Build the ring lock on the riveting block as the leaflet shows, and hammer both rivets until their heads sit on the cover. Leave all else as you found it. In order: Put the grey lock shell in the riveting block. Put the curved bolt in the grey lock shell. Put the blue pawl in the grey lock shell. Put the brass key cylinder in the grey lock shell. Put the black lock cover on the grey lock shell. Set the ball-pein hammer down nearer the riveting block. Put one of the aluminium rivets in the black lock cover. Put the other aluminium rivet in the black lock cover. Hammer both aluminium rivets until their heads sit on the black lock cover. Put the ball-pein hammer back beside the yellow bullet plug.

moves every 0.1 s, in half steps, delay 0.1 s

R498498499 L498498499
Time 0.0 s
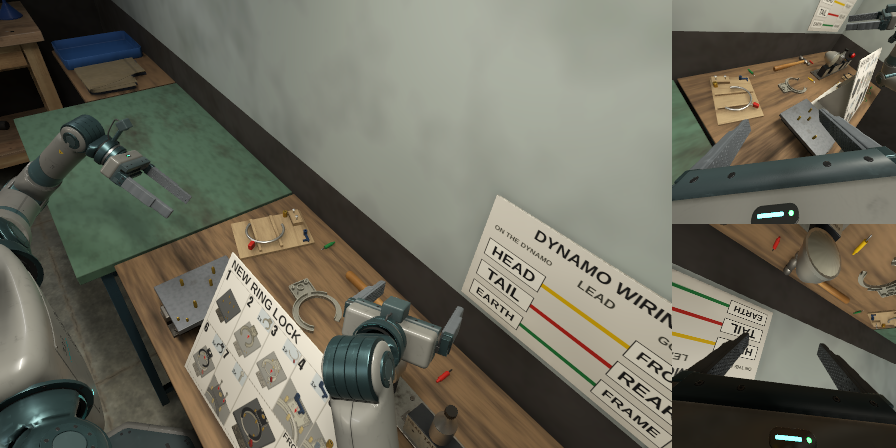C542 R541646371546547575412511547128e515680267 L411669455579556474500458409128e296688480

E495509
E485527
E475543
E475544
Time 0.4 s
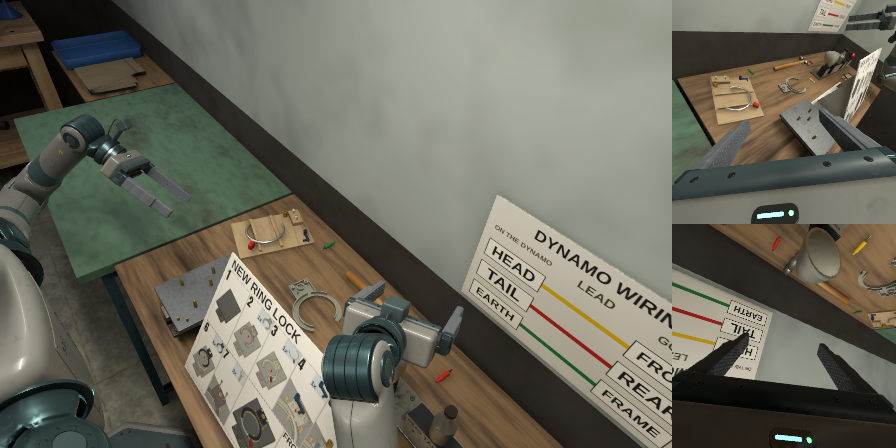C542 R541646371546547575412511547128e515680267 L411669455578556474500458409128e296687480

hold
hold
hold
hold
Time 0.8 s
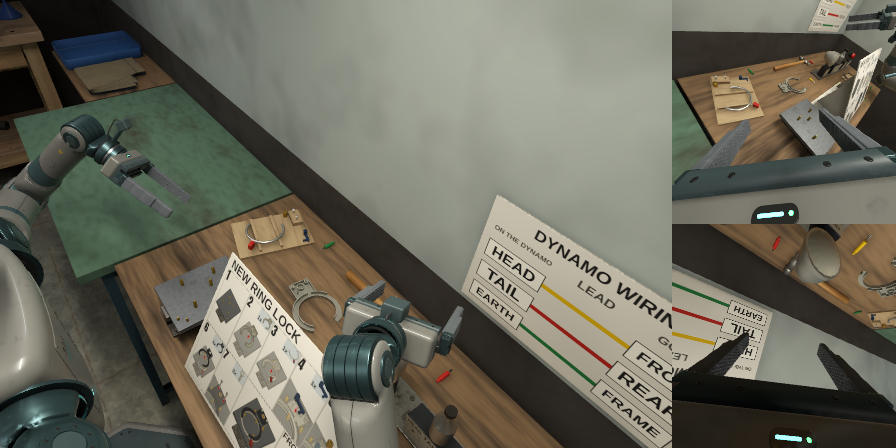C542 R541646371546547575412511547128e515680267 L411669455578556474500458409128e296687480

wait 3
R499496497
R499490497e500492500 L498490499e500492500
R499478497e500482500 L498478499e500480500
R498464499e499468502 L498464499e500466500
R497452498e499454502 L499452497e502452501
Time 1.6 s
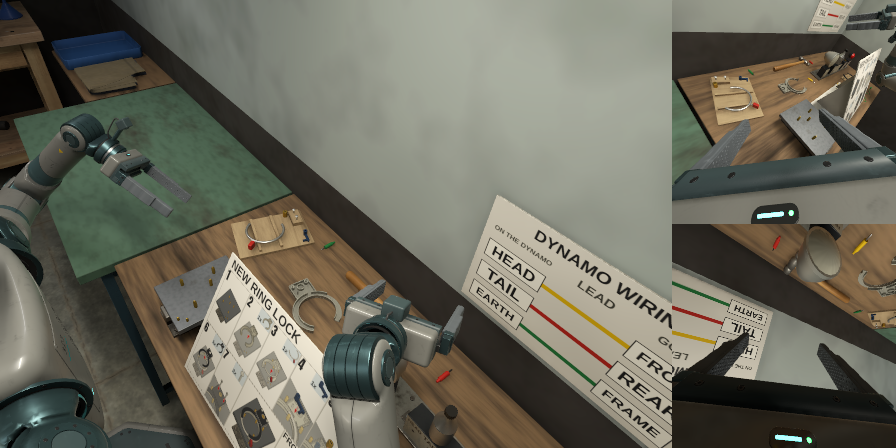C542 R542644371546547575412511547128e515677267 L411667456579556474500458409128e296685480

R497440498e501444503 L499440497e501440503
R498428499e504434505 L499428497e501428505
R498426499e504432505 L498426499e502428505
R498428499e504434505 L498428499e500430504
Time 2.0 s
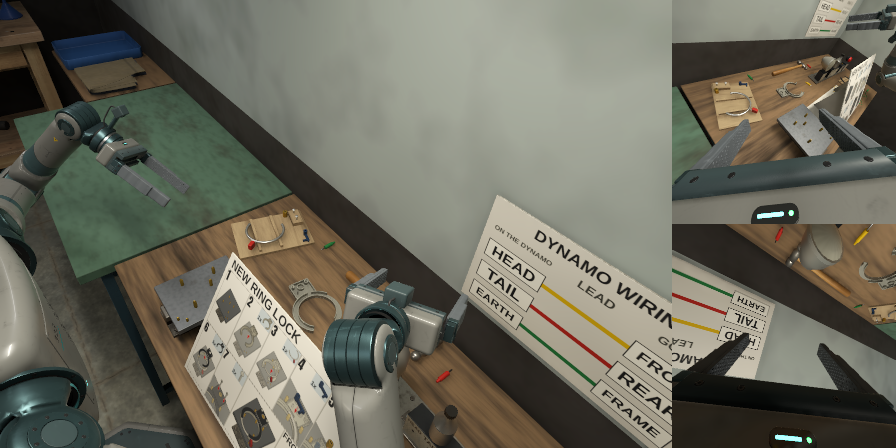C542 R541635371546547575412511547128e516667267 L412658455578556474500458409128e296675481

R498434499e502438504 L498434499e501436503
R499440497e499444502 L498440499e500442500
R499438497e501442503 L498438499e500440500
R499438497e499442502 L498438499e500440500
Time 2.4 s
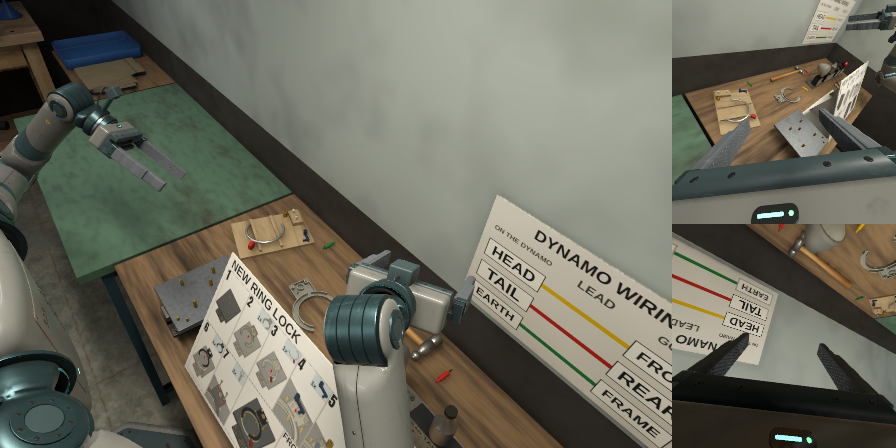C542 R541624371546547575412511547128e516658268 L411648455578556474500458409128e296665481

R498436499e501440503 L498436499e500438500
R498436499e500440500 L497438498e500440500
R498438499e500440500 L497438498e502440501
R499440497e500442500 L498440496e502442501
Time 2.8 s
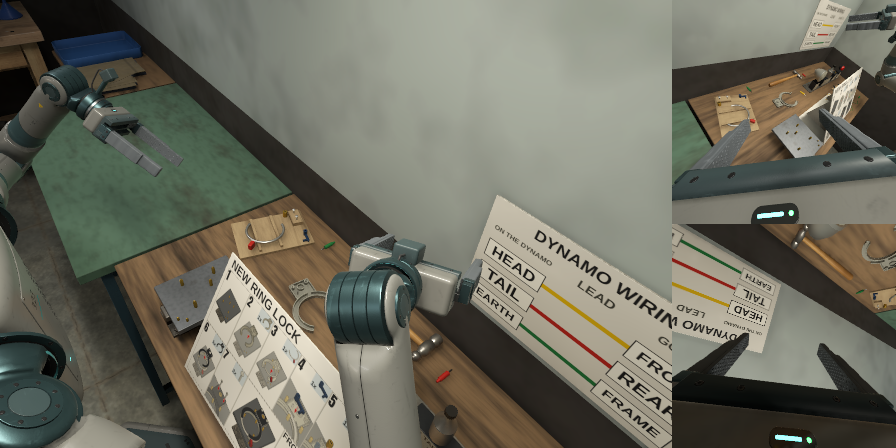C542 R541615371546547575412511547128e516648268 L411638456578556474500458409128e296655481

R498442496e499444502 L499442497e502442501
R498440496e499444502 L499442497e502442501
R497442498e499444502 L498442499e500442500
R498440499e499444502 L498440499e500442500
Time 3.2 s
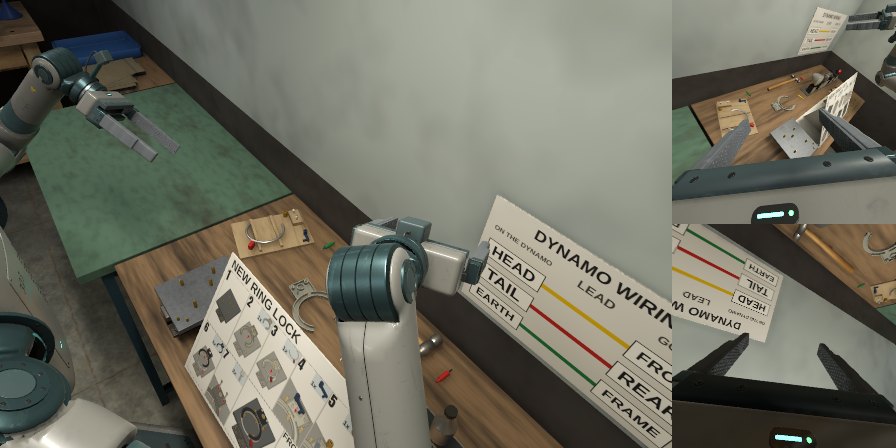C542 R541606371546547575412511547128e516639268 L411629455578556474500458409128e296646481

R498440499e499442502 L498440499e500442500
R498442499e498444499 L498442499e501444498
R498450499e495450497 L498450499e500452496
R499462497e497462498 L499462497e500464496
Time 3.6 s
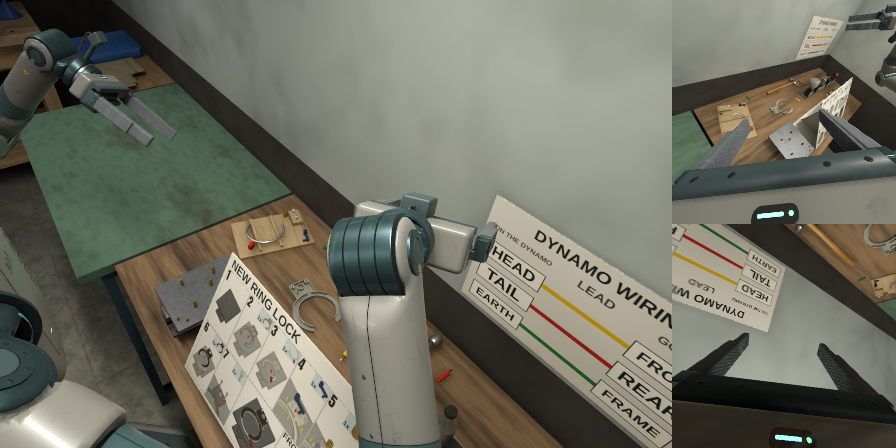C542 R541597371546547575412511547128e516630267 L411620456578556474500458409128e296637481

R499476497e497476501 L498476496
hold
R498494499
L498496499
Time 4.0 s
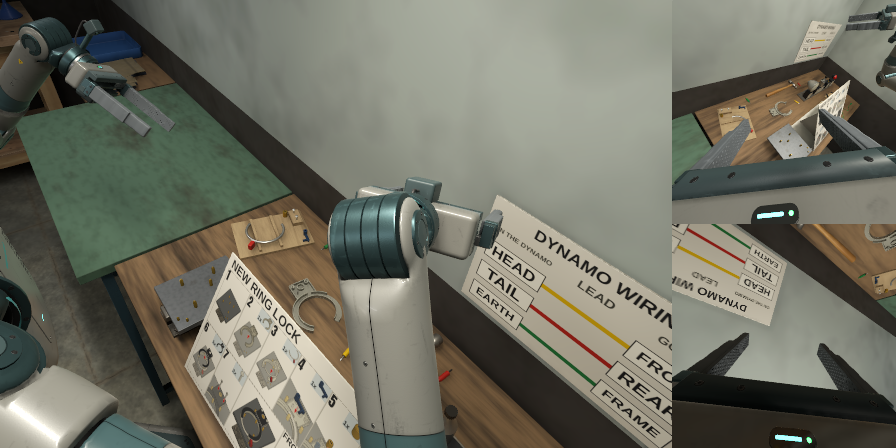C542 R541593371546547575412511547128e515627267 L411616455579556474500458409128e296635480

hold
hold
L498500499497496505500
L498502499493490512500
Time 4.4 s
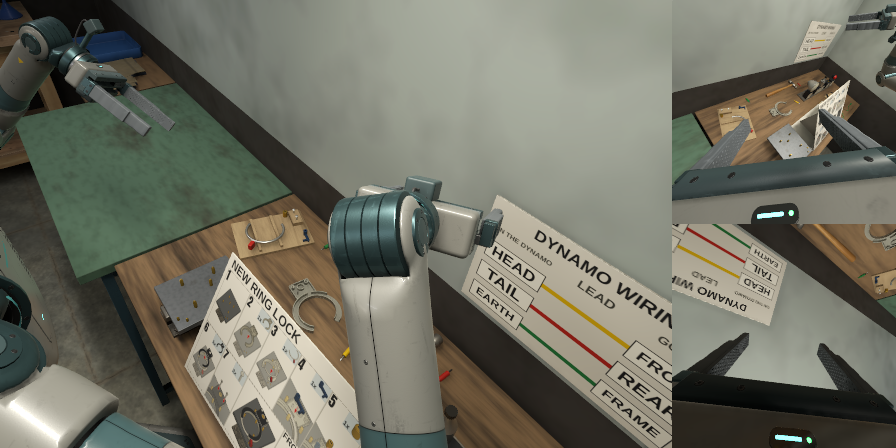C542 R541593371546547575412511547128e515627267 L411616455578556474501457410128e295634480

L502508501488484521500
L505512503484478528500
L510520506482474531500
L513528510481470533500
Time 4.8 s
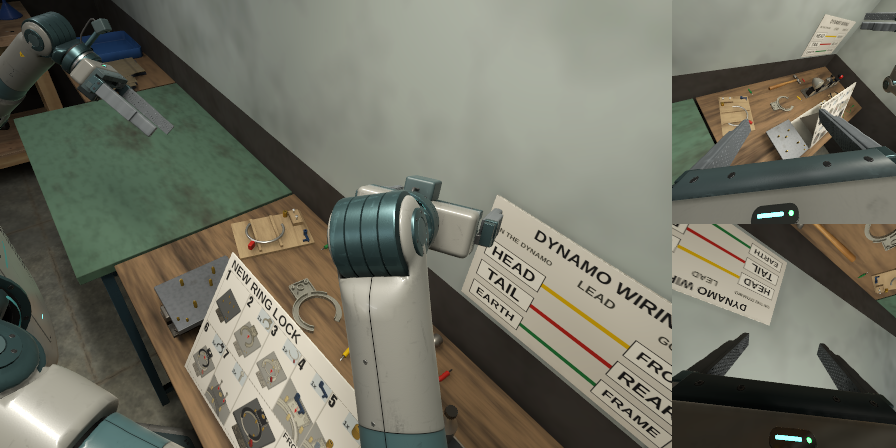C542 R541593371546547575412511547128e515627267 L413618456573565477516452414128e294622484

L519536511481468533500
L525542512482466531496
L532548513484466532500
L539552513487464532497
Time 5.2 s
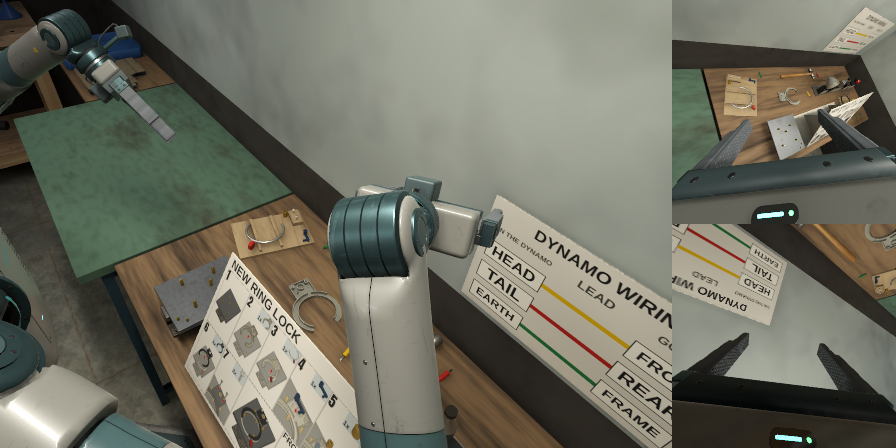C542 R541593371546547575412511547128e515627267 L416625458564575482539448424124e302617489

L543556513488464533500
L549560512489462531496
L551566511490462529500
L555570508490460529496
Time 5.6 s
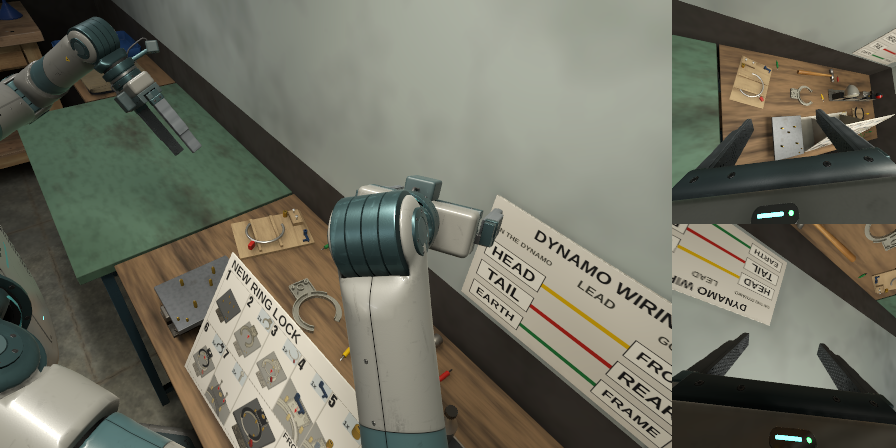C542 R542593371546547575412511547128e515627267 L424635461553584488562452438117e321623494

L559574506493460528500
L562576505493460528496
L565580503496458528500e618534496
L567582499497458526496e609520495
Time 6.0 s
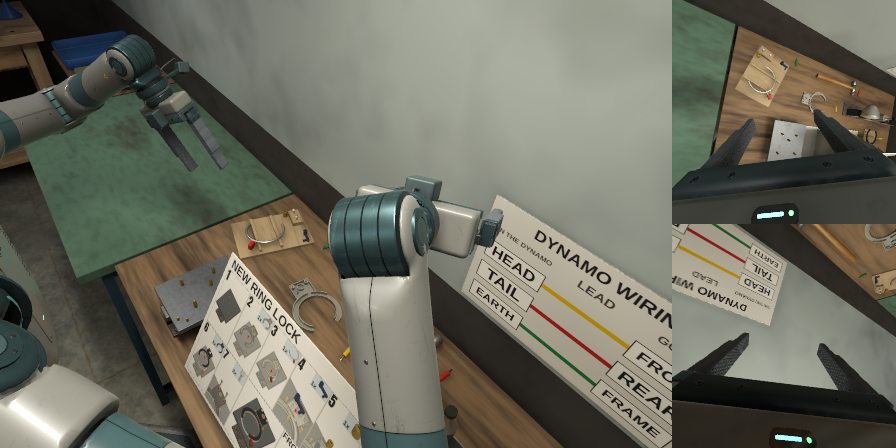C542 R542593371546547575412511547128e515627267 L434647462541591494581460456109e339629494

L571584497498458524500e603502497
L572584495498458524496e602498494
L573586489501456523500e607494490
L575586485502456522496e611498483
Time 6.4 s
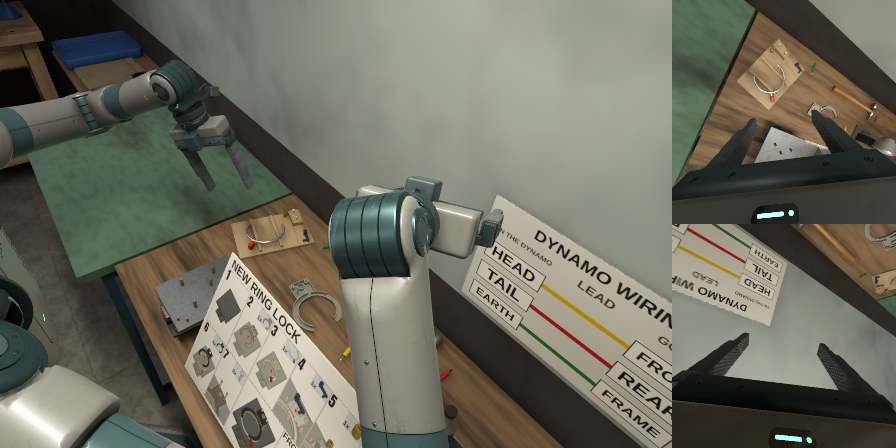C542 R542593371546547575412511547128e515627267 L445661461529596500593472477101e355630493

L576588479503456523500e616494478
L577588475504456521495e620494471
L577586470507454520500e624504460
L578584464508454518500e624500456
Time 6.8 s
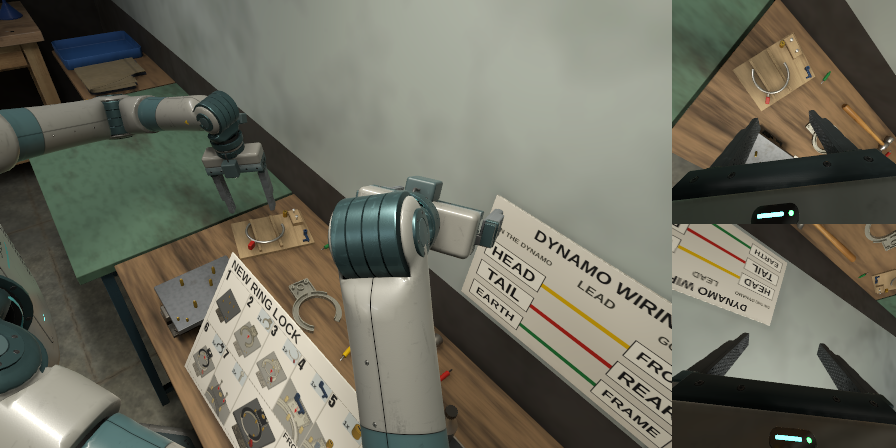C542 R542593371546547575412511547128e515627267 L458675458515599507599485501092e374629490

L578584457508454518500e629508442
L579582450511456518500
L578580441512456516500
L574576434514456515500
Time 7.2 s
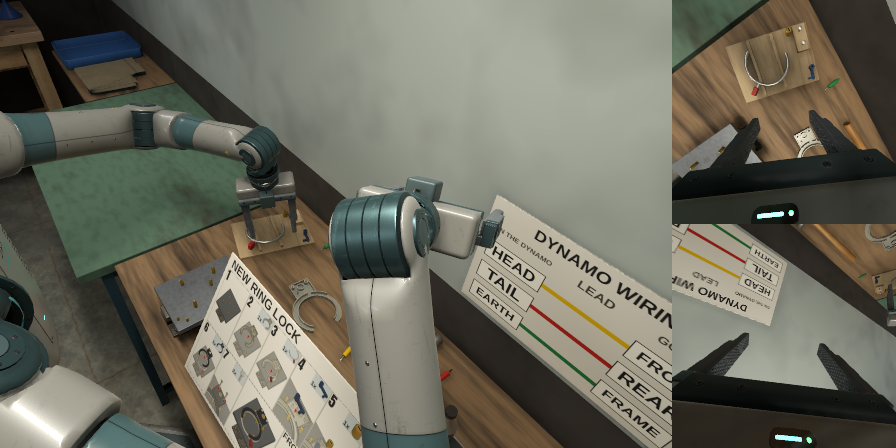C542 R542593371546547575412511547128e515627267 L471688451502599514597495525092e394631480

L571572428514458515500
L566564425514460512500
L552552433513468510500
L537536447510476506500
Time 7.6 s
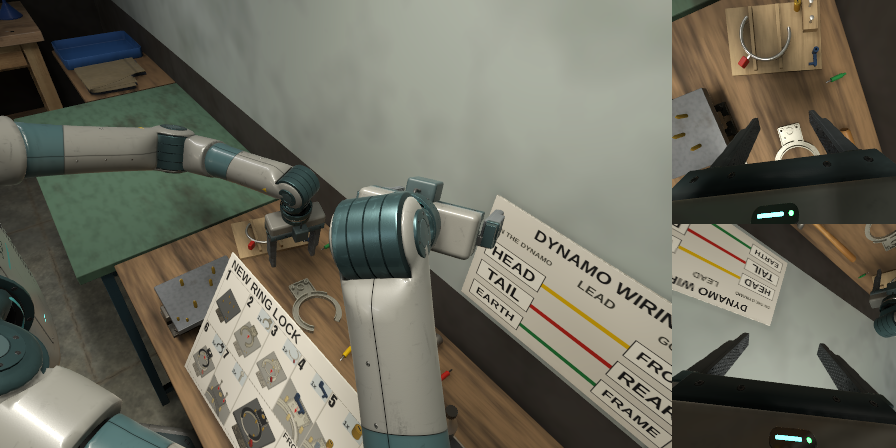C542 R542593370546547575412511547128e515627267 L482699440490597520589500545092e412636464

L521520468
L509508484502492501500
hold
hold
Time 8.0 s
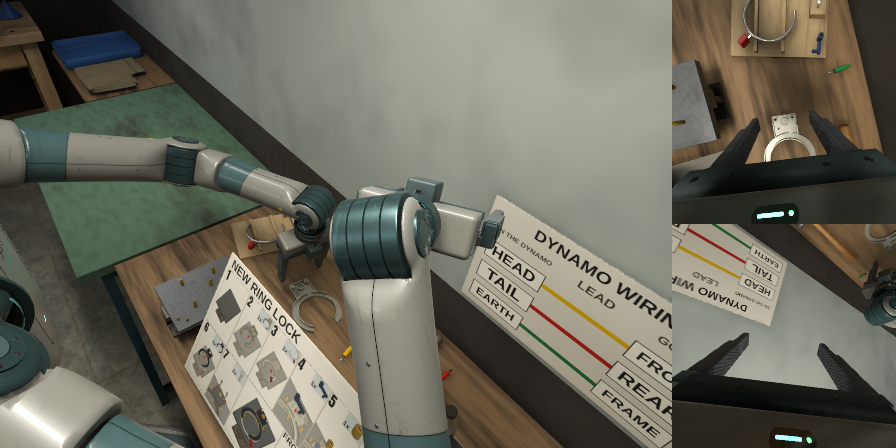C542 R542593371546547575412511547128e515627267 L485702436487597522586500551092e417638458

hold
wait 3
L495496502
hold
hold
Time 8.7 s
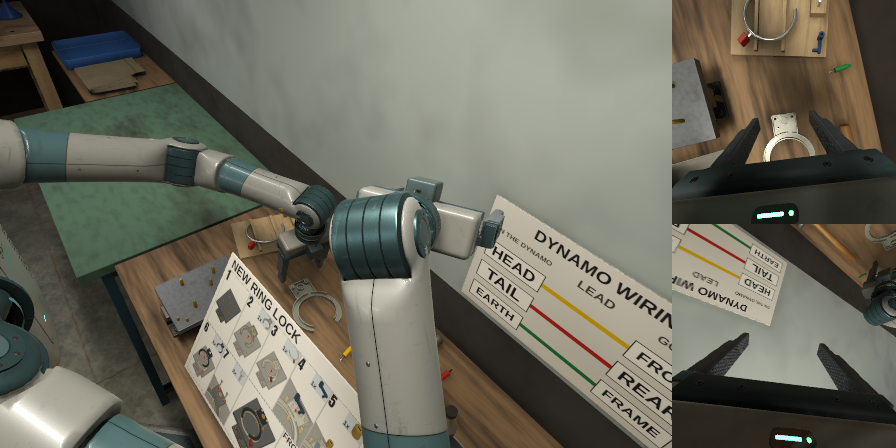C542 R542593371546547575412511547128e515627267 L485702436487597522586500551092e417638458

L496498500
hold
hold
L496516500500500500483
L494532499
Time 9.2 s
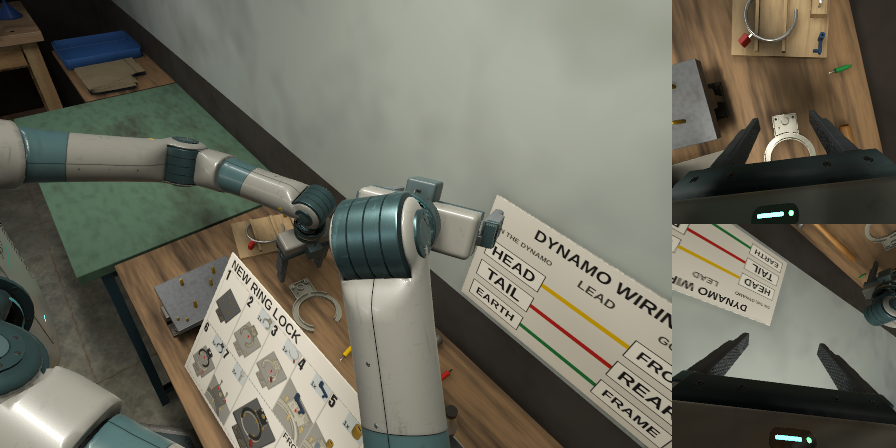C542 R542593371546547575412511547128e515627267 L485702436487597522586500551090e417638458

L494546499
L495550497
L497546498501500498500
L496540500
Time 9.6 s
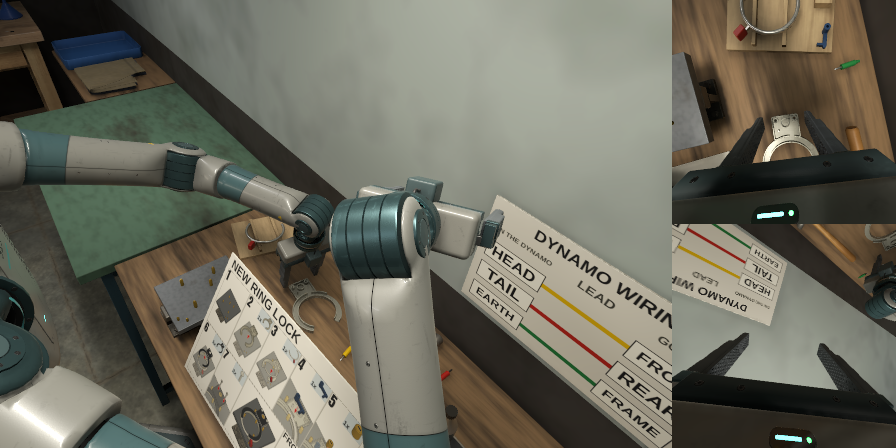C542 R542593371546547575412511547128e515627267 L484710435486597522586500551075e416641457

L497534501
L497528501
L497518501
L497510501
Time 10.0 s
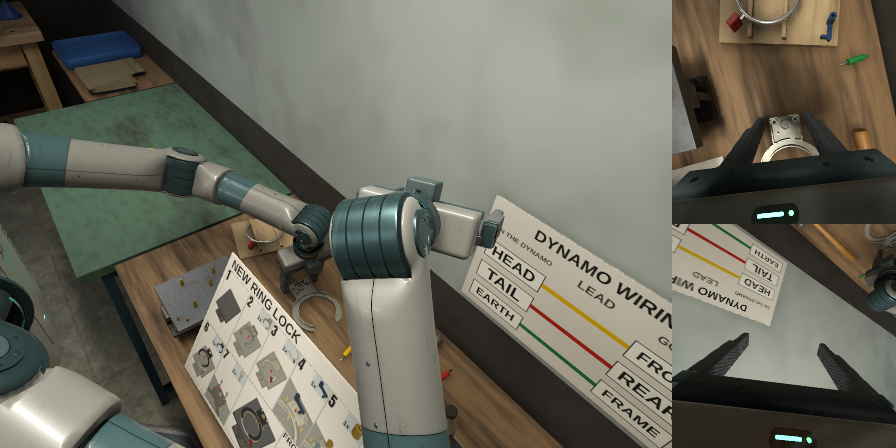C542 R542593371546547575412511547128e515627267 L484715435487597522586500551075e415644456

hold
hold
hold
L498494499
L498492499500500500460
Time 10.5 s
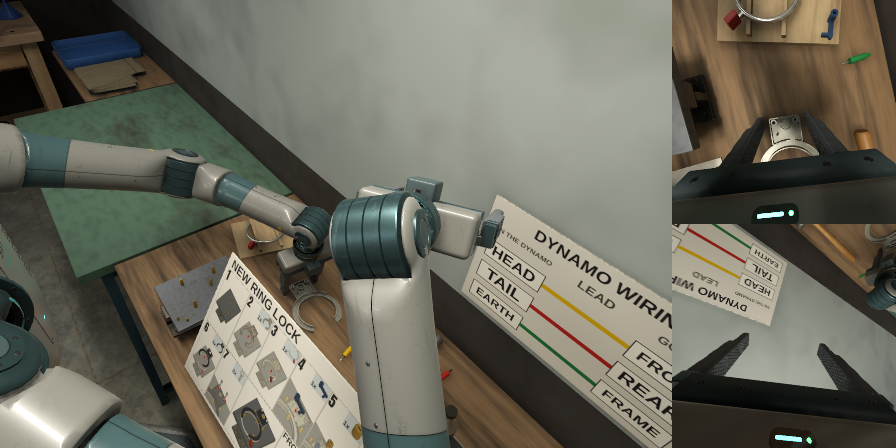C542 R542593371546547575412511547128e515627267 L484716436487597522586500551075e415644455

L498492499500500500460
L497494501500500500460
L497494501500500500490
L497494501500500500490
L497496501500500500490
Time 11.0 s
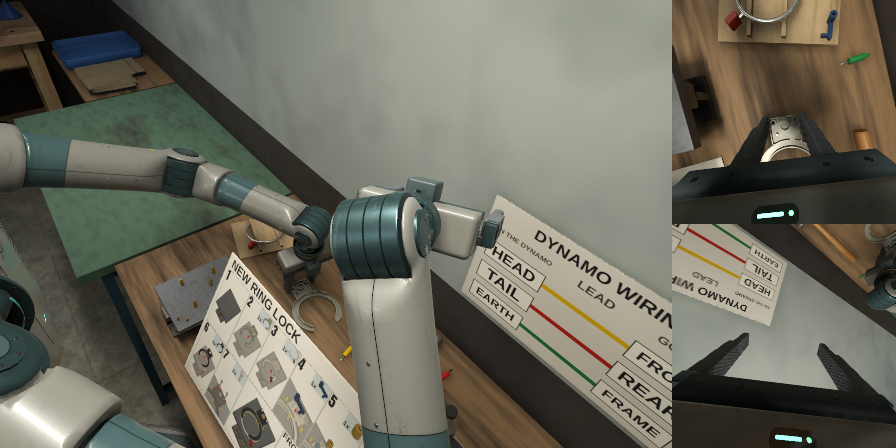C542 R542593371546547575412511547128e515627267 L484715436487596523586500551055e416643455

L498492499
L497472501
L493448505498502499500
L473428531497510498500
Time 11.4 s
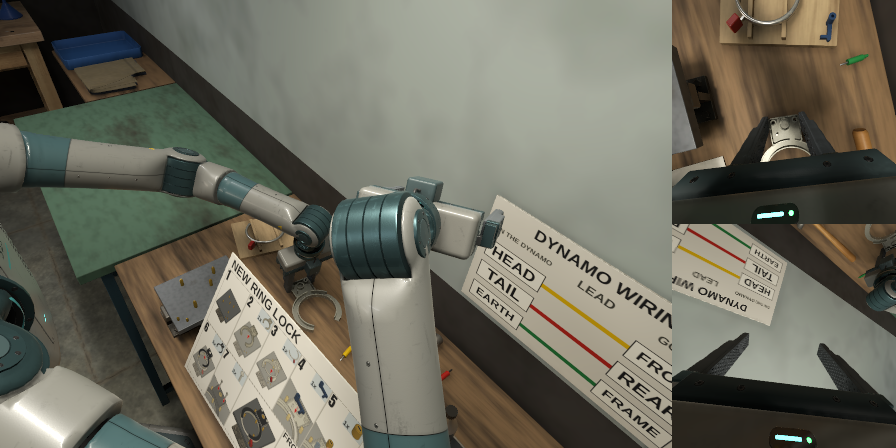C542 R542593371546547575412511547128e515627267 L484712436487596523586500551055e416642456

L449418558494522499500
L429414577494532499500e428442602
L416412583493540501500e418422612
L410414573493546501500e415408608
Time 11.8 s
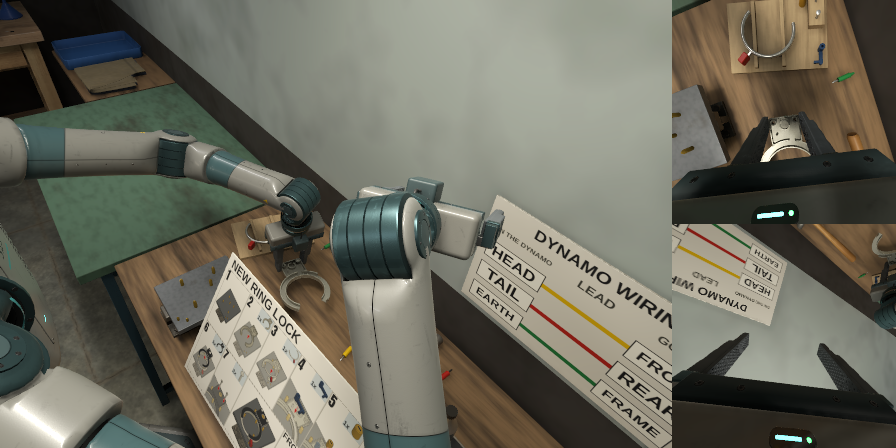C542 R542593371546547575412511547128e515627267 L475699446491597522593500538045e406634470

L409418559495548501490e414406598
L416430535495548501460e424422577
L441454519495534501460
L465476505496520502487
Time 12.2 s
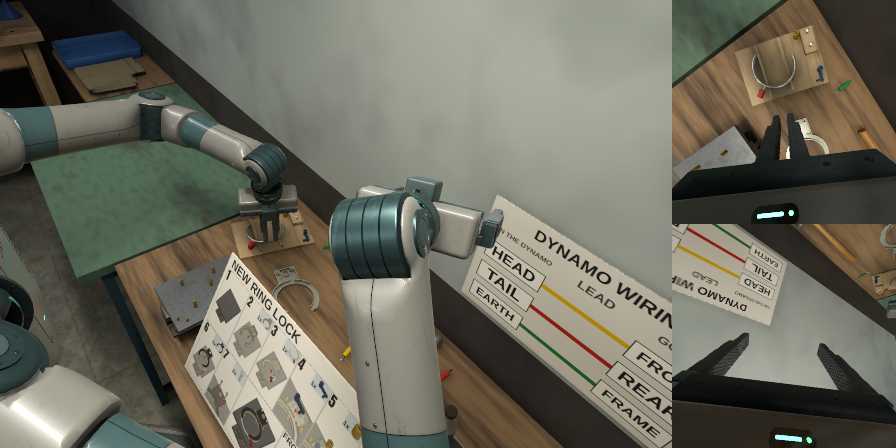C542 R542593371546547575412511547128e515627267 L463688453497598521599500514000e393622484

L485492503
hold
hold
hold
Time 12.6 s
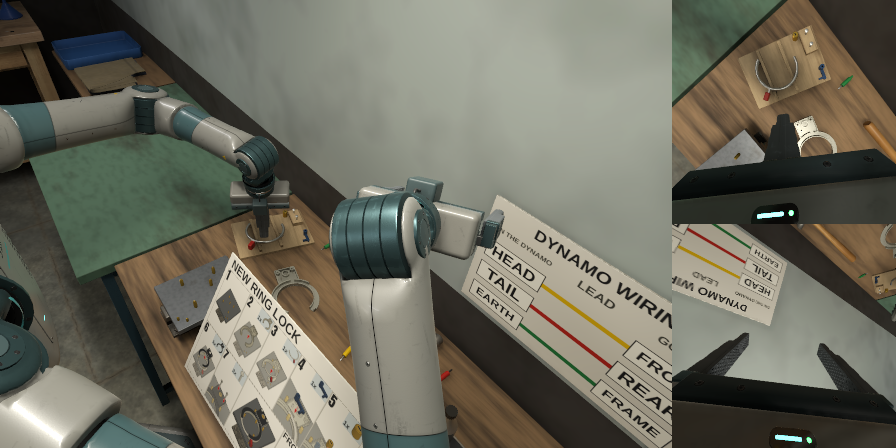C542 R542593371546547575412511547128e515627267 L461687453497598520599501510000e392621485

L502504497504494500500
L510514494509488500540
L529538482512480502540
L547558474517474503540
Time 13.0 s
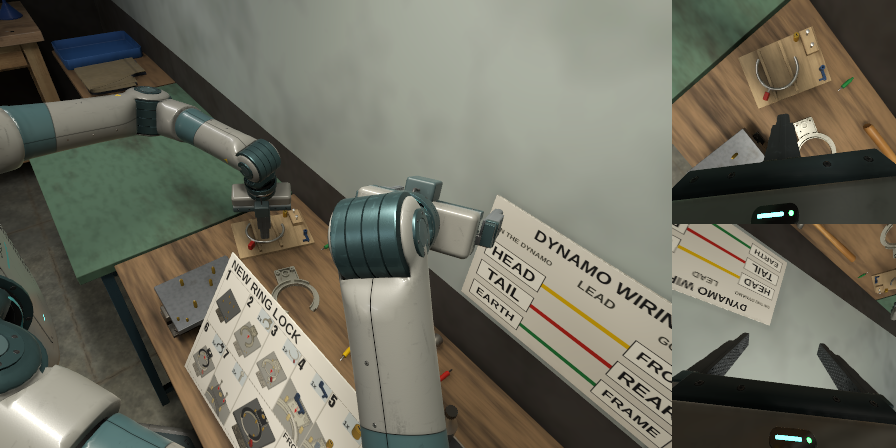C542 R541593371546547575412511547128e515627267 L463689452495597524599501515027e395622483

L558570466520472502540
L558570466521472503540
L542552475518476501522
L525532484514482499500
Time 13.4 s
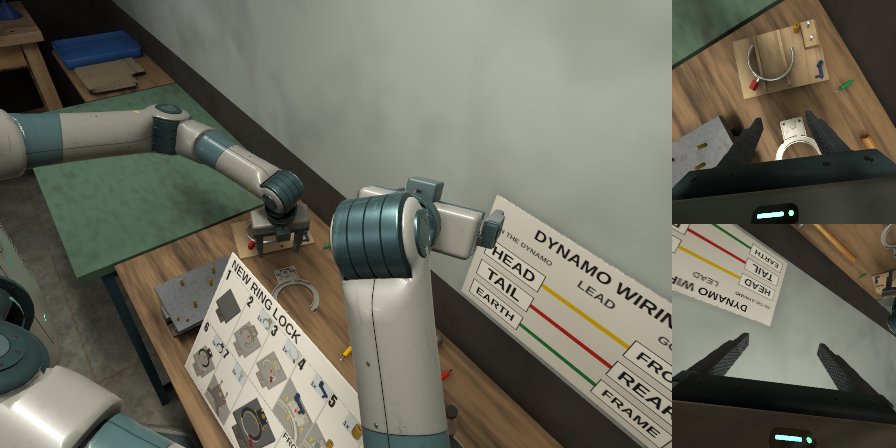C542 R542593370546547575412511547128e515627267 L472700447488594532595502530090e408628471

L510512494510490499500
hold
L498500499
hold
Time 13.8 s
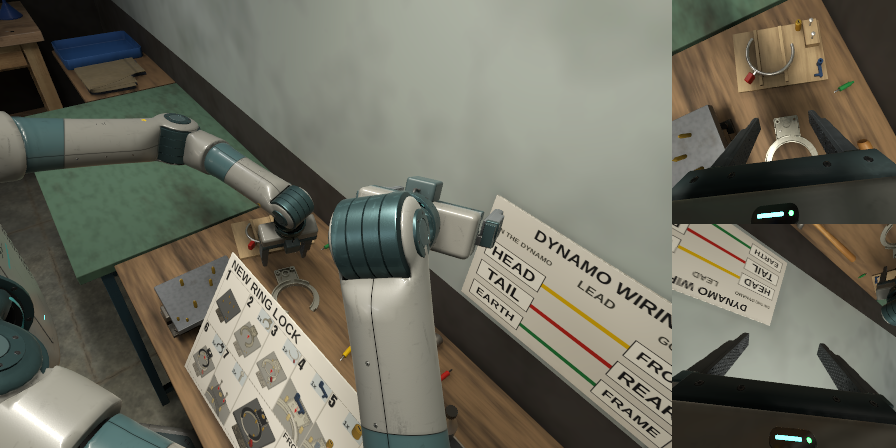C542 R542593371546547575412511547128e515627267 L474702447487593535594500535090e411629468

hold
L497520501500498500485
L499540502
L499556502
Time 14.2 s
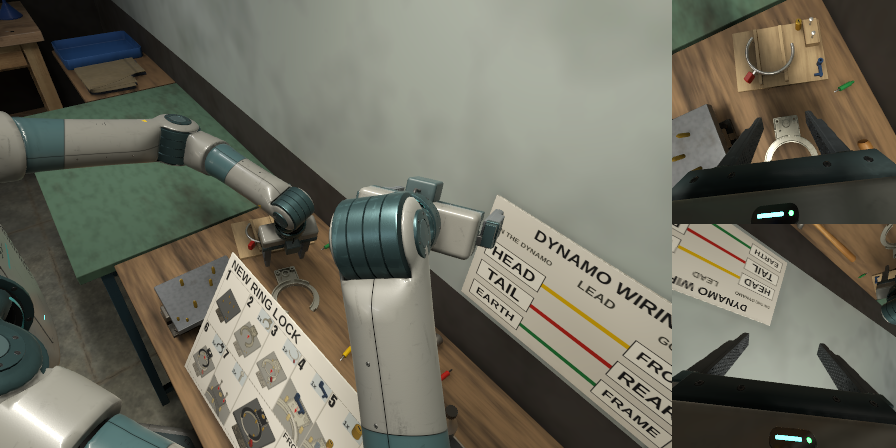C542 R542593370546547575412511547128e515627267 L474704447486593535594500535075e411631468

L500556500
L500548500
L498540499
L497526501
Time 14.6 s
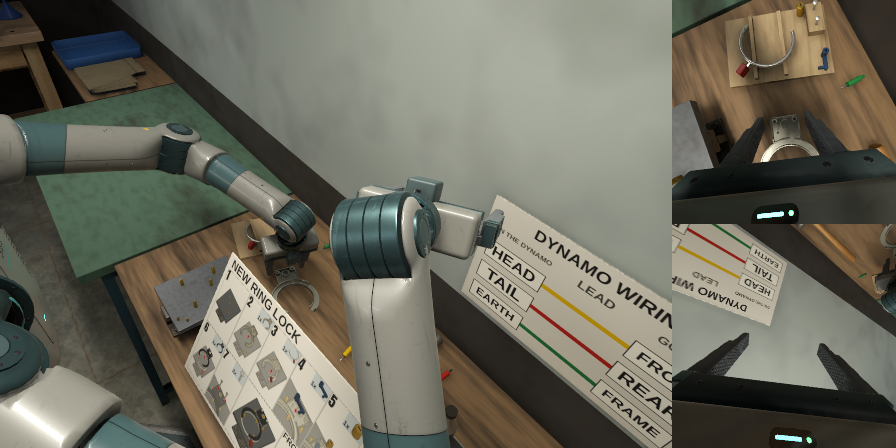C542 R542593371546547575412511547128e515627267 L474713447486593535593500536075e411635466

hold
hold
hold
hold
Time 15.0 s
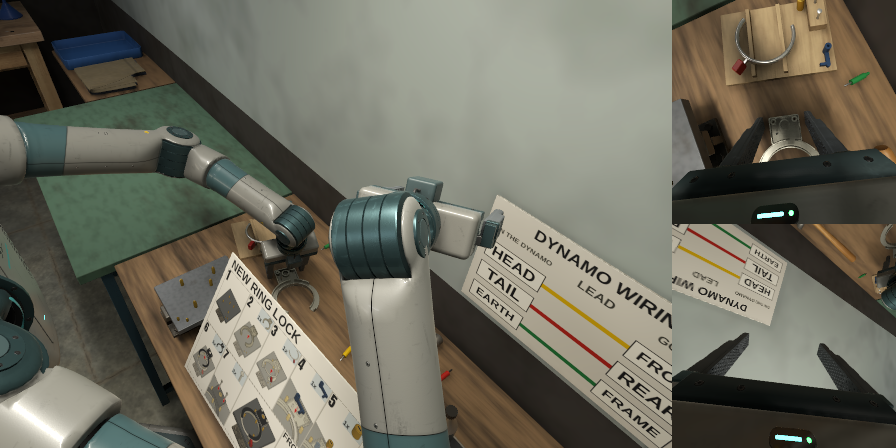C542 R542593371546547575412511547128e515627267 L474715447487593535593500535075e411636465

L498498499498498499460
L498498499498498499460
L497498501500498500460
L497498501500500500490
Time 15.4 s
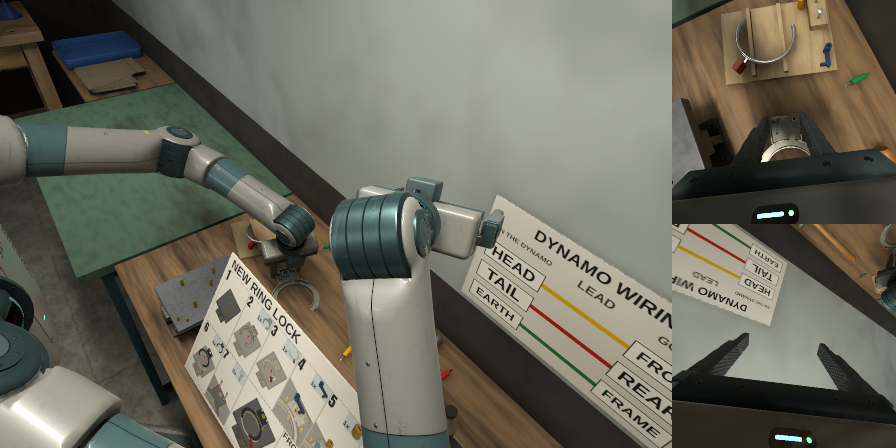C542 R542593371546547575412511547128e515627267 L474715447486593535593500536055e411636465

L497498501500500500490
L497498501500500500490
L497494501
L497474501
L494448503498502499500
L478420522497512498500
L459400543494522499500
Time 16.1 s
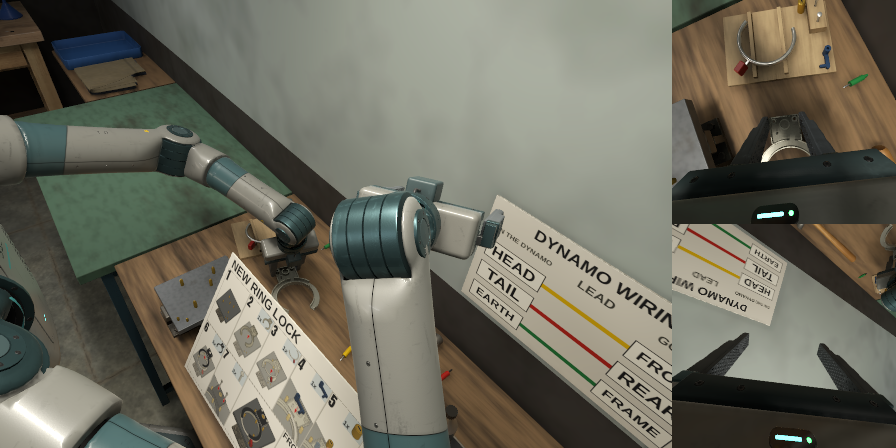C542 R542593371546547575412511547128e515627267 L474711447487593535593500536055e410633468

L443390555493532501500
L432386555493538501500e423418587
L428388542493544501500e426398582
L429394524493548501500e426398573
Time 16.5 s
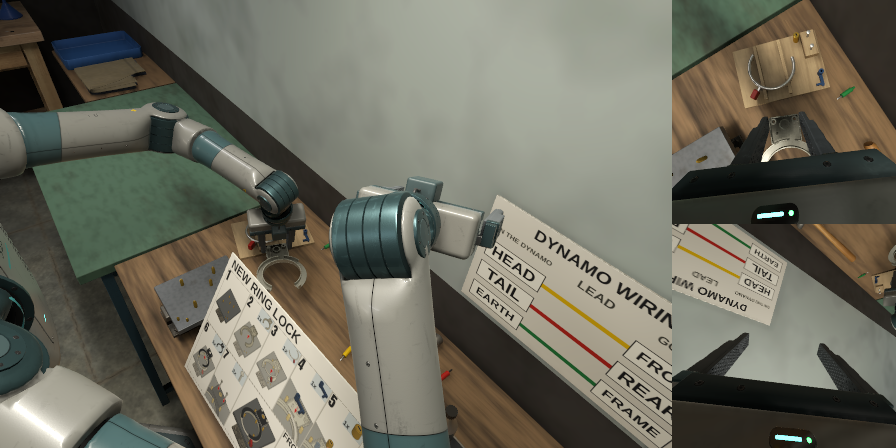C542 R542593371546547575412511547128e515627267 L466694455494594534598500519055e398621481

L430406502493550501500e433414556
L434420483495552501500
L440436468495552502500
L446452453496552500500
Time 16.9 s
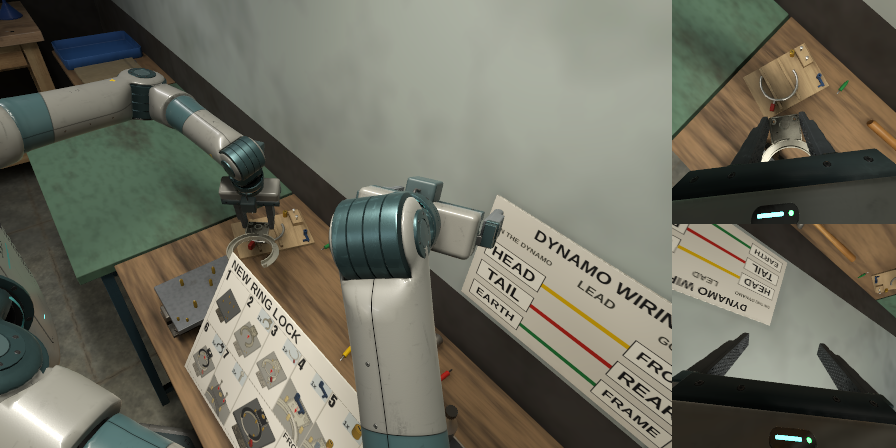C542 R542593371546547575412511547128e515627267 L455680455503595532600500492055e388609489

L452468443497552501500
L457482434498552499500
L463496428501552498500
L468508427501550498500
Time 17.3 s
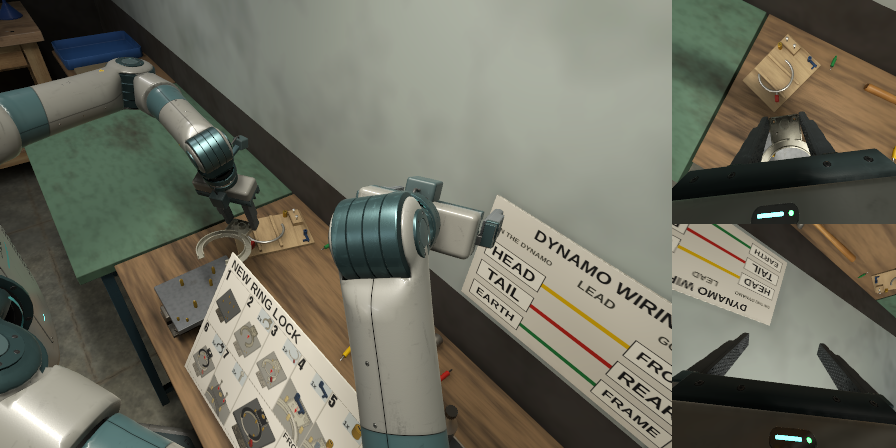C542 R542593371546547575412511547128e515627267 L448675447512595529593499464055e385607491

L473522427502550497500e512516491
L480534431504550498500e514522492
L482546439505552496500e507530492
L487554451505550496500e500538491
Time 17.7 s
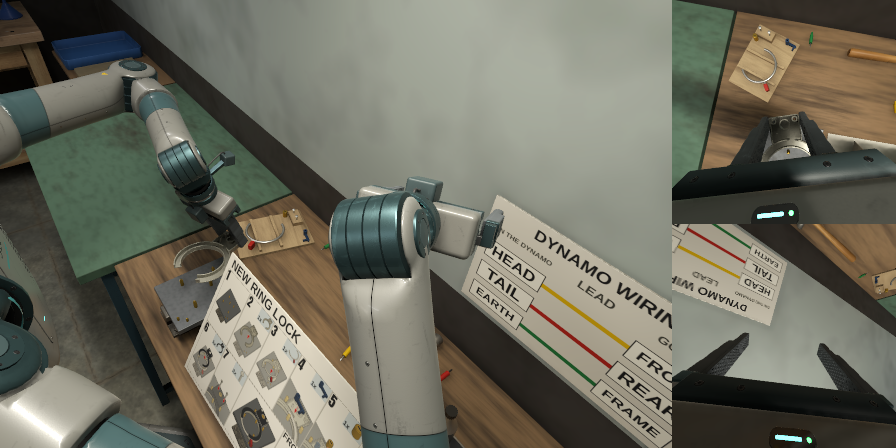C542 R542593371546547575412511547128e515627267 L445679435521594526580499440055e387611490

L490556465505544496500e494536494
L494550478505536496500e490530497
L496540486504524498500
L497528494503514499500
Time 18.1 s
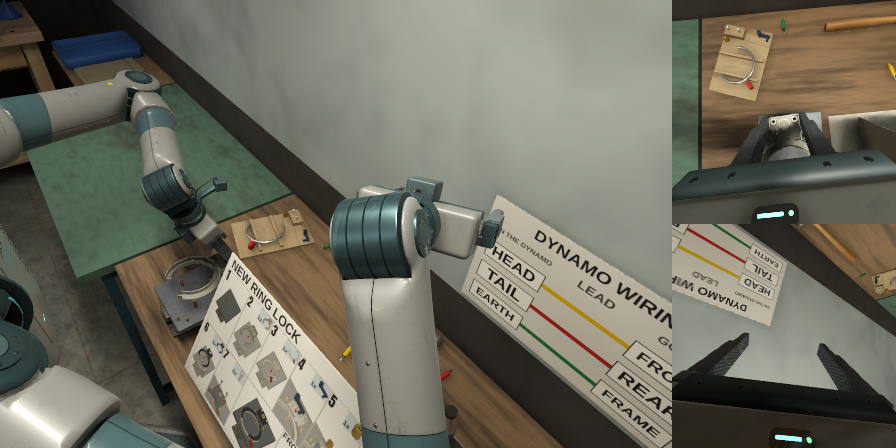C542 R542593371546547575412511547128e515627267 L444687430529593524564500423055e386616489

L498516496
hold
hold
hold
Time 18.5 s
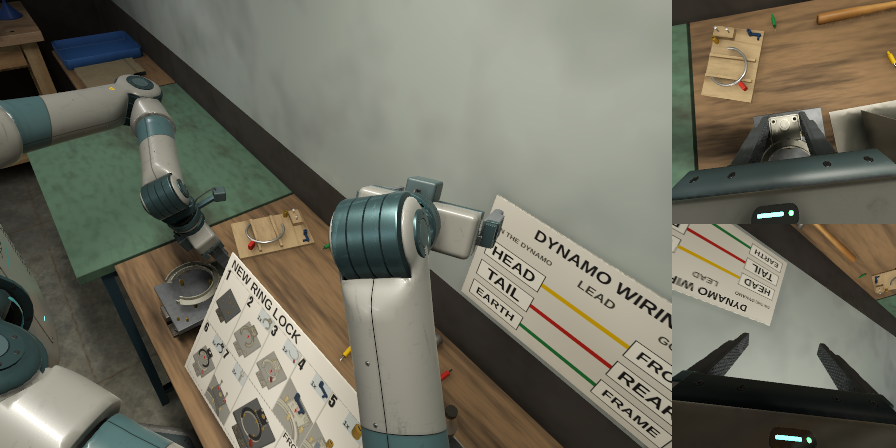C542 R542593371546547575412511547128e515627267 L444691429530592523560500420055e386618489

hold
L497500498499500502500
L495502497499502502500
L495508497
L497514498
L498518499
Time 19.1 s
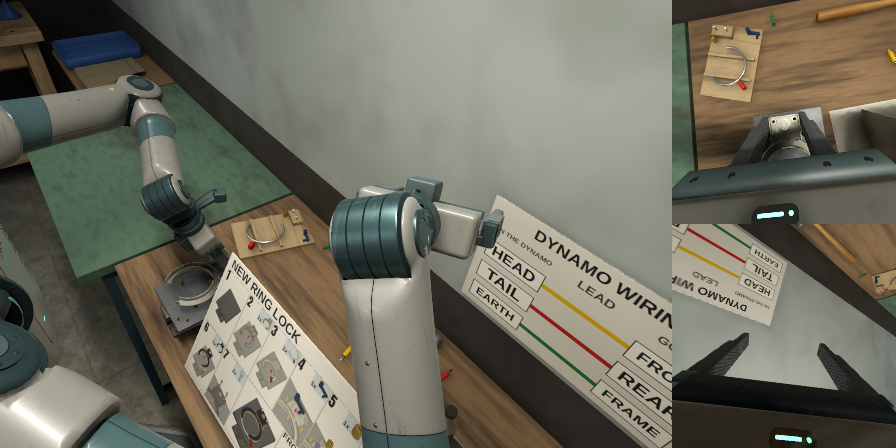C542 R542593371546547575412511547128e515627267 L444692429530593523560500420055e386618488

L498520499
L498520499
L496520500
L496520500
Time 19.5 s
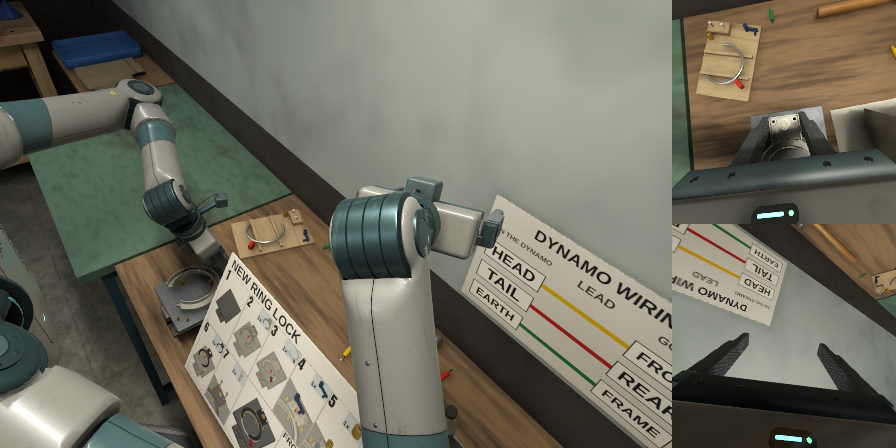C542 R542593371546547575412511547128e515627267 L444695429530593523560500420055e385621488

L497518501
hold
hold
hold
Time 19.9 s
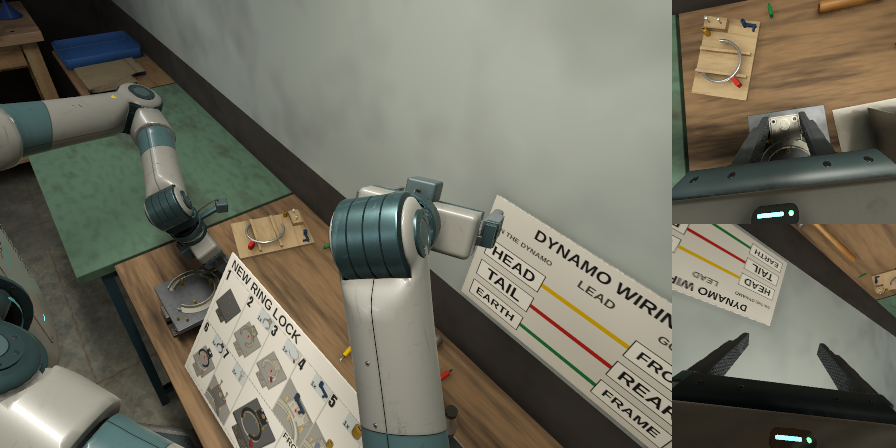C542 R542593371546547575412511547128e515627267 L444698429530593523560500420055e385623488

L496500500
hold
hold
L497500501500500500515
hold
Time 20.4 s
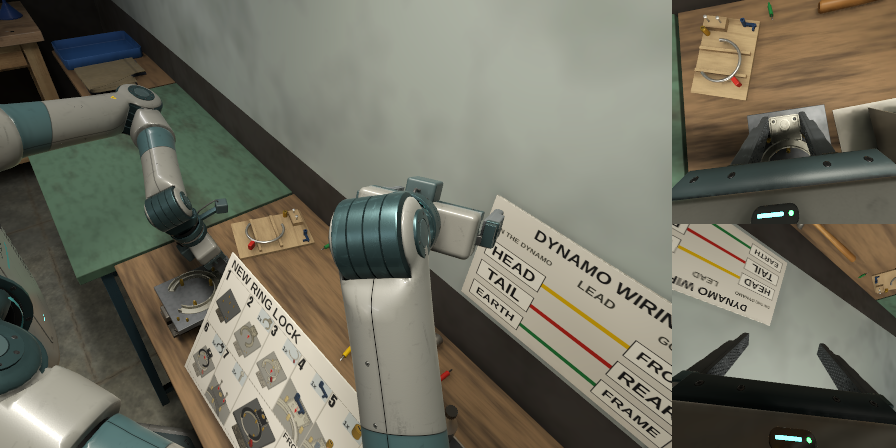C542 R542593371546547575412511547128e515627267 L444698429530593523560500420071e385623488

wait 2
L497494501
L498478499e504480505
L498454499e508466507
L498428499e511448509
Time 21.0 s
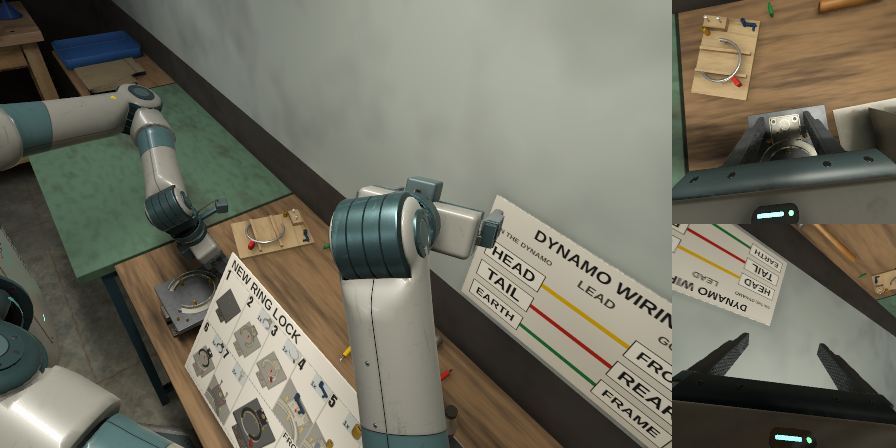C542 R542593371546547575412511547128e515627267 L444697429530593523560500420070e385621488

L498412499e510442510
L500416500e508444509
L499434502e508450507
L499458502e504468505
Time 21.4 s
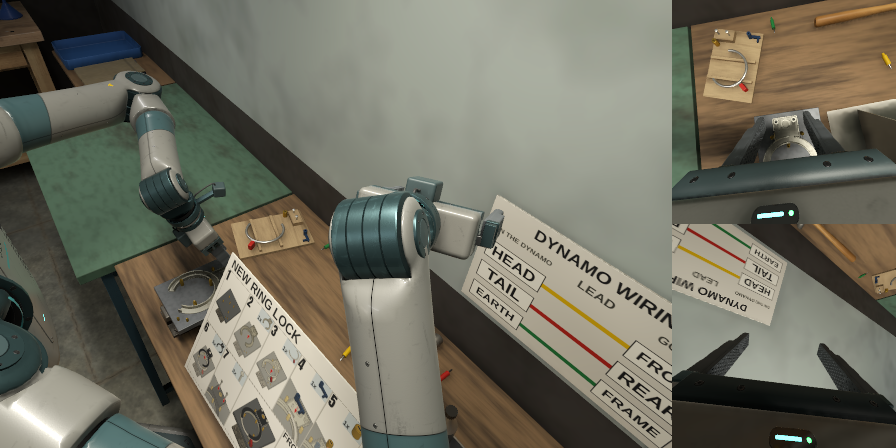C542 R542593371546547575412511547128e515627267 L444684429530593522560500420070e387612489

hold
hold
hold
hold
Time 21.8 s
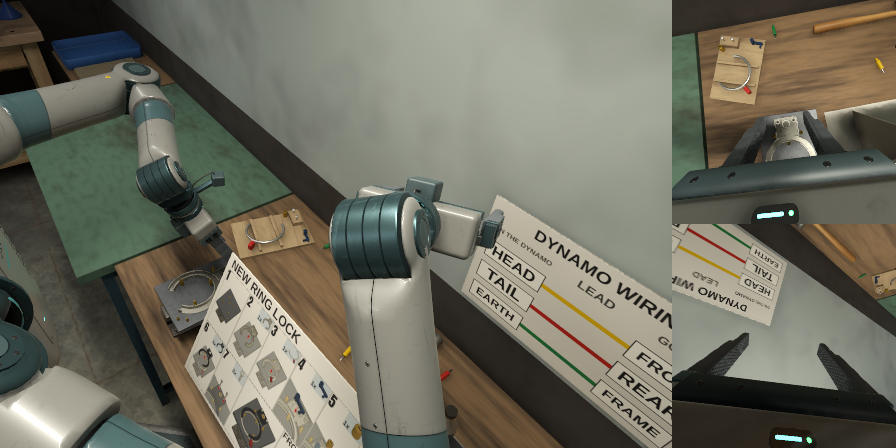C542 R542593371546547575412511547128e515627267 L444681429530593523560500420070e387610490

L498498499
R496490500e501494503 L498490499e500492500
R497476501e501480503 L498476499e497480501
R497458501e501462503 L497460501e497462501
R496440500e502448505 L496444500e497446501
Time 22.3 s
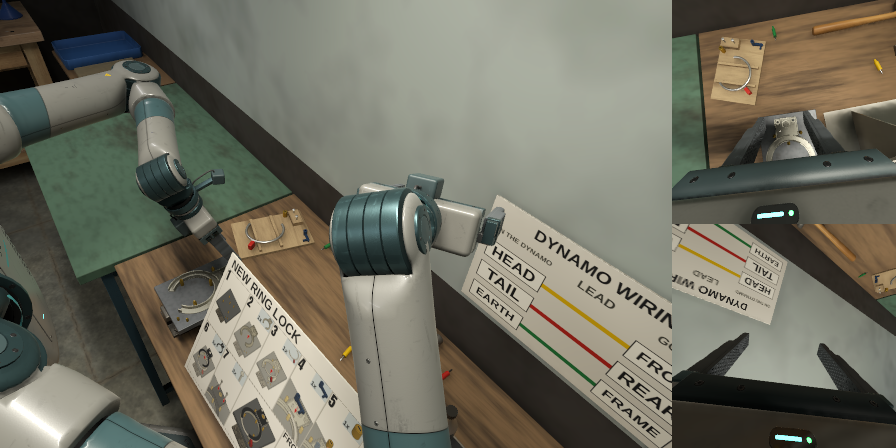C542 R542590371546547575412511547128e515624267 L445678429530593522560500420070e387608490

R496428500e505436507 L496430500e499434502
R496428500e505436507 L496430500e499436502
R497434501e503440506 L497434501e499440502
R497440501e502446505 L497442501e497444501
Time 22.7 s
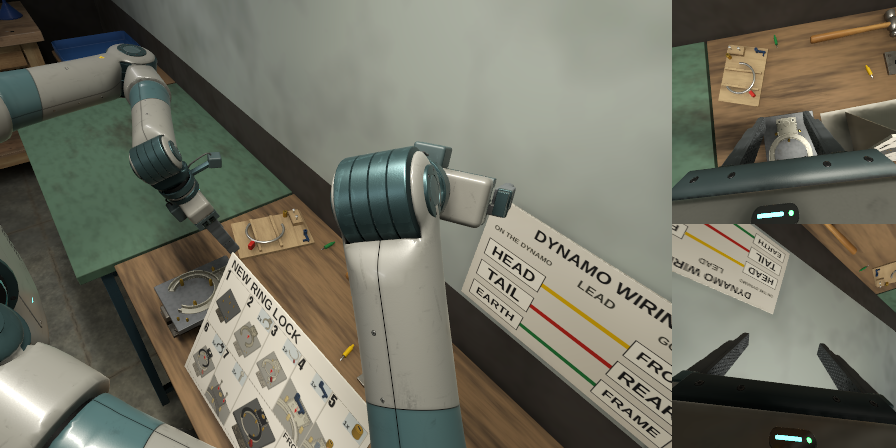C542 R542580371546547575412511547128e516614268 L444667429530593523560500420070e387598490

R497440501e500446504 L497442501e497442501
R496438500e501442503 L497440501e497440501
R496440500e499444502 L496440500e497442501
R496440500e499444502 L497440498e497442501
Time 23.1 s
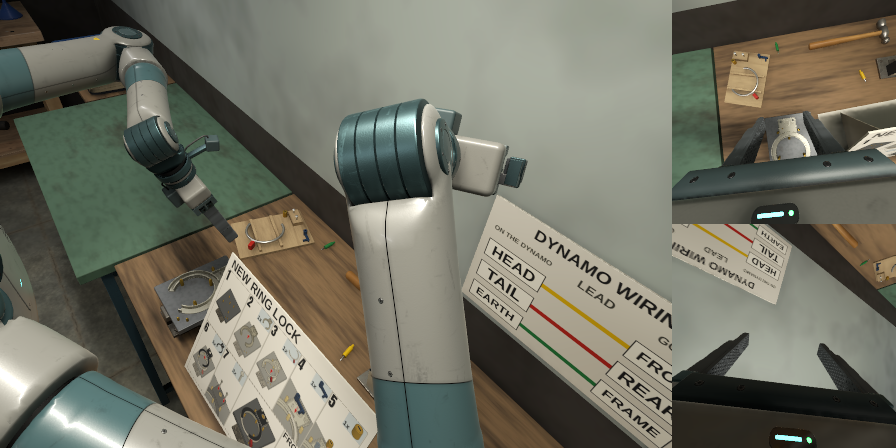C542 R542570371546547575412511547128e516605268 L444658429530593523560500420070e387588490

R496446500e497448498 L497446498e498446499
R496458500e497458498 L498458499e498456499
Le497474501
hold
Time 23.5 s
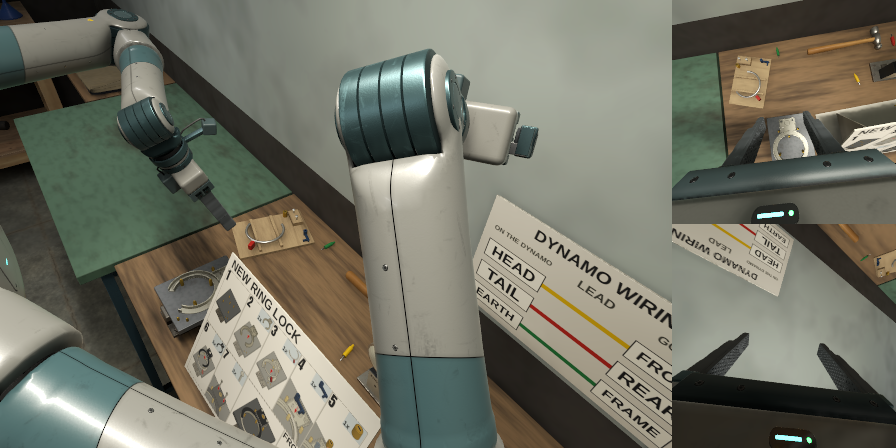C542 R542564370546547575412511547128e515598267 L444651429530593523560500420070e387581489

L497496501
hold
hold
hold
L497498501499508502500
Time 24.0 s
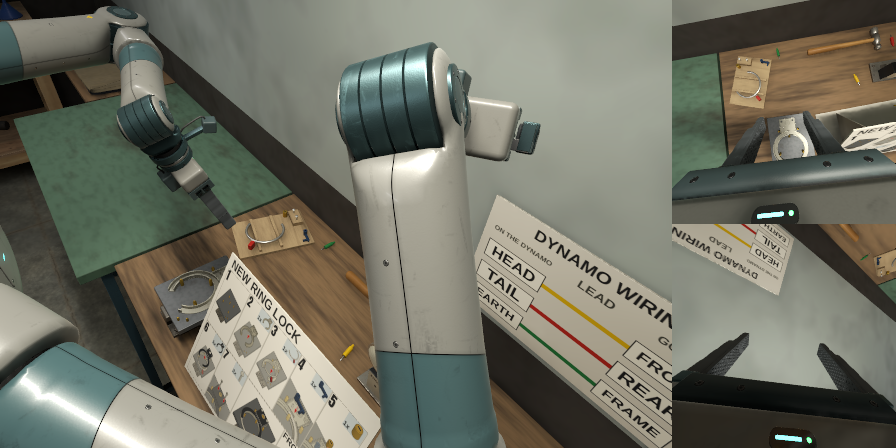C542 R542563371546547575412511547128e515597267 L444651429530593523560500420070e387581489

L498502503500516504500
L501514514499526506500
L503526527500536509497
L506542542499542511500
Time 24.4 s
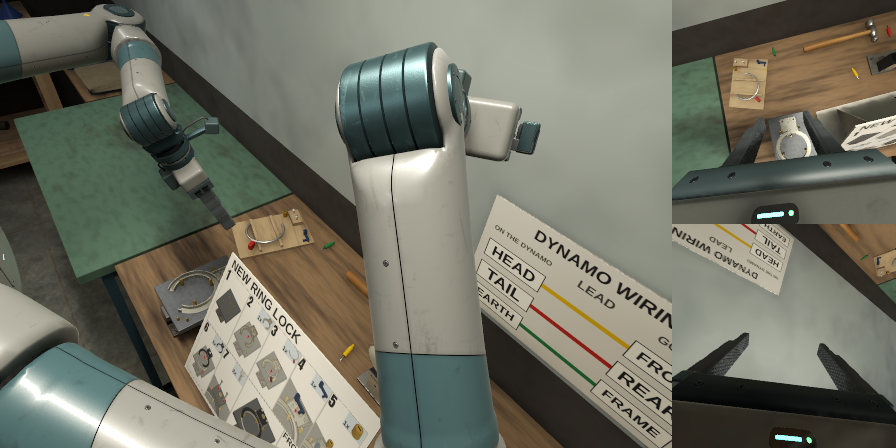C542 R542563370546547575412511547128e515597267 L445653431529594519550502413067e384580491

L511554554497546510497e435492525
L513570567498546508500
L516578578498548508496
L516588585499548506500
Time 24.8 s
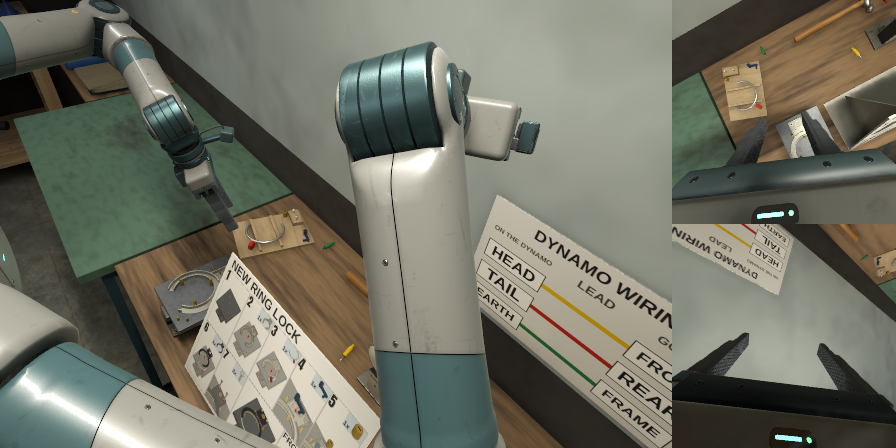C542 R542563371546547575412511547128e515597267 L447663440528596511526503404060e374580495

L517592588497548505496
L517596588498548503500e464514507
L516596585498548503500e477514503
L516592578497548501500e491514500
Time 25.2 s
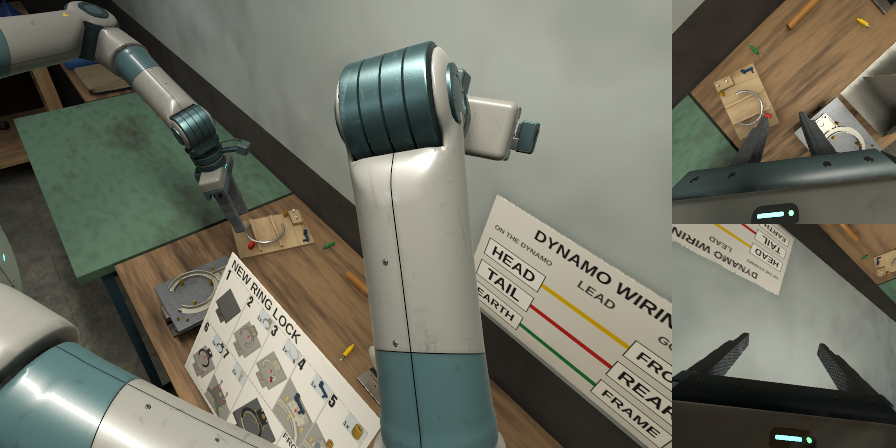C542 R542563371546547575412511547128e515597267 L450678454526597502500502400056e367582496

L514588568497548501500
L511578554498546499500
L507568541498544499500
L502548524499536497500
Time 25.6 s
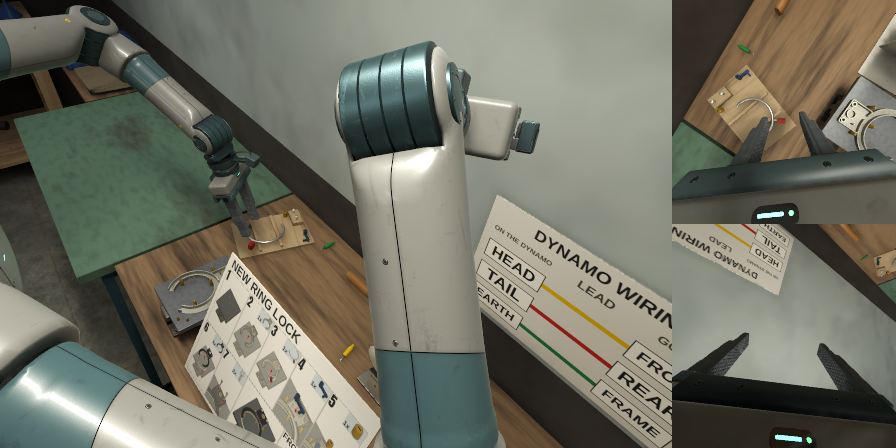C542 R542563371546547575412511547128e515597267 L452692463524597494475500403056e367585496

L500532512498526499500
L500518504
L500508500500508500500
L498502499
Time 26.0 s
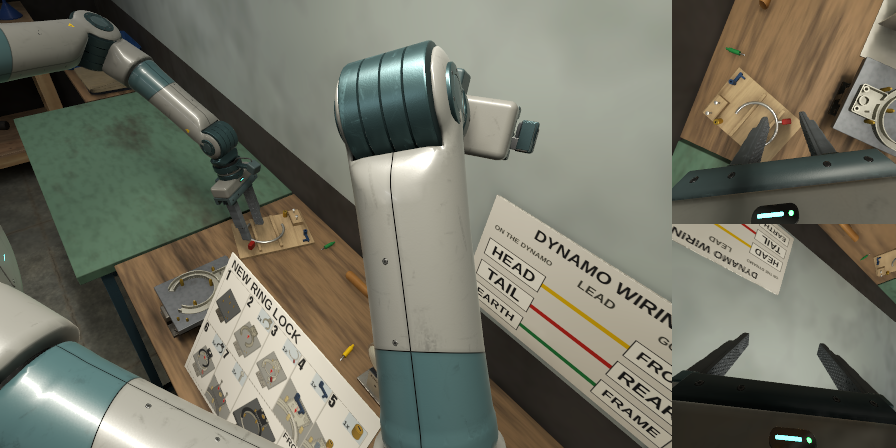C542 R542563371546547575412511547128e515597267 L452696465524597490464500407056e368586495

hold
hold
L497518498497500498479
L496536495495502497500
L496552495
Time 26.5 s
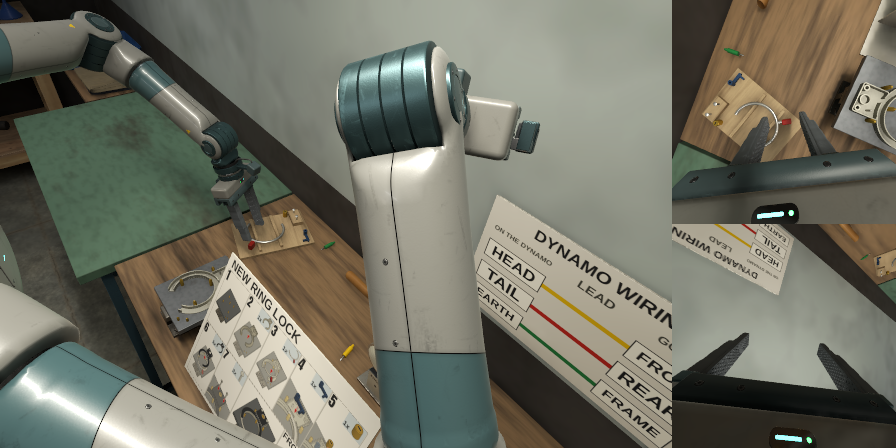C542 R542563371546547575412511547128e515597267 L452698465524597490463499407035e367588495

L498552496e513530489
L497546498498500499500
L497536498
L497524498
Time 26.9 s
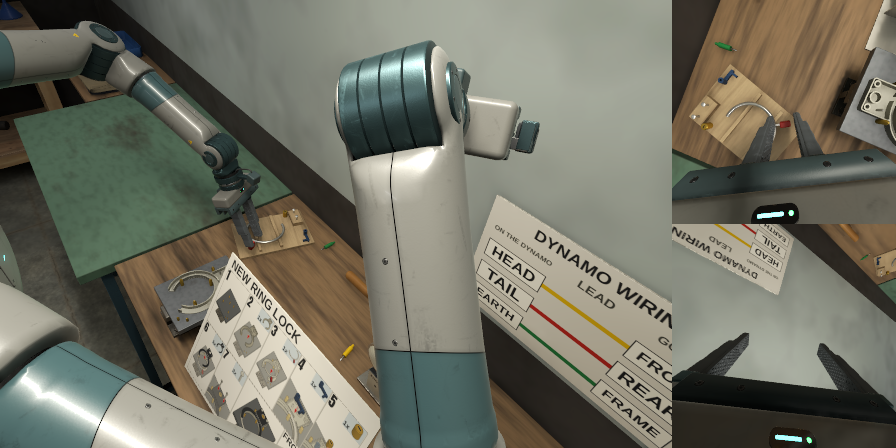C542 R542563371546547575412511547128e515597267 L452706464525596488463498407035e369592493

hold
hold
hold
hold
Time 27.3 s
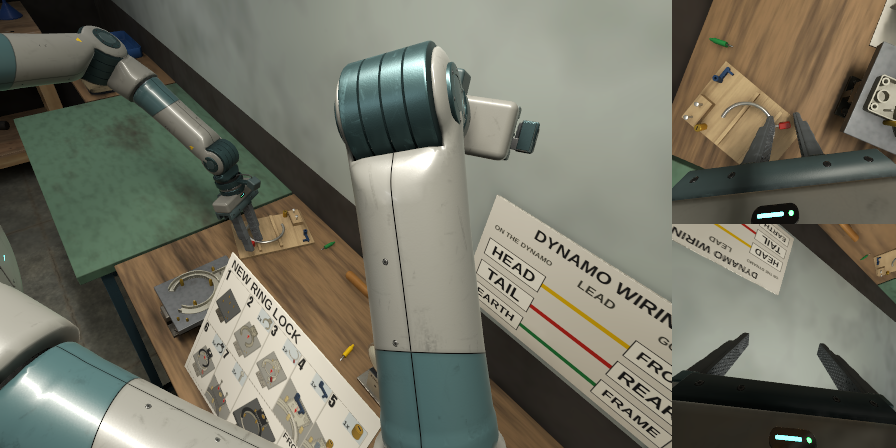C542 R542563371546547575412511547128e515597267 L452708464525596488463498407035e369594493

L498498499500500500465
hold
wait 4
L497486501
L497464501
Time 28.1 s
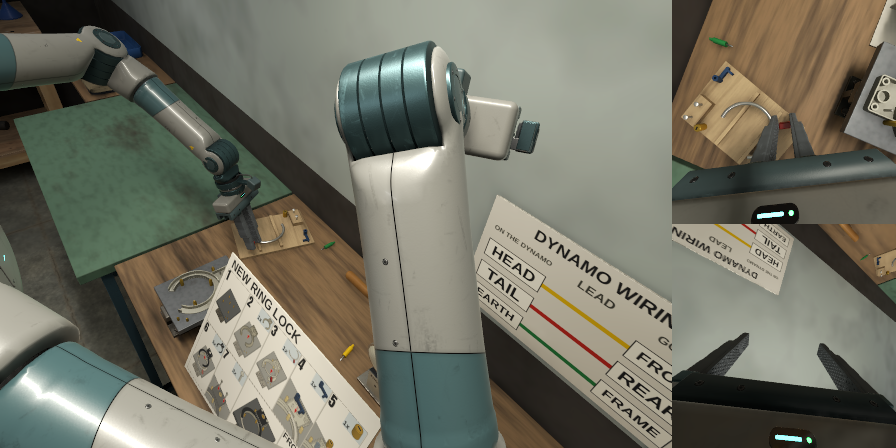C542 R542563371546547575412511547128e515597267 L452708464525596487463498407021e369593493

L494436490501498498500
L487412470500492500500
L475406442502488501500
L465412416502486501500e490464510
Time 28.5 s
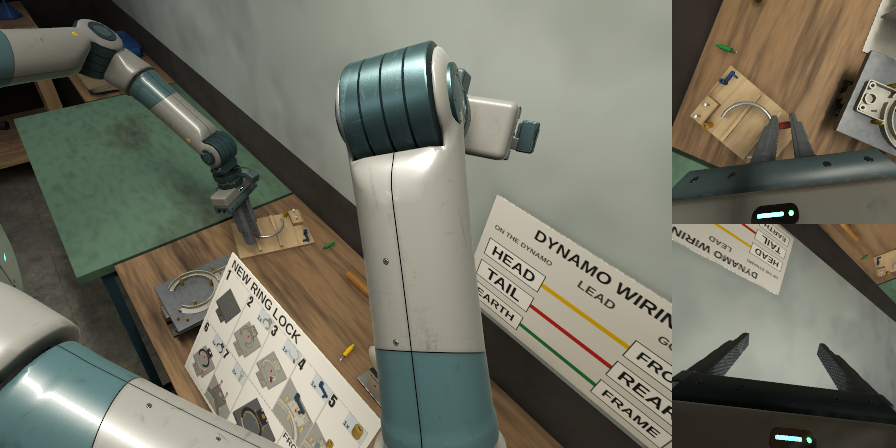C542 R542563371546547575412511547128e515597267 L451699462525596488465498406021e366588495

L456430395502486501500
L450446382502486501500
L448460374499488502500
L448470369499488502500e526530487
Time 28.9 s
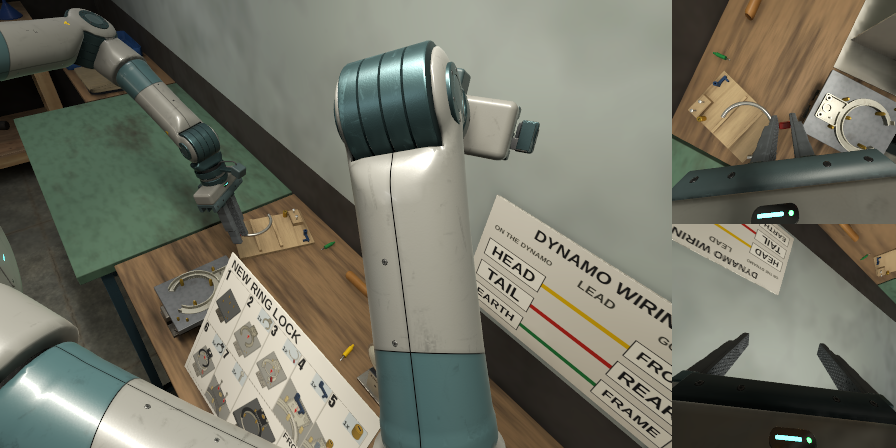C542 R542563370546547575412511547128e515597267 L445688446525596492472499404021e365587496

L448476369500490500500e536538481
L446484368500490500500e547548474
L446490368500490500500e553560468
L447494366500488500500e559572460
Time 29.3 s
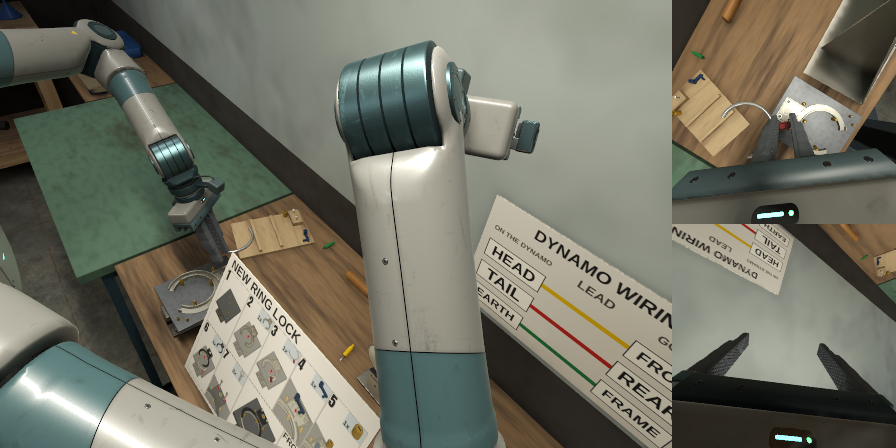C542 R542563371546547575412511547128e515597267 L437685425525596493478499402021e371594492

L448500369500486500500e568580449
L449506372500486500500e568590437
L453514388500486500500e561588433
L463520412502486501500e548578440
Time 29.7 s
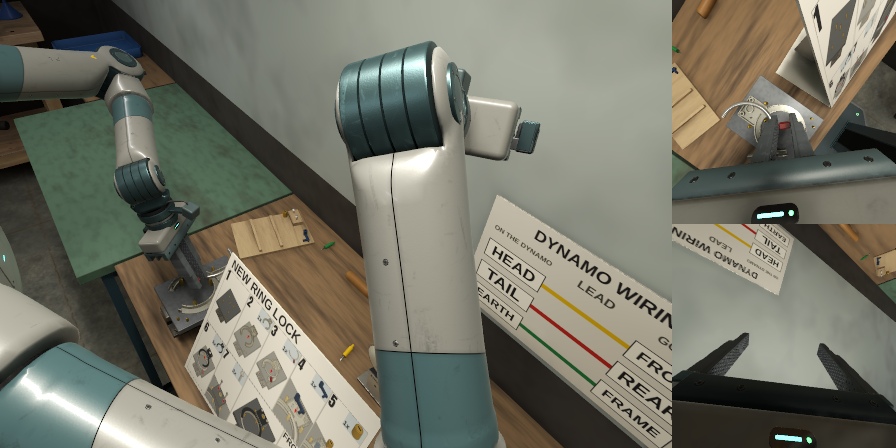C542 R542563371546547575412511547128e515597267 L429685405526597495485499401021e382607484

L474522441500488500500e528560454
L484522468e512538470
L492518486500496500500
hold
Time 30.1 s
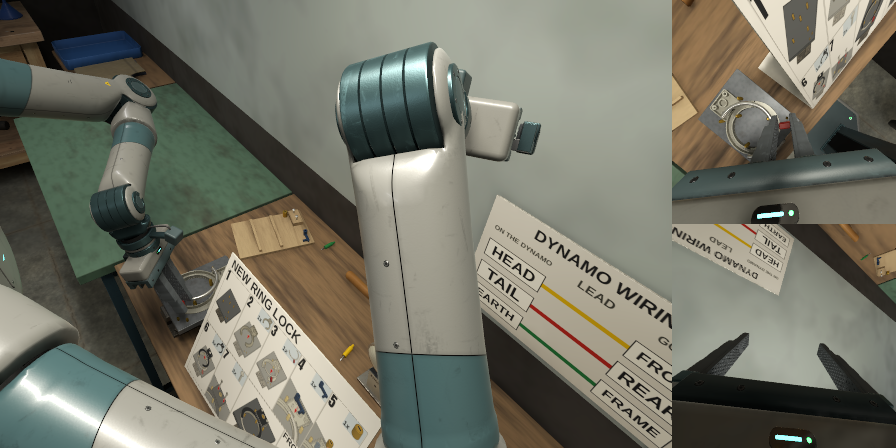C542 R542563370546547575412511547128e515597267 L426689395526597497491500400021e385615478

hold
hold
hold
L497500501
L497504501502500501500
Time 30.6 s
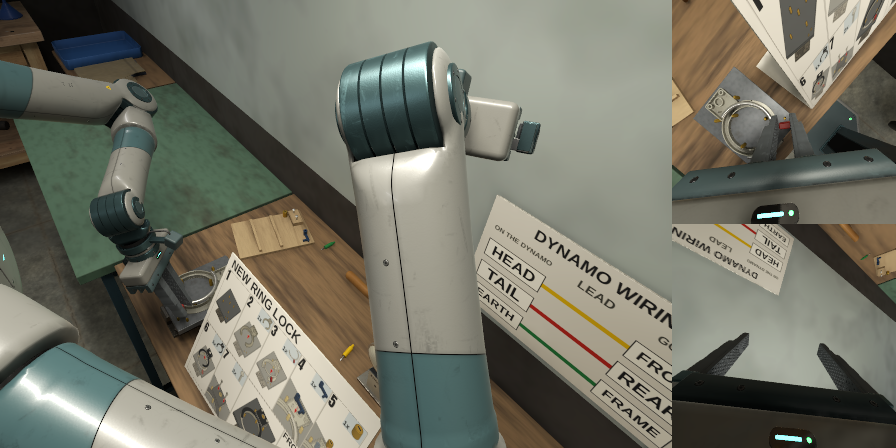C542 R542563370546547575412511547128e515597267 L426690395525597497491500400021e385616477

L497510501
L497516498
L498520499
L498522499500502500500
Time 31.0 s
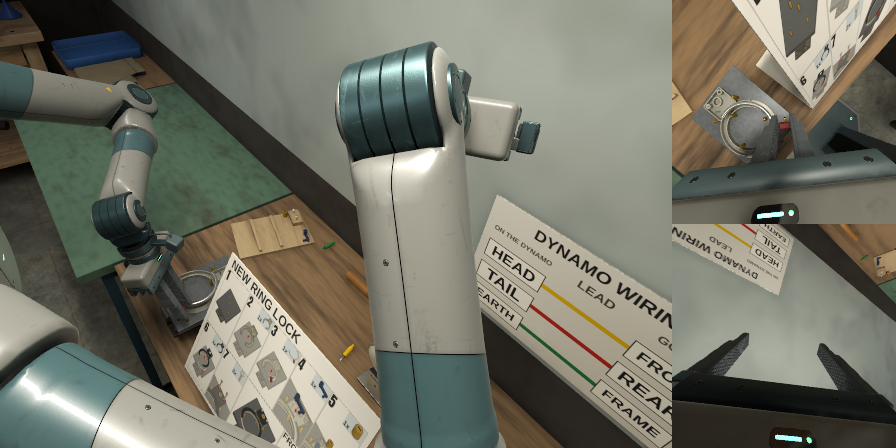C542 R542563370546547575412511547128e515597267 L426692395525597498492500400021e385617477

L497522501
L497520501
L497514501
hold
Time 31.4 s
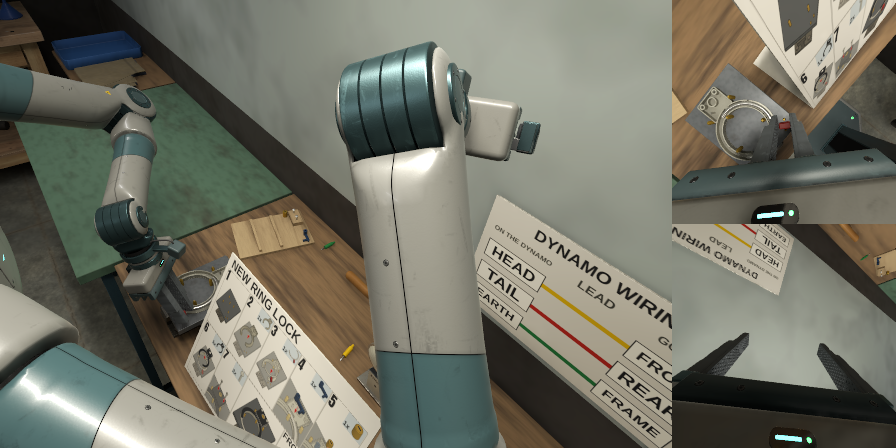C542 R542563370546547575412511547128e515597267 L426696395525597498491500400021e384619476

hold
hold
L497500501500500500510
hold
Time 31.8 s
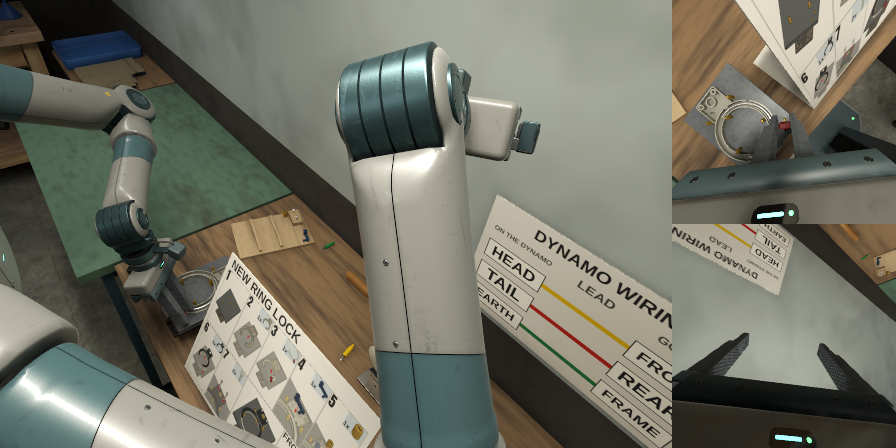C542 R542563370546547575412511547128e515597267 L426696395525597498491500400031e384619476

hold
hold
L496494500
L496476500
L500454504498500499500e512470511
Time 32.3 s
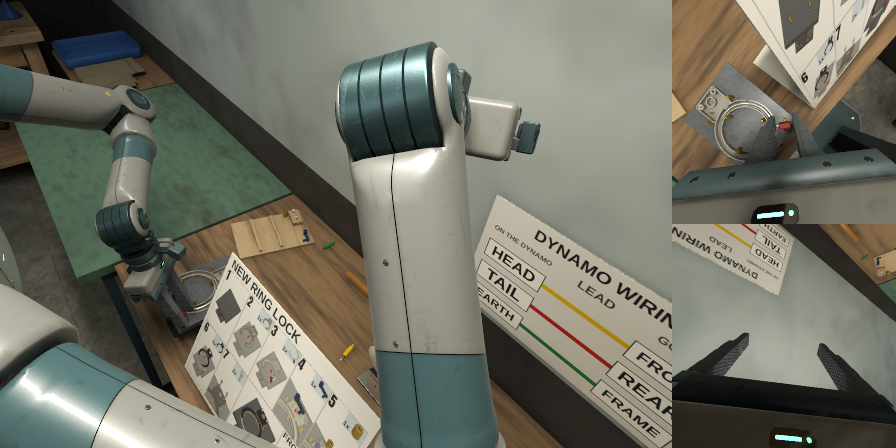C542 R542563370546547575412511547128e515597267 L426695395525597498491500400031e384619476

L518442524498506496500e503446531
L539440550497510494500e486424549
L557454578496514491500e466412559
L570468595496514491500e456410560
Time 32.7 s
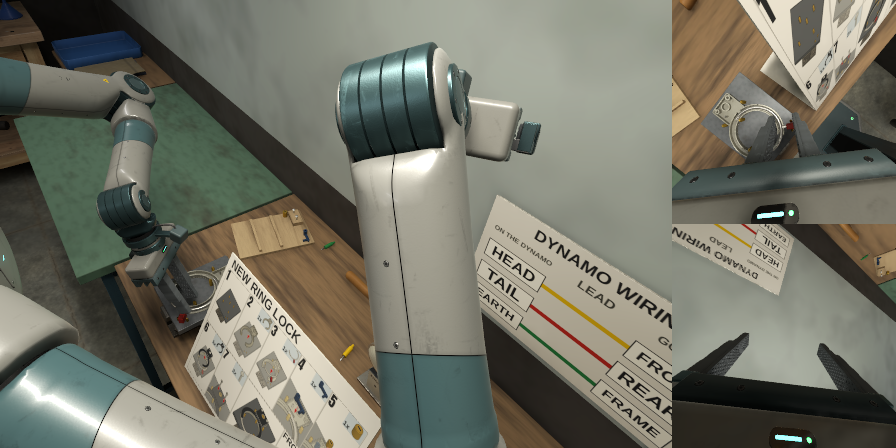C542 R542563370546547575412511547128e515597267 L430687401527596495486499401031e383609482

L577480608496512491500e453414554
L582486611498510492503e461422544
L583492614498508492500e465430538
L583494614498508492500
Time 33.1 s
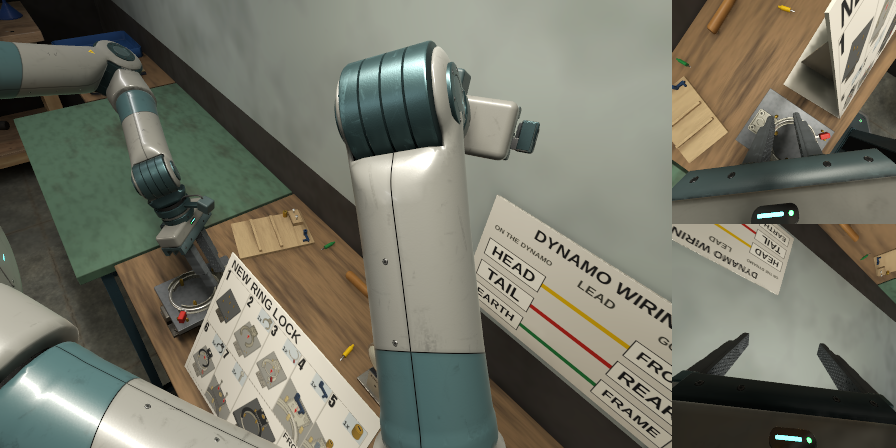C542 R542563371546547575412511547128e515597267 L443685418531595492480498402034e376596490

L582498615498508492500
L583498614498508492503e486454517
L582500615498508492500e496458511
L583502614499508493500e508460507
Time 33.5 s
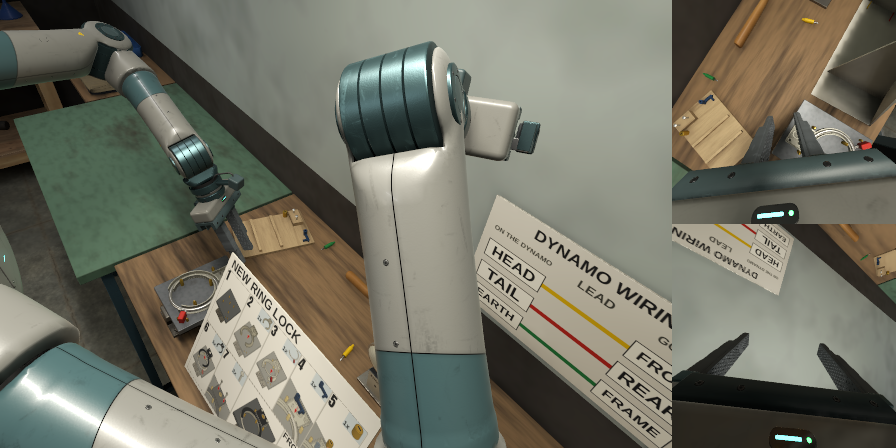C542 R542563371546547575412511547128e515597267 L456685436533594489476498403037e373589493

L583506614499508493500
L583508614499508493503
L583512614499508493500
L583512614500508491500
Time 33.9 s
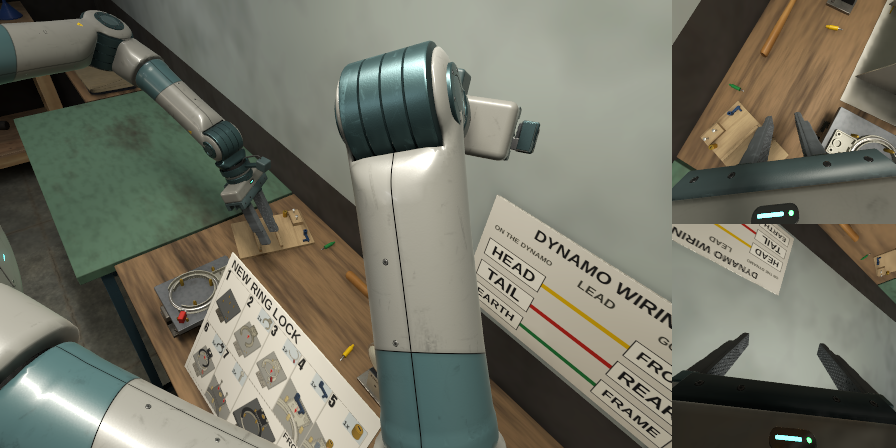C542 R542563371546547575412511547128e515597267 L469686454536592487471498404040e376585493

L583518614499508490500
L580524610499508490500
L575534603500510488500
L568542591500510488500
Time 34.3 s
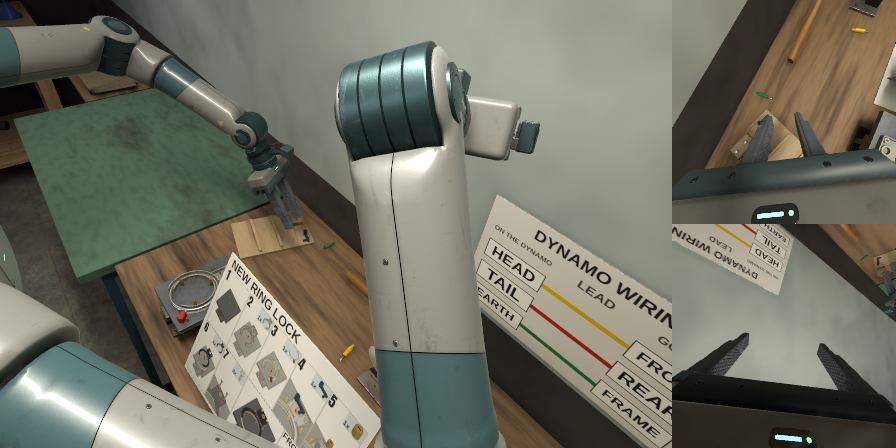C542 R542563371546547575412511547128e515597267 L482690471539591484466498406040e381589491

L551544568500510488500
L530542545500508491500
L513530521501506494500
R496496500
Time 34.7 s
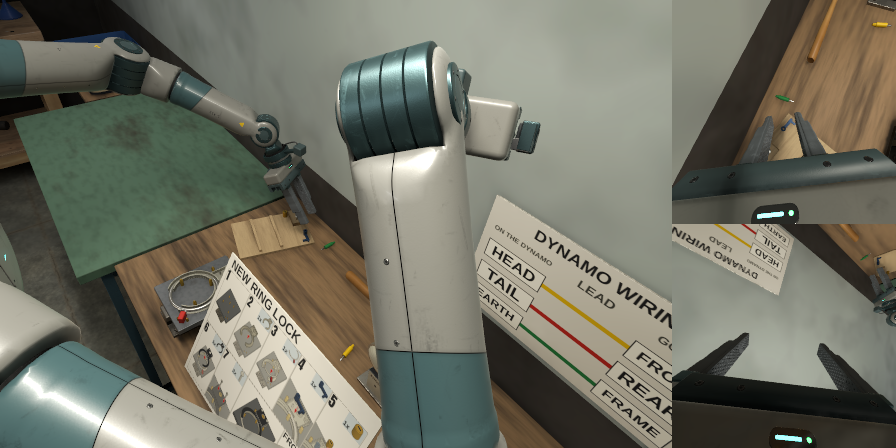C542 R542563371546547575412511547128e515597267 L489697481542589481461499408040e384598486

hold
hold
hold
hold
L495520501500498500481
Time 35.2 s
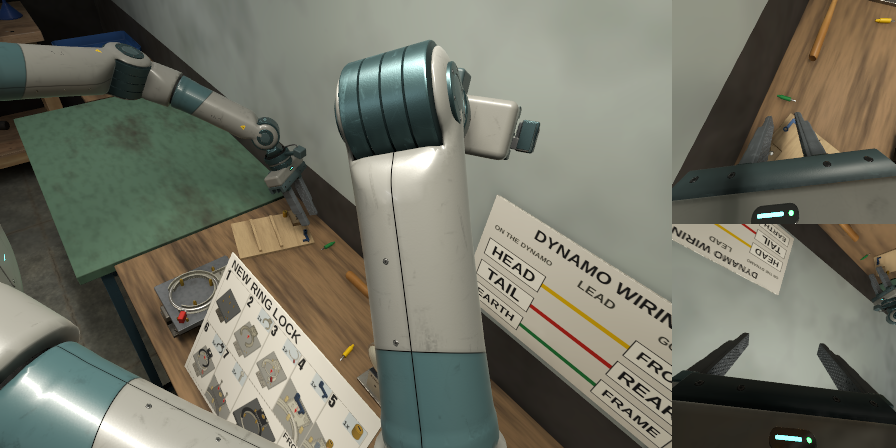C542 R542563371546547575412511547128e515597267 L489698481543588482461500408040e385599486

L491538504
L490554506
L493554505501498498500
L494548503
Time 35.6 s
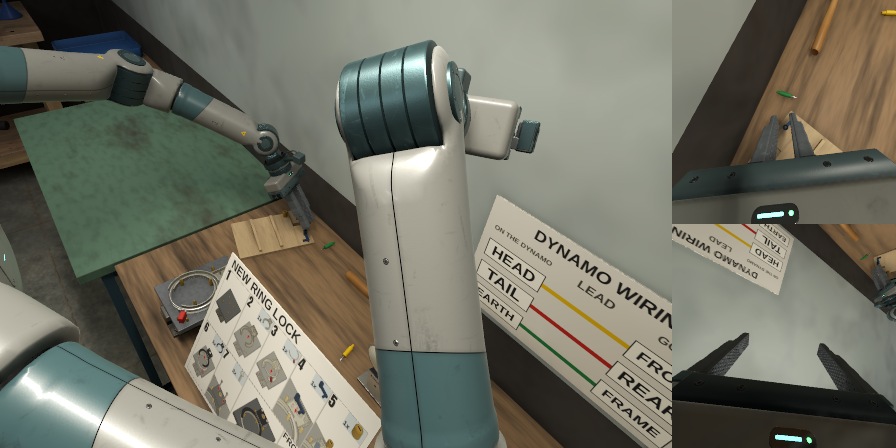C542 R542563371546547575412511547128e515597267 L488705482543588482462500408021e385603484

L497538501501498498500
L497524498
L497512501
hold
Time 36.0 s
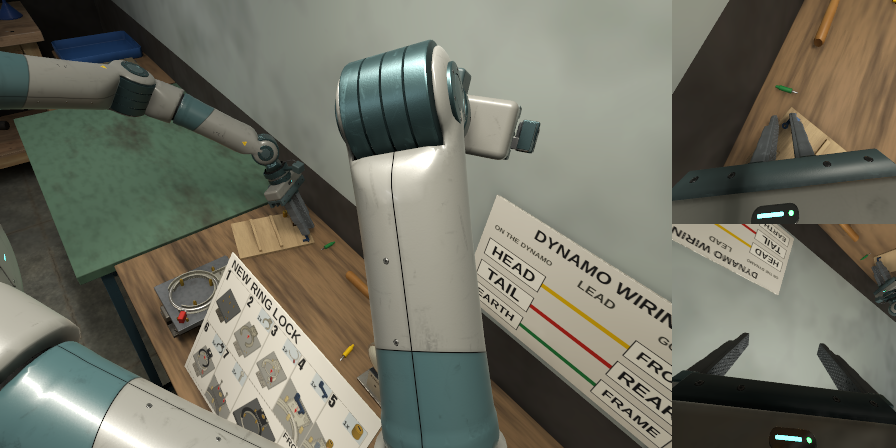C542 R542563371546547575412511547128e515597267 L488710482544588482462500407021e386607482

hold
hold
L497498498
L497498498500500500479
hold
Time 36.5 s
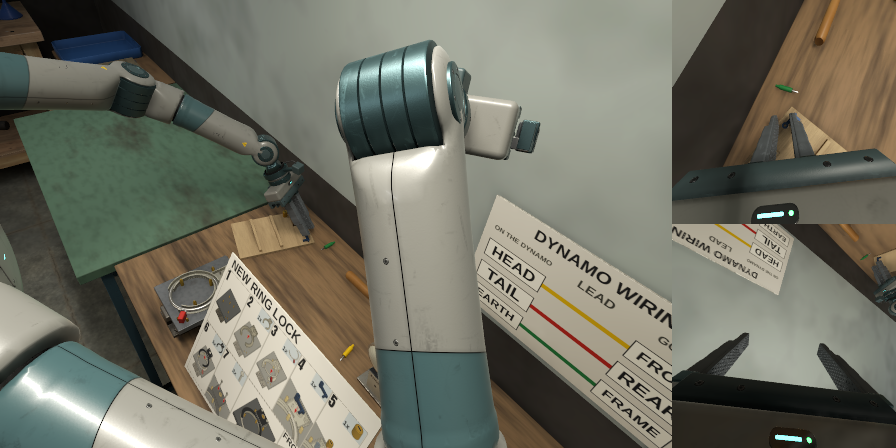C542 R542563371546547575412511547128e515597267 L488710482544588482463500407011e386607482

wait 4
L498494499
L498474499
L495450497e496462519
L485418489500496500500
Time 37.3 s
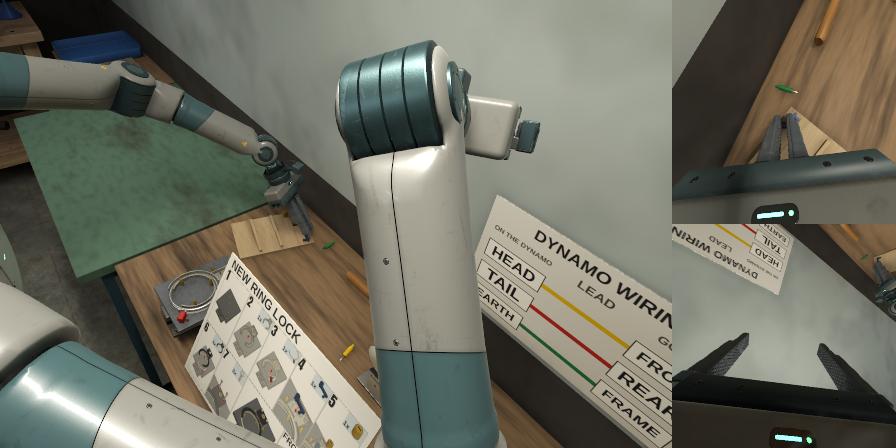C542 R542563371546547575412511547128e515597267 L488709482544588483463500407011e385605483

L473398475500492500500
L453400450499490502500
L430414428499488502500
L415434410497488501500
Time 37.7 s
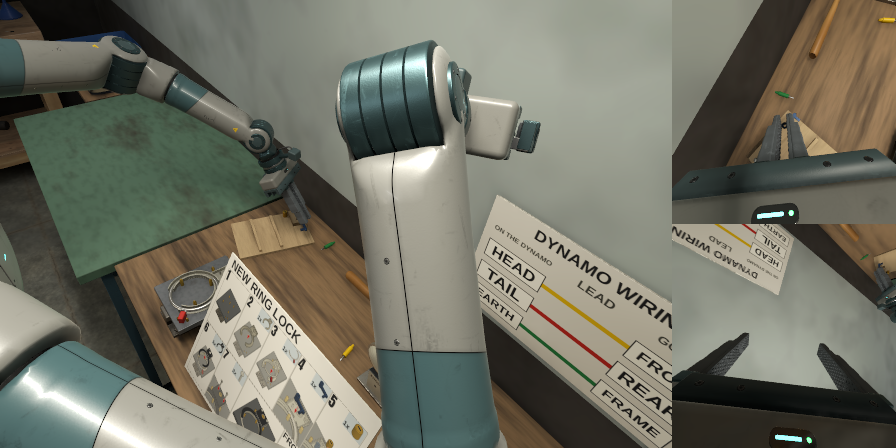C542 R542563371546547575412511547128e515597267 L484695478544588485467501406011e379591491

L407448401497490501500
L403462396497490501500
L402472394497492501500
L402480394499490502500
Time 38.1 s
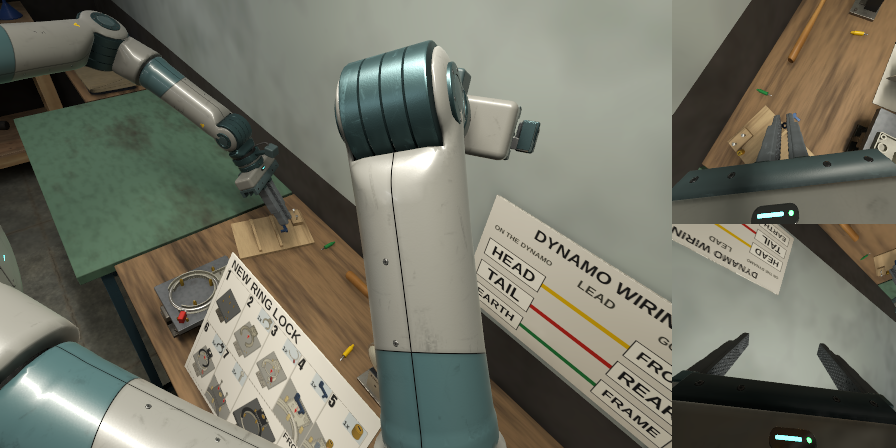C542 R542563371546547575412511547128e515597267 L470687463545589488472500404011e368586495

L402486394500490500500e444532505
L402492394500490500500e449540501
L402498394498490499500e455548495
L406504398498490499500e459556491
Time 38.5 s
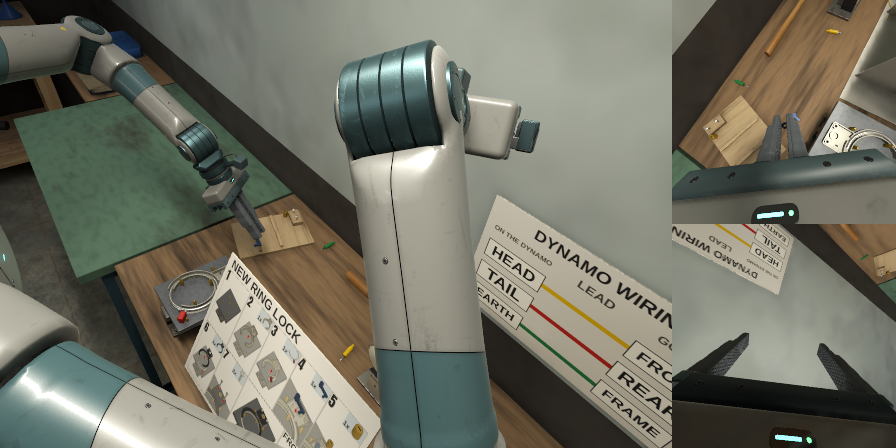C542 R542563371546547575412511547128e515597267 L455685446545589490478500403011e359592496

L412510404498488499500e468560487
L427518422498488499500
L448522443498488499500
L469524466
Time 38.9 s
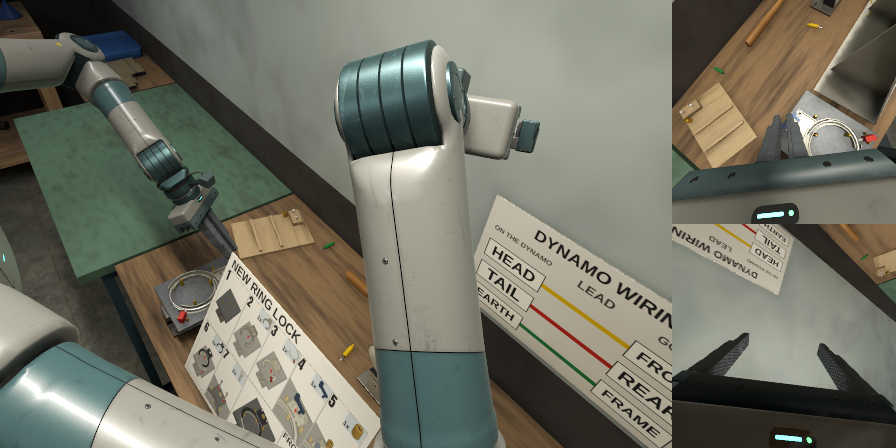C542 R542563371546547575412511547128e515597267 L442687431546588492484500401011e354601493

L482522483500496500500
hold
L495508497
hold
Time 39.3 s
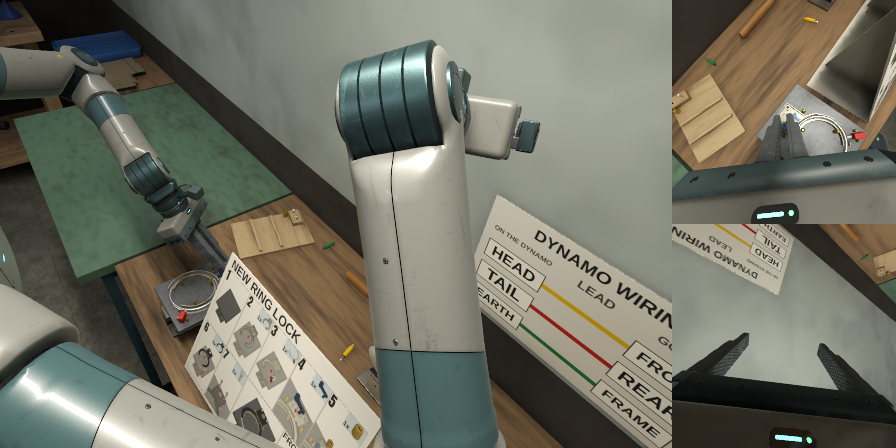C542 R542563371546547575412511547128e515597267 L440690428546588493486500401011e353605492

hold
hold
L497506501
L497512501500498500500
L497518501
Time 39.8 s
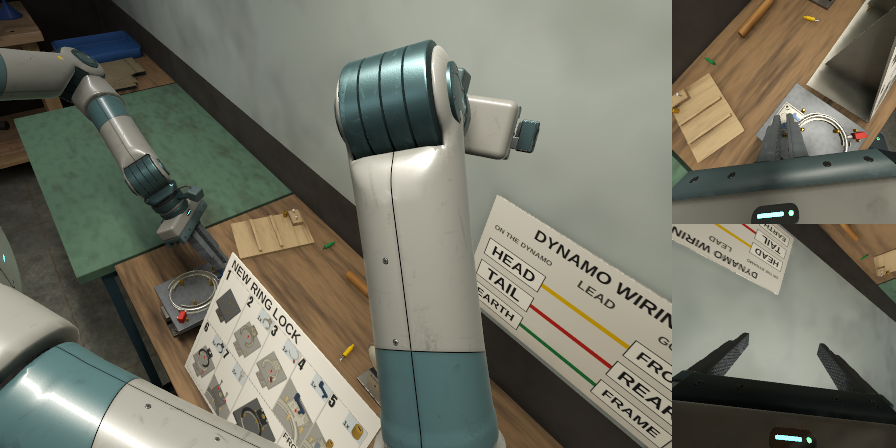C542 R542563371546547575412511547128e515597267 L440691428546588493486500401011e353606492

L498520499
L498520499501498498500
L498520499
hold
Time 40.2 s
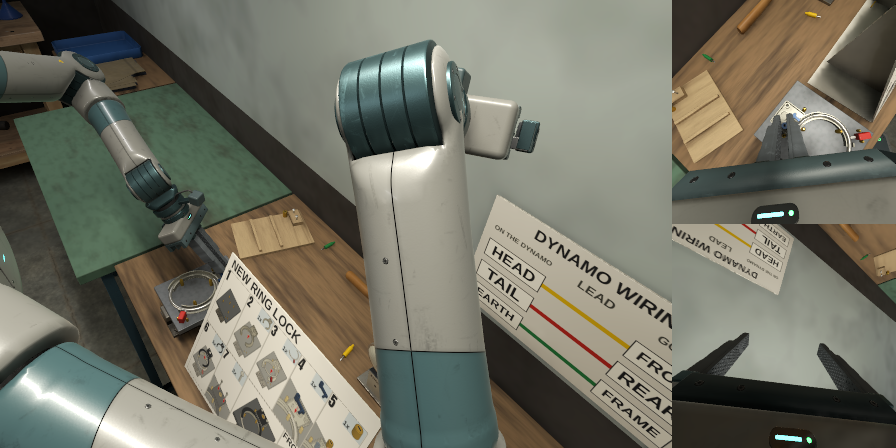C542 R542563371546547575412511547128e515597267 L440694428546588494488500401011e353608491

L498506499500498500500
hold
hold
hold
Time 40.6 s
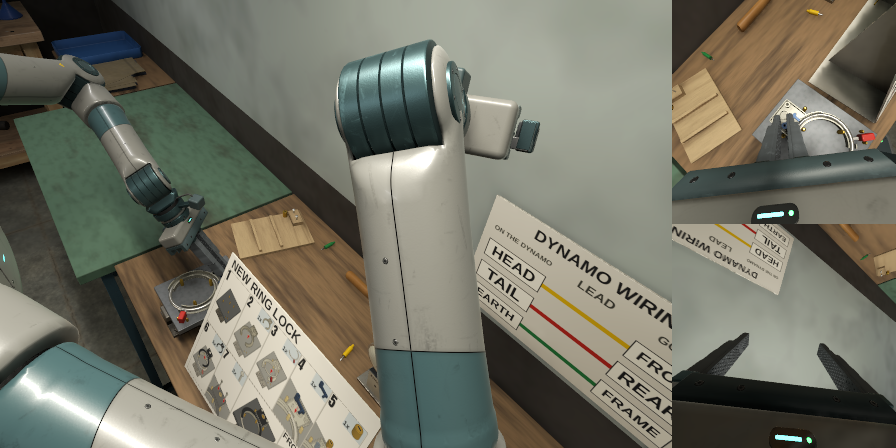C542 R542563371546547575412511547128e515597267 L440695428547588495489500401011e353609490

hold
hold
L500500500
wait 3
L498500499500500500510
L498500499500500500507e506494501
hold
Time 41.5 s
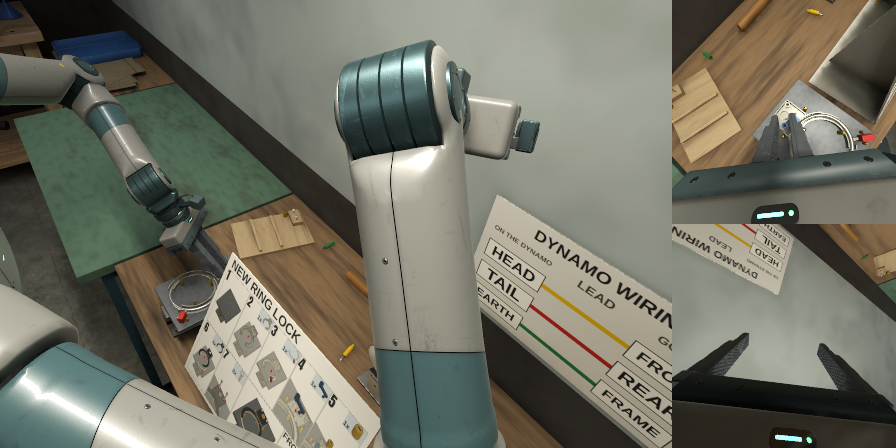C542 R542563371546547575412511547128e515597267 L440696428546588494489500401017e353609490

hold
L497488501
L497468501
L503448515499498502500
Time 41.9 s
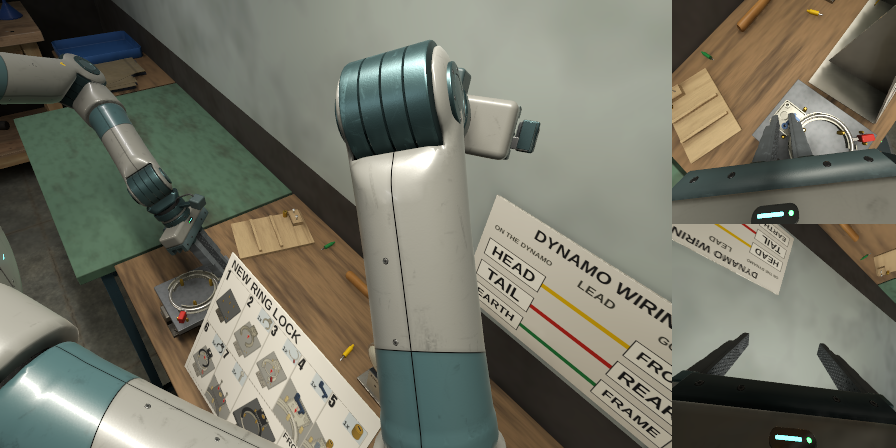C542 R542563371546547575412511547128e515597267 L440694429546588494489500401018e353608491

L515438538500494504500
L528444571501490507504e514432524
L540458596500488509500
L549474613500488509506
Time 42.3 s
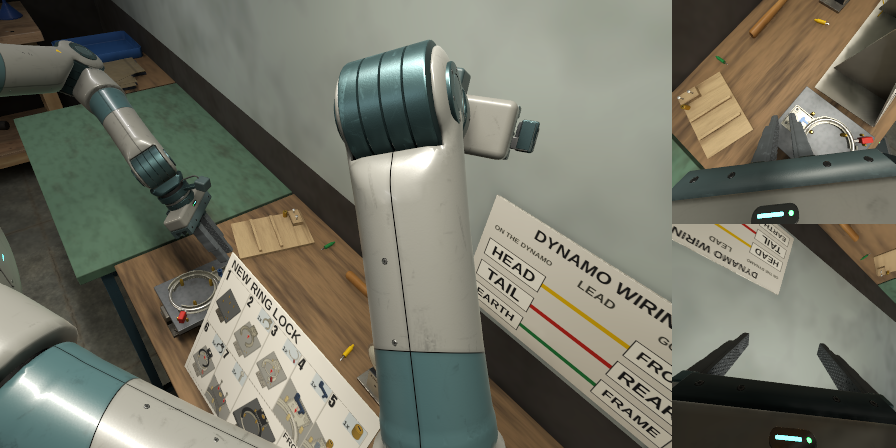C542 R542563371546547575412511547128e515597267 L443686437544590496493499400022e354599494

L554484620500490509500
L554490623501492507504e519450511
L555496626500492504500e523454508
L555500626500492504504
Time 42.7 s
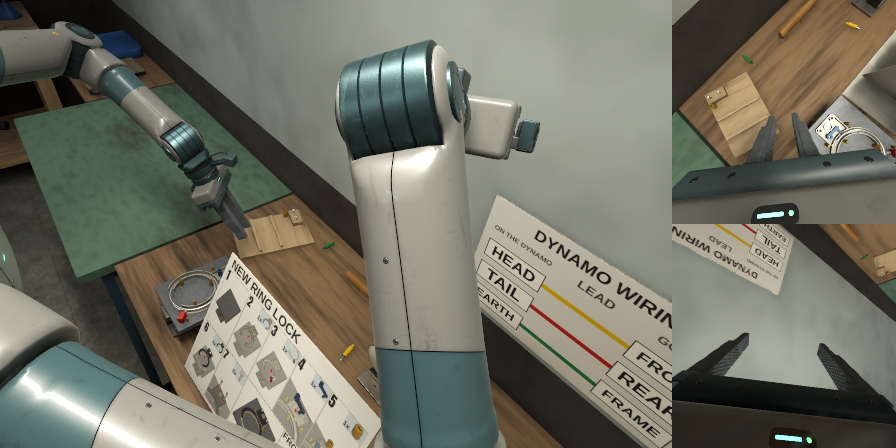C542 R542563371546547575412511547128e515597267 L452684456540592498498499400029e356590496

L555504626500492504500
L556508624501492505504
L553512625502492505500
L554516623502490505500
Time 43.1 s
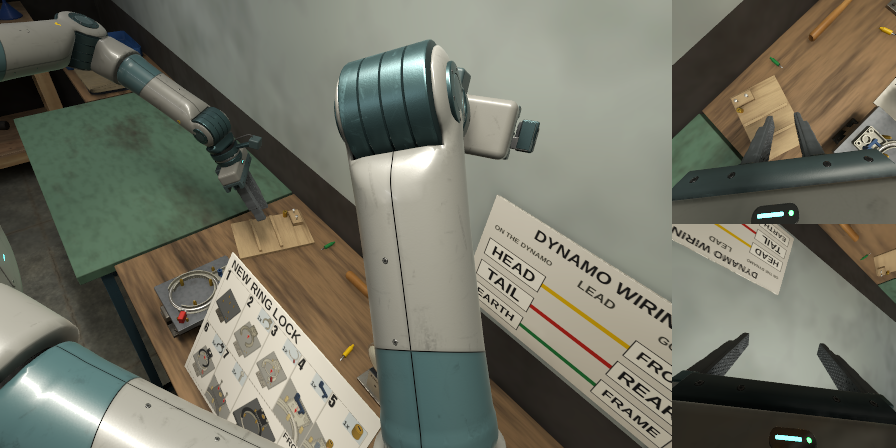C542 R542563371546547575412511547128e515597267 L461686476537593499502498400037e361587496

L554522623502490505500e556504486
L551532616501490505500e564514481
L547542607503490506500
L536548587503490506503
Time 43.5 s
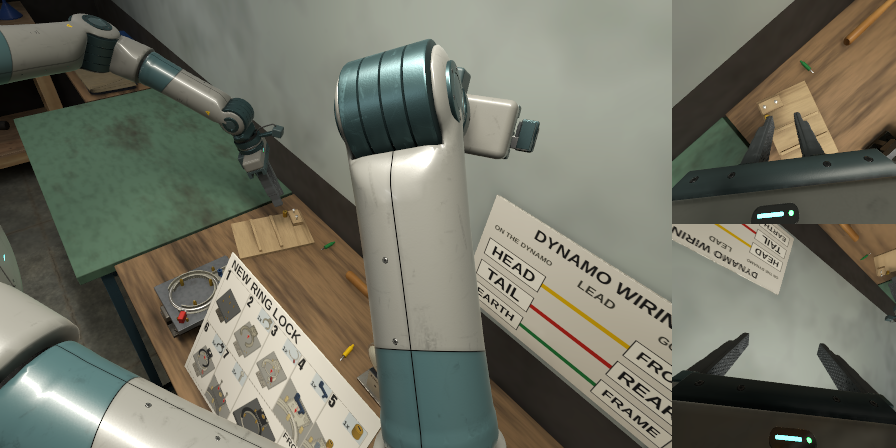C542 R542563371546547575412511547128e515597267 L469691495534594501507498400037e370588494

L524548559503490506500
L511538534502492504500
hold
L500510504
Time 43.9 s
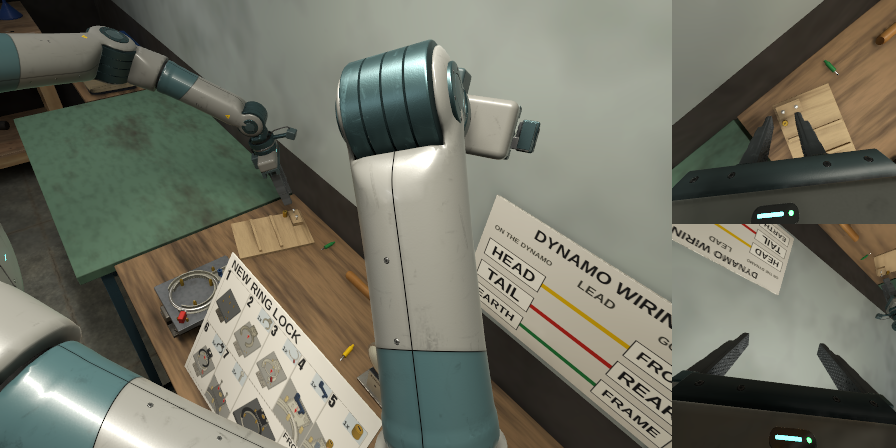C542 R542563371546547575412511547128e515597267 L472698503531595503511499401040e377593491

hold
hold
hold
hold
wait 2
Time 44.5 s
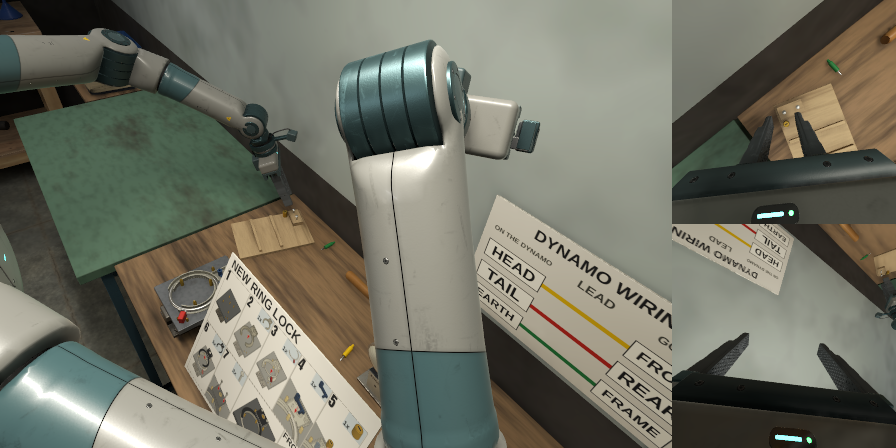C542 R542563371546547575412511547128e515597267 L472698503531595504512500401040e377593491

hold
hold
L496496500
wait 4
L497518498500500500486
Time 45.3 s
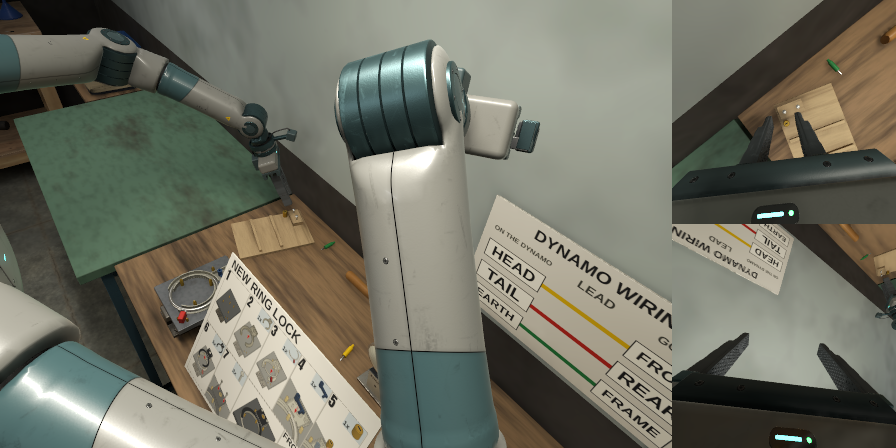C542 R542563371546547575412511547128e515597267 L472698503531595504512500401040e377593491

L495540497
L495554497
L495556497
L497550498
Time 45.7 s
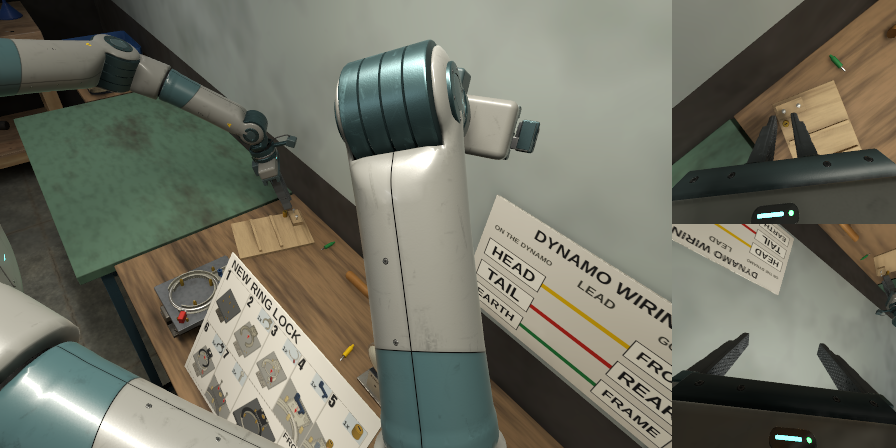C542 R542563371546547575412511547128e515597267 L472705503530595503512500401026e378598489

L498540496
L497526498
hold
hold
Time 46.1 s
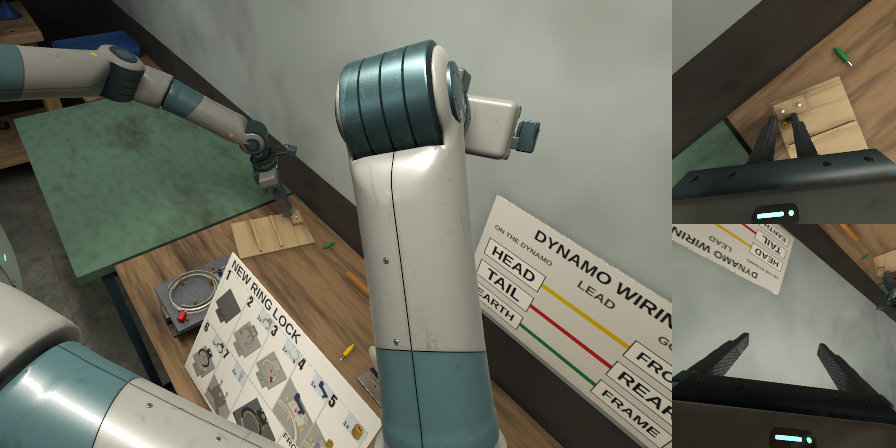C542 R542563371546547575412511547128e515597267 L472710503531595503512500401026e379601487

hold
hold
L498498499500500500474
hold
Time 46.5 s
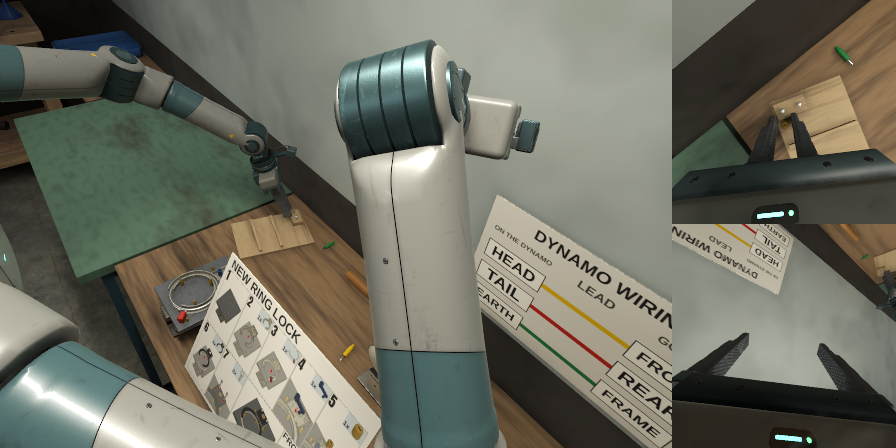C542 R542563371546547575412511547128e515597267 L472710503531595504512500401013e379601487

hold
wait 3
L497494498
L498472499
L496446495
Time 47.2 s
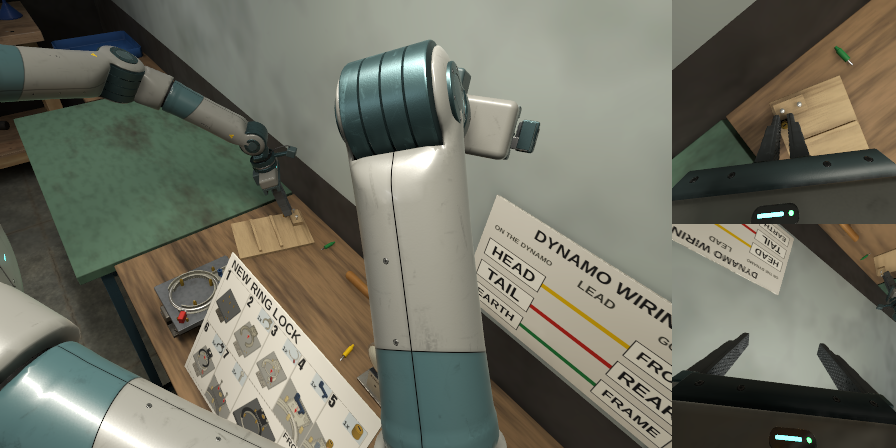C542 R542563371546547575412511547128e515597267 L472710503531595503512500401013e379601487

L490416481
L480398459e468432532
L469400425e461430533
L459414398e459440527
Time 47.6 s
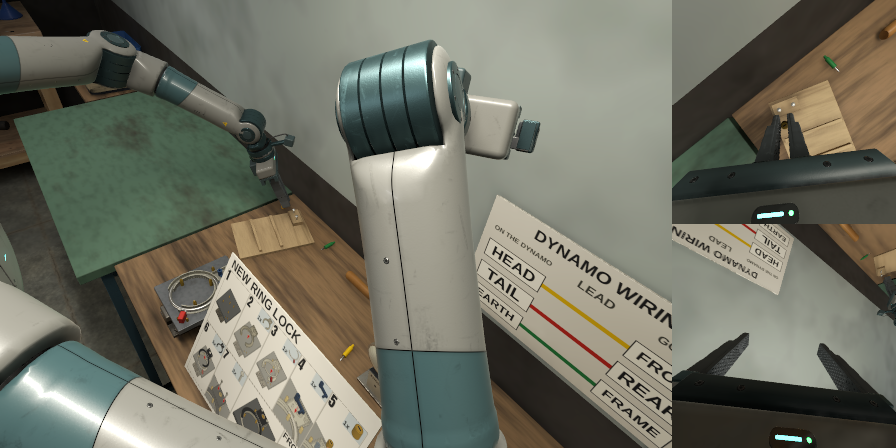C542 R542563371546547575412511547128e515597267 L470696498531595504512500401013e374591492

L451436376e466460520
L447452366e470478513
L446464361e480490507
L445474358e486500504
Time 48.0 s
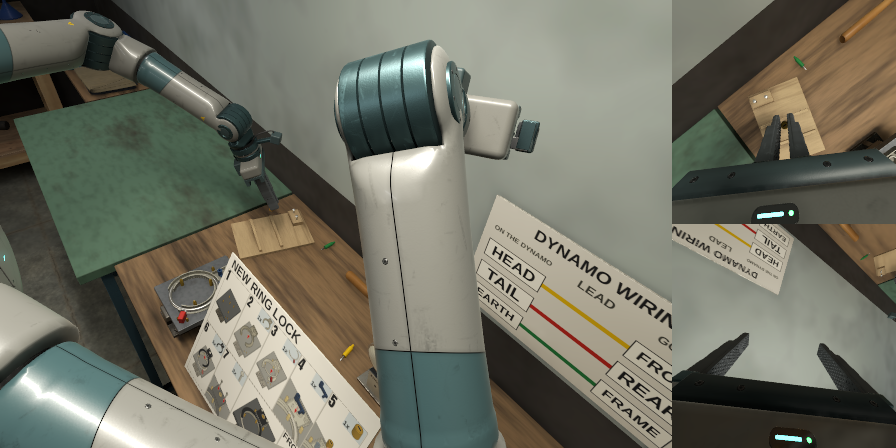C542 R542563371546547575412511547128e515597267 L463687478531595504512501401013e368586495

L444480356e498508499
L444488355
L444492355
L446498356
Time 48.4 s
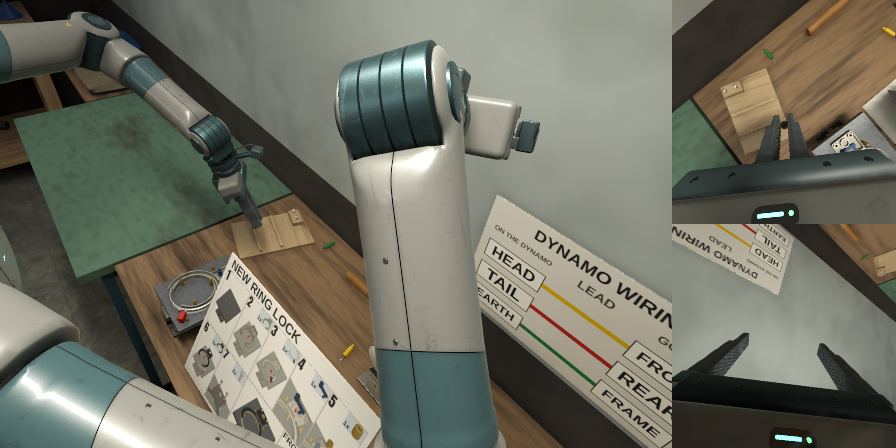C542 R542563371546547575412511547128e515597267 L455685456531595504512500401013e367588495

L447504359e531542481
L449510367e536548477
L458516388e535550474
L465522416e527546476
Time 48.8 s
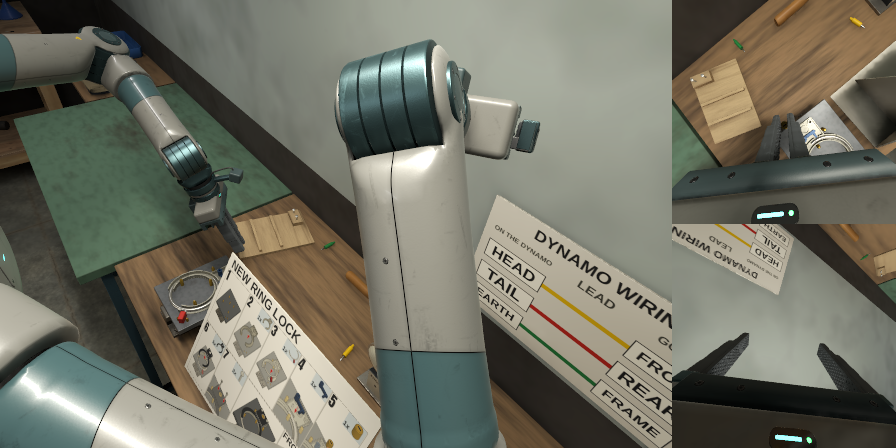C542 R542563371546547575412511547128e515597267 L447686434531595504512500401013e372595492

L477524448e519534483
L487522474
L494514490
hold
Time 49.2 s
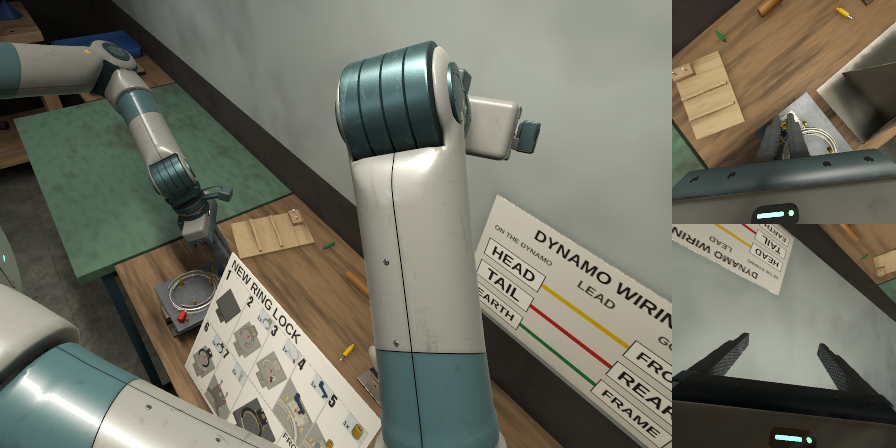C542 R542563371546547575412511547128e515597267 L445690428531595504512500401013e374600489

L497502498
hold
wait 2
L497506501
L497512501
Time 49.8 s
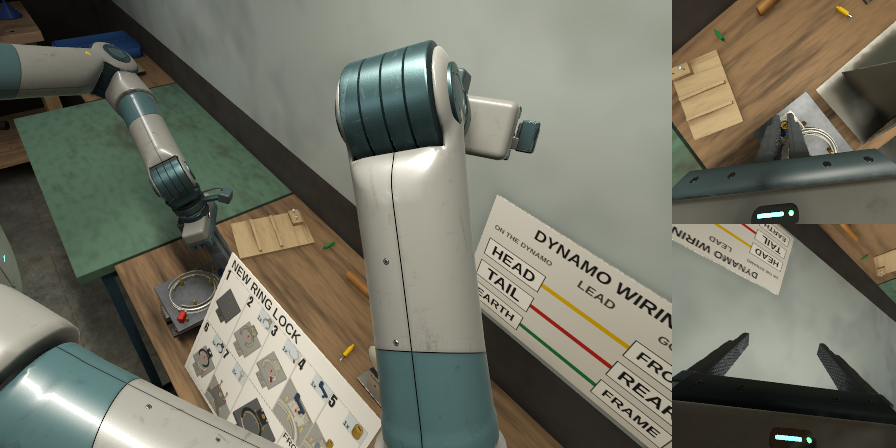C542 R542563371546547575412511547128e515597267 L445690428531595504512500401013e374601489

L497520501
L497520501500498500500
L497520501
L497518501
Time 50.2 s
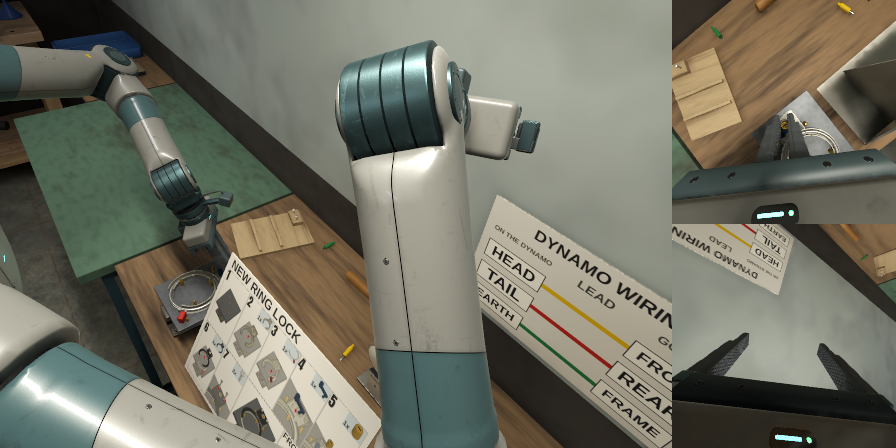C542 R542563371546547575412511547128e515597267 L445693428530595504512500401013e374603488

hold
L498508499
L498502499
hold
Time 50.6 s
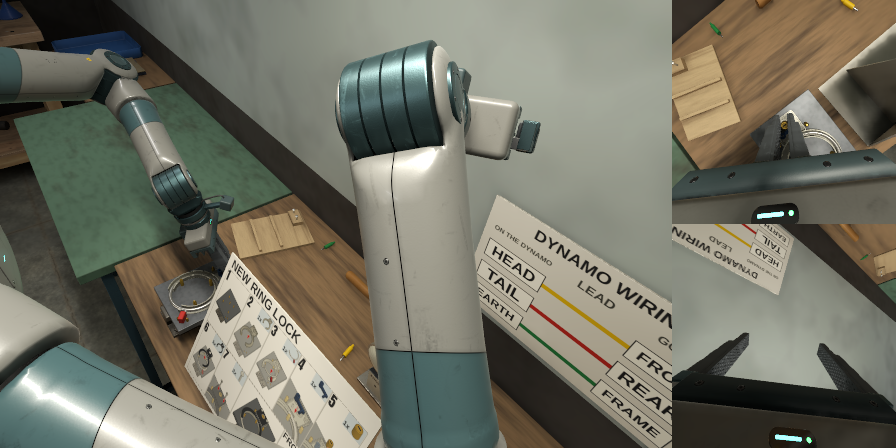C542 R542563371546547575412511547128e515597267 L445695428530595504513500401013e374604488

hold
L498498499500500500510
L498498499500500500508
hold
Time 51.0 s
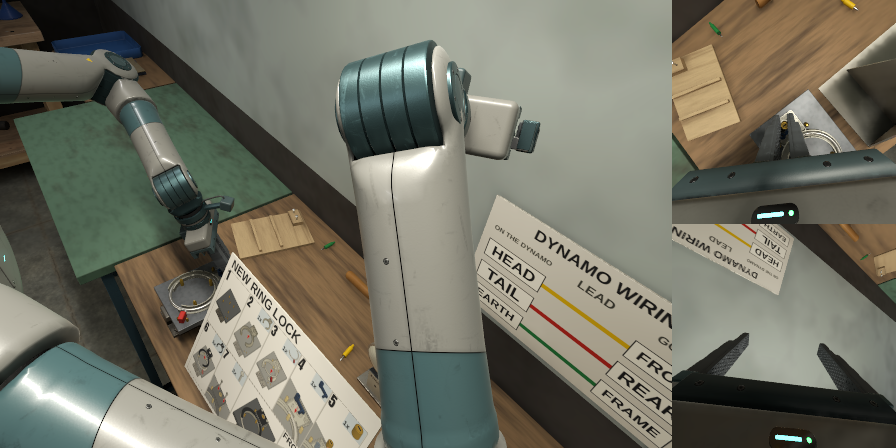C542 R542563371546547575412511547128e515597267 L445696428530595504513500401021e374604488

L497498501
L497496501
L497476501
L497450501e503468511
L497416501e505450516
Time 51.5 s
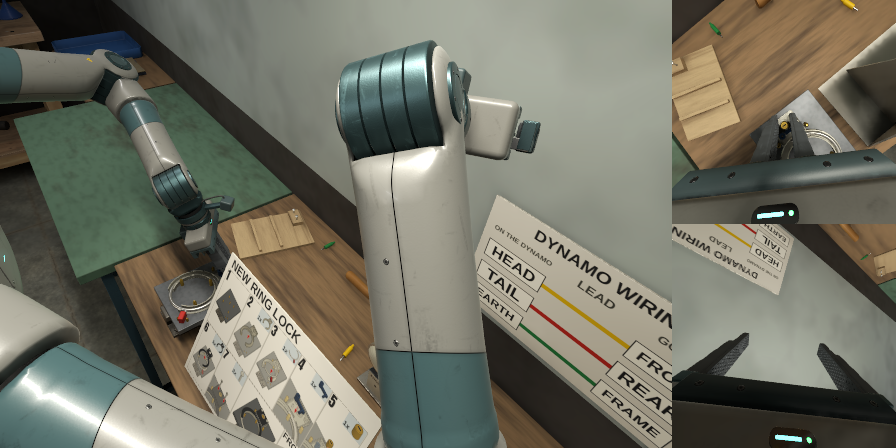C542 R542563371546547575412511547128e515597267 L445694428530595504513500401021e374602489

L497390501e506432522
L498372499e510420522
L497362501500500500505e509414521
L498358499e509408521
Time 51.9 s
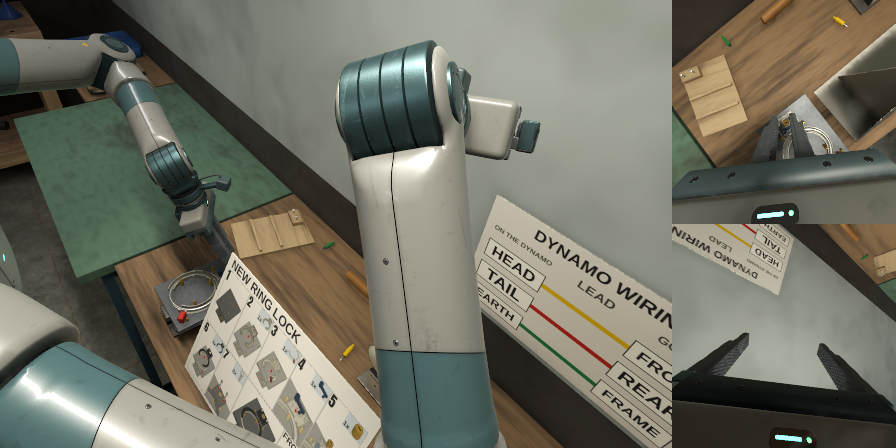C542 R542563371546547575412511547128e515597267 L445677428531595504513500401022e375591492

L496358500500500500507e509402517
L496356500e508400514
L496356502501498498507e507400508
L494356506503494499500e501402510
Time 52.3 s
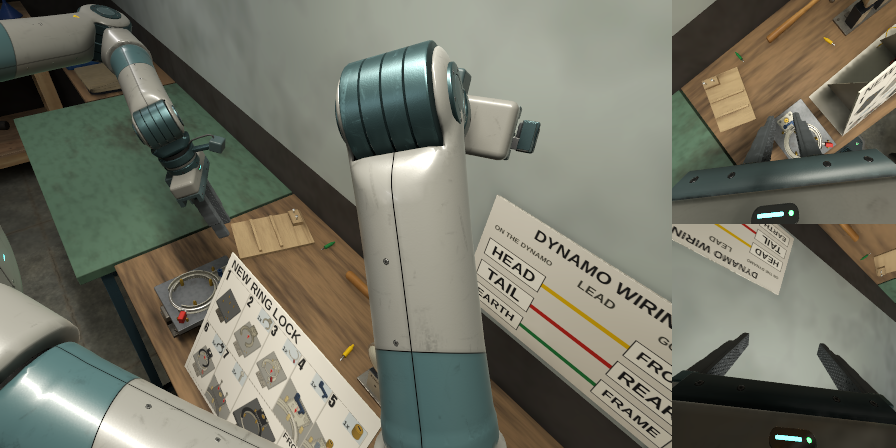C542 R542563371546547575412511547128e515597267 L445655428531595504513500401040e376576494

Re501500503 L496358511504490498508e497402505
L494358519505488496500e487402506
L491360527506486494507e475400507
L487364539506486494500e458406509
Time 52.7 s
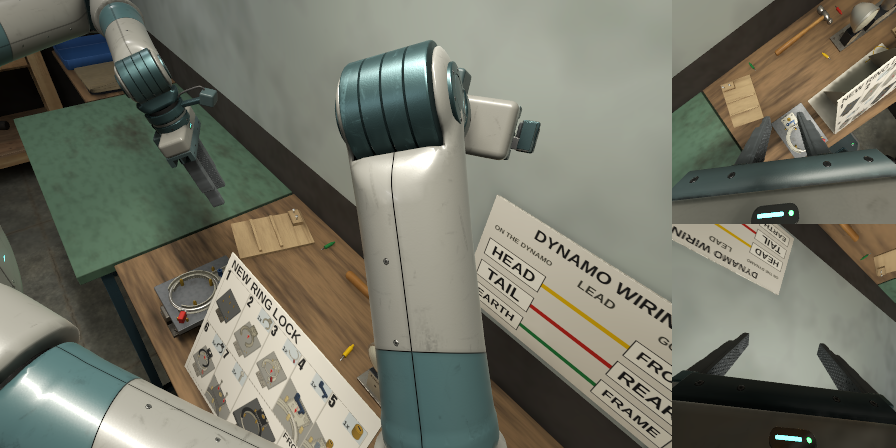C542 R542563371546547575412511547128e515597267 L444633430533594507518501402055e375560495

L485368551505484491507e443414507
L481374565505484491500
L479378578506482490507
L476388587506482490500
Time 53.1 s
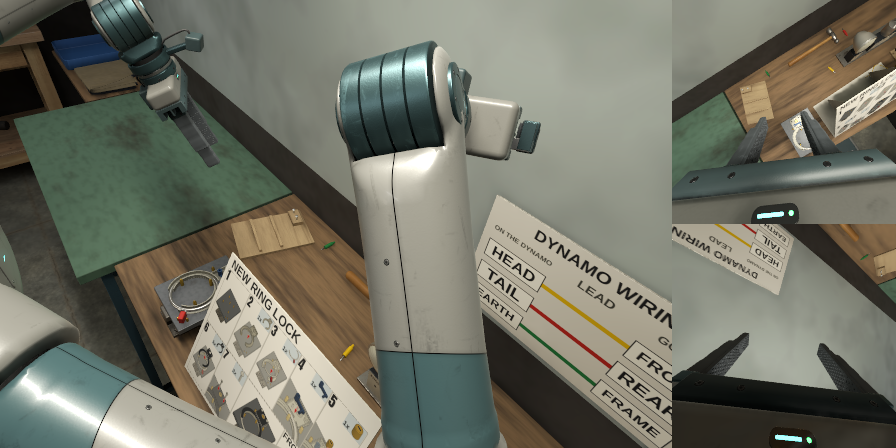C542 R542563371546547575412511547128e515597267 L442612438536592513526503404069e364547497

L472396597506482490508
L469408607506480490500e393474506
L469416616507480488503e390484504
L467428624508478486500
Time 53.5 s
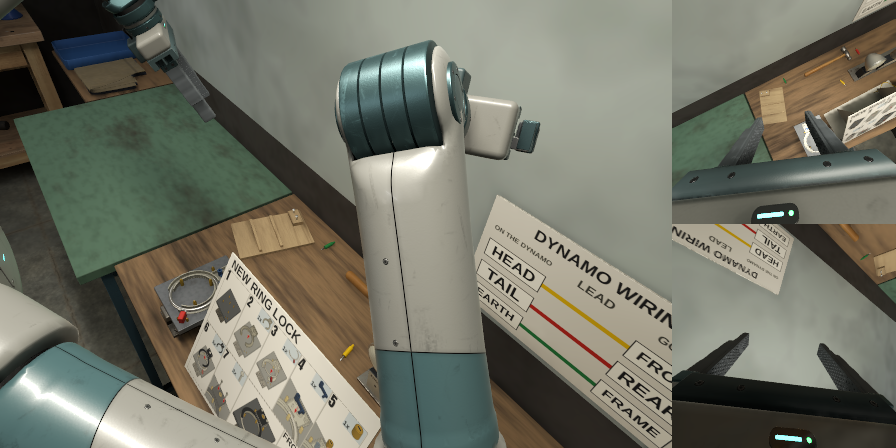C542 R542563371546547575412511547128e515597267 L439596454540590519536504407080e347542498

L465436627508478486500
L463448633507476483500
L463456633508476482500
L466466628507474479500
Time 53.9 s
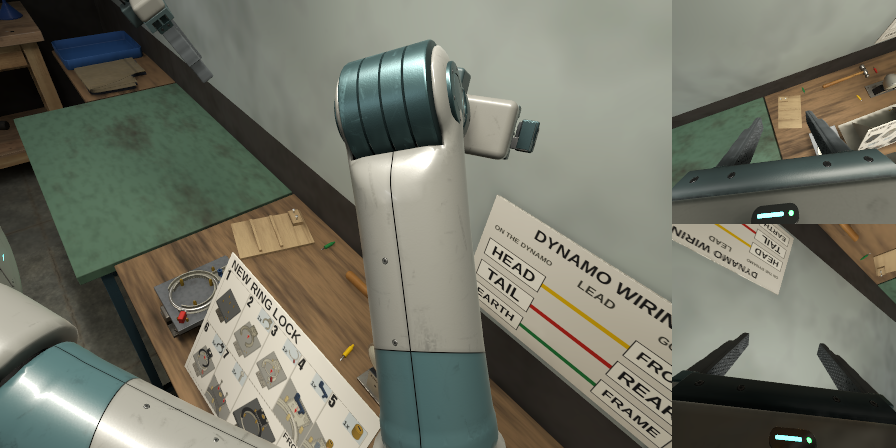C542 R542563371546547575412511547128e515597267 L433586474544585528547504412080e330545497

L469476616508472477500e418528490
L478484584507476479500
L485490551505480482500
hold
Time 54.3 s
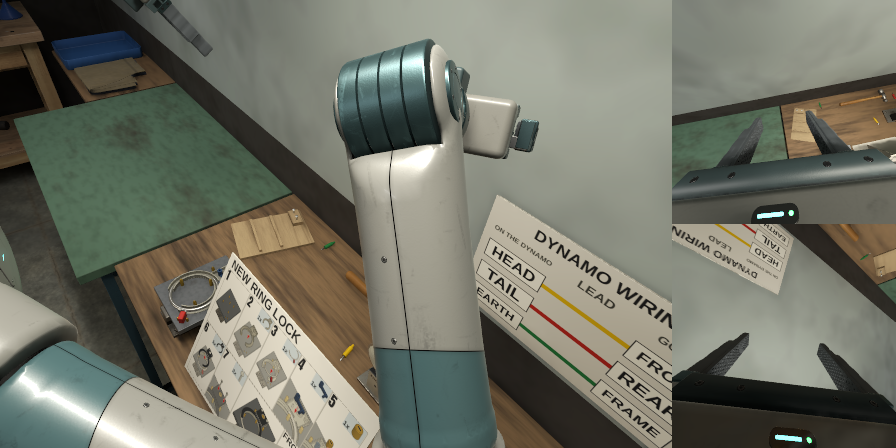C542 R541563371546547575412511547128e515597267 L429583491549579537559501419080e318549496

hold
hold
hold
L498498499
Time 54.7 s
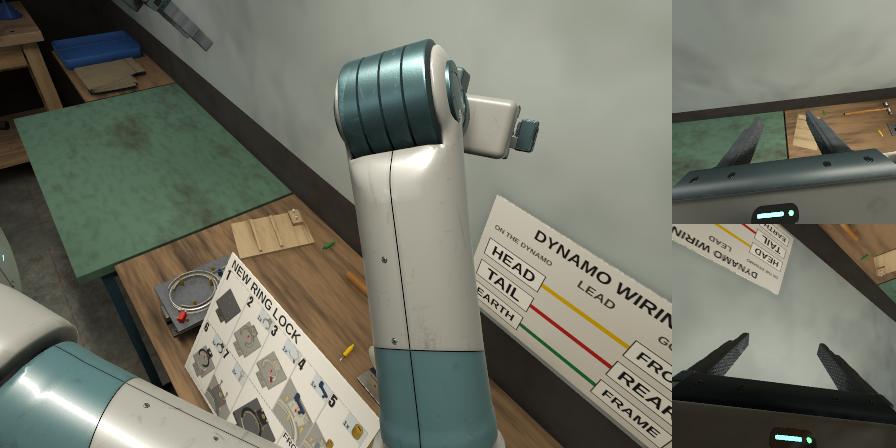C542 R542563371546547575412511547128e515597267 L429582493550577539562500422080e317550496

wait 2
R497508498e500512504 L499506497e506508501
R499522497e500526504 L499522497e506524501
R498542499e499544502 L499542497e503540502
R498560499e497558498 L498560499e502554501
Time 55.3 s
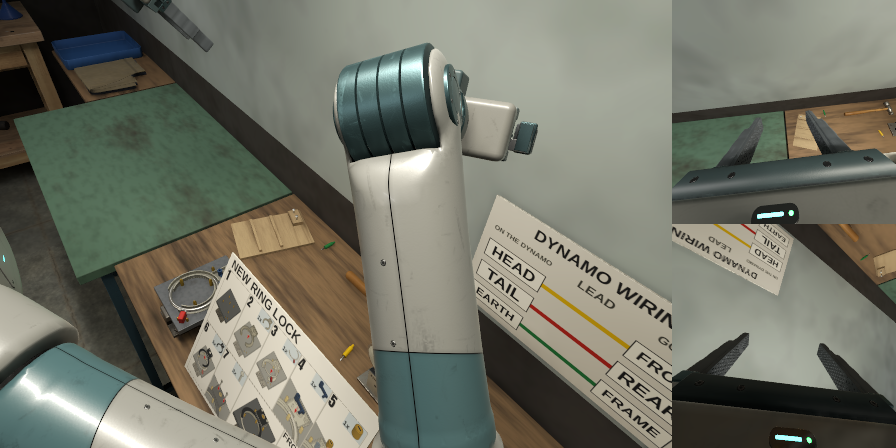C542 R541565371546547575412511547128e515600267 L429584493550577540562500422080e318552496

R498564499e497562498 L498562499e502558501
R497562498e498562499 L497560498e502560501
R498556496e499560502 L497558498e503560502
R498552496e501556503 L497554498e503556502
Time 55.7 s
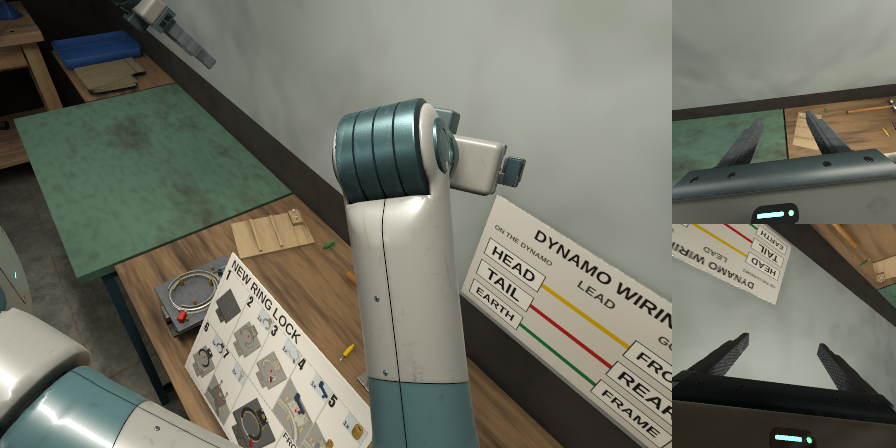C542 R542575371546547575412511547128e515610266 L429594493550577539562500422080e317562496

R498550499e501556505 L498552499e504554500
R498544499e505550507 L498542499e504550500
Re506536510 L498528499e505538498
hold
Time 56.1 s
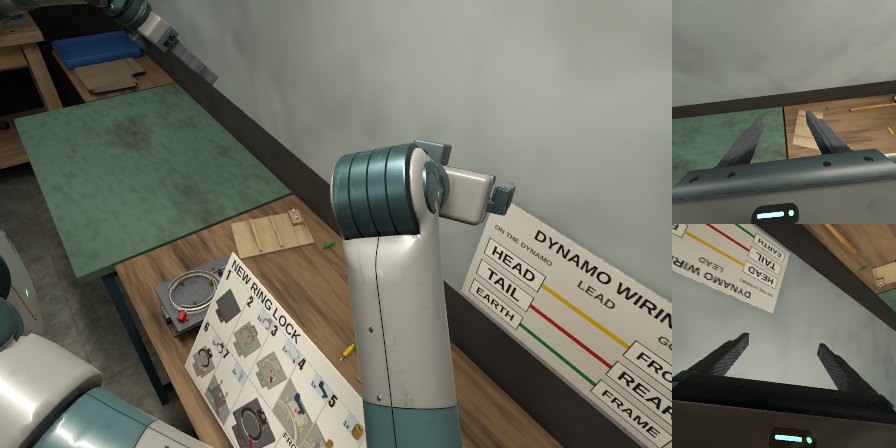C542 R542583371546547575412511547128e515618267 L429602493550577540562500422080e317570496

hold
L498500496
hold
hold
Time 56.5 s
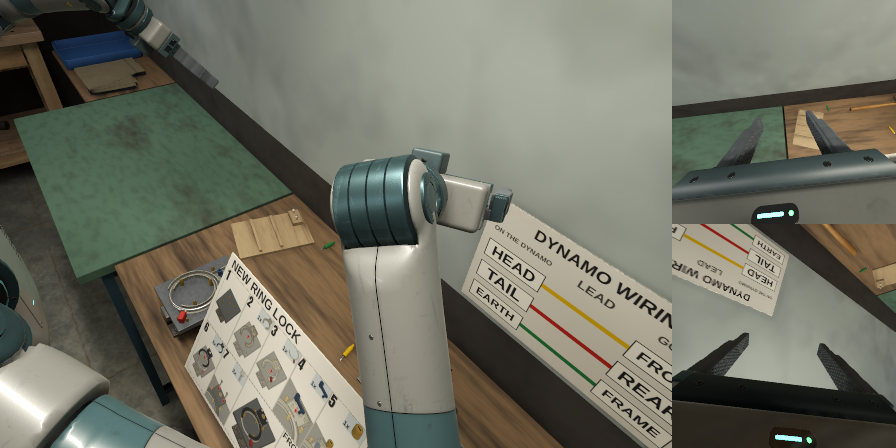C542 R541584371546547575412511547128e515618267 L428603493550577540562500422080e317570496

R498500499
hold
R498494496495496497500
R496484495487492495500
R495472493477486492500
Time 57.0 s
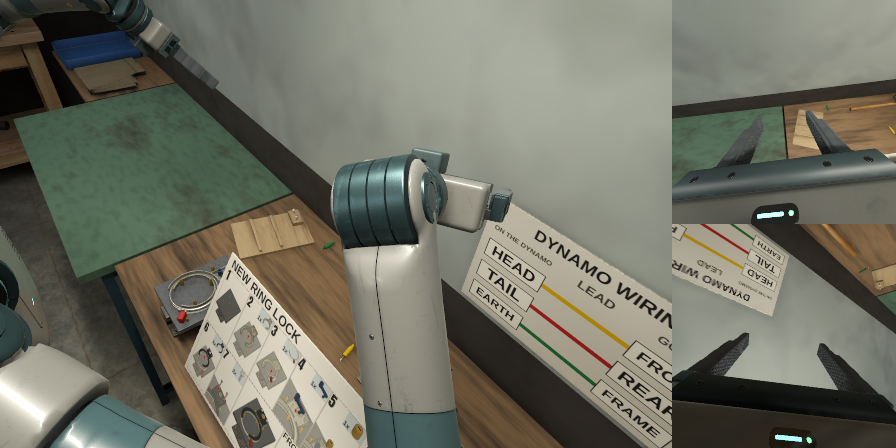C542 R541584371545548575412513545128e516617267 L429603493550577540562500422080e317571496

R495462488470482488500
R494458483464478486500
R492456474461474484500
R490458469461472484500e517414503
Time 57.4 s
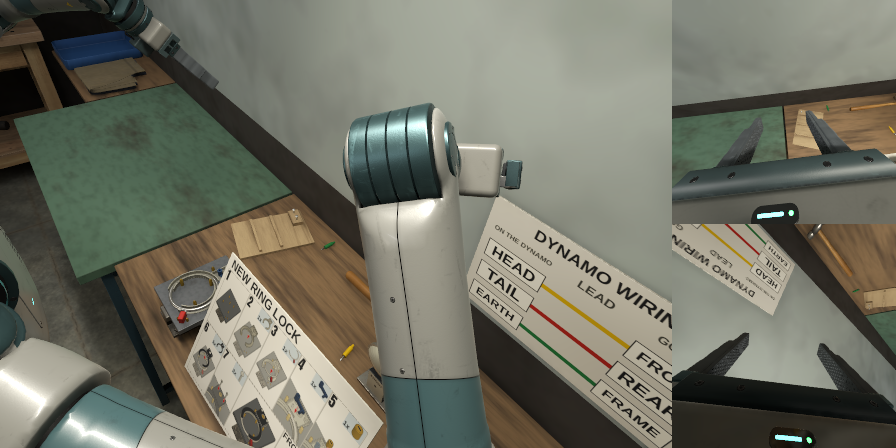C542 R541578369541558570409526532128e520606270 L429603493550577540562500422080e317571496

R489462464462470485500e508404486
R489466459461468487500e501406466
R487470454463468488500e496408463
R488474447465466489500e493420468 Le503504502
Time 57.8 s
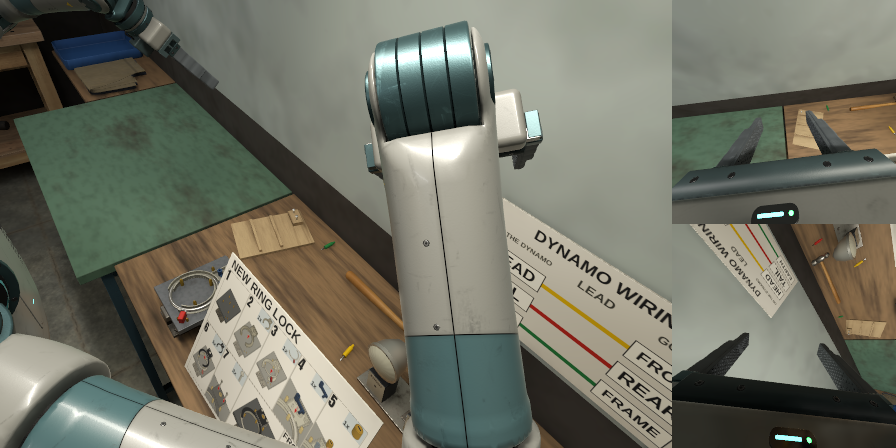C542 R540573363535569563408538509128e520591267 L429603493550577540562500422080e317571496

R488480445465466489496e488428468
R487484442466464492500e487434467
R486490439466464492500e482434462
R486494435467462493500e479438460
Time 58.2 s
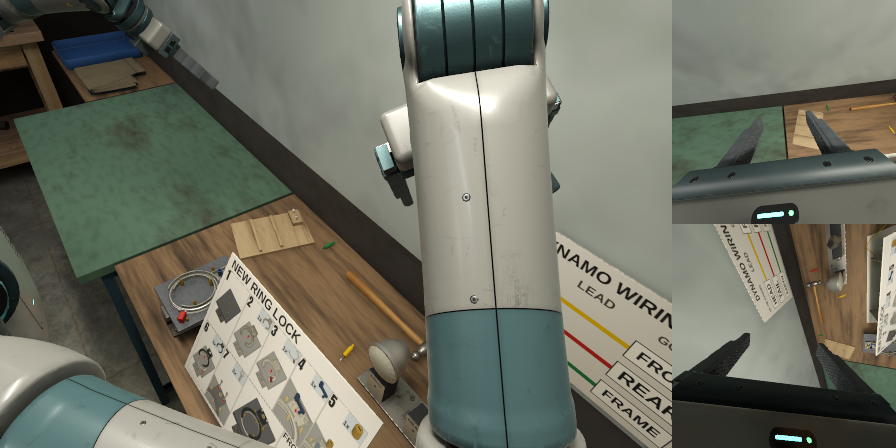C542 R538570355527579555411542484124e518580261 L429603493550577539562500422080e318571496

R486500432469462494495e477446459
R485506429468460496500e480462463
R484510427470460497500e480470466
R484518427471458498500e478474462
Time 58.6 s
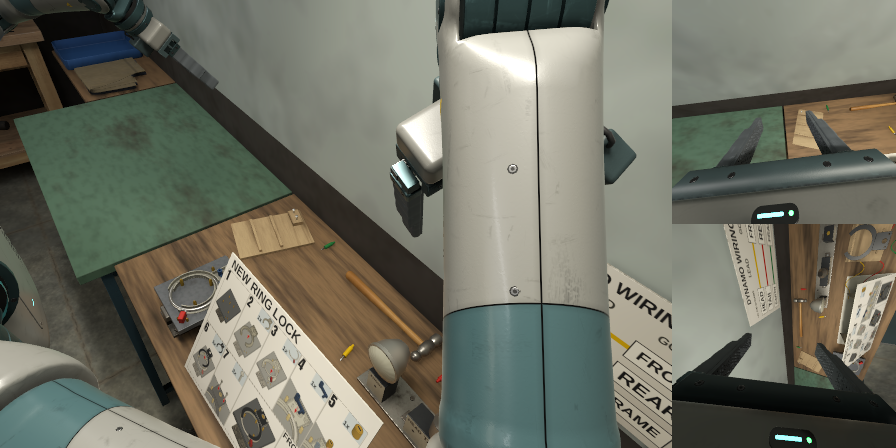C542 R536571344519587545419540458119e515573254 L428603493550577540562500422080e318571496

R483524424471458498495e478480462
R483530424472456500500e480488466
R482536423472456500500e478492462
R483544424474456501500
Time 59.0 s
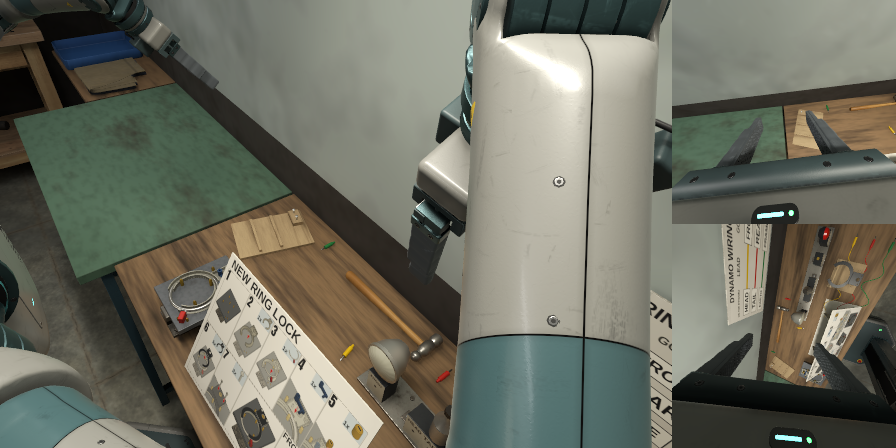C542 R534575332510593535432532434114e511570248 L429603493550577540562500422080e318571496

R484552422476456502495
R482560423476456505500
R483566424478454506500
R483576424477454508500e478520462
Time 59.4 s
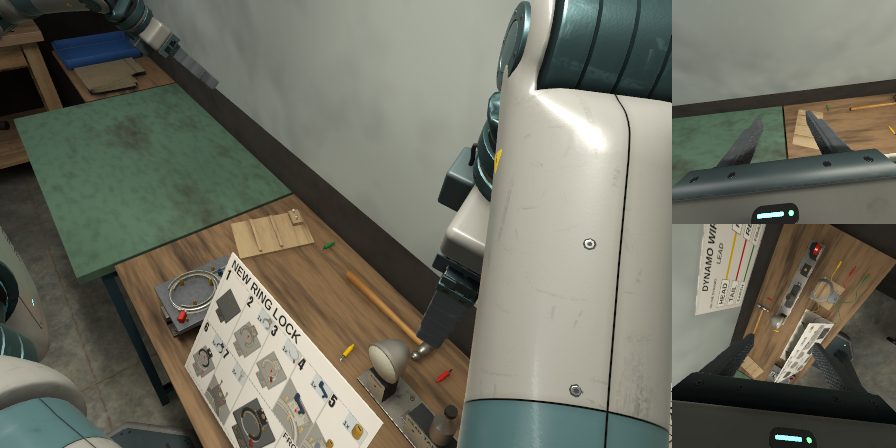C542 R532585320502597524450522416109e508573242 L429603493550577539562500422080e318571496

R483582424479454509495e472516456
R482592426481454510500
R483598428482454511497
R484608431481454512500
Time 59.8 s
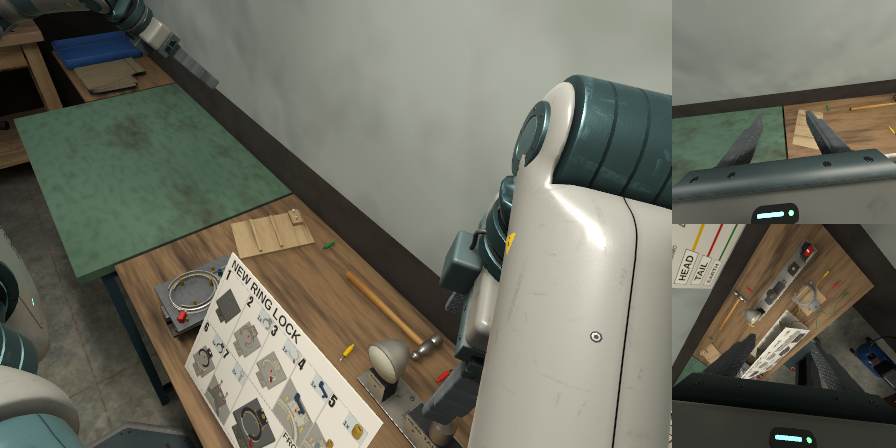C542 R530599309492599513472510404101e503576234 L429603493550577539562500422080e318571496

R485616434483454513496
R485624437485454514500
R485630441487454515497
R485634445488456516500
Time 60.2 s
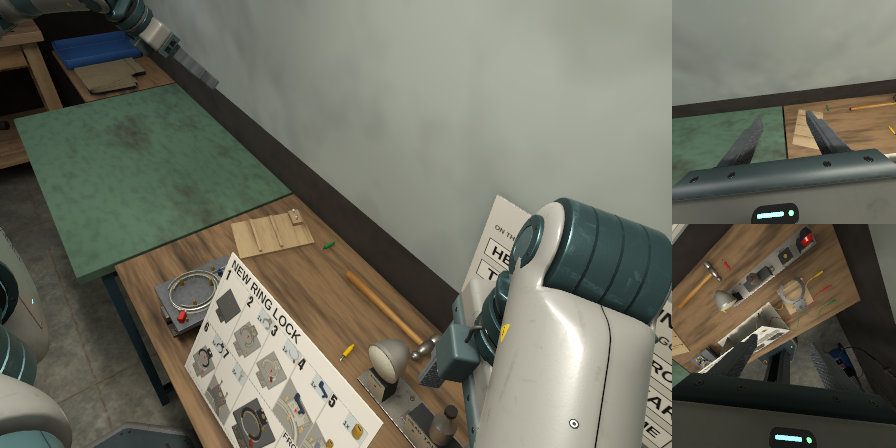C542 R528618299483598501497501400094e499581229 L429603493550577539562500422080e318571496

R487638449488458516497
R489640455491460516500
R488640461491462516500
R489642466493464517500
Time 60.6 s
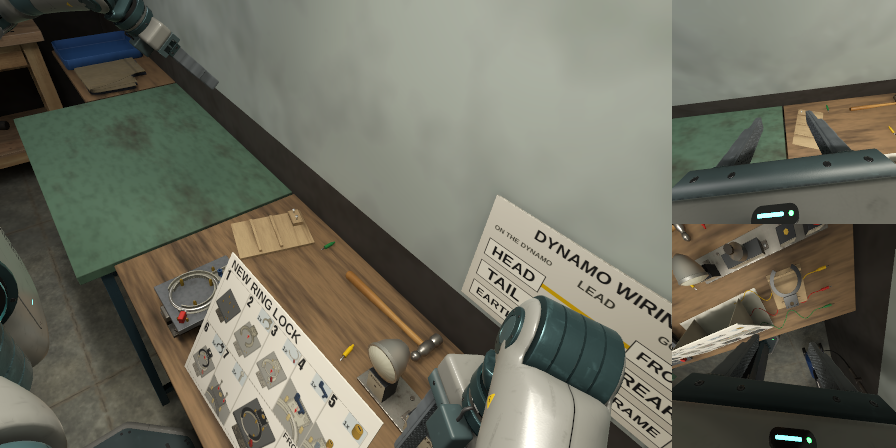C542 R527640291474596491520496402091e497585227 L429603493550577539562500422080e318571496

R490642469494466515500
R493644473496468516500
R492644477496470516500e525522525
R493644480496470516500
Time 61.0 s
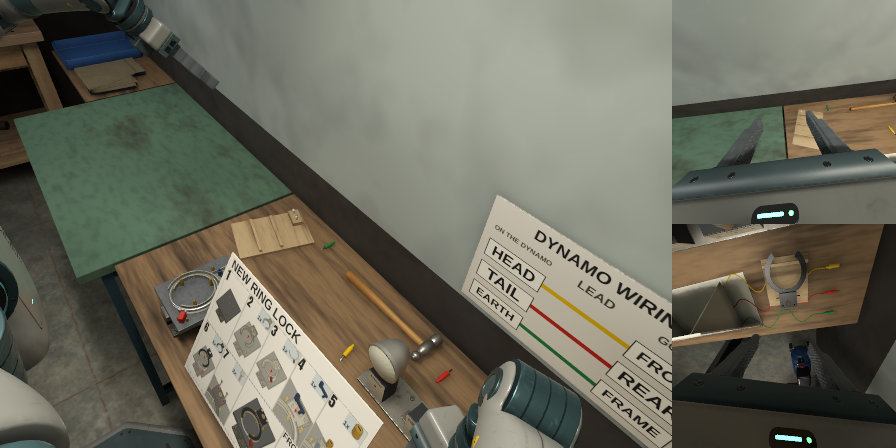C542 R526663287467593482538496407091e499589229 L429603493550577540562500422080e318571496

R493642484497472514500
R494640487498472515500
R494634490498476515500
R495612493499480511500
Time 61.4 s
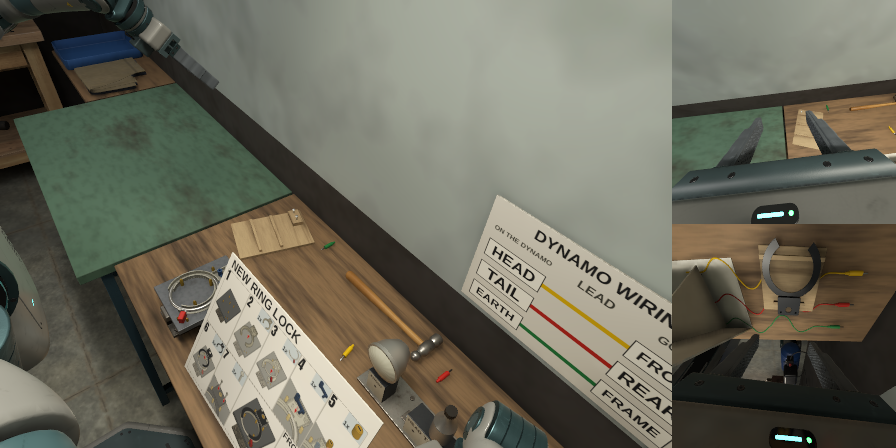C542 R525686285462589475551498414091e505595236 L429603493550577540562500422080e318571496

R496586495500484509500
R497554498
hold
hold
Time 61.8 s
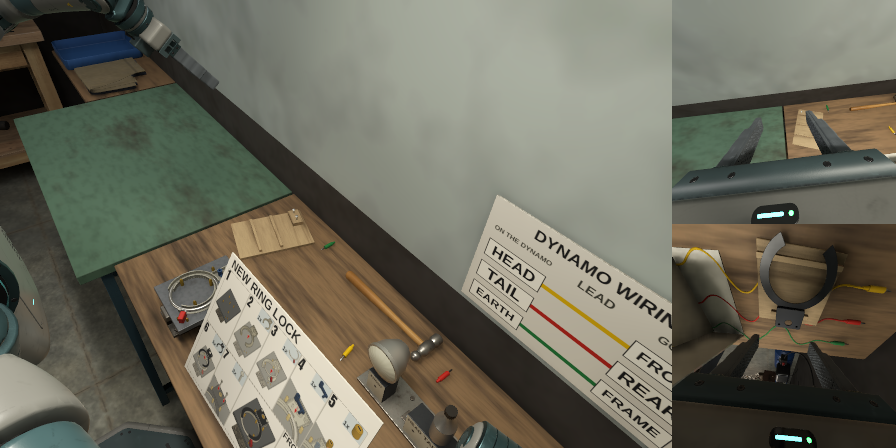C542 R525697284460587472557500418091e507599241 L429603493550577540562500422080e318571496

hold
R498498499
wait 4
R497496498
hold
hold
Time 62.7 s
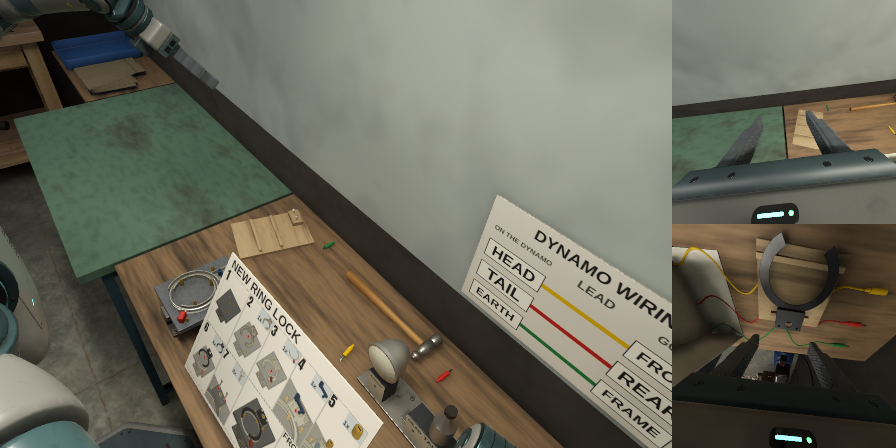C542 R524697284460587472557500418091e507599241 L429603493550577540562500422080e318571496

R497496501
hold
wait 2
R499520497500500500481
R503540495
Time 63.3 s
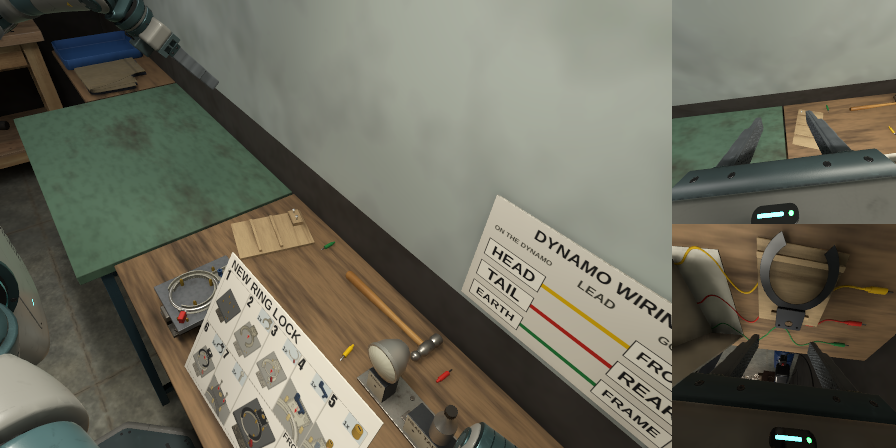C542 R524697284460587472557500418091e507600241 L429603493550577540562500422080e318571496

R504554493
R503556495
R501550498
R498542499
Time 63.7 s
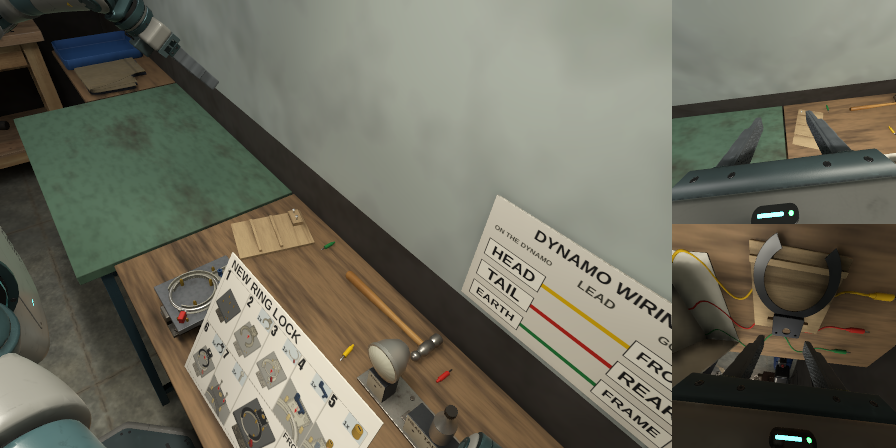C542 R525705283460587472557500418072e508603244 L429603493550577540562500422080e318571496

R498526499
hold
hold
hold
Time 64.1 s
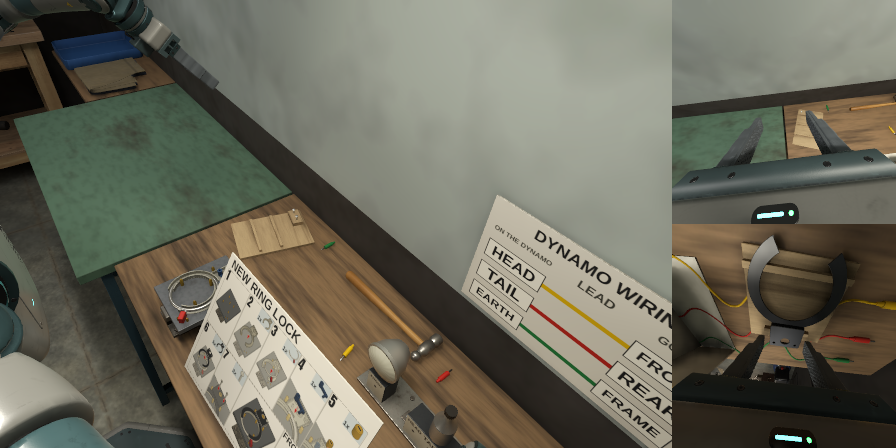C542 R525710283460587472557500418072e509605245 L429603493550577540562500422080e318571496

hold
R498498499500502500460
R498498499500502500460
R498498499500502500460
R498498499500500500490
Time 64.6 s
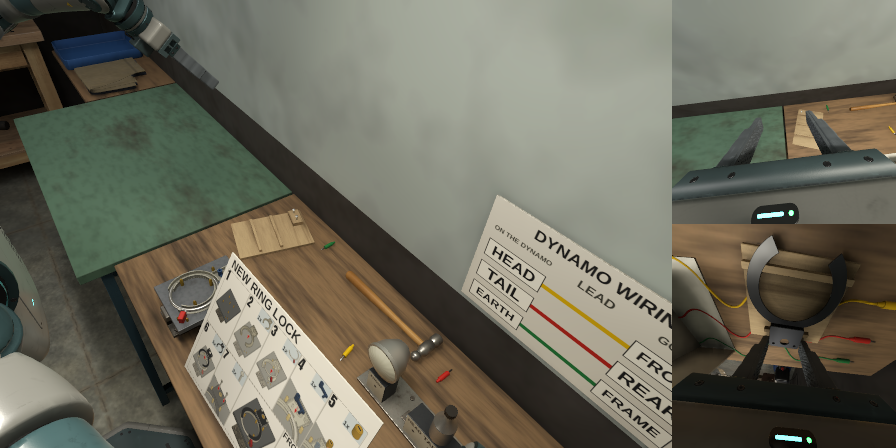C542 R525710283460587473557500418056e509605245 L429603493550577540562500422080e318571496

R498498499500500500490
R498498499500500500490
R498494499
R498472499
R497444501
R499408502
R497378501
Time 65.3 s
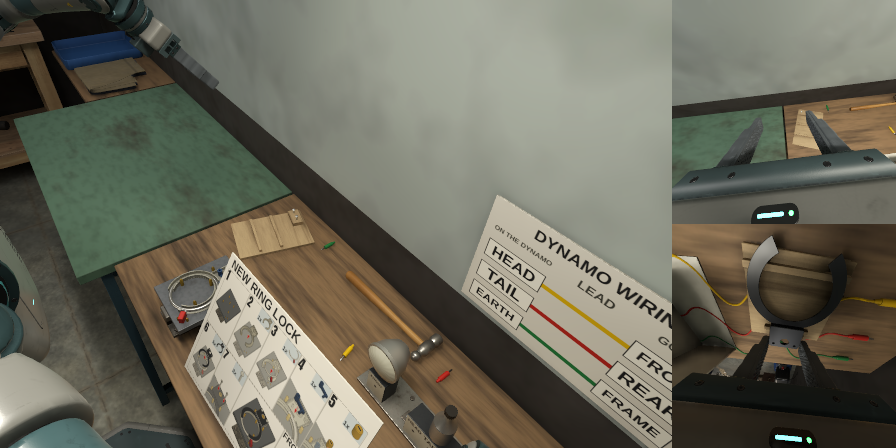C542 R525705283460587473557500418056e508602242 L429603493550577540562500422080e318571496

R498358499
R497350498e484450468
R497348498
R498348499
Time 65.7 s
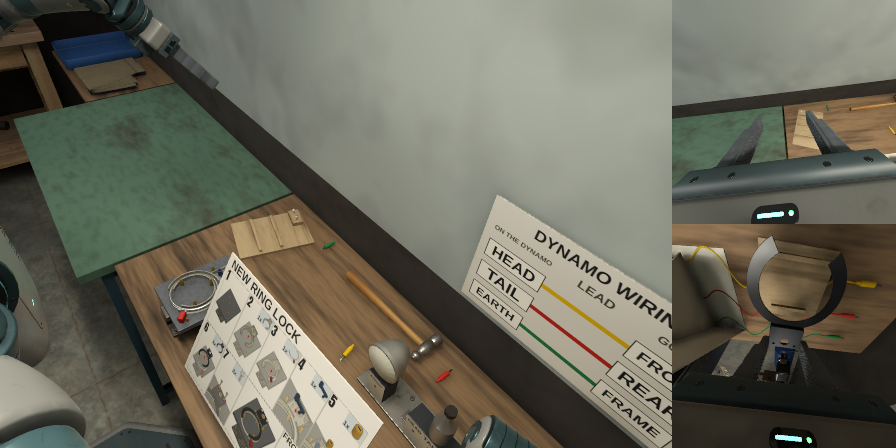C542 R525684283460588473557500418056e505594236 L429603493550577540562500422080e318571496

R497352501498502499500
R496362502498508496500
R495386504494518490500
R492410509493530484500
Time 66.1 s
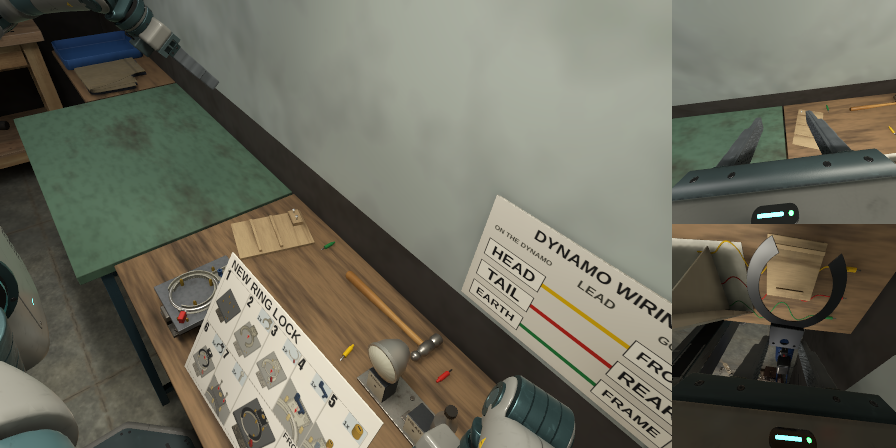C542 R525662284461588473555499416056e502589232 L429603493550577540562500422080e318571496

R489430519491538479500
R484438528491544476500
R479444537493546475500
R474446545495546476500
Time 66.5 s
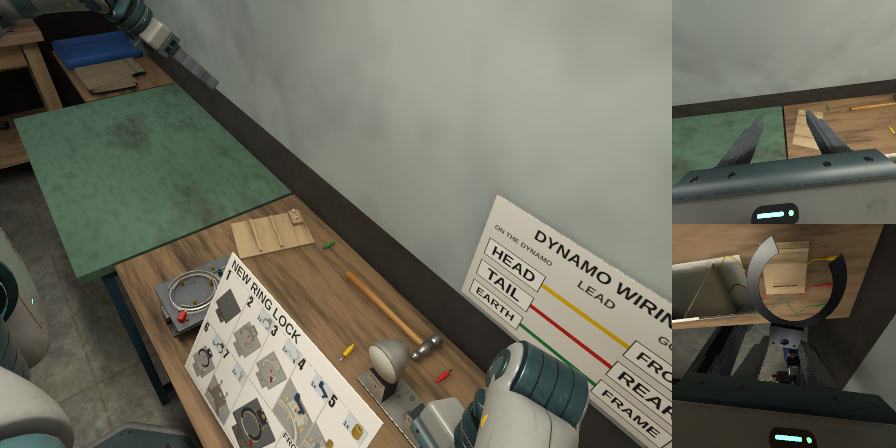C542 R524650287466591476536489407056e501587230 L429603493550577540562500422080e318571496

R469450554495546476500
R464454563497546477500
R460456570496548479500
R455460576497548480500
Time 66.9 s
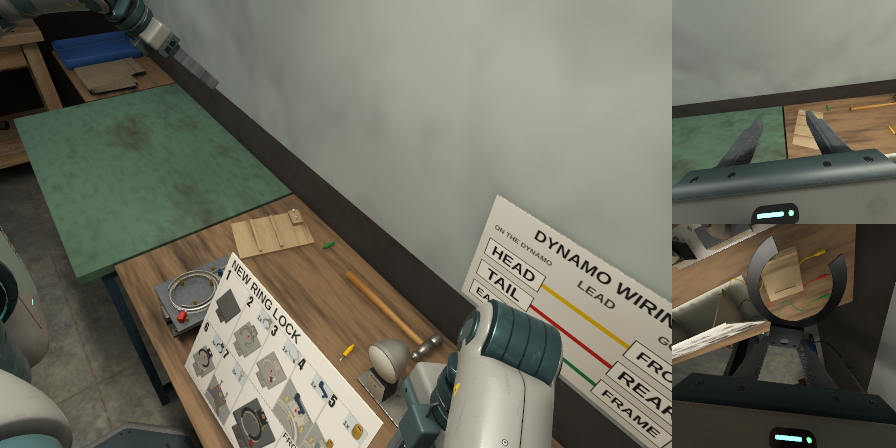C542 R519643295473595482510484402056e501586231 L429603493550577540562500422080e318571496

R452462581497548480500e525484533 Le502502501
R449464586499548481500
R445466593499548481500
R443468596501550482500
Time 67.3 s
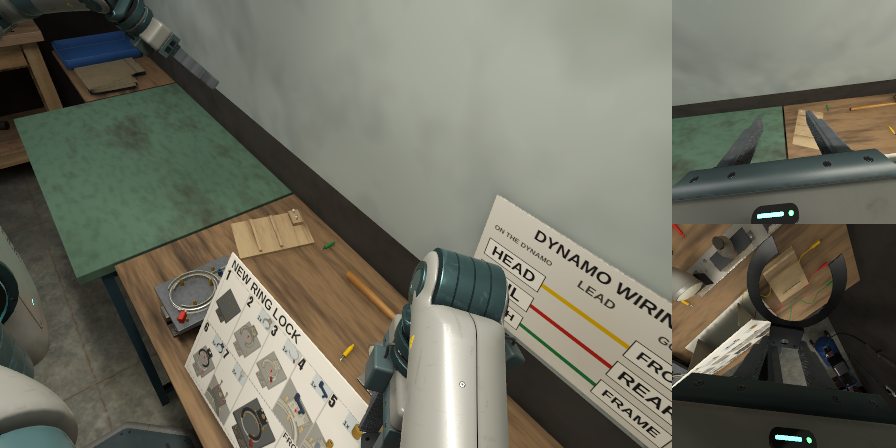C542 R512637308480597486482483403056e505583237 L429603493550577540562500422080e318571496

R440472602504550481500
R438474605504550481500
R434478608504550484500e547474587
R432480611504550484500
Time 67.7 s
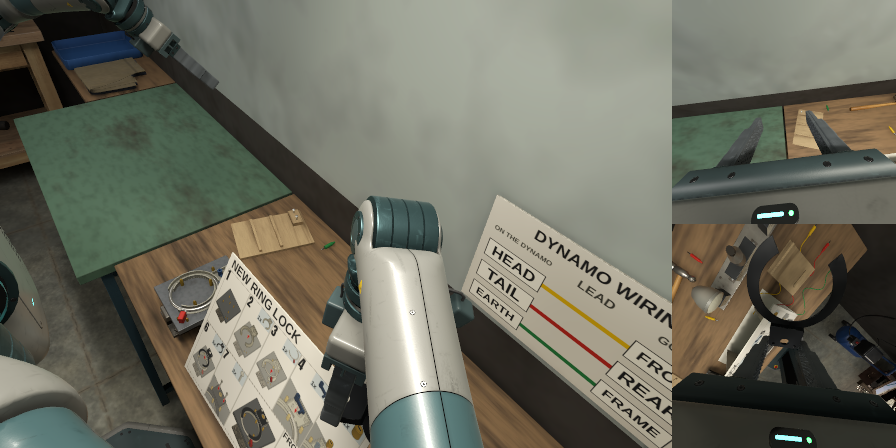C542 R503633324488599491455487411056e512581248 L429603493550577540562500422080e318571496

R430484615506550485500
R431484617506550485500
R429488616508550486500
R430490619510550487500e537466641
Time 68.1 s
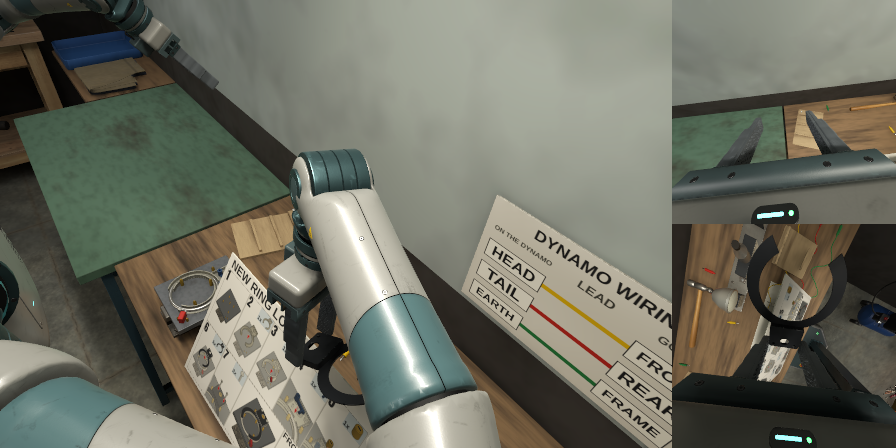C542 R493631342494600496432493427056e520576267 L429603493550577540562500422080e318571496

R428494618510550487500e531464649
R428496618511550488500e520460654
R428500618511550488500
R428500618513550489500
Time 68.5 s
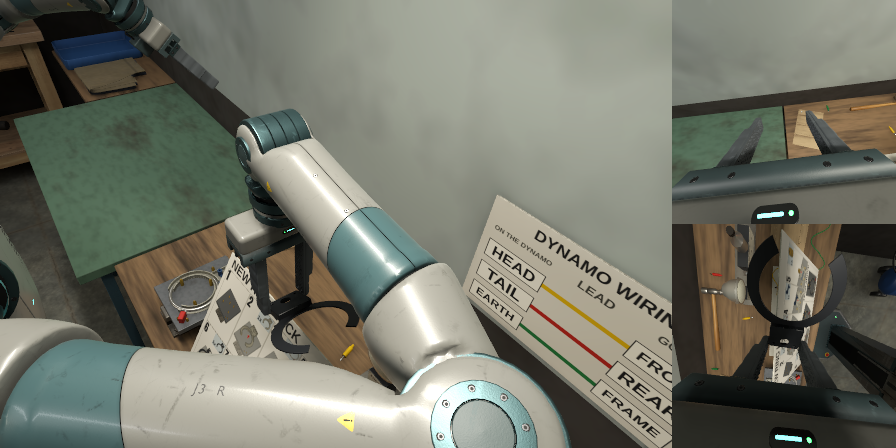C542 R482630361502600502415502448056e524570290 L429604493550577540562500422080e318571496

R429504616513550489500
R432506616515550490500
R431510613515548490500
R433512609517548491500e467480651
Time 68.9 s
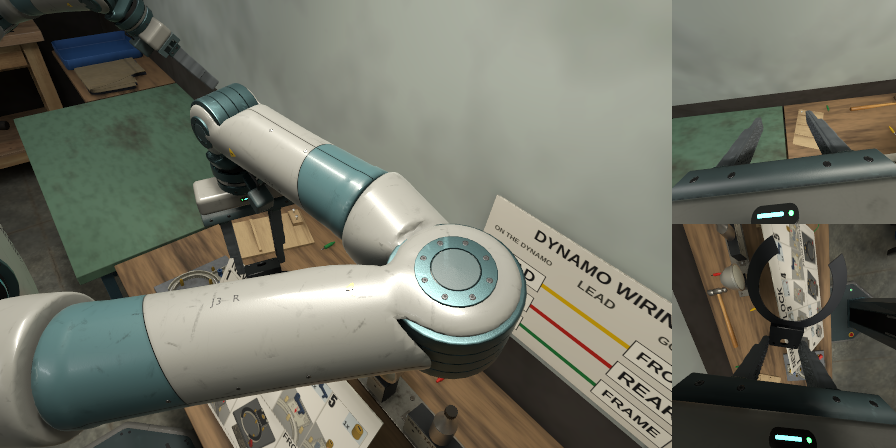C542 R471631380509599507404510473056e522566316 L428604493550577540562500422080e318571496

R435514606517548491500
R440516602518550492500
R442518598519548495500
R445522593519548495500
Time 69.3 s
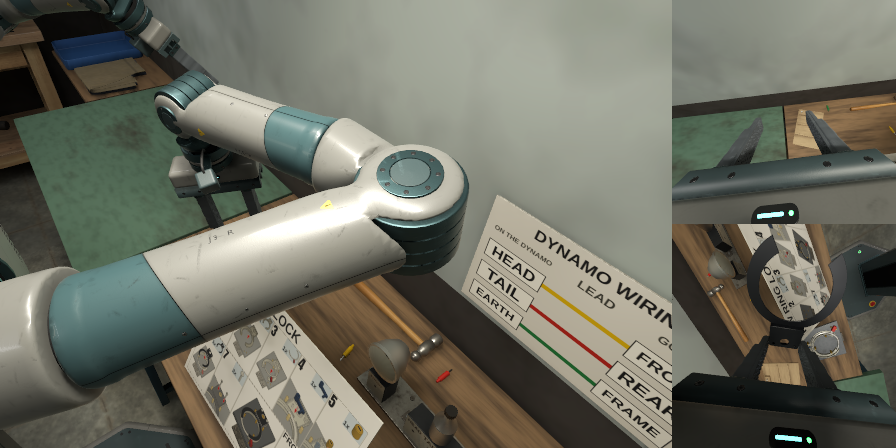C542 R461634397516598512401516500056e515563339 L428604493550577540562500422080e318571496

R447524589521548496500
R450528584522548494500
R454530577524548495500
R457532572524548495500
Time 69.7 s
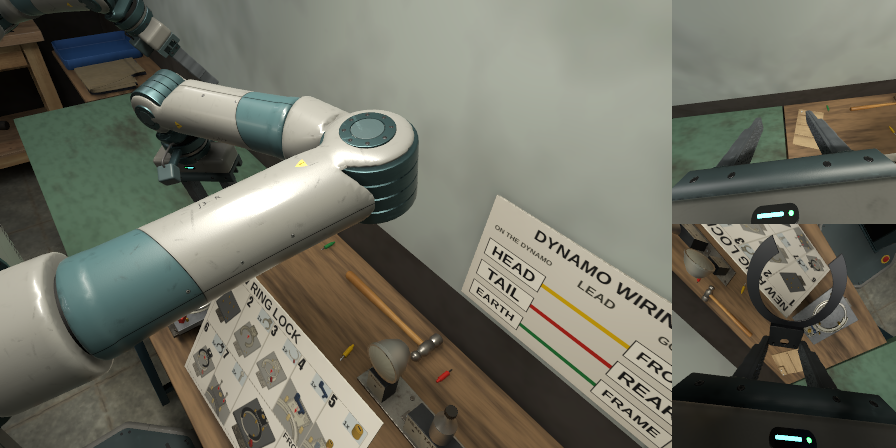C542 R452638411523596517406517528056e507566356 L428604493550577539562500422080e318571496

R463534564523546497500
R467536557524546498500e454528568
R471538550526546499500e456530560
R476540542526546499500
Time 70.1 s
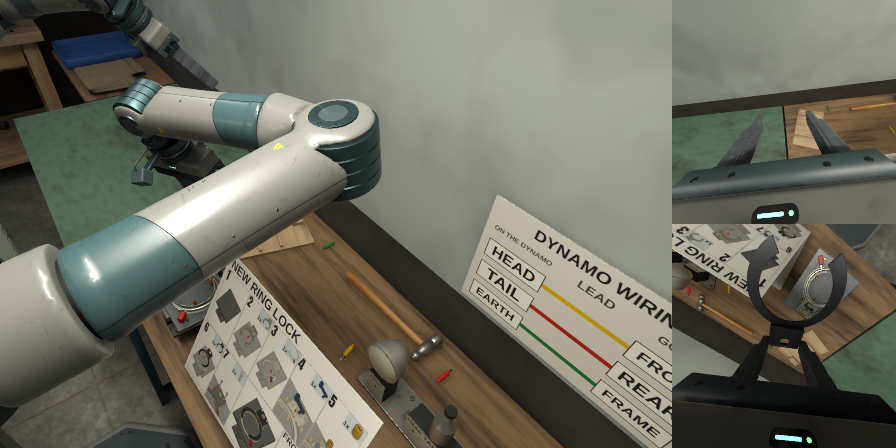C542 R447644422530593522417514553056e499570368 L428604493550577539562500422080e318571496

R481544533526544499500
R485548526526542499500
R491564516523536499500
R495584509519530499500
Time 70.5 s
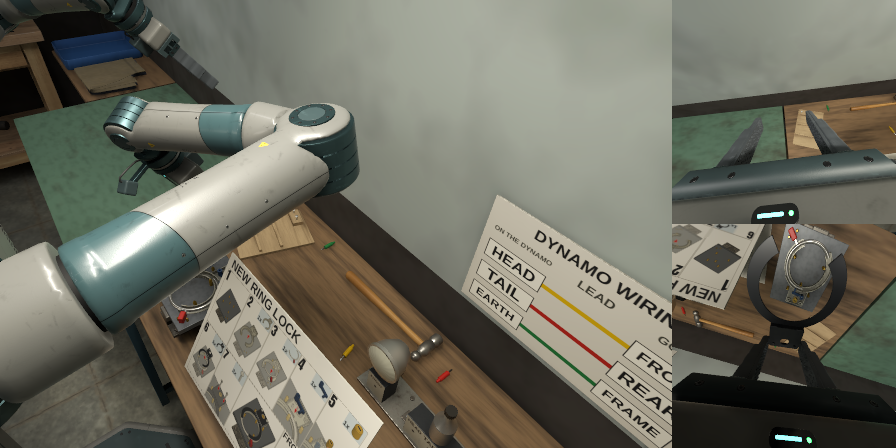C542 R444651428536589527432506573056e494577375 L428604493550577539562500422080e318571496

R497608501513518501500
R498628499e490594510
R499638497e490592506
R499636497
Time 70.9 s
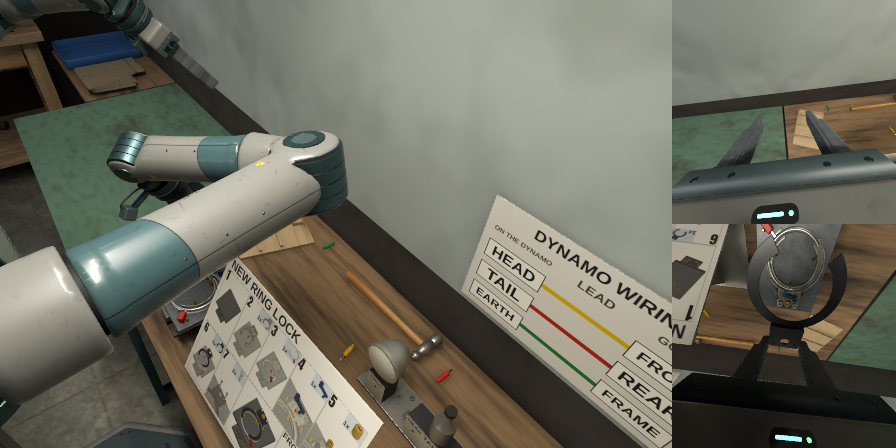C542 R443669429539587529440500580056e492591377 L428604493550577539562500422080e318571496

R498616496
R499590495
R499560495
R500538496
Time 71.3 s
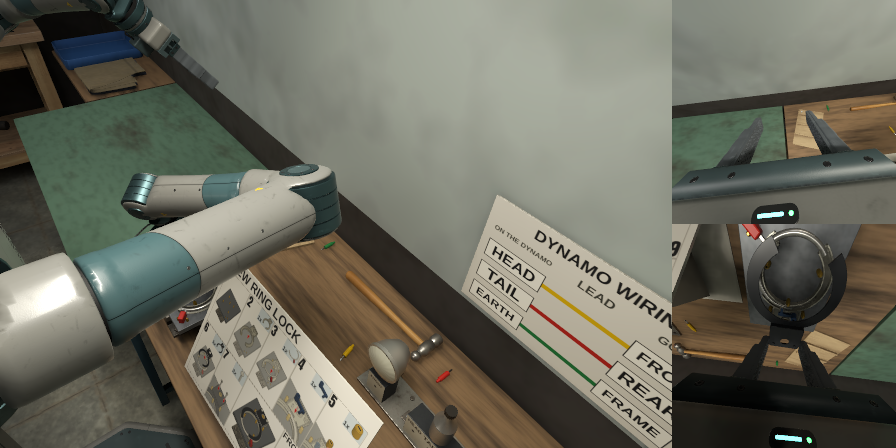C542 R443687429539587529440500580056e490602377 L428604493550577539562500422080e318571496

R499520497
R499508497
hold
hold
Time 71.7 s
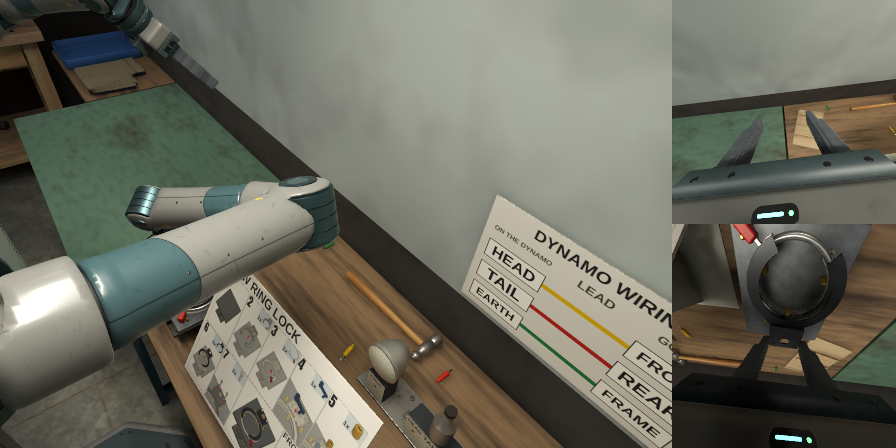C542 R443691429539587529440500580056e490604377 L428604493550577539562500422080e318571496

hold
hold
hold
R501498494
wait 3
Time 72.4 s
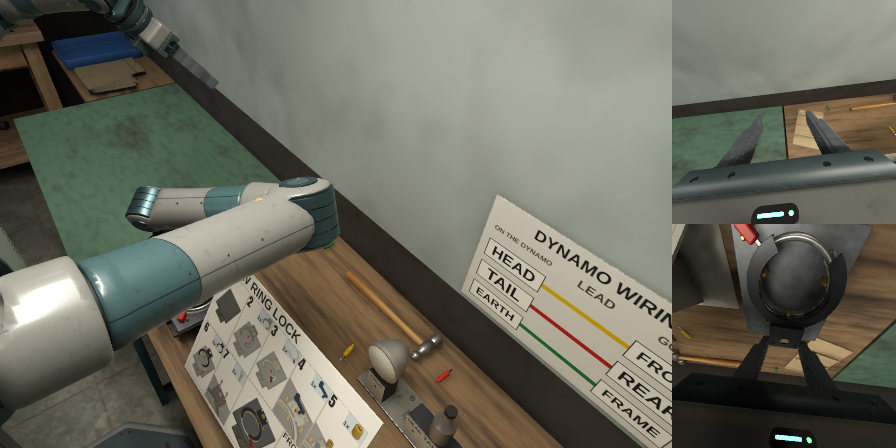C542 R444691429539587529440500580056e490605376 L428604493550577539562500422080e318571496

hold
R500498496
R502500497
R502508497
R500514496
R499520497
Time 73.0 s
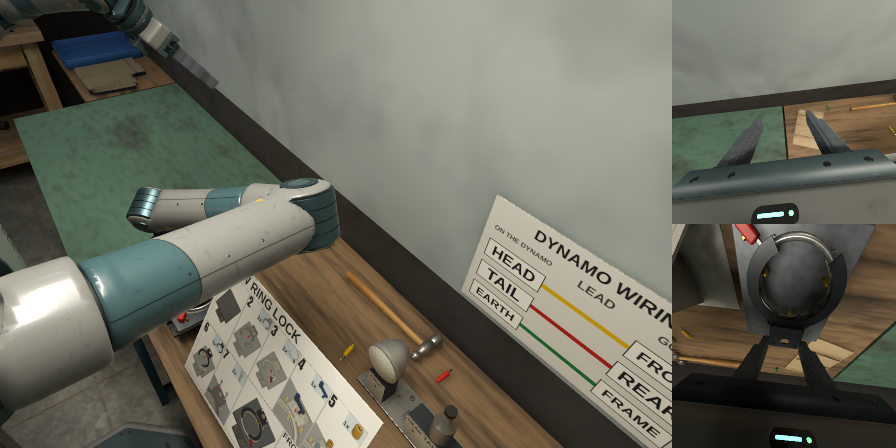C542 R444692428539587529440500580056e491605376 L428604493550577539562500422080e318571496

R499520497
R499514497
R498508496
hold
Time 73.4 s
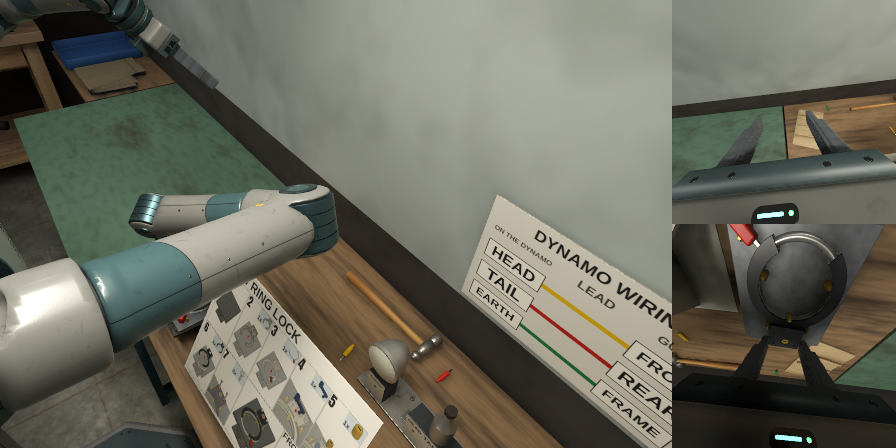C542 R444695428539587529440500580056e490607376 L428604493550577539562500422080e318571496

hold
hold
R498498496500500500513
hold
hold
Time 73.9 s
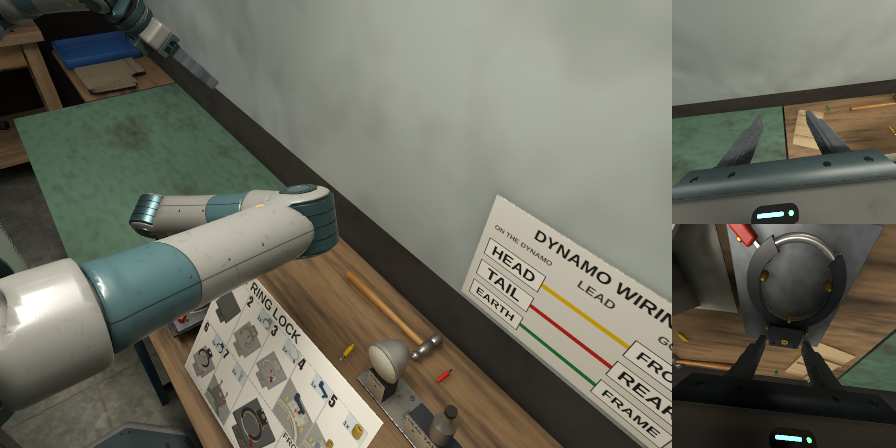C542 R444695428539587529440500580069e490608376 L428604493550577539562500422080e318571496

hold
R501486498e501486503
R501462498e505470503
R502428497496494500500e510444503
R506396494488486498500e515416502
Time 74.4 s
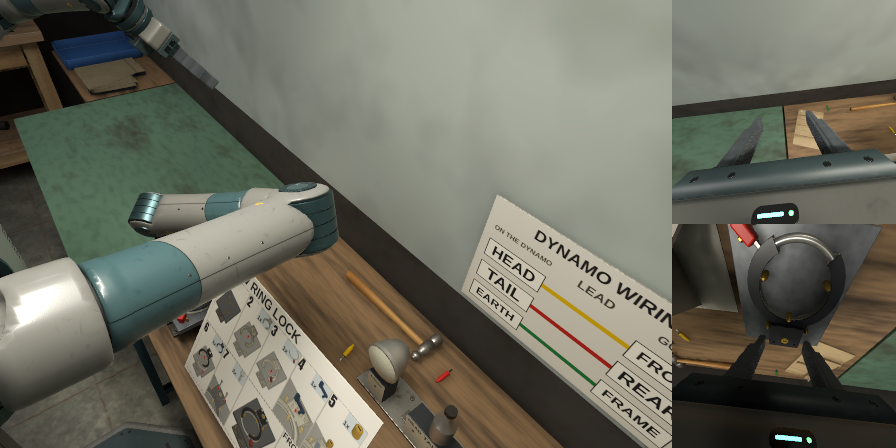C542 R444692428539587529440500580069e491604376 L428604493550577539562500422080e318571496

R518374489480476495500e526390492
R534364485472468496500e532372479 Le500500500
R553368480470464497500e542370459
R572376474468462496500
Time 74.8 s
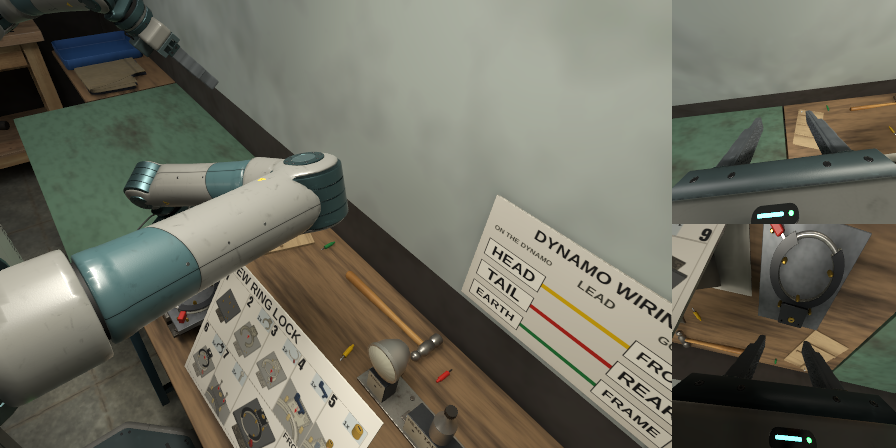C542 R447673427537589524430510571069e495585374 L428604493550577539562499422080e318571496

R588388470467460497497
R605402465469460498500
R617416465470460499500
R627432462470462499500
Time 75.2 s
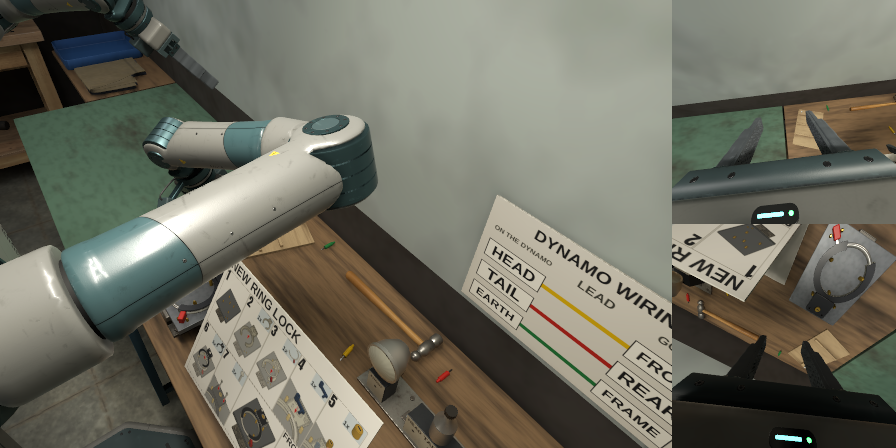C542 R461656423534592516417522552066e505570361 L428604493550577539562499422080e318571496

R633446461470462499500
R636460460471462502500
R640472460471462502496
R643484459473462503500e537490415
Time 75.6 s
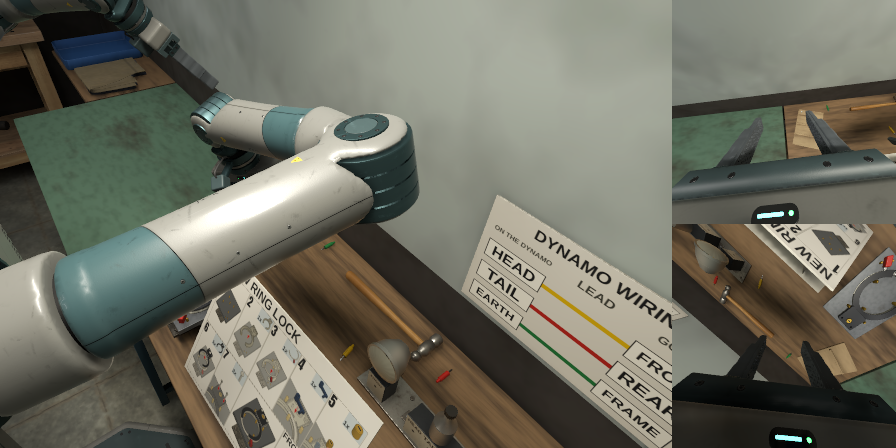C542 R482648418532595508409528529064e513564345 L428604493550577539562500422080e318571496

R644498458473462503500
R644510458475464504500
R641522458475464504497
R638534459476464505500
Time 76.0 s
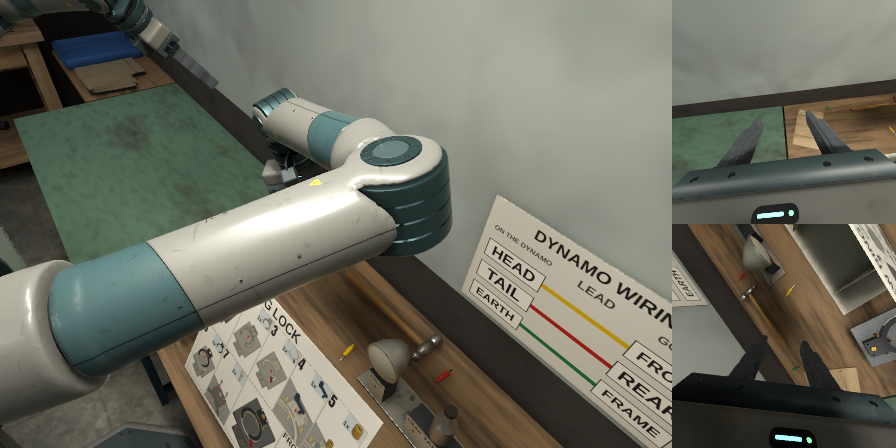C542 R505648412528596500404528506058e518565334 L428604493550577539562500422080e317571496

R634546459476462505500
R631558460476462505500
R626570461475462507497
R618582463477462508500
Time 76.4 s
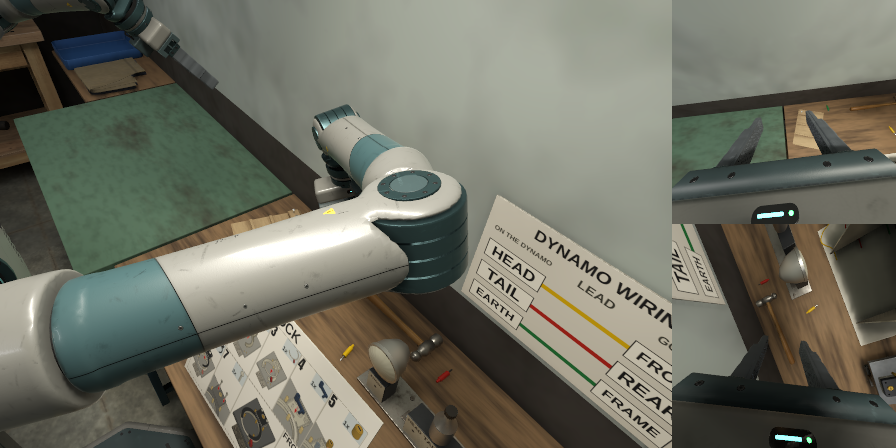C542 R526655407526596493404524483055e520571329 L428604493550577539562500422080e317571496

R607596466477462508500
R596608469479462509500
R582618473479462509500
R568628477479464509500
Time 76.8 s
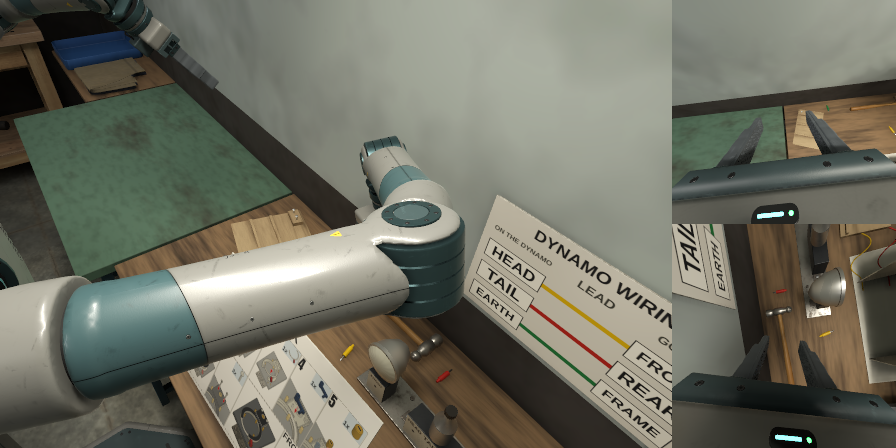C542 R543671402522596485409515461056e521582331 L428604493550577539562500422080e317571496

R552632481481464510500e482584552
R536634486481466510500
R522620490484472507500
R510598494490478506500
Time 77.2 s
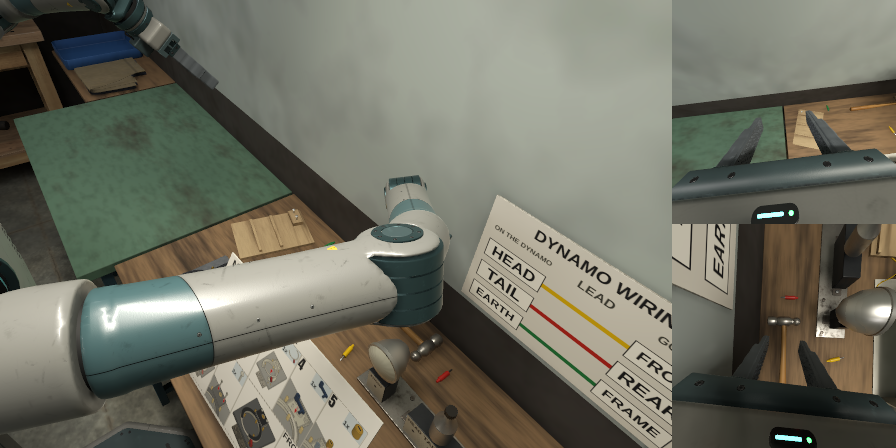C542 R552692399520596478418504444056e518595338 L428604493550577540562500422080e317571496

R505566496494486503500
hold
hold
R498502499500498500500
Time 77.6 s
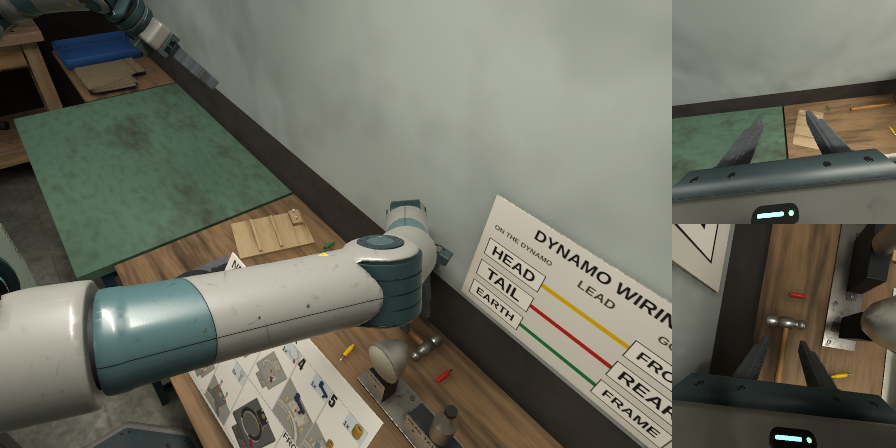C542 R553702398519595476422500437056e516601341 L428604493550577539562500422080e317571496

hold
hold
hold
hold
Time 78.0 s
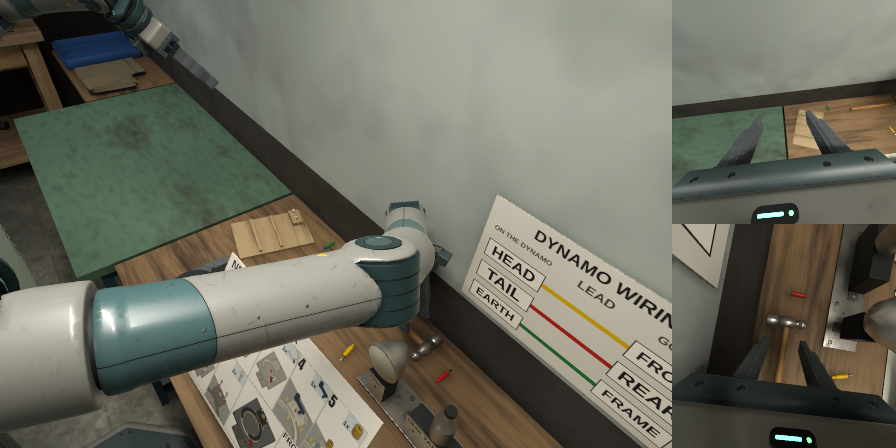C542 R553702399519595476422500437056e516601342 L428604493550577539562500422080e317571496

R499520497500500500485
R498538496500502500500
R498552496
R498552499
R498548499
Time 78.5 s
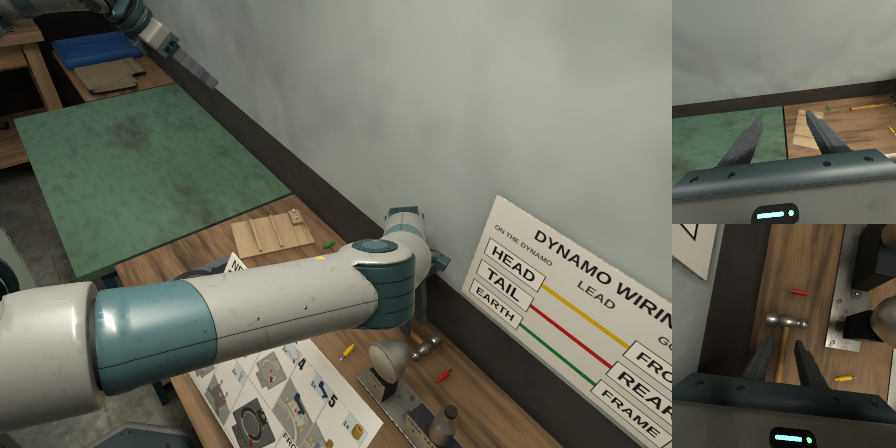C542 R553708399519595475422499438041e514606344 L428604493550577539562500422080e317571496

R498542499
R500526496
R499514497
hold
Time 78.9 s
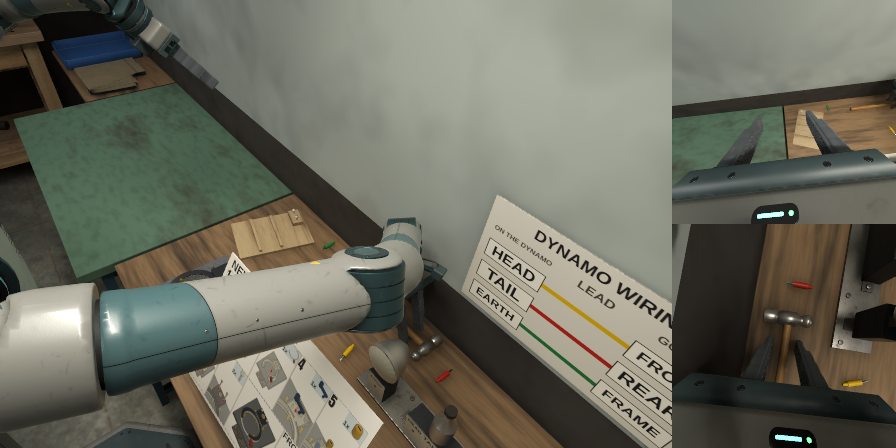C542 R553715399519595475422499438041e512610345 L428604493550577539562500422080e317571496

hold
hold
R499498497500500500460
hold
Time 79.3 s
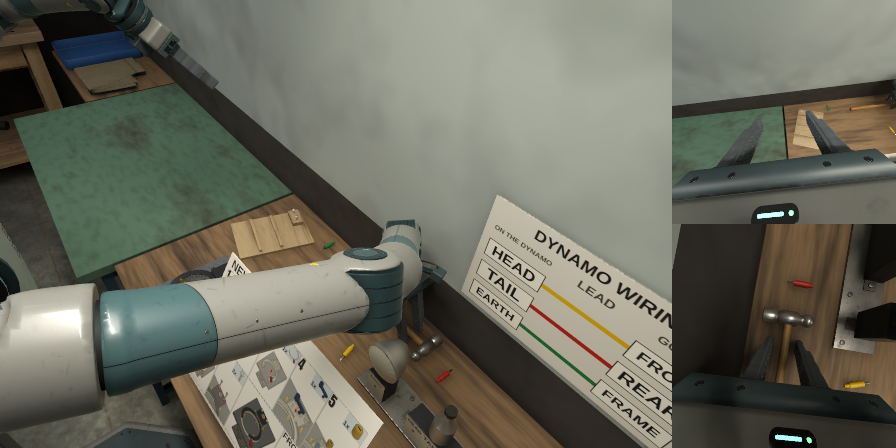C542 R553715399519595475422500438036e512610345 L428604493550577539562500422080e317571496

hold
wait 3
R499494497
R499474497
R499448497
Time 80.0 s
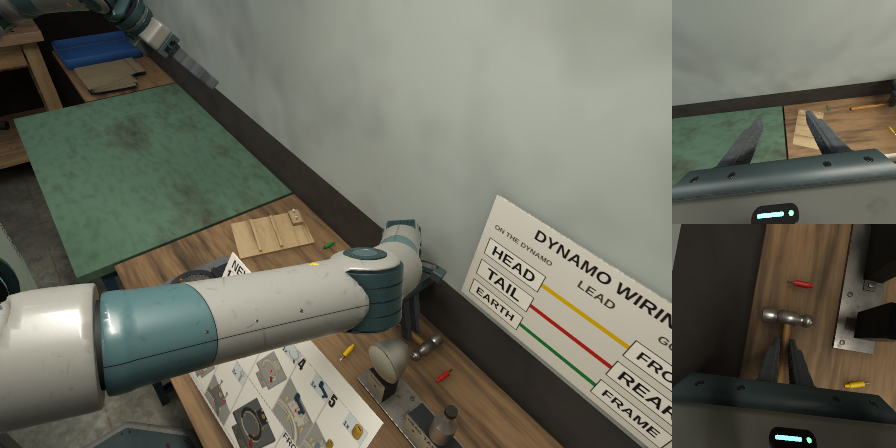C542 R553715399519595475422499437015e512610345 L428604493550577539562500422080e317571496

R499416497
R498394496
R498384496
R499380497500500500500
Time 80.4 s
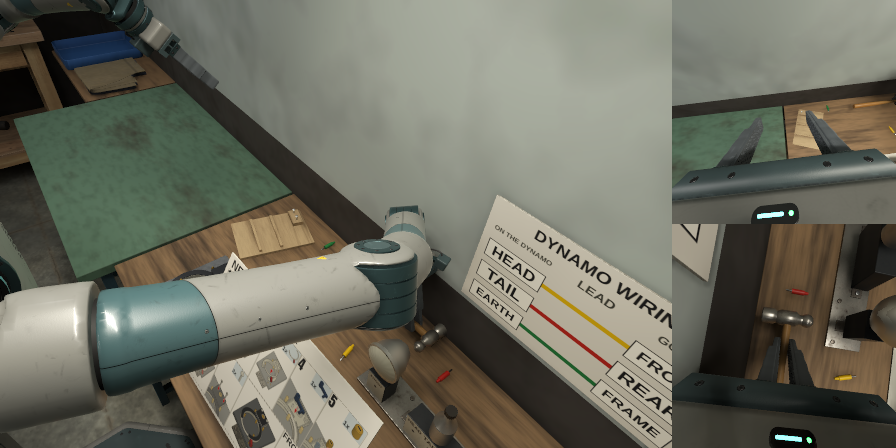C542 R553701399519595476422500437015e516600341 L428603493550577539562500422080e317571496

R499382497
R499382497
R500384496
R499384497500498500500
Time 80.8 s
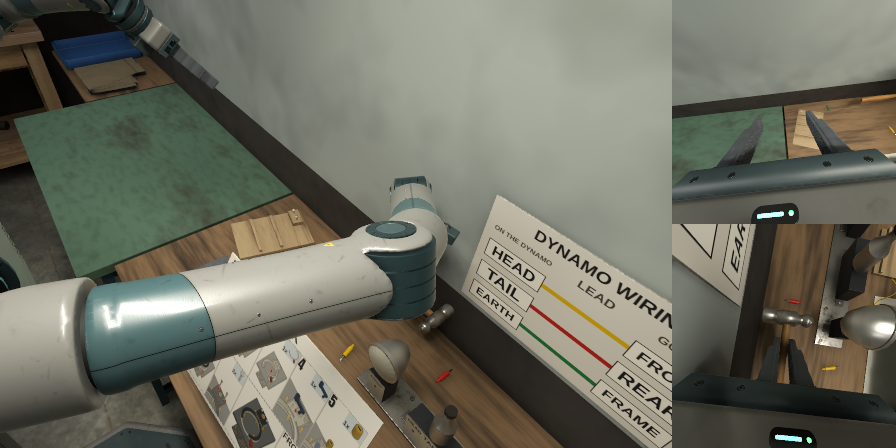C542 R553683399519595476422500437015e519589337 L428604493550577539562500422080e317571496

R497390498499492502500
R496398500500482504500
R492410502500470509500
R487418506500460512500
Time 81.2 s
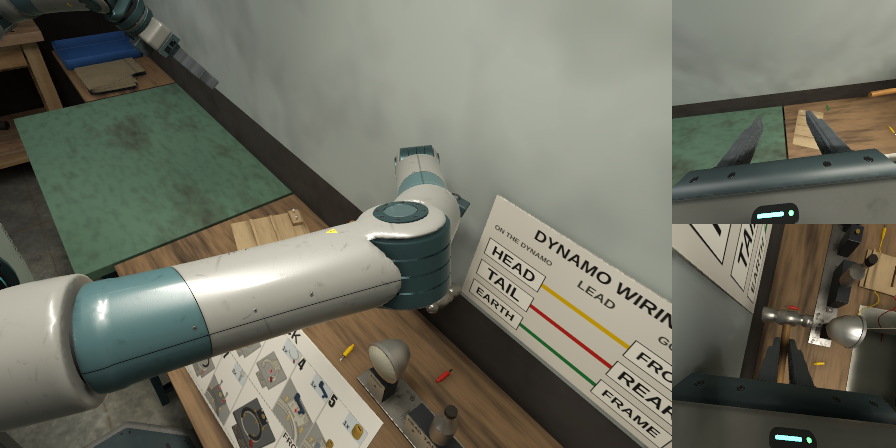C542 R552667399519596478427498431015e520580334 L428604493550577539562500422080e317571496

R482426511502454513500
R477430512502452513500e500464491
R471434518502452513500e497462494
R465438521502450513500
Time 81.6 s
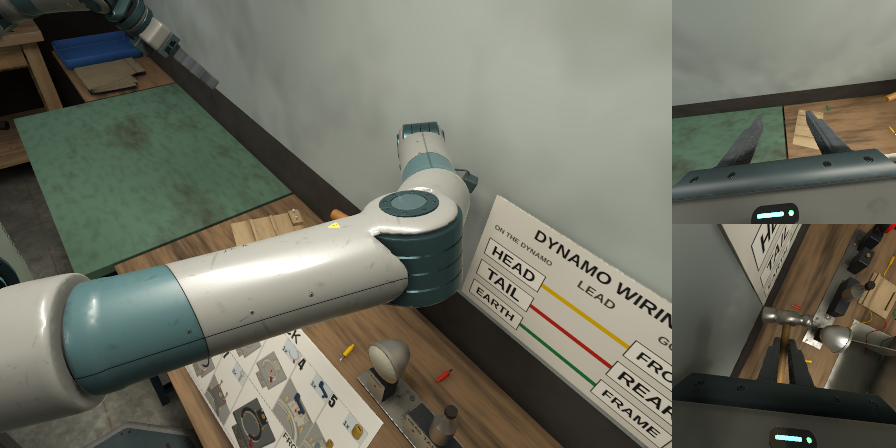C542 R549657401516597483447495415015e520574330 L429604493550577539562500422080e317571496

R460440526503450511500
R456446528503450511500
R454448529503450511500
R450454531504450509500
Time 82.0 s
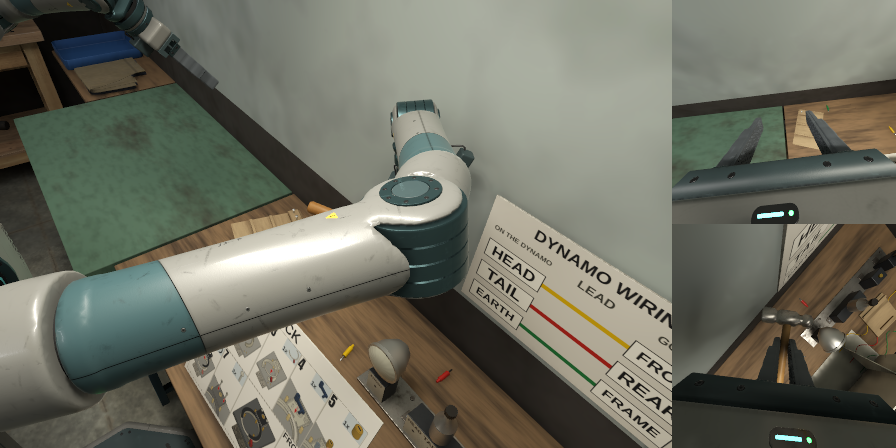C542 R543648406514598489473493404015e520569330 L428604493550577539562500422080e317571496

R446458534504450509500
R443460536503450506500
R441462540503450506500
R438466541506450506500
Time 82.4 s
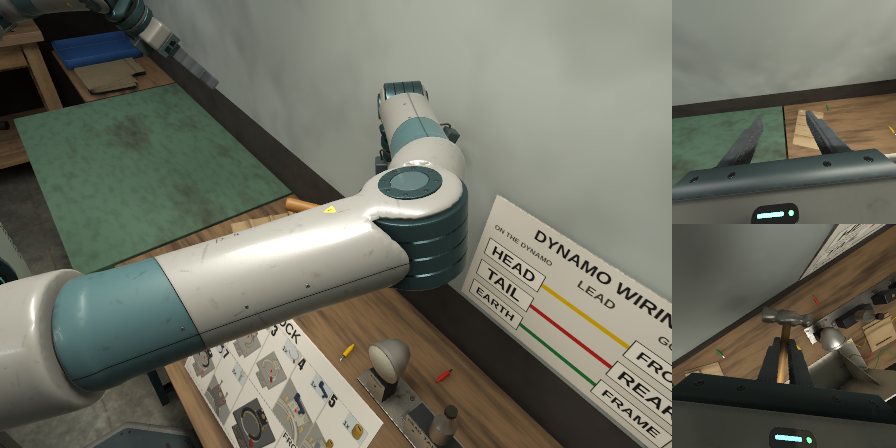C542 R535643412511599495501495400015e519567331 L428604493550577539562500422080e317571496

R438470541506450506500
R435474541507450504500
R435478541507450504500
R434480543508450502500
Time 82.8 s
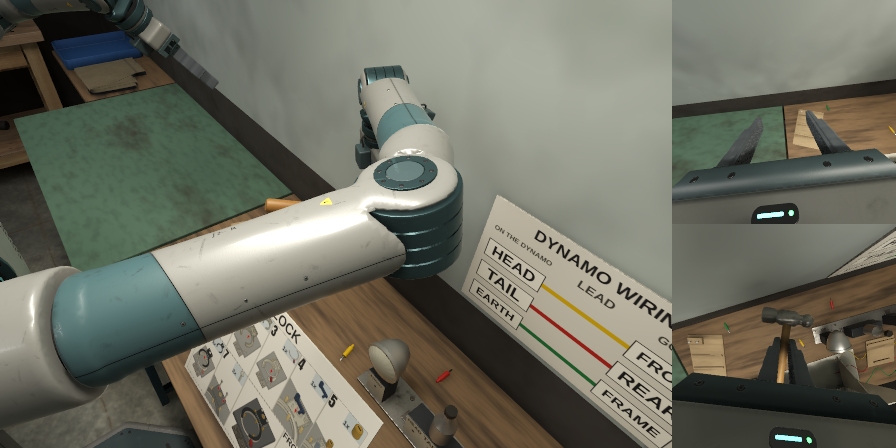C542 R525639419509600501528498404015e518566333 L428604493550577539562500422080e317571496

R435484541508450502500
R434486543508448502500
R435490541507448499500e490504529
R435492541507448499500e489504531
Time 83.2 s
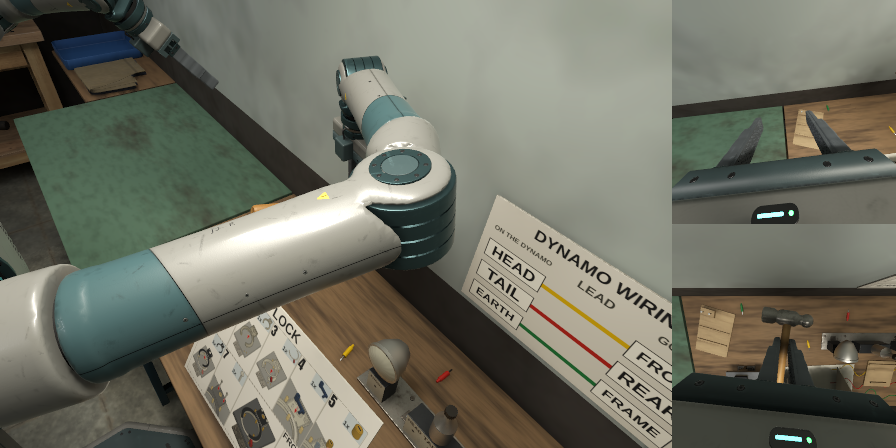C542 R514637426506600507554502416015e517566336 L428604493550577539562500422080e317571496

R438496541510450499500e490504529
R439498539510450499500
R443500536510450499500
R444502535511450497500
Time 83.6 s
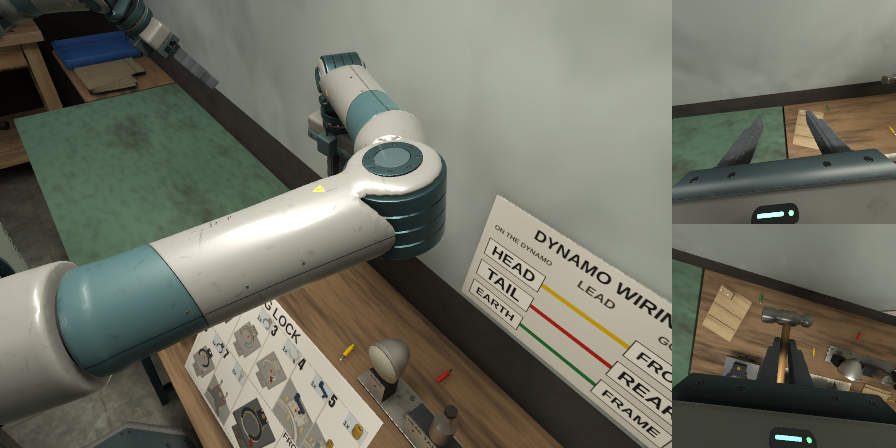C542 R505638433504599513575505434015e516567340 L428604493550577539562499422080e317571496

R448506535511450497500
R449508533512450495500
R453510531510450494500
R457512526510450494500
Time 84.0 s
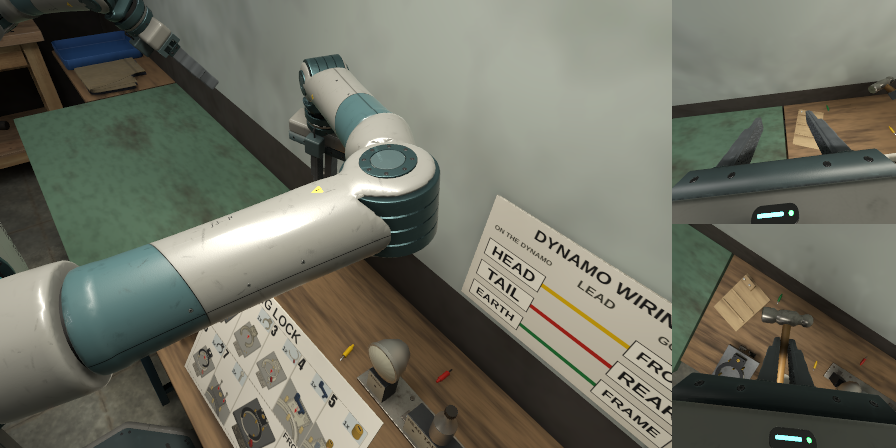C542 R497640439502598519590507458015e515570343 L428604493550577539562500422080e317571496

R461516524511450493500
R466516520513454494500
R476510514510466494500
hold
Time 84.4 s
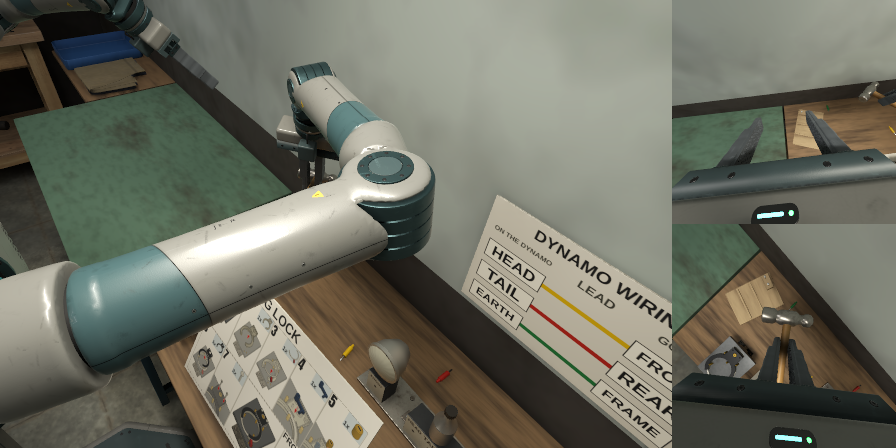C542 R491643443499597524598505482015e515573344 L428604493550577539562500422080e317571496

hold
hold
hold
R493504501505486498500
R488512505509470496500
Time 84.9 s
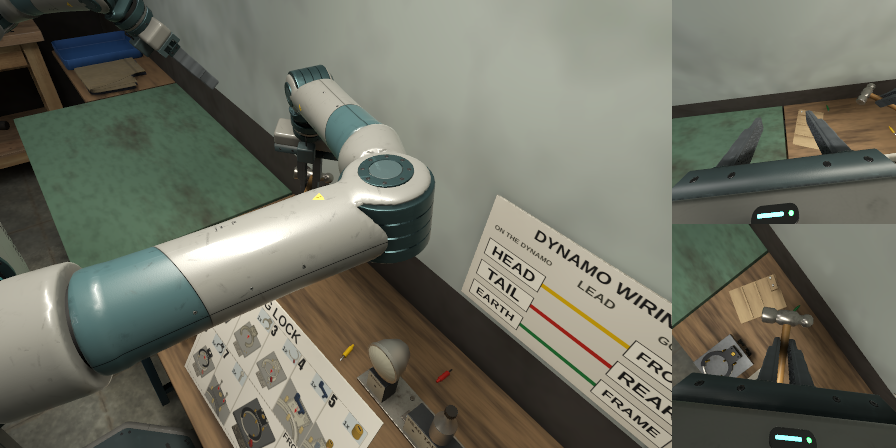C542 R491643443499597525599505486015e515574344 L428604493550577539562500422080e317571496

R488518505511462493500
R491520504511462493500
R495522502508472493500
R496526500
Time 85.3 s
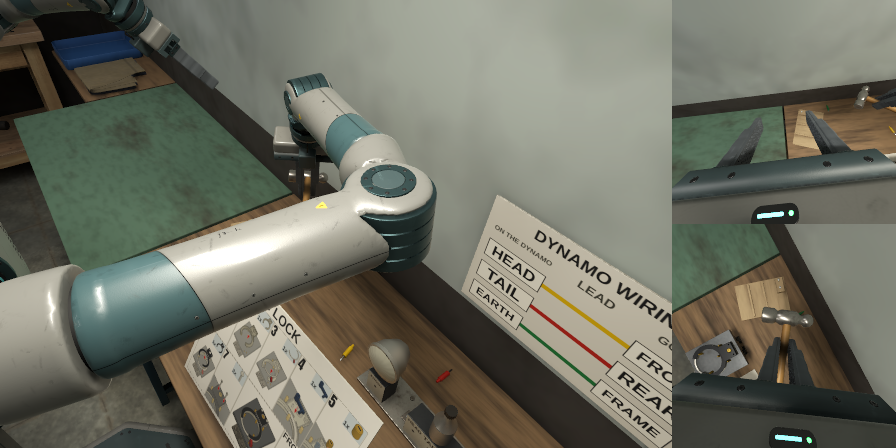C542 R489647444497596529600502505015e516578343 L428604493550577539562500422080e317571496

R499530497504492498500e500518504
R498534496e499516506
R498536496
R499538495
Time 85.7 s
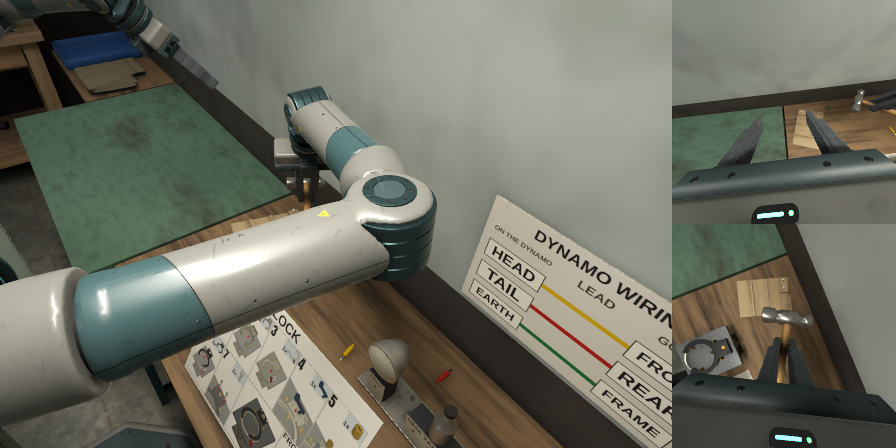C542 R489652445497595530599500510015e516580343 L428604493550577539562500422080e317571496

R500538496
R500538496
R500538496
R499540497
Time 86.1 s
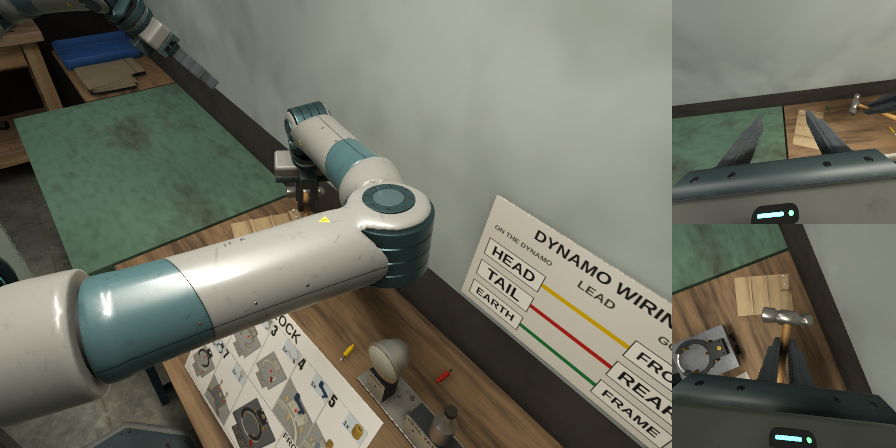C542 R489659445497595531599500510015e516584343 L428604493550577539562500422080e317571496

R499540497
R499538497
R499538497
R498538496
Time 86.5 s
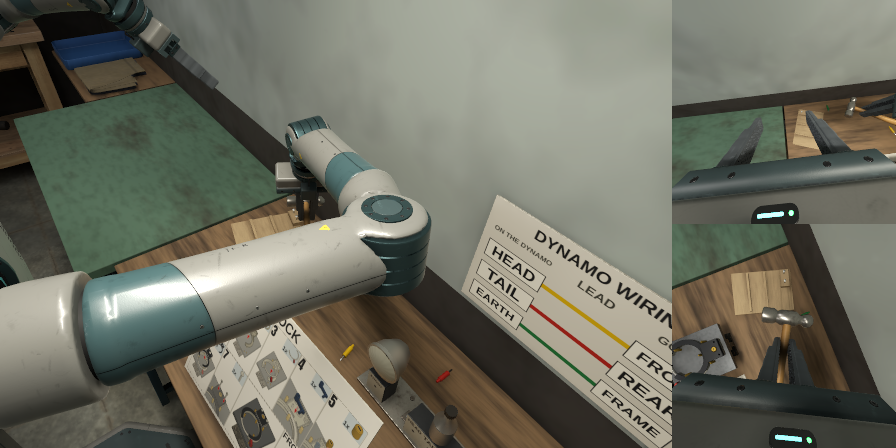C542 R489666445497595530599500510015e516588344 L428604493550577539562500422080e317571496

R498538496
R499538497
R500538496
R500538496
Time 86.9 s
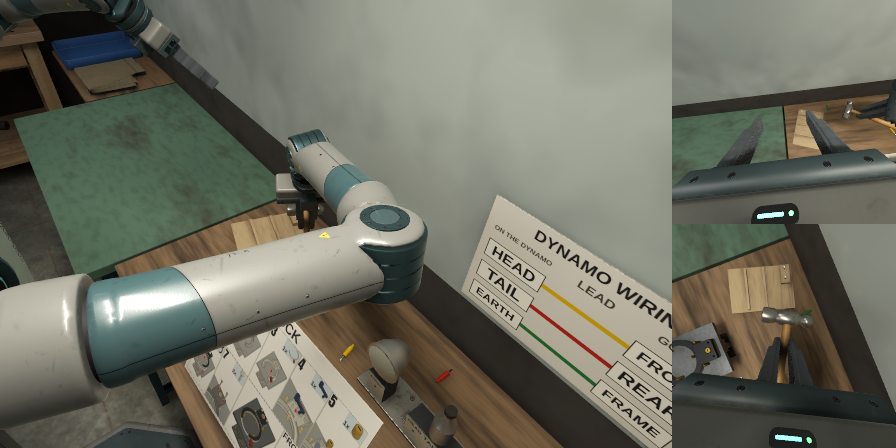C542 R489673445497595530599500510015e516593344 L428604493550577539562500422080e317571496

R500538496
R498538496
R498538496
R498538496
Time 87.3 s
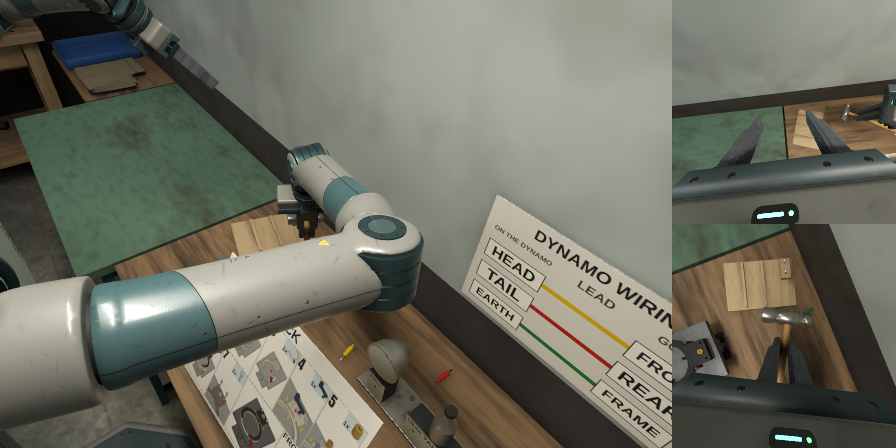C542 R489680445497595530599500510015e515597344 L428604493550577539562500422080e317571496

R499540497
R499538497
R499538497
R500538496
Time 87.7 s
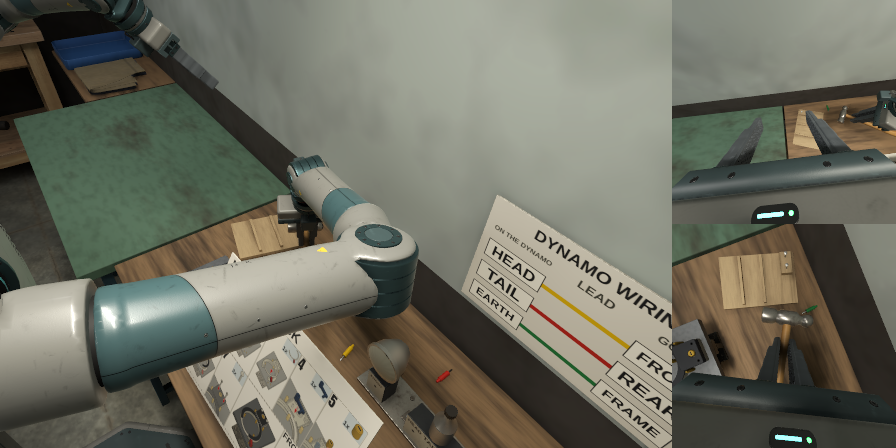C542 R489687445497595530599500510015e514601345 L428604493550577539562500422080e317571496

R500538496
R499538497
R499538497
R498540496
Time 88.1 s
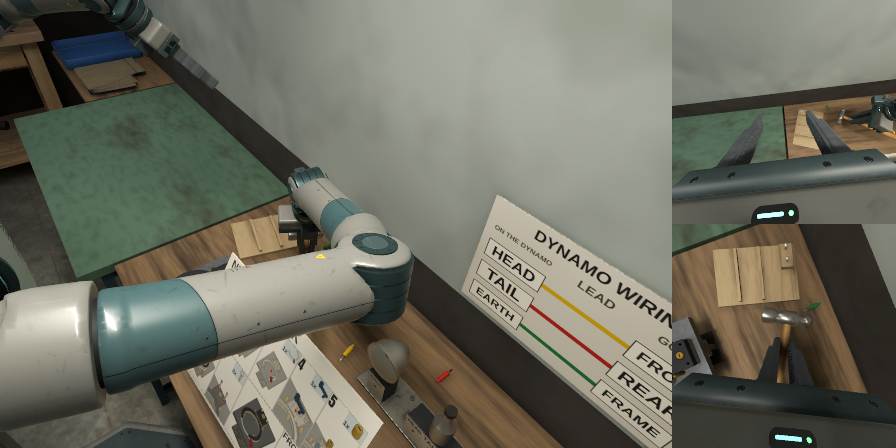C542 R489693445497595530599500510015e513605345 L428604493550577539562500422080e317571496

R500538496
R499538497
R499538497
R499538497
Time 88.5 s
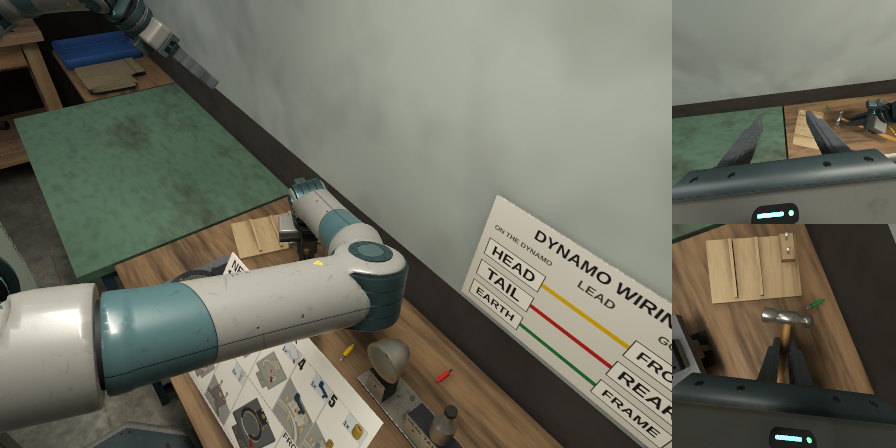C542 R489700445497595530599500510015e512610346 L428604493550577539562500422080e317571496

R499538497
R499538497
R499538497
R499538497
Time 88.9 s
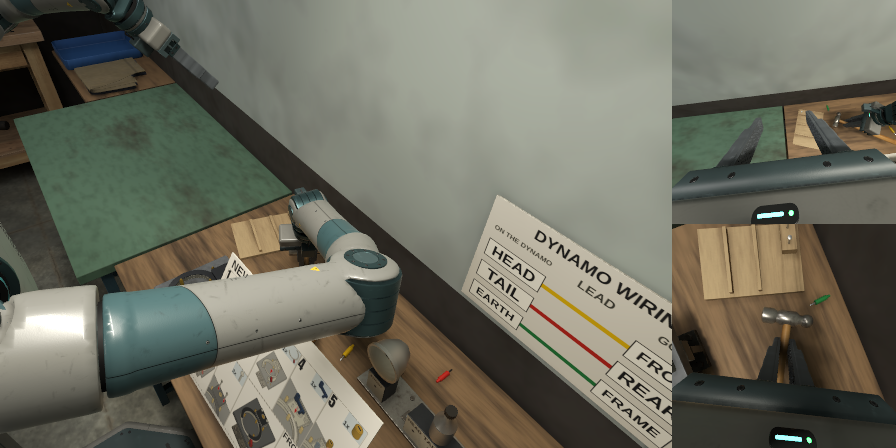C542 R489707445497595530599500511015e511614346 L428604493550577539562500422080e317571496

R498536495
R498532496
R500520496
hold
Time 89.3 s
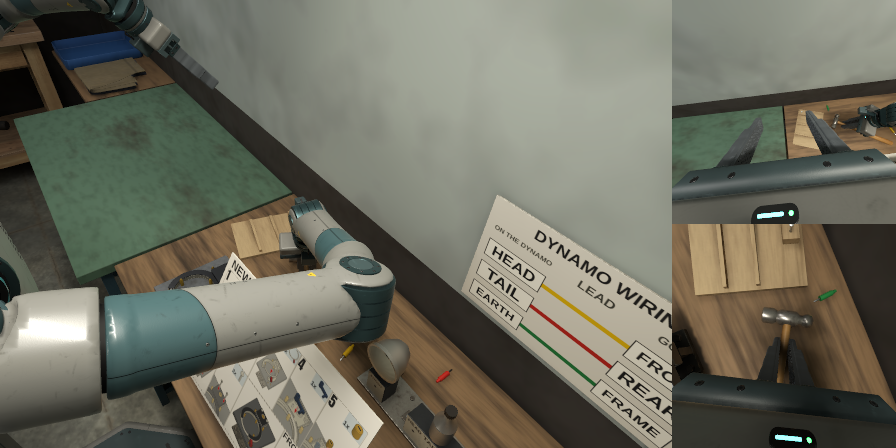C542 R489714445497595530599500510015e509617347 L428604493550577539562500422080e317571496

hold
R499496497
hold
hold
R498498499500500500525
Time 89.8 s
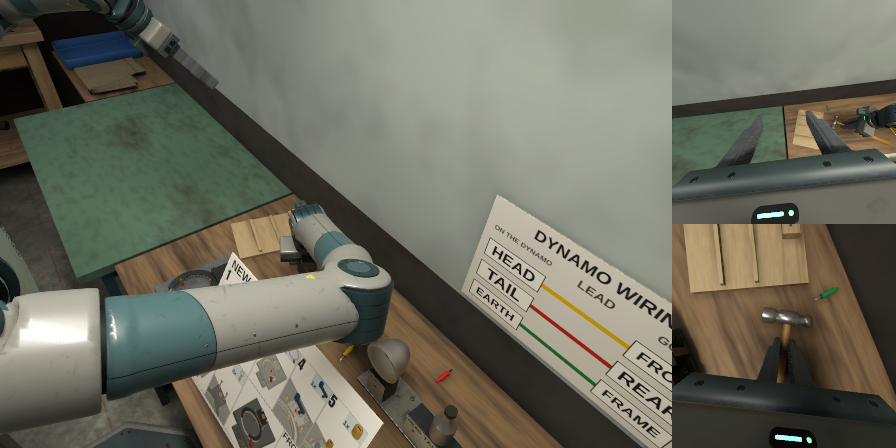C542 R489715444497595530599500510015e509618347 L428604493550577539562500422080e317571496

hold
hold
hold
R500488496
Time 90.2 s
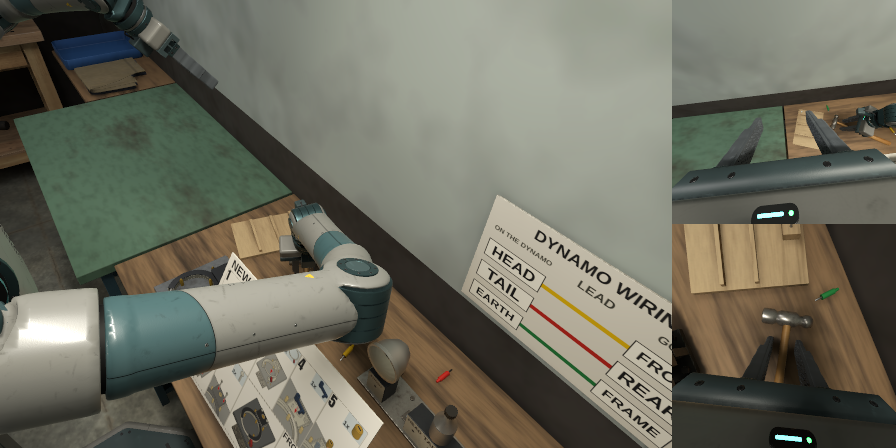C542 R489715445497595530599500510040e509618347 L428604493550577539562500422080e318571496

R500464496
R500432496501500498500
R501400494
R504378493502502497500
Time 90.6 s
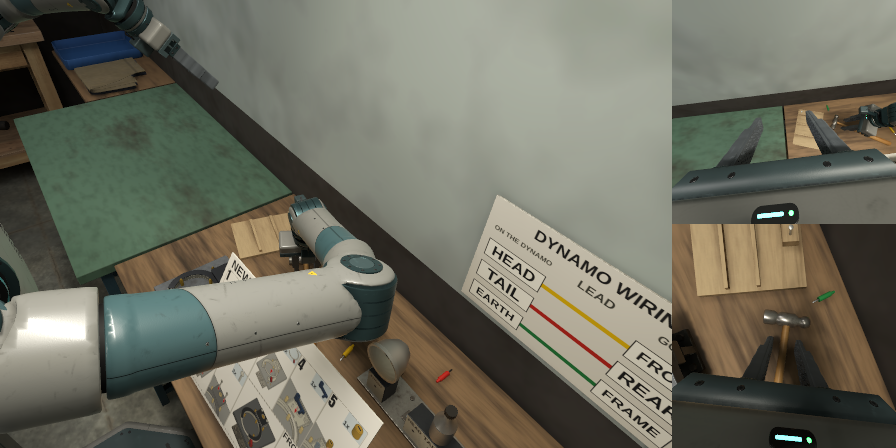C542 R489707444497595531599499510040e511613346 L428604493550577539562500422080e318571496

R505364491501504494500
R505358487501504494503
R509356480502504492500
R513358473502504492504
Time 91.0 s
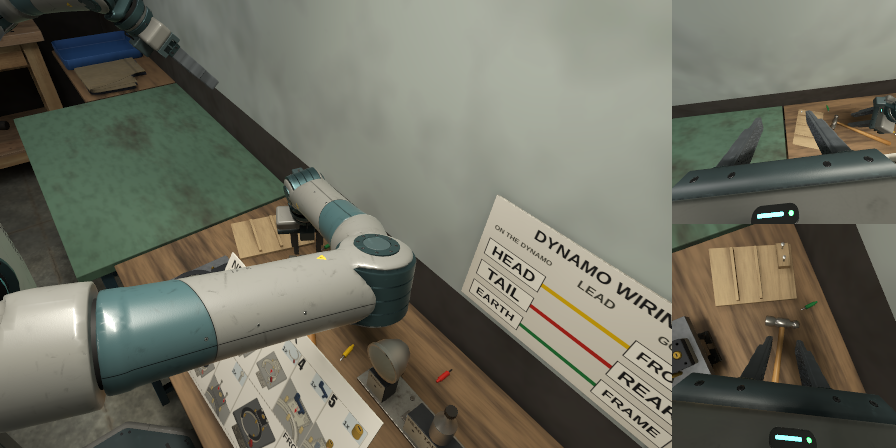C542 R490685443501595532600496508043e515600343 L428604493550577539562499422080e317571496

R516360468502504492500e520406470 Le502500501
R520362461500506491505
R520362456500506491500
R524366449500506491504
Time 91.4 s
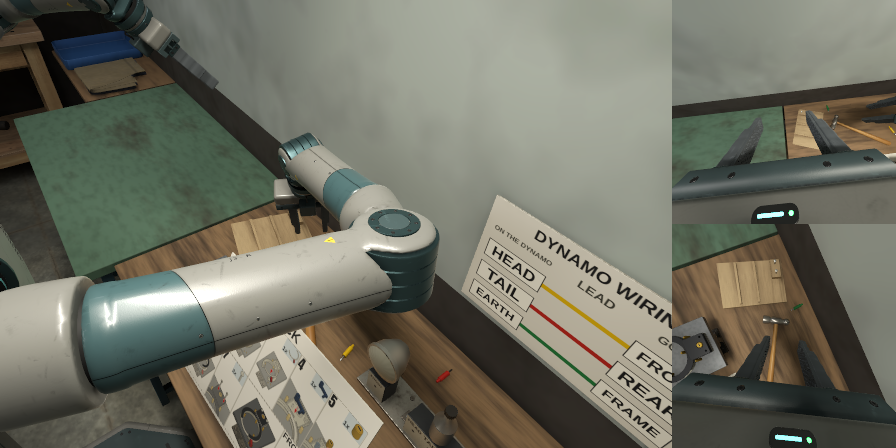C542 R493664438507594533599491505052e519585337 L428604493550577539562500422080e317571496

R528370442502506492500
R533374434502506492505
R538380425502506492500
R541384420503506490504
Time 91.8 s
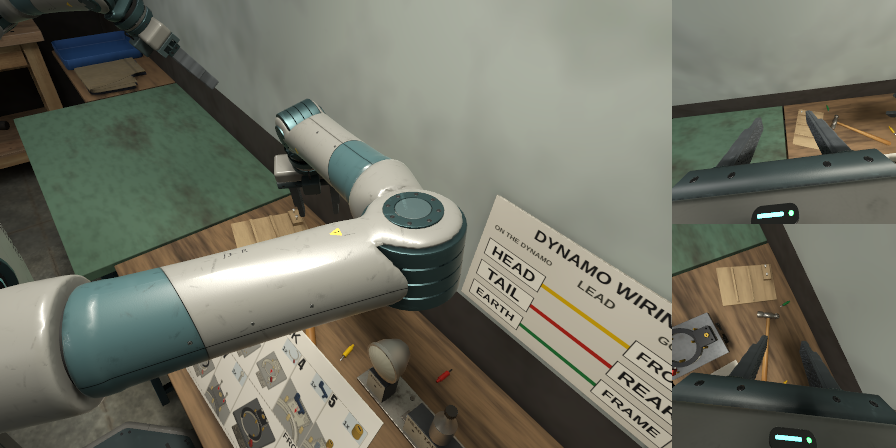C542 R498644429512593534599486502061e521572327 L428604493550577539562499422080e317571496

R542392414501506489500
R545398408502506488505
R548404403502506488500e503448398
R552410396502506488504e499452389
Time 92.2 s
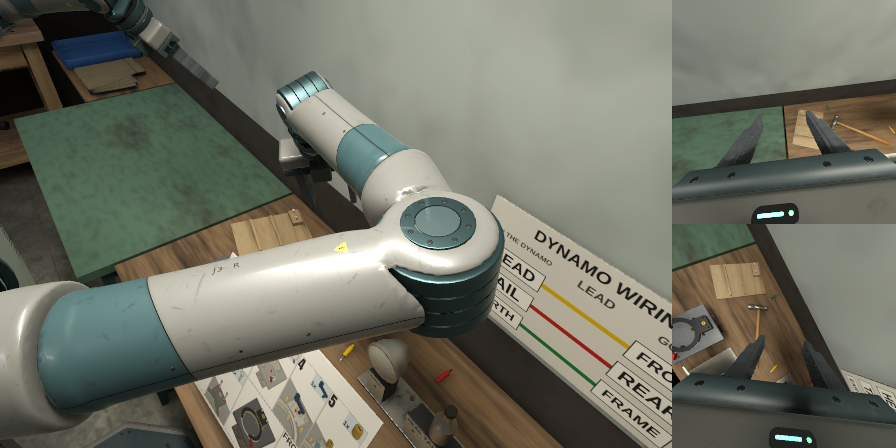C542 R505627415519591535598480498070e522563312 L428604493550577539562499422080e317571496

R553416390504506489500
R555424387504508489505
R557432383504508489500
R559440380502508488500
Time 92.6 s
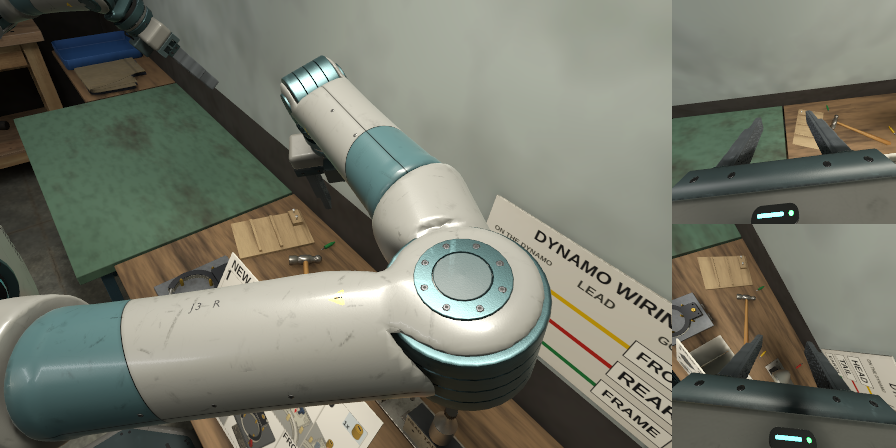C542 R514615398527589537596474494079e522558292 L428604493550577539562499422080e317571496

R560446378503508486500
R561452376504508484500e475508371
R562460374506510485500e469516368
R564466375507512483500
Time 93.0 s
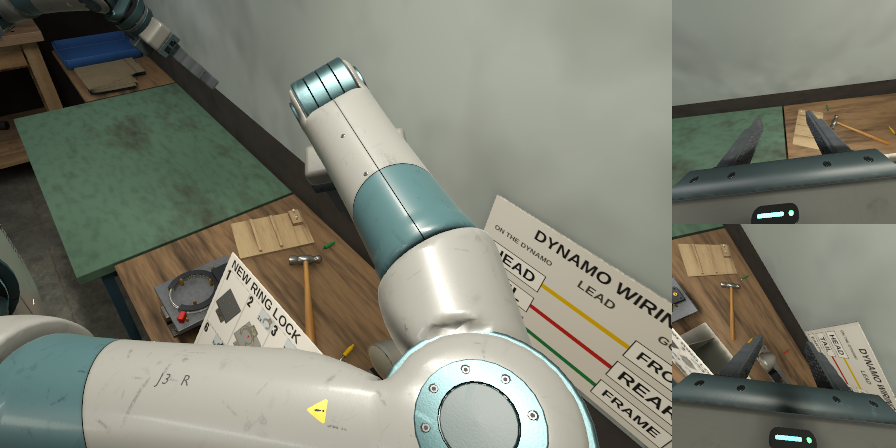C542 R524607379535585538594466489079e518559271 L428604493550577539562499422080e317571496

R562474379508512482500
R554480397507512479500
R537486427508512482500
R522490457506508485500
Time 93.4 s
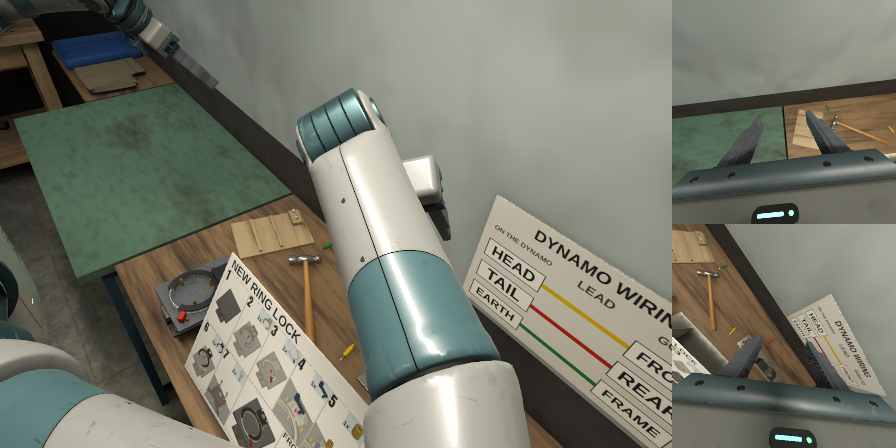C542 R533603362546580540589458481079e513565253 L429603493550577539562500422080e317571496

hold
hold
hold
hold
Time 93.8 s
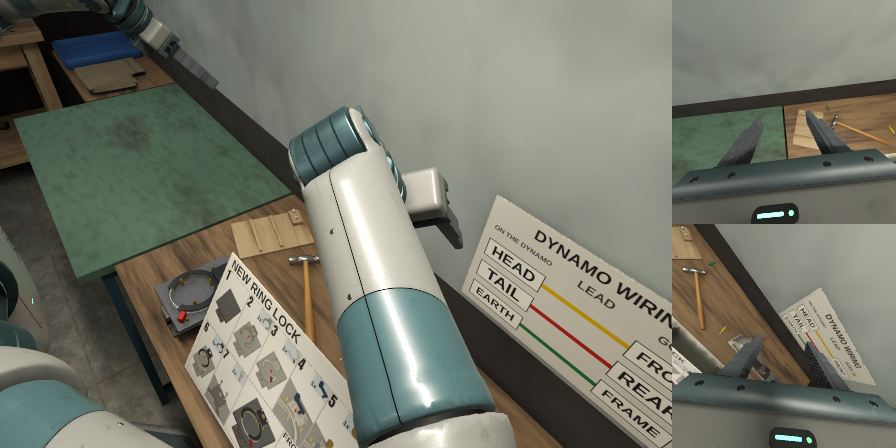C542 R535603360549577540587455479079e512566250 L429604493550577539562500422080e318571496

hold
hold
hold
R496500500
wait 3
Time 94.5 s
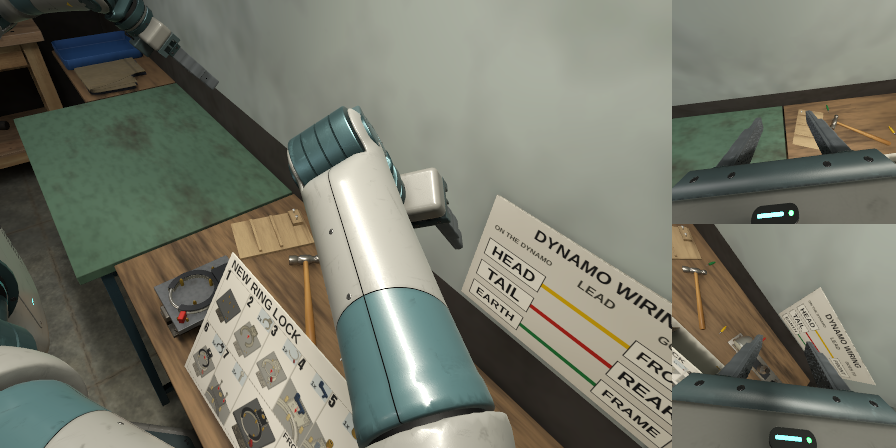C542 R534603360550577540587455479079e512566250 L429603493550577539562500422080e318571496

hold
L509516500499502502500
L521536503497506505500
L540564507496508507500
L555586513498508508494
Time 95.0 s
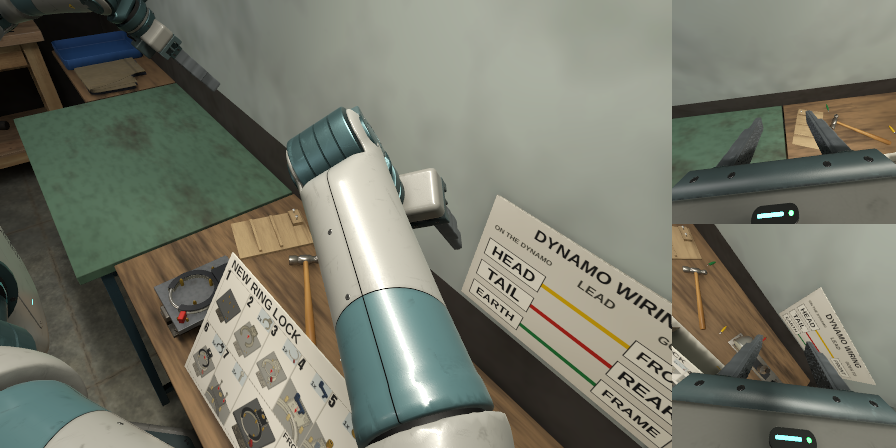C542 R534603360550577540587455479079e512566250 L430607493550578538561500421080e320572497

L564602513497508505500
L568612513497508505493e559534513
L568614513498508503500e563536511
L570614514498506503492e563538511
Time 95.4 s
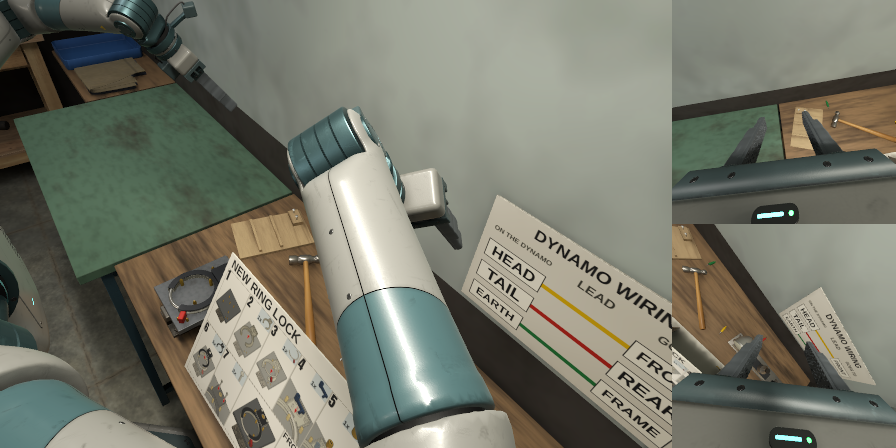C542 R535603360549577540587455479079e512566250 L441623496548581534557500418067e329577499

Re501496503 L570616514498506503500e568544509
L569616516498506503493e572550507
L569616516e571550504
L567618515499506502493e573552500
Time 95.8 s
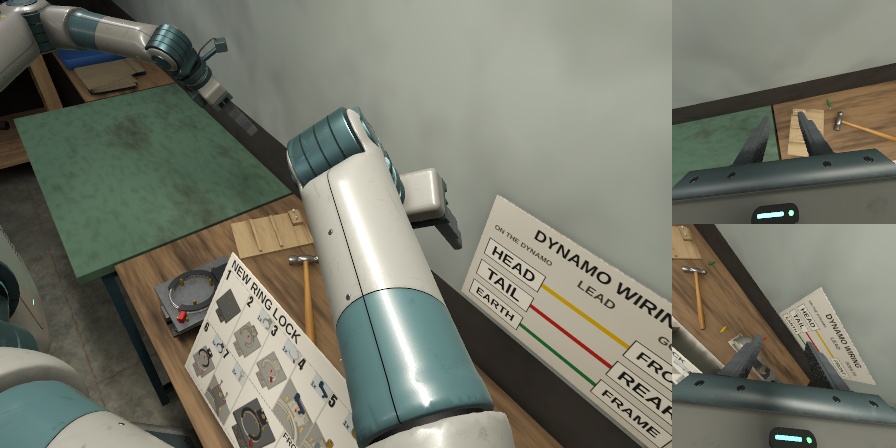C542 R534603360550577540587455479079e512566250 L452641499547583531555501416052e340584500

L566618514499506502500e573554498
L566618514499506502492e569554496
L564618513499506502500
L564620513498506503500
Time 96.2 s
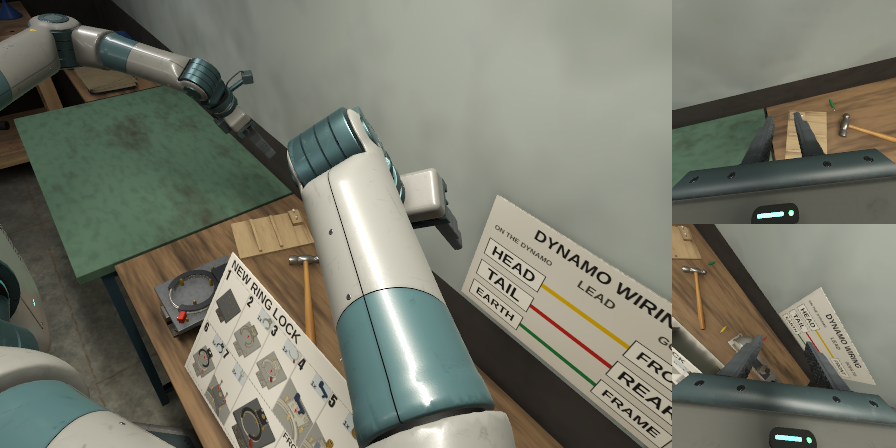C542 R534603360550577540587455479079e512566250 L463660501546584529552501415037e351592500

L561622514498506503500
L558622512498506503500e574558482
R498498499 L551620511498508503500
L542612510498508503497
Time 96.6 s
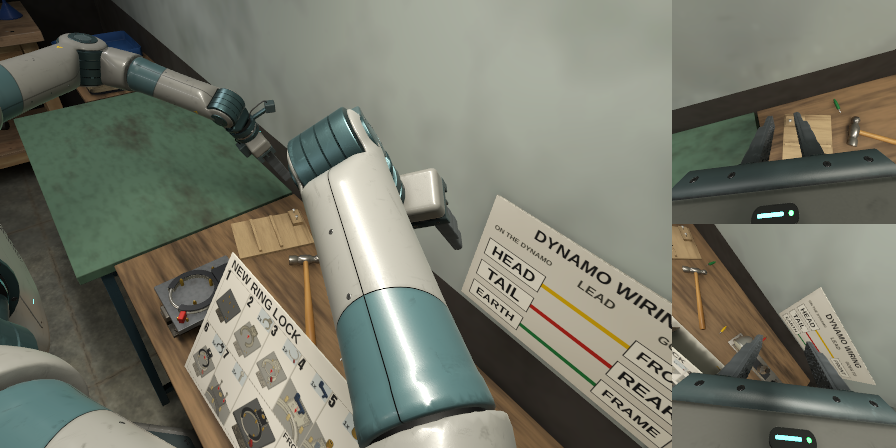C542 R535603360549577540587455479079e512566250 L473680503545585526549501413037e362601497

L530592508
L516570504497506501500
L506540501
hold
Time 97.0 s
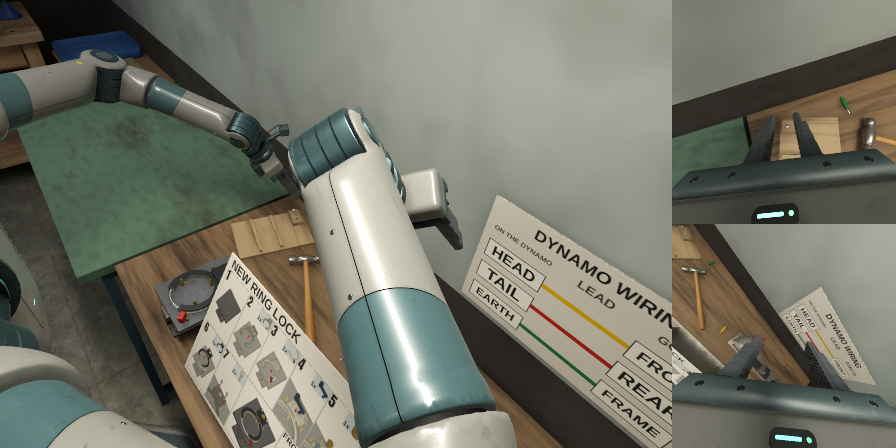C542 R535603360549577540587455479079e512566250 L478694505544587523546500411034e367608495

hold
L498500499
hold
hold
L498520499500500500485
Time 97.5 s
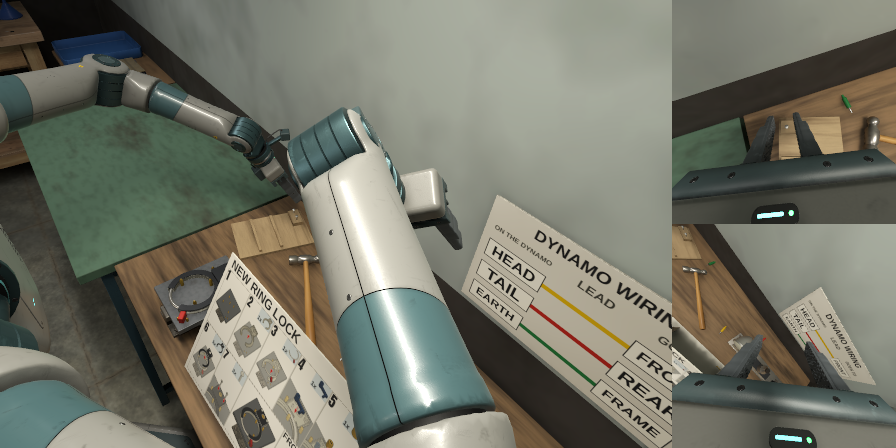C542 R535603360549577540587455479079e512566250 L478696505545587523545500411034e368608495

L498538499
L499552497
L498552499
L498548499e518524489
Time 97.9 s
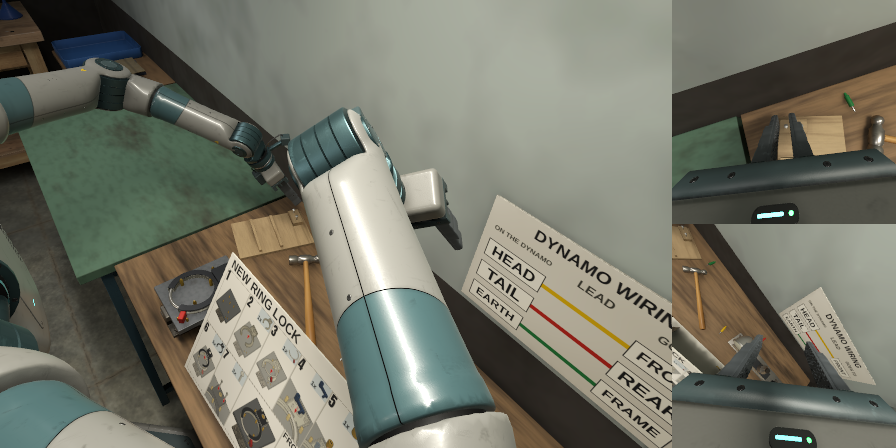C542 R535603360549577540587455479079e512566250 L478702504545587522545500411019e369612494

L498538499
L498526499
hold
hold
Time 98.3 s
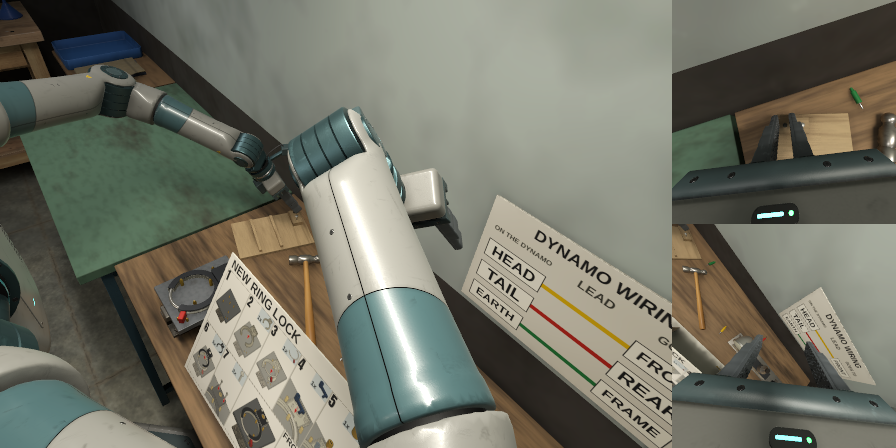C542 R535603360549577540587455479079e512566250 L478708504545587522545500411019e370615493

hold
hold
L498498499500500500481
hold
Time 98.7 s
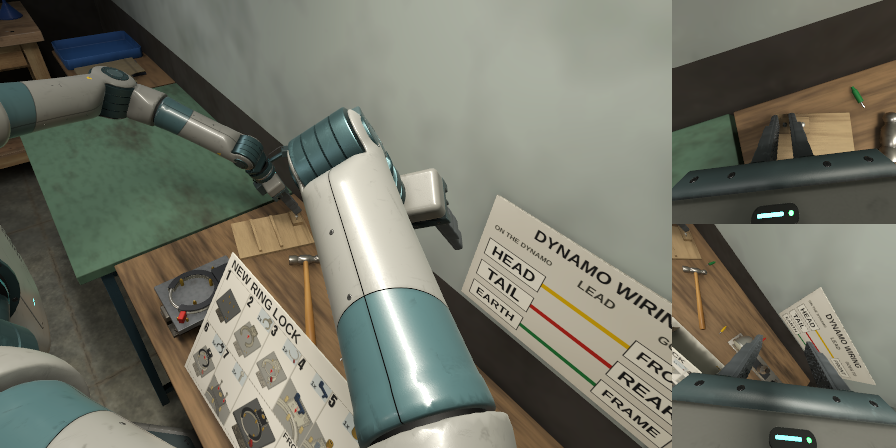C542 R535603360549577540587455479079e512566250 L478708504545587522545500411014e370615493

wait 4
L498496499
L498492499
L498486499
L498482499
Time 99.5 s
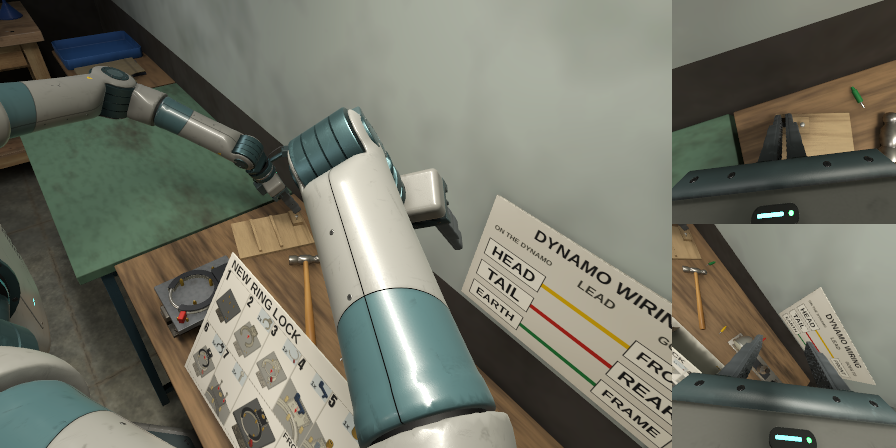C542 R535603360549577540587455479079e512566250 L478708504545587522545500411007e370614493

L497476498
L497470498
L498466499
L498472499
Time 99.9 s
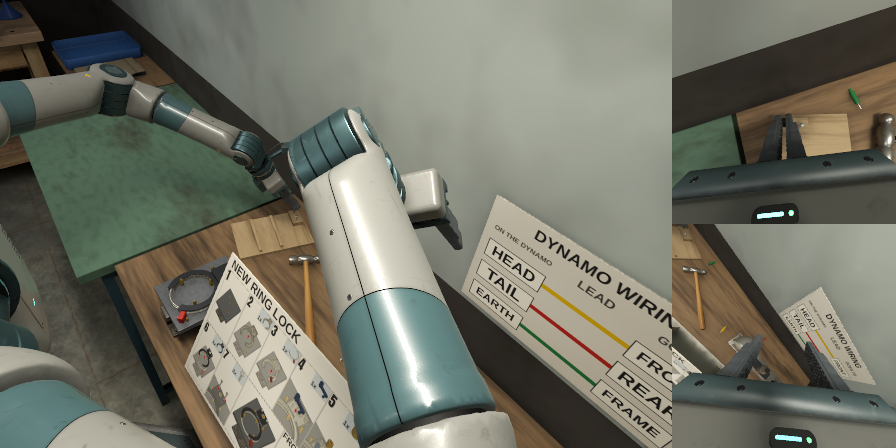C542 R535603360549577540587455479079e512566250 L478704504545587523545500411007e369612494

L498482499
hold
hold
hold
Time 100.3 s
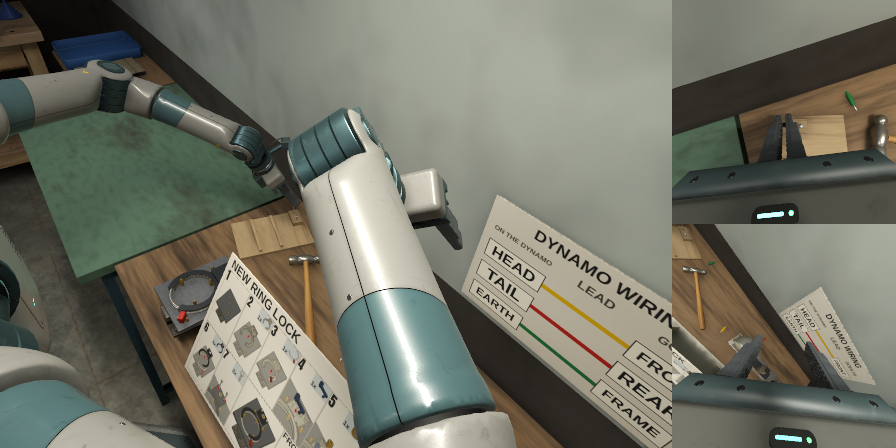C542 R535603360549577540587455479079e512566250 L478702504545587522545500411007e369611494

L495476493502506501500
L489456482501514503500
L478434458501522503500
L465424432500528504500e467450518
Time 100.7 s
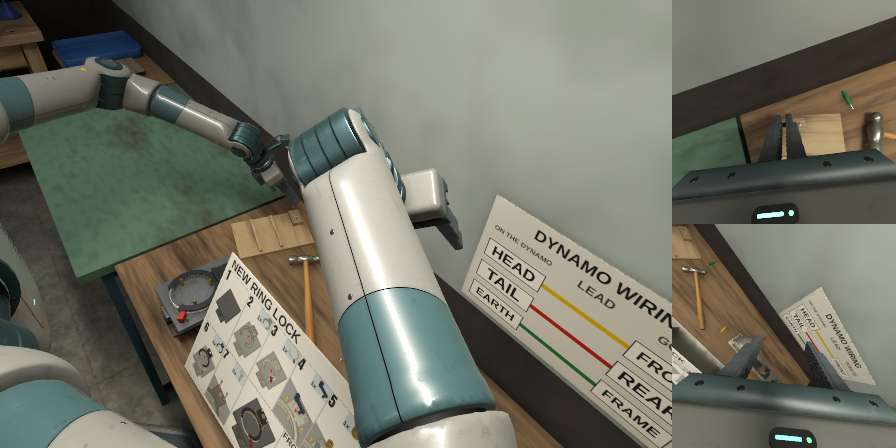C542 R535603360549577540587455479079e512566250 L477697502545587521540501408007e367608495

L452428406498530503500e458454517
L445438390498530503500e457462515
L438452378498530503500e462474510
L436462374499528502500e466482508
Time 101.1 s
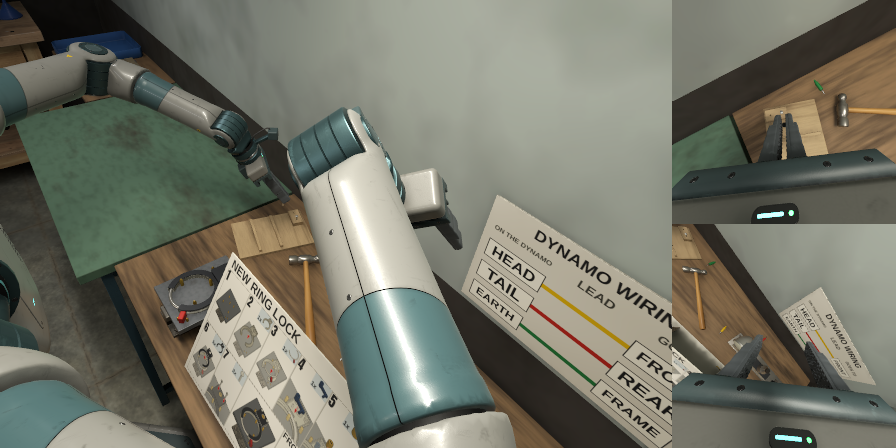C542 R534603360549577540587455479079e512566250 L470686486547588513525501403007e360602498

L434472373499526502500e469492506
L433480370499526502500e477496503
L433486370499526502500e483502502
L433490367500526500500e491506500
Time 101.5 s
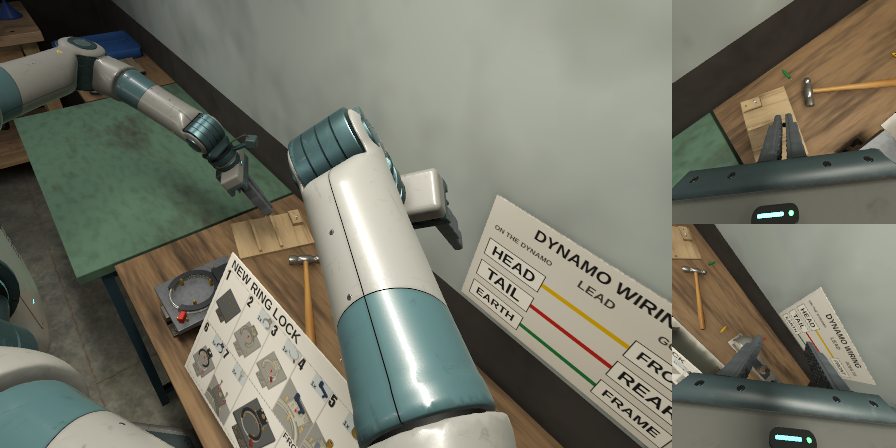C542 R535603360549577540587455479079e512566250 L460683466547588507511502401007e355601499

L434496368500526500500
L434500368500528500500
L435508371498532499500
L438514378499534497500e506526494
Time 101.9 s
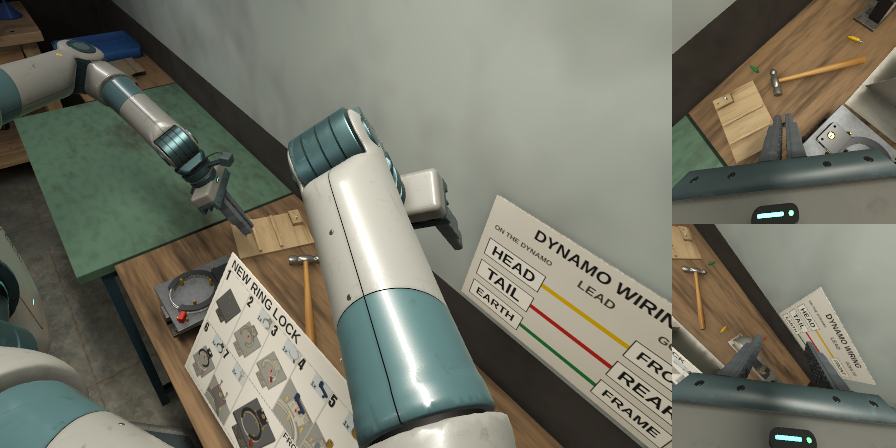C542 R535603360549577540587455479079e512566250 L450682446548588500496502400007e354604498

L451520401499534497500
L464522429500530496500
L480522459499522497500
L489520480
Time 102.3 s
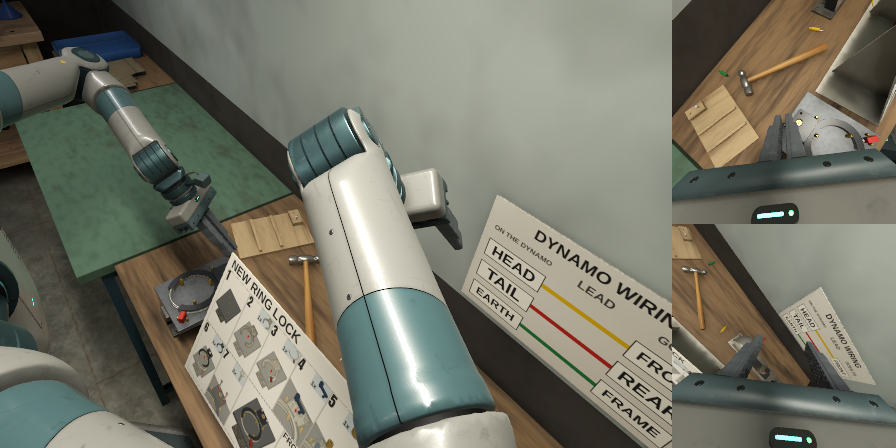C542 R535603360549577540587455479079e512566250 L444686433549587492480503402007e354607497

L495512493
L497506498
hold
hold
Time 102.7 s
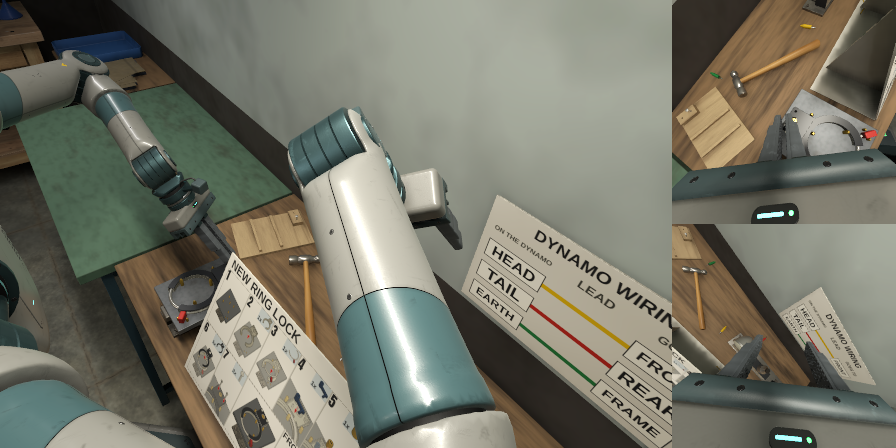C542 R535603360549577540587455479079e512566250 L444688432549587491477502403007e354608497

hold
L497500501500502500500
L497502501
L497506501
L497508501
L497512501
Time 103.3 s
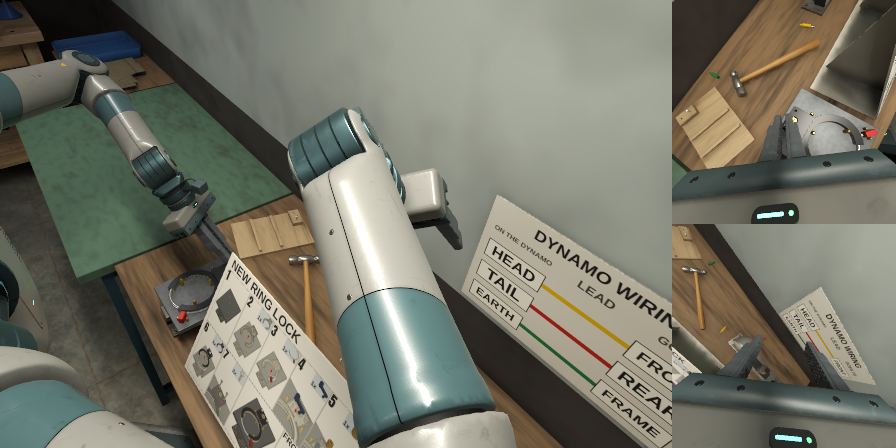C542 R535603360549577540587455479079e512566250 L444688432549587490477502403007e353609497

L498510499
L498508499
hold
hold
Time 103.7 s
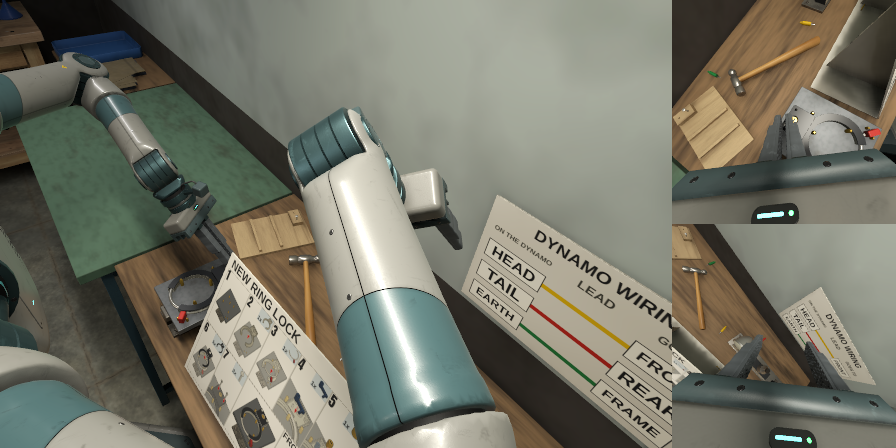C542 R535603360549577540587455479079e512566250 L444690432549587490477502403007e353610497

hold
L498506499
L498512499
L498518499
L497518501
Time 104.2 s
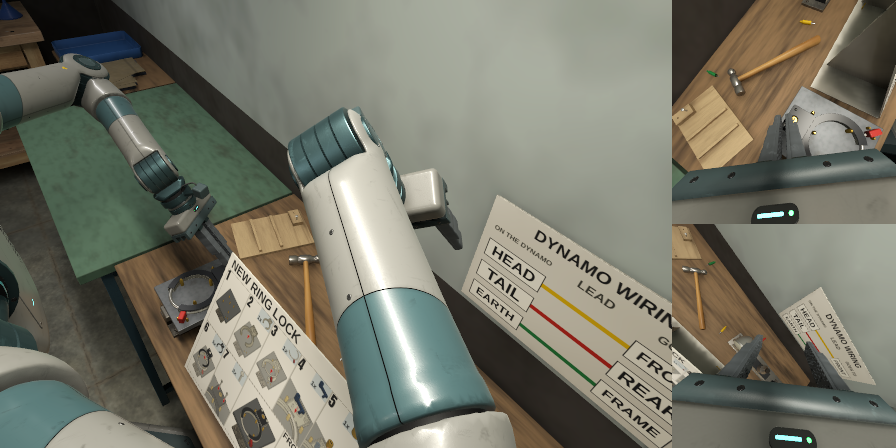C542 R535603360549577540587455479079e512566250 L444691432549587490477502403007e353611497

hold
L497508501500500500510
hold
L497504498
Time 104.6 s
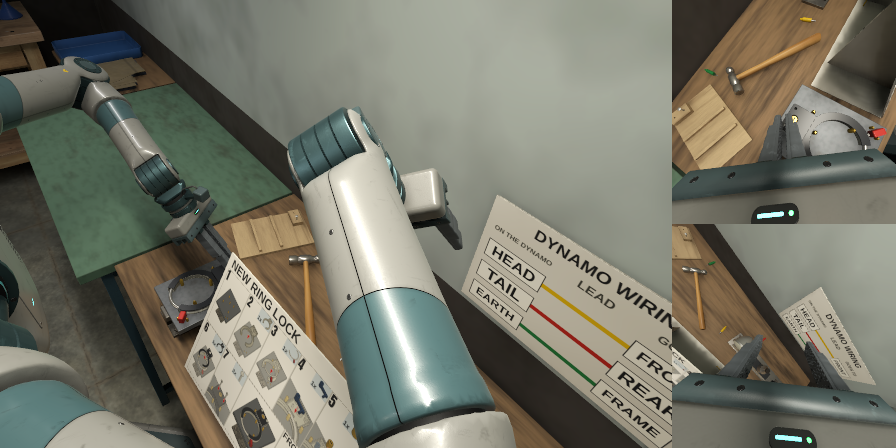C542 R535603360549577540587455479079e512566250 L444693432549587490477502403017e353612497

hold
L497500498
L497480498e507482504
L499456502500498500500e509468505
L510440519500488500500
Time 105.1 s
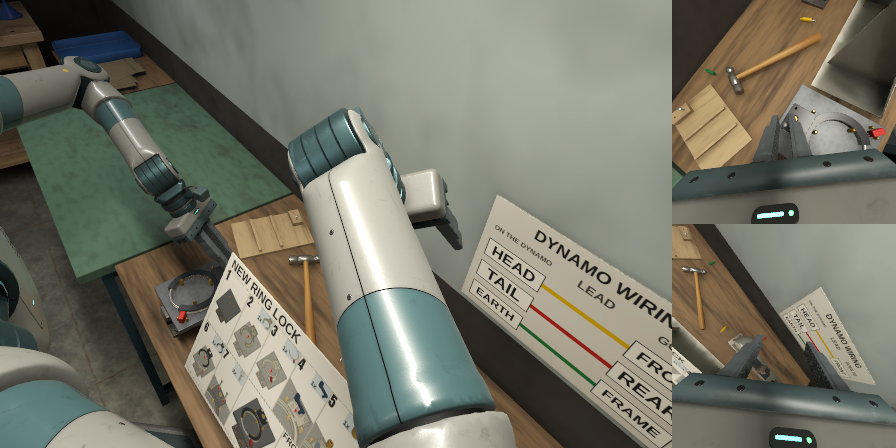C542 R535603360549577540587455479079e512566250 L444691432549587490477502403017e353610497

L522438542501476503503
L541452574500466504500
L557466602500462504504e516466504
L569480617498464503500e514470503
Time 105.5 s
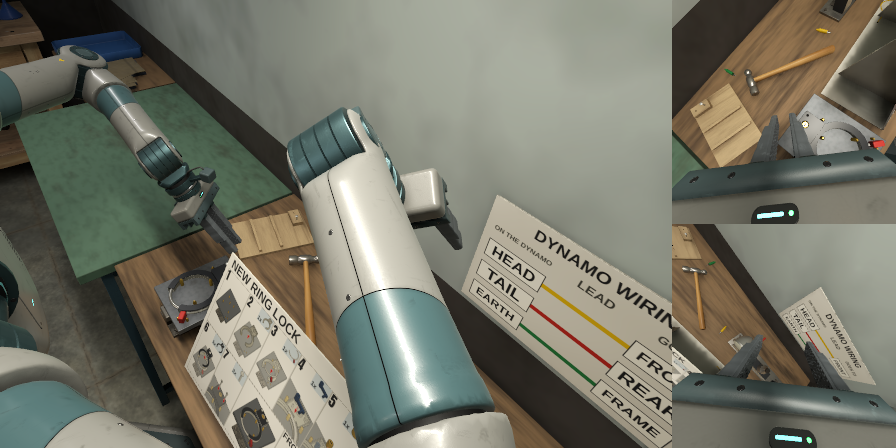C542 R534603360550577540587455479079e512566250 L449683442548588498491502400024e354605498

L573488627499468502504e515476502
L575496628500470500500e521482500
L574500629500470500504e526486499
L574506629501472498500e532496495
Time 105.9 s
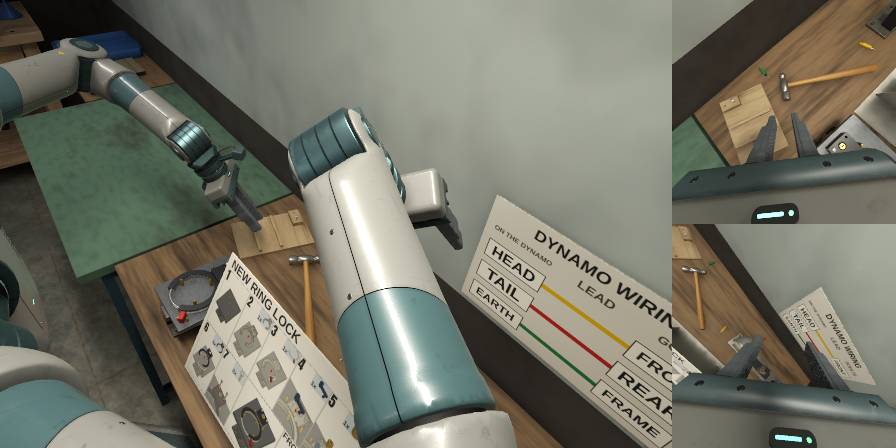C542 R535603360549577540587455479079e512566250 L461682462547588505509501400032e357601498

L574512629501472498500e535500495
L573520627501470498500e544510491
L572528624502468497500e551518487
L565542615502466497500e553530484
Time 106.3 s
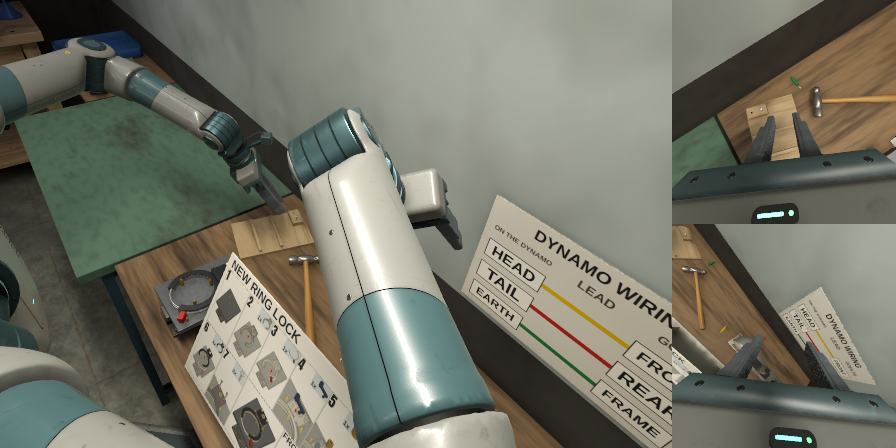C542 R535603360550577540587455479079e512566250 L472685482546588512524501403032e363601497

L556554603501464494503e555540481
L540556576501468494500
L522550547503474495500
L510532522502484497500
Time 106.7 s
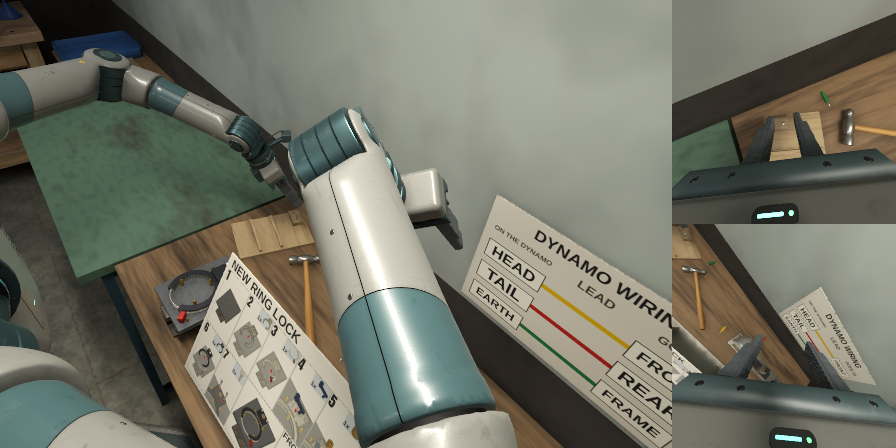C542 R535603360549577540587455479079e512566250 L480693496545587520541500409035e370607495

L501518507
hold
hold
L498500499
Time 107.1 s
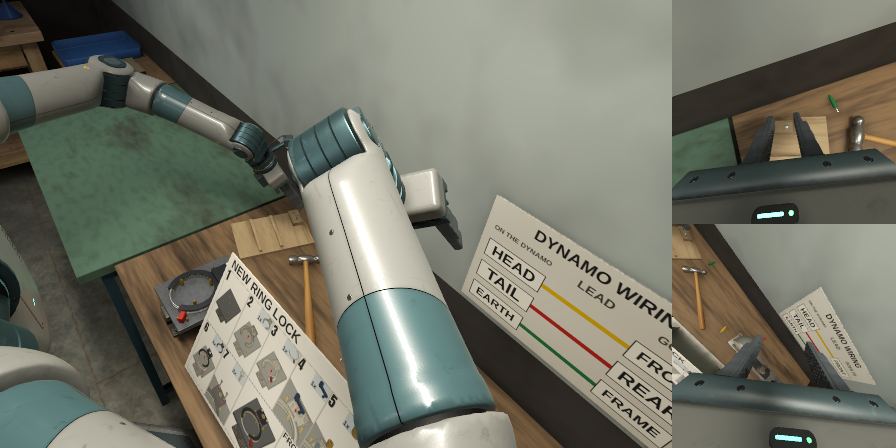C542 R535603360549577540587455479079e512566250 L481696497545587522544500410035e371609494

hold
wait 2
L498518499500500500484
L498538499
L498554499
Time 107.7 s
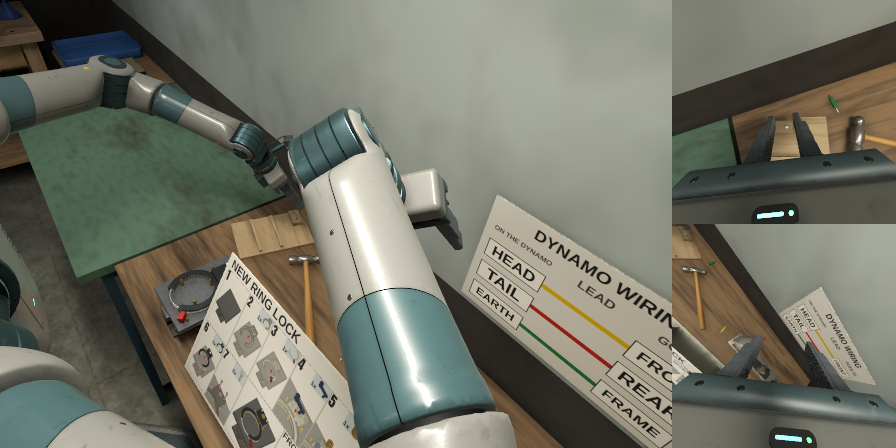C542 R535603360549577540587455479079e512566250 L481697497545587522544500410019e371610494

L498554499
L498548499
L498538499
L498524499
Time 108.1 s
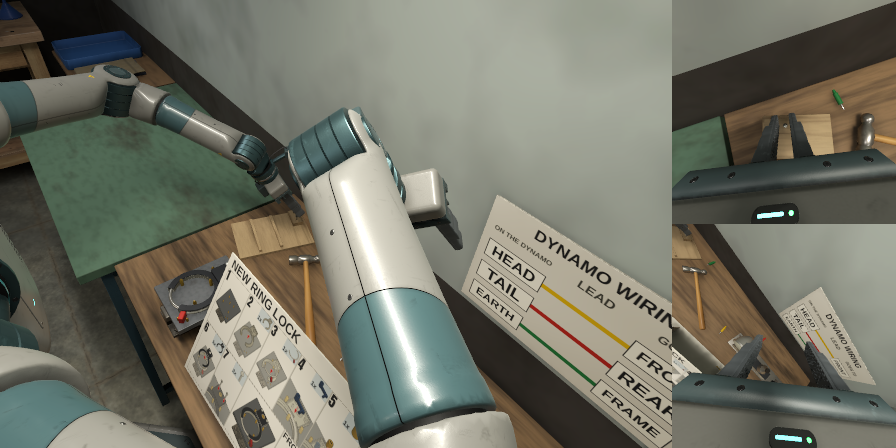C542 R535603360549577540587455479079e512566250 L481706497544587522544500410019e373615492

hold
hold
hold
hold
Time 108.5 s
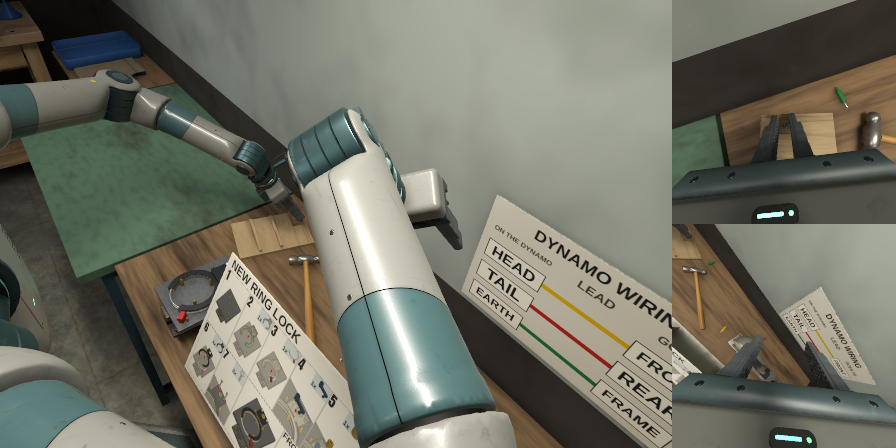C542 R535603360549577540587455479079e512566250 L481708497545587522544500410019e373616492

L497498498500500500481
hold
hold
L497498501
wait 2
L498496499
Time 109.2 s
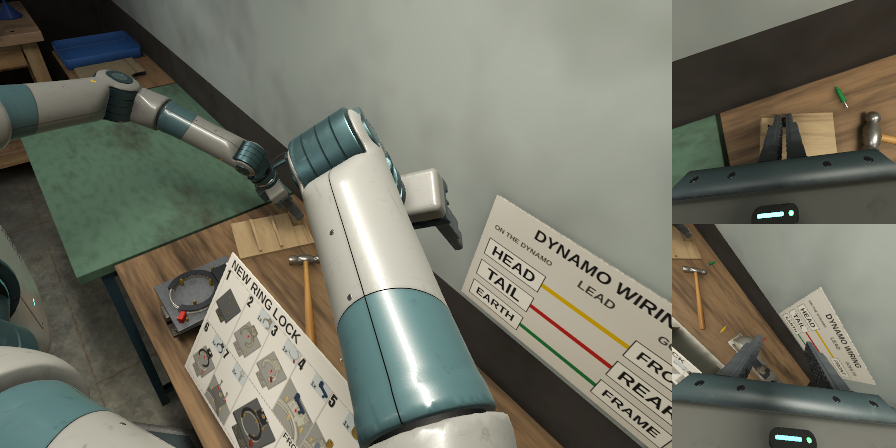C542 R535603360549577540587455479079e512566250 L481708497544587522544500410007e373616492

L498492499
L498486499
L498478499
L498472499e502484504
L498466499e502478505
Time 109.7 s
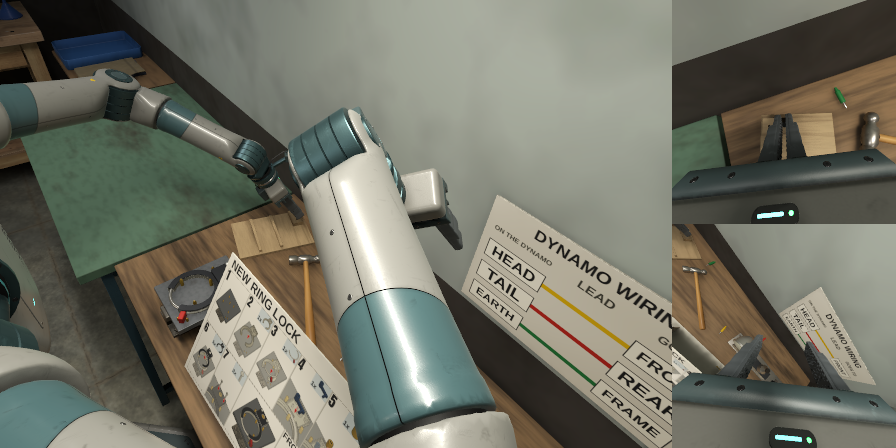C542 R535603360549577540587455479079e512566250 L481706497545587522544500410007e372615492

L498468499e501478505
hold
L497488501
hold
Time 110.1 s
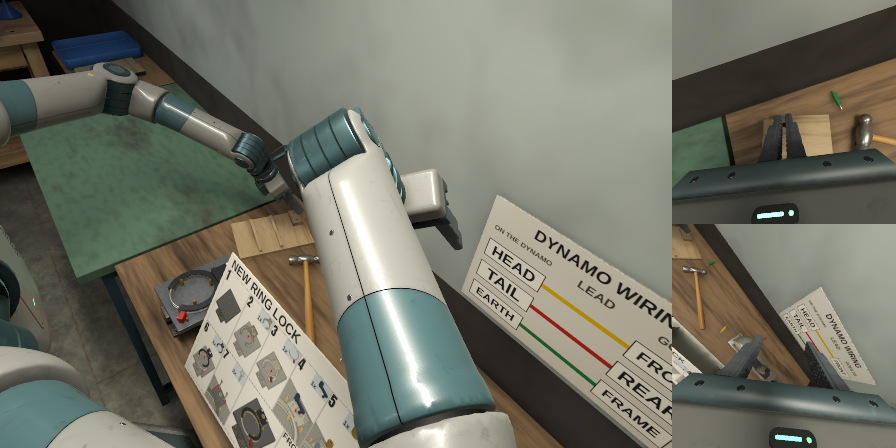C542 R535603360549577540587455479079e512566250 L481702497545587522544500410007e372612493

hold
hold
L495476493500502500500
L491454483500506500500
L482432460500510500500
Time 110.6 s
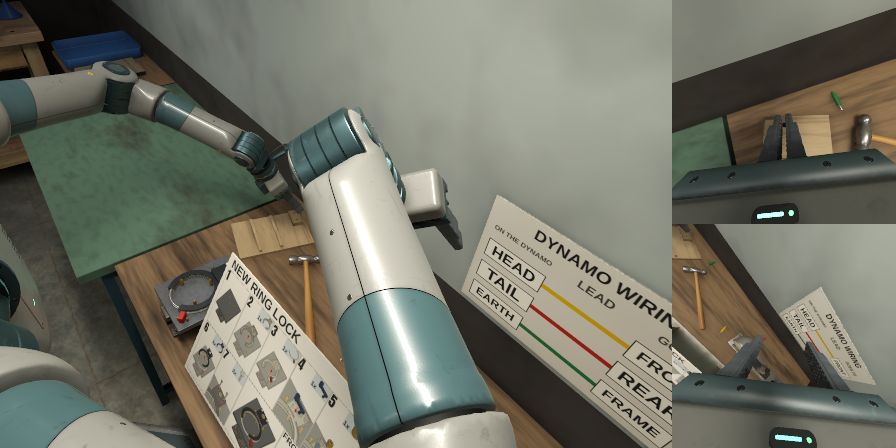C542 R535603360549577540587455479079e512566250 L481701496545587522544500410007e371611494

L469424434500514500500
L458428407499516502500e473462515
L448440392499516502500e475470511
L444452381499516502500e482478508
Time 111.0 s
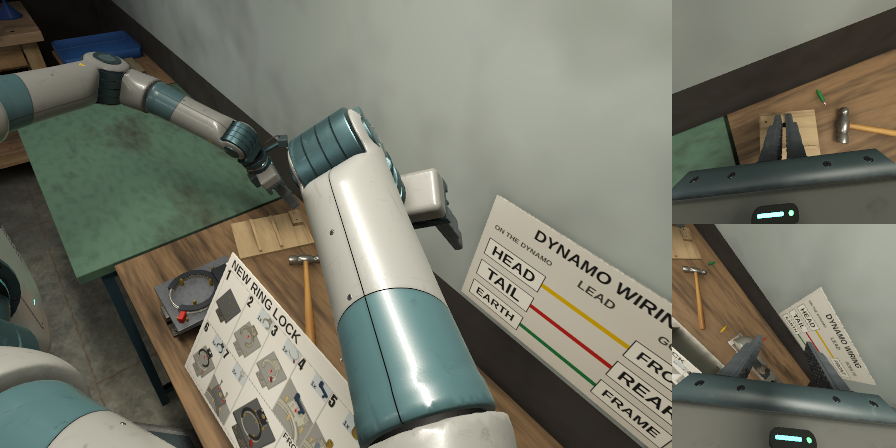C542 R535603360549577540587455479079e512566250 L476689486546587519537501407007e366605496

L441464377499514502500
L439472373499514502500
L440478371499512502500
L440484371500512500500e509510496
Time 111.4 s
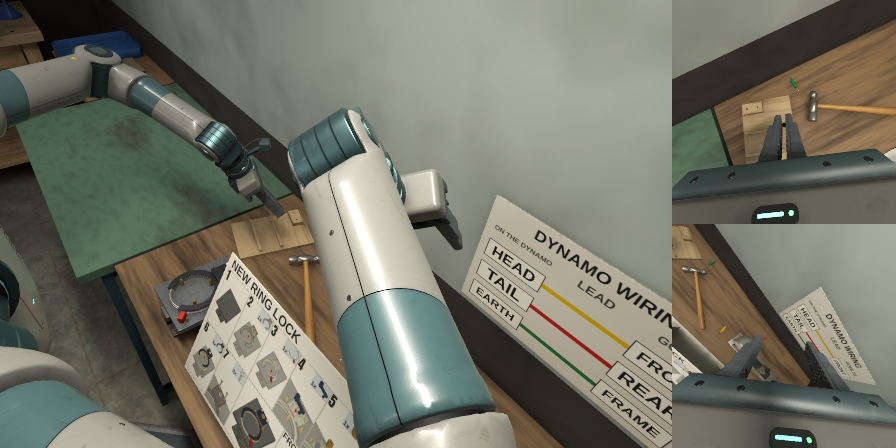C542 R535603360549577540587455479079e512566250 L468684467547587515530501405007e364605497

L440488371500512500500
L438494370500514500500
L440500371499514502500e533526487
L440506374500516500500e538534482
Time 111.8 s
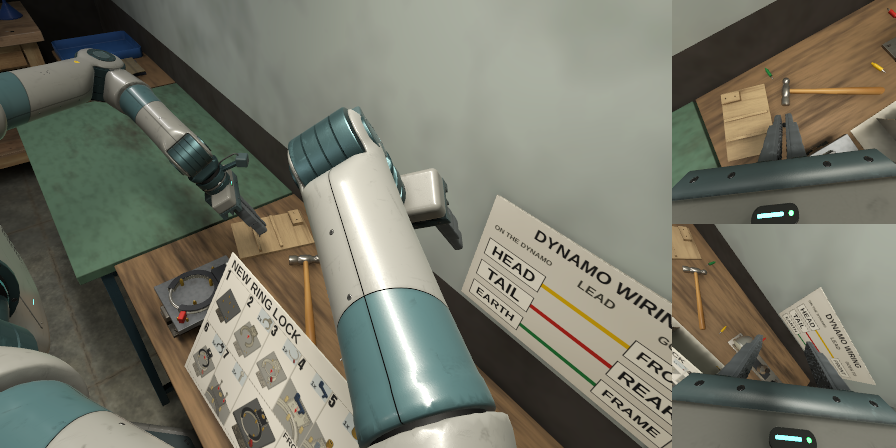C542 R535603360549577540587455479079e512566250 L459682447548587513523501403007e367608495

L444512383500516500500e539538481
L453520404500516500500e531538481
L466522430500516500500
L478524458
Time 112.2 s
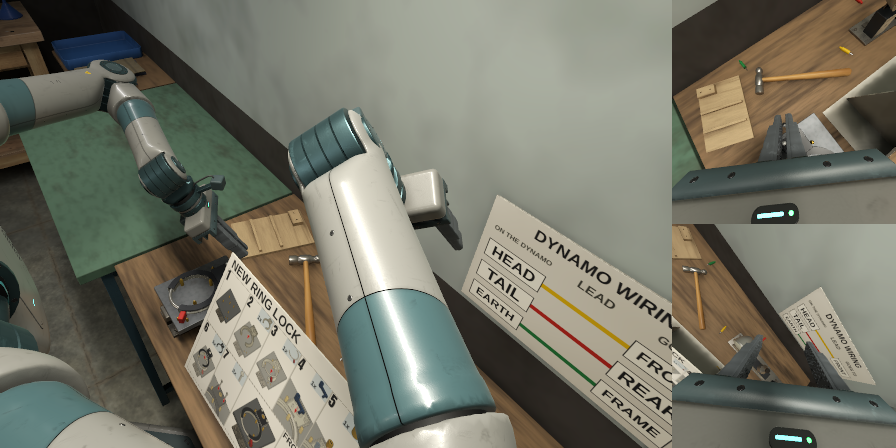C542 R535603360549577540587455479079e512566250 L451684429549587509515501401007e372614493

L488520477500508500500
L494514490
hold
hold
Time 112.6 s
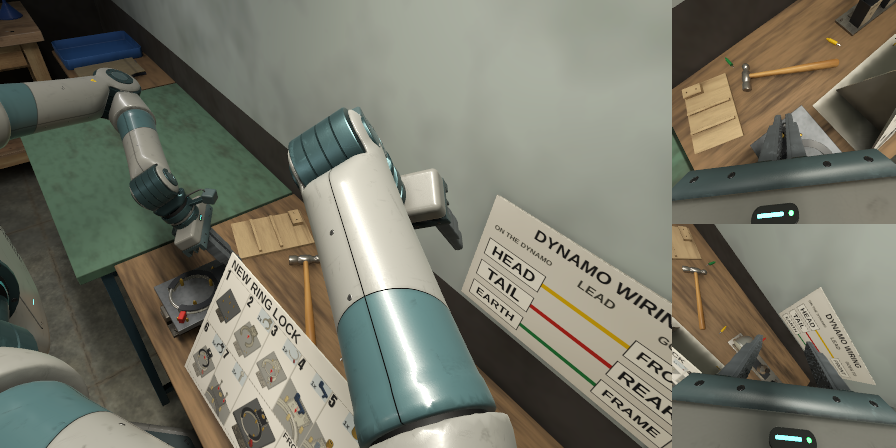C542 R535603360549577540587455479079e512566250 L449687425549587507511501401007e372616492

hold
L497498501
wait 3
L499500502
L499504502
L497508501
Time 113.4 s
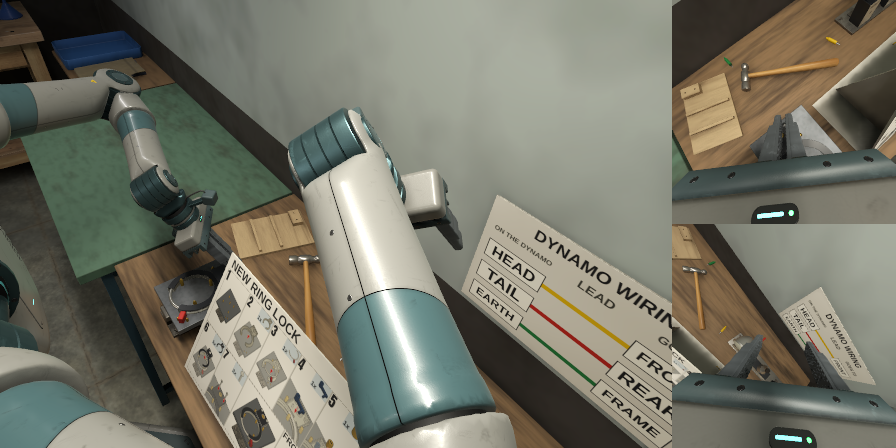C542 R535603360549577540587455479079e512566250 L449688425549587506511501401007e372616492

L497510501
L497510501
L497508501
hold
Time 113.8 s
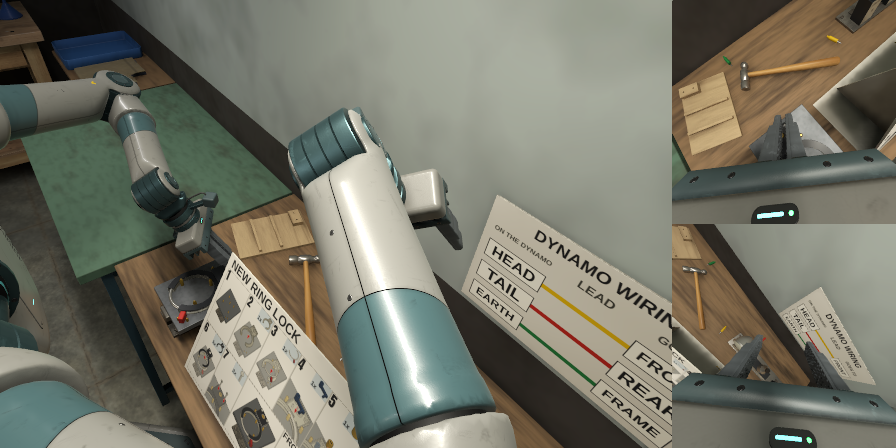C542 R535603360549577540587455479079e512566250 L449689425549587506511501401007e372617492

hold
hold
hold
hold
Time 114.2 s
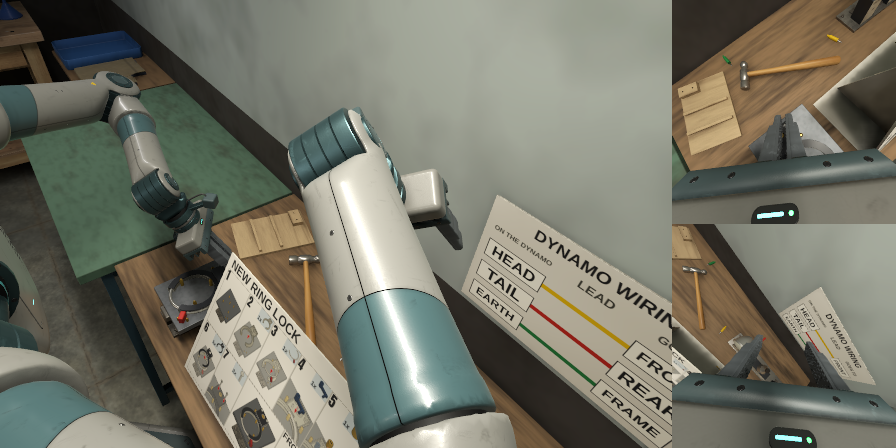C542 R535603360549577540587455479079e512566250 L449690425549587506511501401007e372618491

L497506501
L497512501
L497518501
L498518499
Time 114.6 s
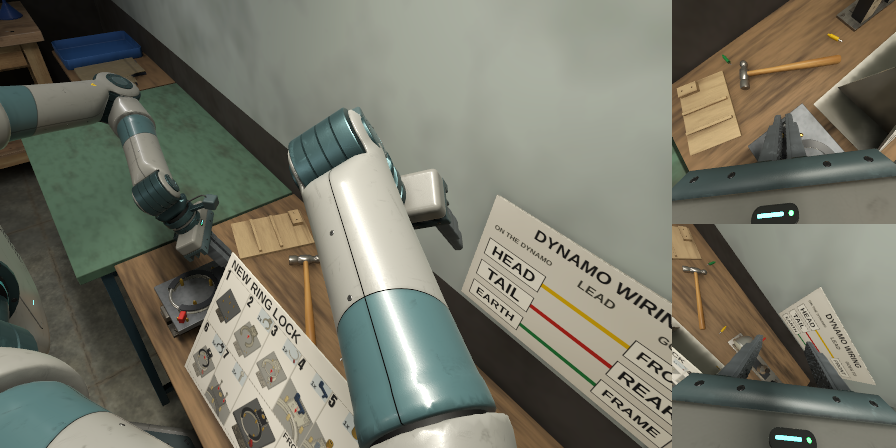C542 R535603360549577540587455479079e512566250 L449691425549587506511501401007e371619491

hold
L498506499500500500510
hold
hold
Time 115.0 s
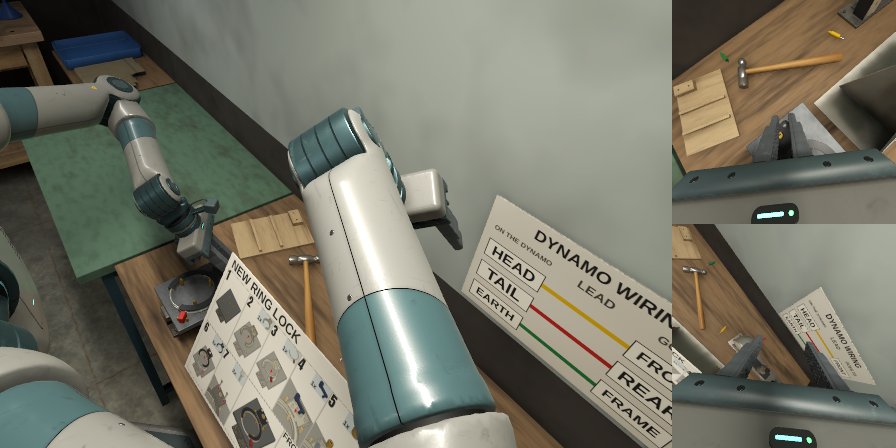C542 R535603360549577540587455479079e512566250 L449693425549587506511501401017e371620491

hold
L497496501
L497476501e504482505
L498452499498498499500e509466508
L500436496490490501500
L500432491481482505500
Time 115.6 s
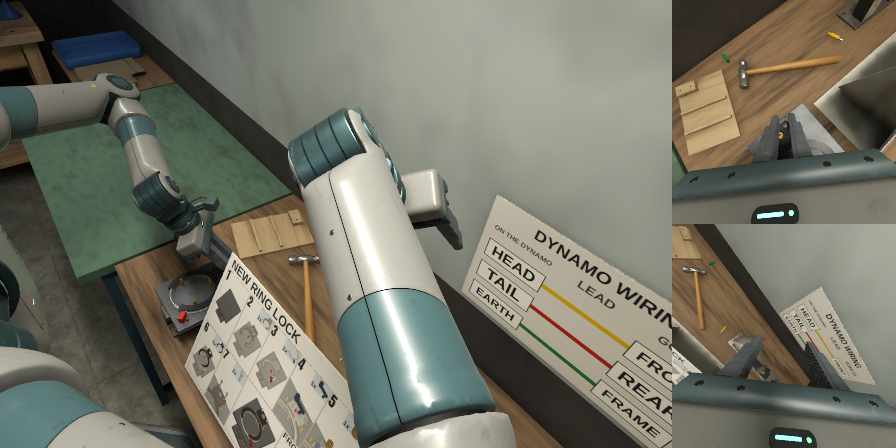C542 R535603360549577540587455479079e512566250 L449689425549587506511501401017e372616492

L507440488472472509500
L513446482468468512504
L523454476467466513500
L530458471467464513504
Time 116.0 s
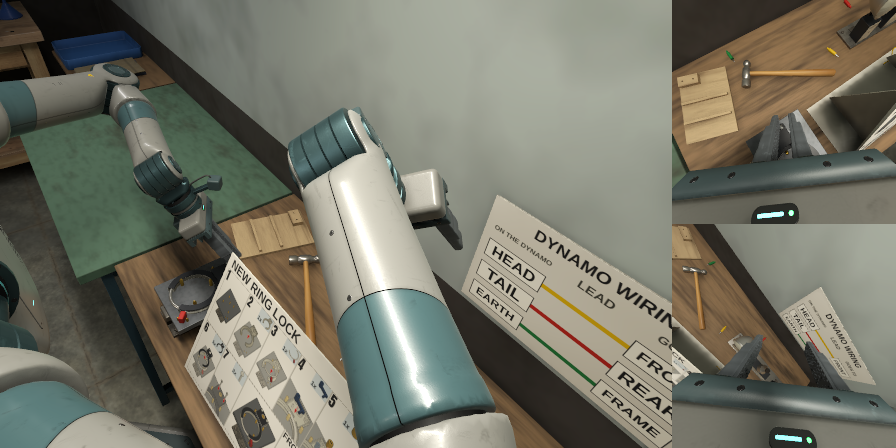C542 R535603360549577540587455479079e512566250 L451680423544590500526488404021e374612492

L536464465466464515500e544486488
L542470459466464515505e551488483
L548474456468464516500e555496481
L553478454468464516504e559504474
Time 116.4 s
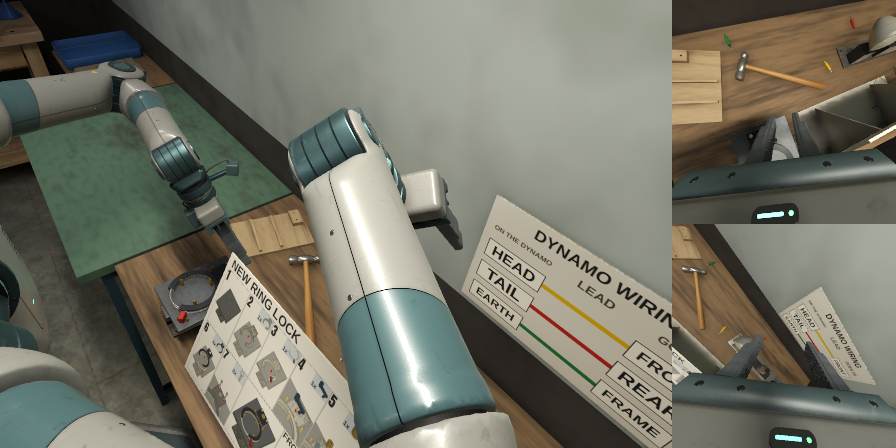C542 R535603360549577540587455479079e512566250 L457675418538592492545474415031e381610490

L555486451470464517500
L559492449470464517505
L560498447470464520500
L563502446472462521504
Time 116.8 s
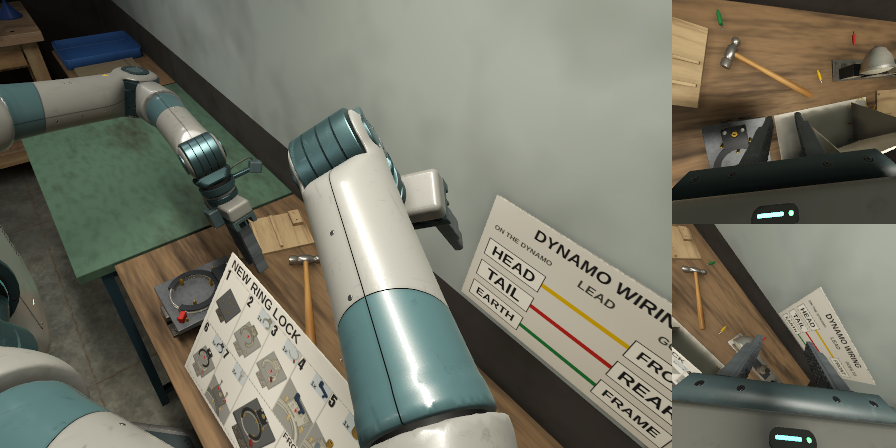C542 R535603360549577540587455479079e512566250 L466673410531593483564466431040e391613485

L563508446472462521500
L563516446474462522505
L562522448474464522500e558530450
L559528449475464525504e554532450
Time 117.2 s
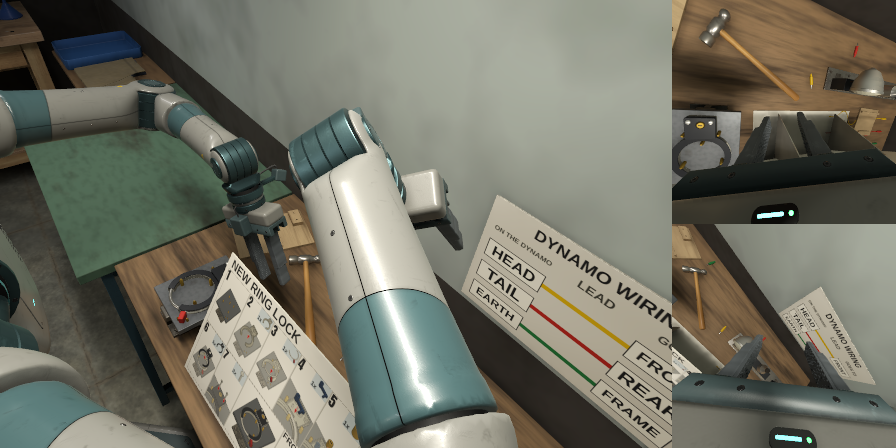C542 R535603360549577540587455479079e512566250 L477674402524594474580466451049e401617478

L555534451475464525500e550534448
L552542454476464526500
L548550456476464526500
L543556460478462527500
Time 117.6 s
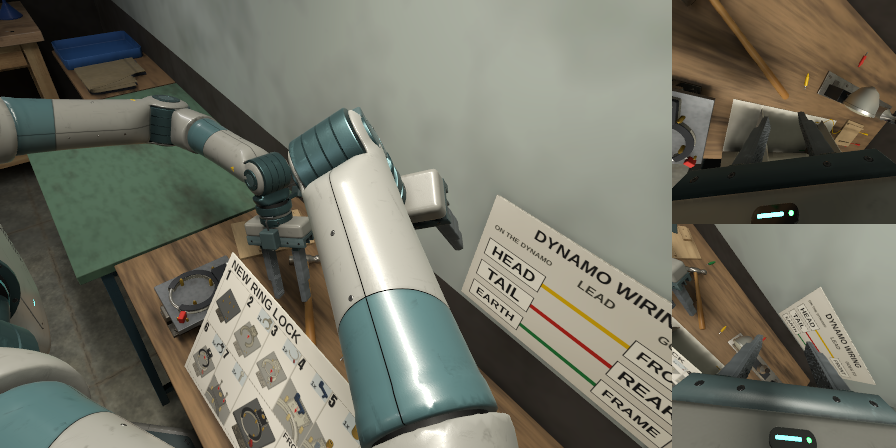C542 R535603360549577540587455479079e512566250 L486680394517592465592473472053e409623469

L538564466478462527500
L531570469480464528503
L523576476480466528500
L515576481482468527500
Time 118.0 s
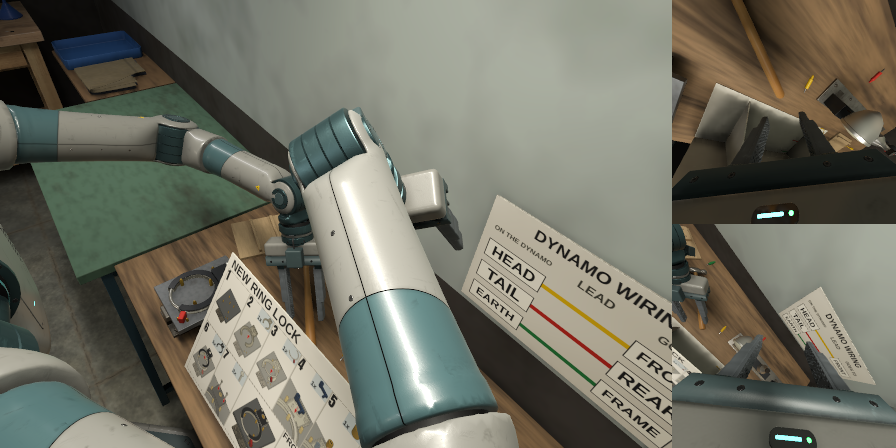C542 R535603360549577540587455479079e512566250 L493691389510590457599486494056e413631461

L507568488486474524500
L502552492490480517500
L499530497494488510500
L498514499
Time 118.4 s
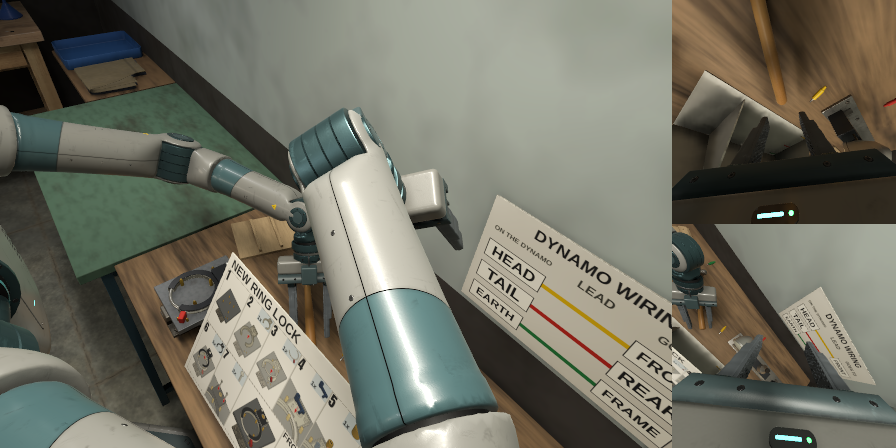C542 R535603360549577540587455479079e512566250 L494701387505587451600499509056e414636456

hold
hold
hold
L496518500500500500486
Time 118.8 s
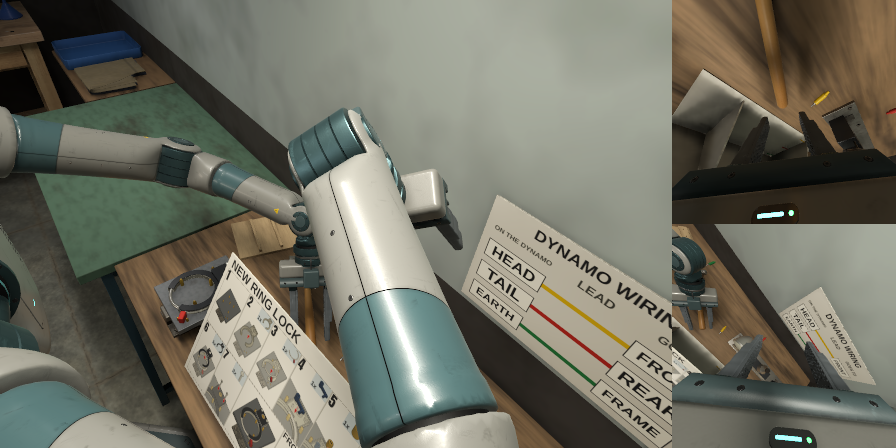C542 R535603360549577540587455479079e512566250 L494703387505587450599500510056e414637456

L496538500
L496552500
L497552501
L497548501
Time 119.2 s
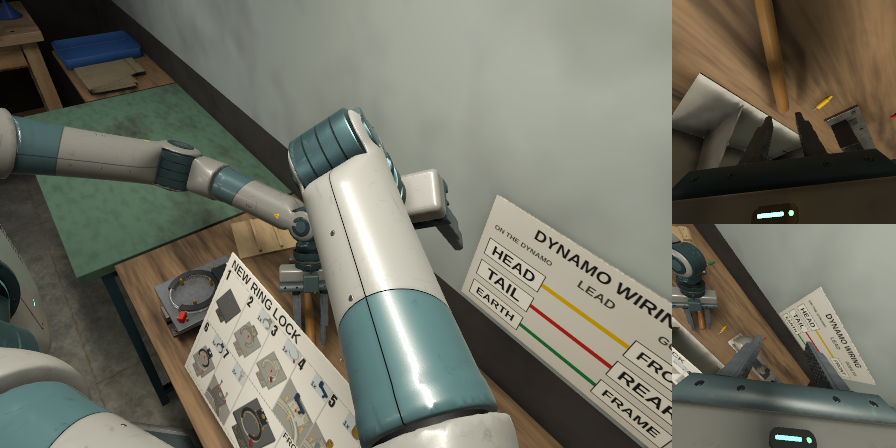C542 R535603360549577540587455479079e512566250 L494708387504587450599501510042e414640454

L497540501
L497526501
L497514501
hold
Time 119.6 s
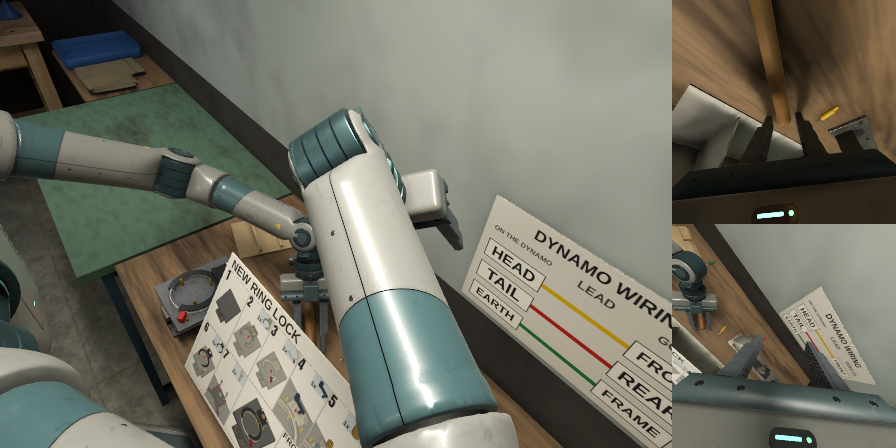C542 R535603360549577540587455479079e512566250 L494715387504587450599501510042e413642452

hold
hold
hold
L497500501501500498460
L497500501500500500460
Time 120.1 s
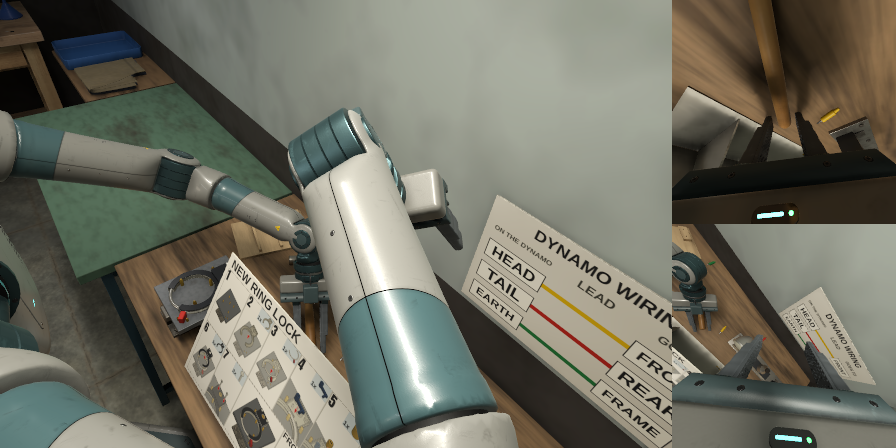C542 R535603360549577540587455479079e512566250 L494715387505587450599500510037e413642452

L497500501500500500463
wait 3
L496496500
L496474502504500500500
L494448506506498501500
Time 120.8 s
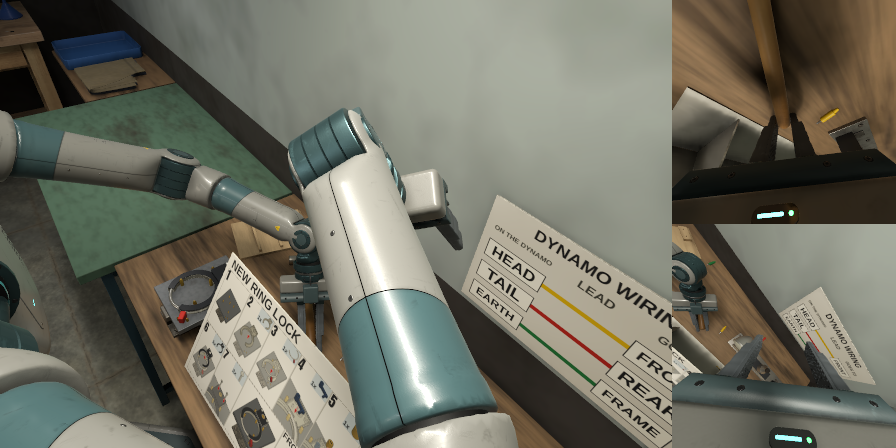C542 R535603360549577540587455479079e512566250 L494715387505587450599500510023e413642452

L498416512511498501500
L495396520515500502500
L495386529518500501500
L494382538518500501500
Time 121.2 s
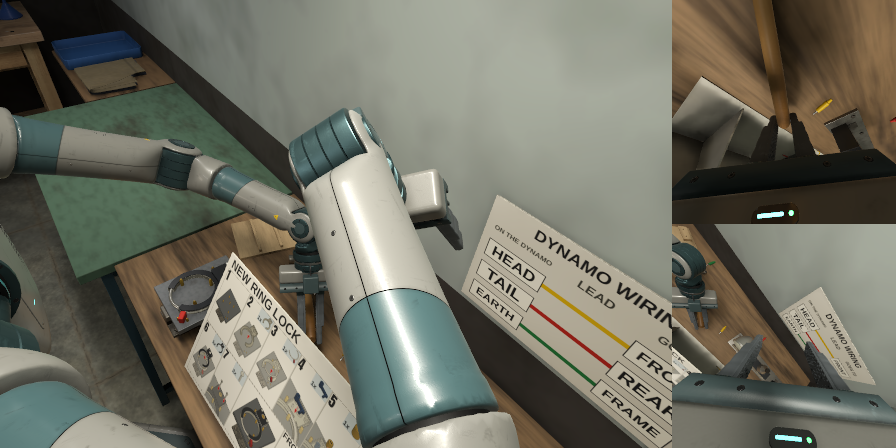C542 R535603360549577540587455479079e512566250 L494703389505589456599500511023e415633457

L492382546518500501500
L492384555517500503500
L489388563517500503500
L490392570517500503500
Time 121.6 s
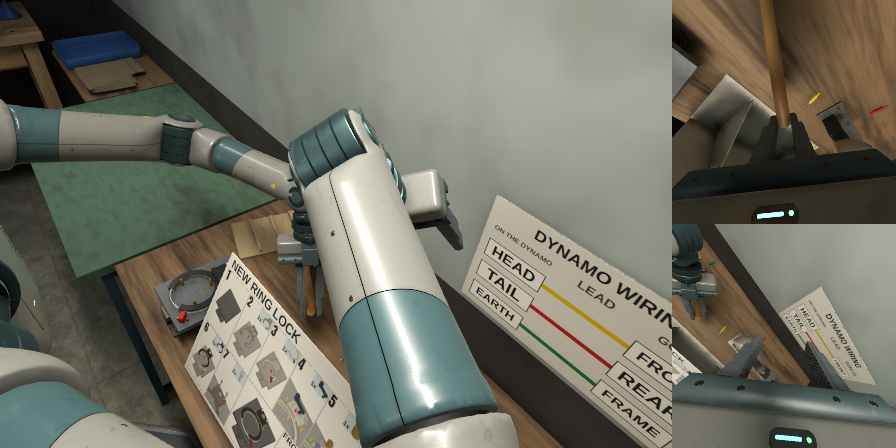C542 R535603360549577540587455479079e512566250 L493685396504593465599500511023e417621463

L489398576518500501500
L489402584518500501500
L488408590518500501500
L487414596517500503500
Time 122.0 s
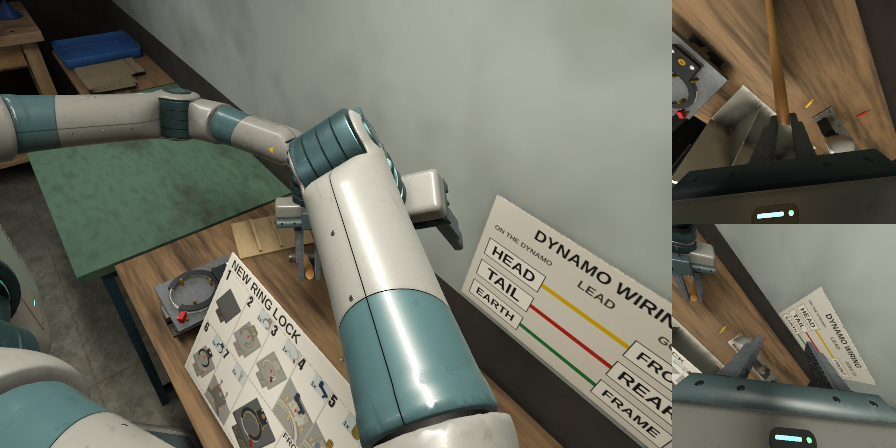C542 R535603360549577540587455479079e512566250 L492669408503596473599500511023e416608469

L487422603517500503500
L485428607517500503500
L487436612517500503500
L485442616520498502500
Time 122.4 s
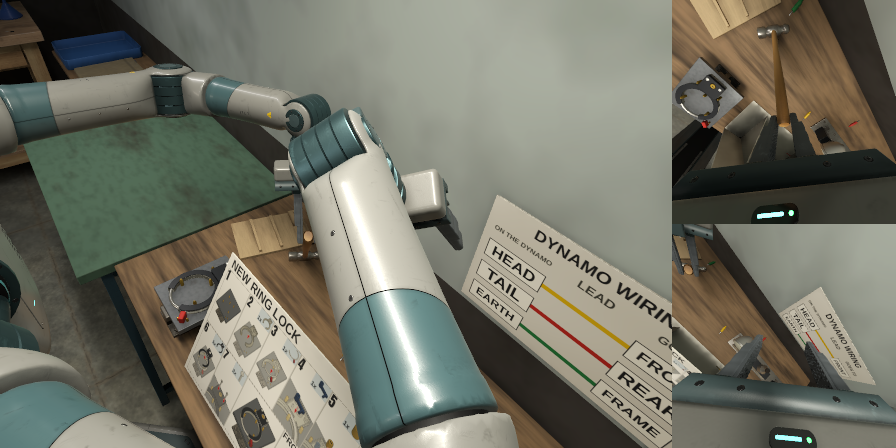C542 R535603360549577540587455479079e512566250 L490657424502598482599500510023e412599474

L485452620520498502500
L483460624520500502500
L483468626519500504500
L484478622517500503500
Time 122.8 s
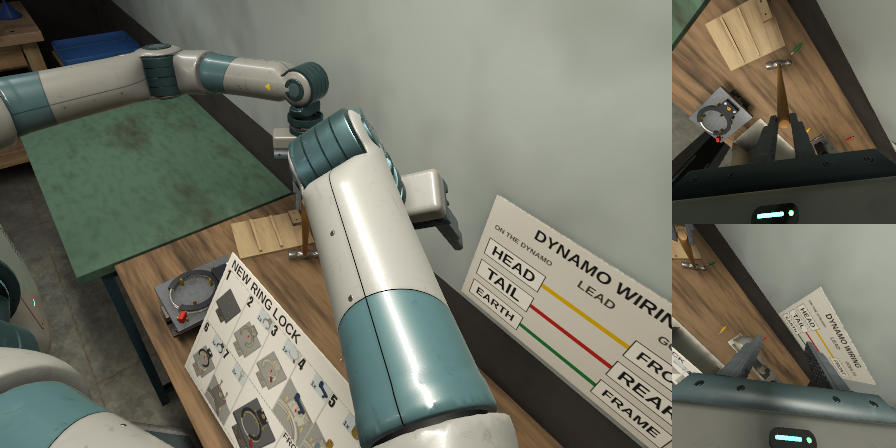C542 R535603360549577540587455479079e512566250 L488649443501600491599499511023e407592479

L485486607515500502500
L488492583512500502500
L491498552
hold
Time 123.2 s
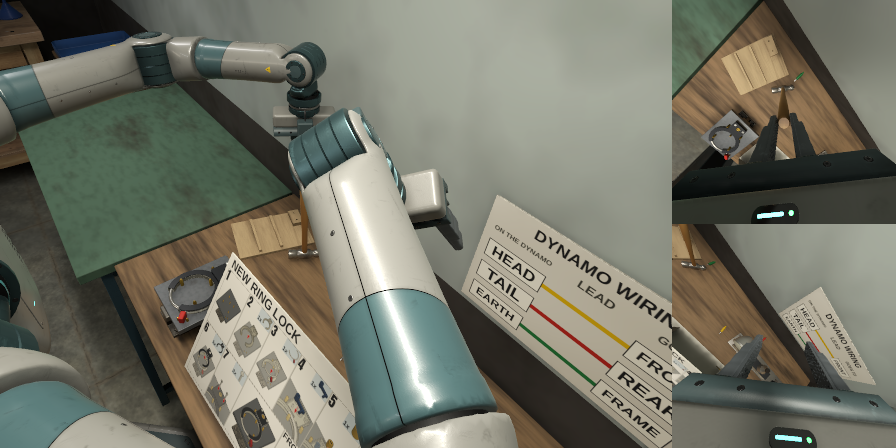C542 R535603360549577540587455479079e512566250 L487647459500600498599500510023e404589481

hold
hold
L496500500
hold
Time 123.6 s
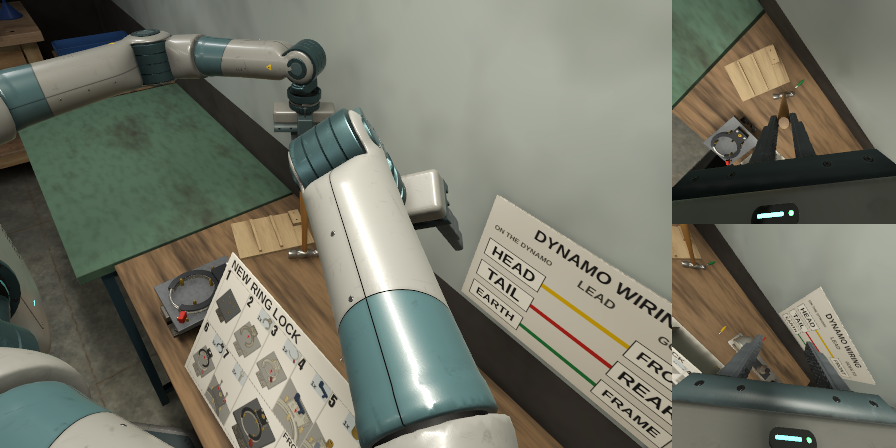C542 R535603360549577540587455479079e512566250 L487647461500600500599500510023e404588481

L496502500500500500509
L496514502
L495528504
L494544506500500500509
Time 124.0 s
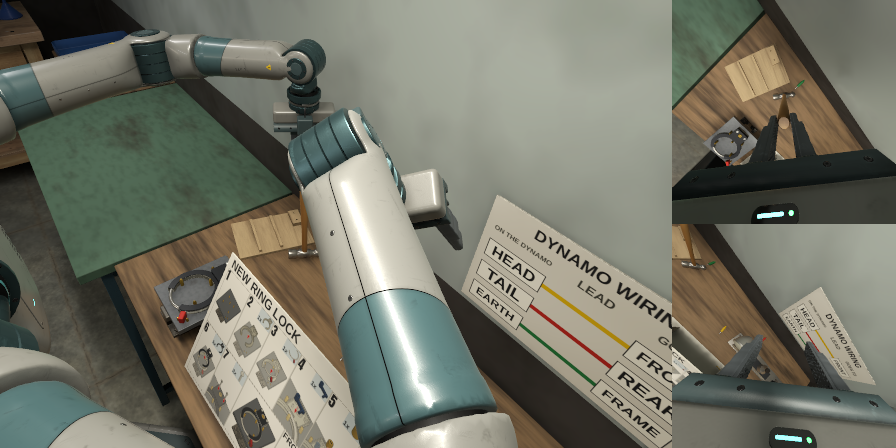C542 R535603360549577540587455479079e512566250 L486648462500600500599500511024e404589481

L494554506
L495556504
L496558502
L496552500
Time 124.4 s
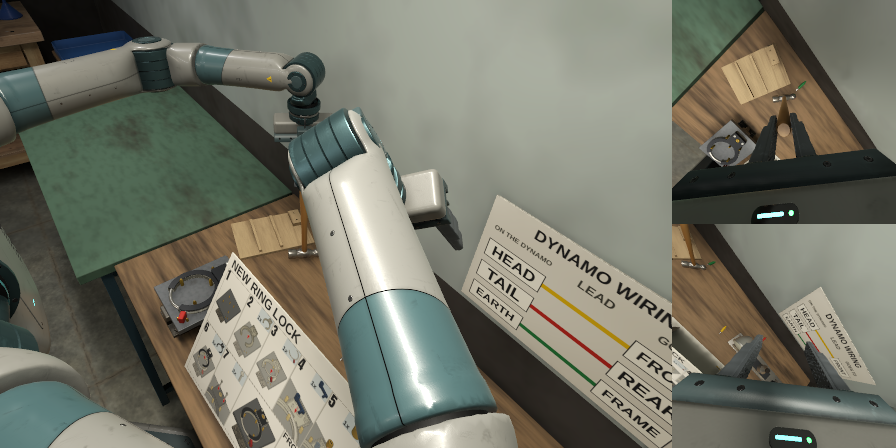C542 R535603360549577540587455479079e512566250 L486656463500600500599500511024e403593482

L497546498
L497536498
hold
hold
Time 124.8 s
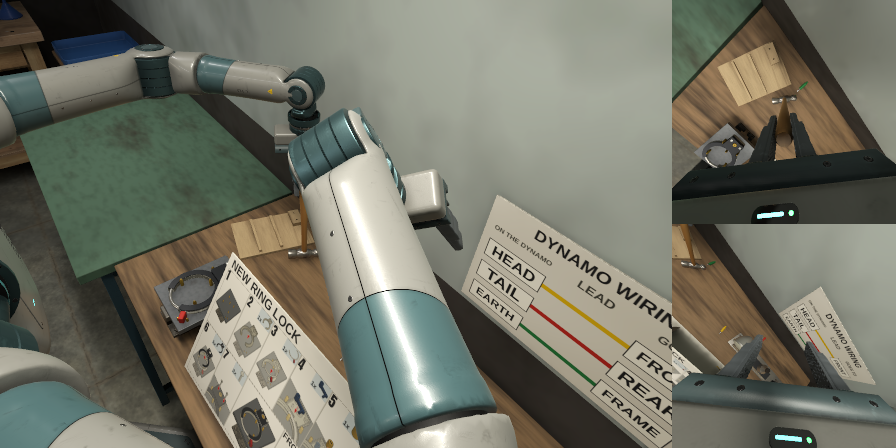C542 R535603360549577540587455479079e512566250 L486661463499600500599500511024e403596481

L497504498
hold
hold
L498500499500500500490
L498496499
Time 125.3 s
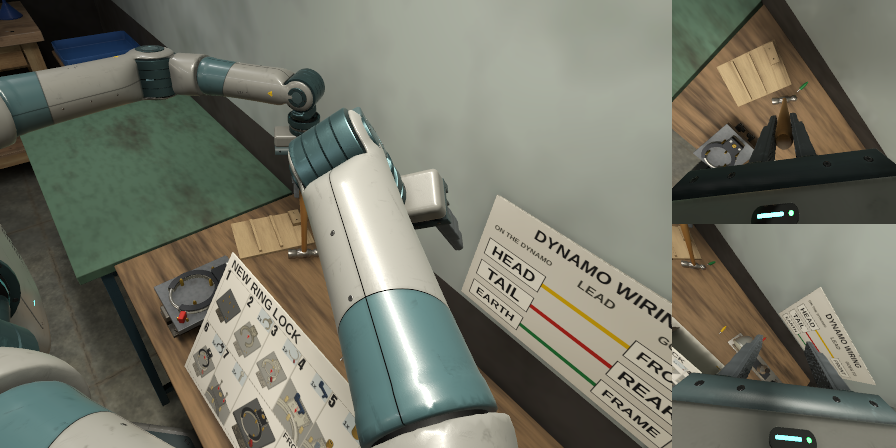C542 R535603360549577540587455479079e512566250 L486662463499600500599501511024e403596481

L496476500
L488450500499504497500
L466418499498516495500
L440398500500530488500
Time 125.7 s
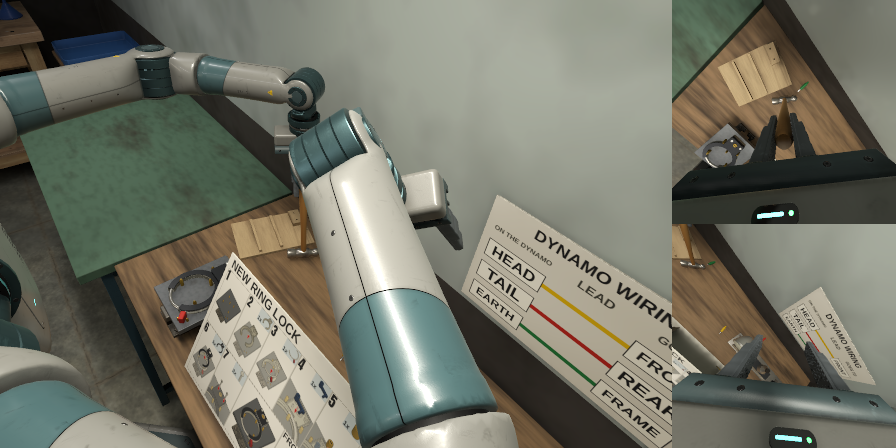C542 R535603360549577540587455479079e512566250 L486659463499600500600501510023e402594483

L413392499499538486500
L397394499499542481500
L385402499497542477500
L381412499495540476500
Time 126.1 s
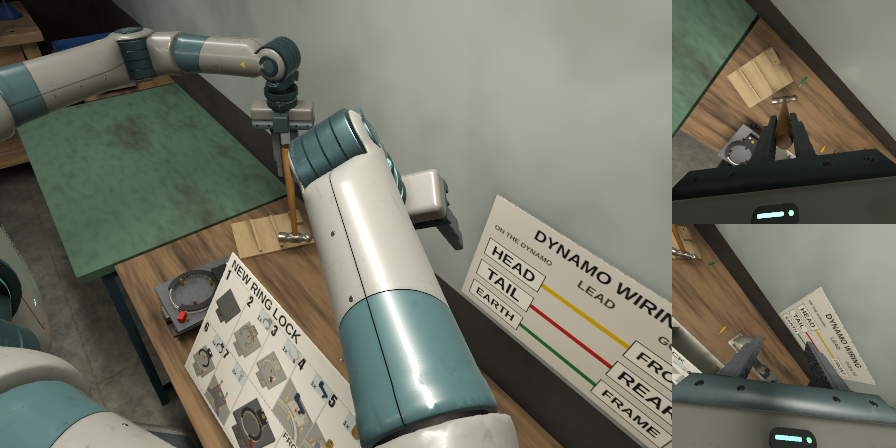C542 R535603360549577540587455479079e512566250 L473643462508600499599492490023e385588492

L375422501493538473500
L372430503489538471500
L368438506488536468500
L369446508485534466500
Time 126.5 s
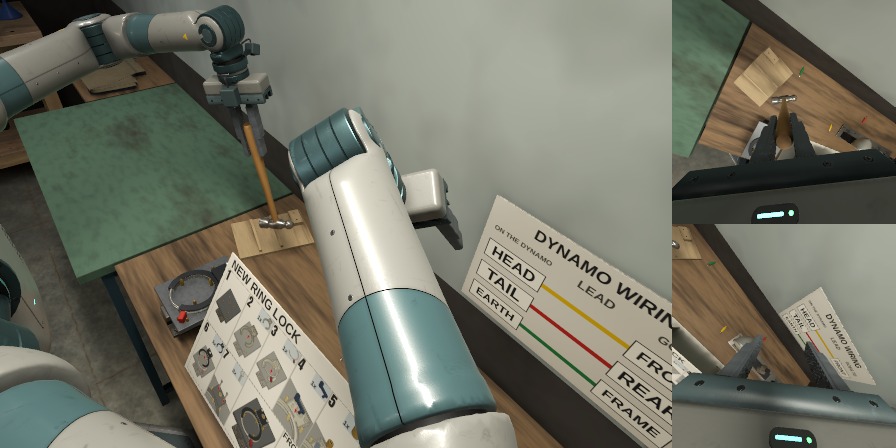C542 R535603360549577540587455479079e512566250 L454631463522597493593477470023e359587499

L372456510483532465500e295512508
L377464513481532464500
L384474517480530463500
L391484518477528464500
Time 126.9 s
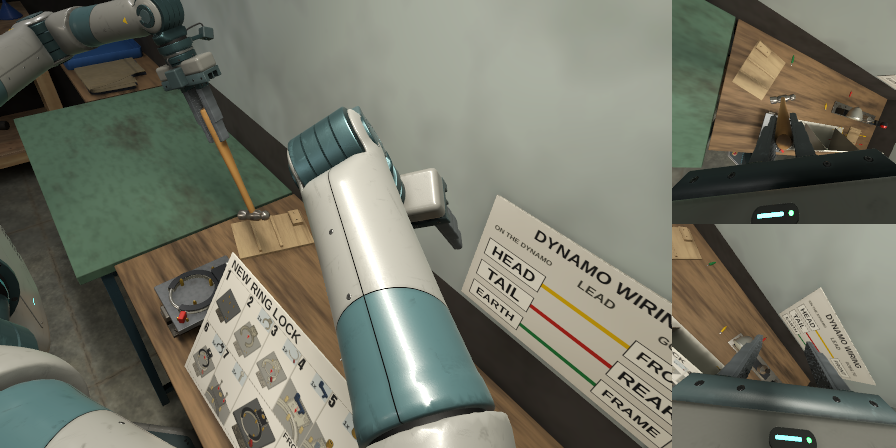C542 R534603360549577540587455479079e512566250 L435625464537590479580457458023e327589499

L399494521475526463500
L407502523472524464500
L417510524472522464500
L426516525471520463500
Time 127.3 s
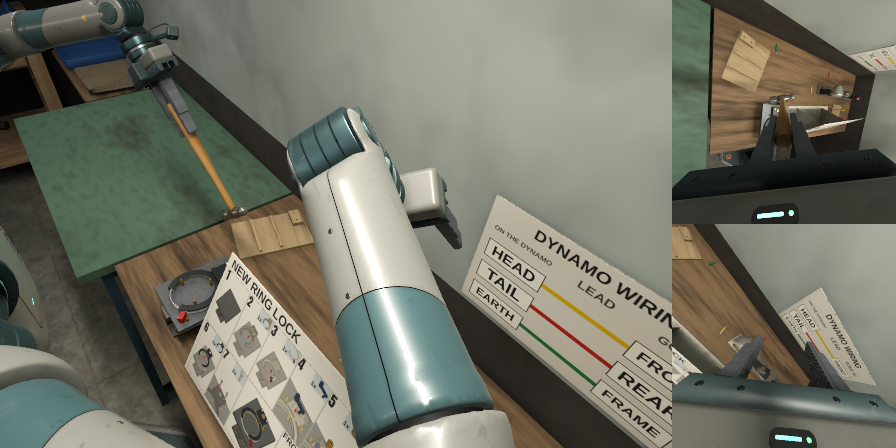C542 R534603360549577540587455479079e512566250 L419625467549577460563437454023e300591491

L437526526471518463500
L444534526470518464500
L454542524470516464500
L464548523467514465500
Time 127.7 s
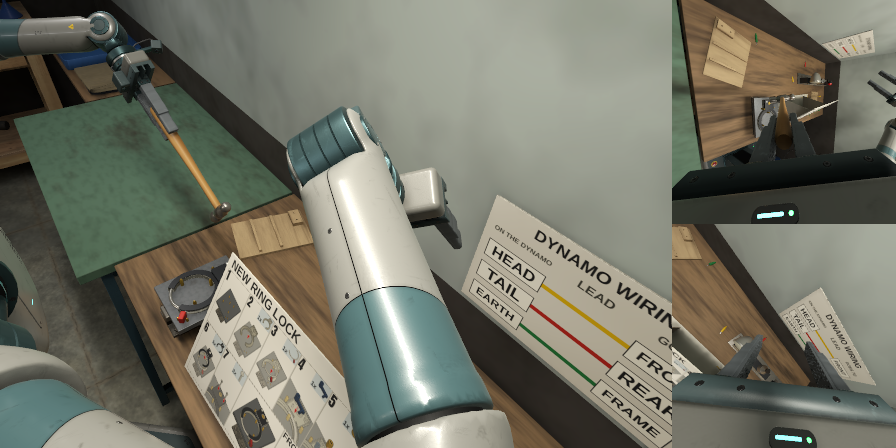C542 R534603360549577540587455479079e512566250 L409630471557559443544419461023e288590485

L473554519465512464500
L481560517464510466500
L491566511464510466500
L498572508463510468500
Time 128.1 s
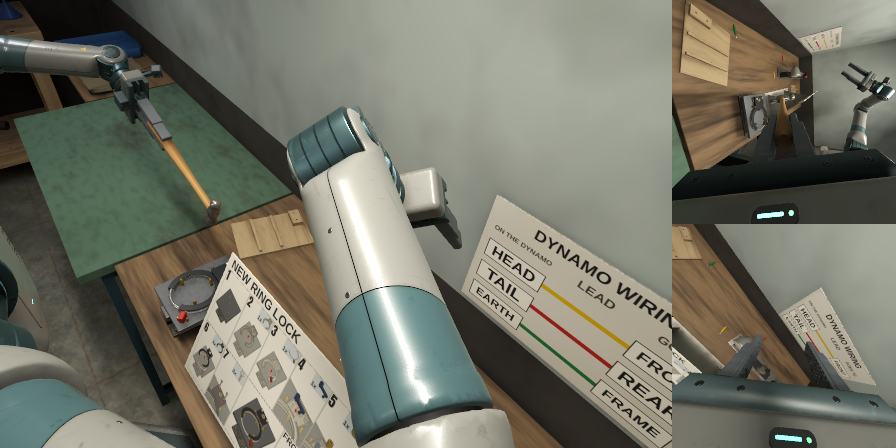C542 R534603361549577540587455479079e512566250 L404639474561535429525406475023e290595485

L508576502461508467500
L516578500459508467500
L524578495460506468500e587612513
L527574493462504469500e590612508
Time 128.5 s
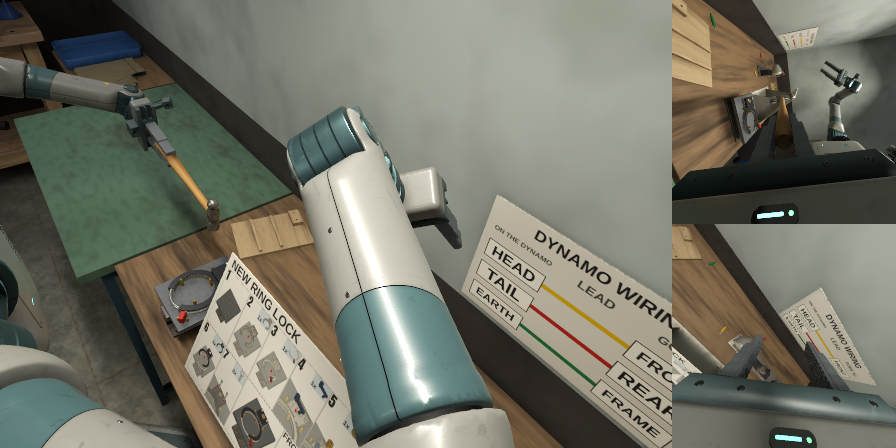C542 R534603361549577540587455479079e512566250 L406651476561509422508400494023e301610488

L527562490468502475500e578596501
L522544490474502481500e565582495
L514524492
hold
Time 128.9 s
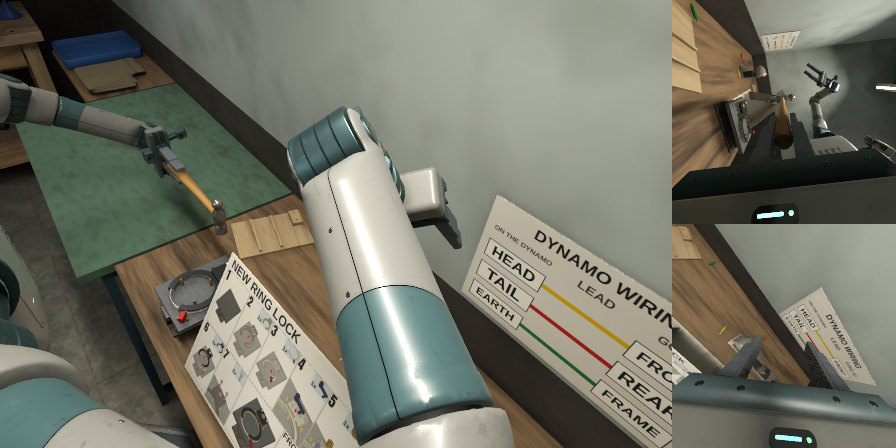C542 R534603361549577540587455479079e512566250 L410662475560490421496401509023e311622488

hold
hold
hold
hold
L499492495494500490500
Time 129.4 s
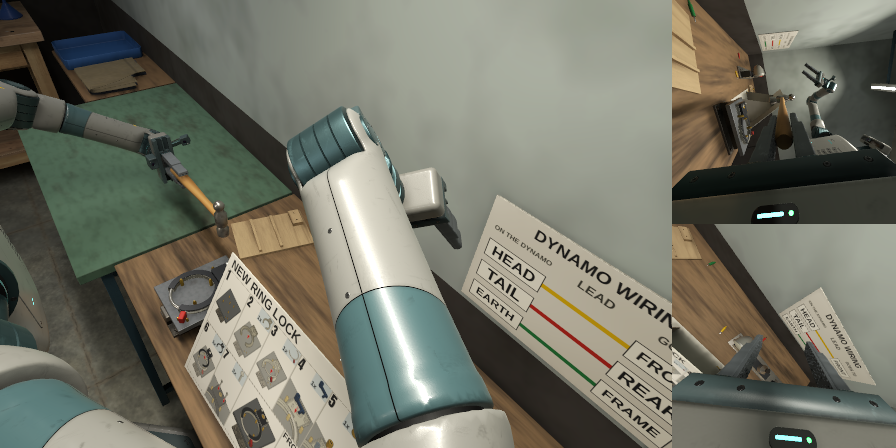C542 R534603361550577540587455479079e512566250 L410663475560489421495401510023e311623488

L498514492497502489500
L499642493519502506500
L498744495537502523500e581586484
L500612496515500511500e541546493
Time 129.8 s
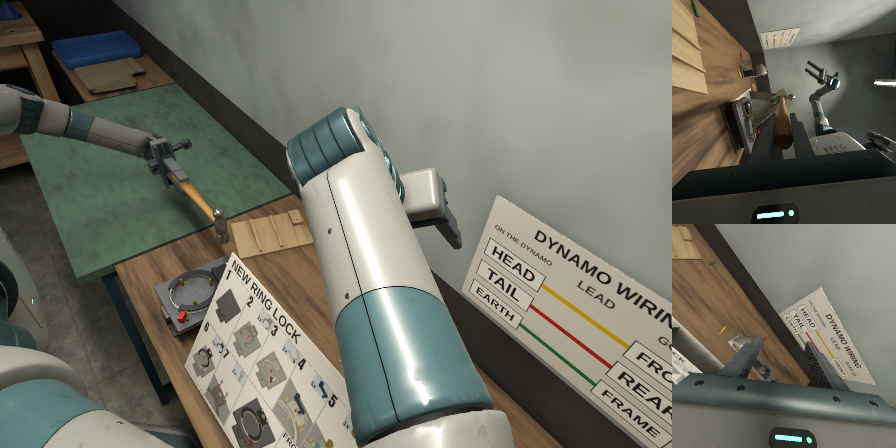C542 R534603360550577540587455479079e512566250 L410679474559499419499400501023e316629487

L498390495476500482500e485486503
L497316494472500480500e451444514
L493364496481502485500
L494574494509502505500
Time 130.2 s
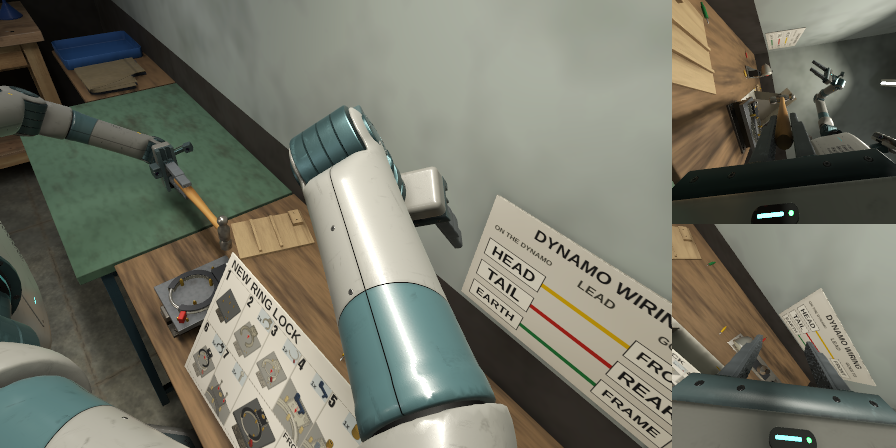C542 R534603361550577540587455479079e512566250 L410666474559488420492401509023e313625488

L499722497535500524500
L503606499515498511500e533536494
L499388497475498483500
L496314495473500482500
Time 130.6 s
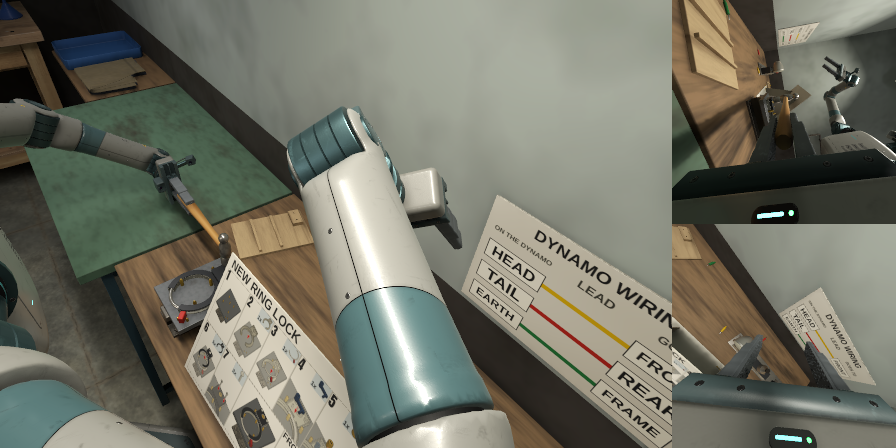C542 R535604361549577540587455479079e512566250 L411682474559495420497400504023e318632487

L492360498481502485500
L492570493507502504500
L499720497535500524500e570572487
L503604499515498511500
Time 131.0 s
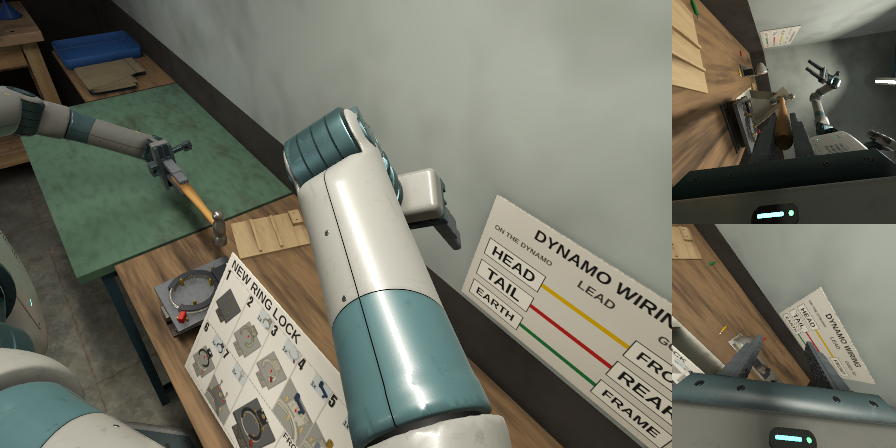C542 R534603360550577540587455479079e512566250 L410680474559499419498400500023e317630487

L500388500475500483500
L496316495471500481500
L492336498
L491418492
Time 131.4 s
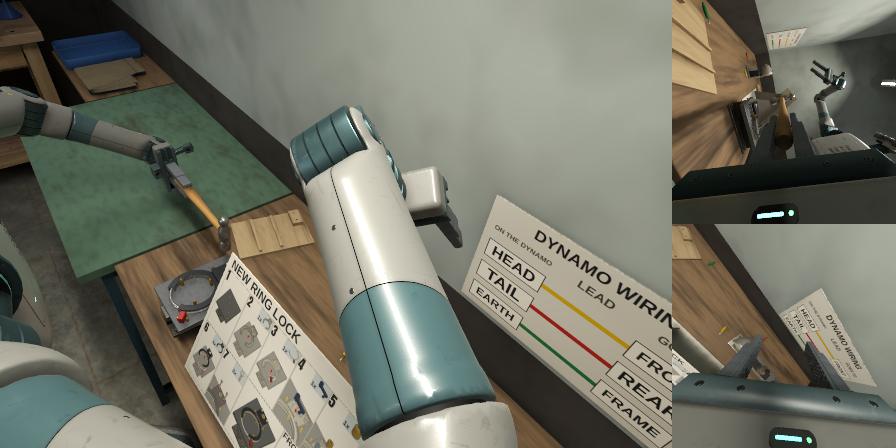C542 R534603361550577540587455479079e512566250 L411666474559488420492401509023e313626488

L497466498
hold
hold
hold
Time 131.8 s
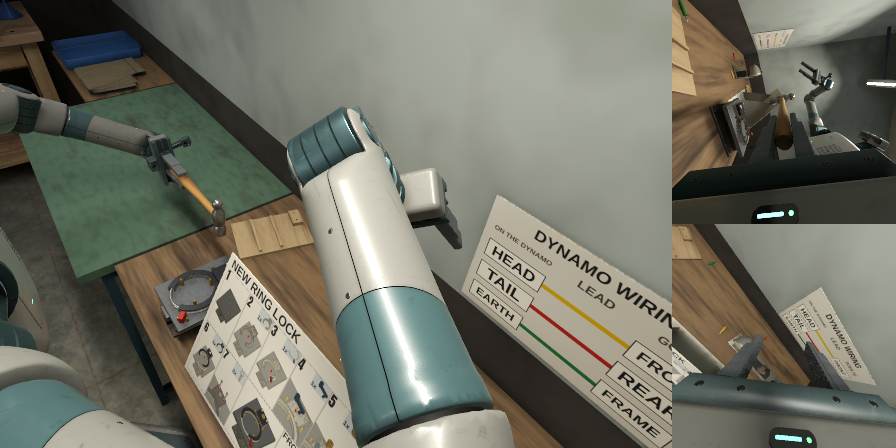C542 R535603361549577540587455479079e512566250 L411663474559486420491401511023e312625488

L498492496492502493500
hold
L499494497491500492500
L499494497
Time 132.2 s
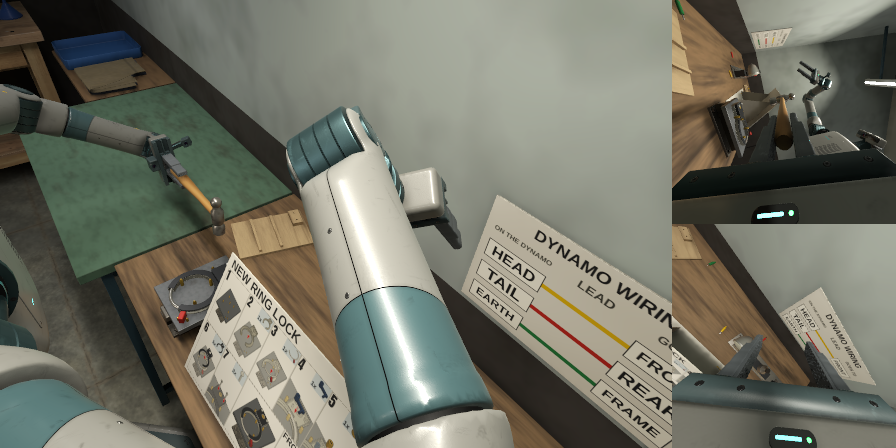C542 R534603360550577540587455479079e512566250 L410662474558484420490401512023e313626488

hold
hold
hold
hold
L500492496493502496500
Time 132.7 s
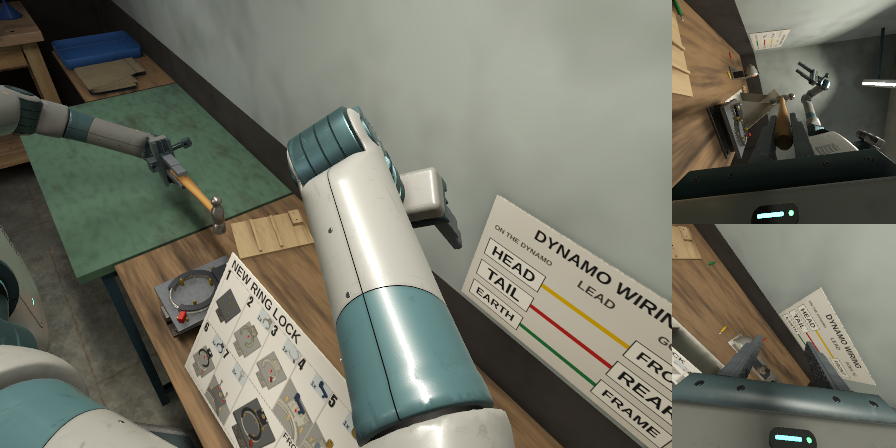C542 R534603361550577540587455479079e512566250 L410662474558483420489401513023e313626487

hold
hold
hold
hold
L499494497501496487500
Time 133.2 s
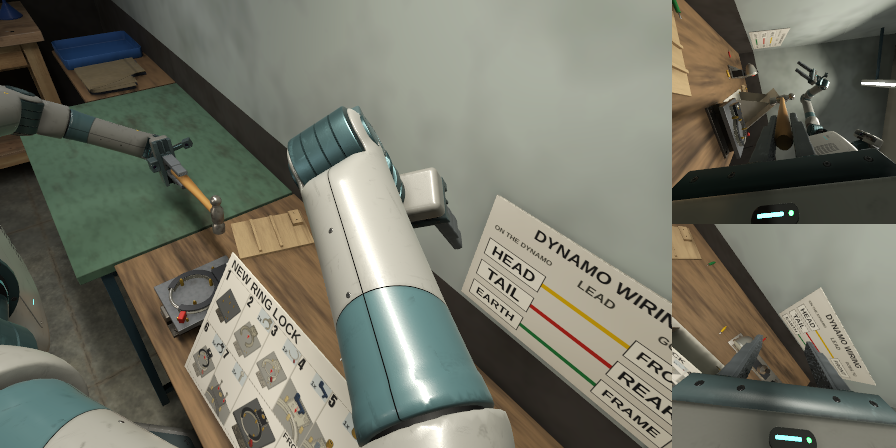C542 R534603361550577540587455479079e512566250 L410662474557482420489402514023e313626488

L498518499512496484500
L499646497533496498500e539538492
L499746497547500518500e568564486
L500614496518500505500e534530492
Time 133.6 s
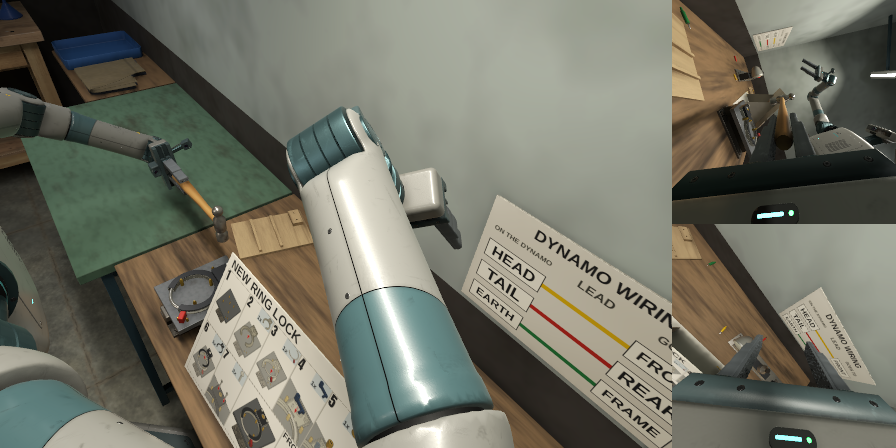C542 R534603360550577540587455479079e512566250 L411679474559496419490401497023e317630487

L499392497477500480500e481476501
L498312496467500477500e449442508
L494360499478502483500e465458505
L494574494508502507500e527530490
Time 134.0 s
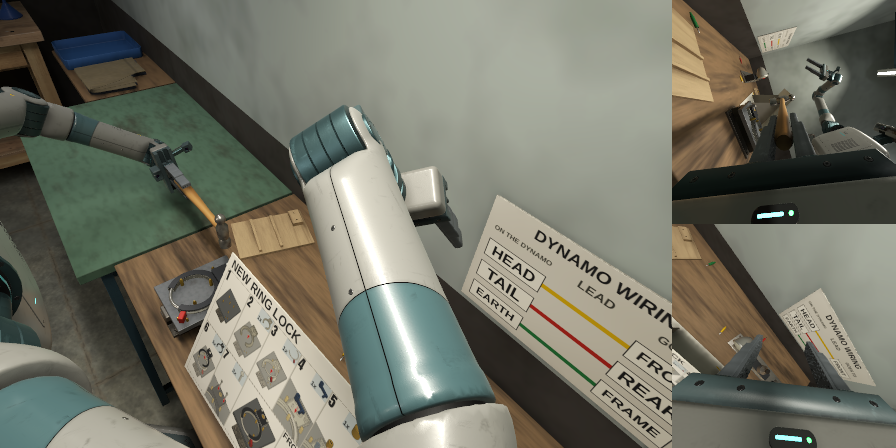C542 R534603361550577540587455479079e512566250 L411666473559485420482402506023e314626488

L499722497536502525500e562568480
L503606499515500511500e528534488
L501390498474500481500e476480498
L498312496468500479500e445442508
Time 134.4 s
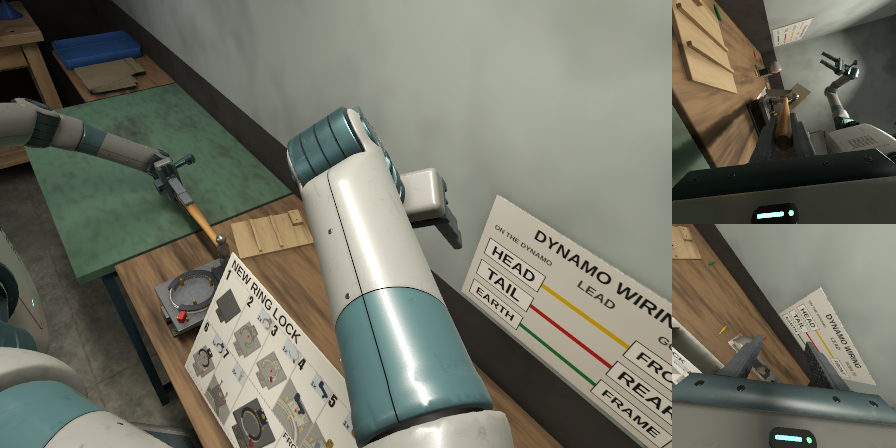C542 R535604361549577540587455479079e512566250 L411682473559494419488401499023e319633487

L492360498485502487500e462458506
L492572493515502511500e525532493
L498720499540502527500e563570483
L503602499515498511500e532540493
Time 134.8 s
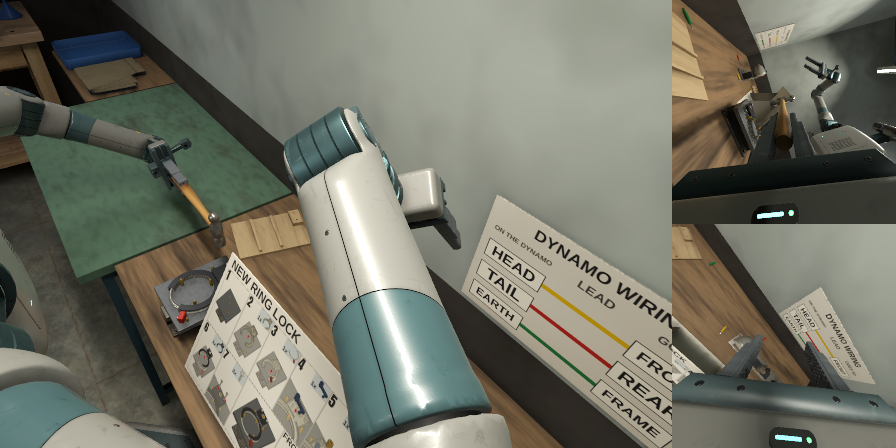C542 R534603360550577540587455479079e512566250 L411680473558500419491401494023e317630487

L501388498473500482500e483484502
L498314496473498482500
L492360498481500485500
L492570493507500504500
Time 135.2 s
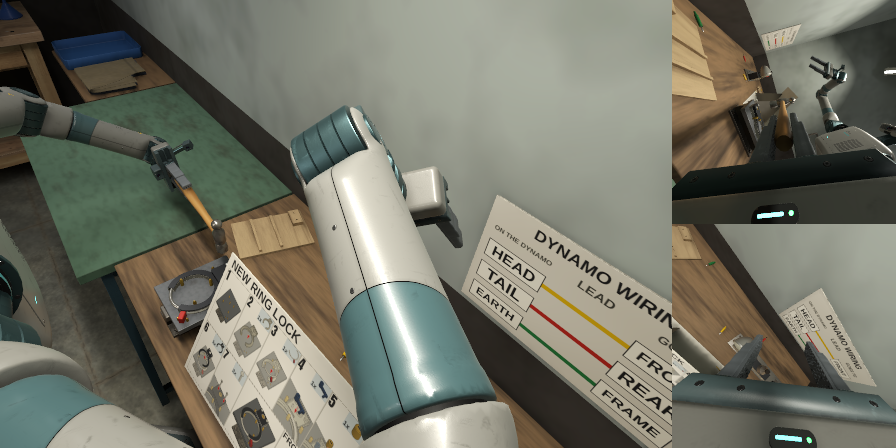C542 R534603361549577540587455479079e512566250 L411666473559489420484401503023e313626488

L498718496535502524500e569574484
L503604499515500511500e535536495
L501388498475500483500e484482505
L498314496473498482500e444436517
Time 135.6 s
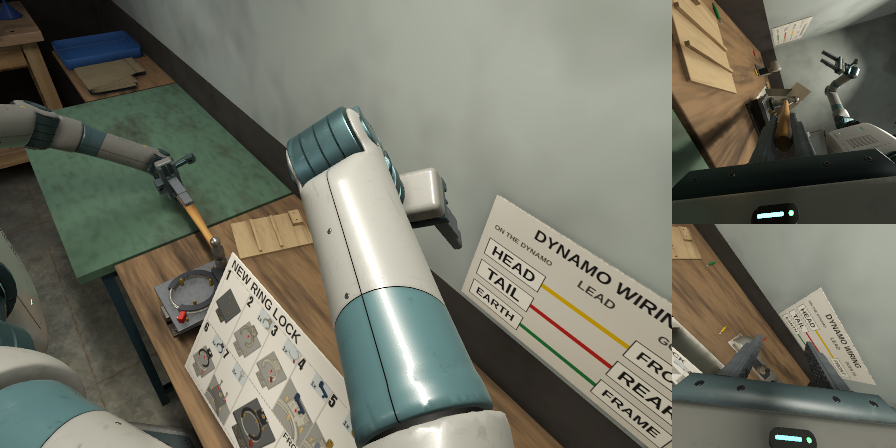C542 R535604361549577540587455479079e512566250 L412682473559495419489401498024e318633486

L490336497478500483500e459452511
L490416494e492492502
Le504506500
L502484501
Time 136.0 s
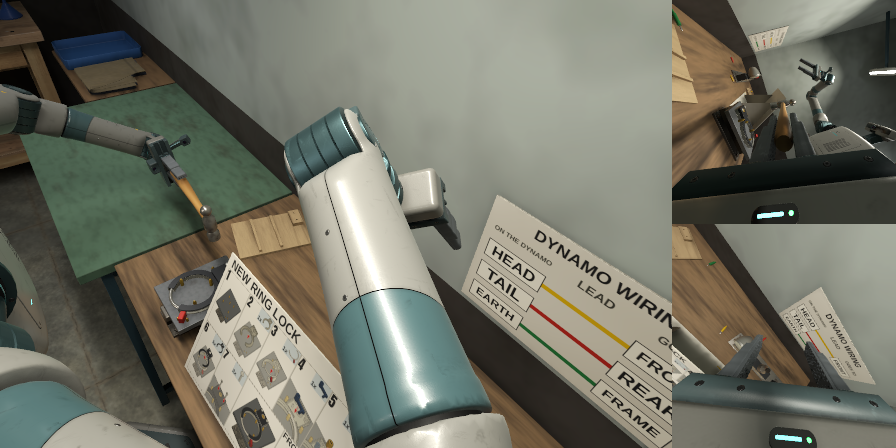C542 R534603360550577540587455479079e512566250 L410663473558486420483402505023e312625488

L500492500491500495500
L499492497490500494500
hold
hold
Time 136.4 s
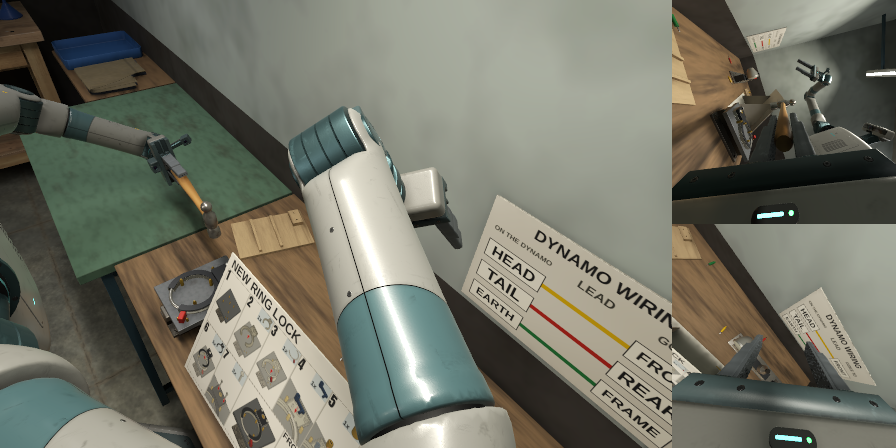C542 R534603361549577540587455479079e512566250 L411662473558484420482402507023e313626488

hold
L502494501488496500500
L504494505485494505500
L504494505484492507500
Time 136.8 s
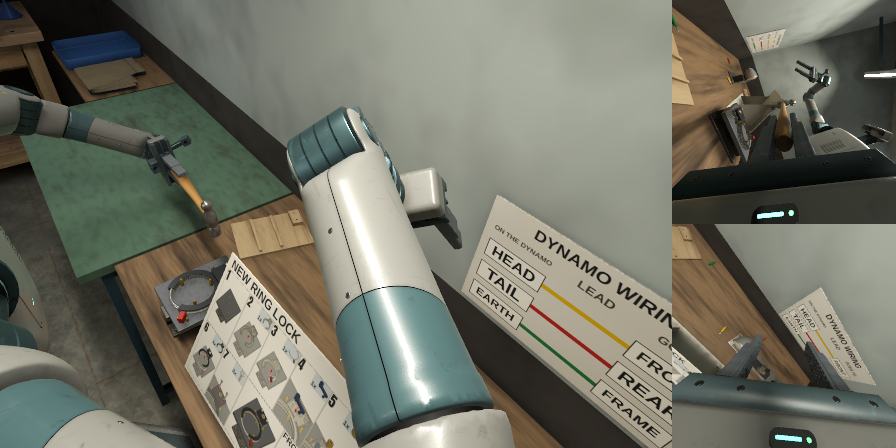C542 R535603361549577540587455479079e512566250 L411662474559483422483402509023e312626487

L504494505486492508500
hold
L503518499495498504500
L502646497519500520500
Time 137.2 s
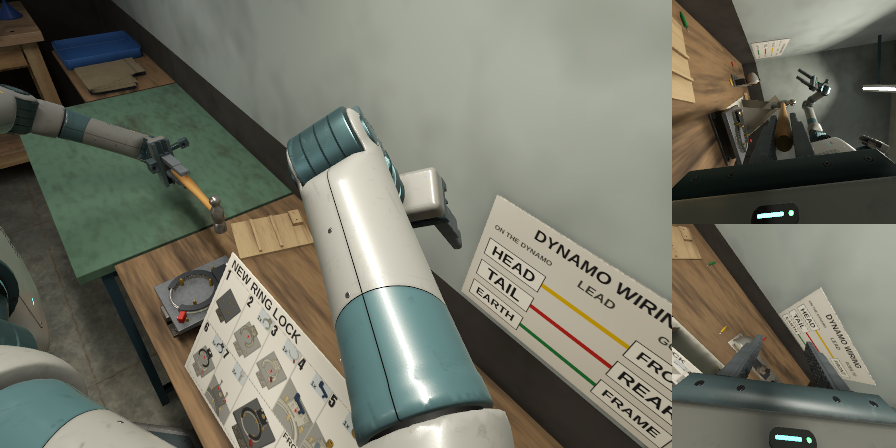C542 R534603360550577540587455479079e512566250 L412663475563483424488401512023e311626487

L502746497535500531500e568566486
L500612496514500512500e533530494
L498392496476500482500e482474504
L496312495470502476500e451440509
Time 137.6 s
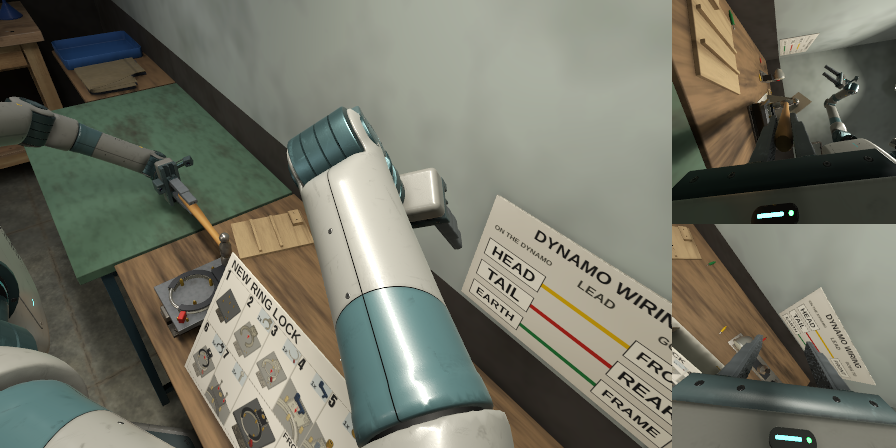C542 R535603361549577540587455479079e512566250 L413682474564494424496400505023e316631486

L493362496479502481500e468458505
L494574494508504507500e526530492
L499722497534502526500e561568482
L503606499515500511500e529536489
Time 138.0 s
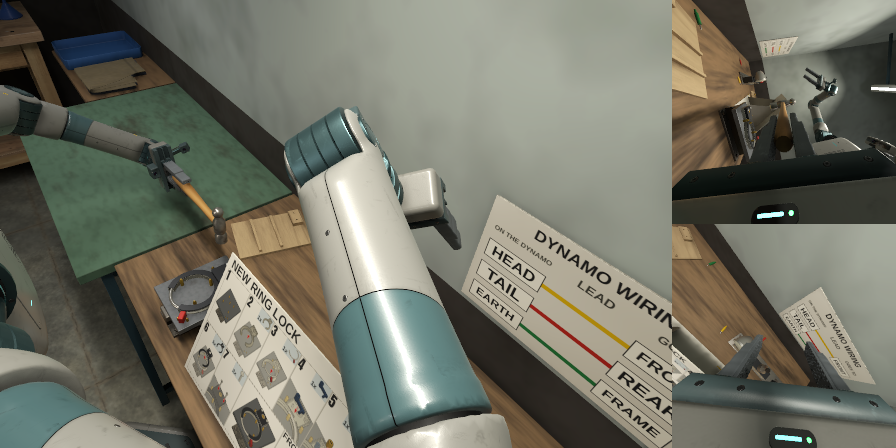C542 R534603360550577540587455479079e512566250 L412680474563496423497400502023e315629487

L501388498477500480500
L494312494470502476500
L491358495479502481500
L492572493508504507500
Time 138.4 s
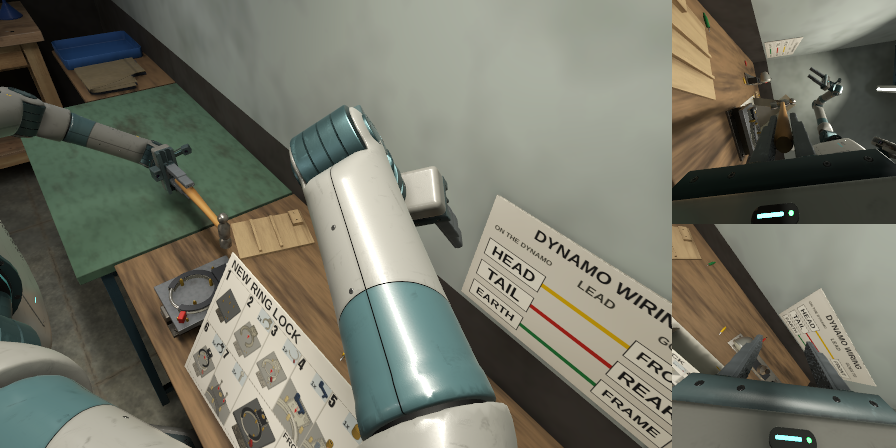C542 R534603361550577540587455479079e512566250 L412666474563485424490401511023e312626487

L501720498533502528500
L503604499514500512500e531528494
L501388498476500482500e477472503
L497312494470500476500e446432513
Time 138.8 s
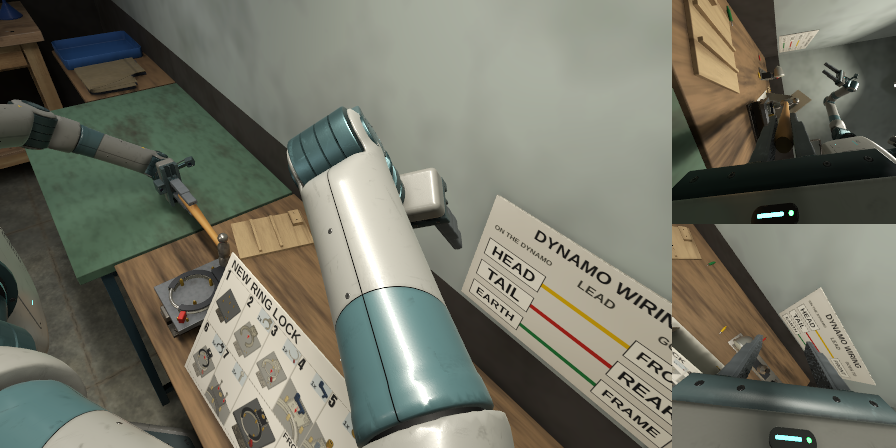C542 R535604361549577540587455479079e512566250 L413682474563494423496400505023e317632486

L490334497e461450508
L491420492e491488500
Le497500498
hold
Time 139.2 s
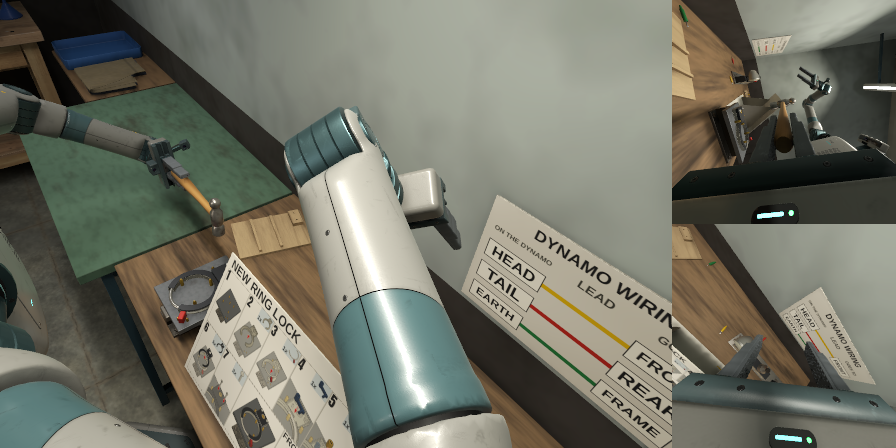C542 R534603360550577540587455479079e512566250 L412663473562483423488401513023e312625488

hold
hold
hold
hold
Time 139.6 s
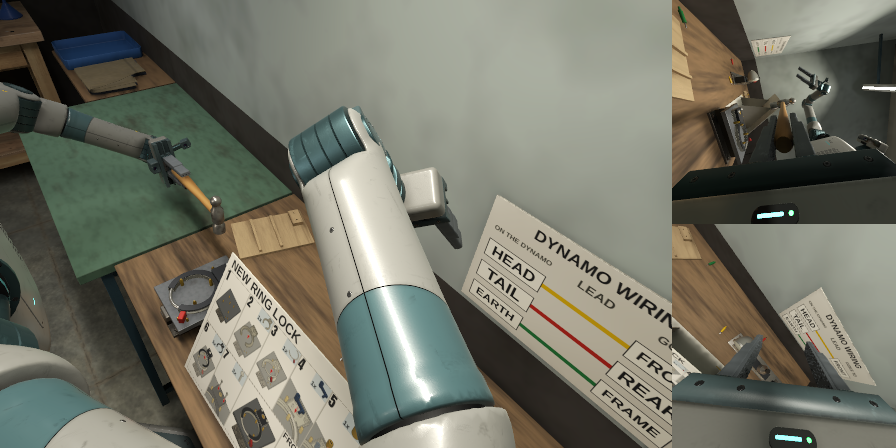C542 R534603361549577540587455479079e512566250 L412662474562483423488402513023e312625488

hold
L501494498498498492500
L501518498505498491500
L503646499526498508500
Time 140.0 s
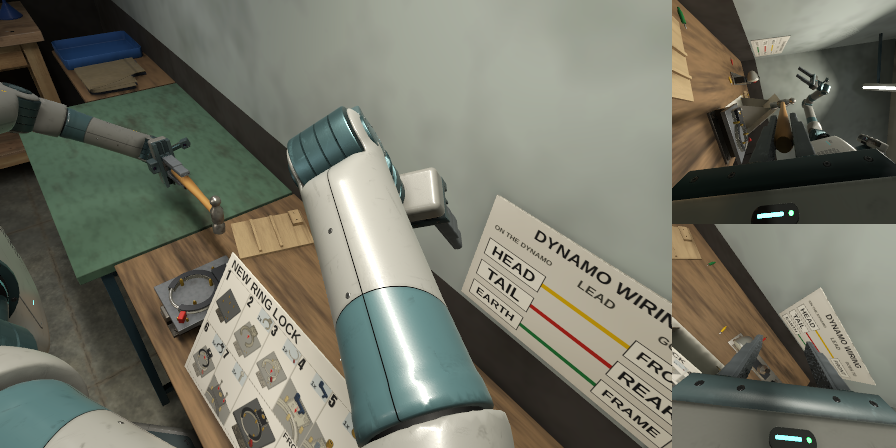C542 R534603361550577540587455479079e512566250 L412663474562483423487401511023e312625488

L501746498541498525500
L500612496515500511500
L498394495476500482500
L497312494470500476500e450440511
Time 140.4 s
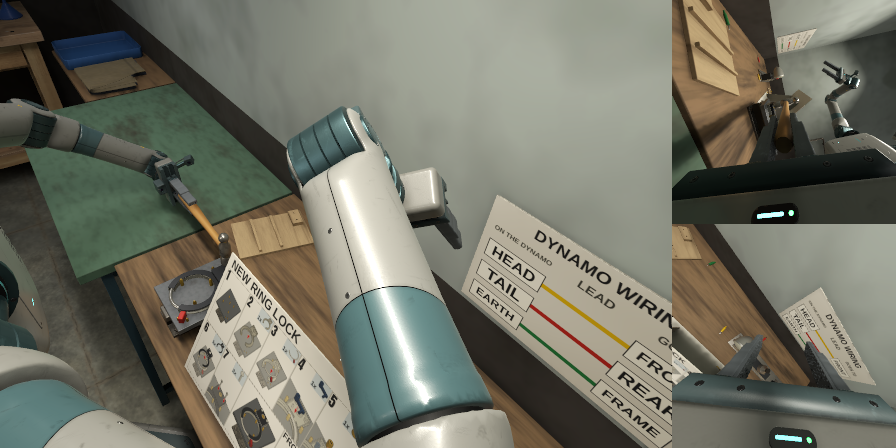C542 R535603361549577540587455479079e512566250 L413682474563494422492400502023e317633486

L493362496479500481500e467452509
L494576494509502508500e528520495
L498722499534502529500e563564485
L503606499514502512500e531532490
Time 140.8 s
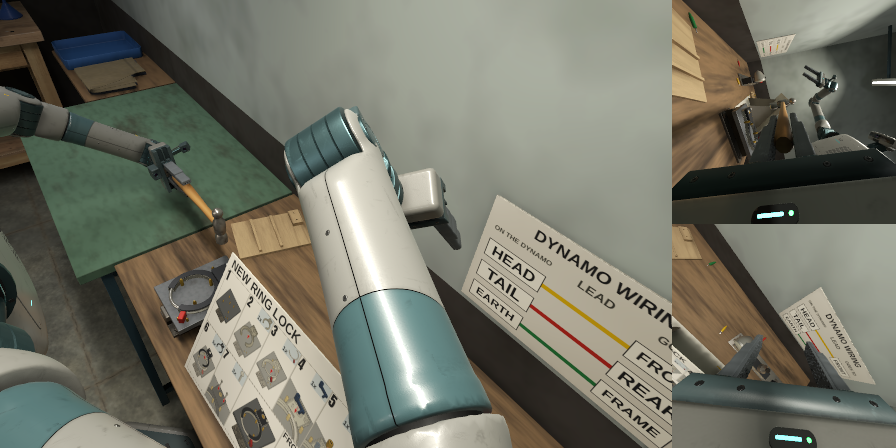C542 R534603360550577540587455479079e512566250 L412680473563496422493400499023e316630487

L499390497476502482500e479480500
L497312494470500476500e448446507
L492358498479502481500e465458505
L492574493508502507500e526530492
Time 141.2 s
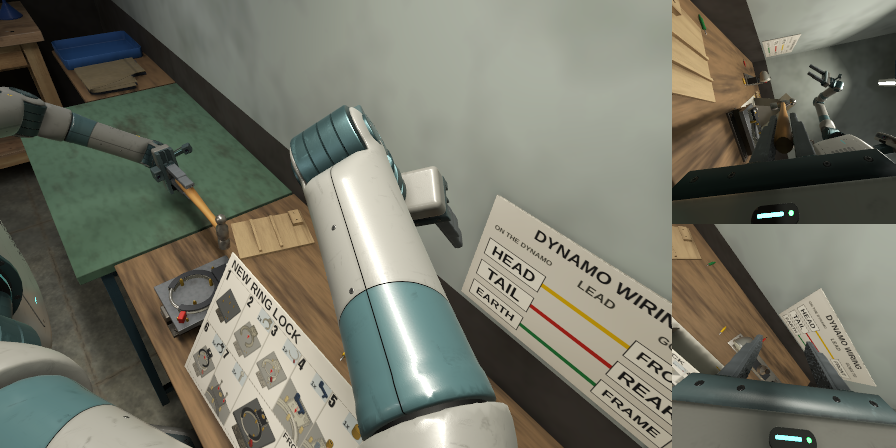C542 R534603361550577540587455479079e512566250 L412666473562485423486401508023e312626487

L498720499534502526500e563566483
L503604499513500510500e529534489
L501388498474502481500e479480500
L497312494471500479500e445444508
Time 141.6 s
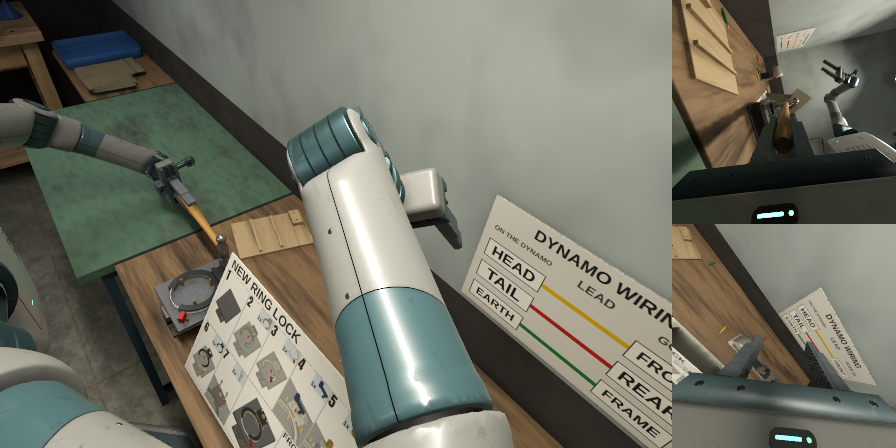C542 R535604361549577540587455479079e512566250 L413682473562494422492400502024e318632486

L493358496480502482500e465458505
L492572493508502507500
L499720497534502526500
L503606499512500511500
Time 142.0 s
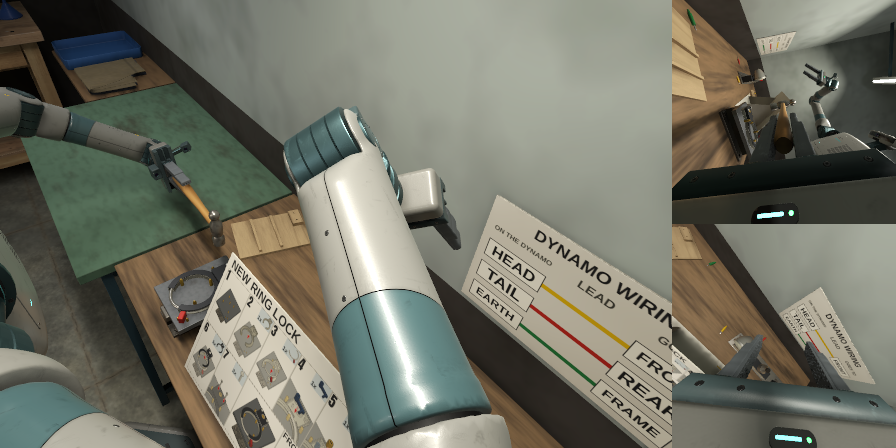C542 R534603360550577540587455479079e512566250 L412680473561497421493400499023e316631487

L501388498474500481500e478476502
L496310495471500479500e445438512
L490332497
hold
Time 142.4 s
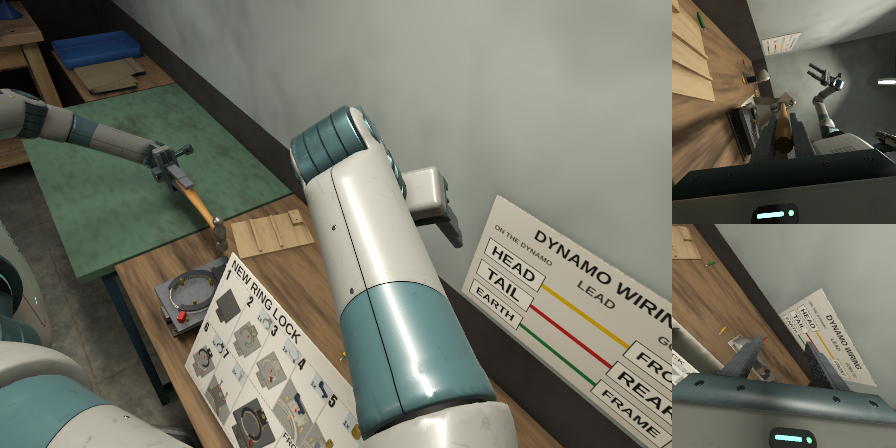C542 R534603361550577540587455479079e512566250 L412666473561485422486401508023e313627487

L497468498491502492500
hold
hold
hold
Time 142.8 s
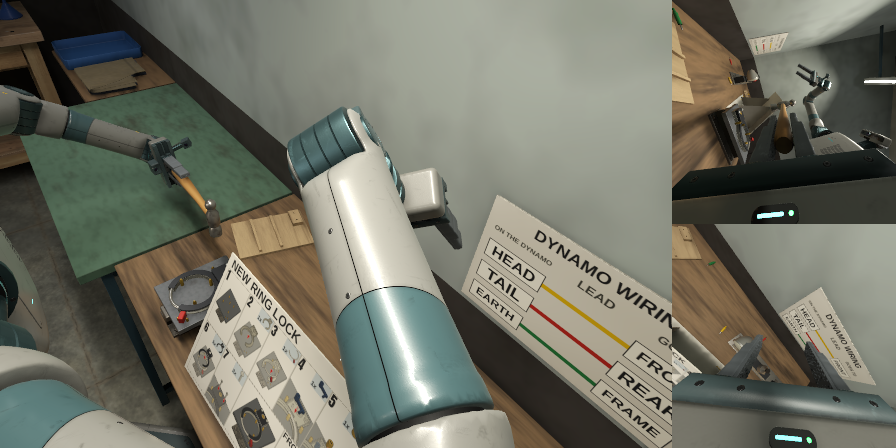C542 R535603361549577540587455479079e512566250 L412663473560483422485402510023e312626487

hold
hold
hold
L503494502492494498500
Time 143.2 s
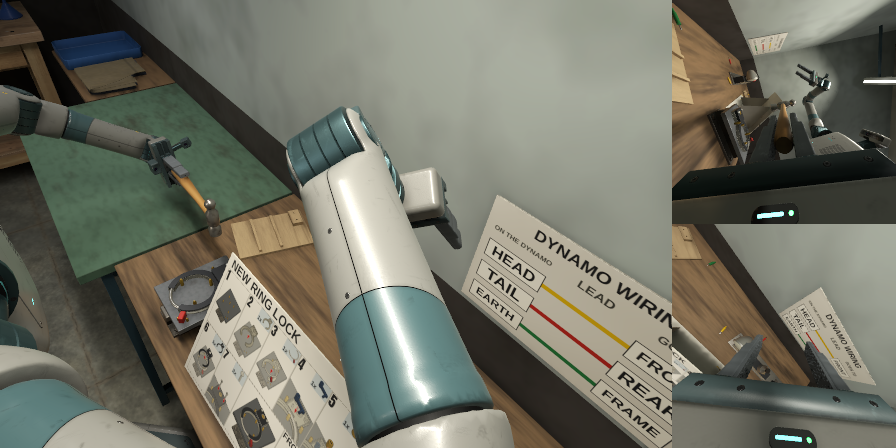C542 R534603360550577540587455479079e512566250 L412662473560483422485402510023e312626487

L506518506496490500500
L507646504517490519500
L502746501537496532500
L500614496514500512500e530530492
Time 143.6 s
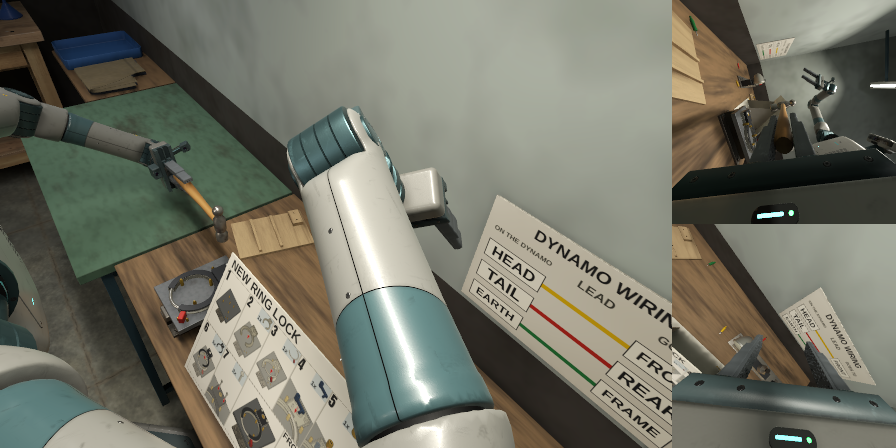C542 R534603360550577540587455479079e512566250 L413679474564495424493400500023e315631486

L499392497476500482500e481472505
L497312494470500476500e449436513
L493362496480502482500e467456506
L494574494509504508500e526526492
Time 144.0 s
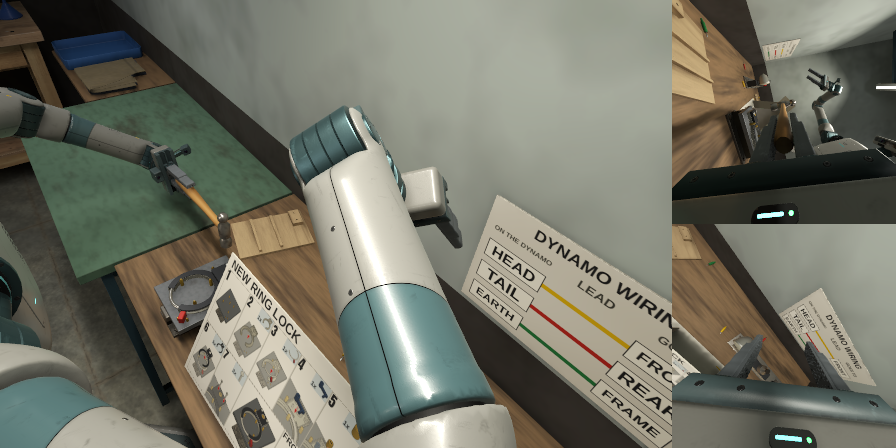C542 R534603361550577540587455479079e512566250 L413666474564485425487401509023e311626487

L498722499533502528500e563568483
L503606499512500511500e531534490
L501390498474500481500e478480499
L497310494470502476500e448442507
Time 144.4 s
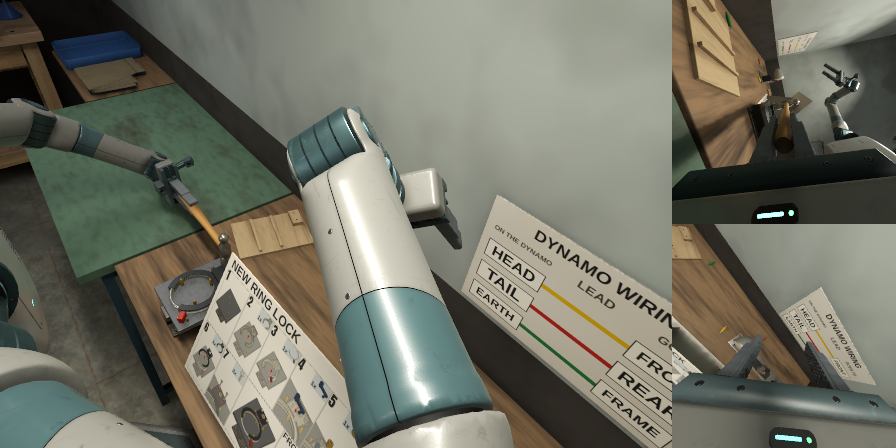C542 R535603361549577540587455479079e512566250 L414683474564494424493400503023e317632486

L493358496481502480500e466462504
L492572493509504505500
L499720497534502526500
L503604499512500511500
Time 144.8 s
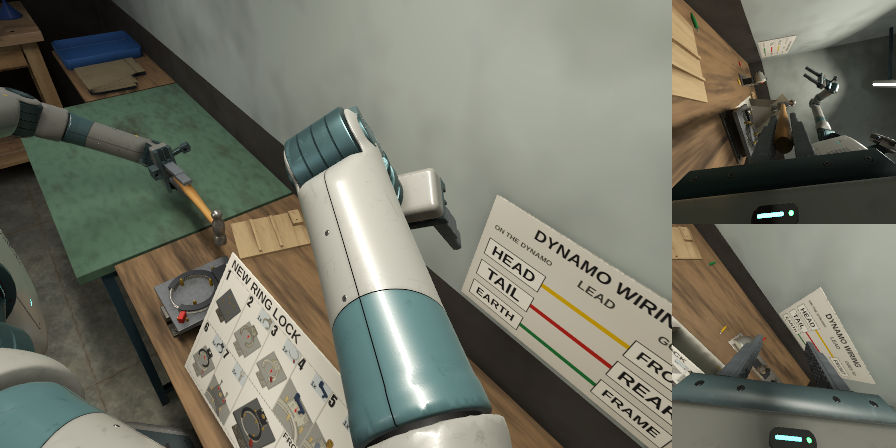C542 R534603360550577540587455479079e512566250 L413680473563496422493400500023e316631486

L501388498474500481500e477472503
L496312495471500479500e445432515
L490334497475502479500e461442512
Le493488501
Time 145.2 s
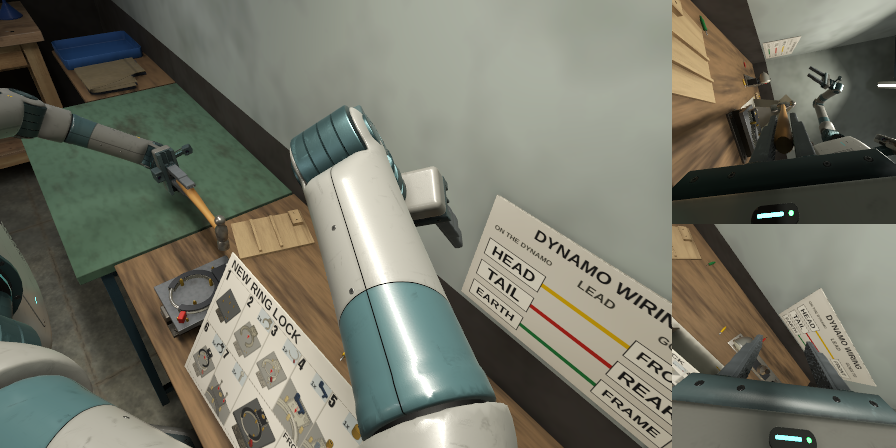C542 R534603361550577540587455479079e512566250 L413666473563485424487401509023e312626487

hold
L502486501
hold
hold
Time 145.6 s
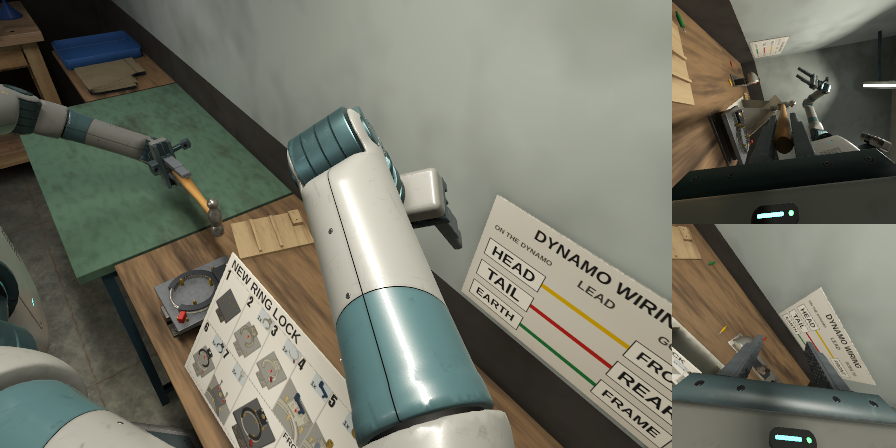C542 R535603361549577540587455479079e512566250 L413663473562482423485402511023e312626488

hold
hold
hold
L499494502494496499500
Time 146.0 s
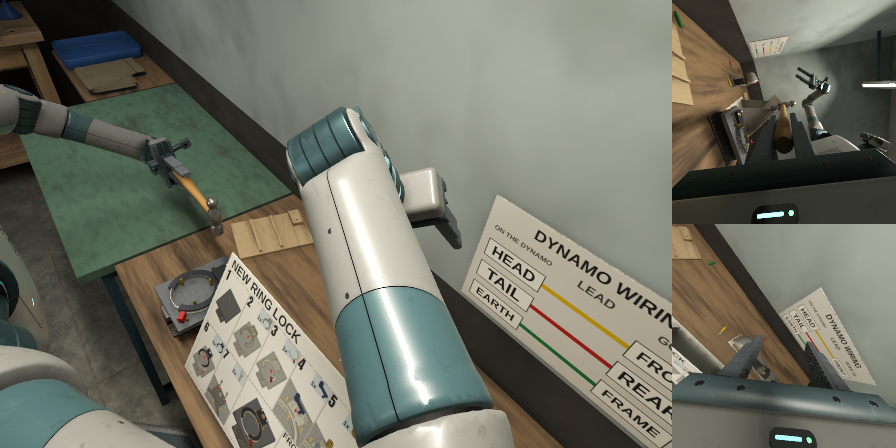C542 R534603360550577540587455479079e512566250 L413662473562482423485402511023e312626488

L501520505496492502500
L501648505519492520500
L500746500534496533500
L499614497513500514500
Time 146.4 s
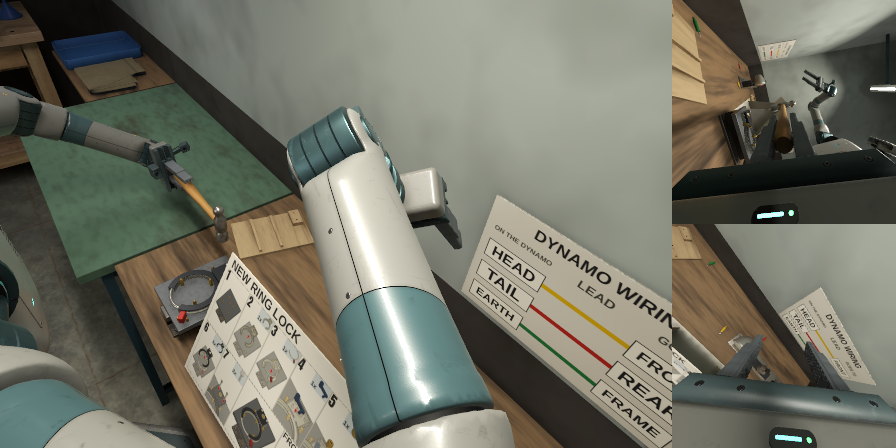C542 R534603360550577540587455479079e512566250 L413680474565496425495400501023e314630486

L500392496476500482500
L497312494470500476500e450440511
L493360496481502480500e469452510
L494574494509504508500
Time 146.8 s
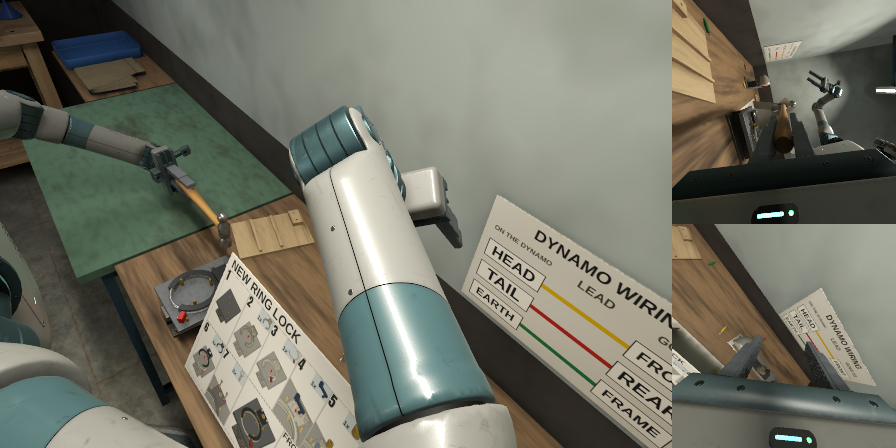C542 R534603361550577540587455479079e512566250 L413666474565485426488401510023e311627487

L499722497533502528500
L503606499512500511500
L501388498476500482500e477474503
L495310493472500477500e446434513
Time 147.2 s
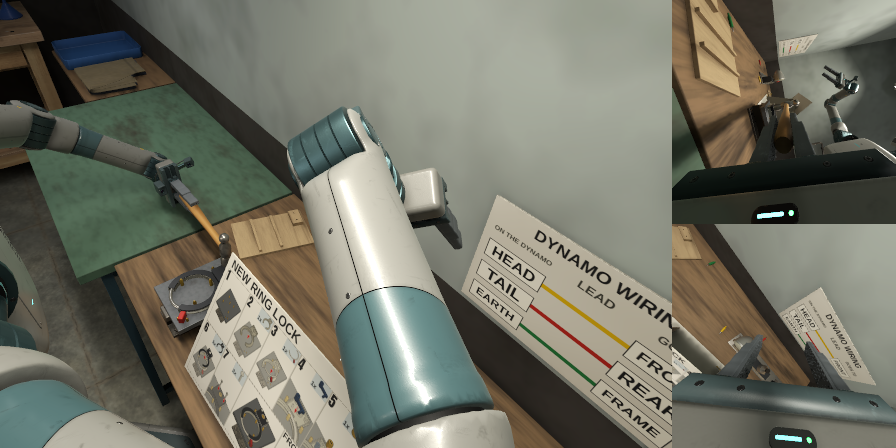C542 R535604361549577540587455479079e512566250 L414683474565493424494400504023e316633485

L491334495476502477500e462444511
L491420492e491486500
Le501502498
hold
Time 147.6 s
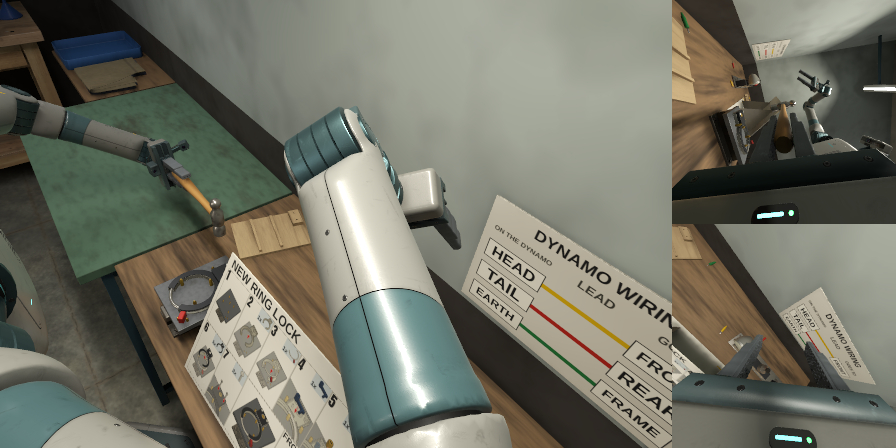C542 R534603360550577540587455479079e512566250 L413663473564482425486402512023e311626487

hold
hold
hold
L498494496
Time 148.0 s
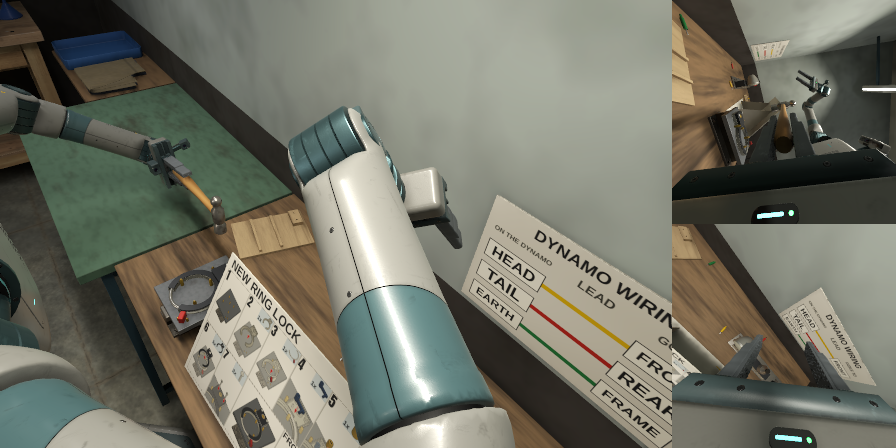C542 R534603361550577540587455479079e512566250 L413662474564482425486402512023e311626487

hold
L500496500494500499500
L501496503493498501500
L502578501506498513500
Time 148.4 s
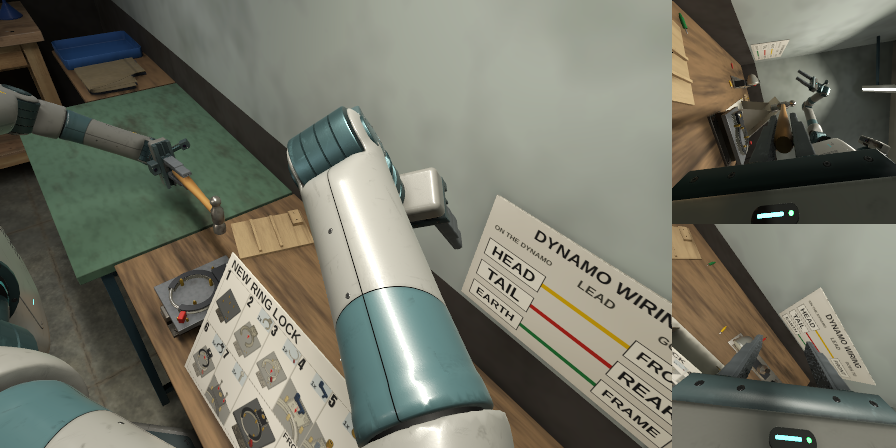C542 R535603361549577540587455479079e512566250 L413663474564482425487402512023e311626487

L500724500530498533500
L499702497528500527500
L500492496493500496500
L498330495466500474500e463456504
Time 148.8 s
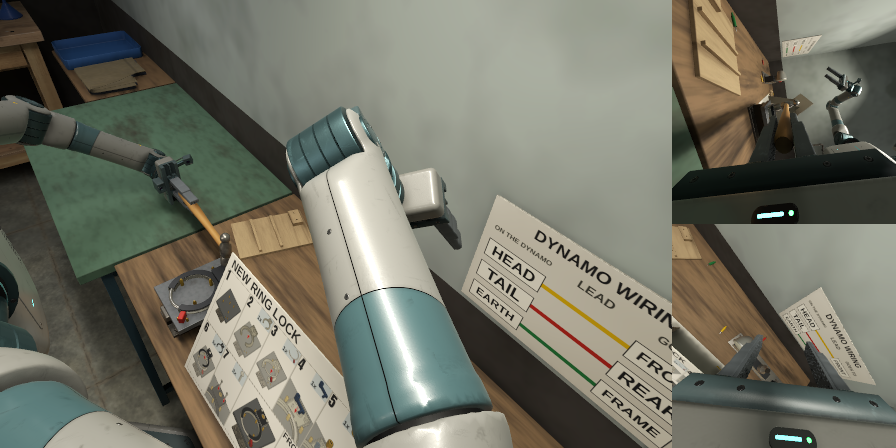C542 R534603361550577540587455479079e512566250 L414685474565495424497400504023e317634485

L496314495474500476500e452436512
L491460495492502493500e499488502
L496682495527502522500
L501688498527502525500
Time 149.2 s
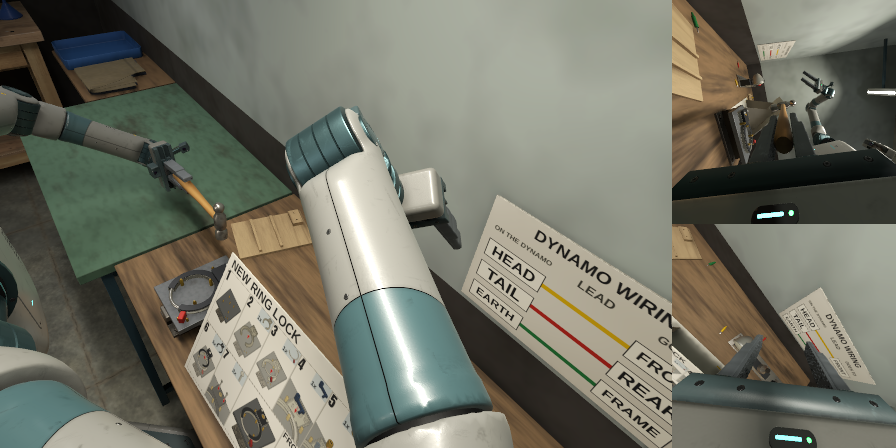C542 R534603360550577540587455479079e512566250 L413674474565492424495400506023e313628487

L503488499491502495500
L498330496466502474500
L496312495474500476500
L490376494
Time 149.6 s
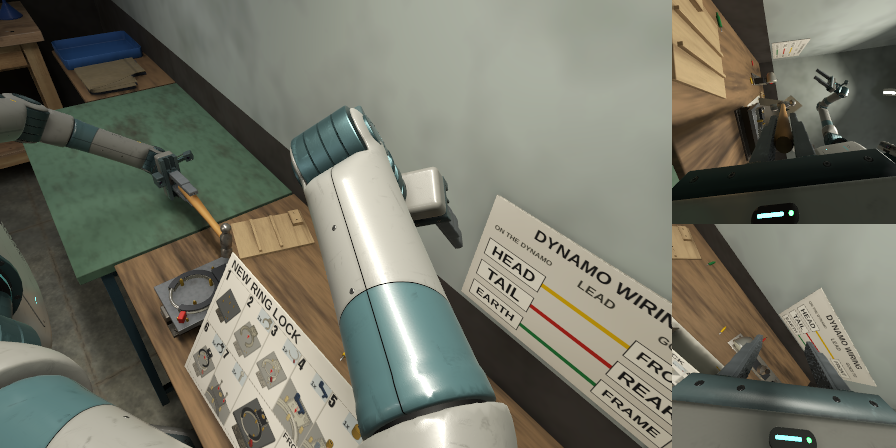C542 R535603361549577540587455479079e512566250 L414668474564486425492401511023e312628487

hold
hold
hold
hold
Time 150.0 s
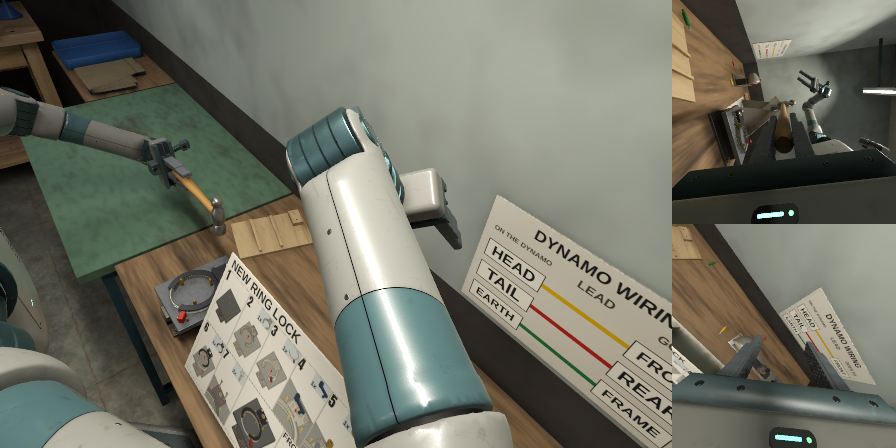C542 R535603361549577540587455479079e512566250 L413663474564483425489402513023e311627487

hold
hold
hold
L511492481
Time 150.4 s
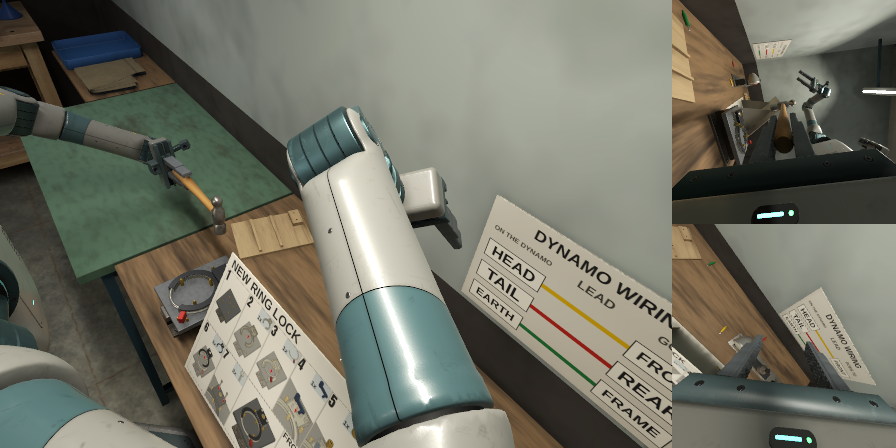C542 R534603360550577540587455479079e512566250 L413663474564483425489402513023e311627487

L524490465e506496501
L533488454493500496500e508496502
L530488455493500496500e509500500
L521492468e506506497
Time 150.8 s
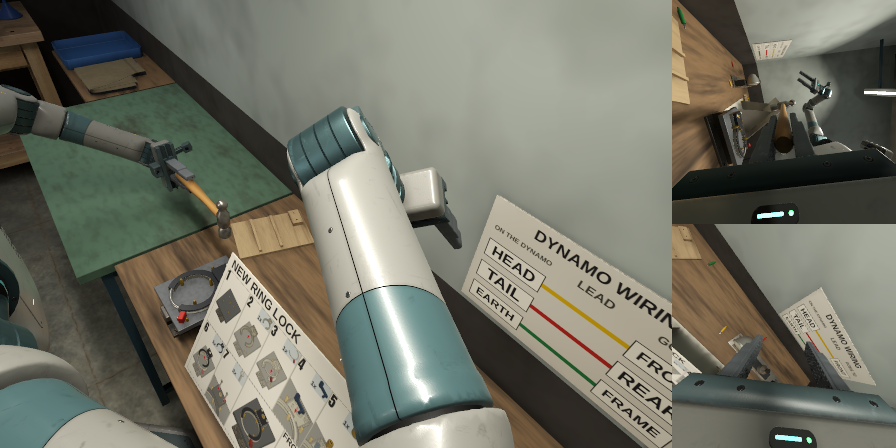C542 R534603361550577540587455479079e512566250 L418662468565482426489402514023e311626487

L511518481497500501500e510516494
L505648491520500518500e536544489
L502746497537500532500e559572481
L500614496514502512500
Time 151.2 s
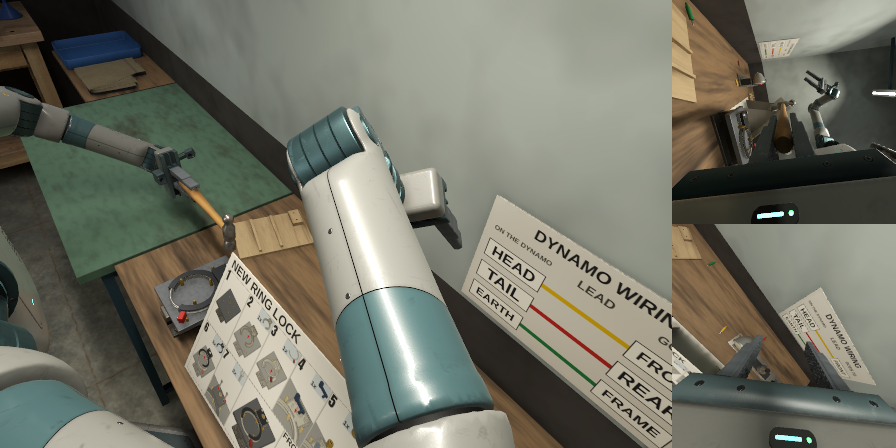C542 R534603360550577540587455479079e512566250 L419679466565496424498400504023e315630487

L499392497476502482500
L496312495468502475500
L492360498480502479500
L492574493508502507500e524520495
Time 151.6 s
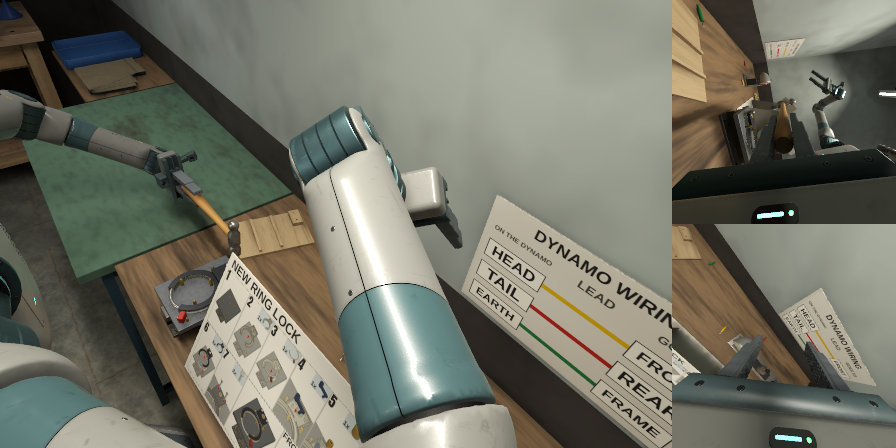C542 R534603360550577540587455479079e512566250 L419666466564485425491401513023e312628487

L499722497534500529500e555552488
L501604498514500512500e528524495
L499388497477502480500e483480502
L494310494470504476500e456448509
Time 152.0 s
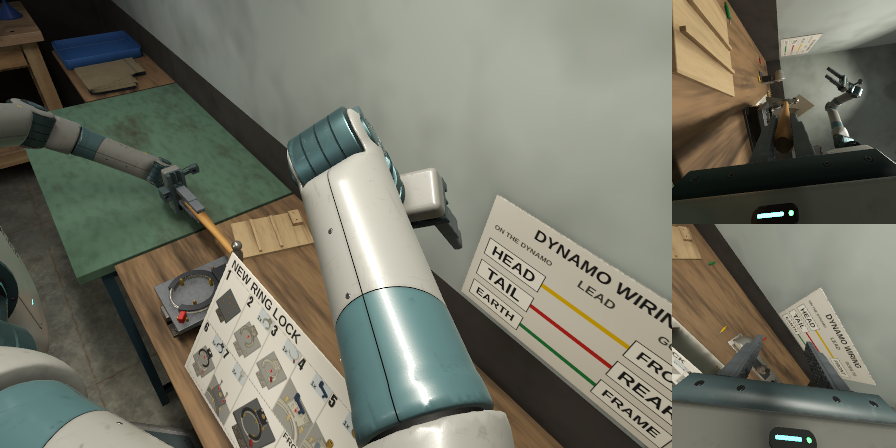C542 R535604361549577540587455479079e512566250 L420682466565495424498400506023e316632486

L493358496480504479500e472466505
L494574494508504507500
L500722500533500528500
L502606501512500511500
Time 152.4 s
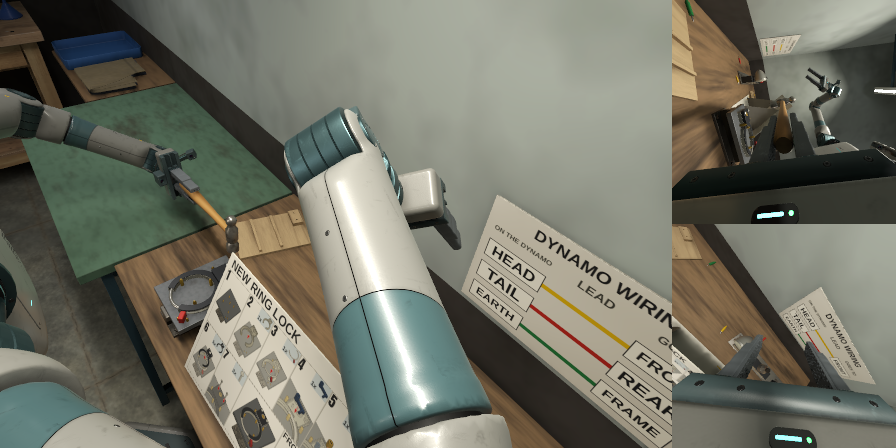C542 R534603360550577540587455479079e512566250 L419679466564496423499400504023e316631486

L499388497477500480500e480478503
L493310492471502474500e455440514
L491330495e468450512
L491420492e493490501
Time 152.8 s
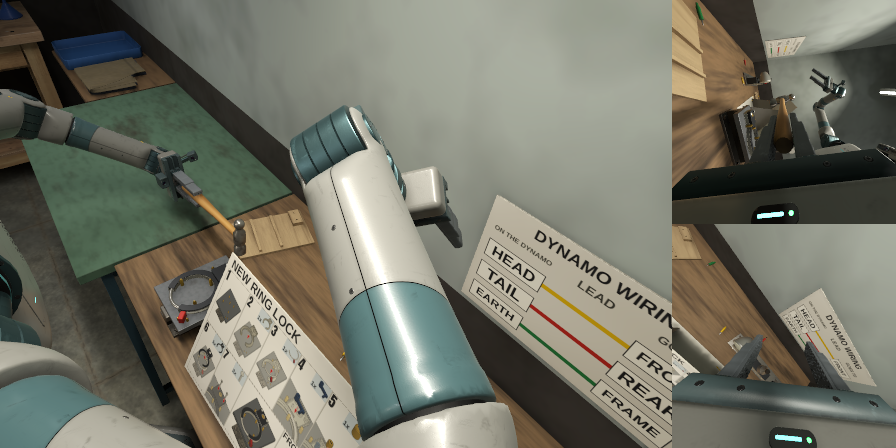C542 R534603361550577540587455479079e512566250 L419665465563485424491401512023e313627487

Le497498501
hold
hold
hold
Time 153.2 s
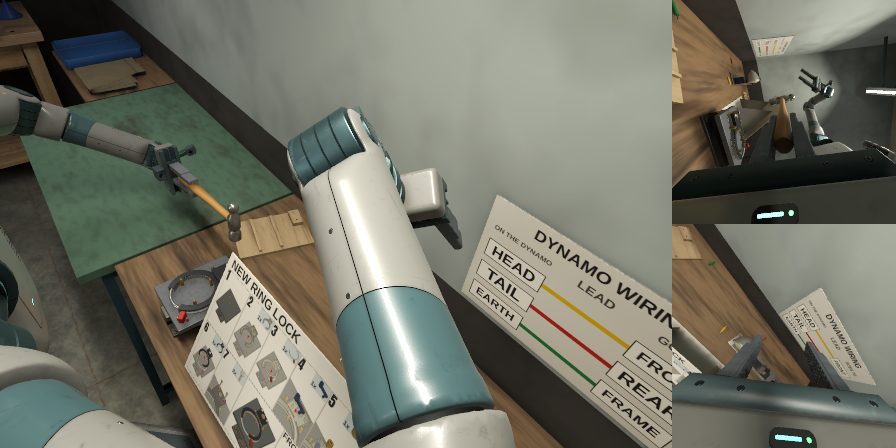C542 R535603361549577540587455479079e512566250 L419662466563483424490401514023e312626487

hold
hold
hold
L496494495500506488500
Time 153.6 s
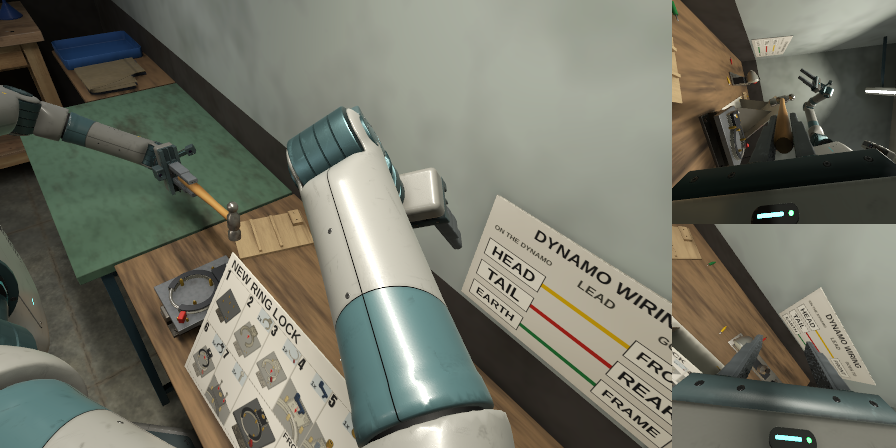C542 R534603360550577540587455479079e512566250 L419662466563483424490401514023e312626487

L490520494508510486500
L491648492530510503500
L494746494544504520500
L497614494517500507500
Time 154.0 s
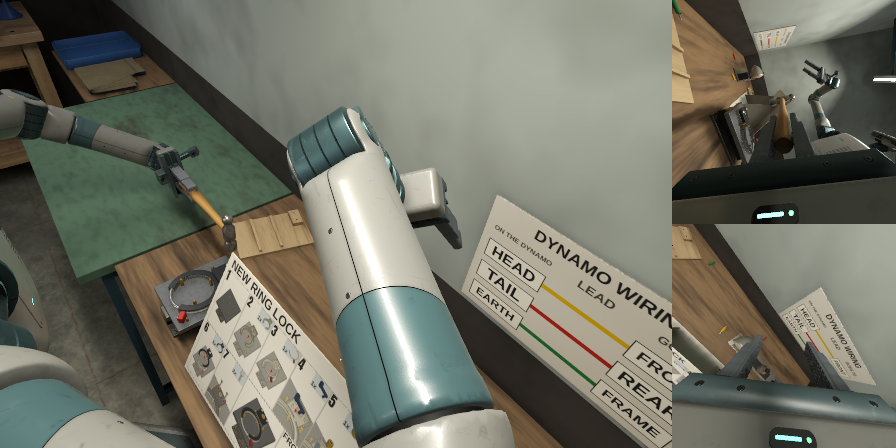C542 R534603360550577540587455479079e512566250 L418679465559496419493400500023e318632486

L498392496476498482500e479478504
L496312495469500478500e453440514
L494360499478500483500e471458511
L496574495508502507500
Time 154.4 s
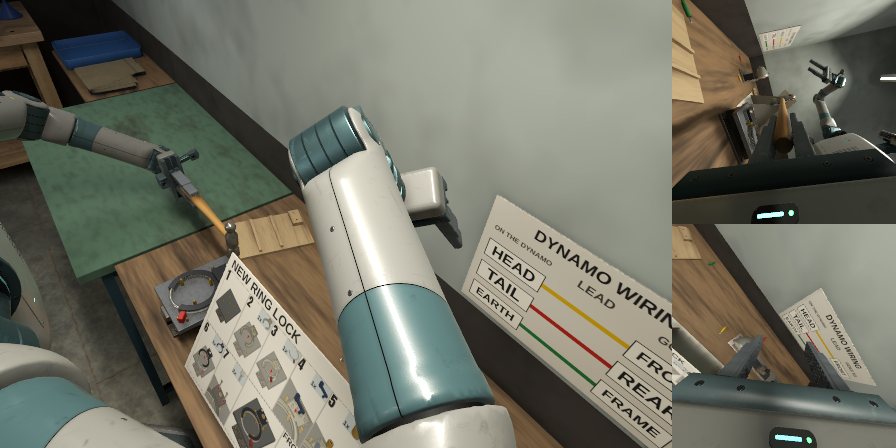C542 R534603360550577540587455479079e512566250 L418666465559485421486401508023e314628487

L501722498535500524500
L503606499515500511500
L501388498476500482500e480478503
L496310495469500478500e453440515
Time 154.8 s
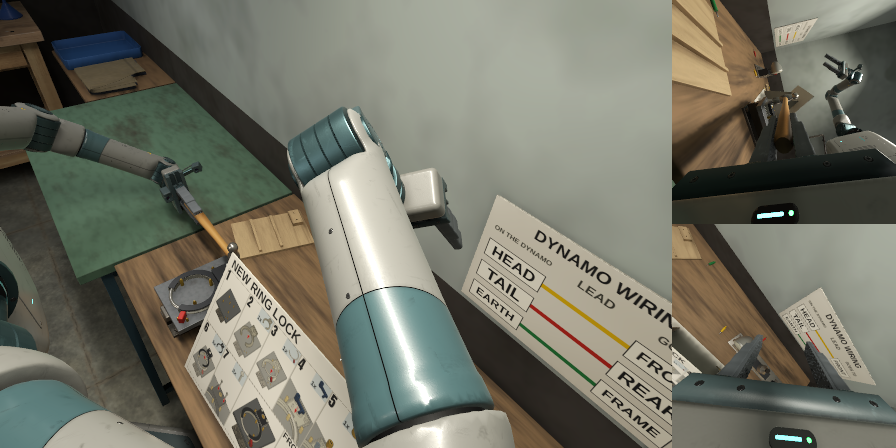C542 R535604361549577540587455479079e512566250 L419682465560494420492400501023e319634485

L492358498479502481500e471454511
L492574493508502507500e525524493
L499722497535502527500e556558483
L503604499515500511500e525532489
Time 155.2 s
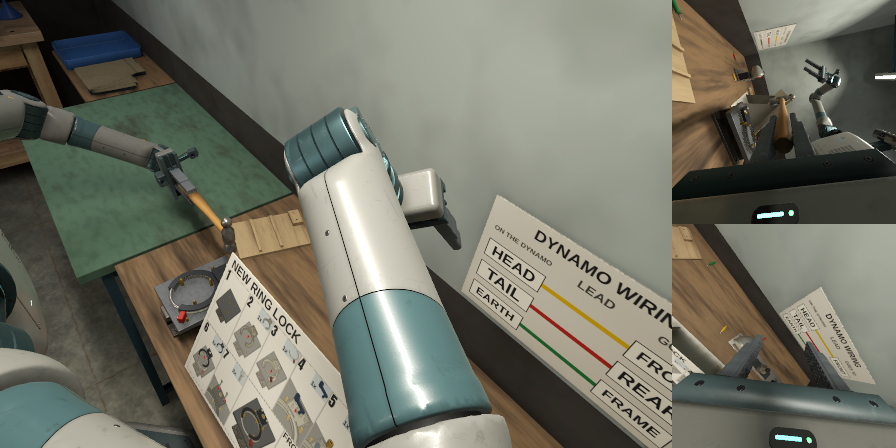C542 R534603360550577540587455479079e512566250 L418679464559496420492400499023e318631487

L501388498474500481500
L498312496469500478500
L492336498480500482500
L490420494
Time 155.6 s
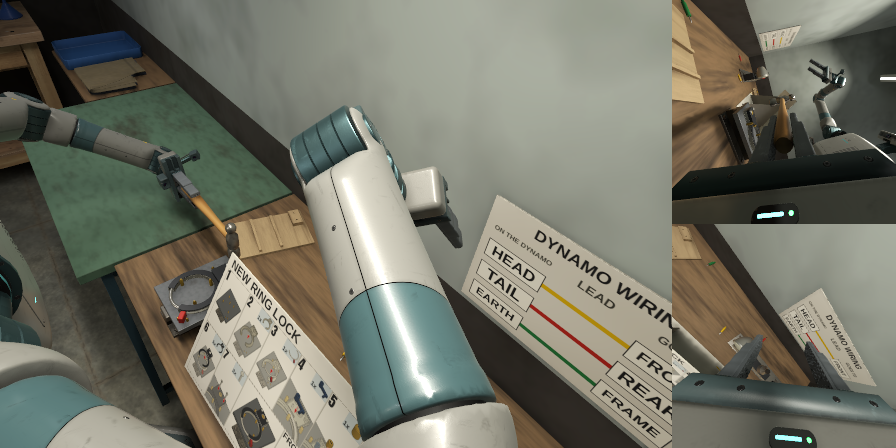C542 R534603361550577540587455479079e512566250 L418666464559485421486401508023e314629487

L498466499
hold
L500490500491500495500
hold
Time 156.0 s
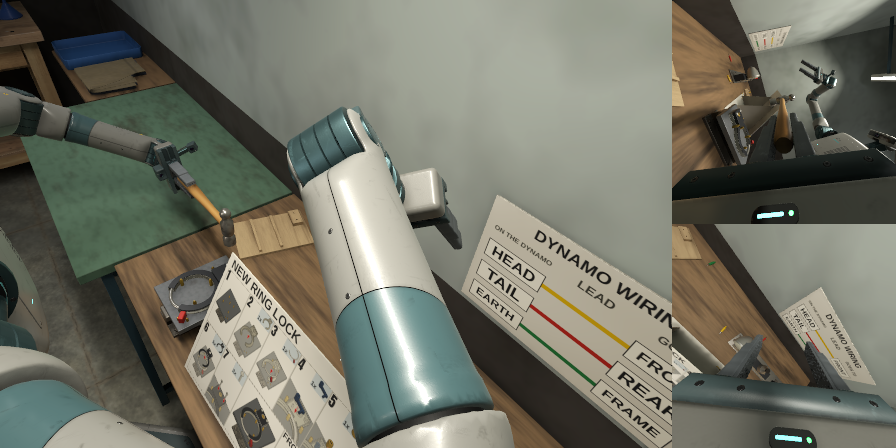C542 R535603361549577540587455479079e512566250 L418662465559485421485401508023e313627487

L498492496491500495500
L498494496492500493500
hold
hold
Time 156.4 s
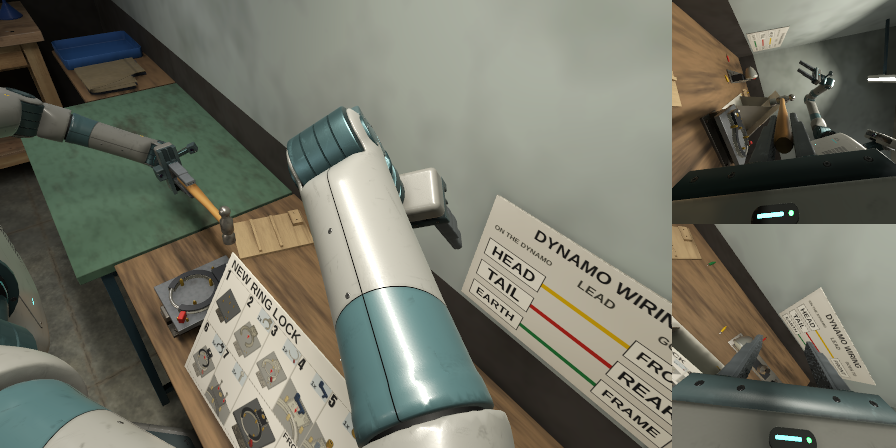C542 R534603360550577540587455479079e512566250 L418662464559483421484402509023e313628487

hold
L498492499492500498500
L497518501496500502500
L499646502519500520500
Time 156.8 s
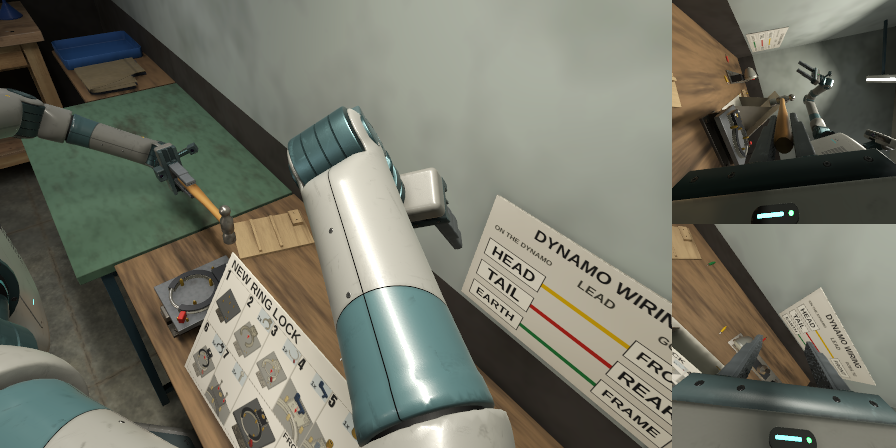C542 R534603361549577540587455479079e512566250 L418663465559483421485402510023e313628487

L500746500538500531500e563560485
L499614497514500512500e532528493
L499392497475500483500e482476504
L496314495469500478500e453448510
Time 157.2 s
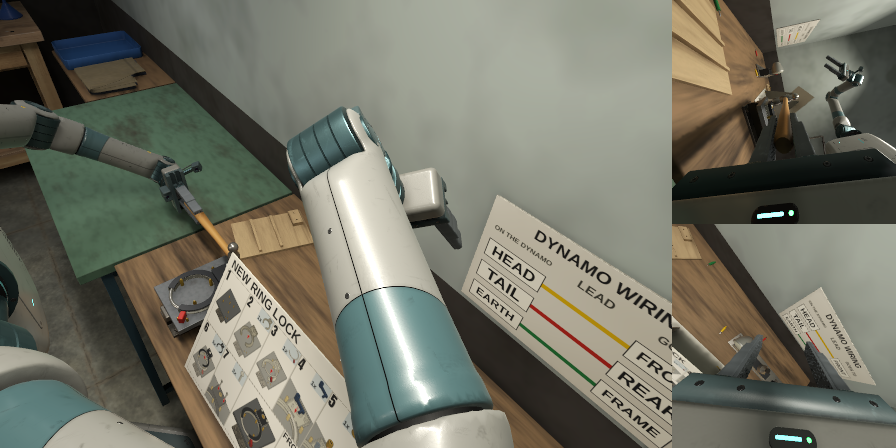C542 R535603361549577540587455479079e512566250 L419682465560494420494400502023e319633486

L494360499479502481500e469464506
L494574494509502505500
L500720500534502526500
L503606499515500511500
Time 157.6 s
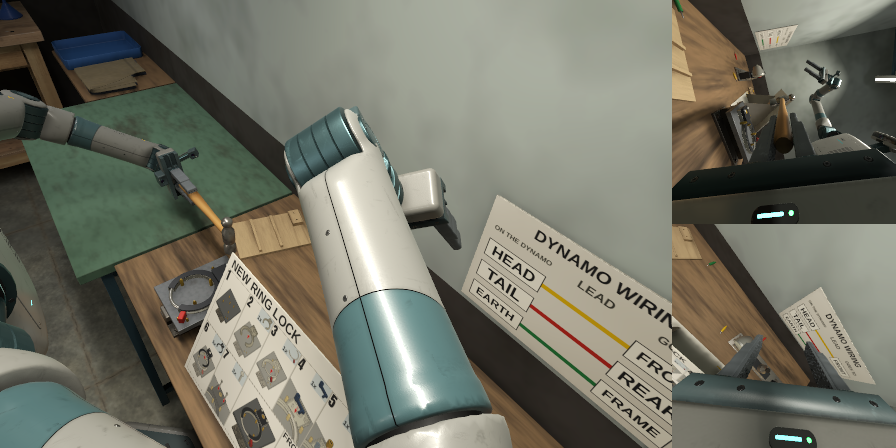C542 R534603360550577540587455479079e512566250 L418680465559496420494400500023e318632486

L501388498476500482500e478478502
L497310494471500479500e448438514
L490358497479500484500e466456511
L492574493508502507500e523524492
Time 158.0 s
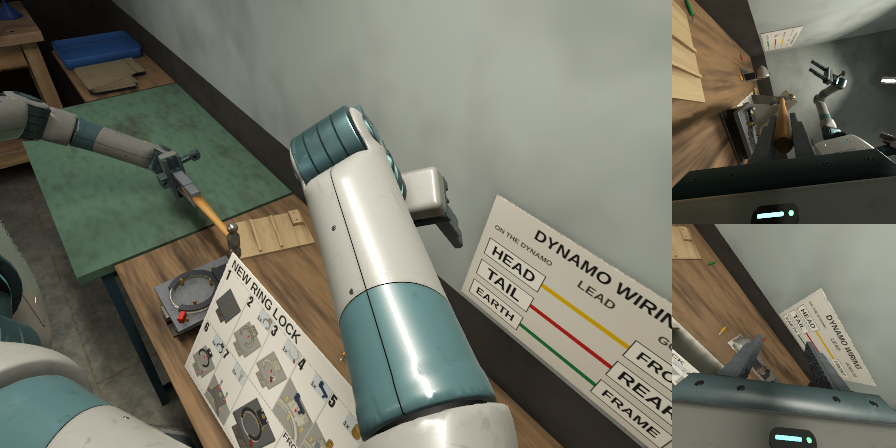C542 R534603361550577540587455479079e512566250 L418666465559486421488401509023e314628487

L498720499535500524500e558562483
L503606499513500510500e528530491
L500388500474500481500e479482500
L496312495471500479500e450448511
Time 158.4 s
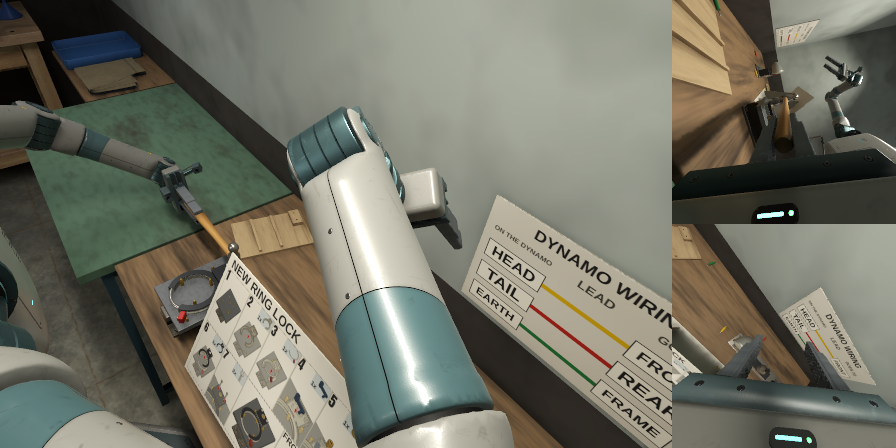C542 R535604361549577540587455479079e512566250 L419683465560494420494400503023e319634486

L492358498479502481500e467460506
L492572493509502505500e524528491
L499720497535502524500e557562482
L503604499515500511500e527532490
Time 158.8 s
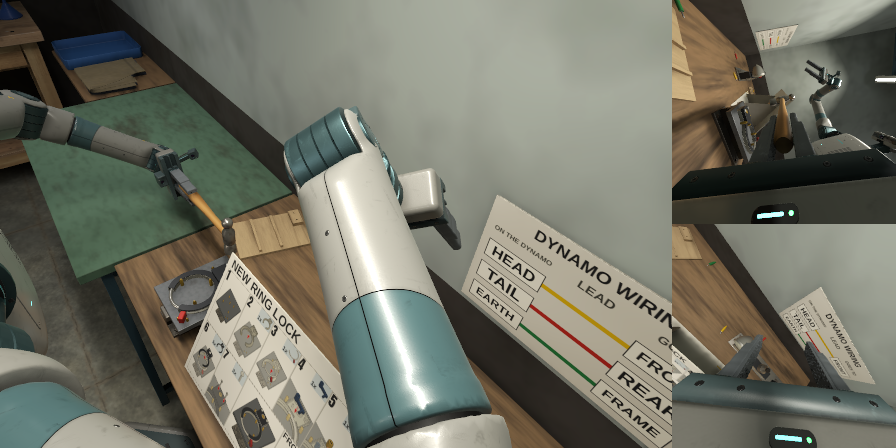C542 R534603360550577540587455479079e512566250 L418680464560497420494400500023e318631487

L501388498474500481500e479484500
L498310496469500478500e448444510
L492358498479502484500e467462506
L492572493508502507500
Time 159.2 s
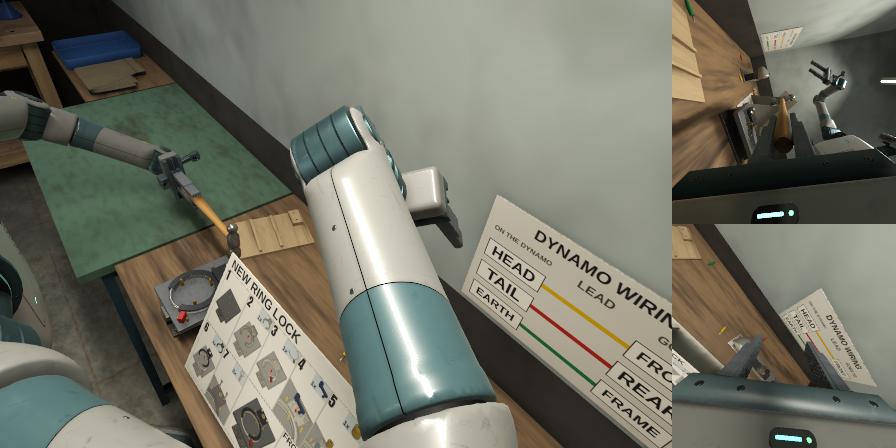C542 R534603361550577540587455479079e512566250 L418666465559485421487401509023e314628487

L498720499534502526500
L503604499513500510500
L501388498476500482500e479474504
L498310495471498479500e449438517
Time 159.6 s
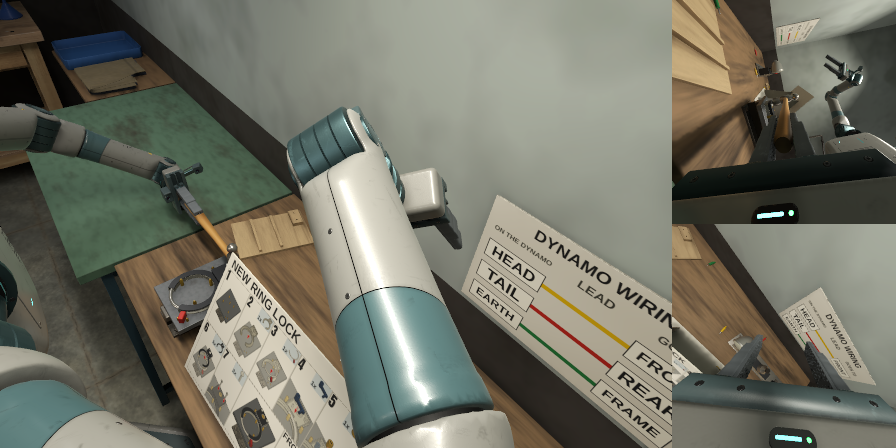C542 R535604361549577540587455479079e512566250 L419683464559494420494400502023e319635485

L492332498475500479500e463448513
Le490490501
hold
hold
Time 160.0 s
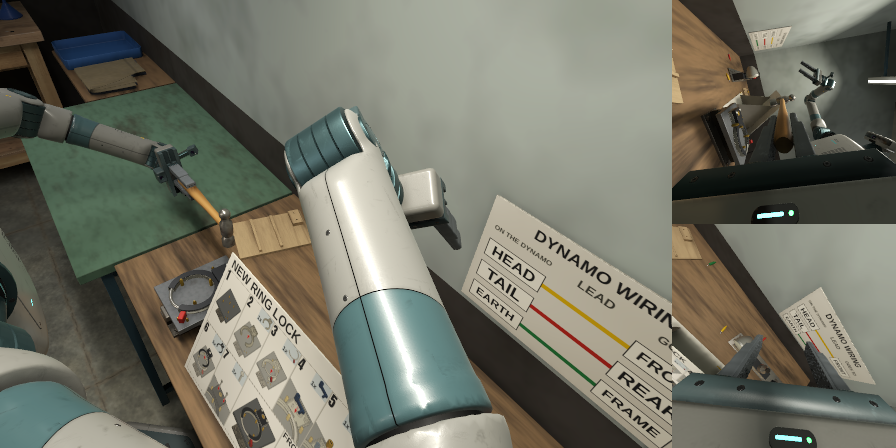C542 R534603360550577540587455479079e512566250 L418663464559484421487401511023e314628487

hold
L499492497494500494500
hold
hold
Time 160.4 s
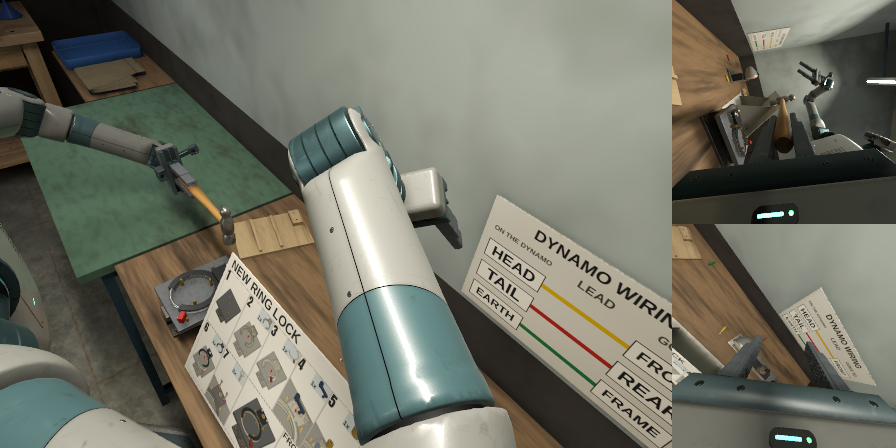C542 R534603361549577540587455479079e512566250 L418662465559483421486402511023e314628487

L496494500
L496518502498498499500
L496646502521498516500
L497746501539498529500
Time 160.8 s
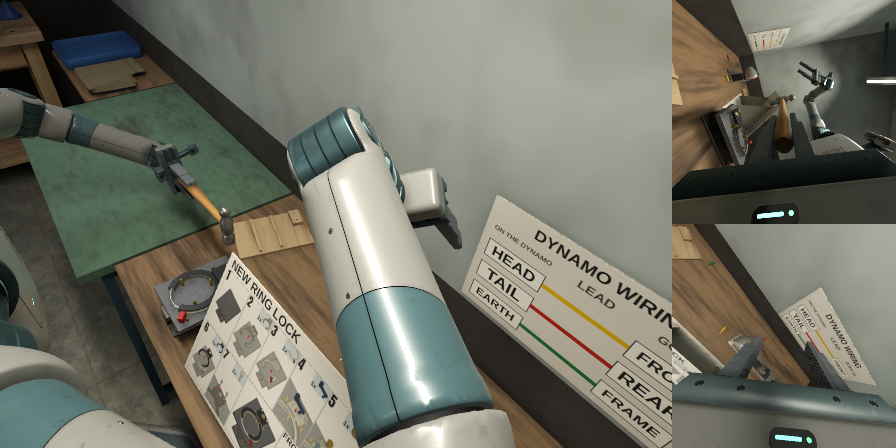C542 R534603360550577540587455479079e512566250 L418667465559486421488401508023e315629487

L499614497514500512500
L499392497476500482500e482476504
L497312494469500478500e453440514
L494360499479500481500e469456510
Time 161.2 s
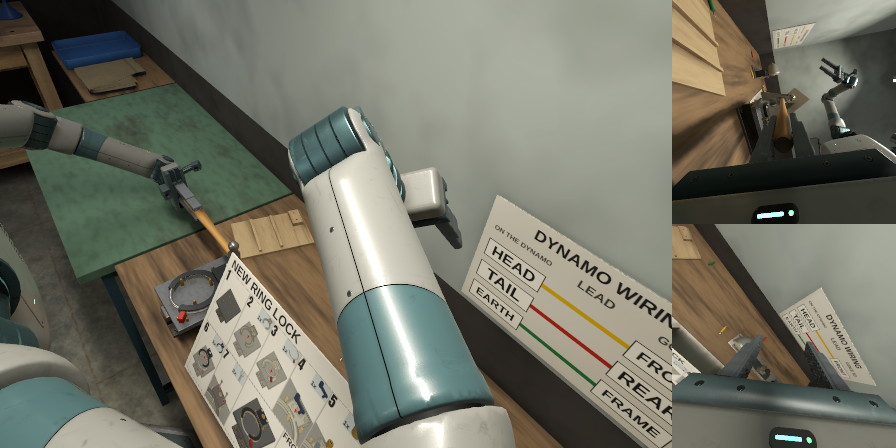C542 R535603361549577540587455479079e512566250 L419671465561489421490401506023e315630487

L494574494509502508500e523524492
L500722500535502527500e558560483
L503606499514500512500e527532490
L501388498474500481500e479484500
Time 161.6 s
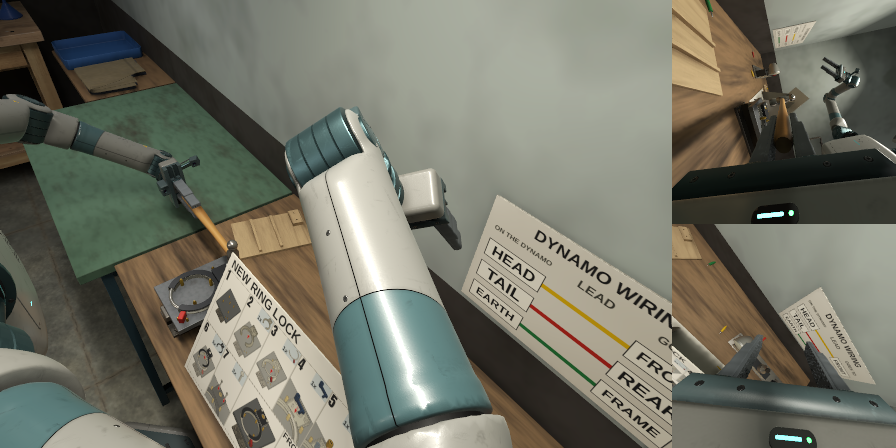C542 R534603360550577540587455479079e512566250 L418686465560497420494400500023e320635486

L496312495469500478500e451450509
L492358498479502481500e468460507
L492572493509502505500e524528491
L499720497535502524500e557562482
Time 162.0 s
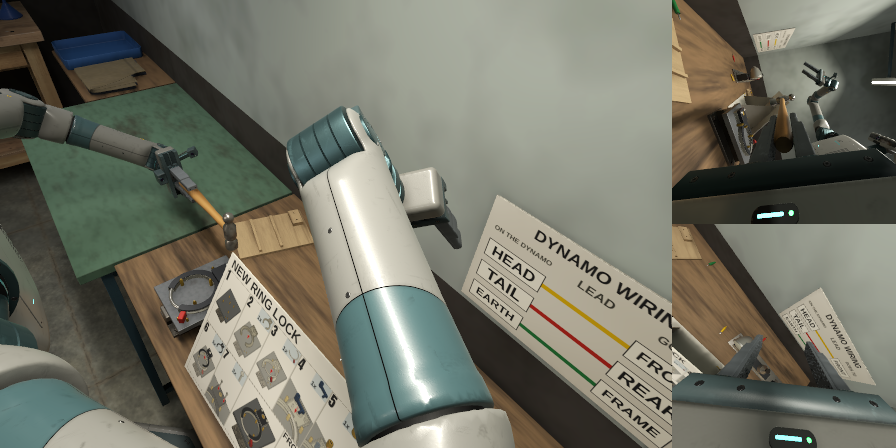C542 R534603360550577540587455479079e512566250 L418668464560487421488401508023e315629487

L503606499515500511500e527532490
L500388500476500482500e478482502
L496312495469500478500e449450508
L492358498479500481500e467462506
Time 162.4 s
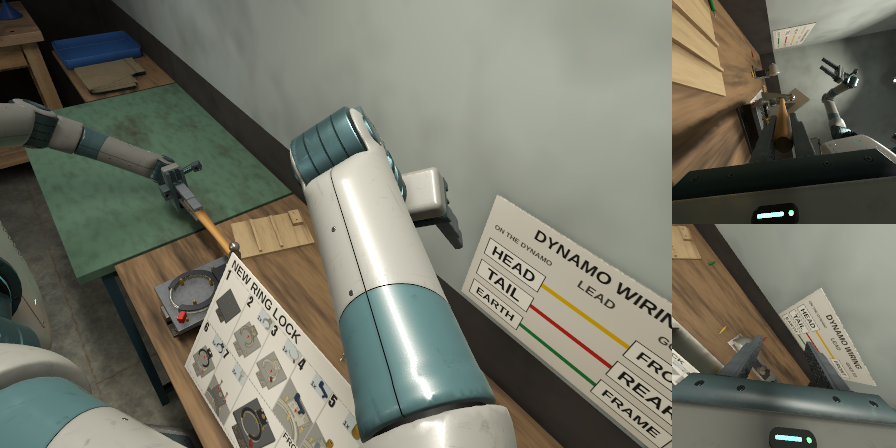C542 R535603361549577540587455479079e512566251 L419672465561490421490401505023e315629487

L492572493509502505500e524528491
L499720497534502526500e558560483
L504604500514500512500e528532491
L501388498474500481500e479482500
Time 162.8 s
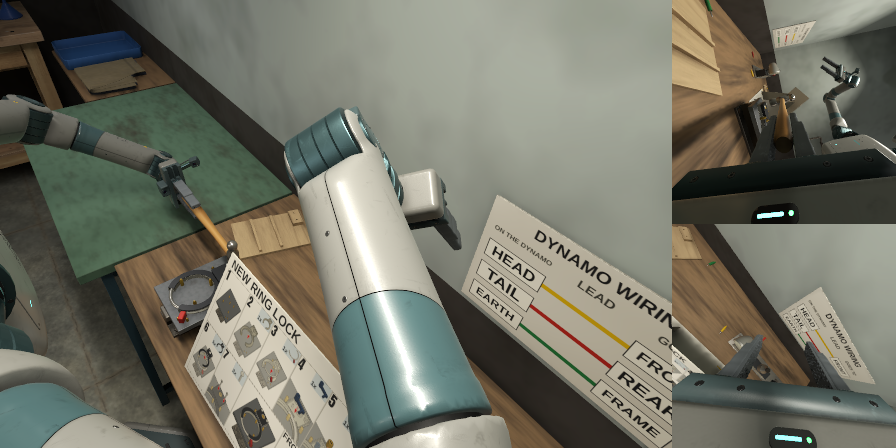C542 R534603360550577540587455479079e512566250 L418686465560497420494400500023e320635486

L496312495469500478500e448446510
L493358496479502481500e467460506
L492572493509502505500e524528491
L499718497535502524500e557562482
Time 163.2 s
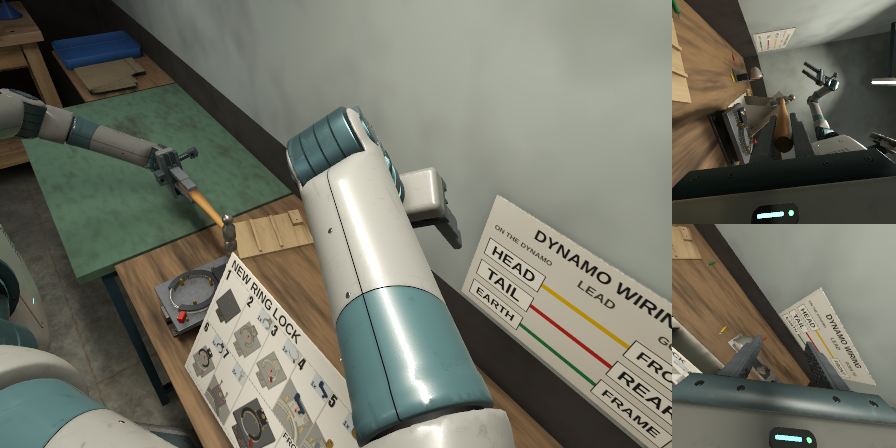C542 R534603360550577540587455479079e512566250 L418668464559487421488401508023e315629487

L503606499515500511500e525532489
L500388500476500482500e477482501
L498312496469500478500e449450508
L492332498e461454508
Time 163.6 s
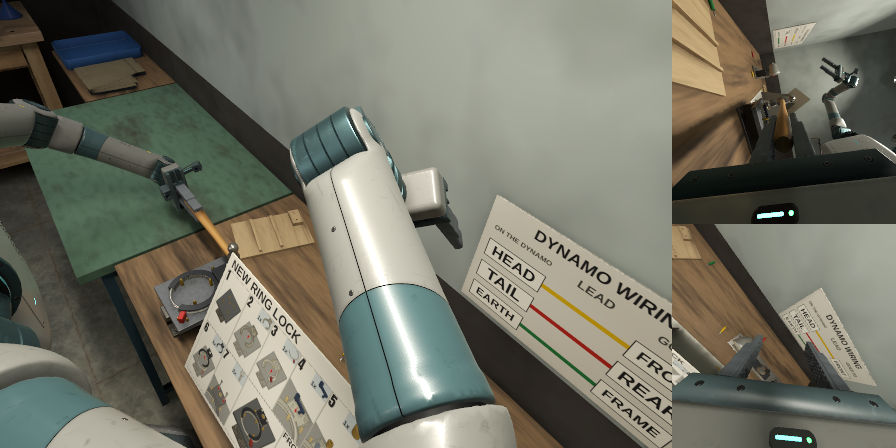C542 R535603361549577540587455479079e512566251 L419672465561490421490401505023e315630487

Le491490500
hold
hold
hold
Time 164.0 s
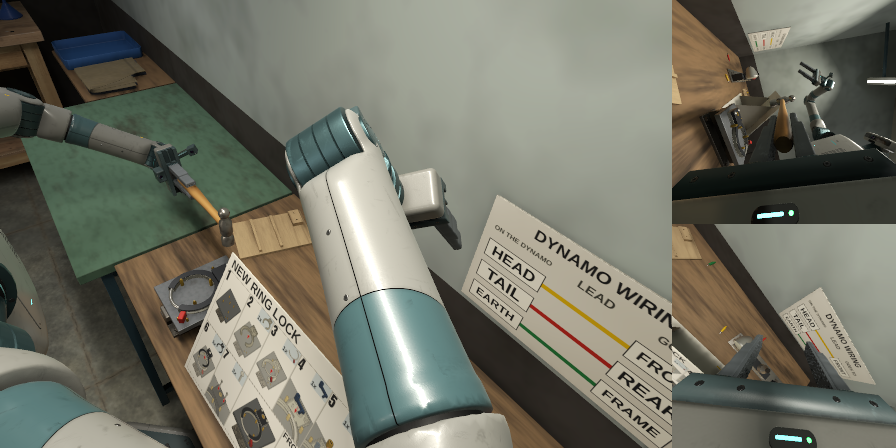C542 R534603360549577540587455479079e512566250 L418663464559483421486402511023e314627487

hold
hold
hold
hold
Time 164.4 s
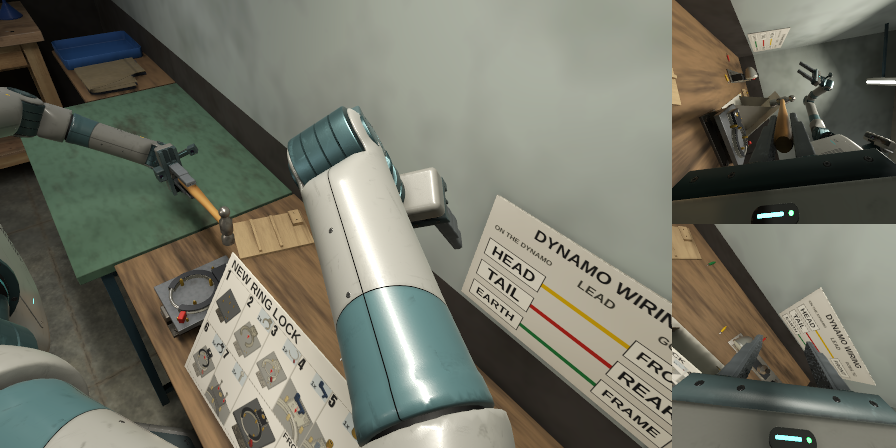C542 R534603360550577540587455479079e512566250 L418662464559483421486402511023e313627487

L499496502493500496500
L497520505498498499500
L498648503521498516500
L497746501539498529500
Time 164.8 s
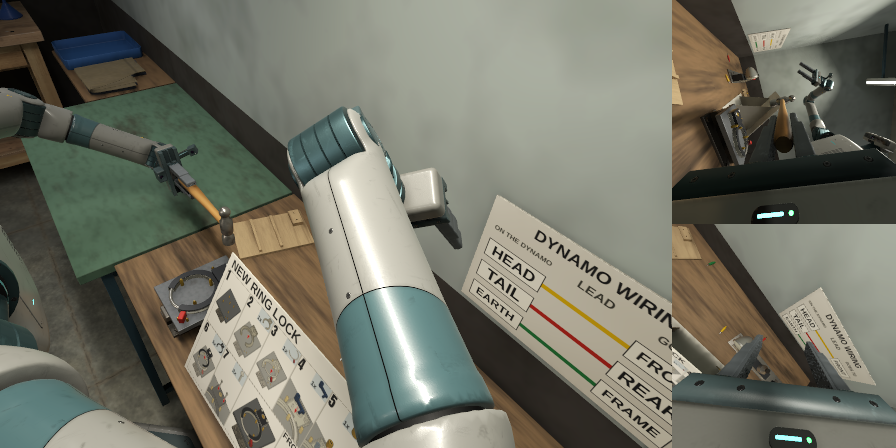C542 R534603360549577540587455479079e512566250 L418667465560486421488401508023e314629487

L499612497514498512500
L499390497476498482500
L498312495469500478500e454444513
L494364499485502487500e472454514
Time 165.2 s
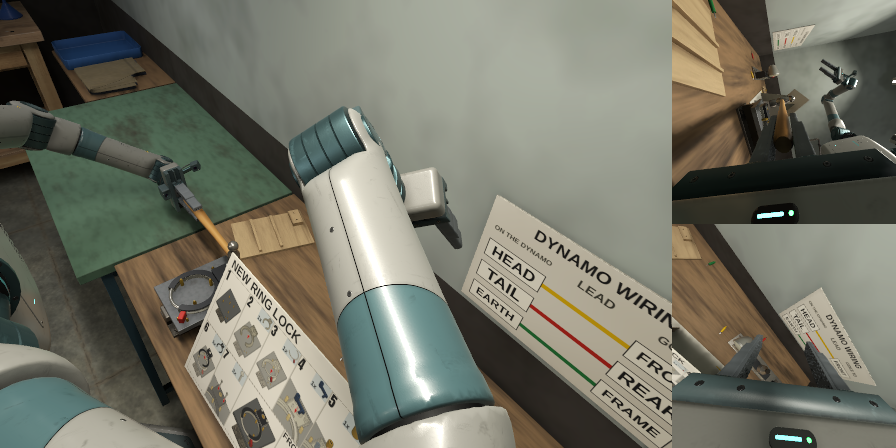C542 R535603361549577540587455479079e512566250 L419672465562489422490401506023e314631486

L494574494515504511500e526520499
L498722499539502529500e558560487
L503602499515498511500e527532492
L500388500474498481500e483486502
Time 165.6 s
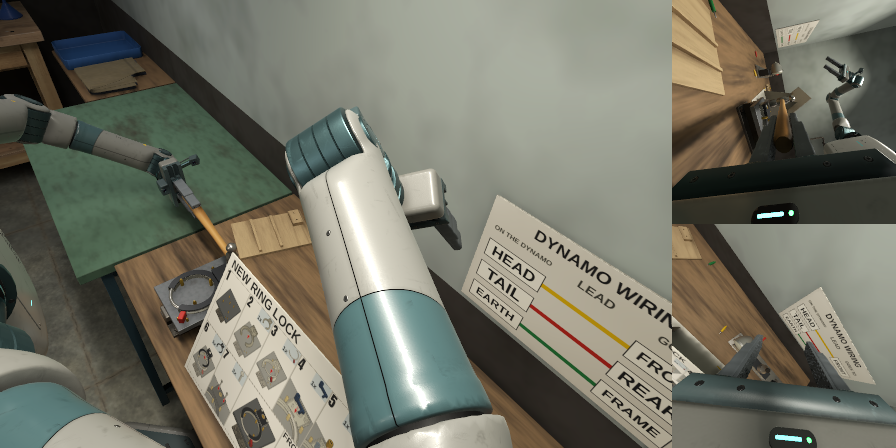C542 R534603360550577540587455479079e512566250 L418686465560497420495400500023e319635485

L498314495474498481500
L493360496481500485500
L492572493509502508500
L498718499534502526500e563568483
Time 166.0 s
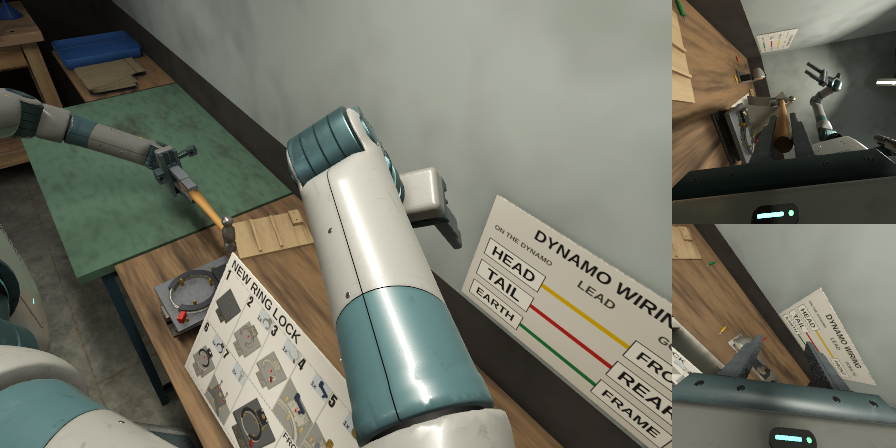C542 R534603360550577540587455479079e512566250 L418668465561490421490401505023e313629487

L502604501515500511500e532534493
L501388498474500481500e485482503
L497316494472498480500
L493360496482500483500
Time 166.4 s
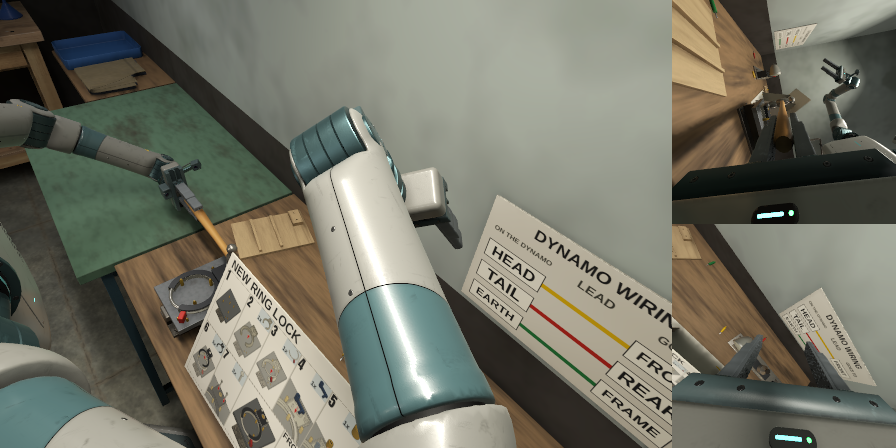C542 R535603361549577540587455479079e512566251 L419672465561493421492400503023e314629487

L492570493509502505500
L499718497534502526500
L503604499512500511500e533536491
L500388500474498481500e485484503
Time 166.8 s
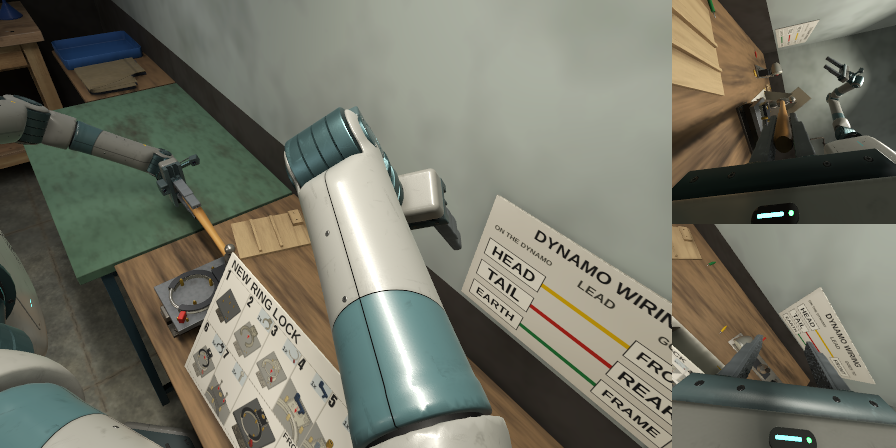C542 R534603360550577540587455479079e512566250 L418685465560498420495400499023e319635485

L496316495472498480500
L492336498479500481500
hold
L497466498
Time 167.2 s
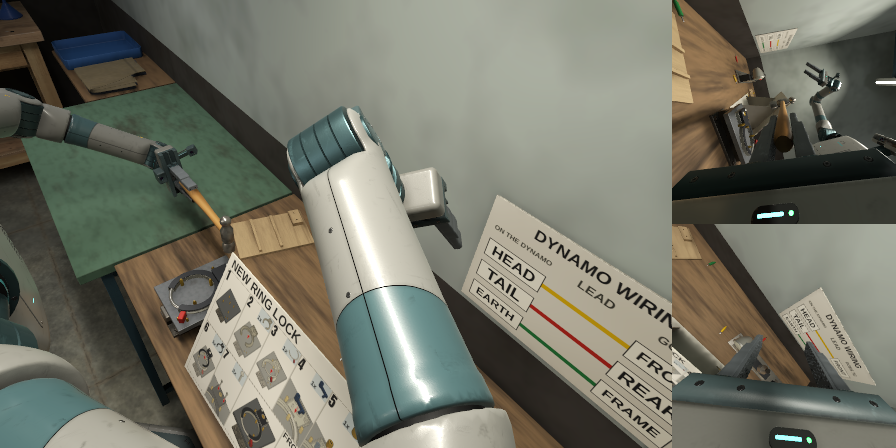C542 R534603360550577540587455479079e512566250 L418664464560486421488401508023e312627487

hold
L500490500491500495500
hold
L498492496491500492500
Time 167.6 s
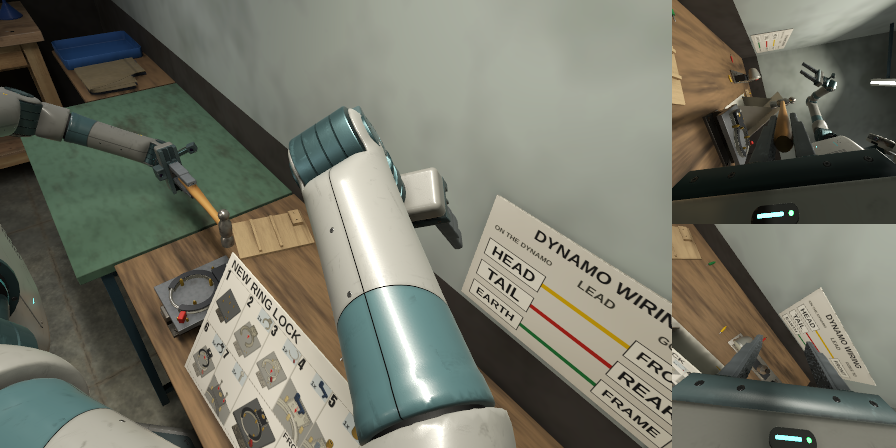C542 R535603361549577540587455479079e512566250 L418663465560485422487401510023e312627487

L498494496
hold
hold
L499494502492498498500
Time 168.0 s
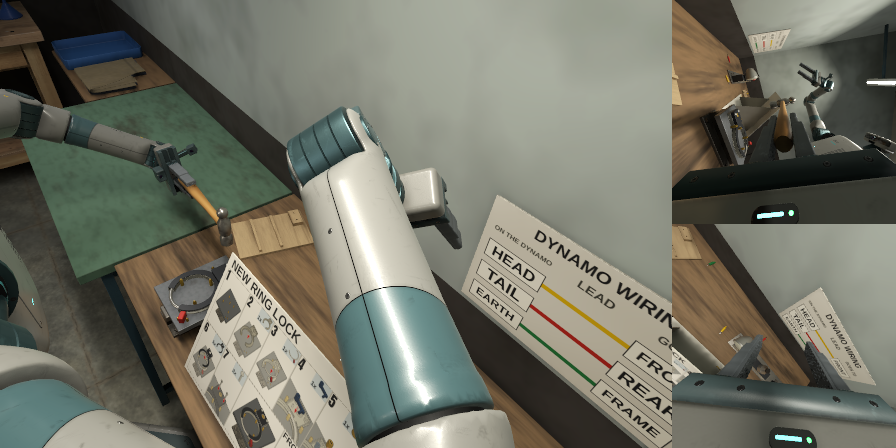C542 R534603360550577540587455479079e512566250 L418663465560483422486402511023e313628487

L500520504495496504500
L500646504516496521500
L499746502536498534500e557560484
L499612497513500514500e529528493
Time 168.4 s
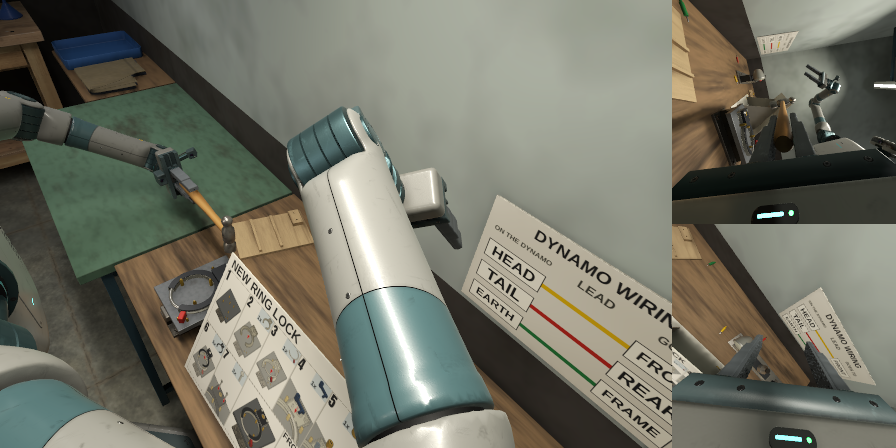C542 R534603360550577540587455479079e512566250 L418680466562496422496400502023e316632486

L501392498476500482500e482476504
L498312495470500476500e455448511
L495362497479502481500e471462507
L494576494508502507500e524526491
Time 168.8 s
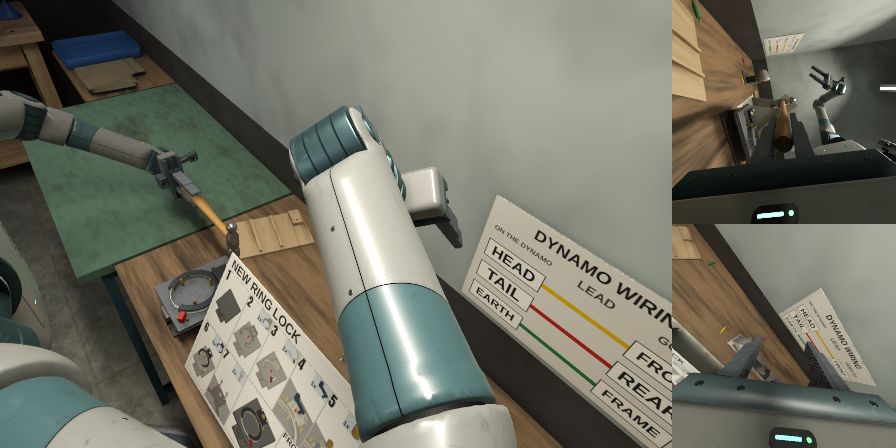C542 R534603361550577540587455479079e512566250 L418666465562485423490401511023e313628487

L498722499534502526500e557562482
L503606499515500511500e527532490
L501388498476500482500e479484500
L498310495472500477500e448444510
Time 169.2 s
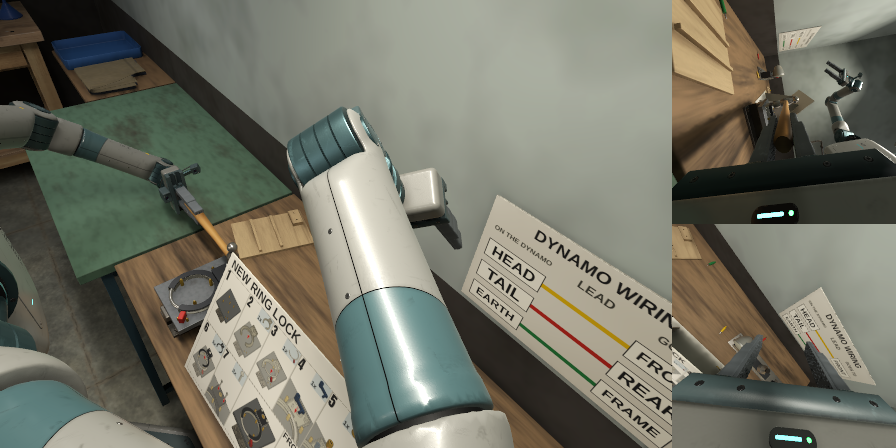C542 R535604361549577540587455479079e512566250 L419683465563494422496400504024e318634486

L492358498480502482500e467460506
L492572493509504505500
L498720499534502526500
L503604499512500511500
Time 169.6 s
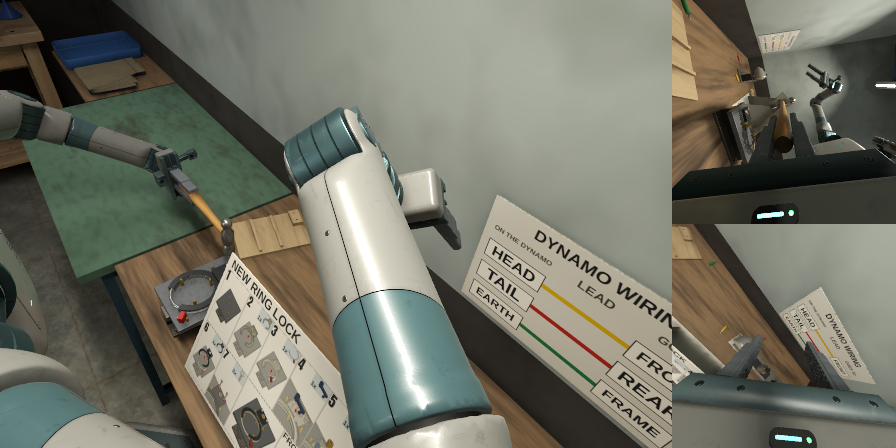C542 R534603360550577540587455479079e512566250 L418680465562497421496400501023e317632486

L501390498474498481500e478478502
L494312494469500478500e451440514
L490334497e464450511
L490420494e490486501
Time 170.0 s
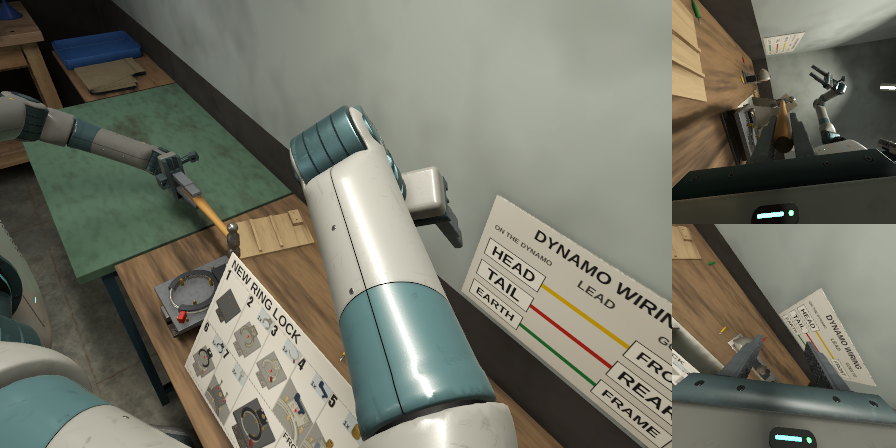C542 R534603361550577540587455479079e512566250 L418666465562485423489401511023e313628487

Le498500499
L502484501
hold
hold
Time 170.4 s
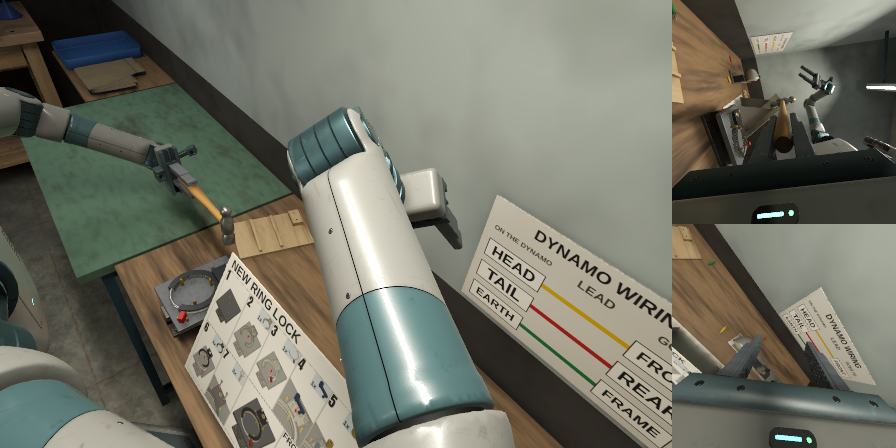C542 R535603361549577540587455479079e512566250 L419663465561483423489401513023e313627487

hold
hold
hold
L486494517
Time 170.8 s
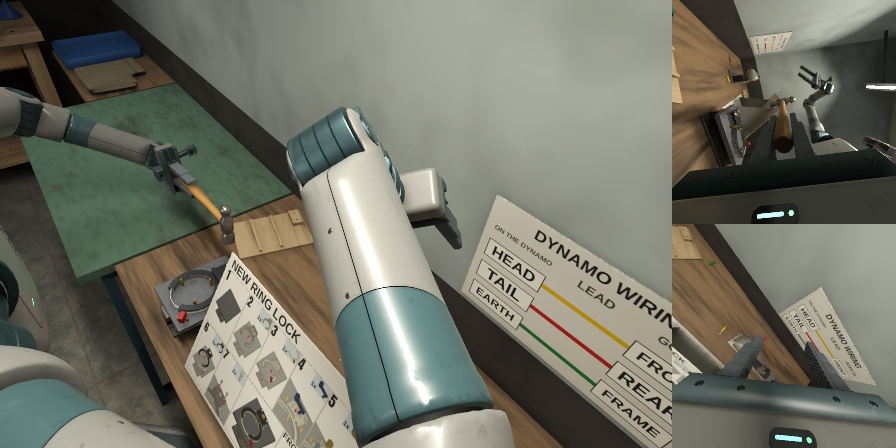C542 R534603360550577540587455479079e512566250 L418662465561483423488401513023e313627487

L472494533
L464494544
L465494542496498495500
L476494530
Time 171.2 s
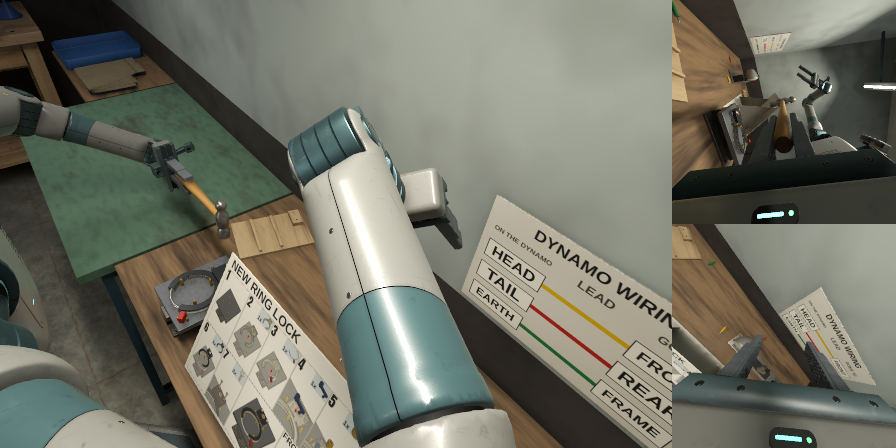C542 R534603361549577540587455479079e512566250 L414662471561483423488402513023e312627487

L487520515499498497500
L496648502521500516500
L499748497538500531500
L500614496515500513500
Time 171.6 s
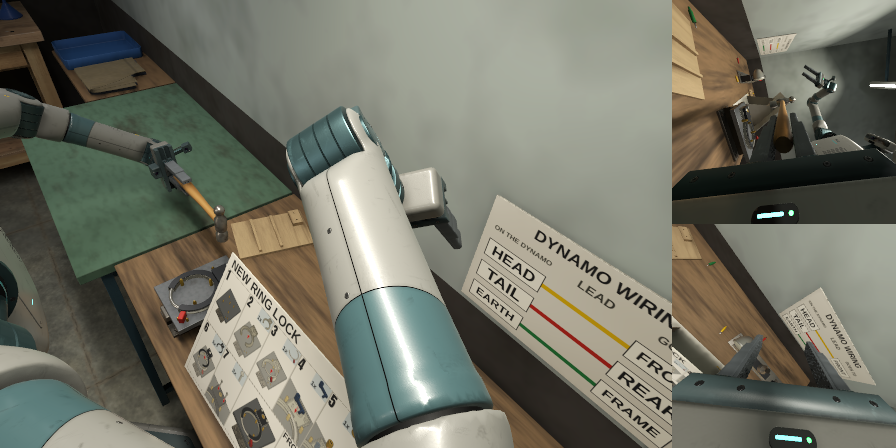C542 R534603360550577540587455479079e512566250 L413680473562496421496400502023e316631486

L499390497476500482500e477474503
L497312494470500476500e449438513
L495360497479500481500e467454509
L495576493508502507500e526526492
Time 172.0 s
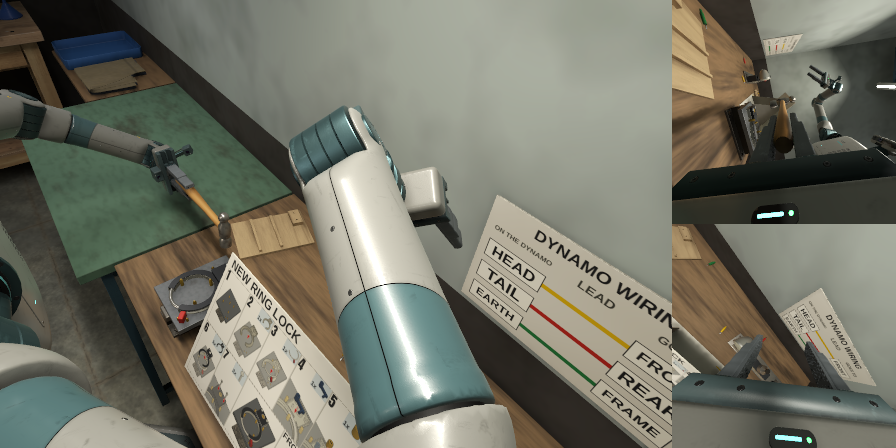C542 R534603361550577540587455479079e512566250 L412666473562485423489401510023e312627487

L499722497534502526500e561564482
L502604501514500512500e528532491
L500388500476500482500e478482499
L498310495471500479500e445442508
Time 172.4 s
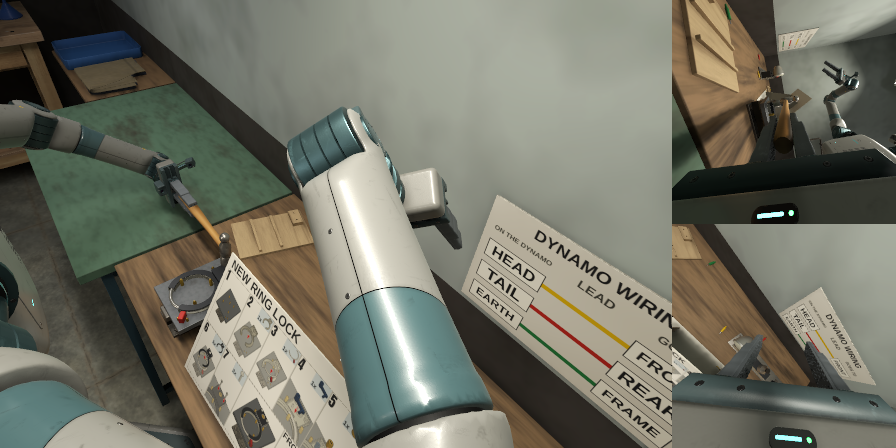C542 R535603361549577540587455479079e512566250 L413683473562494422496400504023e317633486

L493360496484502484500e465462505
L493572492513502510500e526530494
L498720499537500528500e562568485
L502604501515500511500e532536493
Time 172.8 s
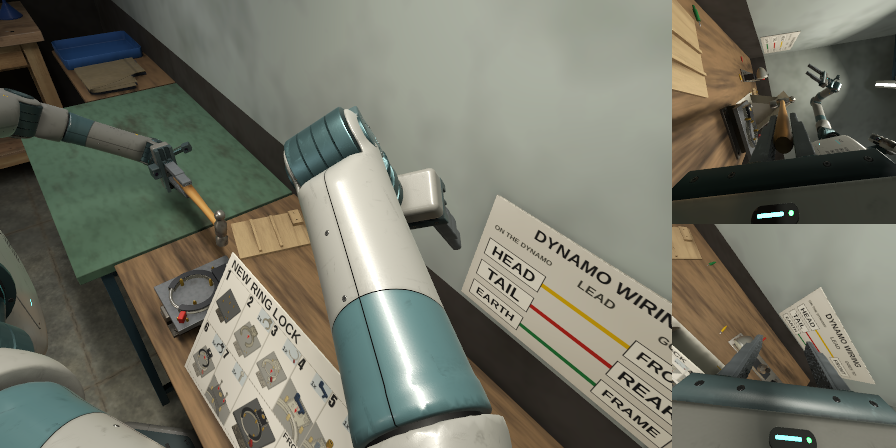C542 R534603360550577540587455479079e512566250 L413680473562499421498400500023e315630486

L501388498474500481500e483484502
L497314494472500480500
L493332496
L491416492483502486500
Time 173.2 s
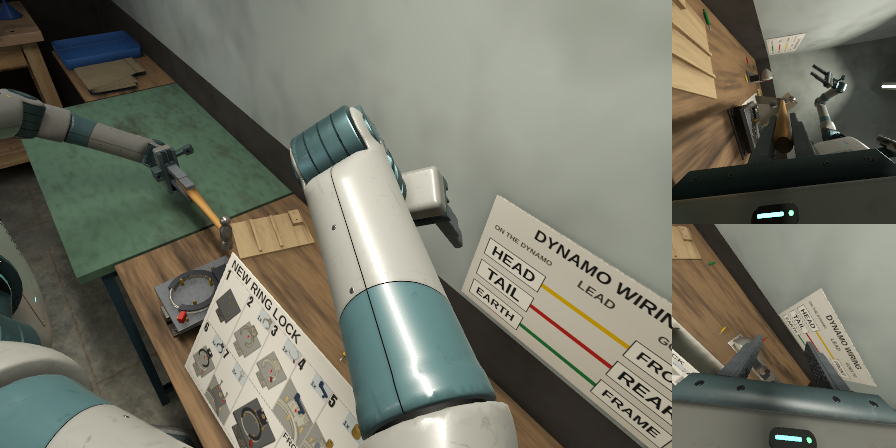C542 R534603361550577540587455479079e512566250 L413666473562488422491401509023e311626487

hold
L500486500
L500492500492500493500
hold
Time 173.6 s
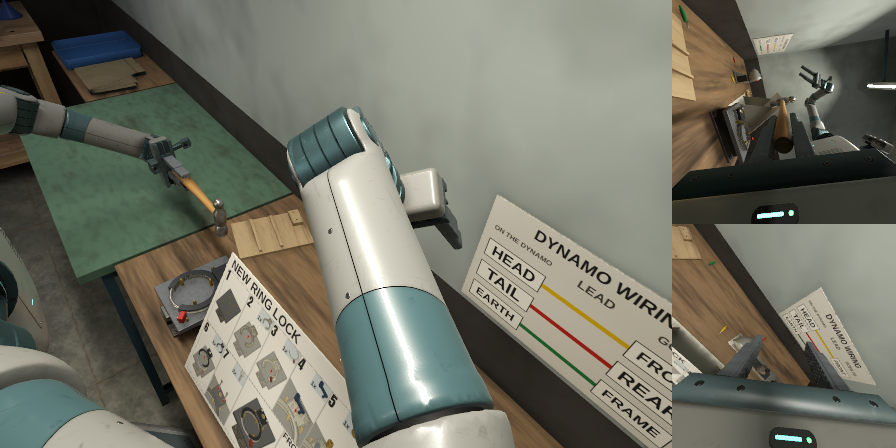C542 R535603361549577540587455479079e512566250 L413663473561485422489401511023e311626487

hold
L498492496
L498490496
L498480499500500500500
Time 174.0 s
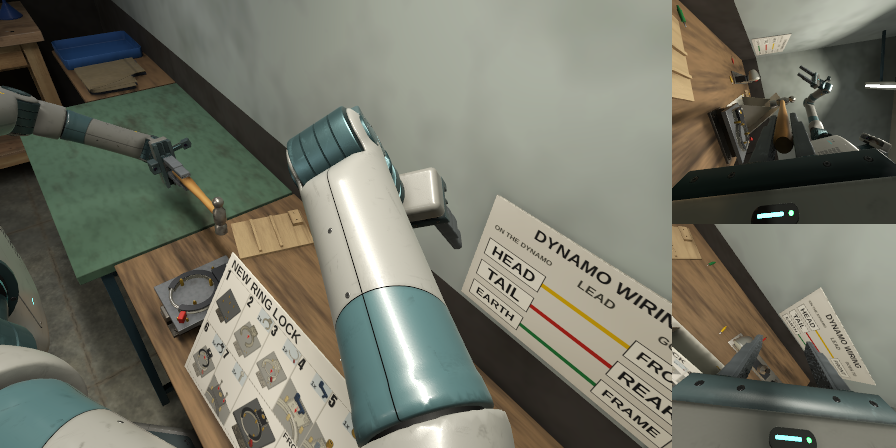C542 R534603360550577540587455479079e512566250 L413663473561484422488401511023e311626487

L497464501508500507500
L496444500517498514500
L497428498526496519500
L499418493530494524500
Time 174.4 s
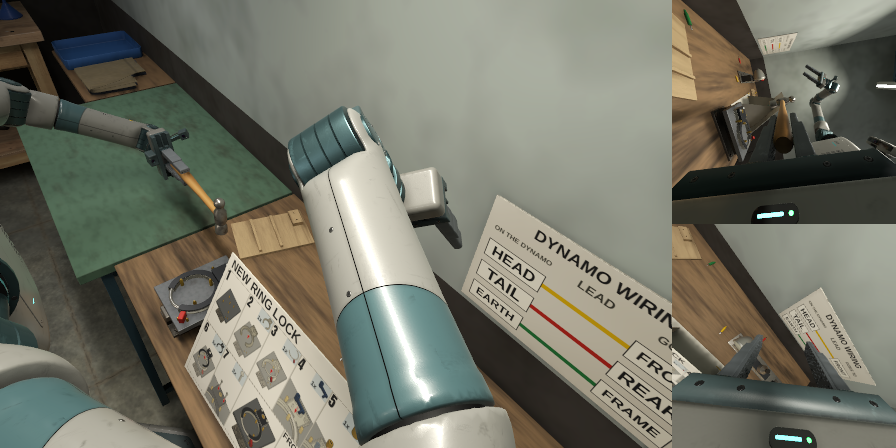C542 R534603361550577540587455479079e512566250 L412657473563498422497400501023e305617488

L503412490532492525500
L510414487530490524500
L515416486529488526500
L522420482529488526500
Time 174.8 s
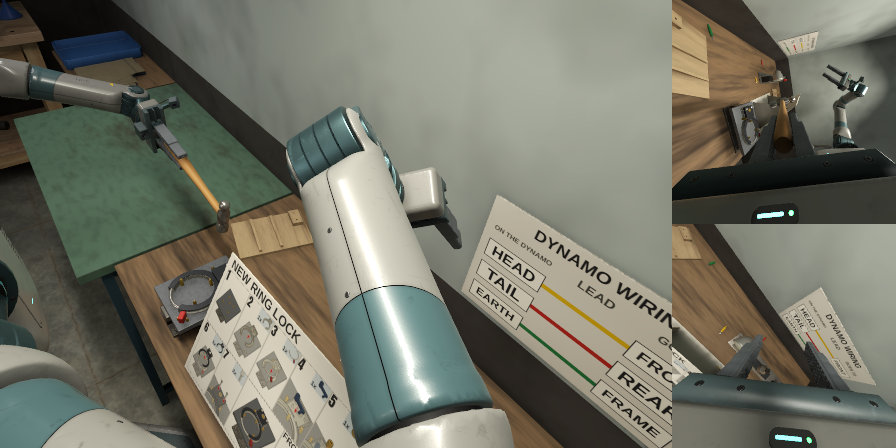C542 R534603360550577540587455479079e512566250 L414645472565525428515403480023e296601488

L526424478528488527500
L533428475526486526500
L539434472525484525500
L546440471525482525500
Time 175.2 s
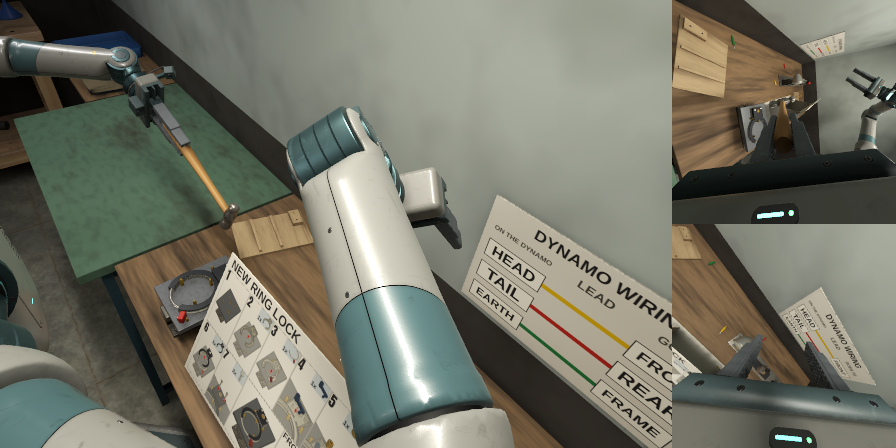C542 R534603361550577540587455479079e512566250 L418634469563551441535414463023e294594488

L552446470523482525500
L559454469522480526500
L564460468521478528500
L571468469521476528500
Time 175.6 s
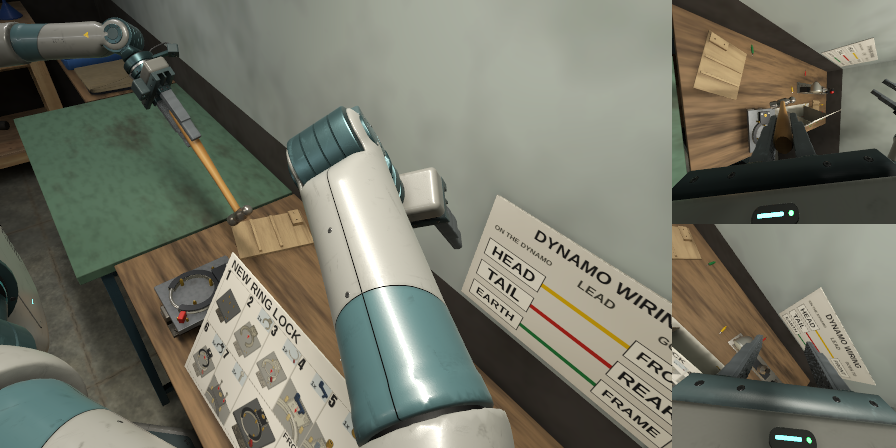C542 R534603361550577540587455479079e512566250 L427628464557570457554429455023e304592493

L576474472520476530500
L581482475518474529500e658476534
L586490475518472529500e669466527
L588498479516470528500e672464517
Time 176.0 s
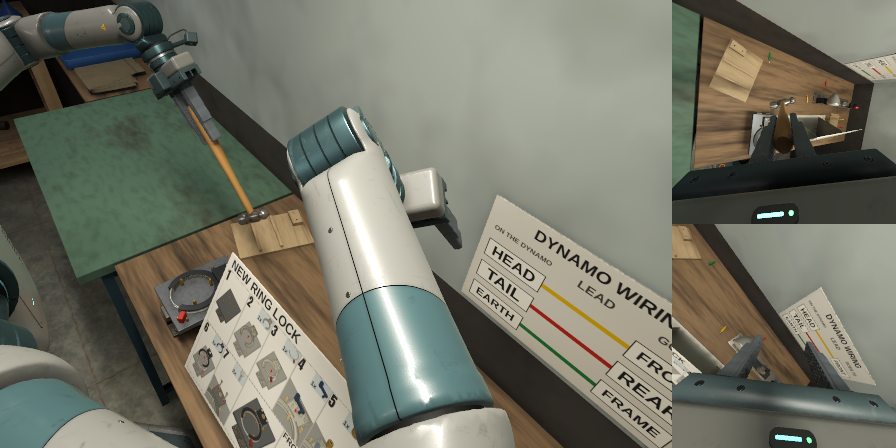C542 R535603361550577540587455479079e512566250 L440626461547585474572447456023e328589499

L591506481515468529500
L591516485514468528500
L594524489511466529500
L594534493511466529500
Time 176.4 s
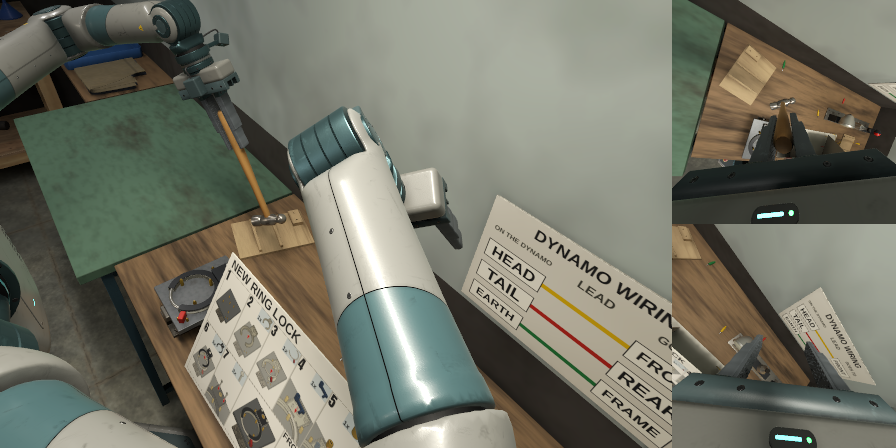C542 R535603360550577540587455479079e512566250 L454628459533594489587465466023e356584499

L592540497509464528500
L590550500507462527500
L585556505506460526500
L578564508502458524500
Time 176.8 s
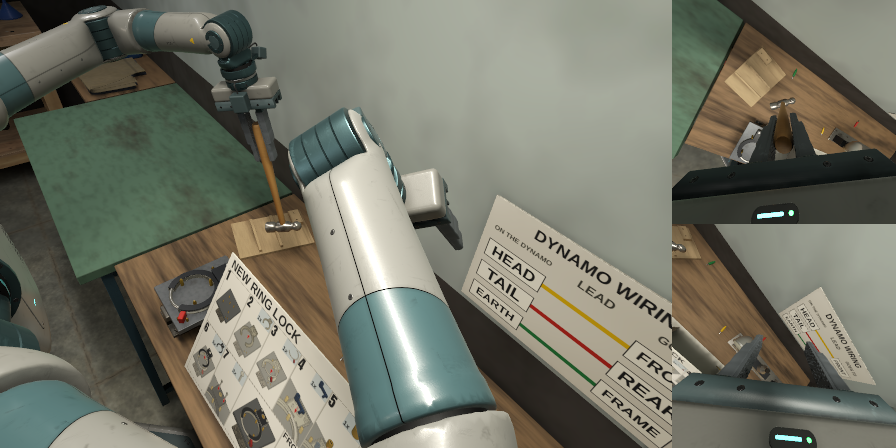C542 R535603360550577540587455479079e512566250 L469636459517598499597483484023e380582494

L572572511501456523500
L561580514500454521500
L549584514499454518500
L534580513499458513500
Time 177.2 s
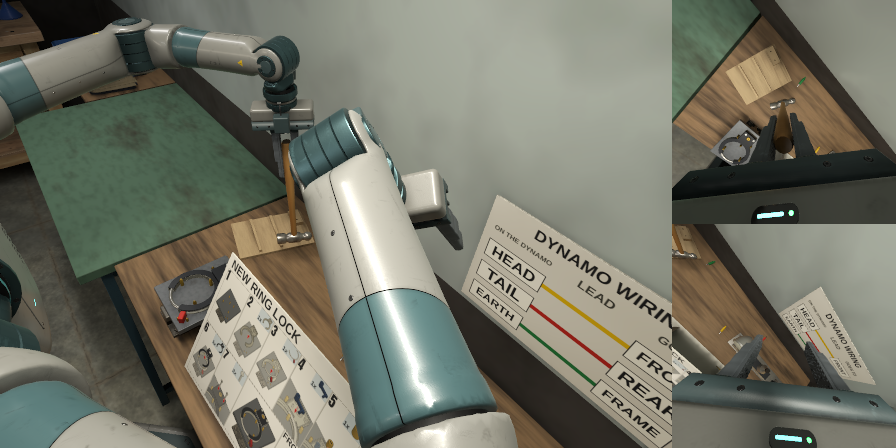C542 R535603360549577540587455479079e512566250 L480649461504600502600496508023e396587486

L519570511500466509500
L508556507500476504500
L500544504
L497534501
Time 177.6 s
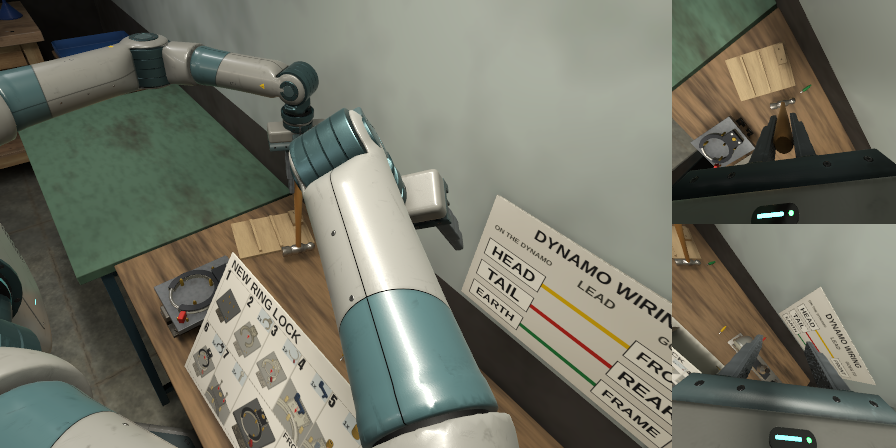C542 R535603360549577540587455479079e512566250 L483659462500600502597500523023e401592483

L496530500
L497518498
hold
L497500501502500501500
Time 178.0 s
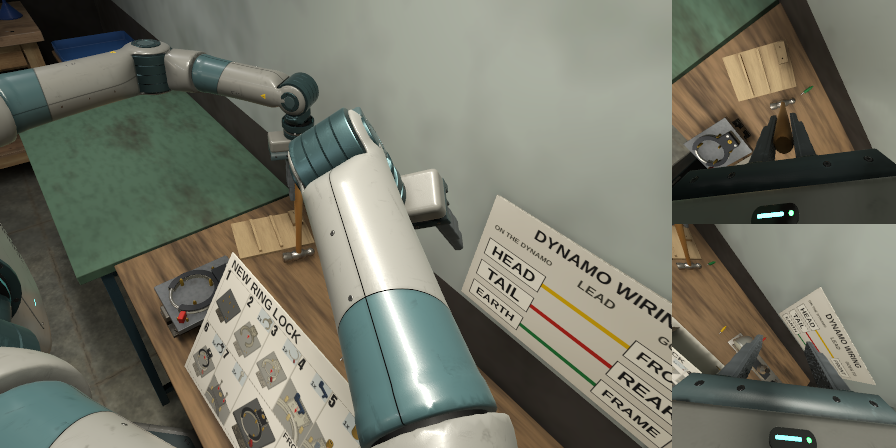C542 R535603360549577540587455479079e512566250 L483664462500600502597500524023e401594483

hold
L496496500
hold
L496496500500500500509
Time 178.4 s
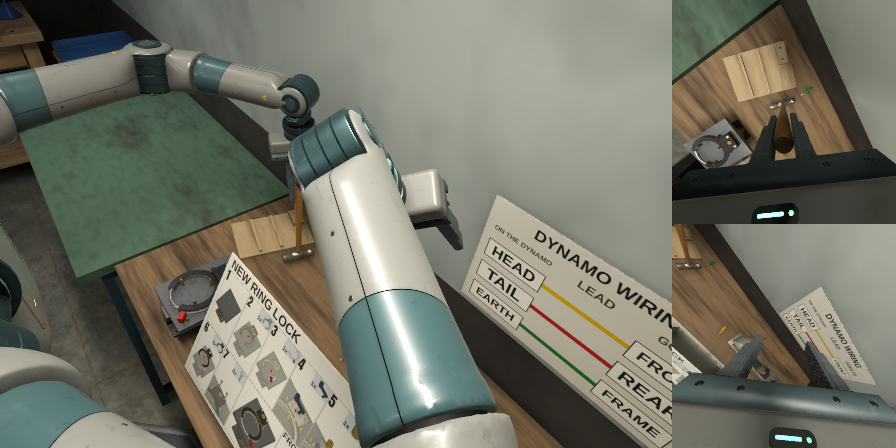C542 R535603360549577540587455479079e512566250 L483664462499600503597500524023e401594483

hold
L497494501500500500509
L498484496
L498470495
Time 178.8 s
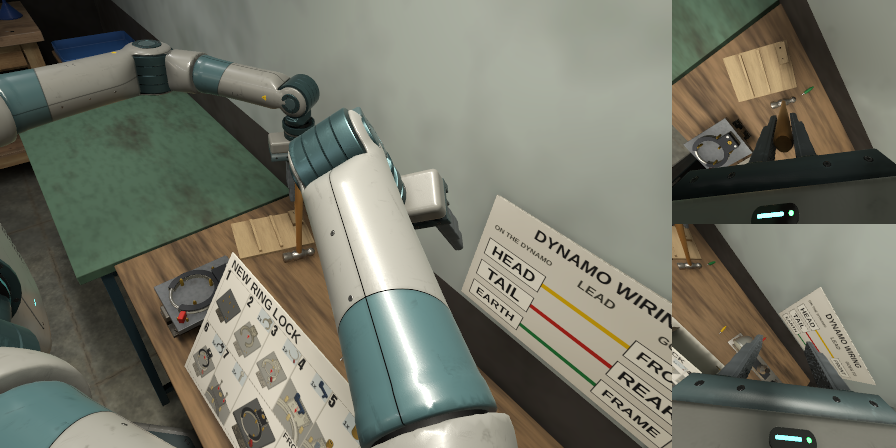C542 R535603360549577540587455479079e512566250 L483664462499600503597500524023e401594483

L499458493
L500452491
L499452490
L499452490
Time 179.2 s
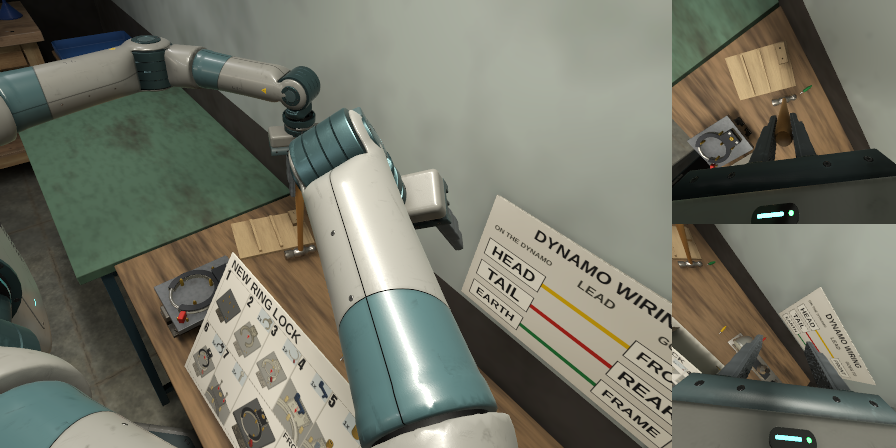C542 R535603360549577540587455479079e512566250 L484658461499600503597500524023e402591483

L498456492
L498452492
L498456492
L498460492
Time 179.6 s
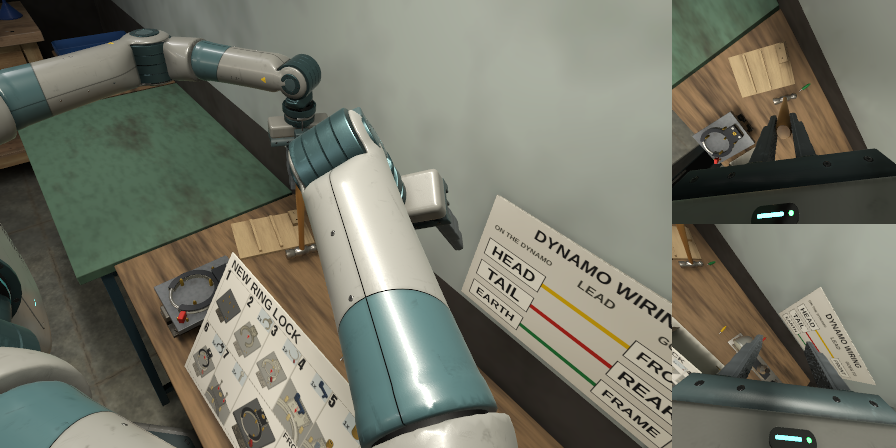C542 R535603360549577540587455479079e512566250 L484651460499600503597500524023e403588482

L498472495
L498480496
hold
L496494500
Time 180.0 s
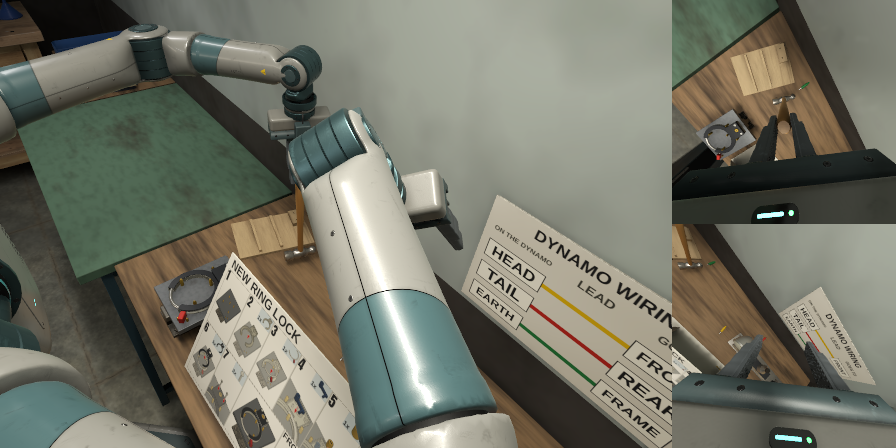C542 R535603360549577540587455479079e512566250 L484648459499600503597500524023e403586482

L497494501
hold
hold
hold
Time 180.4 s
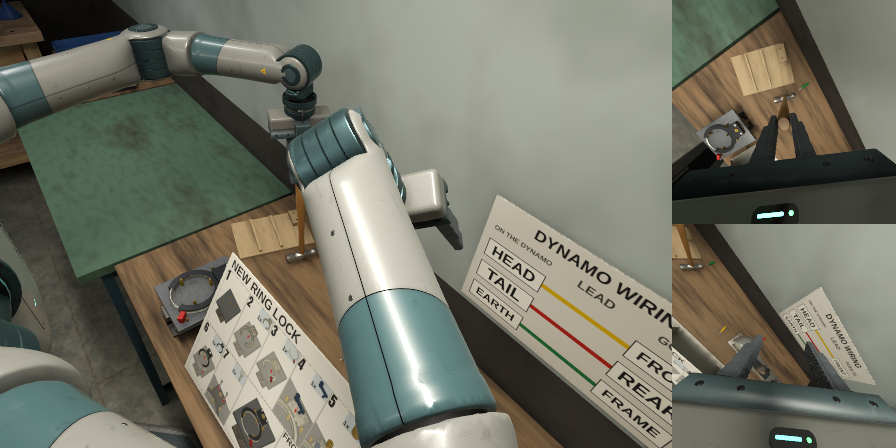C542 R535603360549577540587455479079e512566250 L484648459499600503597500524023e403586482

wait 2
L495498502
hold
L495500502
hold
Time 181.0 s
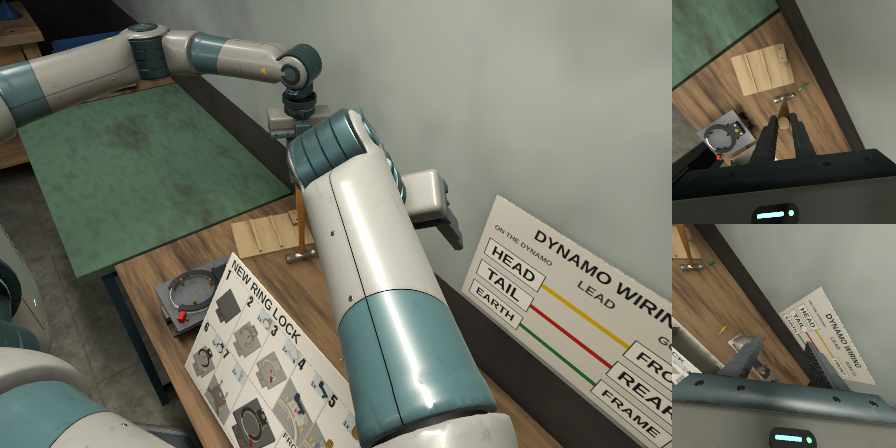C542 R535603360549577540587455479079e512566250 L484648459500600503597500524023e403586482

hold
L496500500500500500490
L495500497
L498502476496500500500
L504504449491500500500
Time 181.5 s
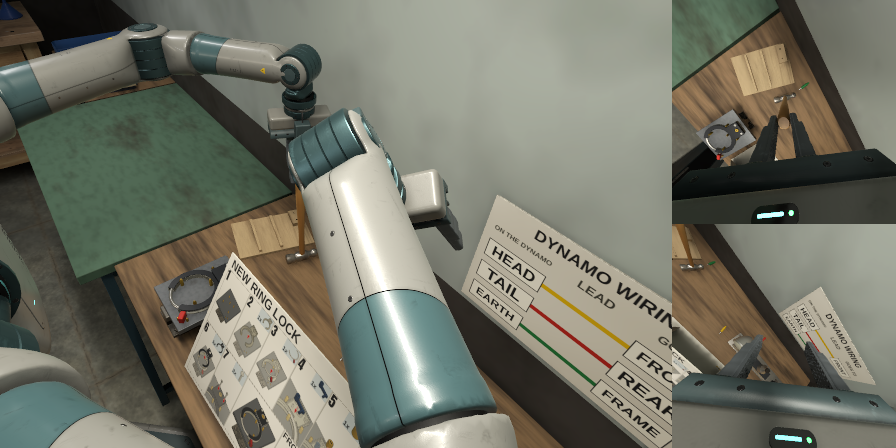C542 R535603360549577540587455479079e512566250 L484648459500600503597500524023e403586482

L512510417485500498500
L518518395483500497500
L521528383481500496500
L523536379481500496500
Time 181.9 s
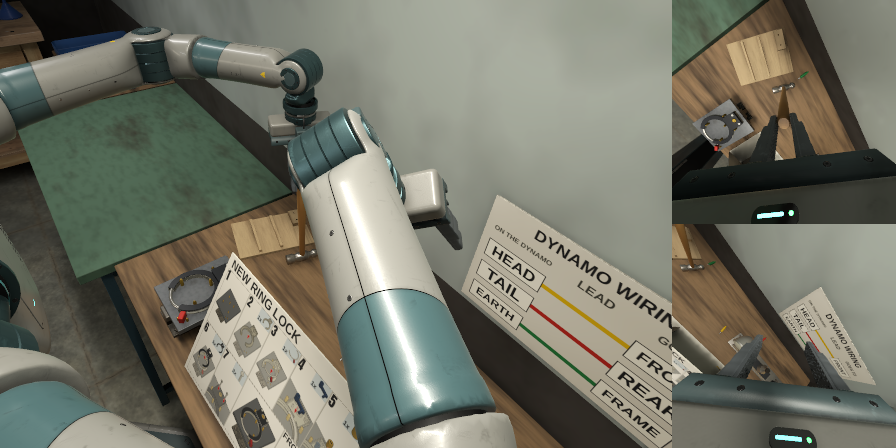C542 R535603360549577540587455479079e512566250 L487649447501600497597499524023e407588479

L522546381480500498500
L522556384480500498500e540548463
L519564389480500498500e534554464
L519572394481498496500e532560463
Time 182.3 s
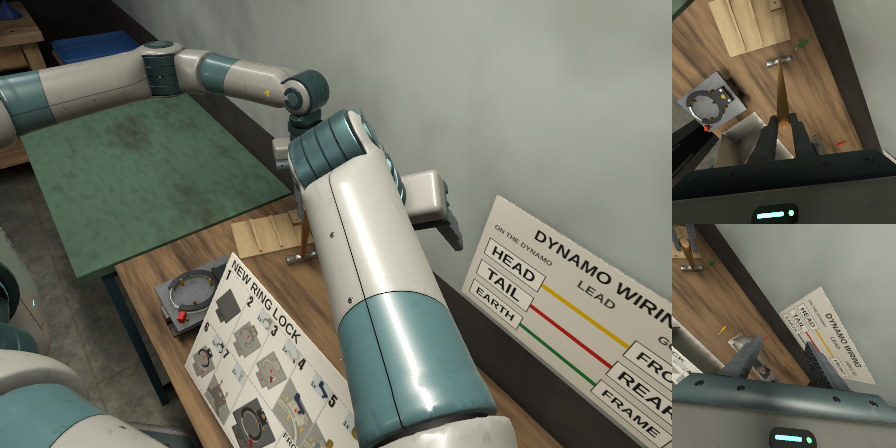C542 R535603360549577540587455479079e512566250 L492654428504599487597500524023e413594474

L519578398481498496500e528568463
L520578401481498494500e526570462
L517582406481500494500e522574462
L516588410482500495500e516580461
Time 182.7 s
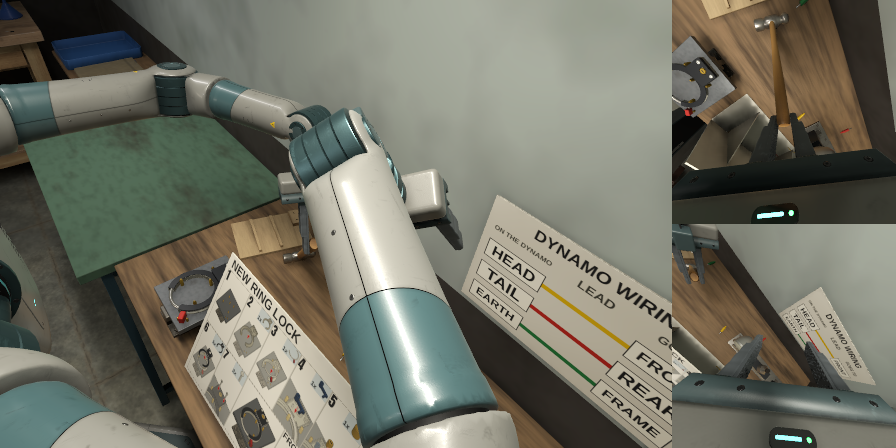C542 R535603360549577540587455479079e512566250 L495666412505597477597501524023e417605468

L516594419482500495500e514580460
L516600424481498494500e508582461
L514604432481498494500
L512608438481498494500
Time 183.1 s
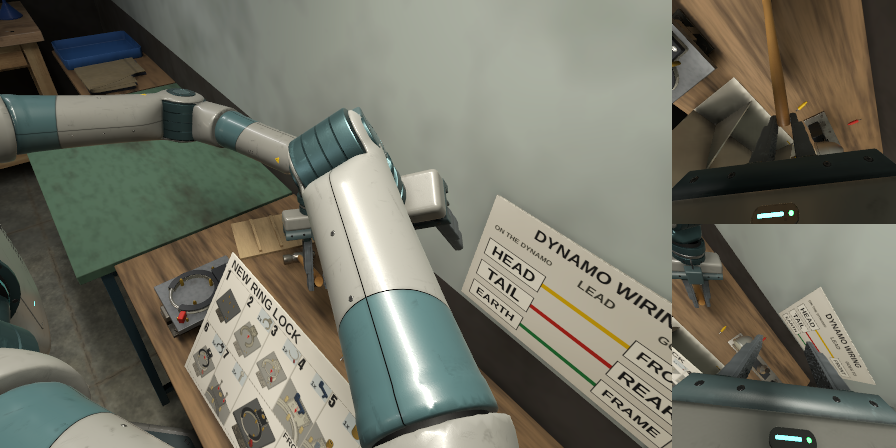C542 R535603360549577540587455479079e512566250 L498681399507594468597501524023e419617462

L509610448483498493500
L508610454483498493500
L506602465485498494500
L503590474487500495500
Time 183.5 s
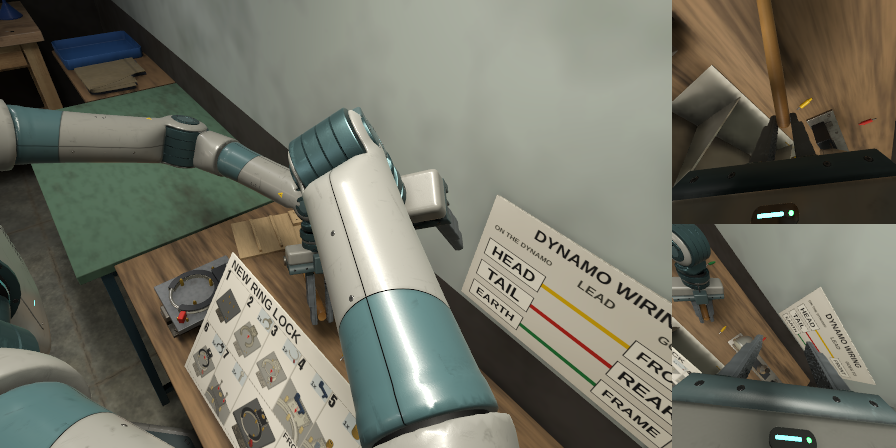C542 R535603360549577540587455479079e512566250 L500698391509591459597501524023e418629457

L503572483490500494500
L500560488491500495500
L498548492493500496500
L499540495493498496500
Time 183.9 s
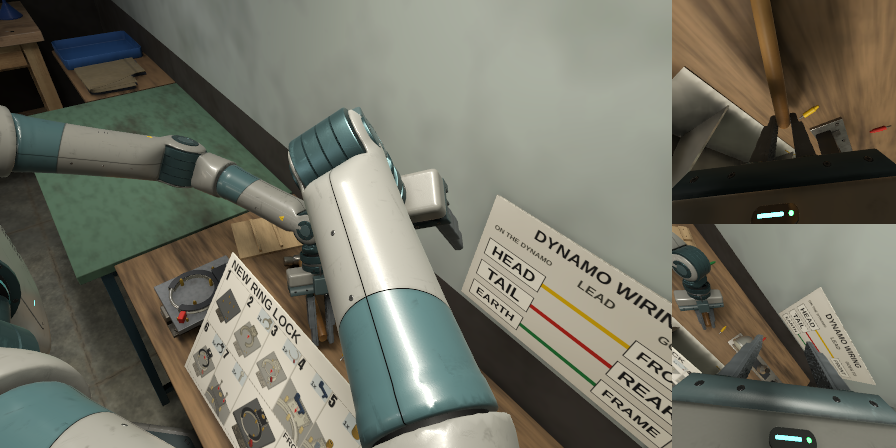C542 R535603360549577540587455479079e512566250 L501710388511588454597501524023e416637453

L498530496
hold
L498506499498500499500
hold
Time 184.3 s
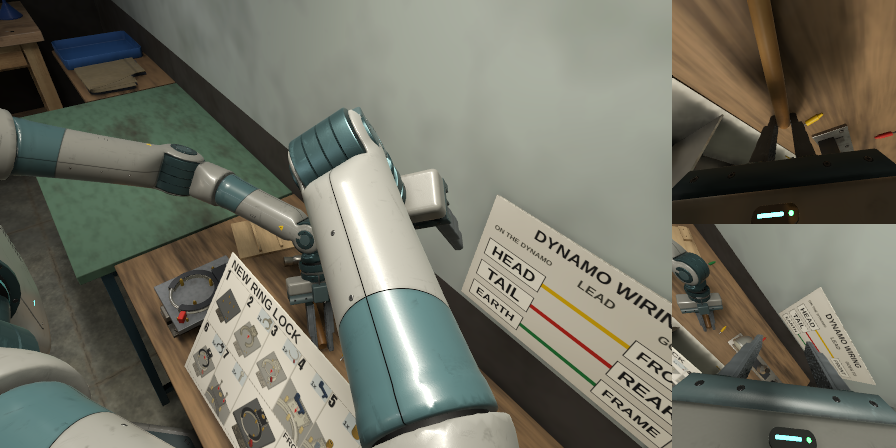C542 R535603360549577540587455479079e512566250 L501715388512587452597500524023e415640452

hold
hold
L498498499500500500527
hold
hold
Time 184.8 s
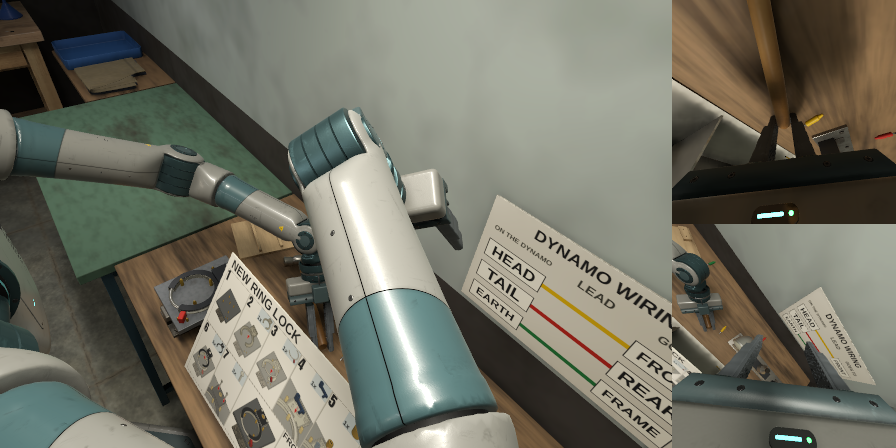C542 R535603360549577540587455479079e512566250 L501715387512587452597500524043e415640452

hold
L497494501
L497476501
L497454501
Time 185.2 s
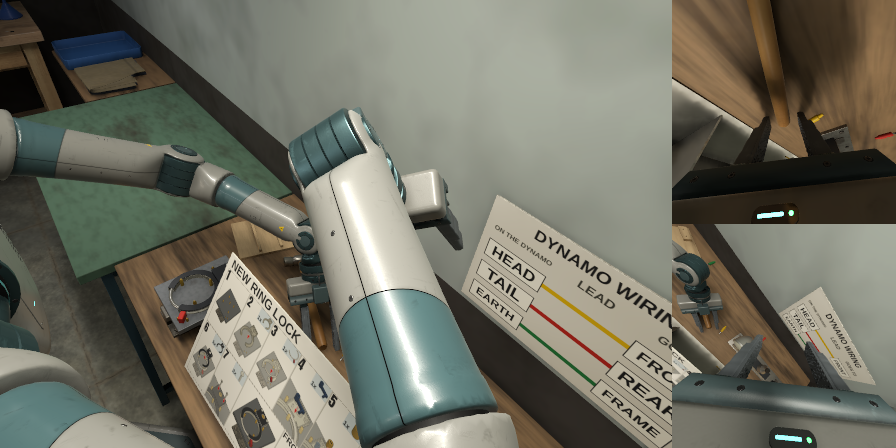C542 R535603360549577540587455479079e512566250 L501714387512587452597500524050e416639452

L497442501
L497442501
L497458498
L496476500
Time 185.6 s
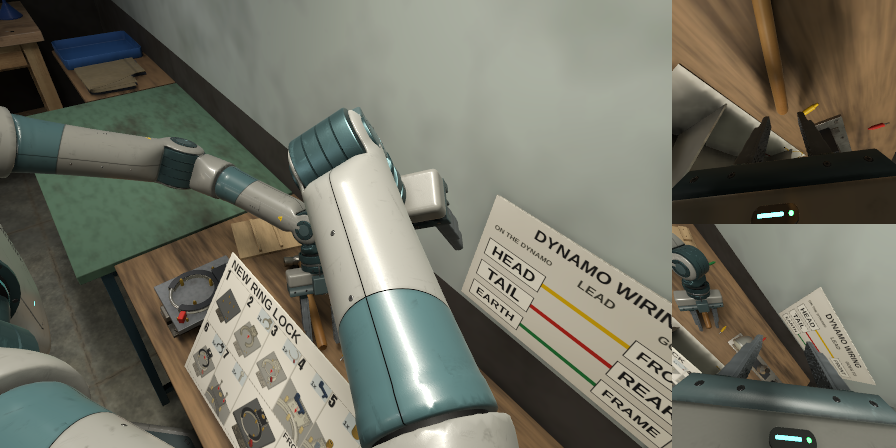C542 R535603360549577540587455479079e512566250 L501706388512587452597500525050e416635455

hold
hold
hold
hold
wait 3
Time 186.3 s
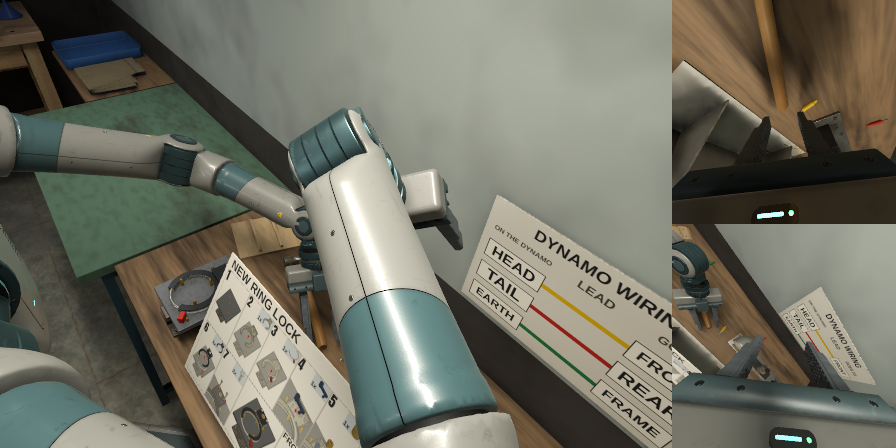C542 R535603360549577540587455479079e512566250 L501705388512587452597500524050e416635455

hold
L498474503501500498500
L497446505505502496500
L495408509507502495500
L491382511511502493500
L487366518514502492500
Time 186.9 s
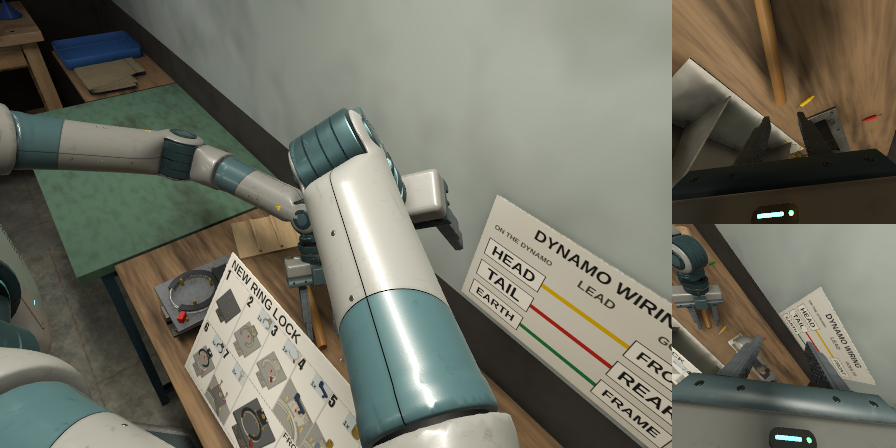C542 R535603360549577540587455479079e512566250 L501696388513588454597498524050e416629459

L482358524516502493500
L477358533516502493500
L473358540517504491505
L466362547517504491500
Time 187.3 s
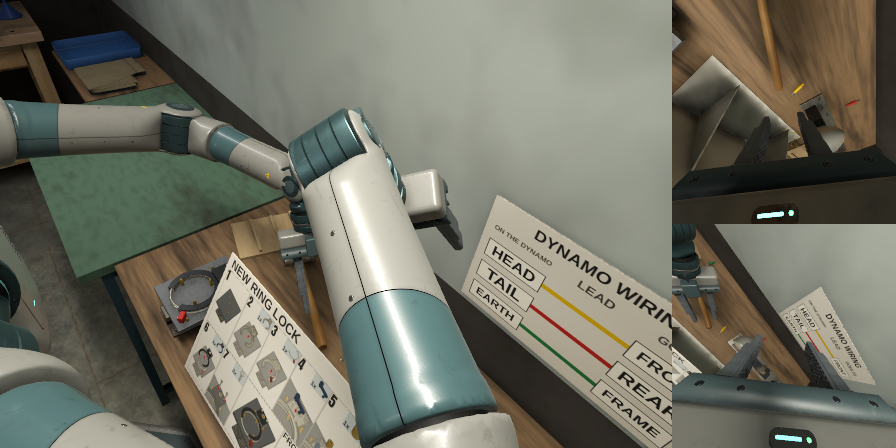C542 R535603360549577540587455479079e512566250 L499675392517591461597491523050e416615467

L460366553518504492504
L454370564518504492500
L449376570518504492503
L444382579518504492500
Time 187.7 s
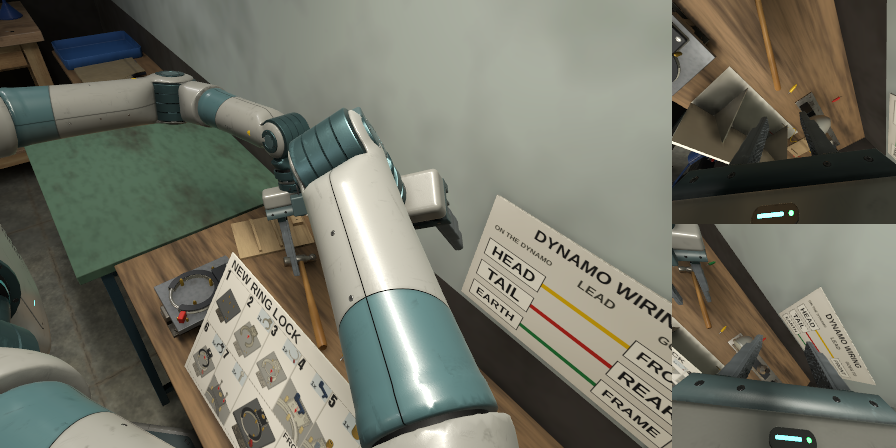C542 R535603360549577540587455479079e512566250 L493654401522593470597484520061e411600475

L441388584519504490503
L436396588521504491500
L431400592521504491503
L429408597521504491500e421428550
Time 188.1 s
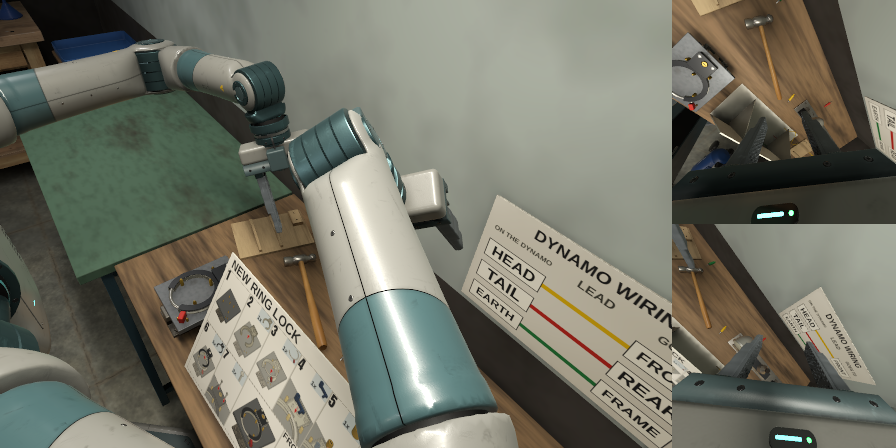C542 R535603360549577540587455479079e512566250 L484636414526594480596477516067e402588483

L426414603521504491504
L423422608520504493500
L419428610521504491503
L418434612523504492500
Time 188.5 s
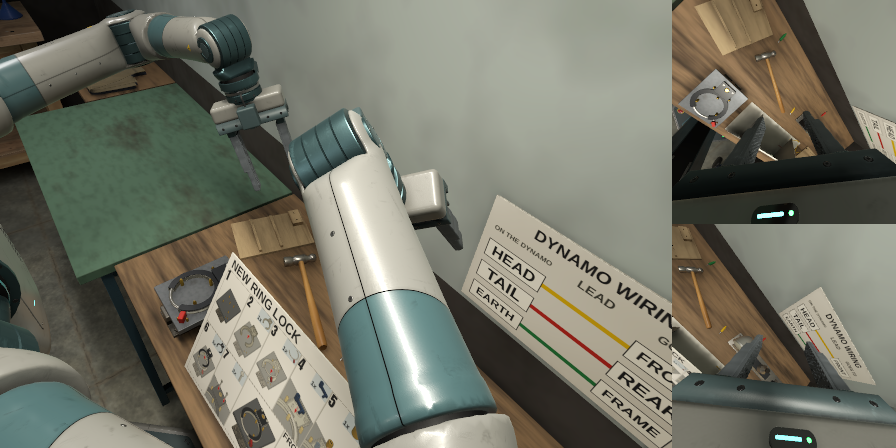C542 R535603360549577540587455479079e512566250 L473623430531595490595470511074e387579491

L417440614523504492503
L416446616523504492500
L415450617523504492503
L411456620526504492500e375484526
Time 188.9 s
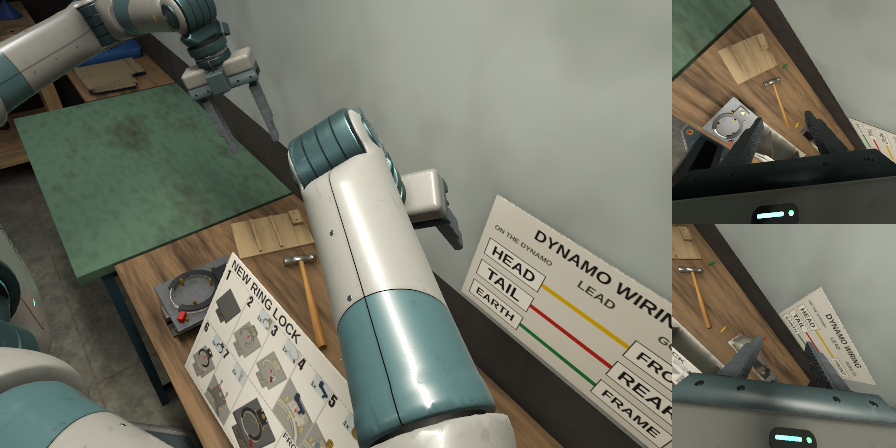C542 R535603360549577540587455479079e512566250 L460614448535594501593465505080e368574496

L411458620526504492500e371488521
L410462622528504491500e369496515
L412468622528504491500e368504510
L411472624531504490500e365510504
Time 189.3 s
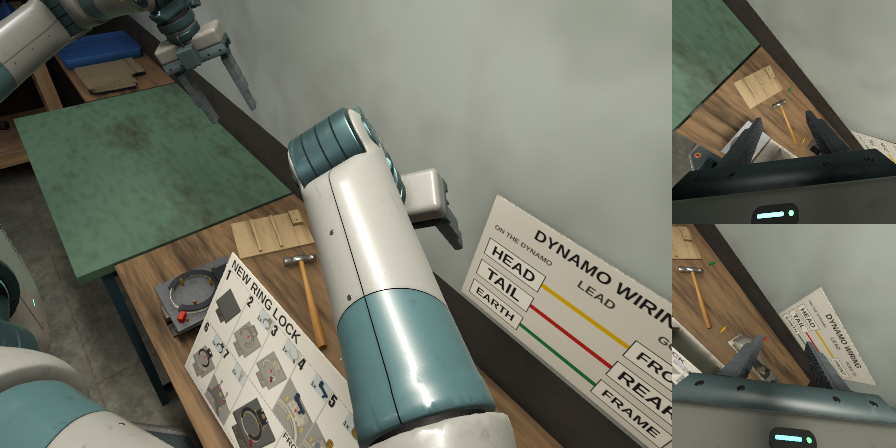C542 R535603360549577540587455479079e512566250 L446608467540591513592460497080e347573499

L414476623534504489500e366514497
L421480611539504488500
L435482594541504489500
L456488565535504490500
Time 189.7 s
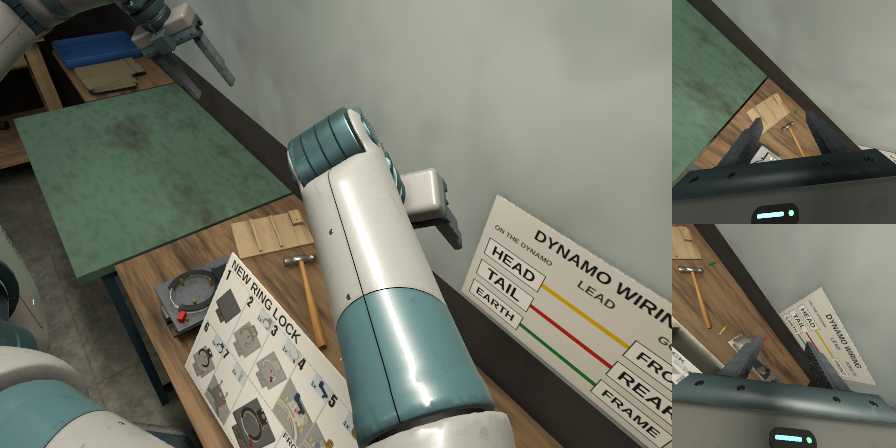C542 R534603360549577540587455479079e512566250 L433604486546584528589456487080e327576498

L473490540527502492500
L487494518516500495500
hold
L497498501
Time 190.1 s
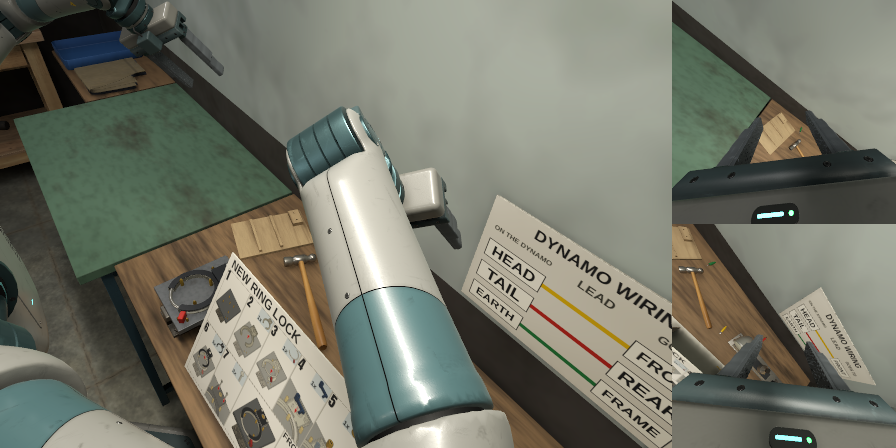C542 R534603360549577540587455479079e512566250 L429603493550577539587455479080e321577497

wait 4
L499500497
hold
hold
hold
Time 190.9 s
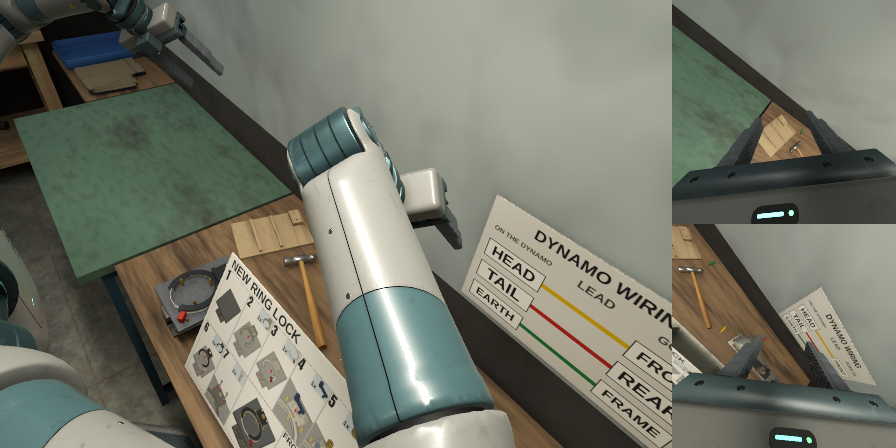C542 R535603360549577540587455479079e512566250 L429603493550577540587455479080e321577497

R498504508
R497512521501498503500
R495524541501494505500
R494536563502492508500e522494547
R492550583502488513500e527492566
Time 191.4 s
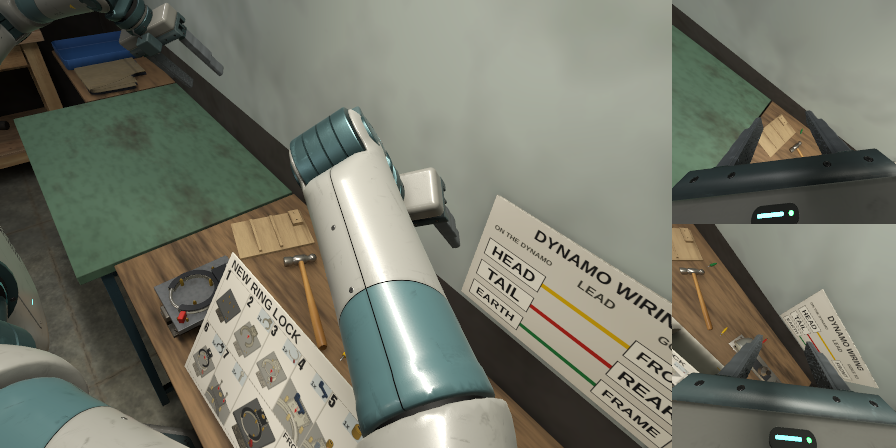C542 R534606364548578541588457480079e514566254 L429603493550577540587455479080e321577497

R487564600501486514500e532492581
R480580615502484517500e535496596
R473596628504482518500e536504610
R466610637505482519500e536510619
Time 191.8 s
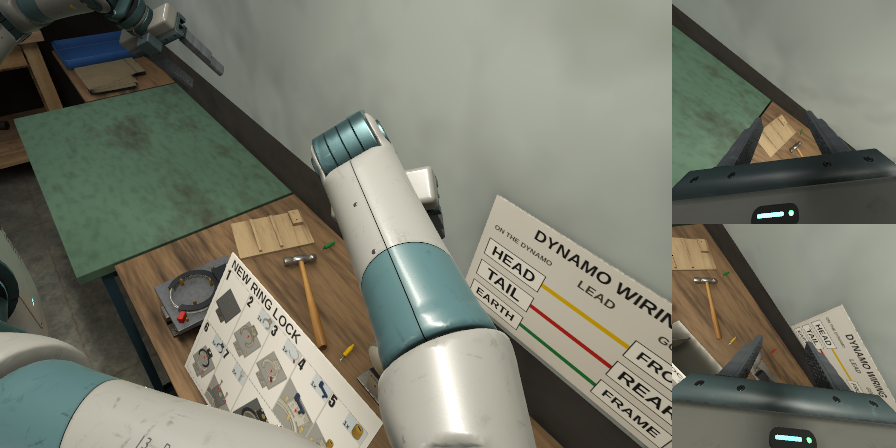C542 R532616380538581544592464487079e519565268 L429603493549577540587455479080e321577497

R456624643504482521500e534516630
R447636645506480522500e529524639
R437644644506480522500e524532645
R429652637506480522500e516540650
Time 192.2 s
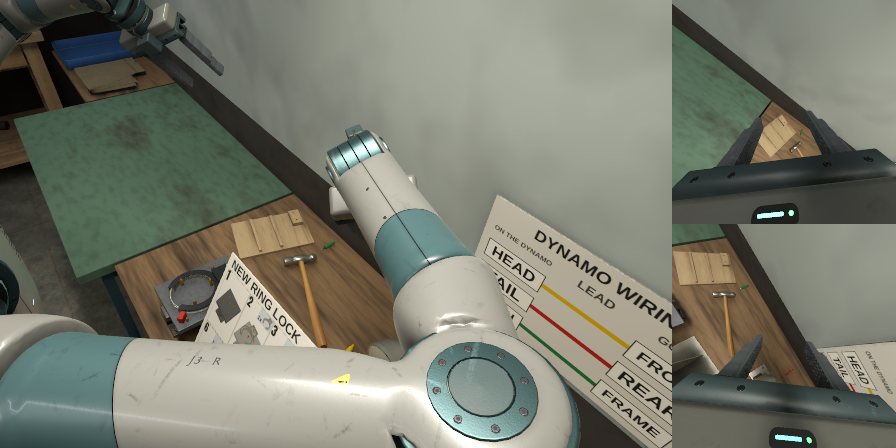C542 R526636403524584549597475496079e523567289 L429603493549577540587455479080e321577497

R420654629504480521500e509546650
R411652620504478521500e501554648
R405648610505480519500e493556641
R403640597506480517500e487558633
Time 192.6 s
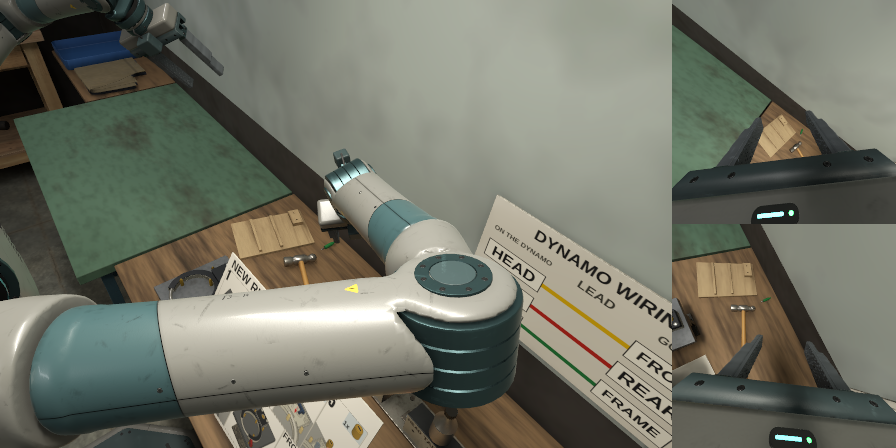C542 R514660423508585552599487506079e524574313 L429603493549577540587455479080e321577497

R405632586507482516500e481558623
R408618572506482513500e476558615
R413604561506484513500e475554601
R419588549506486510500e474546586
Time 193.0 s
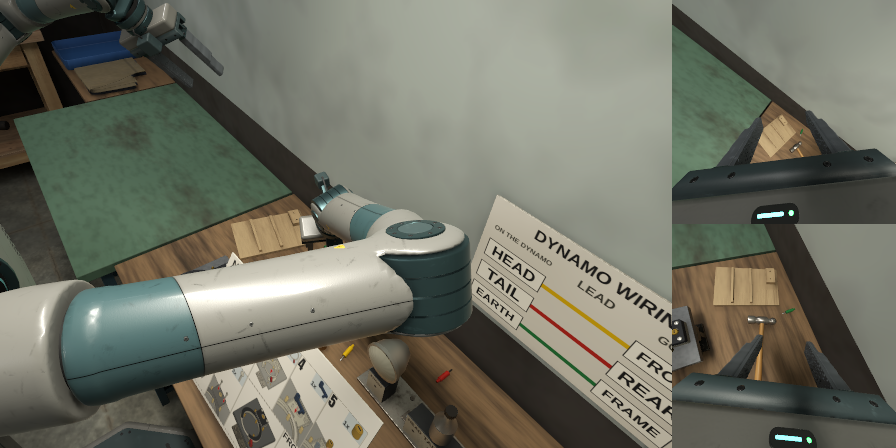C542 R499681437496584554599495516079e521583331 L429603493550577540587455479080e321577497

R433570538504488509500e476540571
R446554527503490506500e479534557
R462536518e484522539 Le502500501
R476522509502496504500
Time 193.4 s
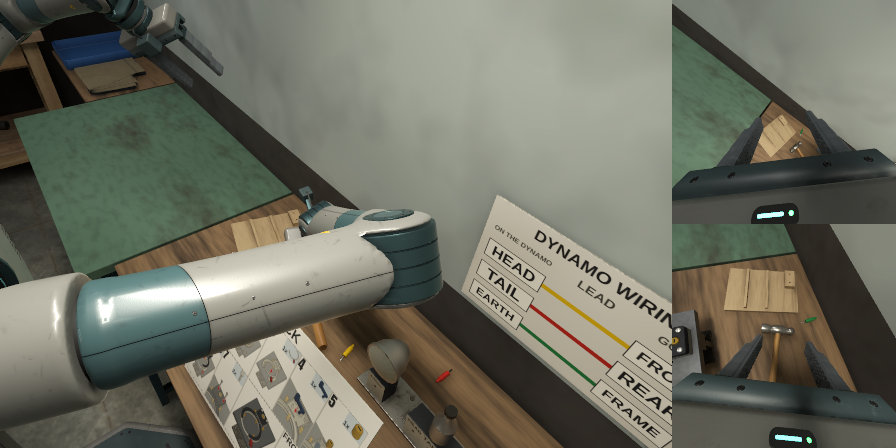C542 R489692444488583555597499523079e517588340 L429603493550577540587455479080e321577497

hold
hold
hold
R498498496
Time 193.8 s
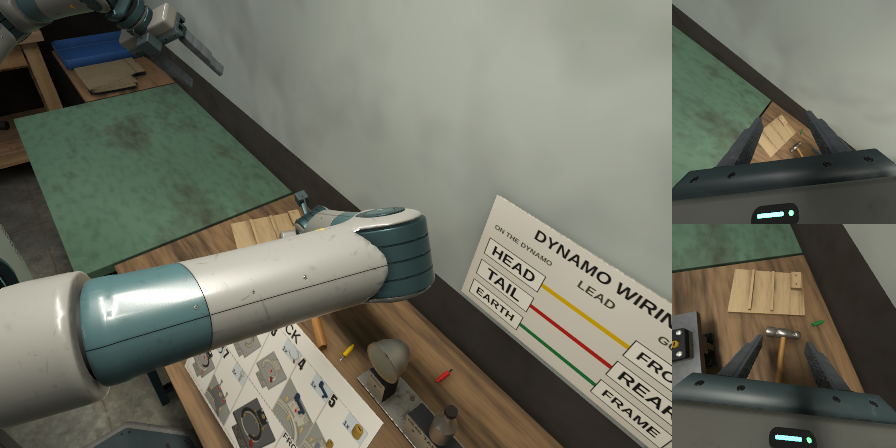C542 R486695445486582556597500524079e517589341 L429603493550577540587455479080e321577497

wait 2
R498520496500500500475
R498544496500498500461
R498566496
R498574496
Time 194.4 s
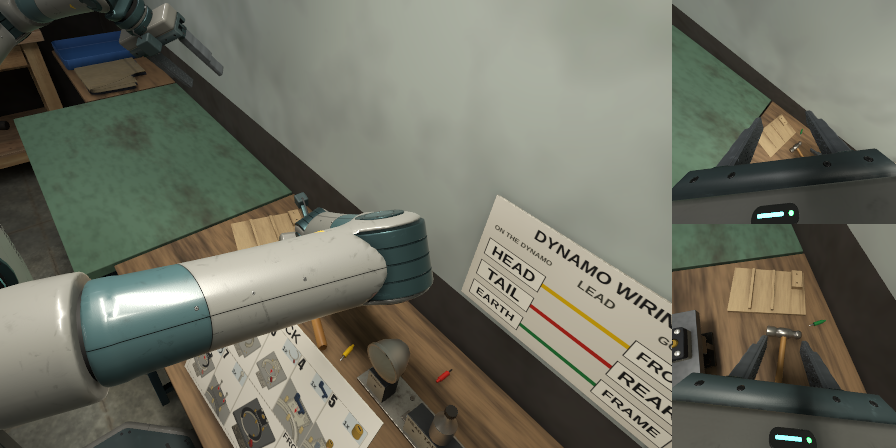C542 R486698445486582555597500524040e516593342 L429603493550577540587455479080e321577497

R499570497
R498562496
R499550497
R498542495
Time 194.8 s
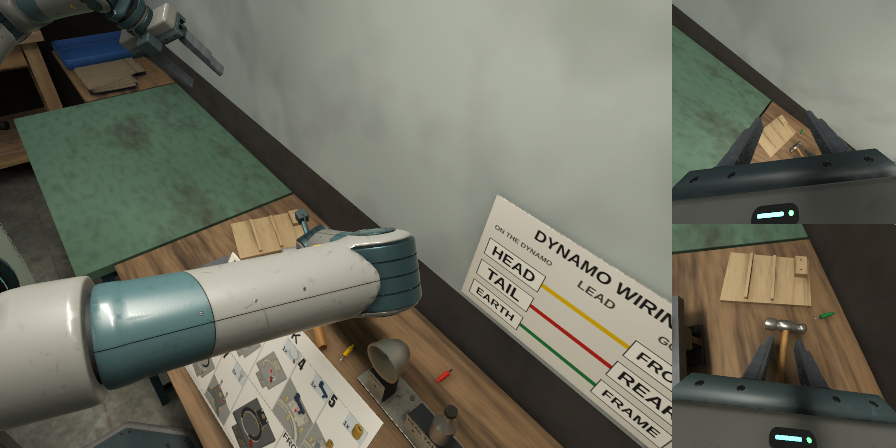C542 R486709445485582555597501525040e515601344 L429603493550577540587455479080e321577497

R500528496
hold
R499504497
hold
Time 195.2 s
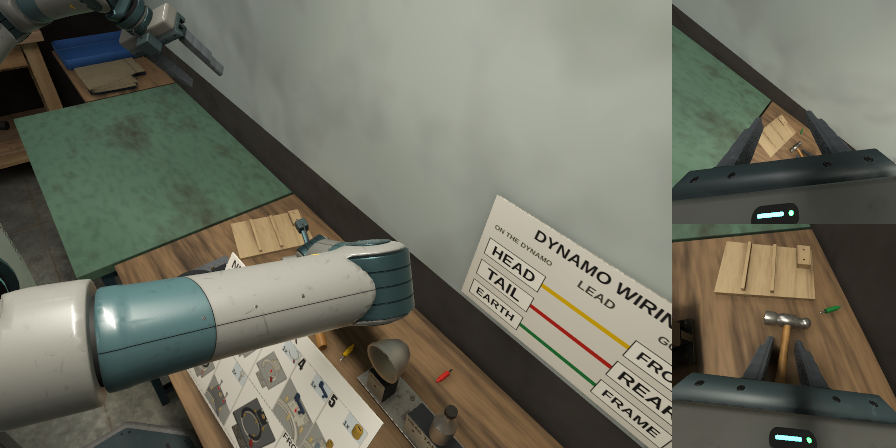C542 R486714445485582555597500525040e514604344 L429603493550577540587455479080e321577497

hold
R498498496501500498460
hold
hold
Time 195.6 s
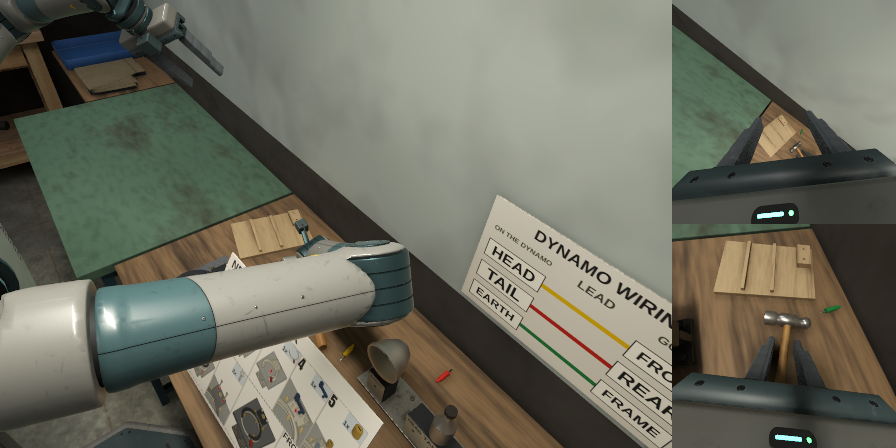C542 R486714445486582556597500525015e514605343 L429603493550577540587455479080e321577497

R498498496500500500500
hold
hold
R499494497
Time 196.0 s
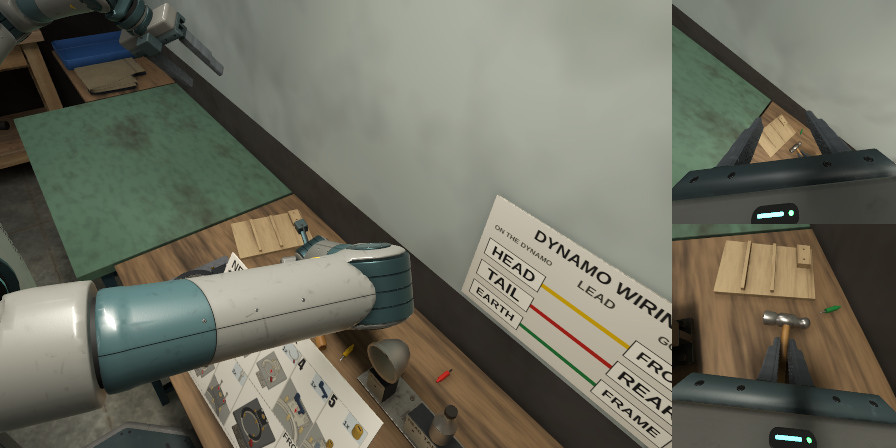C542 R486714445486582555597500525015e514605343 L429603493550577540587455479080e321577497

R499474497
R499448497
R498416499
R498396496
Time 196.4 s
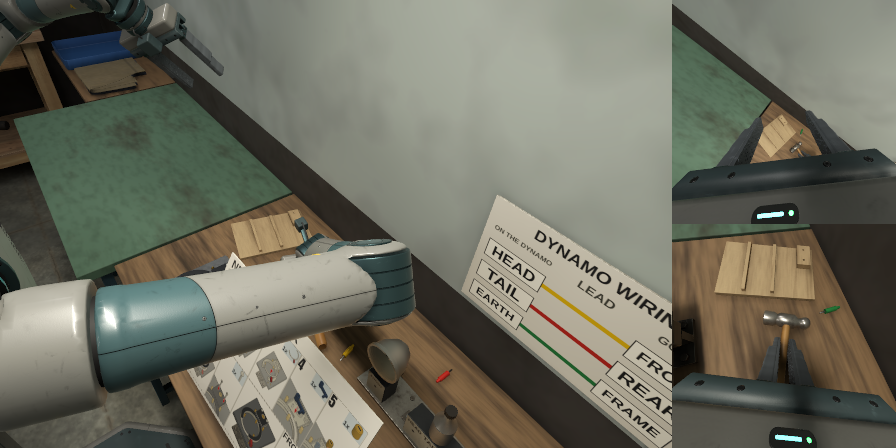C542 R487711445486582555597500524015e515600343 L429603493550577540587455479080e321577497

R498384496
R498380496e508404493 Le504500500
R498380496e505400491
R498382496e501406494
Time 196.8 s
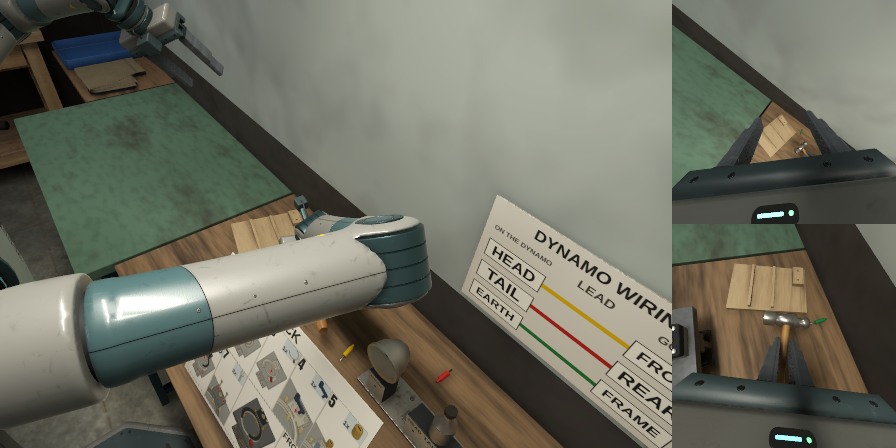C542 R486693445486582555597500524015e517586341 L429603493550577540587455479080e321577497

R498382496e499408490
R498382496e497410485
R498384496e496416484
R498382496e494424483
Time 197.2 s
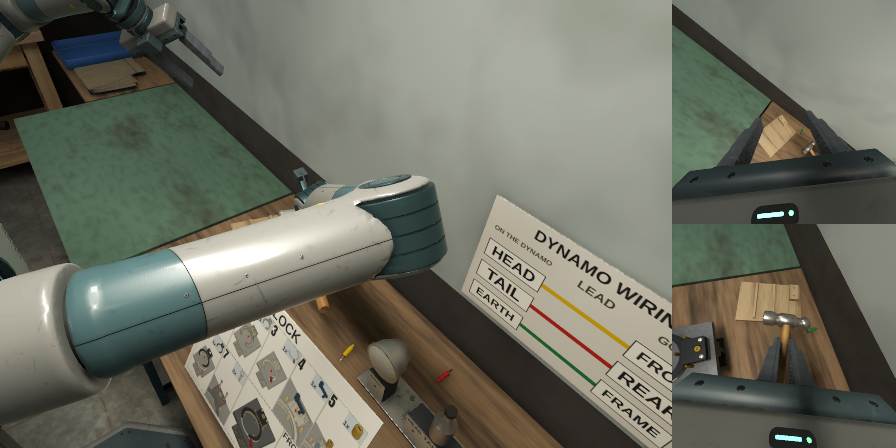C542 R486676444486582555597500524015e517571339 L429603493550577540587455479080e321576497

R497382498e494428478
R499382497e494434474
R499386497e494442474
R500394496499504502500e493450480
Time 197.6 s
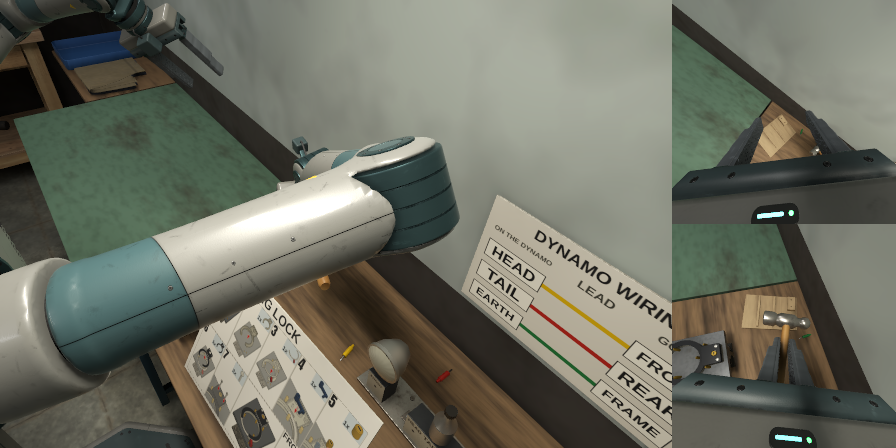C542 R486658445486582555597500524015e516559335 L429603493550577540587455479080e321576497

R501416494494514506500e490454490
R502438492487526511500
R507458488480536514500
R512466486478540515500
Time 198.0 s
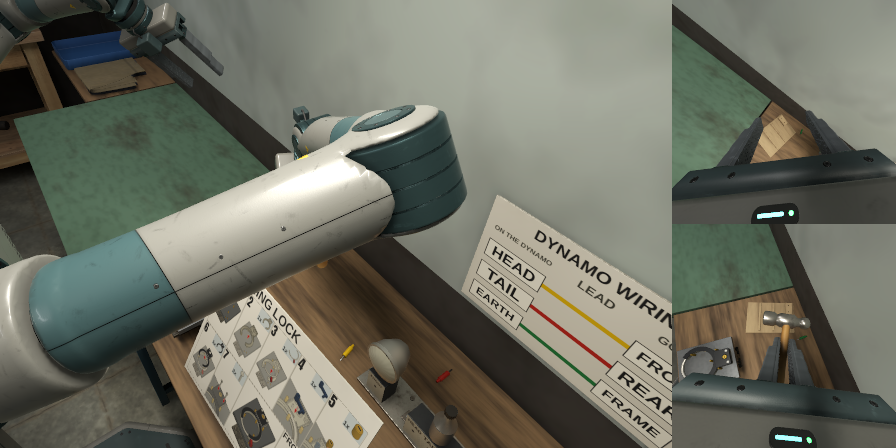C542 R487646444488585552599504516015e514551334 L429603493550577540587455479080e321576497

R517472482478542515500
R522472478479544513500
R526476474480544511500
R530476471480546511500e482470511
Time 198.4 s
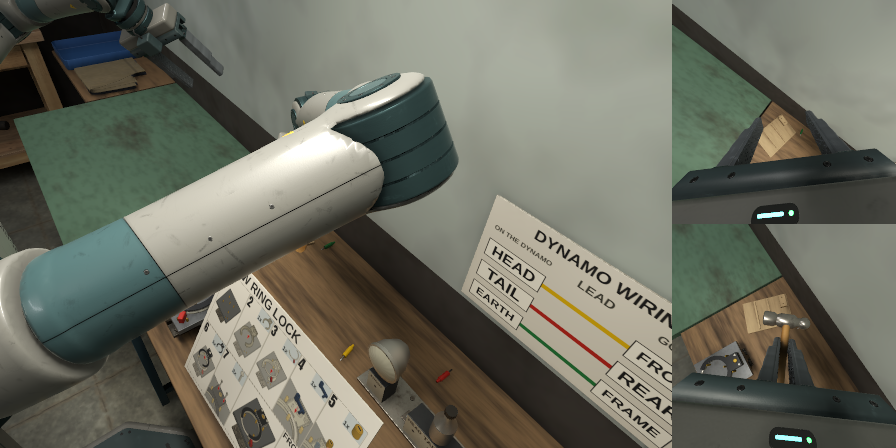C542 R490642442492590543599512492015e511546336 L429603493550577540587455479080e321576497

R536478470481546510500e482470511
R539480467482546508500e483472509
R540482465483546506500e484476507
R543484465483548506500e486478508
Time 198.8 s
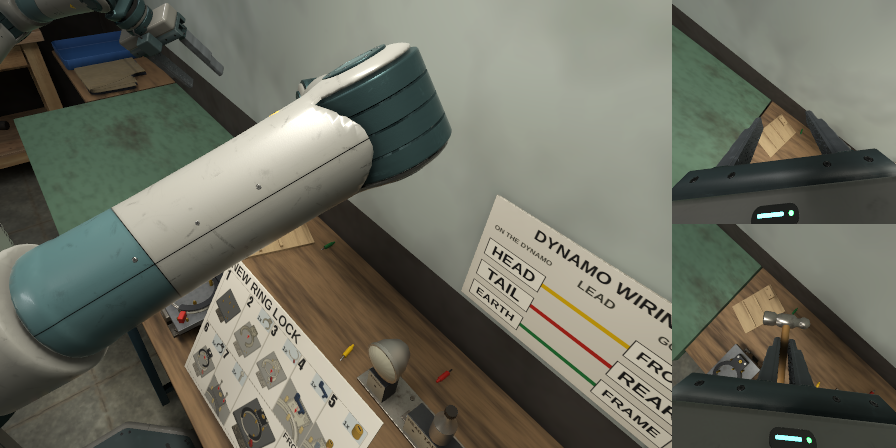C542 R495639438497594533593515466015e508541337 L429603493550577540587455479080e321576497

R545486461484548505500e486480508
R548488460482548504500
R552490458483548502500e499500502
R553490459484548500500e504508500
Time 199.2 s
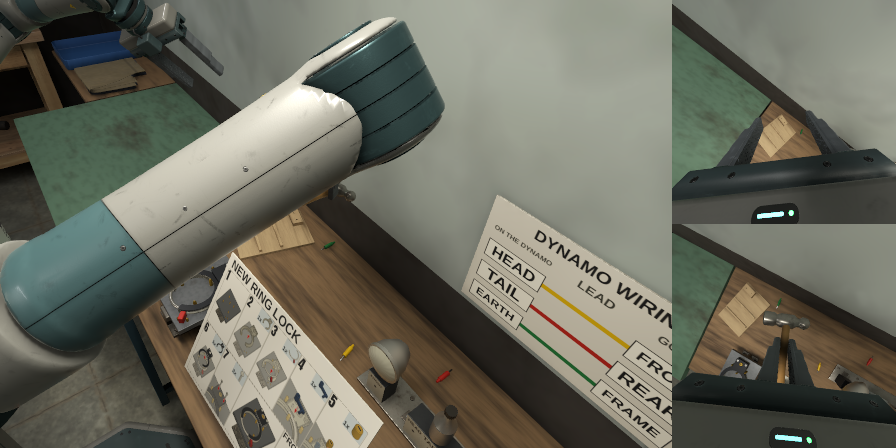C542 R503638432502597523580512441015e506538338 L429603493550577540587455479080e321576497

R554494457485548498500e508514498
R555496455485548498500e511520497
R556498454486548497500e509518500
R556500454487550495500e512522500
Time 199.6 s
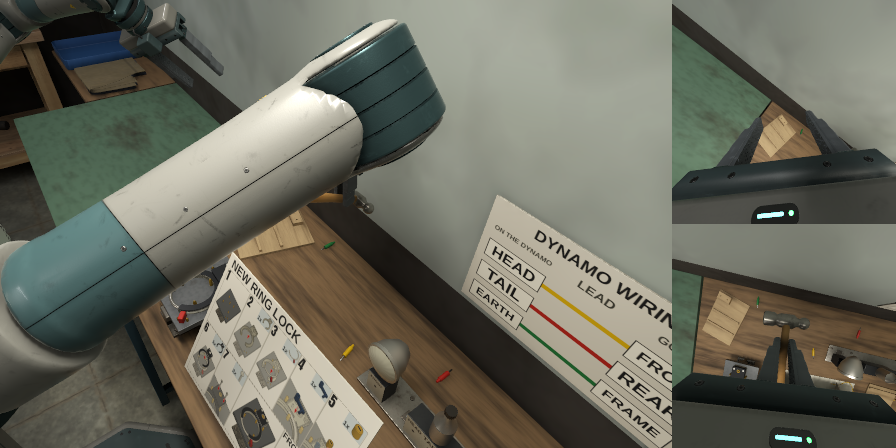C542 R511637426507599513561506421015e507540337 L429603493550577540587455479080e321576497

R556504454488548493500e513526501
R556506454488550493500
R558508455489548491500e514532503
R558510455489550491500e511530509
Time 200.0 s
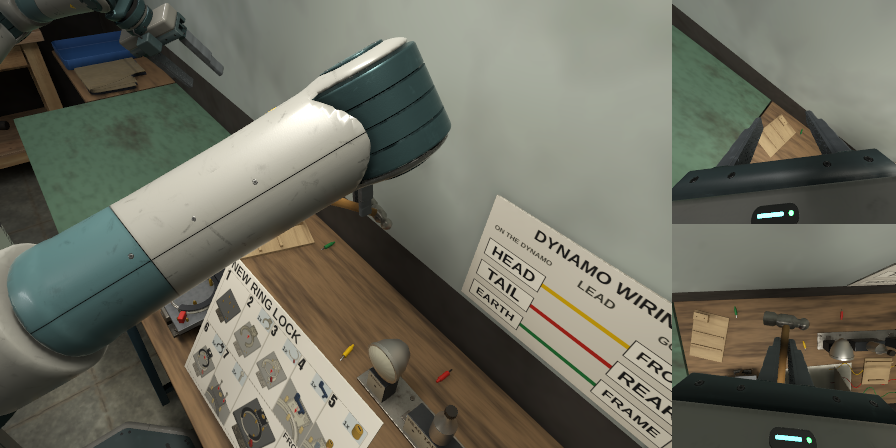C542 R521639419512599503538498407015e509543337 L429603493550577540587455479080e321576497

R555514455490548490500e512532507
R552514458491546488500e512534507
R537510468494534490500e511530504
hold
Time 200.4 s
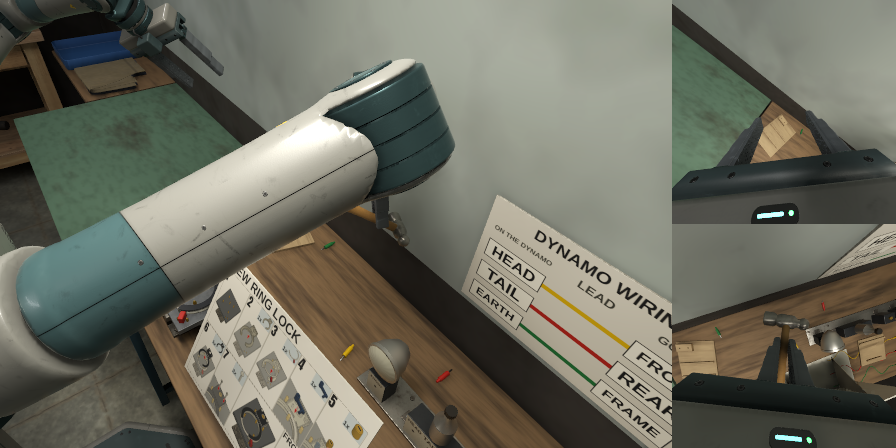C542 R529641413517598493512490401015e511547337 L429603493550577540587455479080e321576497

hold
hold
hold
hold
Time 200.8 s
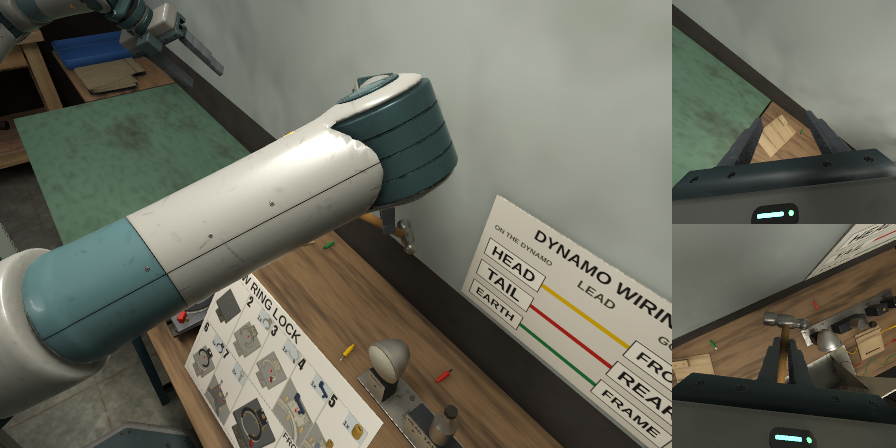C542 R531642412518598491507490401015e511548337 L429603493550577540587455479080e321576497

R515504486497514494500
R531512474494530490500
R544520463492542486500e505532519
R548526460491546483500e508542518
R547530462492546482500
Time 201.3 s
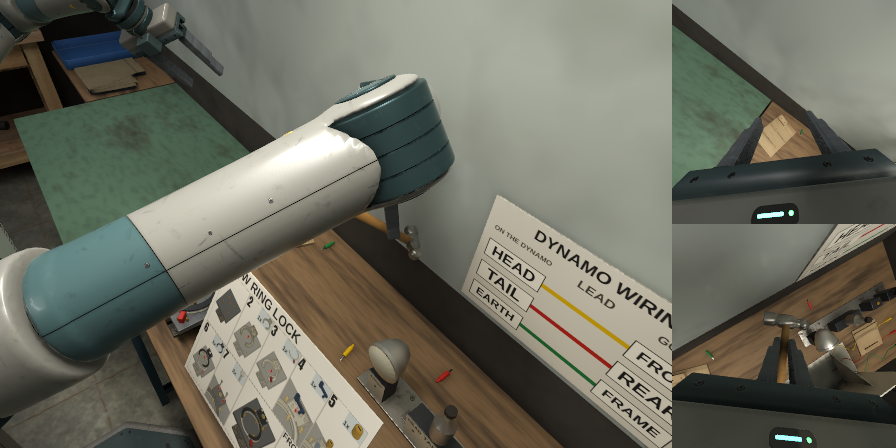C542 R536645408521597485491486401015e512551338 L429603493550577540587455479080e321576497

R544532463493546480500e506544522
R540534465494546478500e507550525
R537536468495546476500e504548525
R533540470493546475500e501554531
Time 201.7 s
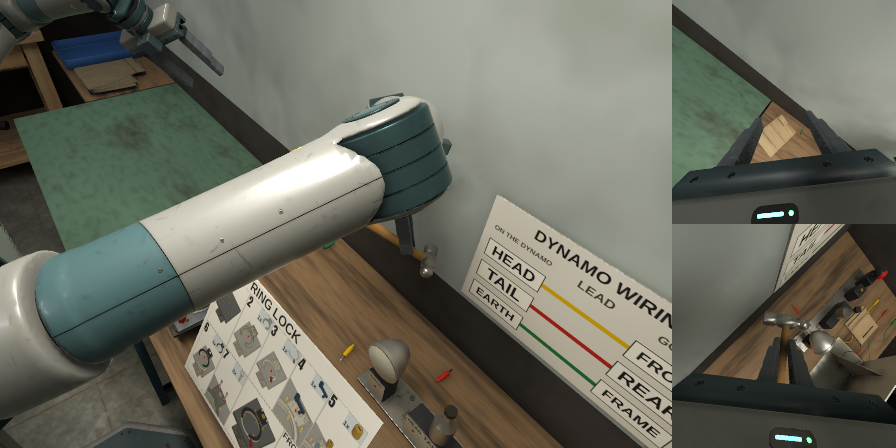C542 R543651403525593475464485408015e513558341 L429603493550577540587455479080e321576497

R532544472494544474500e502560529
R526548474494544474500e500564532
R523550476497544473500
R518552480498542471500
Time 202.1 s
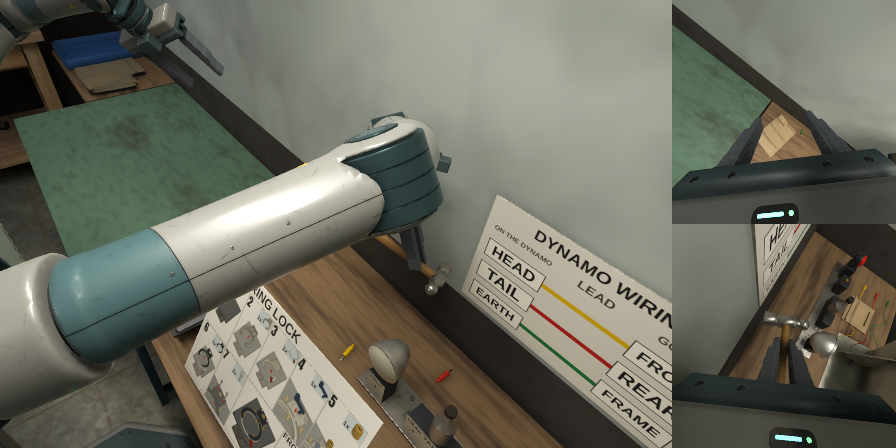C542 R548658399530589465441488420015e513567345 L429603493550577540587455479080e321576497

R513552485498540471500e490562542
R509548489498532476500e491564536
R505542491497526480500e492564530
R501538494e493552524
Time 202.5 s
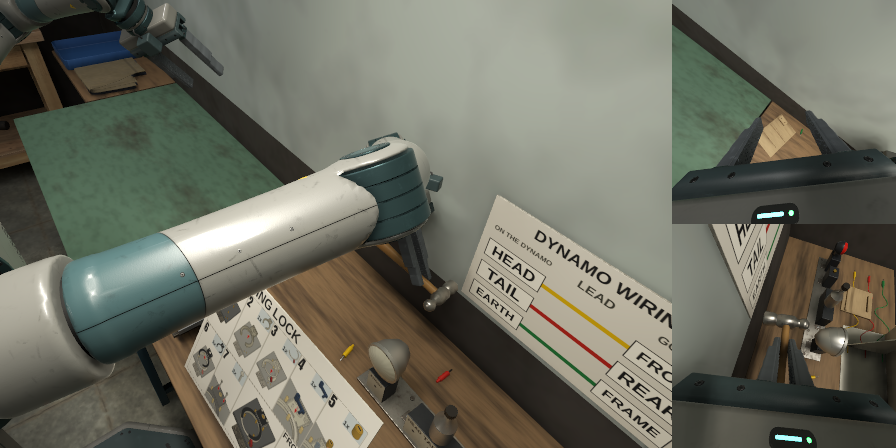C542 R551667397534584457424497435015e512576350 L429603493550577540587455479080e321577497

R498538495499508493500e493542524
R498538495
R498538495
R499540497
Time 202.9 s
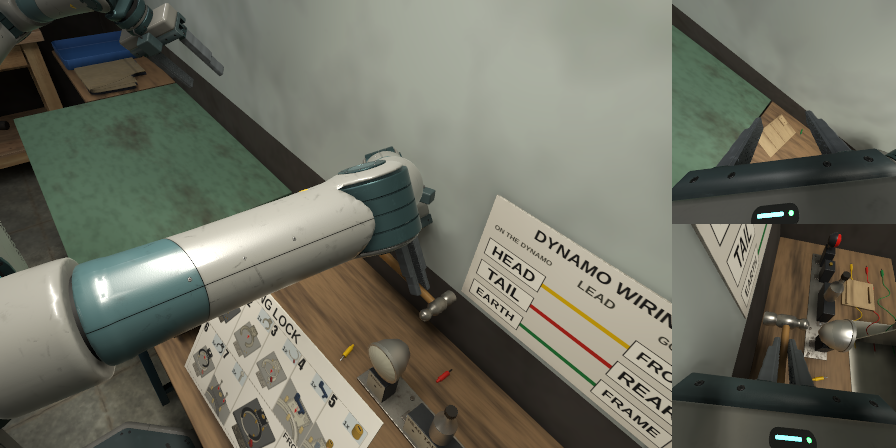C542 R551674397535582455421500439015e512581351 L429603493550577540587455479080e321576497

R499540497
R499538497
R498538496
R498538496
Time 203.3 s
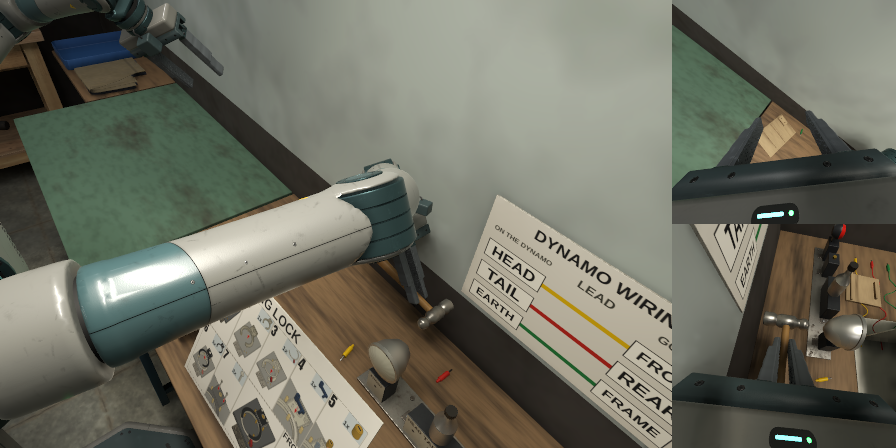C542 R551681397535582455421500439015e511586353 L429603493550577540587455479080e321576497

R499538497
R499540497498500499500
R499540497
R499538497
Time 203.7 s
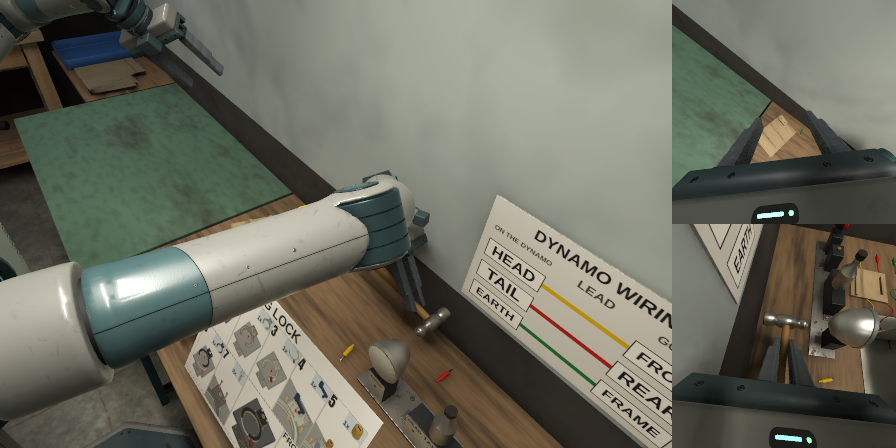C542 R551687397535582455421500439015e510591354 L429603493550577540587455479080e321576497

R498538496
R499538497
R498540496
R498540496
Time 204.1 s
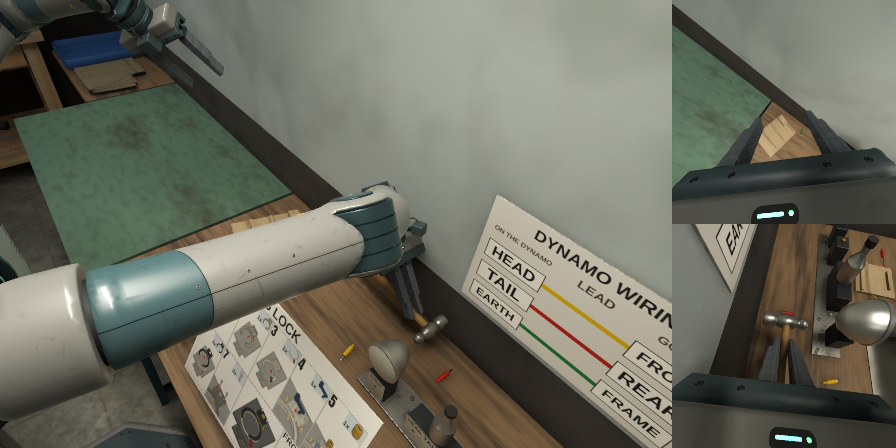C542 R551694397535582455421500439015e509596356 L429603493550577540587455479080e321576497

R499538497
R499538497e487554506
R499538497
R498540496
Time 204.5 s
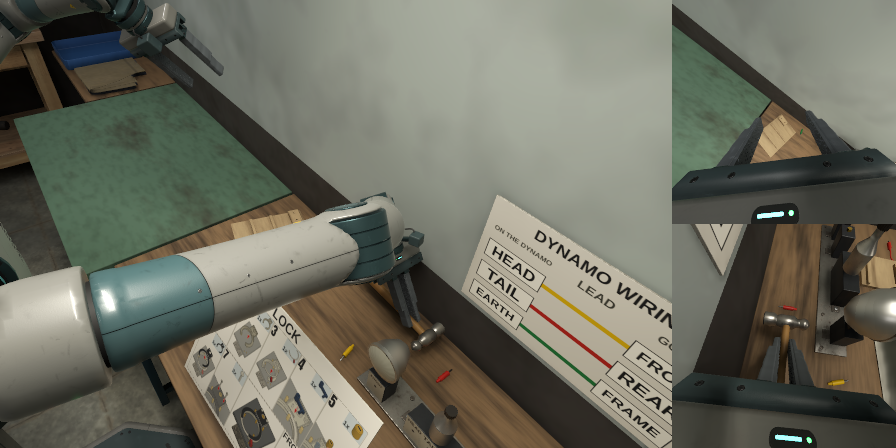C542 R551701397535582455421499438015e508603356 L429603493550577540587455479080e321576497

R500540496
R498540496
R499538497
R497536498
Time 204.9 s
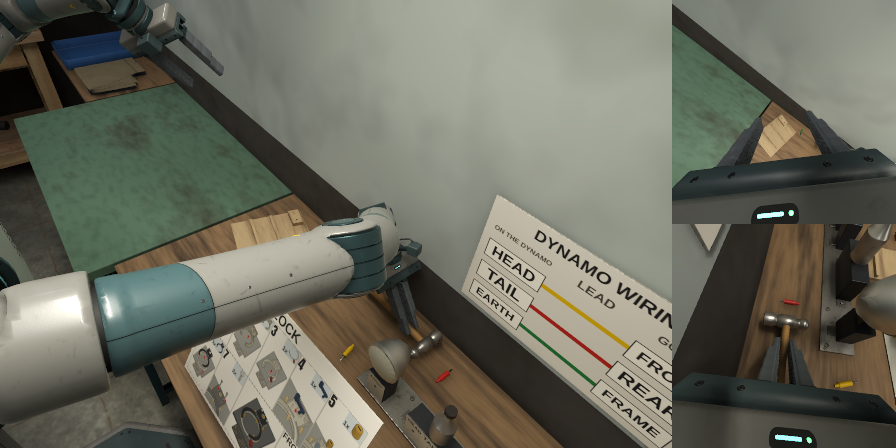C542 R551708397535582455421499439015e506609357 L429603493550577540587455479080e321576497

R499532497499500497500
R499522497
hold
hold
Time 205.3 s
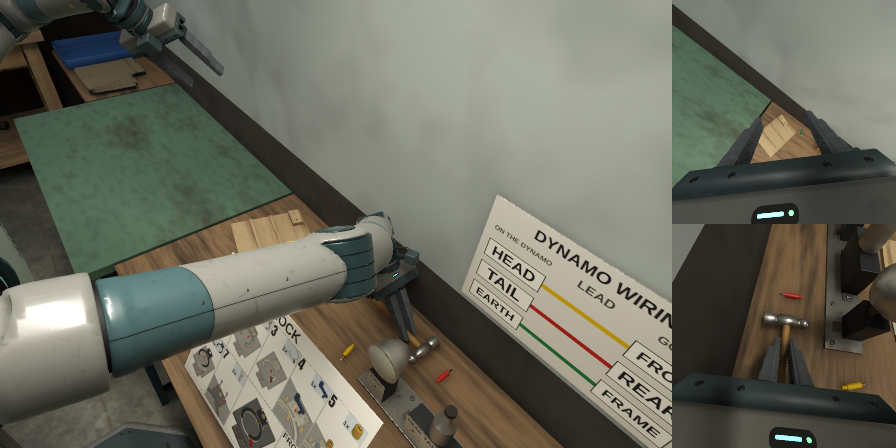C542 R551713397535581454421500439015e503613359 L429603493550577540587455479080e321576497

hold
hold
hold
hold
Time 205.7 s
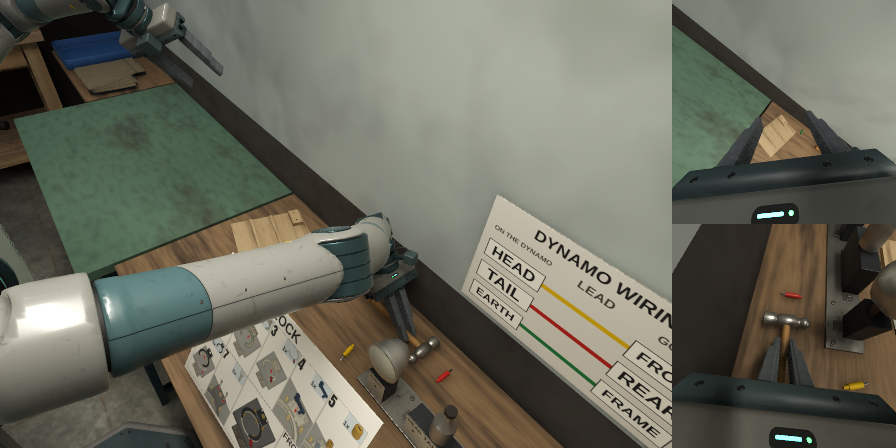C542 R551714397536581454421500439015e503613359 L429603493550577540587455479080e321576497

R498502496503500502525
hold
hold
R499498497
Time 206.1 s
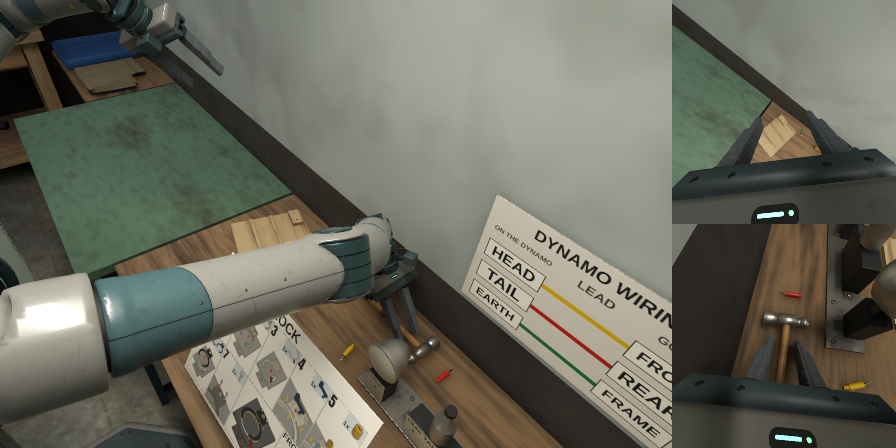C542 R551714397535582455421500439040e503613359 L429603493550577540587455479080e321576497

R499486497
R499468497
R499442497500500500511
R500416496
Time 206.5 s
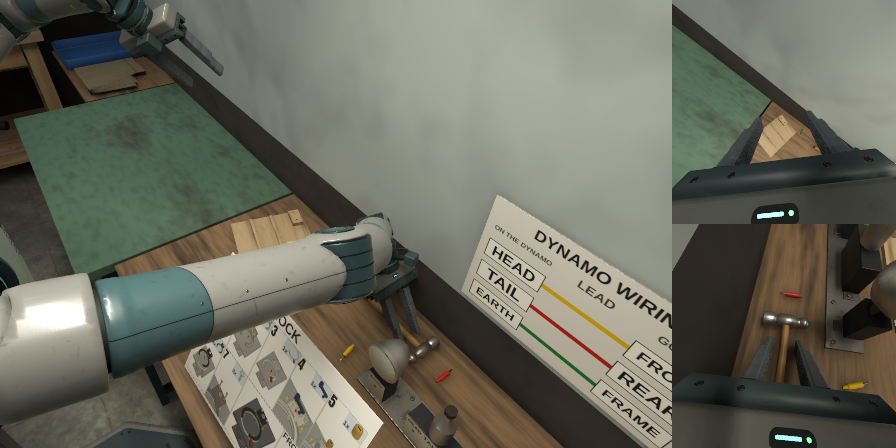C542 R551712397535582455421500439040e505610358 L429603493550577540587455479080e321576497

R500396496500500500517
R500382496
R499380497500500500505
R499384497
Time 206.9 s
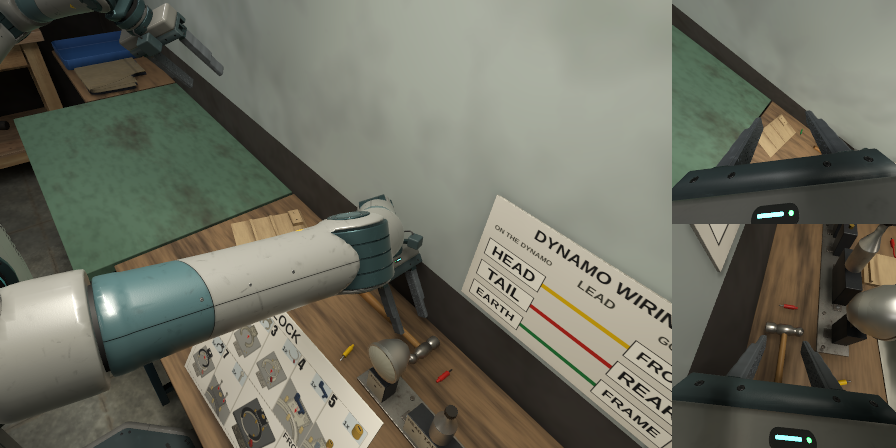C542 R551696397536582455421501438070e510597353 L429603493550577540587455479080e321576497

R498402496
R498424496
R499448495
R500470496
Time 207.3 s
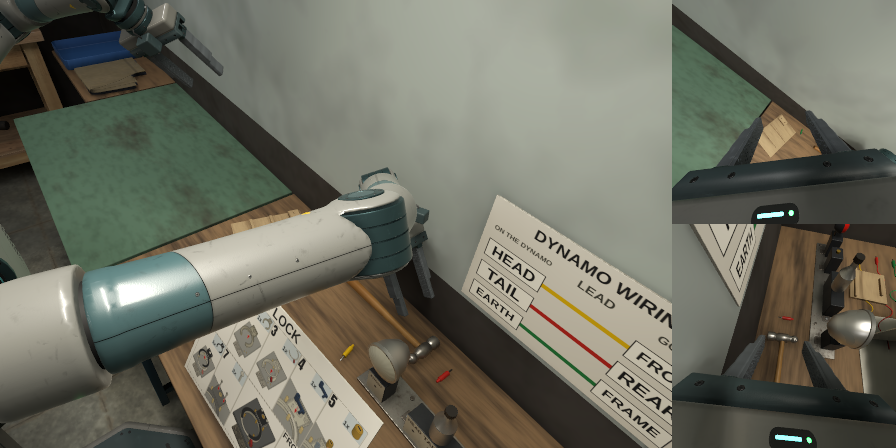C542 R551681397536582455421501438070e512588351 L429603493550577540587455479080e321576497

hold
hold
hold
hold
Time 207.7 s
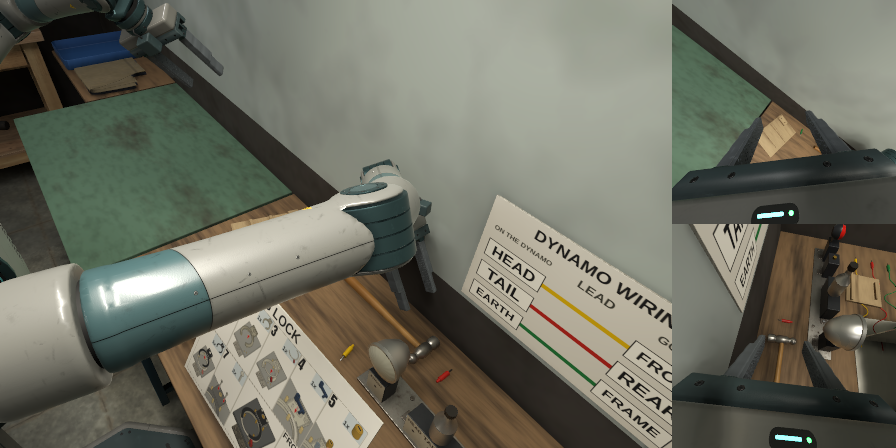C542 R551679397535582455421500438070e512587351 L429603493550577540587455479080e321576497

hold
hold
R500500496
hold
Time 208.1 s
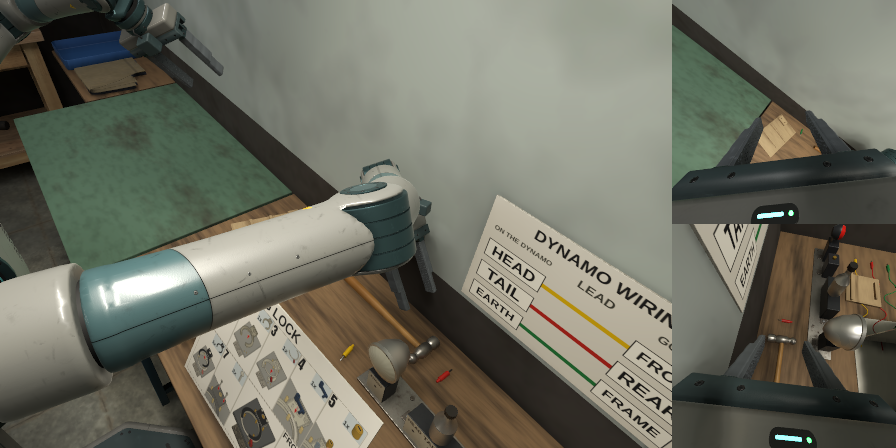C542 R551679397535582455421500438070e512587351 L429603493550577540587455479080e321576497

hold
R500498496
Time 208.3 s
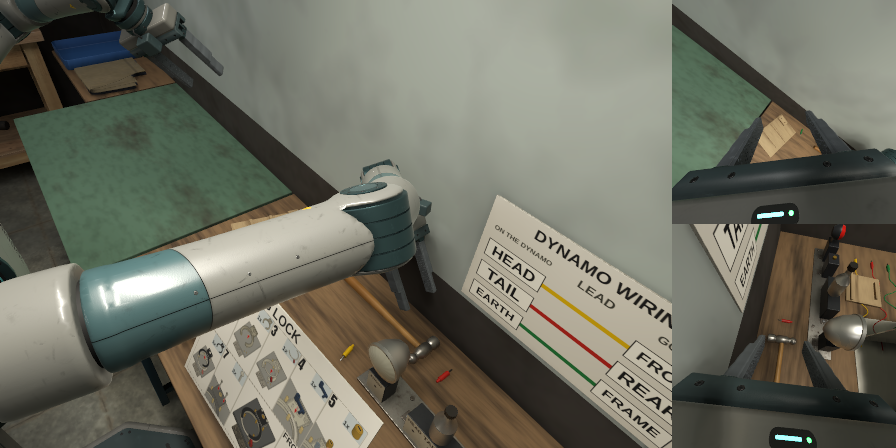C542 R551679397535582455421500438070e512587351 L429603493550577540587455479080e321576497

done
